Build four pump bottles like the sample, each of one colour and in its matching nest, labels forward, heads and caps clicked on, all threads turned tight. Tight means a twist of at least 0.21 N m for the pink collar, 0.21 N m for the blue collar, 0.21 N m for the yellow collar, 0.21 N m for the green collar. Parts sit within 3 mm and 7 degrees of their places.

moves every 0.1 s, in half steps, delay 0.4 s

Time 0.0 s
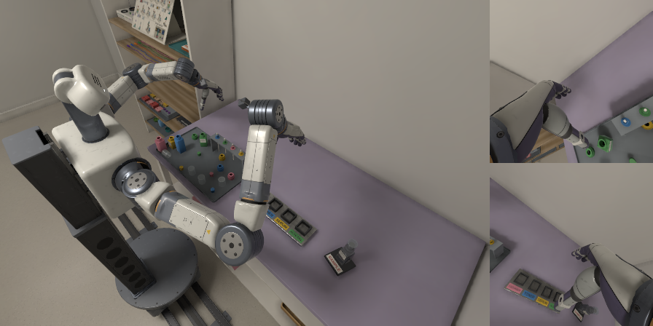C546 R528640403500600500573500568096t515488623i521606624m504606625r487607622l472604602e495645324 L460667510500600500427500432096t515512623i521394624m504394625r487393622l472396602e372645533

hold
R500494500 L500496500
R500482500e500482500 L500482500e500482500
R500464500e500464500 L500464500e500464500
R500450500e502452502 L500448500e500450500
R498442500e503450505 L498442500e502448498
R500448500e501452504 L500446500e502452500
R500454500e500454500 L500454500e500454500
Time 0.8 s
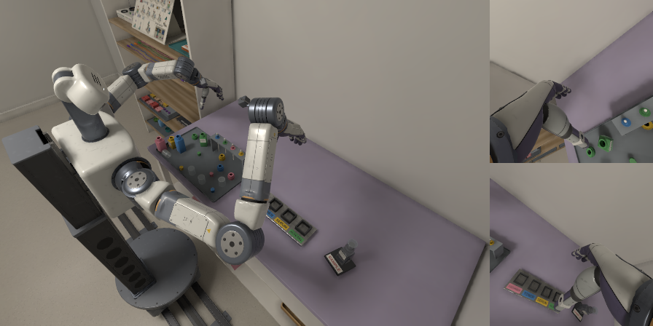C546 R529638403500600500573500568096t515488623i521606624m504606625r487607622l472604602e496644325 L460665511500600500427500432096t515512623i521394624m504394625r487393622l472396602e372644533

R500456500e500454500 L500456500e500454500
R500456500e498454498 L500456500e500454500
R500466500e495456493 L500466500e498460502
R500482500e495472493 L500482500e498476502
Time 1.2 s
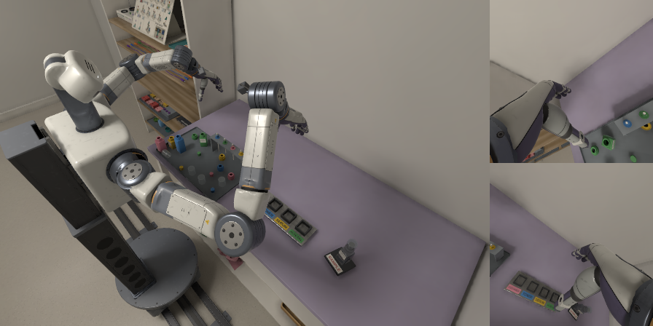C546 R528628403500600500573500568096t515488623i521606624m504606625r487607622l472604602e496634325 L460655511500600500427500432096t515512623i521394624m504394625r487393622l472396602e373634532

hold
hold
L502500500
hold
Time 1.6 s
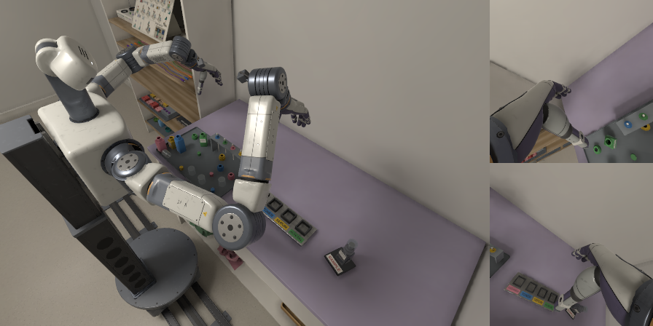C546 R528620403500600500573500568096t515488623i521606624m504606625r487607622l472604602e496625325 L460647511500600500427500432096t515512623i521394624m504394625r487393622l472396602e372625532

hold
B500498500
B500492500
B500483500
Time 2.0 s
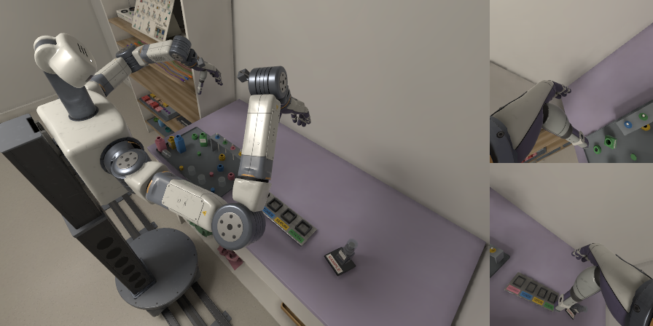C546 R529620403500600500573500568096t515488623i521606624m504606625r487607622l472604602e495624324 L460647511500600500427500432096t515512623i521394624m504394625r487393622l472396602e372624533

B500472500
B500462500
B500454499
B501447499
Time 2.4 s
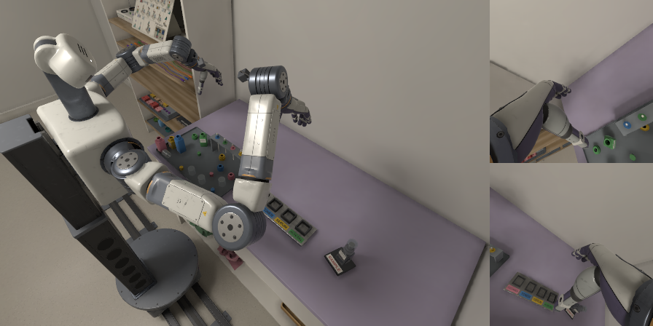C546 R529619402500600500573500568096t515488623i521606624m504606625r487607622l472604602e496624323 L461647510500600500427500432096t515512623i521394624m504394625r487393622l472396602e373624532

B501440500
B500436500
B500433500
B501431499
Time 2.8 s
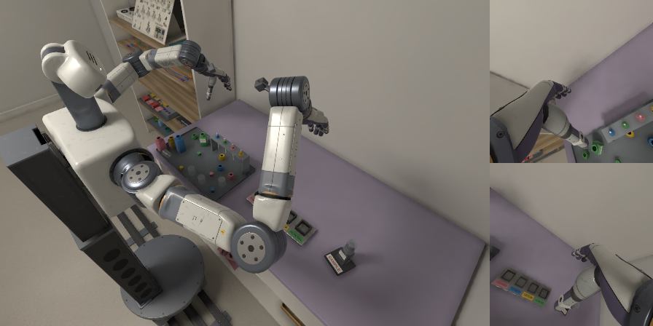C546 R541620389500600500573500568096t515488623i521606624m504606625r487607622l472604602e506624312 L473647497500600500427500432096t515512623i521394624m504394625r487393622l472396602e383624521

B501430499
B500431500
B500433500
B501437500
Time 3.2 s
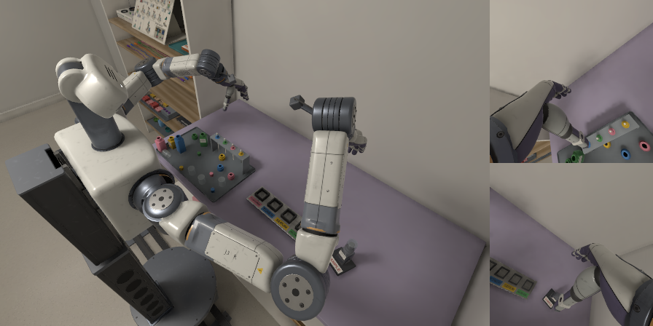C546 R560620369500600500573500568096t515488623i521606624m504606625r487607622l472604602e525624293 L492647476500600500427500432096t515512623i521394624m504394625r487393622l472396602e402624501

B501443499
B500449499
B500456500
B501464500
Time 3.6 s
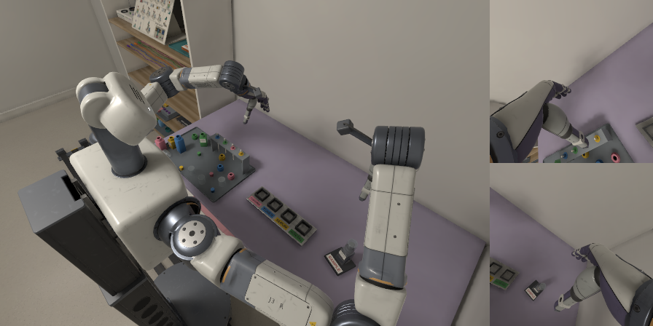C546 R580620347500600500573500568096t515488623i521606624m504606625r487607622l472604602e545624271 L513647455500600500427500432096t515512623i521394624m504394625r487393622l472396602e422624480

B501473500
B500484500
B500494500
hold
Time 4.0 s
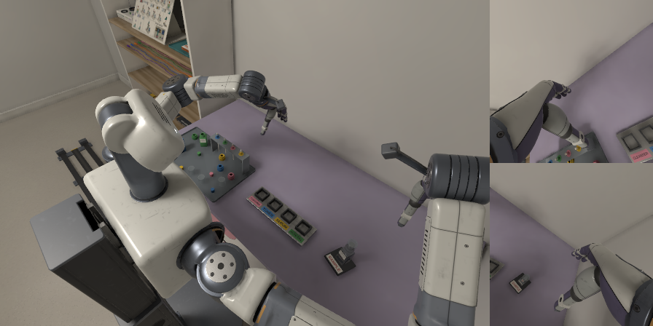C546 R595620332500600500573500568096t515488623i521606624m504606625r487607622l472604602e560624255 L527647440500600500427500432096t515512623i521394624m504394625r487393622l472396602e438624464

hold
hold
hold
hold
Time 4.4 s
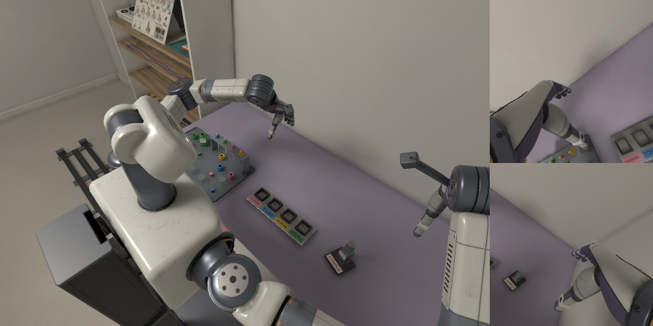C546 R599620327500600500573500568096t515488623i521606624m504606625r487607622l472604602e565624249 L532647435500600500427500432096t515512623i521394624m504394625r487393622l472396602e444624458

hold
hold
hold
Lr500502500
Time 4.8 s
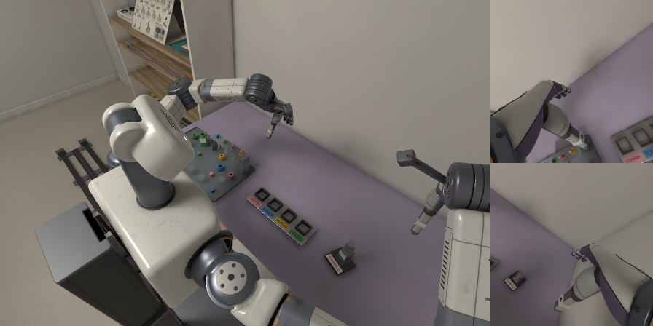C546 R599620328500600500573500568096t515488623i521606624m504606625r487607622l472604602e565624249 L531647436500600500427500432096t515512623i521394624m504394625r487393622l472396602e443624458

Li501500500m501500500r500520501l501508504
Li502500500r501552487l503537506
Li502500500m502500500r502562457l507561486
Lr502541447l506553460
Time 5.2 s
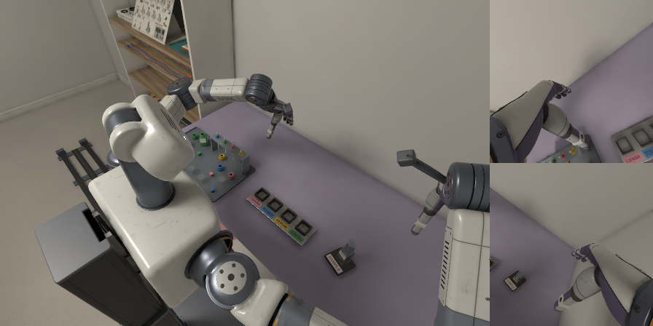C546 R599620328500600500573500568096t515488623i521606624m504606625r487607622l472604602e565624249 L531647436500600500427500432096t515512623i521394624m504394625r487393622l472396602e443624458

Ll505526456
Lr501501488l501504474
Lr500500498
L497502503t500495501i501507501m500506500r500500497l500499495
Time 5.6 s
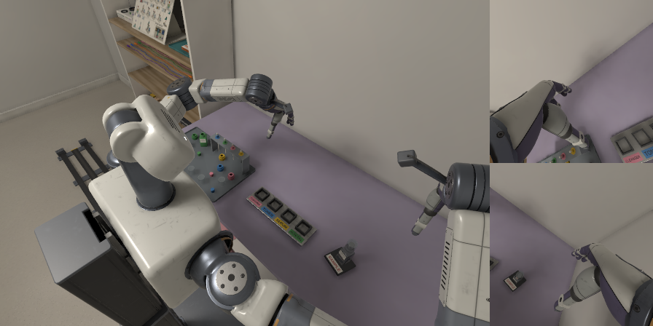C546 R599620328500600500573500568096t515488623i521606624m504606625r487607622l472604602e565624249 L531647436500600500427500432096t515512623i523395624m506394625r489456594l476449600e443624458

L480510514500504500500t500488501i501515501m500512500
L460522530500510500500t500487501i500514501m500512500l500500497
L438534550500516500500t500487500i500511500m500512500
L422542563500520500500t500488500i500511500m500512500
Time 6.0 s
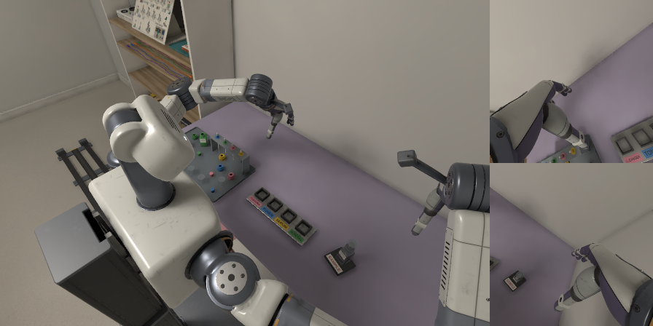C546 R599620328500600500573500568096t515488623i521606624m504606625r487607622l472604602e565624249 L531647436500600500427500432096t515512623i523395624m506394625r490460570l479461563e443624458

L413546569500522500500t500487500i500511500m500512500
L411548570500524500500t500494500i500500499
L411548570500524500500t501484499i499506500m500507499r500500498l500500499e366518493
L411548568500522500500t500497500i500504500m500504500r500500499l501500500
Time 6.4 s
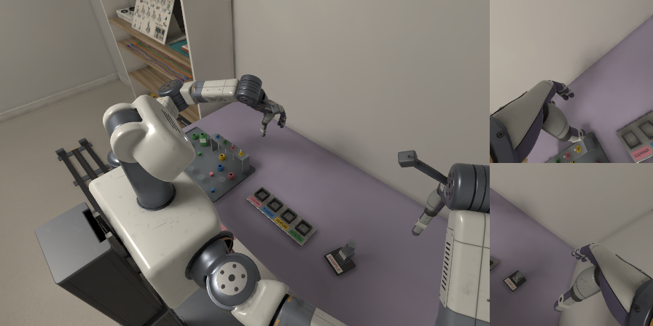C546 R599620328500600500573500568096t515488623i521606624m504606625r487607622l472604602e565624249 L523651442500600500422500438070t515496624i524412626m506409625r490460566l479461560e434628461

L411548570500522500500t500498500i500503500
L413550571498522500500t501478495i499513498m500513497r500500499l500500499
L413548571498522500500t499501500i500501500m500501500r500500501l500500501
L413548571500522500500l500500501
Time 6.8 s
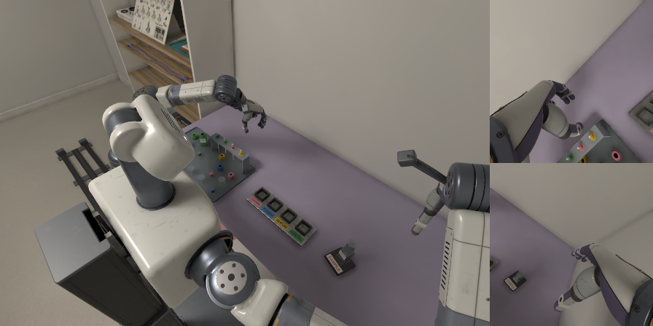C546 R599620328500600500573500568096t515488623i521606624m504606625r487607622l472604602e565624249 L505661456500600500413500451046t516482624i523420625m506421625r490460565l479461559e408634462

L413548569502522500500i501494501l500500501
L413548569500524500500
L413548569500524500500
L413548571500522500500
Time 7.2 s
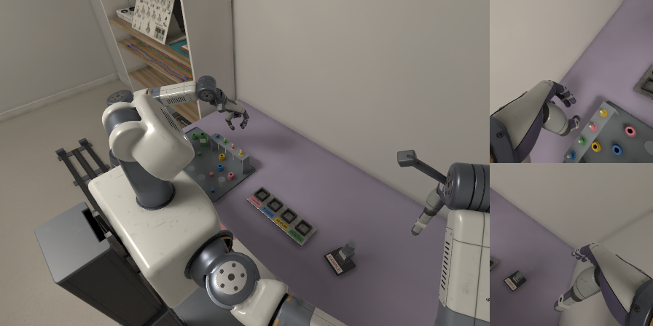C546 R599620328500600500573500568096t515488623i521606624m504606625r487607622l472604602e565624249 L488670470500600499406500465032t515474623i523427625m506427624r490460566l479461559e386635456

L413548571502522500500
L413548569502524500500
L413552567500524500500
L418556564500522500500
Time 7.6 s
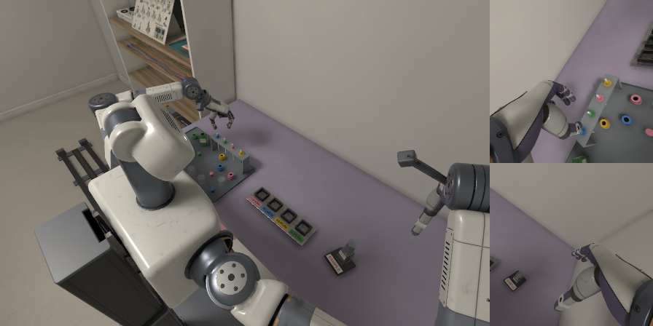C546 R599620328500600500573500568096t515488623i521606624m504606625r487607622l472604602e565624249 L471680483500600500402500480045t514483624i524423626m506423625r490460566l478461560e372634450

L435564553500518500500
L455566537502512500500
L475560519502506502500
L488546508
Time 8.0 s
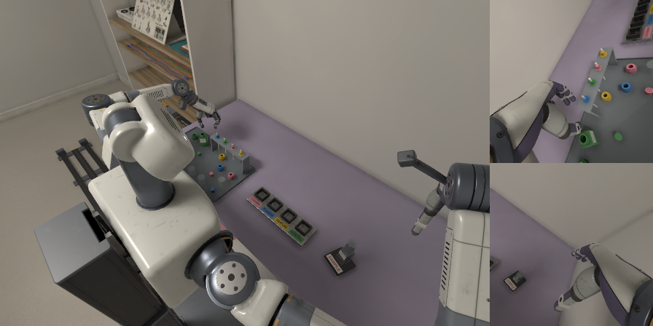C546 R599620328500600500573500568096t515488623i521606624m504606625r487607622l472604602e565624249 L454690496500600499400500494045t514483624i524423626m506423625r490460566l478461560e367633446

L498526502500502500500
hold
hold
hold
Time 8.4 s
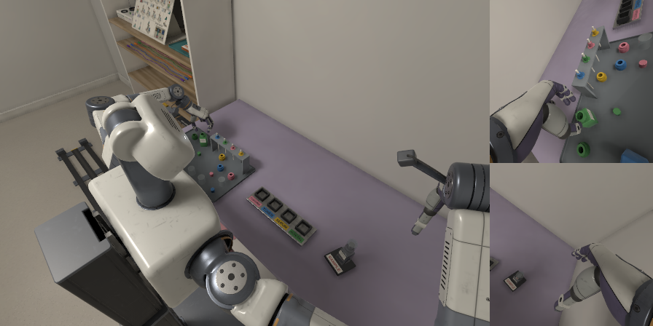C546 R599620328500600500573500568096t515488623i521606624m504606625r487607622l472604602e565624249 L445702503500600500400500501045t514483624i524423626m506423625r490460566l478461560e369635447

hold
L500514502
L500528502
L500538502
L500538502
L498538500
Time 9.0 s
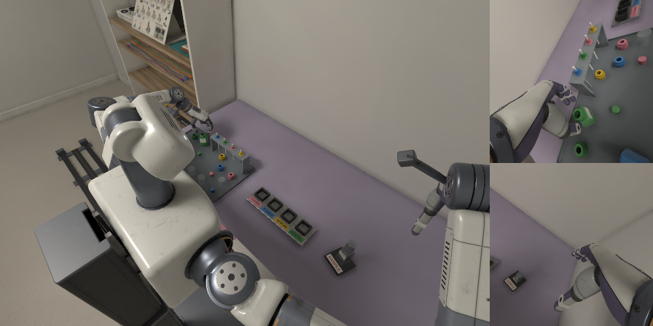C546 R599620328500600500573500568096t515488623i521606624m504606625r487607622l472604602e565624249 L445704503500600500400500502045t514483624i524423626m506423625r490460566l478461560e370636448

L500532500
L500520500
L500508500
hold
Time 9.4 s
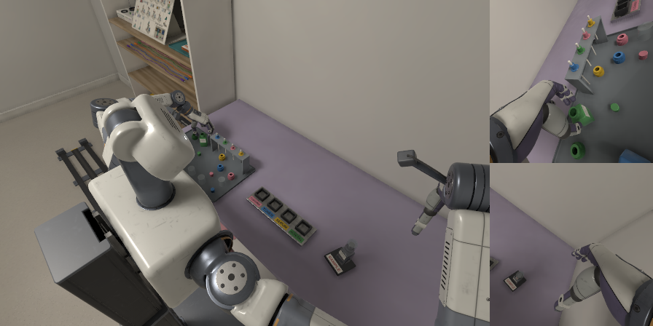C546 R599620328500600500573500568096t515488623i521606624m504606625r487607622l472604602e565624249 L445710504500600500400500502045t514483624i524423626m506423625r490460566l478461560e371638448

hold
Lt501494500i500505500m500505500
hold
Li500506500m500505500
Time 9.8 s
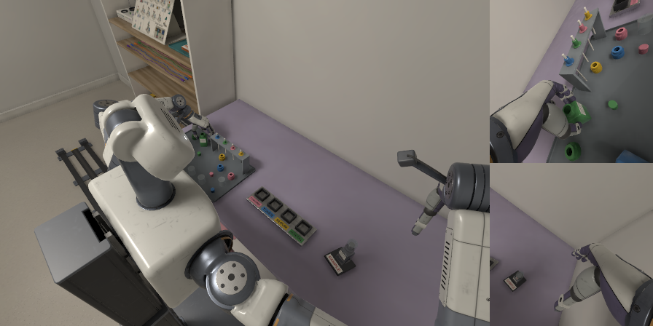C546 R599620328500600500573500568096t515488623i521606624m504606625r487607622l472604602e565624249 L445714504500600500400500502045t514483624i524423626m506423625r490460566l478461560e372639449

Lt500496500i500506500m500505500
Lt500499500i500506500m500505500
Lt500501500i500502500m501500500
Lt501491498i499504499m500502499r500500499l501500499
Lt501482496i499507498m500505498r500500497l501500497
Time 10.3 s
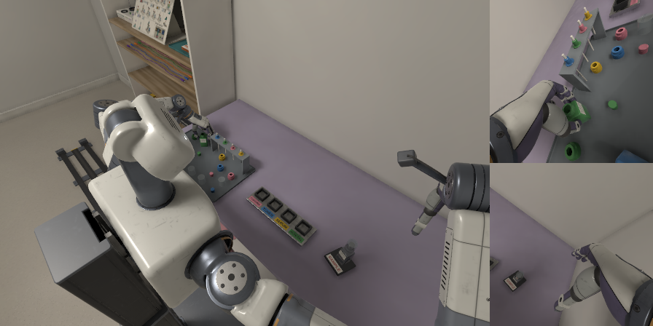C546 R599620328500600500573500568096t515488623i521606624m504606625r487607622l472604602e565624249 L445714504500600500400500502035t515478624i524428626m506428625r490460566l478461560e372639449

Lt502477494i499510497m499509497
Lm499510497r500500497l501500497
L500486500i498512497m500511497r500500497l501500497
L500460500r500500497
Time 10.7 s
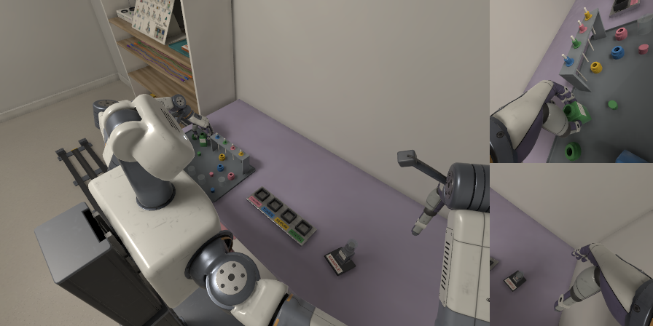C546 R599620328500600500573500568096t515488623i521606624m504606625r487607622l472604602e565624249 L445714504500600500400500502033t515479624i524431626m507430625r490460566l479461560e372639449

L500426500t502479494r500500497l500500498
L500398498r500500497l500500498
L500380500
L500376500500502502500m499510496r500499498l500499498
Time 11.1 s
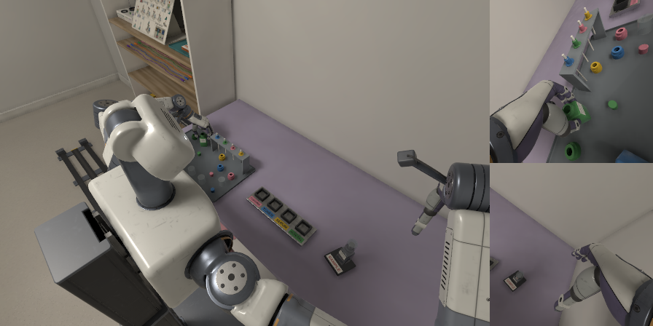C546 R599620328500600500573500568096t515488623i521606624m504606625r487607622l472604602e565624249 L445714504500600500400500502030t515476624i524431625m506431625r490460562l479461556e372639449

L508380492
L519386478500504500500
L539412455500508500500r500499499l500499499
L558450431500514500500
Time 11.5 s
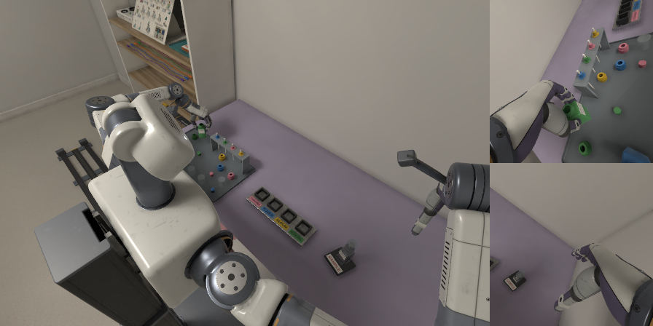C546 R599620328500600500573500568096t515488623i521606624m504606625r487607622l472604602e565624249 L445696504500600500400500502030t515476624i523431625m507431625r490461559l479461553e368634447

L575488412500516500500
Re498500500 L580508407500516500500r499499499l500499499e514502509
L583518406498516500500e521504517
L583518406498518500500
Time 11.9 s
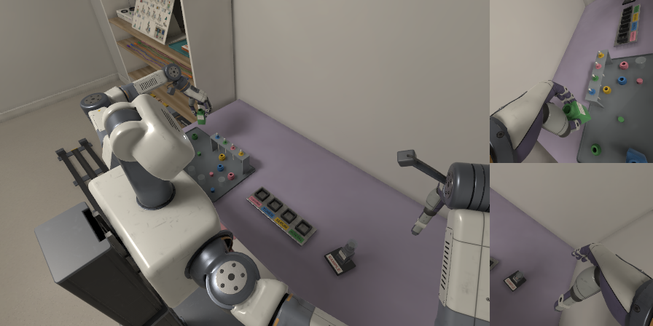C546 R599620328500600500573500568096t515488623i521606624m504606625r487607622l472604602e565624249 L449674500500600501400500505030t515476624i523431625m506431625r490459558l479460552e368632446

L581518405498518500500r500498499
L580520407500516500500
L582520408500516500500
L583520406500516500500
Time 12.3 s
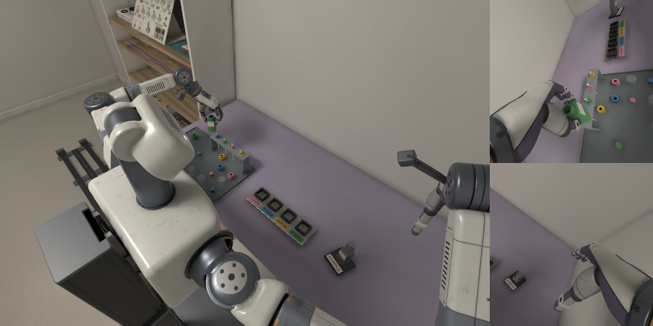C546 R599620328500600500573500568096t515488623i521606624m504606625r487607622l472604602e565624249 L464674482499600501401499516030t515476624i523431625m506431625r490458556l478458551e370632448

L580518407500516500500e568520527
L578518407500516498500e570514526
L580518407498518498500
L581518405498518500500
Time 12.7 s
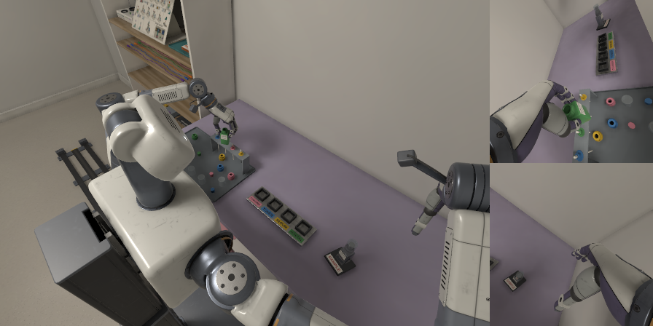C546 R599620328500600500573500568096t515488623i521606624m504606625r487607622l472604602e565624249 L480677464499600501404499527030t515476624i523431625m506431625r490457556l478458551e379636453

L580518407500516500500
L580520407500516500500
L580518407500516498500
L581518405500516498500
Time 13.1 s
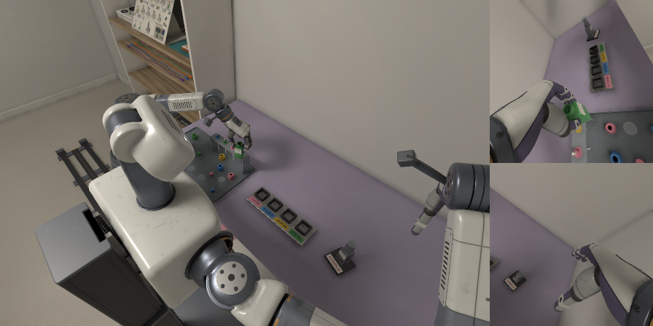C546 R599620328500600500573500568096t515488623i521606624m504606625r487607622l472604602e566624249 L495681446500600501407499538030t515476624i523431625m506431625r490457556l478458551e393640458

L580518407500516500500e610514494
L581518405500518500500
L582518408500518500500
L581520405500516498500
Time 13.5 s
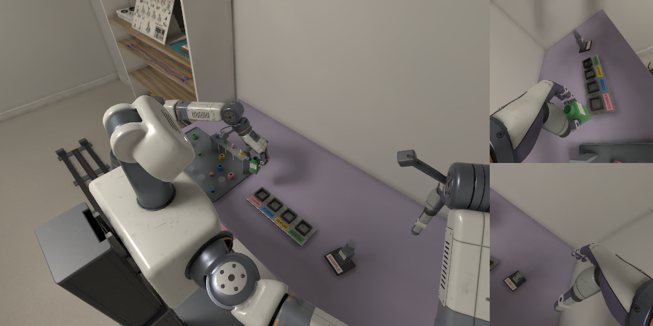C546 R599620328500600500573500568096t515488623i521606624m504606625r487607622l472604602e566624250 L511685427499600500412499548030t515476624i523431625m506431625r490457556l478458551e413645461

L580520407498516498500
L580518407498516498500
L580520407500516500500e604510447
L578524409500516500500e601506441
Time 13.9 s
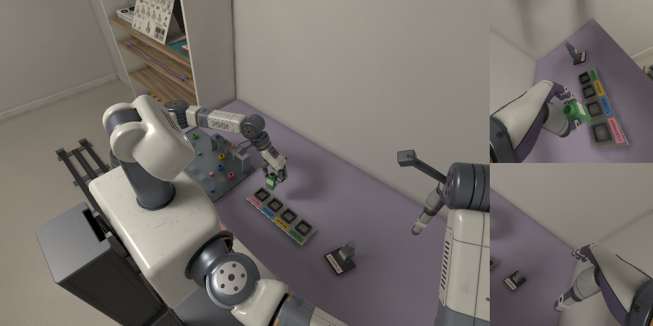C546 R599620328500600500573500568096t515488623i521606624m504606625r487607622l472604602e565624249 L527688409499600501419499558030t515476624i523431625m506431625r490457556l478458551e435648459

L570534417500514498500
L556546433500512498500
L536552457500508498500
L519548480
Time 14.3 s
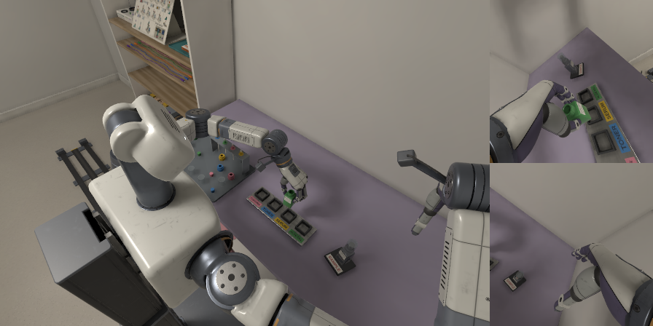C546 R599620328500600500573500568096t515488623i521606624m504606625r487607622l472604602e565624249 L543692391499600500425499567030t515476624i523431625m506431625r490457556l478458551e457651450

L506536493
hold
hold
hold
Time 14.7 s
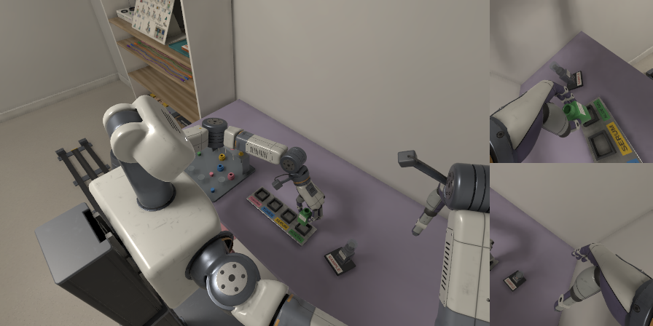C546 R599620328500600500573500568096t515488623i521606624m504606625r487607622l472604602e565624249 L554700377499600501431499573030t515476624i523431625m506431625r490457556l478458551e470655439

hold
hold
hold
L500502502
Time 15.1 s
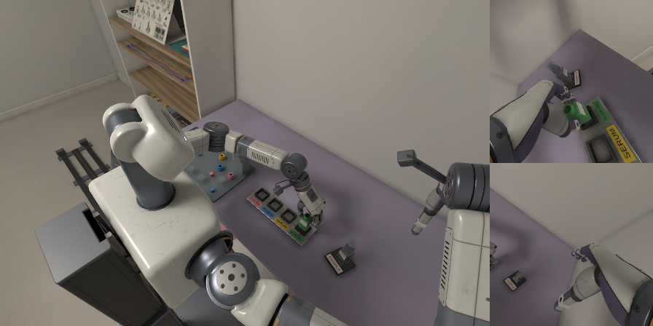C546 R599620328500600500573500568096t515488623i521606624m504606625r487607622l472604602e565624249 L555705376500600501432500573030t515476624i523431625m506431625r490457556l478458551e471658438

L499506504498502500500
L499516504
L500522502
L500526502t501479495i499511497
L500524500
L500518500
L500512500
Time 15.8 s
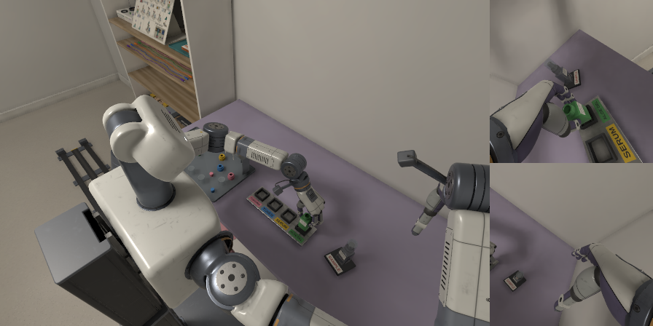C546 R599620328500600500573500568096t515488623i521606624m504606625r487607622l472604602e565624249 L555706377500600500432500573030t515476624i523431625m506431625r490457556l478458551e470659438

hold
L500502500
hold
hold
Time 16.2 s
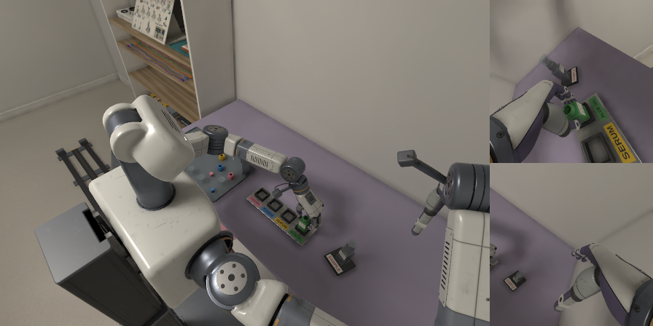C546 R599620328500600500573500568096t515488623i521606624m504606625r487607622l472604602e565624249 L555711377500600500432500573030t515476624i523432625m506431625r490457556l478458551e470661437

L500498500t500489498i500506499m500505499
L500496500t501500500i500501500m500501500
Lt500502500i500498500m500498500
L500492500t500504500i500496500m500496500
L500472500t500505500i500493500m500493500r500501502l500501501
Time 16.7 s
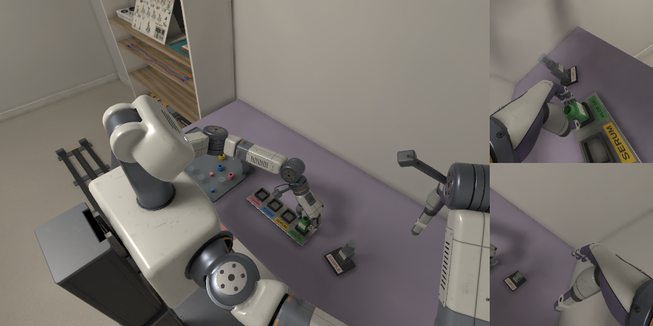C546 R599620328500600500573500568096t515488623i521606624m504606625r487607622l472604602e565624249 L555712377500600500432500573030t515476624i523432625m506431625r490457556l478458551e469661437

L500444502t500504500r500504504l501502505e506468510
L494416509t500502500i500497500m500497500r500501505l500501504e502452519
L483404519r500501503l501502504e492446529
L464414543500498502500t500499500r500499504l501501504
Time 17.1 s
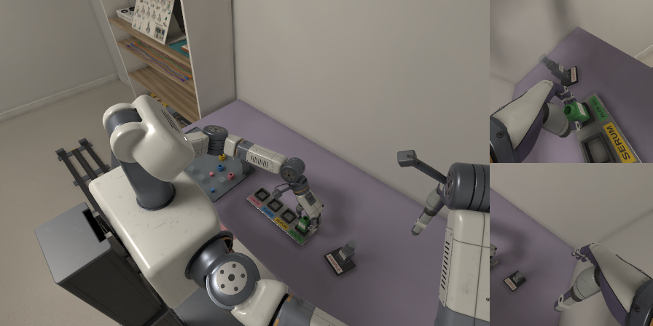C546 R599620328500600500573500568096t515488623i521606624m504606625r487607622l472604602e565624249 L555711377500600500432500573036t515480625i524429626m506429625r490457556l478458551e469661437

L446436568500496502500l501501504
L433466588500494502500r500499503
L428486595r500500502
L425498596500496500500l500500501
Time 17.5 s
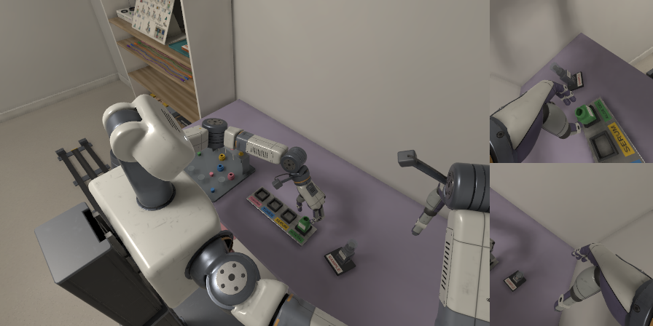C546 R599620328500600500573500568096t515488623i521606624m504606625r487607622l472604602e565624249 L554697378501600500432501573044t515483625i524424626m506424625r490459560l478460555e469653441

L426498594500496500500r500501501e400494543
L426498592500494502500r500501501
L428498595500494502500
L425500596
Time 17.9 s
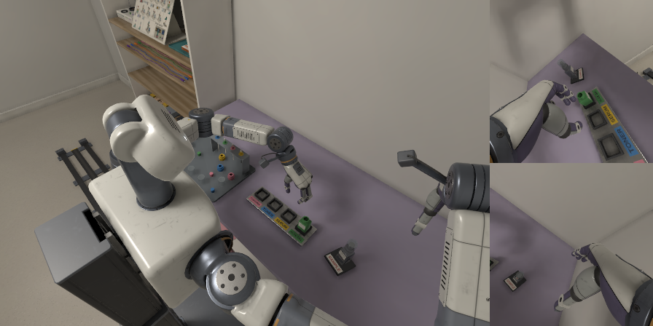C546 R599620328500600500573500568096t515488623i521606624m504606625r487607622l472604602e565624249 L542688394500600500430500571043t515482625i524424626m506424625r490458564l479461559e455650451

L427500596500496500500
L425500596500496500500
L426498594500494502500e410484507
L425498596502494502500e413480503
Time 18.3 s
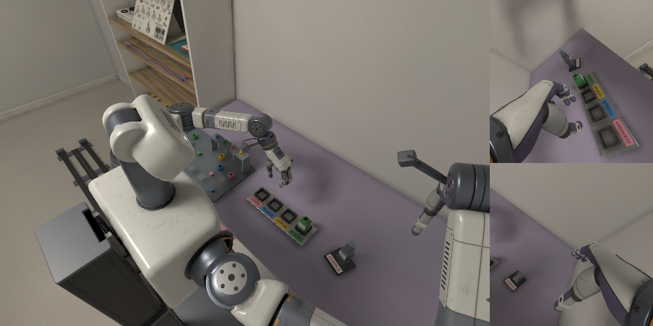C546 R599620328500600500573500568096t515488623i521606624m504606625r487607622l472604602e565624249 L527688412500600500427500569043t515482625i524424626m506424625r490460565l479461560e435649458

L428498595e420482499
L428498595500496500500e426486494
L426498594500494500500
L425498596
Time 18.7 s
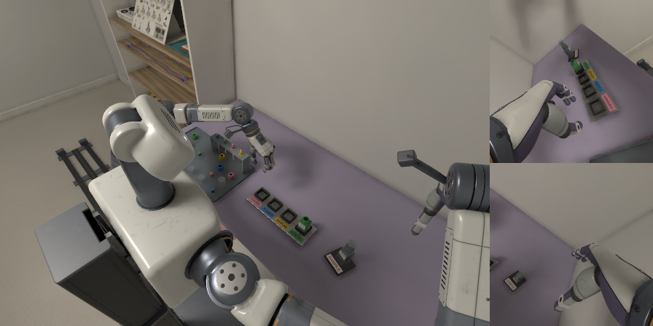C546 R599620328500600500573500568096t515488623i521606624m504606625r487607622l472604602e565624249 L513687431500600499425501567043t515482625i524424626m506424625r490460566l479461560e416648461

L425498596500496502500
L428500595500496502500
L430500591500494500500
L436504584
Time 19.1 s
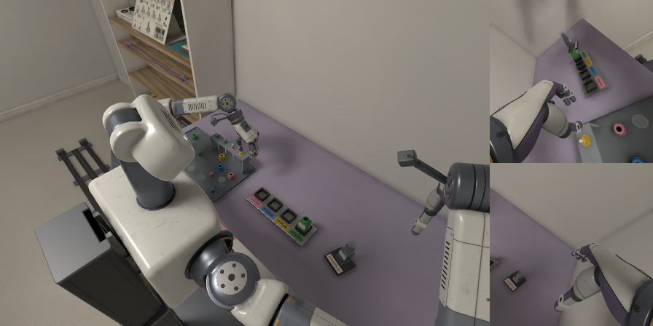C546 R599620328500600500573500568096t515488623i521606624m504606625r487607622l472604602e565624249 L498687449500600500423500564043t515482625i524424626m506424625r490460566l479461560e401645460

L443508571502496500500
L460516549
L477520530
L491516512
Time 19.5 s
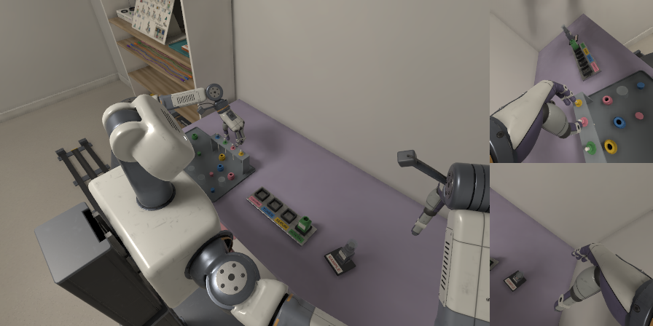C546 R599620328500600500573500568096t515488623i521606624m504606625r487607622l472604602e565624249 L484687468500600499421500561043t515482625i524424626m506424625r490460566l479461560e391643457

hold
hold
hold
L500500500
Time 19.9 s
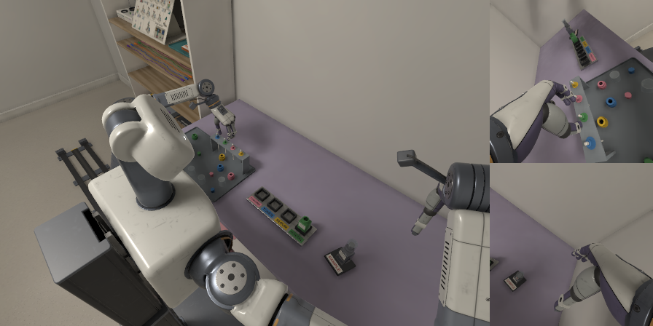C546 R599620328500600500573500568096t515488623i521606624m504606625r487607622l472604602e565624249 L475689478500600500420500560043t515482625i524424626m506424625r490460566l479461560e388643456

Le502492502
hold
hold
hold
L500522500500498500500t500494500i500506500m500505500
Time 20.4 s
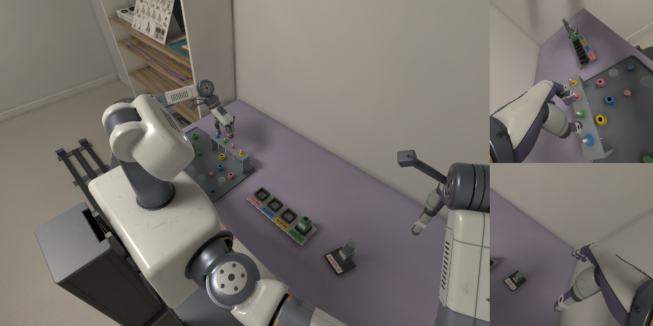C546 R599620328500600500573500568096t515488623i521606624m504606625r487607622l472604602e565624249 L475690479500600500420500560043t515482625i524424626m506424625r490460566l479461560e388643456

L500542500
L498546500t500494500i500506500m500505500
L500532500t500495500i500505500m500505500
L500516500t500499500i500501500m500501500
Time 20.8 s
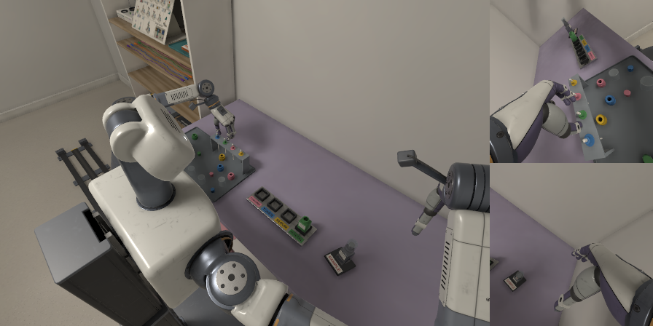C546 R599620328500600500573500568096t515488623i521606624m504606625r487607622l472604602e565624249 L475690479500600500420500560043t515482625i524424626m506424625r490460566l479461560e388642456

Lt501494498i499504499m500503499l500500499
Lt500499500i500502500m500501500l501500500
L500500500t501492498i500505499m500504499r500500499l500500499
Lt501486496i499507498m500507498r500500497l501499498
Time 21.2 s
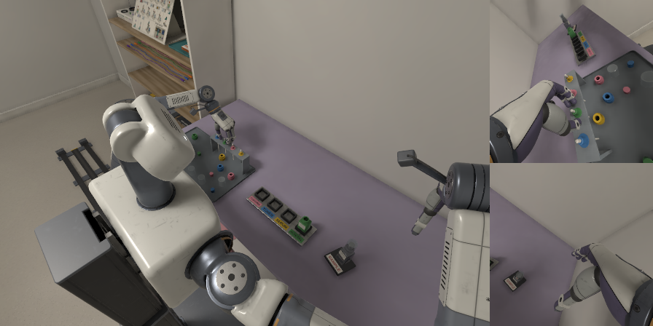C546 R599620328500600500573500568096t515488623i521606624m504606625r487607622l472604602e565624249 L475697479500600500420500559030t515475625i524431626m506430625r490460566l479461560e388644456

Lt500497500i500505500m500504500r500500501l500500501
Lt499502502i500502501m500503501l500500501
Lt499509502i501501501m500502501
Lt500506501i500504500m500504500
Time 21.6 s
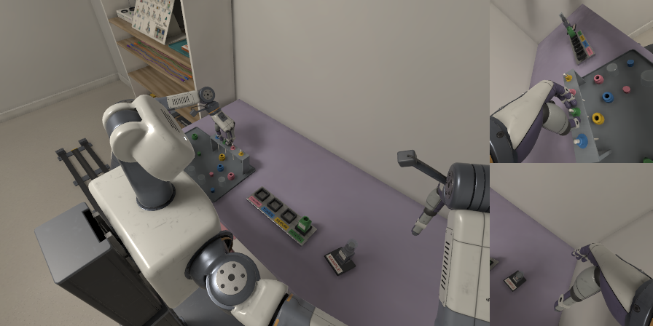C546 R599620328500600500573500568096t515488623i521606624m504606625r487607622l472604602e565624249 L475698479500600500420500559023t515471624i524435625m506432625r490460565l479461559e388644456

Li500505500m500505500
Li500505500
Li500505500m500504500
Li500505500m500505500
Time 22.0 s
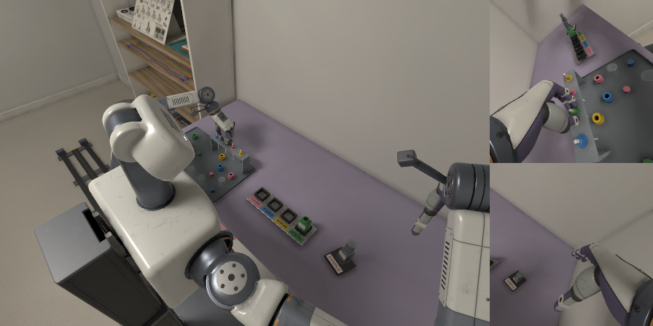C546 R599620328500600500573500568096t515488623i521606624m504606625r487607622l472604602e565624249 L475698479500600500420500559015t515469624i523439625m506438625r490460566l479461559e388644456

Li500505500
Lt500496499i499502499m500500499
Lt500492498i499502498m500501498r500500498l500500499
Lt501488497i498504497m500503497r500500497l501500497
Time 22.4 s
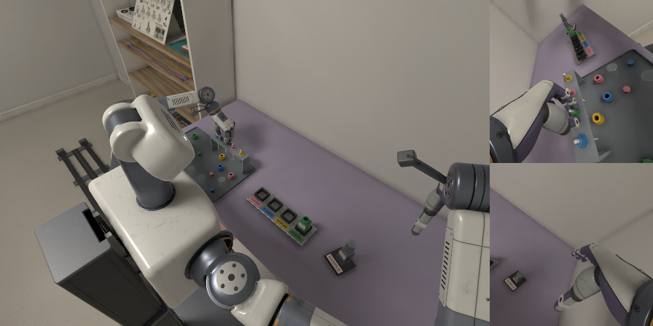C546 R599620328500600500573500568096t515488623i521606624m504606625r487607622l472604602e565624249 L475698479500600500420500559013t515472624i524445626m506443625r490460566l479461559e388644456

Lt501490498
Lt500496499i499505498m500502499r500500497l501499497
L500486502r500500497
L500460500r500500497l500500498
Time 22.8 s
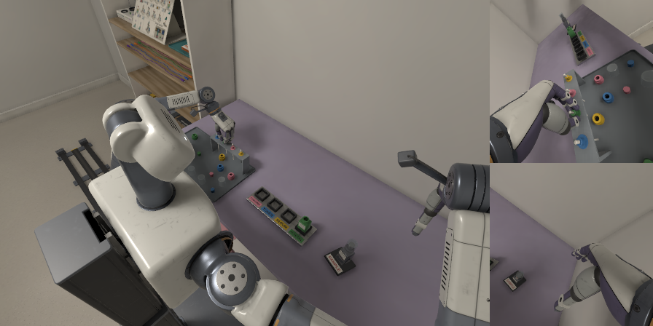C546 R599620328500600500573500568096t515488623i521606624m504606625r487607622l472604602e565624249 L475698479500600500420500559008t515469624i524447626m506445625r490460566l478461559e388644456

L500428500t500496499i499503499m500503499r500500497l500500498
L500404500
L503386495498500500500t500495499r500499497l500499498
L511384486
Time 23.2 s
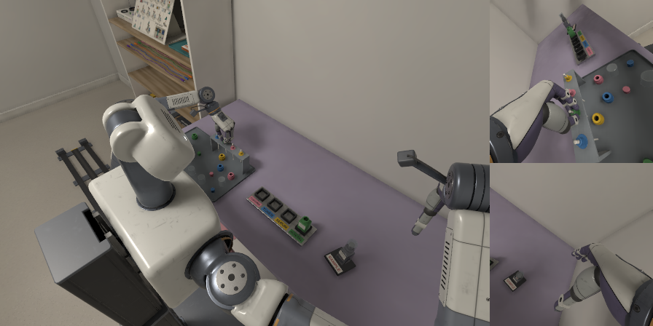C546 R599620328500600500573500568096t515488623i521606624m504606625r487607622l472604602e565624249 L475698479500600500420500559006t515467623i524447625m506444624r490460562l479460556e388644456

L526402467e520472511
L548430441r499499499l500499499
L563466420
L572494407
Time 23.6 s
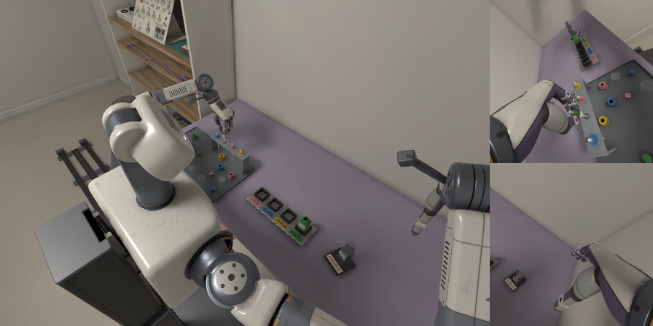C546 R599620328500600500573500568096t515488623i521606624m504606625r487607622l472604602e565624249 L475681479500600500419500559006t515467623i523448625m507445624r490460559l479460553e388640457

L574510406
L575516404
L574516406e557510511
L574516406e563506510
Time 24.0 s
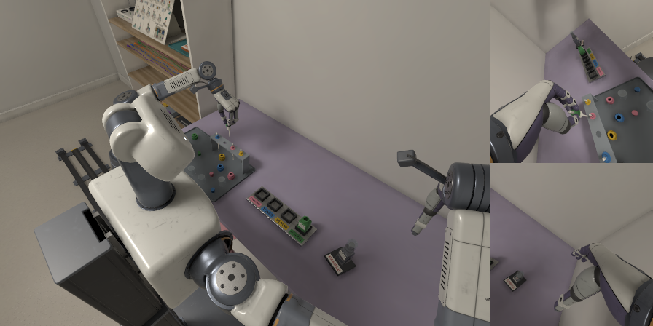C546 R599620328500600500573500568096t515488623i521606624m504606625r487607622l472604602e565624249 L483666469500600500420500559006t515467623i523448625m507445624r490458557l478459552e392637458

L574514406e566506509
L575516404e574508506
L575514404
L575516404
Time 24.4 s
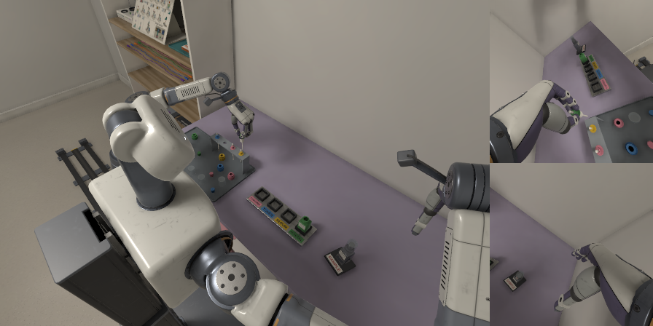C546 R599620328500600500573500568096t515488623i521606624m504606625r487607622l472604602e565624249 L497668450500600500420500559006t515467623i523448625m507445624r490458557l478459552e402639461

L574516406
L572516405i500502500m499504499r500499499
L572514405
L572514405e595500478
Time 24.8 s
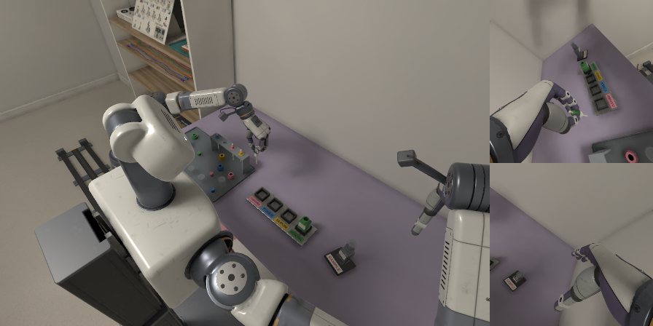C546 R599620328500600500573500568096t515488623i521606624m504606625r487607622l472604602e565624249 L512671432500600500420500559006t515467623i523448625m507445624r490458557l478459552e416640462

L574514408
L574514406t500493498i499504499m500505498
L574516406t500492498
L572516405t500490497m500506497l500500499
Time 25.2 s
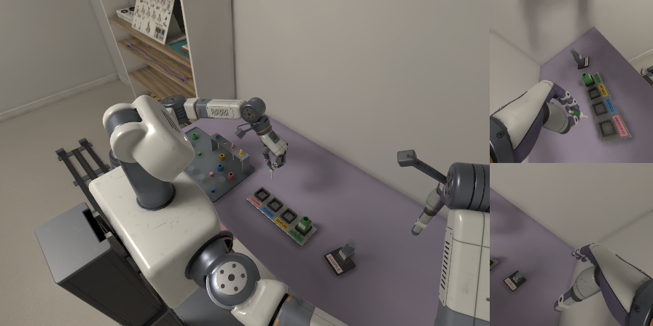C546 R599620328500600500573500568096t515488623i521606624m504606625r487607622l472604602e565624249 L526674413500600499420500559005t515467623i524447625m506445625r490458556l478459552e435643460

L567518412
L558520423i499504498e572500453
L546522443
L529524463
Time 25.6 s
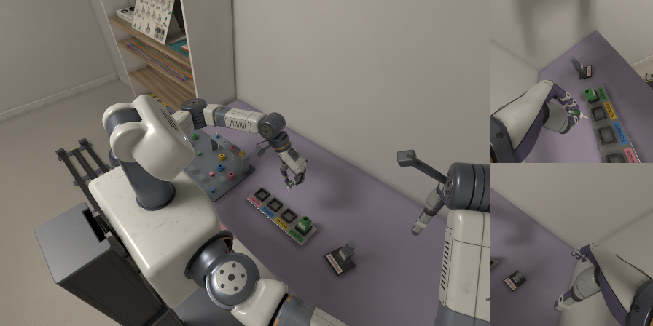C546 R599620328500600500573500568096t515488623i521606624m504606625r487607622l472604602e565624249 L541677395500600499420500559005t515467623i524448625m506446625r490457556l478459552e454643453

L515522481t500492498i499503499m500505498
Lt500494499i499502500
hold
hold
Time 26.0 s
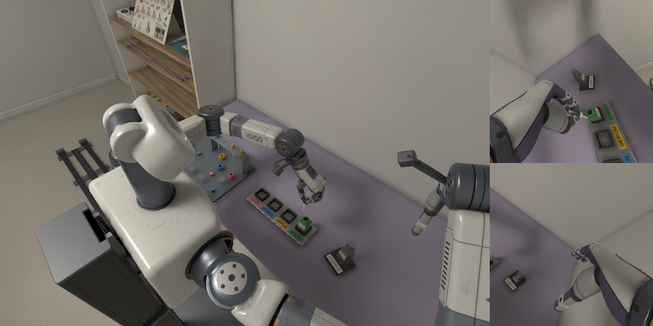C546 R599620328500600500573500568096t515488623i521606624m504606625r487607622l472604602e565624249 L553681379499600500420500559004t515466623i524449625m506446625r490457556l478459551e469643444

hold
hold
hold
hold
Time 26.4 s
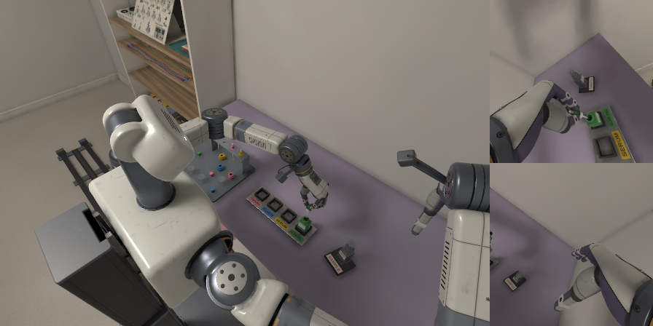C546 R599620328500600500573500568096t515488623i521606624m504606625r487607622l472604602e565624249 L555684377500600499420500559005t515467624i524448626m507446625r490457556l478459551e471645442

L502502498499500504500
L503508497498500508500
L503530497
L500554498
L500570500
L500572500
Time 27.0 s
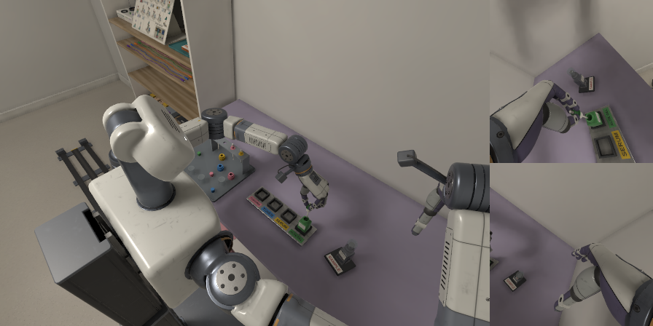C546 R599620328500600500573500568096t515488623i521606624m504606625r487607622l472604602e565624249 L555684377499600499419500559005t515467624i523448626m507446625r490457556l478459551e471645442

L500560500
L500548500
L500526500
hold
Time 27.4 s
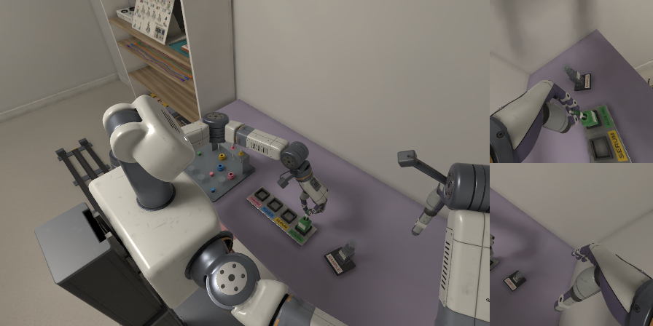C546 R599620328500600500573500568096t515488623i521606624m504606625r487607622l472604602e565624249 L555693376496600499420498559005t515467624i523448626m507446625r490457556l478459551e472650440

hold
L500500500t499494498i500502499m499504498
L500498500t500498500i500501500m500501500
L500496500t500501500i500499500m500499500
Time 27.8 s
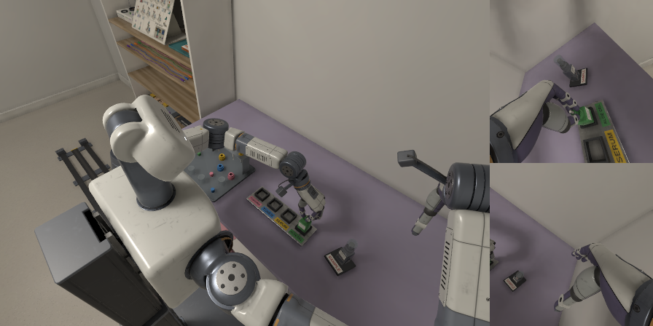C546 R599620328500600500573500568096t515488623i521606624m504606625r487607622l472604602e565624249 L555702377497600499420498559005t515467624i523448626m507446625r490457556l478459551e471655439

L500492500t500503500i500497500m501497500
L497472505500498500500t500505500i500495500m500495500
L486452515500496500500t500517500i499476499m500480500r500501502l501501504e489468520
L465444539500486500500t500514500i500478499m500482500r500502506l500501503
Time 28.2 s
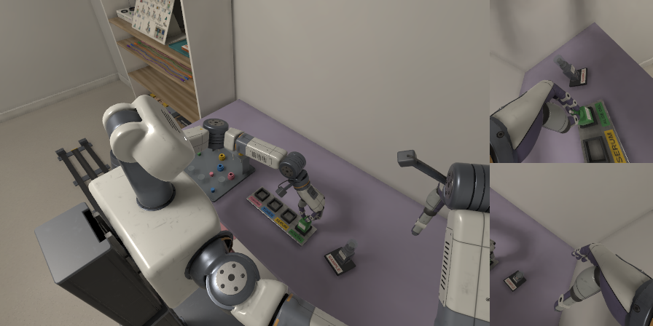C546 R599620328500600500573500568096t515488623i521606624m504606625r487607622l472604602e565624249 L555702377497600499420498559006t515467624i524448626m506445625r490457556l478459551e471655439

L442452565500476500500t500507500i500485499m500488500r500500505l501502505
L426468584500470500500r500501503l500501503
L420484591500468500500r500500502
L418492592500468500500r500500502l500500502
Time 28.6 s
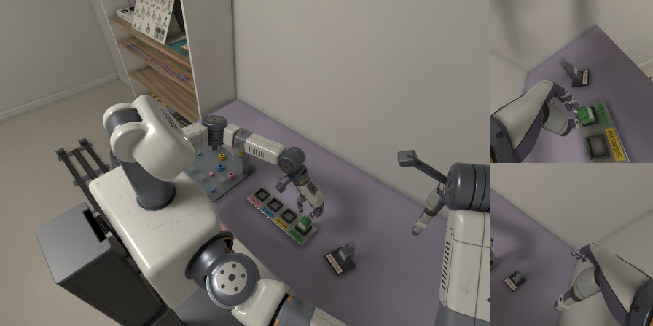C546 R599620328500600500573500568096t515488623i521606624m504606625r487607622l472604602e565624249 L553696378497600499418498558030t515478625i524434626m507432626r490458557l478459553e470652441

L418494592500468500500r500500502
L418494590500468500500r500500502l501500502e389484537
L420494591500468500500r500500502
L420492591500468500500r500500502l501500502
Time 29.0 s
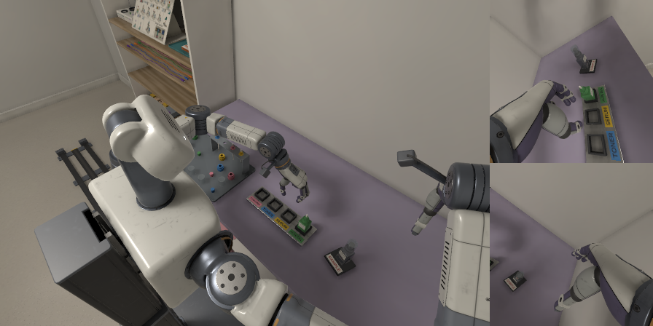C546 R599620328500600500573500568096t515488623i521606624m504606625r487607622l472604602e565624249 L539690394498600498408499540041t515481624i524425625m507425626r490459562l478461556e454648452

L418494592502468502500r500501501
L418494592502468502500r500501501
L420494591502468500500
L420494591500468500500
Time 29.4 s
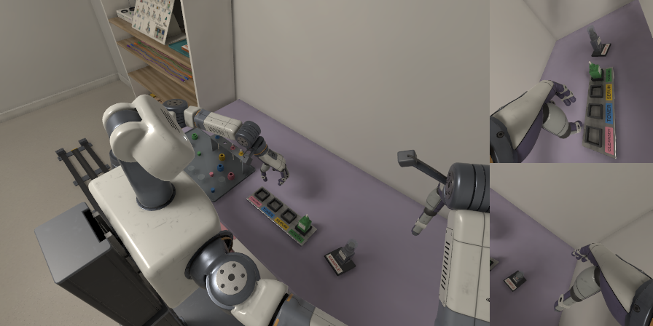C546 R599620328500600500573500568096t515488623i521606624m504606625r487607622l472604602e565624249 L524689412499600498402499519041t515481624i524425625m507425626r490459565l479461559e432646460

L420494591500468500500
L418494592500466500500
L418494592502466500500
L418494592502468500500
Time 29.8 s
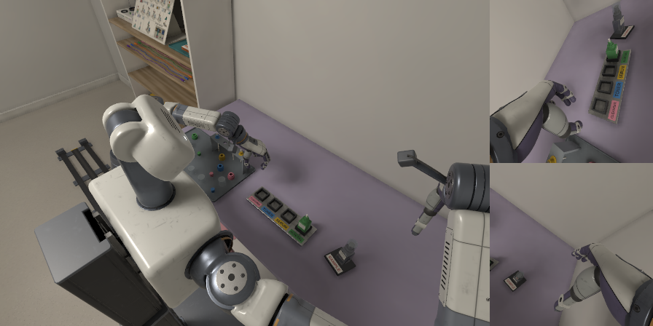C546 R599620328500600500573500568096t515488623i521606624m504606625r487607622l472604602e565624249 L508688430499600498400499497041t515481624i524425625m507425626r490460566l479461560e409644461

L420492591500468500500
L420494591500468500500
L420494593502466502500
L420494593502468502500
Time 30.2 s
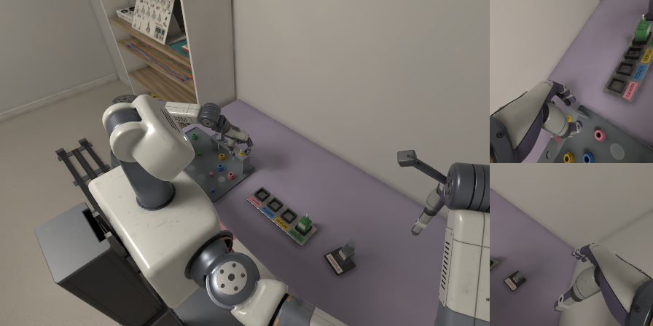C546 R599620328500600500573500568096t515488623i521606624m504606625r487607622l472604602e565624249 L491686448500600498403500475041t515481624i524425625m507425626r490460566l479461560e388640457

L420492591500468500500
L418494590500468500500
L418494590502466500500
L418494592502466500500
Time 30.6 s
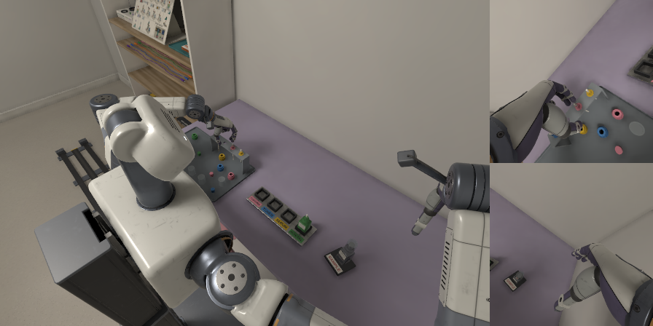C546 R599620328500600500573500568096t515488623i521606624m504606625r487607622l472604602e565624249 L476685466500600499411499454041t515481624i524425625m507425626r490460566l479461560e372635450

L420492593502468500500
L420492591502468500500
L420494591502468500500
L418500590502466500500
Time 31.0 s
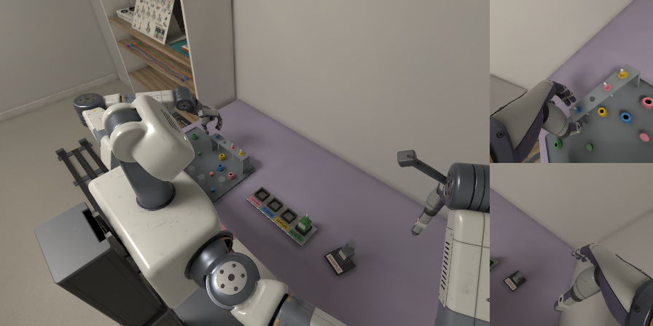C546 R599620328500600500573500568096t515488623i521606624m504606625r487607622l472604602e565624249 L460684484500600499424500436041t515481624i524425625m507425626r490460566l479461560e363630443

L421508589500468502500e496504499
L432538577500472502500e503508505
L448572560502480500500e508510510
L470600534502488500500
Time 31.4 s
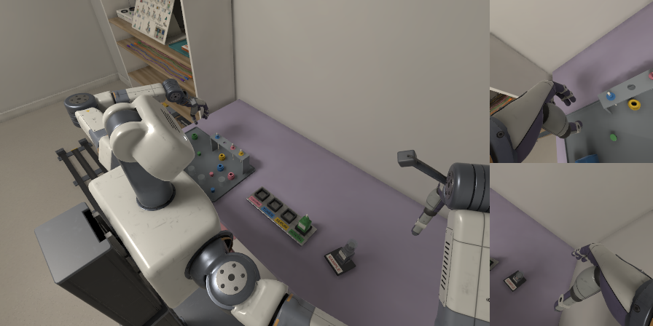C546 R599620328500600500573500568096t515488623i521606624m504606625r487607622l472604602e565624249 L444682502501600500439500421041t515481624i524425625m507425626r490460566l479461560e359628439

L486612515
L500610502
L500596500
L500572498
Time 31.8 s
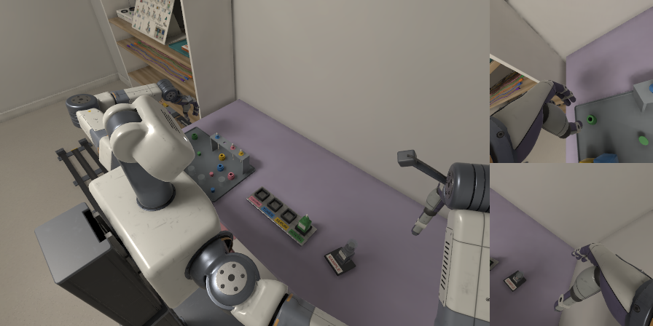C546 R599620328500600500573500568096t515488623i521606624m504606625r487607622l472604602e565624249 L431692516500600500454500411041t515481624i524425625m507425626r490460566l479461560e359628439

L500548500
L500524500
L500508500
hold
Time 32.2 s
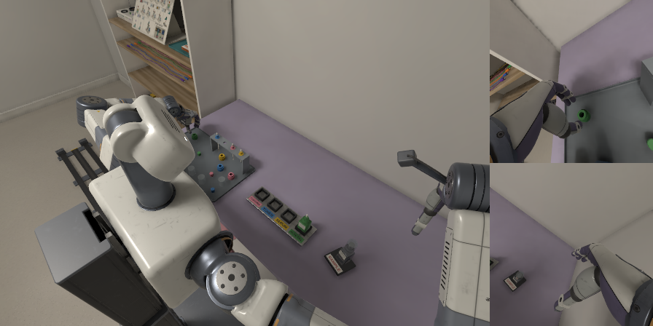C546 R599620328500600500573500568096t515488623i521606624m504606625r487607622l472604602e565624249 L431712517500600500455500411041t515481624i524425625m507425626r490460566l479461560e363632443

hold
hold
L500520500
L498538500
L498542500
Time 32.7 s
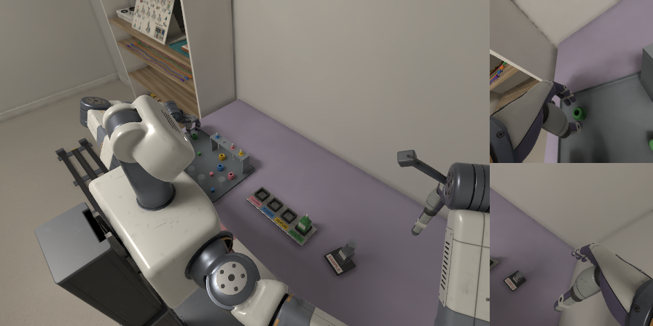C546 R599620328500600500573500568096t515488623i521606624m504606625r487607622l472604602e565624249 L431716517500600500455500411041t515481624i524425625m507425626r490460566l479461560e364633444

L498530502500498500500
L500516502
L500506500
hold
hold
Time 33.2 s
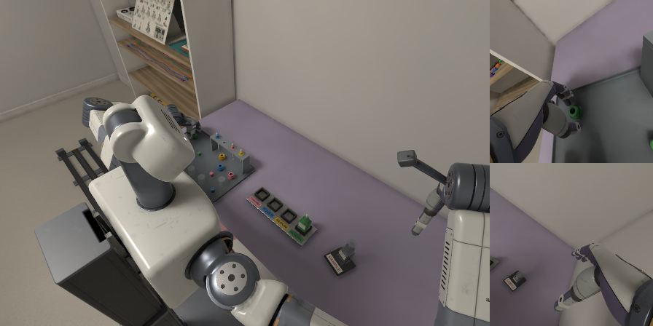C546 R599620328500600500573500568096t515488623i521606624m504606625r487607622l472604602e565624249 L430722517500600500455500411041t515481624i524425625m507425626r490460566l479461560e366635445

Lt500495500i500504500m500506500
hold
Lt500495500i500504500m500506500
Lt499496500i500504500m500506500
Lt499496500i500504500m500506500
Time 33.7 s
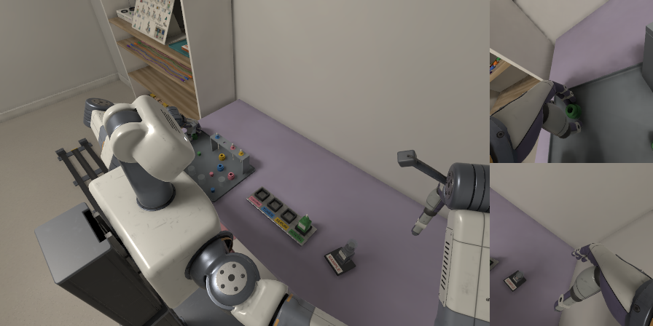C546 R599620328500600500573500568096t515488623i521606624m504606625r487607622l472604602e565624249 L430724517500600500456500410041t515481624i524425625m507425626r490460566l479461560e366636445

Lt500501500i500504501m500501500
Li500504500
Li500505500
Li500506500
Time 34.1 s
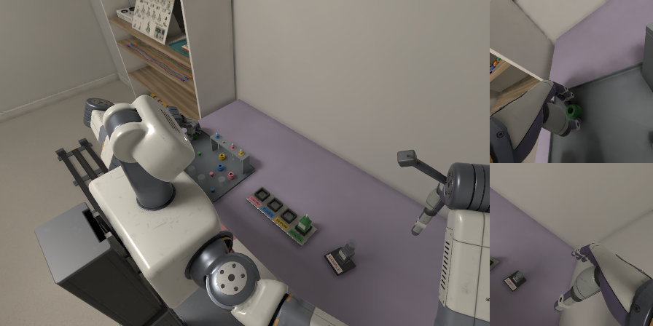C546 R599620328500600500573500568096t515488623i521606624m504606625r487607622l472604602e565624249 L430724517500600500455500410030t515476625i524430625m507432626r490460566l479461560e366636445

Lt500493499i500502500m500504499
Lt501486497i499504498m499507497r500500497l500500498
Lt501485497
L500488500t501486497i499506498r500500497l501500497
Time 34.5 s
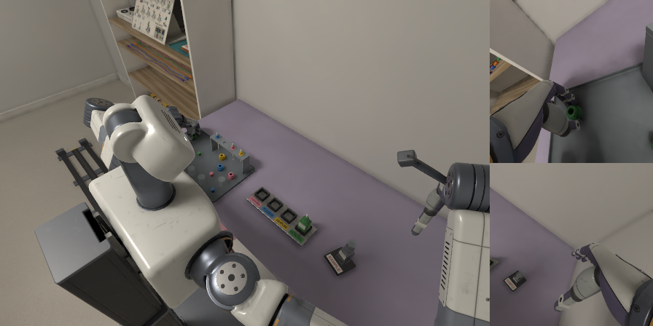C546 R599620328500600500573500568096t515488623i521606624m504606625r487607622l472604602e565624249 L430724517500600500456500410029t515478625i524435626m507433626r490460566l479461560e366636445

L500462500t501484496i499507498m500507498r500500497
L500430500t502482495i499509497m500508497r500500497l501500497
L500404500r500500497
L503388497m500509497r500500497l500500498
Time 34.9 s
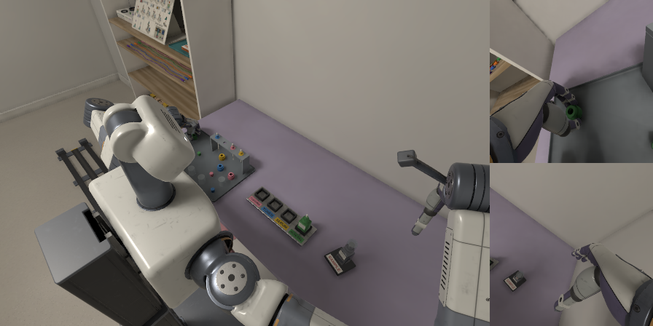C546 R599620328500600500573500568096t515488623i521606624m504606625r487607622l472604602e565624249 L430724517500600500456500410025t515476624i524435625m506435625r490460564l479461558e366636445

L508382490r500499497l500500498
L525396471
L546420449t502480494i498510497m500510496r500499498l500499498
L565450428t502478494i498511497m500511496
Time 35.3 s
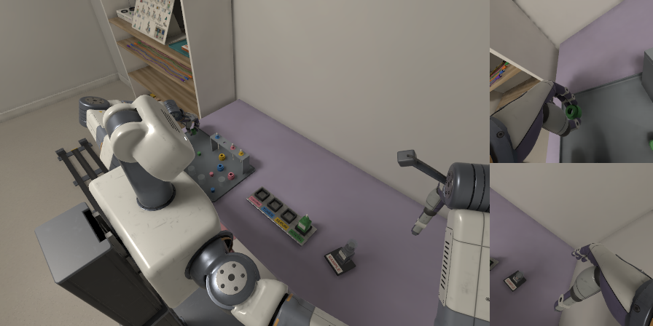C546 R599620328500600500573500568096t515488623i521606624m504606625r487607622l472604602e565624249 L430712517500600500456500410024t515475624i524436625m506435625r490460561l479461555e363632443

L576476417t502475492i497512496m500512495r499499499
L579494411l500499499
L580502409r500499499
L580504409r500499499l500499499
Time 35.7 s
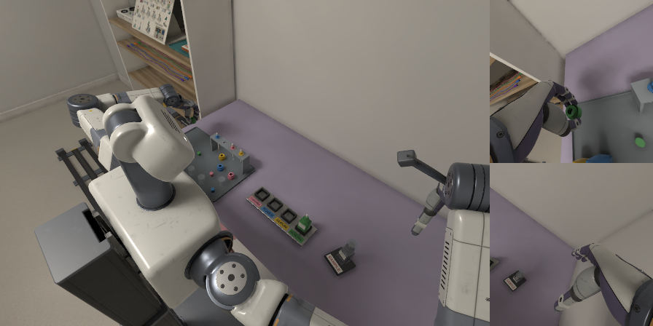C546 R599620328500600500573500568096t515488623i521606624m504606625r487607622l472604602e565624249 L435692512500600500456500410024t515475624i524436625m506435625r490459558l479460553e359628440

L582502410
Re498500500 L582502410e549520536
L582502410e560520542
Re498498498 L579502411e570520542
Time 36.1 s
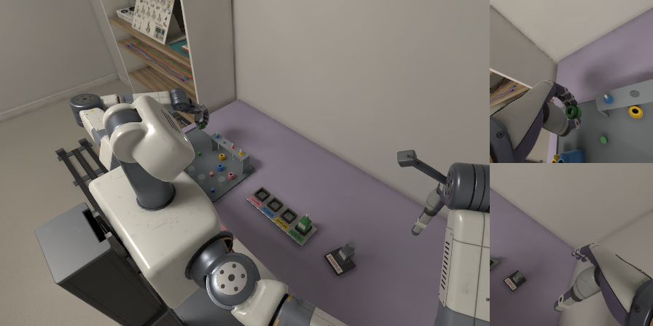C546 R599620328500600500573500568096t515488623i521606624m504606625r487607622l472604602e565624249 L450689495500600500456500410024t515474624i523436625m507435625r490458557l478459552e362630442

L579502411
L580502409
L580502409
L579502411t502478494i499511497m499511496r500499500e609530535
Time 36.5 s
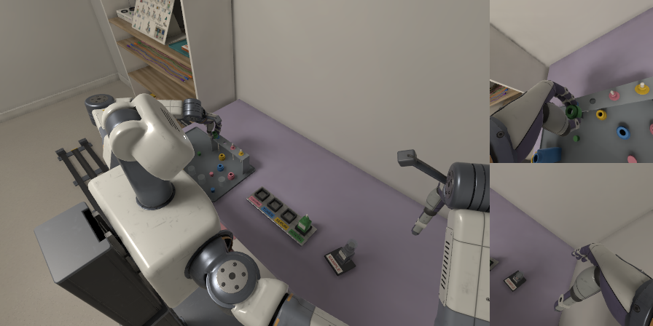C546 R599620328500600500573500568096t515488623i521606624m504606625r487607622l472604602e566624250 L466689477500600500456500410024t515474624i523436625m507435625r490458556l478458551e371634449

L580502409t502480494i499510497m499510496e619530529
L579502411t502482495i499509498e627526520
L580502409t502483496m500509497e635526510
L582500410t502480494i498510497m500510496
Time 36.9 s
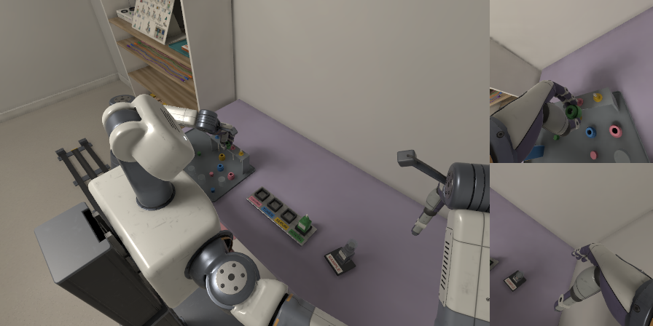C546 R599620328500600500573500568096t515488623i521606624m504606625r487607622l472604602e565624249 L481690460500600500456500410024t515474624i523436625m507435625r490458556l478458551e388640457

L582500410t501481495i498509497m500509496
L580500409500502500500t501483495m500508497e634518479
L580502409t501481495m500509497e633492472
L580502409t501482495m500508497e635458467
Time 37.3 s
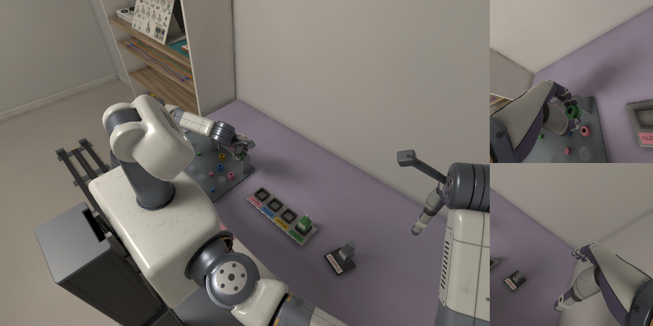C546 R599620328500600500573500568096t515488623i521606624m504606625r487607622l472604602e565624249 L497690442500600500456500410024t515475624i524436625m506435625r490457556l478458551e413645461

L580502409t502481495m500509497e630436461
L579500411t502479494i498510497m500510496e624428450
L579500411t502476492i498512496m500512495e618428438
L577500411t503475492e608456428
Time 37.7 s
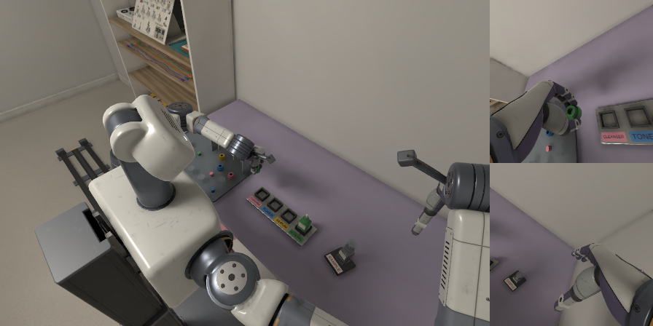C546 R599620328500600500573500568096t515488623i521606624m504606625r487607622l472604602e565624249 L512690424500600500455500411024t515475624i524436625m506435625r490457556l478458551e439648458

L577500411e597484421
L580500409
L577502411t502478493i499511496m500511495
L574504416t502480494i499510497m500510496
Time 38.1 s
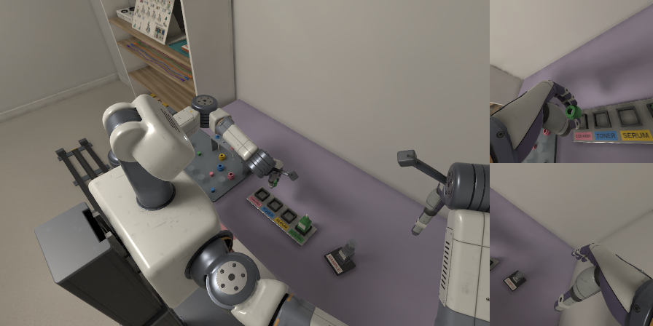C546 R599620328500600500573500568096t515488623i521606624m504606625r487607622l472604602e565624249 L528690407500600500455500411024t515475624i523436625m506435625r490457556l478458551e464635448

L566508427t502478494i498511497m500511496
L550514443t502475492i498512496m500512495
L531520462
L517518481t502479494i498511497m500511496
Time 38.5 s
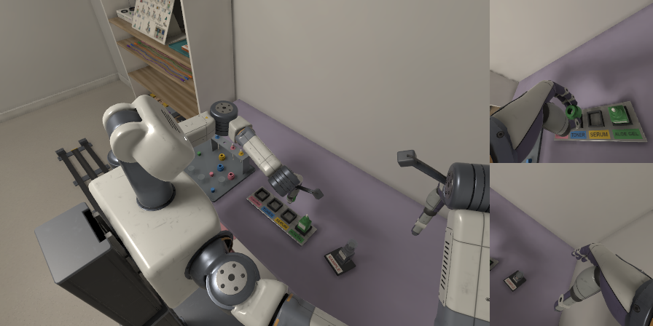C546 R599620328500600500573500568096t515488623i521606624m504606625r487607622l472604602e566624249 L544691389500600500455500411024t515474624i524436625m506435625r490457556l478458551e482634432

L508512493t502483496i498508498m499509497
hold
Lt502483495
hold
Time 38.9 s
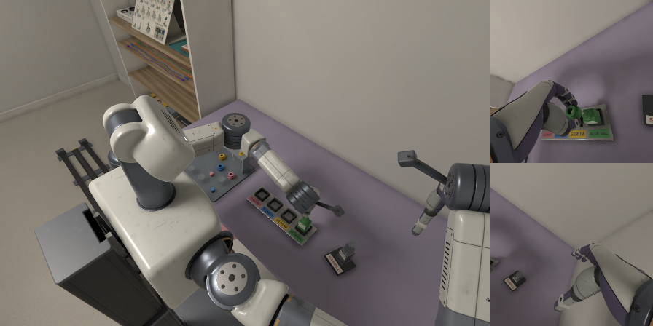C546 R599620328500600500573500568096t515488623i521606624m504606625r487607622l472604602e566624249 L554693377500600500455500411024t515474624i524436625m507435625r490457556l478458551e491637420

hold
hold
hold
hold
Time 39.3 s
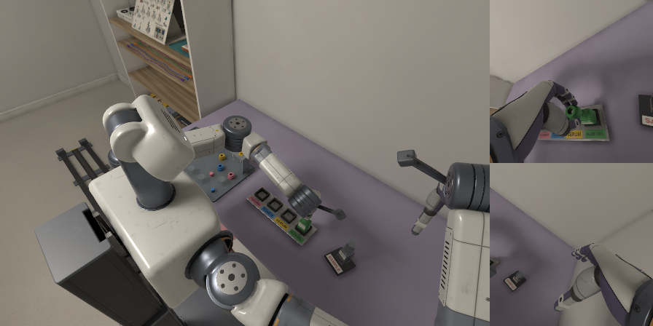C546 R599620328500600500573500568096t515488623i521606624m504606625r487607622l472604602e565624249 L555695376500600500455500411024t515475624i524436625m506435625r490457556l478458551e492638418

hold
L502502502502500500500
L501506504
L501518504502500498500
L502530502e497536497
L500536500e495548497
L500536500e495540497
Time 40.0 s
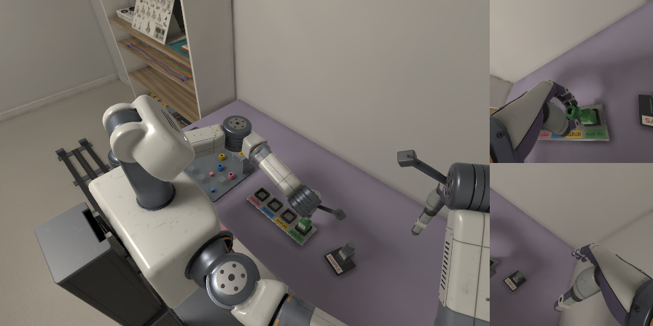C546 R599620328500600500573500568096t515488623i521606624m504606625r487607622l472604602e565624249 L555695377500600500455500411024t515475624i524436625m506435625r490457556l478458551e492638418

L500526500e497524497
L500516500
hold
L500504500
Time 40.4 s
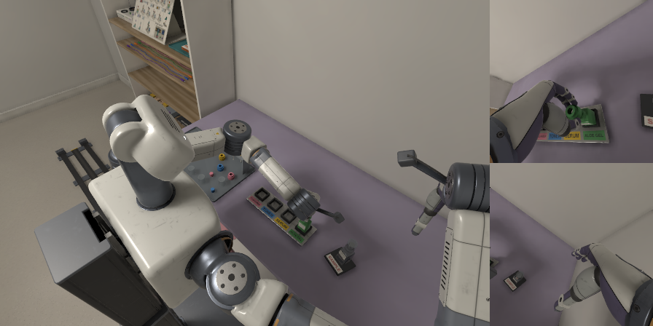C546 R599620328500600500573500568096t515488623i521606624m504606625r487607622l472604602e565624249 L555699377500600501455501411024t515475624i524436625m506435625r490457556l478458551e491643418

hold
hold
hold
Le504486499
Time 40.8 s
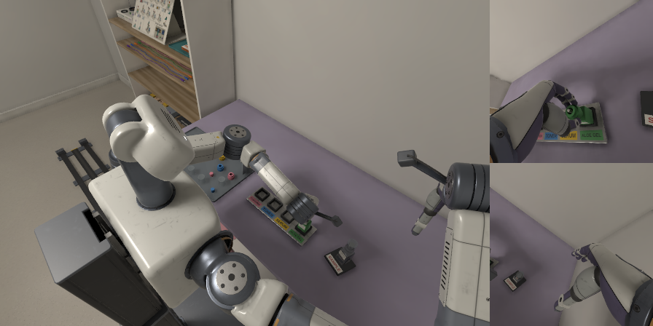C546 R599620328500600500573500568096t515488623i521606624m504606625r487607622l472604602e565624249 L555703377501600501455501411024t515475624i524436625m506435625r490457556l478458551e490647418

Le506466501
Le511450496
Le509450496
hold
Lt500483496i498509497m501509497e505482495
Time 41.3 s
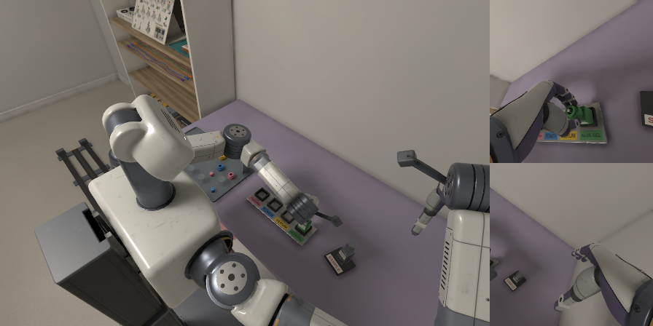C546 R599620328500600500573500568096t515488623i521606624m504606625r487607622l472604602e565624249 L555703377501600501455502411024t515475624i524436625m506435625r490457556l478458551e491646418

hold
Lt501480495i498511497m500510496
Lt501477493i498511496
Lt502475492i498513496m499512495
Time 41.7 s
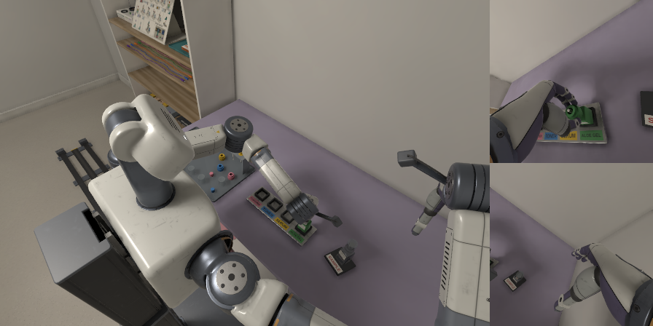C546 R599620328500600500573500568096t515488623i521606624m504606625r487607622l472604602e565624249 L555703377501600501455502411024t515475624i524436625m506435625r490457556l478458551e492638417

L500500500500506502500t501476493i498512496m500511495e497506505
L498500498498520502500t501482495i498509497m500509496e488526518
L497502497498544502500t500485496i499508497m500507497e470548541
L496502499498578502500t500484496e446566568
L496502501498604500500t501482495i499509497m500509497e433552581
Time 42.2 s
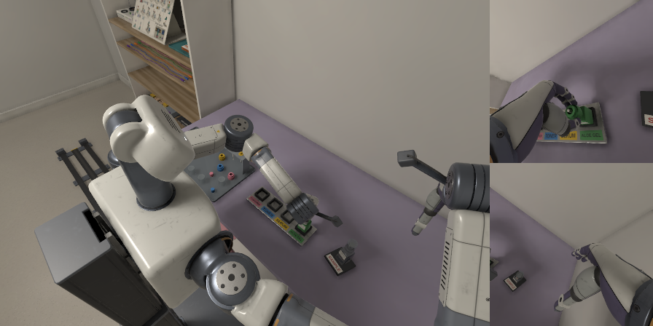C546 R599620328500600500573500568096t515488623i521606624m504606625r487607622l472604602e565624249 L555703377501600501455502411024t515475624i524436625m506435625r490457556l478458551e493636417

L497502503500618500500t501480494i498511497m500510497
L498502502500620498500t501479494
L498502502500616500500e445476564
L498504502498610500500m500510496
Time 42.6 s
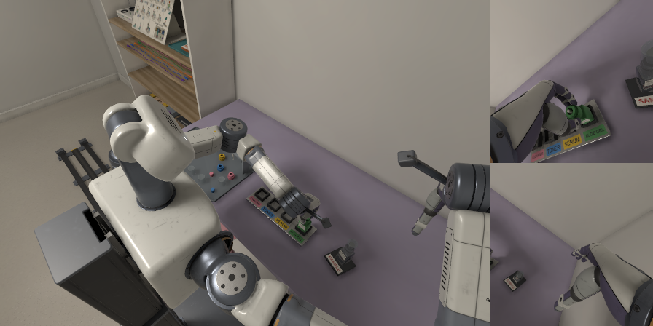C546 R599620328500600500573500568096t515488623i521606624m504606625r487607622l472604602e565624249 L555703377499600500426499433024t515475624i524436625m506435625r490457556l478458551e487644424

L498502502498596502500
L500502502498586502500
L500502502498580500500
L501502504498576500500
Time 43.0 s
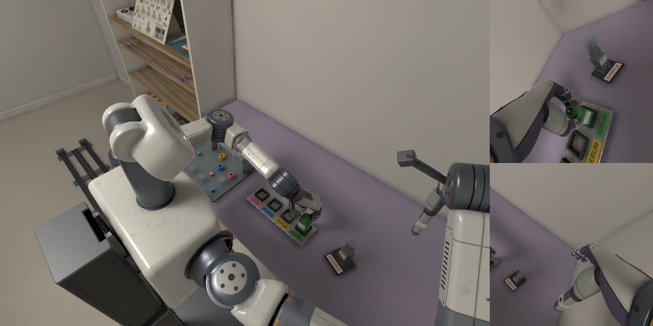C546 R599620328500600500573500568096t515488623i521606624m504606625r487607622l472604602e565624249 L555703377500600501400500504024t515475624i524436625m506435625r490457556l478458551e475645438

L501502504500576500500
L502502502500578500500e521518478
L502502502500588500500
L502502502500596500500
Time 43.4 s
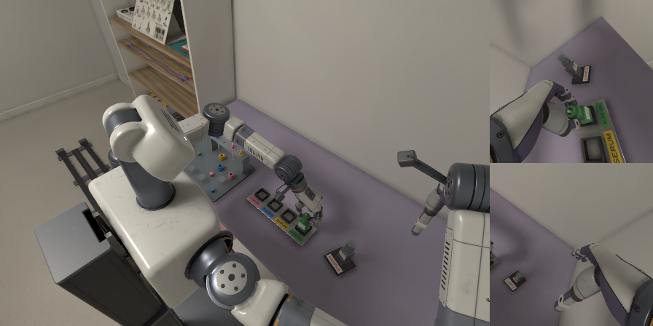C546 R599620328500600500573500568096t515488623i521606624m504606625r487607622l472604602e565624249 L554704377500600500419500558024t515475624i524436625m506435625r490457556l478458551e472641442

L502502502500608500500
L502502500500614500500e576506406
L502502500500618500500
L502502500502618500500
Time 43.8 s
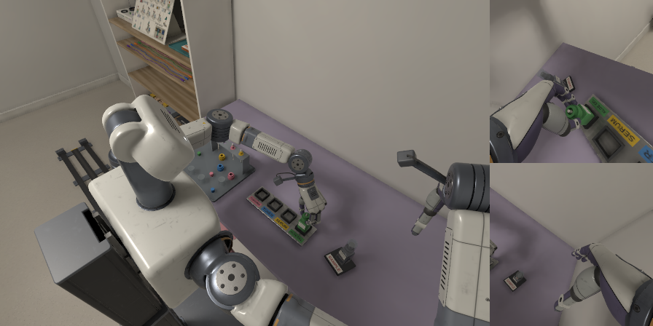C546 R599620328500600500573500568096t515488623i521606624m504606625r487607622l472604602e565624249 L555704377500600500461500592024t515475624i524436625m506435625r490457556l478458551e475645438

L502502500502592500500
L500500500502550500500
hold
Lt501483495i498509497m500508497
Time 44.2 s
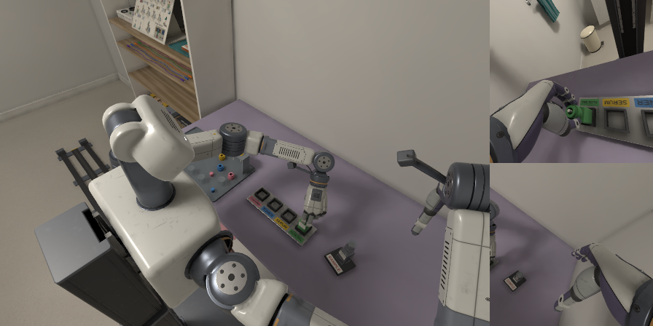C546 R599620328500600500573500568096t515488623i521606624m504606625r487607622l472604602e565624249 L555704377501600499535501594024t515475624i524436625m506435625r490457556l478458551e488647422

Lt500486497i498508498m500507498
L502500498502500500500
Lt500486497i499507498
Lt500493499i500503499m500503499
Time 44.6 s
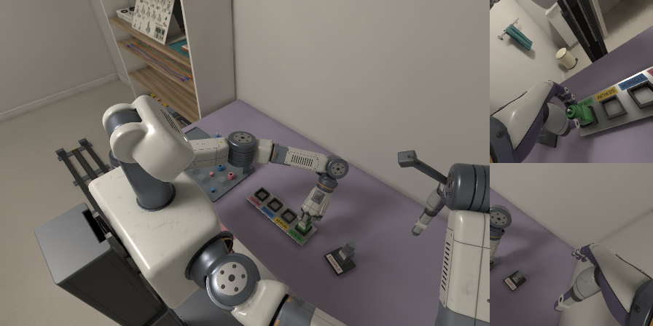C546 R599620328500600500573500568096t515488623i521606624m504606625r487607622l472604602e566624249 L555704377500600499563501578024t515475624i524436625m507435625r490457556l478458551e495646408

L500500502500496500500t500500499i500499500m500499500
L500500502500488500500t500502500i500498500m500498500
L500500502500480500500t500504500i500496500m500496500e487496530
L500500500500454498500
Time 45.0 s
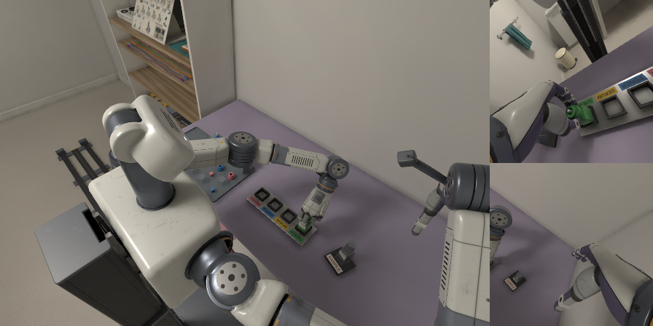C546 R599620328500600500573500568096t515488623i521606624m504606625r487607622l472604602e565624249 L555704377500600500563500578025t515475624i523436625m507435625r490457556l478458551e496645407

L500500502500420498500t500501500
L498500502500394500500
L497500503498384500500i500498500m500498500r500500503l500501501e422508610
L498498500498388500500
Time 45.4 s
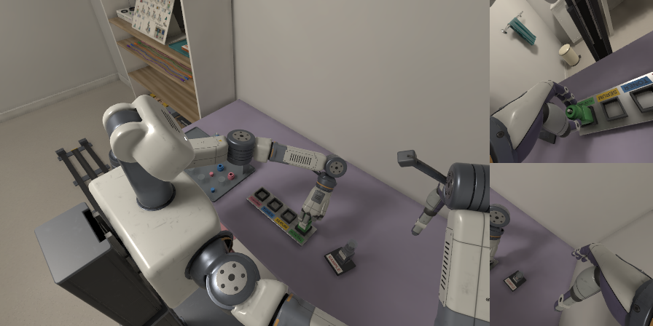C546 R599620328500600500573500568096t515488623i521606624m504606625r487607622l472604602e565624249 L555704377500600500555500584032t515479624i523432625m507431625r490457556l478458551e495646410

L498498498498394498500r500501502l500501501e438470576
L499498496498402498500r500501501l500500501e457446556
L498500498498414498500r500500502l501500502
L498500500498422500500r500500502
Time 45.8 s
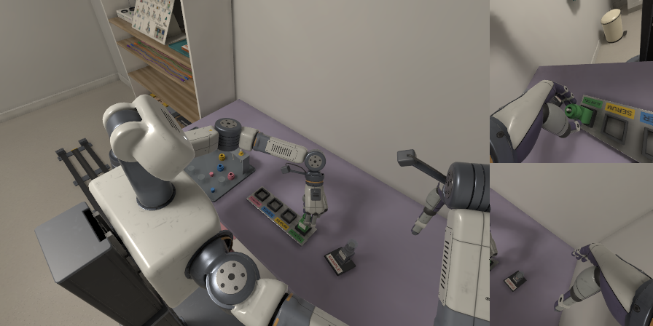C546 R599620328500600500573500568096t515488623i521606624m504606625r487607622l472604602e565624249 L555704378500600501490499599034t515479624i524430625m507429625r490457558l478459551e483648429

L498500498498426500500i500499500r500500503l501501505e494472509
L498500498498424502500t500499500e490520506
L499502496498420500500r500500502l500501504e487570501
L502500500500412500500r500500502e495600485
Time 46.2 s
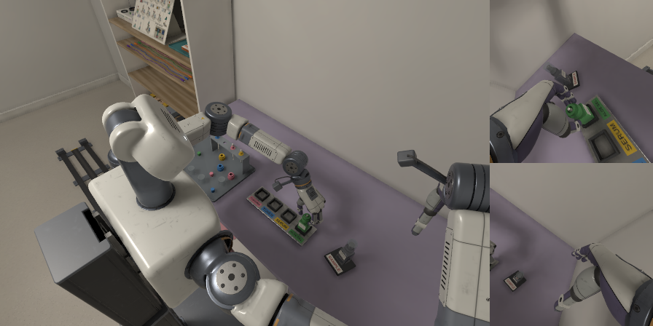C546 R599620328500600500573500568096t515488623i521606624m504606625r487607622l472604602e565624249 L555704377500600501433499574035t515479624i524429625m507428625r490458560l478459553e474639440

L504498501500400500500r500501501
L504498501500388500500r500501501
L502498498502384498500r500501501
L501500496502382500500
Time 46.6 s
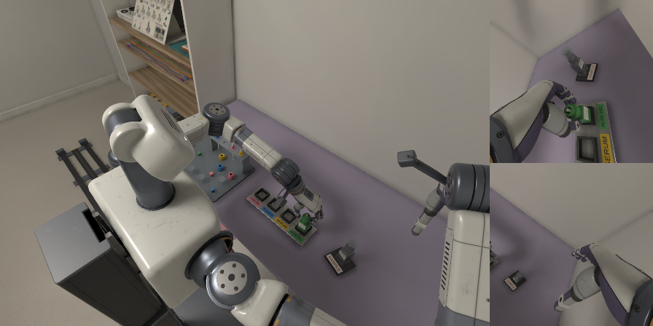C546 R599620328500600500573500568096t515488623i521606624m504606625r487607622l472604602e565624249 L554704377500600500405500532035t515478624i524428625m507428625r490458563l479461558e472640442

L502502498502382500500r500501501l500500501e563518412
L502502498502382502500r500501501
L500500500502384502500e560492407
L498500498502396502500r500500501e553474420
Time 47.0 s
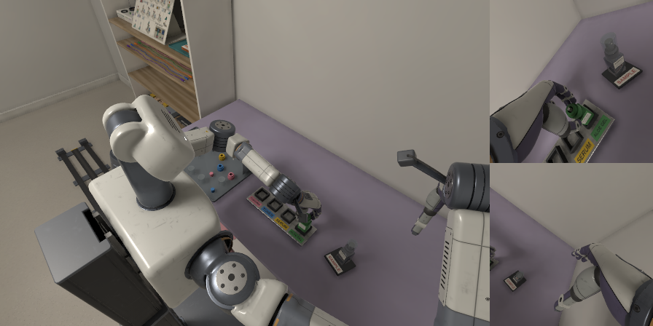C546 R599620328500600500573500568096t515488623i521606624m504606625r487607622l472604602e566624250 L555703377500600499408500460035t515478624i524428625m507428625r490459564l478461559e477653434

L500498500503436503500
L500500500502474502500
hold
hold
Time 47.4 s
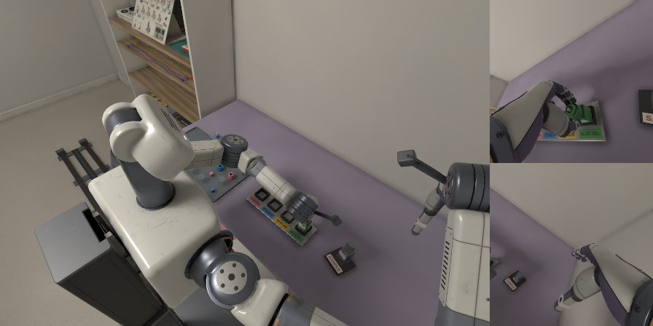C546 R599620328500600500573500568096t515488623i521606624m504606625r487607622l472604602e565624249 L555704377501600499463499407035t515478624i524428625m507428625r490460565l478461560e488657417

L500500500500502500500t500497500i500502500m500503500
L500500500500506500500t500495500i500510500m500505500
L500500500500516500500t500495500m500505500
L500500502500530500500t500495500i500505500m500505500
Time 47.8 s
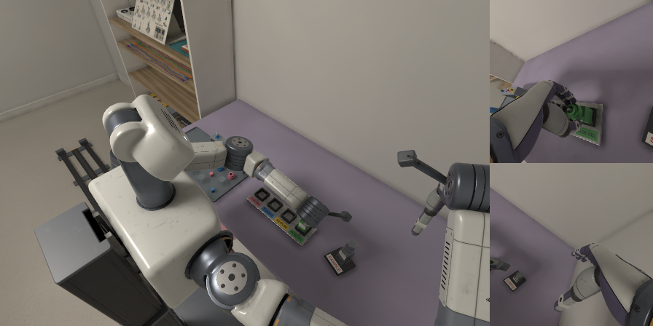C546 R599620328500600500573500568096t515488623i521606624m504606625r487607622l472604602e565624249 L555703377500600500482500402035t515478624i524428625m507428625r490460566l478461560e492653411

L500500502500562500500t500500499i500498500m500505500e480478553
L498502502500592500500t501492498i499506499m500503499r500500499l501500499
L498502502500610500500t501484496i499510497m499506497r500500497l501500497e447492589
L498502502500616500500t501478494i498514496m499507496
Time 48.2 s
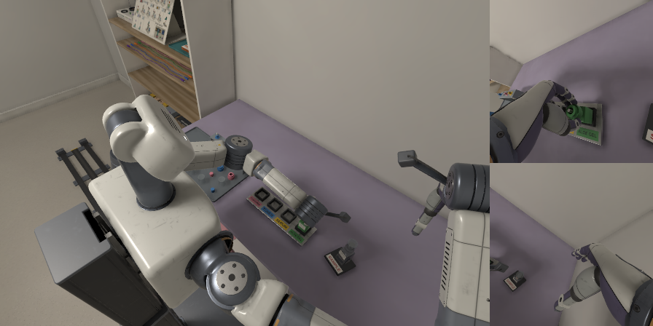C546 R599620328500600500573500568096t515488623i521606624m504606625r487607622l472604602e565624249 L555703377500600500475500403027t515476625i524434626m507433625r490460566l478461560e492653412

L498502502498616500500t501478494m500508497r500500497l501500497
L498500500498616500500r500500497l501500498
L498500500498610500500r500500497l501500498e450472559
L500502502500606500500r500500497l500500498
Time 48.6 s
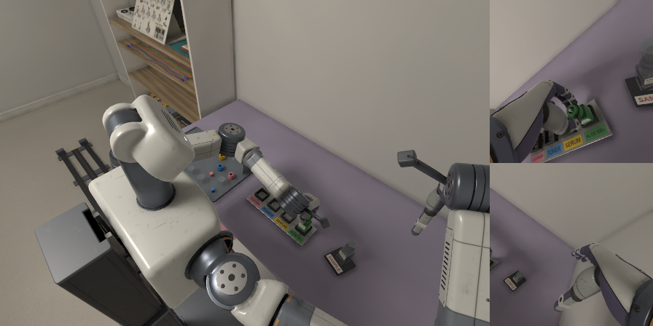C546 R599620328500600500573500568096t515488623i521606624m504606625r487607622l472604602e565624249 L555704377500600501424500435025t516474624i524434626m506435625r490460564l479461558e486650424

L500502502500596500500
L500502502498586502500r500499497l500500498
L502502502498578502500
L503502505498576502500
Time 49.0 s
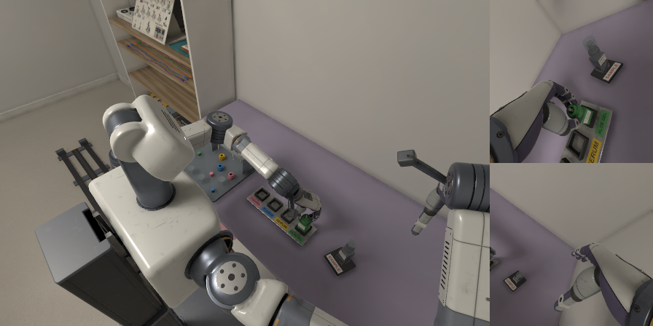C546 R599620328500600500573500568096t515488623i521606624m504606625r487607622l472604602e565624249 L554704377500600501400500505024t515474624i524434626m506435625r490460561l480461555e474647438

L502502502498578500500r499499499l500499499
L500502502498580500500e522526476
L500502502500590500500t500481494m500506497r499499499l500499499
L502502500502602500500m500506498r500499499l500499499
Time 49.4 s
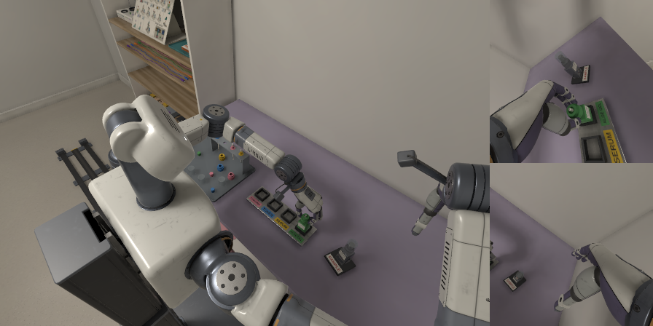C546 R599620328500600500573500568096t515488623i521606624m504606625r487607622l472604602e565624249 L554704377500600501419500559024t515474624i524434626m506435625r491459558l479461553e471642442

L502502500500612500500t500485496i498511497m500504499e569512421
L502502500500614500500t501484496r500499499l500499499
L502500500500616500500m500505498r500499499
L502502500502616500500t502482495i498512497m500507498
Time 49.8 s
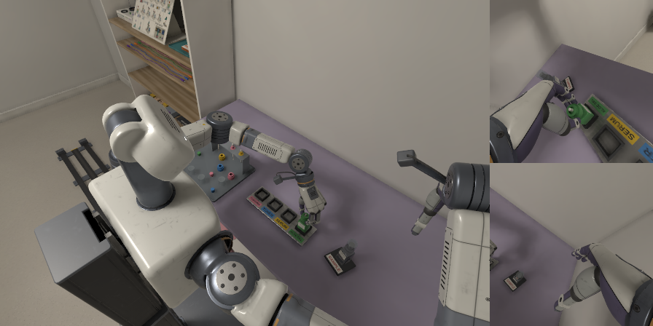C546 R599620328500600500573500568096t515488623i521606624m504606625r487607622l472604602e565624249 L554704378500600500463500593024t515474624i524434626m506435624r490458557l479460552e475647438

L500500500502586500500t502480494i498514496m500508497
L500500500502544500500t502479494
Lt502480494i498513496
Lt501486496i499510497m500504498
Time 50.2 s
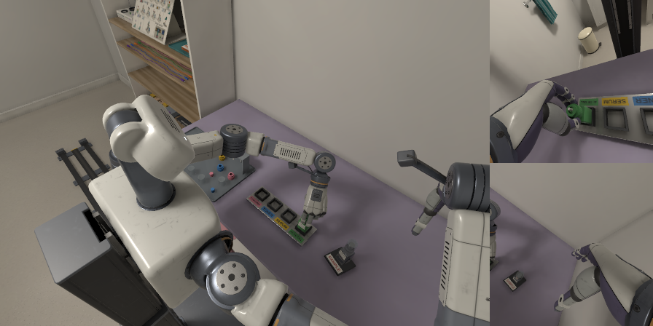C546 R599620328500600500573500568096t515488623i521606624m504606625r487607622l472604602e566624249 L555704378500600499538501593024t514474624i524434626m506435625r490457556l478458551e488648421

hold
hold
Lt502485496i498510497
L502502500
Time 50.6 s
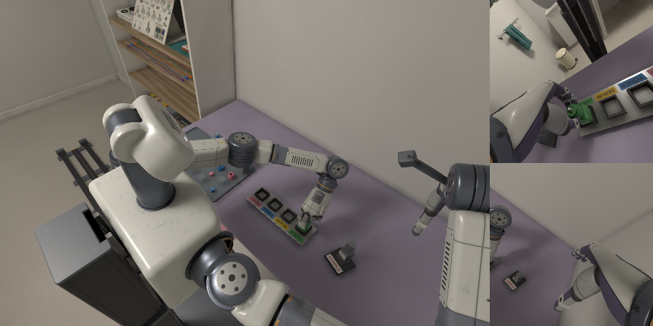C546 R599620328500600500573500568096t515488623i521606624m504606625r487607622l472604602e566624249 L555704377500600499563501578024t514474624i524434626m506435625r490457556l478458551e495646407

hold
hold
hold
Lt501490498i499507498m500503499
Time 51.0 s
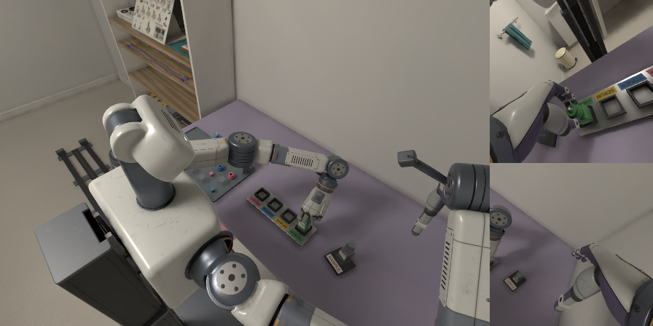C546 R599620328500600500573500568096t515488623i521606624m504606625r487607622l472604602e565624249 L555704377500600500562500578024t514474624i525434626m506435625r490457556l478458551e495646407

L502500500500496500500t500498500i500502500m500501500
L500500500500486500500t500502500i500499500m500498500
L500502500500470500500t500503500i500496500m500496500e481504541
L500502502500438500500t500504500i500496500m500496500
L500502502500408500500m500497500e439510607
L498500502500390500500t500501500
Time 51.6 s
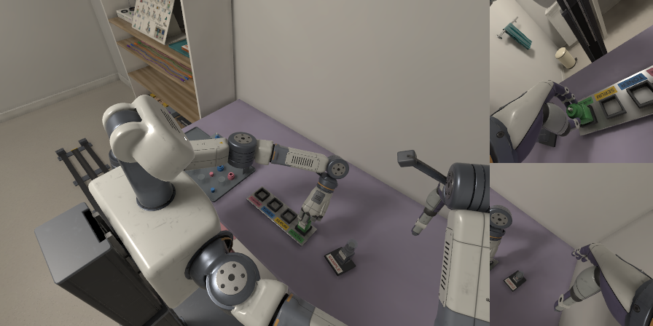C546 R599620328500600500573500568096t515488623i521606624m504606625r487607622l472604602e565624249 L555704377500600500562500579025t514474624i525434626m506434625r490457556l478458551e496646407

L496498501498386500500
L496498499498390498500
L498498498498398498500e442474569
L499498496498408498500
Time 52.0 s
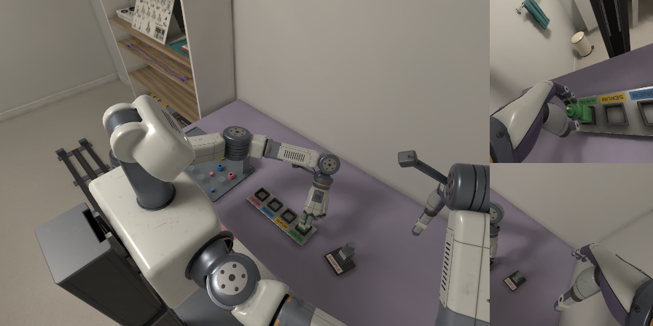C546 R599620328500600500573500568096t515488623i521606624m504606625r487607622l472604602e565624249 L555704378500600501529499596034t514478624i525430626m506430625r490457556l478458551e489648420

L498498498498416500500
L498500498498420500500t501500500i499498499r500501502l500501501e481484520
L498500498498420500500m500499500r500502506l501502505e484528509
L499502496500416500500r500501504l500501504e485576495
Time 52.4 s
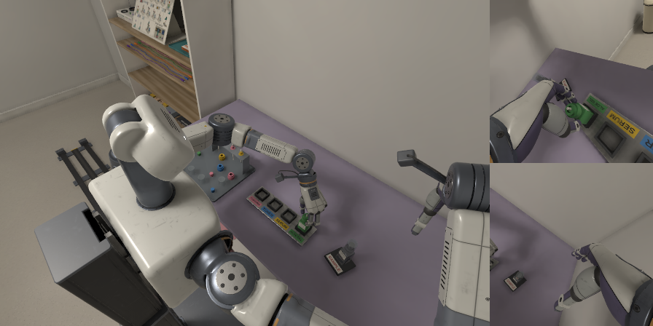C546 R599620328500600500573500568096t515488623i521606624m504606625r487607622l472604602e565624249 L555704378500600501457499590034t514478624i525429626m506429625r490457556l478458551e476646437

L502500500500410500500r500501503l500501503e494584480
L502500500500398500500r500500502l500500502
L502498500500390500500
L502498498502384498500i500501500r500500502l501500502
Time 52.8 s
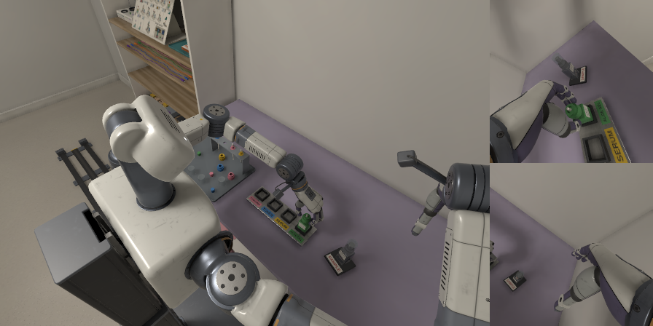C546 R599620328500600500573500568096t515488623i521606624m504606625r487607622l472604602e565624249 L554704377500600500416500555035t515478624i524428625m506429625r490458558l478460552e471643442

L503500497502384500500r500500502e560520423
L502502498502382500500r500500502l500500502e564512414
L502502498502382502500r500500502l500500502e567492412
L500502498502384502500r500500502e567474412
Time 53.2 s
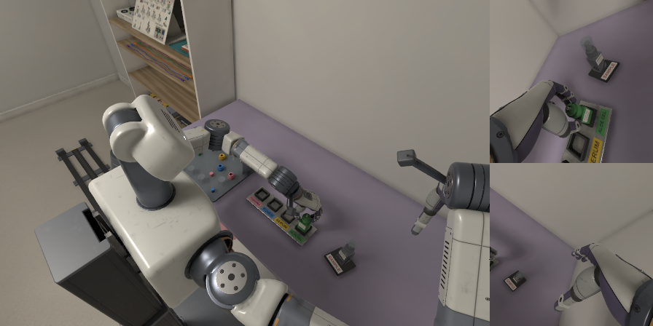C546 R599620328500600500573500568096t515488623i521606624m504606625r487607622l472604602e566624249 L554704377500600499400500492035t515478624i524427625m507428625r490459562l478460556e472656437

L500500500503392503500e561460417
L500498500503426503500r500501501e539470443
hold
hold
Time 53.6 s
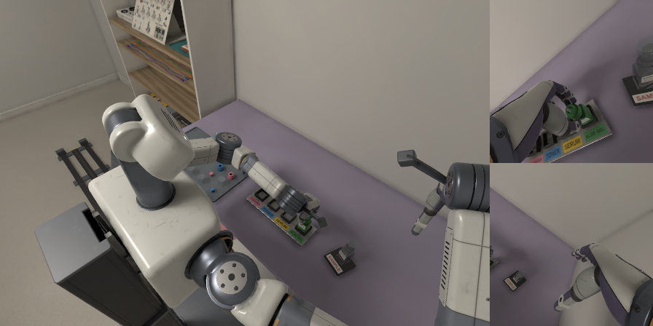C546 R599620328500600500573500568096t515488623i521606624m504606625r487607622l472604602e565624249 L555704377501600499435500424035t515478624i524428625m506428625r490459564l478460558e484659422

L500500502500500500500
hold
Lt500489500i500510500m500510500
L500500500500502500500t501495499i500502500m500501500
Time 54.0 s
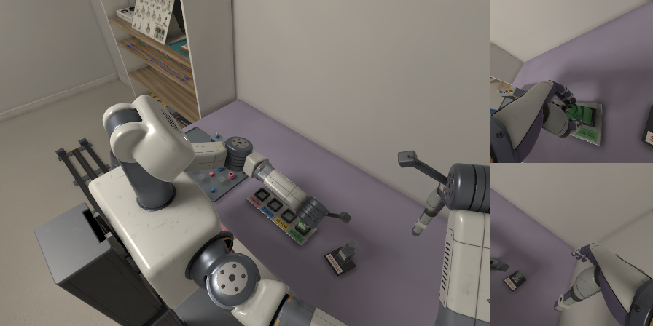C546 R599620327500600500573500568096t515488623i521606624m504606625r487607622l472604602e565624249 L555704377500600500481500402035t515478624i524428625m507428625r490460566l478460559e492654411

L500500502500510500500t500497500i500503500m500503500
L500500502500520500500t501494499i499503499m500503499
L500500502500544500500t501487497i499508498m499508498r500500498l501500498
L500500500500578500500t502479494i498511498m499510497r500500497e473474566
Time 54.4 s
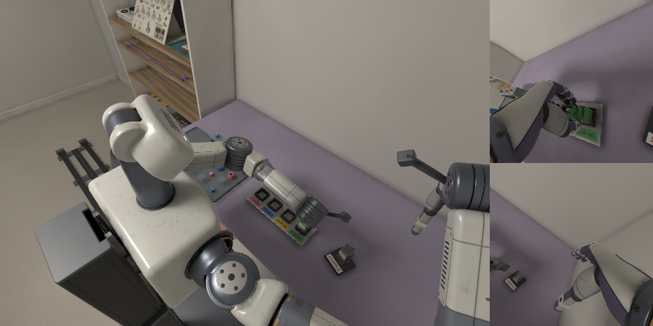C546 R599620328500600500573500568096t515488623i521606624m504606625r487607622l472604602e565624249 L555704377500600500481500402031t515476624i524430625m507430625r490460566l478460559e492654411

L498500502500604500500t501479493i499510497r500500497l501500497e454484586
L496500501500616500500t500479493i499511497m500509496r500500497
L498500502498616500500r500500497l500500498
L498500502498616500500t500480494i498511497m500510496r500500497l500500498
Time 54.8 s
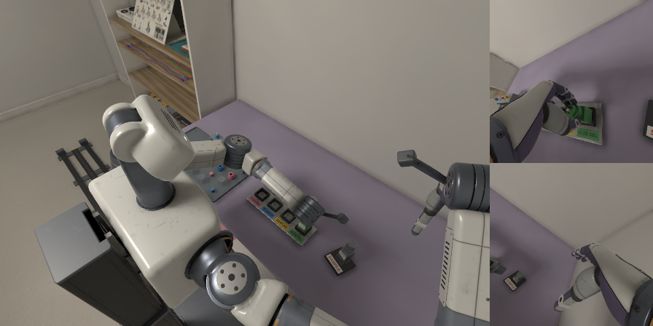C546 R599620328500600500573500568096t515488623i521606624m504606625r487607622l472604602e565624249 L555704377500600500467500405026t516474624i524433625m506433625r490460565l479460559e491653414

L500500502498614500500m500510497r500500497l500500498
L498500502500610500500
L500502502500604500500t499480494r500499498l500499498e469466536
L500502502498594502500
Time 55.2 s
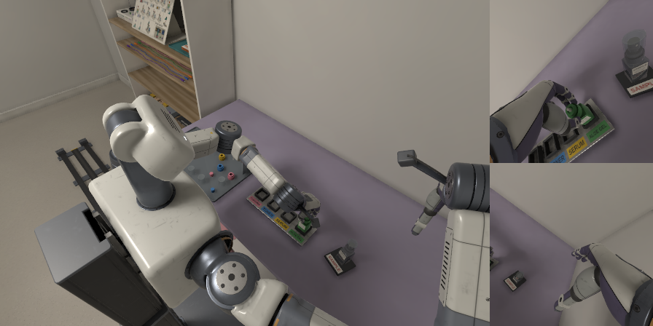C546 R599620328500600500573500568096t515488623i521606624m504606625r487607622l472604602e565624249 L555704377500600500413500451024t516472624i524433625m506433625r490460561l479460555e481650430

L502500502498584502500
L502500502498580500500r499499498l500499499
L502500502498578500500
L500502502498580502500
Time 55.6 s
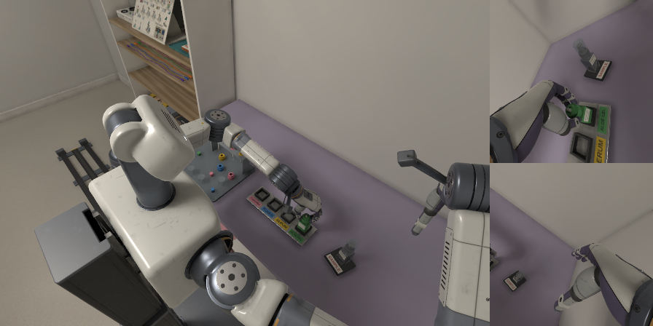C546 R599620328500600500573500568096t515488623i521606624m504606625r487607622l472604602e565624249 L554704377500600501403500523024t516472624i524433625m506433625r491460559l479460553e472645441

L500502500500588502500r500498499e528530465
L502502500500598500500
L502500500500606500500
L502502500500612500500e575500410
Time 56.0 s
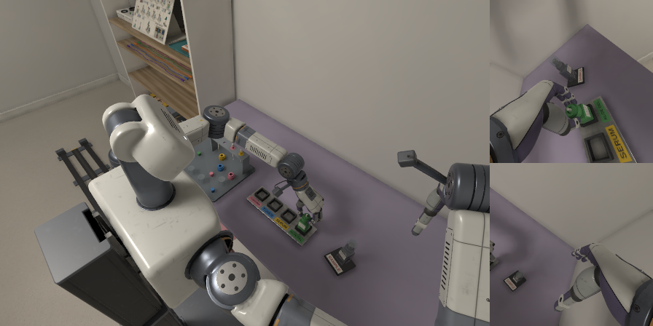C546 R599620328500600500573500568096t515488623i521606624m504606625r487607622l472604602e565624249 L555704378500600501429500571024t515473624i524433625m506433625r490459557l478459552e472644441

L502502500500616500500
L502500500502618498500
L500500500502596500500
L500500500502556500500
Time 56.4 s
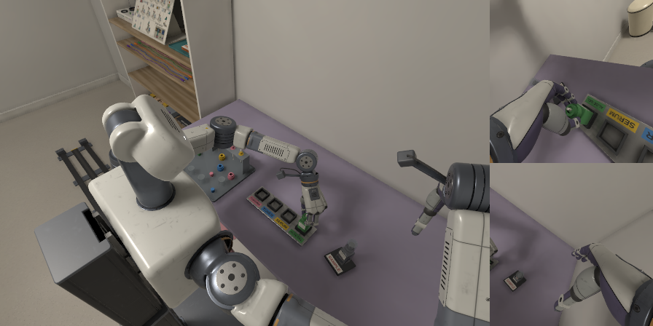C546 R599620328500600500573500568096t515488623i521606624m504606625r487607622l472604602e565624249 L555705378500600500485500599024t515472624i524433625m506433625r490457556l478458551e480649432

hold
L499500504
hold
hold
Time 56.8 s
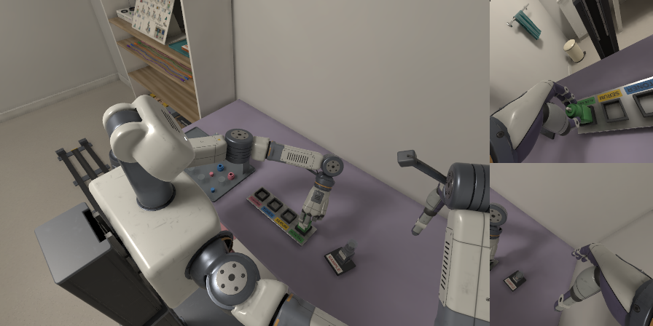C546 R599620328500600500573500568096t515488623i521606624m504606625r487607622l472604602e566624250 L555705377500600499556501583024t515473624i524433625m506433625r490457556l478458551e494647411

Lt499480494l500500499
Lt499489497i499506499m500506498
L500500502500498500500t500499500i500501500m500501500l500500501
L500500502500492500500t501502500i500498500m500498500l500500501
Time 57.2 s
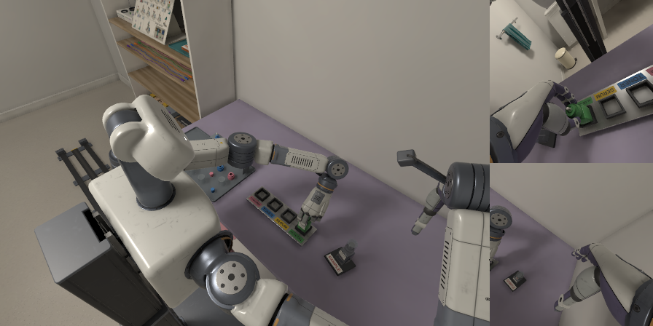C546 R599620328500600500573500568096t515488623i521606624m504606625r487607622l472604602e566624250 L555705378500600500563500578024t515473624i524434625m506433625r490457556l478458551e496646407

L500500500500480500500t500504500i500496500m500496500
L500500500500458500500i500496500m500496500e476504554
L500500502500426500500t500502500
L498500502500400500500t500501500r500502503l501502502
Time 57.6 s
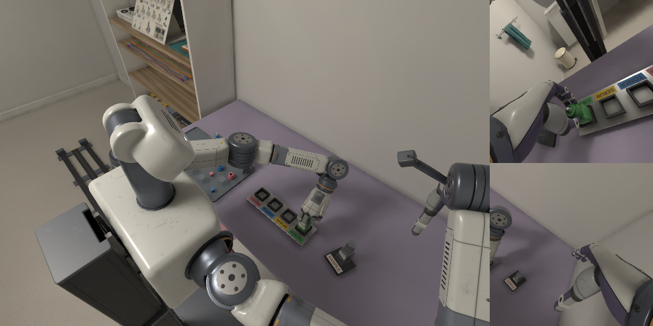C546 R599620328500600500573500568096t515488623i521606624m504606625r487607622l472604602e566624249 L555705378500600500562500578025t515474624i524433626m506433625r490457556l478458551e495646407

L498500502500386500500t500501500r500503504l501501503e419512613
L498498500498386498500r500502506l501502504
L498498500498392498500l501501505e435480582
L498498498498402498500
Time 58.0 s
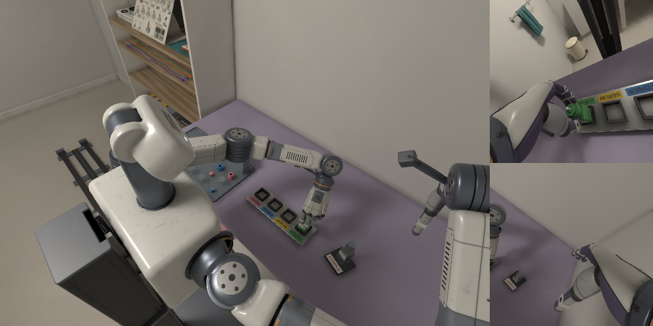C546 R599620328500600500573500568096t515488623i521606624m504606625r487607622l472604602e565624249 L555705378500600501539499592033t515477624i524429626m506428625r490457556l478458552e491647417

L498500498498410500500r500500502
L498500498498418500500r500500502l500500501e477464528
L498500498498420500500r500500502l500500501e482496516
L499500496500418500500r500500502e483544504
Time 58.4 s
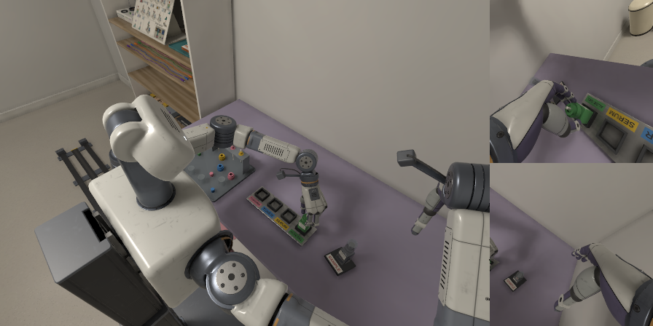C546 R599620328500600500573500568096t515488623i521606624m504606625r487607622l472604602e565624249 L555705378500600501466499594034t515478624i524428626m506428625r490460562l479461556e477648436

L500500498500414500500l500500501e486586489
L502500500500406500500e497584475
L502500500500396500500
L502498498500388500500
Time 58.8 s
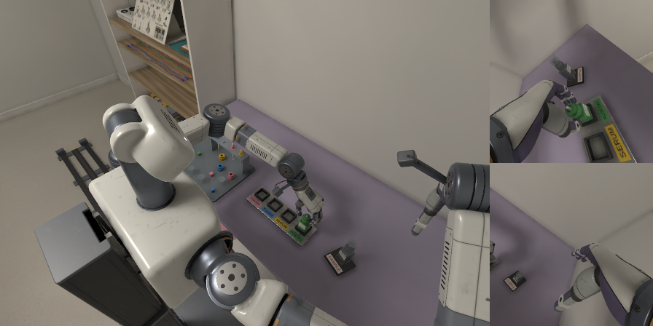C546 R599620328500600500573500568096t515488623i521606624m504606625r487607622l472604602e566624250 L554705378500600501421500561035t515478624i524428626m506428625r490460564l479461559e472642442

L503500497502384500500e552530432
L502500498502382500500e563514422
L502500498502382500500e566502414
L500502500502382500500e569484413
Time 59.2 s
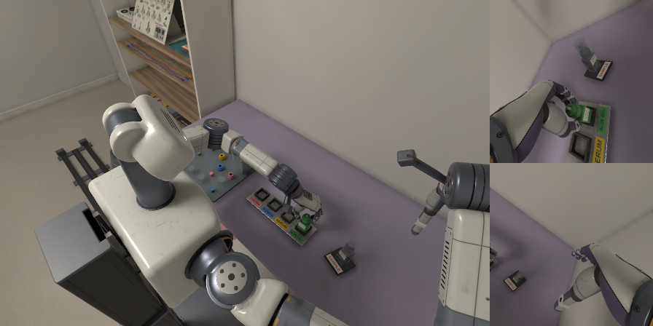C546 R599620328500600500573500568096t515488623i521606624m504606625r487607622l472604602e565624249 L554705377499600499400499504035t515478624i524428626m506428625r490460566l478461559e471656438

L500502498502384502500e567468412
L500500500503402503500e553464426
L500498500503442503500
L498500500502480502500
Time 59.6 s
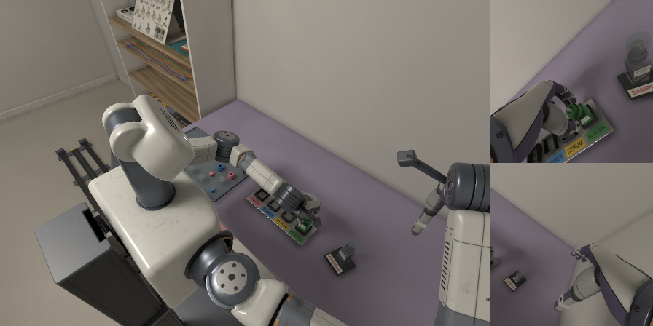C546 R599620328500600500573500568096t515488623i521606624m504606625r487607622l472604602e565624249 L555704377501600499426500432035t515478624i524428626m506428625r490460566l478461559e482660424

hold
hold
L500500500
hold
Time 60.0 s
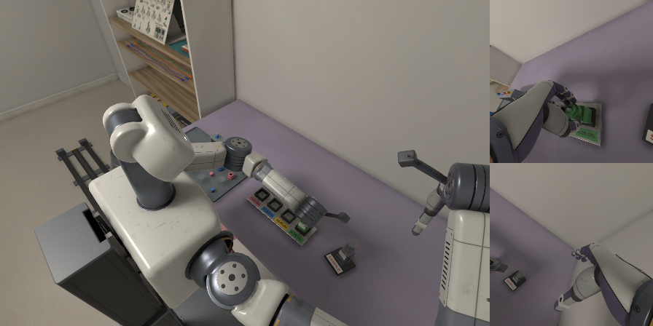C546 R599620328500600500573500568096t515488623i521606624m504606625r487607622l472604602e566624249 L555705377501600500480500402035t515478624i524428626m506428625r490460566l478461559e491655411

Lt500490500i500506500m501511500
L500500502500502500500
L500500502500510500500t500495500i500506500m500506500
L500500500500520500500t501496499i499502499m499503498
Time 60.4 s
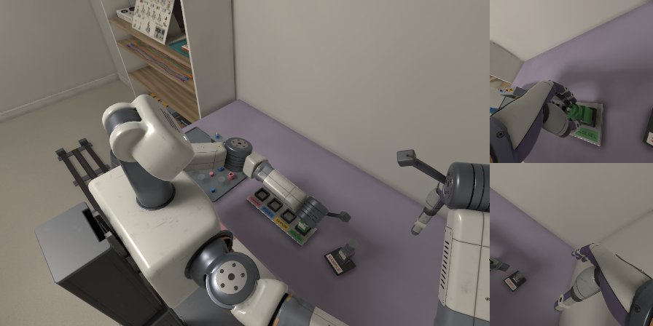C546 R599620328500600500573500568096t515488623i521606624m504606625r487607622l472604602e565624249 L555705377500600500481500402035t515478624i524428626m506428625r490460566l478461559e492655411

L500502500500542500500t501487496i499505498m499506496r500500498l501500498e488484536
L500502500500574500500t502479493i499509497m500510495r500500497
L498502502500602500500t500483495i499508498m500508497l501499497e457484583
L498500502500614500500r500500497e441498589
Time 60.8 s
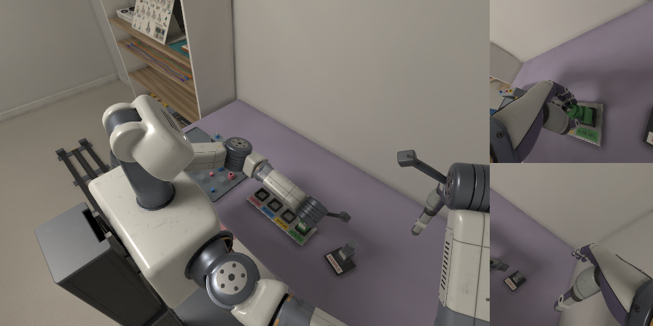C546 R599620328500600500573500568096t515488623i521606624m504606625r487607622l472604602e565624249 L555704377500600500479500402026t515475625i524432626m507434627r490460566l478461559e491655411

L498500502498616500500r500500497l501500498
L500500502498614500500t500482495i499509498m500509497l500500498e439480579
L500500502500612500500t500480494i499511497m500510496r500500497l500500498
L500500502500610500500t500479493m500511496l500500498
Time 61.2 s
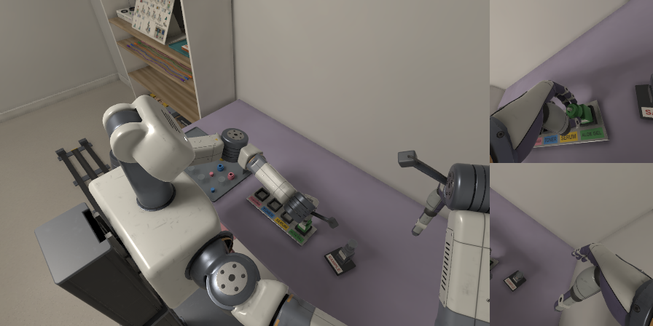C546 R599620328500600500573500568096t515488623i521606624m504606625r487607622l472604602e565624249 L555705377500600500439500421024t516473624i524433625m506434625r490460563l479461557e487652422

L498500500498604502500i498511497r500499497l500499498
L500500502498594502500l500499498
L502500502498586500500
L502500502498580500500r499499499l500499498
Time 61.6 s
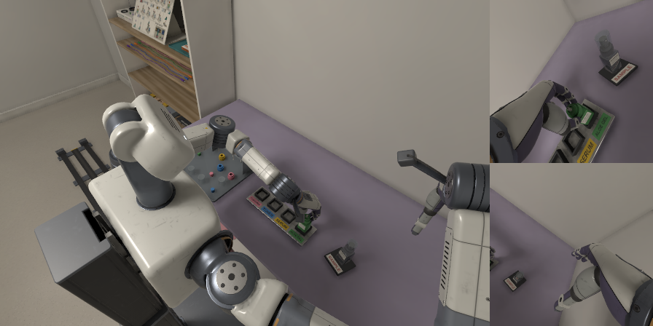C546 R599620328500600500573500568096t515488623i521606624m504606625r487607622l472604602e565624249 L554705377500600501401500486024t516472624i524433625m506434625r490460560l479460555e475649437

L502500502498578500500
L502500502498580502500
L502502502500586502500t499482495i498510498m500509497r500499499e530518468
L502502500500596500500t498486496i499508498m500507498
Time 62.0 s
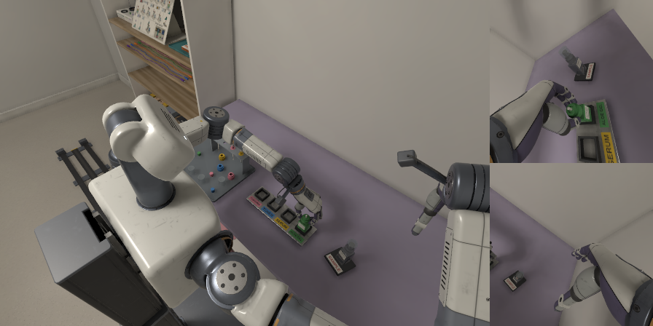C546 R599620328500600500573500568096t515488623i521606624m504606625r487607622l472604602e565624249 L554705377500600501413499549024t516472624i524433625m506434625r490459557l479459552e471644442

L502502500500606500500t499485496m500508498r500499499
L500502500500612500500t499486496
L500500500500616500500t500484496e579488395
L502502500502618500500t500482495i498509498m500509497
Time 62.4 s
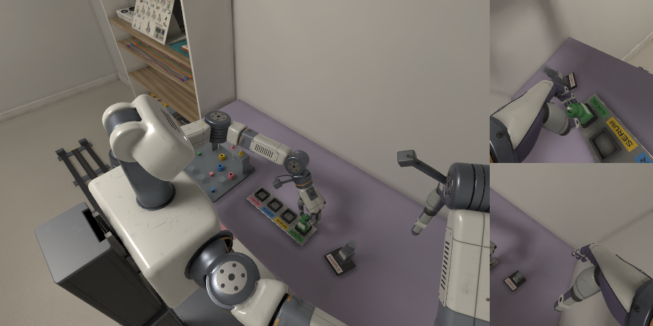C546 R599620328500600500573500568096t515488623i521606624m504606625r487607622l472604602e565624249 L555705378500600500450500587024t515472624i524433625m506434625r490458556l478459551e474647438

L502500500502600500500t501480494i498510497m500510496
L500500500502560500500t501479493m500511496
Li498511497
Lt501484495i499508498m500508497
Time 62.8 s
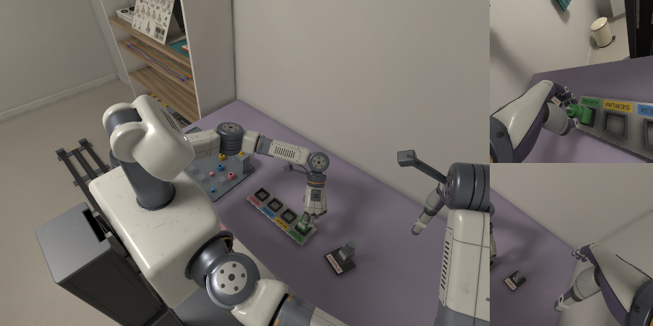C546 R599620328500600500573500568096t515488623i521606624m504606625r487607622l472604602e566624250 L555705378500600499521501598024t514473624i524433625m506434626r490457556l478459551e487649423

L499500504500500500500t501486496i499507498
L500500500
Lt501485496
hold
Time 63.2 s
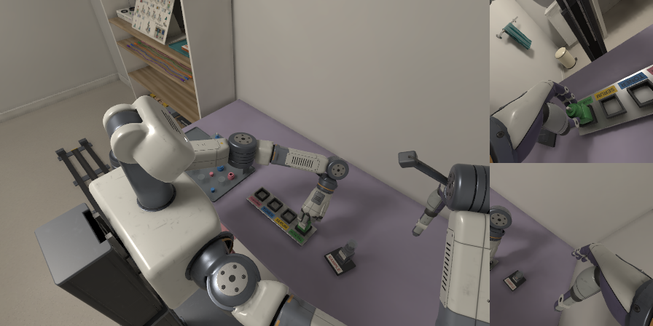C546 R599620327500600500573500568096t515488623i521606624m504606625r487607622l472604602e566624250 L555705377500600500563500578024t514472624i524433625m506434625r490457556l478459551e496646407

Lt500492498i499504499m500504499
L500500502500498500500t500499500i500501500m500501500
L500500502500492500500t500502500i500498500m500498500
L500500500500480500500t500504500i500496500m500496500
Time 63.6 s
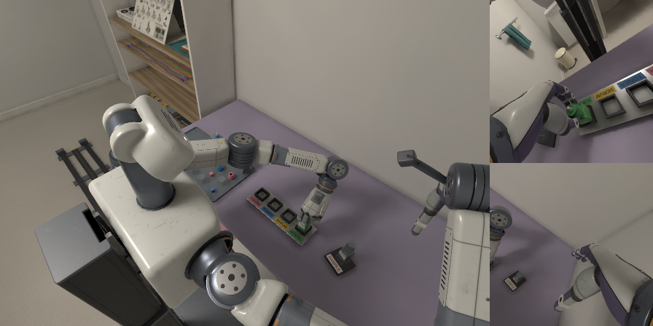C546 R599620328500600500573500568096t515488623i521606624m504606625r487607622l472604602e566624250 L555705378500600500563500578024t514473624i524433625m506434625r490457556l478459551e496646407

L500500500500458500500t500504500i500495500m500496500e473504556
L500500502500422500500i500497500
L497500503500394500500i500499500m500498500r500501502l500501501
L496500501500378500500t501500500r500501504l500501503e416510619
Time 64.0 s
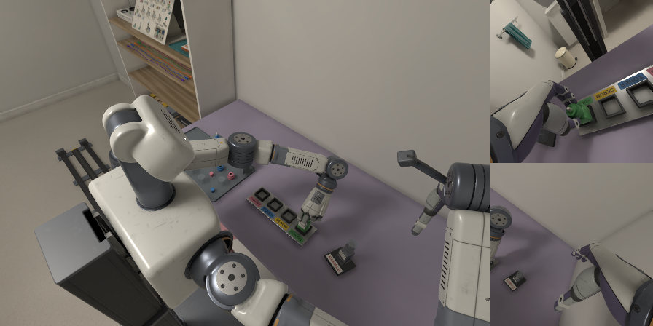C546 R599620328500600500573500568096t515488623i521606624m504606625r487607622l472604602e566624250 L555705378500600500561500579027t514475624i524432625m506433626r490457556l478459551e495646408

L498498500498382498500t501500500
L498498498498392498500e439466579
L498498498498404498500r500500502l500500502
L498500498500412500500
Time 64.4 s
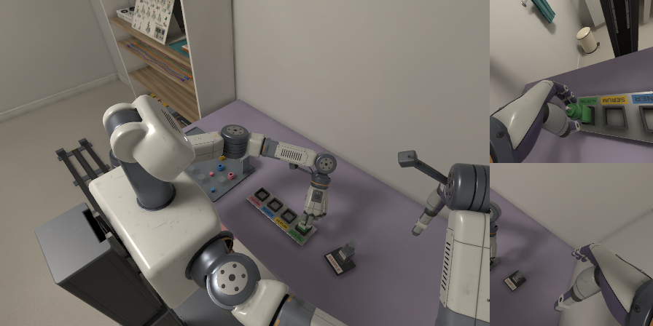C546 R599620328500600500573500568096t515488623i521606624m504606625r487607622l472604602e565624249 L555705378500600501520499598035t514478624i524428625m506429626r490458556l478459551e487649423

L498500498498420500500r500500502l500500503e483460523
L498500498498424500500i499500500r500500502e487490513
L498500498498424500500r500500502e488524506
L500500498500418500500r500500502l501500502
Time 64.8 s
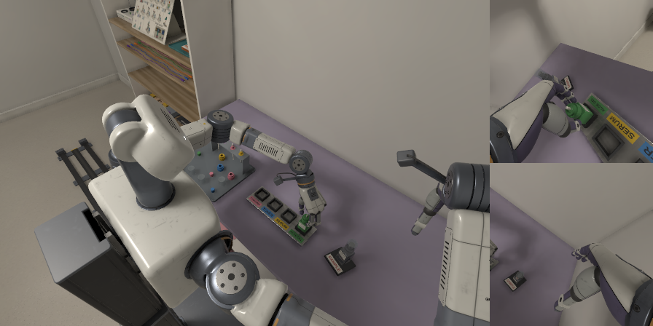C546 R599620328500600500573500568096t515488623i521606624m504606625r487607622l472604602e565624249 L555705378500600501449499586035t515478624i524428625m506428626r490458560l478460554e475644439

L502500500500414500500r500500502
L502500498500404498500
L502500498500390498500r500501501l500501501
L504498499500380498500r500501501e556530435
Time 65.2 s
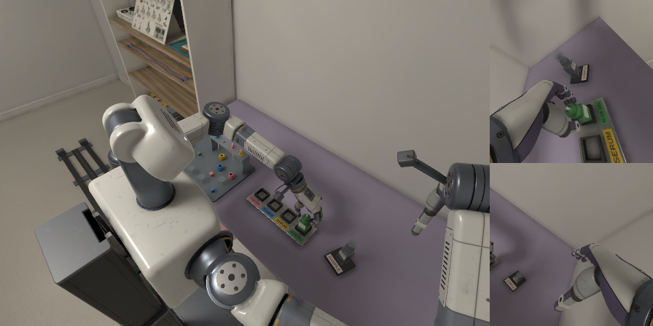C546 R599620328500600500573500568096t515488623i521606624m504606625r487607622l472604602e565624249 L554705377499600500413499549035t515478624i524428625m506428626r490458562l478460557e472641442

L502500498500376500500
L502500498502376500500r500501501l501500501e563526410
L500500498502378502500
L500500498502406502500
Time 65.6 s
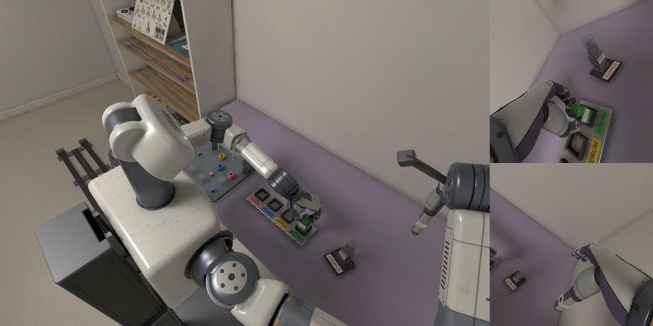C546 R599620328500600500573500568096t515488623i521606624m504606625r487607622l472604602e565624249 L554705377500600500401500488035t515478624i523428625m506428626r490459564l478460558e475647437

L498500498502450502500
hold
hold
hold
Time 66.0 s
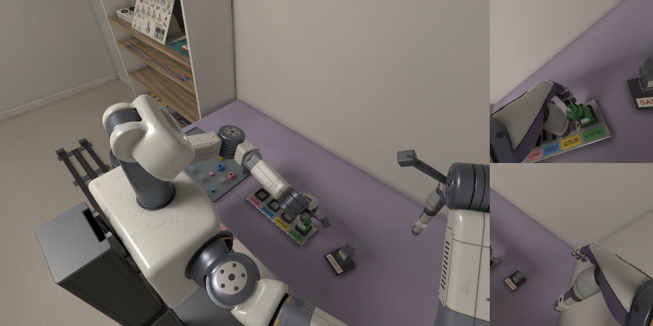C546 R599620328500600500573500568096t515488623i521606624m504606625r487607622l472604602e566624249 L555705377501600499442500419035t515478624i523428625m506428626r490460566l479461560e487653421

hold
Lt500499500i500501500m500502500
L500502500500502500500t500489500i500512500m500511500
L500500500500506500500t501491498i500504499m500505498r500500499l500500499
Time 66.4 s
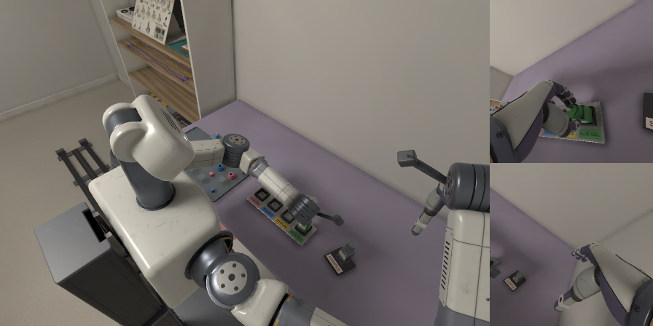C546 R599620328500600500573500568096t515488623i521606624m504606625r487607622l472604602e565624249 L555705377500600500461500408035t515478624i523428625m506428626r490460566l479461560e489655416

L500500500500514500500t500497500i500503500m500504500r500499500l500501500
L500500500500530500500t501489497i499505498m500506497r500500499l500500499
L500502502500564500500t502477493i498513497m500513496r500500498l500500498e476478554
L500500502500596500500t503465486i498519494m499518492r500500497l501500497e454488576
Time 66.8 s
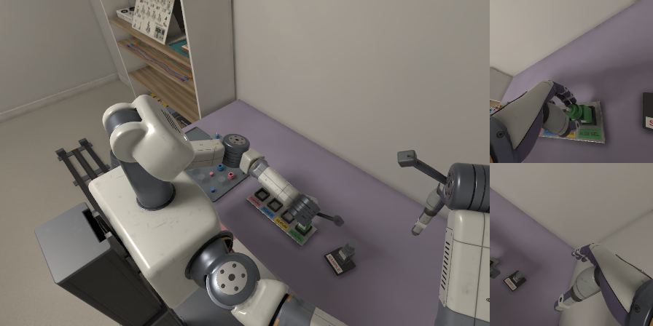C546 R599620328500600500573500568096t515488623i521606624m504606625r487607622l472604602e565624249 L555705377500600500461500408030t515476625i524431626m506431626r490460566l479461560e489655416

L498500502500616500500r500500497l501499497
L498500502500622500500r500500497
L498500502500620500500r500500497l500500498
L500500502498618500500r500500497l500500498
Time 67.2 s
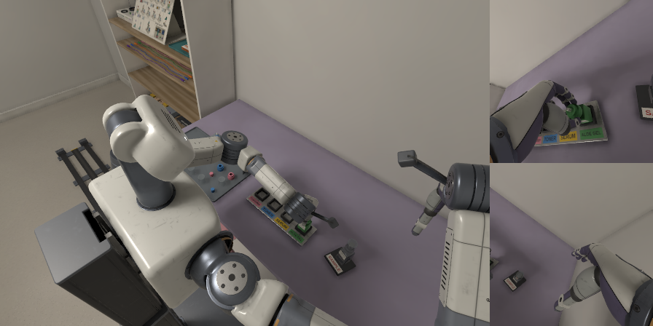C546 R599620328500600500573500568096t515488623i521606624m504606625r487607622l472604602e565624249 L555705377500600500442500419025t515473624i523433625m506434625r490460565l479461559e487653421

L500500502498606502500
L500500502498594500500r500499497l500499498
L500500502498582500500
L502500502498562500500
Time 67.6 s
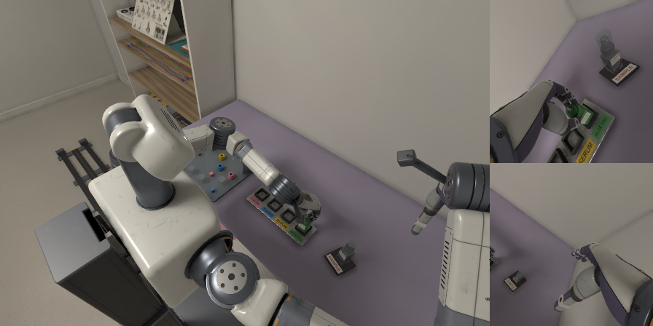C546 R599620328500600500573500568096t515488623i521606624m504606625r487607622l472604602e565624249 L554705377500600501401500484023t516472624i524434625m505435625r490460561l479460555e476650436

L502500502498544500500m500516493r500499499l500499498e504492499
L500500500498532500500
L500500502500528500500
L500500500500526502500r499499499
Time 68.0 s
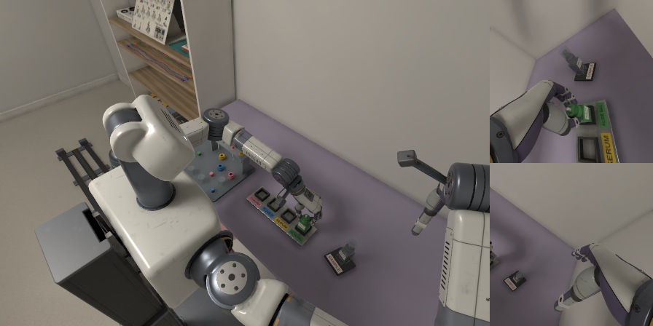C546 R599620328500600500573500568096t515488623i521606624m504606625r487607622l472604602e565624249 L554705377500600501412500548023t516472624i524434625m505435625r490459558l478459553e471646442

L500500500500526502500
L500500500500526500500
L500500502502526500500
L500500502502530500500
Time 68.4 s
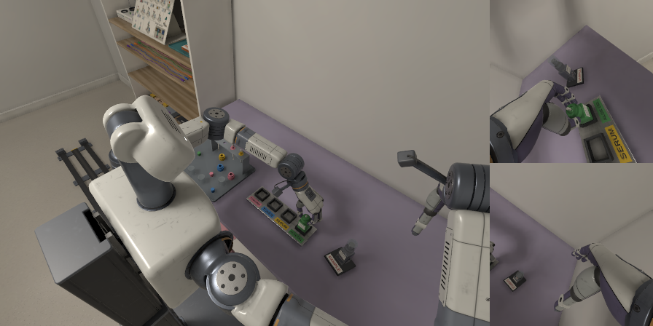C546 R599620328500600500573500568096t515488623i521606624m504606625r487607622l472604602e566624250 L555705377501600500427500569023t516472624i524434625m506435625r490458557l478458551e471645442

L500500500500550500500e524506477
L500500500500576500500
L502500500500598500500
L502502500500612500500e573498414
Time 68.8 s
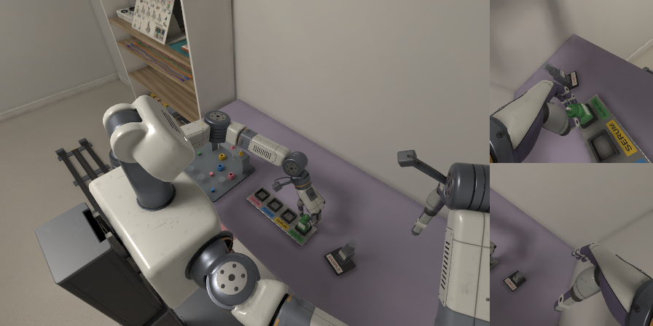C546 R599620328500600500573500568096t515488623i521606624m504606625r487607622l472604602e566624250 L555705377500600500440500580023t516472624i524434625m506435625r490458556l478458551e473648440

L502502500500620500500
L502500500502622500500
L500500500502600500500
L500498500502560500500
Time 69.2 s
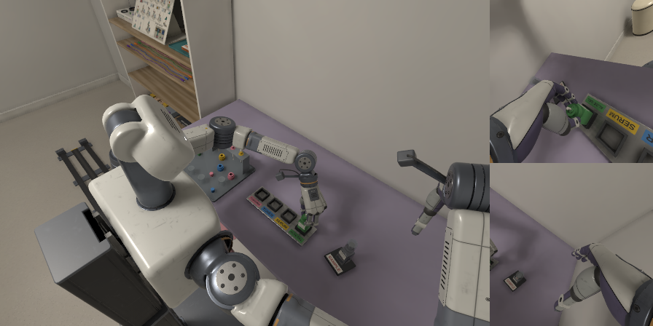C546 R599620328500600500573500568096t515488623i521606624m504606625r487607622l472604602e565624249 L555705378500600500482500598023t515472624i524434625m506435625r490458556l478458551e479650433

hold
Lt501467486r500499500
hold
hold
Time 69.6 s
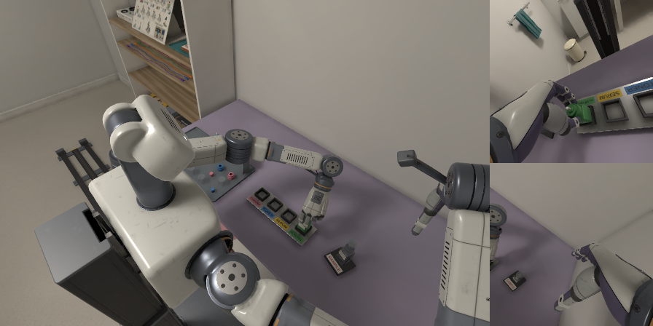C546 R599620328500600500573500568096t515488623i521606624m504606625r487607622l472604602e565624249 L555705377500600499555500583023t515472624i524434625m506435625r490458556l478458551e494647410

hold
L500500500500498500500t502481494i498510497m500509497
L500502502500494500500t501498500i500501500m500501500
L500502502500486500500t500502500i500498500m500498500
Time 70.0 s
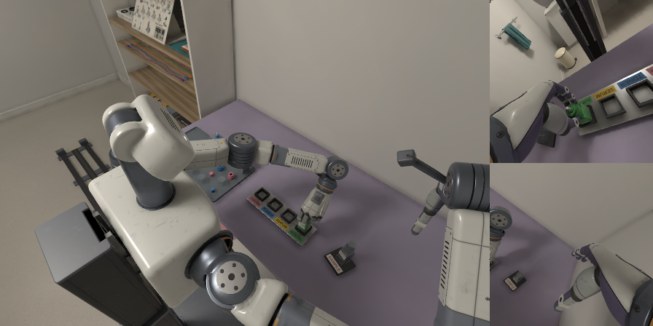C546 R599620328500600500573500568096t515488623i521606624m504606625r487607622l472604602e565624249 L555705378500600500563500578023t514472624i524434625m506435625r490457556l478458551e496646407

L500500502500474500500t500503500i500496500m500496500
L500500500500450500500t501505500i500494500m500495500r500501502l500501501e467508564
L500500502500428500500t501505500m500495500r500502503l500501504
L498500502500414500500t501503500i499498500m500498500r500503504l500501503
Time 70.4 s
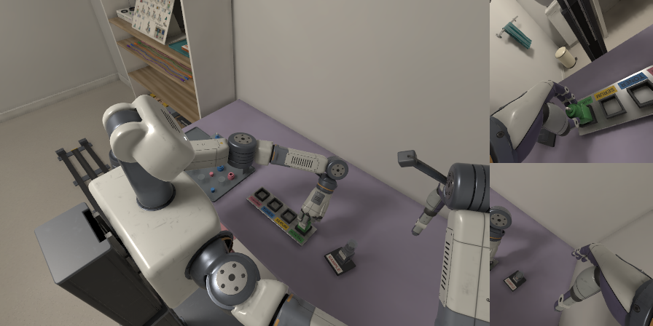C546 R599620328500600500573500568096t515488623i521606624m504606625r487607622l472604602e565624249 L555705377500600500561500579024t514473624i524434625m506434626r490457556l478458551e495647407

L498500502500410500500t501500500r500501506l501501505e437510590
L498498500498412498500
L498498498498418498500r500500504l500500503
L498498498498446500500l500500502
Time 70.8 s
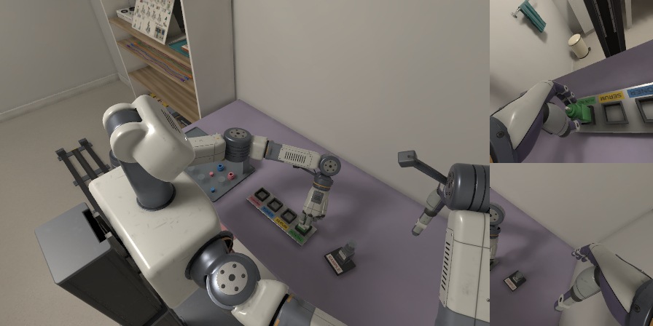C546 R599620328500600500573500568096t515488623i521606624m504606625r487607622l472604602e565624249 L555705378500600501535499594035t514478624i525428625m506428626r490458558l478459552e490648418

L500500500498476500500r500500502
hold
Ll501500501
hold
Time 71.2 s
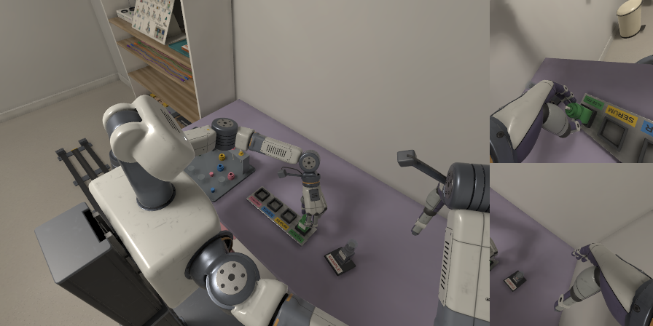C546 R599620328500600500573500568096t515488623i521606624m504606625r487607622l472604602e566624250 L555705378500600501478499597036t515479624i524428625m506428626r490460564l478460557e478650434

Ll500501501
hold
L498498500
hold
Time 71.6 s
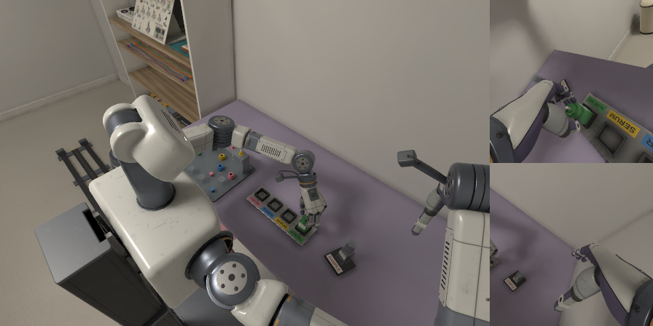C546 R599620328500600500573500568096t515488623i521606624m504606625r487607622l472604602e566624250 L555705378500600500467500595036t515478624i524428625m506428626r490460566l479460559e476650436

Ll501500500
hold
hold
L500500498
hold
hold
L500500498
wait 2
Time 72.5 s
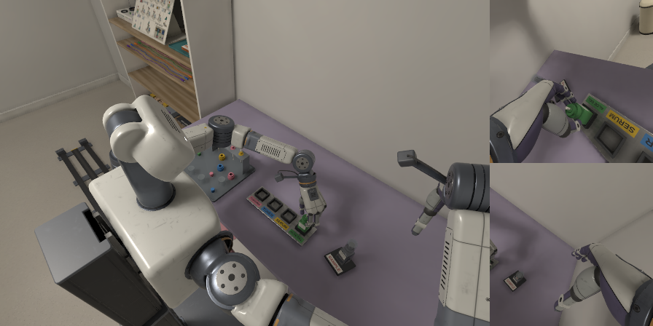C546 R599620328500600500573500568096t515488623i521606624m504606625r487607622l472604602e566624250 L554705378500600500468500595036t515478624i524428625m506428626r490460566l479461560e476649436

hold
Lt500489500i500512500m501512500
Lt500492499i500504500m500505499l500500499
Lt500497500i500503500m500504499l500499500
Lt500492498i499505499m500506498
Lt502479494i499513497m500513496r500500497l500500498
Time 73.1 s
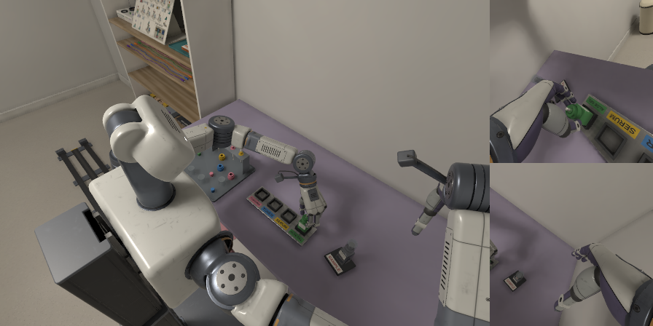C546 R599620328500600500573500568096t515488623i521606624m504606625r487607622l472604602e566624250 L555705377500600500468500595036t515478624i524428625m506428626r490460566l479461560e476649436

Lt503467487i498518494m499518493l500500497
Lt504465486m499518492r500500497
Lt504465486i497516494m499519492r500500497l501499498
Ll501499498
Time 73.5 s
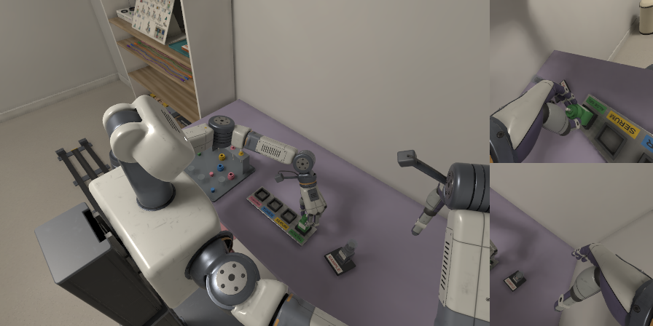C546 R599620328500600500573500568096t515488623i521606624m504606625r487607622l472604602e566624250 L555705377500600500468500595027t515475625i524433626m506432626r490460566l479460559e476649436

Lr500500497l501499498
Lr500500497l500500498
hold
Lr500499497l500500498
hold
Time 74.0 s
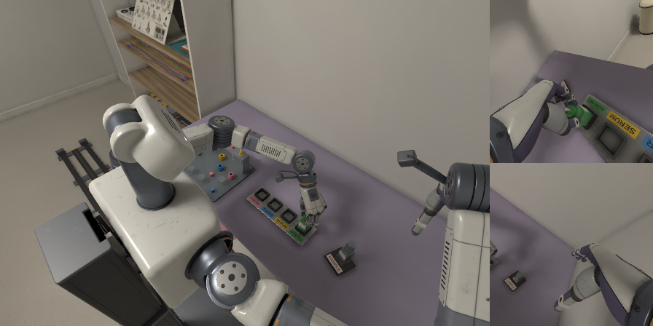C546 R599620328500600500573500568096t515488623i521606624m504606625r487607622l472604602e566624250 L555705377500600500468500595023t515473624i524436625m506434626r490460561l479460555e476649436

hold
L502500500500514500500r500499499l500499498e510496490
L502500500500530502500
L502500500502544500500
L502502500502548500500t502465485r499499499
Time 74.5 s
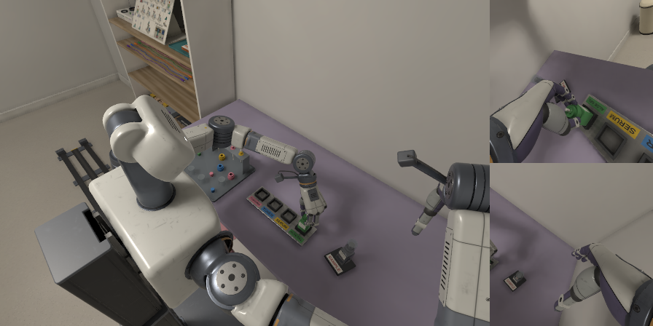C546 R599620328500600500573500568096t515488623i521606624m504606625r487607622l472604602e566624250 L555705377500600500468500595023t515473624i524436625m506434626r490459557l479459553e476649436

L500500500500552500500
L500500500500552500500
L500500500500552500500
L502500500502548500500
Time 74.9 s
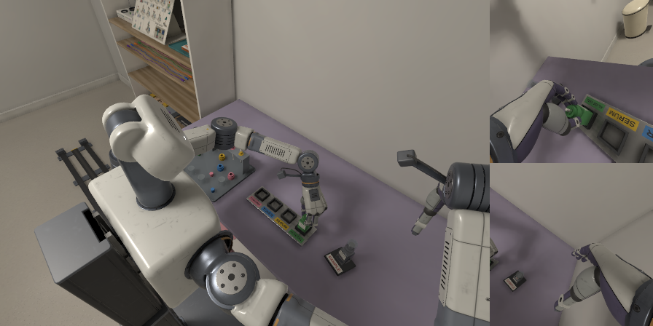C546 R599620328500600500573500568096t515488623i521606624m504606625r487607622l472604602e565624249 L555705377500600500484500599023t516473624i524436625m506434626r490458556l478458551e480650432

L502500500502538500500e530486458
L500500500502526500500
L500500500500518500500
L500500500500518500500
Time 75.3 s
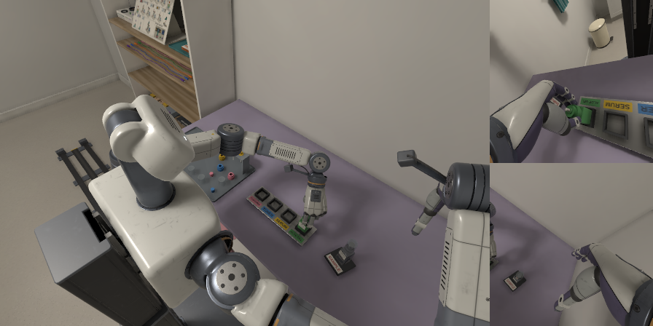C546 R599620328500600500573500568096t515488623i521606624m504606625r487607622l472604602e565624249 L555705377500600500518500598023t516473624i524436625m506434626r490457556l478458551e486650423

L502500500500518500500t501466486
L502500500502520500500
L500500500502530500500
L500500500500538500500
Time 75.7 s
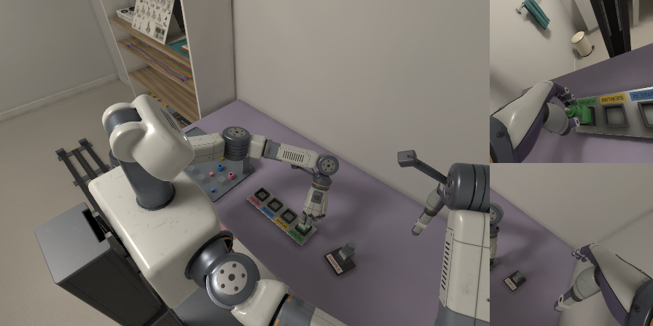C546 R599620328500600500573500568096t515488623i521606624m504606625r487607622l472604602e565624249 L555705377500600500538500592023t516473624i524436625m506434626r490457556l478458551e490648417

L500500500500530500500
hold
L500500500
hold
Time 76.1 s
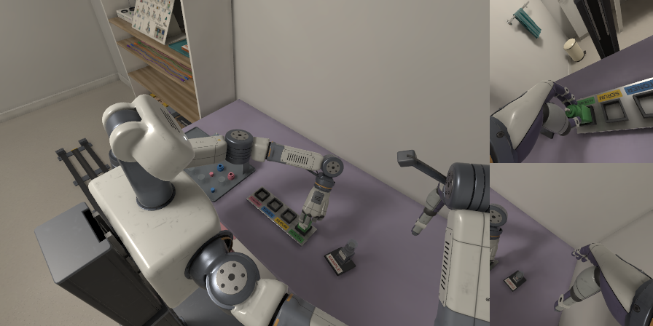C546 R599620328500600500573500568096t515488623i521606624m504606625r487607622l472604602e565624249 L555705377500600500552500586023t516473624i524436625m506434626r490457556l478458551e493647411

hold
L500500500500498500500t500482495i499508498m500510497
L502502500500494500500t501500500i500501500m500501500
L502502500500484500500t500502500i500498500m500498500
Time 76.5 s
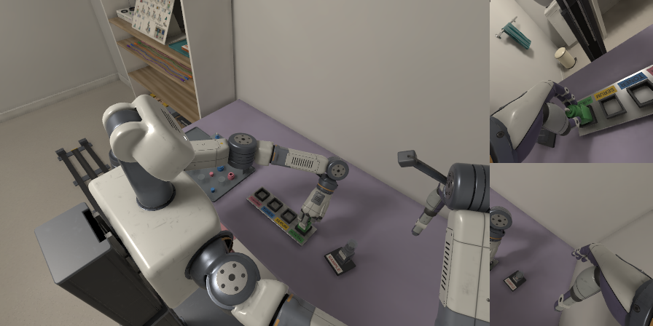C546 R599620328500600500573500568096t515488623i521606624m504606625r487607622l472604602e565624249 L555705377500600500563500578023t516473624i524436625m506434626r490457556l478458551e496646406

L500502500500472500500t500503500i500496500m500496500
L500502502500444498500t500505499i500493499m500494499r500501502l500501501e465508576
L500502502500416498500t499504500m500495499r501503503l501502505
L498498502500398500500t499502500i500497500m500498499r500502506l500501504
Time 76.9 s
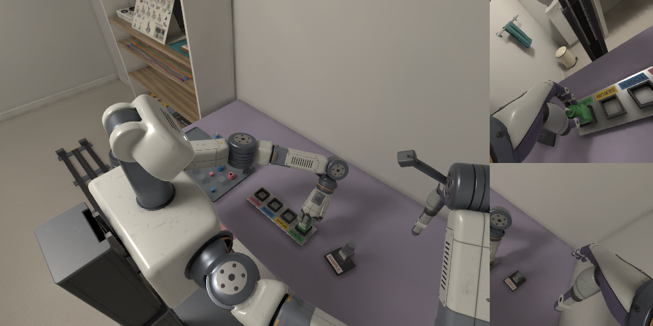C546 R599620328500600500573500568096t515488623i521606624m504606625r487607622l472604602e565624249 L555705377500600500560500580026t516475625i524435626m506433626r490457556l478458551e495647407

L496498499498392500500r500501504l501502504e426510600
L498498500498392500500t500499500m500501500r500500503l501501504
L498500500498394498500t500499500r500500502l501501504e440476575
L498498498498404498500r500500502
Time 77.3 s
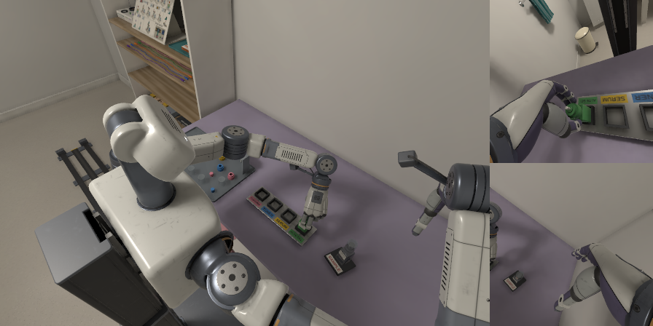C546 R599620328500600500573500568096t515488623i521606624m504606625r487607622l472604602e565624249 L555706377500600501523499597037t516479624i524428625m506427625r490460558l478460553e489648419

L498498498498414500500r500500502
L498498498498420500500r500500502e481478522
L498500498498420500500r500500502e481524510
L499500496498420500500e482570496
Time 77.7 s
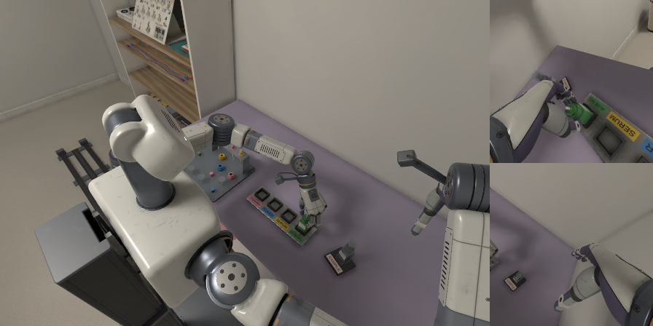C546 R599620328500600500573500568096t515488623i521606624m504606625r487607622l472604602e565624249 L555706378500600501453499589036t515479624i524428625m506428625r490460563l479461558e476648436

L502502498500410500500e488592481
L502500500502400500500
L502500500502394500500
L502498498502394498500
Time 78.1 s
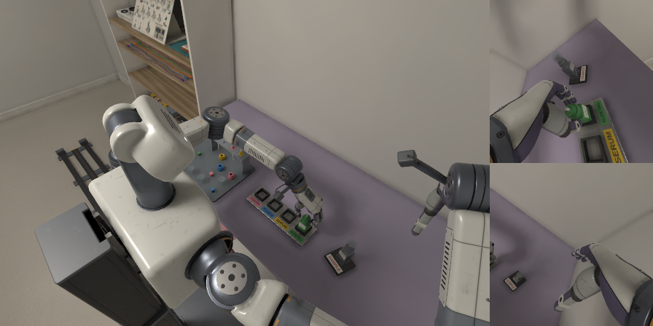C546 R599620328500600500573500568096t515488623i521606624m504606625r487607622l472604602e566624250 L554705377499600500415500552035t515478624i524428625m506428625r490460565l479461559e471644442

L502500498500422498500
L502500498500458500500
hold
L500500502
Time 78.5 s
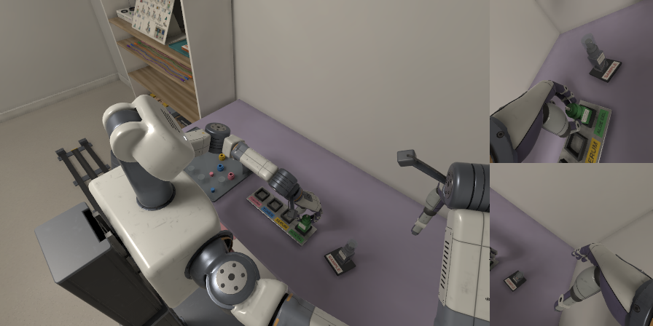C546 R599620328500600500573500568096t515488623i521606624m504606625r487607622l472604602e566624249 L554705377499600500401499489035t515478624i524428625m506428625r490460566l479461559e472658437

hold
Lt500492500i500508500m500508500
Lt500495500i499502500m500502500
Lt501484496i499508498m500507497r500499498l500499499
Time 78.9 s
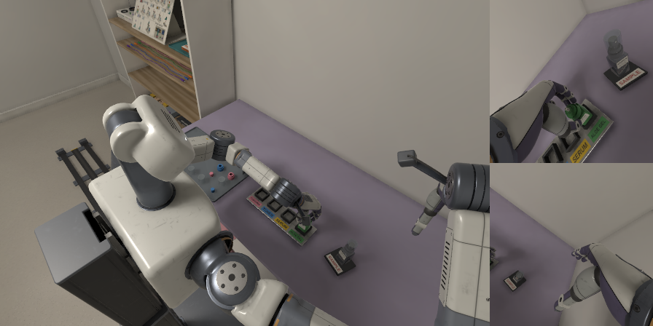C546 R599620328500600500573500568096t515488623i521606624m504606625r487607622l472604602e566624249 L555705377500600499407500462035t515478624i524428625m506428625r490460566l479461559e476662430

Lt502473490i498513496m500512495r500500497l501500497
Lt503468487i498517495m499517494r500500497l501500497
Li498517495r500500497l501500497
Li498518494m500517493r500500497
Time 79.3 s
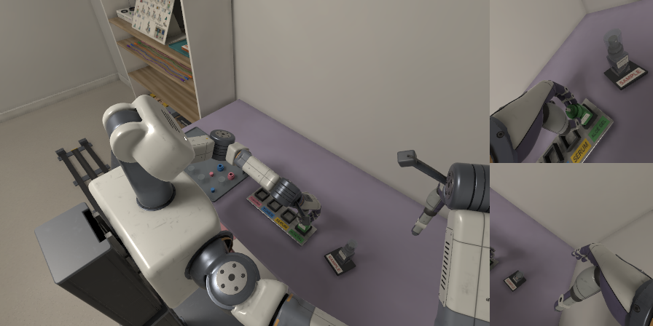C546 R599620328500600500573500568096t515488623i521606624m504606625r487607622l472604602e565624249 L555705377500600499407500463028t515474624i524432625m506431625r490460566l479461559e476662430

Lr500500497l500500498
Li497517495r500500497l500500498
hold
Lt503469487r500499498l500499498
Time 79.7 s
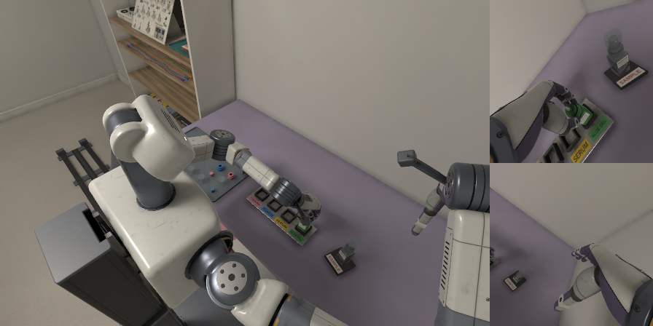C546 R599620328500600500573500568096t515488623i521606624m504606625r487607622l472604602e565624249 L555705377500600499407499463023t515471624i524433625m505433625r490460562l479461556e476662430

hold
hold
L500500500502516498500r499499499l500499499
L500500500502532498500
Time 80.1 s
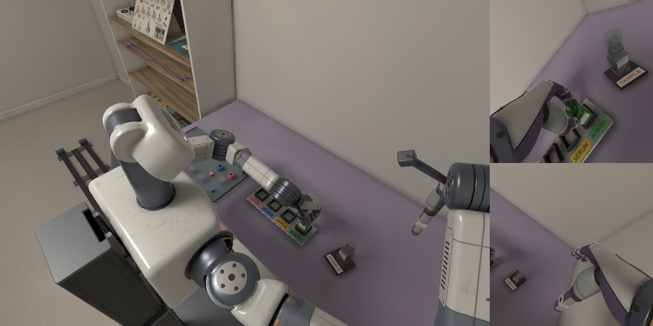C546 R599620328500600500573500568096t515488623i521606624m504606625r487607622l472604602e565624249 L555705377500600499407499463023t515471624i524433625m507433625r490460559l479461553e476662430

L500500502502544500500
L500500502500550500500r500499499l500499499e479482530
L500500502500554500500
L500500500498554500500
L500500500498552500500
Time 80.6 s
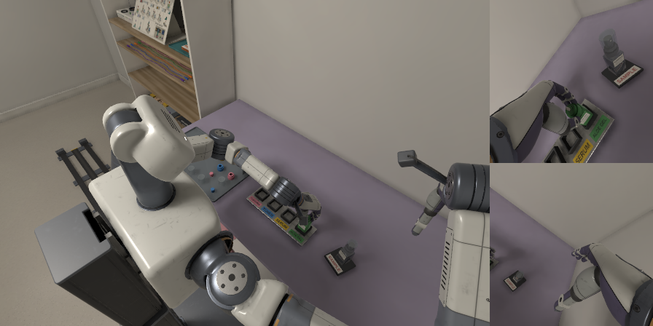C546 R599620328500600500573500568096t515488623i521606624m504606625r487607622l472604602e566624249 L555705377500600501404500472023t515471624i524433625m507433625r490459557l478459552e475661432

L500500502498552500500
L500500502500552500500
L502498502500552500500
L502498500500552500500
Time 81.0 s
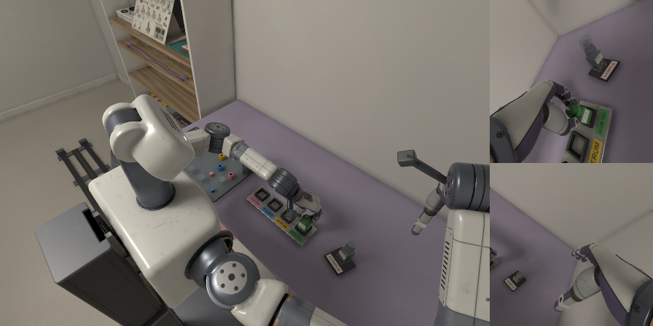C546 R599620328500600500573500568096t515488623i521606624m504606625r487607622l472604602e565624249 L555705377500600501400500506023t515471624i524433625m507433625r490458556l478458551e471658437

L500500500500554500500
L500500500500554500500
L500500500500554500500
L500498500500554500500
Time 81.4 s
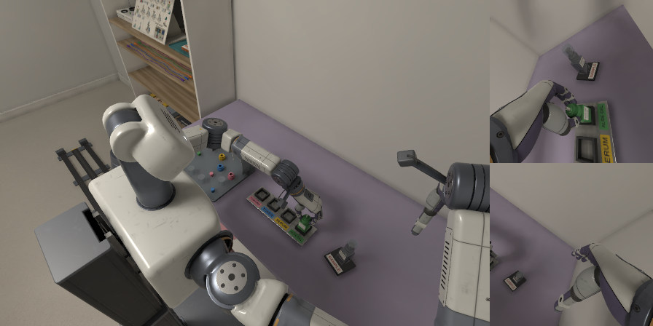C546 R599620328500600500573500568096t515488623i521606624m504606625r487607622l472604602e565624249 L555705377500600500408500540023t516471624i524433625m507433625r490458556l478458551e469655440

L500498500500552500500t499469487m499514494r500499500e516502485
L500500500500498500500
Lt495469487i499518494
hold
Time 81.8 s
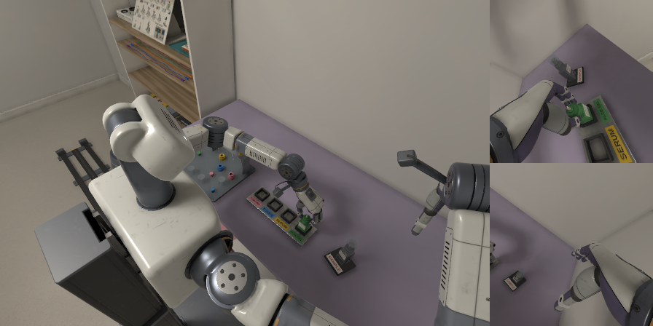C546 R599620328500600500573500568096t515488623i521606624m504606625r487607622l472604602e565624249 L555705377500600500428500569023t519471624i523432625m506434624r490458556l478458551e470654440

hold
Lt496470487i497517494
hold
L500500500500508500500
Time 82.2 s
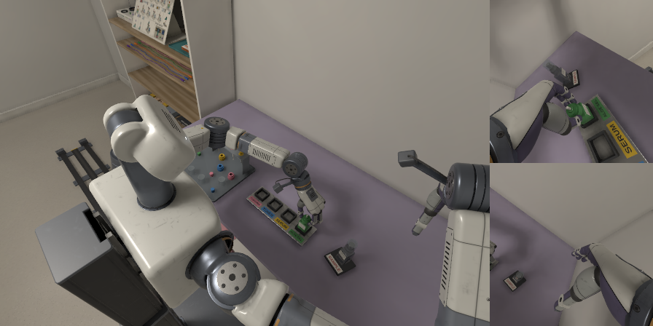C546 R599620328500600500573500568096t515488623i521606624m504606625r487607622l472604602e566624249 L555705377500600500434500575023t519471624i524432625m505434624r490457556l478458551e471653439

L500500500500520500500
L500500500500526500500
L500500500500526500500
L500498498500518500500t495470487
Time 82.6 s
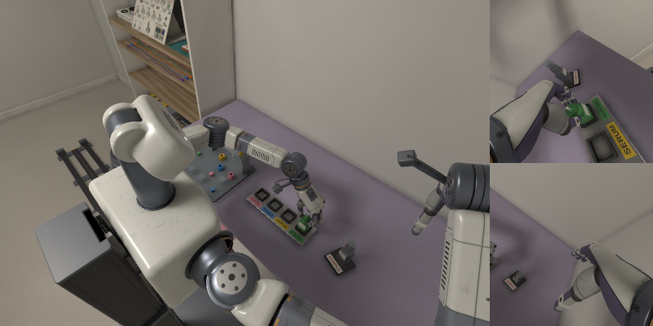C546 R599620328500600500573500568096t515488623i521606624m504606625r487607622l472604602e566624249 L555705377500600500433500575022t518471624i525433625m505434624r490457556l478458551e471653439

L500498498500510500500
Lt493470487
hold
Lt492470487
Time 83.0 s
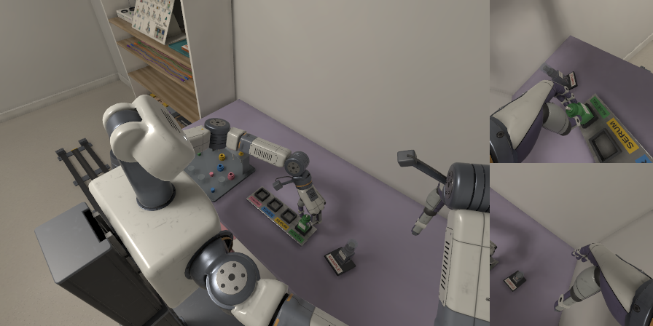C546 R599620328500600500573500568096t515488623i521606624m504606625r487607622l472604602e566624249 L555706378500600500444500583022t519471624i524433625m505434624r490457556l478458551e472654438

Lt494479493i498512497m501510497
Lt498494498i500504499m500503499
Lt500501500i500499500m500499500
L500500500t500503500i500496500m500496500
Lt499506500i500495500m500494500
Lt496506500i500495500m501494500r500502504l500501501
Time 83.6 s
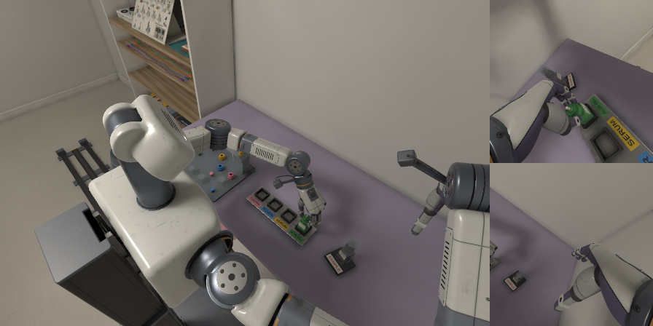C546 R599620328500600500573500568096t515488623i521606624m504606625r487607622l472604602e565624249 L555705377500600500447500585023t519471624i524433625m504434625r490457556l478458551e473654437

Li499499500m502497500r500501503l501502505
Lt497502500r500502507l500502504
Lt498500500l501501506
Lr500500504
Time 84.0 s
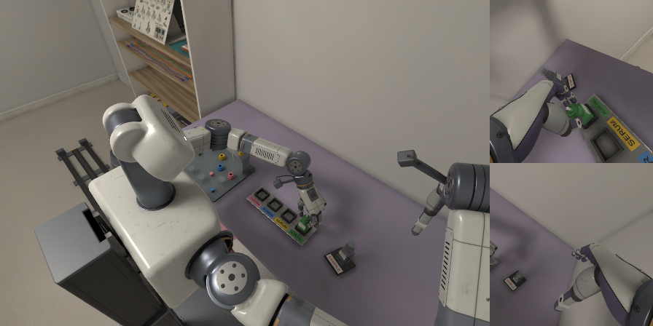C546 R599620328500600500573500568096t515488623i521606624m504606625r487607622l472604602e565624249 L555705377500600500448500585032t520476624i525428625m504429625r490457556l478458551e473654437

Lr500500502l501500504
Lr500500502l500500502
hold
Lt500502500i500498500m500498500
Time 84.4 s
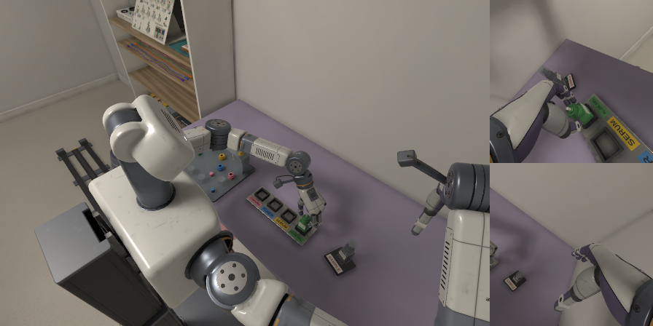C546 R599620328500600500573500568096t515488623i521606624m504606625r487607622l472604602e565624249 L555705377500600500448500585036t516479624i523428625m506427625r490460563l478461557e473654437

L498484502t500505500i500495500m500496500
L497456503500498500500
L484432517500488500500
L465420537500474500500
L441438561500458500500
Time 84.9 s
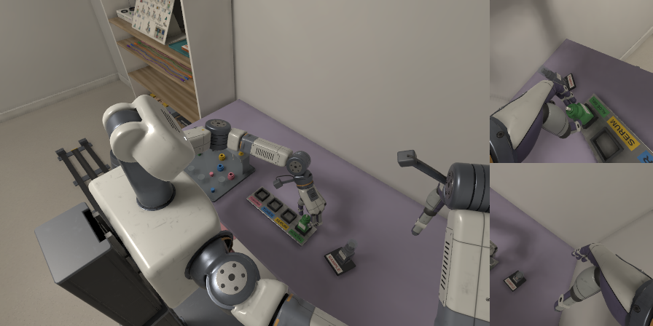C546 R599620328500600500573500568096t515488623i521606624m504606625r487607622l472604602e565624249 L555705377500600500448500585038t515480624i523427625m506426625r490459566l478461559e473654437

L423464577500446500500
L413492587500440502500
L412502589500438502500
L412506589500438502500e379492547
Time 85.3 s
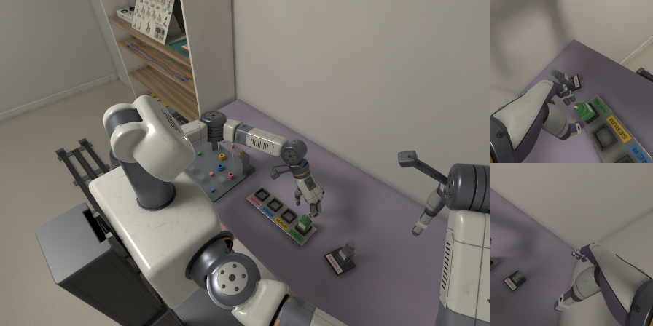C546 R599620328500600500573500568096t515488623i521606624m504606625r487607622l472604602e565624249 L551692382500600500438500579045t515483624i523423625m506423625r490459566l478461560e469649442

L413508587500438500500e379492537
L412506589500436500500e379496526
L412506589500436502500e383498517
L414506590500438502500e390496508
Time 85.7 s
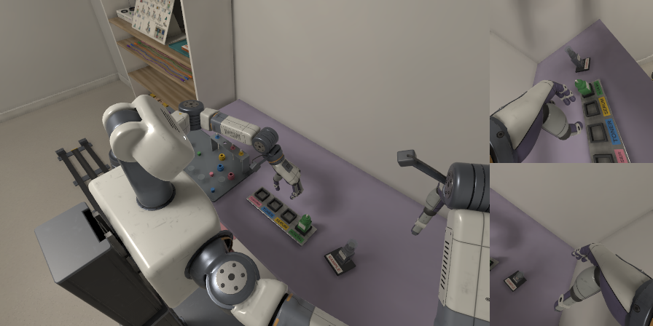C546 R599620328500600500573500568096t515488623i521606624m504606625r487607622l472604602e565624249 L534690399500600501412500548045t515483624i523423625m506423625r490459566l478461560e448645455

L414506590500438502500e391492502
L413506587500438500500e393492494
L411504587500436500500e394492489
L408506584500436500500e402488482
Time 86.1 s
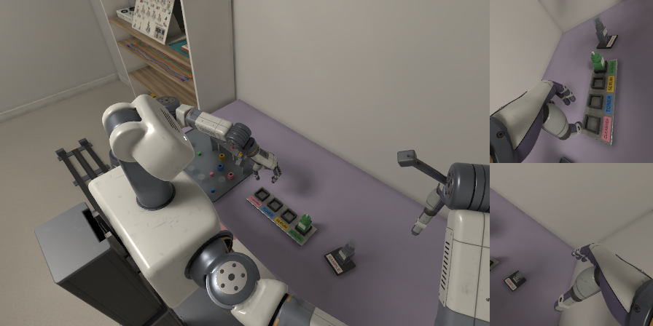C546 R599620328500600500573500568096t515488623i521606624m504606625r487607622l472604602e565624249 L517691416500600500400500507045t515483624i523423625m506423625r490459566l478461560e424644461

L406506581500438502500e406482479
L403506577500438502500
L399506574502438502500
L398506571502440500500
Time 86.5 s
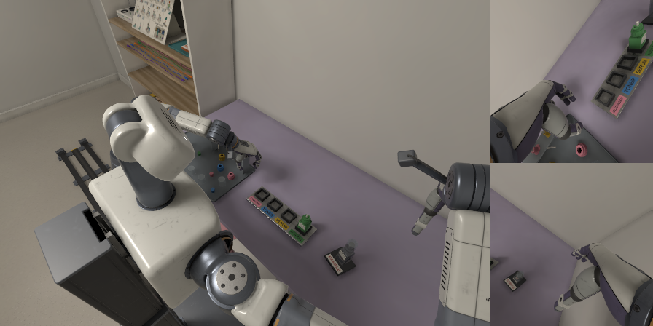C546 R599620328500600500573500568096t515488623i521606624m504606625r487607622l472604602e565624249 L499692433500600500406500465045t515483624i523423625m506423625r490459566l478461560e402643460

L397504567500440500500
L393504564500440500500
L390506562500440502500
L391506558500440502500
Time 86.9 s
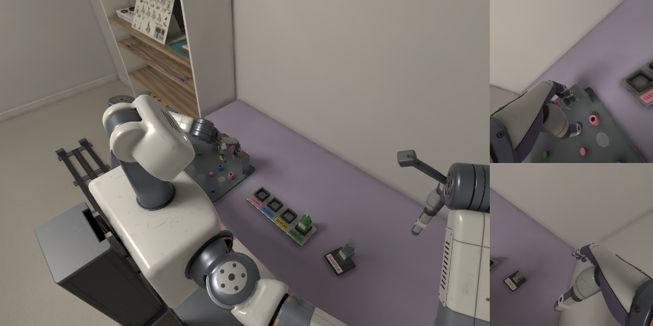C546 R599620328500600500573500568096t515488623i521606624m504606625r487607622l472604602e565624249 L480694448500600500429500430045t515483624i523423625m506423625r490459566l478461560e384639455

L389506557500440502500
L389504555502442500500
L387506555502442500500
L387504555500440500500
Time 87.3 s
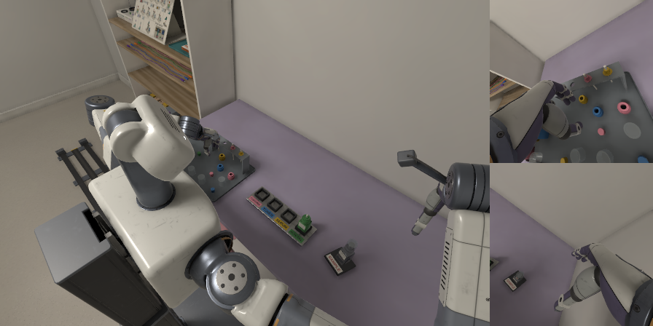C546 R599620328500600500573500568096t515488623i521606624m504606625r487607622l472604602e565624249 L459695461500600500462500407045t515483624i523423625m506423625r490459566l478461560e368634447

L387506557500440502500e465482464
L389504557500442502500e467488464
L387506555500442502500
L387506555500440500500
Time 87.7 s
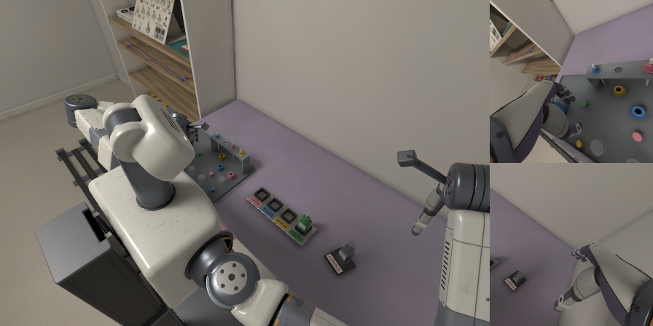C546 R599620328500600500573500568096t515488623i521606624m504606625r487607622l472604602e565624249 L437696472501600500501500400045t515483624i523423625m506423625r490459566l478461560e358628438

L389506555500442500500
L396508551500446500500
L408510545500452502500
L431516534502462502500
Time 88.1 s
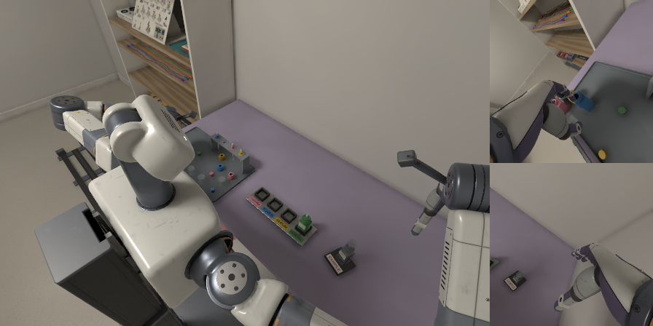C546 R599620328500600500573500568096t515488623i521606624m504606625r487607622l472604602e565624249 L415697482500600500541500409045t515483624i523423625m506423625r490459566l478461560e351624431

L456522523502476502500
L479520512500488500500
L491510504500496500500
hold
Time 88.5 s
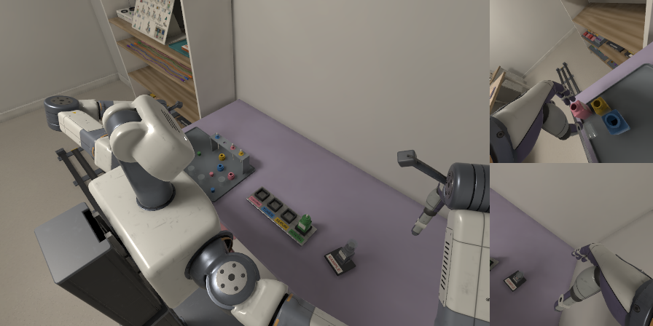C546 R599620328500600500573500568096t515488623i521606624m504606625r487607622l472604602e565624249 L396698492500600499570499428045t515483624i523423625m506423625r490459566l478461560e349622428

L500500500
hold
hold
hold
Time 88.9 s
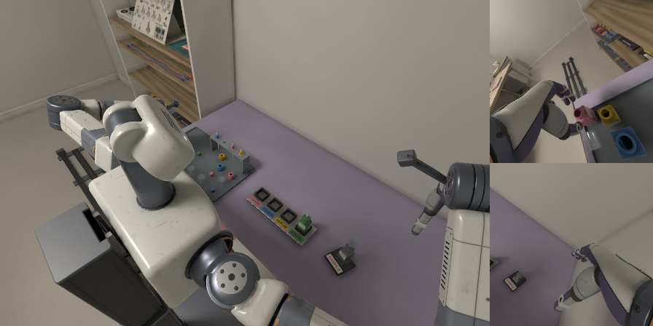C546 R599620328500600500573500568096t515488623i521606624m504606625r487607622l472604602e565624249 L391701494500600500576500434045t515483624i523423625m506423625r490459566l478461560e350623429

L500514500
L500530500500498500500
L500538500
L500538500
L500536500
L500532500
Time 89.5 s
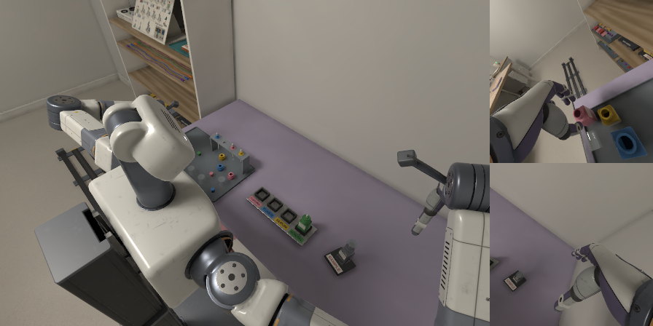C546 R599620328500600500573500568096t515488623i521606624m504606625r487607622l472604602e565624249 L391702494500600500575500434045t515483624i523423625m506423625r490459566l478461560e350623429

L500520500
hold
hold
hold
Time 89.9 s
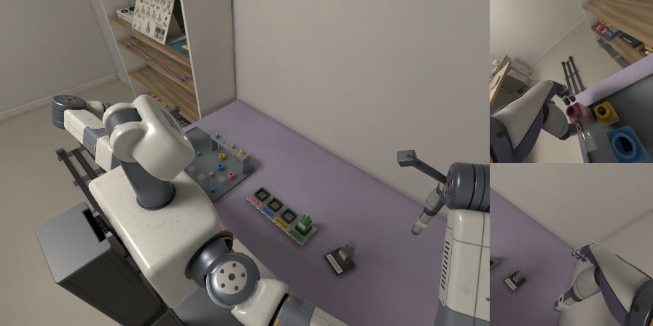C546 R599620328500600500573500568096t515488623i521606624m504606625r487607622l472604602e566624249 L391709494500600500576500435045t515483624i523423625m506423625r490459566l478461560e352624431

hold
Lt500495500i500505500m500504500
hold
Lt500495500i500505500m500504500
Lt500497500i500505500m500504500
Lt499497500i500505500m500504500
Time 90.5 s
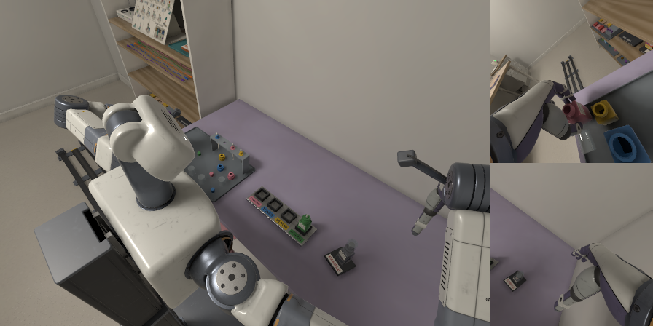C546 R599620328500600500573500568096t515488623i521606624m504606625r487607622l472604602e565624249 L391712494500600500576500435045t515483624i523423625m506423625r490459566l478461560e352625432

Lt499501500i501500500m500504500
Lt500502500i500499500m500501500
Lt501493499i499504499m500502499l500500499
Lt502483497i499509498m500505498r500500497l500500497
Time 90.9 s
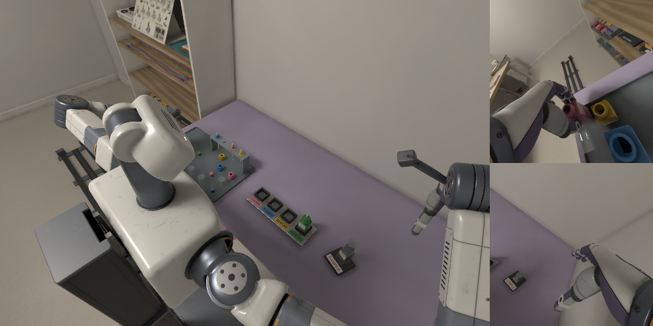C546 R599620328500600500573500568096t515488623i521606624m504606625r487607622l472604602e565624249 L391712494500600500576500435035t516478624i524429625m506428625r490459566l478461560e352625432

Lt502478495i499511497m500509497l501500497
L500496500t501480495m500510497r500500497
L500474500i499512497m499511497r500500497l501499498
L500444500t501480495l501500498
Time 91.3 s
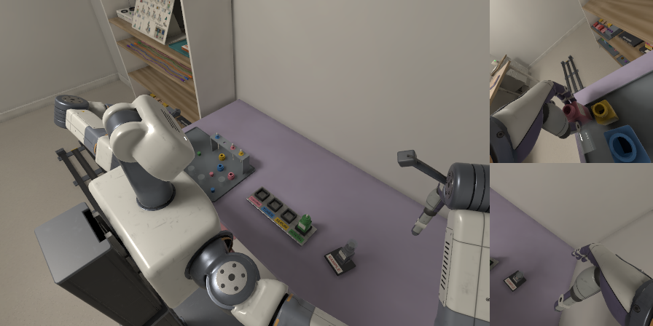C546 R599620328500600500573500568096t515488623i521606624m504606625r487607622l472604602e565624249 L391712494500600500576500435034t515479624i524430625m506430625r490459566l478461559e352625432

L502412498500502500500r500500497l500500498e479492473
L510394494500506500500m500509497r500500497l500500498e476494468
L531396480500524500500
L555416465500542500500r500499497l500499498
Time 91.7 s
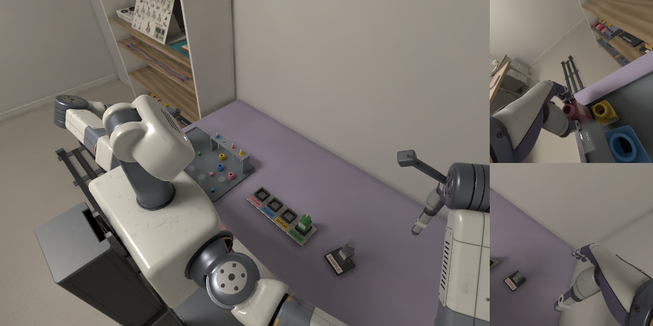C546 R599620328500600500573500568096t515488623i521606624m504606625r487607622l472604602e565624249 L391711494500600500576500435030t515477624i524432625m506431625r490460562l479460556e352624432

L580454452500560500500
L595486443500570500500
L602508439500574500500i498510498r499499499l500499499
L600512436500574500500
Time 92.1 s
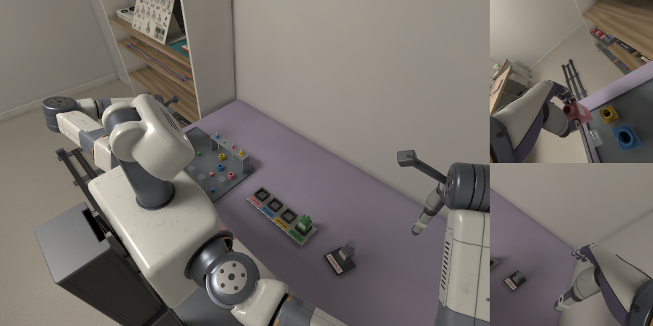C546 R599620328500600500573500568096t515488623i521606624m504606625r487607622l472604602e565624249 L394692493500600500572500431030t515477624i524432625m506432625r490460559l479460553e348622426

L600512436498576500500
L602512439498576500500e507508514
L604512439500576498500e510514519
L602512439500576498500
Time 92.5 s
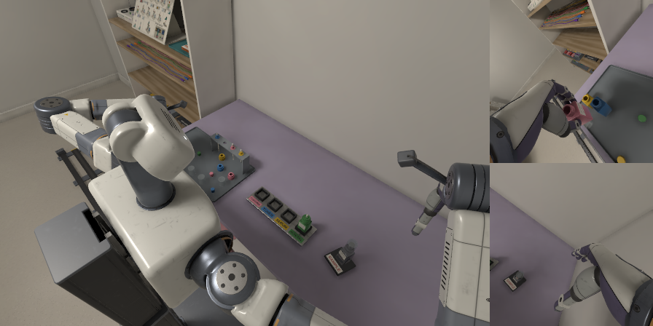C546 R599620328500600500573500568096t515488623i521606624m504606625r487607622l472604602e565624249 L411687482500600500535501406030t515477624i524432625m506432625r490459557l478459552e346621423

L602512437498576500500
L602512437498576500500
L602512437498576498500
L602512437500576498500
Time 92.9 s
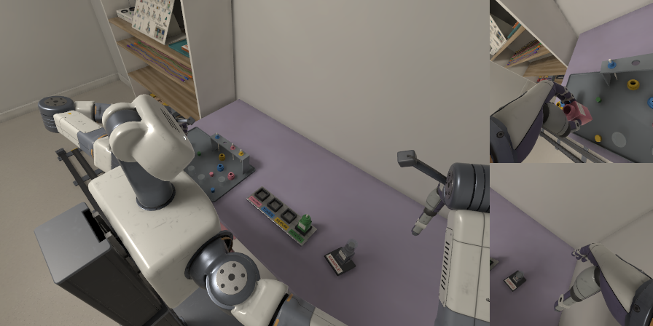C546 R599620328500600500573500568096t515488623i521606624m504606625r487607622l472604602e565624249 L431689470499600500485500401030t515477624i523432625m506432625r490458556l478458551e348622426

L602512437500576500500
L602512439500576500500
L602512439498574500500
L602512439498574498500e587542558
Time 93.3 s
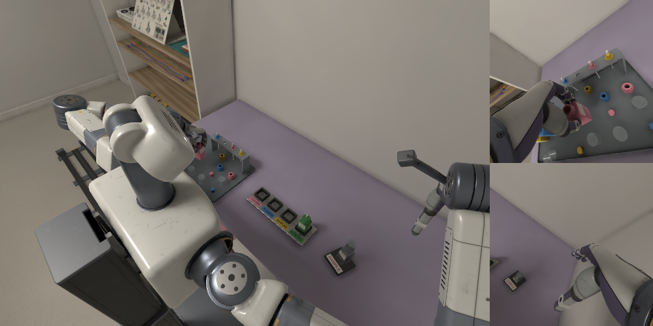C546 R599620328500600500573500568096t515488623i521606624m504606625r487607622l472604602e566624250 L450691458500600500438500422030t515477624i523432625m506432625r490458556l478458551e354625434

L602510439500576498500e598538557
L602510439500576498500e609536553
L600512436500576500500
L600512438500574500500
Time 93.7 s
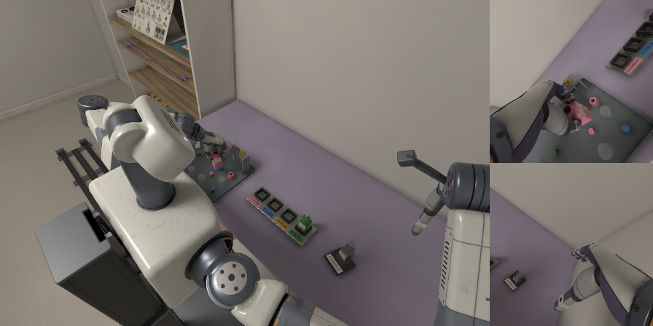C546 R599620328500600500573500568096t515488623i521606624m504606625r487607622l472604602e566624250 L470694446499600500407499462030t515477624i523432625m506432625r490458556l478458551e366633445

L600512438500576500500
L599512440500574498500
L590514444500568498500
L576518453500556498500e611520500
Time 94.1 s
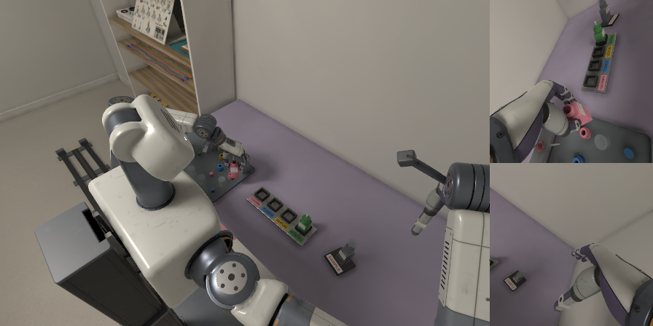C546 R599620328500600500573500568096t515488623i521606624m504606625r487607622l472604602e565624249 L491696434500600500401500513030t515477624i523432625m506432625r490458556l478458551e387641456

L553522467500540500500
L531524480500524500500
L512516492
L502508498500504498500
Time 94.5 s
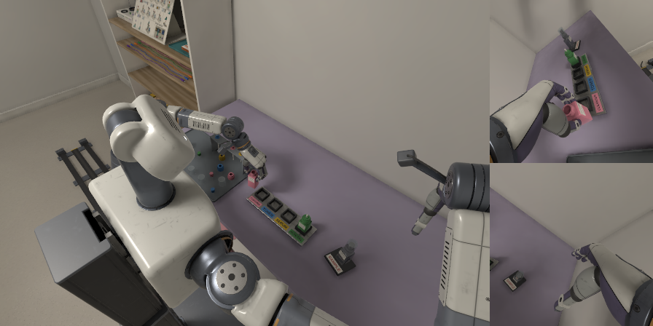C546 R599620328500600500573500568096t515488623i521606624m504606625r487607622l472604602e565624249 L510699422500600500418500558030t515477624i523432625m506432625r490458556l478458551e413648461

hold
L500500500
hold
hold
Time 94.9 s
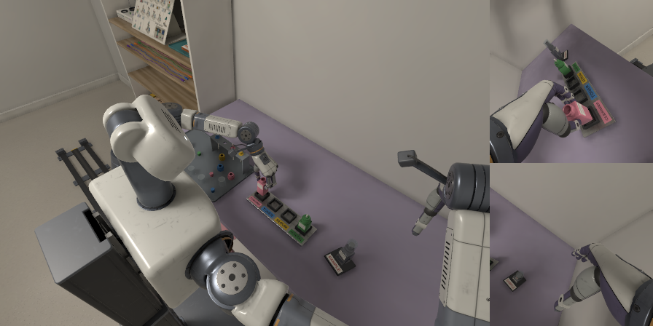C546 R599620328500600500573500568096t515488623i521606624m504606625r487607622l472604602e565624249 L517703417500600500432500573030t515477624i523432625m506432625r490458556l478458551e425650460

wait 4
L500502500500498502500
L500506500499496504500
L500514500
L500522500
L500526500
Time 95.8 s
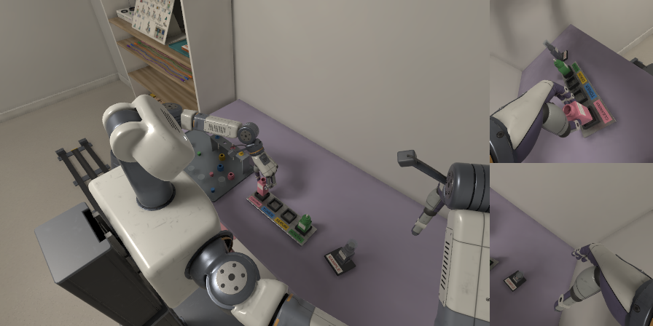C546 R599620328500600500573500568096t515488623i521606624m504606625r487607622l472604602e565624249 L517703417500600500432500573030t515477624i523432625m506432625r490458556l478458551e425651460

L500526500
L500518500
L498512500
L500506500
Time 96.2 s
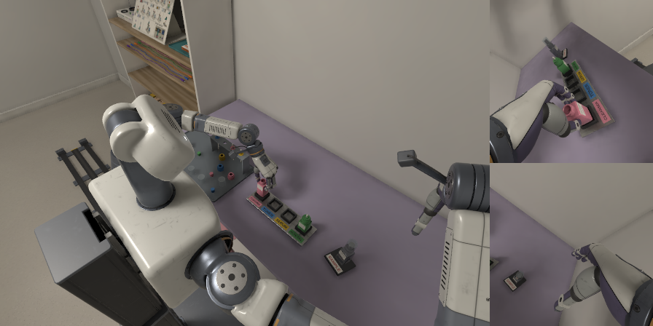C546 R599620328500600500573500568096t515488623i521606624m504606625r487607622l472604602e565624249 L517705417498600500431499572030t515477624i523432625m506432625r490458556l478458551e425651459

hold
hold
L500500500
hold
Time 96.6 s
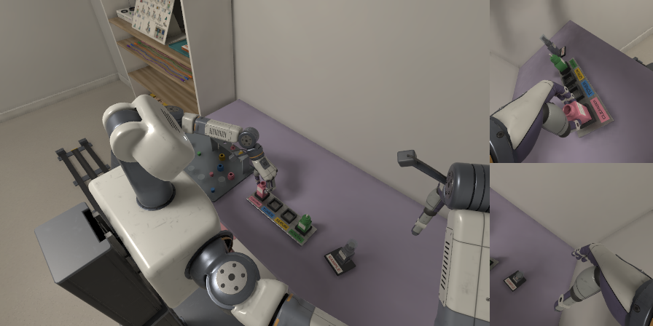C546 R599620328500600500573500568096t515488623i521606624m504606625r487607622l472604602e565624249 L517709417499600500431499572030t515477624i523432625m506432625r490458556l478458551e425653459

Lt501489498i500505499m500505499
L500498500t501500500i500501500m500501500
L500496500t500502500i500498500m500498500
L500496500t500504500i500496500m500496500
L500482500t500506500i500491500m500492500r500501502l500501501
L498460502l500500503
L485438511500494500500t500502500i500496500r500501506l500501504
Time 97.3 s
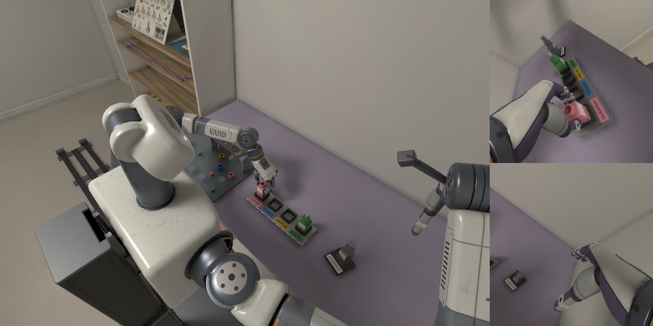C546 R599620328500600500573500568096t515488623i521606624m504606625r487607622l472604602e565624249 L517709417499600500431499572033t515479624i524431626m506431625r490458556l478458551e425653459

L466424523500486500500r500501504
L443432543500478500500l501503504e422458511
L423456559500470500500r500500502l501502503e394462505
L411484568498464500500r500500502l501501503e379472493
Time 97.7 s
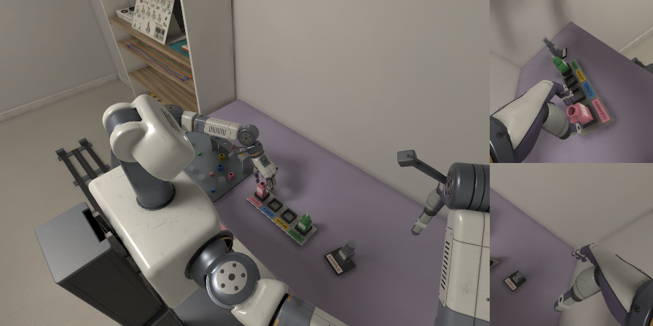C546 R599620328500600500573500568096t515488623i521606624m504606625r487607622l472604602e565624249 L517704417499600500430499572046t515484624i524423626m507423625r490459558l478459553e425652459

L404498571498460500500r500500502e369472483
L404502571500462500500r500500502
L405504569500462502500r500500502l500500501
L407504569500462500500
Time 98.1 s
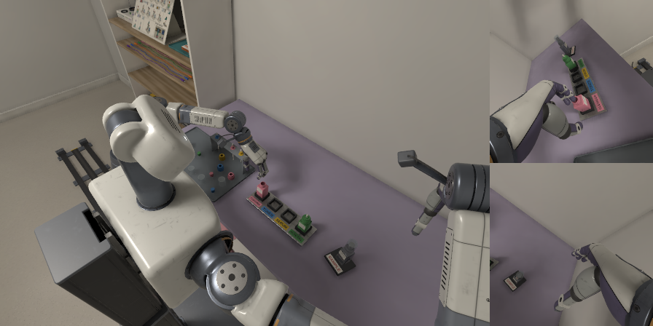C546 R599620328500600500573500568096t515488623i521606624m504606625r487607622l472604602e565624249 L505693426499600500420499560046t515484624i524423626m507423625r490460563l478461558e412645461

L406504571500462500500
L404504571502462500500
L404504571502462502500
L407504569500462500500
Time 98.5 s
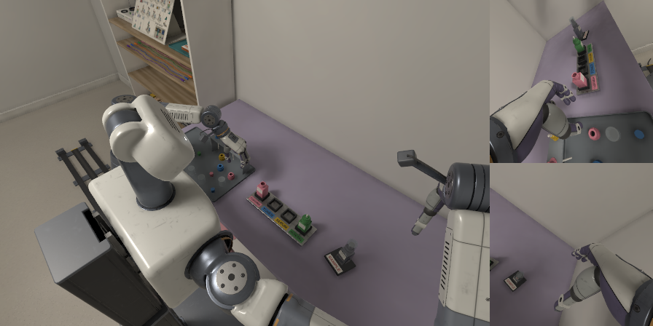C546 R599620328500600500573500568096t515488623i521606624m504606625r487607622l472604602e565624249 L487693440499600499407500537046t515484624i524423626m507423625r490460565l478461559e387639456

L409502570500462500500
L406504571500462500500
L404504571500462500500
L404504571500462500500e456474449
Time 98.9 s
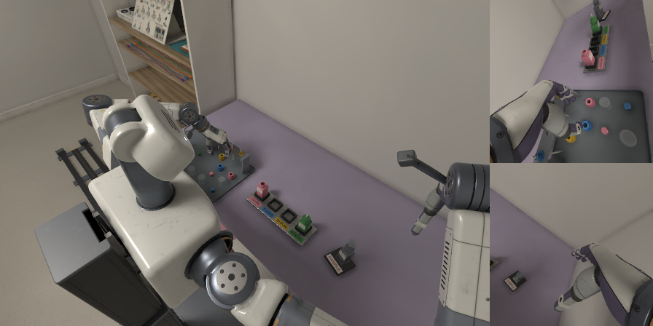C546 R599620328500600500573500568096t515488623i521606624m504606625r487607622l472604602e565624249 L468694454499600499401500511046t515484624i524423626m507423625r490460566l478461560e367633446

L406504571500462500500e461480452
L407502569502462500500e467480456
L407504569502462502500e475482464
L404502571502460502500e479484467
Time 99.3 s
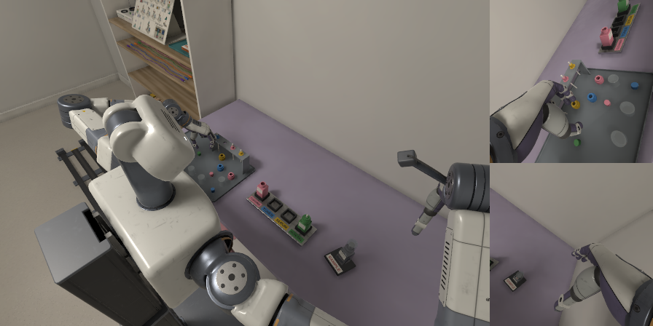C546 R599620328500600500573500568096t515488623i521606624m504606625r487607622l472604602e565624249 L449695467500600499401500485046t515484624i524423626m507423625r490460566l478461560e355626435

L406504571500460500500
L407506569500462500500
L407510569500462500500
L417522561502466500500
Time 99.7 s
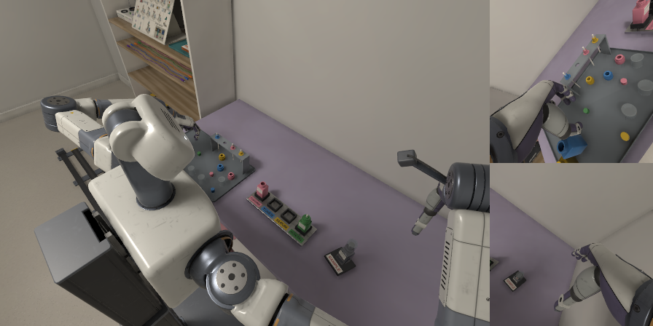C546 R599620328500600500573500568096t515488623i521606624m504606625r487607622l472604602e565624249 L431695481500600500408500460046t515484624i524423626m507423625r490460566l478461560e348622426

L434538549502474500500
L458546532502484500500
L480546516500492502500
L495532505
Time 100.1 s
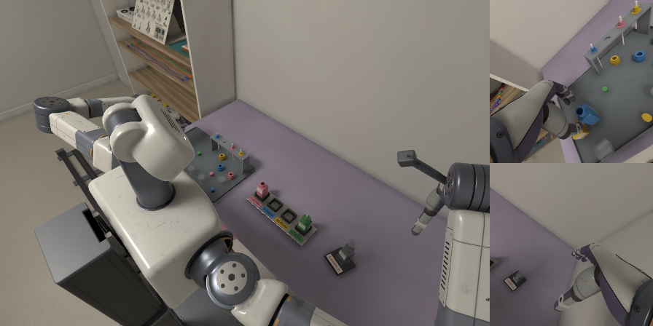C546 R599620328500600500573500568096t515488623i521606624m504606625r487607622l472604602e565624249 L413697495501600499422500438046t515484624i524423626m506423625r490460566l478461560e345620422

L498516502
L500504500
hold
hold
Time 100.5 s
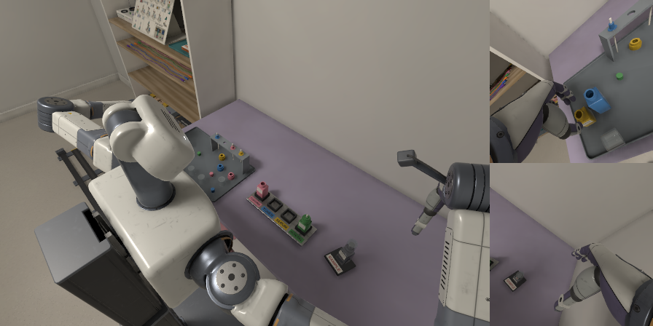C546 R599620328500600500573500568096t515488623i521606624m504606625r487607622l472604602e565624249 L405705500500600499428500430046t515484624i524423626m506423625r490460566l478461560e346620423

hold
hold
hold
hold
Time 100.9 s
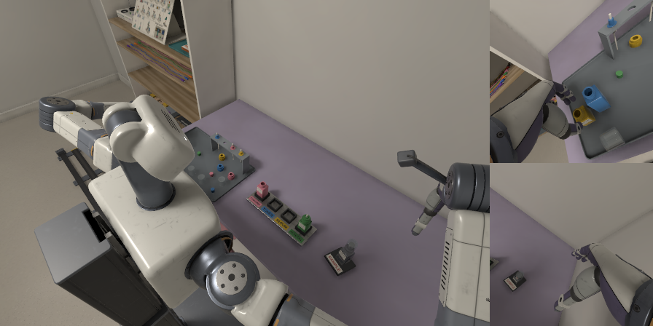C546 R599620328500600500573500568096t515488623i521606624m504606625r487607622l472604602e565624249 L405706500500600500428500430046t515484624i524423626m506423625r490460566l478461560e347621424

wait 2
L500514500500498500500
L500528500
L500538500
L500538500
L498536500
L498532500
L500520500
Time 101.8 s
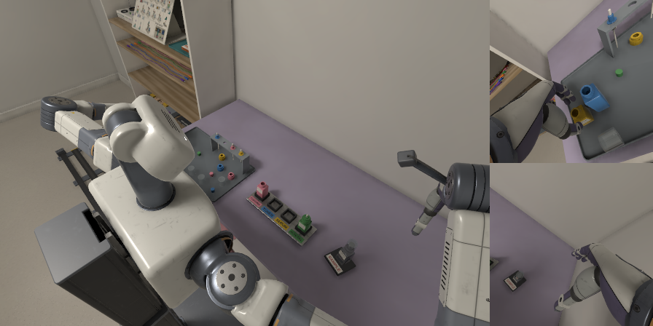C546 R599620328500600500573500568096t515488623i521606624m504606625r487607622l472604602e565624249 L405710500500600500429500430046t515484624i524423626m506423625r490460566l478461560e347621425

hold
hold
hold
Lt500495500i500506500m500505500
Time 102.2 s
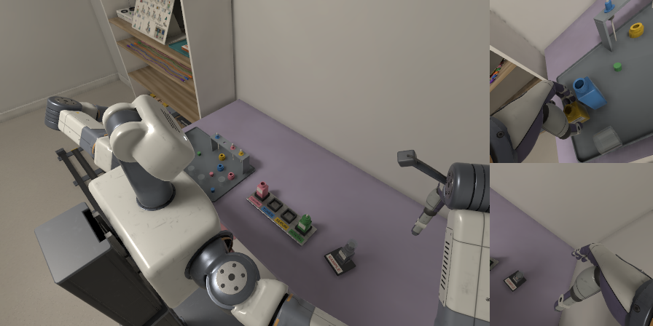C546 R599620328500600500573500568096t515488623i521606624m504606625r487607622l472604602e565624249 L405716500500600499429500429046t515484624i524423626m506423625r490460566l478461560e349623428

hold
Lt500495500i500506500m500505500
Lt500496500i500506500m500505500
Lt500496500i500506500m500505500
Lt500501500i500501500m500505500
Lt500496499i500503499m500502499
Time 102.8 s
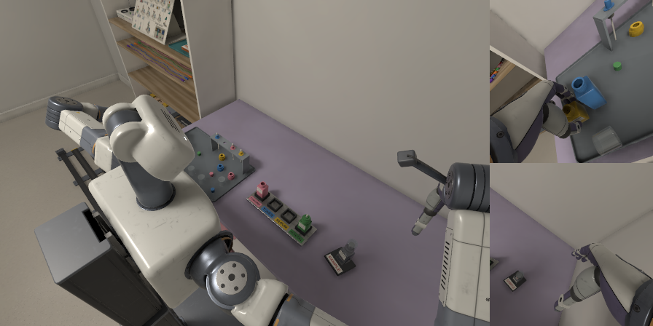C546 R599620328500600500573500568096t515488623i521606624m504606625r487607622l472604602e565624249 L405717500500600500429500430039t515481624i524427626m506426625r490460566l478461560e349623428

Lt501487497i499507498m500504498r500499498l501499498
Lt502478495i499511497m499507497r500500497
Lt502477494i498511497m499509497r500500497l501499497
L500496500i498512497m499510497r500500497
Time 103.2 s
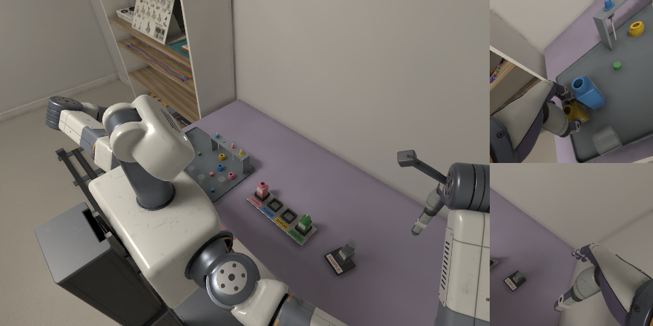C546 R599620328500600500573500568096t515488623i521606624m504606625r487607622l472604602e565624249 L405717500500600500429500430033t515479625i524431626m507431626r490460566l478461560e349623428

L500474500r500500497l501500498
L500448500r500500497l500500498
L500416500l500500498
L502394498r500499497l500500498e478480462
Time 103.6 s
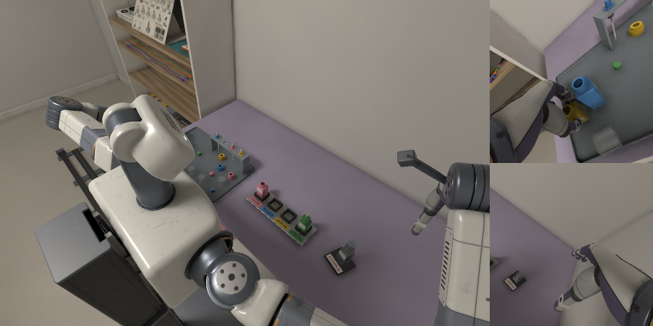C546 R599620328500600500573500568096t515488623i521606624m504606625r487607622l472604602e565624249 L405717500500600500429500430030t515477624i524432626m506431625r490460563l479460557e349623428

L508384493e478480460
L518386485500500498500r500499498l500499498e481486465
L540410468
L565436449
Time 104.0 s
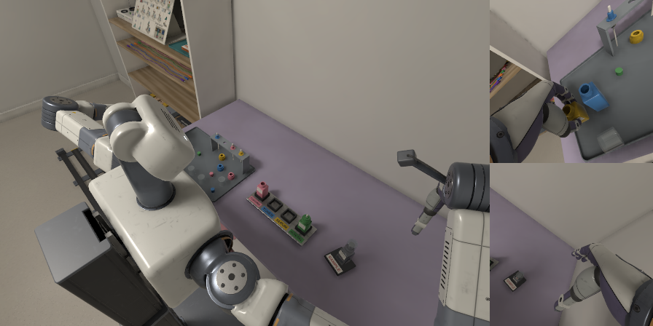C546 R599620328500600500573500568096t515488623i521606624m504606625r487607622l472604602e565624249 L405708500500600500429500430030t515477624i523432626m506432625r490460560l479460555e347621425

L583470432r500499499l500499499
L592490426
L595504425
L594506427r499499499l500500499
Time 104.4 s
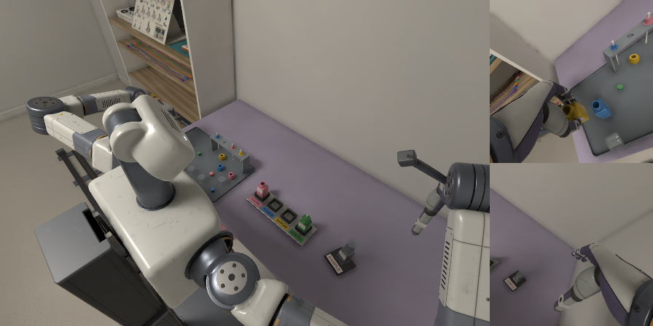C546 R599620328500600500573500568096t515488623i521606624m504606625r487607622l472604602e565624249 L409687497501600500429501429030t515477624i523432626m506432625r490459557l478459552e343617418

L592506426e517522535
L595506425500502500500
L595506425
L595506425
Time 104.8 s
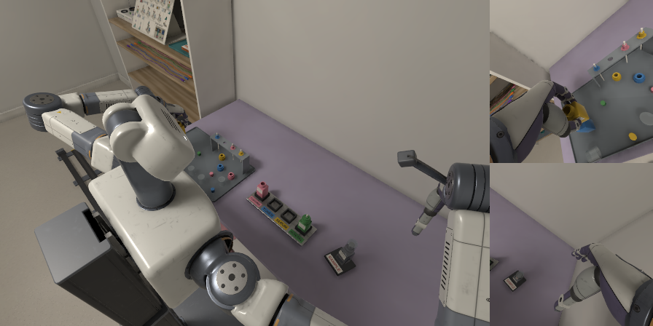C546 R599620328500600500573500568096t515488623i521606624m504606625r487607622l472604602e565624249 L426683484500600500429500430030t515477624i523432626m506432625r490458557l478458552e344614419

L592506426
L595506425
L595506425
L595506425
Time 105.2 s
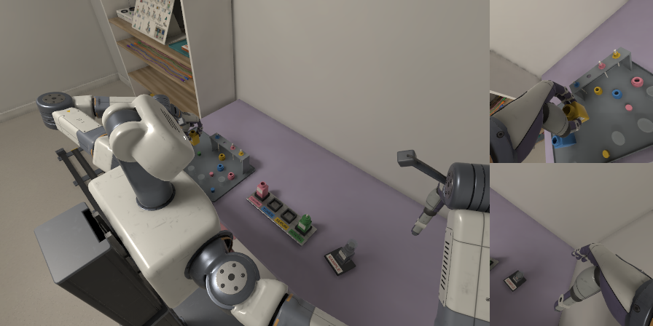C546 R599620328500600500573500568096t515488623i521606624m504606625r487607622l472604602e565624249 L444684469500600501428500430030t515477624i523432626m506432625r489457556l478458551e349619427

L593506424
L593506424
L595504425500502500500e640564560
L594506427t501479495e652556546
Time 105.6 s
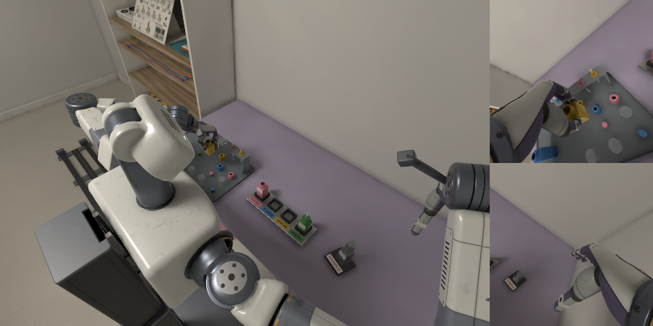C546 R599620328500600500573500568096t515488623i521606624m504606625r487607622l472604602e565624249 L462685455500600501428501430030t515477624i523432626m506432625r489457556l478458551e361629442

L595506425e659548533
L593506424
L593506424
L593506422
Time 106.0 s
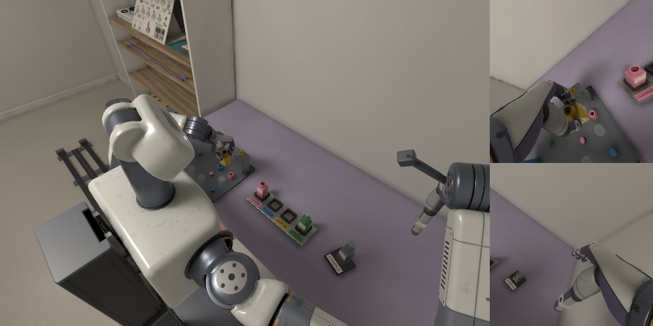C546 R599620328500600500573500568096t515488623i521606624m504606625r487607622l472604602e565624249 L480686440500600500428500430030t515477624i523432626m506432625r489457556l478458551e385643455

L593506422
L593504424e638520467
L595506425500502500500e632510460
L595504425
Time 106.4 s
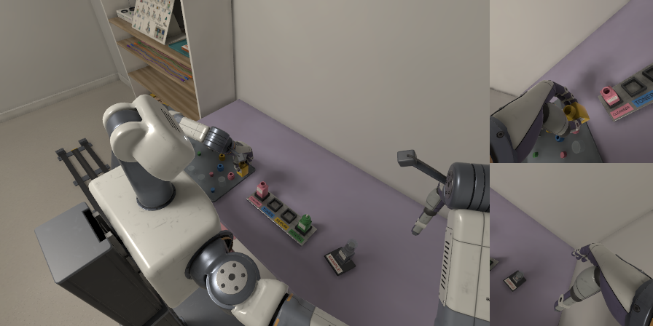C546 R599620328500600500573500568096t515488623i521606624m504606625r487607622l472604602e566624249 L499688426500600500428500431030t514477624i523432626m506432625r489457556l478458551e416652460

L593506424
L590510426
L585530431
L575550439e566518443
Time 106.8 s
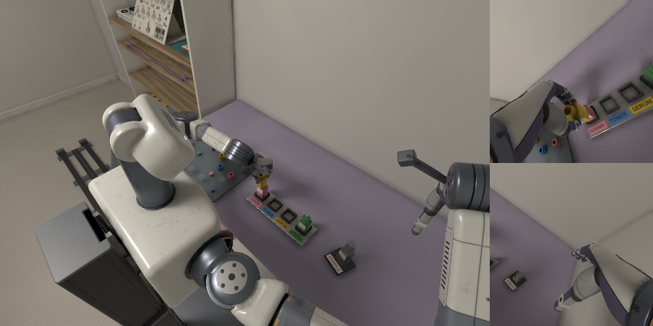C546 R599620328500600500573500568096t515488623i521606624m504606625r487607622l472604602e565624249 L517689411500600500428500431030t514477624i523432626m506432625r489457556l478458551e444657454

L550568458
L530574478
L510566492
L502548498
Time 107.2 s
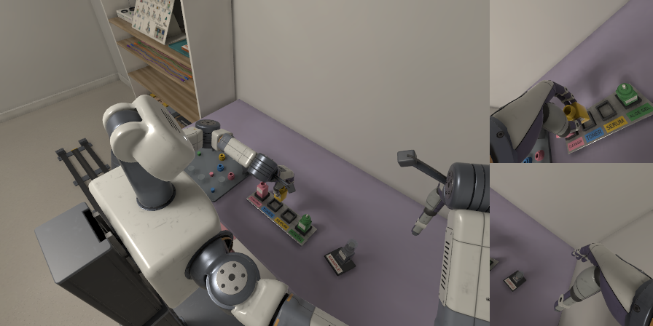C546 R599620328500600500573500568096t515488623i521606624m504606625r487607622l472604602e566624250 L535691397500600500427500431030t514477624i523432626m506432625r489457556l478458551e464659442

L500524500
hold
L500500502
hold
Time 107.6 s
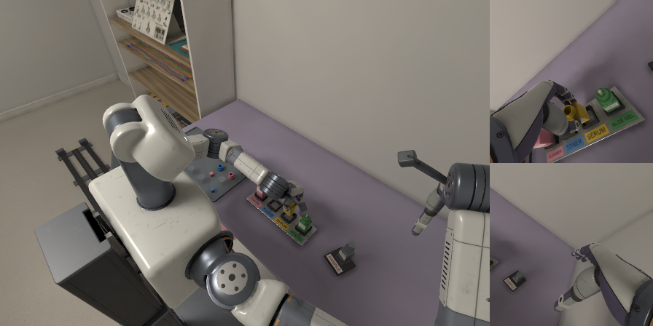C546 R599620328500600500573500568096t515488623i521606624m504606625r487607622l472604602e565624249 L543705390500600500427500431030t514477624i523432626m506432625r489457556l478458551e469665435

hold
hold
hold
hold
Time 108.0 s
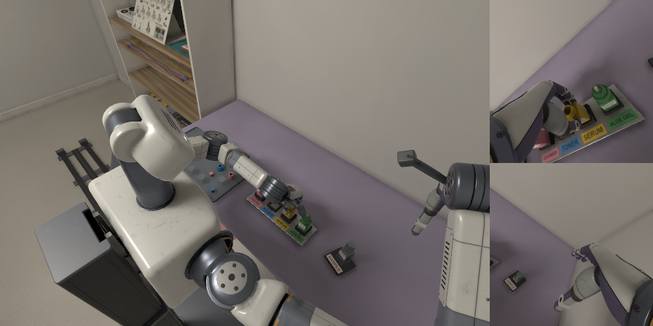C546 R599620328500600500573500568096t515488623i521606624m504606625r487607622l472604602e565624249 L543708390500600500427500431030t514477624i523432626m506432625r489457556l478458551e468666435

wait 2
L502498498500498498500
hold
L502510498500498498500
L500522500
L500528500
L500524500
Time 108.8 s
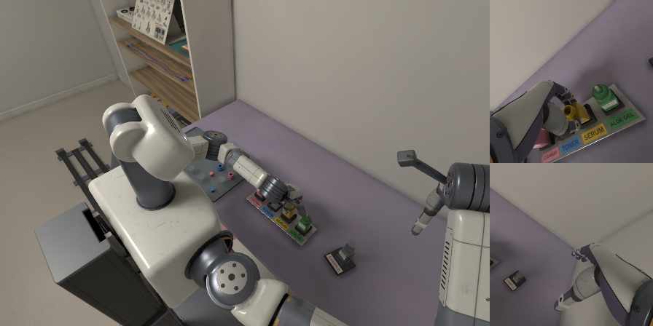C546 R599620328500600500573500568096t515488623i521606624m504606625r487607622l472604602e565624249 L543708391500600500428501431030t514477624i523432626m506432625r489457556l478458551e468666435

L500518500e498502502
L500512500
hold
hold
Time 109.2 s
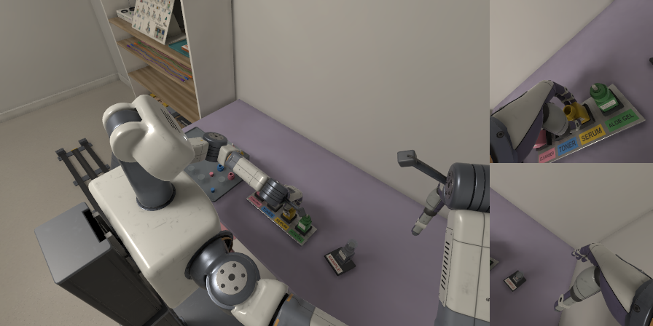C546 R599620328500600500573500568096t515488623i521606624m504606625r487607622l472604602e565624249 L543711390501600501428501430030t514477624i523432626m506432625r489457556l478458551e468668434

hold
Lt501482496i499509498m500508498
L500498500t500493499i500504499m500503499
L500496500t500501500i500499500m500499500
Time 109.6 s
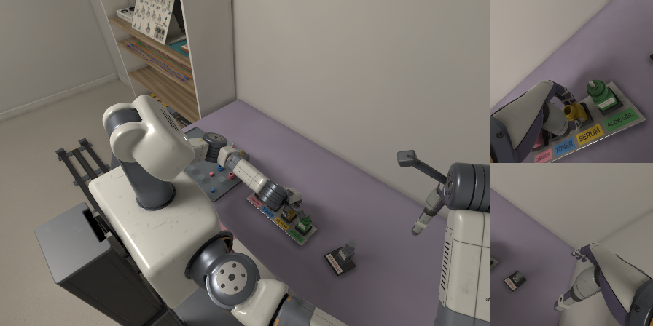C546 R599620328500600500573500568096t515488623i521606624m504606625r487607622l472604602e566624249 L543713390501600501428501430030t514477624i523432626m506432625r489457556l478458551e468668434

L500490500t500503500i500497500m500497500
L495470505t500504500i500495500m500495500
L488448516t501505500i500492500m500494500r500501502l500501501
L470438542t501503500i500495500r500502506l501502505
L452442569t501501500r500501505l501501504e446466560
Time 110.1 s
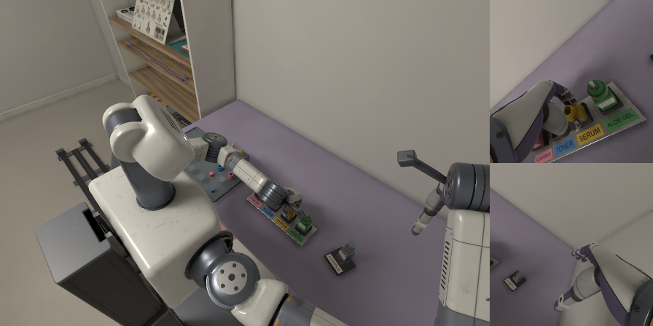C546 R599620328500600500573500568096t515488623i521606624m504606625r487607622l472604602e566624249 L543713391501600501428501430033t514479625i523431626m506430625r489457556l478458551e468668434

L437456590t500499500r500501503l501501503e418466572
L431468597r501502503l501502503e402470570
L429476599500502502500r501502504e391474564
L429476599l501501502e387472555
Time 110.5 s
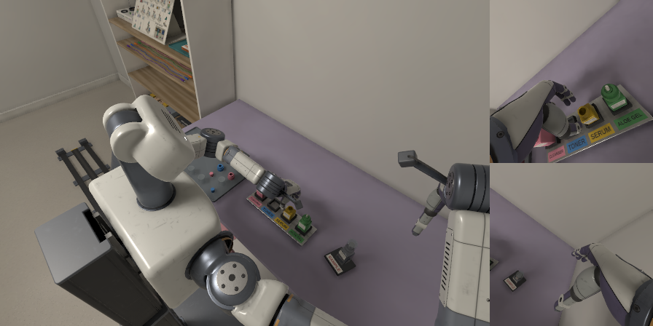C546 R599620328500600500573500568096t515488623i521606624m504606625r487607622l472604602e565624249 L539703396502600501428502430044t515483625i523424626m506424626r490459560l478460554e466665438

L430476601r500500502l500500501e383470548
L430476601l500499501e379468538
L428478601r499499501e377468528
L428476601l500499501e379462518
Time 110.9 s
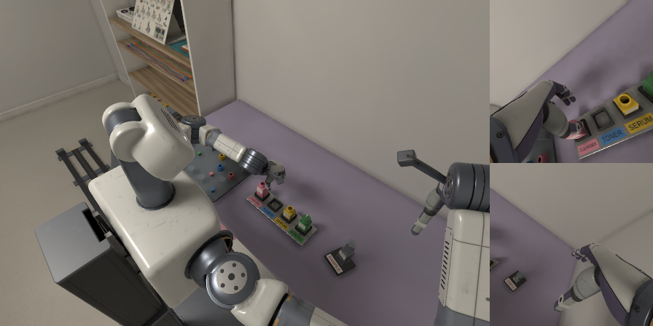C546 R599620328500600500573500568096t515488623i521606624m504606625r487607622l472604602e565624249 L526697415501600500428501431043t515482625i523424626m506424626r491461564l479462557e448659451

L428478601500500502500r500499501
L431478597l500500501
L437484590
L446490578
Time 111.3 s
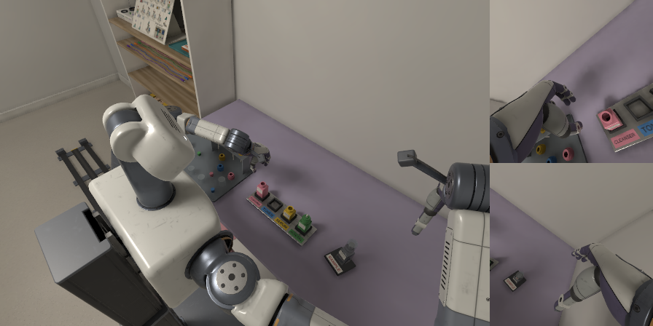C546 R599620328500600500573500568096t515488623i521606624m504606625r487607622l472604602e565624249 L512692434501600500428501431043t515482625i523424626m506424626r490460565l479461559e424653459

L461504557500502500500
L476514534
L488514516
hold
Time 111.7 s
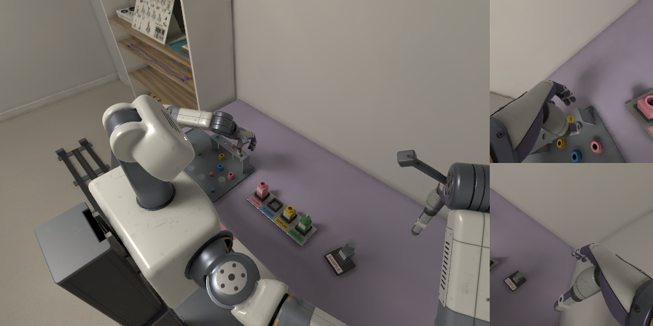C546 R599620328500600500573500568096t515488623i521606624m504606625r487607622l472604602e565624249 L499689453500600500428500431043t515482625i523424626m506424626r490460566l478461560e402646460

hold
hold
hold
L500520502t500494500i500506500m500505500
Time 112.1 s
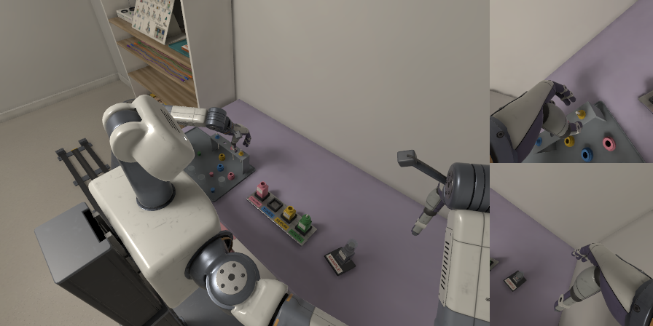C546 R599620328500600500573500568096t515488623i521606624m504606625r487607622l472604602e565624249 L494690459500600500427500432043t515482625i523424626m506424626r490460566l478461560e393644458

L500540502500498500500
L500546502i500506500m500505500
L500534500t500495500i500505500m500506500
Lt500499500i500502500m500501500
L500506500t500493499i500504499m500503499r500500499l500500499
Lt500499500i500502500m500501500r499500500l501500500
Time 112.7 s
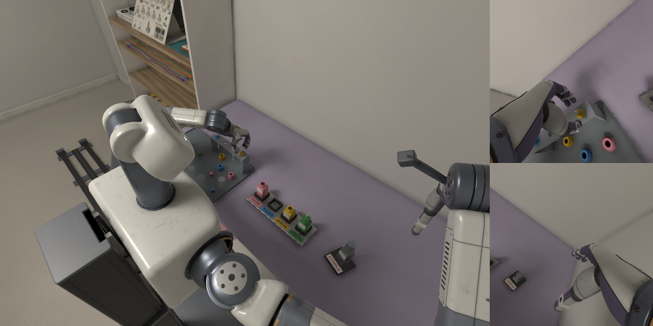C546 R599620328500600500573500568096t515488623i521606624m504606625r487607622l472604602e566624249 L494694459500600500427500431035t515478625i523428626m506427626r490460566l478461560e393646458

Lt501492498i500505499m500505499r500500499l501500499
Lt501486496i499507498m500508498r500500497l501499498
Lt500497500i500505500m501505500r500500501l500500501
Lt499501502m501503501r500500501l500500501
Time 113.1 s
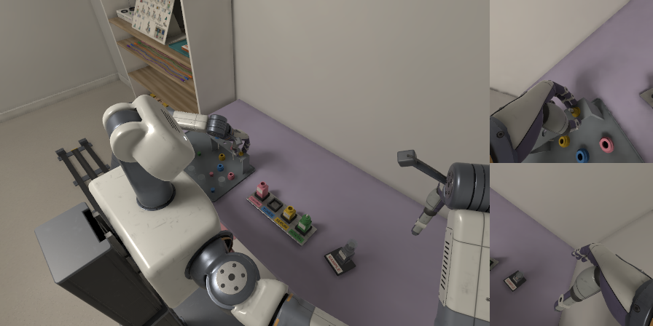C546 R599620328500600500573500568096t515488623i521606624m504606625r487607622l472604602e566624249 L494698459500600500428500431027t515474624i523433626m506431625r490460566l478461559e393647457

Lt499508502i501501501m500502501
Li500504500m500504500
Li500505500m500505500
Li500505500m500505500
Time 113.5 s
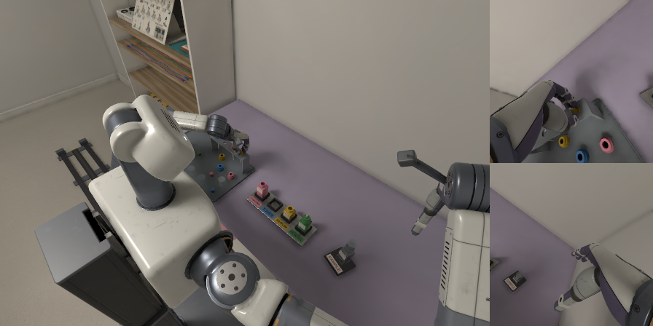C546 R599620328500600500573500568096t515488623i521606624m504606625r487607622l472604602e566624249 L494698459500600500428500431010t516464622i523440624m506438624r490460564l479461558e393647457

Li500505500m500505500
Lt501496499i500501499m500501499
Lt501491498i499502498m500502498r500500498l500500498
Lt501488497i499503498m499503498r500500497
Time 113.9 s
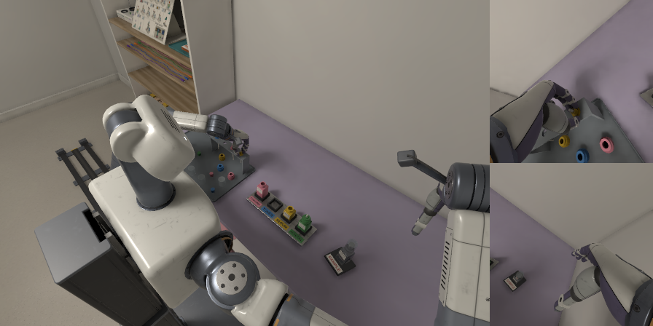C546 R599620328500600500573500568096t515488623i521606624m504606625r487607622l472604602e566624249 L494698459500600500428500431014t515471624i524443625m506442625r490460566l479461559e393647457

Lt501492499i499503499m499502499r500500497l501500497
Li499504499m500503499r500500497
L500486500t500495499i499505499m500504498r500500497l501499497
L500460500t500493498i499506498m500505498r500500497e501478504
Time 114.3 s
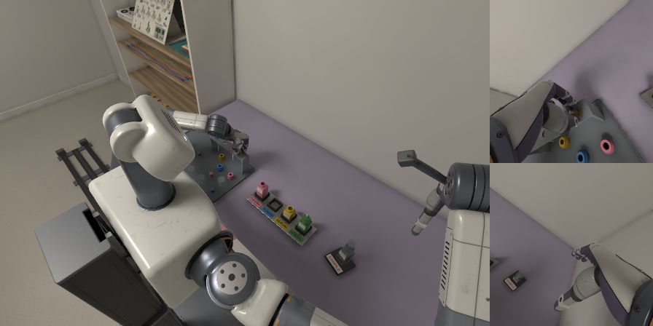C546 R599620328500600500573500568096t515488623i521606624m504606625r487607622l472604602e566624249 L494698459500600500428500431008t515468623i524445625m507445624r490460566l479461559e393647457

L502428500r500500497l500500498
L500402500t500492498m500505498r500499497l500500498
L506390491l500500498
L515388477t500491497r500499498l500499498
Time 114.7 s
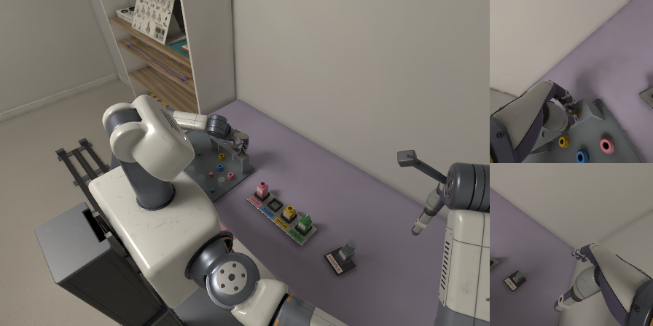C546 R599620328500600500573500568096t515488623i521606624m504606625r487607622l472604602e566624249 L494698459500600500428500431005t516466624i523446625m506445625r490460562l479461556e393647457

L533416452r499499498
L553456428
L566494408e603504515
L569516403r500499499l500499499
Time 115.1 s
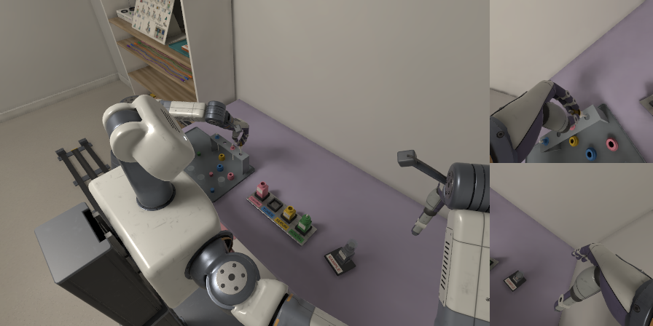C546 R599620328500600500573500568096t515488623i521606624m504606625r487607622l472604602e566624249 L494681459501600500428501431005t515466624i524447625m506446625r490459558l479460553e394641459

L569524403
L567526402
L567528402
L567528402e622516470
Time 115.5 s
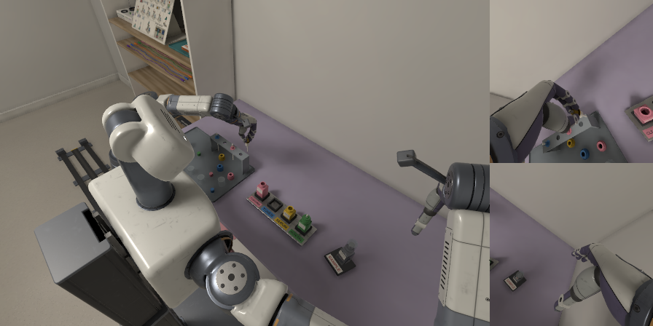C546 R599620328500600500573500568096t515488623i521606624m504606625r487607622l472604602e566624249 L503670446500600500428500431005t515466624i524447625m506446625r490458557l479459551e410640462

L569528403e617514465
L567526402e615514454
L567526402e610518447
L567526402e603516441
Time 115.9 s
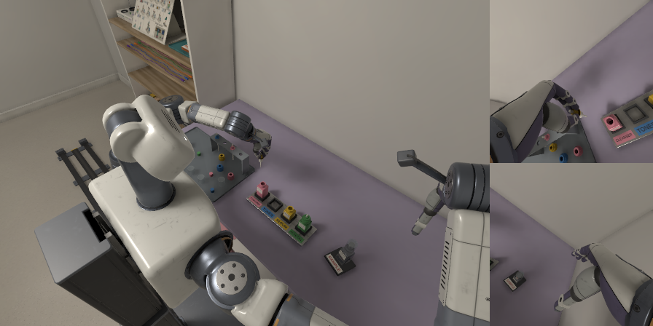C546 R599620328500600500573500568096t515488623i521606624m504606625r487607622l472604602e566624250 L516675428500600500428500431005t515466624i524447625m506446625r490458556l478458551e433643460

L561528411e592512438
L555530420500502500500e575498447
L542530440e556486459
L527528463e532490476
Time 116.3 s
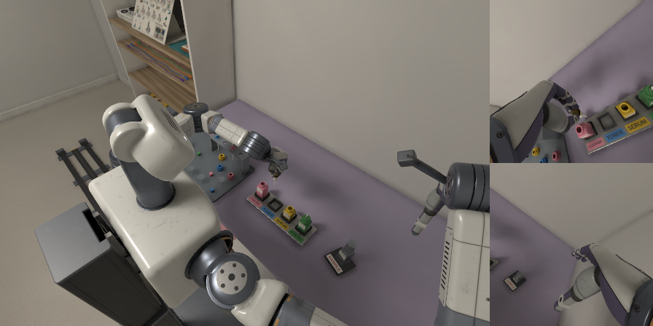C546 R599620328500600500573500568096t515488623i521606624m504606625r487607622l472604602e566624249 L530680408500600500428500431005t515466624i524447625m506446625r490458556l478458551e456646452

L512522482
L504512493498500500500
hold
hold
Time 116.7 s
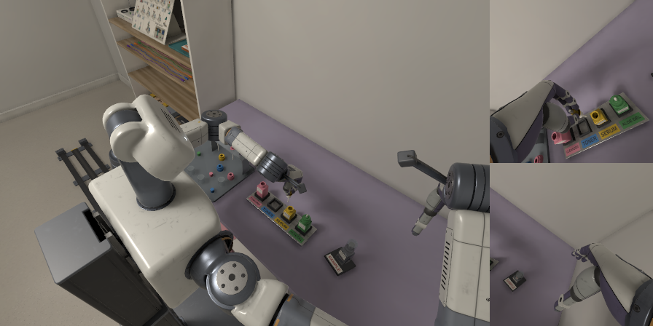C546 R599620328500600500573500568096t515488623i521606624m504606625r487607622l472604602e565624249 L541686393500600500427500432005t515466624i524447625m506446625r490458556l478458551e471646441

hold
hold
hold
hold
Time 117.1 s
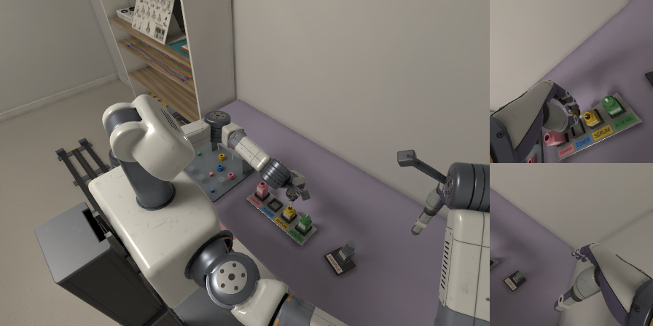C546 R599620328500600500573500568096t515488623i521606624m504606625r487607622l472604602e565624249 L542689390500600500427500431005t515466624i524447625m506446625r490458556l478458551e473647439

L502504502
L503510503502500502500
L504530501
L502548498
L500560500
L500562502
L500552502
L500538500
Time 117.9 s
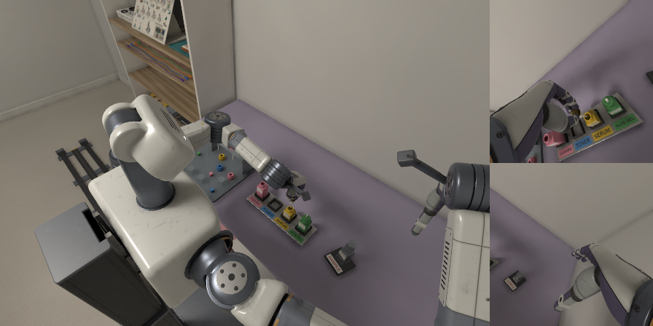C546 R599620328500600500573500568096t515488623i521606624m504606625r487607622l472604602e565624249 L543691390499600500427499431005t515466624i524447625m506446625r490458556l478458551e473648439

L500522500
hold
hold
hold
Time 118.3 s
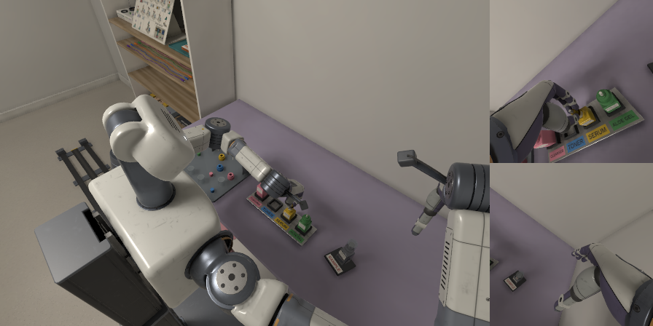C546 R599620328500600500573500568096t515488623i521606624m504606625r487607622l472604602e565624249 L543702391499600500427499432005t515466624i524447625m506446625r490458556l478458551e472654438

hold
L500498500t499493498i499503499m500504498
Lt500498500i500501500m500501500e504492499
L500496500t500501500i500499500m500499500
L500492500t500503500i500497500m500497500
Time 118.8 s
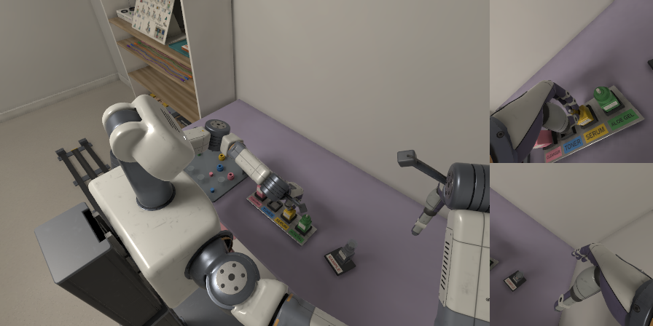C546 R599620328500600500573500568096t515488623i521606624m504606625r487607622l472604602e565624249 L543705391499600500427499431005t515466623i524447625m506446625r490458556l478458551e472656438

L500472500t500505500i500495500m500495500
L495450505500496500500t500517500i501479500m500479500r500500503l500501504
L479432520498488498500t500513500i500481500m500482500r500501504l500501503
L457432537495478497500t500508500i500487500m500488500r500502507l501502506e472472533
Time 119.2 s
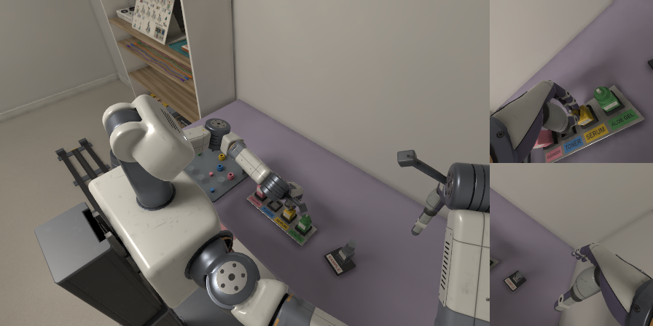C546 R599620328500600500573500568096t515488623i521606624m504606625r487607622l472604602e565624249 L543705390499600500427499431007t515467624i524446625m507444625r490458556l478458551e472655438

L436456559493466492500r500500504l500500503e453470545
L420488572493458492500r500500504l500500503e439460554
L415512577493454492500r500500502l500500502e426468557
L413518579494454490500r500500502e421468552
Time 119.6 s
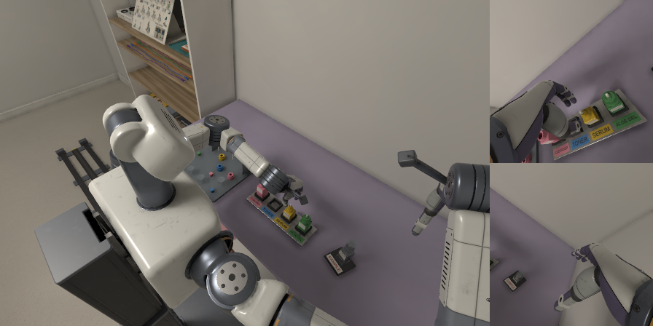C546 R599620328500600500573500568096t515488623i521606624m504606625r487607622l472604602e565624249 L540695393500600499431499428040t515481624i524427625m507426625r490458559l478459554e471651439

L413520577496454491500r500500502e418480545
L413520577498454491500l501500501e416492539
L413522577498454491500r500501501e409508533
L414524575498454489500
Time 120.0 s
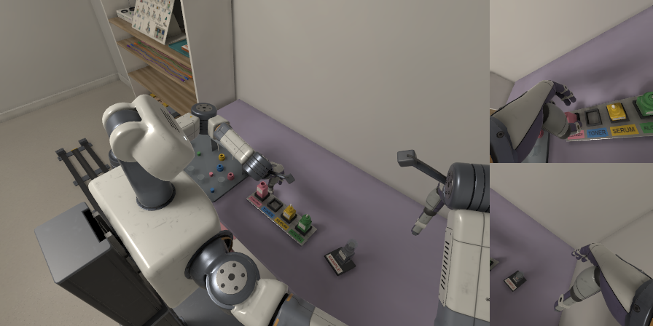C546 R599620328500600500573500568096t515488623i521606624m504606625r487607622l472604602e565624249 L525692406506600496453499412041t515482624i524425625m507425625r490459564l478460558e460645450

L413522577498454489500l500501501
L416522575500456490500
L414520575502454490500e399506512
L414522573503454488500e403502505
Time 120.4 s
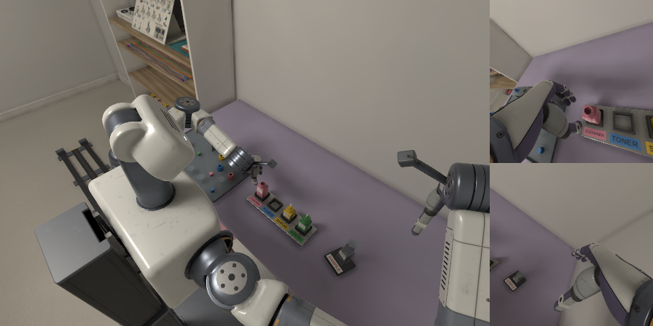C546 R599620328500600500573500568096t515488623i521606624m504606625r487607622l472604602e565624249 L508696421515599497483499402041t515482624i524425625m507425625r490459566l479460559e443643458

L416522575503454488500e404498499
L416522575504454491500e405500495
L416520573504454491500
L416522573504454491500
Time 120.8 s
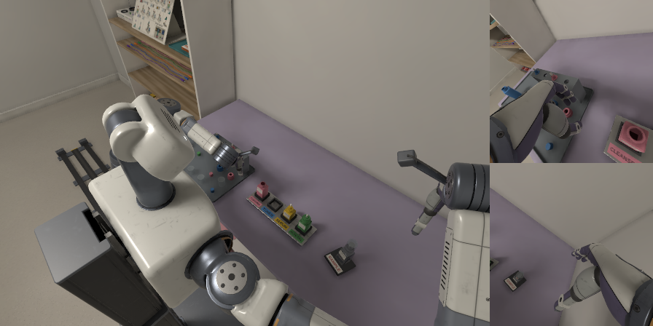C546 R599620328500600500573500568096t515488623i521606624m504606625r487607622l472604602e565624249 L492700436523597503513500401041t515482624i524425625m507425625r490460566l478461560e423646461

L417524576506456491500
L426528576508458492500
L449536571506464493500
L476540562505474495500
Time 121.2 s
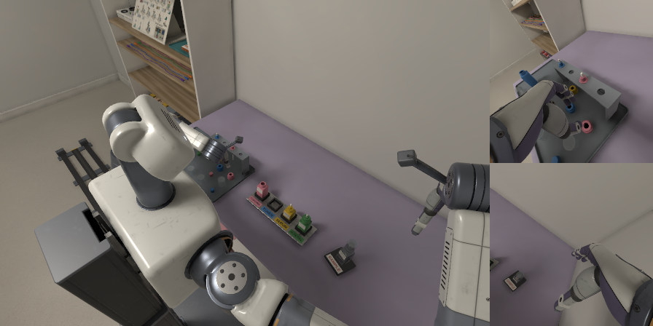C546 R599620328500600500573500568096t515488623i521606624m504606625r487607622l472604602e565624249 L475705451527595513543499410041t515482624i524425625m507425625r490460566l478461560e404646460

L500536545502486498500
L510530529
L511518515500498500500
hold
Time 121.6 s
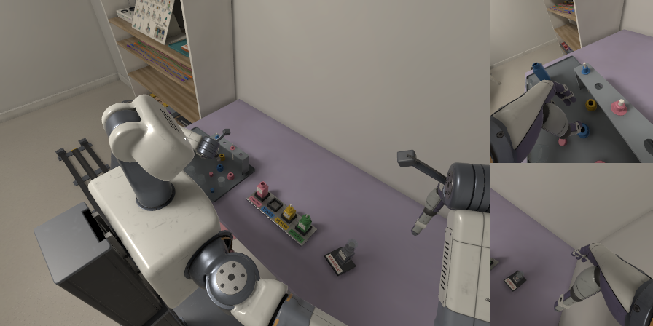C546 R599620328500600500573500568096t515488623i521606624m504606625r487607622l472604602e565624249 L463711466528593524565500424041t515482624i524425625m507425625r490460566l478461560e391646457

hold
hold
hold
L507508506
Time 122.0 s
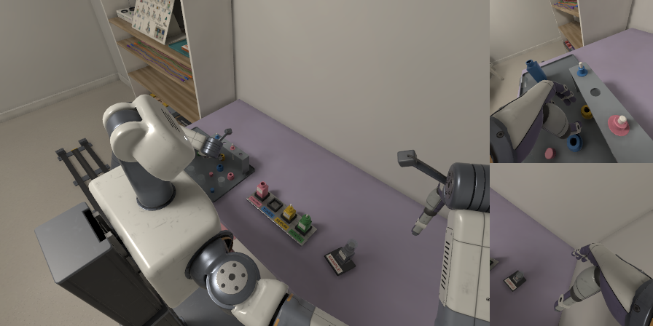C546 R599620328500600500573500568096t515488623i521606624m504606625r487607622l472604602e565624249 L464716471527593526569500427041t515482624i524425625m507425625r490460566l478461560e392648457

L513518513
L518526518
L518526518
L518524518
L517522514
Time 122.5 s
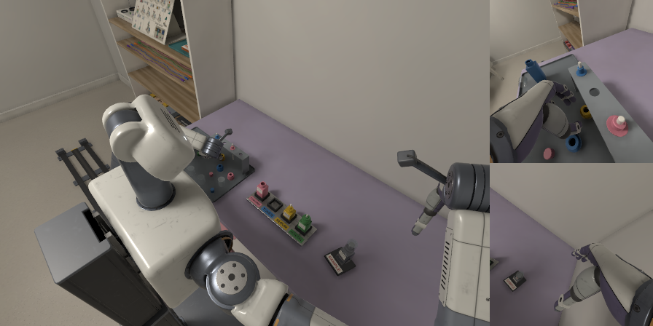C546 R599620328500600500573500568096t515488623i521606624m504606625r487607622l472604602e565624249 L465717472527593526569500427041t515482624i524425625m507425625r490460566l478461560e393648457

L510514510
hold
hold
L500500498
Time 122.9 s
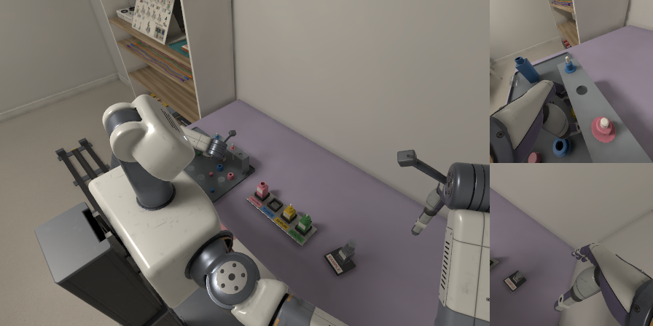C546 R599620328500600500573500568096t515488623i521606624m504606625r487607622l472604602e565624249 L468722476527593525569500427041t515482624i524425625m507425625r490460566l478461560e396650457

hold
Lt500496500i500504500m500505500
hold
Lt500496500i500505500m500505500
Lt500497500i500504500m500505500
Lt500497500i500504500m500505500
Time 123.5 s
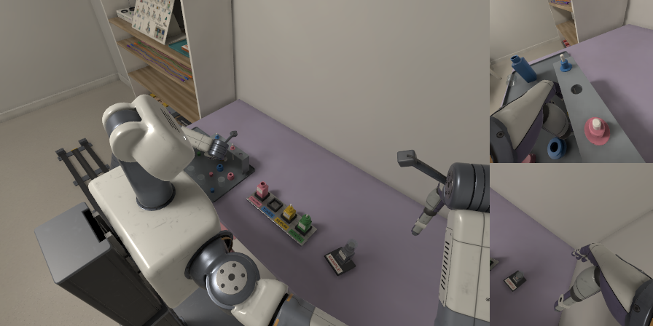C546 R599620328500600500573500568096t515488623i521606624m504606625r487607622l472604602e565624249 L469723476527593526569500427041t515482624i524425625m507425625r490460566l478461560e398652457

Lt500497500i500504500m500505500
Lt500501500i500504500m499500500
Li500505500m500499500
Lt500496499i499501499m500503499
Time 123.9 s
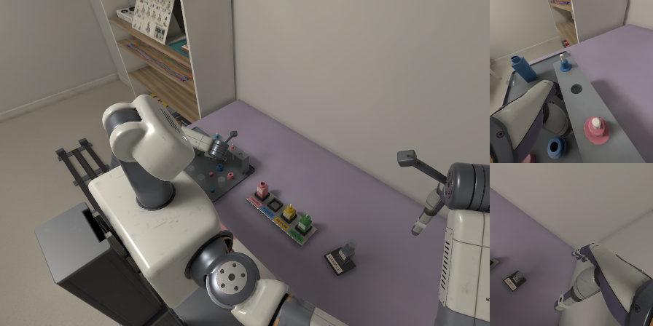C546 R599620328500600500573500568096t515488623i521606624m504606625r487607622l472604602e565624249 L469723476527593526569500427031t515477624i524431625m507431625r490460566l478461560e398652457

Lt501485497i499504499m500507498r500500498l501499498
Lt501483496i499504498m499508497r500500497
Lt501483496i499507498m499508497r500500497l501500497
Lt501483496i499508498m500509497r500500497l501500497
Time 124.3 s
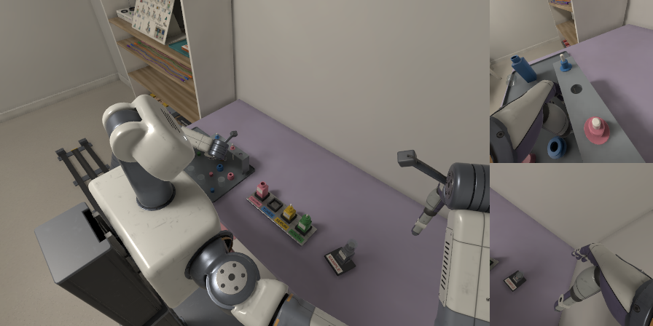C546 R599620328500600500573500568096t515488623i521606624m504606625r487607622l472604602e565624249 L469723476527593526569500427029t515478624i524435625m506433625r490460566l478461560e398652457

Lt501483496i499509498r500500497
Lr500500497l500500498
Lt501482495m499510496r500500497l500500498
Lt501481495l500500498
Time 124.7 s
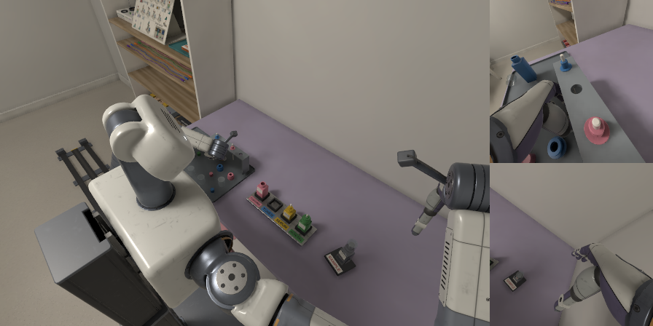C546 R599620328500600500573500568096t515488623i521606624m504606625r487607622l472604602e565624249 L469723476527593526569500427025t515475624i524434625m506435625r490460563l479461557e398652457

L498498500i498509497r500499497l500499498
L486482489t502480494m500510496l500499498
L476464472i498510497e471478500
L470442450500504500500t502479494m500511496r499499499l500499499e467470499
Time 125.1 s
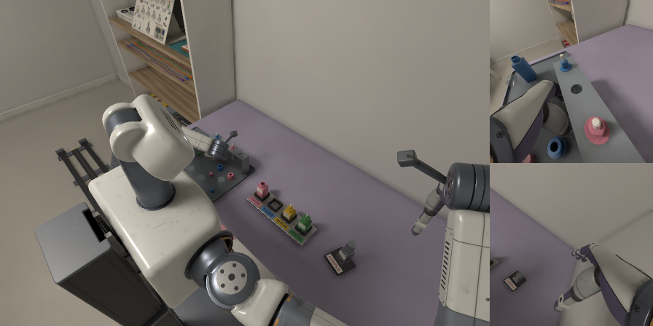C546 R599620328500600500573500568096t515488623i521606624m504606625r487607622l472604602e565624249 L469723476527593526569500427025t515475624i524435625m506435625r490460560l479461554e398652457

L476430431500508500500
L506434419500514500500t502476492i499512496m500512495r500499499l500499499
L540448415500520500500r500498499
L568464417500524500500
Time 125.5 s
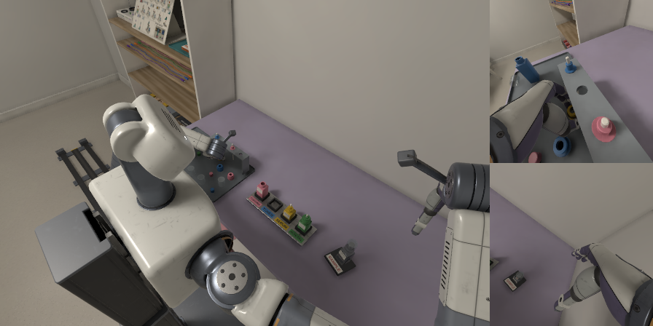C546 R599620328500600500573500568096t515488623i521606624m504606625r487607622l472604602e565624249 L467720474527593526569500427024t515474624i523435625m506435625r490459557l479460552e395650457

L581472420500526500500m499512495e593518515
L585476423500526500500e604514511
L585476423500526500500e607512506
L587476421500526500500e616496503
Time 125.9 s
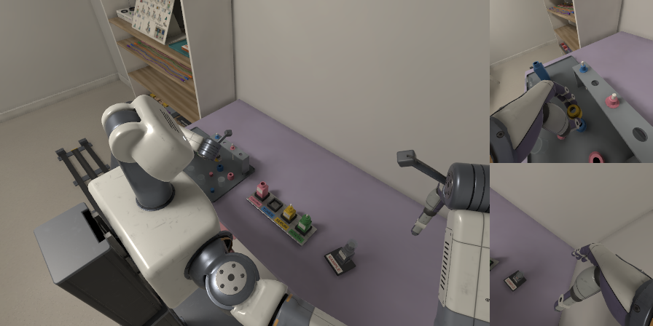C546 R598620328500600500573500568096t515488623i521606624m504606625r487607622l472604602e566624250 L467707459530593523562500422024t515474624i524435625m507435625r490458556l478458551e395647458

L587476421500526500500e621480498
L587476421500526500500e623468493
L585476421500526500500e614472484
L585476423498526500500e606480475
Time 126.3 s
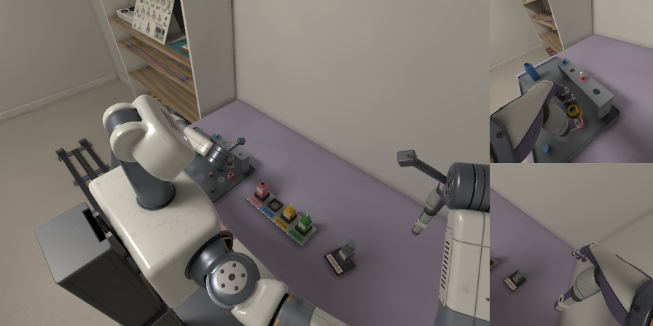C546 R599620328500600500573500568096t515488623i521606624m504606625r487607622l472604602e566624249 L483702444533593518548500412024t515474624i524435625m506435625r490457556l478458551e414651460

L585476423498526500500e600488467
L587476423500526500500e597490462
L587476423500526500500e591486459
L585476423500526500500e583486457
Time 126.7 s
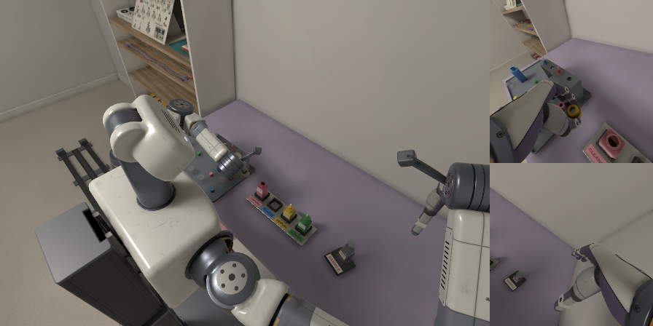C546 R599620328500600500573500568096t515488623i521606624m504606625r487607622l472604602e566624250 L501698428536593512531500405024t515474624i524435625m506435625r490457556l478458551e438646458

L585476421498526500500e578486454
L585478421500526500500e574486451
L583486424500526498500e566484451
L572506436500522498500
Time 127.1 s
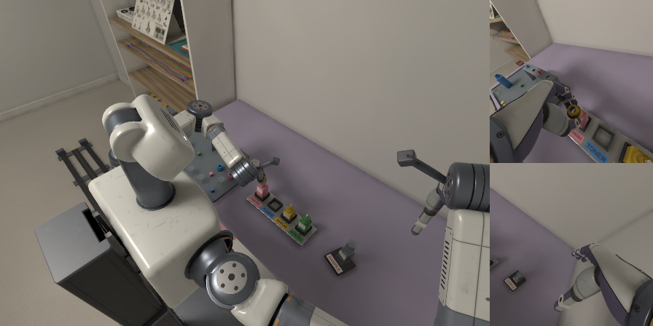C546 R599620328500600500573500568096t515488623i521606624m504606625r487607622l472604602e565624249 L517693413537593506515500401024t515474624i524435625m506435625r490457556l478458551e457644451

L556526449498518498500
L533538471498510500500
L513536489
L502524498
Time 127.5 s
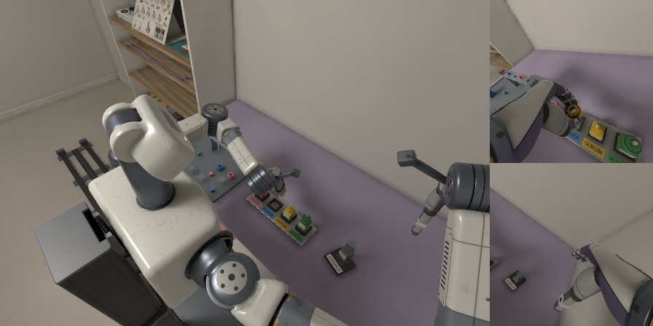C546 R599620328500600500573500568096t515488623i521606624m504606625r487607622l472604602e566624250 L534689397537593499497500400024t515474624i524435625m506435625r490457556l478458551e472641441

hold
hold
hold
hold
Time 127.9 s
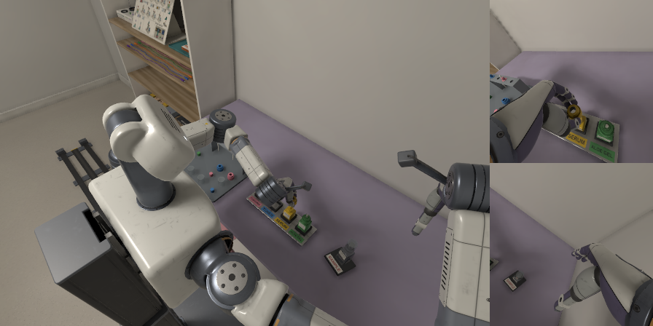C546 R599620328500600500573500568096t515488623i521606624m504606625r487607622l472604602e565624249 L542695390537593496489500401024t515474624i524435625m506435625r490457556l478458551e478644436

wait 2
L500502500507500506500
L500506500512498511500
L502518498510498510500
L502532498e508506490
L500538500
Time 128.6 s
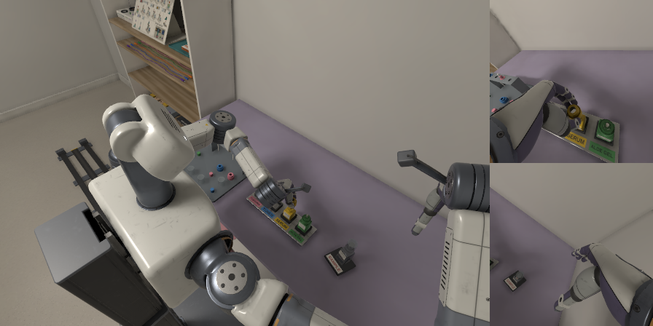C546 R599620328500600500573500568096t515488623i521606624m504606625r487607622l472604602e565624249 L542696390537593495489500401024t515474624i524435625m506435625r490457556l478458551e478645436

L498534502
L498526502
L500518500
hold
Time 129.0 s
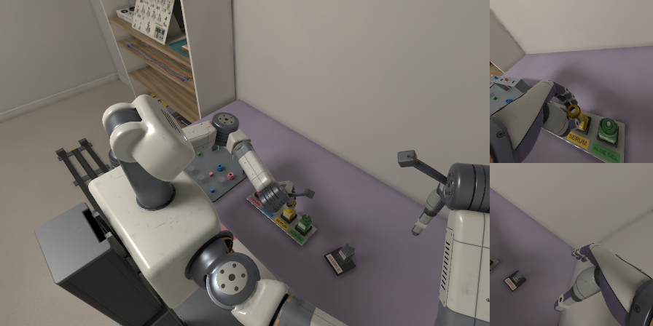C546 R599620328500600500573500568096t515488623i521606624m504606625r487607622l472604602e565624249 L542699390532595501490505401024t515474624i524435625m506435625r490457556l478458551e480645433

hold
L500500500
hold
hold
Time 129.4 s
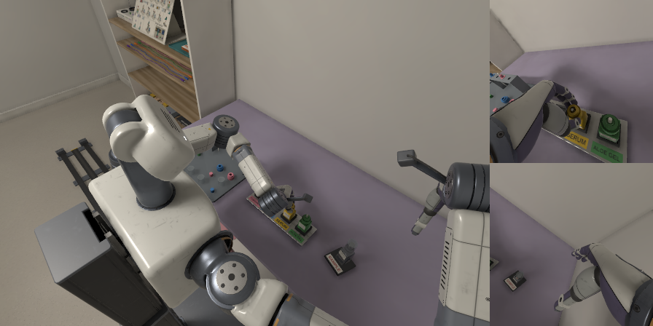C546 R599620328500600500573500568096t515488623i521606624m504606625r487607622l472604602e566624249 L542705391532595501490505401024t515474624i524435625m506435625r490457556l478458551e480647433

Le496514499
Le490534500
Le484550498
Le483556494
hold
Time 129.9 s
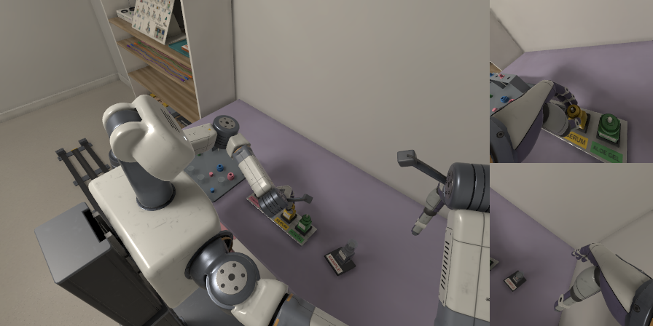C546 R599620328500600500573500568096t515488623i521606624m504606625r487607622l472604602e565624249 L542705390532595501490505401024t515474624i524435625m506435625r490457556l478458551e480648432

hold
hold
Lt501479494i498510497
Lt500490498i499505499m500505498
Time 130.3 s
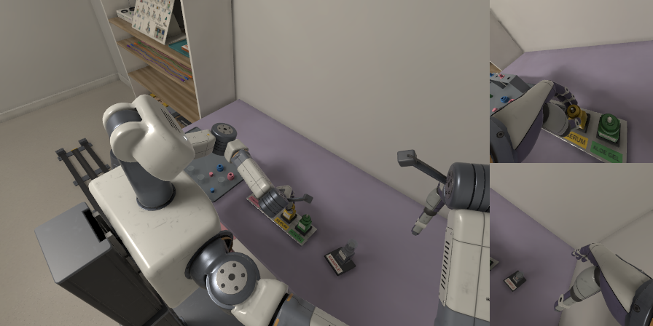C546 R599620328500600500573500568096t515488623i521606624m504606625r487607622l472604602e566624249 L542705390532595501490504401024t515474624i524435625m506435625r490457556l478458551e477656432

Lt500501500i500499500m500499500
Lt500502500i500497500m500497500
Lt500504500i500496500m500496500
Lt500507500i500492500m500491500r500501502l500501501
Lt500505500m500493500r500502506l501502505
Lt500502500r500501504l500501504
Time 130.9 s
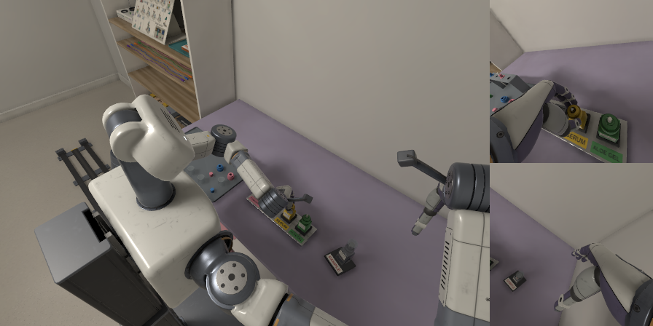C546 R599620328500600500573500568096t515488623i521606624m504606625r487607622l472604602e565624249 L542705390532595501490505401027t515476624i524434625m506434625r490457556l478458551e477657432

Lr500503504l500501503
L502500498499500512500r500502504l500500502
L507500497499500531500i499500500
L509500498498500545500l501500502e537464473
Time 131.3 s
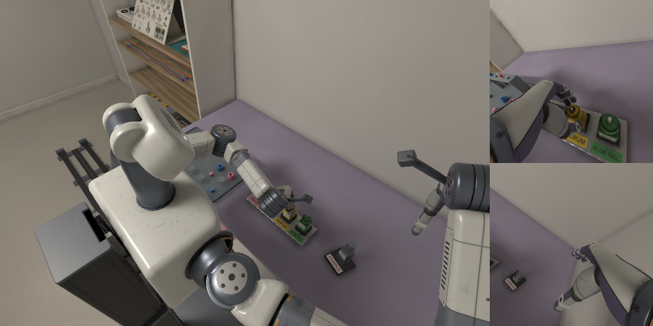C546 R599620328500600500573500568096t515488623i521606624m504606625r487607622l472604602e565624249 L542705390532595501490505401041t515482624i524426625m506425625r490459560l478460554e477657432

L509500496499502549500r500500502e540458470
L507500497498500534500r500499502l500500502e530470474
L502500498500500518500l500500502
L500498502499500504500
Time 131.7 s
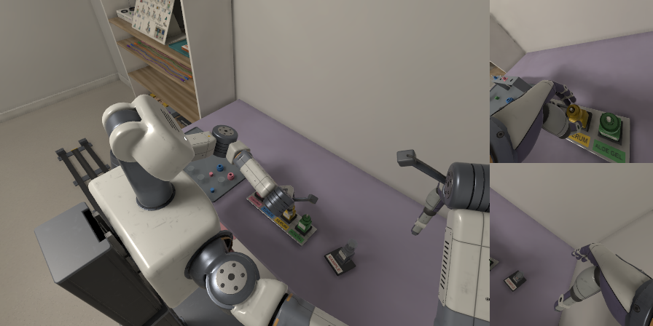C546 R599620328500600500573500568096t515488623i521606624m504606625r487607622l472604602e566624249 L542705390520598501489503401041t515481624i524425625m506425625r490461564l478460556e478657430

hold
L500500500l501501501
Lt500492500i500507500m500508500
L500502500500502500500t500488500i500511500m500512500
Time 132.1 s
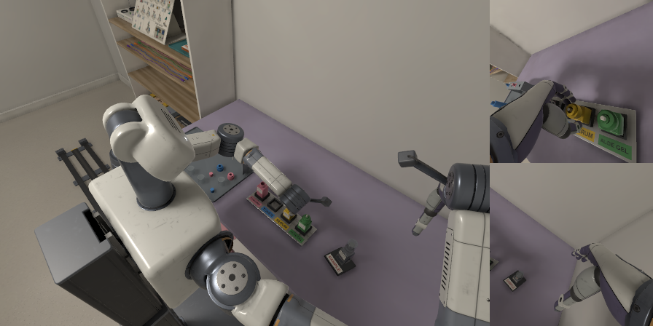C546 R599620328500600500573500568096t515488623i521606624m504606625r487607622l472604602e565624249 L542705390500600500489500401041t515481624i523425625m506425625r490460566l478460559e484651426

L500500502502508500500t500489500i500511500m500512500
L498500502502518500500t500501500i500499500m500499500
L498500502500536500500t501492498i499501499m500501498r500500498l500499498e490466526
L498502502498568500500t501484495i499504498m500505497r500500497l500500497e475444550
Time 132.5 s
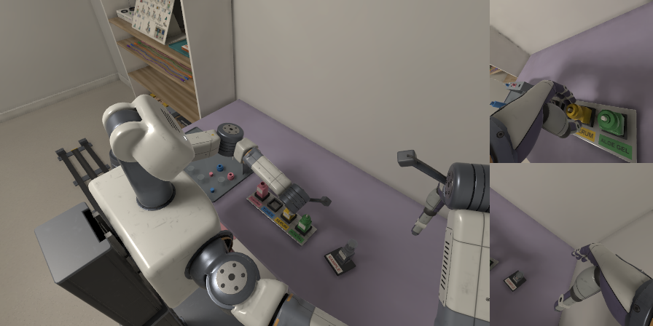C546 R599620328500600500573500568096t515488623i521606624m504606625r487607622l472604602e565624249 L542705390500600500489500401033t515477624i523429625m506429625r490460566l479461560e484651426

L500500502500600500500t501481494i499508497m499508496e451450571
L498500502500616500500t501481494i499512497m499511496r500500497l501500497
L498500502500620500500r500500497
L498498502498622500500t500482495r500500497l501499498e423464569
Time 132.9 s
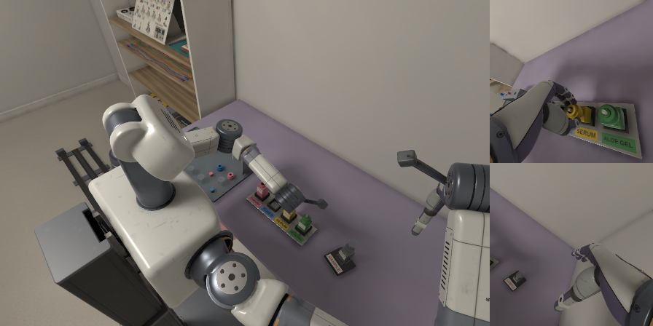C546 R599620328500600500573500568096t515488623i521606624m504606625r487607622l472604602e565624249 L542706390500600500472500404026t516473624i523432625m506432625r490460565l479461559e483649428

L498500502498618500500r500500497l500500498
L500500502498612500500e443456543
L500500502498604500500t500481494m500509497r500499497l500500498
L500500502498590500500
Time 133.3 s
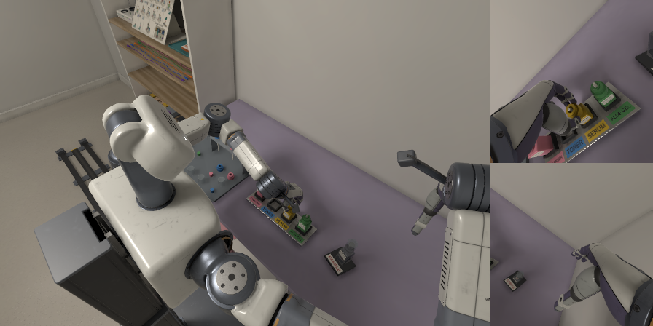C546 R599620328500600500573500568096t515488623i521606624m504606625r487607622l472604602e566624249 L542706390500600500413500451024t516472624i524432625m505433624r490460561l479461555e472641441

L500500502498574500500
L502500502498564500500t499481494r499499498l500499499
L502500502500560500500
L503500503500562500500e495540503
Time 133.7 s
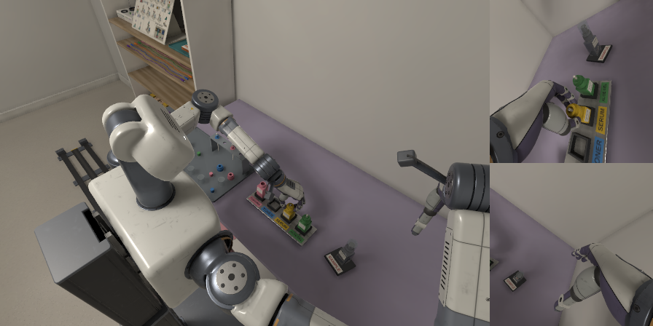C546 R599620328500600500573500568096t515488623i521606624m504606625r487607622l472604602e565624249 L541706390499600500403499522024t516472624i524433625m505434624r490460558l479460553e462632450

L502500500500568500500r500498499l500499499e496584501
L500500502498572500500e495604495
L500500500500582500500e513604476
L502500500500598500500
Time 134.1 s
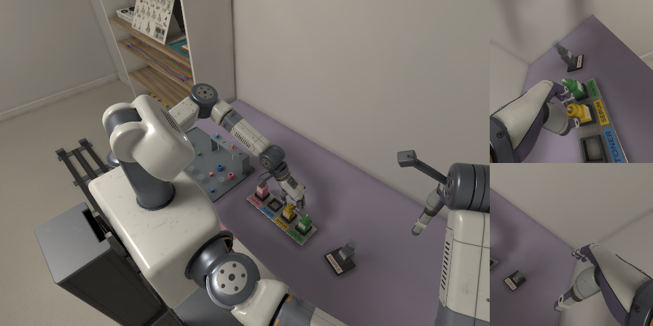C546 R599620328500600500573500568096t515488623i521606624m504606625r487607622l472604602e565624249 L542706391500600500421500561024t515472624i524433625m505434625r490459556l478459552e461626450

L502502500500612500500
L502500500500620500500
L502500500500622500500e594490417
L500500498502622500500
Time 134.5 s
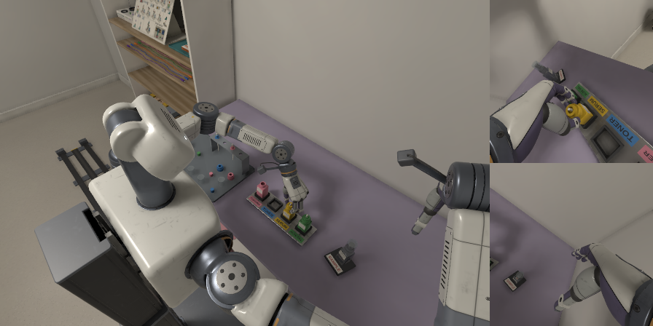C546 R599620328500600500573500568096t515488623i521606624m504606625r487607622l472604602e566624250 L542706391500600500461500592024t515472624i524433625m505433625r490457556l478459551e461644449

L500500498502622500500
L500500498502622500500e570476405
L500500500502602500500
L502498500502560500500
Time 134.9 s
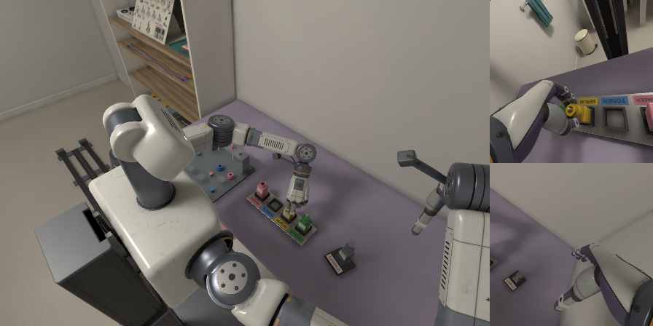C546 R599620328500600500573500568096t515488623i521606624m504606625r487607622l472604602e565624249 L542706391500600499538501593024t514472624i524433625m505433625r490457556l478458551e476649436

L500500502
hold
hold
hold
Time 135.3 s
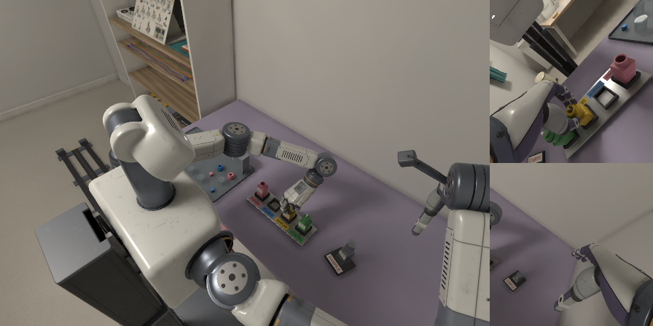C546 R599620328500600500573500568096t515488623i521606624m504606625r487607622l472604602e565624249 L542706390500600499590501544024t514472624i524433625m505433625r490457556l478458551e490645419

hold
Lt501489497i499506498m500505498
L500500500502496500500t500499500i500501500m500501500
L500500502500486500500t500502500i500498500m500498500
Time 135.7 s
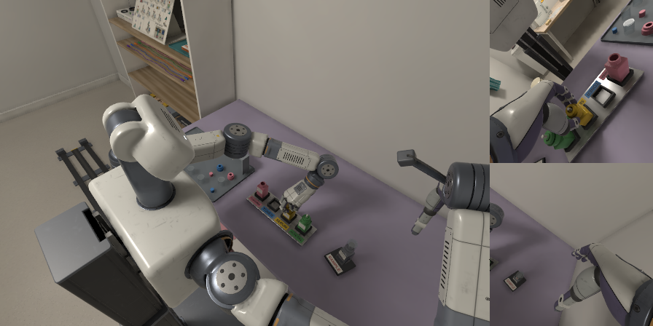C546 R599620328500600500573500568096t515488623i521606624m504606625r487607622l472604602e565624249 L542706391499600499591501540024t514472624i524433625m505433625r490457556l478458551e491645417

L500500500500470500500t500503500i500496500m500496500
L500500502500436498500e466510550
L498502502500404498500t500502500
L497500503500384500500t500502500r500501501l500500501e428516593
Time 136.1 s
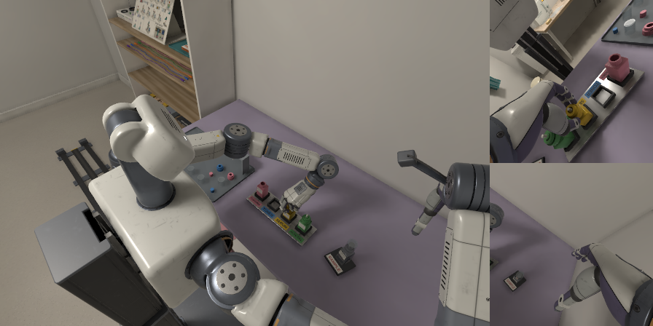C546 R599620328500600500573500568096t515488623i521606624m504606625r487607622l472604602e565624249 L542706391499600500591500542026t514474624i524433625m505433625r490457556l478458551e491645417

L498500502498378500500t501502500r500502504l500500503
L498498502498378500500m501499500r500501503l500501503e410510591
L498500500498380500500r500501506l501502505
L498498500498384500500i500499500l500501503e415490569
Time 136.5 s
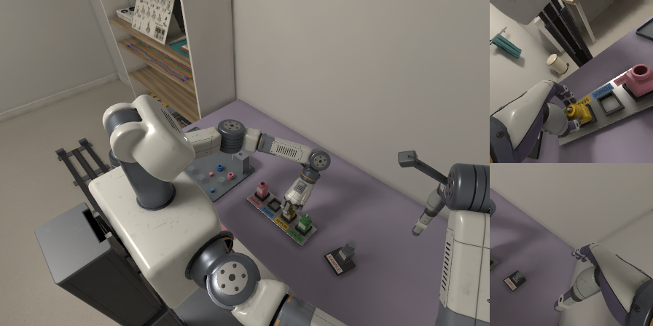C546 R599620328500600500573500568096t515488623i521606624m504606625r487607622l472604602e565624249 L542706391500600501562499579032t514476624i524429625m505429625r490457556l478458551e486647425

L498500498498390498500r500500502l500500503e432466557
L500498500500402498500r500500502l500500502
L498500498500418498500r500500502
L500498498498426500500e486444515
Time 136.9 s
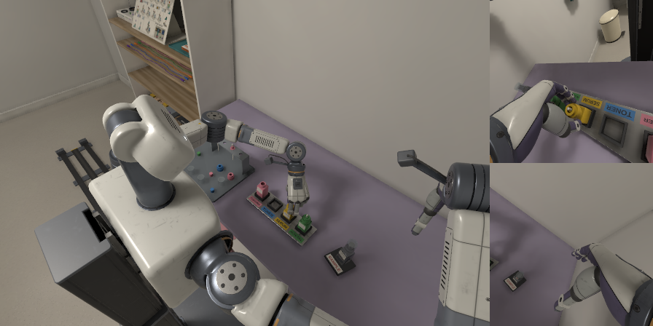C546 R599620328500600500573500568096t515488623i521606624m504606625r487607622l472604602e566624249 L542706391499600501486499599034t515478624i524429625m506428625r490459561l478460556e469649442

L498500498498430500500r500500502l501500501
L498500500498430500500
L498502498500430500500r500501501
L500500498500428500500l500501501
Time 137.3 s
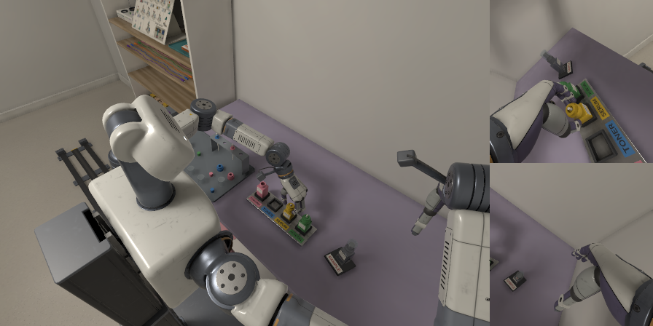C546 R599620328500600500573500568096t515488623i521606624m504606625r487607622l472604602e566624250 L542706391500600501430499572035t515478624i524428625m506428625r490459564l478460558e459641451

L502500498500416500500
L502498498500400498500e532544474
L502498498500386498500
L502498498500380498500e568538445
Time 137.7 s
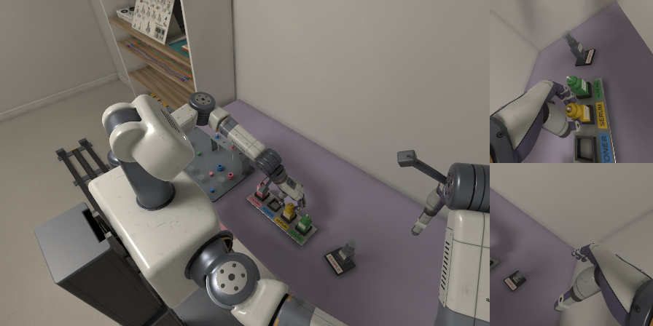C546 R599620328500600500573500568096t515488623i521606624m504606625r487607622l472604602e565624249 L541706391499600500405499533035t515478624i524428625m506428625r490460566l479460559e458636452

L502500498500378500500
L502500498502378500500e579536419
L502502498502378502500e574536414
L500502498502380502500e570518415
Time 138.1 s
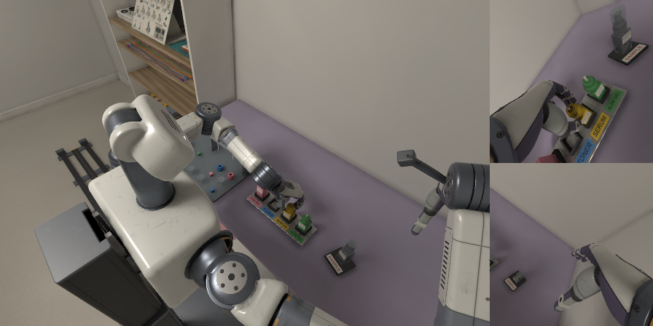C546 R599620328500600500573500568096t515488623i521606624m504606625r487607622l472604602e566624249 L542706390500600499406500466035t515478624i524428625m506428625r490460566l478461560e464644448

L500500498502412502500
L500500500502454502500
hold
L498500502
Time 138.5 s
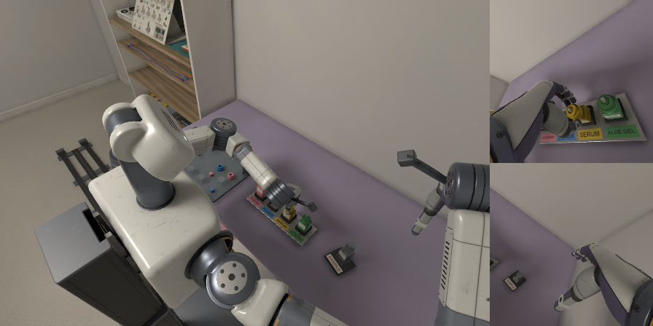C546 R599620328500600500573500568096t515488623i521606624m504606625r487607622l472604602e566624249 L542706390501600499460500408035t515478624i524428625m506428625r490460566l478461560e478651434

L498500500
Lt500492500i500507500m500508500
L500500498500502500500t500489500i500511500m500511500
L500500500500508500500t500498500i500503500m500502500
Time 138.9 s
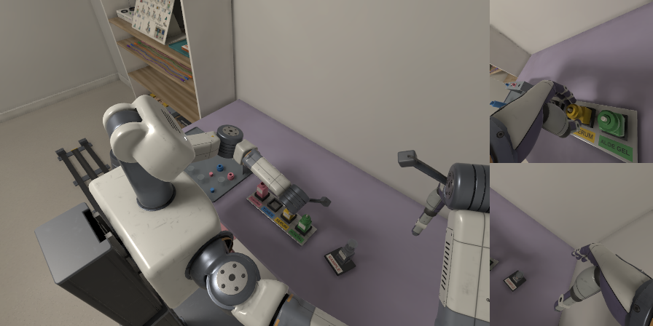C546 R599620328500600500573500568096t515488623i521606624m504606625r487607622l472604602e566624250 L542706390501600500489500401035t515478624i524428625m506428625r490460566l478461560e484653426

L500500500500518500500t501494498i499501499m500501498r500500499l501500499e495484513
L500502500500534502500t502485495i499504498m499504497r500500497l501500497e492462525
L500500502500566502500t502479494i499508498m499508497e479440547
L500500502500594500500t501482494i499510497r500500497l501500497
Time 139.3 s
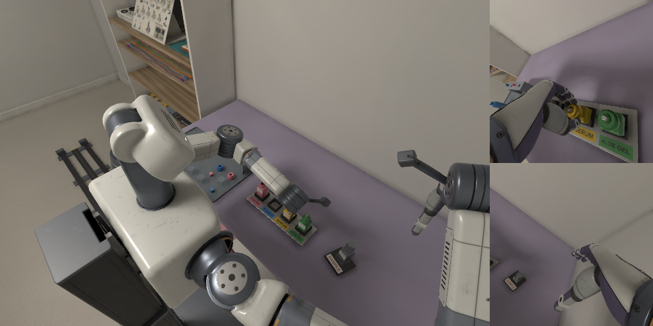C546 R599620328500600500573500568096t515488623i521606624m504606625r487607622l472604602e566624250 L542706390500600500488500401026t515475625i524433626m507433626r490460566l478461560e484653426

L498500502500610500500t501482495i499512497m500510497r500500497l501499497
L498500502498614500500
L498500502498614500500t500482495r500500497l500500498
L498500502498614500500m500508497r500500497l500500498
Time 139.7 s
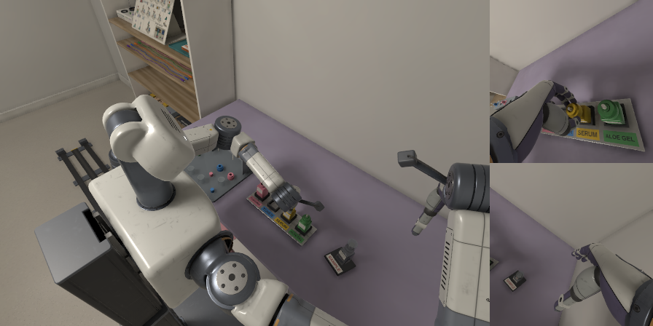C546 R599620328500600500573500568096t515488623i521606624m504606625r487607622l472604602e565624249 L542706390500600500458500409024t516471623i524431625m506433625r490460563l479461557e482647430

L498500500500612500500e438464548
L500502500500606500500
L500502500498590500500r500499498l500499499e478448518
L502502502498574500500
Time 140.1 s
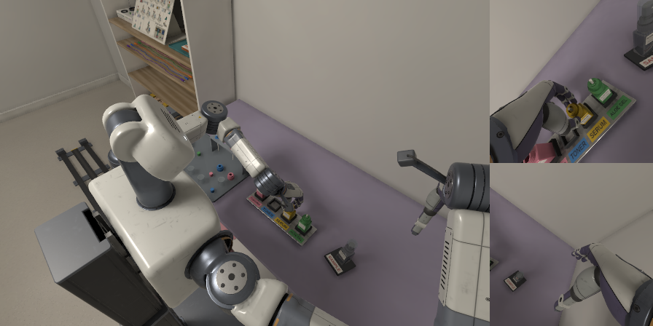C546 R599620328500600500573500568096t515488623i521606624m504606625r487607622l472604602e565624249 L542706391500600500407500463024t516472624i524432625m506434625r490460560l479461554e470640444

L502500502498564502500
L502500502500562500500r499498499l500499499
L502500502500562500500e500522502
L502502502500562500500e495564503
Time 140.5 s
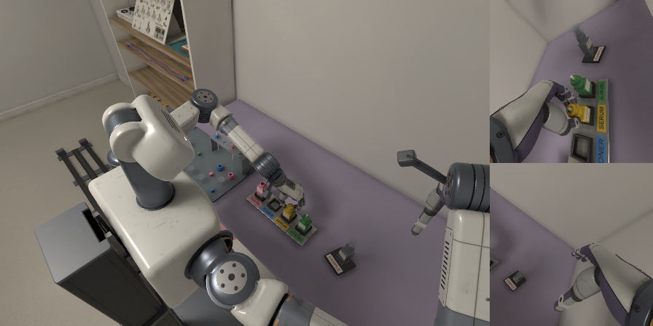C546 R599620328500600500573500568096t515488623i521606624m504606625r487607622l472604602e565624249 L541706390500600501404500529024t515472624i524432625m506434624r491460557l479460552e461632451

L500502500498562500500e494584501
L500500500498576500500e505596487
L500500500500590500500
L500502500500604500500
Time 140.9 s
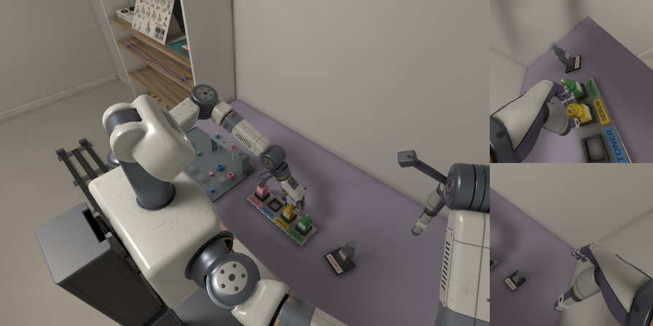C546 R599620328500600500573500568096t515488623i521606624m504606625r487607622l472604602e565624249 L542706391500600501424499565024t515472624i524432625m506434624r490458556l478459551e461627450

L502502500500610500500
L502502500500614500500
L500502500502616500500e588494419
L500502500502616500500
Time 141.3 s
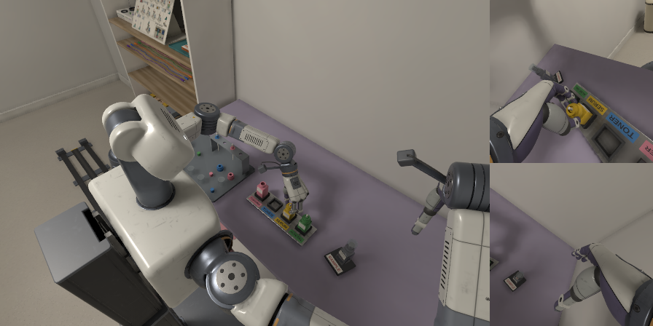C546 R599620328500600500573500568096t515488623i521606624m504606625r487607622l472604602e565624249 L542706391500600500467500594024t515472624i524432625m506434624r490458556l478459551e463644448

L500500500502616500500
L500502500502614500500e567480410
L500502500502614500500
L500500500502588500500
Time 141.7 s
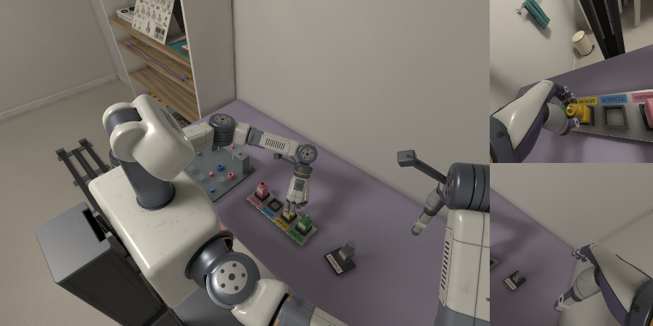C546 R599620328500600500573500568096t515488623i521606624m504606625r487607622l472604602e565624249 L542706391500600500541500591024t515472624i524433625m506434624r490458556l478459551e477648435

L500500500502546500500
hold
hold
hold
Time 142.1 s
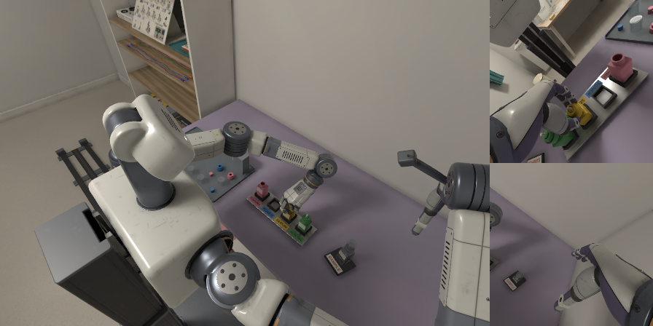C546 R599620328500600500573500568096t515488623i521606624m504606625r487607622l472604602e566624249 L542707391500600499592500538024t515472624i524433625m506434624r490458556l478459551e490644419

hold
L500500500500498500500t500488497i498507499m501505499
L500500500500496500500t500498500i500501500m500501500
L500500502500486500500t500502500i500498500m500498500
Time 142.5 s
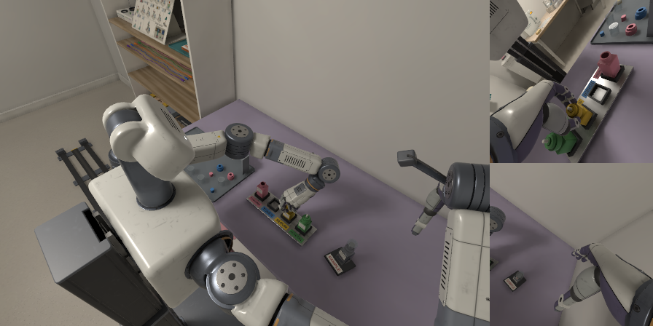C546 R599620328500600500573500568096t515488623i521606624m504606625r487607622l472604602e565624249 L542707391500600500596500527024t515472624i524433625m506434624r490458556l478459551e493643415

L500500502500470500500t500503500i500496500m499496500
L500502502500440500500t500503500e477506538
L500502502500410500500i500498500
L500500502500392500500t500502500i500501500r500500501l500500501
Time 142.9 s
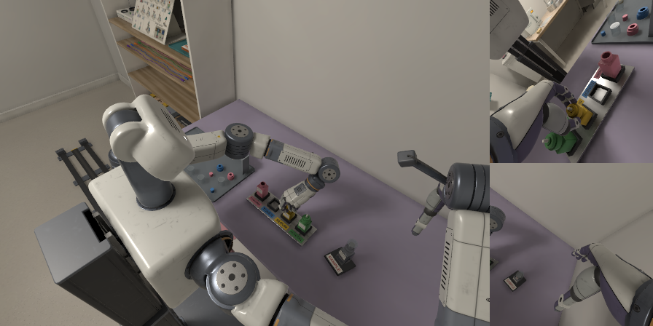C546 R599620328500600500573500568096t515488623i521606624m504606625r487607622l472604602e565624249 L542706391500600500596500529026t515473624i524432625m506433625r490458556l478459551e492643415

L498500502498386500500i500501500m501500500r500500503e430516591
L498498502498386500500m501499500r500501503l501502505
L498498502500384500500t500501500i500499500r500502507l500501503
L498498500500386498500r500501505e413498579
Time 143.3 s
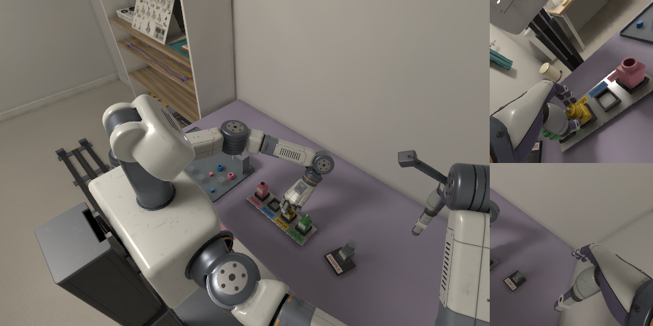C546 R599620328500600500573500568096t515488623i521606624m504606625r487607622l472604602e565624249 L543707391500600501574500568033t515476624i524428625m505429625r490458556l478459551e488645422

L498500498498388498500r500501504l501502503
L498498498498398498500r500500502l501502503e432472555
L498498498498408498500r500500502l501501503e452452541
L498498498498416498500
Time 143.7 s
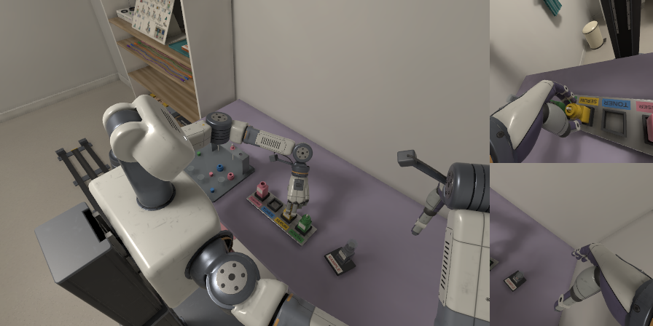C546 R599620328500600500573500568096t515488623i521606624m504606625r487607622l472604602e565624249 L542707391499600501506499600034t515478624i524429625m506428625r490460562l478460555e474648438

L498500498498422500500r500500501e484438517
L497502497498428500500l500499501e490464510
Re500500500 L498500498500430500500e487518505
L498502498500424500500l500500501e485558501
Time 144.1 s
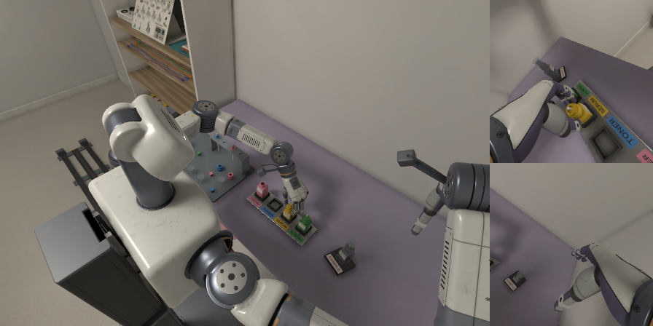C546 R599620328500600500573500568096t515488623i521606624m504606625r487607622l472604602e566624249 L542707391500600501443499582035t515478624i524428625m506428625r490460565l479462558e461642449

L502498500500414500500
L502500500500404500500
L504498499500394498500
L504500499500388498500e555542455
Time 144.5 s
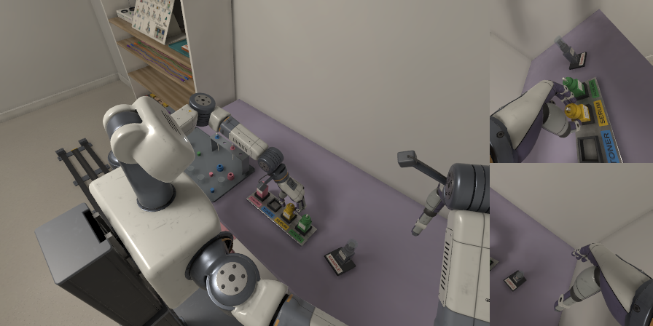C546 R599620328500600500573500568096t515488623i521606624m504606625r487607622l472604602e566625250 L541707390500600500411499546035t515478624i524428625m506428625r490460566l479461559e458637452

L502500498500386500500
L502500498502384500500
L500502498502386502500e573538422
L500502498502386502500e575514420
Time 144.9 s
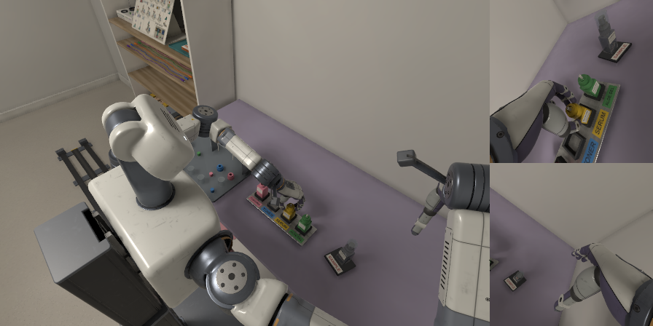C546 R599620328500600500573500568096t515488623i521606624m504606625r487607622l472604602e565624249 L542707390500600500402500482035t515478624i524428625m506428625r490460566l479461560e460648449

L500500500502386502500e576478425
L500500500502408502500e561474440
L500498500502448502500
hold
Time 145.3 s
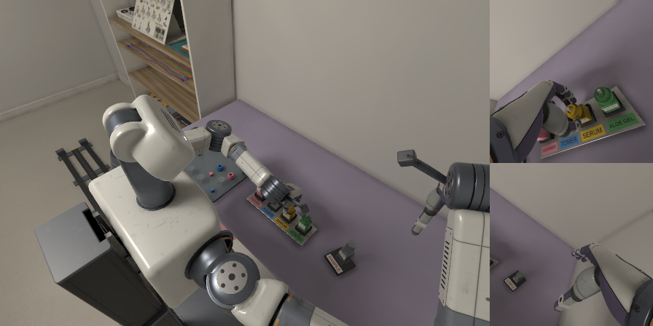C546 R599620328500600500573500568096t515488623i521606624m504606625r487607622l472604602e566624250 L542707390501600499441500419035t515478624i524428625m506428625r490460566l479461560e473656437

hold
L500500500
Lt500494500i500506500m500506500
L502500498502502500500t500498500i499502500m500501500
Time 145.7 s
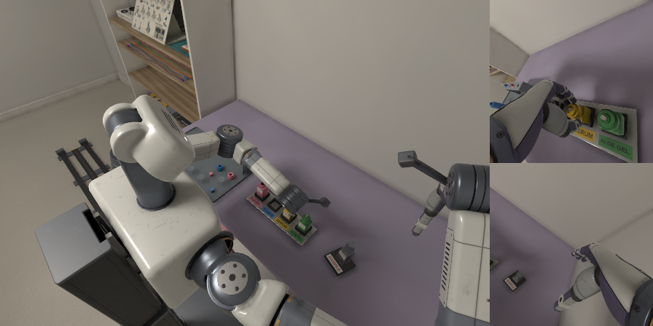C546 R599620327500600500573500568096t515488623i521606624m504606625r487607622l472604602e566624250 L542707390500600500489500401035t515478624i524428625m506428625r490460566l479461560e483653426

L500500500500506500500t501492499i499505499m500504499r500500499l500500499
L500500500500514500500t500501500i500506500m500505500r500500501l501500500
L500500502500528500500i501500500m500504500e493468523
L500500502500562500500t500495499i500501499m500500499r500499500e482444543
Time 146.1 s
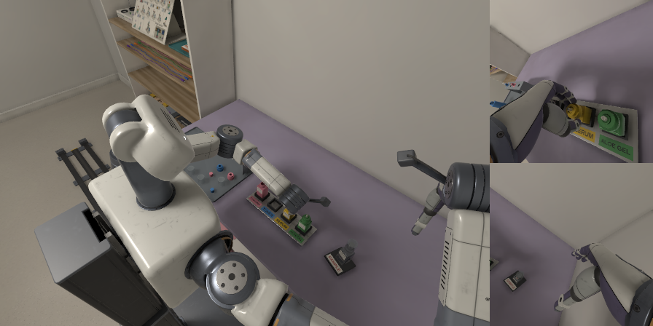C546 R599620328500600500573500568096t515488623i521606624m504606625r487607622l472604602e566624250 L542706390500600500489500401029t515475624i524431626m506431625r490460566l479461560e484653426

L498502500500594500500t501485496i499504498m500502498r500500497l500500498
L498502500500614500500t502478494i498509498m500506498
L496500501500618500500t501480494i498510497m500508497r500500497l501500497
L497500503500618500500i498511497m500509497r500500497l501499497
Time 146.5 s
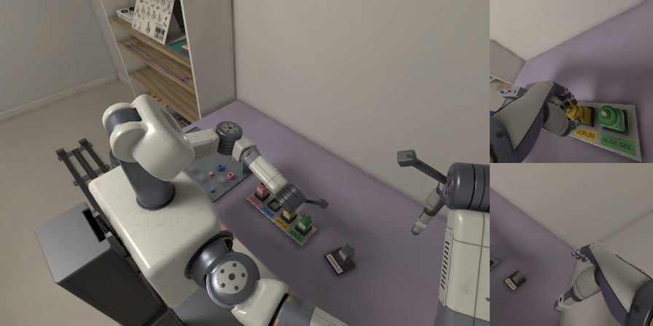C546 R599620328500600500573500568096t515488623i521606624m504606625r487607622l472604602e566624250 L542707390500600500475500403028t515476624i524433626m506434625r490460567l479461560e483651427

L498500502498616500500i499512497r500500497e427466562
L500500502498612500500r500500497l500500498
L498500502498610500500r500500497l500500498e456446533
L500500502498594500500
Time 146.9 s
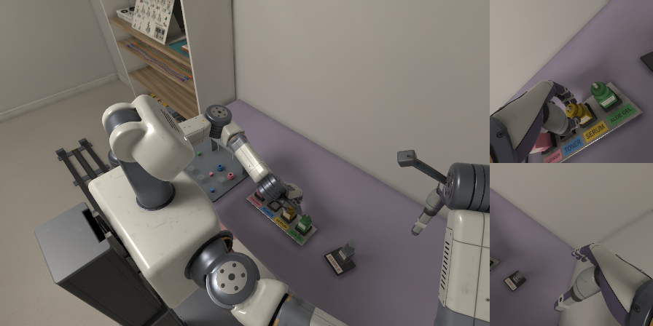C546 R599620328500600500573500568096t515488623i521606624m504606625r487607622l472604602e566624250 L542707390500600501416500446024t516472624i523432625m506433625r490460563l479461557e474642440

L502500502498574500500i498511497r500499497l500499498
L502500502498562502500
L502500502500558502500
L502500502500558500500r500499499l500499499e502514498
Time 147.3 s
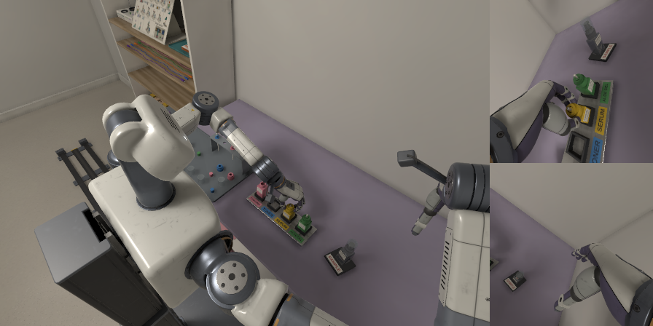C546 R599620328500600500573500568096t515488623i521606624m504606625r487607622l472604602e566624249 L541707390500600501402500518024t515472624i524432625m506433624r490460560l479460554e462634450

L502500500500560498500e490564506
L500500500500562500500e489592504
L500500502500568500500t500482494r499499499l500499499e498604491
L502500502500584500500e521596472
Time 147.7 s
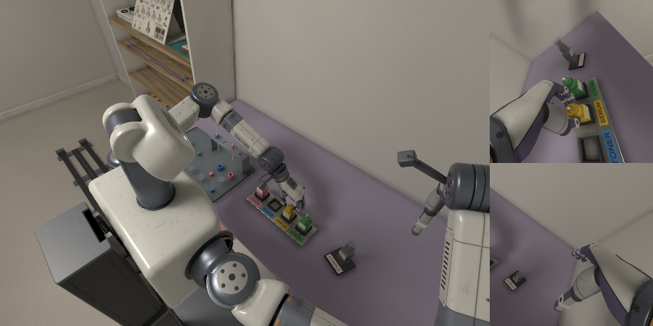C546 R599620328500600500573500568096t515488623i521606624m504606625r487607622l472604602e566624250 L542707391500600500418500557024t515472624i524432625m506433624r490459557l479460552e462625450

L502502500500602500500
L502502500500616500500
L502502500500618500500
L500500500500618500500e592490418
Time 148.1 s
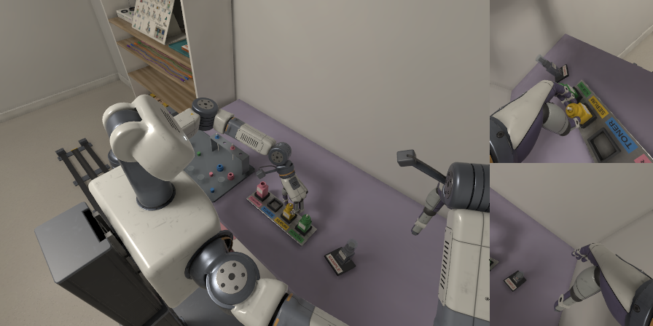C546 R599620328500600500573500568096t515488623i521606624m504606625r487607622l472604602e566624250 L542707391500600500449500586024t515472624i524432625m506433624r490458556l478458551e461640450

L500500500502618500500
L500500500502620498500
L502500498502620500500
L502500498502618500500e556474414
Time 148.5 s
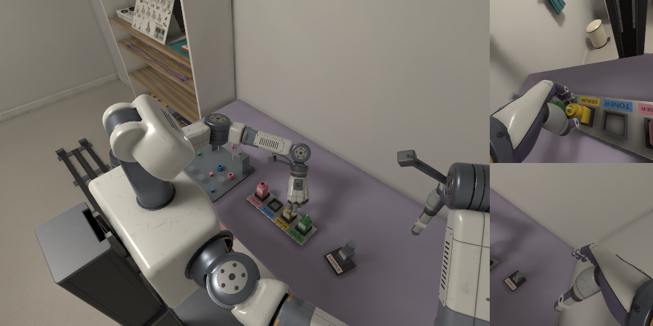C546 R599620328500600500573500568096t515488623i521606624m504606625r487607622l472604602e566624250 L542707391500600499522501598024t515472624i524432625m506433624r490458556l478458551e472650439

L500500500504610501500
L500500502504574499500
hold
hold
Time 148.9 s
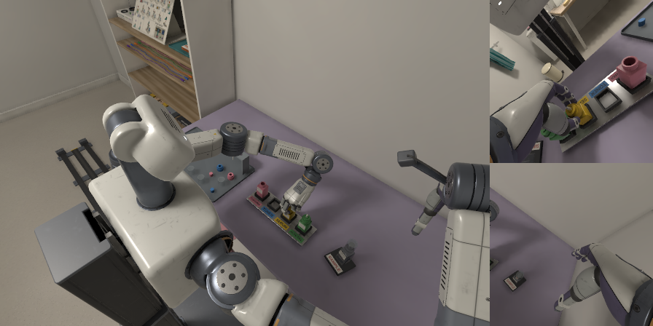C546 R599620328500600500573500568096t515488623i521606624m504606625r487607622l472604602e566624250 L542707391500600498585501553024t515472624i524433625m506433625r490458556l478458551e488647422

hold
hold
Lt501483496i499509498r500499500
L500500500500496500500t500492498i499504499m500504499
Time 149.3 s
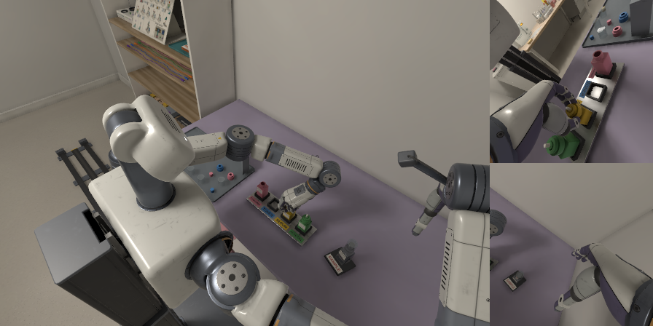C546 R599620328500600500573500568096t515488623i521606624m504606625r487607622l472604602e566624250 L542707391500600499599500514024t515472624i524433625m506433625r490458556l478458551e493644413

L500498500500486500500t500501500i500499500m500499500r500501500
L500500502500470500500t500502500i500497500m500497500r500501500
L500500502500438500500t500503500i500497500m500497500e480510533
L500500502500406500500
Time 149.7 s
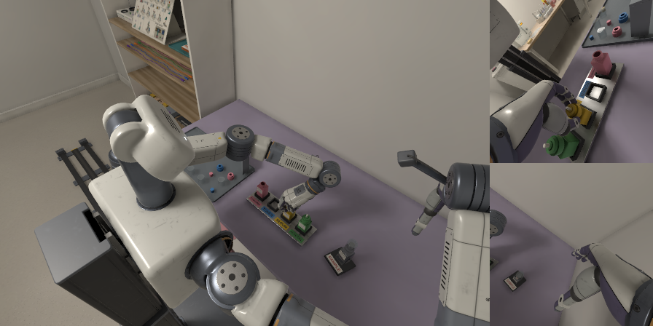C546 R599620328500600500573500568096t515488623i521606624m504606625r487607622l472604602e566624250 L542707391500600500599500514024t514472624i524433625m506433625r490457556l478458551e493644413

L500500502500388500500e448514578
L498500502498384500500t500501500r500501502l500501501
L498500502498382500500t501502500r500503503l501503503
L498500502498382500500m500499500r500501506l501502505e414516591
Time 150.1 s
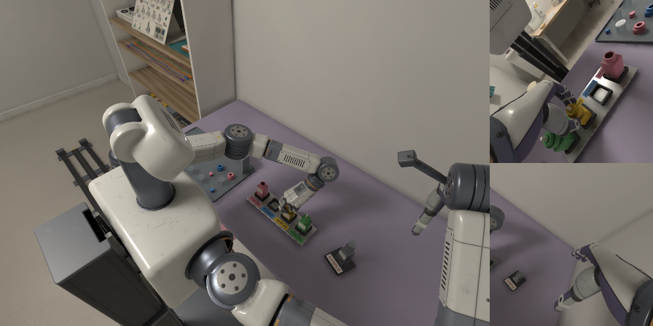C546 R599620328500600500573500568096t515488623i521606624m504606625r487607622l472604602e566624250 L543707391500600500591500542030t514475624i524429625m506430625r490458556l478458551e492645416

L498500500498382500500l500501503
L498498500498384498500l500500502
L497498497498390498500r500500502l500500502e420484564
L497498497498398498500r500500502e440462550
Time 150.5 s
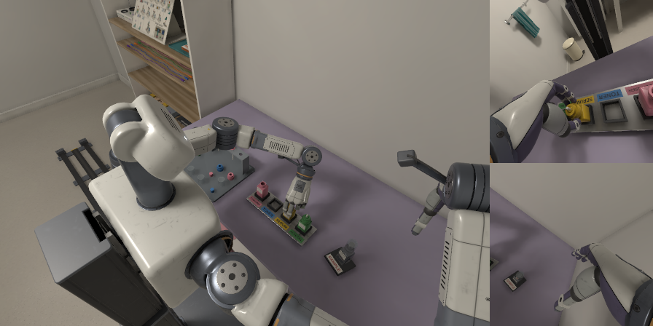C546 R599620328500600500573500568096t515488623i521606624m504606625r487607622l472604602e566624250 L542707391500600500536500593033t515477624i524429625m506429625r490460559l478460553e480648432

L498500498500410498500i500499500r500500502e459448536
L498500498500420500500r500500502l500500502
L498500498498428500500r500500502e493438513
L498500500498430500500
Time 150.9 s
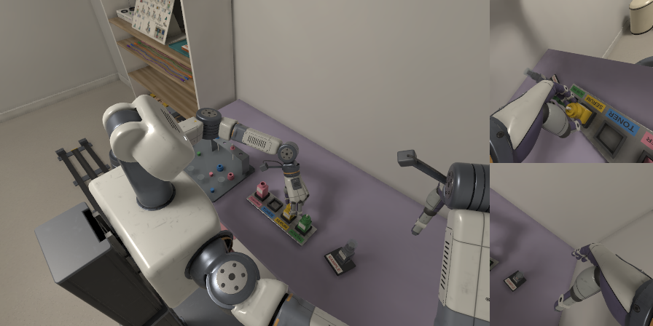C546 R599620328500600500573500568096t515488623i521606624m504606625r487607622l472604602e566624250 L542707391500600500461500592034t515477624i524429625m506428625r490460563l478460556e464649446

L498500500500428500500l501500501
L500500498500424500500
L501500496500420500500
L502500498500408500500
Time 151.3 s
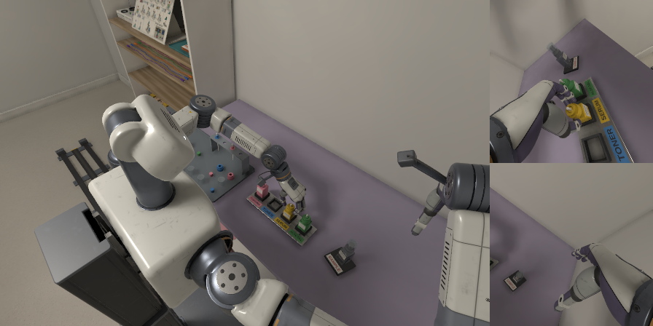C546 R599620328500600500573500568096t515488623i521606624m504606625r487607622l472604602e566624249 L542707391500600501420500560034t515477624i524428625m506428625r490460565l478460558e459638451

L502498498500394498500
L502498498500384498500
L502500498500380498500e572542436
L502500498500382500500
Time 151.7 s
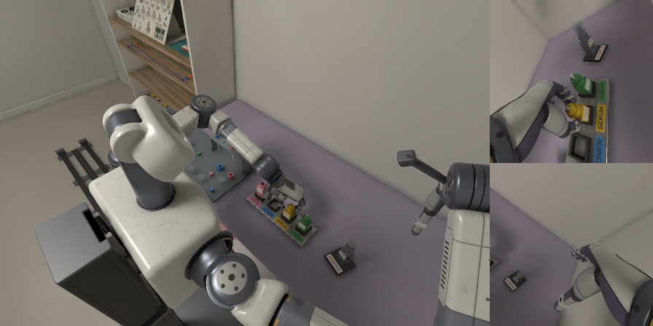C546 R599620328500600500573500568096t515488623i521606624m504606625r487607622l472604602e566625250 L541707390499600500401499513034t515478624i524428625m506428625r490460566l479460559e459638451

L502500498502382502500
L500502498502382502500e574516418
L500502498502388502500e570486423
L500500500502426502500
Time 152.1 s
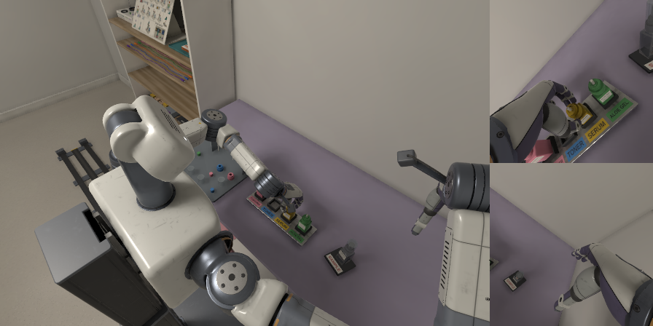C546 R599620328500600500573500568096t515488623i521606624m504606625r487607622l472604602e566624250 L542707390501600500419500441034t515478624i524428625m506428625r490460566l479460559e468648443

L500500500500466502500
hold
hold
hold
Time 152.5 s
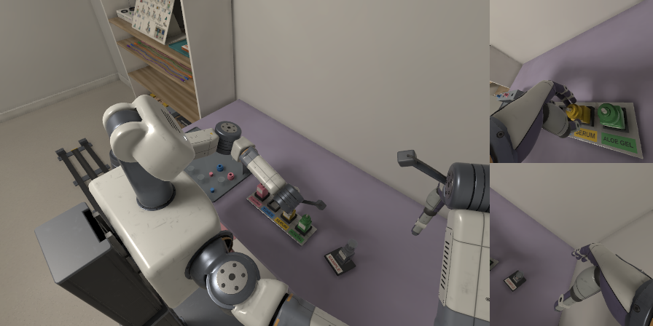C546 R599620328500600500573500568096t515488623i521606624m504606625r487607622l472604602e566624250 L542707390501600500482500402034t515478624i524428625m506428625r490460566l479460559e482651429

L500500498502504500500t500490500i500511500m500511500
L500500498502506500500t500496500i499502500m500502500
L500500500500514500500i500503500m500503500
L500500500500528500500t501495499i499503499m500502499e489482522
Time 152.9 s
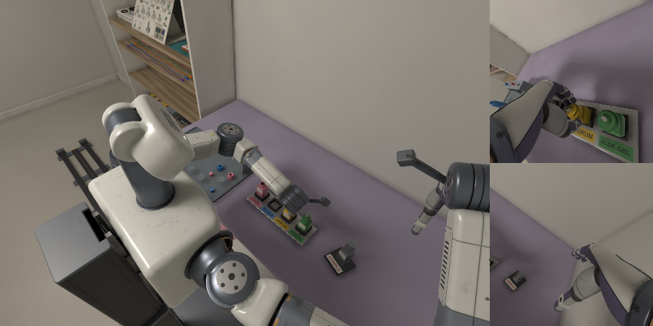C546 R599620328500600500573500568096t515488623i521606624m504606625r487607622l472604602e566624250 L542707390500600500489500401034t515478624i524428625m506428625r490460566l479460559e484651426

L500500502500562500500t501487497i499508498m500507498r500500497l500500498
L498500502500594500500t502480494i499511497m500510496
L498500502500612500500t501480494r500500497l501500497e442454575
L498500502500616500500i499511497m500510497r500500497
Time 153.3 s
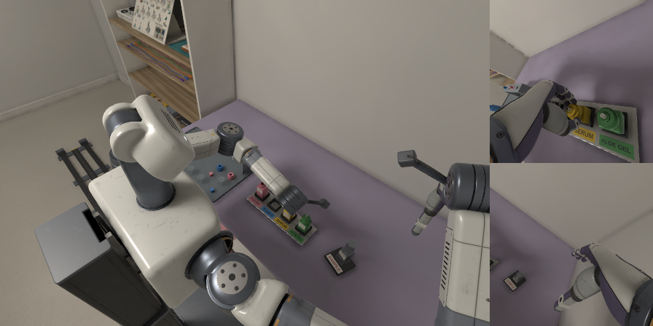C546 R599620328500600500573500568096t515488623i521606624m504606625r487607622l472604602e566624250 L542707390500600500483500402028t515474624i524432625m506432625r490460566l479460559e484650426

L498500500500618500500l501499498e429454570
L498500500498618500500r500500497l500500498
L498500500498614502500
L498502502498610502500r500499497l500500498e456448533
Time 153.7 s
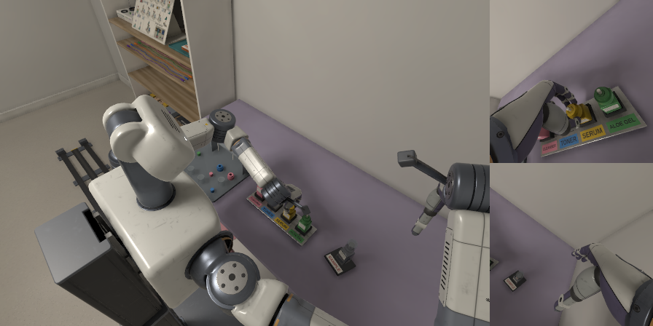C546 R599620328500600500573500568096t515488623i521606624m504606625r487607622l472604602e566624250 L542707390500600501429501430024t516472624i524433625m506434625r490460563l479460556e477644437

Re500500500 L500502500498590500500e483432513
L500500502498570500500r500499497l500499498
L500500502498558500500
L500502502500552500500
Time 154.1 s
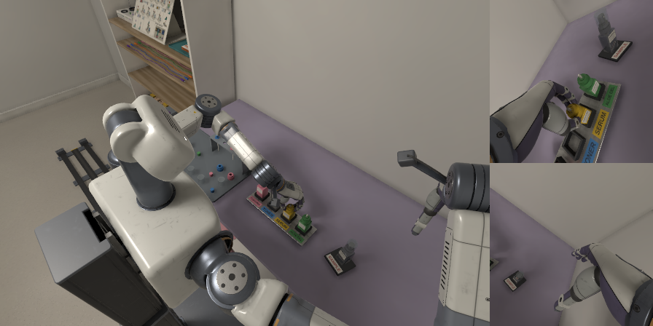C546 R599620328500600500573500568096t515488623i521606624m504606625r487607622l472604602e566624250 L542707390500600501400500501024t516473624i524433625m506434625r490460560l479460554e464636448

L502502502500552500500t500481494r500499499l500499499
L502500502500554502500e492554508
L502500500500558502500e483598513
L500502502500560500500r499499499e489606504
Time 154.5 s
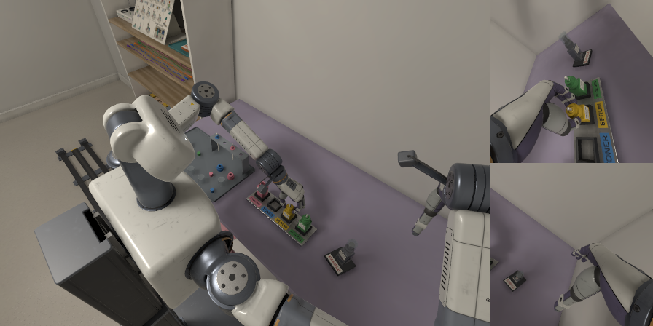C546 R599620328500600500573500568096t515488623i521606624m504606625r487607622l472604602e566624250 L542707391501600500412500547024t516473624i524433625m506434625r490459557l478459552e462624449

L500500502500570500500e505598487
L500500502500588500500
L500502500500604500500
L502502500500614500500
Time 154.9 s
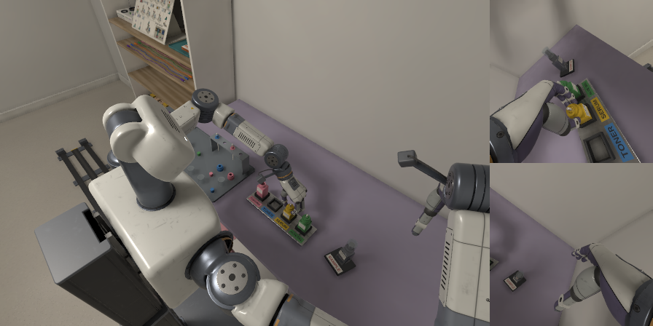C546 R599620328500600500573500568096t515488623i521606624m504606625r487607622l472604602e566624250 L542707391500600500434500575024t516473624i524433625m506434625r490458556l478458551e462631450

L502502500500618500500e587504423
L500502500500618500500
L500500500502618500500
L500500500502618500500e574482406
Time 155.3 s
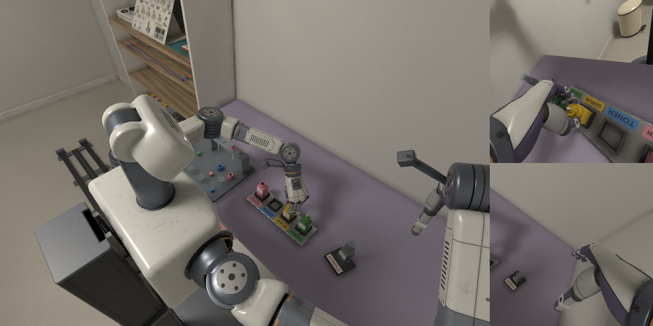C546 R599620328500600500573500568096t515488623i521606624m504606625r487607622l472604602e566624250 L542707391500600500488500599024t515473624i524433625m506434625r490457556l478458551e466647445

L500500500502618500500
L502500500502618500500
L500500500502602500500e536478438
L500500500502562500500
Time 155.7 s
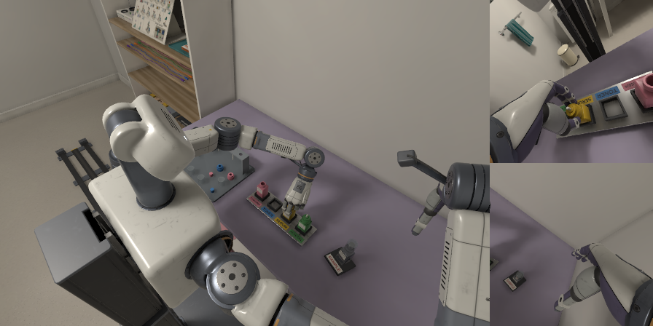C546 R599620328500600500573500568096t515488623i521606624m504606625r487607622l472604602e566624250 L542708391500600499562501578024t515473624i524434625m506434625r490457556l478458551e482647430

hold
hold
hold
hold
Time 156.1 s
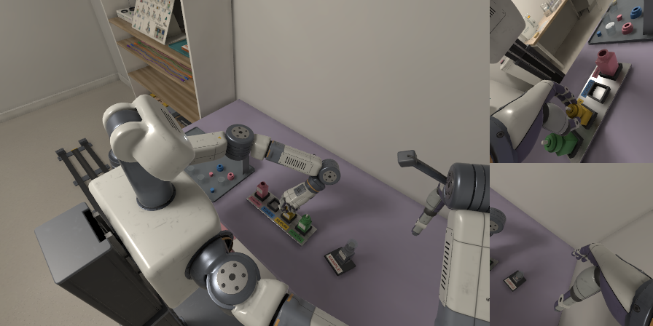C546 R599620328500600500573500568096t515488623i521606624m504606625r487607622l472604602e566624250 L542708390499600499598501517024t515473624i524434625m506434625r490457556l478458551e493644414

hold
Lt500488497i499506499m500506498
L500500502502496498500t500498500i500501500m500501500
L500500502502486498500t500502500i500498500m500498500
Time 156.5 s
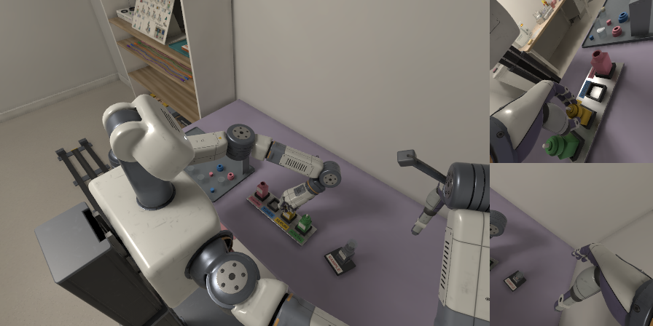C546 R599620328500600500573500568096t515488623i521606624m504606625r487607622l472604602e566624250 L542708391499600499599501513024t515473624i524434625m506434625r490457556l478458551e494643413

L500500502500470498500t500504500i500496500m500496500
L500500502500442500500
L500500502500414500500e468516552
L500500502500396500500m500498500r500501502l500501501
L500500502498392500500t500501500r500501504l501502503e440516583
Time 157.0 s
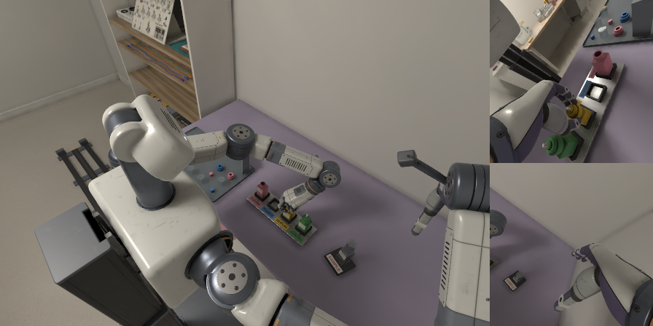C546 R599620328500600500573500568096t515488623i521606624m504606625r487607622l472604602e566624250 L542708391500600500599500517027t515474624i525432625m507433626r490457556l478458551e493643413

L498500502498392500500i499499500r500502507l501502506
L498500502498392500500l500500504e423508587
L498498500500392500500r500500504l500500502
L498500500500390500500r500500502l500500502
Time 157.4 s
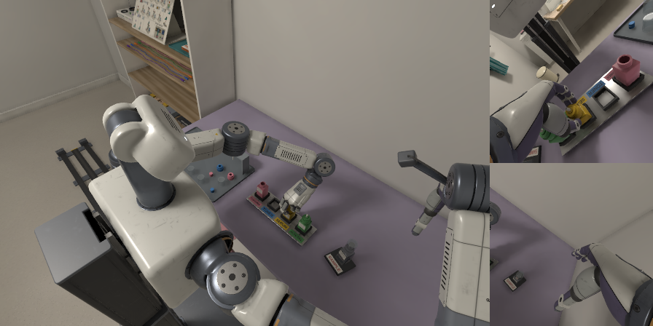C546 R599620328500600500573500568096t515488623i521606624m504606625r487607622l472604602e566624250 L542708391500600501578499563033t515477624i525429625m507429625r490458556l478458551e488645422

L498500498498392498500r500500502e422488567
L498500500498394498500r500500502
L498498498498406498500r500500502l501500501e452450542
L498498498498418498500l501500501
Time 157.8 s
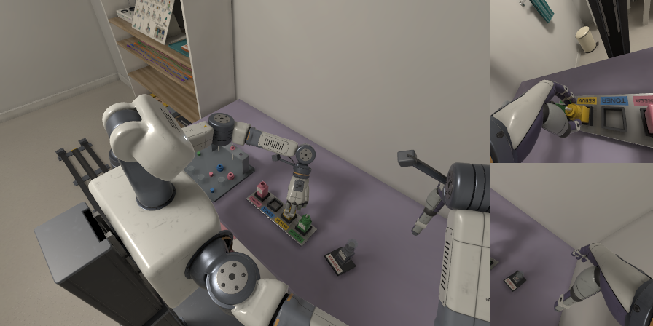C546 R599620328500600500573500568096t515488623i521606624m504606625r487607622l472604602e566624249 L542708391499600501516499599034t515478624i524428625m507428625r490460563l478460556e474647438

L498498498500426498500
L498500498500428500500l500501501e485478511
L498500498500430500500e482522508
L498502498498430500500e479572501
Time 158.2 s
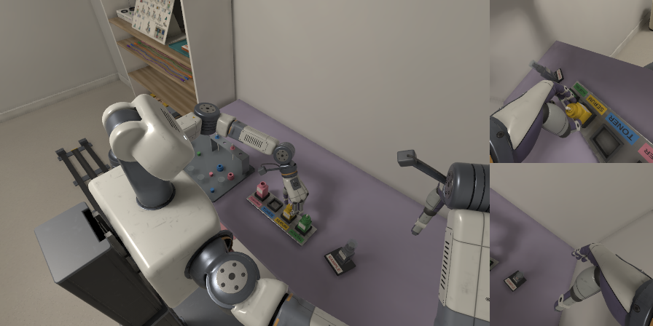C546 R599620328500600500573500568096t515488623i521606624m504606625r487607622l472604602e566624249 L542708391499600500449499586035t515478624i524428625m507428625r490460565l478460558e461643449

L502500500500418500500e485586493
L502500500500408500500
L504498501500428498500
L502498498500464498500
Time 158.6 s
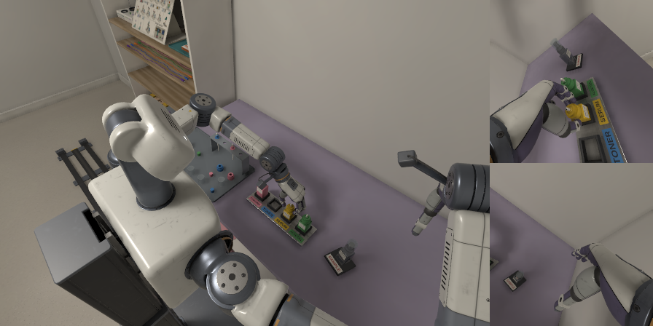C546 R599620328500600500573500568096t515488623i521606624m504606625r487607622l472604602e566624249 L541708391499600500415499552035t515478624i524428625m507428625r490460566l478461559e458638452

hold
L500502502
hold
hold
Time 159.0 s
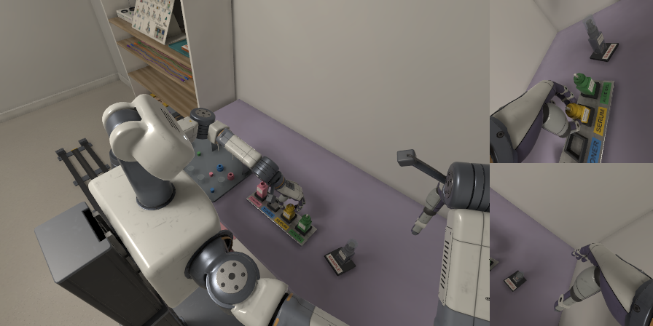C546 R599620328500600500573500568096t515488623i521606624m504606625r487607622l472604602e566624250 L542708390500600499400500502035t515478624i524428625m507428625r490460566l478461560e457652449

L500500500500502500500t500497500i500504500m500504500
L500500500500506500500t500494500i500507500m500506500
L500502500502514500500t501491499i500505499m500505499r500500499l501499499
L500502500502528500500t502480494i499509497m499509496r500500497l501499498
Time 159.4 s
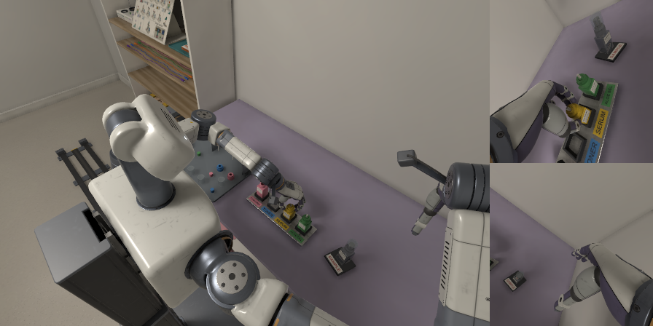C546 R599620328500600500573500568096t515488623i521606624m504606625r487607622l472604602e566624249 L542707391500600500400500498035t515478624i524428625m507428625r490460566l478461560e458652449

L500502500500552500500t503469488i498515495m499515493l501500497
L500500502500572502500t503469488i498516495m499515494r500500497l501500497e495452515
L500500502500582500500t502469488i498518495m500516494r500500497
L500500502500580500500r500500497l501500498
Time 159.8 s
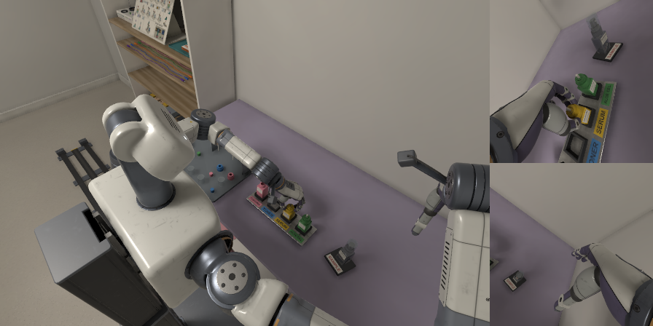C546 R599620328500600500573500568096t515488623i521606624m504606625r487607622l472604602e566624249 L542708391500600500400500504027t515474624i524432625m507432625r490460566l479461559e457652449

L500500502498580500500r500500497l500500498
L502500502500582500500i497517494l500500498
L500500500500586500500t502469487r500499497l500500498
L500502500500590500500
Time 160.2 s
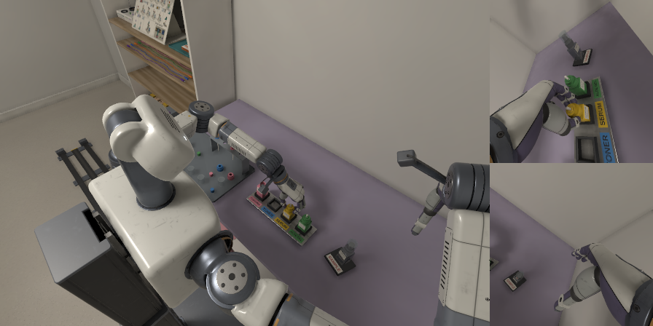C546 R599620328500600500573500568096t515488623i521606624m504606625r487607622l472604602e566624250 L542708391500600501413499549023t516471624i524433625m506433624r490460562l479461556e457644452

L500502500500598500500r500499498l500499498
L500500500500594500500t501476491i497513496m500511496r500499498
L500500498500576500500t500479493i497512497m500510497
L500500500500560500500r500499499l500499499
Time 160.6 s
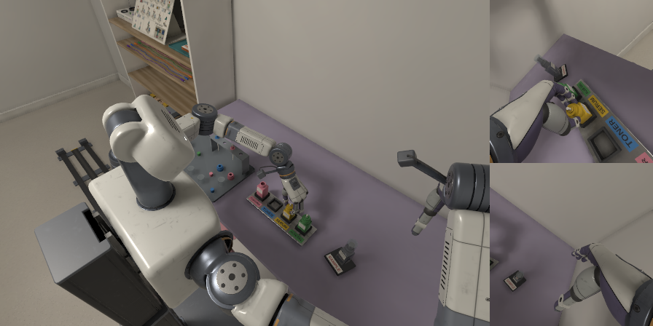C546 R599620328500600500573500568096t515488623i521606624m504606625r487607622l472604602e566624250 L542708391500600501451499587023t516472624i525433625m506433625r490459559l479461553e460646449

L500500500500554500500r499499499
L500500500500544500500m500511496
L500502500502532500500r500499499l500499500
L502500500502522500500
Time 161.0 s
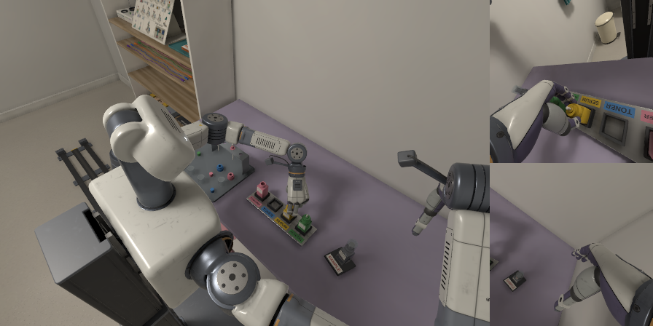C546 R599620328500600500573500568096t515488623i521606624m504606625r487607622l472604602e566624250 L542708391500600500505500600024t516472624i523433625m506433625r490458557l478460551e470650441

L500500500500518500500
L500500502500516500500
L500500500500516500500t500477492i499513496e513490489
L500500500502524500500
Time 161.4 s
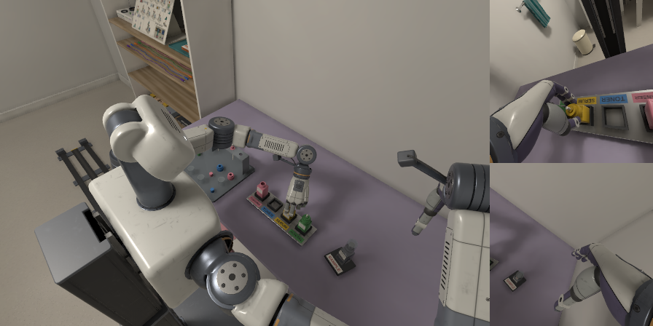C546 R599620328500600500573500568096t515488623i521606624m504606625r487607622l472604602e566624250 L542708391500600500532500595024t516472624i523433625m507433625r490457556l478458551e476650435

L500500500502536500500
L502502500500548500500t501476491m499512495
L502502500500552500500
L500500500500552500500t501473490i498515496m499514495
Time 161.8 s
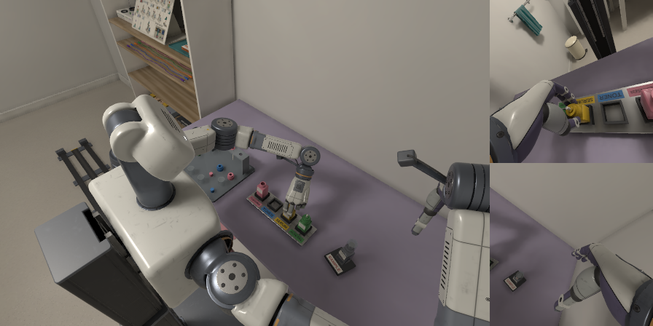C546 R599620328500600500573500568096t515488623i521606624m504606625r487607622l472604602e566624250 L542708391500600500543500590024t515472624i524433625m507433625r490457556l478458551e479650433

L500500500502552500500t501470488i497516494m500515494
L500500500502544500500t501469487i497517494
L500500500500532500500
L500500500500496500500t499469487
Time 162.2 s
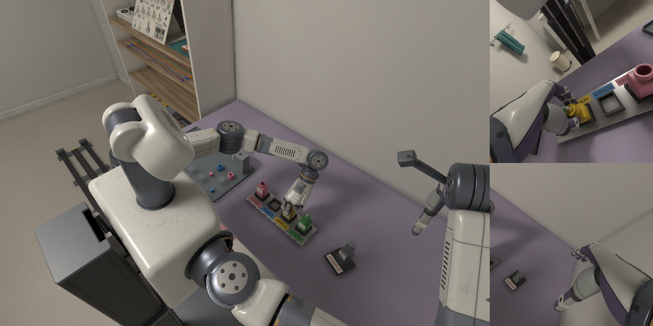C546 R599620328500600500573500568096t515488623i521606624m504606625r487607622l472604602e566624249 L542708391500600500569500573024t516472624i524433625m506433625r490457556l478458551e485648426

hold
Lt497469487
hold
hold
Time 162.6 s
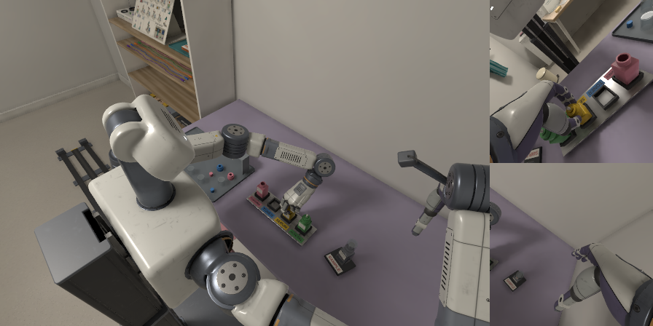C546 R599620328500600500573500568096t515488623i521606624m504606625r487607622l472604602e566624249 L543708391500600500585500553023t519472624i523433625m506434625r490457556l478458551e489647420

L500500500500512500500
L500500502500522500500
L500500500500526500500t497469487
L500500500500522500500
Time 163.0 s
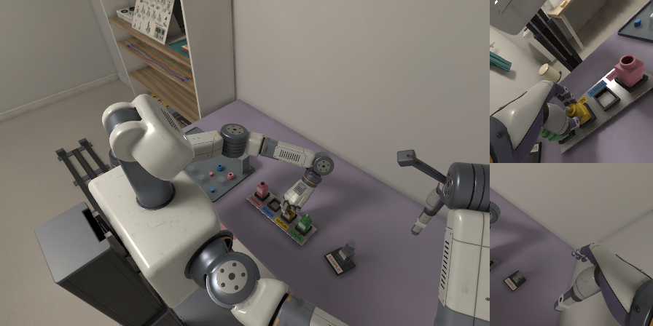C546 R599620328500600500573500568096t515488623i521606624m504606625r487607622l472604602e566624250 L543708391500600500581500559023t517472624i523433625m506434625r490457556l478458551e488648421

L500500500500514500500
L500500502
hold
Lt495469487
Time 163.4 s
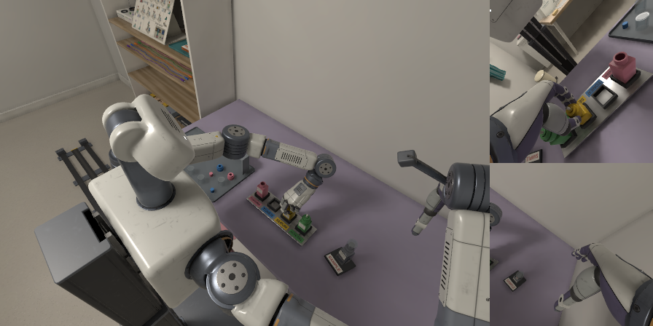C546 R599620328500600500573500568096t515488623i521606624m504606625r487607622l472604602e566624249 L543708391500600500587500548023t518471624i523433625m506434625r490457556l478458551e490647419

hold
Lt497484495i500509498m500507498
Lt501500500i500501500m500501500
Lt500502500i500498500m500498500
Lt499504500i499496500m500496500
Lt498506500i500495500m500494500r500501502l500501501
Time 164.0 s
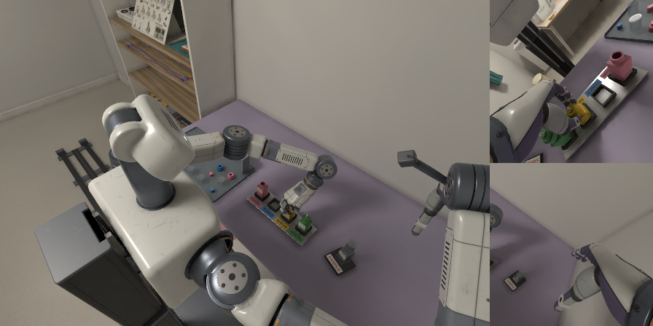C546 R599620328500600500573500568096t515488623i521606624m504606625r487607622l472604602e566624249 L543708391500600500589500545023t517471624i523433625m506434625r490457556l478458551e490647418

Lt497506500m501494500r500503503l501502505
Lt498503500i501499500m501497500r500502506l500501503
Li501501500m501500500r500501504l501502506
hold
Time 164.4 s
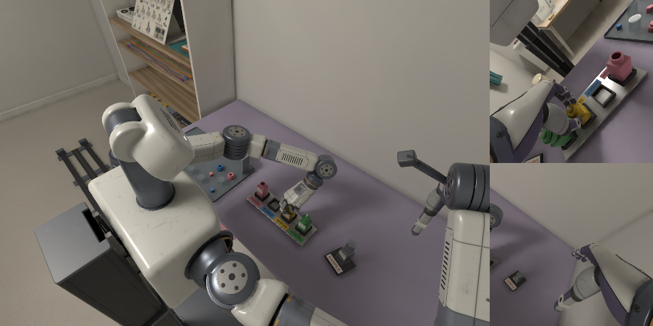C546 R599620328500600500573500568096t515488623i521606624m504606625r487607622l472604602e566624249 L542708391500600500589500545028t518474624i523430625m505432625r490457556l478458551e490647418

Lr500500502l501501504
Lt499499500r500500502
Lr500500502
Lr500500502l500500501
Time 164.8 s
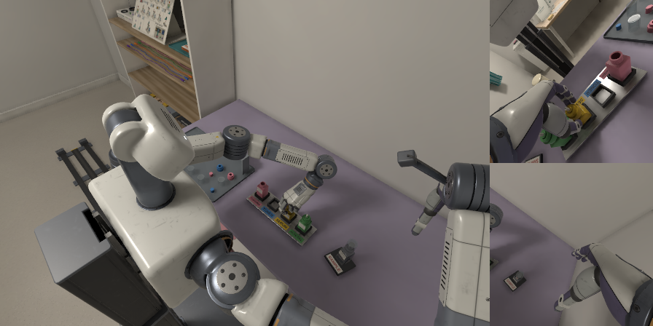C546 R599620328500600500573500568096t515488623i521606624m504606625r487607622l472604602e566624249 L542708391500600500589500545037t516479624i523427625m506427625r490460561l478460555e490647418

L498496500t500501500i500499500m500499500r500500502
L495474505r500500502
L488450518e489470530
L469442546500496500500e470464561
L447448570500492500500e450458585
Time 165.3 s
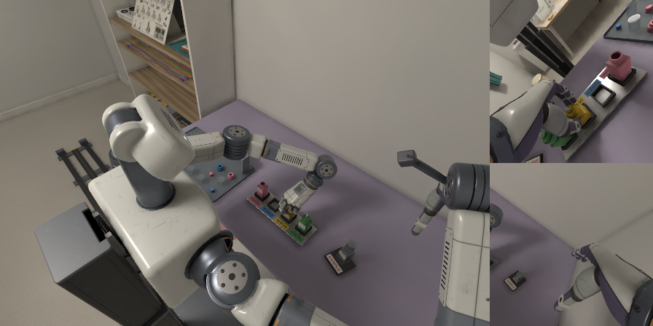C546 R599620328500600500573500568096t515488623i521606624m504606625r487607622l472604602e566624249 L542708391500600500589500545036t515478624i524428625m506428625r490460564l479461559e490647418

L432464591500490500500e427462598
L427476598500490500500e422458591
L426484602500488502500e418462582
L426484600500488502500e418468572
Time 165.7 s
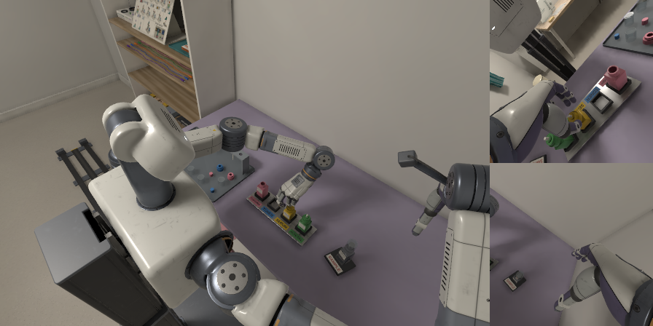C546 R599620327500600500573500568096t515488623i521606624m504606625r487607622l472604602e566624249 L539699396501600500589500546038t515479624i524427625m506427625r490460566l479461560e488643423

L426486600500488502500e414476565
L426486600500490502500e418466555
L426486600500490502500e420466546
L429484599500490500500e421472540
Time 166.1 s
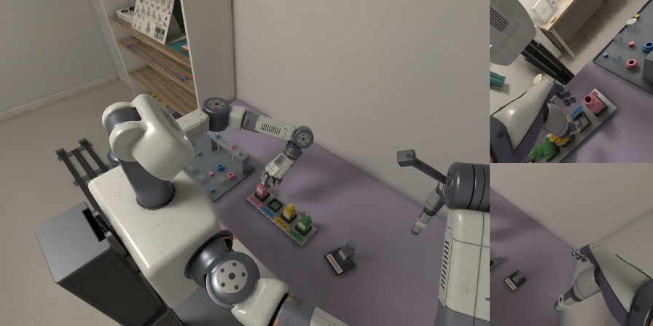C546 R599620328500600500573500568096t515488623i521606624m504606625r487607622l472604602e566624249 L524694415501600500585499552038t515479624i524427625m506427625r490460566l479461560e473635442

L426486600500488500500e416488537
L426484600500488500500e419490531
L426486602500490502500e425494524
L429488599502490502500e433494518
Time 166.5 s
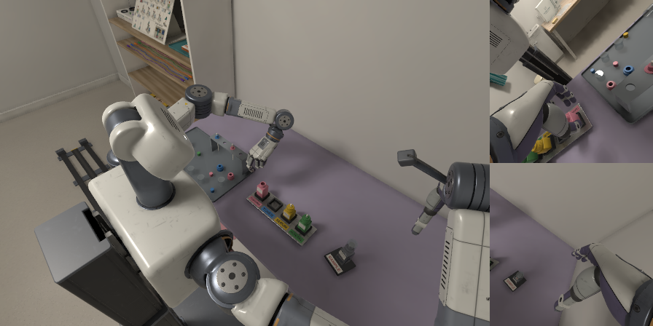C546 R599620328500600500573500568096t515488623i521606624m504606625r487607622l472604602e565624249 L510692435500600500581500558038t515479624i524427625m506427625r490460566l479461560e457629453

L435492588502490502500e446496513
Re502500502 L444496576502492500500e453498510
L459508554500494500500e472500506
Re499494496 L476516534e485502501
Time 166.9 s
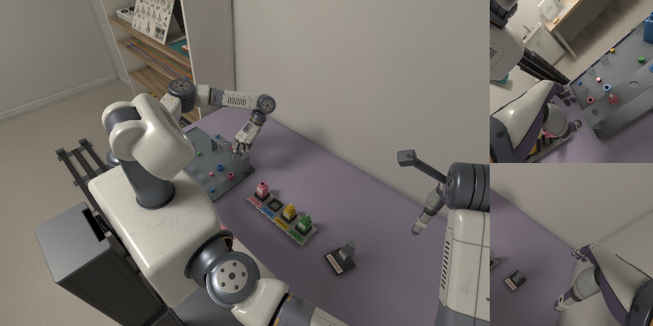C546 R599620328500600500573500568096t515488623i521606624m504606625r487607622l472604602e565624249 L495689454500600499577500564038t515479624i524427625m506427625r490460566l479461560e441626459

L488516516e496504501
Le500506502
Re500500500
Le502502500
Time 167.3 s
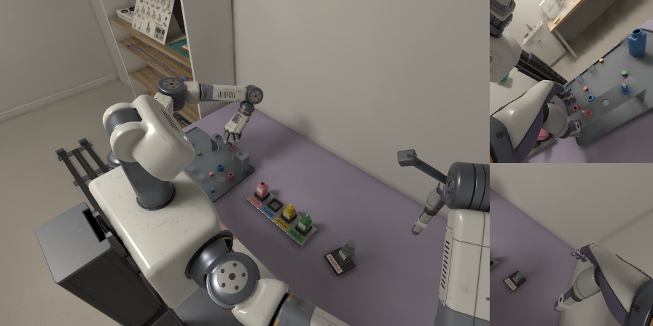C546 R599620328500600500573500568096t515488623i521606624m504606625r487607622l472604602e566624250 L485689468500600500573500568038t515479624i524427625m506427625r490460566l479461560e431626461

hold
hold
hold
L500522500t500496500i500505500m500505500
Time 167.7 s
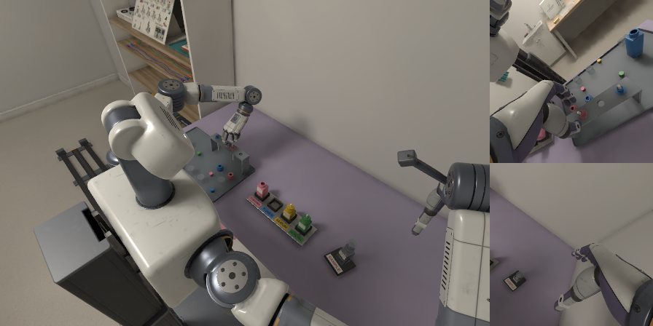C546 R599620328500600500573500568096t515488623i521606624m504606625r487607622l472604602e565623249 L485690469500600500573500568038t515479624i524427625m506427625r490460566l479461560e431627462

L500542500
L498546500i500505500m500505500
L500532502t500497501i500503500m500503500
L500516500
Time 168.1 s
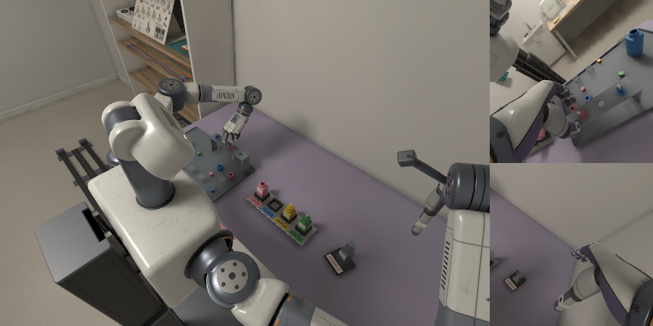C546 R599620328500600500573500568096t515488623i521606624m504606625r487607622l472604602e565624249 L485690469500600500573500568037t515479624i524427625m506427625r490460566l479461560e431627461

Lt500501500
Lt500493498i500504499m500504499r500500499l500500499
Lt500498500i500501500m500501500r500500501l501500500
Li500499500
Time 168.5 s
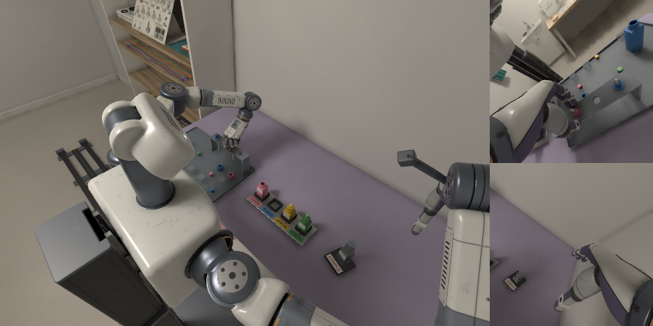C546 R599620328500600500573500568096t515488623i521606624m504606625r487607622l472604602e565624249 L484698469500600500573500568027t515475624i524433626m506433625r490460566l479461560e431630461

Lt500498501i500504501m500504501r500500501
Lt500496500i500505500
Lt500495500i500506500m500505500
Lt500495500i500507500m500506500
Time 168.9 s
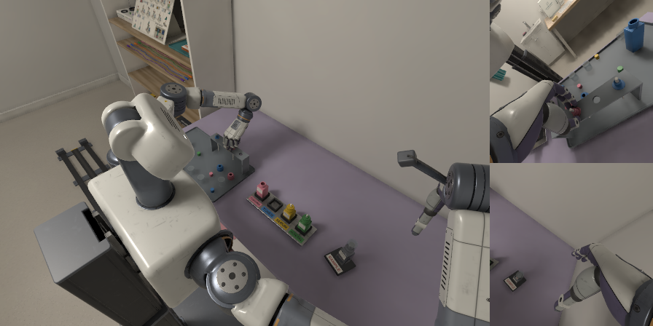C546 R599620328500600500573500568096t515488623i521606624m504606625r487607622l472604602e565624249 L485698469500600500573500568021t515471624i524435625m506435625r490460566l479461559e432631461

Lt500496500m500506500
Lt500495500i500507500m500505500
Lt499500500i500502500m500506500
Lt500497499i499504499m500502499
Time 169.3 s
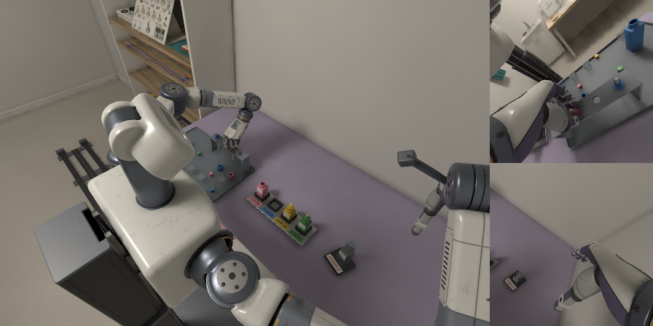C546 R599620328500600500573500568096t515488623i521606624m504606625r487607622l472604602e565624249 L485698469500600500573500568013t515468624i524440626m506440625r490460566l479461560e432631461

Lt501492498i499505498m500503498r500500498l500500499
Lt501488496i498506497m499503497r500500497l500500497
L500488500t501490497i499505498
L500464500r500500497l500500497
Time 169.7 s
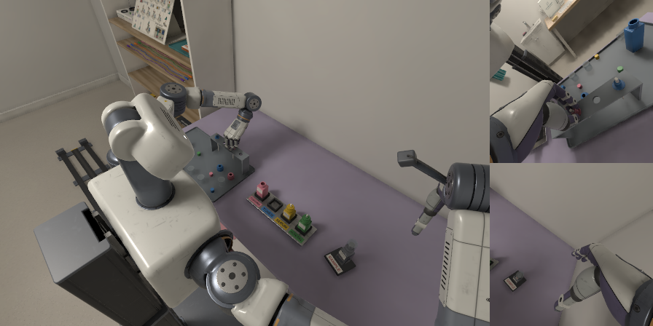C546 R599620328500600500573500568096t515488623i521606624m504606625r487607622l472604602e565624249 L484698469500600500573500568007t515466625i524444627m507445626r490460566l479461560e432631461

L500434500t501492498r500500497e496468501
L500410500i498506498l501500498e494444499
L500394498r500500497l501499498e497426495
L503386497e500422492
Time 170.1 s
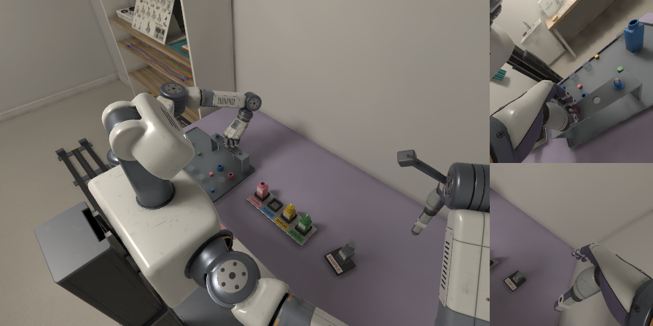C546 R599620328500600500573500568096t515488623i521606624m504606625r487607622l472604602e565624249 L485697469500600500573500568004t515464624i524445626m506445625r491460564l479461557e431631461

L513396480t501492497r499500497l500500498e507430487
L528414457r499499497l500500498e518444485
L542448431t501491497e528462486
L554482416l500499499e539482488
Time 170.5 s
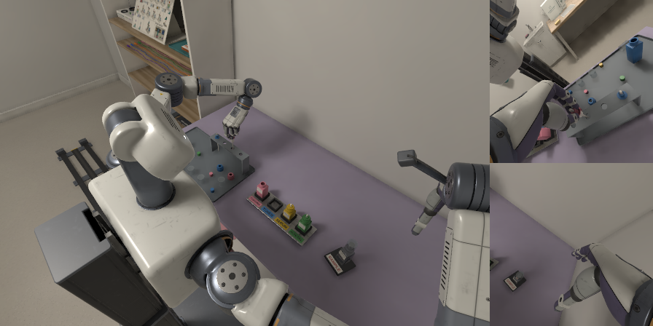C546 R599620328500600500573500568096t515488623i521606624m504606625r487607622l472604602e566624249 L485679469500600500573500568004t515464624i524445626m506445625r491460560l480460554e430621461

L558512406i499507497r500499499l500499499e547500490
L560524405e552502487
L560526405t502489496i498507497m500504498r500498499l500499499
L560526405500498500500t502489497
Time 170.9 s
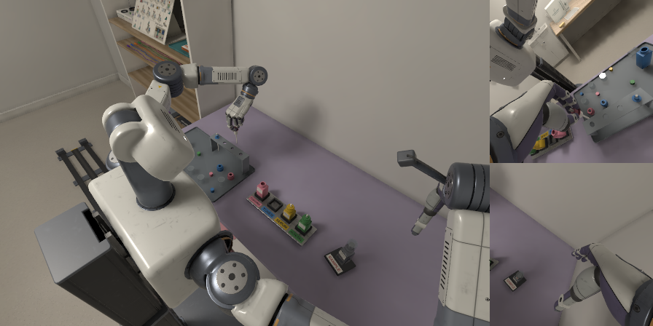C546 R599620328500600500573500568096t515488623i521606624m504606625r487607622l472604602e566624250 L490664460500600500573500568004t515464624i524445626m506445625r490459557l479460552e433610459

L558526406e562510479
L557526408e563508475
L554526416e561508473
L545528426e555514475
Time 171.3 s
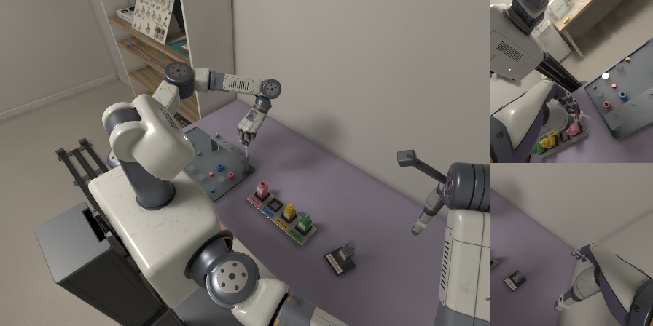C546 R599620328500600500573500568096t515488623i521606624m504606625r487607622l472604602e566624250 L502668441500600500573500568003t515464624i524445625m506445625r490458556l478459551e443609456

L535528446e541514481
L522528466
L510522484
hold
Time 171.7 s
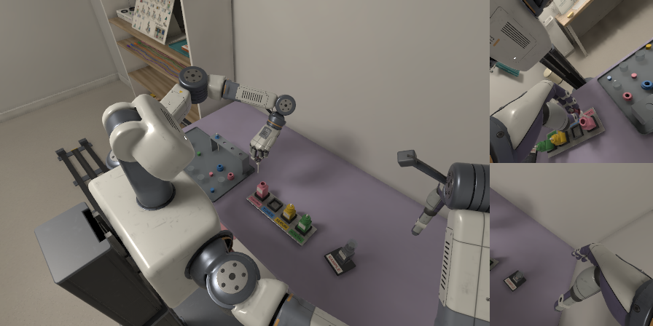C546 R599620328500600500573500568096t515488623i521606624m504606625r487607622l472604602e566624250 L513674424499600501573500569004t515464624i524445626m506445625r490457556l478458551e455611451

L500502498
hold
hold
hold
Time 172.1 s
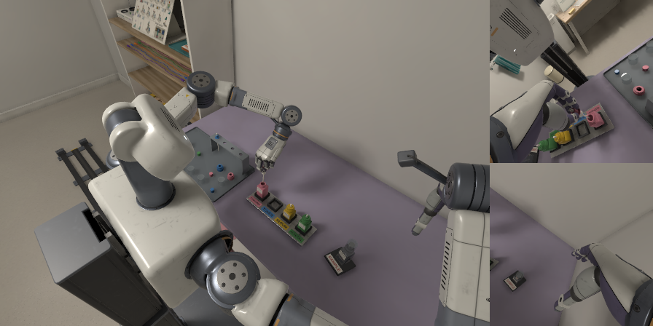C546 R599620328500600500573500568096t515488623i521606624m504606625r487607622l472604602e566624249 L517679418500600500572500569004t515464624i524445626m506445625r490457556l478458551e462614449

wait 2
L500502502500500502500
L502508502
L502526502
L500544502
L500558502e508528500
L500562500e513526497
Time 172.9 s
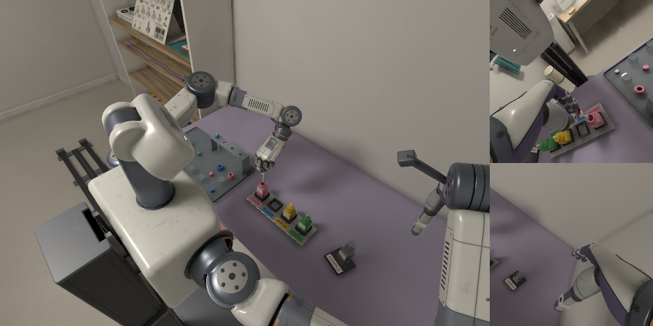C546 R599620328500600500573500568096t515488623i521606624m504606625r487607622l472604602e566624249 L517679418499600500572500569004t515464624i524445626m506445625r490457556l478458551e462614448

L500562500
L500558500500500500500
L500548500
L500536500
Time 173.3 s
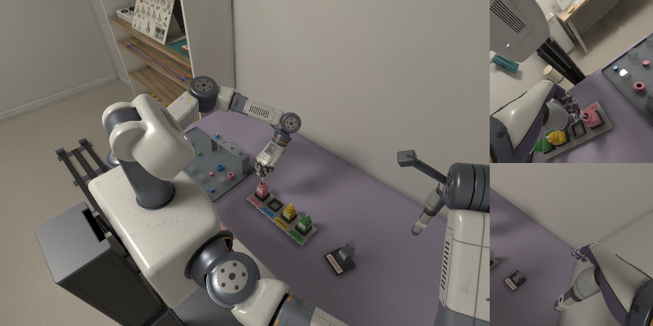C546 R599620328500600500573500568096t515488623i521606624m504606625r487607622l472604602e566624249 L517688418499600500572501569004t515464624i524445626m506445625r490457556l478458551e463619449

L500520500
hold
hold
Lt501492497i499506498m500503499
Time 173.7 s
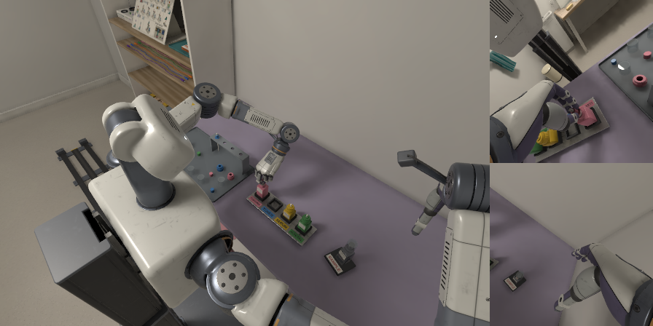C546 R599620328500600500573500568096t515488623i521606624m504606625r487607622l472604602e566624250 L517698418498600500572501569004t515464624i524445626m506445625r490457556l478458551e465624448

L500498500t500497499i500502499m500501499
L500496500t500501500i500499500m500499500
L500492502t500503500i500497500m500497500
L495474503500496500500t500505500i500495500m500495500e491478504
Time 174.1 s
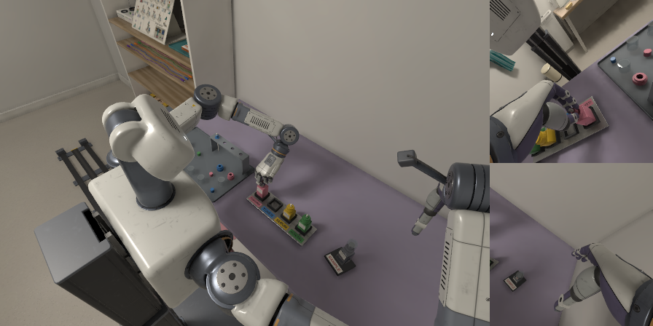C546 R599620328500600500573500568096t515488623i521606624m504606625r487607622l472604602e566624250 L517700418499600500572501569004t515464624i524445626m506445625r490457556l478458551e465626448

L487458511500490500500t500517500i500482499m500481500r500500503l500501504
L464466531500470500500t500515500i499482499r500501504l500501503
L438488550500448500500t500510500i499488500r500502507l501502506
L422514563500434500500m501496500l500501503e375498556
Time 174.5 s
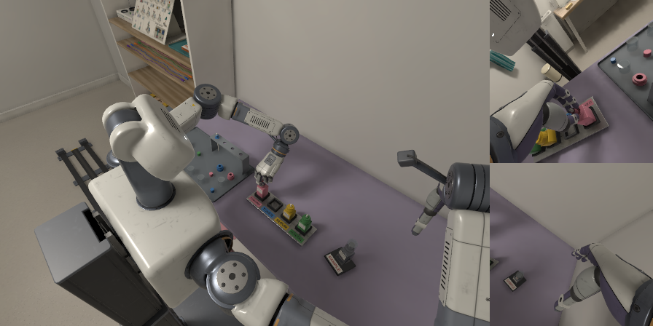C546 R599620328500600500573500568096t515488623i521606624m504606625r487607622l472604602e566624250 L517699418499600500572501569008t515466624i524442626m506443625r490457556l478458551e465626448

L417530568500430498500r500500503l500500503e368506548
L418538566500430498500r500500502l500500502e365508537
L418540564500430500500r500500502e363516527
L422544563500434500500e374518515
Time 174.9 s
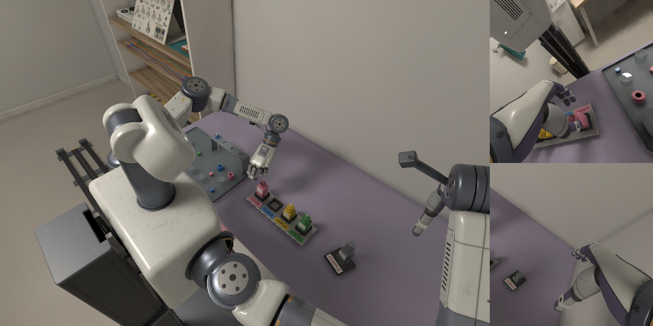C546 R599620327500600500573500568096t515488623i521606624m504606625r487607622l472604602e566624250 L509694424499600500554500584041t515481624i524425625m506425625r490459562l478460556e454622454

L425552559500438500500r500501501l501500501e382524506
L442558547500452498500r500501501e416520500
L460560532500466498500
L480554516500482500500
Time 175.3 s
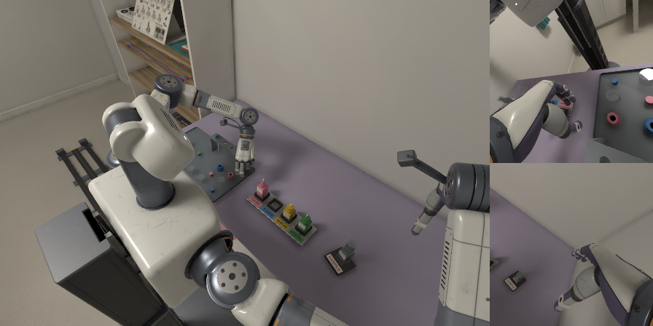C546 R599620328500600500573500568096t515488623i521606624m504606625r487607622l472604602e566624250 L493701437499600500509500600041t515481624i523425625m507425625r490459565l478461558e428623462

L494538507
L500522502
hold
hold
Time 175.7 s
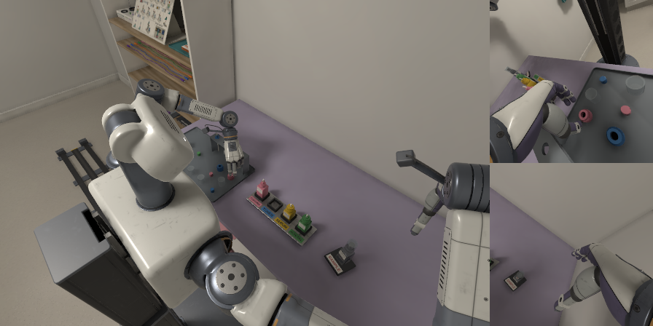C546 R598620328500600500573500568096t515488623i521606624m504606625r487607622l472604602e566625250 L482712446500600500479500598041t515481624i523425625m507425625r490460566l479461559e410628462

hold
hold
L500520498
L498540498
L496542499
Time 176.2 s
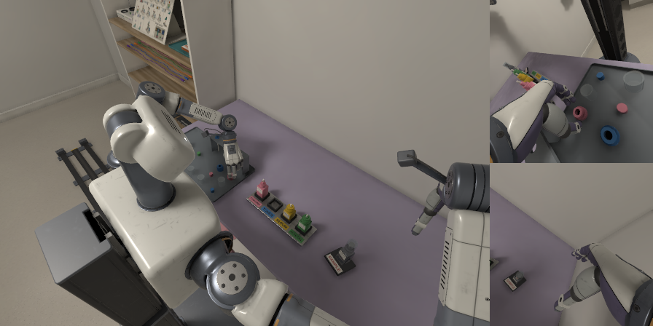C546 R599620328500600500573500568096t515488623i521606624m504606625r487607622l472604602e566625250 L482716446500600500477500597041t515481624i523425625m507425625r490460566l479461559e410630462

L498530502
hold
L500506498
hold
hold
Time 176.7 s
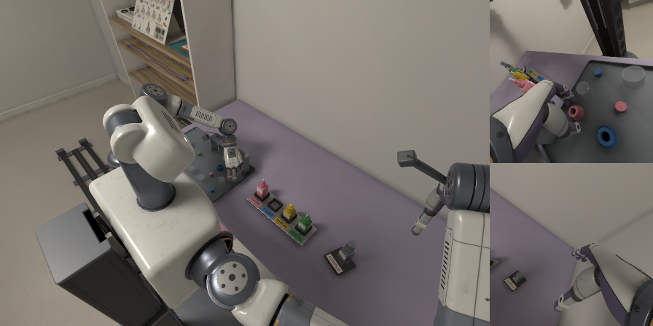C546 R599620328500600500573500568096t515488623i521606624m504606625r487607622l472604602e566625250 L482722446500600500477500597041t515481624i523425625m507425625r490460566l479461559e411633462

hold
Lt500495500i500505500m500504500
hold
Lt500495500i500505500m500504500
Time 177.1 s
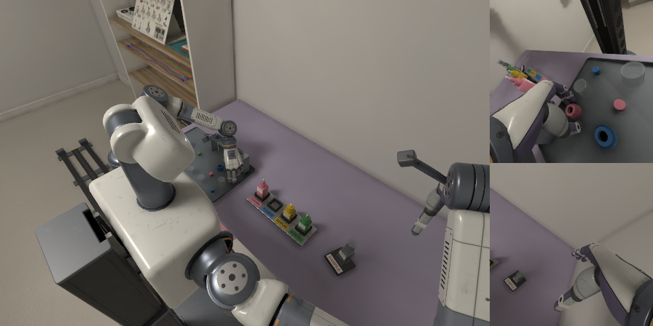C546 R599620328500600500573500568096t515488623i521606624m504606625r487607622l472604602e566625250 L482724446500600500477500597041t515481624i523425625m507425625r490460566l479461559e411634462

Lt500496500i500505500m500504500
Lt500496500i500505500m500504500
Lt500496500i500506500m500504500
Lt500501500i500501500m500504500
Lt501496499i500503499m500501500
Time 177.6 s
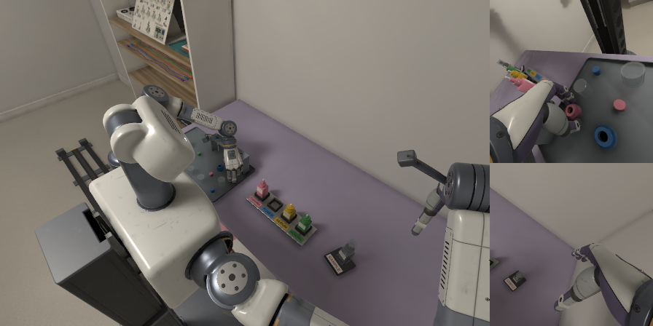C546 R599620328500600500573500568096t515488623i521606624m504606625r487607622l472604602e566625250 L482724446500600500477500597032t515477624i523430625m506429625r490460566l479461559e411634462

Lt502485496i499507498m500505498r500499498l500500499
Lt502475492i499511496m499508496r500500497l500500497
L500486500t502474492i498513496m499511496r500500497
L500460500500498500500i498514496r500500497l501500498e492478500
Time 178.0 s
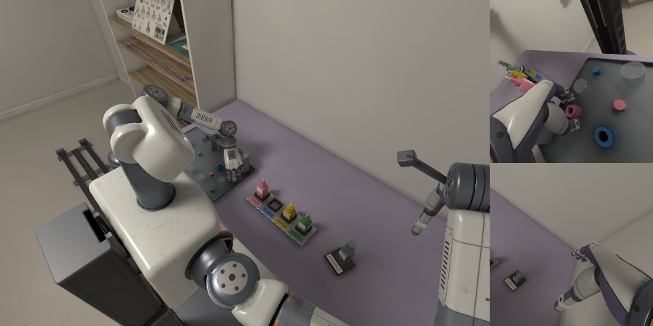C546 R599620328500600500573500568096t515488623i521606624m504606625r487607622l472604602e566625250 L482724446500600500477500597027t515476625i524434626m507433625r490460566l479461559e411634462

L507430497500494500500m500511496r500500497l501499498e482464500
L515406489500486500500r500500497l501499498e478454497
L533402472500472500500r500500497l500500498
L555412455500454500500r500500497l500500498
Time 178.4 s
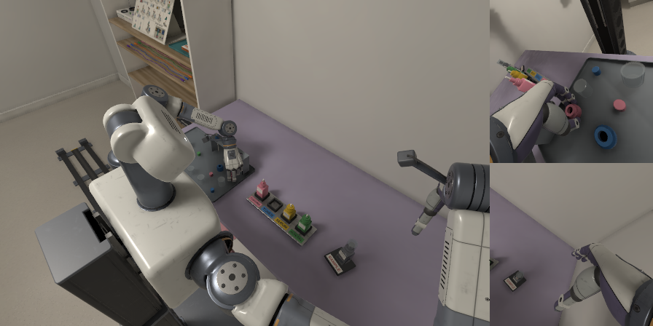C546 R599620328500600500573500568096t515488623i521606624m504606625r487607622l472604602e566625250 L482723446500600500477500597024t515473624i524434625m506433625r490460563l479460557e411634462

L572432442500438500500
L580448434500430500500r500499498l500499498e523450497
L583458430500426500500
L585462431500428500500
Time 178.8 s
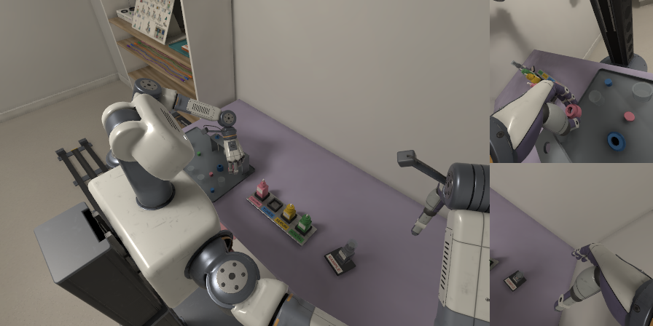C546 R599620328500600500573500568096t515488623i521606624m504606625r487607622l472604602e566624249 L485707443500600500468500595024t514473624i524435626m506433625r490460560l479460554e407626462

L578468437498434498500t503476492r499499499l500499499e586390474
L563476448498446498500
L548484461500456498500e599374440
L535494471500466500500r500498499e589406442
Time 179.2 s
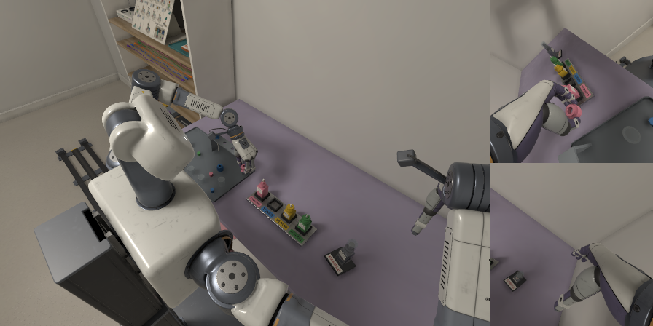C546 R599620328500600500573500568096t515488623i521606624m504606625r487607622l472604602e566624250 L500696432499600501430499572024t514473624i524435626m506433625r491459557l479459552e411616461

L526506477500474500500e564452461
L518512485498482500500e536488484
Le515502495
L504502501
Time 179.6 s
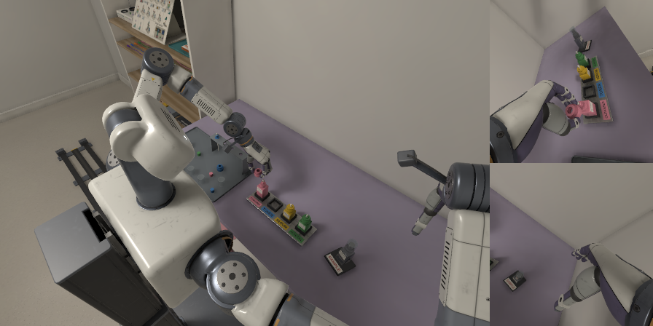C546 R599620328500600500573500568096t515488623i521606624m504606625r487607622l472604602e566624250 L513691421500600500409500541024t514473624i524435626m506433625r490459556l478458551e429594454

hold
hold
hold
hold
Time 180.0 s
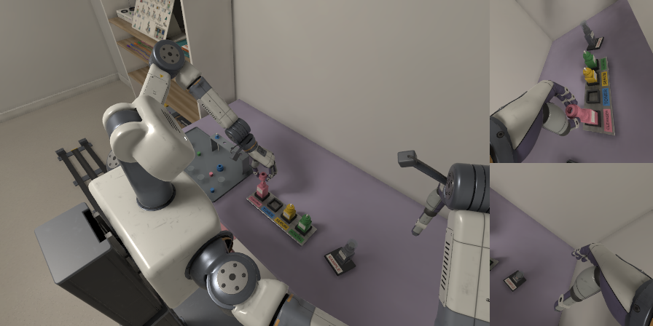C546 R599620328500600500573500568096t515488623i521606624m504606625r487607622l472604602e566624250 L516692418500600500404500529024t514473624i524435626m506433625r490457556l478458551e438588449

hold
hold
hold
L500502498e496510507
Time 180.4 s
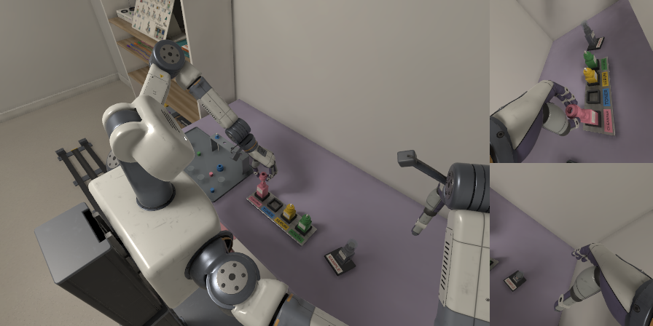C546 R599620328500600500573500568096t515488623i521606624m504606625r487607622l472604602e566624250 L517692418500600500404500529024t514473624i524435626m506433625r490457556l478458551e438588449

L500508498498500500500e493520515
L500520500e488542526
L500530502498500500500e484560533
L500536502e484568533
L500534500e486562528
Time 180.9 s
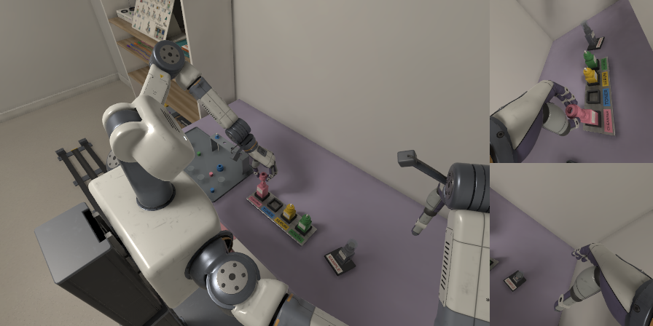C546 R599620328500600500573500568096t515488623i521606624m504606625r487607622l472604602e566624250 L517692417500600500404500528024t514473624i524435626m506433625r490457556l478458551e438589449

L500526500t504476492e489554520
L500518500e491536514
Le494520507
hold
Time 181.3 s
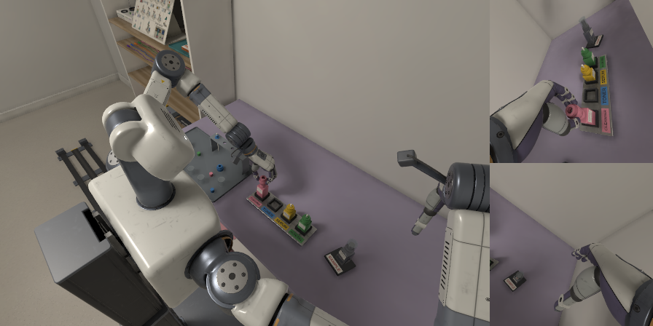C546 R599620328500600500573500568096t515488623i521606624m504606625r487607622l472604602e566624250 L517698418500600499404500529024t514473624i524435626m506433625r490457556l478458551e435599455

hold
hold
hold
Le490524508
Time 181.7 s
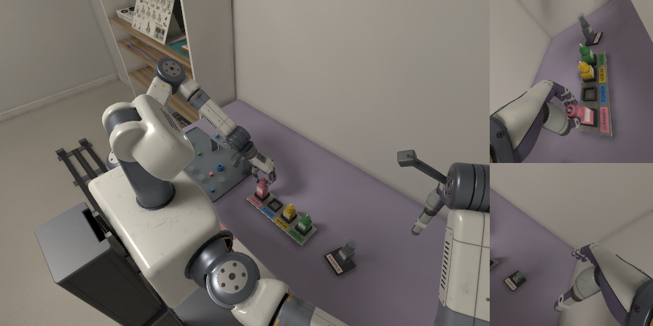C546 R599620328500600500573500568096t515488623i521606624m504606625r487607622l472604602e566624250 L517701418500600499404501528024t515473624i524435626m506434625r490457556l478458551e433606458

Le471550518
Le465570521
Le470572516
Le468572513
Le471570510
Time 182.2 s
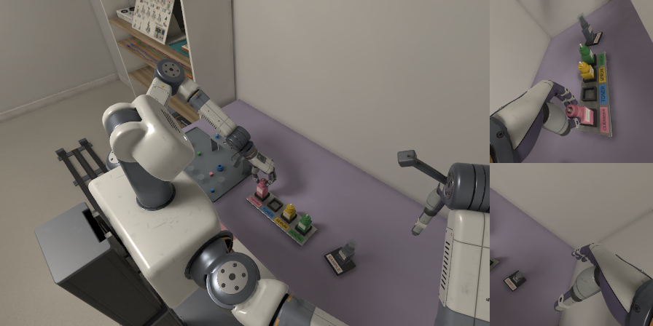C546 R599620328500600500573500568096t515488623i521606624m504606625r487607622l472604602e566624250 L517701417500600499404501529024t516473624i524435626m506434625r490457556l478458551e433608458

Le476568507
Le479568501
Le480568500
Le484552498
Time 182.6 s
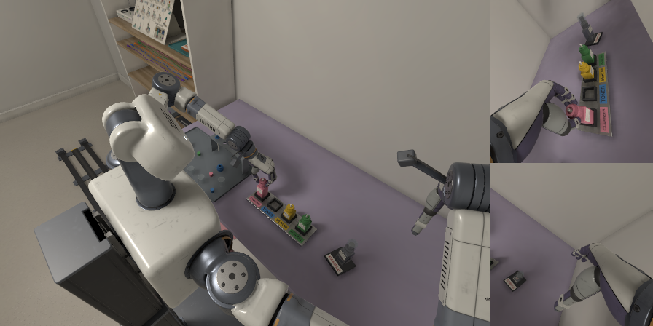C546 R599620328500600500573500568096t515488623i521606624m504606625r487607622l472604602e566624250 L517701417500600499404501529024t516473624i524435626m506434625r490457556l478458551e426621462

hold
hold
hold
L500500500502516500500
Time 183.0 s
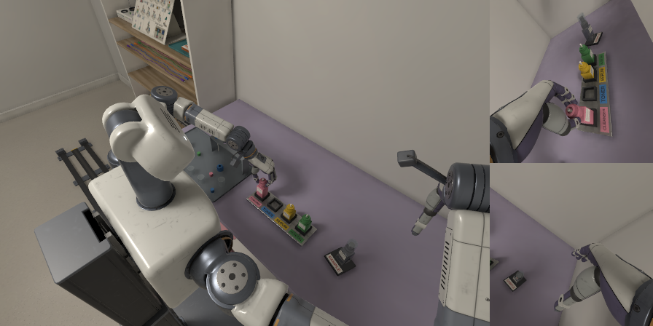C546 R599620328500600500573500568096t515488623i521606624m504606625r487607622l472604602e566624250 L517701417500600499404501529024t516473624i524435626m506434625r490457556l478458551e422635462

L500502502504534501500t502477493m500510496
L500502502502554500500
L500502502502568502500t501478493m500509497
L502502502500582500500t500479493i497513496e530528494
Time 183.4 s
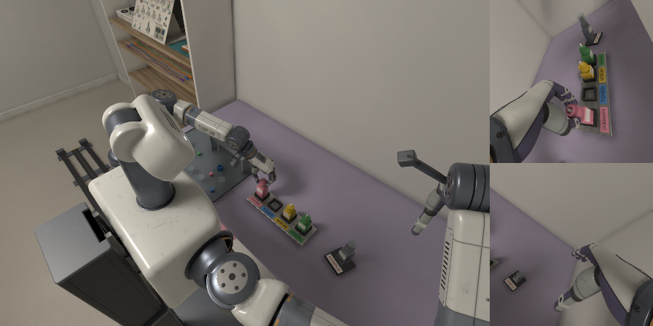C546 R599620328500600500573500568096t515488623i521606624m504606625r487607622l472604602e566624250 L517701417500600499404501529024t516473624i524435626m506434625r490457556l478458551e421638462

L502502502500598500500
L500502502500610500500i498513496m500508497
L502502502500618500500
L502502500500620500500
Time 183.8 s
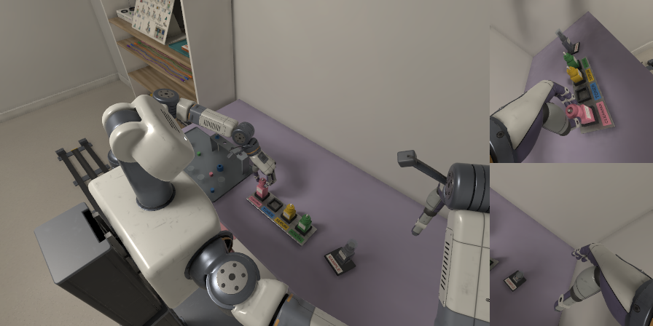C546 R599620328500600500573500568096t515488623i521606624m504606625r487607622l472604602e566624250 L517701418499600501422499563024t516473624i524435626m507434625r490457556l478458551e423637462

L502502500500620500500
L502502500502620500500e607486462
L502502500502620500500
L502502500504620501500e594474455
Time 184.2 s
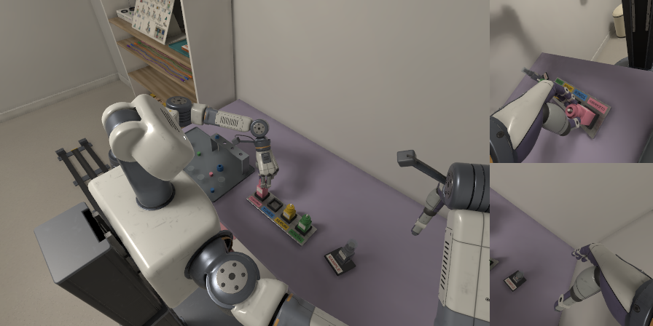C546 R599620328500600500573500568096t515488623i521606624m504606625r487607622l472604602e566624250 L517701418500600500484500599024t515473624i524434626m507434625r490457556l478458551e435644460

L502502498502618500500e586460456
L502502500502620500500e579436456
L502500500502618500500e562430461
L502500500502608500500
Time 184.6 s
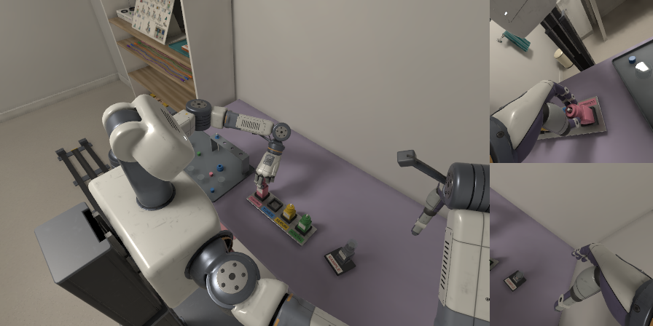C546 R599620328500600500573500568096t515488623i521606624m504606625r487607622l472604602e566624250 L517701418501600499559500580024t515473624i524435626m507433625r490457556l478458551e455643453

L502500500502572500500e525472481
hold
hold
hold
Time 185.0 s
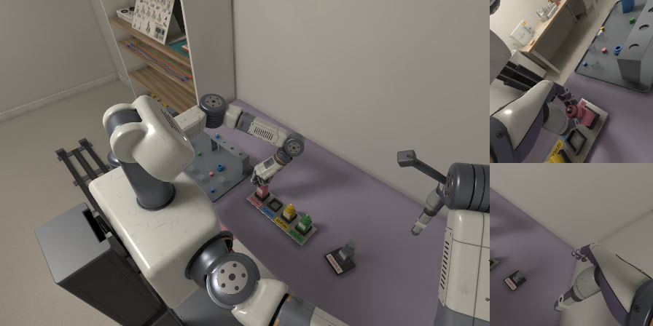C546 R599620328500600500573500568096t515488623i521606624m504606625r487607622l472604602e566625250 L517701418500600499599500514024t515473624i524435626m507434625r490457556l478458551e469633445

Lt502481494i498512496
L500500500500498498500t501491498i499506499m500504499
L500500500500494498500t500501500i500499500m500499500
L500498500500486498500t500502500i500497500m500497500
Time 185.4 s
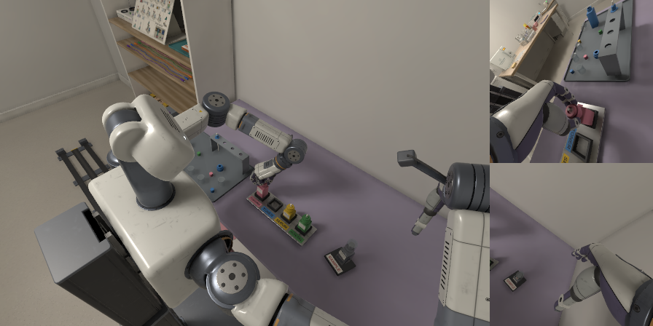C546 R599620328500600500573500568096t515488623i521606624m504606625r487607622l472604602e566624250 L517701418500600500600500492024t515473624i524435626m507433625r490457556l478458551e473630442

L502498500500472500500t500504500i500496500m500496500
L502498500500440500500i500496500m500496500e487510511
L500500502500410500500t500503500
L498502502500392500500m500500499e456514533
L497502503498388500500i500499500m500501500r500501502l500500502
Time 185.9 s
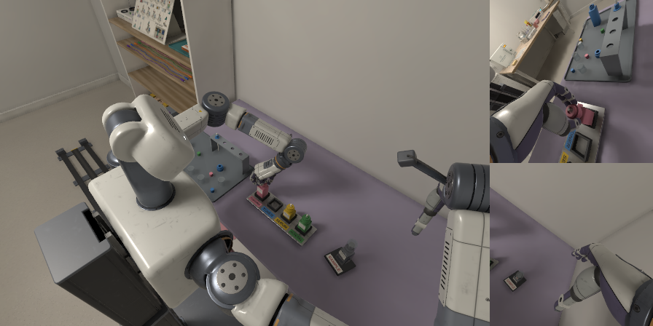C546 R599620328500600500573500568096t515488623i521606624m504606625r487607622l472604602e566624250 L517701418501600500600500496028t515475624i524433626m507432625r490457556l478458551e472630443

L498500502498386500500m500500501r500502506l501502505e431508544
L498500502500386500500r500502504l500501503
L498498500500386500500r500503504l501502505e408502545
L498500500500388498500m499500500r500502504l500501504
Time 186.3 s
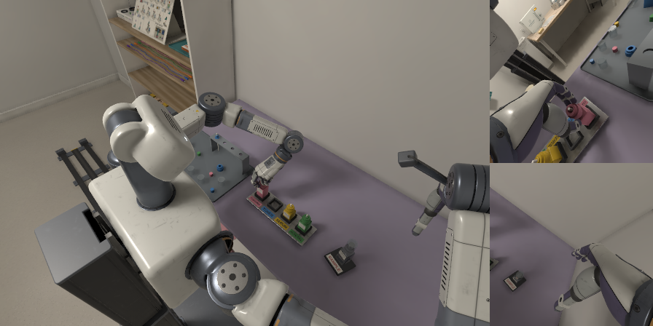C546 R599620328500600500573500568096t515488623i521606624m504606625r487607622l472604602e566624250 L517701418500600501588499547035t515478624i524429626m507428625r490457556l478458551e467633447

L498500500500388498500e400488537
L498500500500388498500
L498500500500390498500r500499501l501500501e417468522
L498498498498396498500r500499501
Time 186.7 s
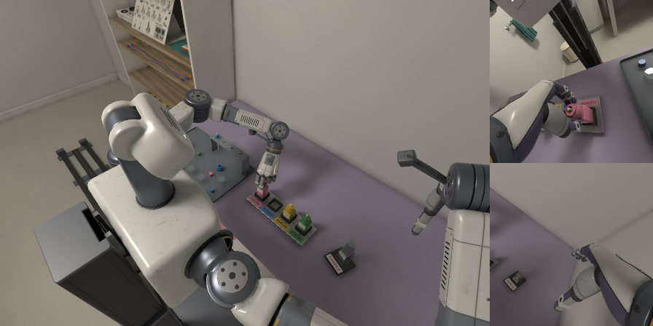C546 R599620328500600500573500568096t515488623i521606624m504606625r487607622l472604602e565624249 L517701418499600501531499595035t515479624i524428626m507428626r490460561l478460555e452634455

L498498498498412498500r500499501e458436505
L498498498498430498500r500500501
L500500498500442500500r500500501
L500500498500446500500
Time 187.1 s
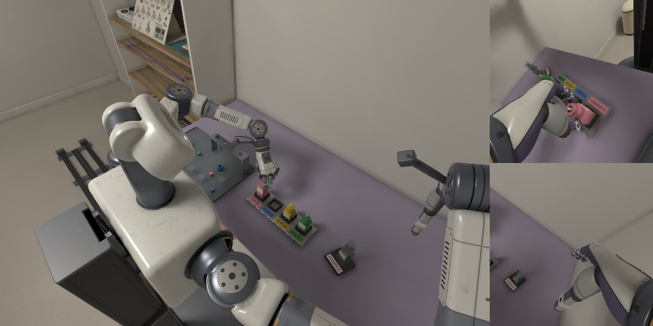C546 R599620328500600500573500568096t515488623i521606624m504606625r487607622l472604602e566624249 L517701418499600501458498591035t515479624i524428626m506428626r490461564l478461559e435631461

L500500498500460500500e508464493
L498498498500478500500
hold
hold
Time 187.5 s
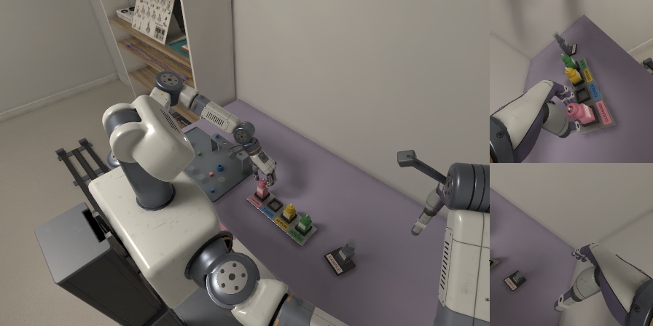C546 R599620328500600500573500568096t515488623i521606624m504606625r487607622l472604602e566625250 L517701418499600500418499557035t515479624i524428626m506428626r490460566l479461559e429619461

hold
L502500500500502500500t500493500i500506500m500508500
L500500500500506500500t500488500m500511500
L500500500500514500500i500507499m500506499
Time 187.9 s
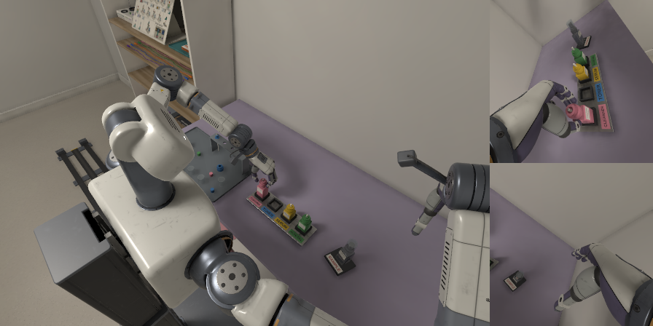C546 R599620328500600500573500568096t515488623i521606624m504606625r487607622l472604602e566624250 L516701417499600500409499541035t515479624i524428626m506428626r490460566l479461559e430614460

L500502502500526500500t500499500i499502500m500502499
L500502502500544500500t501492497i499506498m500506497r500500499e492550508
L500502500498560500500t501484494i498509497m500510496r500500497l500500497
L500502500498570500500t501477493i498512497m500512496
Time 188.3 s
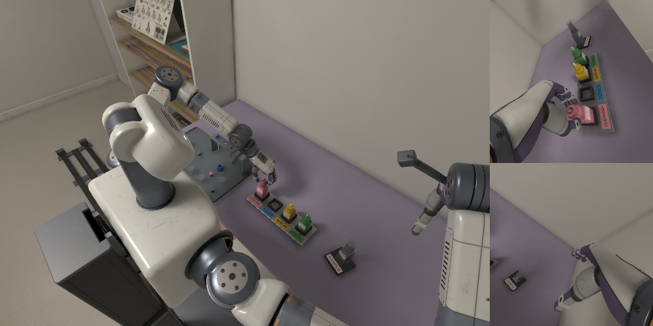C546 R599620328500600500573500568096t515488623i521606624m504606625r487607622l472604602e566624250 L517701418499600500410499543026t515474625i524432626m506433626r490460566l479461559e430615460

L500500500500584500500t501480495i499510498m500510497r500500497
L502500500500598500500t500485496i499508498m500508497r500500497l501500498e556542490
L502500500500608500500r500500497l501499498
L502502500500610500500t500483495i499509497m500509496r500500497l500499498e588522474
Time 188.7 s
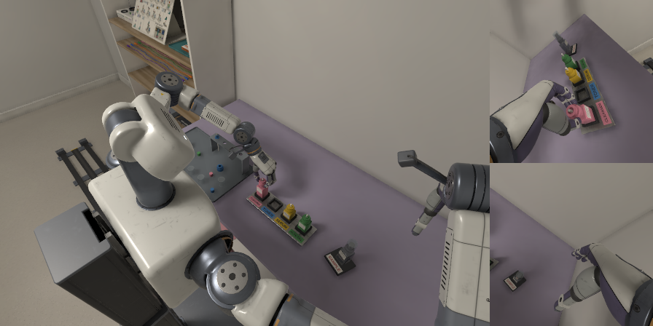C546 R599620328500600500573500568096t515488623i521606624m504606625r487607622l472604602e566624249 L517701418499600500424499565025t516474624i524434625m506435625r490460565l479461559e429622461

L502502500500612500500t500480494i499510497m500510496r500500497l500500498
L502500500500612500500t500478493l500500498e595502462
L502500500502610500500r500499498l500499498
L500500500502610500500i498510497l500499498e586492456
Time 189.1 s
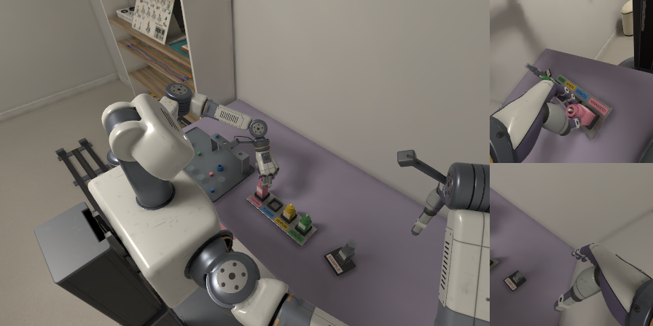C546 R599620328500600500573500568096t515488623i521606624m504606625r487607622l472604602e566624249 L517701418500600500475500597024t516474624i524434626m506435625r491460561l479460555e438632460

Re500498500 L500500500502610500500
L500500500502610500500r499499499l500499499
L502500500502610498500
L500502500502610498500e542482468
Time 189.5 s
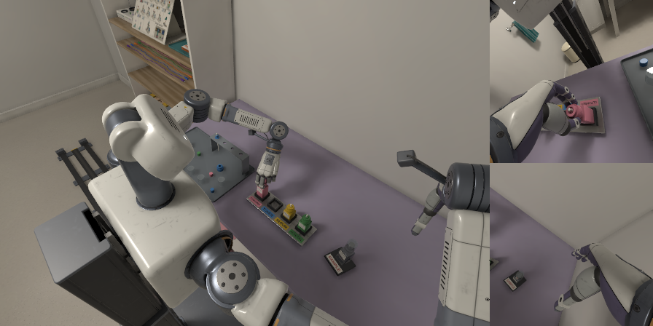C546 R599620328500600500573500568096t515488623i521606624m504606625r487607622l472604602e566624250 L517701418500600499548500588024t515473624i525435625m507435625r491460558l479459553e456634453

L500500500502610500500m499511496r500498499
L500500500502606500500e525470479
L500500498500574500500
Lt501481495i499509498m500509497
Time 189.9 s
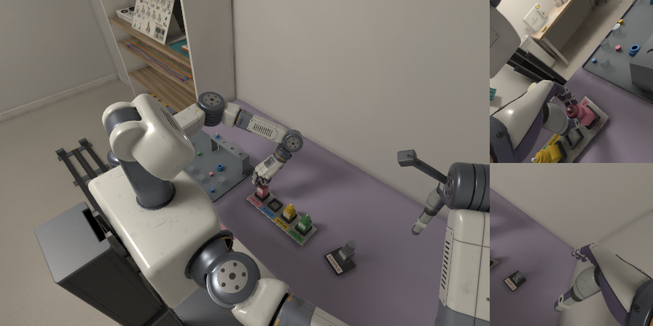C546 R599620328500600500573500568096t515488623i521606624m504606625r487607622l472604602e566624250 L517701417500600499594500533024t515473624i524434625m507435625r490459557l478458551e469632445

L500500500500506500500t500485496i499507498m500507497
hold
hold
L502500500500498500500t500492498i499504499m500504499
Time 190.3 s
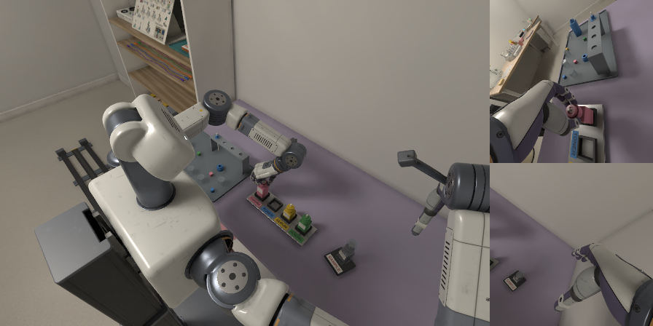C546 R599620328500600500573500568096t515488623i521606624m504606625r487607622l472604602e566624250 L517701417500600500595500467024t515473624i524434625m506435625r490457556l478458551e473627441

L500500500500494500500t500499500i500501500m500501500
L500500500500484500500t500502500i500498500m500498500
L500500500500470500500t500504500i500496500m500496500
L500500500500438500500t500504500i500494500m500494500r500501502l500501501
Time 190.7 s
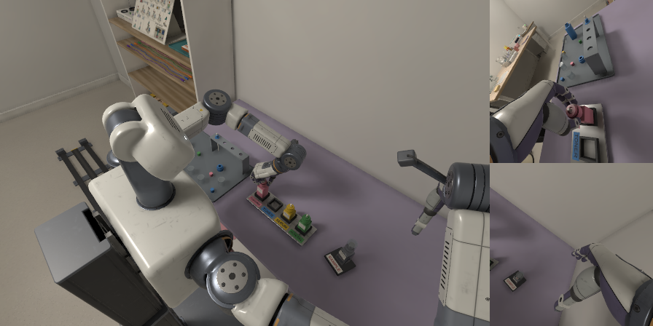C546 R599620328500600500573500568096t515488623i521606624m504606625r487607622l472604602e566624250 L517701417500600500594500465024t515473624i524434625m506434625r490457556l478458551e474627441

L500500502500406500500i500496500r500502504l500502503e482520516
L499500504500386500500t500501500m500498500r500501503l501502506
L499500504500382500500i499500500r500501506l500501504e458518534
L498500502500380500500
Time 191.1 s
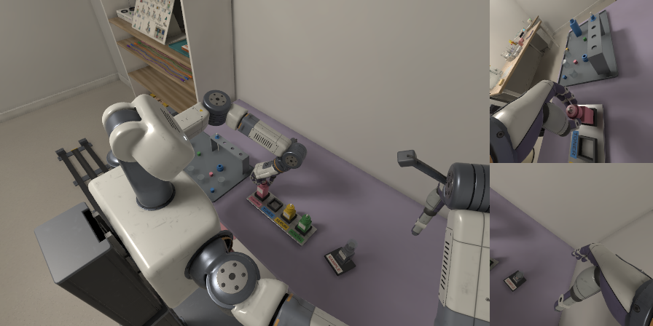C546 R599620328500600500573500568096t515488623i521606624m504606625r487607622l472604602e566624250 L517701417500600500597500475029t515476624i524432625m506432626r490457556l478458551e473628441

L500500502500380500500r500501505l500500502e428512545
L498500502498382500500r500500502
L498500502498382498500r500500502e405498548
L496500499500382498500l500500501
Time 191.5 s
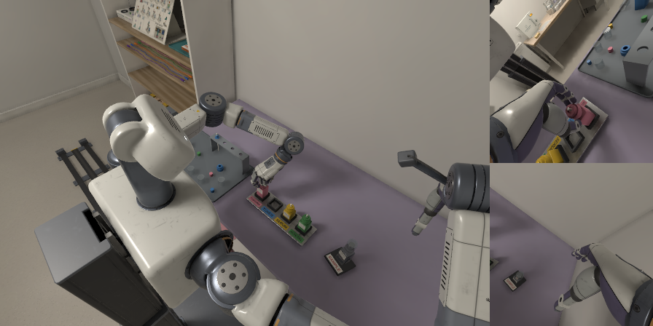C546 R599620328500600500573500568096t515488623i521606624m504606625r487607622l472604602e566624250 L517701418500600500591500542036t515479624i524428625m506428626r490459561l478460556e468632446

L498498500500380498500e397486539
L498498500500380498500l501500501
Re497496495 L496500499498384498500e411464523
L497500497498400498500
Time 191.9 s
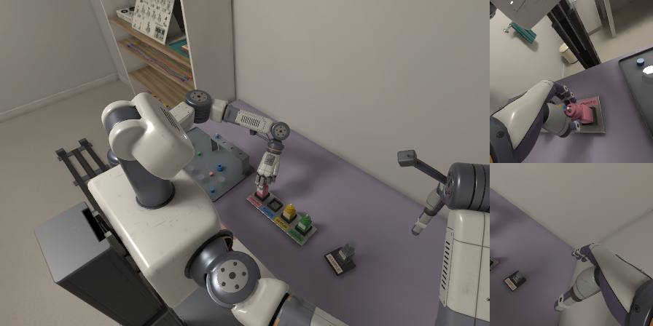C546 R599620328500600500573500568096t515488623i521606624m504606625r487607622l472604602e565624249 L517701418499600500533500594036t515479624i523428626m506428626r490460565l478460558e453634455

L498500498500416498500l500501501e467438503
L500500498500428498500
L500498498500448500500e502436492
L501498496498474500500
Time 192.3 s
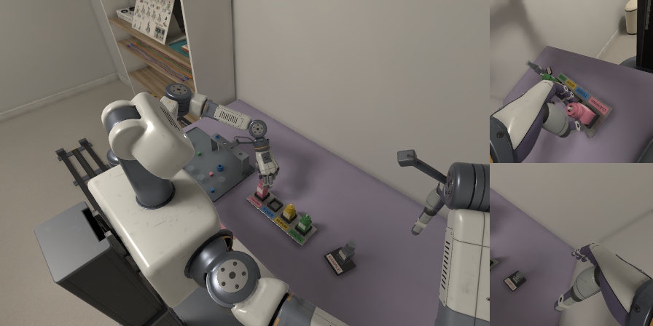C546 R599620328500600500573500568096t515488623i521606624m504606625r487607622l472604602e565624249 L517701418499600500455499589036t515479624i523428626m506428626r490460566l479460559e434630461

hold
L500502500500498500500
L500500502
hold
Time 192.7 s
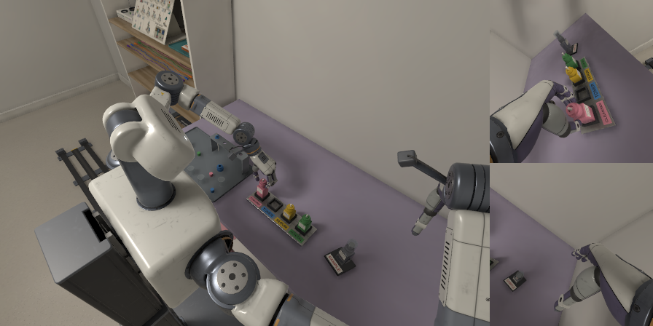C546 R599620328500600500573500568096t515488623i521606624m504606625r487607622l472604602e566624250 L517701418500600500418500557036t515479624i523428626m506428626r490460566l479461560e429618461

Lt500493500i500508500m500508500
L498500500500502500500t500497500i500503500m500502500
L498500500500506500500t501492498i500504499m500504498r500500499l500500499
L500500500500516500500t502485496i499507498m500507497r500500497l501500497
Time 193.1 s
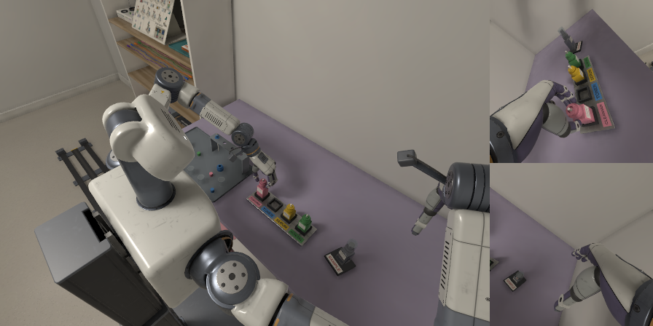C546 R599620328500600500573500568096t515488623i521606624m504606625r487607622l472604602e566624250 L517701418500600500416500554036t515479624i523428626m506428626r490460566l479461560e430616461

L500500500500530500500t502478494i499511497m500511496
L500502500500556500500t501481495i499511497r500500497l501499497
L500502500500580500500i499511497r500500497l501500497
L502500500500598500500r500500497l500500498
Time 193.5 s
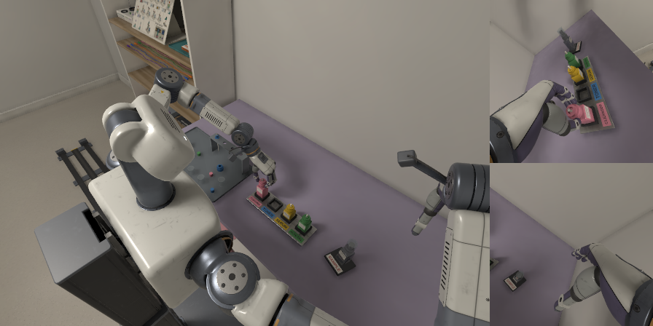C546 R599620328500600500573500568096t515488623i521606624m504606625r487607622l472604602e566624250 L516701418500600500417500555028t515475624i524432625m506431625r490460566l479461560e430617461

L502500500500610500500t500481494r500500497l500500498e575542484
L502500500500618500500r500500497l500500498
L502500498500620500500e604516466
L502500498500620500500r500499498l500499498
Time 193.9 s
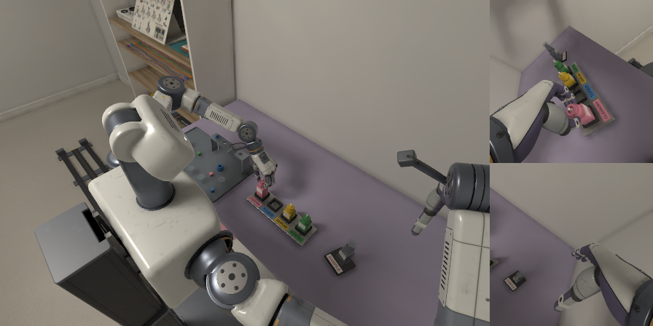C546 R599620328500600500573500568096t515488623i521606624m504606625r487607622l472604602e566624250 L516701418500600500439499579024t516472624i524433625m506433625r490460562l479461556e431626461

L502500500500620500500e598500454
L500502500502620500500
L502502500502620500500r499499499l500499499e585490449
L502502500504622501500
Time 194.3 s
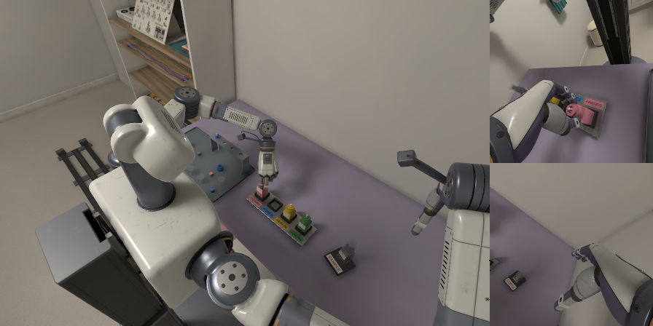C546 R599620328500600500573500568096t515488623i521606624m504606625r487607622l472604602e566625250 L517701418500600500510500599024t516472624i524433625m506433625r491460559l479461553e447633457

L500500500504620501500e559480458
L498500500504620501500r500499499l500499499
L500500500502620500500e530466474
L500500500502592500500
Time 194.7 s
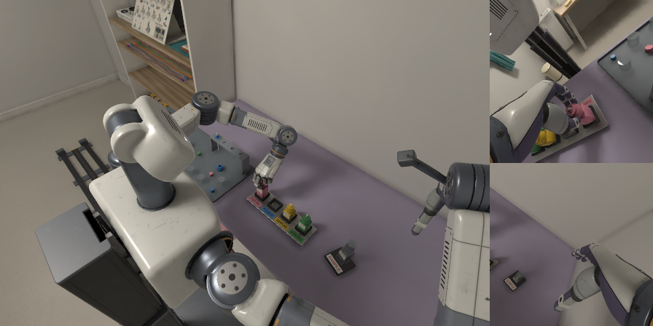C546 R599620328500600500573500568096t515488623i521606624m504606625r487607622l472604602e566625250 L517702418501600499579500561024t516472624i524433625m506433625r490459557l479460552e464633449

L500498500502550500500
hold
L500500502
hold
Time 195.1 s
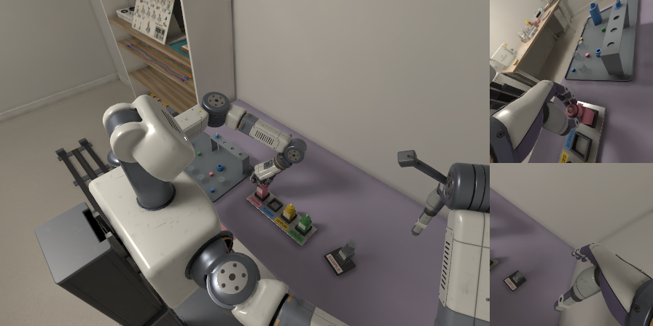C546 R599620328500600500573500568096t515488623i521606624m504606625r487607622l472604602e566624250 L517702417500600499599500486024t516472624i524433625m506433625r490458556l478458551e473629442

hold
L500500500t500482494i498510497m500509497r500499500
L500500500500498500500t500491498i499505499m500504499
L500500500500494500500t500501500i500499500m500499500r500501500
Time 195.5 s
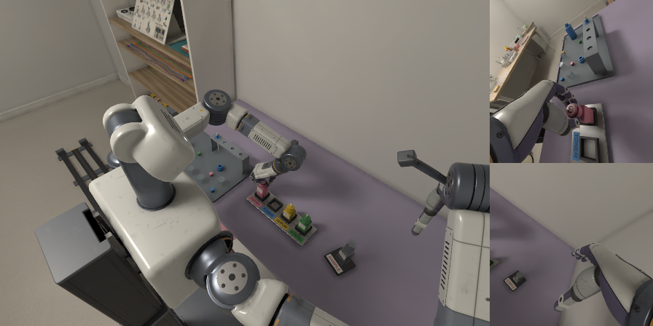C546 R599620328500600500573500568096t515488623i521606624m504606625r487607622l472604602e566625250 L517702417500600500593500464024t515472624i524433625m506433625r490458556l478458550e474627441

L500500500500484500500t500502500i500498500m500498500r500501500
L500500500500470500500t500503500i500496500m500497500
L500500502498438500500
L500500502498406500500i500499500e480520518
L500500502500386500500t500502500m500499500r500501502l500500502
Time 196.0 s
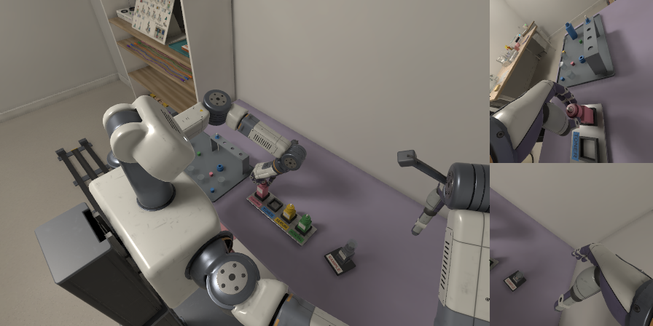C546 R599620328500600500573500568096t515488623i521606624m504606625r487607622l472604602e566625250 L517702417500600500594500466026t515473624i524432625m506432625r490457556l478458550e474627441

L500500502500382500500m500499500r500501506l500501503e453516535
L498502502500382500500i500499500r500501505l501502506
L500498502500380500500m500499500l500501503e426512547
L498498502498380500500r500500502l501502504e415504549
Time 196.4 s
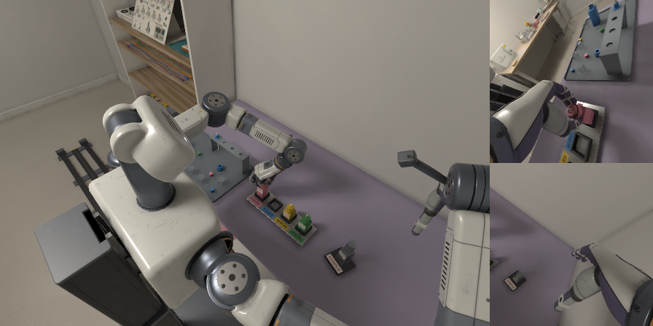C546 R599620328500600500573500568096t515488623i521606624m504606625r487607622l472604602e566624250 L517702417500600500600500504032t515476624i524429625m506430625r490458556l478458550e472631443

L498500502498380498500r500500502l501502503
L496500499500380498500l501501503e398494545
L496500499500382500500r500500502
L498498500500382498500r500500502e401476531
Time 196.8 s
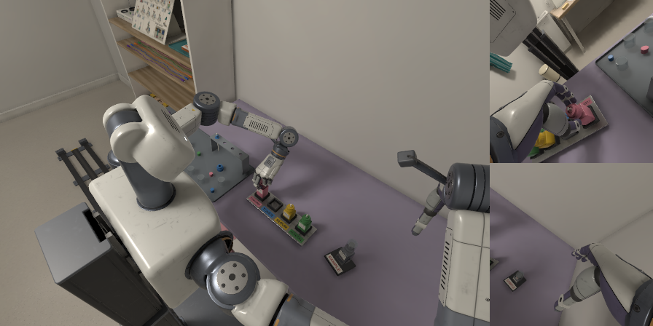C546 R599620328500600500573500568096t515488623i521606624m504606625r487607622l472604602e566624250 L517702418500600501567500574034t515477624i524428625m506429625r490459561l478460555e461634450

L500500500500384498500r500500502l500500501
L498498498498400498500t500501500e436454512
L499498496498420498500e467438503
L498500498500430498500
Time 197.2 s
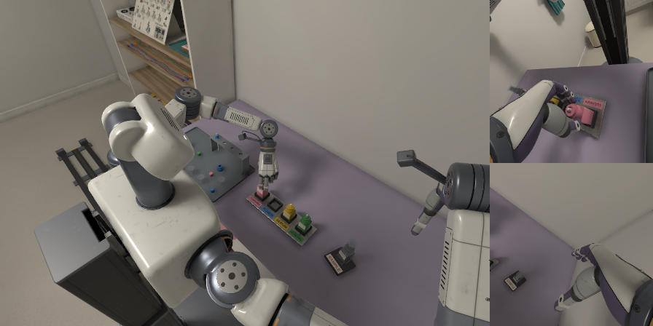C546 R599620328500600500573500568096t515488623i521606624m504606625r487607622l472604602e565624249 L517702418499600501493499600034t515477624i524428625m506428625r490459564l479461559e443633459

L500500498500446498500
L498500498500470500500
hold
hold
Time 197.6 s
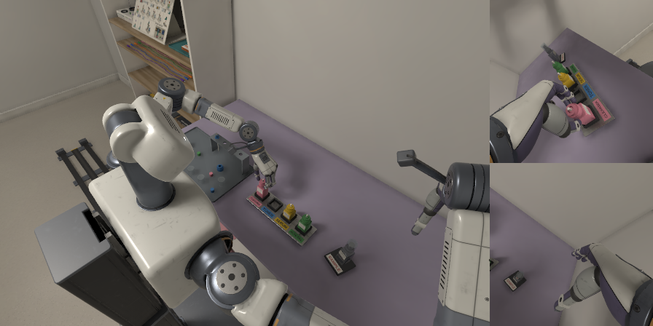C546 R599620328500600500573500568096t515488623i521606624m504606625r487607622l472604602e566625250 L517702418500600500431500573035t515478624i524428625m506428625r490459565l479461559e430624461

L500500500
Lt500495500i500506500m500506500
L500500500500502500500t500489500i500512500m500512500
L500500500500506500500t500489500
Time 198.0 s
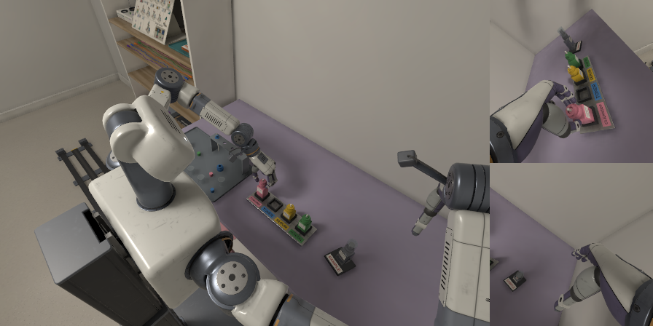C546 R599620328500600500573500568096t515488623i521606624m504606625r487607622l472604602e566624250 L517702418500600500416500554035t515478624i524428625m506428625r490459565l479461560e430616461

L500500500498514500500t500498499i499499499m500500499
L500502500498528500500t501488496i499501498m500502497r500500498l500499498
L500504502500554500500t502480494i498505498m499506496r500500497l501500497
L500502502500578500500t502481494i499508497m499509496l501500497
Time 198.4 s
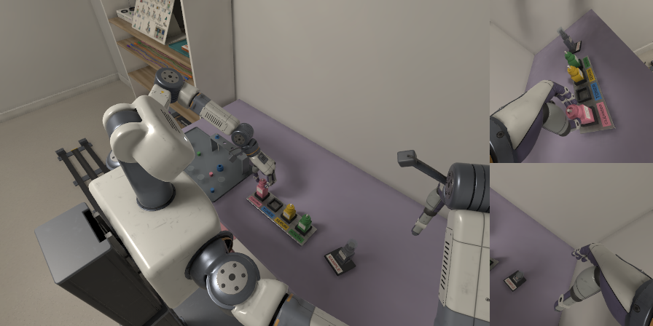C546 R599620328500600500573500568096t515488623i521606624m504606625r487607622l472604602e566624250 L517701418500600500416500555026t515475625i524434626m506434626r490459565l479461560e430617461

L502500500500596500500t501482495i499511497m500511496r500500497l501499497
L502500500500610500500t500482495i499512497r500500497l501500497e575542484
L502500498500616500500t499482495l500500498
L502500498500620500500r499500497l500500498e600514467
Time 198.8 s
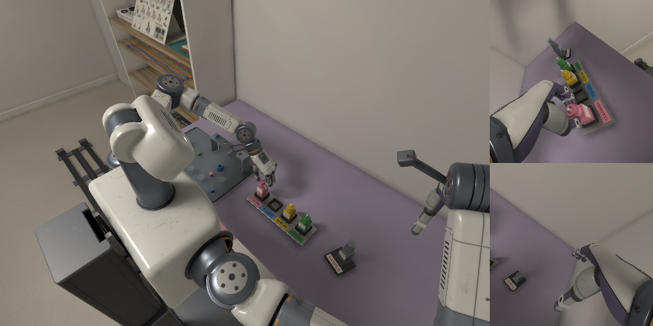C546 R599620328500600500573500568096t515488623i521606624m504606625r487607622l472604602e566624250 L516702418500600500433500574025t516472624i524432625m506432625r490459563l479461557e430623461

L502500498500620500500
L502500500500620500500e603498453
L500500500502620500500i498510497r500499498l500499498
L500500500502622500500e583490451
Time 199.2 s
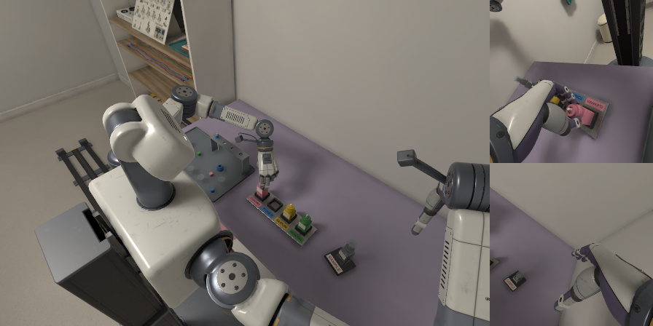C546 R599620328500600500573500568096t515488623i521606624m504606625r487607622l472604602e566624250 L517702418500600500498500600024t517473624i524434625m506433625r491460560l479461554e441632459

L500500498502622500500
L502500500502620500500e561480456
L500500500504620501500t499481494m499509497r500499499l500499499
L500500500504620499500e533466472
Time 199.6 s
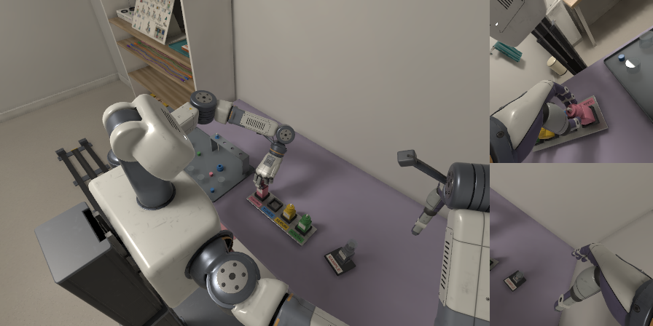C546 R599620328500600500573500568096t515488623i521606624m504606625r487607622l472604602e566624250 L517702418500600499571500570024t516473624i524434625m506434625r490459557l479460552e460633451

L500500500502596500500
L500500502502554500500
hold
hold
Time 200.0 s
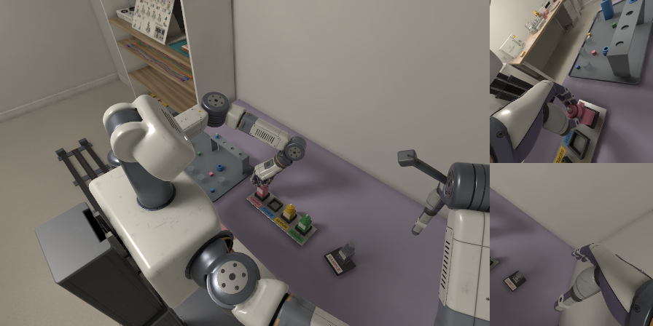C546 R599620328500600500573500568096t515488623i521606624m504606625r487607622l472604602e566624250 L517702417500600499600500497024t516473624i524434625m506434625r490458556l478459551e472631443

hold
hold
L500500500500498500500t499487497i499506499m500506498r500499500
L500500500500494500500t500497500i500502500m500502500r500499500
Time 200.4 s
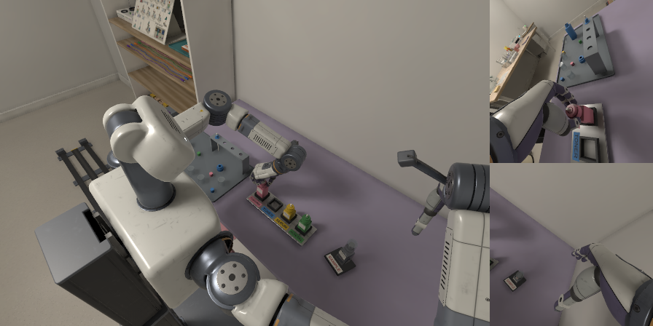C546 R599620328500600500573500568096t515488623i521606624m504606625r487607622l472604602e566625250 L517702417500600500593500464024t515473624i524434625m505433625r490458556l478459551e474627441

L500500500500484500500t500502500i500499500m500499500r500501500
L500500500500470500500t500503500i500497500m500496500r500501500
L500500502500438500500t500503500i500496500
L500500502500406498500e477520520
L500500502500386498500t500501500
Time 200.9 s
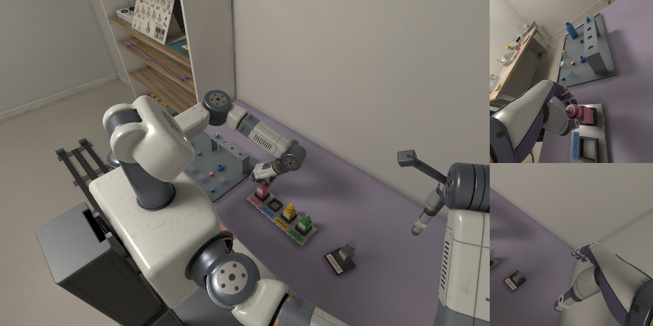C546 R599620328500600500573500568096t515488623i521606624m504606625r487607622l472604602e566625250 L517702417500600500594500467026t515474624i524433625m505433625r490457556l478458551e474628441

L500500502498382500500r500500503l501502502e458516534
L498502502498382500500t500501500m501499500r500501503l501502505
L500500502500382500500r500501507l500501504e428508545
L498500502500382500500i500499500l500501503
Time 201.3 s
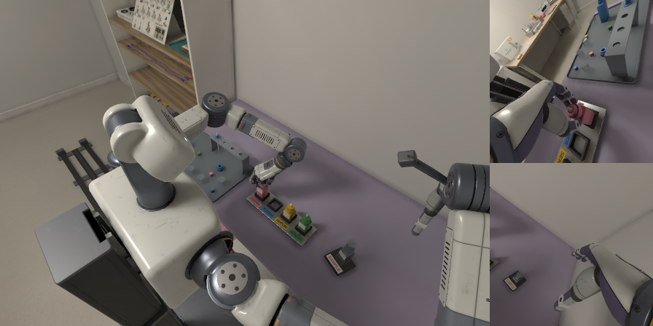C546 R599620328500600500573500568096t515488623i521606624m504606625r487607622l472604602e566625250 L517702417500600501599500513033t515477624i524429625m505429625r490458556l478459551e472631443

L498498502500380500500l500499503e403502548
L498500502498380498500r500500502l500500503e398496545
L498500500498382498500r500500502
L498500500500382498500l500500502e403476532
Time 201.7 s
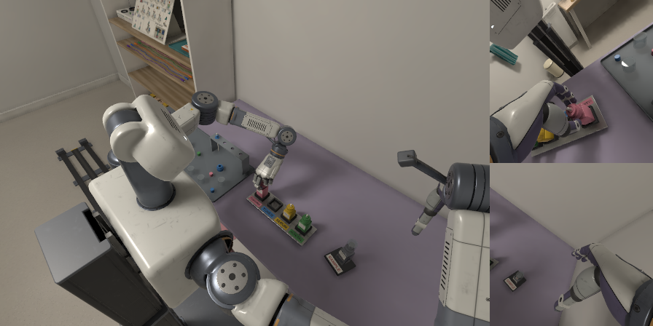C546 R599620328500600500573500568096t515488623i521606624m504606625r487607622l472604602e566624250 L517702418500600501560500580034t515478624i524429626m506428625r490459561l478460555e461634450

L498498498500386498500r500500502
L498498498500400498500l501500501e433454514
L498498498498418498500l501501501e467440503
L498500498500430498500
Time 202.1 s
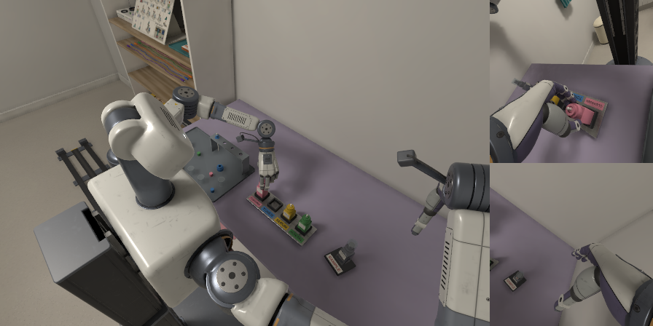C546 R599620328500600500573500568096t515488623i521606624m504606625r487607622l472604602e565624249 L517702418499600500483500599035t515478624i524428626m506428625r490460565l478460558e443633459

L498500498500446500500
hold
L500500500498490500500
hold
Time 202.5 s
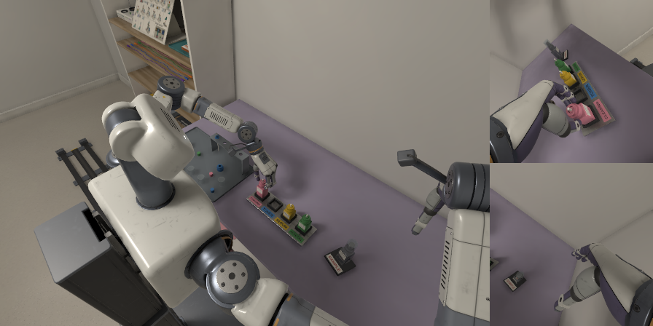C546 R599620328500600500573500568096t515488623i521606624m504606625r487607622l472604602e566624249 L517702418500600500427500568035t515478624i524428626m506428625r490460566l479461560e430625461

L500500500500500500500
Lt500494500i500506500m500506500
L500500498500502500500t500498500i500503500m500502500
L500500500500506500500t501491498i499505499m500504499r500500498l500500499
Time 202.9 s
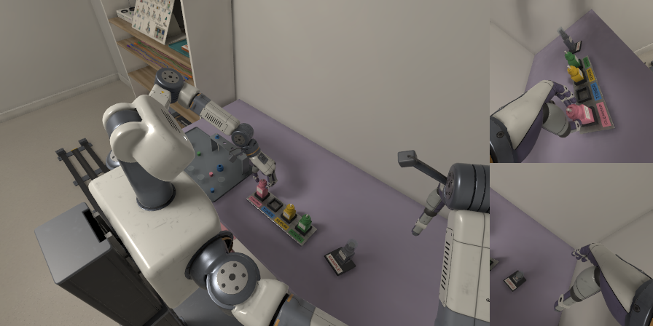C546 R599620328500600500573500568096t515488623i521606624m504606625r487607622l472604602e566624250 L517702418500600500416500554035t515478624i524428626m506428625r490460566l479461560e430617461

L500500502500514500500t500501500i500506500m500501500r499500500
L500500502500528500500t500499500i500501500m500501500
L500502502502554500500t500492499i500504499m500505499r500500499
L500502500500578500500t501482495i499506497m500507497r500500497l500500497
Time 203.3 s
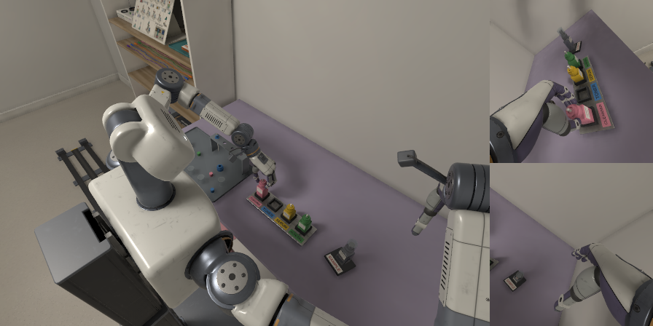C546 R599620328500600500573500568096t515488623i521606624m504606625r487607622l472604602e566624250 L517702417500600500416500555029t515475624i524432626m506431625r490460566l479461560e430617461

L502502500500596500500t501482495i499508498m500508497l501500497
L502500500500608500500t501482495i499509498m499509497r500500497e571540485
L502500500500616500500t500486496i499509498m499508497r500500497l501499498
L502500498500620500500t500484495i498510497m500509497l501499498e600516467
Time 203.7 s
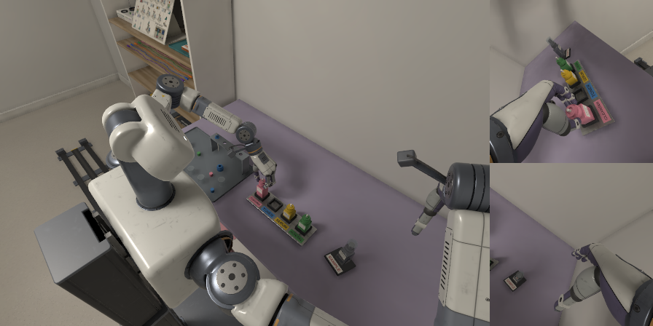C546 R599620328500600500573500568096t515488623i521606624m504606625r487607622l472604602e566624250 L516702418500600501433499574026t516474624i524433625m506432625r490460565l479461559e430623461

L502500498500622500500t500481494i498510497m500510496r500500497l500500498
L502500500500620500500t500480494i498511497l500500498e603498453
L502500500502620500500m500510497r500499497l500500498
L502500500502620500500l500499498e583488451
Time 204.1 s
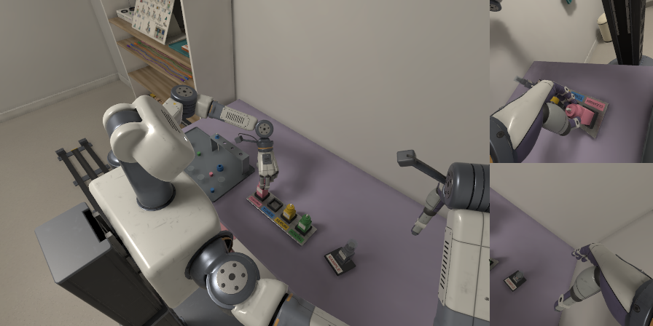C546 R599620328500600500573500568096t515488623i521606624m504606625r487607622l472604602e566625250 L517702418500600500499500600024t516472624i524434625m506433625r490460561l479461555e441632459

L502500498504620501500
L500500500504620501500r500499498l500499499e559482458
L500500500504620501500
L500500502502620498500e532472474
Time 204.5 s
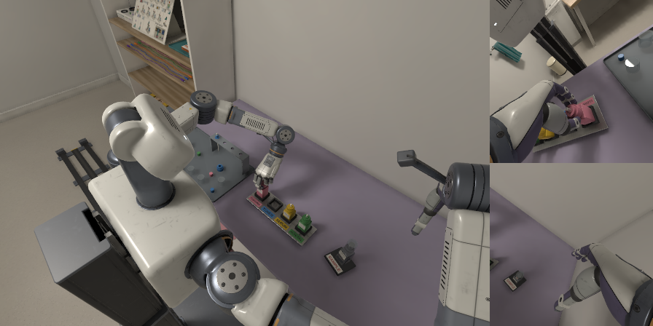C546 R599620328500600500573500568096t515488623i521606624m504606625r487607622l472604602e565624249 L517702418501600499571500570024t516473624i523434625m506433625r490459558l479460553e460633451

L500500500502596500500r499499499l500499499
L500500500502552500500
hold
hold
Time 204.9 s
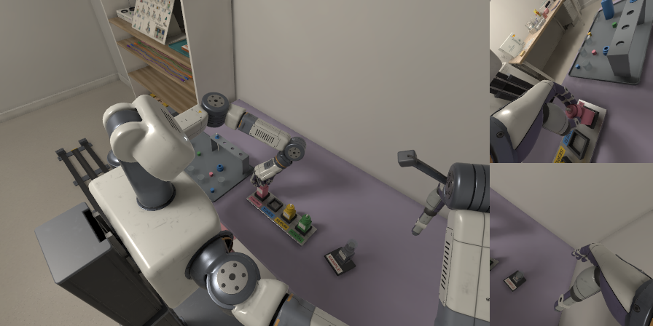C546 R599620328500600500573500568096t515488623i521606624m504606625r487607622l472604602e566624250 L517702417500600499600500497024t516473624i523434625m506433625r490458556l478459551e471631443

L500500502500500500500t499483495i499509498m500508497r500499500
L500500500t499487496i499507498m500507497
Lt499490498i500505499m500505498
L500500500500498500500t500496499i500502499m500502499
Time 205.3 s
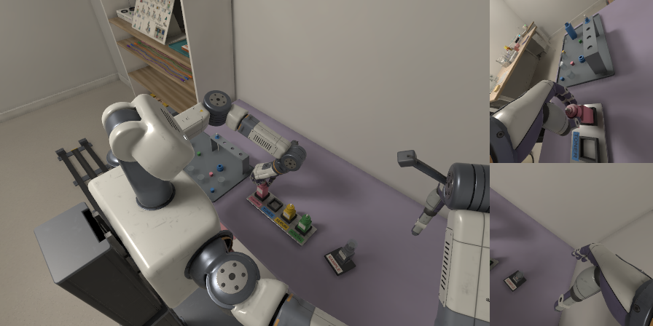C546 R599620328500600500573500568096t515488623i521606624m504606625r487607622l472604602e566624249 L517702417500600500594500465024t516473624i523434625m506433625r490458556l478458551e474628441

L500500500500494500500t500501500i500499500m500499500r500501500
L500500500500486500500t500503500i499497500m500497500
L500500500500472500500t500503500i499496500m500496500
L500500502500438498500e490512510
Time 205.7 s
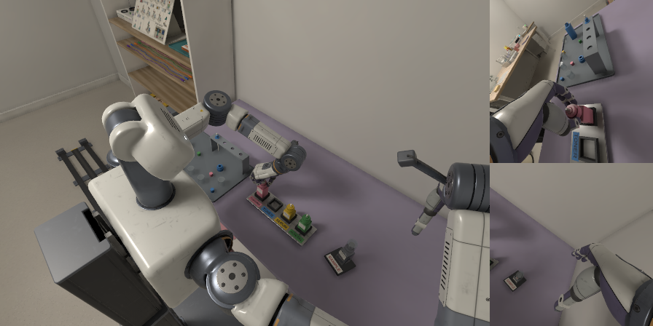C546 R599620328500600500573500568096t515488623i521606624m504606625r487607622l472604602e565624249 L517702417500600500594500465025t515473624i524434625m506433625r490457556l478458551e474628441

L500500502500406498500i500498500
L499500504500386500500e465516527
L500500502498380500500t500501500r500501504l500501504
L500500502498380500500l500501503e444512541
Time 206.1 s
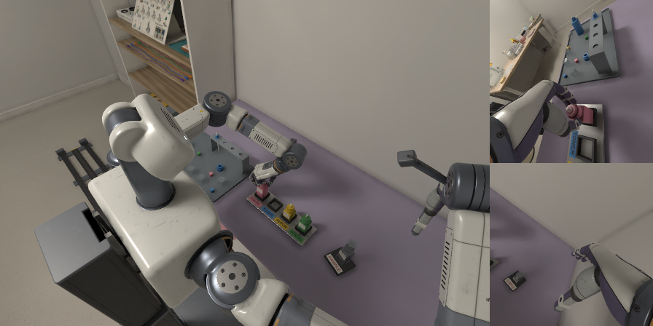C546 R599620328500600500573500568096t515488623i521606624m504606625r487607622l472604602e565624249 L517702417500600500598500478032t515476624i523430625m506429625r490458556l478458551e474629441

L498500502500380500500r500501507l501502505
L498500502500382500500l501501502
L498500502500382500500r500501504l500500502e403504548
L498500500498382498500r500500502l500500502e398494545
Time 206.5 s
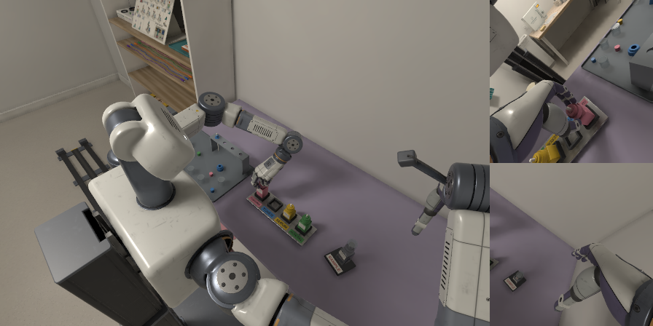C546 R599620328500600500573500568096t515488623i521606624m504606625r487607622l472604602e565624249 L517702418500600500586500551034t515477624i523429625m506428625r490459558l478459553e468632446

L496500499500382498500r500500502
L496500499500382498500r500500502e398476533
L498498500500384498500l500500502
L498498498498400498500e433454514
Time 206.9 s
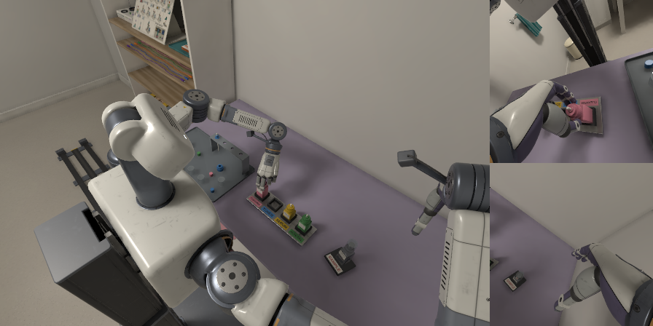C546 R599620328500600500573500568096t515488623i521606624m504606625r487607622l472604602e565624249 L517702418499600501523499597034t515478624i523429625m506428625r490460564l478460556e453634455

L499498496498418498500l501500501e467436503
L500500498500428498500l501500501
L498500498500446500500l501501501
hold
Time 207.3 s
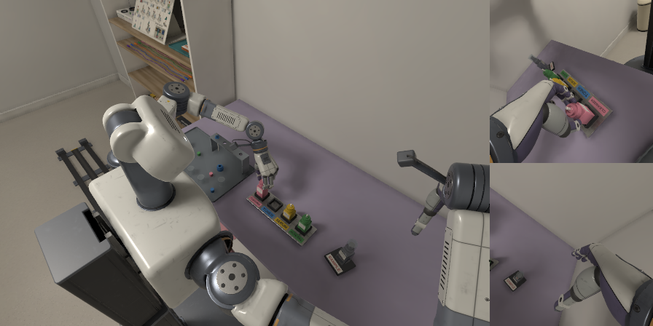C546 R599620328500600500573500568096t515488623i521606624m504606625r487607622l472604602e566625250 L517702418499600501448499585034t515478624i523429625m506428625r490460566l478460558e434630461

hold
hold
L500500500500500500500
hold
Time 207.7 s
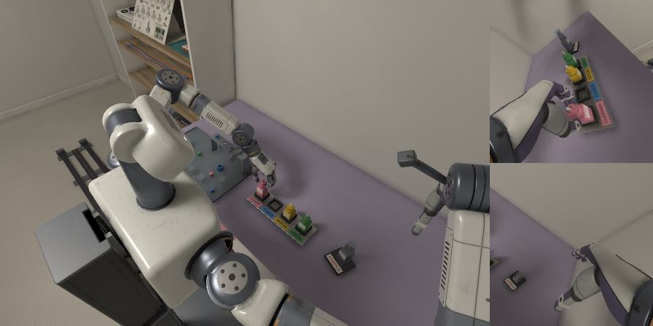C546 R599620328500600500573500568096t515488623i521606624m504606625r487607622l472604602e566624250 L516702417500600500417500555034t515478624i523429625m506428625r490460566l479461560e430617461

hold
L500500500500502500500t500495500i501505500m500506500
L500500500500506500500t500489500i501511500m500512500
L500500500500514500500t500489500i500511500m500512500
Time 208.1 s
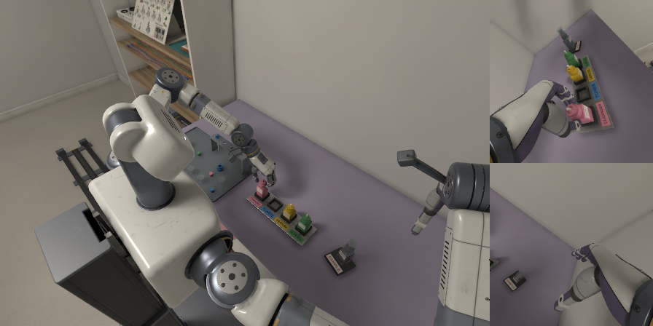C546 R599620328500600500573500568096t515488623i521606624m504606625r487607622l472604602e566624250 L516702418500600500416500554034t515478624i523429625m506428625r490460566l479461560e430616460

L500502502500528500500t500497499i499500499m500500499r500500499l500500499
L500504502500552500500t501488496i498501498m499503497r500500497l500500498
L500504502500578500500t501479493i498505497m499506495l501500497
L502502500500596500500i499509498m500509496r500500497
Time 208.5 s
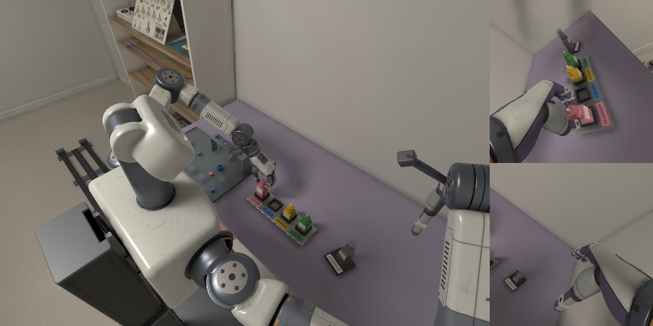C546 R599620328500600500573500568096t515488623i521606624m504606625r487607622l472604602e566624250 L516702417500600500418500557026t515475625i525434626m507433626r490460566l479461560e430617461

L502500500500610500500t500481494i499512497m500511496r500500497l501499497e571544485
L502500500500618500500r500500497
L502500498500620500500r500500497l500500498e600516467
L502500498500618500500r500500497l500500498
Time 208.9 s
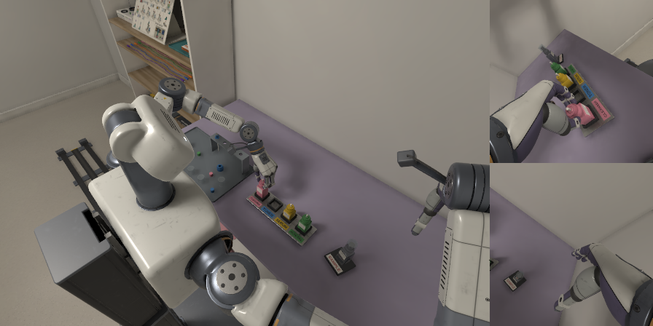C546 R599620328500600500573500568096t515488623i521606624m504606625r487607622l472604602e566624250 L516702418500600501445499583025t516472624i523432625m506432625r490460564l479461557e431626461

L502500500500620500500e603496453
L502502500502620500500r500499497l500499498
L502500500502620500500
L502500498502620500500e572490453
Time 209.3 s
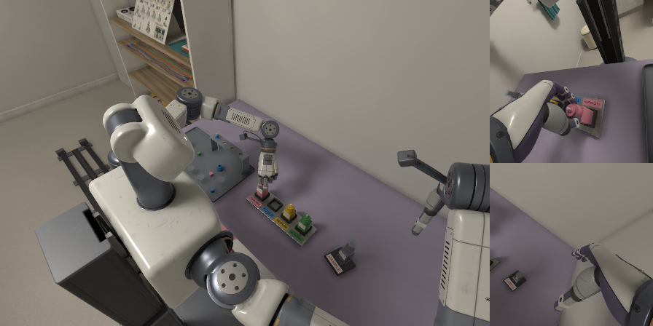C546 R599620328500600500573500568096t515488623i521606624m504606625r487607622l472604602e566624250 L517702418501600500519500598024t516472624i524433625m506433625r490460560l479461555e446634457

L500500500502620500500t499481494r500499499l500499499
L500500500504620499500e547472465
L500500500504620499500
L500500500504596501500r499499499l500499499
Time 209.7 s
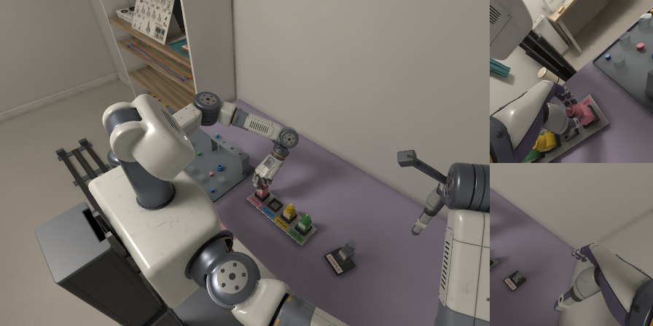C546 R599620328500600500573500568096t515488623i521606624m504606625r487607622l472604602e566624250 L517702417501600499584500555024t516472624i524433625m506433625r490459557l479460552e464634449

L500500500502554500500
hold
hold
L500500502500500500500
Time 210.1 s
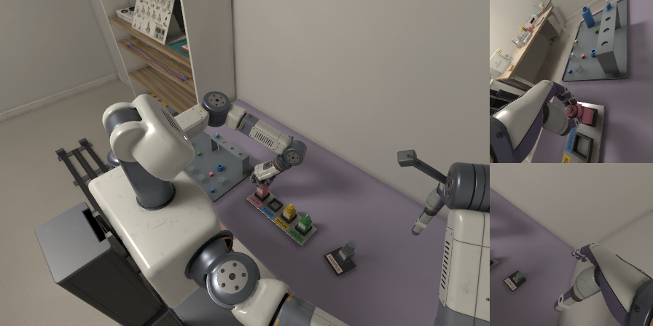C546 R599620328500600500573500568096t515488623i521606624m504606625r487607622l472604602e566624250 L517703417500600499598500479024t516472624i524433625m506433625r490459557l478459551e473630442

L500500500
Lt499486496i499508498m500508498r500499500
L500500500500498500500t500495499i500503499m500503499
L500500500500496500500t500501500i500499500m500499500r500501500e502496498
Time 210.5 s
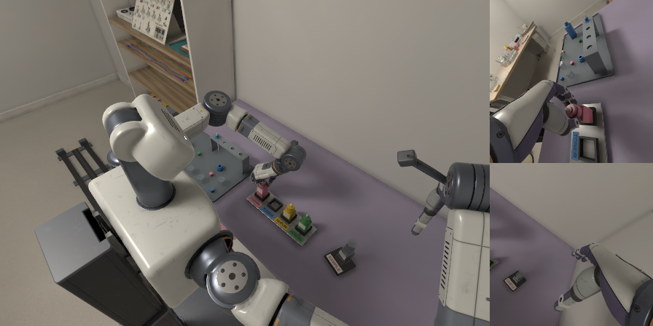C546 R599620328500600500573500568096t515488623i521606624m504606625r487607622l472604602e566624250 L517703417500600500594500465024t515472624i524433625m506433625r490458556l478458551e474628441

Re497494497 L500500500500486500500t500503500i500497500m500497500r500501500e500496500
L500500500500470500500t500503500i500496500m500496500
L500502502500438500500
L500500502500406500500m500499500e482520516
Re503506503 L500502502500386500500t500501500r500500503l500501501
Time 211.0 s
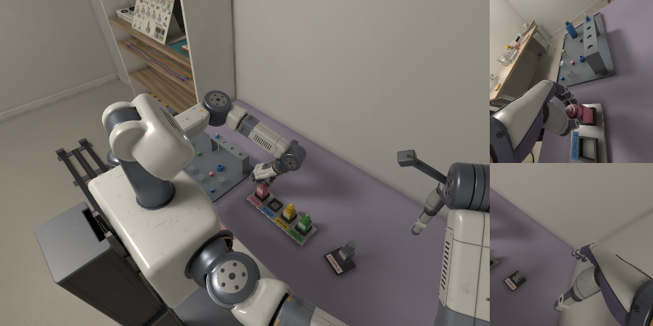C546 R599620328500600500573500568096t515488623i521606624m504606625r487607622l472604602e565624249 L517702417500600500594500467027t516474624i524432625m506432625r490458556l478458551e474628441

L500500502500382500500t500501500r500501504l501502505
L498500502500382500500t500501500r500501507l500502504e441520542
L498498502500382500500l501502504
L498500502498384500500t500501500r500500504l501502503e415504549
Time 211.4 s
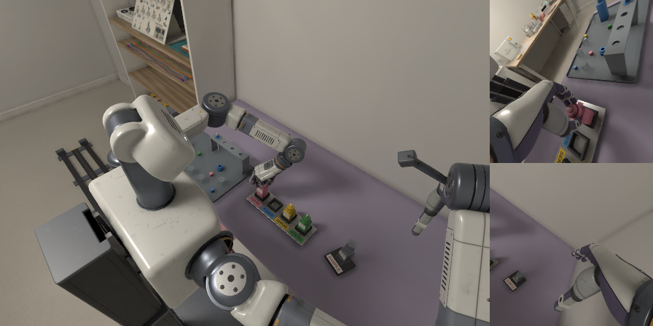C546 R599620328500600500573500568096t515488623i521606624m504606625r487607622l472604602e565623249 L517703417500600500599500513033t515477624i524429625m506428625r490458556l478458551e472631443

L498500502498382498500m501499500r500500502l501501503
L498500502500382498500r500500502e398494545
L496500499500382498500r500500502e399486539
L498498500500382498500l500500501
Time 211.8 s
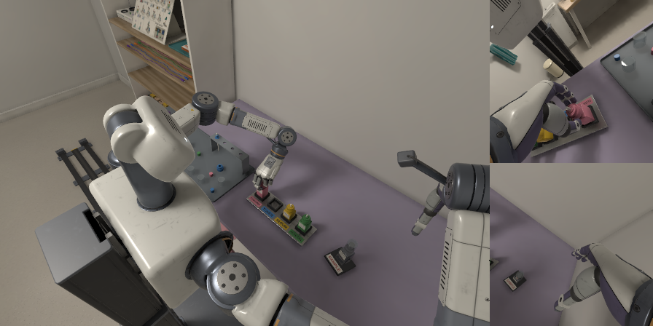C546 R599620328500600500573500568096t515488623i521606624m504606625r487607622l472604602e566625250 L517703418499600501560500580034t515477624i524429625m506429625r490460563l478461556e462634450

L498498500500386498500
L498498498498400498500l500499501e433458514
L498500498498416498500e464438504
L498500498500426498500
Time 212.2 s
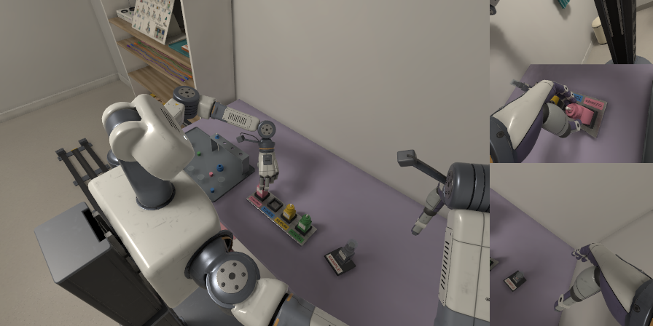C546 R599620328500600500573500568096t515488623i521606624m504606625r487607622l472604602e566624250 L517703418499600501485499599035t515478624i524429625m507428625r490460566l479461558e443633458

L500500498500434500500
L499498496500442500500e511440488
L498500498498448500500e499478496
L498500498498450500500e482524506
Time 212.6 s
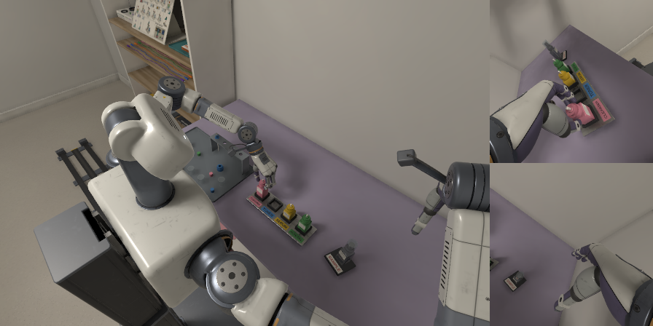C546 R599620328500600500573500568096t515488623i521606624m504606625r487607622l472604602e566624249 L517703418500600500428500570035t515478624i524429625m507428625r490460566l479461559e431625461

L500500500500452500500e477554511
L502498502500468500500
hold
L502500500500496500500
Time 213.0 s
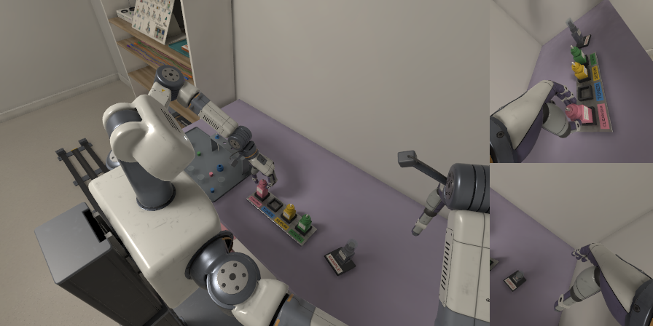C546 R599620328500600500573500568096t515488623i521606624m504606625r487607622l472604602e566624250 L516703417500600500407500537035t515478624i524429625m507428625r490460566l479461559e431614460

hold
L500500500
hold
L500500500500502500500t500489500i500511500m500512500
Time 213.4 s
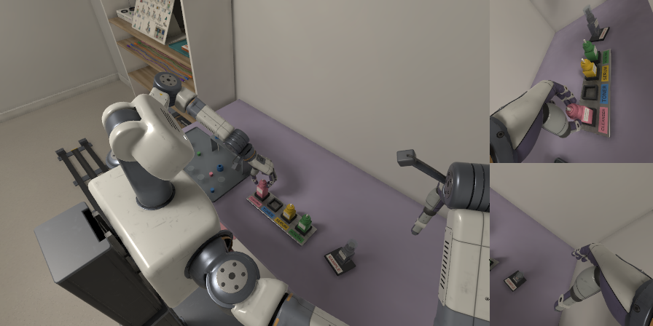C546 R599620328500600500573500568096t515488623i521606624m504606625r487607622l472604602e566624250 L516703417500600500402500520035t515478624i524429625m507428625r490460566l479461559e427621462

L500500500500504500500
L500500500500510500500t500490500i500508500m500508500
L500502500500520500500t501488496i498503498m499504496r500500499l500500499
L498502500500532500500t502475491i497509496m499510494r500500497l500500497
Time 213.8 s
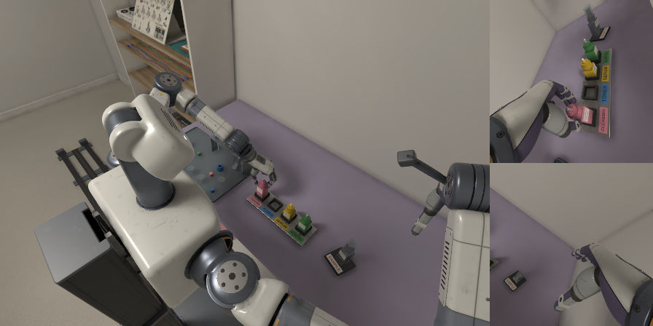C546 R599620328500600500573500568096t515488623i521606624m504606625r487607622l472604602e566624250 L516703417500600500402500519034t515478624i524429625m507428625r490460566l479461559e428621462

L500502502500542500500t503466485i497514494m499515492l501500497e516466493
L502500502500550500500t502468487i498516495r500500497e506496499
L502500500500552500500t501471489i498517495m499517494r500500497l501499498
L500500500500556500500t500478492i498513496m500514495l501500498
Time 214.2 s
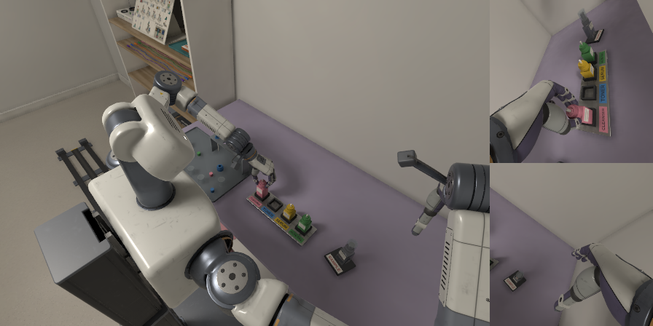C546 R599620328500600500573500568096t515488623i521606624m504606625r487607622l472604602e566624250 L516703417500600500404500529025t516474625i524434626m506433626r490460566l478461559e428620461

L500500502500568500500r500500497l500500498
L500500500500582498500t500477492r500500497l500500498
L502500500498594500500t500474491l500500498
L502500500500606500500t500476492i499512497m499513495r500499497l500499498e573538484
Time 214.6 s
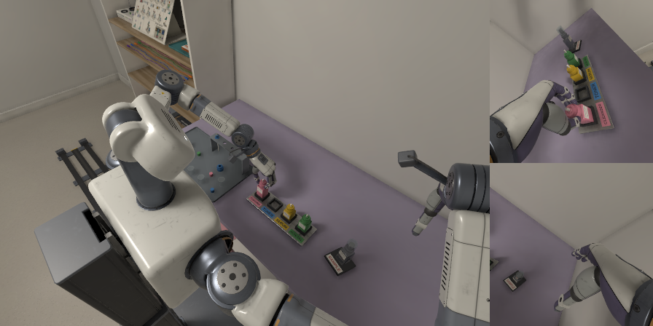C546 R599620328500600500573500568096t515488623i521606624m504606625r487607622l472604602e566624250 L517703417499600500418499558023t516472624i524434625m506433625r490460562l479460555e430619461

L502500500500606500500t501473490i498513496m499515494
L502500498500588500500t501470488i498515495m499516493l500499499
L500500498500566500500t502467486i497517494m499518492r500499499l500499499e558504480
L500500500500556500500
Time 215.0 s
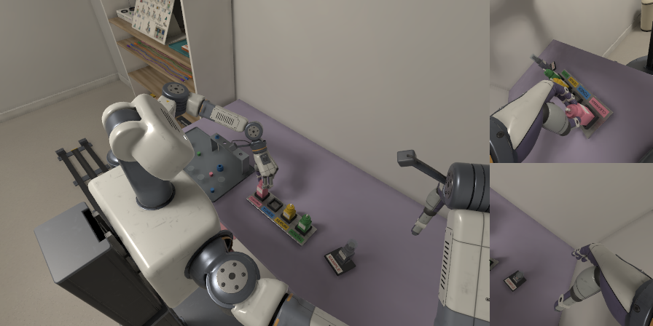C546 R599620328500600500573500568096t515488623i521606624m504606625r487607622l472604602e566624250 L517703418500600500461500592024t516473624i524434625m507433625r490460559l479460553e433630461

L500500500500552500500t501473490i498514496m500515494r499499499
L500500500500552500500t500476491i499513496m500514494r499499499
L500500500502552500500t501472490i499514496m500516494
L500500500502554500500i498514495r500499499e544492477
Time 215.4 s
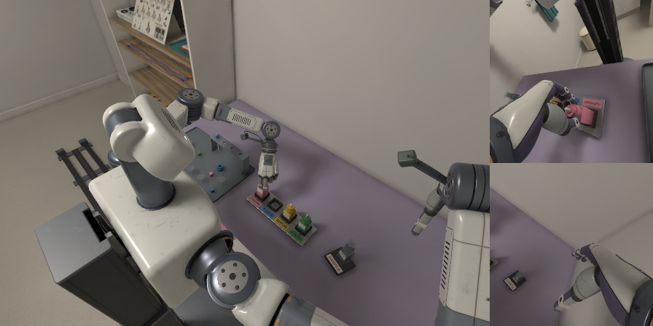C546 R599620328500600500573500568096t515488623i521606624m504606625r487607622l472604602e566624250 L517703418500600499516500599023t516472624i523435625m506433625r490459557l478459551e447634457

L502500498500554500500t500477492i498511496m500513495
L502500498500552500500
L500502498500552500500t500474491i498512496m500514494
L500500500502552500500t500471490i498514496m500515494
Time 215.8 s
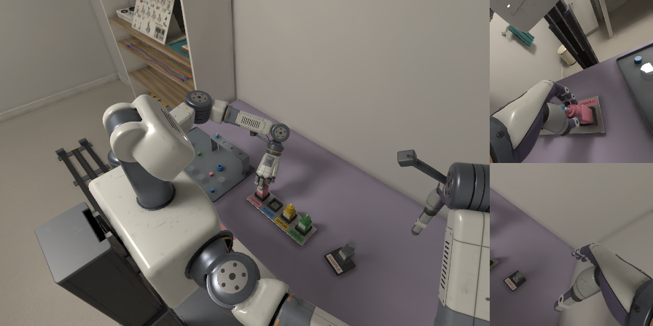C546 R599620328500600500573500568096t515488623i521606624m504606625r487607622l472604602e566624250 L517703418500600500549500587023t516472624i525435625m506433625r490458556l478458551e455635453

L500500500502548500500t500468487i498516495m500517493e531490480
L500500500500536500500t500467486
L500500500500494500500i497517494
Lt498467486
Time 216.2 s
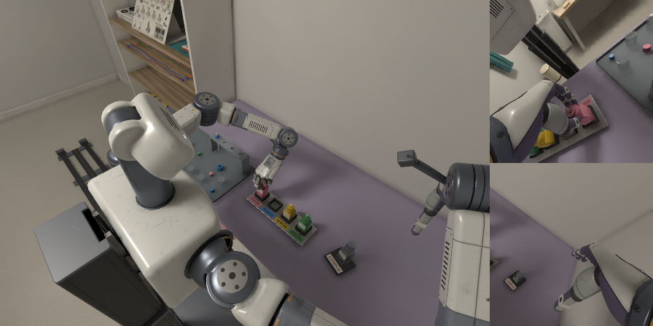C546 R599620328500600500573500568096t515488623i521606624m504606625r487607622l472604602e565624249 L517703418500600499577500564023t516472624i524435625m506433625r490457556l478458551e463634449

hold
hold
hold
L500500498500512500500
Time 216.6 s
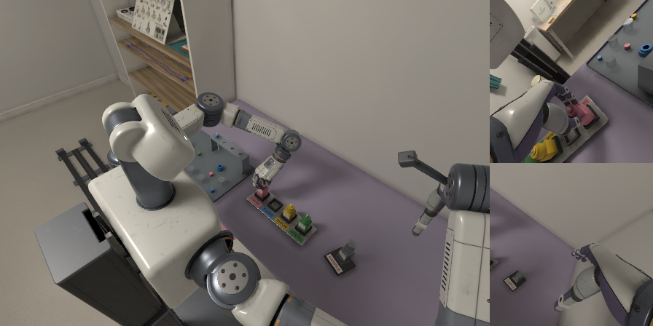C546 R599620327500600500573500568096t515488623i521606624m504606625r487607622l472604602e566624249 L517703417500600500584500555023t517472624i524434625m507434625r490457556l478458551e466633447

L500500500500524500500
L500500500500528500500
L500500500500522500500
L500500500500514500500
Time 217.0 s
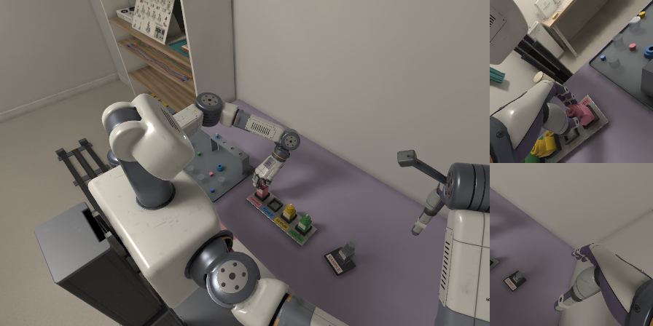C546 R599620328500600500573500568096t515488623i521606624m504606625r487607622l472604602e566624249 L517703418500600500583500556023t516472624i524434625m507434625r490457556l478458551e465634448

hold
hold
Lt496467486
hold
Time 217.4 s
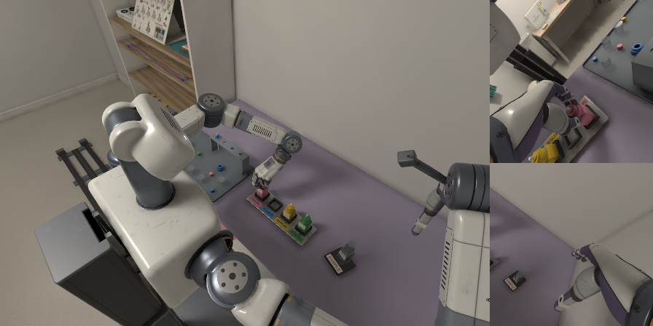C546 R599620328500600500573500568096t515488623i521606624m504606625r487607622l472604602e566624249 L517703417500600500590500543023t518472624i524434625m506434625r490457556l478458551e467634446

L500500500500504500500t496466485i498519494m499517493
L500500500500506500500t496465484m499517492
L500500500500510500500
L500500500500510500500t495465485
L500500500500508500500
hold
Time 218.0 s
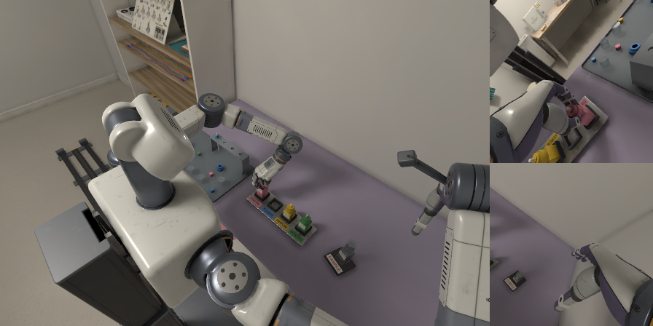C546 R599620328500600500573500568096t515488623i521606624m504606625r487607622l472604602e566624249 L517703417500600500591500542023t518472624i524434625m506434625r490457556l478458551e468634446

hold
L498500500500504500500t495464483i496519493m501518491
L498500500500508500500t495463483m501519491
L500498500500510500500t495462482
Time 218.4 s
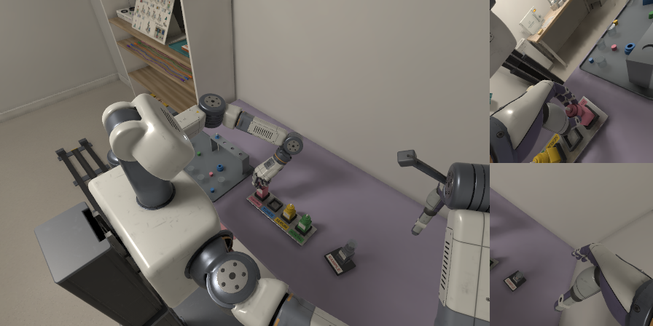C546 R599620328500600500573500568096t515488623i521606624m504606625r487607622l472604602e566624249 L517703418500600499593500537022t518471624i526435625m505435625r490457556l478458551e468634445

L500498500500508500500i495520493
Lt494462482
hold
hold
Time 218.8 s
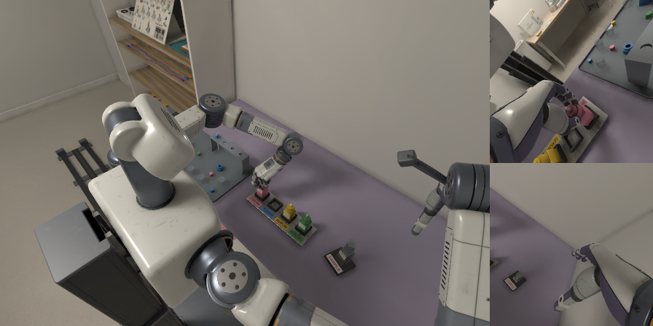C546 R599620328500600500573500568096t515488623i521606624m504606625r487607622l472604602e566624249 L517703418500600499594500535022t518471624i526435625m505434625r490457556l478458551e468633445

L500500498
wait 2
Lt496471489i498515495m500515494
Lt497490497i499505498m500505498
Lt500501500i500499500m500499500
Lt500503500i499497500m500497500
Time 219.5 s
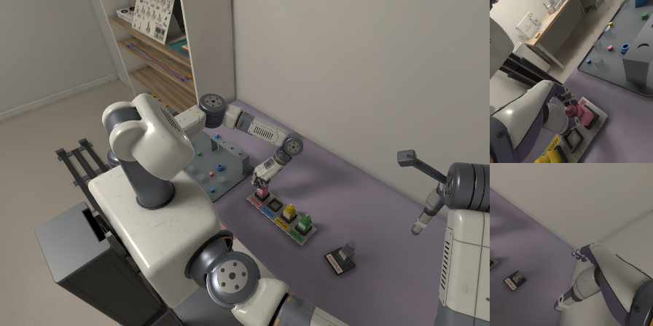C546 R599620328500600500573500568096t515488623i521606624m504606625r487607622l472604602e566624249 L517703418500600499594500533022t517472624i525435625m505434625r490457556l478458551e469633445

Lt499505500i500495500m500495500
Lt498506500i499494500m501493500r500502504l500502504
Lt497505500m501496500r500501503l500501503
Lt498502500i500499500m501499500r500502507l501502506
Lr500501504
Ll500500503
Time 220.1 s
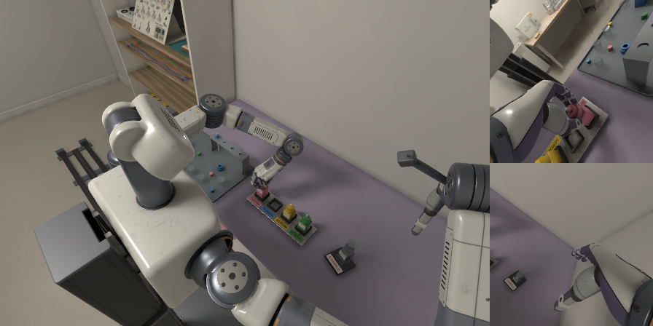C546 R599620328500600500573500568096t515488623i521606624m504606625r487607622l472604602e566624249 L517703417500600499595500532031t518476624i524430625m505430626r490457556l478458551e469633445

Lr500500502l500500502
Lr500500502
Lr500500502
Lr500500502l501500501
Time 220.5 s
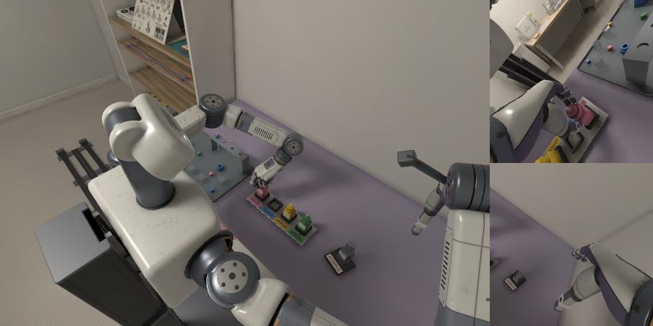C546 R599620328500600500573500568096t515488623i521606624m504606625r487607622l472604602e566624249 L517703417500600499595500532037t515479624i524428626m506427626r490460563l479461557e469633445

L498488502t500504500i500495500m500495500
L492464507500496500500
L473450521498486500500e463468529
L446450541495470497500e421472550
L421466558493458496500t500501500e388478563
L409484570491450496500e367494563
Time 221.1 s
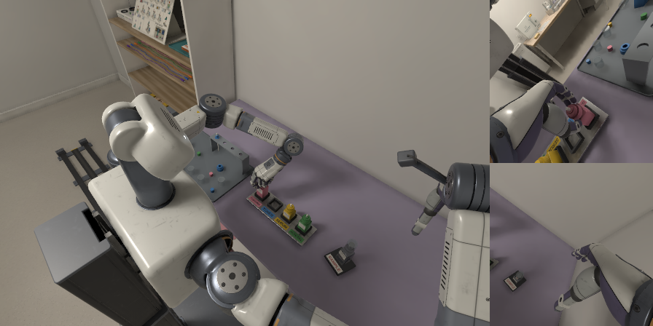C546 R599620328500600500573500568096t515488623i521606624m504606625r487607622l472604602e566624249 L517702418500600499595500532038t515480624i524427626m506426626r490460565l479461559e469633445

L404496571491448494500e359500553
L404500571491446494500e354506541
L404500571493446494500e348506528
L402500570493446492500e349504514
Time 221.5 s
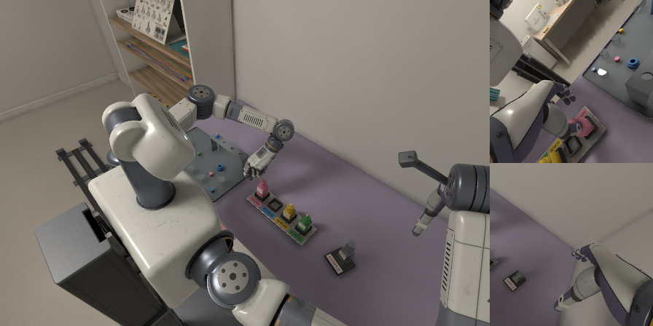C546 R599620328500600500573500568096t515488623i521606624m504606625r487607622l472604602e565624249 L508693424502600497588500548046t515483624i524423626m506422626r490460566l479461559e455628454

L402500570493448492500e350504501
L403500568494448490500e357504491
L405502569496448491500e364504478
L405502569498448491500e370502469
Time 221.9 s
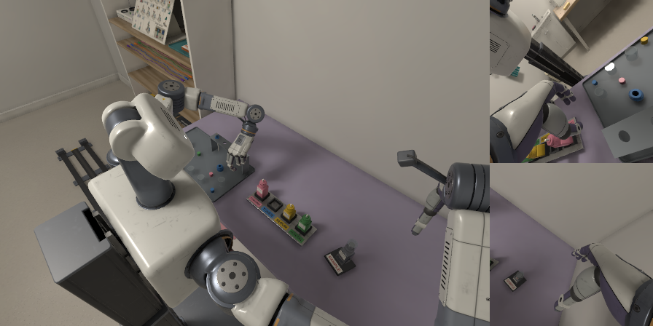C546 R599620328500600500573500568096t515488623i521606624m504606625r487607622l472604602e565624249 L490693438508599493565500576046t515484624i524423626m506422626r490460566l479461559e427628462

L405500569498448491500e380502461
L405500569498446489500
L405500569500446490500
L403502568502446490500
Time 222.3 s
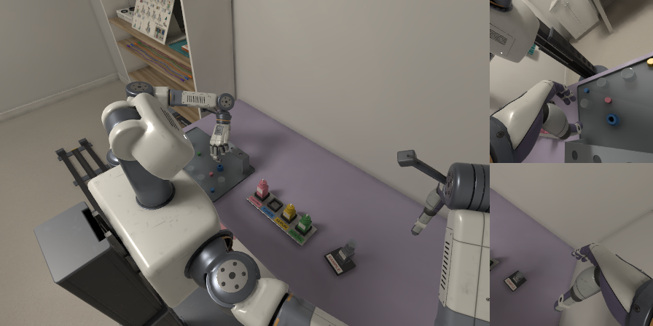C546 R599620328500600500573500568096t515488623i521606624m504606625r487607622l472604602e565624249 L471693452517598494534500594046t515484624i524423626m506422626r490460566l479461559e398629460

L405500567502448490500
L403500567502448490500
L405500567502448490500
L405502567504448493500
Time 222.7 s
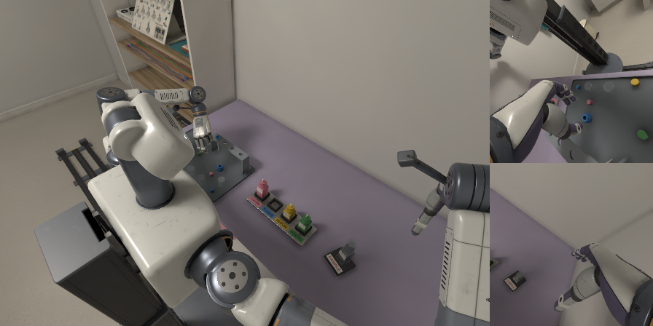C546 R599620328500600500573500568096t515488623i521606624m504606625r487607622l472604602e565624249 L452693465525597501498500600046t515484624i524423626m506422626r490460566l479461559e375630452

L412504562506450493500
L425508553506456493500e466502462
L442514540503468495500e477504474
L463520527503480497500e487506485
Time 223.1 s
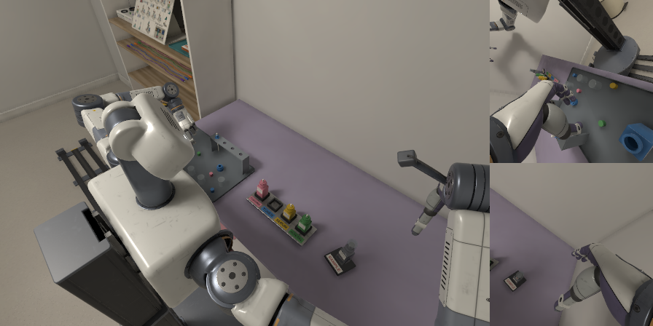C546 R599620328500600500573500568096t515488623i521606624m504606625r487607622l472604602e565624249 L434693479529595511463500593046t515484624i524423626m506422626r490460566l479461559e360630441

L482520515502490498500
L492512507
hold
hold
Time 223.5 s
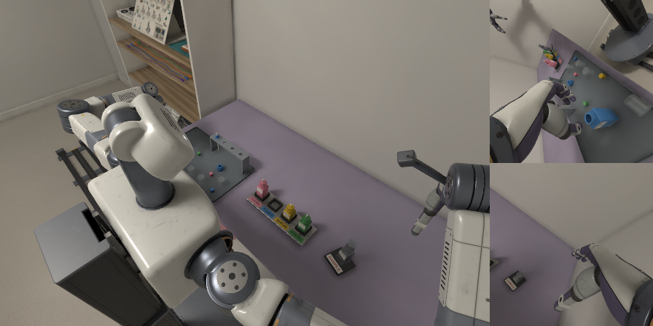C546 R599620328500600500573500568096t515488623i521606624m504606625r487607622l472604602e566624250 L418694490529593523438500578046t515484624i524423626m506422626r490460566l479461559e353630433

hold
hold
L500516500500498500500
L500532500
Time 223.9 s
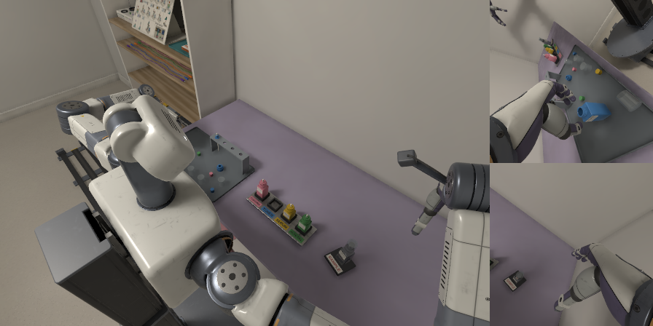C546 R599620328500600500573500568096t515488623i521606624m504606625r487607622l472604602e566625250 L416697492528593525434500575046t515484624i524423626m506422626r490460566l479461559e352630433

L498542500
L500540500
L500538500
L500534500
L500522500
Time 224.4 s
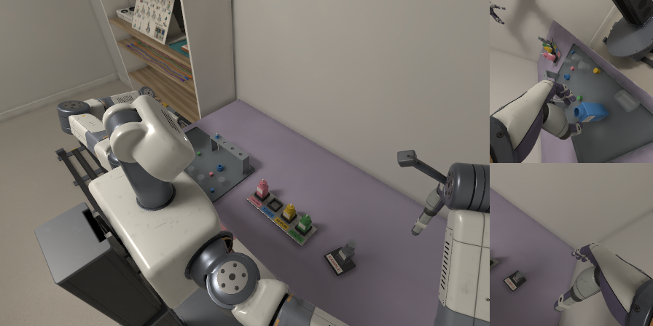C546 R599620328500600500573500568096t515488623i521606624m504606625r487607622l472604602e566625250 L416701492528593525434500575046t515484624i524423626m506422626r490460566l479461559e353630433

hold
hold
hold
Lt500495500i500506500m500506500
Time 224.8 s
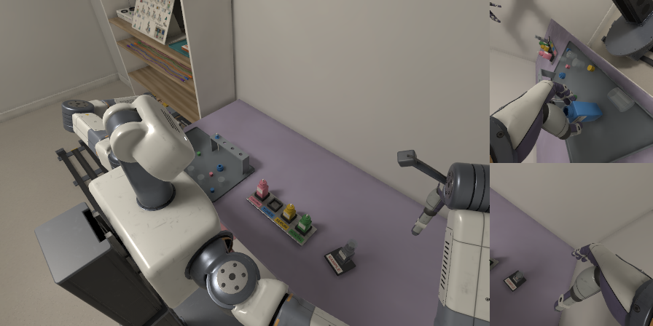C546 R599620328500600500573500568096t515488623i521606624m504606625r487607622l472604602e566625250 L416708492528593525434500575046t515484624i524423626m506422626r490460566l479461559e355631435

hold
Li500506500m500506500
Lt500496500i500506500m500506500
Li500506500m500506500
Lt500501500i500503500m500503500
Lt500492499i499503499m500503499
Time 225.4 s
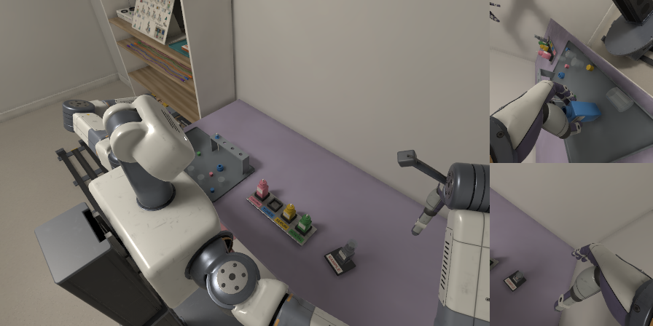C546 R599620328500600500573500568096t515488623i521606624m504606625r487607622l472604602e566625250 L416708492528593525434500575038t515480624i524427626m506427626r490460566l479461559e355631435

Lt501483496i499506498m500506497r500500497l500500497
Lt502476494i498509497m500509496
Lt502479494i499510497r500500497
L505488497500498502500t502479494i499512497m499511496r500500497l501499498
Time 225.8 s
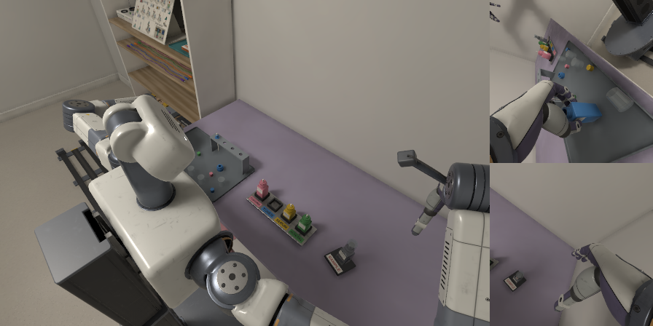C546 R599620328500600500573500568096t515488623i521606624m504606625r487607622l472604602e566625250 L416708492528593525434500575033t515480625i524432626m506432626r490460566l479461559e355631435

L512466490497496503500l501499498
L532448476492488508500r500500497l501499498
L556444459484478515500r500500497l500500498
L580450444477470520500
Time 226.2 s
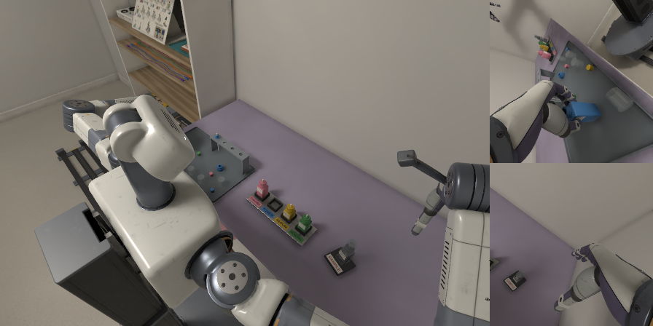C546 R599620328500600500573500568096t515488623i521606624m504606625r487607622l472604602e566625250 L416708492528593525434500575030t515477624i524432625m507432625r490460563l479461557e355631435

L592460437475466521500r500499498l500500498
L595468433476464517500
L595470431479462514500
L593470431481462510500r499499499l500499499
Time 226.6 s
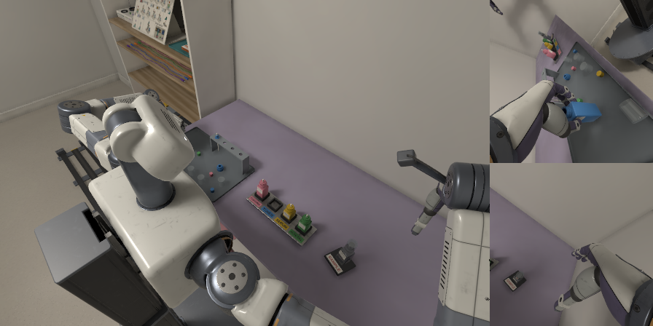C546 R599620328500600500573500568096t515488623i521606624m504606625r487607622l472604602e566625250 L421700488521595522428500569030t515477624i524432625m506432625r490460559l479460554e353630433

L594470429484462507500
L591470430487462503500
L592470428489462502500r500499499l500499499
L592470428494462501500
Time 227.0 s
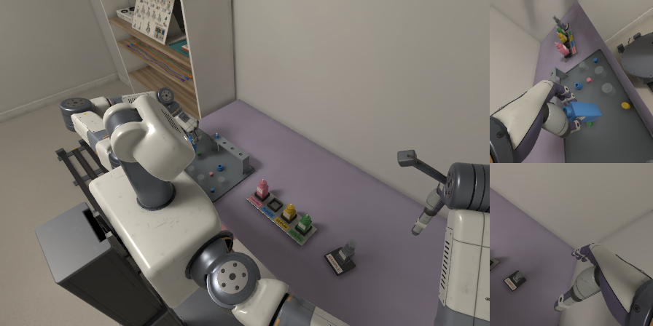C546 R599620328500600500573500568096t515488623i521606624m504606625r487607622l472604602e566625250 L439694475505599510414499551030t515477624i524432625m506432625r490459558l479460552e355629436

L592470428496462499500e538498533
L592470428498462500500e551496540
L592468428498462500500
L592470428500462498500
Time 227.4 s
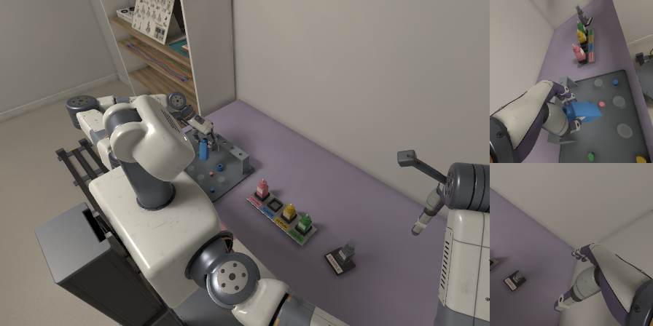C546 R599620328500600500573500568096t515488623i521606624m504606625r487607622l472604602e566624250 L457688461500600501404499528030t515477624i524432625m506432625r490458557l478459551e359630440

L592470428502460498500
Re498500500 L594470429504460499500e624478558
L592470428506462501500e652466554
L594470429510462502500e672462547
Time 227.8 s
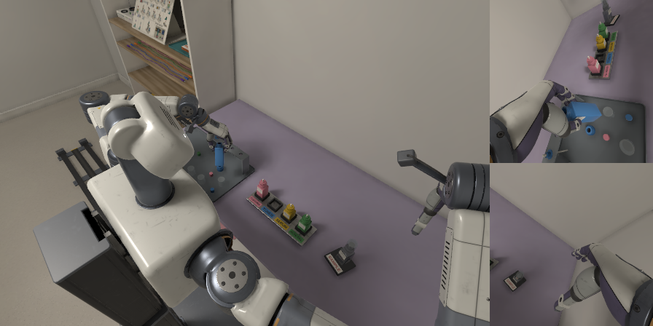C546 R599620328500600500573500568096t515488623i521606624m504606625r487607622l472604602e565623249 L475682446499600500400499503030t515477624i524432625m506432625r490458556l478458551e369630448

L592472426511462505500e692470529
L594470427515462505500e710464506
L595470425519462508500e721454475
L597472423524462512500
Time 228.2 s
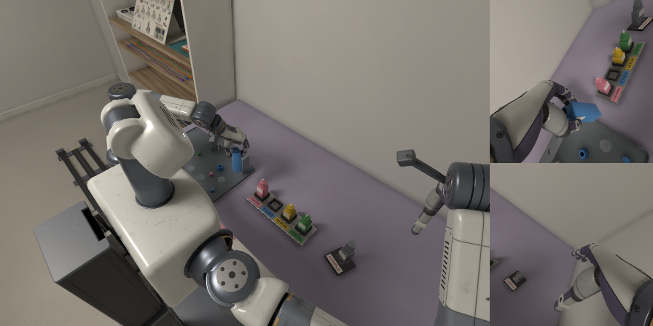C546 R599620328500600500573500568096t515488623i521606624m504606625r487607622l472604602e565623249 L493676433499600503402500478030t515477624i524432625m506432625r490458556l478458551e392627459

L597478421527462516500e713448416
L588504425527466518500e687446396
L571544438523472517500e647476400
L548582459516482512500e601516426
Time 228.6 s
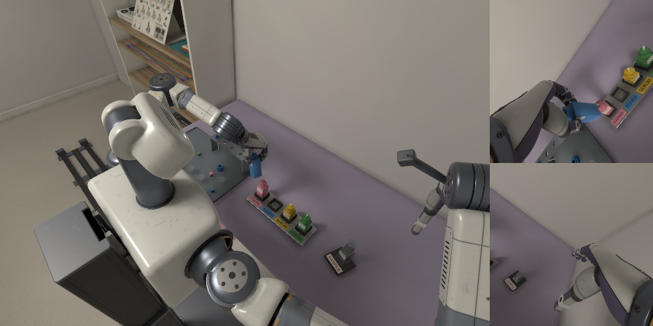C546 R599620328500600500573500568096t515488623i521606624m504606625r487607622l472604602e565624249 L511670419494599511411500454030t515477624i524432625m506432625r490458556l478458551e432620461

L523604480507492506500
L507608497
L500600500500500500500
L498580500
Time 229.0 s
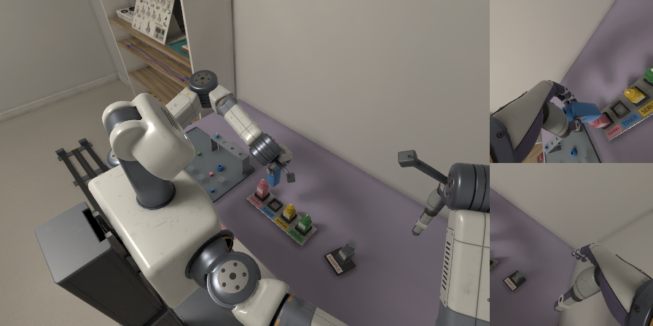C546 R599620327500600500573500568096t515488623i521606624m504606625r487607622l472604602e565624249 L527671406478594525424500435030t515477624i524432625m506432625r490458556l478458551e469612443

L498558498e507530495
L500534498
L500516500
hold
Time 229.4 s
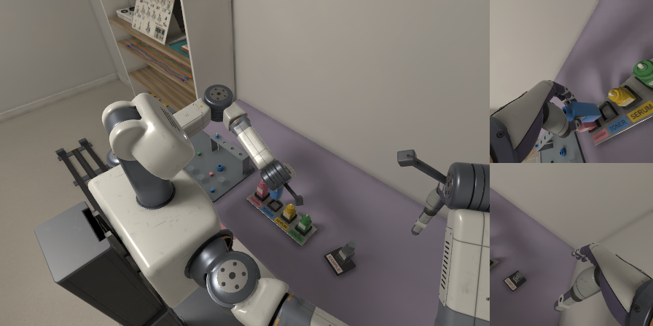C546 R599620328500600500573500568096t515488623i521606624m504606625r487607622l472604602e565624249 L530691404474593527427500432030t515477624i524432625m506432625r490458556l478458551e477622438

hold
hold
hold
hold
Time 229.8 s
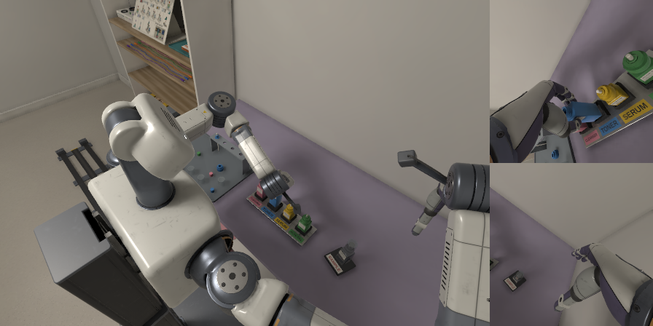C546 R599620328500600500573500568096t515488623i521606624m504606625r487607622l472604602e565624249 L530699403474593527427500432030t515477624i524432625m506432625r490458556l478458551e478627437

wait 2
L502500500500500498500
L504502499
L504512499
L502522498
L500528500
L500526502
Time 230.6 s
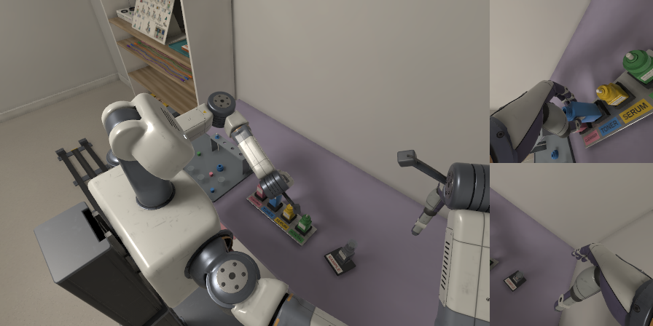C546 R599620328500600500573500568096t515488623i521606624m504606625r487607622l472604602e565624249 L530699403475593527427500432030t515477624i524432625m506432625r490458556l478458551e478627437

L500518502
L500512500
hold
hold
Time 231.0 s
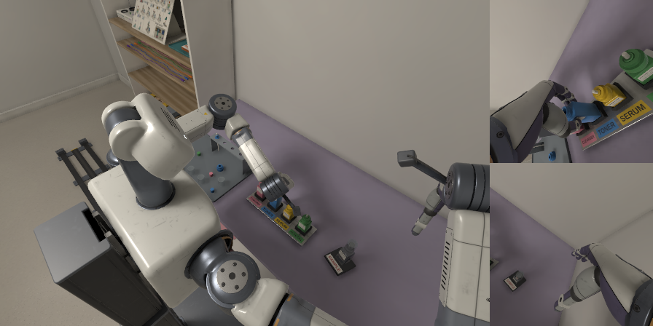C546 R599620328500600500573500568096t515488623i521606624m504606625r487607622l472604602e565624249 L531703403475593527427501432030t515477624i524432625m506432625r490458556l478458551e478629437

hold
Lt501484497i498509498m500508498
L500496500t500495499i499503499m500503499
Lt500501500i500499500m500499500
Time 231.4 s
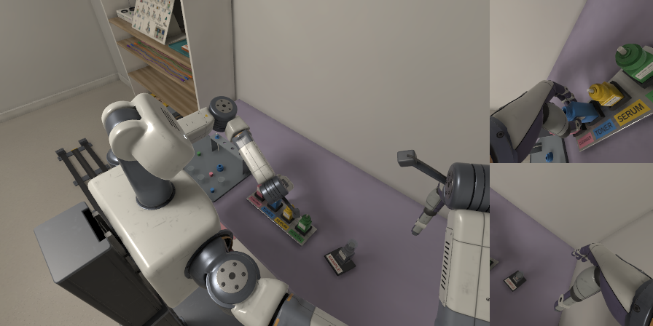C546 R599620328500600500573500568096t515488623i521606624m504606625r487607622l472604602e565624249 L531706403475593527427501432030t515477624i524432625m506432625r490458556l478458551e479631437

L500492500t500503500i501497500m500497500
L498472502t500504500i501495500m500495500
L495450505498500498500t500505500i500493500m500493500r500500503l501502502e487464513
L483430523t500502500i499495500m500495500r500501504l500501503
L468422542497500497500r500502507l501502506
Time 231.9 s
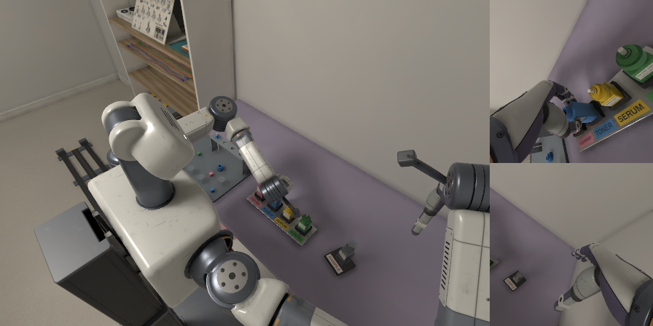C546 R599620328500600500573500568096t515488623i521606624m504606625r487607622l472604602e565624249 L531705403475593527427501432033t515479624i524431625m506431625r490458556l478458551e479631437

L448438566493500494500t500499500r500500504l500501503
L437464582492500492500r500500503l501502503e394472573
L428486593491500494500r500500502l501501503e380484570
L430494595491500494500r500500502e372490561
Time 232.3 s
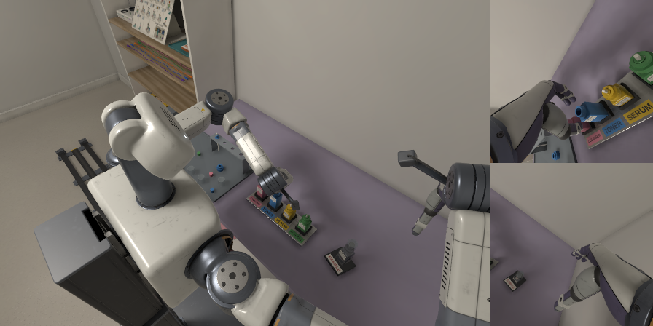C546 R599620328500600500573500568096t515488623i521606624m504606625r487607622l472604602e565623249 L529695406476593527427501432044t515483624i524424626m506424625r490458559l478459553e476625439

L428498593491500494500r500500502e361498555
L428496595492500492500e353502543
L428498593492500492500r500501501e352506530
L428498595492498492500r500501501e346508519
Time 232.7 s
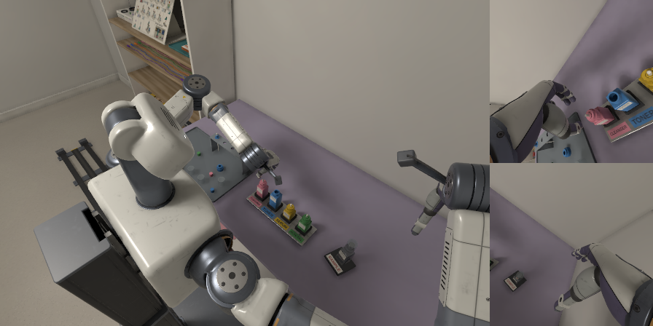C546 R599620328500600500573500568096t515488623i521606624m504606625r487607622l472604602e565624249 L516688422481596522427501432043t515483624i524424626m506424625r490459564l479461558e457619452

L428498595492500492500l500500501e350510503
L428498595492500492500
L428496595492500492500
L428498595492500492500
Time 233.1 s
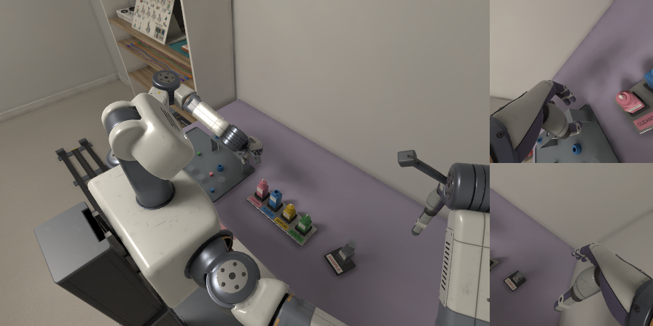C546 R599620328500600500573500568096t515488623i521606624m504606625r487607622l472604602e565624249 L503688440486598516427501432043t515482624i524424626m506424625r490459566l479461559e428619461

L428498595492500492500
L428498595492500492500
L430498593492498492500
L431500589492500492500
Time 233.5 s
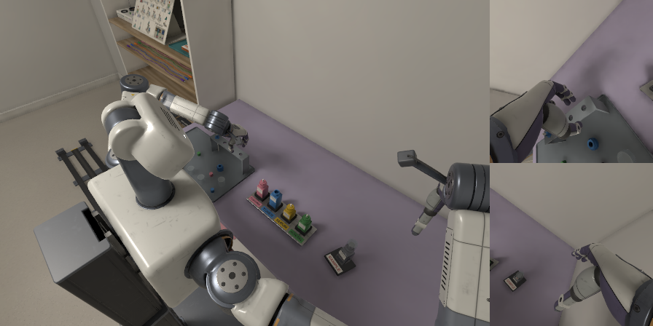C546 R599620328500600500573500568096t515488623i521606624m504606625r487607622l472604602e565624249 L489687458491599510427500432043t515482624i524424626m506424625r490460566l479461560e399622460

L437504580493500494500
L448508568495500495500
L465516547497500497500
L479520528
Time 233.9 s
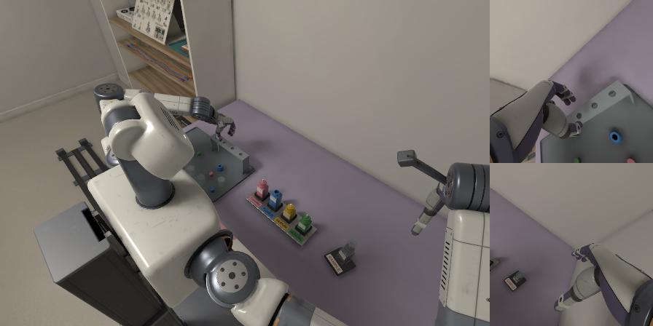C546 R599620328500600500573500568096t515488623i521606624m504606625r487607622l472604602e565624249 L475687476497600504427500431043t515482624i524424626m506424625r490460566l479461560e378626453

L491514512498500500500
hold
L500502500
hold
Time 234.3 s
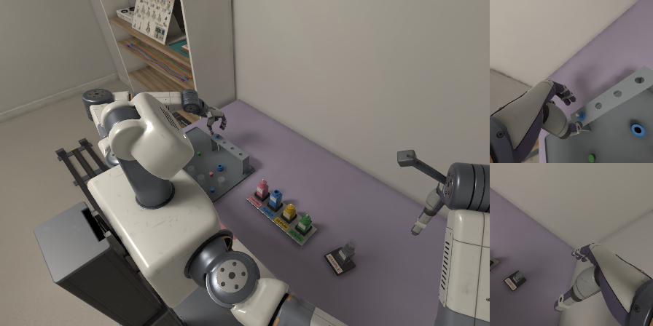C546 R599620328500600500573500568096t515488623i521606624m504606625r487607622l472604602e565624249 L466689488500600500427500432043t515482624i524424626m506424625r490460566l479461560e369628448

hold
hold
L500520498t500495500i500505500m500505500
L498540498
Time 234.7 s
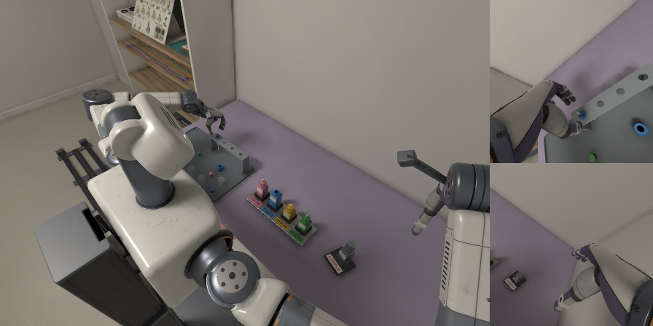C546 R599620328500600500573500568096t515488623i521606624m504606625r487607622l472604602e565624249 L465690489500600499427500432043t515482624i524424626m506424625r490460566l479461560e369629447

L498544498i500505500m500505500
L498532500t500497500i500505500m500505500
L500516500t500497500i500505500m500505500
Lt500497500
Lt500496500
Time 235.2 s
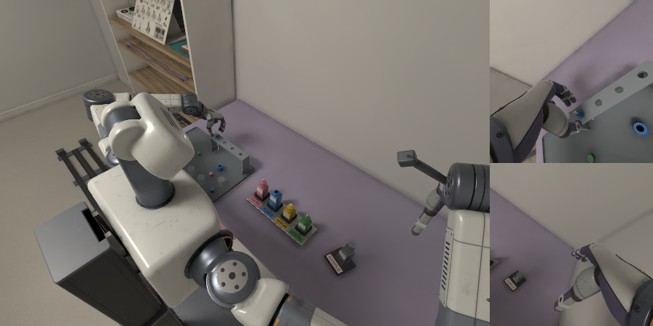C546 R599620328500600500573500568096t515488623i521606624m504606625r487607622l472604602e565624249 L465694488500600499427500432036t515479624i524428626m506428626r490460566l479461560e369629448

Li500502499m500502499l500499499
Lt500491498i499505499m500505498r500500498l500499498
Lt500496500i500505500m500505500r500499500l500499500
Lt500497501r500500501l500500501
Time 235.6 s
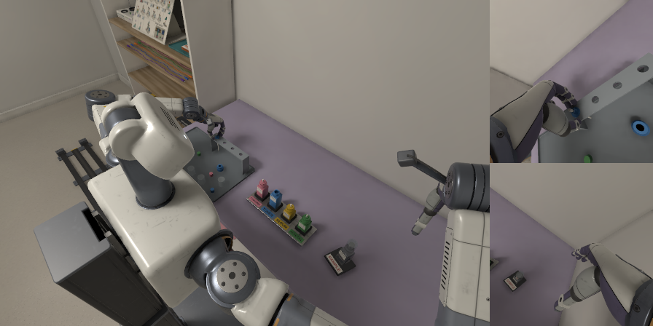C546 R599620328500600500573500568096t515488623i521606624m504606625r487607622l472604602e565624249 L465698488500600499427500432027t515476624i524433626m506433625r490460566l479461560e370629448

Lt500499501i501503501m500503501r500500501
Lt500497500i500504500m500505500
Lt500495500i500505500m500505500
Li500506500m500505500
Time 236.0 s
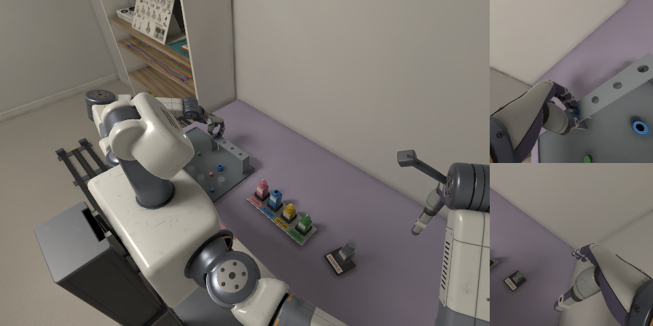C546 R599620328500600500573500568096t515488623i521606624m504606625r487607622l472604602e565624249 L465698488500600500427500432016t515469623i523438625m506438624r490460565l479460559e370629448

Lt500496500i500505500m500501500
Lt500501500i500506500
Lt500495499i499502499m500503499
Lt500491497i499503498m500506498r500500497l500500498
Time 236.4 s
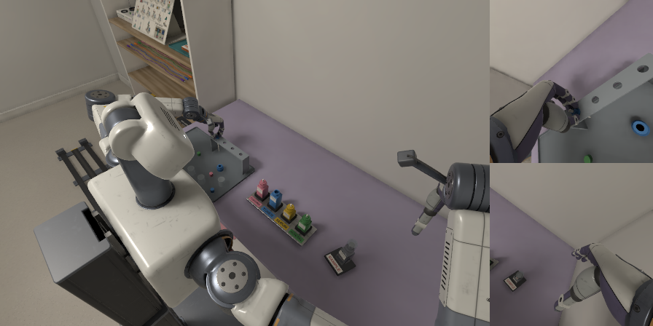C546 R599620328500600500573500568096t515488623i521606624m504606625r487607622l472604602e565624249 L465698488500600500427500432009t515467624i524442625m506442625r490460566l478461560e370629448

L498488500t501490497l501500497
L500464500502500500500r500500497
L500432500i499504498r500500497l501499497
L500406498r500500497
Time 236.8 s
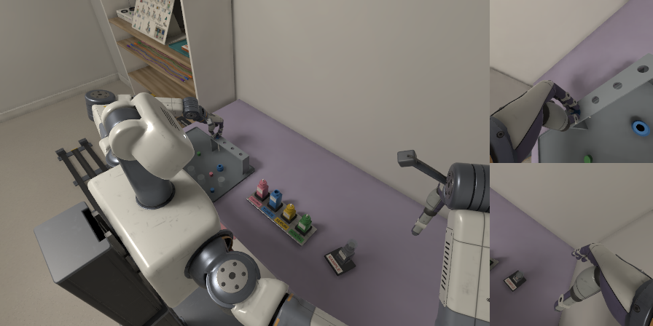C546 R599620328500600500573500568096t515488623i521606624m504606625r487607622l472604602e565624249 L465698488500600500427500432006t515466625i524446626m506443626r490460566l478461560e370629448

L500390498t500493498m499506497r500500497l500500498
L500384500r500500497l500500498
L508388490
Re498500500 L520396474t500492497r500499498l500499498e516478510
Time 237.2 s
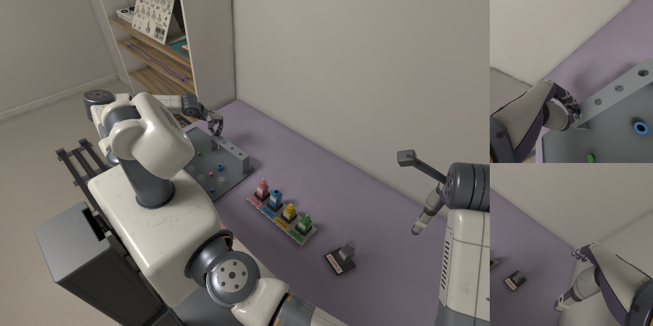C546 R599620328500600500573500568096t515488623i521606624m504606625r487607622l472604602e565624249 L465692489500600500427500431005t516464624i524445625m507443626r490460563l479460556e369629447

L540418449e527474516
L555450428e536468520
L567484412t500493498i499503499m500505498r499499499l500499499e545474527
L572502407e555472529
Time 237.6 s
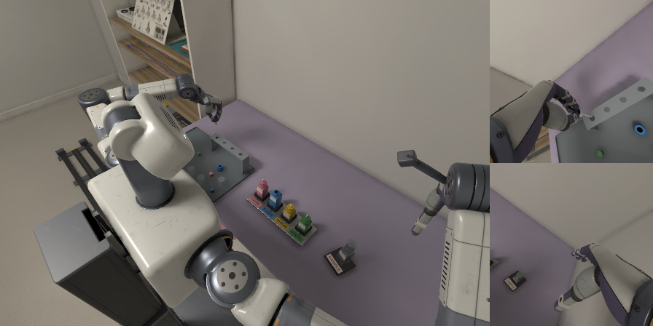C546 R599620328500600500573500568096t515488623i521606624m504606625r487607622l472604602e565624249 L465670488500600501427500431004t516464624i524446625m506444626r490460559l479460554e368627447

L572512407t500491497r500499498l500499499
L570512409t500490497i499504499m500506497r500499499
L570512407t500489497i499505499r500499499
L572512407m499507497e592466527
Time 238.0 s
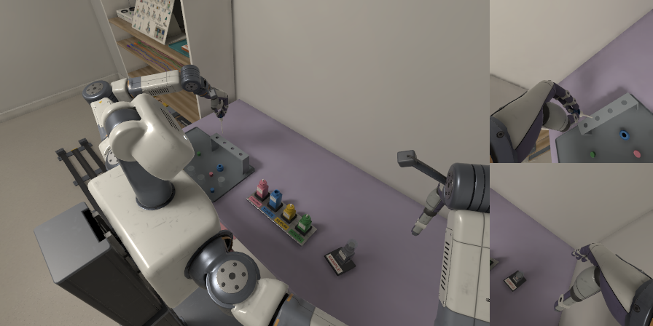C546 R599620328500600500573500568096t515488623i521606624m504606625r487607622l472604602e565624249 L475659475500600501427501432004t516464624i524446625m506444626r490459558l478459552e374622451

L572512407e604462521
L572510407
L570510405
L570512407
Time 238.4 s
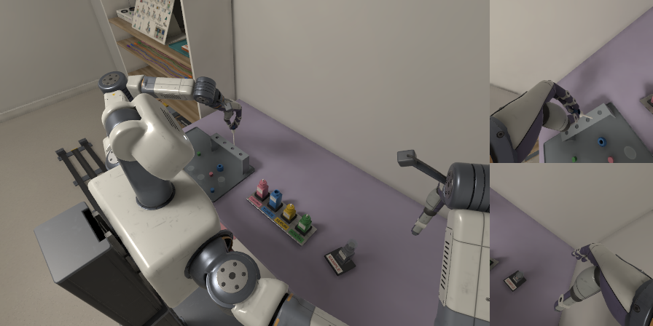C546 R599620328500600500573500568096t515488623i521606624m504606625r487607622l472604602e566624249 L488661457500600501427500431004t516464624i524446625m507444626r490458556l478458551e388616456

L570512407t500493498i499503499m500505498e627472491
L572512407
L572510407
L570512409m500505497
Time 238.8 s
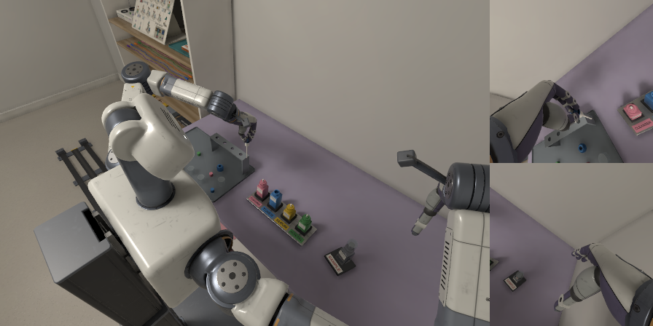C546 R599620328500600500573500568096t515488623i521606624m504606625r487607622l472604602e566624249 L503663439500600501427500432004t516464624i524446626m506444626r490457556l478458551e410610460

L564514414e613492462
L555516426e595494460
L541520444
L526524465
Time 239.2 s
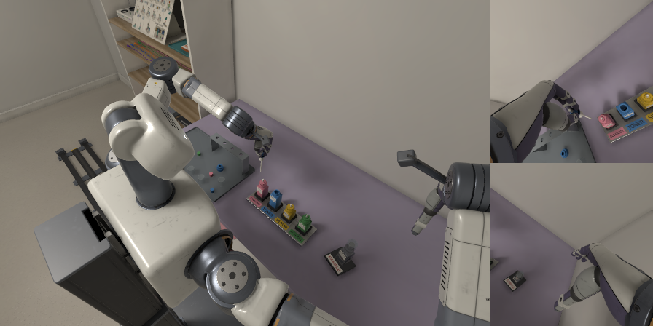C546 R599620328500600500573500568096t515488623i521606624m504606625r487607622l472604602e565624249 L516665421500600501427500431004t516464624i524446626m506443626r490457556l478458551e435605457

L514520483
L505512495
hold
hold
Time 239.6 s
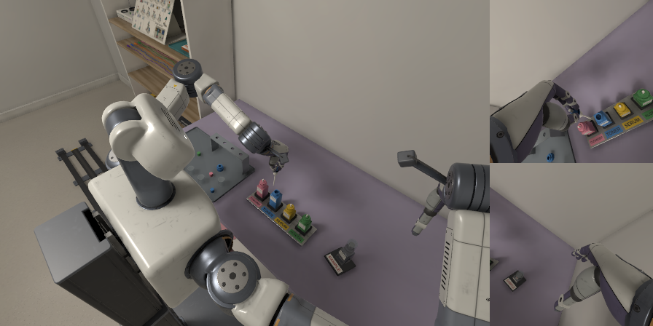C546 R599620328500600500573500568096t515488623i521606624m504606625r487607622l472604602e566624249 L528669406500600501427500431004t516464624i524446626m506443625r490457556l478458551e454605450

hold
hold
hold
hold
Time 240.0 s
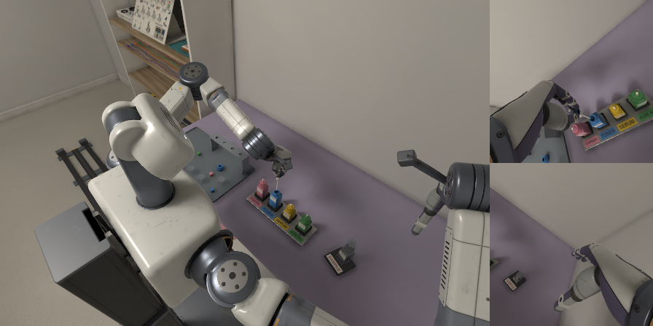C546 R599620328500600500573500568096t515488623i521606624m504606625r487607622l472604602e566624249 L529671404500600500427500431004t516464624i524446626m506443625r490457556l478458551e458606449

L500502498498498498500
L500508498
L500528498498500498500
L500550500
L500566500
L500572500e517534498
L500574500
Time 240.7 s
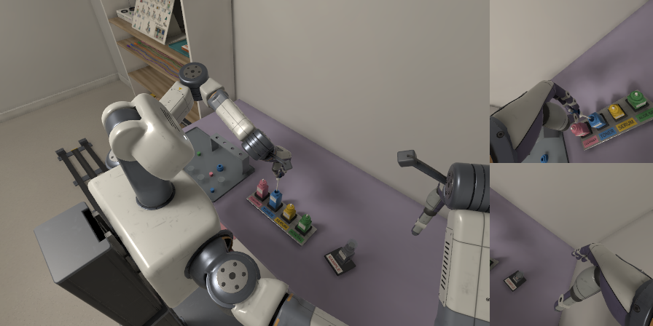C546 R599620328500600500573500568096t515488623i521606624m504606625r487607622l472604602e566624249 L530672403501600500428501431004t516464624i524446626m506443625r490457556l478458551e458607449

L500570500
L498560500
L500544500
L500522500
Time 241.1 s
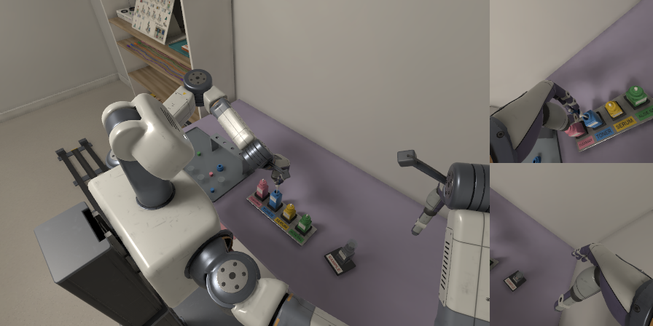C546 R599620328500600500573500568096t515488623i521606624m504606625r487607622l472604602e566624249 L530683403501600499427500431004t516464624i524446626m506443625r490457556l478458551e460613449

hold
L500500500
hold
hold
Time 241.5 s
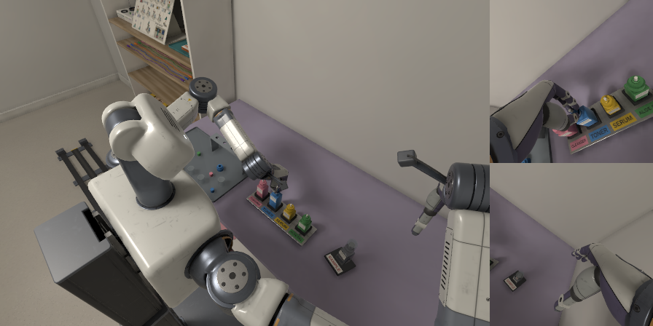C546 R599620328500600500573500568096t515488623i521606624m504606625r487607622l472604602e565624249 L530695403501600499427501431004t516464624i524446626m506443625r490457556l478458551e462620449

L500498500t499496499i499502499m500502499
Lt500501500i500500501m500501500
L500496500t500502500i500498500m500498500
L500492500t500504500i500496500m500496500
L495472505500498500500t500510500i502483500m500489500r500501502l500501501
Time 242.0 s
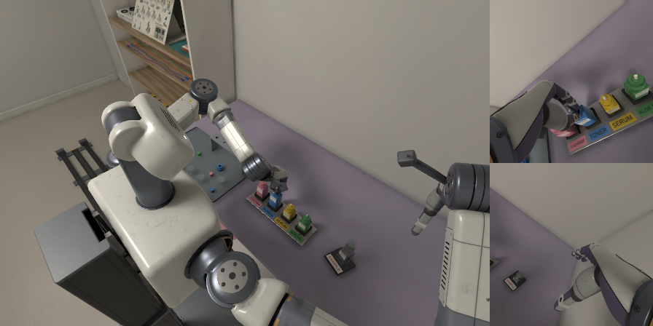C546 R599620328500600500573500568096t515488623i521606624m504606625r487607622l472604602e565624249 L530696403501600499427501431004t516464624i524446626m506443625r490457556l478458551e462621449

L485456513500492500500t500517500i500479499m500483500r500501504l501503503e482468506
L459456538500480500500t500512500i499485499m500487500l500501503e462468516
L433472561500466500500r500501506l501501505e443480526
L416494575500458500500r500501505l500501504e429494533
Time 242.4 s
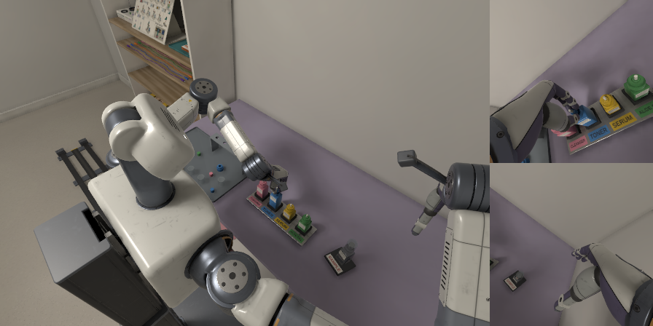C546 R599620328500600500573500568096t515488623i521606624m504606625r487607622l472604602e565624249 L530695403501600499427501431009t515467624i524444626m506441625r490457556l478458551e462621449

L412510581500456502500r500501505l501501504
L412520581500456502500r500500502l500500502
L412522581500456502500r500500501l500500502e415514530
L413520579502458502500r500500501l500500501e417512524
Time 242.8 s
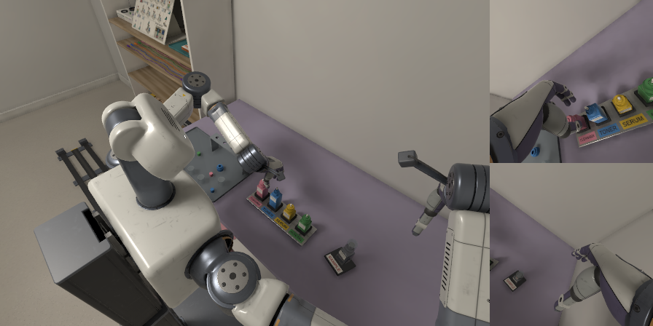C546 R599620327500600500573500568096t515488623i521606624m504606625r487607622l472604602e565624249 L523688410502600500436501423040t515481625i524425625m506425626r490459561l478460555e455616453

L412518581502456502500e414510520
L412520581502456502500e411516515
L412522583500456502500e403514511
L412520581500456500500e405514505
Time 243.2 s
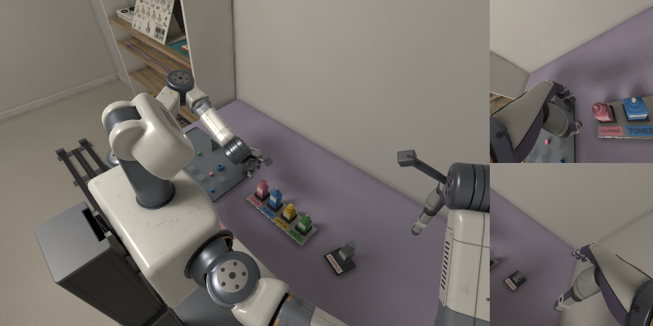C546 R599620328500600500573500568096t515488623i521606624m504606625r487607622l472604602e565624249 L505691425501600500462500408041t515481624i523425625m506425626r490460565l478461559e439618459

L413524579500456500500e412514499
L421542570502460502500i500501500
L433560561500466502500
L454574543500478502500
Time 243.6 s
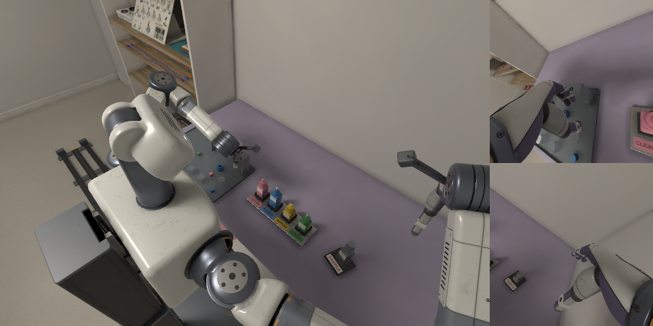C546 R599620328500600500573500568096t515488623i521606624m504606625r487607622l472604602e566624249 L488695441500600500490500400041t515481625i523425625m506425626r490460566l478461560e421621462

L474576527502488500500
L490566510502494500500
L498548502e516516503
L502524500e514506501
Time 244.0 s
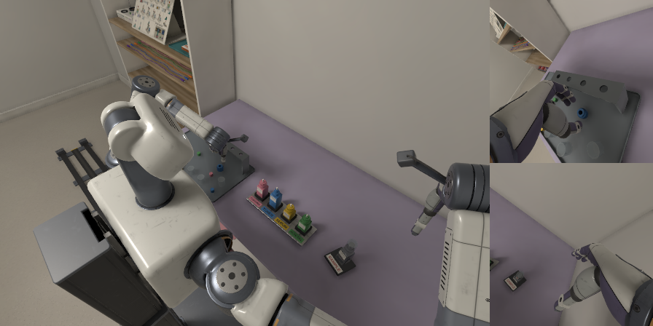C546 R599620328500600500573500568096t515488623i521606624m504606625r487607622l472604602e565624249 L472702455500600500518500402041t515481625i523425625m506425626r490460566l478461560e406625462

Le506498501
L500502500
hold
hold
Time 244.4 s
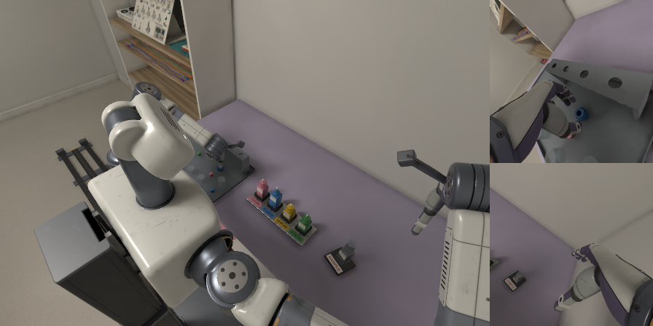C546 R599620328500600500573500568096t515488623i521606624m504606625r487607622l472604602e566624249 L469715459500600500524500403041t515481625i523426625m506425626r490460566l478461560e406631462

hold
L498520500
L498538498
L498540498
L500530500
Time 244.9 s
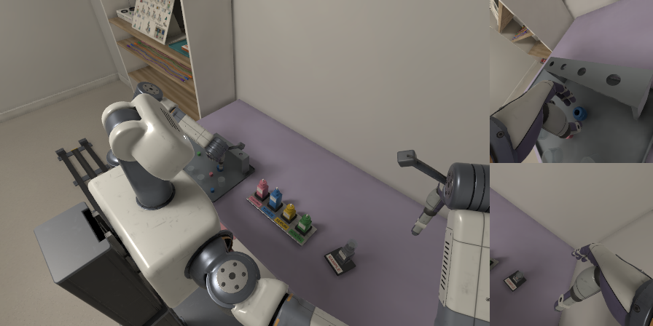C546 R599620328500600500573500568096t515488623i521606624m504606625r487607622l472604602e566624249 L469716459500600500524500403041t515481625i523426625m506425626r490460566l478461560e407631462

hold
L498506500
hold
hold
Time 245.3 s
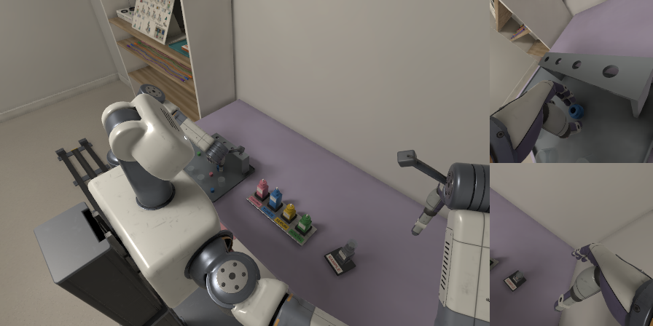C546 R599620328500600500573500568096t515488623i521606624m504606625r487607622l472604602e566624249 L469722458500600500524500403041t515481625i523426625m506425626r490460566l478461560e409633462

hold
Lt500495500i500504500m500505500
hold
Lt500495500i500504500m500505500
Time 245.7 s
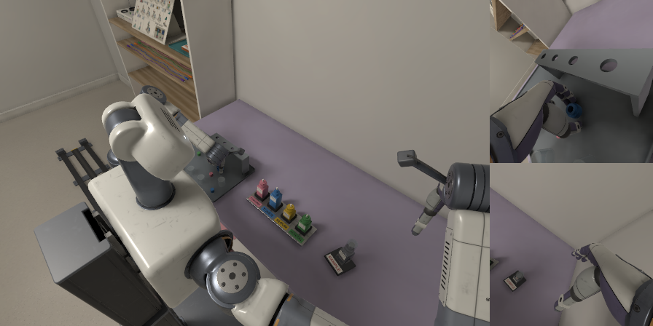C546 R599620328500600500573500568096t515488623i521606624m504606625r487607622l472604602e566624249 L468724458500600500524500403041t515481625i523426625m506425626r490460566l478461560e409634462

Lt500495500i500504500m500506500
Lt500496500i500504500m500505500
Lt500495500i500504500m500506500
Lt500499499i501500500m500501499
Lt501489497i500504499m500505498r500500499l501500499
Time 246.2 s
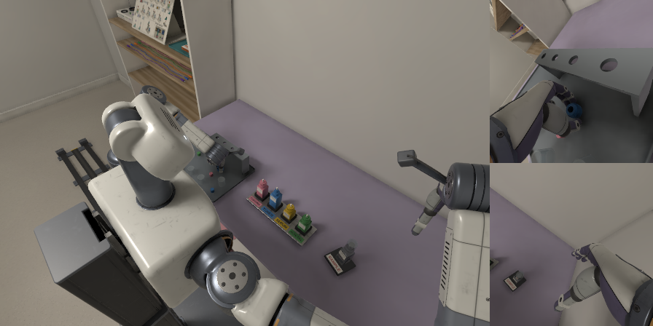C546 R599620328500600500573500568096t515488623i521606624m504606625r487607622l472604602e566624249 L468724458500600500524500403032t515477625i523429625m506430626r490460566l478461560e409634462

Lt501479494i499508498m500509496r500500497l501500497
Lt502474492i498512497m500513495
L502486500r500500497l501500497
L502462500i498513496m499514494r500500497l501500498
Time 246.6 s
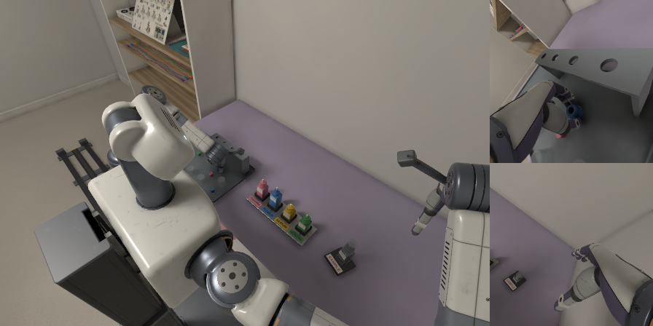C546 R599620328500600500573500568096t515488623i521606624m504606625r487607622l472604602e566624249 L468724458500600500524500403027t515475625i524432625m506434626r490460566l478461560e409634462

L507432495500502500500r500500497l500500498
L516408485500506500500m499513495r500500497l500500498
L534404469500510500500
L556418449500514500500t502475491r500499497l500499498
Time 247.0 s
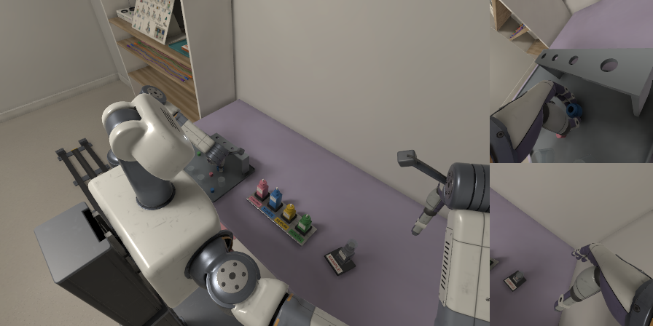C546 R599620328500600500573500568096t515488623i521606624m504606625r487607622l472604602e566624249 L468723458500600500524500403024t516472624i524433625m507434625r490460563l479461557e409634462

L574440435500518500500e583472504
L584458425500520500500
L587470423500520500500r499499498l500499498
L588474419498522500500e609492488
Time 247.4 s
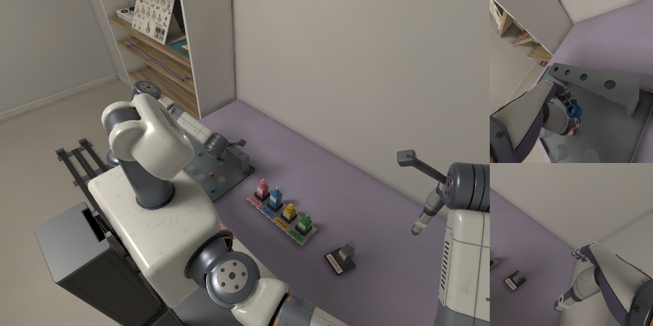C546 R599620328500600500573500568096t515488623i521606624m504606625r487607622l472604602e566624249 L471707456500600500520500402024t515473624i524433625m505435625r490460560l479461554e407628462

L587474421498522500500e609486479
L587472421500522500500r500498499l500499500e606482475
L587472421500522500500e601488469
L588472419500522500500e599488463
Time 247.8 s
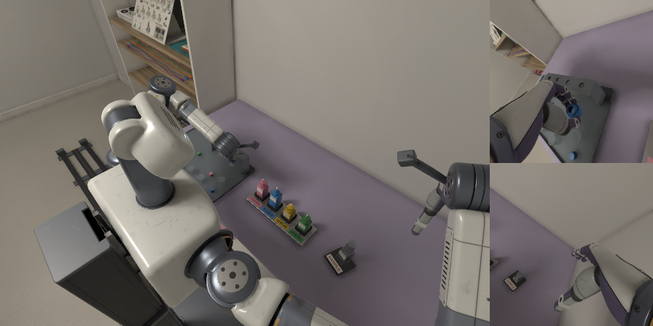C546 R599620328500600500573500568096t515488623i521606624m504606625r487607622l472604602e565624249 L487698442500600501508501400023t516472624i524433625m505435625r490459557l479459552e425625462

L586472419498522500500e597472452
L585472421498522500500e592458445
L582476426500520500500e582466446
L572484434500518500500e569484450
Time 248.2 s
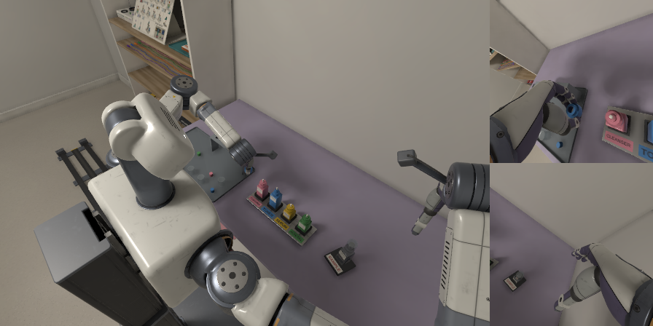C546 R599620328500600500573500568096t515488623i521606624m504606625r487607622l472604602e565624249 L504692427500600500493500400023t516472624i524433625m505435625r490457556l478458551e446622457

L554496449500514500500
L538508467498510498500
L520512484
L508508493
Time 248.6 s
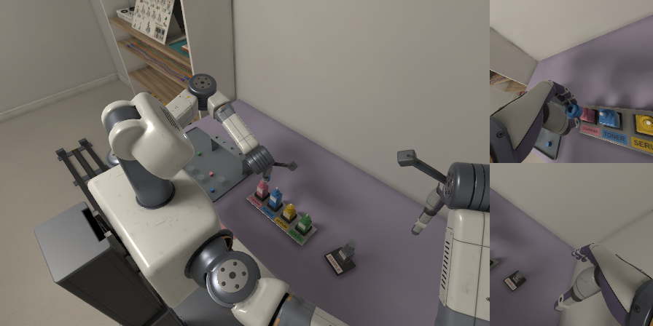C546 R599620328500600500573500568096t515488623i521606624m504606625r487607622l472604602e565624249 L521687411500600500478500402023t516472624i524433625m505435625r490457556l478458551e464616447

hold
hold
hold
hold
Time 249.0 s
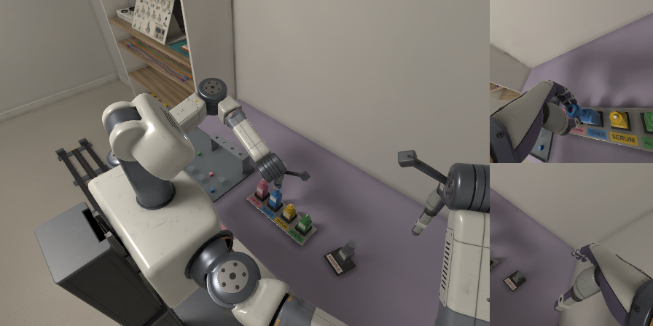C546 R599620328500600500573500568096t515488623i521606624m504606625r487607622l472604602e566624249 L529688403500600500471500404023t516472624i524433625m505435625r490457556l478458551e472617441

hold
L498502502502500498500
L498506502
L498520500
L500532500t501476492
L500538500
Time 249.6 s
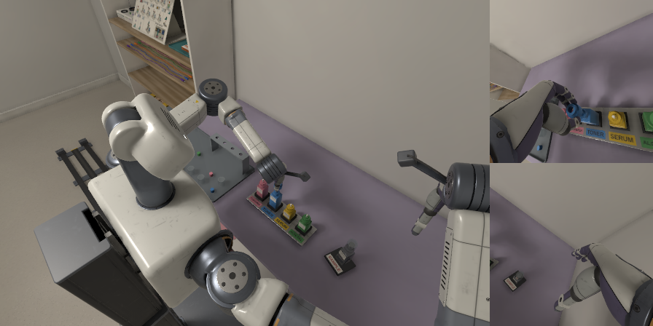C546 R599620328500600500573500568096t515488623i521606624m504606625r487607622l472604602e566624249 L529688403500600500472500404023t516472624i524433625m505435625r490457556l478458551e472617441

L500534500
L500526500
L500518500
hold
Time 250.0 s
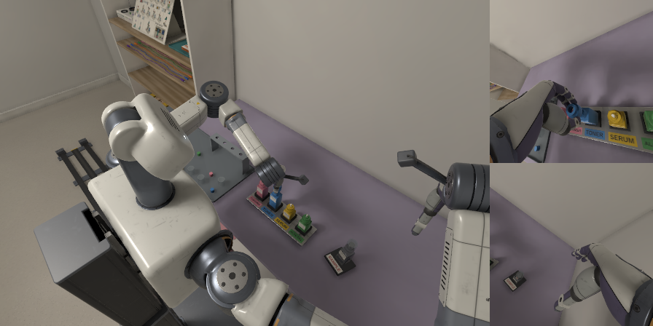C546 R599620328500600500573500568096t515488623i521606624m504606625r487607622l472604602e566624249 L529692403501600501472501404023t515472624i524433625m505435625r490457556l478458551e473619441

hold
hold
Le500508500
Le494538507
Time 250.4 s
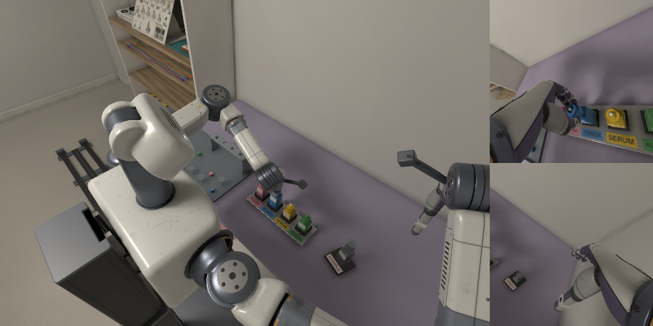C546 R599620328500600500573500568096t515488623i521606624m504606625r487607622l472604602e566624249 L529697404501600501472501404023t515472624i524433625m505435625r490457556l478458551e474623441

Re500500500 Le487562513
Le485576511
Le484576509
Le489560502
hold
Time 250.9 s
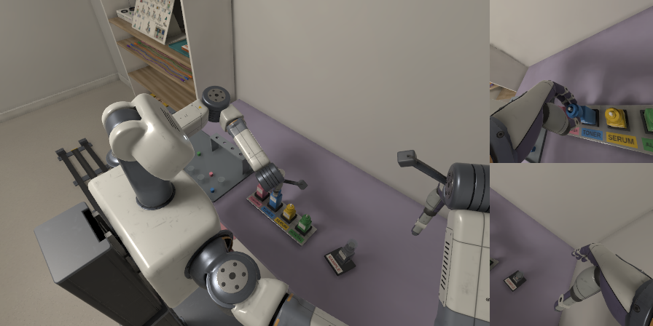C546 R599620328500600500573500568096t515488623i521606624m504606625r487607622l472604602e566624249 L529697403501600501471501404023t515472624i524433625m505435625r490457556l478458551e473625442

hold
hold
L500500498500516502500e496472507
L502500498500536502500e486460515
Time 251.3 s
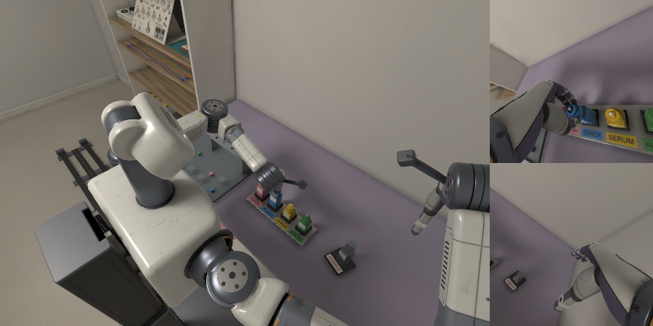C546 R599620328500600500573500568096t515488623i521606624m504606625r487607622l472604602e565624249 L529697404501600500472501404023t515472624i524433625m505435625r490457556l478458551e470639443

L502502500500570502500t501478493m501511496
L500502500498600502500
L496502501498616502500i498511497
L496502501498620500500t501479493
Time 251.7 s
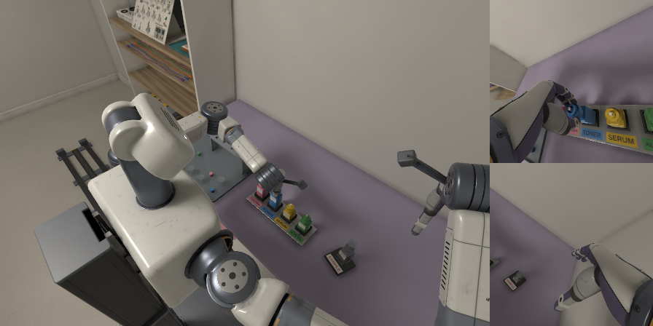C546 R599620328500600500573500568096t515488623i521606624m504606625r487607622l472604602e565624249 L529697403501600501469501405023t515472624i524433625m505435625r490457556l478458551e470639444

L498502502498616500500m500510496e410476544
L498502502498614500500
L498502502498600500500e451462516
L500502502498584500500
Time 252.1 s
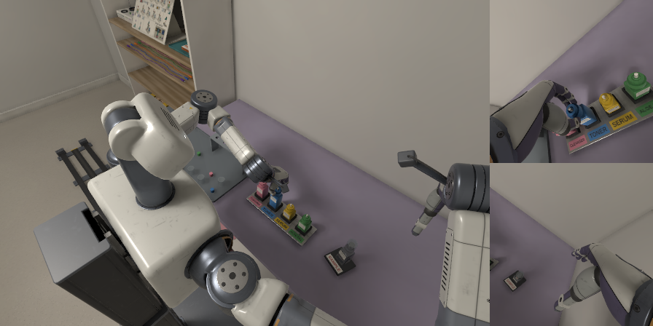C546 R599620328500600500573500568096t515488623i521606624m504606625r487607622l472604602e565624249 L529697403499600500421500438024t515473624i524433625m507434625r490457556l478458551e458632452

L500502502498572500500
L502502502500568500500
L502502502500566500500
L502502502500564500500e502538502
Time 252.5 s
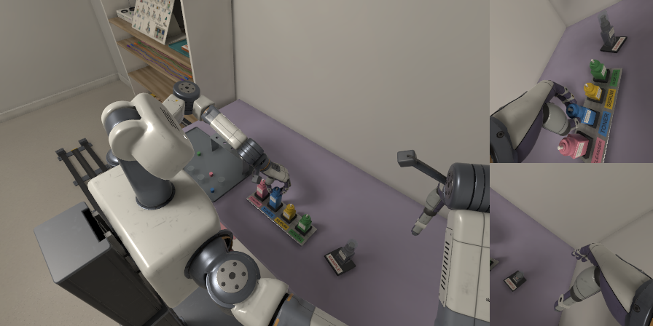C546 R599620328500600500573500568096t515488623i521606624m504606625r487607622l472604602e565624249 L529697404499600501400499509024t515473624i523433625m507434625r490457556l478458551e444626458

L500502500500566500500e502574502
L500502500500576500500e509600496
L500502500500590500500e535598481
L500502502500604500500
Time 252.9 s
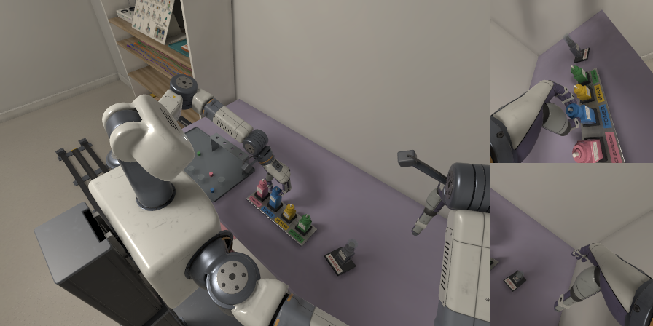C546 R599620328500600500573500568096t515488623i521606624m504606625r487607622l472604602e566624250 L529697404500600501415500553024t515473624i523433625m507434625r490457556l478458551e443622458

L502502500500614500500
L502502500500620500500
L502502500500622500500e601498443
L502502500502622500500e602478437
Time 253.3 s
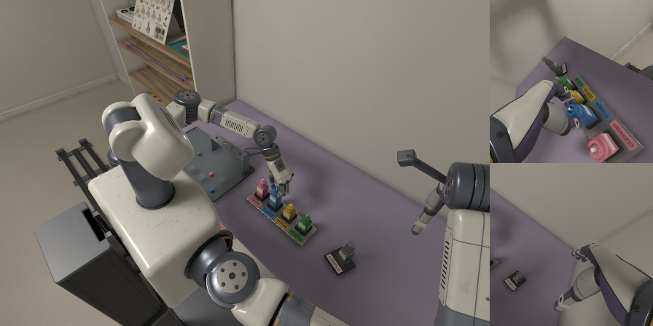C546 R599620328500600500573500568096t515488623i521606624m504606625r487607622l472604602e566624249 L529697404500600500451500587024t515473624i523433625m507434625r490457556l478458551e446638457

L502502500502622500500
L502500500502610500500e579476438
L502500500502582500500
L502500502504556501500
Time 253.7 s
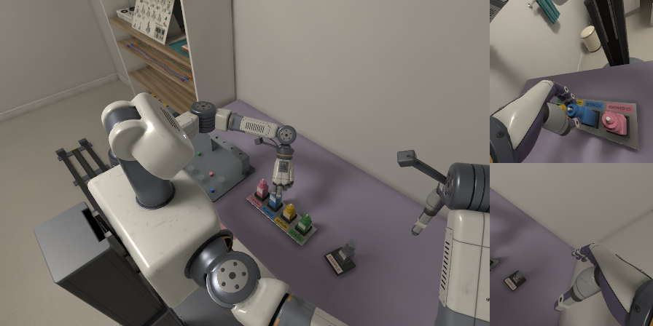C546 R599620328500600500573500568096t515488623i521606624m504606625r487607622l472604602e565624249 L529698404501600499526501597024t515473624i523433625m507434625r490457556l478458551e462643449

L500502500502542500500
L500500500502540498500e520476482
L500500500502540498500e518468484
L500500500502552500500
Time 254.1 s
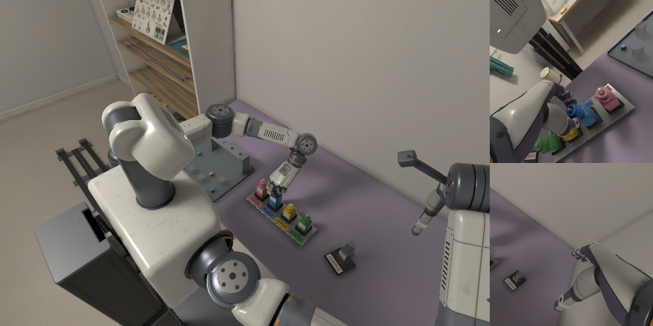C546 R599620328500600500573500568096t515488623i521606624m504606625r487607622l472604602e565624249 L530698404500600499583501556024t515473624i523433625m507434625r490457556l478458551e477639438

L502500498500578500500e525474473
L500502498500588500500
L500500500500560500500t502479494m499510497
hold
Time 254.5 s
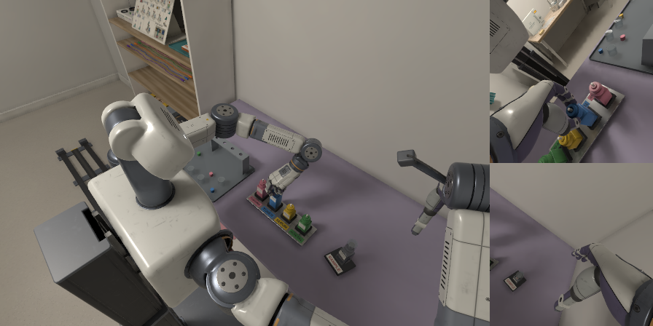C546 R599620328500600500573500568096t515488623i521606624m504606625r487607622l472604602e565624249 L530698404500600500595500530024t515473624i523433625m507434625r490457556l478458551e481635434

hold
hold
L502500500500498500500t501482495i499509498m500508497
L502500498500494500500t500492498i500504499m500504499
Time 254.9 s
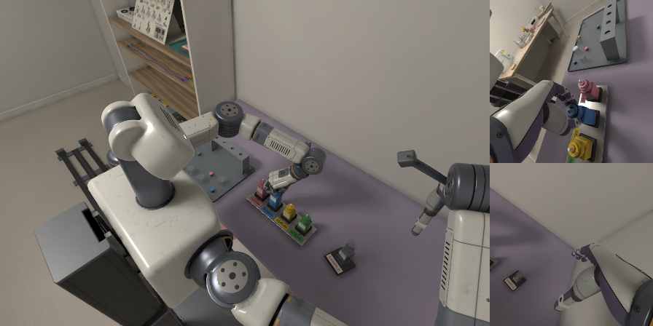C546 R599620328500600500573500568096t515488623i521606624m504606625r487607622l472604602e565624249 L530698404500600500598500483024t515473624i523433625m507434625r490457556l478458551e484632430

L500500498500484500500t500501500i500499500m500499500
L500500500500470500500t500503500i500497500m500497500e497490503
L500500502500438500500t500504500i499495500m500495500e493490511
L500498502502406498500
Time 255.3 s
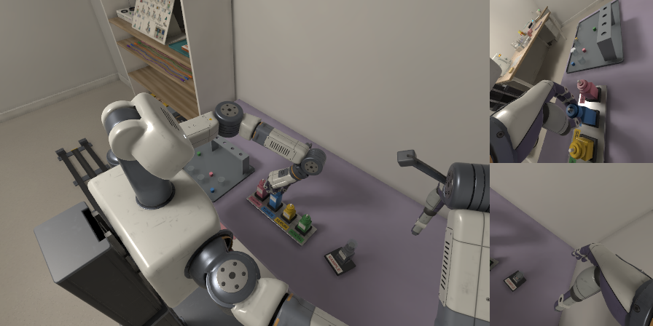C546 R599620328500600500573500568096t515488623i521606624m504606625r487607622l472604602e565624249 L530698404500600500598500482024t516473624i523433625m506434625r490457556l478458551e485631430

L500500502500388500500t500503500i500499500m500497500r500501501l500500501e464514543
L499500504500384500500t500501500r500502504l501502503
L499500504498382500500r500501503l501503504
L498500502498382500500r500501506l500501504
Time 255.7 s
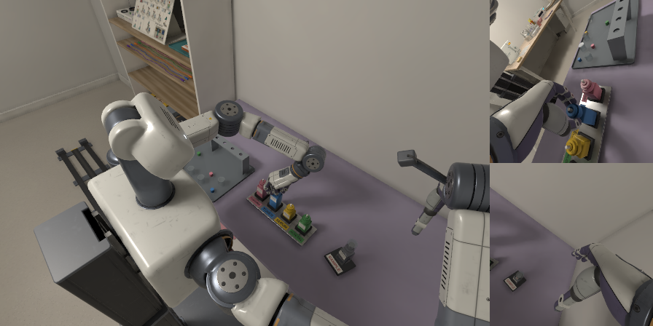C546 R599620328500600500573500568096t515488623i521606624m504606625r487607622l472604602e565624249 L530698404500600500600500502031t515476624i523430625m506431626r490457556l478458551e484630430

L496500499498382500500l500500503
L496498499500382500500i500499500l500500503e406498565
L498500500500382498500r500500502
L498498500500384498500r500500502e409468549
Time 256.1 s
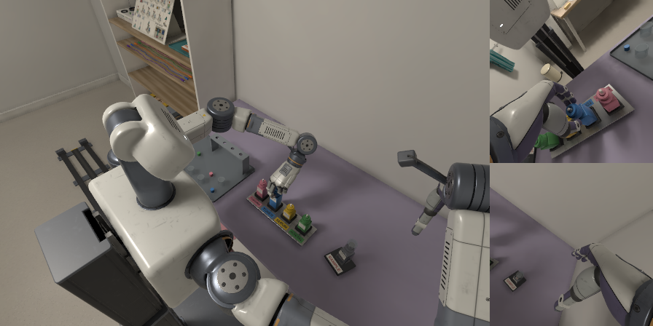C546 R599620328500600500573500568096t515488623i521606624m504606625r487607622l472604602e566624250 L530698404500600501570500572035t515478624i523429625m506428626r490458559l478460554e475634440

L498500500498394498500r500500502l501500501
L498498500498404498500l501500501
L498500498500414498500r500501501e460438514
L498498498500430498500l500500501
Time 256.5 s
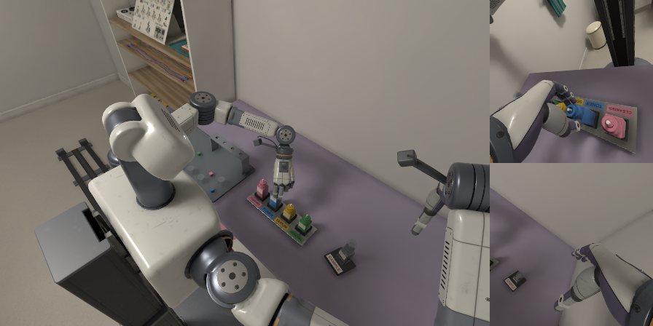C546 R599620328500600500573500568096t515488623i521606624m504606625r487607622l472604602e566624250 L530698404499600501497499600035t515478624i523428625m506428626r490459563l478460558e458634452

L500498498500442498500e499432494
L500500498498448500500e512428484
L500500498498448500500
L498502498500446502500
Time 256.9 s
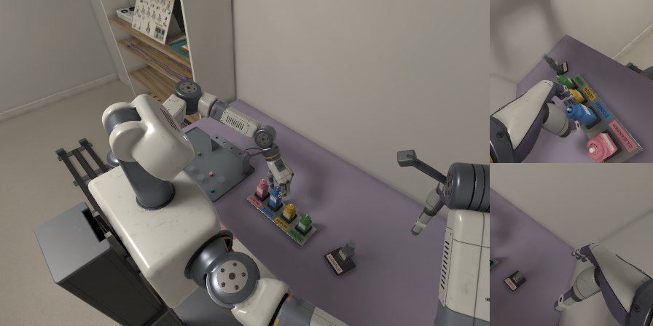C546 R599620328500600500573500568096t515488623i521606624m504606625r487607622l472604602e566624250 L529698404499600501436499577035t515478624i523428625m506428626r490459565l479461559e446625458

L498500498500444502500
L500500500500442500500
L502500500500438498500
L502500500500422498500e523542497
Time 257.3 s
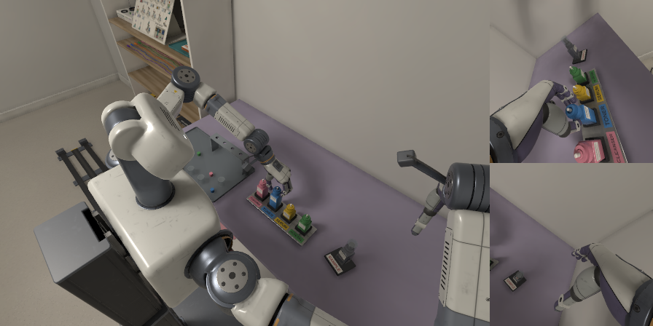C546 R599620328500600500573500568096t515488623i521606624m504606625r487607622l472604602e565624249 L529698404500600500412500548035t515478624i523428625m506428626r490460566l478461559e447612455

L502498498500402500500
L503498497500386500500e572532471
L503500497500382500500
L502500498502382500500e594528447
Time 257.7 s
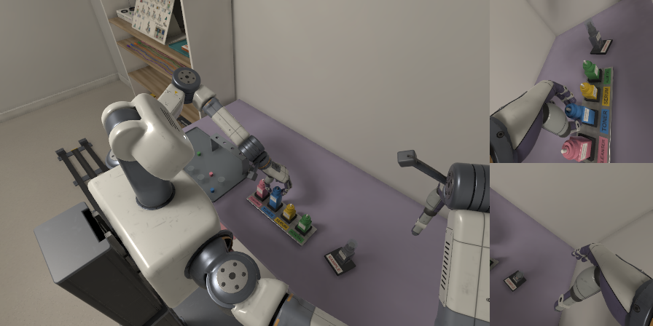C546 R599620328500600500573500568096t515488623i521606624m504606625r487607622l472604602e565624249 L529698404499600500401499511035t515478624i523428625m506428626r490460566l478461559e447615456

L502502500502382500500
L500502498502382500500e583534439
L500502498500384502500e572530442
L498500498500416502500e550514458
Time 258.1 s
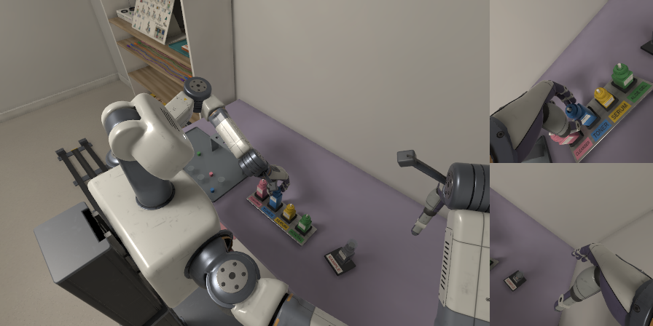C546 R599620328500600500573500568096t515488623i521606624m504606625r487607622l472604602e565624249 L529697403500600499417500444035t515478624i523428625m506428626r490460566l478461559e459622452

L500500498502460502500
L498502500
hold
hold
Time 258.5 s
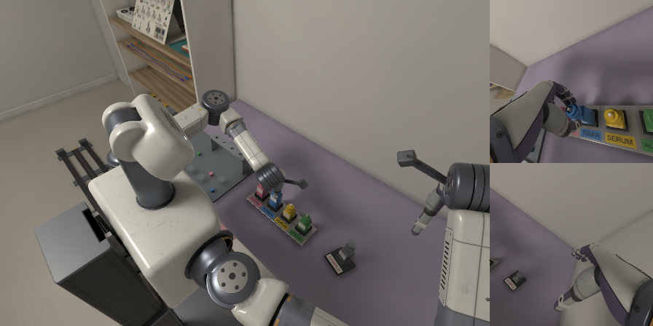C546 R599620328500600500573500568096t515488623i521606624m504606625r487607622l472604602e566624250 L530697403501600500481500402035t515478624i523428625m506428626r490460566l478461559e474629441

Lt500490500i500509500m500510500
L500500500498506500500t500488500i500511500m500513500
L500500500498514500500t500489500i500511500m500508499
L500500502498530502500t500495498i500501499m500502498
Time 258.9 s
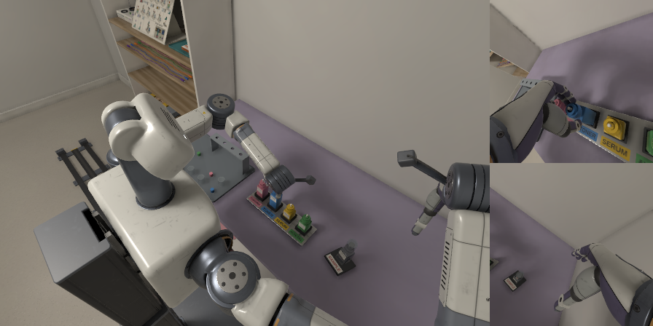C546 R599620328500600500573500568096t515488623i521606624m504606625r487607622l472604602e565624249 L530697403500600501499501400035t515478624i523428625m506428626r490460566l478461559e477629438

L498502502500564502500t501485495i499503498m500505496r500499498l501500498e470472526
L500502502500596500500t501478493i499507497m500509496r500500497
L498500500500616500500t501478493i499510497m500511496r500500497l501500497e426460555
L498498502500620500500i499511497m499512496r500500497
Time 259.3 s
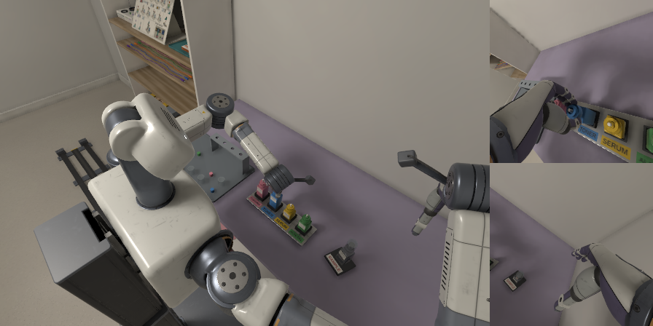C546 R599620328500600500573500568096t515488623i521606624m504606625r487607622l472604602e565624249 L530697403501600500495500400026t515475626i524434626m506434627r490460566l478461559e476629439

L498498502500620500500r500500497l500500498e405470557
L498500502498620500500i498511497r500500497l500500498e408472547
L498500500498616500500r500500497l500500498
L498500500498610500500e447454515
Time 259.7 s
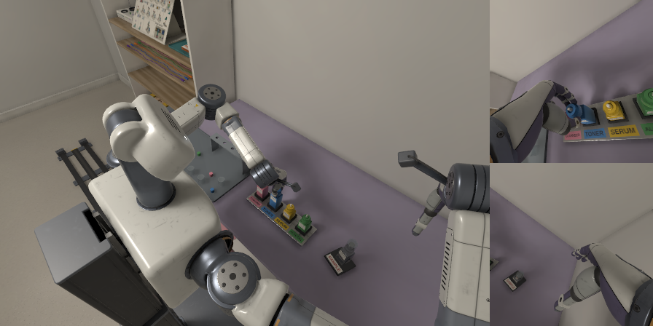C546 R599620328500600500573500568096t515488623i521606624m504606625r487607622l472604602e566624250 L530698403499600500442499418024t516472624i524433625m507433625r490460563l479460557e467623446

L500500500498588498500t500479493r500499497l500499498
L502500502498564500500e499442487
L502500502498548500500e515438477
L502500502498542500500r499499499l500499498
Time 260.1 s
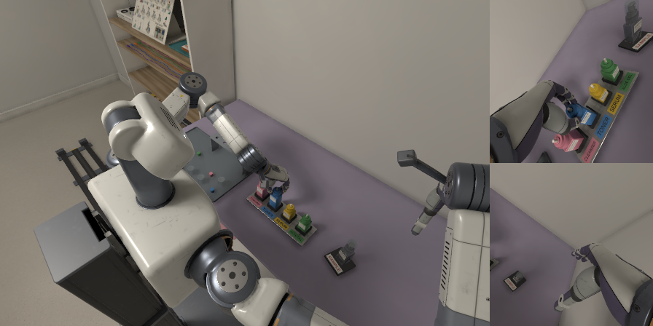C546 R599620328500600500573500568096t515488623i521606624m504606625r487607622l472604602e565624249 L529698404499600501401499485024t517472624i524433625m505434626r490460560l479460554e451617455

L502500502500540500500e513478487
L504500501500540500500
L502500500500548500500t499479493r500498499e471590537
L500500500500558500500e471626539
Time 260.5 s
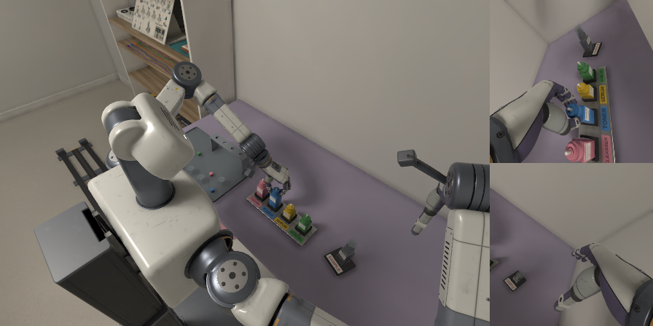C546 R599620328500600500573500568096t515488623i521606624m504606625r487607622l472604602e565624249 L529698404499600501406499534024t516472624i524433625m505434626r490459557l478459553e449606453

L498500502500566500500e477632528
L500500502500576500500e503620507
L500500502500594500500
L500500500500602500500
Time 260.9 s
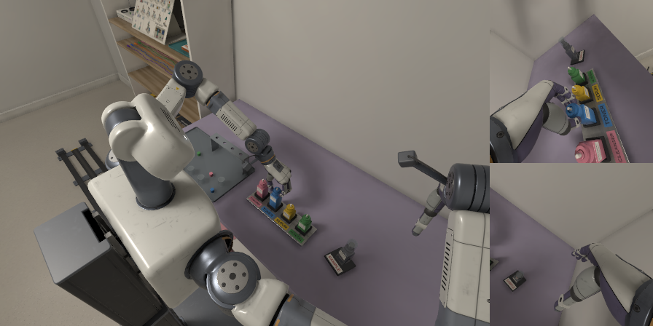C546 R599620328500600500573500568096t515488623i521606624m504606625r487607622l472604602e565624249 L530698404500600501419499559024t516472624i524433625m505434626r490458556l478459551e449610454

L502500498498584500500
L500500498500558500500
L500500500500544500500
L498500500502542500500
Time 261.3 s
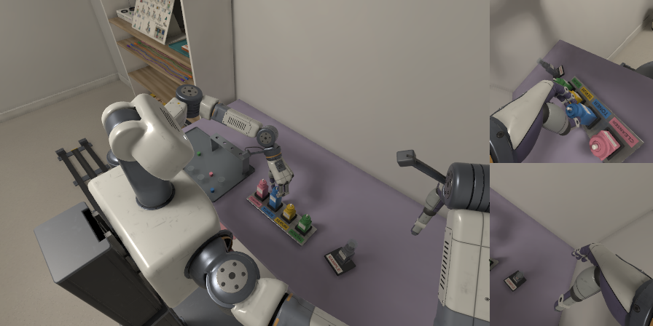C546 R599620328500600500573500568096t515488623i521606624m504606625r487607622l472604602e566624250 L529698404500600501457499590024t516472624i524433625m505434626r490457556l478459551e448633457

L500500500500540500500e533498481
L502500500502550500500
L502500500502576500500
L500500498502602500500e581488442
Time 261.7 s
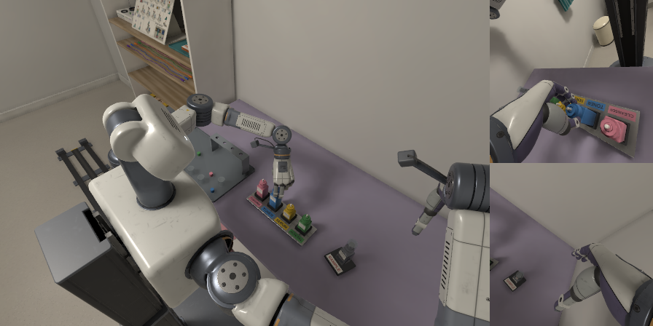C546 R599620328500600500573500568096t515488623i521606624m504606625r487607622l472604602e566624250 L529698404500600500503500600024t516472624i524433625m505434626r490457556l478459551e457638452

L502500498500618500500e585478433
L502500498500620500500
L500500498502622500500e561480440
L500500498502622500500
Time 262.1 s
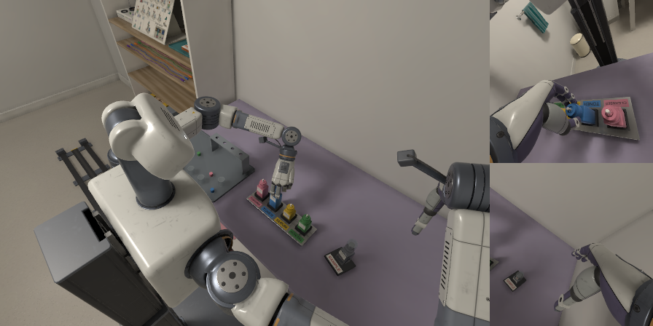C546 R599620328500600500573500568096t515488623i521606624m504606625r487607622l472604602e565624249 L529698404501600500538499593024t516472624i524433625m505434626r490457556l478459551e466638447

L500500500502622500500
L500500500502608500500t499479494m501511496
L500500500502568500500
hold
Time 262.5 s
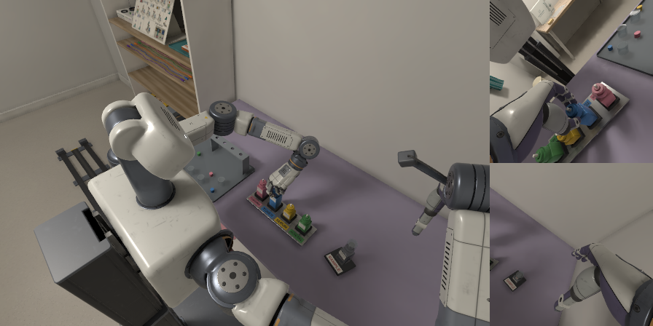C546 R599620328500600500573500568096t515488623i521606624m504606625r487607622l472604602e565624249 L530698404501600499593499537024t516472624i524433625m505434626r490457556l478459551e480634435

L500500500
hold
Lt500481494i498510497m499510496
L500500500500498500500t500491498i499504499m500505499
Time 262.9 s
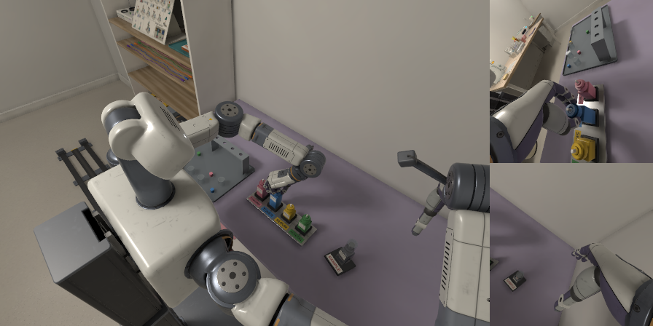C546 R599620328500600500573500568096t515488623i521606624m504606625r487607622l472604602e565624249 L530698404500600500595500470024t515473624i524433625m506434626r490457556l478459551e485631430

L500500500500496500500t500501500i500499500m500499500
L500500500500488500500t500502500i500497500m500497500
L500500500500478500500t500504500i500496500m500496500
L500500500500448500500t500505500i500495500m500495499r500501502l500501501e499492504
Re502502502 L500500502500412500500t500503500i500497500r500500504l501502505e488494516
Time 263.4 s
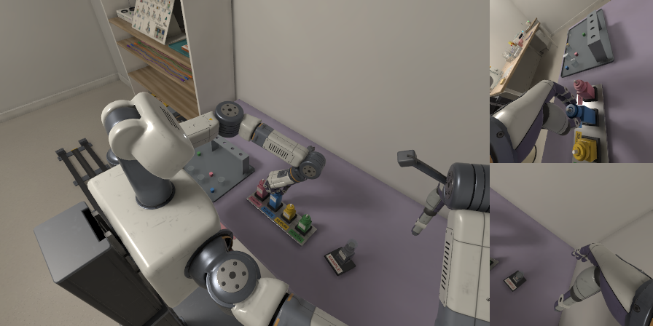C546 R599620328500600500573500568096t515488623i521606624m504606625r487607622l472604602e565624249 L530698404500600500595500468025t515473624i523433625m506434626r490457556l478459551e485631429

L502498502500388500500i500499500m500499500r500501504l500501504
L500498502498380500500r500503504l501502504e457514548
L498502502498380500500m500501500r500503504l500501504
L497500503500380500500r500501505l501500504
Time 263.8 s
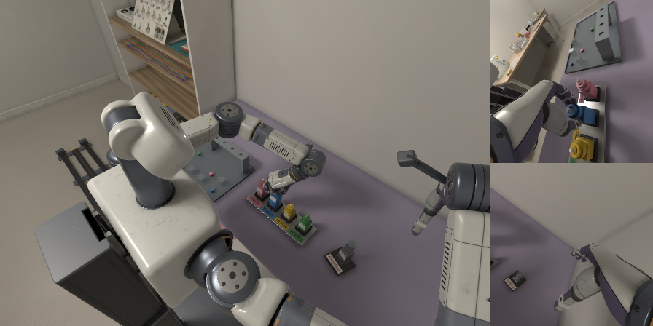C546 R599620328500600500573500568096t515488623i521606624m504606625r487607622l472604602e565624249 L530698404500600500599500484033t515477625i524429625m507429626r490457556l478459551e484632430

L498500502500378500500
L498500502500378500500r500500502
L498500500498378498500r500500501l500500501e401500566
L496500499498380498500
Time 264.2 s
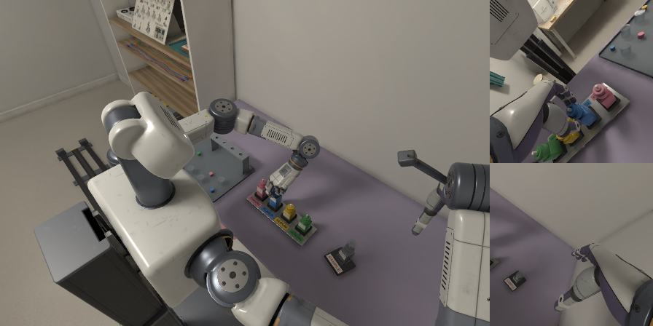C546 R599620328500600500573500568096t515488623i521606624m504606625r487607622l472604602e565623249 L530698404500600500581500558036t514479625i524428625m507428626r490460562l479461556e478633437

L496498499498384498500e407470549
L498498498500394498500
L498498498500406498500
L498500498500422498500e467442511
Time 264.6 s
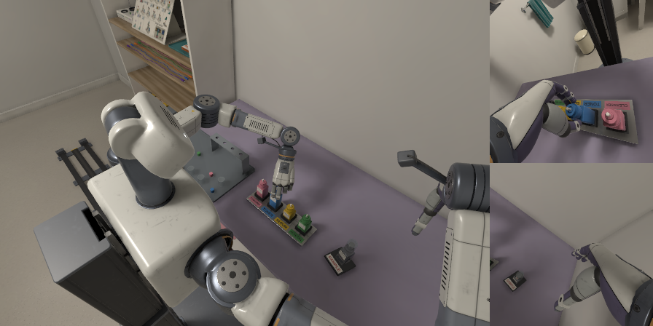C546 R599620328500600500573500568096t515488623i521606624m504606625r487607622l472604602e565623249 L530698404499600501513499599036t514479625i524428625m507428625r490460566l479461559e461636450

L498500498498434498500
L500500498500442500500
L500498498500444500500e511432488
L498500498500444500500e513442487
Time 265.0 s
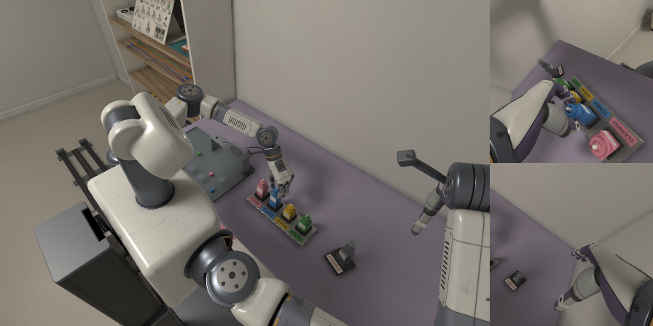C546 R599620328500600500573500568096t515488623i521606624m504606625r487607622l472604602e565624249 L529698404499600501444499583036t514479625i524428625m507428625r490460566l479461560e447629457

L498500498498444500500
L498502500498444500500
L502498500500442500500
L502500500500428500500e514538501
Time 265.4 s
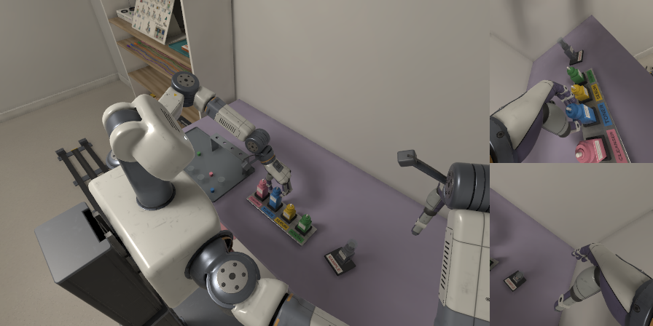C546 R599620328500600500573500568096t515488623i521606624m504606625r487607622l472604602e566624250 L529698404500600501415499553036t514479625i524428625m507428625r490460566l479461560e445617457

L502500498500408500500
L502498498500390500500e560536479
L503498497500380500500
L504500499502378500500e595528452
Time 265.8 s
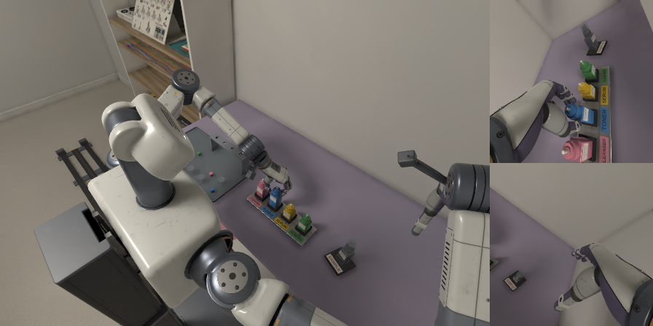C546 R599620328500600500573500568096t515488623i521606624m504606625r487607622l472604602e566624249 L529698404499600500402499518036t514479625i524428625m507428625r490460566l479461560e446617457

L502502498502378500500
L500502498502378500500e590534438
L500502498502378502500e579528438
L500500498502404502500e561504448
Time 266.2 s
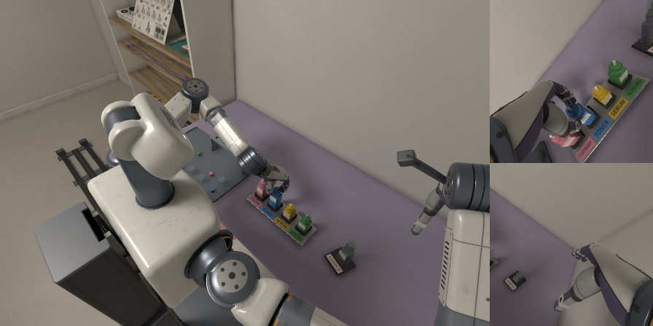C546 R599620328500600500573500568096t515488623i521606624m504606625r487607622l472604602e565624249 L529698404500600499413499452036t514479625i524428625m507428625r490460566l479461560e456624453

L498500498502446502500
hold
hold
L500500500
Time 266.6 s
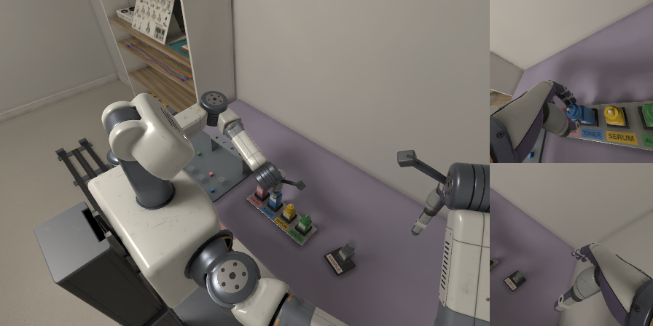C546 R599620328500600500573500568096t515488623i521606624m504606625r487607622l472604602e565624249 L530698404501600499475500403036t514479625i524428625m507428625r490460566l479461560e473630442

Lt501493500i500506500m500506500
L502500500498502500500t501487500i500512500m500512500
L500500500498506500500i500512500m500511500
L498500500500514500500t500495498i500501499m500501498
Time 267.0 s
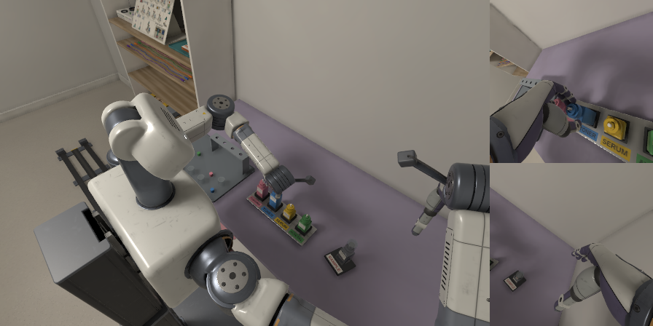C546 R599620328500600500573500568096t515488623i521606624m504606625r487607622l472604602e565624249 L529698403500600500499500400036t514479625i524428625m507428625r490460566l479461560e477630438

L498502500500530502500t501486495i499503498m499503497r500500497l500500498
L498502500500564502500t501477492i498506497m499507496l501500497e469474528
L500502502500596500500t501479493i498509497m499509496r500500497e444458547
L498500502500616500500t501480494i498512497m500511496r500500497l501499497
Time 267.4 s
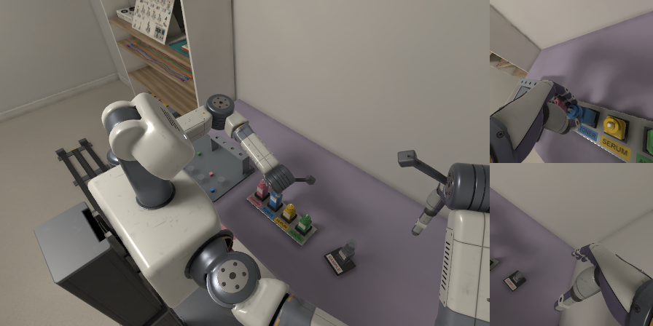C546 R599620328500600500573500568096t515488623i521606624m504606625r487607622l472604602e565624249 L530698403500600500497500400025t515475626i524434626m507434627r490460566l479461560e477630439

L496500501500620500500r500500497e413466558
L498500500498622500500t500480494r500500497l500500498
L498500500498622500500r500500497l500500498e405470548
L498500502498618500500
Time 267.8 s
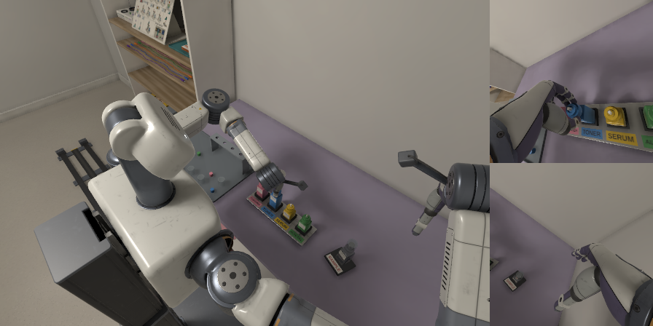C546 R599620328500600500573500568096t515488623i521606624m504606625r487607622l472604602e565624249 L529698403499600500460500408024t516472624i524432625m506433625r490460563l479461557e471625443

L498502502498610500500r500499498l500499498e447454515
L500500502498588500500
L502500500498564500500e501438486
L502500500498546500500r500499499l500499498e517440477
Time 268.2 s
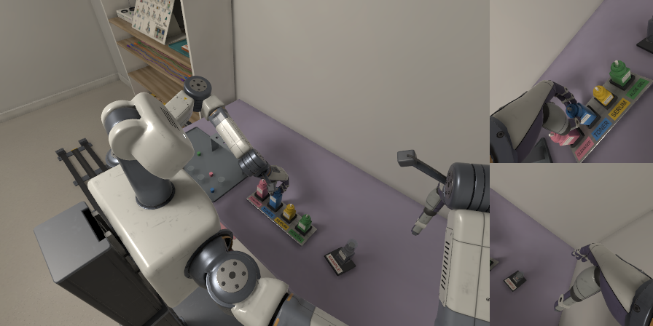C546 R599620328500600500573500568096t515488623i521606624m504606625r487607622l472604602e565624249 L529698403499600500406499466024t516472624i523432625m506433625r490460559l479460554e454620454

L502500500500540500500
L502500502500540500500e514470485
L502500502500540500500i499511497r499499499
L502500502500546500500e472584535
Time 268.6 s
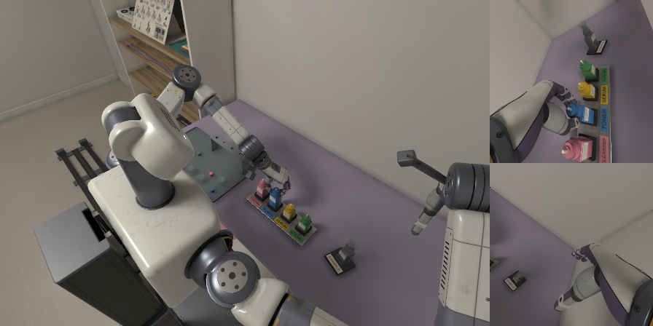C546 R599620328500600500573500568096t515488623i521606624m504606625r487607622l472604602e566624249 L529698404499600501404499527024t515472624i523433625m506434625r490459558l478459552e448610454

L500500500500558500500e466624542
L498500502500566500500e479634528
Re500500500 L500500502500574500500e498620510
L500502502500590500500
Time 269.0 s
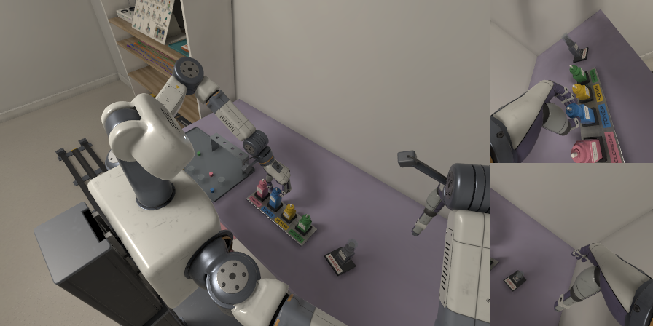C546 R599620327500600500573500568096t515488623i521606624m504606625r487607622l472604602e565624249 L529698404500600501414499552024t515472624i523433625m506434625r490458557l478458551e450604452

L502502500500608500500
L502500500500620500500
L502500498500624500500e596522446
L500500498500624500500e600504438
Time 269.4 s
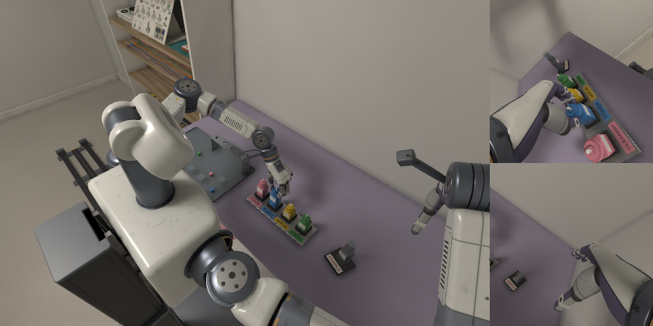C546 R599620328500600500573500568096t515488623i521606624m504606625r487607622l472604602e566624249 L529698404500600501443499582024t515472624i524433625m506434625r490458556l478458551e446628457

L500500498500622500500e597486433
L500500498502624500500e587478431
L502500500504624501500t499480494r500499499
L502500500504622501500e568478435
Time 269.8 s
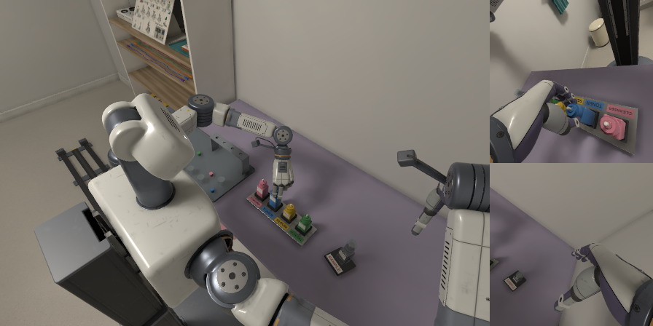C546 R599620328500600500573500568096t515488623i521606624m504606625r487607622l472604602e565624249 L529698404501600500515500599024t515472624i524433625m506434625r490458556l478458551e460638451

L500500500504622501500
L500500500502622498500
L500500500502612498500
L500500502502572500500
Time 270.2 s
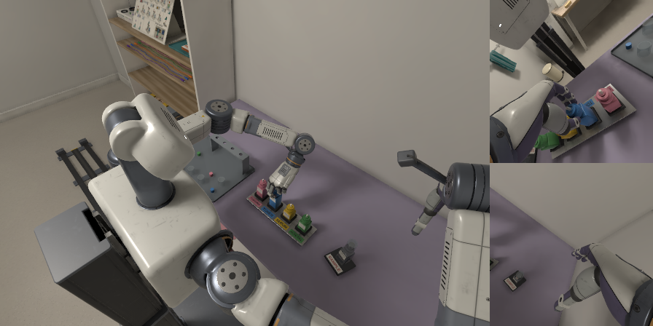C546 R599620328500600500573500568096t515488623i521606624m504606625r487607622l472604602e565624249 L529699404501600499582500557024t515472624i524433625m506433625r490457556l478458551e477636438

L500500502504532501500
Lt502480494
hold
Lm500510497
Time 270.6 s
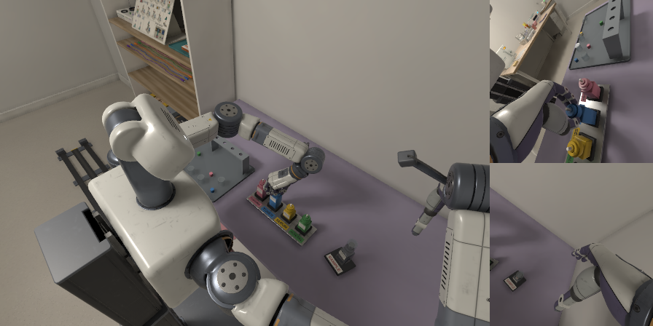C546 R599620328500600500573500568096t515488623i521606624m504606625r487607622l472604602e566624249 L530699403501600498598499481024t514472624i524433625m506433625r490457556l478458550e484632430

L500500500500498500500t501491498i499505499m500505499
L500500500500496500500t500501500i500499500m499500500
L500500500500488500500t500502500i500498500m500498500
L500500500500478500500t500504500i500496500m500496500e498494502
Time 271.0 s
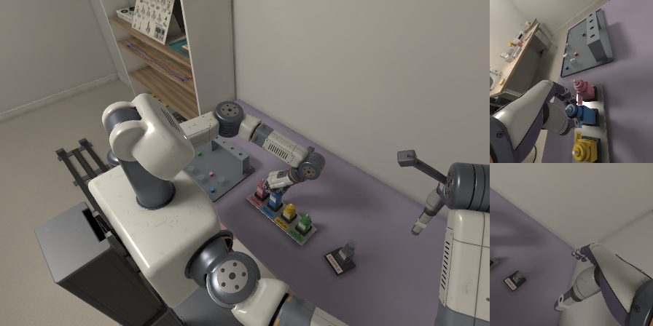C546 R599620328500600500573500568096t515488623i521606624m504606625r487607622l472604602e565624249 L530699404500600500594500467024t514472624i524433625m506433625r490457556l478458550e485631430

Re497494497 L500500502500450500500i500496500m500496500e497490503
L500500502500416500500i500498500
L500500502500390500500t500502500r500502502l500501502e477514530
L500498502498382500500t501501500r500501504l500501503
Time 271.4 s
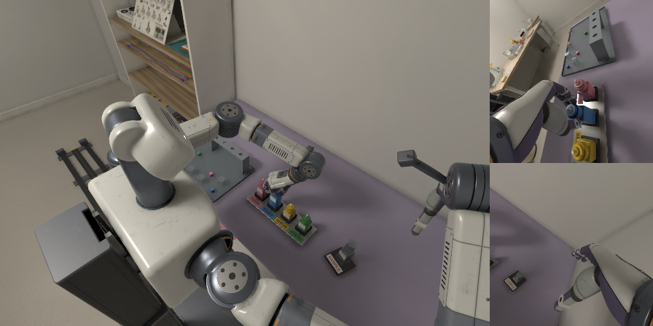C546 R599620328500600500573500568096t515488623i521606624m504606625r487607622l472604602e566624249 L530699404500600500596500472028t514475624i524431625m506431626r490457556l478458550e485632430

L499500504498380500500t501501500r500503505l501502506
L498502502498380500500r500501506l500500504
L498500502500380500500r500500504l500500502e419510568
L498500500500380500500r500500504l500500502
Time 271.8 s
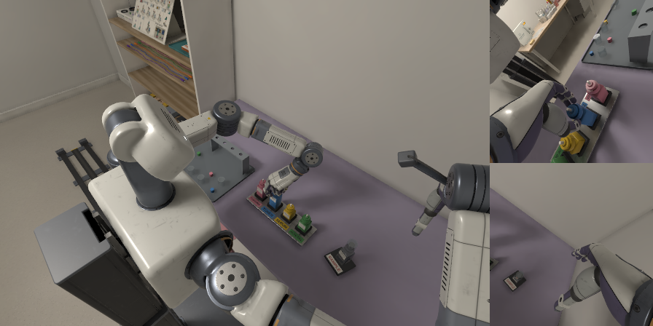C546 R599620328500600500573500568096t515488623i521606624m504606625r487607622l472604602e565623249 L530699404500600500596500529034t514478624i524428625m506428626r490458557l478459551e482632432

L498498502500380498500r500500502
L498500500500380498500r500500502e399488559
L498498500498382498500l501500501
L498500500498388498500r500500501l501500501e424456536
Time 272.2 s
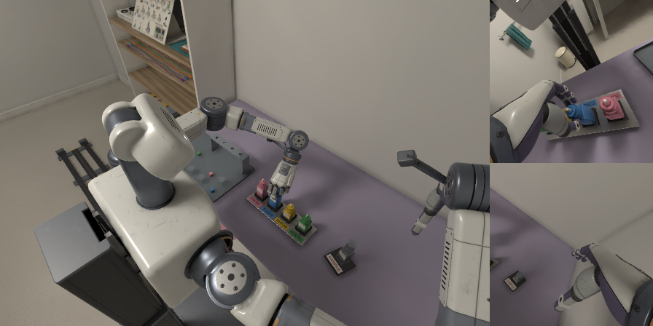C546 R599620328500600500573500568096t515488623i521606624m504606625r487607622l472604602e565623249 L529699404500600501545499590035t515478624i524428625m506428626r490459563l478460556e470636444

Re503506503 L498500498500400498500
L498498498500418498500l500501501
L498498498500430498500
L498500498498438500500
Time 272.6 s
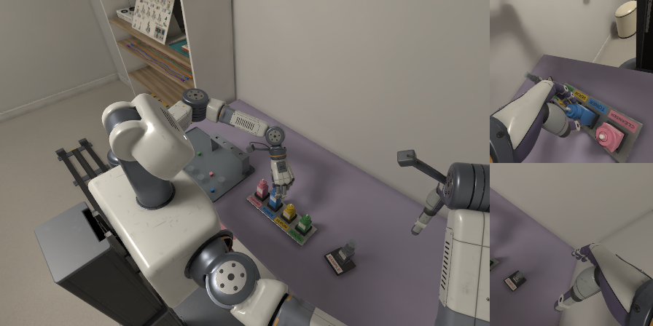C546 R599620328500600500573500568096t515488623i521606624m504606625r487607622l472604602e565623249 L529699404499600501466499594035t515478624i524428625m506428626r490459565l478460558e452633455

L498500498498448500500e499460496
L500500498498470500500
L500500500500488500500
L500500500
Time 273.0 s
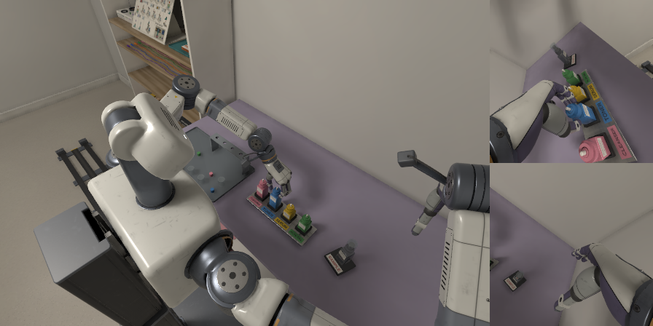C546 R599620328500600500573500568096t515488623i521606624m504606625r487607622l472604602e565624249 L529699404500600501422499563035t515478624i524428625m506428626r490460566l478461559e445622458

hold
Lt500497500i500504500m501505499
L500500500500502500500t500488500i500512500m501513499
L502500500500504500500i500512500
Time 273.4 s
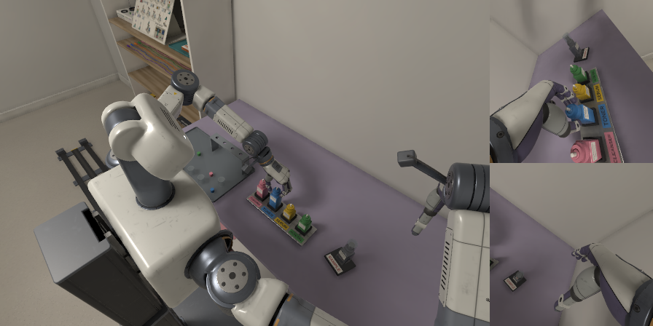C546 R599620328500600500573500568096t515488623i521606624m504606625r487607622l472604602e566624249 L529699404500600500412500548035t515478624i524428625m506428626r490460566l478461559e445617457

L502500502500512500500t501495499i499502499m499502499
L502502502500524500500t502480493i498504497m499507495r500500498l501499498
L500502502500540500500t503469487i498510495m499512493r500500497e494542507
L502502502500556500500t501477492i499510497m500511495l501499497
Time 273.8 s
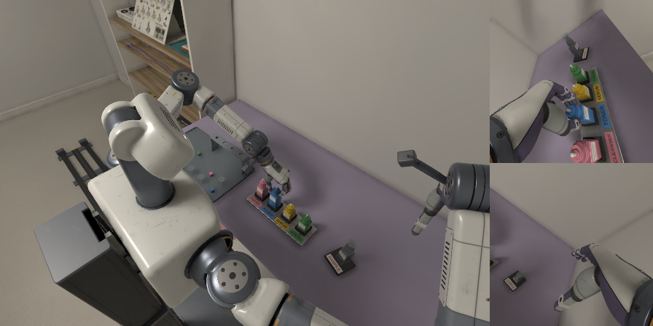C546 R599620328500600500573500568096t515488623i521606624m504606625r487607622l472604602e566624249 L529698404500600500412500548026t515475625i524435626m507433626r490460566l478461559e445617457

L500500500500568500500t500478493i498513497m500514495r500500497
L500500500500580500500r500500497l500500498
L502500500500598500500l500500498e552554479
L502500500498614500500t500477492r500500497l500500498
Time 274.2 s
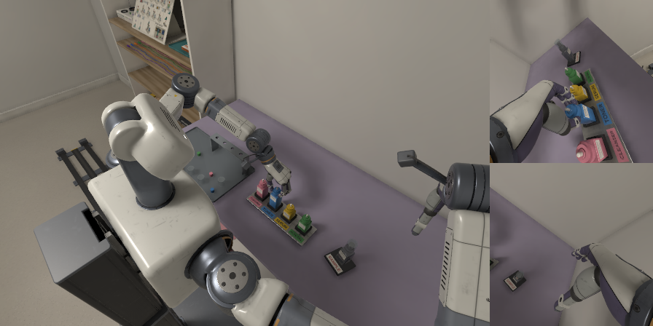C546 R599620328500600500573500568096t515488623i521606624m504606625r487607622l472604602e566624249 L529699404500600501423499564023t516471624i524434625m506432625r490460564l479460557e445620457

L502500500498622500500t501474491i499512496m499514495l500499498e588530454
L502502498500622500500t501471489i498513495m499515494r500499497l500499498
L502500498502622500500t502468487i498515494m499517493l500499498e601500434
L502500498502622500500t502467486m499518492r500499498l500499498
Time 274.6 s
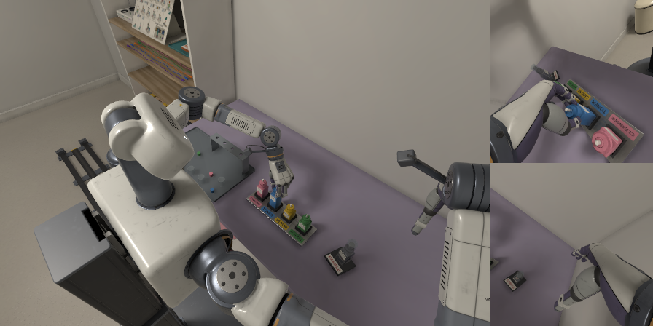C546 R599620328500600500573500568096t515488623i521606624m504606625r487607622l472604602e566624249 L529699404500600501471499596024t516473624i523435625m507433625r490460561l479460555e449632456

L502500500502622500500i498515495r500499498e583486430
L502502500502622500500
L502500500502622500500e556476441
L500500498502622498500t501468487r499499499
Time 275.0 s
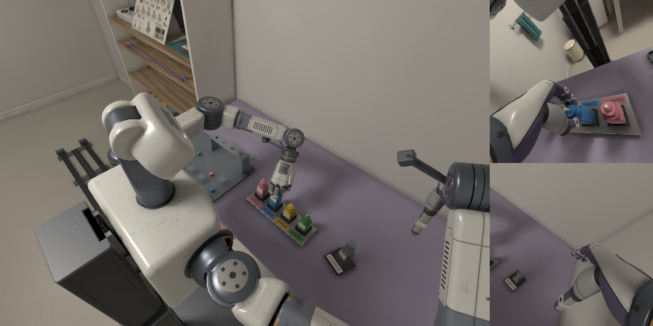C546 R599620328500600500573500568096t515488623i521606624m504606625r487607622l472604602e565624249 L529699404500600499550500587023t516472624i524435625m506433625r490459558l478459552e467637446

L500500500502622498500
L500500500504602499500e517496479
L500500502504558501500
L500502500502522500500
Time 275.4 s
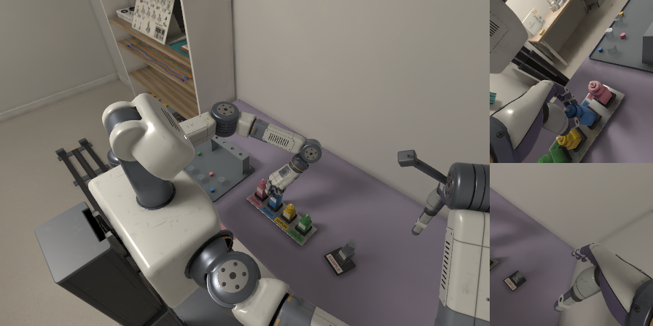C546 R599620328500600500573500568096t515488623i521606624m504606625r487607622l472604602e566624250 L530699404500600498597500524023t516472624i524435625m505433625r490458556l478458551e481635434

Lt499474491i498512496m501515494r500499500
Lt499478493i498511497m501514495
Lt499482495i499509498m500511496
Lt500492498i500503499m499505498
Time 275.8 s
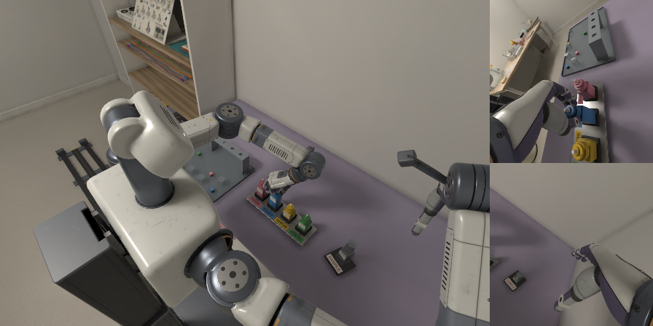C546 R599620328500600500573500568096t515488623i521606624m504606625r487607622l472604602e565623249 L530699404500600499595500468023t516472624i524435625m505433625r489457556l478458551e485633430

L502500500500496500500t501500500i500499500m499499500r500501500
L502500502500486500500t501502500i500496500m499497500
L500500502500472500500t501504500i500495500m499496500e500496502
L498500502500440500500t501505500i500494500m500495500r500501504l500500502e496494507
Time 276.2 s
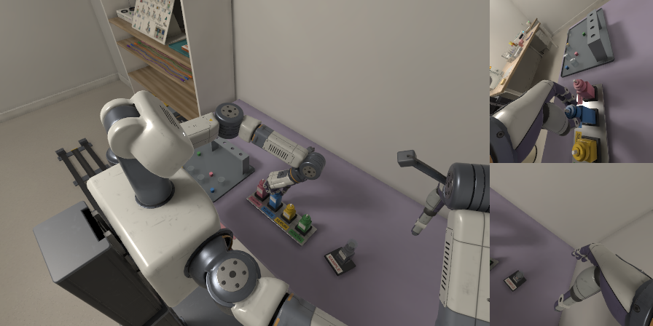C546 R599620328500600500573500568096t515488623i521606624m504606625r487607622l472604602e565623249 L530699404500600499595500468024t514473624i524436625m506433625r490457556l478458551e485633429

L500500502500408498500t501503500m501498500l501502505
L500500502500386500500t500501500i499498500r500503505l500501503e470514534
L499502504500382500500r500501505l501502505
L500500502500382500500r500500504e445514555
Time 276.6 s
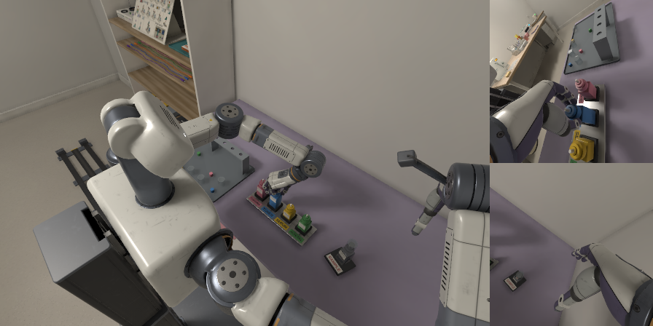C546 R599620328500600500573500568096t515488623i521606624m504606625r487607622l472604602e565623249 L530699404500600499598500480031t515476624i524431625m505429626r490458556l478458551e484633430

L498500502500382500500r500499503l501501504
L498498500498380500500r500500502
L498500502498380500500r500500502
L498500502500380498500e402504564
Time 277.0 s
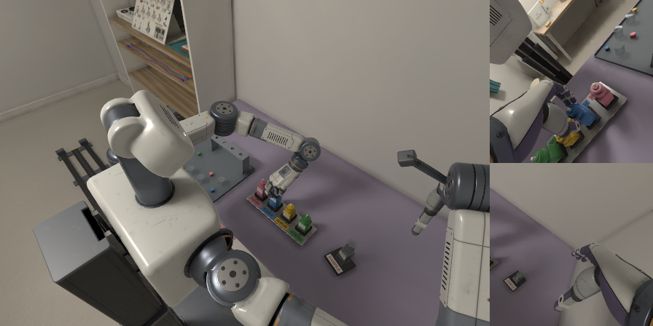C546 R599620328500600500573500568096t515488623i521606624m504606625r487607622l472604602e565623249 L530699404500600500586500552036t515478624i524428625m506427626r490460563l478460556e480635435

L496500501500382498500
L496498499500384498500e409478547
L498498498498390498500
L498498498498402498500e445448525
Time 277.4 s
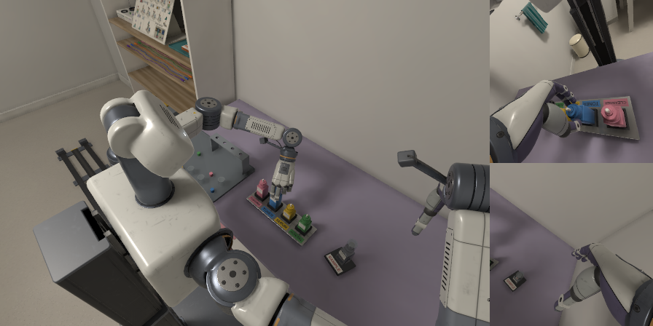C546 R599620328500600500573500568096t515488623i521606624m504606625r487607622l472604602e565623249 L530699404500600500522500598036t515478624i523428625m506427626r490460566l479461559e465638447

L498500498498418498500
L498500498500428498500
L500500498500440500500e489470504
L500498498498464500500
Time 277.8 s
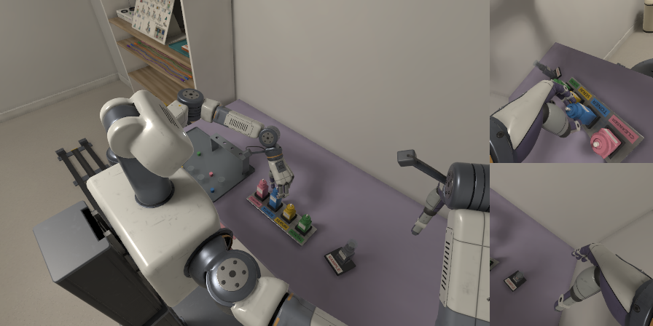C546 R599620328500600500573500568096t515488623i521606624m504606625r487607622l472604602e565623249 L529699404499600501448499585036t515478624i523428625m506427626r490460566l479461559e448634457

L500500500
L500500500500496500500
hold
hold
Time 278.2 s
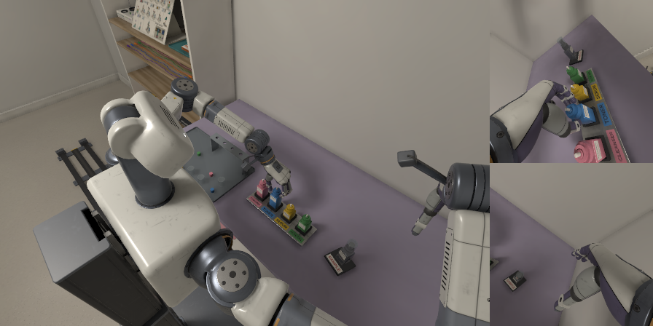C546 R599620328500600500573500568096t515488623i521606624m504606625r487607622l472604602e565623249 L529699404500600501416500554036t515478624i523428625m506427626r490460566l479461559e443625459

L500500500500502500500t500498500i500502500m500503500
L500500500500506500500t500488500i500511500m500513500
L500502502500516500500i500511500
L500502502500528500500t500492500m500505499
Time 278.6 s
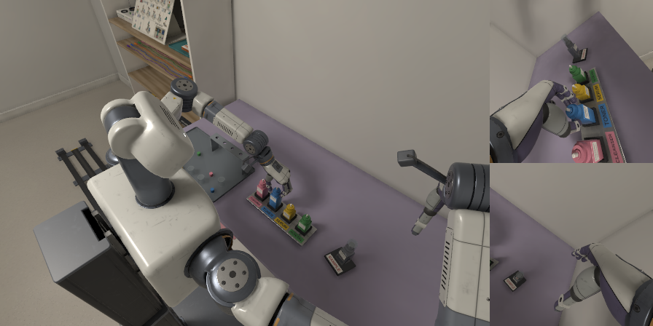C546 R599620328500600500573500568096t515488623i521606624m504606625r487607622l472604602e565623249 L529699404500600500414500551036t515478624i523428625m506427626r490460566l479461559e443625459

L500502502500546502500t501487496i499502498m500505496r500500499l500500499e504538499
L500502500500560502500t502474490i498508496m500511494r500500497l500500497e507570495
L500504500500574502500t503465484i498514494m499516492e517580489
L502502502500586500500t501475491i499512497m500513495r500500497l501499497
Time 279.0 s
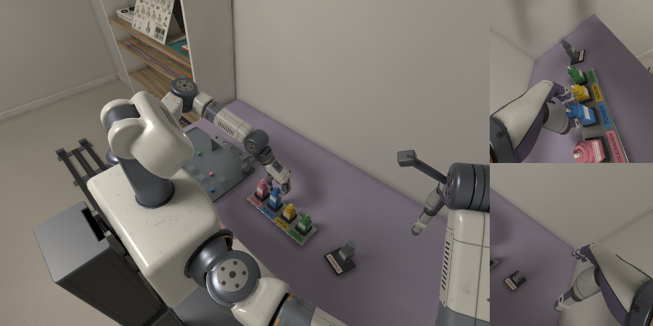C546 R599620328500600500573500568096t515488623i521606624m504606625r487607622l472604602e565623249 L529699404500600500418500557025t515475626i524435626m506434627r490460566l479461559e443625459

L502500500500594500500t500479493i499511497m500512495r500500497l501499498
L502500498500584500500t500478492i498512497m500514495l501499498
L500500498500568500500t500479493i498510497m500513495r500500497l500500498
L500500502500556500500l500500498e544500477
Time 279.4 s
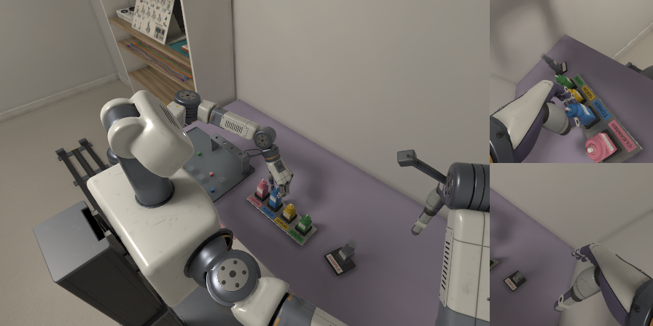C546 R599620328500600500573500568096t515488623i521606624m504606625r487607622l472604602e565623249 L529699404499600500448499585023t517471624i524433625m505433625r490460563l479461557e444636458

L500500502500552500500m500512495r500499497l500500498
L500500500500550500500l500499498
L502500498500550500500r500499498
L502500498500552500500e543492473
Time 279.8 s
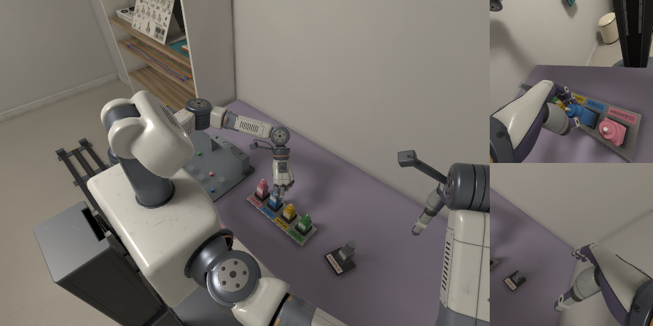C546 R599620328500600500573500568096t515488623i521606624m504606625r487607622l472604602e565623249 L529699404500600500498500600024t516472624i524433625m506433625r490460560l479460554e455642453

L500500500502552500500
L500500500502552500500t499478492r500499499l500499499e541482472
L500500500500552500500
L502500500500552500500
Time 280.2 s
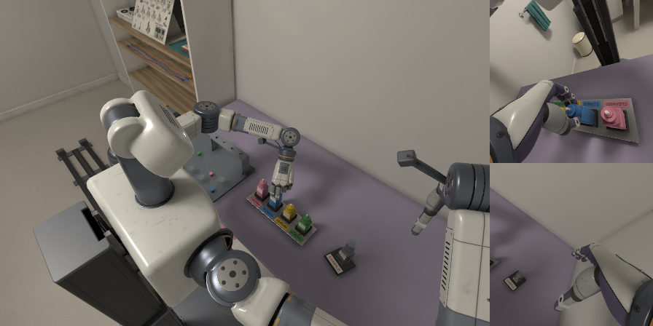C546 R599620328500600500573500568096t515488623i521606624m504606625r487607622l472604602e565623249 L530699404500600499532500595024t516472624i524433625m506433625r490459557l478459552e463642448

L500500500500552500500t499477492i498511497m500513495r499499499e535488471
L500500498502550500500t500473490i498513496m500514494
L500500498502548500500t499470488i498515495m500516493
L500500498500538500500t498469487
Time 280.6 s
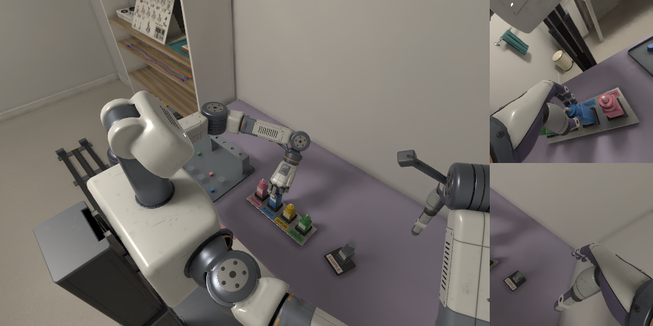C546 R599620328500600500573500568096t515488623i521606624m504606625r487607622l472604602e565623249 L530699404500600500562500578024t516472624i524433625m506433625r490458556l478458551e471640443

L500500500500490500500
Lt495469487
L498500502500482500500
hold
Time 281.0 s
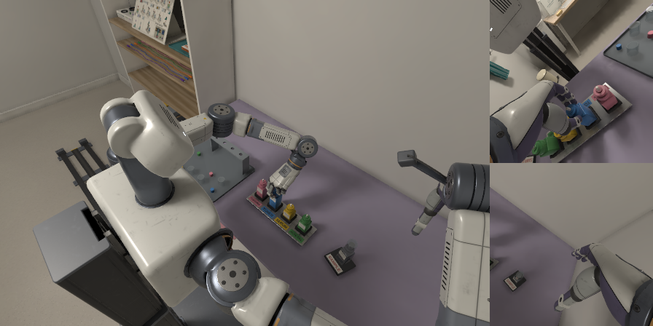C546 R599620328500600500573500568096t515488623i521606624m504606625r487607622l472604602e565623249 L530699404500600500584500554023t520472624i524434625m506434625r490457556l478458551e477638437

hold
L500500500500512500500
L500500500500522500500
L500500500500526500500t496469487e518490485
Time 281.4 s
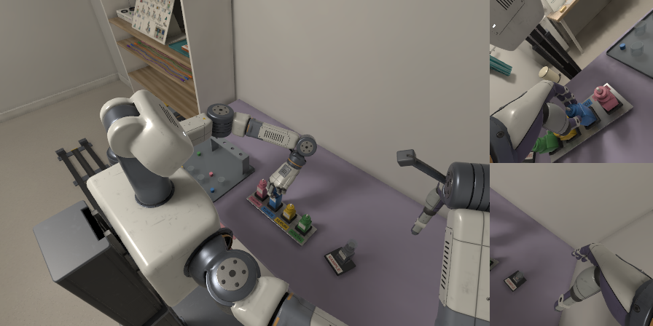C546 R599620328500600500573500568096t515488623i521606624m504606625r487607622l472604602e565623249 L530699404500600500579500561023t518472624i524434625m506434625r490457556l478458551e476639438

L500500498500522500500
L500500500500514500500
Lt494469487
hold
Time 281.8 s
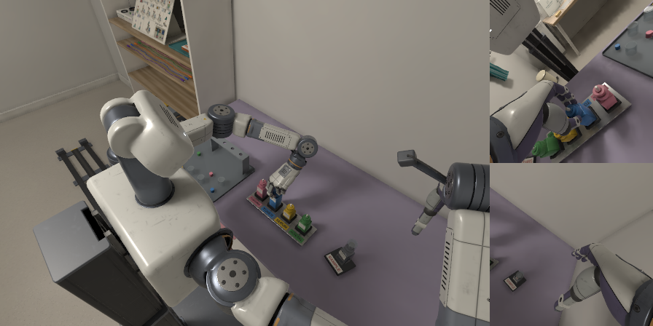C546 R599620328500600500573500568096t515488623i521606624m504606625r487607622l472604602e565623249 L530699404500600500584500554023t519471624i524434625m506434625r490457556l478458551e477639437

hold
Lt492470487
Lt495484495i499507498m500508497
Lt501500500i500500501m500501500
Lt500502500i500498500m500498500
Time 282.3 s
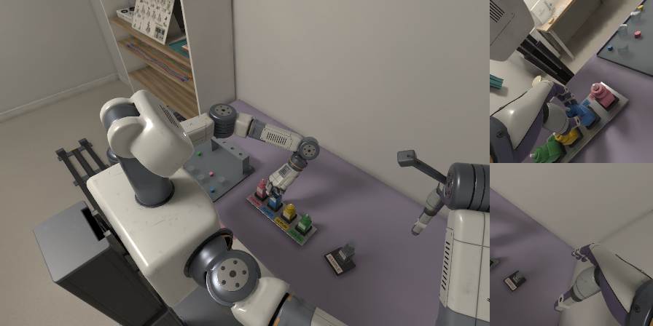C546 R599620328500600500573500568096t515488623i521606624m504606625r487607622l472604602e565623249 L530699404500600500588500547023t519472624i524434625m506434625r490457556l478458551e479637436

Lt499504500i500496500m500496500
L500500500500502500500t497506500i500494500m500494500r500501502l500501501
Lt496506500m501495500r501503503l501502505
Lt497503500i500499500m501498500r500502506l500501503
Lr500501504l501502506
Lt499499500i500501500r500500503
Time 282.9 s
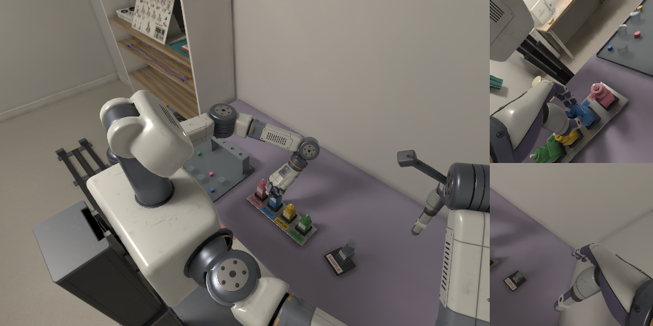C546 R599620328500600500573500568096t515488623i521606624m504606625r487607622l472604602e565623249 L530699404500600500588500547030t519475624i524431625m505431625r490457556l478458551e479637436

Lr500500502
Lr500500502l500500502
Lt499500500r500500502
Lr500500502
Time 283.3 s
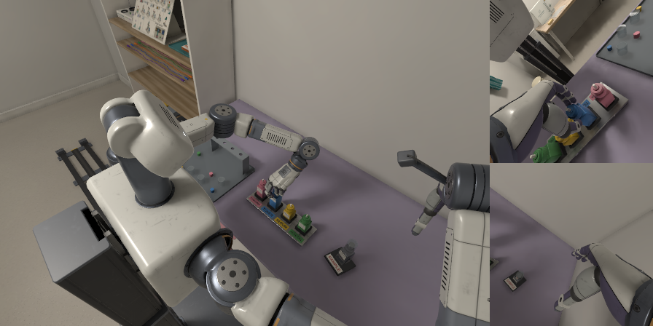C546 R599620328500600500573500568096t515488623i521606624m504606625r487607622l472604602e565623249 L530699404500600500589500546037t516479624i524428625m506427625r490460562l478460556e479637436

L500496500t499501500i500499500m500499500r500500502
L500474500
L500446500
L500414500e498442508
Re502502502 L498396500e499422506
L498382502500496500500e492420507
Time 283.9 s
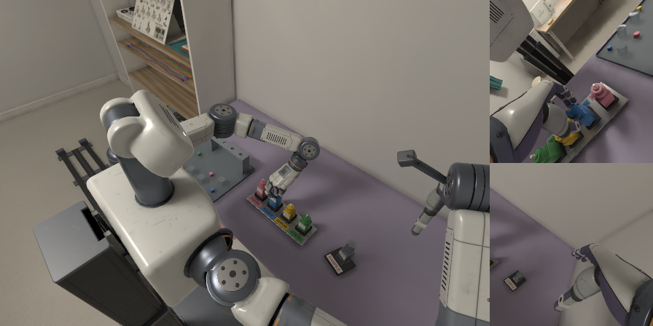C546 R599620328500600500573500568096t515488623i521606624m504606625r487607622l472604602e565623249 L530699404500600500589500546036t515479624i524428625m506427625r490460565l478461559e479637436

L492384507500488500500e487444511
L479410520500466500500e464470533
L468444534500444502500e435482553
L457482544500430502500e420496564
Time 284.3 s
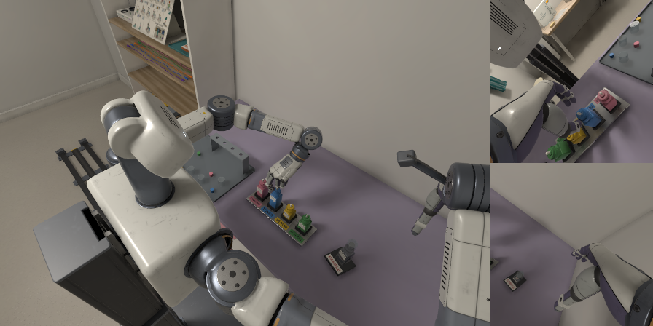C546 R599620328500600500573500568096t515488623i521606624m504606625r487607622l472604602e565623249 L530685404500600500589500546037t515479624i524427625m506426625r490460566l478461559e478628437

L455508545498426500500e405504567
L456524541498426500500
L456528541500426500500
L456530541500426500500
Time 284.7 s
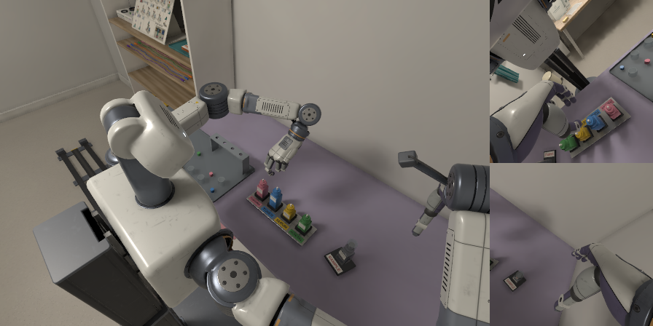C546 R599620327500600500573500568096t515488623i521606624m504606625r487607622l472604602e565623249 L526666407500600501577499563037t515479624i524427625m506426625r490460566l478461559e471619443

L455528543500426500500e388514541
L455528543498426500500e386506532
L455528543498426500500
L455528543500426500500
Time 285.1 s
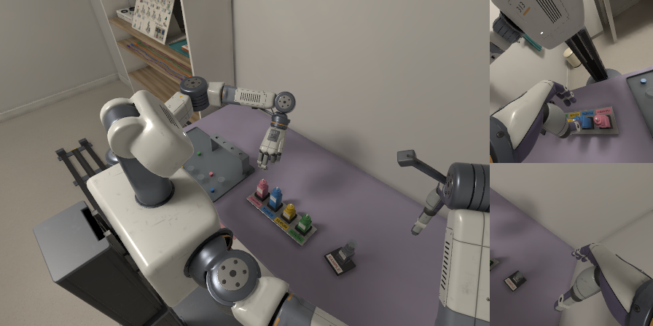C546 R599620328500600500573500568096t515488623i521606624m504606625r487607622l472604602e565623249 L518669416500600500537500593038t515479624i524427625m506426625r490460566l478461559e452621455

L456528541500426500500
L454528541500426500500e385504501
L452528541500426500500e389498494
L452528541500426500500e396496487
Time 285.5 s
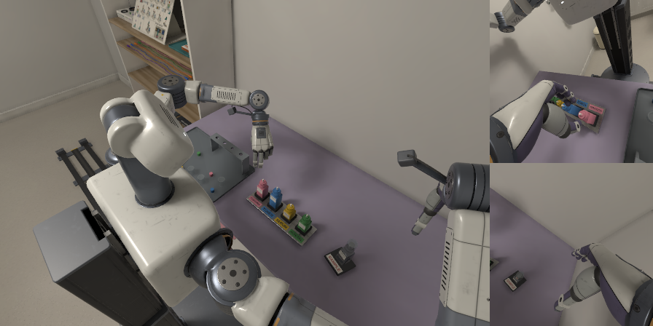C546 R599620328500600500573500568096t515488623i521606624m504606625r487607622l472604602e565623249 L509675424500600500488500599038t515479624i524427625m506426625r490460566l478461559e430623462

L451528538500426500500
L449528536500426500500
L447528533500426500500
L444528531500424500500
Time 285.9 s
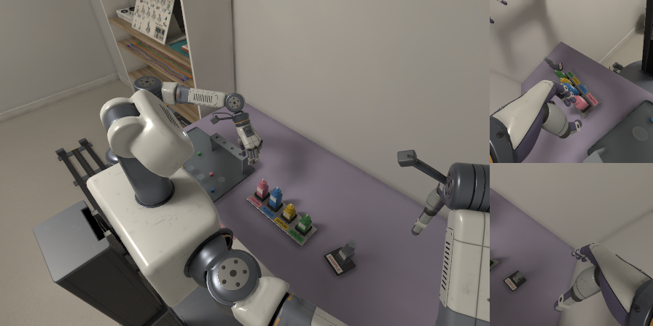C546 R599620328500600500573500568096t515488623i521606624m504606625r487607622l472604602e565623249 L500681432500600500441500581038t515479624i524427625m506426625r490460566l478461559e408624462

L442528530500426500500
L441528528500426500500
L439528527500424500500
L437528525500424500500
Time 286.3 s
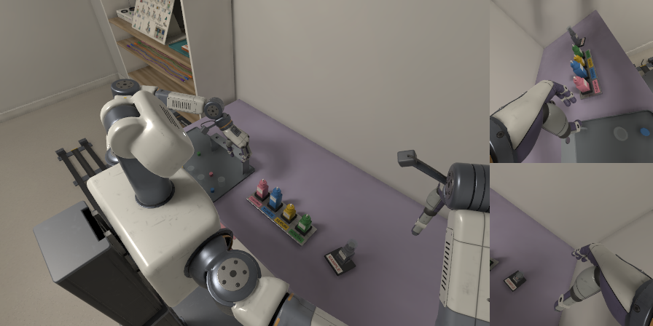C546 R599620328500600500573500568096t515488623i521606624m504606625r487607622l472604602e565623249 L490686440500600500409500542038t515479624i524427625m506426625r490460566l478461559e389625458

L435528524500424500500
L434528522502426500500
L432528520502424500500
L431528517500424500500
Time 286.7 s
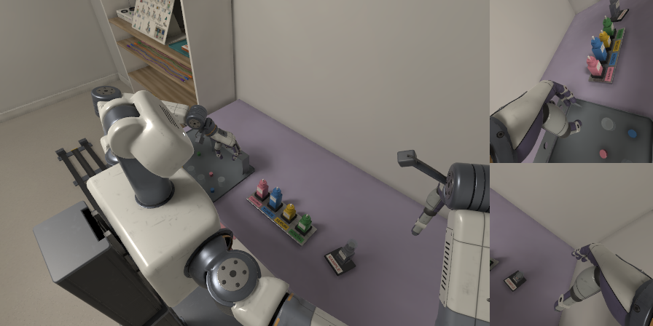C546 R599620328500600500573500568096t515488623i521606624m504606625r487607622l472604602e565623249 L478692445500600500400500493038t515479624i524427625m506426625r490460566l478461559e373628450

L431528517500426500500
L431528517500426500500
L431528517500426500500
L429530517500424502500
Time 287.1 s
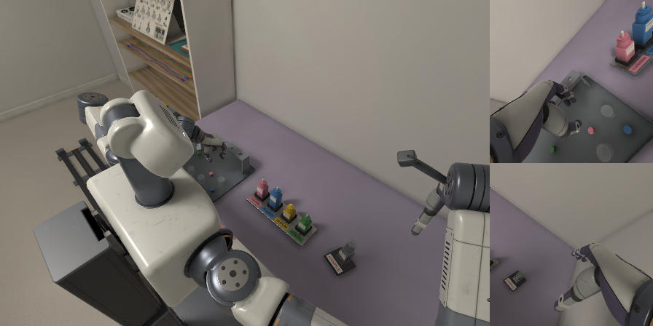C546 R599620328500600500573500568096t515488623i521606624m504606625r487607622l472604602e565623249 L465697449500600500416500446038t515479624i524427625m506426625r490460566l478461559e364629443

L429530517500426502500
L429528517500424502500
L429528517500426500500
L429530517500426500500
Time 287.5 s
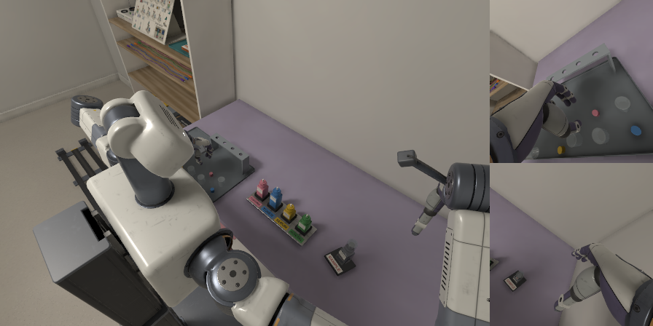C546 R599620328500600500573500568096t515488623i521606624m504606625r487607622l472604602e565623249 L451703452501600500453500412038t515479624i524427625m506426625r490460566l478461559e360630440

L431530517500426502500
L437530515500432502500
L448530513500444502500
L463532510500460500500
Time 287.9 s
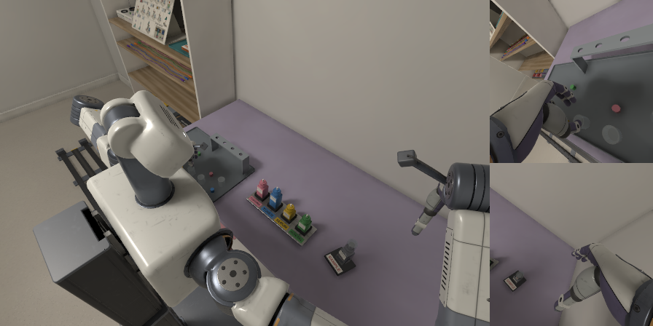C546 R599620328500600500573500568096t515488623i521606624m504606625r487607622l472604602e565623249 L437708456501600500501500400038t515479624i524427625m506426625r490460566l478461559e360630440

L478530507500476500500
L489520502500488500500
hold
L500502500
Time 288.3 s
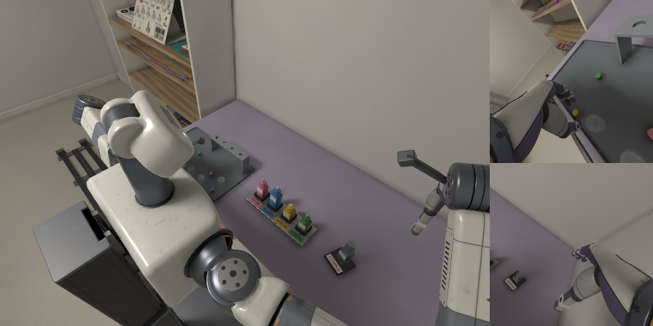C546 R599620328500600500573500568096t515488623i521606624m504606625r487607622l472604602e565623249 L425714459500600500545500411038t515479624i524427625m506426625r490460566l478461559e361630442

hold
hold
hold
Re506512510 L500512500t500496500i500505500m500505500e498516500
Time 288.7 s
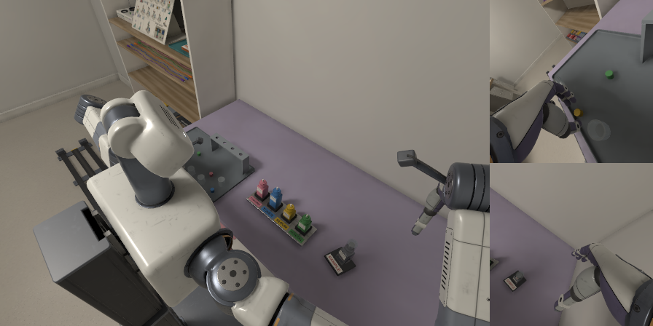C546 R599620328500600500573500568096t515488623i521606624m504606625r487607622l472604602e565623249 L422718459500600500555500416038t515479624i524427625m506426625r490460566l478461559e363631443

L500522502500500502500
L500524502t500496500i500505500m500505500
L500516502i500501500m500501500
L498510498t501488497i499506498m500506498r500500499l501500499
L500504498t500496499i500503499m500503499r500499500l501500500
Lt501487497i499507499m500507498r500499498l500500498
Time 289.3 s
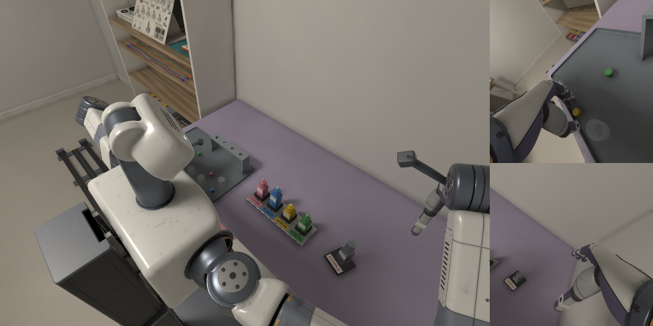C546 R599620328500600500573500568096t515488623i521606624m504606625r487607622l472604602e566625250 L422720459500600500555500416031t515477624i524431625m506430625r490460566l478461559e363633443

Lt500501501i500499501m500500501r500500501l500500501
Lt500506502i500496501m500497501
Lt499506502i500498501m500498501
Lt500497500i500503500m500503500r500500499l500500499
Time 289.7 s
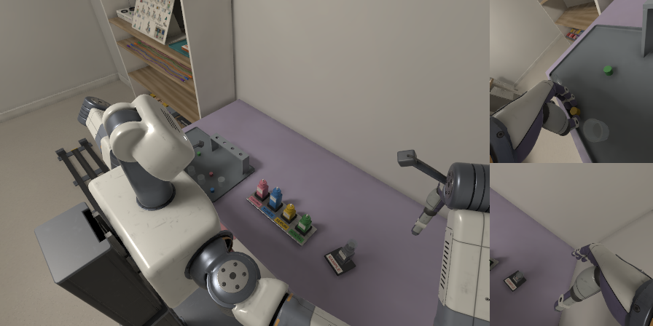C546 R599620328500600500573500568096t515488623i521606624m504606625r487607622l472604602e566625250 L422723459499600500555500416018t515468622i523436624m506435624r490460565l479461559e364634444

Lt500499500i500501500m500500501r500500499l500500499
Lt500496500i500505500m500504500r500500501l501500500
Lt500497500m500504500r500500501l500500501
Lt500497500i500505500m500505500l500500501
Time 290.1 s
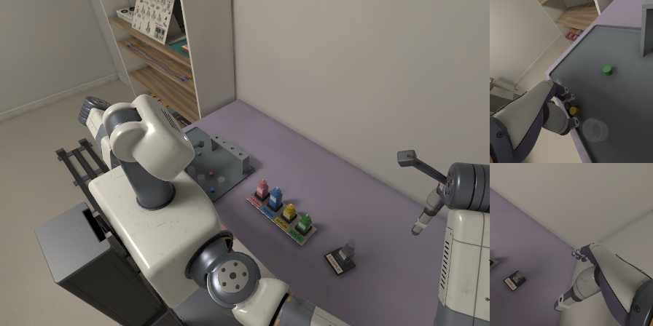C546 R599620328500600500573500568096t515488623i521606624m504606625r487607622l472604602e566625250 L422723459499600500555500416022t515471624i523434625m506434625r490460566l479461560e364634444

Lt500502500i500505500m500505500
Lt500499500i500501500m500501500
Lt501492498i500502499m500502499r500500499l501500499
Lt501485496i499504498m500503498r500500497l501500497
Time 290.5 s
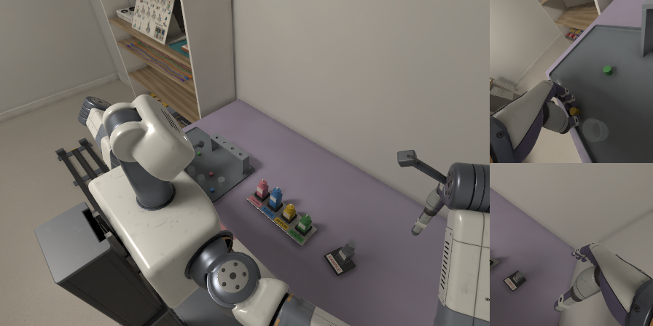C546 R599620328500600500573500568096t515488623i521606624m504606625r487607622l472604602e566625250 L422723459499600500555500416014t515468624i523439626m506438625r490460566l479461559e364634444

L500492500t501484495i499506498m499506497
L502470498i499508497m499508496r500500497l501500497
L512444492500502500500r500500497l501500497
L535426479500504500500r500500497
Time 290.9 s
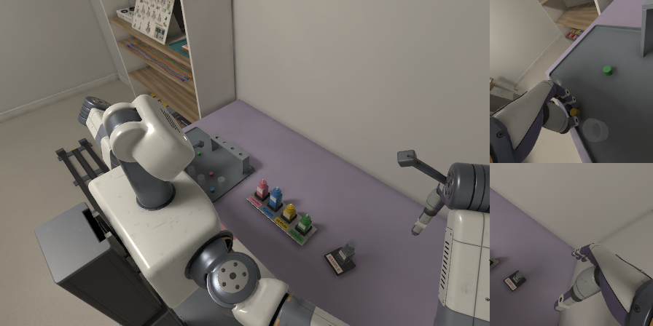C546 R599620328500600500573500568096t515488623i521606624m504606625r487607622l472604602e566625250 L422723459499600500555500416012t515468624i524441626m506440626r490460566l479461560e364634444

L561424464500508500500r500500497l500500498
L584438453500510500500r500500497l500500498
L596458446500512500500
L603470441500514500500m500507497r500499498l500499498e624514569
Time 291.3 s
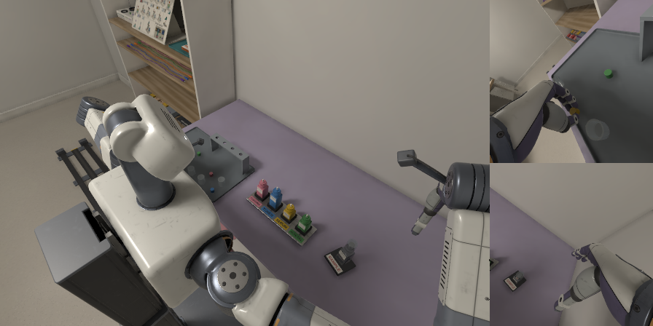C546 R599620328500600500573500568096t515488623i521606624m504606625r487607622l472604602e566625250 L423717459500600500555500416009t515466624i524442625m506440625r490460562l479461556e363633443

L603474441498514500500
L603474441500512500500
L606474440500512500500r499499499l500499499e653506540
L606474440500514500500e658488527
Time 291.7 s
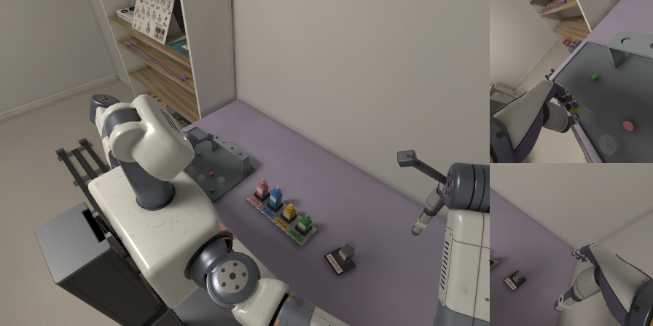C546 R599620328500600500573500568096t515488623i521606624m504606625r487607622l472604602e566625250 L437705451500600500549500413009t515466624i524442625m506440625r491460559l479461553e374635450

L605472442498514500500e657470511
L604474439498512500500r500499499l500499499e654456499
L604474439498512500500e651442483
L604474439500514500500e644422471
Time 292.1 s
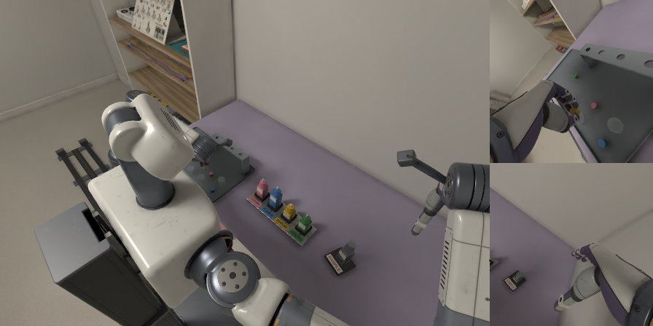C546 R599620328500600500573500568096t515488623i521606624m504606625r487607622l472604602e566625250 L457700439500600501542500409009t515466624i524442625m506440625r490459557l479460552e402637461

L606470440500514500500e635410456
L604472439500514500500e626408440
L603472441498512500500e609430434
L603472441498512500500e594456437
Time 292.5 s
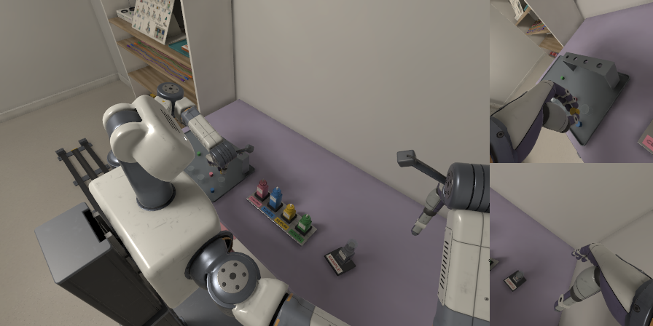C546 R599620328500600500573500568096t515488623i521606624m504606625r487607622l472604602e566625250 L478695427500600500534500406009t515466624i524442625m506440625r490458556l478458551e432629461

L601474441498514500500
L603474441500514498500
L603474441500514498500
L604472439500514500500
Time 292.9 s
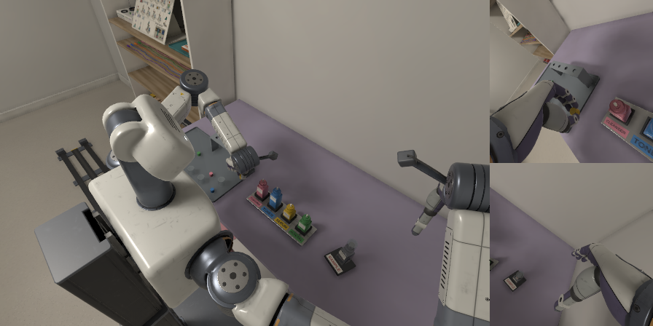C546 R599620328500600500573500568096t515488623i521606624m504606625r487607622l472604602e566625250 L498689416500600500525501403009t515466624i524442625m506440625r490458556l478458550e457613451

L604478439498514500500
L601498443500512498500e564526432
L589522448500512498500e555562447
L561552464e540590466
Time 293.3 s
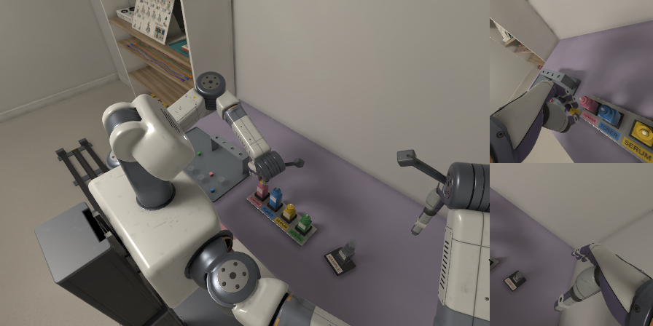C546 R599620328500600500573500568096t515488623i521606624m504606625r487607622l472604602e566625250 L518684404500600500516500401009t515466624i524442625m506440625r490458556l478458550e473611439

L535568481498504498500e521602486
L513564495e504588499
L502548500e500564502
Le497532503
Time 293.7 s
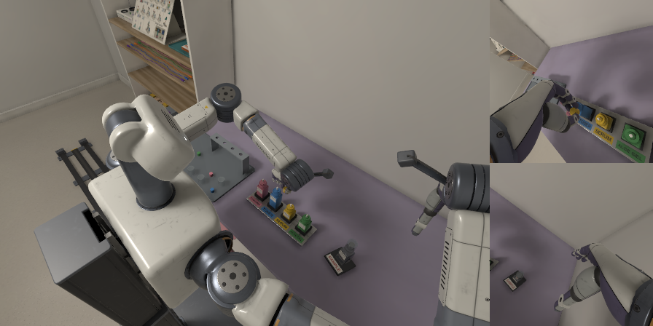C546 R599620328500600500573500568096t515488623i521606624m504606625r487607622l472604602e566625250 L538683393499600500508500400009t515466624i524442625m506440625r490458556l478458550e486615426

hold
L500502500
hold
hold
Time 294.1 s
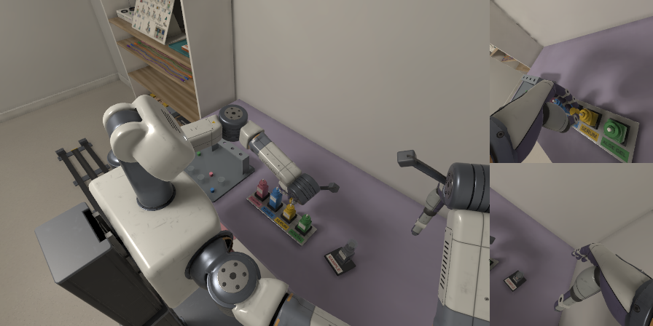C546 R599620328500600500573500568096t515488623i521606624m504606625r487607622l472604602e566625250 L542694390500600499506499400009t515466624i524442625m506440625r490458556l478458550e489632424

hold
hold
hold
hold
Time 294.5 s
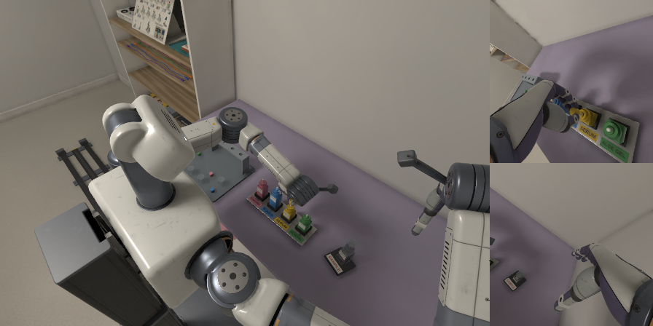C546 R599620328500600500573500568096t515488623i521606624m504606625r487607622l472604602e566625250 L542695390500600500506500400009t515466624i524442625m506440625r490458556l478458550e488634424

L500502500495500503500t502483494i498508497m500508497r500499500
L500504500493500505500i498509497
L500508500493500505500
L500510500
L500514498
L500516498
L500518498
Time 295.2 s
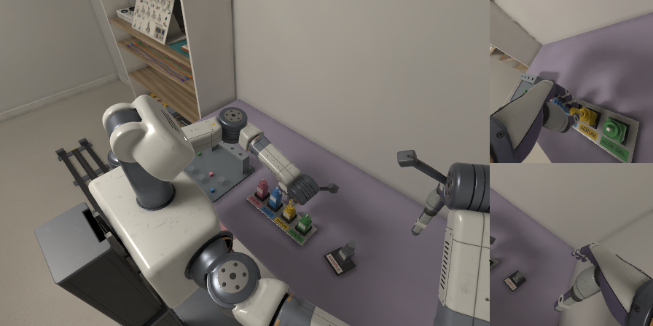C546 R599620328500600500573500568096t515488623i521606624m504606625r487607622l472604602e566625250 L542696390499600497506497400009t515465624i524442625m506440625r490457556l478458550e488634425

L500520498
hold
hold
L500512500
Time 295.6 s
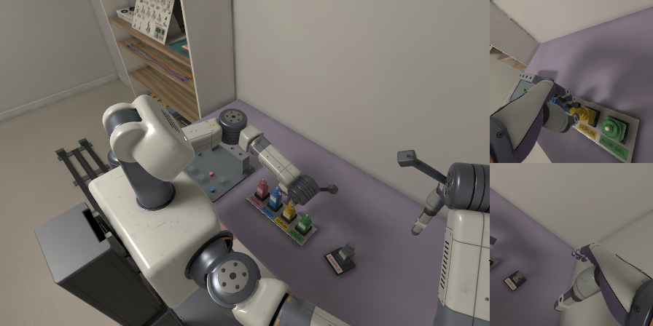C546 R599620328500600500573500568096t515488623i521606624m504606625r487607622l472604602e566625250 L542698390498600496506496400009t515465624i524442625m506440625r490457556l478458550e488636425

hold
hold
L500508500
L500504500
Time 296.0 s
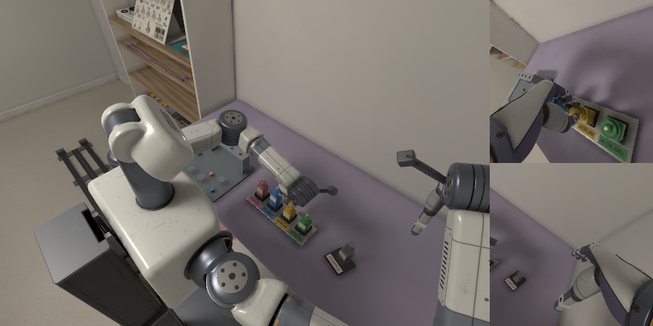C546 R598620328500600500573500568096t515488623i521606624m504606625r487607622l472604602e566625250 L542699390498600496506496400009t516465624i524442625m506440625r490457556l478458550e488636424

L500500500
L500498500
L500494500
L500490500
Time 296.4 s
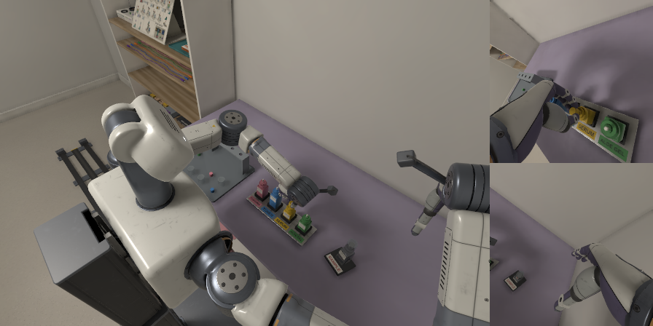C546 R599620328500600500573500568096t515488623i521606624m504606625r487607622l472604602e566625250 L542699390498600496506496400009t516465624i524442625m506441625r490457556l478458550e488636424

L500490500
hold
hold
hold
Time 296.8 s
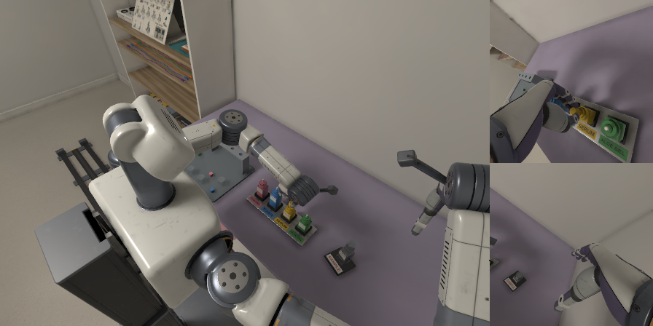C546 R599620328500600500573500568096t515488623i521606624m504606625r487607622l472604602e566625250 L542698390498600496506496400009t516465624i524442625m506440625r490457556l478458550e488636424

R500500500
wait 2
L500504500
L500508500
L500508500
L500506500
hold
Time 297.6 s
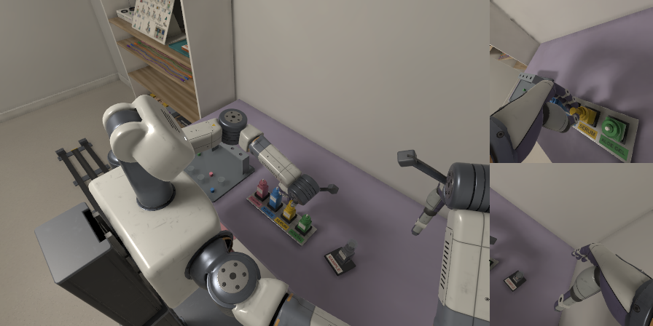C546 R599620328500600500573500568096t515488623i521606624m504606625r487607622l472604602e566625250 L542697390498600496506496400009t516465624i524442625m506440625r490457556l478458550e488636425

L500502500
hold
hold
hold
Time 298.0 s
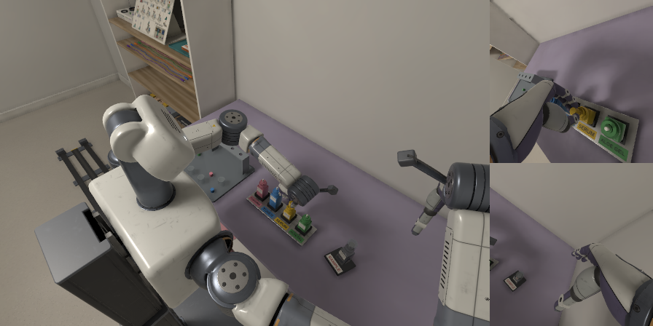C546 R599620328500600500573500568096t515488623i521606624m504606625r487607622l472604602e566625250 L542699390498600496506496400009t516465624i524442625m506440625r490457556l478458550e488636425

L500500500t501487496i498507498m500507497
L500498500t500496499i499502499m500502499
L500496500t500501500i500499500m500499500
L500490500t500503500i500497500m500497500
L498470502t500504500i500495500m500495500
L492448507t500507500i500492500m500493500r500501502l500502503
L474436525t500505500i500494500m500495500r500502506l500501503e480456534
L451440544r500501504l501502506e462428549
L430464566r500501503l501501503e443410563
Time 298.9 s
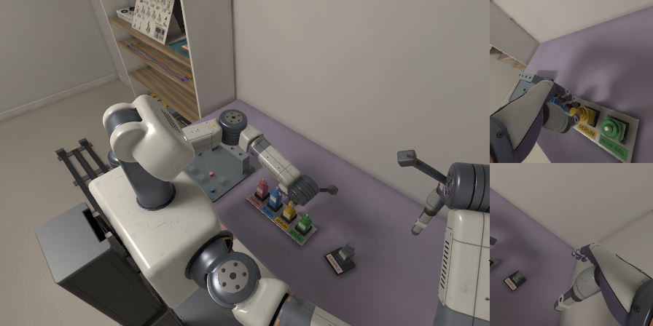C546 R599620328500600500573500568096t515488623i521606624m504606625r487607622l472604602e566625250 L542698390498600496506496400014t515468624i524440625m507439625r490457556l478458550e488636425

L420494574502500500500r500500502l500500502e435416561
L415514579l500500502e426450565
L415520577r500500502e420462564
L415522579500500500500r500500502e418466557
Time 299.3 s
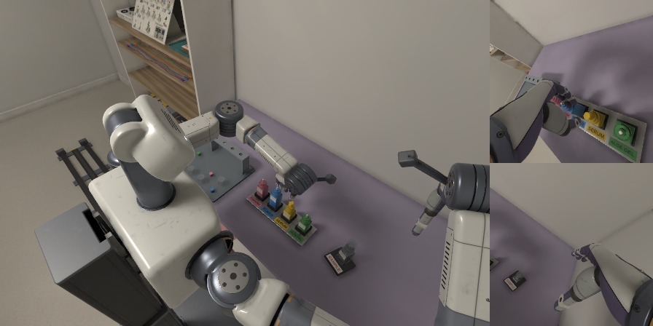C546 R599620328500600500573500568096t515488623i521606624m504606625r487607622l472604602e566625250 L538687394498600496506496400026t515474624i524433625m507432625r490459561l478460554e484628430

L415520579r500500502l500500502e412474554
L413520579r500500502e406488553
L413522579502500500500
L415520579r500501501l501500501
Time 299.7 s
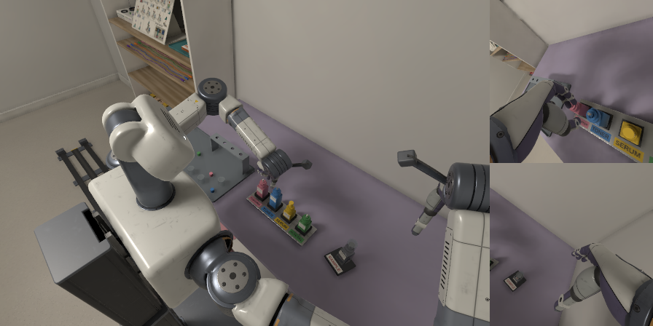C546 R599620328500600500573500568096t515488623i521606624m504606625r487607622l472604602e566625250 L522688409498600496506497400026t515474624i524433625m507432625r490459563l478461557e470616443

L415522579
L415520577
L415522579502500500500
L415522577
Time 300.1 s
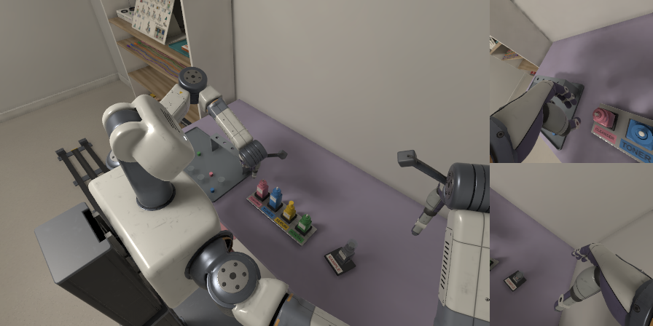C546 R599620328500600500573500568096t515488623i521606624m504606625r487607622l472604602e566625250 L505692425499600497506497400026t515474624i524433625m507432625r490459565l478461559e452612453

L415522577
L415520577
L415520579502500498500e357540489
L415520577e358554476
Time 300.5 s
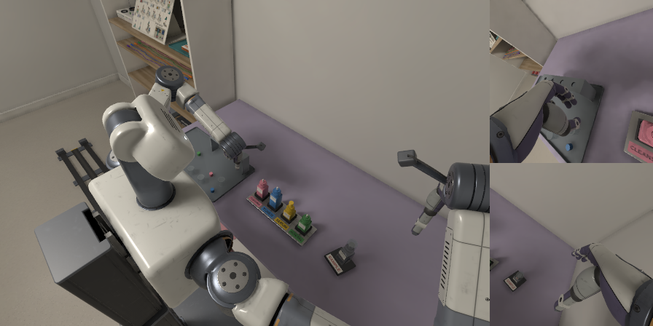C546 R599620328500600500573500568096t515488623i521606624m504606625r487607622l472604602e566625250 L488696440499600498506498400026t515474624i524433625m507432625r490460566l479461560e429615461

L413522579
L415522579
L417522578
L417526576502500500500
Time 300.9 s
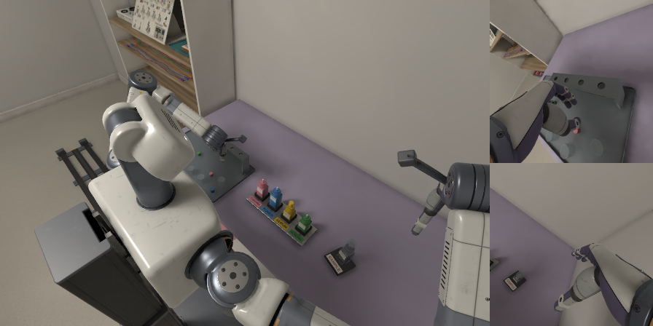C546 R599620328500600500573500568096t515488623i521606624m504606625r487607622l472604602e566625250 L472700455499600498505498400026t515474624i524433625m507432625r490460566l479461560e402620461

L418532572
L433544561
L453552545502498498500
L474552525
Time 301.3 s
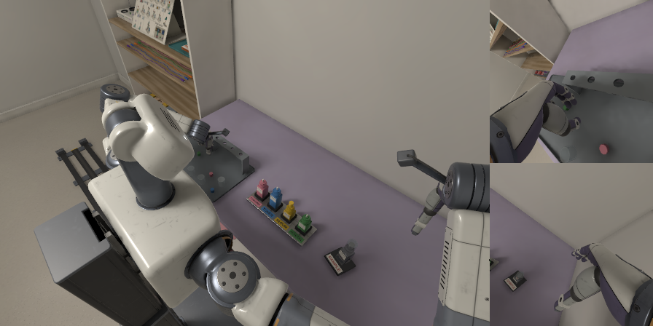C546 R599620328500600500573500568096t515488623i521606624m504606625r487607622l472604602e566625250 L455705471500600499505499400026t515474624i524433625m507432625r490460566l479461560e378628453

L490540510502500500500
L500522502
hold
hold
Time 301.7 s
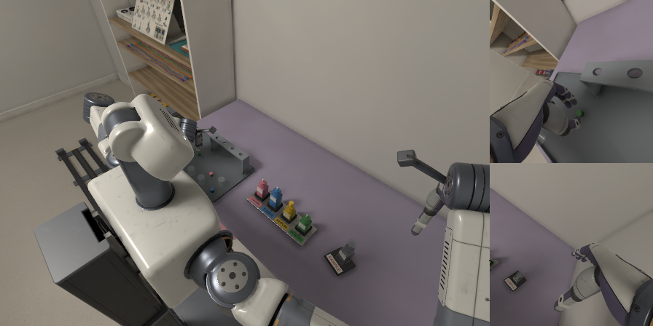C546 R599620328500600500573500568096t515488623i521606624m504606625r487607622l472604602e566625250 L441713483500600499506499400026t515474624i524433625m507432625r490460566l479461560e367631446

hold
hold
L500514498
L500526498
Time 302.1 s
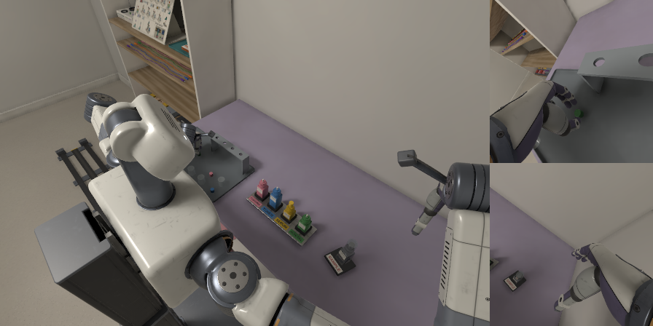C546 R599620328500600500573500568096t515488623i521606624m504606625r487607622l472604602e566625250 L440718484499600500506500400026t515474624i524433625m507432625r490460566l479461560e368632447

L498528498
L500520500
L500510502500500498500
hold
hold
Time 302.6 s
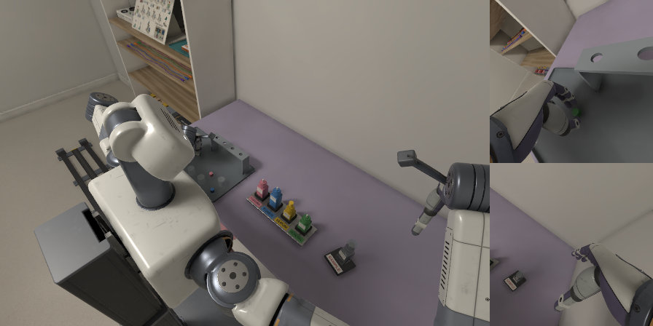C546 R599620328500600500573500568096t515488623i521606624m504606625r487607622l472604602e566625250 L440721484499600500506500400026t515474624i524433625m507432625r490460566l479461560e369632448

hold
Lt500496500i500505500m500505500
hold
Li500505500m500505500
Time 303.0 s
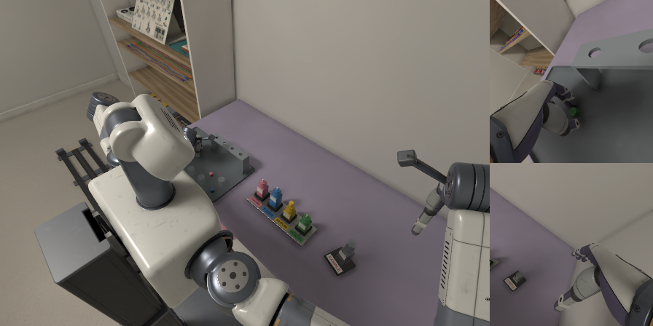C546 R599620328500600500573500568096t515488623i521606624m504606625r487607622l472604602e566625250 L440723484500600500506500400026t515474624i524433625m507432625r490460566l479461560e370632448

Lt500497500i500505500m500505500
Lt500497500i500505500m500505500
Lt500497500i500505500m500505500
Lt500501500i500506500
Lt500498499i500502499m499502499
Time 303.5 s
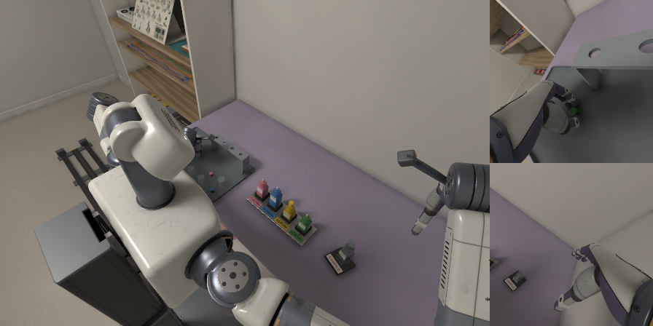C546 R599620328500600500573500568096t515488623i521606624m504606625r487607622l472604602e566625250 L440723484500600500506500400018t515470624i524437625m507437625r490460566l479461560e370632448

Lt501491498i499503499m499504498r500500499l500500498
Lt501484496i499504498m499505497r500500497
L503488495t501488497i499504498m500504498l500500497
L511464488i499506498m500505498r500500497
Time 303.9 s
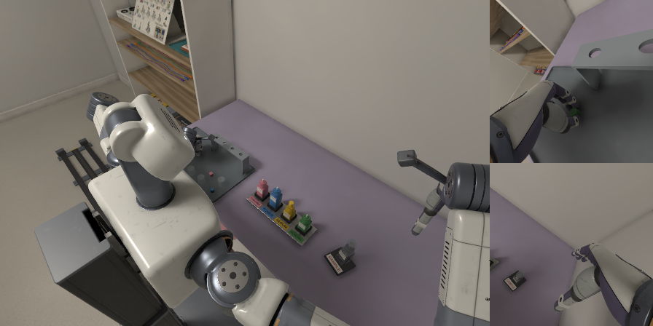C546 R599620328500600500573500568096t515488623i521606624m504606625r487607622l472604602e566625250 L440723484500600500506500400013t515470624i524442626m507441626r490460566l479461560e370632448

L531448472500504500500m500506498r500500497l501499498
L554444449500508500500r500500497l501499498
L577452431500510500500r500500497l500499498
L585462421500510502500t500489497r500500497l500500498
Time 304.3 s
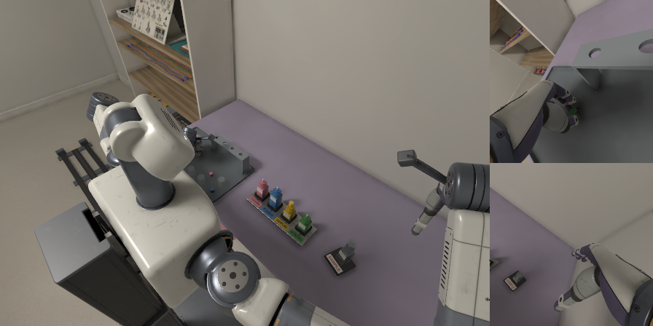C546 R599620328500600500573500568096t515488623i521606624m504606625r487607622l472604602e566625250 L440723484500600500506500400010t515467624i524442625m506442625r490460563l479461558e370632448

L588468417500512502500t501487496i498507498m500507497l500500498
L588470417500512500500t501486496r500499498l500500498
L588470419498512500500l500499498
L588470419498512500500i499507497
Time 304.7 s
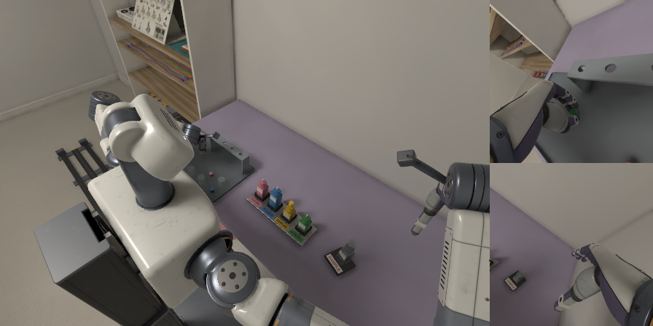C546 R599620328500600500573500568096t515488623i521606624m504606625r487607622l472604602e566625250 L449712475501600501502501400010t515468624i524443625m506442626r491460560l479460555e373631450

L588470417498512500500r499499499l500499499
L588470417500512500500t501485495m499508496e624492522
L588470417500512500500r499499499e631486511
L590470418500510500500r500498499e633486503
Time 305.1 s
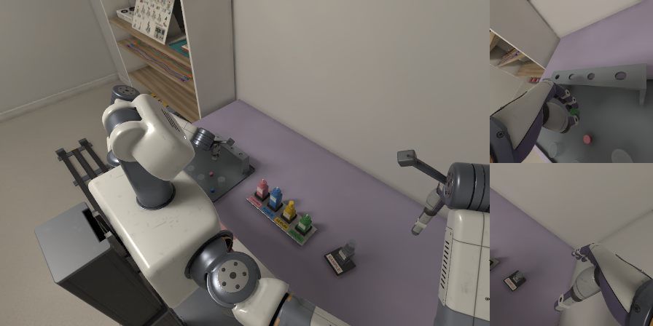C546 R599620328500600500573500568096t515488623i521606624m504606625r487607622l472604602e566625250 L467706459500600501494501400010t515467624i524443626m507442626r491459557l479459552e390630458

L588470419500510500500e629494492
L588470419500512500500e625490483
L588468419500512500500
L588470417498512500500
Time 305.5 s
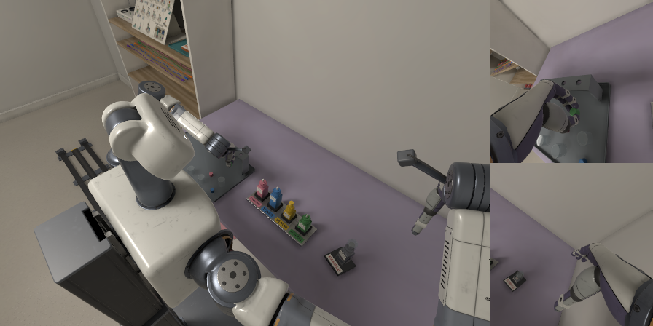C546 R599620328500600500573500568096t515488623i521606624m504606625r487607622l472604602e566624250 L484700443500600500486500401009t515467624i524443625m506442625r490458556l478458551e414629463

L588470417498512500500e614472456
L588470417498512500500e610456447
L588468419500512500500e604458439
L588468417500512500500e597464433
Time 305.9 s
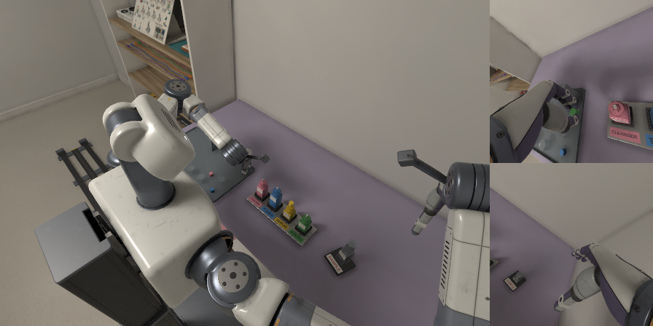C546 R599620328500600500573500568096t515488623i521606624m504606625r487607622l472604602e566625250 L501694427500600501478501402009t515467624i524443625m506442625r490457556l478458551e439627460

L588468419500512500500e590458426
L588468417500512500500e583464424
L586470417500512500500e574480424
L588470417498512498500e568496425
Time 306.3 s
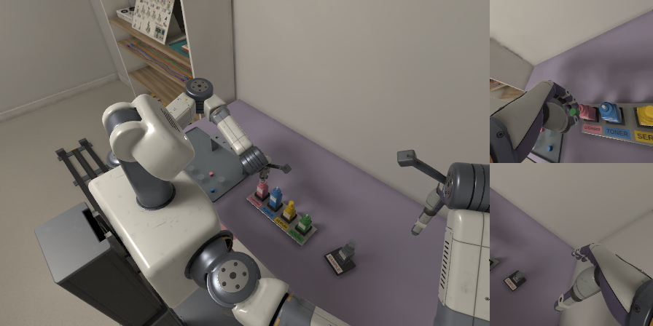C546 R599620328500600500573500568096t515488623i521606624m504606625r487607622l472604602e566625250 L518688411500600500471500404009t515467624i524443625m506442625r490457556l478458551e461621450

L588480419498512498500e562530432
L585498421498510498500e561554430
L570526434500508500500e551564436
L549554456500506498500e535576454
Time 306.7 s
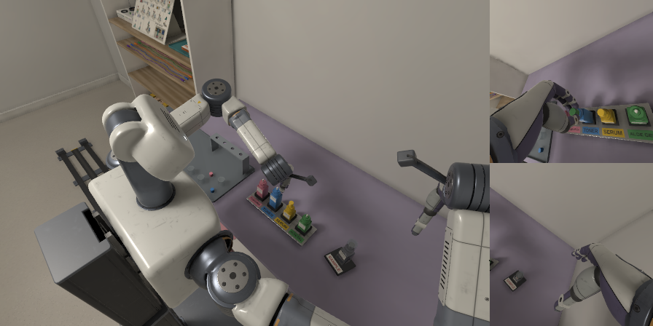C546 R599620328500600500573500568096t515488623i521606624m504606625r487607622l472604602e566625250 L536682395499600500463500407009t515467624i524444625m506442625r490457556l478458551e478615435

L523568479500504498500e515578479
L508562493e504566493
L500540500e501544496
hold
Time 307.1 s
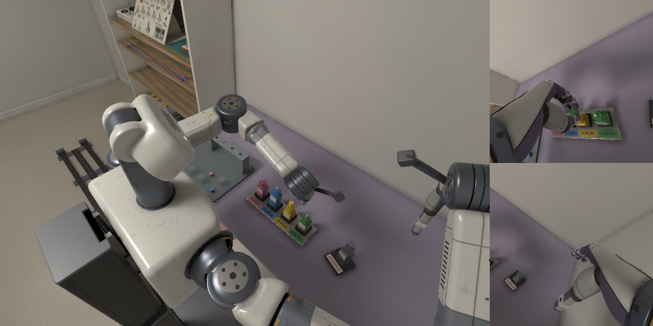C546 R599620328500600500573500568096t515488623i521606624m504606625r487607622l472604602e566625250 L552681379499600500457499410009t515467624i524444625m506442625r490457556l478458551e490622421

hold
L500500500
hold
hold
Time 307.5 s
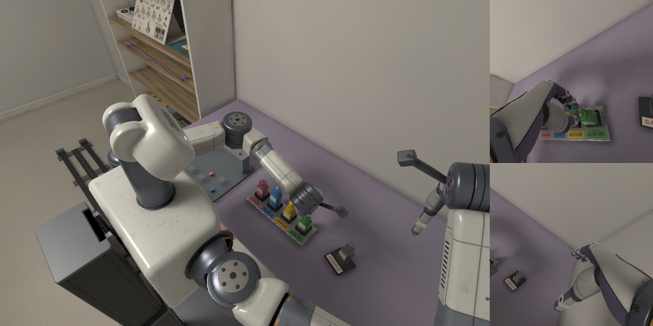C546 R599620328500600500573500568096t515488623i521606624m504606625r487607622l472604602e566625250 L555692377500600500455500411009t515467624i524444625m506442625r490457556l478458551e492635418

hold
hold
hold
hold
L500502502t501483494i498508497m500509496
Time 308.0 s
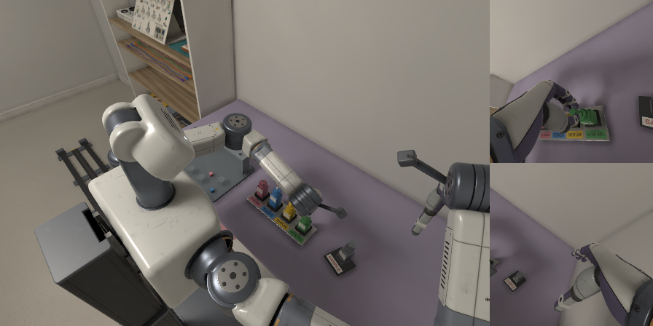C546 R599620328500600500573500568096t515488623i521606624m504606625r487607622l472604602e566625250 L555693377500600500455500411009t515467624i524444625m506442625r490457556l478458551e492636418

L499506504498500500500
L499510504m500510496
L500510502
L500512500
L500516498e498526498
L500518498e496532499
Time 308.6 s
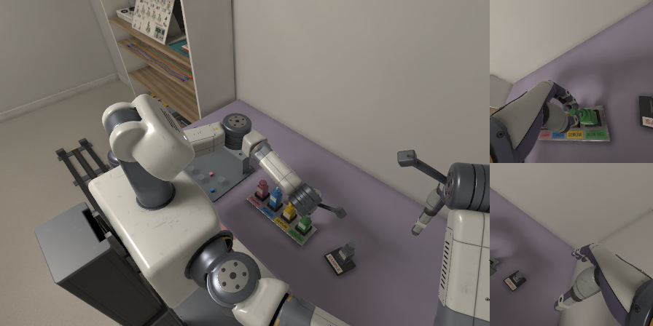C546 R599620328500600500573500568096t515488623i521606624m504606625r487607622l472604602e566625250 L555694377500600499455499411008t515467624i524444625m506442625r490457556l478458551e492636419

L500520500e496532499
L500518500
hold
hold
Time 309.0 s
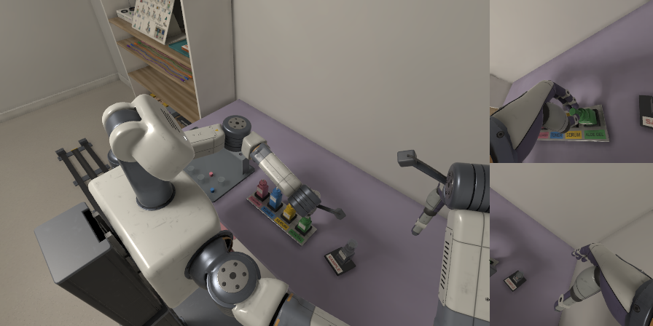C546 R599620328500600500573500568096t515488623i521606624m504606625r487607622l472604602e566625250 L555696377500600499455499411008t515466624i524444625m507442626r490457556l478458551e491638419

L500508500
L500506500
L500502502
L500498502
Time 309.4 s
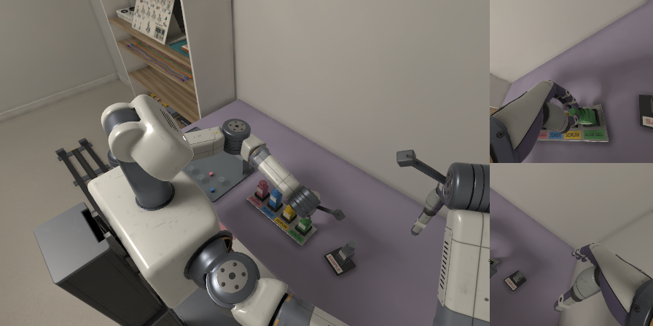C546 R598620328500600500573500568096t515488623i521606624m504606625r487607622l472604602e566625250 L555697377501600499455500410008t515467624i524444625m507442625r490457556l478458551e491641419

L500494502
L500490500
hold
L500494500
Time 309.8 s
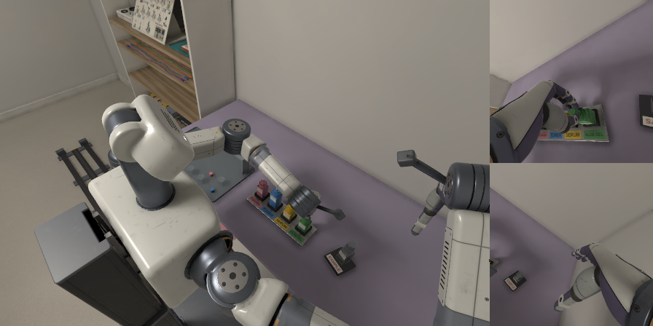C546 R599620328500600500573500568096t515488623i521606624m504606625r487607622l472604602e566625250 L555696377500600499455499411008t516467624i524444625m507442625r490457556l478458551e491641419

hold
hold
hold
L500504500
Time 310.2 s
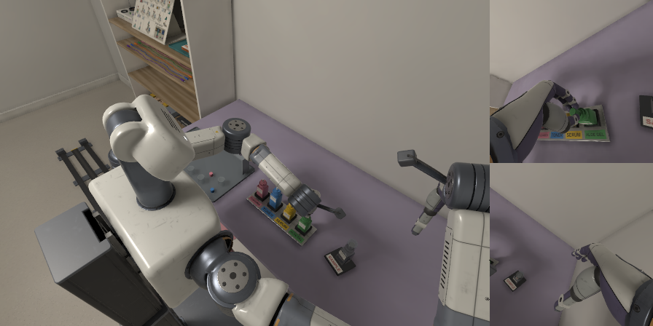C546 R599620328500600500573500568096t515488623i521606624m504606625r487607622l472604602e566625250 L555695377500600499455499411009t516467624i524444625m507442626r490457556l478458551e491641419

L500508500
L500510500
hold
L500504500
L500502500
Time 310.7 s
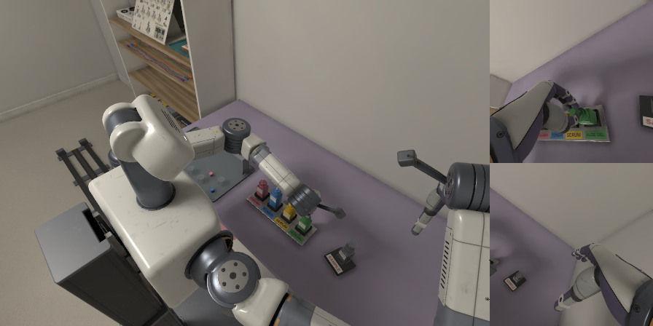C546 R599620328500600500573500568096t515488623i521606624m504606625r487607622l472604602e566625250 L555695377500600499455499411009t516467624i524444625m507442626r490457556l478458551e491641419

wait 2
L500500500t500491498i499504499m500505498
L500498500t500499500i500501500m500501500
L500496500t500502500i500498500m500498500
L500490500t500504500i500496500m500496500
L500470500t500507499i500490499m500490499r500501502l500501501
L498446502t500507500i500490500r500503503l500500503
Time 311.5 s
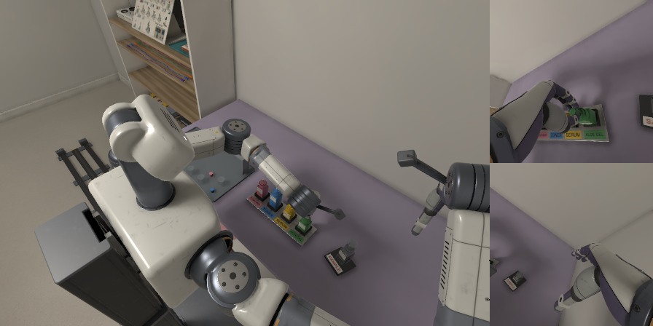C546 R599620328500600500573500568096t515488623i521606624m504606625r487607622l472604602e566625250 L555696377500600499455499411009t515467624i524444625m507442626r490457556l478458551e491641419

L488422510500504500500t500502500i499493500m500495499r500501505l500501504e494454519
L473412521500508500500r500501503e483426537
L448434540500514500500m500501500r500500502l501502504e459440567
L424472557500518500500r500499504e438478586
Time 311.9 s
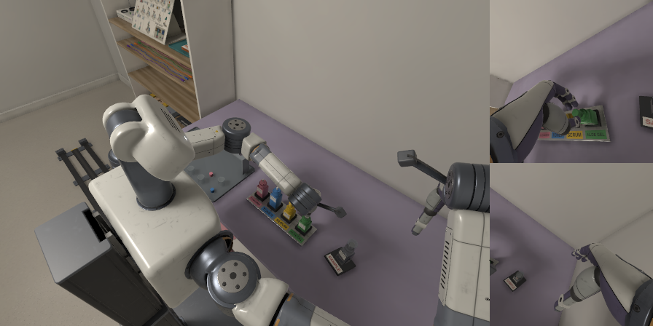C546 R599620328500600500573500568096t515488623i521606624m504606625r487607622l472604602e566625250 L555692377500600499455499410022t516473624i525437625m507434625r490458557l478459552e491640419

L409508568500522500500r500500504l501501503
L408524572500524502500r500500503
L409532570500524502500l500500502
L409532568500524502500r500501501l500500501e391510582
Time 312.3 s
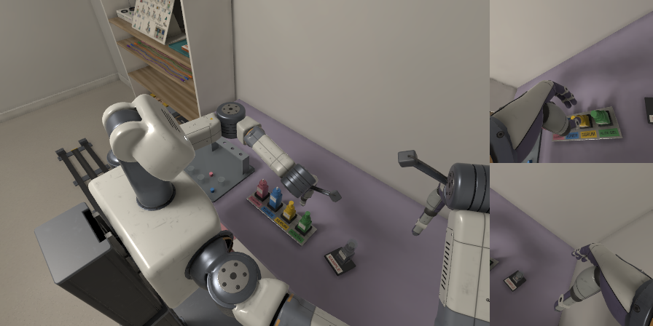C546 R599620327500600500573500568096t515488623i521606624m504606625r487607622l472604602e566625250 L548679382501600499450500414026t516474624i524432625m507432625r490459561l478460557e487629426

L407534567500524500500r500501501e381508576
L409532568500524500500e375506564
L409534570502524502500r500500501e364506558
L409532570502524502500e352504549
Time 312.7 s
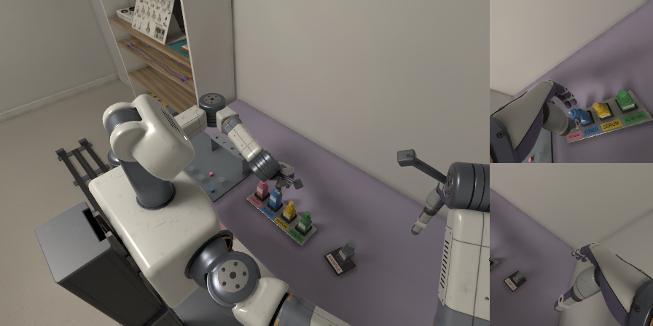C546 R599620328500600500573500568096t515488623i521606624m504606625r487607622l472604602e566625250 L530683396501600499436500423026t516474624i524432625m507432625r490459565l479461559e470632444

L409532568500524500500
L407532567500524500500
L407532569500524500500
L407532569500522500500
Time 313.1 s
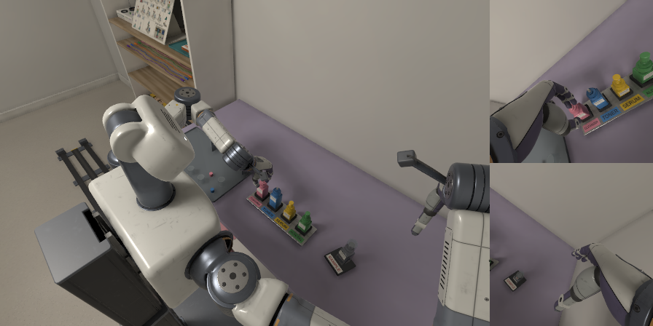C546 R599620328500600500573500568096t515488623i521606624m504606625r487607622l472604602e566625250 L512689409500600500425500434026t516474624i524432625m507432625r490460566l479461560e445633458

L409532570500522500500
L409532568500524500500
L409532570502524500500
L409532570502524500500
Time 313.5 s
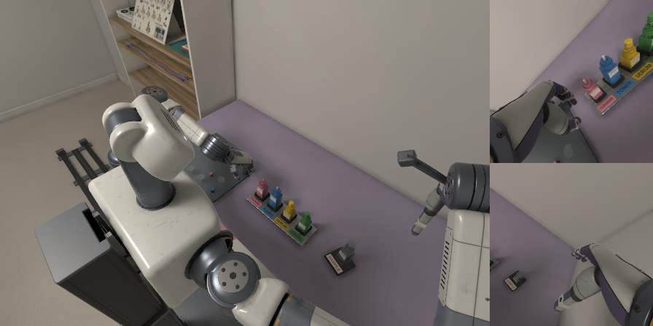C546 R599620328500600500573500568096t515488623i521606624m504606625r487607622l472604602e566625250 L494696423500600500415500448026t516474624i524432625m507432625r490460566l479461560e413635462

L411536568500522500500
L416542565500522500500
L431552552500518500500
L451560538500514500500
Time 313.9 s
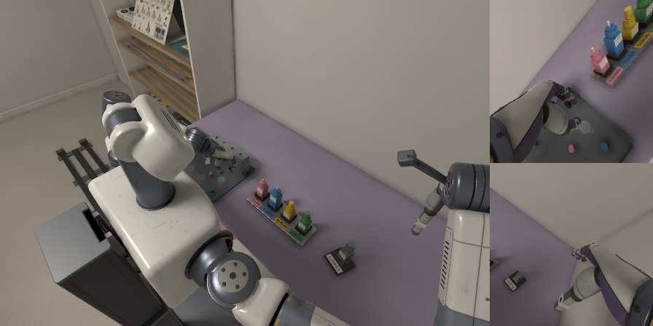C546 R599620328500600500573500568096t515488623i521606624m504606625r487607622l472604602e566625250 L476702436500600500408500462026t516474624i524432625m507432625r490460566l479461560e380634454

L473554521
L488542510
L498524502
hold
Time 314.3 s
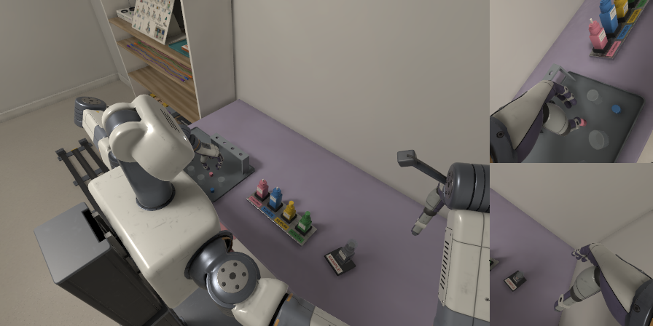C546 R599620328500600500573500568096t515488623i521606624m504606625r487607622l472604602e566625250 L461711447500600500403500474026t516474624i524432625m507432625r490460566l479461560e361632442

hold
hold
hold
L500514500
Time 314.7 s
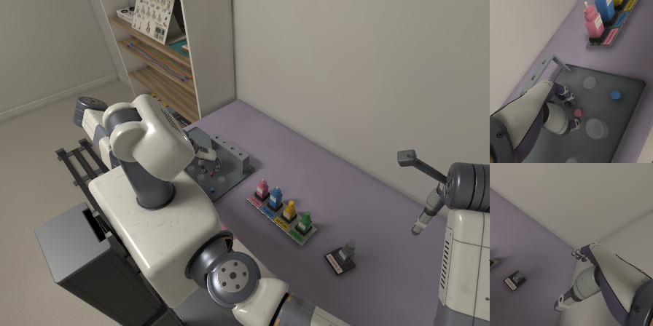C546 R599620328500600500573500568096t515488623i521606624m504606625r487607622l472604602e566625250 L459718449500600500403500476026t516474624i524432625m507432625r490460566l479461560e361632441

L498526498502502500500
L498528498
L500520500
hold
hold
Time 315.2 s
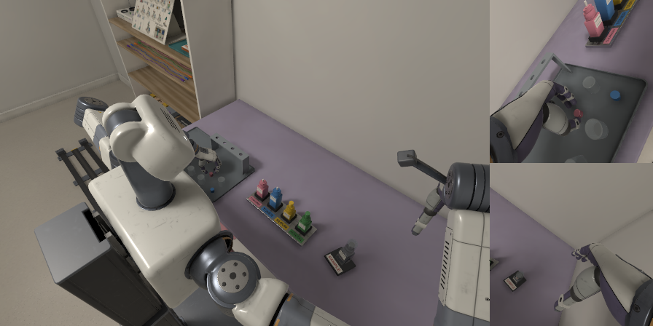C546 R599620328500600500573500568096t515488623i521606624m504606625r487607622l472604602e566625250 L458720449500600500403500476026t516474624i524432625m507432625r490460566l479461560e362632442

L500500500
hold
hold
Lt499496500i500503500m500505500
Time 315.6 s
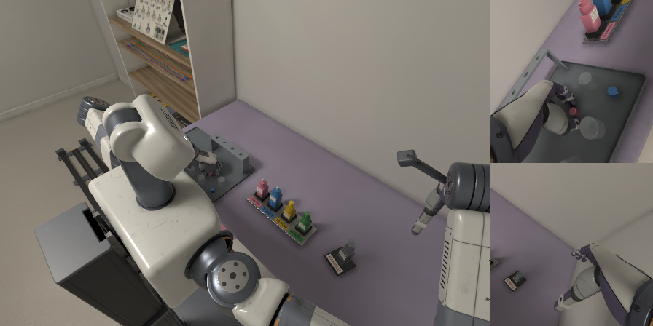C546 R599620328500600500573500568096t515488623i521606624m504606625r487607622l472604602e566625250 L458723449500600501403500477026t516474624i524432625m507432625r490460566l479461560e363633443

hold
Lt500496500i500504500m500505500
Lt500497500i500504500m500505500
Lt500497500m500505500
Lt500497500i500504500m500505500
Lt500501500i500504500m499500500
Li500504500
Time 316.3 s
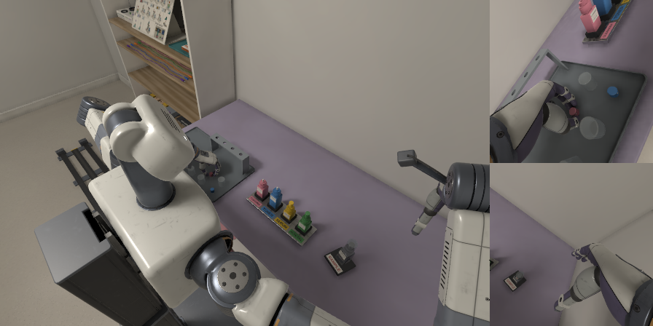C546 R599620328500600500573500568096t515488623i521606624m504606625r487607622l472604602e566625250 L458723449500600501403500477019t515470624i524435625m507437625r490460566l479461560e363633443

Li500504500
Li500504500
Li500504500
Lt500497500i499500500m500501500
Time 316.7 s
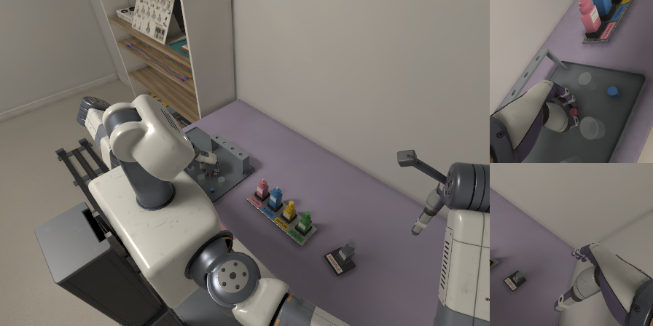C546 R599620328500600500573500568096t515488623i521606624m504606625r487607622l472604602e566625250 L458723449500600501403500477014t515469624i524440625m507441626r490460566l479461560e363633443

Lt501492498i499501499m500503499r500500498l500500499
Lt501491498i499502499r500500497l501500497
L504488499i500504498m500503498
L512464494t501492498i499505498m500504498r500500497l501499497
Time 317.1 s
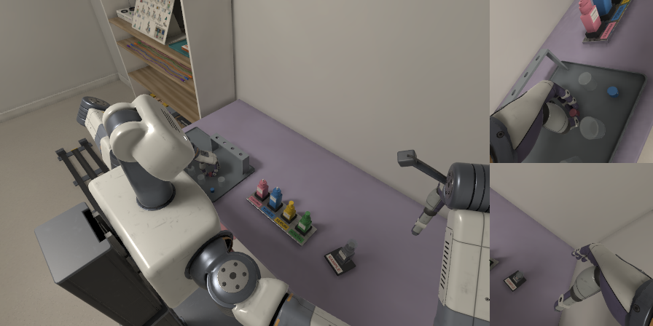C546 R599620328500600500573500568096t515488623i521606624m504606625r487607622l472604602e566625250 L458723449500600501403500477013t515471624i524444626m506440625r490460566l479461560e363633443

L533444483t501491498i499506498m500505498r500500497
L558436468t501491497i499505498l500500498
L582438455t501490497r500500497l500500498e556504543
L593444449498500500500l500500498e580500555
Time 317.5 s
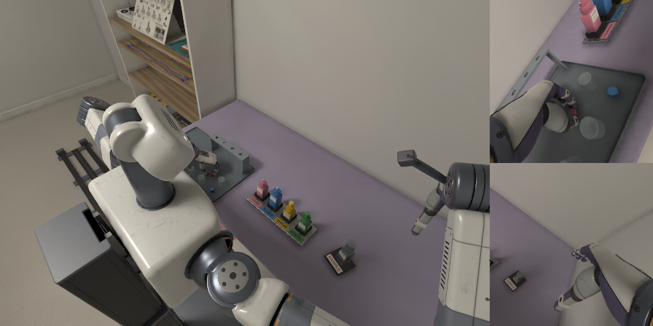C546 R599620328500600500573500568096t515488623i521606624m504606625r487607622l472604602e566625250 L459723449500600501403500477011t515468624i523443625m506441625r490460564l479461557e363633443

L598448448
L598452446r500499498l500499498
L598452446
L598452446
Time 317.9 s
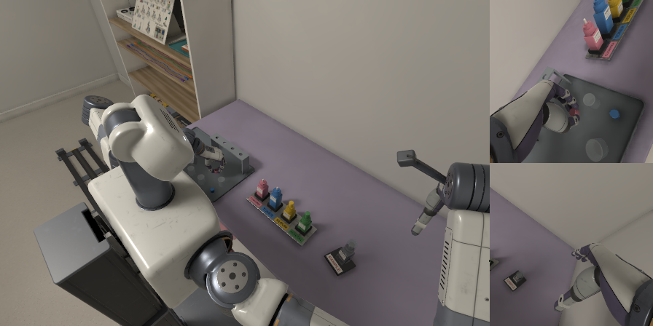C546 R599620328500600500573500568096t515488623i521606624m504606625r487607622l472604602e566625250 L468711443500600501403500477010t515468624i524444625m506441625r491460560l479460555e368633447

L600452447i499505499r499499498l500499499e632484534
L598454446
L593456449
L582464453m500505498r500498499
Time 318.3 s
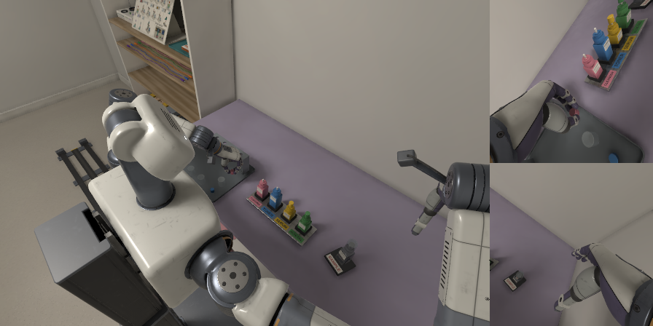C546 R599620328500600500573500568096t515488623i521606624m504606625r487607622l472604602e566625250 L487701433500600500403500477010t515468624i524444625m506441625r491459558l479459552e388633457

L566480463
L544498475
L523508487
L509506496
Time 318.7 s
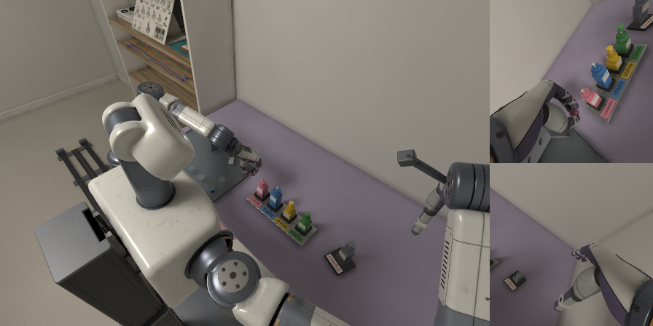C546 R599620328500600500573500568096t515488623i521606624m504606625r487607622l472604602e566625250 L507692423500600500403500477010t515468624i524444625m506441625r490458556l478458551e413630462

hold
hold
hold
hold
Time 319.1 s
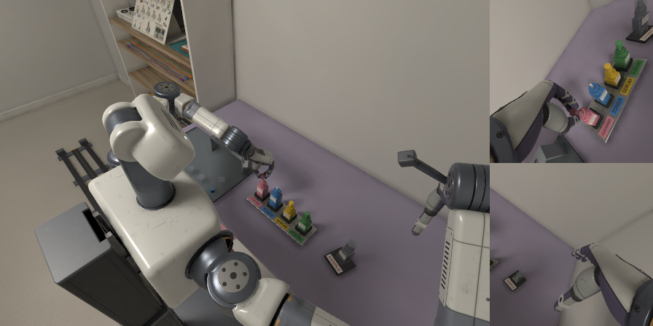C546 R599620328500600500573500568096t515488623i521606624m504606625r487607622l472604602e566625250 L516690417500600500403500477010t515468624i524444625m506441625r490457556l478458551e426630462

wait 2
L500502500498500500500t501489497i499506498
L502506500497500497500m500506498
L502508500t501488497
L502510500
L500514500
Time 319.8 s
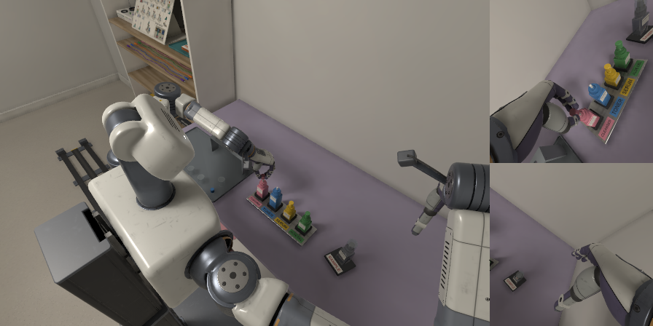C546 R599620328500600500573500568096t515488623i521606624m504606625r487607622l472604602e566625250 L517691417500600500403500477010t515468624i524444625m506441625r490457556l478458551e427631462

L500518498
L498518500e504500499
Re500500500 L498518500t501487496m499506497e504500499
L498516500t501485495i498507497m499507497e500506500
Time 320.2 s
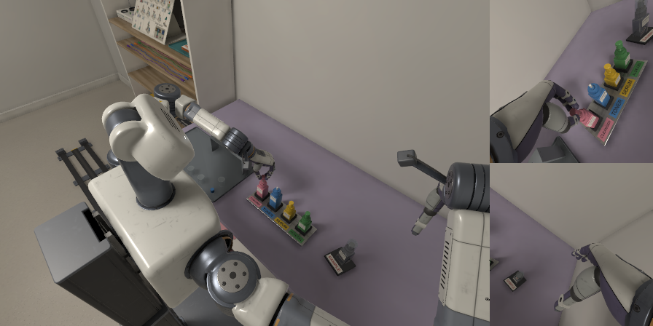C546 R599620328500600500573500568096t515488623i521606624m504606625r487607622l472604602e566625250 L517692417501600498403501477010t515468624i524444625m507441625r490457556l478458551e426632462

Lt501484495i498508497
Lt501483494m500508497
hold
hold
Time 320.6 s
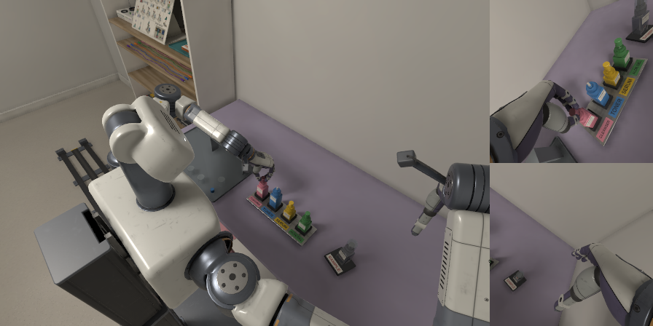C546 R599620328500600500573500568096t515488623i521606624m504606625r487607622l472604602e566625250 L517694417502600499403501477009t515467624i524445625m506442625r490457556l478458551e426632462

L500508502
L500504502
L500502502
L500500502
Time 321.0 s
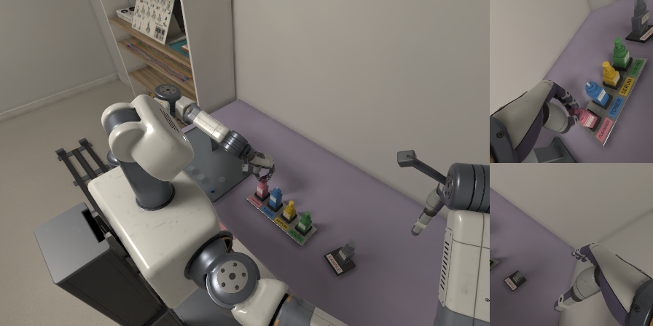C546 R599620328500600500573500568096t515488623i521606624m504606625r487607622l472604602e566625250 L517694417502600499403501477009t515467624i524445625m506442625r490457556l478458551e426633462

L500496502
L500492500
L500492500
Lt501489497i499505498m499506498
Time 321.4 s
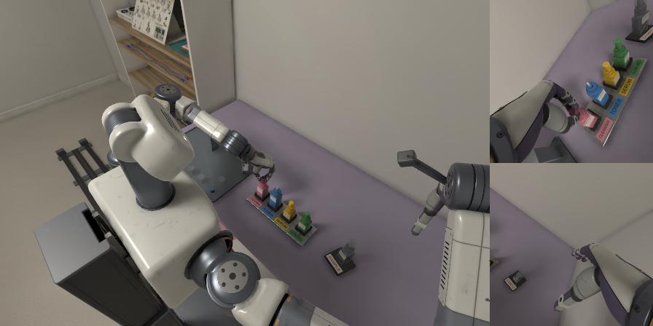C546 R599620328500600500573500568096t515488623i521606624m504606625r487607622l472604602e566625250 L517694417501600498403501477009t515467624i524445625m506441625r490457556l478458551e426633462

L500498500
hold
Lm500506497
hold
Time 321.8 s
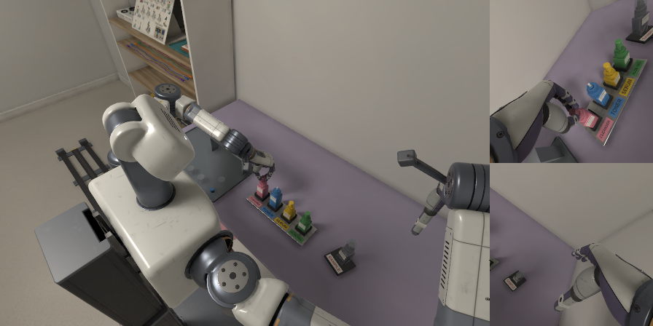C546 R599620328500600500573500568096t515488623i521606624m504606625r487607622l472604602e566625250 L517693417501600498403501477009t515467624i524445625m506441625r490457556l478458551e426632462

hold
L500504500
L500506500
L500508500
L500506500
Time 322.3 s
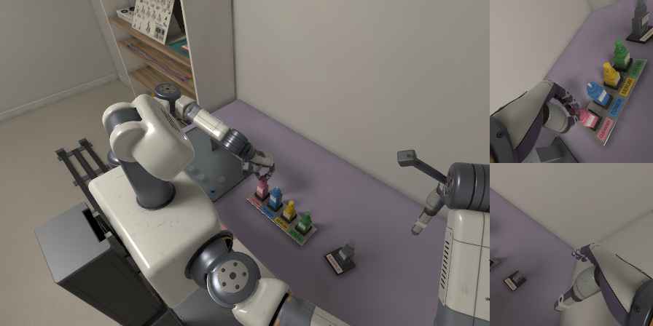C546 R599620328500600500573500568096t515488623i521606624m504606625r487607622l472604602e566625250 L517693417501600498403501477009t515467624i524445625m506441625r490457556l478458551e426632462

L500504500
L500504500
Lt501488496i498506497
Lt501486495i498507497m500507497
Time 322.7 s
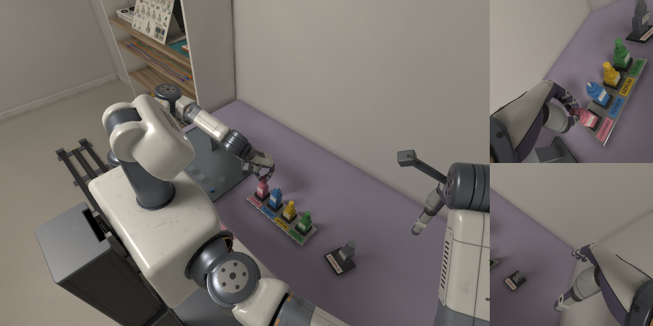C546 R599620328500600500573500568096t515488623i521606624m504606625r487607622l472604602e566625250 L517694417501600498403501477009t515467624i524445625m506441625r490457556l478458551e426632462

Lt501484495i498508497m500508497
Lt500492498i499504499m500504499
L500500500t500501500i501500500m499500500
L500496502t500502500i500498500m500498500
L500494502t500504500i500496500m500496500
L498480502t500507500i500490500m500492500r500501502l500501501
L496460499i500490500m500493500r500504503l500500503
L479450503500510500500t500502500i500493500r500501505l501502505
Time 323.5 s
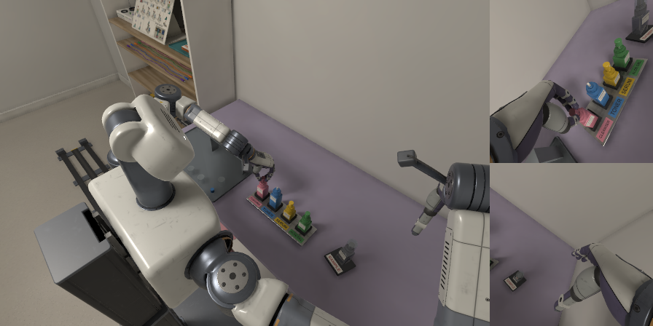C546 R599620328500600500573500568096t515488623i521606624m504606625r487607622l472604602e566625250 L517694417501600498403501477011t515469624i524444625m505441625r490457556l478458551e426633462

L447458509500526500500m501499500r500501503l500501503
L417488514500538500500r500499505l501502504e390484498
L402526515500542500500e379502491
L400554517502544500500r500499503l501501503e376514485
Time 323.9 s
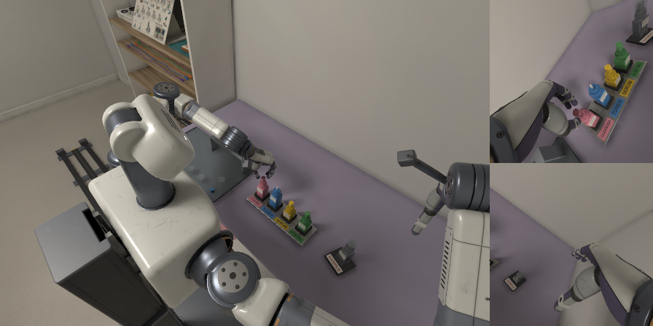C546 R599620328500600500573500568096t515488623i521606624m504606625r487607622l472604602e566625250 L516689417501600498403501477026t515475624i524434625m506433625r490459558l478459553e426631462

L402564515502546502500r500500502
L402566515500546502500
L402564515500546500500l500500501
L402564517500544500500r500501501
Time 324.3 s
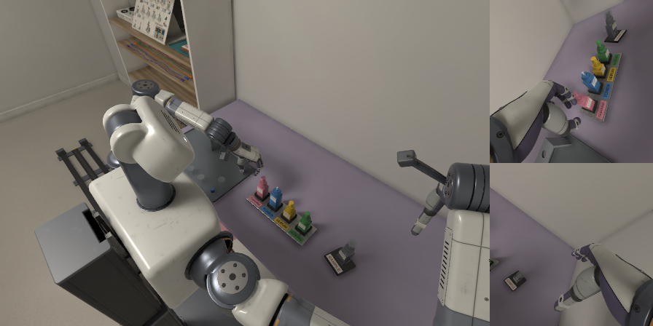C546 R599620328500600500573500568096t515488623i521606624m504606625r487607622l472604602e566625250 L501689420501600499400501502026t515474624i524433625m507433625r490459564l479461558e408628462

L402566517502544500500
L413562515502542500500
L426558512502536500500
L445550508500528500500
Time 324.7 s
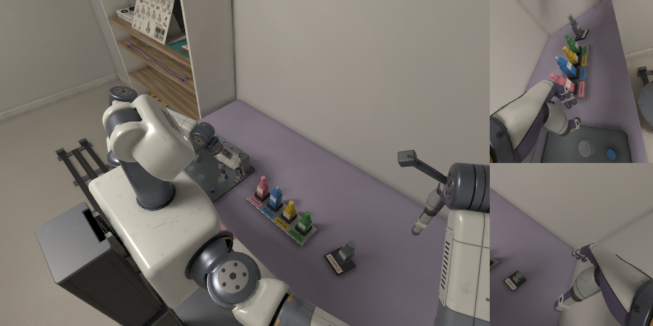C546 R599620328500600500573500568096t515488623i521606624m504606625r487607622l472604602e566625250 L482701423500600499405501532026t515474624i524433625m507433625r490459565l479461559e386631457

L466542507500518500500
L483530504
hold
hold
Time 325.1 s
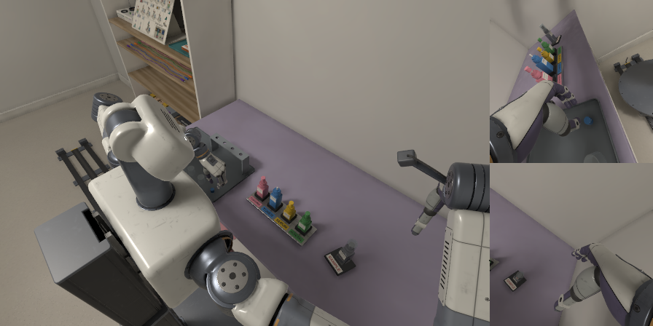C546 R599620328500600500573500568096t515488623i521606624m504606625r487607622l472604602e566625250 L465713425500600500416500555026t515474624i524433625m507433625r490460566l479461560e373633450

hold
L500500500
hold
hold
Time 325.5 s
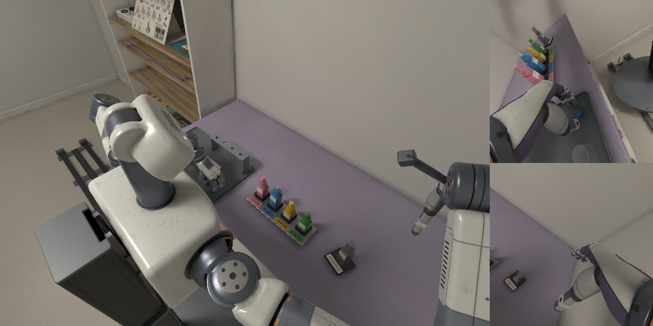C546 R599620328500600500573500568096t515488623i521606624m504606625r487607622l472604602e566625250 L462718426500600499419500559026t515474624i524433625m507433625r490460566l479461560e371634449

L500514500
L500526500502502500500
L500528500
L500520500
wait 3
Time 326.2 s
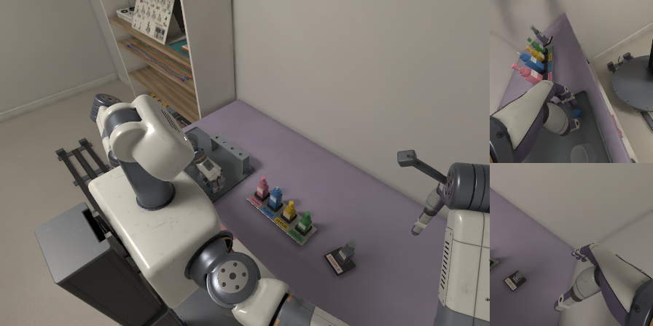C546 R599620328500600500573500568096t515488623i521606624m504606625r487607622l472604602e566625250 L462721426500600500420500560026t515474624i524433625m507433625r490460566l479461560e372635450

Lt500496500i500504500m500505500
hold
Li500504500m500505500
Lt500497500i500504500m500505500
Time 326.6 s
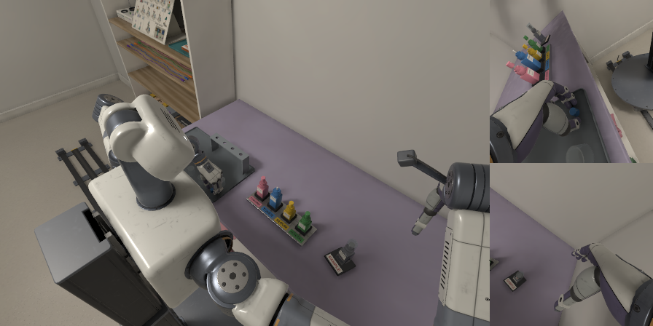C546 R599620328500600500573500568096t515488623i521606624m504606625r487607622l472604602e566625250 L462723426500600500420500560026t515474624i524433625m507433625r490460566l479461560e374635450

Lt500497500i500504500m500505500
Lt500497500i500504500m500505500
Lt500501500i500504500m500501499
Li500505500m500500499
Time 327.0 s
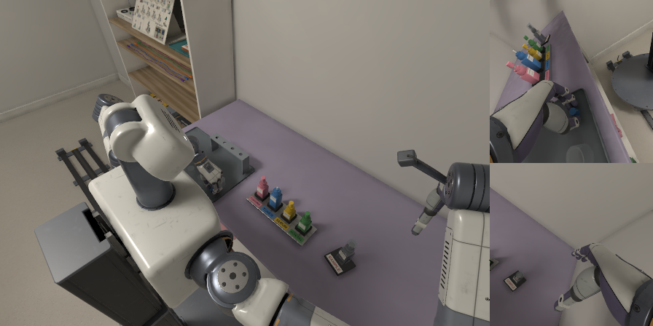C546 R599620328500600500573500568096t515488623i521606624m504606625r487607622l472604602e566625250 L462723426500600500420500560018t515470624i524437625m507438625r490460566l479461560e374635450

Li500505500
hold
Lt500494499i499501499m500502499l500500499
Lt501491498i499501499m499503499r500500497l500500498
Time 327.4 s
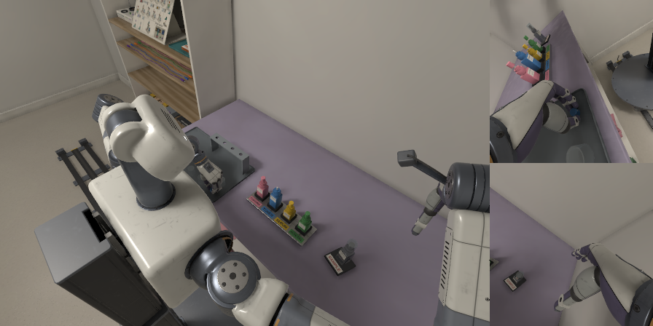C546 R599620328500600500573500568096t515488623i521606624m504606625r487607622l472604602e566625250 L462723426500600500420500560013t515470624i524442625m507441625r490460566l479461560e373635450

L502498500l501500497
L506478499t501492498i499504499m500504499r500500497
L517456496t501491498i499505498m500505498r500500497l501499497
L542440487r500500497
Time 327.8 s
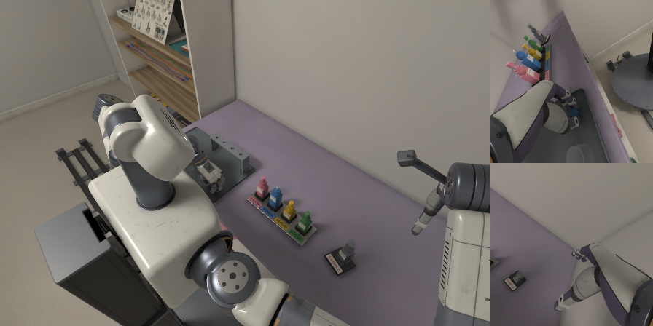C546 R599620328500600500573500568096t515488623i521606624m504606625r487607622l472604602e566625250 L462723426500600500420500560012t515470624i524444625m507441625r490460566l479461559e373635450

L567438476t501490497i499506498m500506498r500500497l500500498e549488529
L589440471r500500497l500500498e581486541
L597448468l500500498e595484544
L602450467e604484540
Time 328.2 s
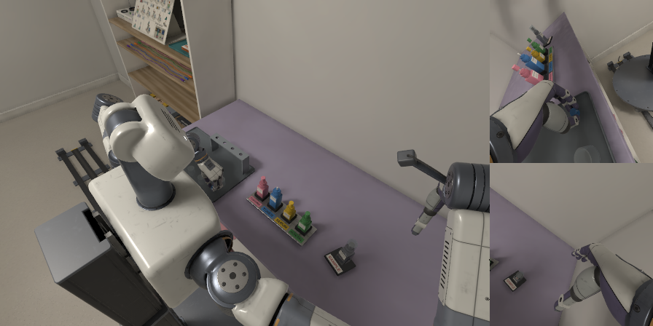C546 R599620328500600500573500568096t515488623i521606624m504606625r487607622l472604602e566625250 L464718425500600500420500560010t515468624i524444625m506442625r490460562l479461556e373634450

L600452467r499499498l500499498e606484532
L598452466e607482524
L600452467e604480519
L599452469r500498499l500499499e604476511
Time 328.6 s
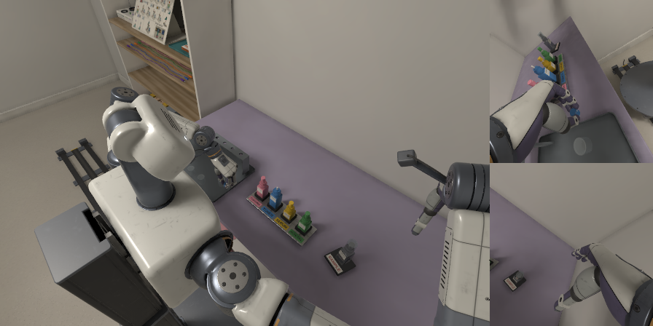C546 R599620328500600500573500568096t515488623i521606624m504606625r487607622l472604602e566625250 L481707420499600500420499560010t515468624i524444625m507442625r491460558l479461553e386632457

L601452469498498498500e604476503
L597454468e604476494
L595456468e599476489
L586462472
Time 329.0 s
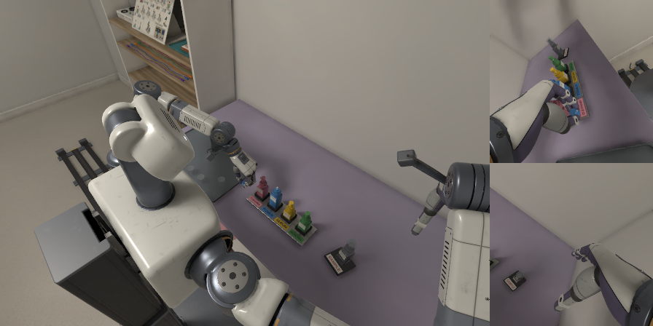C546 R599620328500600500573500568096t515488623i521606624m504606625r487607622l472604602e566625250 L500697413499600500420499560010t515468624i524444625m507442625r490459557l479460551e408629462

L573474475
L553490483
L533504489
L515508495
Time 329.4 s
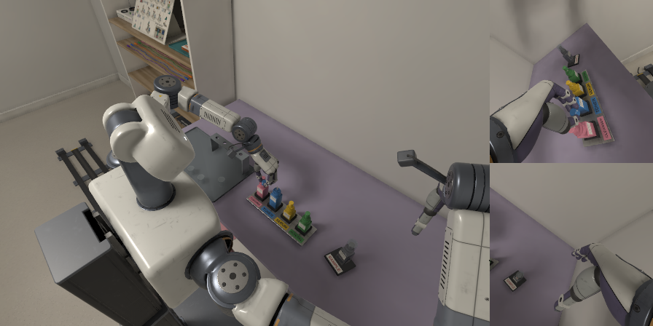C546 R599620328500600500573500568096t515488623i521606624m504606625r487607622l472604602e566625250 L519688407500600500420500559010t515468624i524444625m507442625r490457556l478459551e428624462

hold
hold
hold
hold
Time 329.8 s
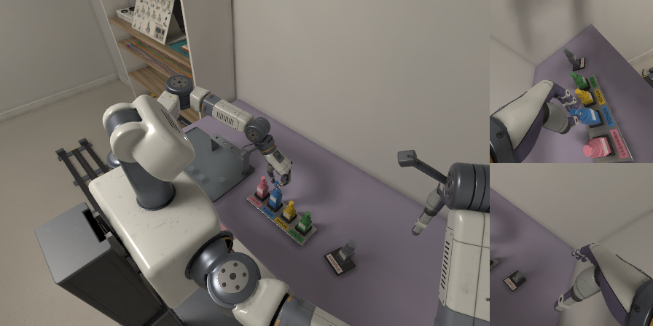C546 R599620328500600500573500568096t515488623i521606624m504606625r487607622l472604602e566625250 L529687404500600500420500559010t515468624i524444625m507442625r490457556l478459551e440623459

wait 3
L502502500t501488497m499507497
L504506499498500500500
L504508499l500499500
L500510498
L500514500
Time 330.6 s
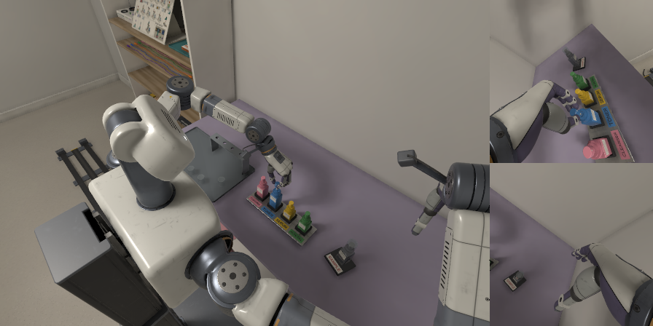C546 R599620328500600500573500568096t515488623i521606624m504606625r487607622l472604602e566625250 L529687404500600500420500559010t515468624i524444625m507442625r490457556l478459551e440623459

L498516500
L500518500
L498520502t501486496i498506498m500508496
L498518502t501484495i498507497
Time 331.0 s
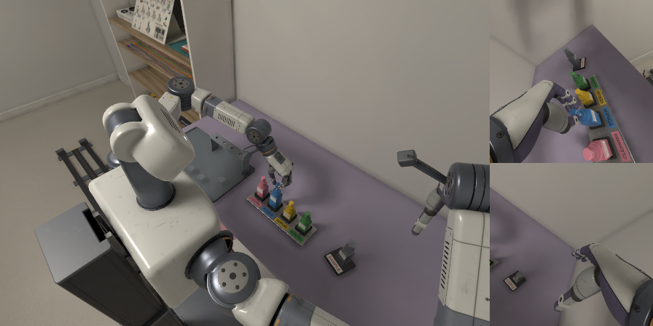C546 R599620328500600500573500568096t515488623i521606624m504606625r487607622l472604602e566625250 L530688404500600499419501559010t515468624i524444625m506442625r490457556l478458551e441624459

Lt501482494i498508497m499509496
hold
hold
L500510502
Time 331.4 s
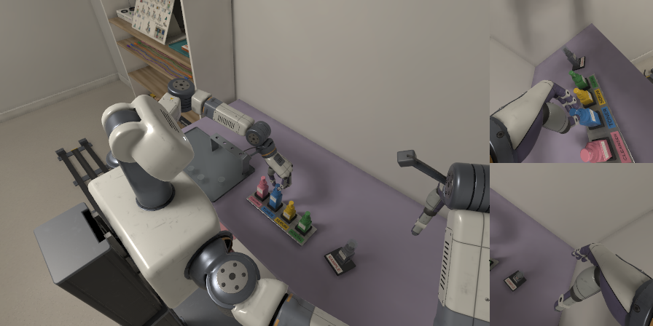C546 R599620328500600500573500568096t515488623i521606624m504606625r487607622l472604602e566625250 L530690404501600499420502559009t515468624i524444625m506443625r490457556l478458551e441626459

L500506502
L500504500
L500500500
L500496500
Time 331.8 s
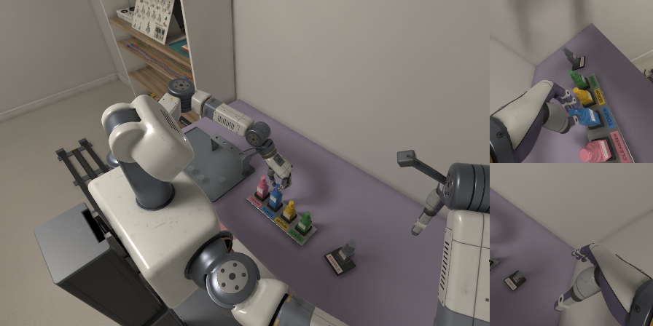C546 R599620328500600500573500568096t515488623i521606624m504606625r487607622l472604602e566625250 L530691404501600499419502559009t515468624i524444625m505443624r490457556l478458551e441626459

L500492500
L500492500t500486496i499507498m500508497
Lt500489497i499505498m500506497
hold
hold
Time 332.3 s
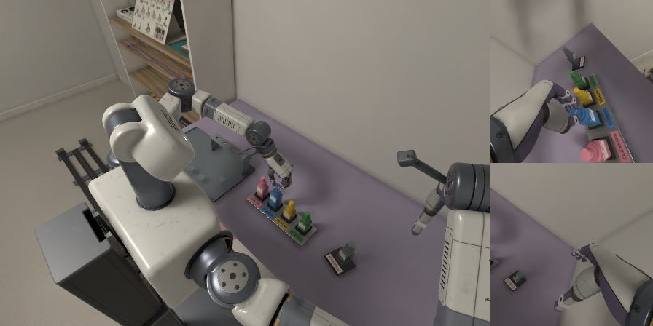C546 R599620328500600500573500568096t515488623i521606624m504606625r487607622l472604602e566625250 L530690404500600499420501559009t515468624i524444625m505443625r490457556l478458551e441626459

hold
L500504500
L500506500
L500508500
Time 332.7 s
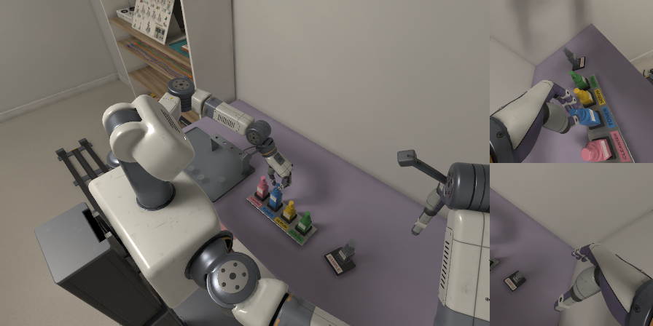C546 R599620328500600500573500568096t515488623i521606624m504606625r487607622l472604602e566625250 L530689404501600499420501559010t515468624i524444625m506443625r490457556l478458551e441625459

L500506500
hold
L500504500t500487496i499506498m500507497
Lt500485496i498507498
Lt500483494i498507497m500508496
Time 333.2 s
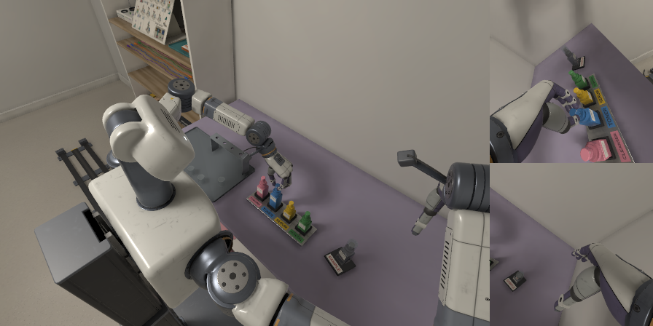C546 R599620328500600500573500568096t515488623i521606624m504606625r487607622l472604602e566625250 L530690404501600499419501559010t515468624i524444625m506443625r490457556l478458551e441626459

Lt500482494i498508497m500509496
L500502500t500491497i499504498m500504498
L500500500t500501500i501500500m499500500
L500496500t500502500i500498500m500498500
L500494500t500504500i500496500m500496500e502490498
L502484498t500506500i500490500m500492500r500501502l500501501
L505466497498496498500i500491500m500493500r500501504l501502505
L515452487497486493500t500501500l500501503
L530446474494470488500r500501506l501502505
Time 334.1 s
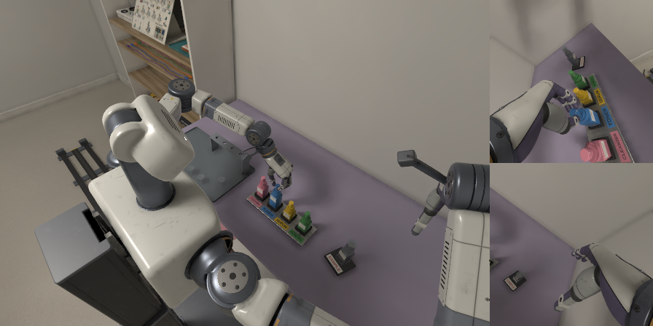C546 R599620328500600500573500568096t515488623i521606624m504606625r487607622l472604602e566625250 L530690404500600499420501559012t515470624i524443625m506442625r490457556l478458551e441626459

L539456464491460486500l501501504
L539470462491460484500r500501505
L534482469493466484500r500500502l500500502e525490489
L526488477494474488500r500500502l500500502
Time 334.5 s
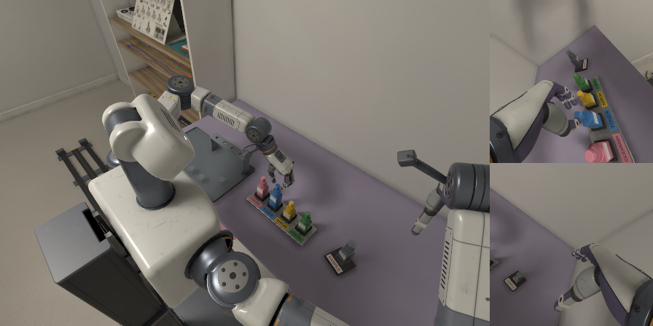C546 R599620328500600500573500568096t515488623i521606624m504606625r487607622l472604602e566625250 L531684403502600498417503556026t515475624i524434625m506434625r490458560l478460554e441622459

L516494485497484493500
L508496493499492496500
hold
L500500500
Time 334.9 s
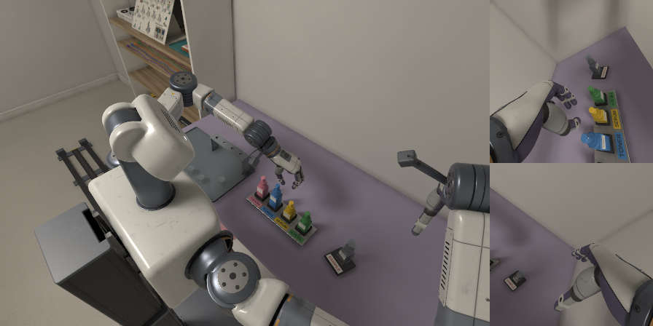C546 R599620328500600500573500568096t515488623i521606624m504606625r487607622l472604602e566625250 L539678396513599495407514534025t515474624i524433625m506433625r490460565l479461558e445618457

hold
Li500499500m500500501
Lt515495500i501489501m501495502r500501501
Lt539476492i502464498m501474505r499500517l500501506
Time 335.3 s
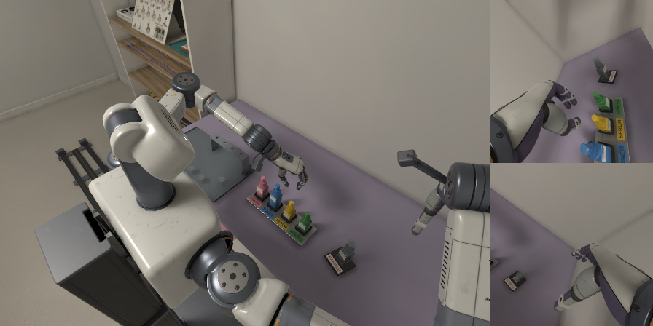C546 R599620328500600500573500568096t515488623i521606624m504606625r487607622l472604602e566625250 L541677394517598495405518527025t515474624i524433625m506433625r490459566l479461560e447619456

Lt549457477i503441485m500442497r496474548l496492530
Lt535443462i501442475m498430482r493421546l487458543
Lt502442455i500463477m497443472r493402515l480423521
Lt492464470i500483486r496424483l482430497
Lt486483487i500492492m499488489l494461485
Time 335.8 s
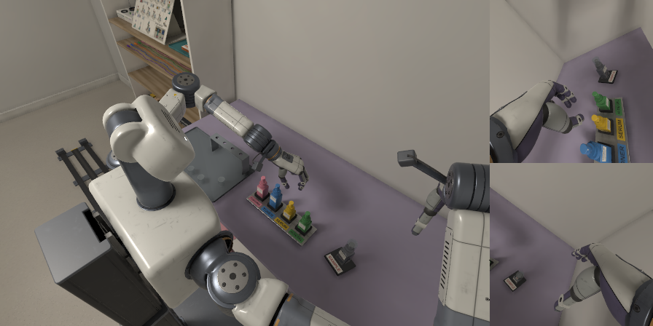C546 R599620328500600500573500568096t515488623i521606624m504606625r487607622l472604602e566625250 L541677394517598495405518527030t532467624i525419626m507425628r490461571l479461561e447619456

Lt493495498r500489490l501487490
L502504498500498500500r500496496l502494494
L513522489499488496500
L526542475498474489500t501501501
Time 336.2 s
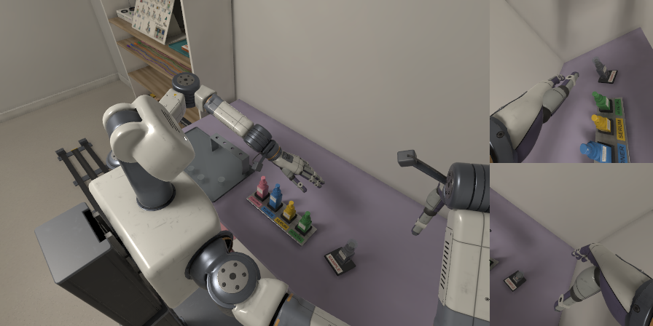C546 R599620328500600500573500568096t515488623i521606624m504606625r487607622l472604602e566625250 L541677394517598495405518527030t563401577i526361601m504350605r482366608l460392597e447619456

L540566460498460481500t499500500r500501500l500499499
L552580452499450477500t499500500
L557590445500444473500r500501500
L558590443502442472500r500496495e587634413
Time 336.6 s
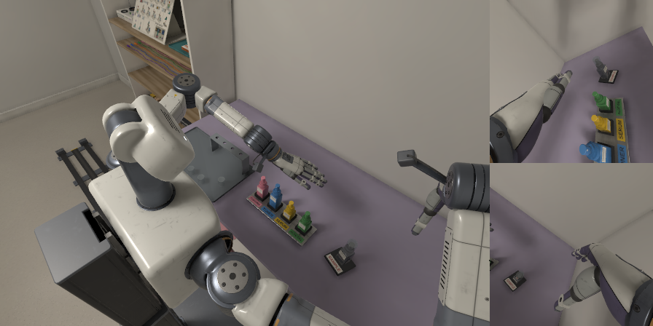C546 R599620328500600500573500568096t515488623i521606624m504606625r487607622l472604602e566625250 L542678394518598495405518524030t556396574i527356597m504346602r482356599l460378586e449620456

L553586444504448474500e579616401
L546580451507456479500e567594400
L532566466507468485500e544570422
L518554482504480491500e524548446
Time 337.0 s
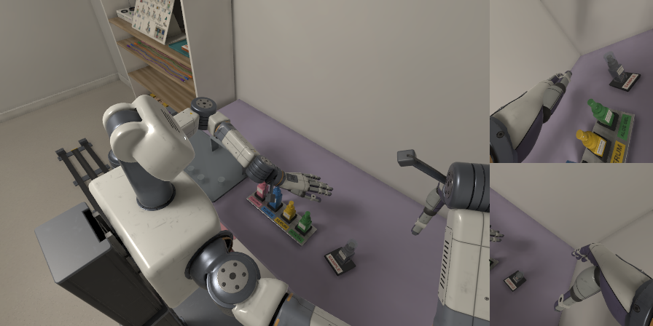C546 R599620328500600500573500568096t515488623i521606624m504606625r487607622l472604602e566625250 L551692385531595502405531494030t555396575i526356597m504346602r483360604l460377585e462644449

L508538493
L502526498
L500520500502500500500
L498522500
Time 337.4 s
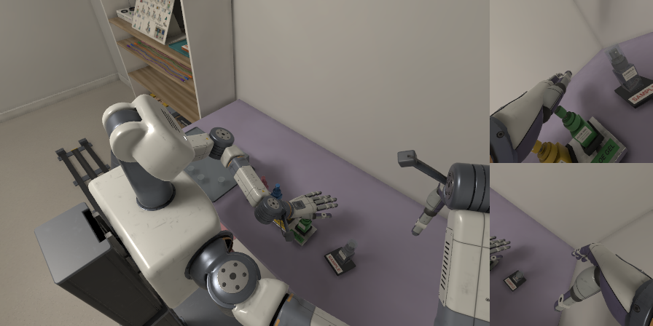C546 R599620328500600500573500568096t515488623i521606624m504606625r487607622l472604602e566625250 L561707376542589516416545468030t555396575i526356597m504346602r483358602l460377585e475663431

L498522500
L498524500500500500500
L498530502
L498534502
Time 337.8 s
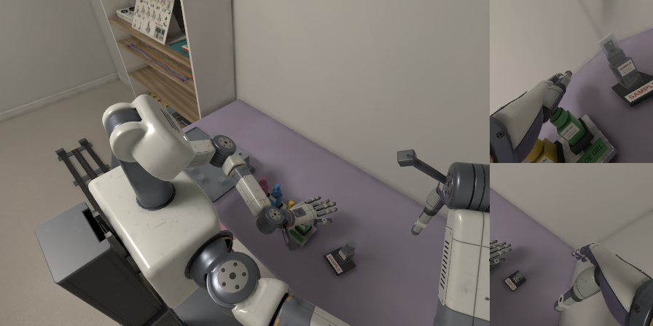C546 R599620328500600500573500568096t515488623i521606624m504606625r487607622l472604602e566625250 L562713376543588518419547465030t555396575i526356597m504346602r483358602l460377585e476667427

L500534502
L500526502
hold
hold
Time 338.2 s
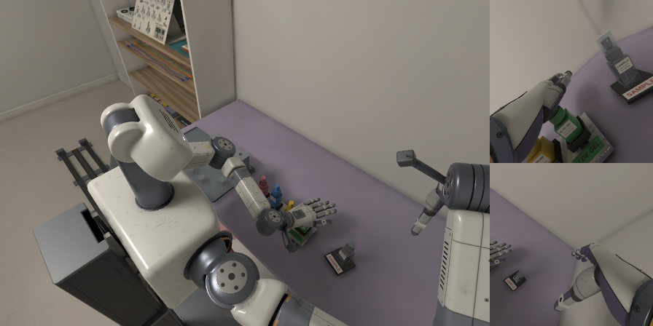C546 R598619328500600500573500568096t515488623i521606624m504606625r487607622l472604602e566625250 L562715375543588519419547465030t555396575i526356597m504346602r483358602l460377585e475668426

L500512502e500498502
L500500502
L502486502
L499474506498498498500
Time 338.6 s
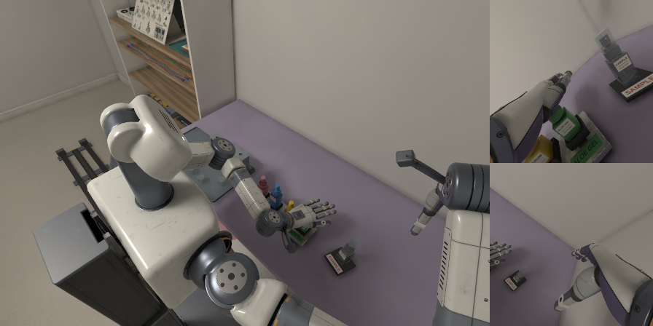C546 R598619328500600500573500568096t515488623i521606624m504606625r487607622l472604602e566625250 L562716375543588519419547465030t555396575i526356597m504346602r483358602l460377585e475669426

L488464516500488498500
L475464531500474498500e499494504
L460466551500454500500e498502500
L450474569500442500500e495512495
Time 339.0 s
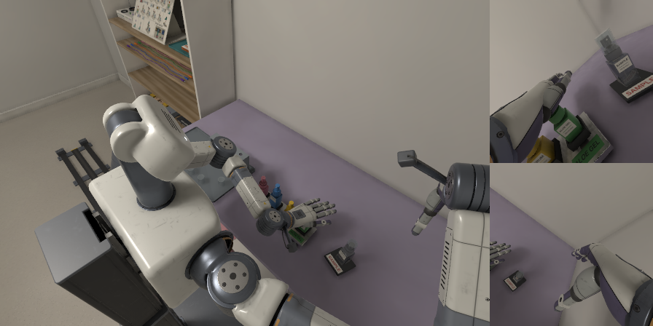C546 R599620328500600500573500568096t515488623i521606624m504606625r487607622l472604602e566625250 L562714375542589518419546465030t555396575i526356597m504346602r483358602l460377585e476668427

L448496568500440500500e492524490
L454518559500448500500e490528488
L471536537502466502500
L485542519502482502500
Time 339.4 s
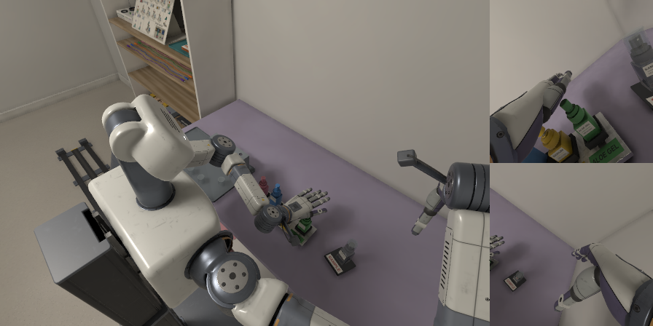C546 R599620328500600500573500568096t515488623i521606624m504606625r487607622l472604602e566625250 L556707383538588527428547449030t555396575i526356597m504346602r483358601l460377585e475667428

L497536505
L500528500
L500522498
L498520500
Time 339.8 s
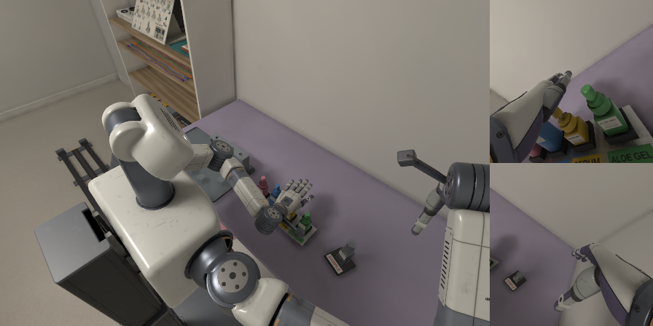C546 R599620328500600500573500568096t515488623i521606624m504606625r487607622l472604602e566625250 L548711393528588537446547430030t555396575i526356597m504346602r483358601l460377585e473672426

L500518500
L498524500
L498530500
L498534500
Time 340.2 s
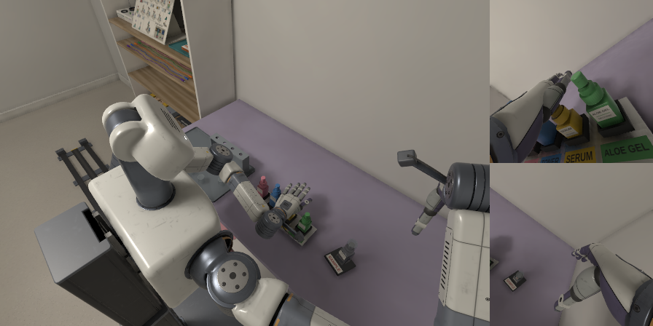C546 R599620328500600500573500568096t515488623i521606624m504606625r487607622l472604602e566625250 L548716394528588538447547429030t555396575i526356597m504346602r483358601l460377585e472675424

hold
L498526502
hold
hold
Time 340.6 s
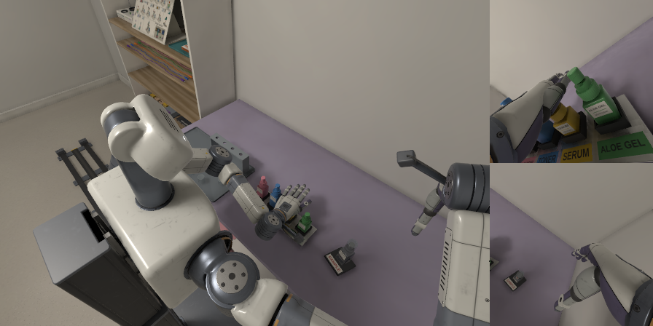C546 R598620328500600500573500568096t515488623i521606624m504606625r487607622l472604602e566625250 L548718393528588538447547429030t555396575i526356597m504346602r483358601l460377585e472676424

L499512504e502498502
L499500504e503492505
L499486504502500498500e505490507
L500474502e505488507
L500456502e506482510
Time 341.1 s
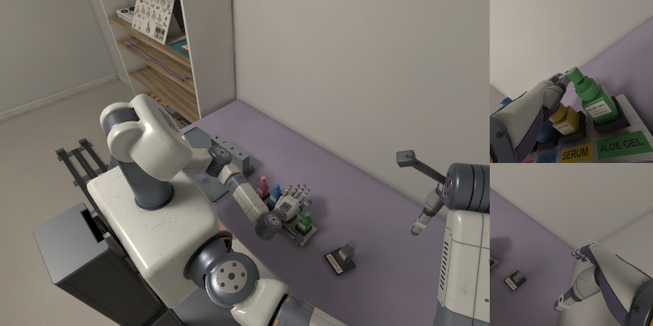C546 R598620327500600500573500568096t515488623i521606624m504606625r487607622l472604602e566625250 L548718393528589537447546429030t555396575i526356597m504346602r483358601l460377585e472676424

L497440505e505474513
L483430519r500501500e495468530
L469428536r499497496
L455456554
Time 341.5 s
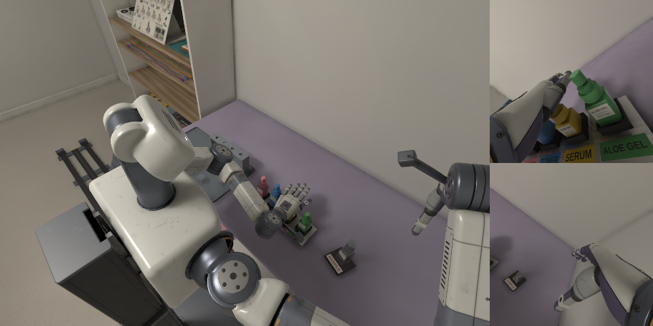C546 R599620328500600500573500568096t515488623i521606624m504606625r487607622l472604602e566625250 L547716393527589537447546429030t555396575i526356597m504346602r483358601l460377585e472675425

L452488559
L460518549e454498541
L475528529r500497496
L489528514
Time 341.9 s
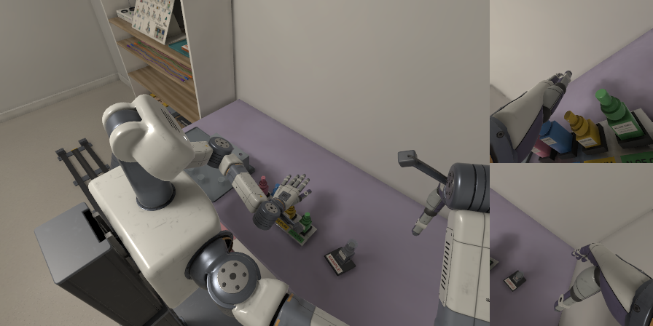C546 R599620328500600500573500568096t515488623i521606624m504606625r487607622l472604602e566625250 L545703397528588538447547429030t555396575i526356597m504346602r483360603l460377585e471669430

L497524503
L500522500
L498520500
L498520500
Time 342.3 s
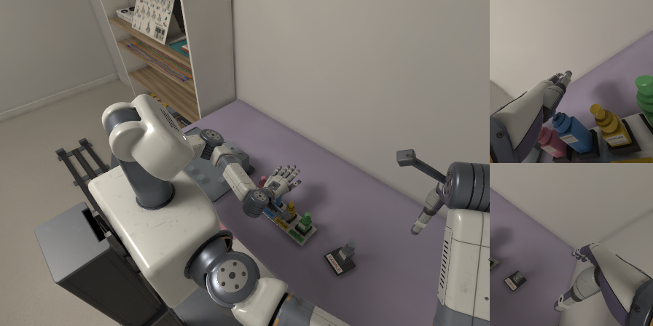C546 R599620328500600500573500568096t515488623i521606624m504606625r487607622l472604602e566625250 L537704406528588538447547429030t555396575i526356597m504346602r482358601l460377585e463668439

L498524498
L498532498
L498536500
hold
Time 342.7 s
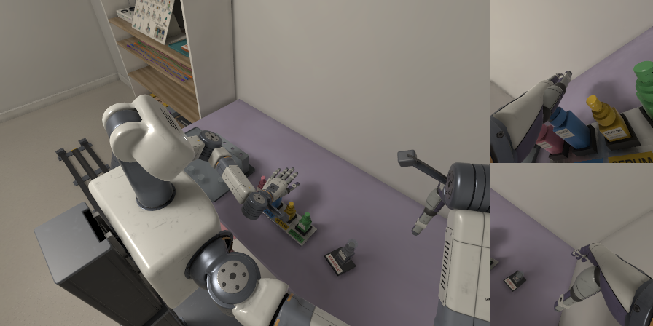C546 R599620328500600500573500568096t515488623i521606624m504606625r487607622l472604602e566625250 L537708407528588538447547429030t555396575i526356597m504346602r483358601l460377585e461670438

L500528502
hold
hold
L500514502
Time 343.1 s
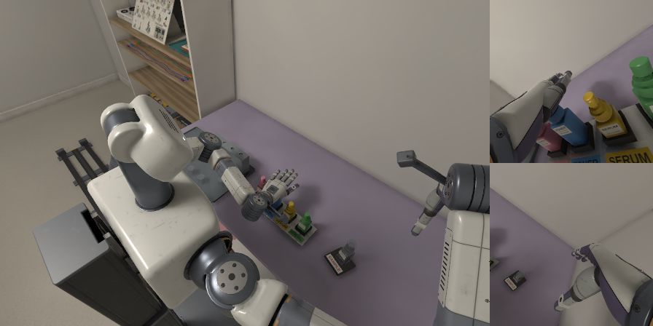C546 R598620327500600500573500568096t515488623i521606624m504606625r487607622l472604602e566625250 L536709406528588538447547429030t555396575i526356597m504346602r483358601l460377585e461671438

L499500504e501494504
L501486504e503488505
L499476504e503484507
L487466513
L472466526
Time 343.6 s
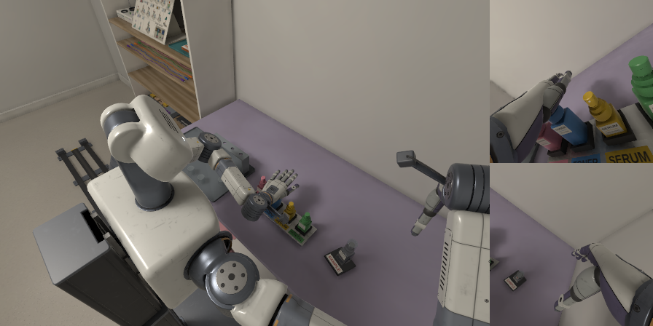C546 R598620327500600500573500568096t515488623i521606624m504606625r487607622l472604602e566625250 L536709406527589537447546429030t555396575i526356597m504347602r483358601l460377585e461671438

L452470551
L439480564e426476555
L436500566e421478552
L445524553e428488537
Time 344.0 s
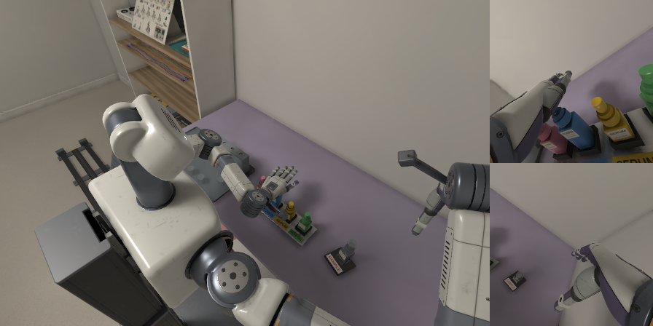C546 R599620328500600500573500568096t515488623i521606624m504606625r487607622l472604602e566625250 L535705408528588538447547429030t555396575i526356597m504346602r483358601l460377585e461668439

L466538531
L484542515
L497536503
L502528500
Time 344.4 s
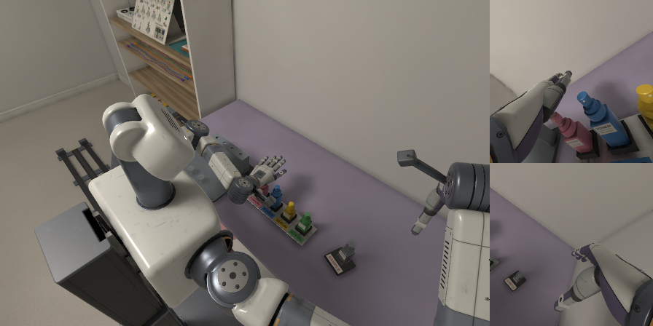C546 R599620328500600500573500568096t515488623i521606624m504606625r487607622l472604602e566625250 L523702419528588537447547429030t555396575i526356597m504346602r483358601l460377585e448664449

L502520500
L500520500
L498522498
L498524498
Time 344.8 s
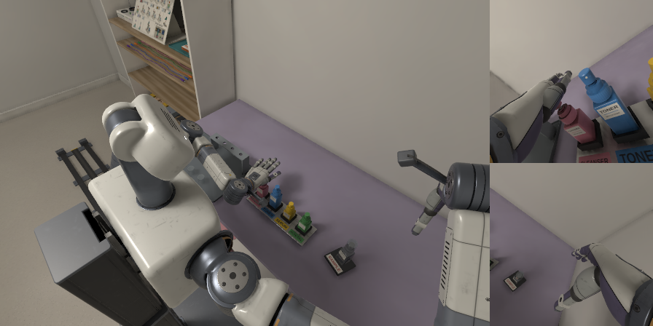C546 R599620328500600500573500568096t515488623i521606624m504606625r487607622l472604602e566625250 L520710422528588538447547429030t555396575i526356597m504347602r483358601l460377585e442666451

L498530500
L498534500e500508498
hold
L496526499
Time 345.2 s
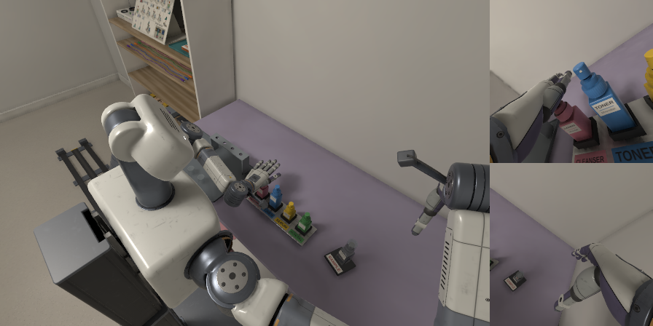C546 R599620328500600500573500568096t515488623i521606624m504606625r487607622l472604602e566624250 L520712422528588538448547429030t555396575i526356597m504347602r483358601l460377585e441668450

hold
L498526502
hold
L498518502
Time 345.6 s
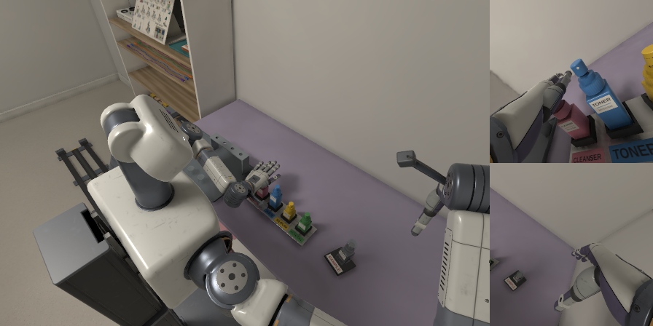C546 R598620327500600500573500568096t515488623i521606624m504606625r487607622l472604602e566625250 L521713422529588537448547429030t555396575i526356597m504347602r483358601l460377585e441668450

L498506502
L498494502
L500482502
L500466498502504498500
L504450493502510498500e501472513
L508450483500524498500e493460521
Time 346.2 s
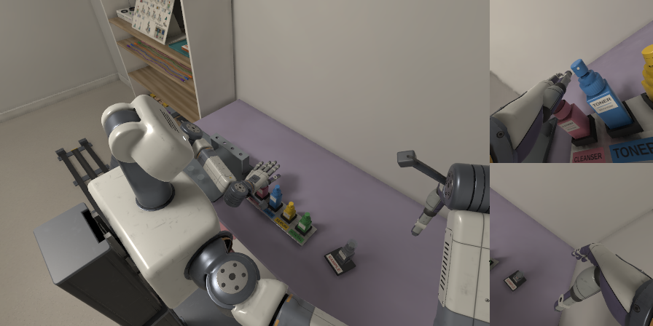C546 R599620328500600500573500568096t515488623i521606624m504606625r487607622l472604602e566625250 L520713422528589536447546429030t555396575i526356597m504346602r483358601l460377585e441668450

L516458473500544500500e477452528
L520474466500560500500r500501500e463450529
L523484460500568500500r500497496e455450529
L524496458500568500500e456456525
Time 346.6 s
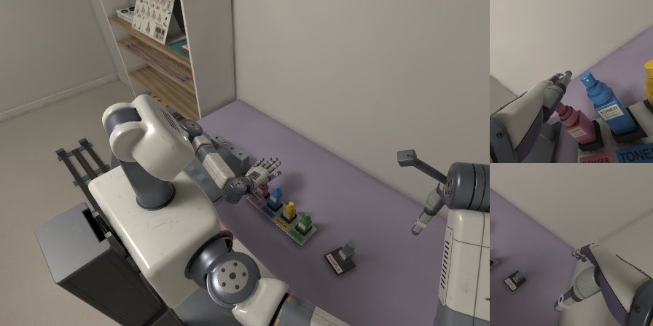C546 R599620328500600500573500568096t515488623i521606624m504606625r487607622l472604602e566625250 L521706421530588536444547432030t555396575i526356597m504346602r483358601l460377585e441665451

L526500459500568500500e463456520
L526502459498568500500e469454518
L526502459498570500500
L525504461498566500500
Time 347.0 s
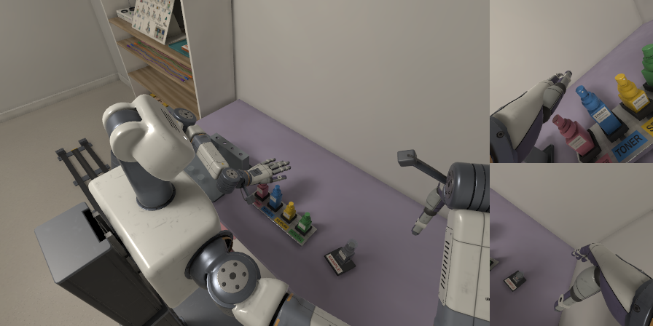C546 R599620328500600500573500568096t515488623i521606624m504606625r487607622l472604602e566625250 L525701414541588522422547459030t555396575i526356597m504347602r483359603l460377585e436656456

L524508466498560500500
L520514474498548500500
L515520481498534500500
L509524488498520500500
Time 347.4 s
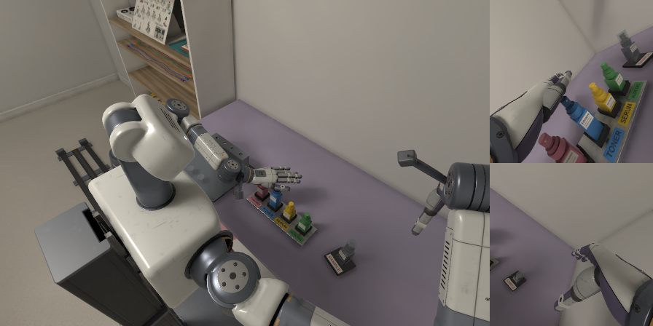C546 R599620328500600500573500568096t515488623i521606624m504606625r487607622l472604602e566625250 L531701404547589502412547498030t555396575i526356597m504347602r483358601l460377585e430647460

L504524493
L500522498
L500520500500500500500
L500520502
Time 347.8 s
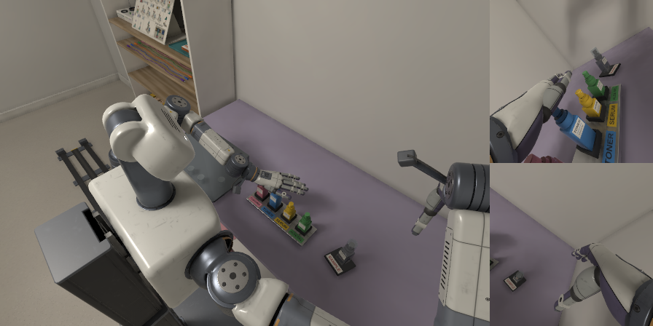C546 R599620328500600500573500568096t515488623i521606624m504606625r487607622l472604602e566625250 L534704399545588488415547523030t555396575i526356597m504346602r483358601l460377585e431644460

L500520502e500510498
L498522500
L496528499
L498530500
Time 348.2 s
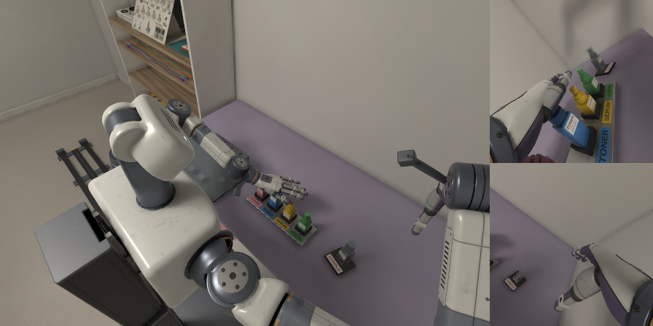C546 R599620328500600500573500568096t515488623i521606624m504606625r487607622l472604602e566625250 L534709399545588487415547525030t555396575i526356597m504347602r483358601l460377585e432647460

hold
L498528500
hold
L498528500
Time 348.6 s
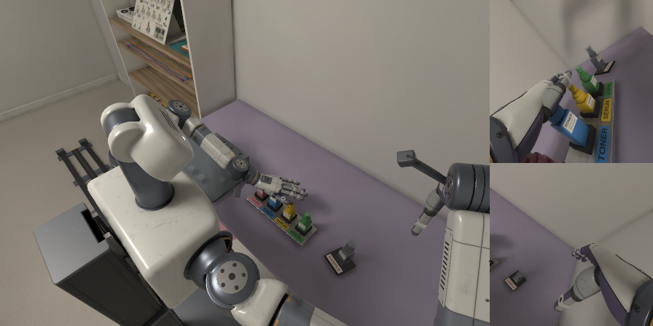C546 R598619327500600500573500568096t515488623i521606624m504606625r487607622l472604602e566625250 L534710399545588487416547526030t555396575i526356597m504347602r483358601l460377585e432648459

L498526500
L498514500r500501500
L498500500r499497496
L500488500
L500474500
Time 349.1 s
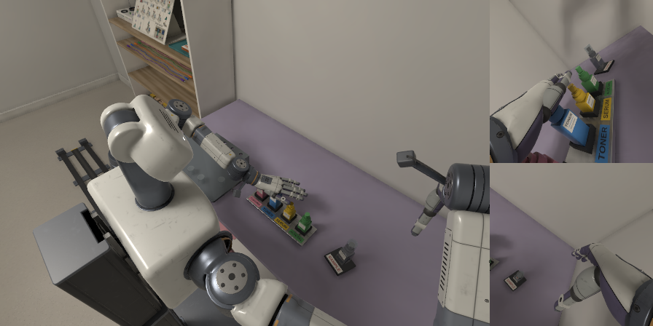C546 R598620327500600500573500568096t515488623i521606624m504606625r487607622l472604602e566625250 L534710399545589488415546526030t555396575i526356597m504346602r483358601l460377585e432647459

L500462500
L498456500
L500452500r500497496
L500450500
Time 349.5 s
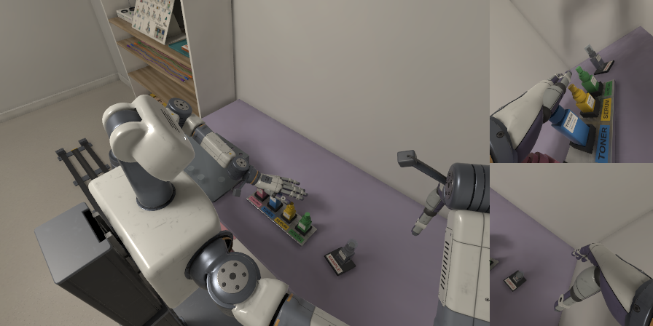C546 R599620328500600500573500568096t515488623i521606624m504606625r487607622l472604602e566625250 L534709399544589487415546526030t555396575i526356597m504347602r483359602l460377585e432646460

L500456500
L500466500
L500482500e504476501
L500492500
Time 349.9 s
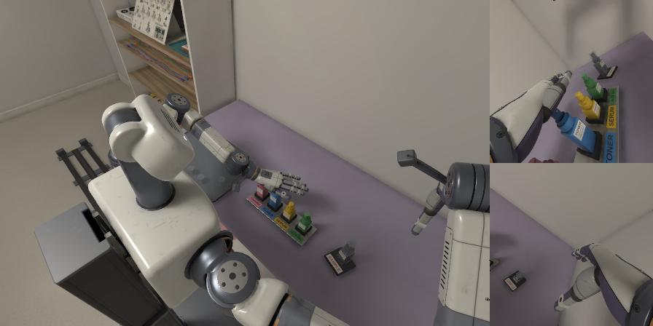C546 R599620328500600500573500568096t515488623i521606624m504606625r487607622l472604602e566625250 L534701399545588487415547525030t555396575i526356597m504347602r483358601l460377585e432641461

hold
hold
hold
L483490511501500504500
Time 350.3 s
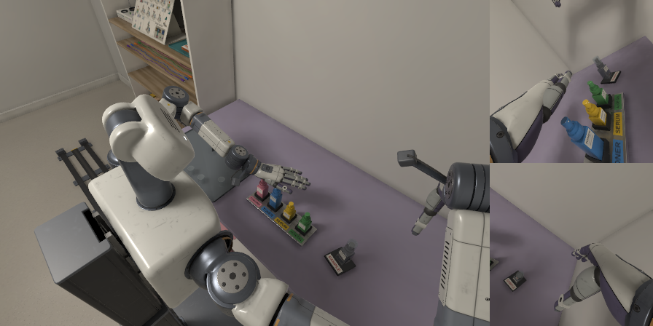C546 R599620328500600500573500568096t515488623i521606624m504606625r487607622l472604602e566625250 L534694399545588487415547525030t555396575i526356597m504346602r483358601l460377585e432634461

L462478522502500509500
L440462538505500513500
L427456543505500515500
L427454543505500515500
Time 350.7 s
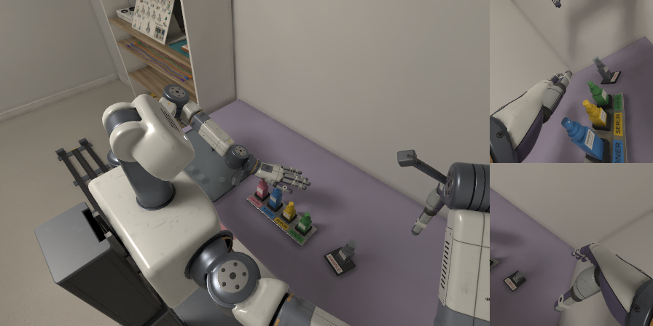C546 R599620328500600500573500568096t515488623i521606624m504606625r487607622l472604602e566625250 L534694399545589486415547525030t555396575i526356597m504347602r483358601l460377585e432633461

L436462537503500515500
L453470528503500513500
L467480521502500509500
L483490513
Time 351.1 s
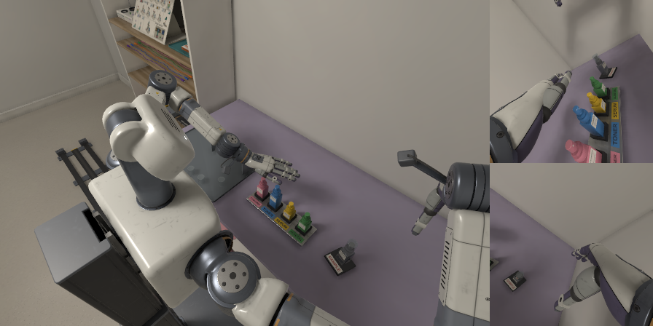C546 R599620328500600500573500568096t515488623i521606624m504606625r487607622l472604602e566625250 L522687406537592489412539526030t555396575i526356597m504347602r483358601l460377585e423619462

L493496505502500502500
hold
hold
hold
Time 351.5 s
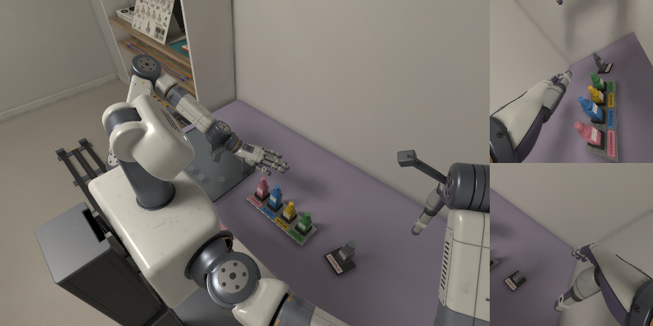C546 R599620328500600500573500568096t515488623i521606624m504606625r487607622l472604602e566625250 L513681411531595491409532527030t555396575i526356597m504346602r483358601l460377585e414604459

Lt503502501i500502502
Lt519519511i499510510m501507506r500505504l500501502
Lt522547529i498521519m502521516r502547519l502518514
Lt500575543i498529522m502532520r505589500l511561515
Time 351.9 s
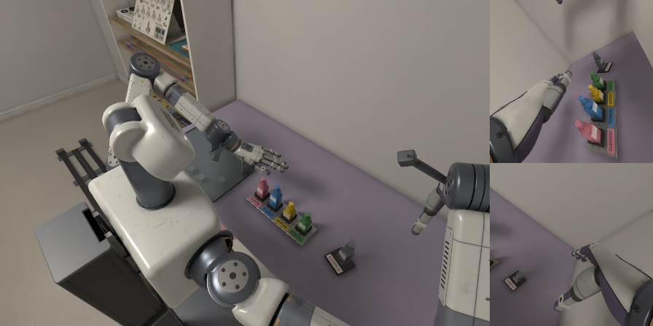C546 R599620328500600500573500568096t515488623i521606624m504606625r487607622l472604602e566625250 L512681411530595491409531527030t555396575i526356597m504346602r483358601l460377585e413602458

Lt456589539i498527517m501538516r507589461l517579485
Lt441572521i499518509r505550445l514559461
Lt458543504l511522464
Ll505502485
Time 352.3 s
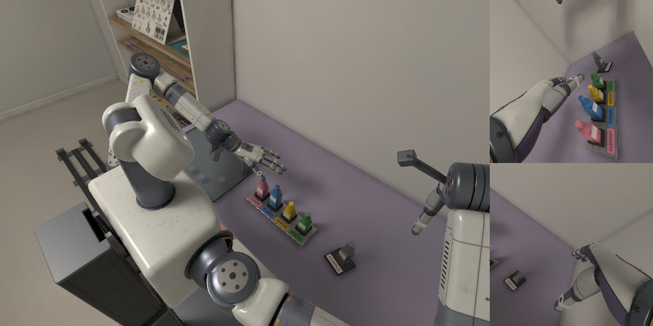C546 R599620328500600500573500568096t515488623i521606624m504606625r487607622l472604602e566625250 L512681411530595491409531527045t576426594i525371611m505361614r484388620l462389596e413602458

Lt492506498l502500494
Ll501500498
Ll500500498
Ll500500498
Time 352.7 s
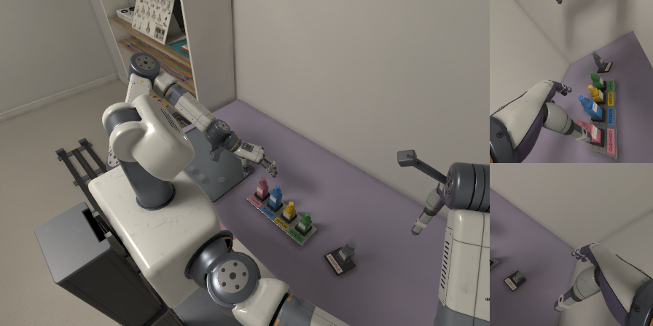C546 R599620328500600500573500568096t515488623i521606624m504606625r487607622l472604602e566625250 L512681411530595491409531527096t522509624i524394624m506393626r490460568l478461565e413602458

Lt499500500
L492506507500500502500t499489501i500516501m500513499
L476518515501500506500
L462528524502500509500t500486501i500514501m500511500
L453532526504500511500t500488500i500512500m500513500
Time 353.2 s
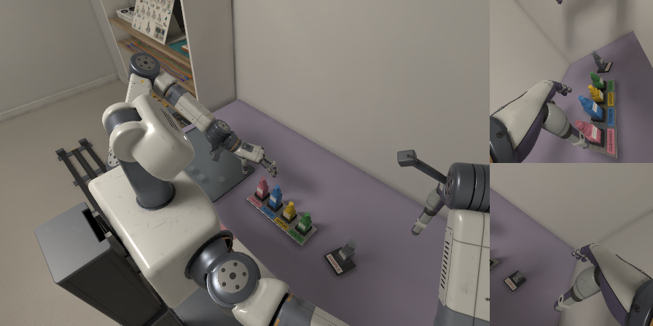C546 R599620328500600500573500568096t515488623i521606624m504606625r487607622l472604602e566625250 L512681411530595491409531527096t516512623i524394624m506393626r490460566l479461560e413602458

L452534530504500511500t500488500i500512500m500512500e461510500
L450536532504500511500t500487500i500511500m500512500e446534504
L445540535503500513500t500489500i500505500m500510500e436548504
L439542536505500513500t500497500i500503500m500505500e433548499
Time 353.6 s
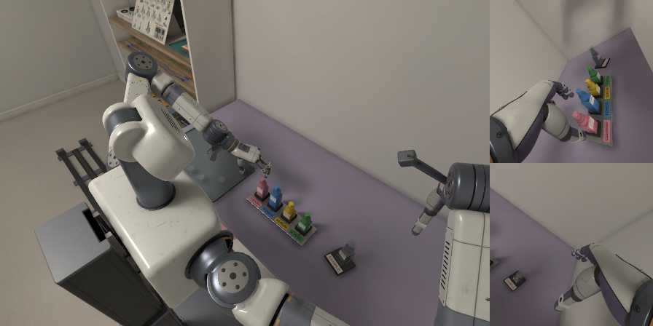C546 R599620328500600500573500568096t515488623i521606624m504606625r487607622l472604602e566625250 L507685415526596492408527527075t515499625i524411626m506407625r490460566l479461560e411601457

L434546539505502515500t500498500m500504500e430550495
L427550541506502518500i500502500m500501500e425554489
L427554543506502518500t501493499i500505499m500503499r500500498l500500499e425560485
L427554543505500515500t500497500i500502500m500501500r500500499l501500500e425564479
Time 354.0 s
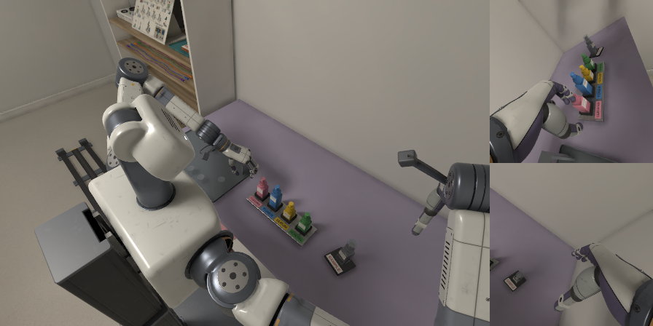C546 R599620328500600500573500568096t515488623i521606624m504606625r487607622l472604602e566625250 L496692421518598494406519527046t515484625i524423626m506422625r490460566l479461560e401606458

L436552539505500515500t500499500i500499500e441556481
L448548531503500513500r500500501e453546483
L467540521t500501500e475528490
L481532512501500504500e491518496
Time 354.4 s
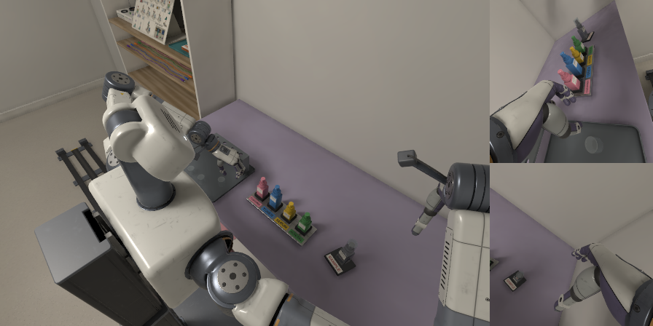C546 R599620328500600500573500568096t515488623i521606624m504606625r487607622l472604602e566625250 L482702429508600498404508528040t515481624i524427625m506425625r490460565l478461559e387617456

L492520507
hold
hold
hold
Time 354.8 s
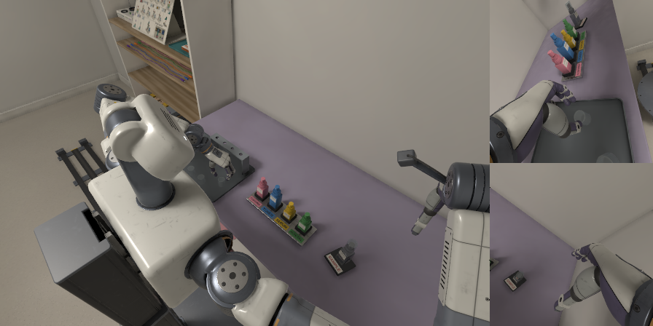C546 R599620328500600500573500568096t515488623i521606624m504606625r487607622l472604602e566625250 L473711435501600499404501528041t515481624i524425625m506425625r490460566l479461560e377626452

hold
L498504502
L497512503502502500500
Re500500498 L497524503e502514500
L498534500e507518506
L498534500e509516504
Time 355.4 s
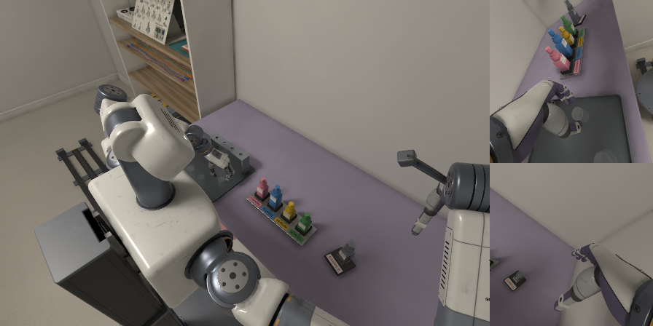C546 R599620328500600500573500568096t515488623i521606624m504606625r487607622l472604602e566625250 L472713435500600499404500528041t515481624i524425625m506425625r490460566l479461560e377627452

Re502502502 L500528500e507512504
hold
L500506500
hold
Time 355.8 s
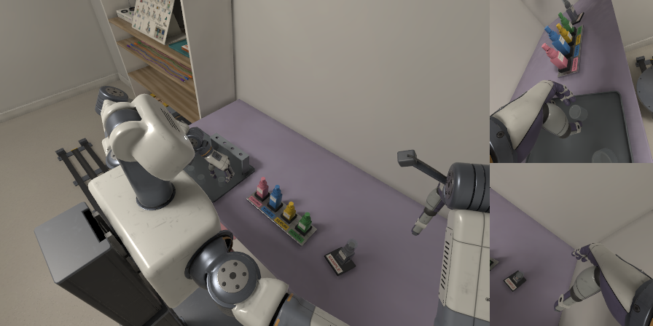C546 R599620328500600500573500568096t515488623i521606624m504606625r487607622l472604602e566625250 L471717436500600500404500529041t515481624i524425625m506425625r490460566l479461560e378629453

hold
hold
Lt500495500i500505500m501504500
hold
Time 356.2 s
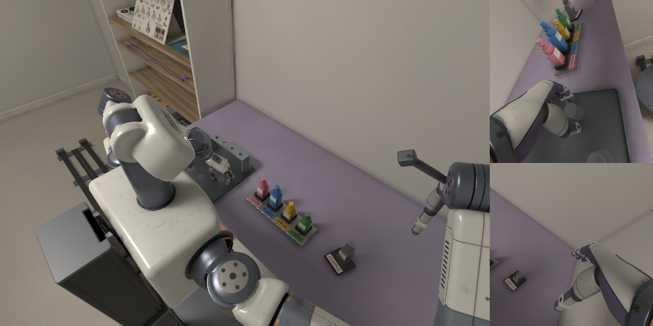C546 R599620328500600500573500568096t515488623i521606624m504606625r487607622l472604602e566625250 L471720436500600500404500529041t515481624i524425625m506425625r490460566l479461560e379631453

Lt500495500i500505500m500505500
Lt500496500i500505500m500505500
Lt500496500i500505500m500505500
Lt500496500i500505500m500505500
Lt500501500i501500500m500502500
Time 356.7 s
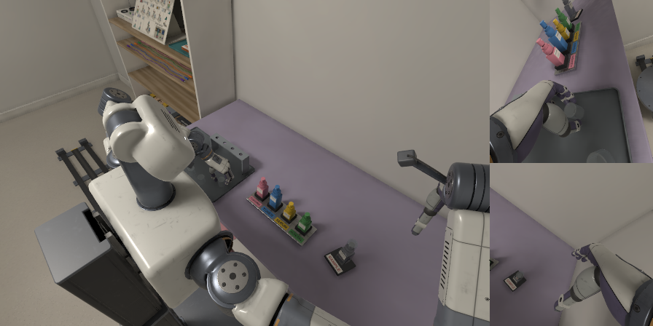C546 R599620328500600500573500568096t515488623i521606624m504606625r487607622l472604602e566625250 L471721436500600500404500529033t515477624i524429625m507428625r490460566l479461560e379631453

Lt501489498i499504499m500504499r500500499l500500499
Lt502478493i498509497m499508496r500500497l500500497
Lt503471490i498514496m499512495
L500486500r500500497l501500497
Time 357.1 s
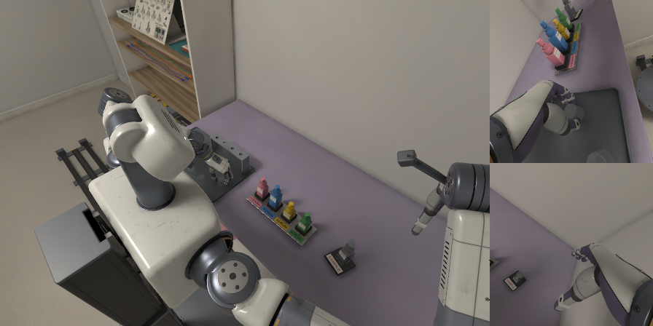C546 R599620328500600500573500568096t515488623i521606624m504606625r487607622l472604602e566625250 L471720436500600500404500529027t515476625i524433626m506433625r490460566l479461560e379631453

Re500500498 L500462500i498516496m500514495r500500497l501499497e476502488
L507432495t502474491i498516495
L517408487r500500497l500500498
L538402476t502473490i498515495r500499497l500500498
L562412461
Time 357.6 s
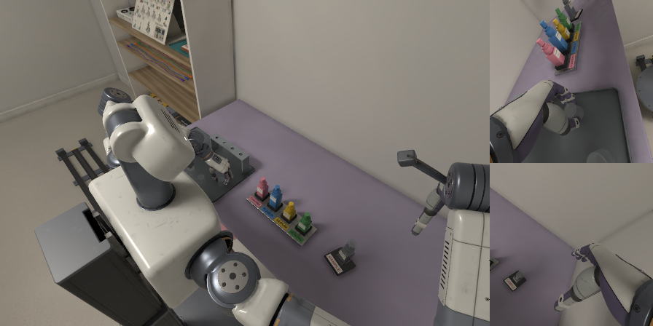C546 R599620328500600500573500568096t515488623i521606624m504606625r487607622l472604602e566625250 L471720436500600500404500529024t516472624i524434625m506433625r490460563l479461557e379631453

L581432448
L593450441r500499498l500499498e611470543
L596462437e622468540
L596464435e631466529
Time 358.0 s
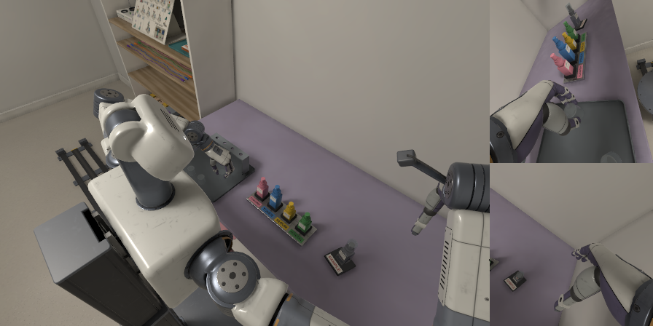C546 R599620328500600500573500568096t515488623i521606624m504606625r487607622l472604602e566625250 L475704434500600500404500529023t515473624i524435625m506434625r490460559l479460554e375630452

L598464436r500499499l500499499e633470519
L598464438e627472510
L596464437e625474499
L598464438e623474491
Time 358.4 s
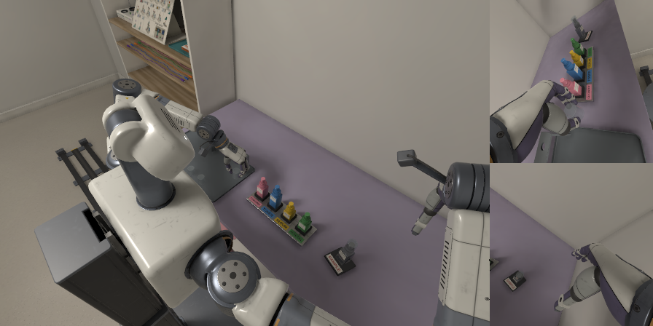C546 R599620328500600500573500568096t515488623i521606624m504606625r487607622l472604602e566625250 L492693423499600501404499529023t515473624i524435625m506434625r490459557l478459552e395624459

L598462438e621472480
L598464436
L596474437
L596492437
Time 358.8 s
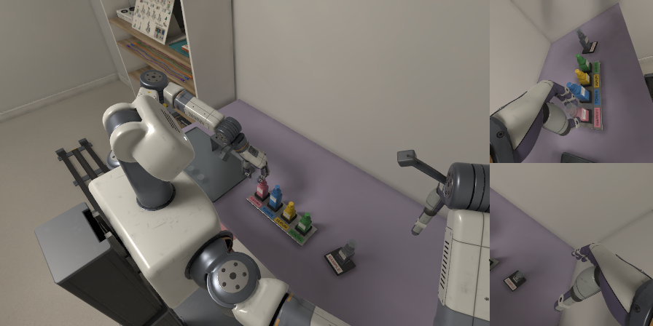C546 R599620328500600500573500568096t515488623i521606624m504606625r487607622l472604602e566625250 L511686411499600500404499529023t515473624i524435625m506434625r490458556l478458551e420618462

L579522448
L553554465e565528476
L524566485498498498500e536534487
L507558497
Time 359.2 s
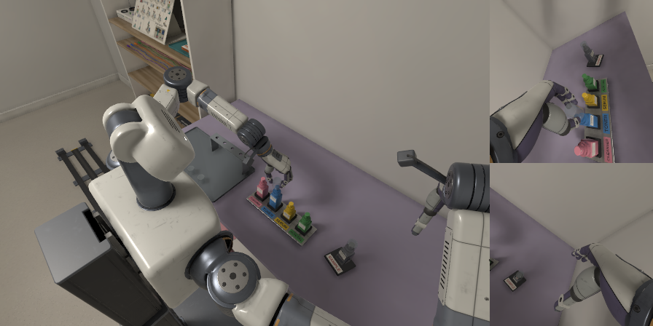C546 R599620328500600500573500568096t515488623i521606624m504606625r487607622l472604602e566625250 L530679398499600500404499529023t515473624i524435625m506434625r490458556l478458551e444614457

L500536500
L500516500
hold
L500500500
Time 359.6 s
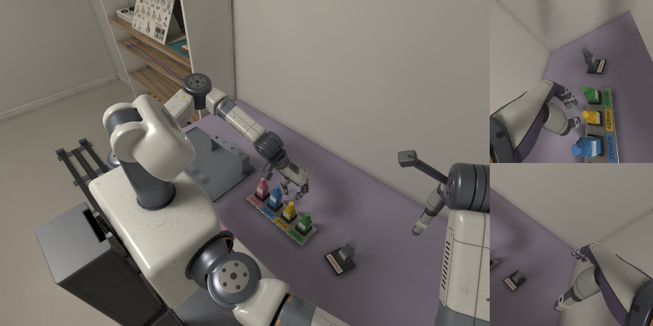C546 R599620328500600500573500568096t515488623i521606624m504606625r487607622l472604602e566625250 L542687391499600500404499529023t515473624i524435625m506434625r490458556l478458551e458618451

hold
hold
hold
hold
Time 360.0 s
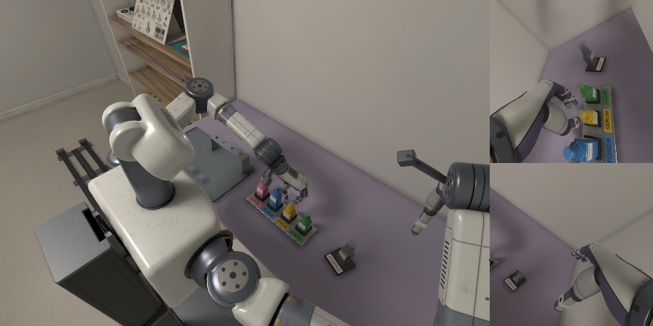C546 R599620328500600500573500568096t515488623i521606624m504606625r487607622l472604602e566625250 L542692391500600500404500528023t515473624i524435625m506434625r490458556l478458551e459621451

hold
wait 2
L500502500t504473490r499499500
L502506498
L502520498
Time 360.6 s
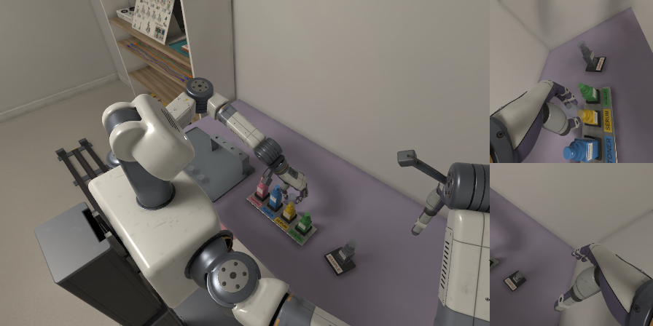C546 R599620328500600500573500568096t515488623i521606624m504606625r487607622l472604602e566625250 L542692391500600500404500529023t515473624i524435625m506434625r490458556l478458551e459621451

L500532498498500500500
L498536500
L500532500
L500524500
L500522500
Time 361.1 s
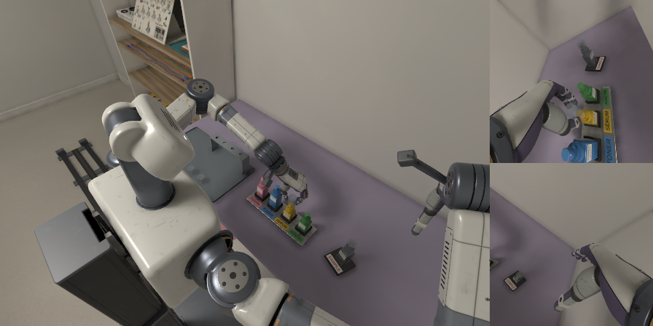C546 R599620328500600500573500568096t515488623i521606624m504606625r487607622l472604602e566625250 L542694390500600500404500529023t516473624i524434625m506434625r490457556l478458551e459622451

L500518500
L500518500
L498522502
L498526502
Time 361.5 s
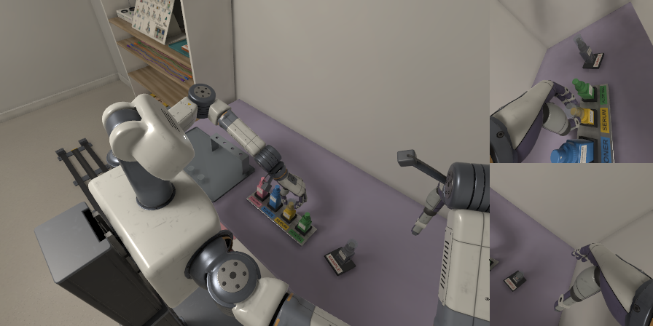C546 R599620328500600500573500568096t515488623i521606624m504606625r487607622l472604602e566625250 L542700390500600499404501529023t516473624i524434625m506434625r490457556l478458551e460627451

L498526502
L496524501
hold
hold
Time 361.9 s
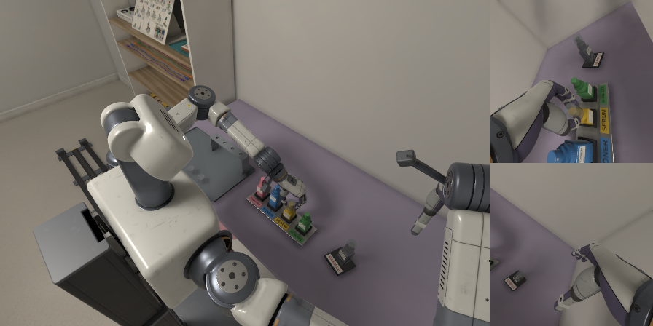C546 R598619328500600500573500568096t515488623i521606624m504606625r487607622l472604602e566625250 L542701390502600499404502529023t515473624i524435625m506434625r490457556l478458551e460629451

L496512501t501485496i499506498m500506498
L496502501t500501500i500501500m500501500e500490500
L498500502t500502500i500498500m500498500
L498494502t500504500i500497500m500497500
L498474500t500508500i500491500m500491500r500501502l500501501
L498446502i499491500m500490500r500502504l501503503
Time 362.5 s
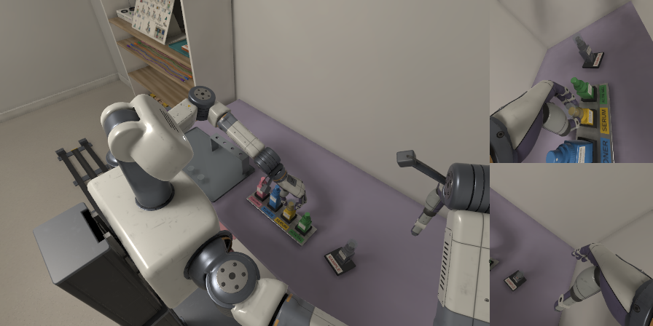C546 R598620327500600500573500568096t515488623i521606624m504606625r487607622l472604602e566625250 L542702390502600499404502529024t515473624i524435625m506434624r490457556l478458551e459629451

L493418505t500504500i499494500m500494500r500501503l501502505
L481404510m500499501r500501506e472434506
L453418526500502500500
L427452543500504500500r500501505l500499503
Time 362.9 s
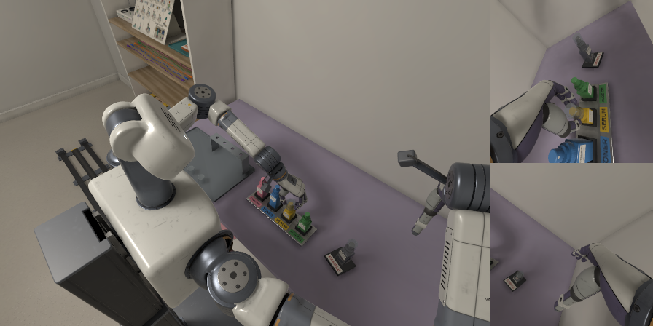C546 R599620328500600500573500568096t515488623i521606624m504606625r487607622l472604602e566625250 L542700390500600499404501528033t515478624i525430625m506430625r490457557l478459551e459627451

L406488555500506500500r500500502
L401514560500506500500r500500502l500500502e388506534
L401528560500506502500
L403530558l501500501
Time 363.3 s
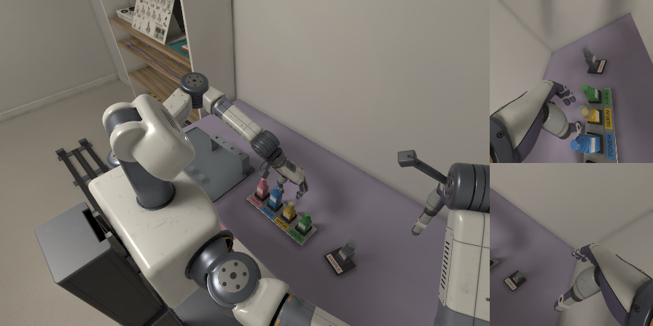C546 R599620328500600500573500568096t515488623i521606624m504606625r487607622l472604602e566625250 L538684393501600499404501529043t515482624i524424625m506424625r490459563l478461556e453616453

L401530558502504502500l501500501
L401530558502504500500
L401530558500506502500l500501501e372518494
L401532558500506502500e372518484
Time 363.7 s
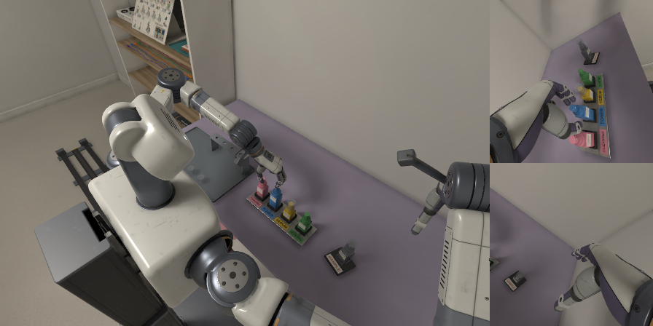C546 R599620328500600500573500568096t515488623i521606624m504606625r487607622l472604602e566625250 L519684404501600499405501532043t515482624i524424625m506424626r490460566l478460558e431617460

L401530558
L401530558502504500500
L401528558500506500500
L401530560500506502500
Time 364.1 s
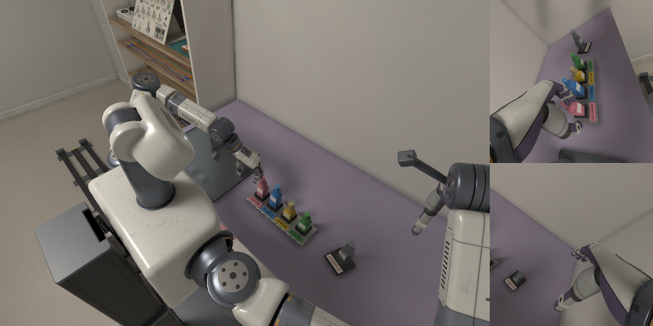C546 R599620328500600500573500568096t515488623i521606624m504606625r487607622l472604602e566625250 L500690415501600500406501535043t515482624i524424625m506424626r490460566l479461559e406621461

L403530560500506502500
L403530558502506502500
L403530558502506500500
L401530558e427520432
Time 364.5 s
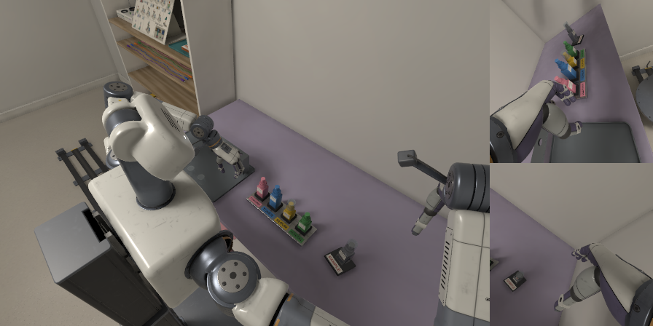C546 R599620328500600500573500568096t515488623i521606624m504606625r487607622l472604602e566625250 L480695426501600500407501538043t515482624i524424625m506425626r490460566l478461560e381627454

L401530558502504500500e436520437
L405530557502506500500e449520444
L417530551
L431530544500504502500
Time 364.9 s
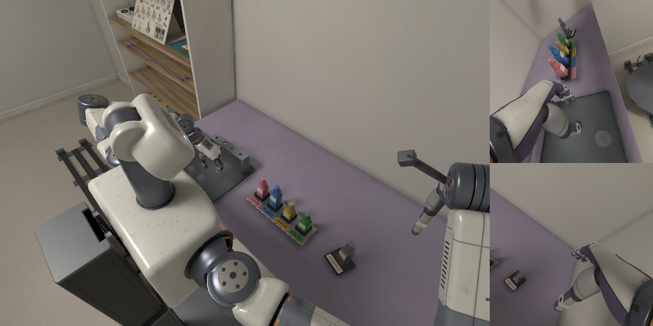C546 R599620328500600500573500568096t515488623i521606624m504606625r487607622l472604602e566625250 L461701438500600500409500541043t515482624i524424625m506425626r490460566l478461560e362631442

L450532530
L472530516
L488520508
hold
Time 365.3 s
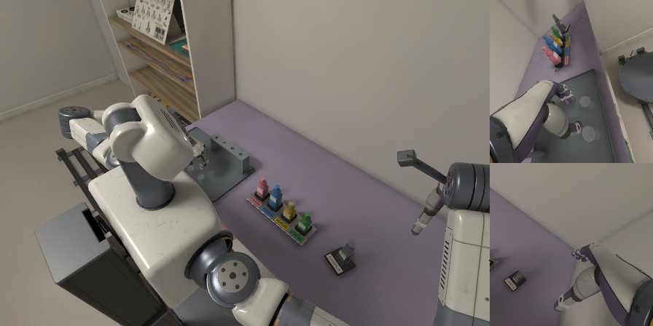C546 R599620328500600500573500568096t515488623i521606624m504606625r487607622l472604602e566625250 L443707449501600500410501544043t515482624i524424625m506425626r490460566l478461560e351635431

hold
hold
hold
L498504502
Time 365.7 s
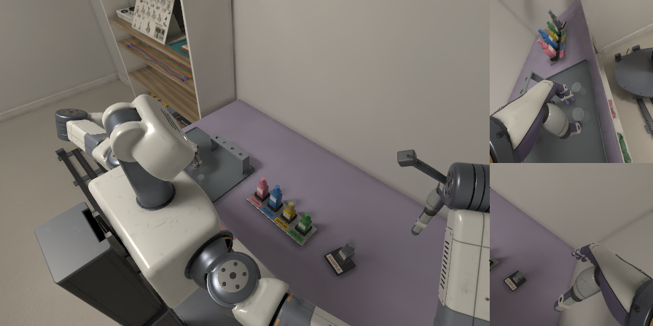C546 R599620328500600500573500568096t515488623i521606624m504606625r487607622l472604602e566625250 L435713453500600500410500545043t515482624i524424625m506425626r490460566l478461560e350635429

L495512503
L495526503500502500500
L498534502
L500534502
L500526502
L500516500
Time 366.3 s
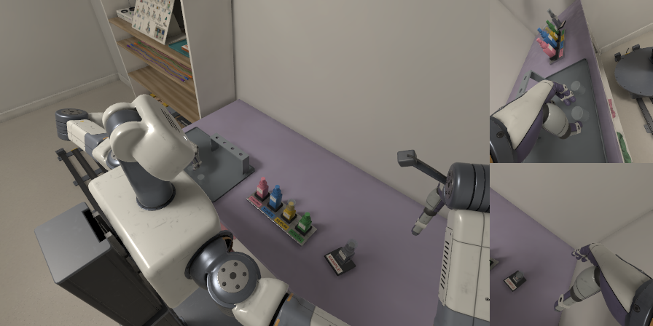C546 R599620328500600500573500568096t515488623i521606624m504606625r487607622l472604602e566625250 L435714453500600500410500545043t515482624i524424625m506425626r490460566l478461560e350635429

hold
hold
hold
Lt500495500i500504500m500505500
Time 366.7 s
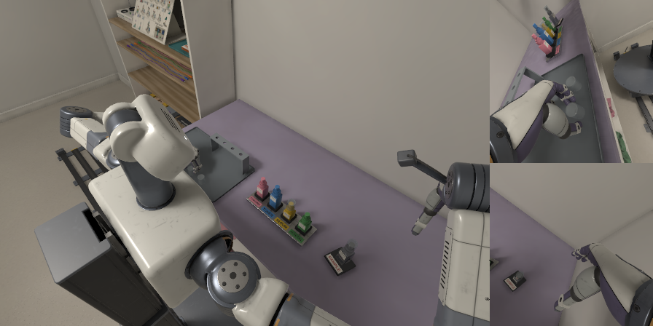C546 R599620328500600500573500568096t515488623i521606624m504606625r487607622l472604602e566625250 L435720454500600500411500545043t515482624i524424625m506425626r490460566l478461560e352634432

hold
Li500504500m500506500
Lt500496500i500504500m500506500
Li500504500m500506500
Lt500497500i500504500m500506499
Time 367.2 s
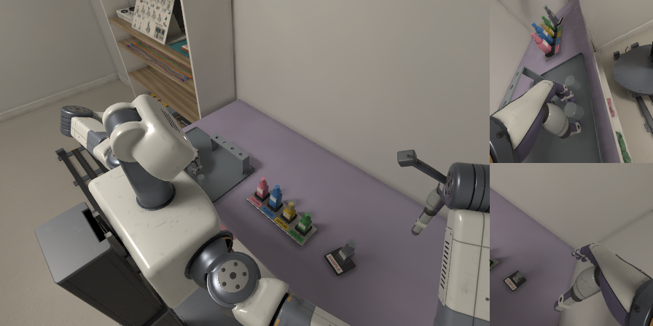C546 R599620328500600500573500568096t515488623i521606624m504606625r487607622l472604602e566625250 L435720453500600500411500545038t515480624i524426625m506427626r490460566l478461560e352634432

Lt500501500i500504500m500501499
Li500504500
Li500504500
Lt500494499i500501500m500502500
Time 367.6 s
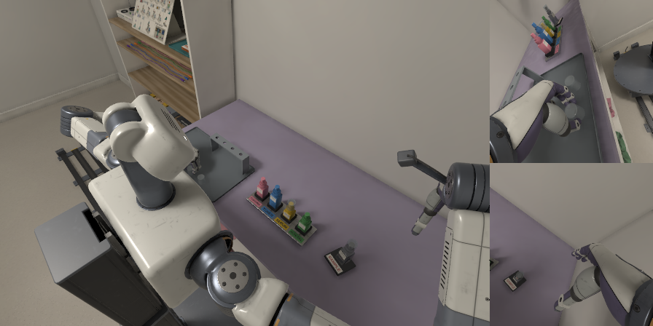C546 R599620328500600500573500568096t515488623i521606624m504606625r487607622l472604602e566625250 L435720453500600500411500545028t515476624i524432625m506434626r490460566l478461560e352634432

Lt501483496i499505498m500507498r500500497l501499498
Lt501482496i499506498m500507498
L504488499t501483496i499508498m500508497r500500497l501499497
L513466495t501482495i499509497m499509496r500500497
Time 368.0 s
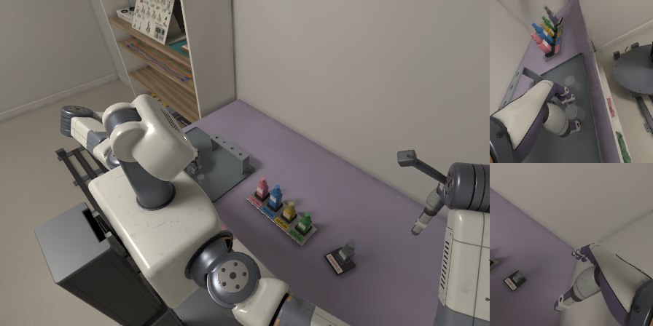C546 R599620328500600500573500568096t515488623i521606624m504606625r487607622l472604602e566625250 L435720453500600500411500545028t515478624i524435625m506434625r490460566l478461560e352634432

L534448485l501500498
L561442473r500500497l500500498
L586444462l500500498
L600452457r500499497l500500498
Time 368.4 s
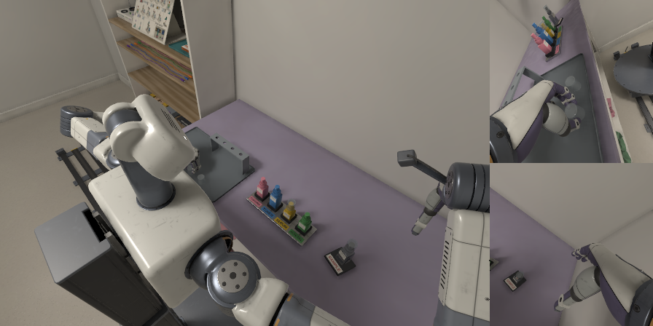C546 R599620328500600500573500568096t515488623i521606624m504606625r487607622l472604602e566625250 L435719453500600500411500545025t515474624i524434625m507435625r490460563l479460557e352634432

L604460456
L605462454r500499497l500499498
L605462454
L603462453
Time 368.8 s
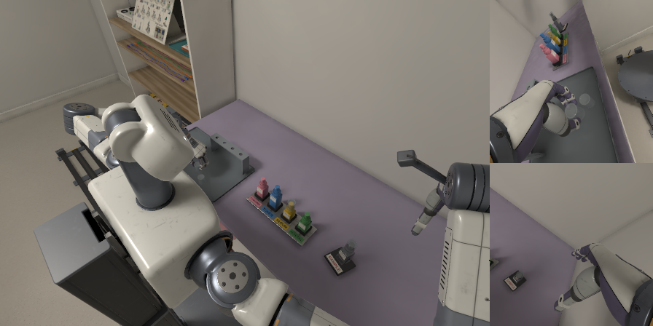C546 R599620328500600500573500568096t515488623i521606624m504606625r487607622l472604602e566625250 L448708448500600500411499545024t515474624i524435625m506436624r490460560l479460554e355633435

L605462454r500499499l500499499
L603462453500498498500e604472550
L605462454
L602462455
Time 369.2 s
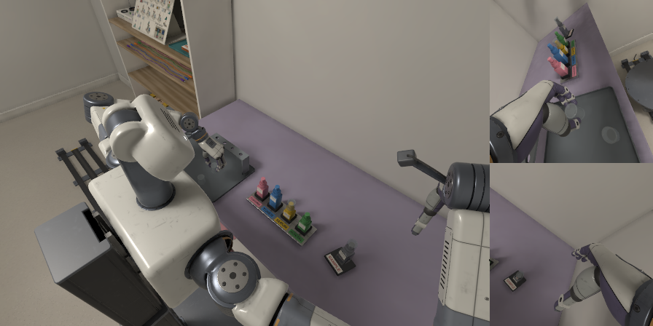C546 R599620328500600500573500568096t515488623i521606624m504606625r487607622l472604602e566625250 L468701439499600500411499545024t515474624i524435625m506436624r490459557l478459552e368631447

L602462455
L602462455e616466520
L598466456
L589474460
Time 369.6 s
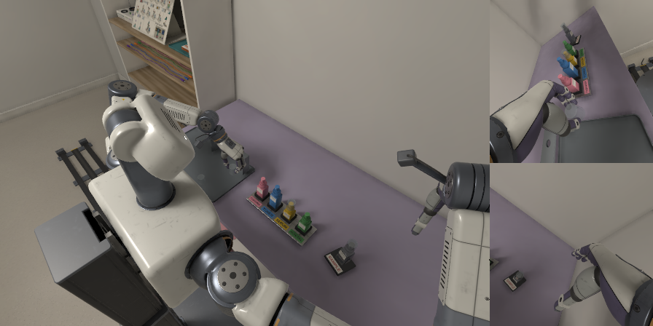C546 R599620328500600500573500568096t515488623i521606624m504606625r487607622l472604602e566625250 L489693430500600501411500545024t515474624i524435625m506436624r490458556l478458551e388625457

L568488470
L543504481
L523510489
L509508496
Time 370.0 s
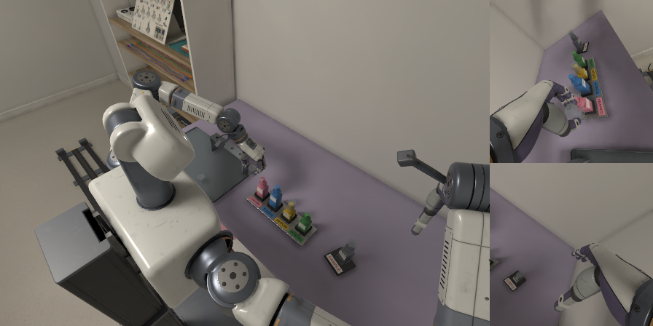C546 R599620328500600500573500568096t515488623i521606624m504606625r487607622l472604602e566625250 L508686421500600500411500545024t515474624i524435625m506436624r490458556l478458551e411619462

hold
hold
hold
hold
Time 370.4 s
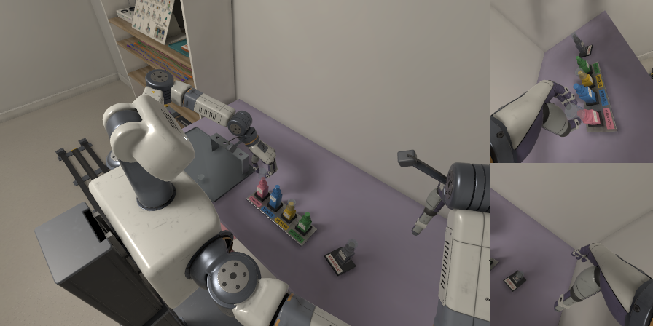C546 R599620328500600500573500568096t515488623i521606624m504606625r487607622l472604602e566625250 L516687417500600500411500545024t515474624i524435625m506436624r490458556l478458551e422618462

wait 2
L502502500
L504504499500500498500
L502518498
L500530498
L500536500
L500532500e513506499
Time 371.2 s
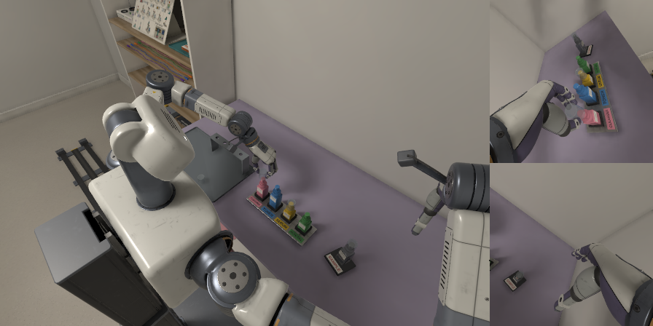C546 R599620328500600500573500568096t515488623i521606624m504606625r487607622l472604602e566625250 L517687418500600500411500545024t515474624i524435625m506436624r490458556l478458551e423619462

L500526500e508504500
L500520500
L498518500
L498518502
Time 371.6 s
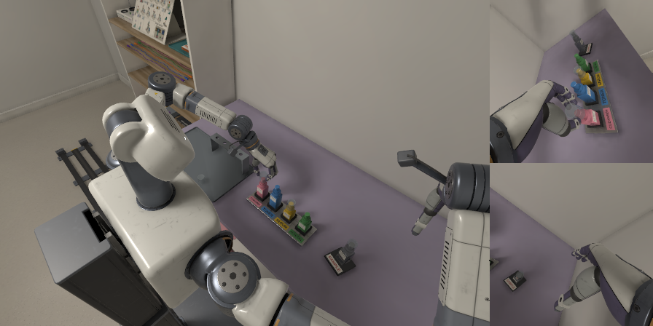C546 R599620328500600500573500568096t515488623i521606624m504606625r487607622l472604602e566625250 L517692417501600500411501545024t515474624i524435625m506436624r490458556l478458551e424621462

L498520502t502481495i498510498m500509497r500499499
L498524502t502478494i498511497m500510497
L498524502t502475492i498513496m500511496
L496522501t503474492i498513496m500512496
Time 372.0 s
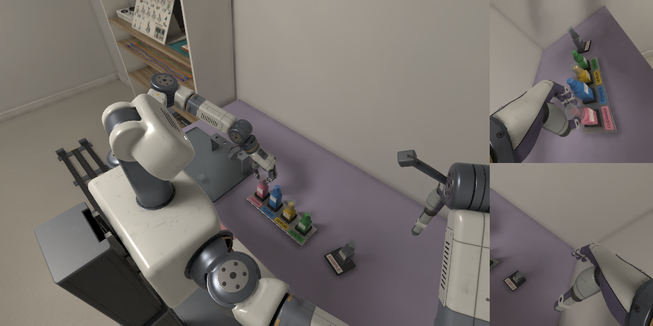C546 R599620328500600500573500568096t515488623i521606624m504606625r487607622l472604602e566625250 L517696417501600501411501545024t515474624i524435625m506436624r490458556l478458551e425622462

Lt503473491i498512497
hold
hold
L496510501t501486497i499506498m500506498
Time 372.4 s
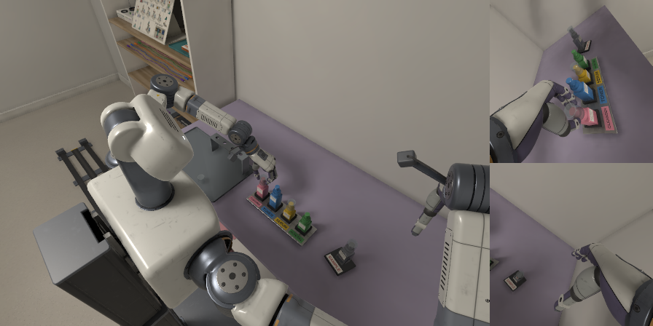C546 R598620327500600500573500568096t515488623i521606624m504606625r487607622l472604602e566625250 L517697417502600501411502545023t515474624i524435625m506436624r490457556l478458551e425623462

L496502501t500501500i500501500m500501500
L498500502t500502500i500498500m500498500
L498494502t500504500i500496500m500496500
L498474502t500506500i500491500m500491500r500501502l500501501
L498446500t500507500i500492500m500491500r500503503l500500503
L493416503500498502500t500503500m500494501r500502506l500501504e480458496
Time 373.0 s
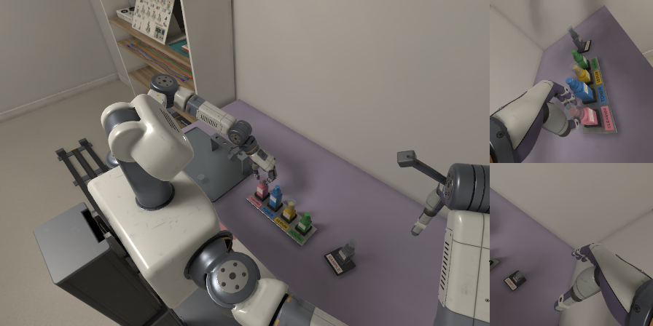C546 R599620328500600500573500568096t515488623i521606624m504606625r487607622l472604602e566625250 L517696417502600501411501545025t515475624i524435625m506435624r490457556l478458551e425623462

L481402510499494504500r500501504e466454495
L455420529495484505500l501502504e433468495
L427452543490474508500m501500500r500500502e405488495
L405492557488468510500l501501503
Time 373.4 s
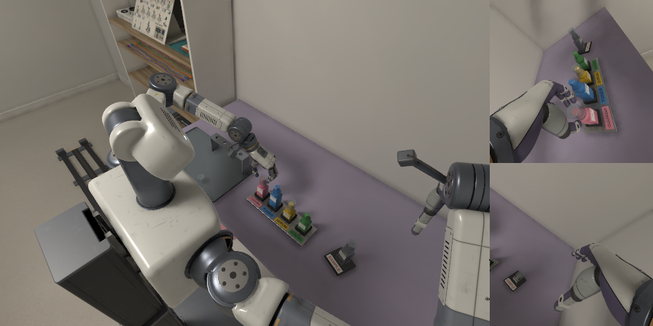C546 R599620328500600500573500568096t515488623i521606624m504606625r487607622l472604602e566625250 L517692418501600501411501545039t515481624i524427625m506427624r490458557l478459552e423621462

L399516559488466510500r500500502
L399530559488466510500r500500502l500500502
L401532558486466509500r500500502l500500501
L401532560486466509500r500500502
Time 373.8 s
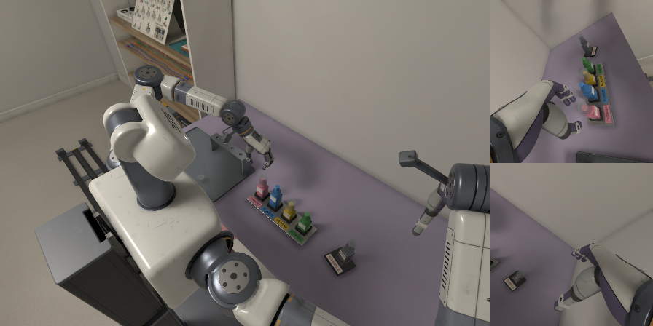C546 R599620328500600500573500568096t515488623i521606624m504606625r487607622l472604602e566625250 L509677422498600497407499536042t515482624i524425625m506425625r490460562l478461557e411615461

L399532559486468507500
L398532561485468505500
L399532559485466505500
L401532560485466505500
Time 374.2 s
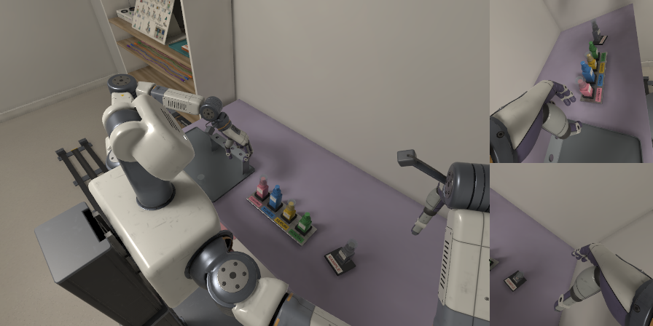C546 R599620328500600500573500568096t515488623i521606624m504606625r487607622l472604602e566625250 L489681433494599487401496514042t515482624i524425625m507425625r490460565l479461559e388621457

L399532559485468503500
L399532559485468503500e430532429
L397532559485468501500
L399530559484468500500
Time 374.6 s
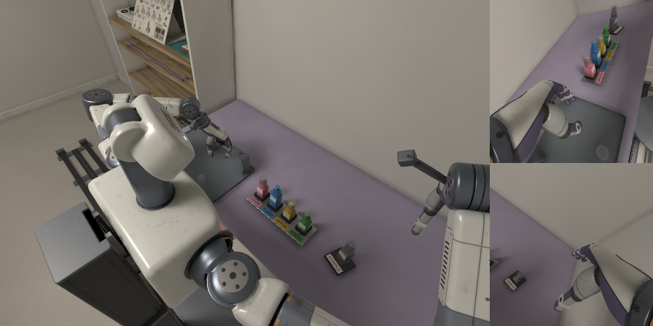C546 R599620328500600500573500568096t515488623i521606624m504606625r487607622l472604602e566625250 L469687445495597476401493492042t515482624i524425625m507425625r490460566l479461559e367629446

L397532559484468500500
L397532559484468498500e465520447
L397532559486466497500e470522450
L397532559486468497500e478520460
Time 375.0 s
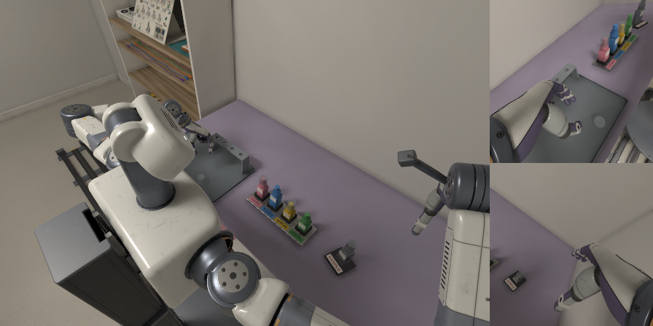C546 R599620328500600500573500568096t515488623i521606624m504606625r487607622l472604602e566625250 L449693456500594465405489471042t515482624i524425625m507425625r490460566l479461559e352635432

L397532559486468497500
L397532557487468495500
L400532555487468493500
L409534549489472493500
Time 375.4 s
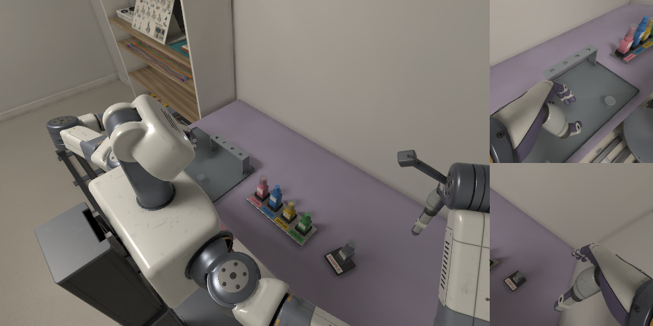C546 R599620328500600500573500568096t515488623i521606624m504606625r487607622l472604602e566625250 L430699467511589456413487452042t515482624i524425625m507425625r490460566l479461559e345639422

L425534541491478494500e502516498
L451534528495486497500
L471530518496492499500
L488518508
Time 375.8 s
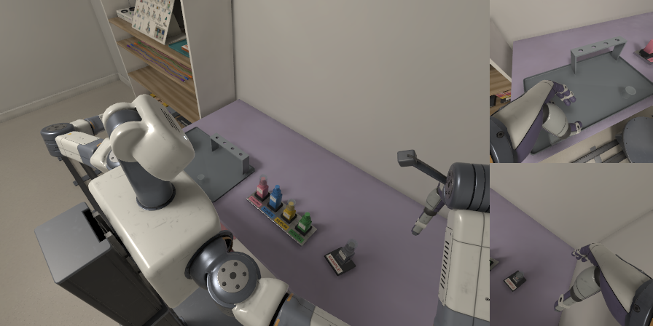C546 R599620328500600500573500568096t515488623i521606624m504606625r487607622l472604602e566625250 L410705478524584452425484435042t515482624i524425625m507425625r490460566l479461559e343642417

L496506501500498500500
L500500500
hold
hold
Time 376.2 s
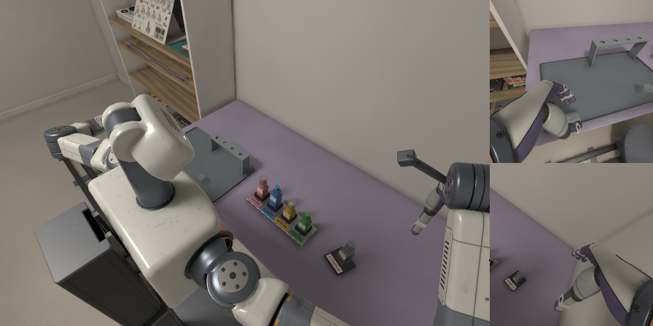C546 R599620328500600500573500568096t515488623i521606624m504606625r487607622l472604602e566625250 L399711484532581451432483428042t515482624i524425625m507425625r490460566l479461559e344644417

hold
L495506497
L489512495500502500500
L489518495
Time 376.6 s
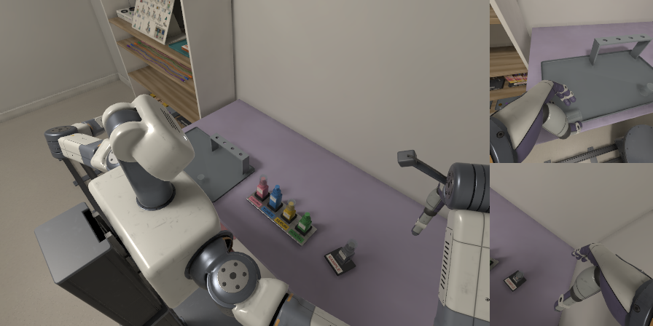C546 R599620328500600500573500568096t515488623i521606624m504606625r487607622l472604602e566625250 L398712484533581451433483428042t515482624i524425625m507425625r490460566l479461559e344644417

L494520499
L500526500
L500530500
L500532500
L500528500
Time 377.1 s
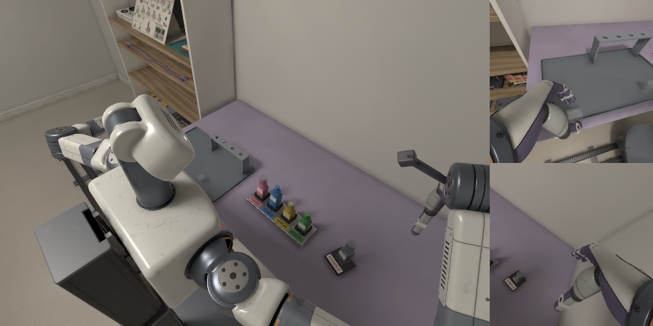C546 R599620328500600500573500568096t515488623i521606624m504606625r487607622l472604602e566625250 L397714483532581451433483428042t515482624i524425625m507425625r490460566l479461559e344645417

L500520500
L500508500
hold
hold
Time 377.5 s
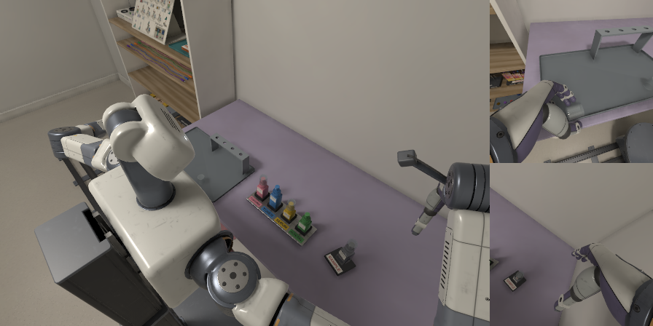C546 R599620328500600500573500568096t515488623i521606624m504606625r487607622l472604602e566625250 L397719483532581451432483428042t515482624i524425625m507425625r490460566l479461559e345646419

hold
Lm499499500
hold
L500502500
Lm500499501
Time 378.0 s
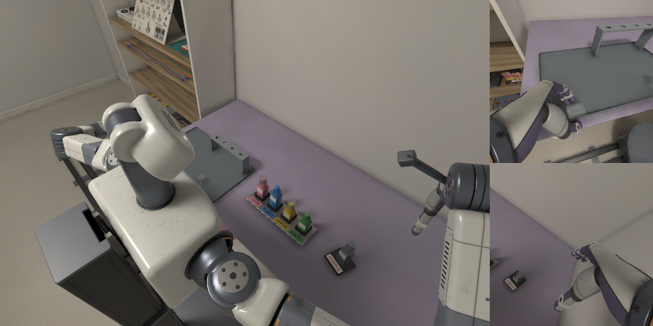C546 R599620328500600500573500568096t515488623i521606624m504606625r487607622l472604602e566625250 L397722483532581451432483428042t515482624i524425625m506425625r490460566l479461559e345647419

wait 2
Lt500496500i500504500m500504500
Lm500505500
Lt500496500i500504500
Lt500496500i500504500m500499500
L498502498i500504500m500499500
Lt500497500i500499500
Lt500497500i500499500
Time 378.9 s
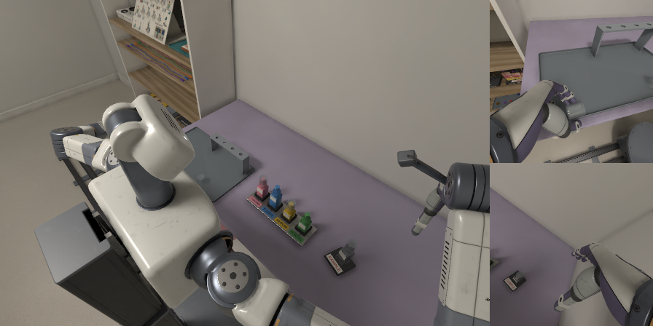C546 R599620328500600500573500568096t515488623i521606624m504606625r487607622l472604602e566625250 L397722484532581451433483428035t515479624i524428625m507428625r490460566l479461559e345647419

Lt500496500
hold
Lt500496500
Lt501492498i499505499m499504499r500500499l500500499
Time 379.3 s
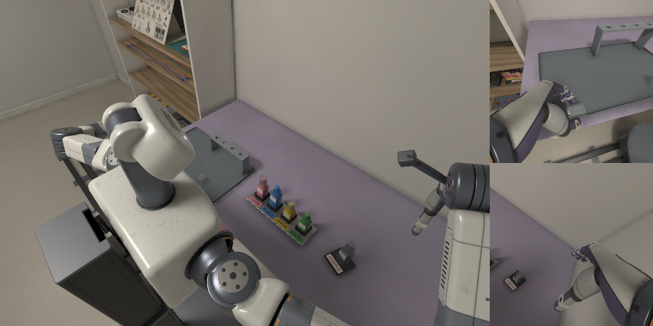C546 R599620328500600500573500568096t515488623i521606624m504606625r487607622l472604602e566625250 L397722483532581451433483428031t515475624i524429625m507428625r490460566l479461559e345647419

Lt502482495i499510498m499509498r500500497l501500497
Lt503474490i498515496m499514495
Lt502478492i499512497m500512496r500500497l501499497
L506488499500500502500t502480493i499510497m500510497r500500497l501500498
L515466495503502503500t501484495i499509498m500508498l500500498
L540448486508506508500r500500497l500500498
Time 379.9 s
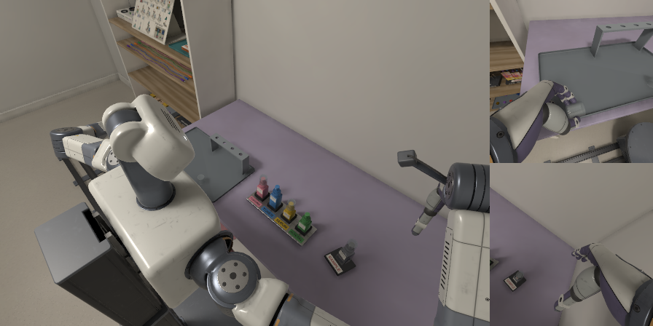C546 R599620328500600500573500568096t515488623i521606624m504606625r487607622l472604602e566625250 L397722483532581451432483428027t515471624i524430625m506429625r490460565l479461558e345647419

L569444474513510513500l500500498
L598450465518512518500t502482494m499509497r499499497l500499498e491468494
L612458459522514519500t502480493i498511497m499511496l500499498e499470506
L616466458524516520500t502482494i499510498m499510497e509472523
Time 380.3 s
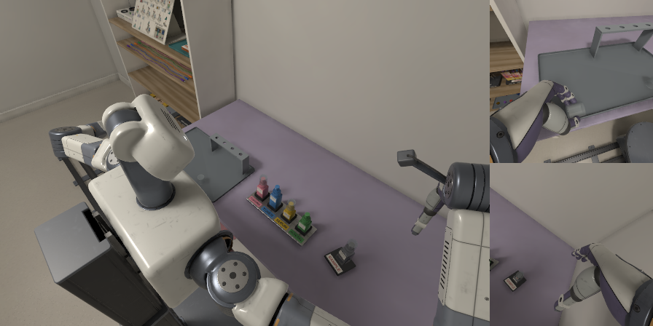C546 R599620328500600500573500568096t515488623i521606624m504606625r487607622l472604602e566625250 L398720483531581451432483428026t515471624i524431625m507430625r491460561l479461555e344646419

L616468456524518520500t502480493i499511497r500499498l500499499e517476535
L614470456525516518500t501484495i499509498m500508497l500499499
L614470456525516518500t501483494m500509497r500499499
L614470456525516516500r500498499
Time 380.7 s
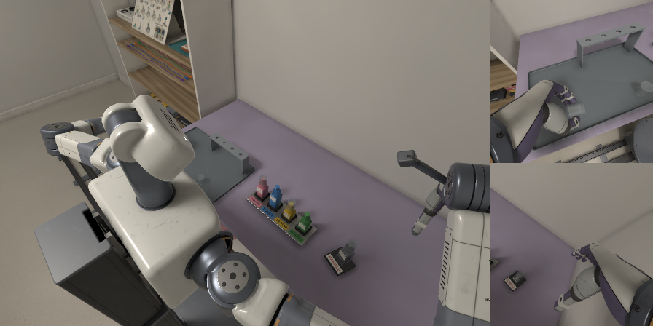C546 R599620328500600500573500568096t515488623i521606624m504606625r487607622l472604602e566625250 L414710477518589459429483432026t515471624i524430625m506430625r490459558l479460553e343640417

L614470456527518516500
L611472453528516514500t501484495m500508498
L610472449529518515500t502482494m500509497
L608470446529518515500t501484495i499508498m500508497
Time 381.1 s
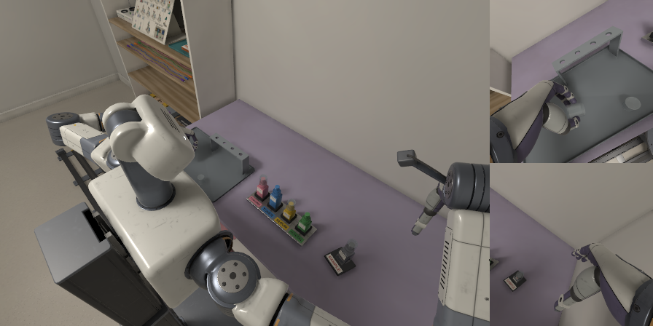C546 R599620328500600500573500568096t515488623i521606624m504606625r487607622l472604602e566625250 L435704469502596474424485437026t515471624i524431625m506430625r490458556l478458551e347635426

Re500500502 L607470444530518513500t502482495i499509498m500509497e622474585
L604470437532518511500e636466580
L601470432532520511500t501484495i499508498m500508497
L598470428532520511500
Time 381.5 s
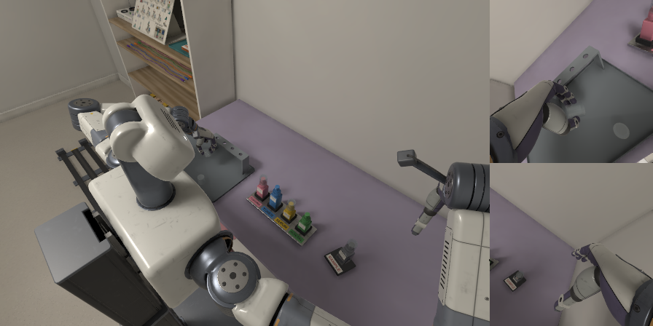C546 R599620328500600500573500568096t515488623i521606624m504606625r487607622l472604602e566625250 L457699461490599492418487444026t515471624i523431625m506430625r490457556l478458551e361631441

L595470425532520511500t502482494i499509498
L591470422533522509500e682468518
L588472417535522508500t501483495i499508498e686466501
L587472415535522508500t502482494i499509498e687468480
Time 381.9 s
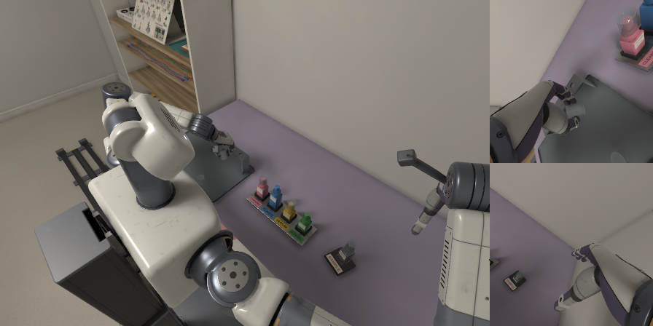C546 R599620328500600500573500568096t515488623i521606624m504606625r487607622l472604602e566625250 L477693450482597516412491453026t515471624i524431625m506430625r490457556l478458551e387626457

L585470412535522508500t501484495i499508498e681472462
L583470412534524505500e668474443
L582472410534524504500e657476429
L581474412534524504500e644480415
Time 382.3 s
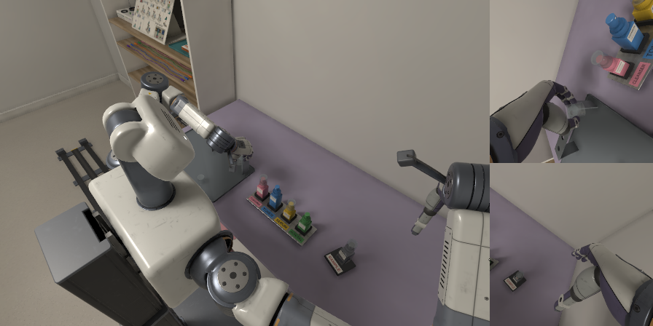C546 R599620328500600500573500568096t515488623i521606624m504606625r487607622l472604602e566625250 L495687436479589540407494464026t515471624i524431625m506430624r490457556l478458551e422620462

L581476414536524502500e629482410
L573490420533522501500e611492408
L560514433527518500500e588506419
L541532454518512500500e563518438
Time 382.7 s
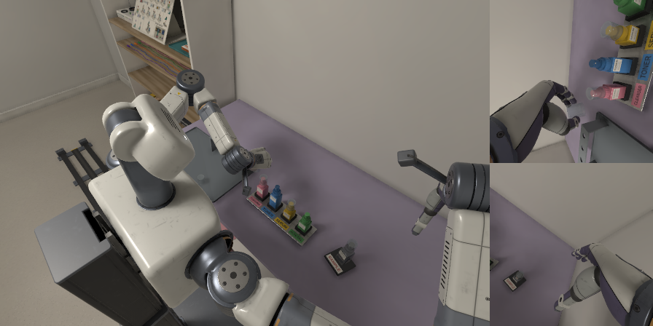C546 R599620328500600500573500568096t515488623i521606624m504606625r487607622l472604602e566625250 L512681420484577562403497478026t514471624i524431625m506430624r490457556l478458551e455615452

L524540477510508500500
L508532493
hold
hold
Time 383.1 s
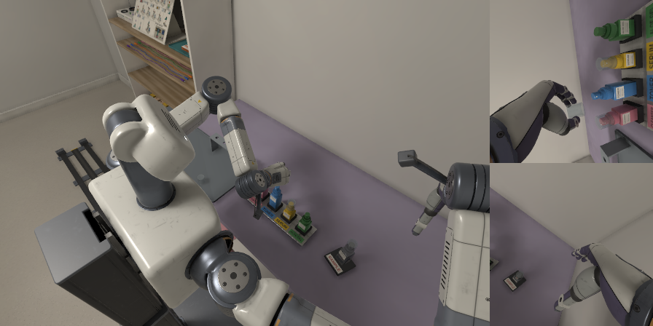C546 R599620328500600500573500568096t515488623i521606624m504606625r487607622l472604602e566625250 L526678405493561579400499491026t514471624i524431625m506430624r490457556l478458551e478613435

hold
hold
hold
hold
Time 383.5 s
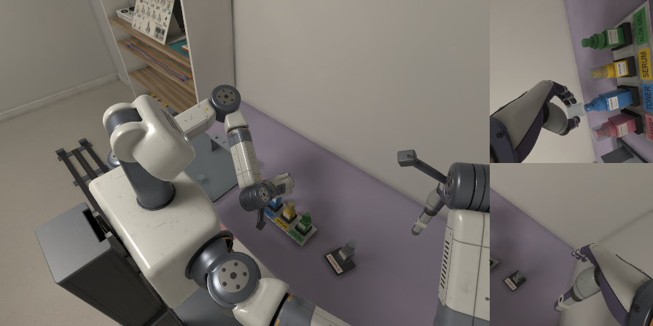C546 R599620328500600500573500568096t515488623i521606624m504606625r487607622l472604602e566625250 L529684402495557582400499494026t514471624i524431625m506430624r490457556l478458551e483617430

L500500500
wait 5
L497502503495506493500
L493506505492514488500
L492518507492512490500
L495530503t502483495m499508498
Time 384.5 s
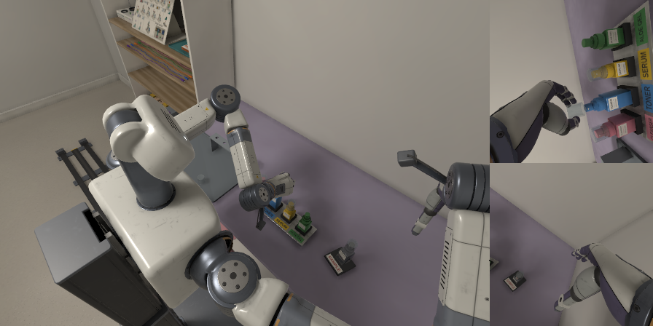C546 R599620328500600500573500568096t515488623i521606624m504606625r487607622l472604602e566625250 L529684402495557582400500495026t514471624i524431625m506430624r490457556l478458551e482617431

L500536500
L502532498
L502524500
L500518500e505506497
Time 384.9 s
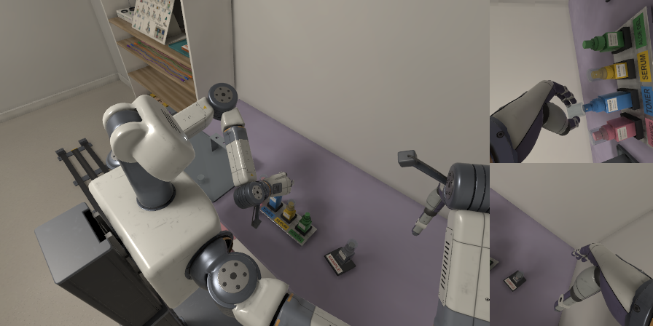C546 R599620328500600500573500568096t515488623i521606624m504606625r487607622l472604602e566625250 L529685403504560580400505501026t514471624i524431625m506430624r490457556l478458551e480617434

Le506498493
hold
Lt504481494i499510498m500510497
Lt504478492i499511497m500511496
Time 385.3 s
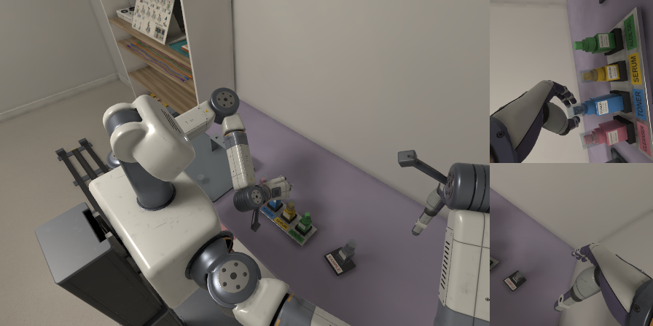C546 R599620328500600500573500568096t515488623i521606624m504606625r487607622l472604602e566625250 L529691403504561579400505501026t514471624i523431625m506430625r490457556l478458551e481621434

Lt504475491i499512497m500512496
Lt502487496i499506498m500506498
Lt500501500i499500500m500500501
Lt500502500i500498500m500498500
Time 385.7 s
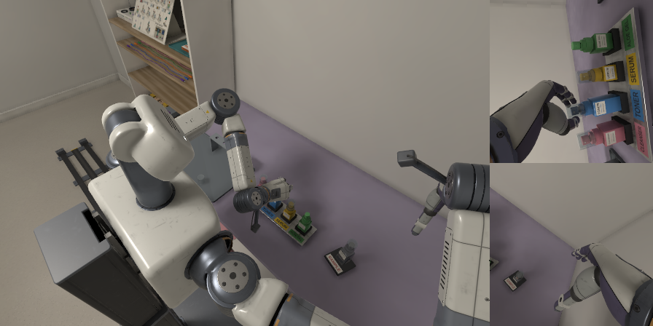C546 R599620328500600500573500568096t515488623i521606624m504606625r487607622l472604602e566625250 L529692402504561579400505501025t514471624i523431625m506430625r490457556l478458551e481621433

Lt500504500i500496500m500496500
L498502502t501508500i501494500m500494499r500501502l500501501
Lt501509500i500494500m500495500r500504503l500501504
Lt501506500i500498500m500499500r500501505l500501503
Lt501502501r500501504l501501505
L500494500r500499505l500500503
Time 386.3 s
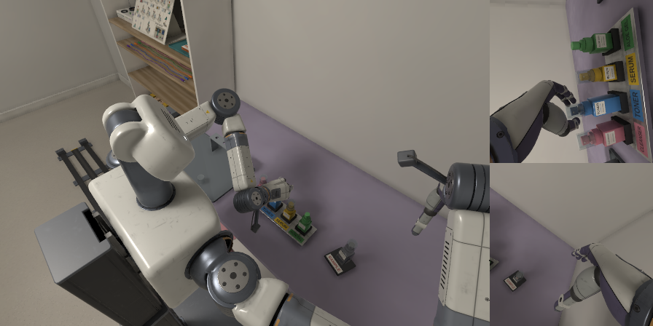C546 R599620328500600500573500568096t515488623i521606624m504606625r487607622l472604602e566625250 L529693403504561579400505501032t513474624i523428625m506426625r490457556l478458551e481621433

L500486500r500501505l500500503
L500474500
L500464500r500500502
L500454502r500500501l501500501
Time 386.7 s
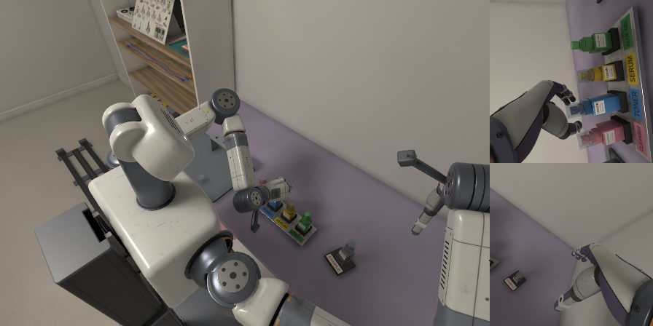C546 R599620328500600500573500568096t515488623i521606624m504606625r487607622l472604602e566625250 L529693403504561579400505501042t515482624i523424625m506424625r490459561l478460556e481621433

L495448505498502500500
L478452524490504500500
L455466554479506501500l500501501e403464579
L433490579469508503500e357476601
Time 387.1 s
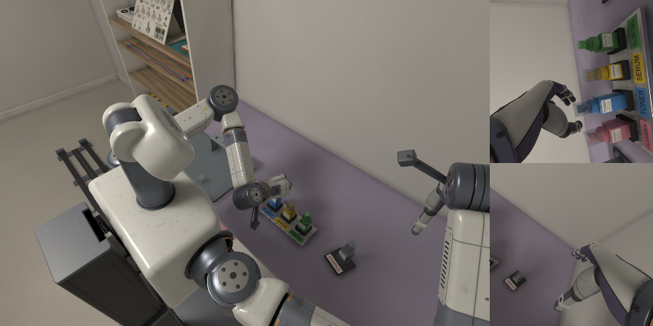C546 R599620328500600500573500568096t515488623i521606624m504606625r487607622l472604602e566625250 L529687403504561579400505501042t515481625i523424625m506424625r490460565l478460558e480619434

L423512587465510502500e327496603
L418528584465512502500e308514590
L417534578464512504500e299520566
L412534573466510505500e290524543
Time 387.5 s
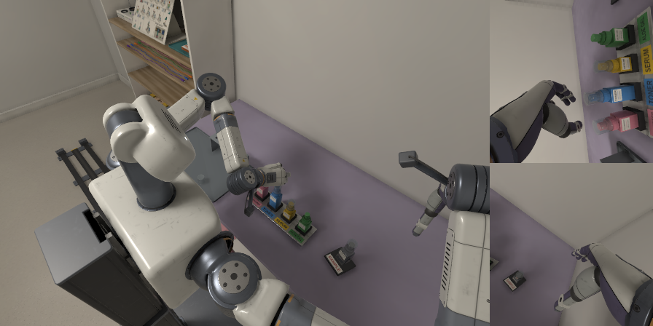C546 R599620327500600500573500568096t515488623i521606624m504606625r487607622l472604602e566625250 L523680409506568574400505504042t515481625i523424625m506424625r490460566l479460559e470612442

L406532563466510505500
L398532553466512507500e289548490
L396532544468512507500e296554469
L391532537468510507500e307566445
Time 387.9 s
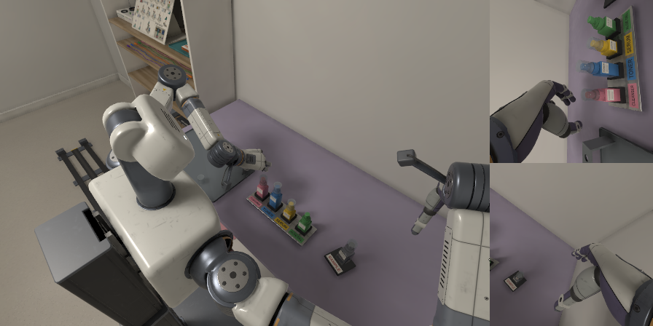C546 R599620328500600500573500568096t515488623i521606624m504606625r487607622l472604602e566625250 L507685424509583554401504510042t515481625i523424625m506424625r490460566l478461559e435613459

L391530529470510508500e330560427
L390528527472510508500
L391528521474510508500
L391532519474510508500
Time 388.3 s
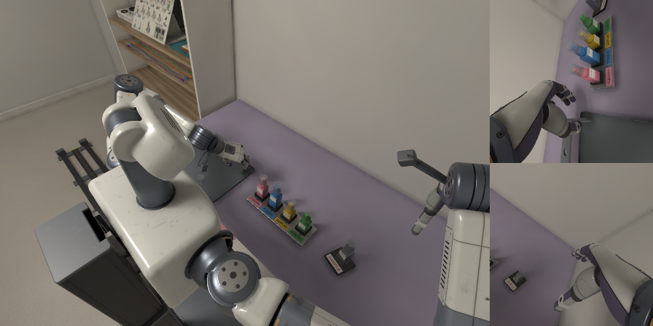C546 R599620328500600500573500568096t515488623i521606624m504606625r487607622l472604602e566625250 L488692433509594534402503517042t515481625i523424625m506424625r490460566l478461559e394621459

L392536515475510511500
L407544512477510509500
L430554509484508507500
L456556506489506504500
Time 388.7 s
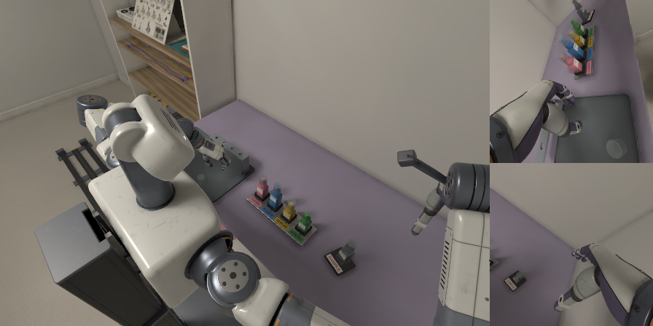C546 R599620328500600500573500568096t515488623i521606624m504606625r487607622l472604602e566625250 L466698437506599515403502523042t515481625i523424625m506424625r490460566l478461559e363631443

L479548503
L493532503
L498516502500500502500
hold
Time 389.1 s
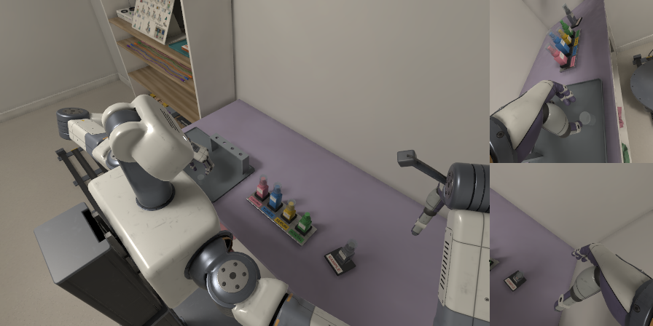C546 R599620328500600500573500568096t515488623i521606624m504606625r487607622l472604602e566625250 L449707439501600502404501528042t515481625i523424625m506424625r490460566l478461559e351635430

L500500498
hold
hold
hold
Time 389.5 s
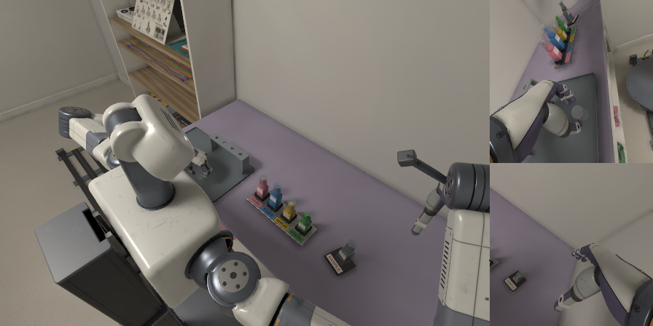C546 R599620328500600500573500568096t515488623i521606624m504606625r487607622l472604602e566625250 L447713439500600500404500529042t515481625i523424625m506424625r490460566l478461559e351634431

L502506500
L504512499
L504524499e516490520
L502534500e520488523
L500536500
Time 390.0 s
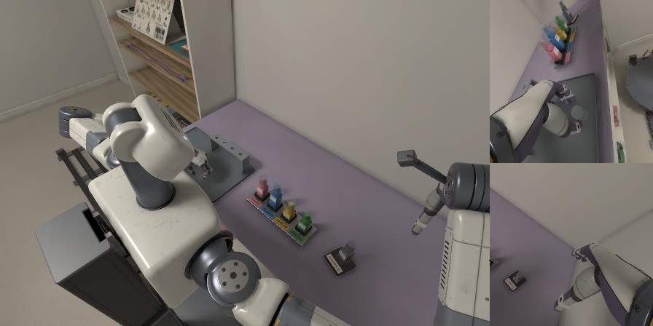C546 R599620328500600500573500568096t515488623i521606624m504606625r487607622l472604602e566625250 L447713439500600500404500529042t515481625i523424625m506424625r490460566l478461559e351634431

L500528502
L500514500
hold
hold
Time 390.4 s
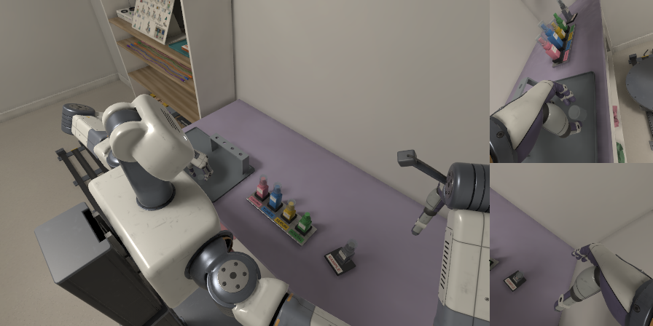C546 R599620328500600500573500568096t515488623i521606624m504606625r487607622l472604602e566625250 L448717439500600500404500529042t515481625i523424625m506424625r490460566l478461559e354633434

L500500500
hold
Lt500494500i500504501m500504501
hold
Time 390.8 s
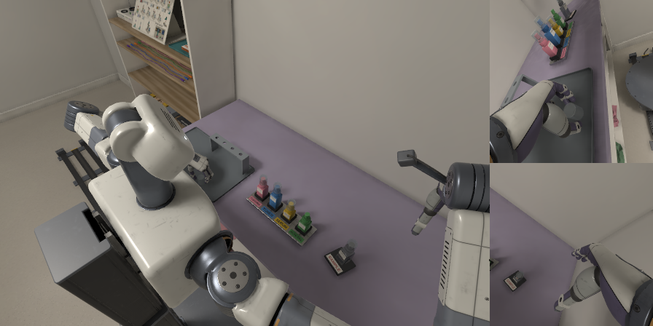C546 R599620328500600500573500568096t515488623i521606624m504606625r487607622l472604602e566625250 L448721439500600500404500529042t515481625i523424625m506424625r490460566l478461559e356633436

Li500504500m500504500
Lt500495500i500506500m500505500
Lt500495500i500506500m501505500
Lt500495500i500505500m501505500
Lt500498499i500502499m500501499
Lt501487496i500506498m499505498r500500499l500500499
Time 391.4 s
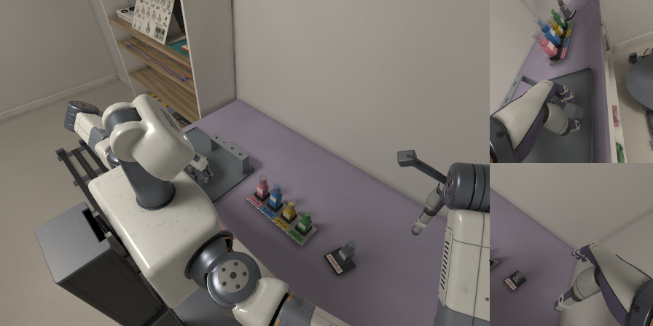C546 R599620328500600500573500568096t515488623i521606624m504606625r487607622l472604602e566625250 L448721439500600500404500529033t515476625i523428626m506428626r490460566l478461559e356633436

Lt502477492i499510497m499510496r500500497l501500497
Lt503471489i498514496m500514495
L502486500t503473490r500500497l501499497
L504462499i498515496r500500497l501500498
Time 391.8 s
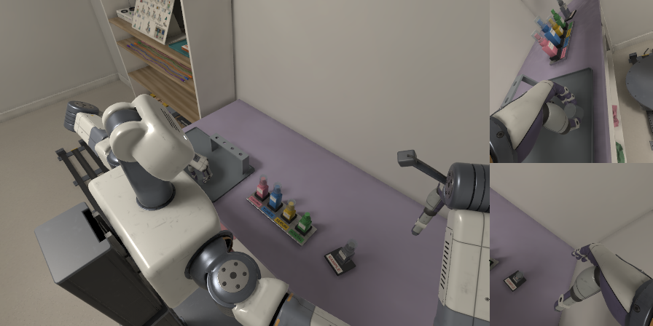C546 R599620328500600500573500568096t515488623i521606624m504606625r487607622l472604602e566625250 L448721439500600500404500529027t515474625i524433626m507432626r490460566l478461559e356633436

L519436490l500500498
L538420476r500500497l500500498
L564424463
L583440451r500499497l500499498
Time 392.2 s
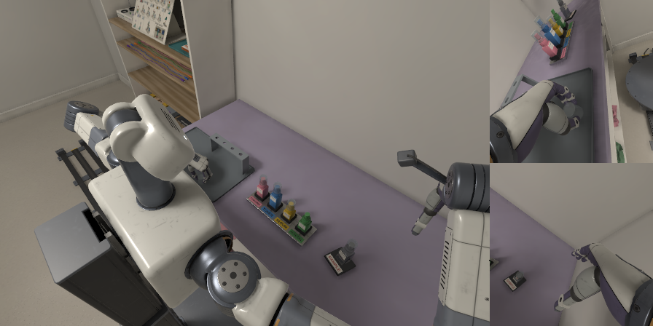C546 R599620328500600500573500568096t515488623i521606624m504606625r487607622l472604602e566625250 L448720439500600500404500529023t515471624i524433625m506431625r490460563l479461556e355633436

L597456444
L601462441
L601466441r499499498l500499498
L599468440e622484568
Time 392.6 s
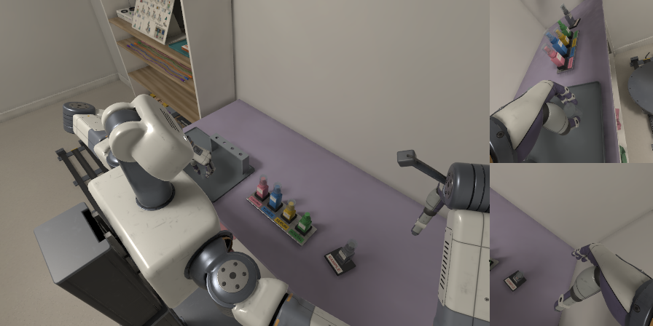C546 R599620328500600500573500568096t515488623i521606624m504606625r487607622l472604602e566625250 L455706435500600500404500529023t515471624i525434625m507432625r491460559l479460554e355632436

L599468440e632478560
L599466440t504473490r500498499
L599466440
L601466441
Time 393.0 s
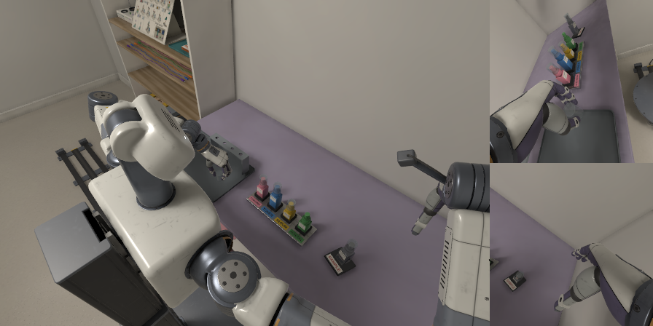C546 R599620328500600500573500568096t515488623i521606624m504606625r487607622l472604602e566625250 L474698424500600500404500529023t515471624i525434625m507432625r490459557l479459552e373631450

L599468442
L599468440e639478500
L599466440e636474487
L601466441e627478481
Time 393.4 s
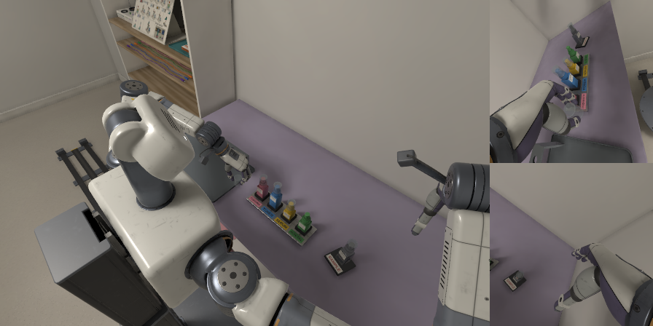C546 R599620328500600500573500568096t515488623i521606624m504606625r487607622l472604602e566625250 L493692413500600500404500529023t516471624i525434625m507432625r490457556l478459551e400627461

L601466441e623480470
L599466442e615480464
L599468442e610480455
L599466442
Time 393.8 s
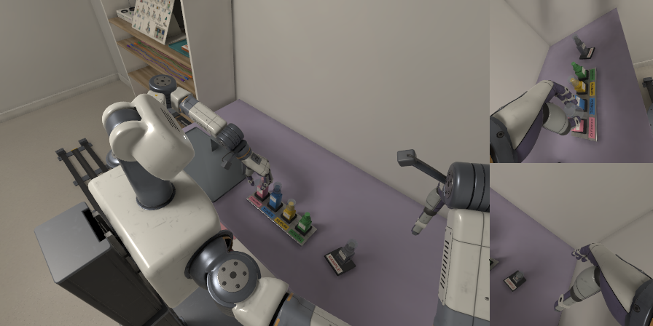C546 R599620328500600500573500568096t515488623i521606624m504606625r487607622l472604602e566625250 L513686401500600500404500529023t516471624i525434625m507432625r490457556l478459551e428623462

L599478442
L597498444
L580528452
L552554469e553526463
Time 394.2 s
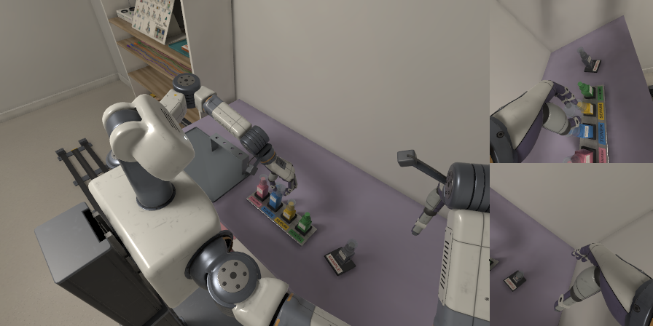C546 R599620328500600500573500568096t515488623i521606624m504606625r487607622l472604602e566625250 L533679390500600500404500529023t516471624i525434625m507432625r490457556l478459551e451619455

L525566487e529532480
L507556497
L500538502
hold
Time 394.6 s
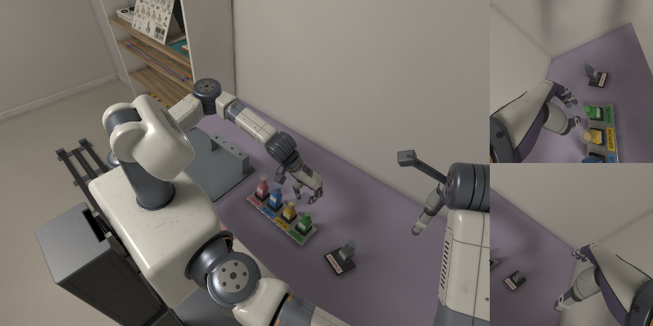C546 R599620328500600500573500568096t515488623i521606624m504606625r487607622l472604602e566625250 L551678379500600500404500529023t516471624i525434625m507432625r490457556l478459551e469619444

L500506500
hold
hold
hold
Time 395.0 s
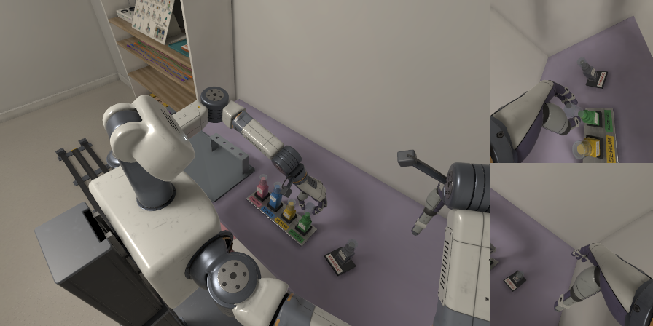C546 R599620328500600500573500568096t515488623i521606624m504606625r487607622l472604602e566625250 L554689377500600500404500529023t516471624i525434625m507432625r490457556l478459551e473625442

hold
hold
L500498502
hold
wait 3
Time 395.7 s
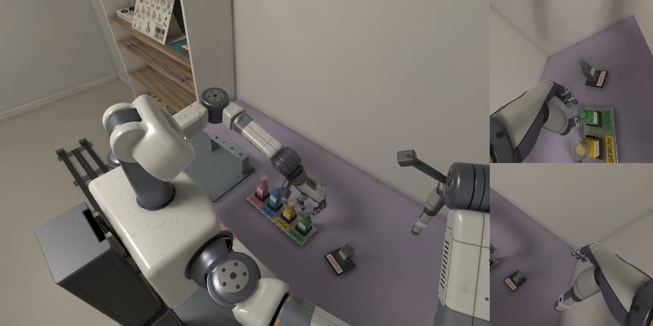C546 R599620328500600500573500568096t515488623i521606624m504606625r487607622l472604602e566625250 L554689377500600500404500529023t516471624i525434625m507432625r490457556l478459551e473626442

Lt503474491i497515495
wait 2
L500504498498500502500
L502508498496500501500
L502520498
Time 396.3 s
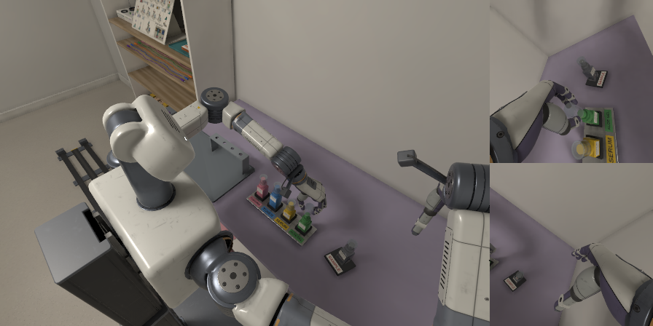C546 R599620328500600500573500568096t515488623i521606624m504606625r487607622l472604602e566625250 L554689377500600500404500529023t516471624i525434625m507432625r490457556l478459551e473625442

L500532500
L498536500
L500532500
L500524500
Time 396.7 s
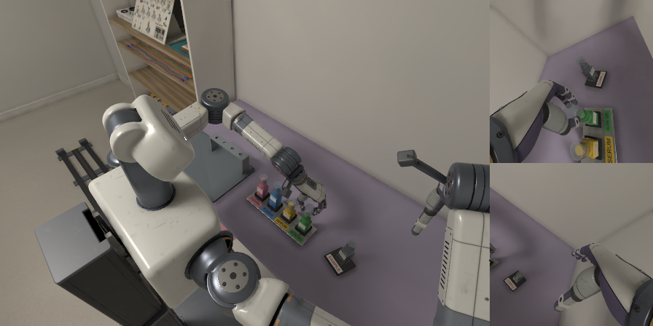C546 R599620328500600500573500568096t515488623i521606624m504606625r487607622l472604602e566625250 L555690377500600498404500529023t516472624i525434625m507432625r490457556l478459551e473626442

L500520500
L500518500
L500518500
L498522502
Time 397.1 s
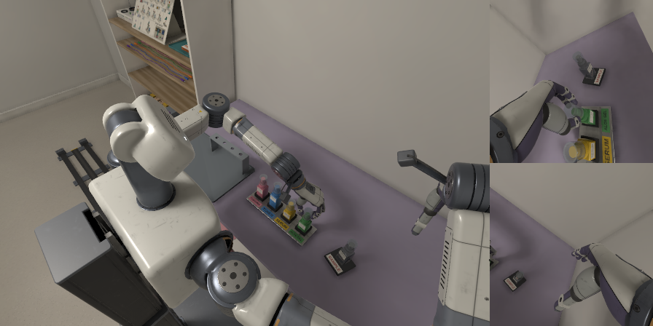C546 R599620328500600500573500568096t515488623i521606624m504606625r487607622l472604602e566625250 L555697377500600498404500529023t516472624i525434625m507432625r490457556l478459551e473630442

L498526502
hold
hold
L498522502t502472490i497512496m499512496
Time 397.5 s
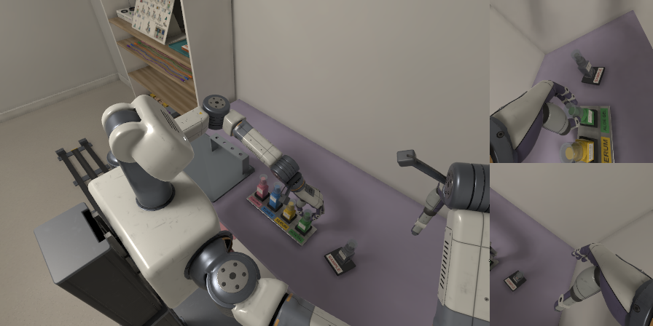C546 R598619328500600500573500568096t515488623i521606624m504606625r487607622l472604602e566625250 L555699377500600498404501529023t516472624i525435625m507433625r490457556l478459551e473632442

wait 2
L498510502501500504500t501486496i499507498m500506498
L497502503t501500500i501500500m501500500e502486498
L500500502t500502500i501498500m501498500e502490498
L500494502t500504500i500497500m500497500e500494500
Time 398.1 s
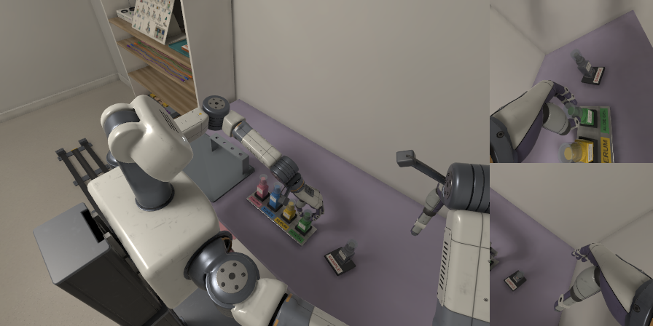C546 R598620328500600500573500568096t515488623i521606624m504606625r487607622l472604602e566625250 L554699377501600498404502529023t515472624i524435625m505433624r490457556l478459551e473633442

L498476500t500508500i499494500m500493500r500501502l500501501e500486502
L498452502t500507500i499493500m500493500r500504503l500502505e492468507
L492426508499498496500t500504500i499496501m500497501r500502506e480458516
L486412517496496489500t499501500m500501501r500501504e466454525
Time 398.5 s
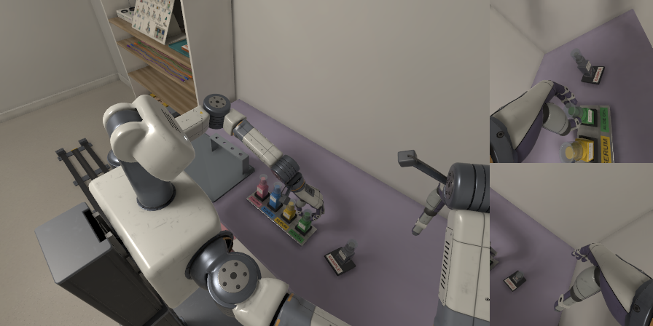C546 R599620328500600500573500568096t515488623i521606624m504606625r487607622l472604602e566625250 L554699377499600498404500529027t516474624i525432625m506431624r490457556l478459551e473632442

L476418525495494485500r500500503l501500502e451462534
L470434532496492481500r500500502l501500502e439480542
L470458532496492483500r500500502e445500537
L476476525497494485500r500500502l500500502e455506529
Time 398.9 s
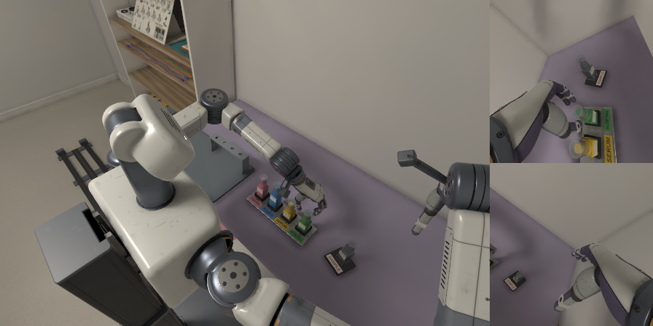C546 R599620328500600500573500568096t515488623i521606624m504606625r487607622l472604602e566625250 L553689378501600498404502528041t516481624i524426626m506425625r490460560l478461555e472627443

L487490513498498491500r500500502l500500502e471504518
Lr500500502
L500500500t500499500r500500502
hold
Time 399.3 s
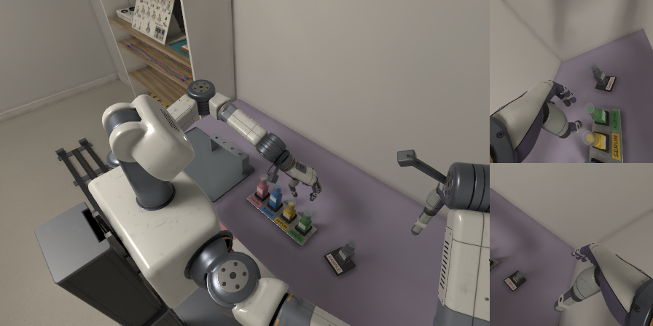C546 R599620328500600500573500568096t515488623i521606624m504606625r487607622l472604602e566625250 L548677384513599495404514523040t515481624i523426626m506426626r490460563l479461557e461622450

hold
Lt504498500i501496500m500499500
Lt529484498i502478499m500488502r500501505l500500501
Lt549463485i502457491m500468502r498491535l500501514
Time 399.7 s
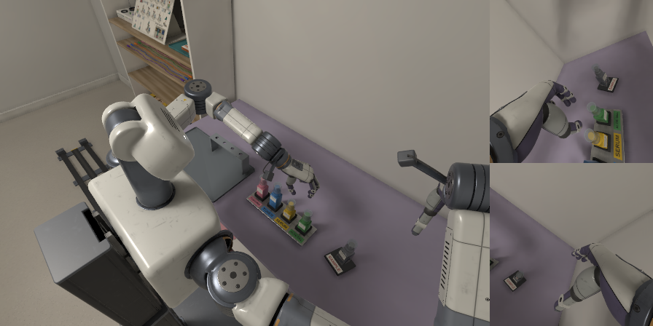C546 R599620328500600500573500568096t515488623i521606624m504606625r487607622l472604602e566625250 L547676385516599495404517522039t515481624i523426626m506426626r490460565l478461559e458623452

Lt547444468i502442475m499436488r493449554l493479541
Lt519437456i501456475m498438477r493405531l481435537
Lt492449462i500478484m498463481r495412500l479423513
Lt484471479i500491491m499488490r499450482l487441486
Lm500493493l497475484
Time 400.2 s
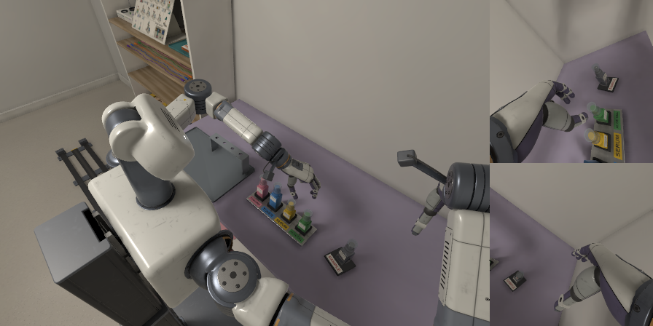C546 R599620328500600500573500568096t515488623i521606624m504606625r487607622l472604602e566625250 L547676385516599495404517522043t544466622i525403625m506412628r490461577l479462563e458623452

Lt495497499i501497496m500493494r499492492l501491492
L494512507499498496500t498499500m500495495r499493493l501496496
L481532520499494487500
L467560538497492479500t501501501
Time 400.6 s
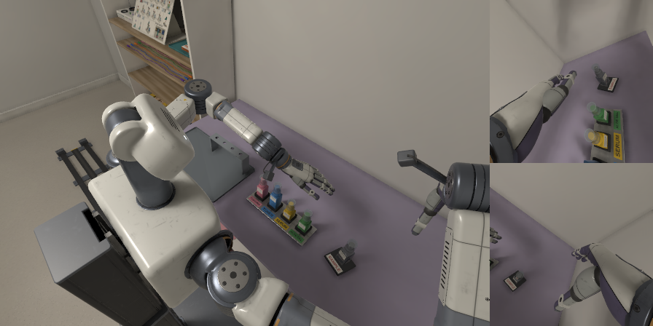C546 R599620328500600500573500568096t515488623i521606624m504606625r487607622l472604602e566625250 L548676385516599495404517522027t561399575i526360600m504353608r483365606l459387594e458623452

L454580551494488470500t501501500
L449592554495488468500t501500500
L452590549497488469500t499499499
L463578537499492475500t499499500
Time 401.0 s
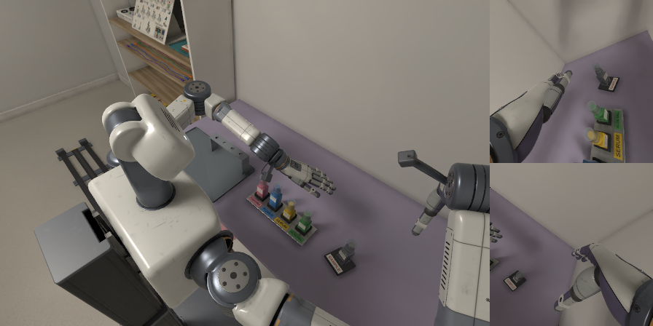C546 R599620328500600500573500568096t515488623i521606624m504606625r487607622l472604602e566625250 L546678386519598495404520521029t556396574i527357597m504347602r482355598l460378586e456626453

L476564523500494484500e437574490
L489546514500498492500e467542491
L497532505501498496500t498499500e485526493
L500520502t496499500e495516495
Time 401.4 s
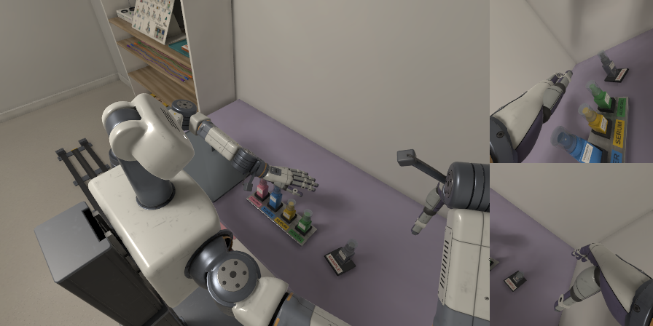C546 R599620328500600500573500568096t515488623i521606624m504606625r487607622l472604602e566625250 L538694396539592494409540513030t557397574i527357596m504347602r482355597l460377585e436650458

L500518500
L500518500500500500500t501500500
L500516500
L500520502
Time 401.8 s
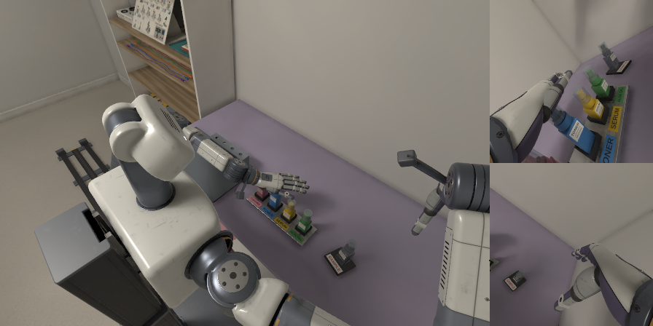C546 R599620328500600500573500568096t515488623i521606624m504606625r487607622l472604602e566625250 L535704399546588495412547510029t556396574i527357596m504347602r482355597l460377585e427661456

L500526502
L498532502
L498536502
L498538502
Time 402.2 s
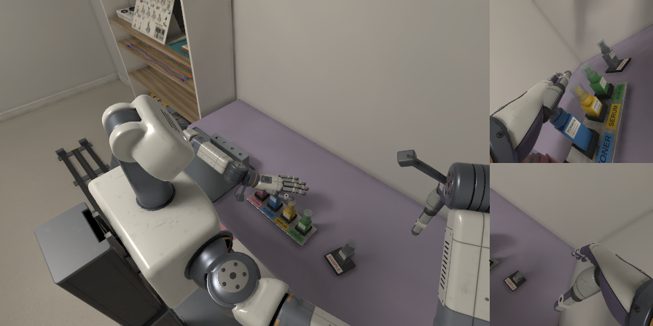C546 R599620328500600500573500568096t515488623i521606624m504606625r487607622l472604602e566625250 L535707399547588495412547510029t555396574i527357596m504347602r482355597l460377585e427663455

L500538502
hold
L500538502
hold
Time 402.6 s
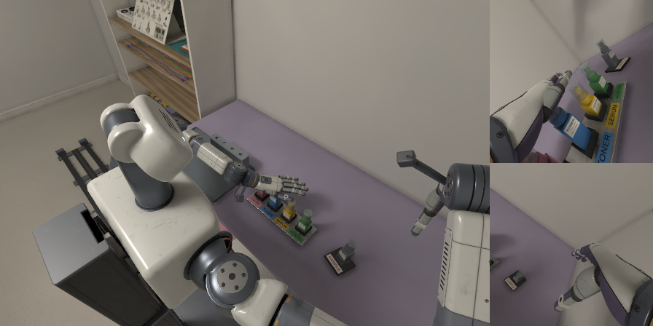C546 R598619327500600500573500568096t515488623i521606624m504606625r487607622l472604602e566625250 L535707399547588496413547511029t556396574i527357596m504347602r482355597l460377585e426663455

L500536502
L500522502
L500504502
L502488502
L499470504e496480507
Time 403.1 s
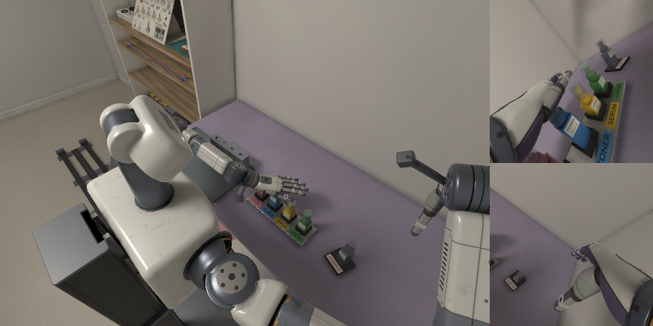C546 R598620327500600500573500568096t515488623i521606624m504606625r487607622l472604602e566625250 L535707399547588496412547511029t556396574i527357596m504347602r482355597l460377585e427663455

L492456510498500498500
L479450520500500502500
L465444537501500506500
L454438551500500508500
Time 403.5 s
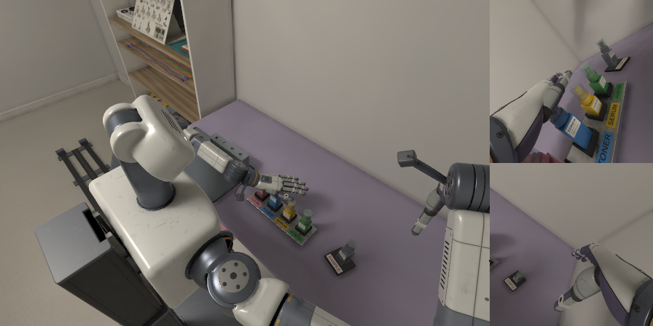C546 R599620328500600500573500568096t515488623i521606624m504606625r487607622l472604602e566625250 L535706399546589495412546510029t556396574i527357596m504347602r482355597l460377585e427662456

L445434562502500511500
L440434565501500513500
L438434566501500513500e419396506
L440434565499500512500
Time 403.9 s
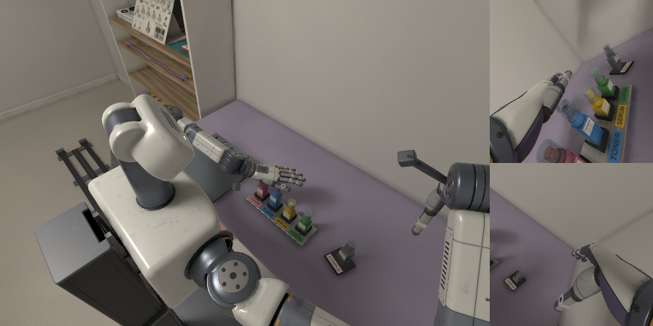C546 R599620328500600500573500568096t515488623i521606624m504606625r487607622l472604602e566625250 L530696405544590495411544510029t556396574i527357596m504347602r482355597l460377585e423653459

L440434565501500513500
L442434565501500513500
L440436565501500513500
L443436563500500510500
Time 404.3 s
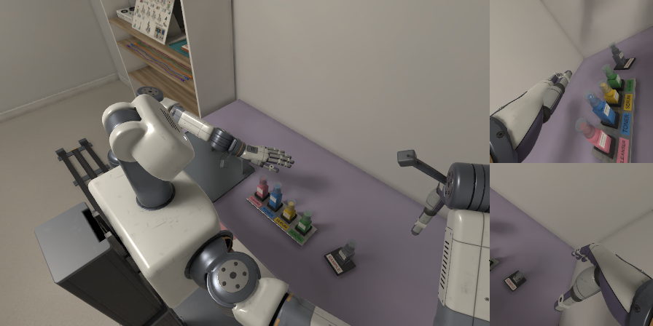C546 R599620328500600500573500568096t515488623i521606624m504606625r487607622l472604602e566625250 L518683417537593496408537511029t556396574i527357596m504347602r482355597l460377585e409635462

L449444554500500510500
L457454546500502510500
L468466534
L478476524501500504500
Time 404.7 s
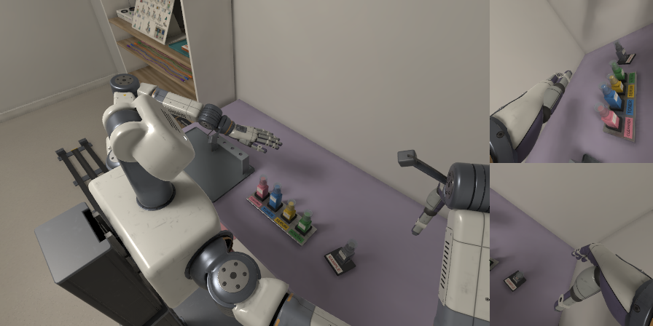C546 R599620328500600500573500568096t515488623i521606624m504606625r487607622l472604602e566625250 L506670430530595497405530511029t556396574i527357596m504347602r482355597l460377585e392620458

L489488512
hold
L500500500500500502500
hold
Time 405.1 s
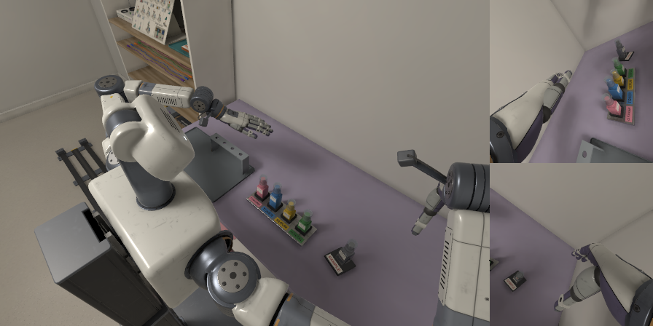C546 R599620328500600500573500568096t515488623i521606624m504606625r487607622l472604602e566625250 L498662438525597497404525511029t556396574i527357596m504347602r482355597l460377585e382619454

hold
L500500500
hold
hold
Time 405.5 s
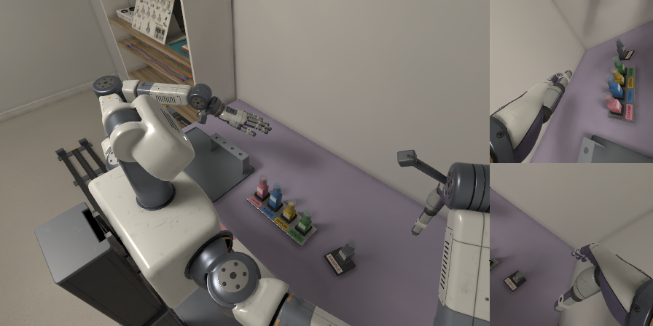C546 R599620328500600500573500568096t515488623i521606624m504606625r487607622l472604602e566625250 L497661439524597497404524511029t556396574i527357596m504347602r482355597l460377585e381620454

hold
hold
hold
hold
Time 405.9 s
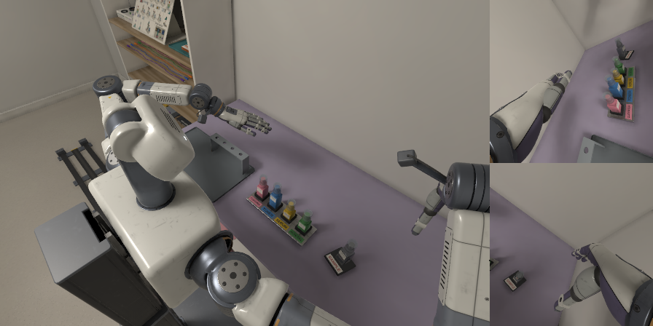C546 R599620328500600500573500568096t515488623i521606624m504606625r487607622l472604602e566625250 L497661439524597497404524511029t556396574i527357596m504347602r482355597l460377585e381620454

hold
hold
hold
hold
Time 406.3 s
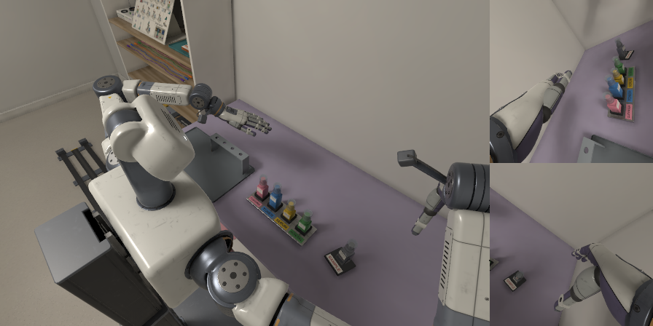C546 R599620328500600500573500568096t515488623i521606624m504606625r487607622l472604602e566625250 L497661439524597497404524511029t556396574i527357596m504347602r482355597l460377585e381620454

done
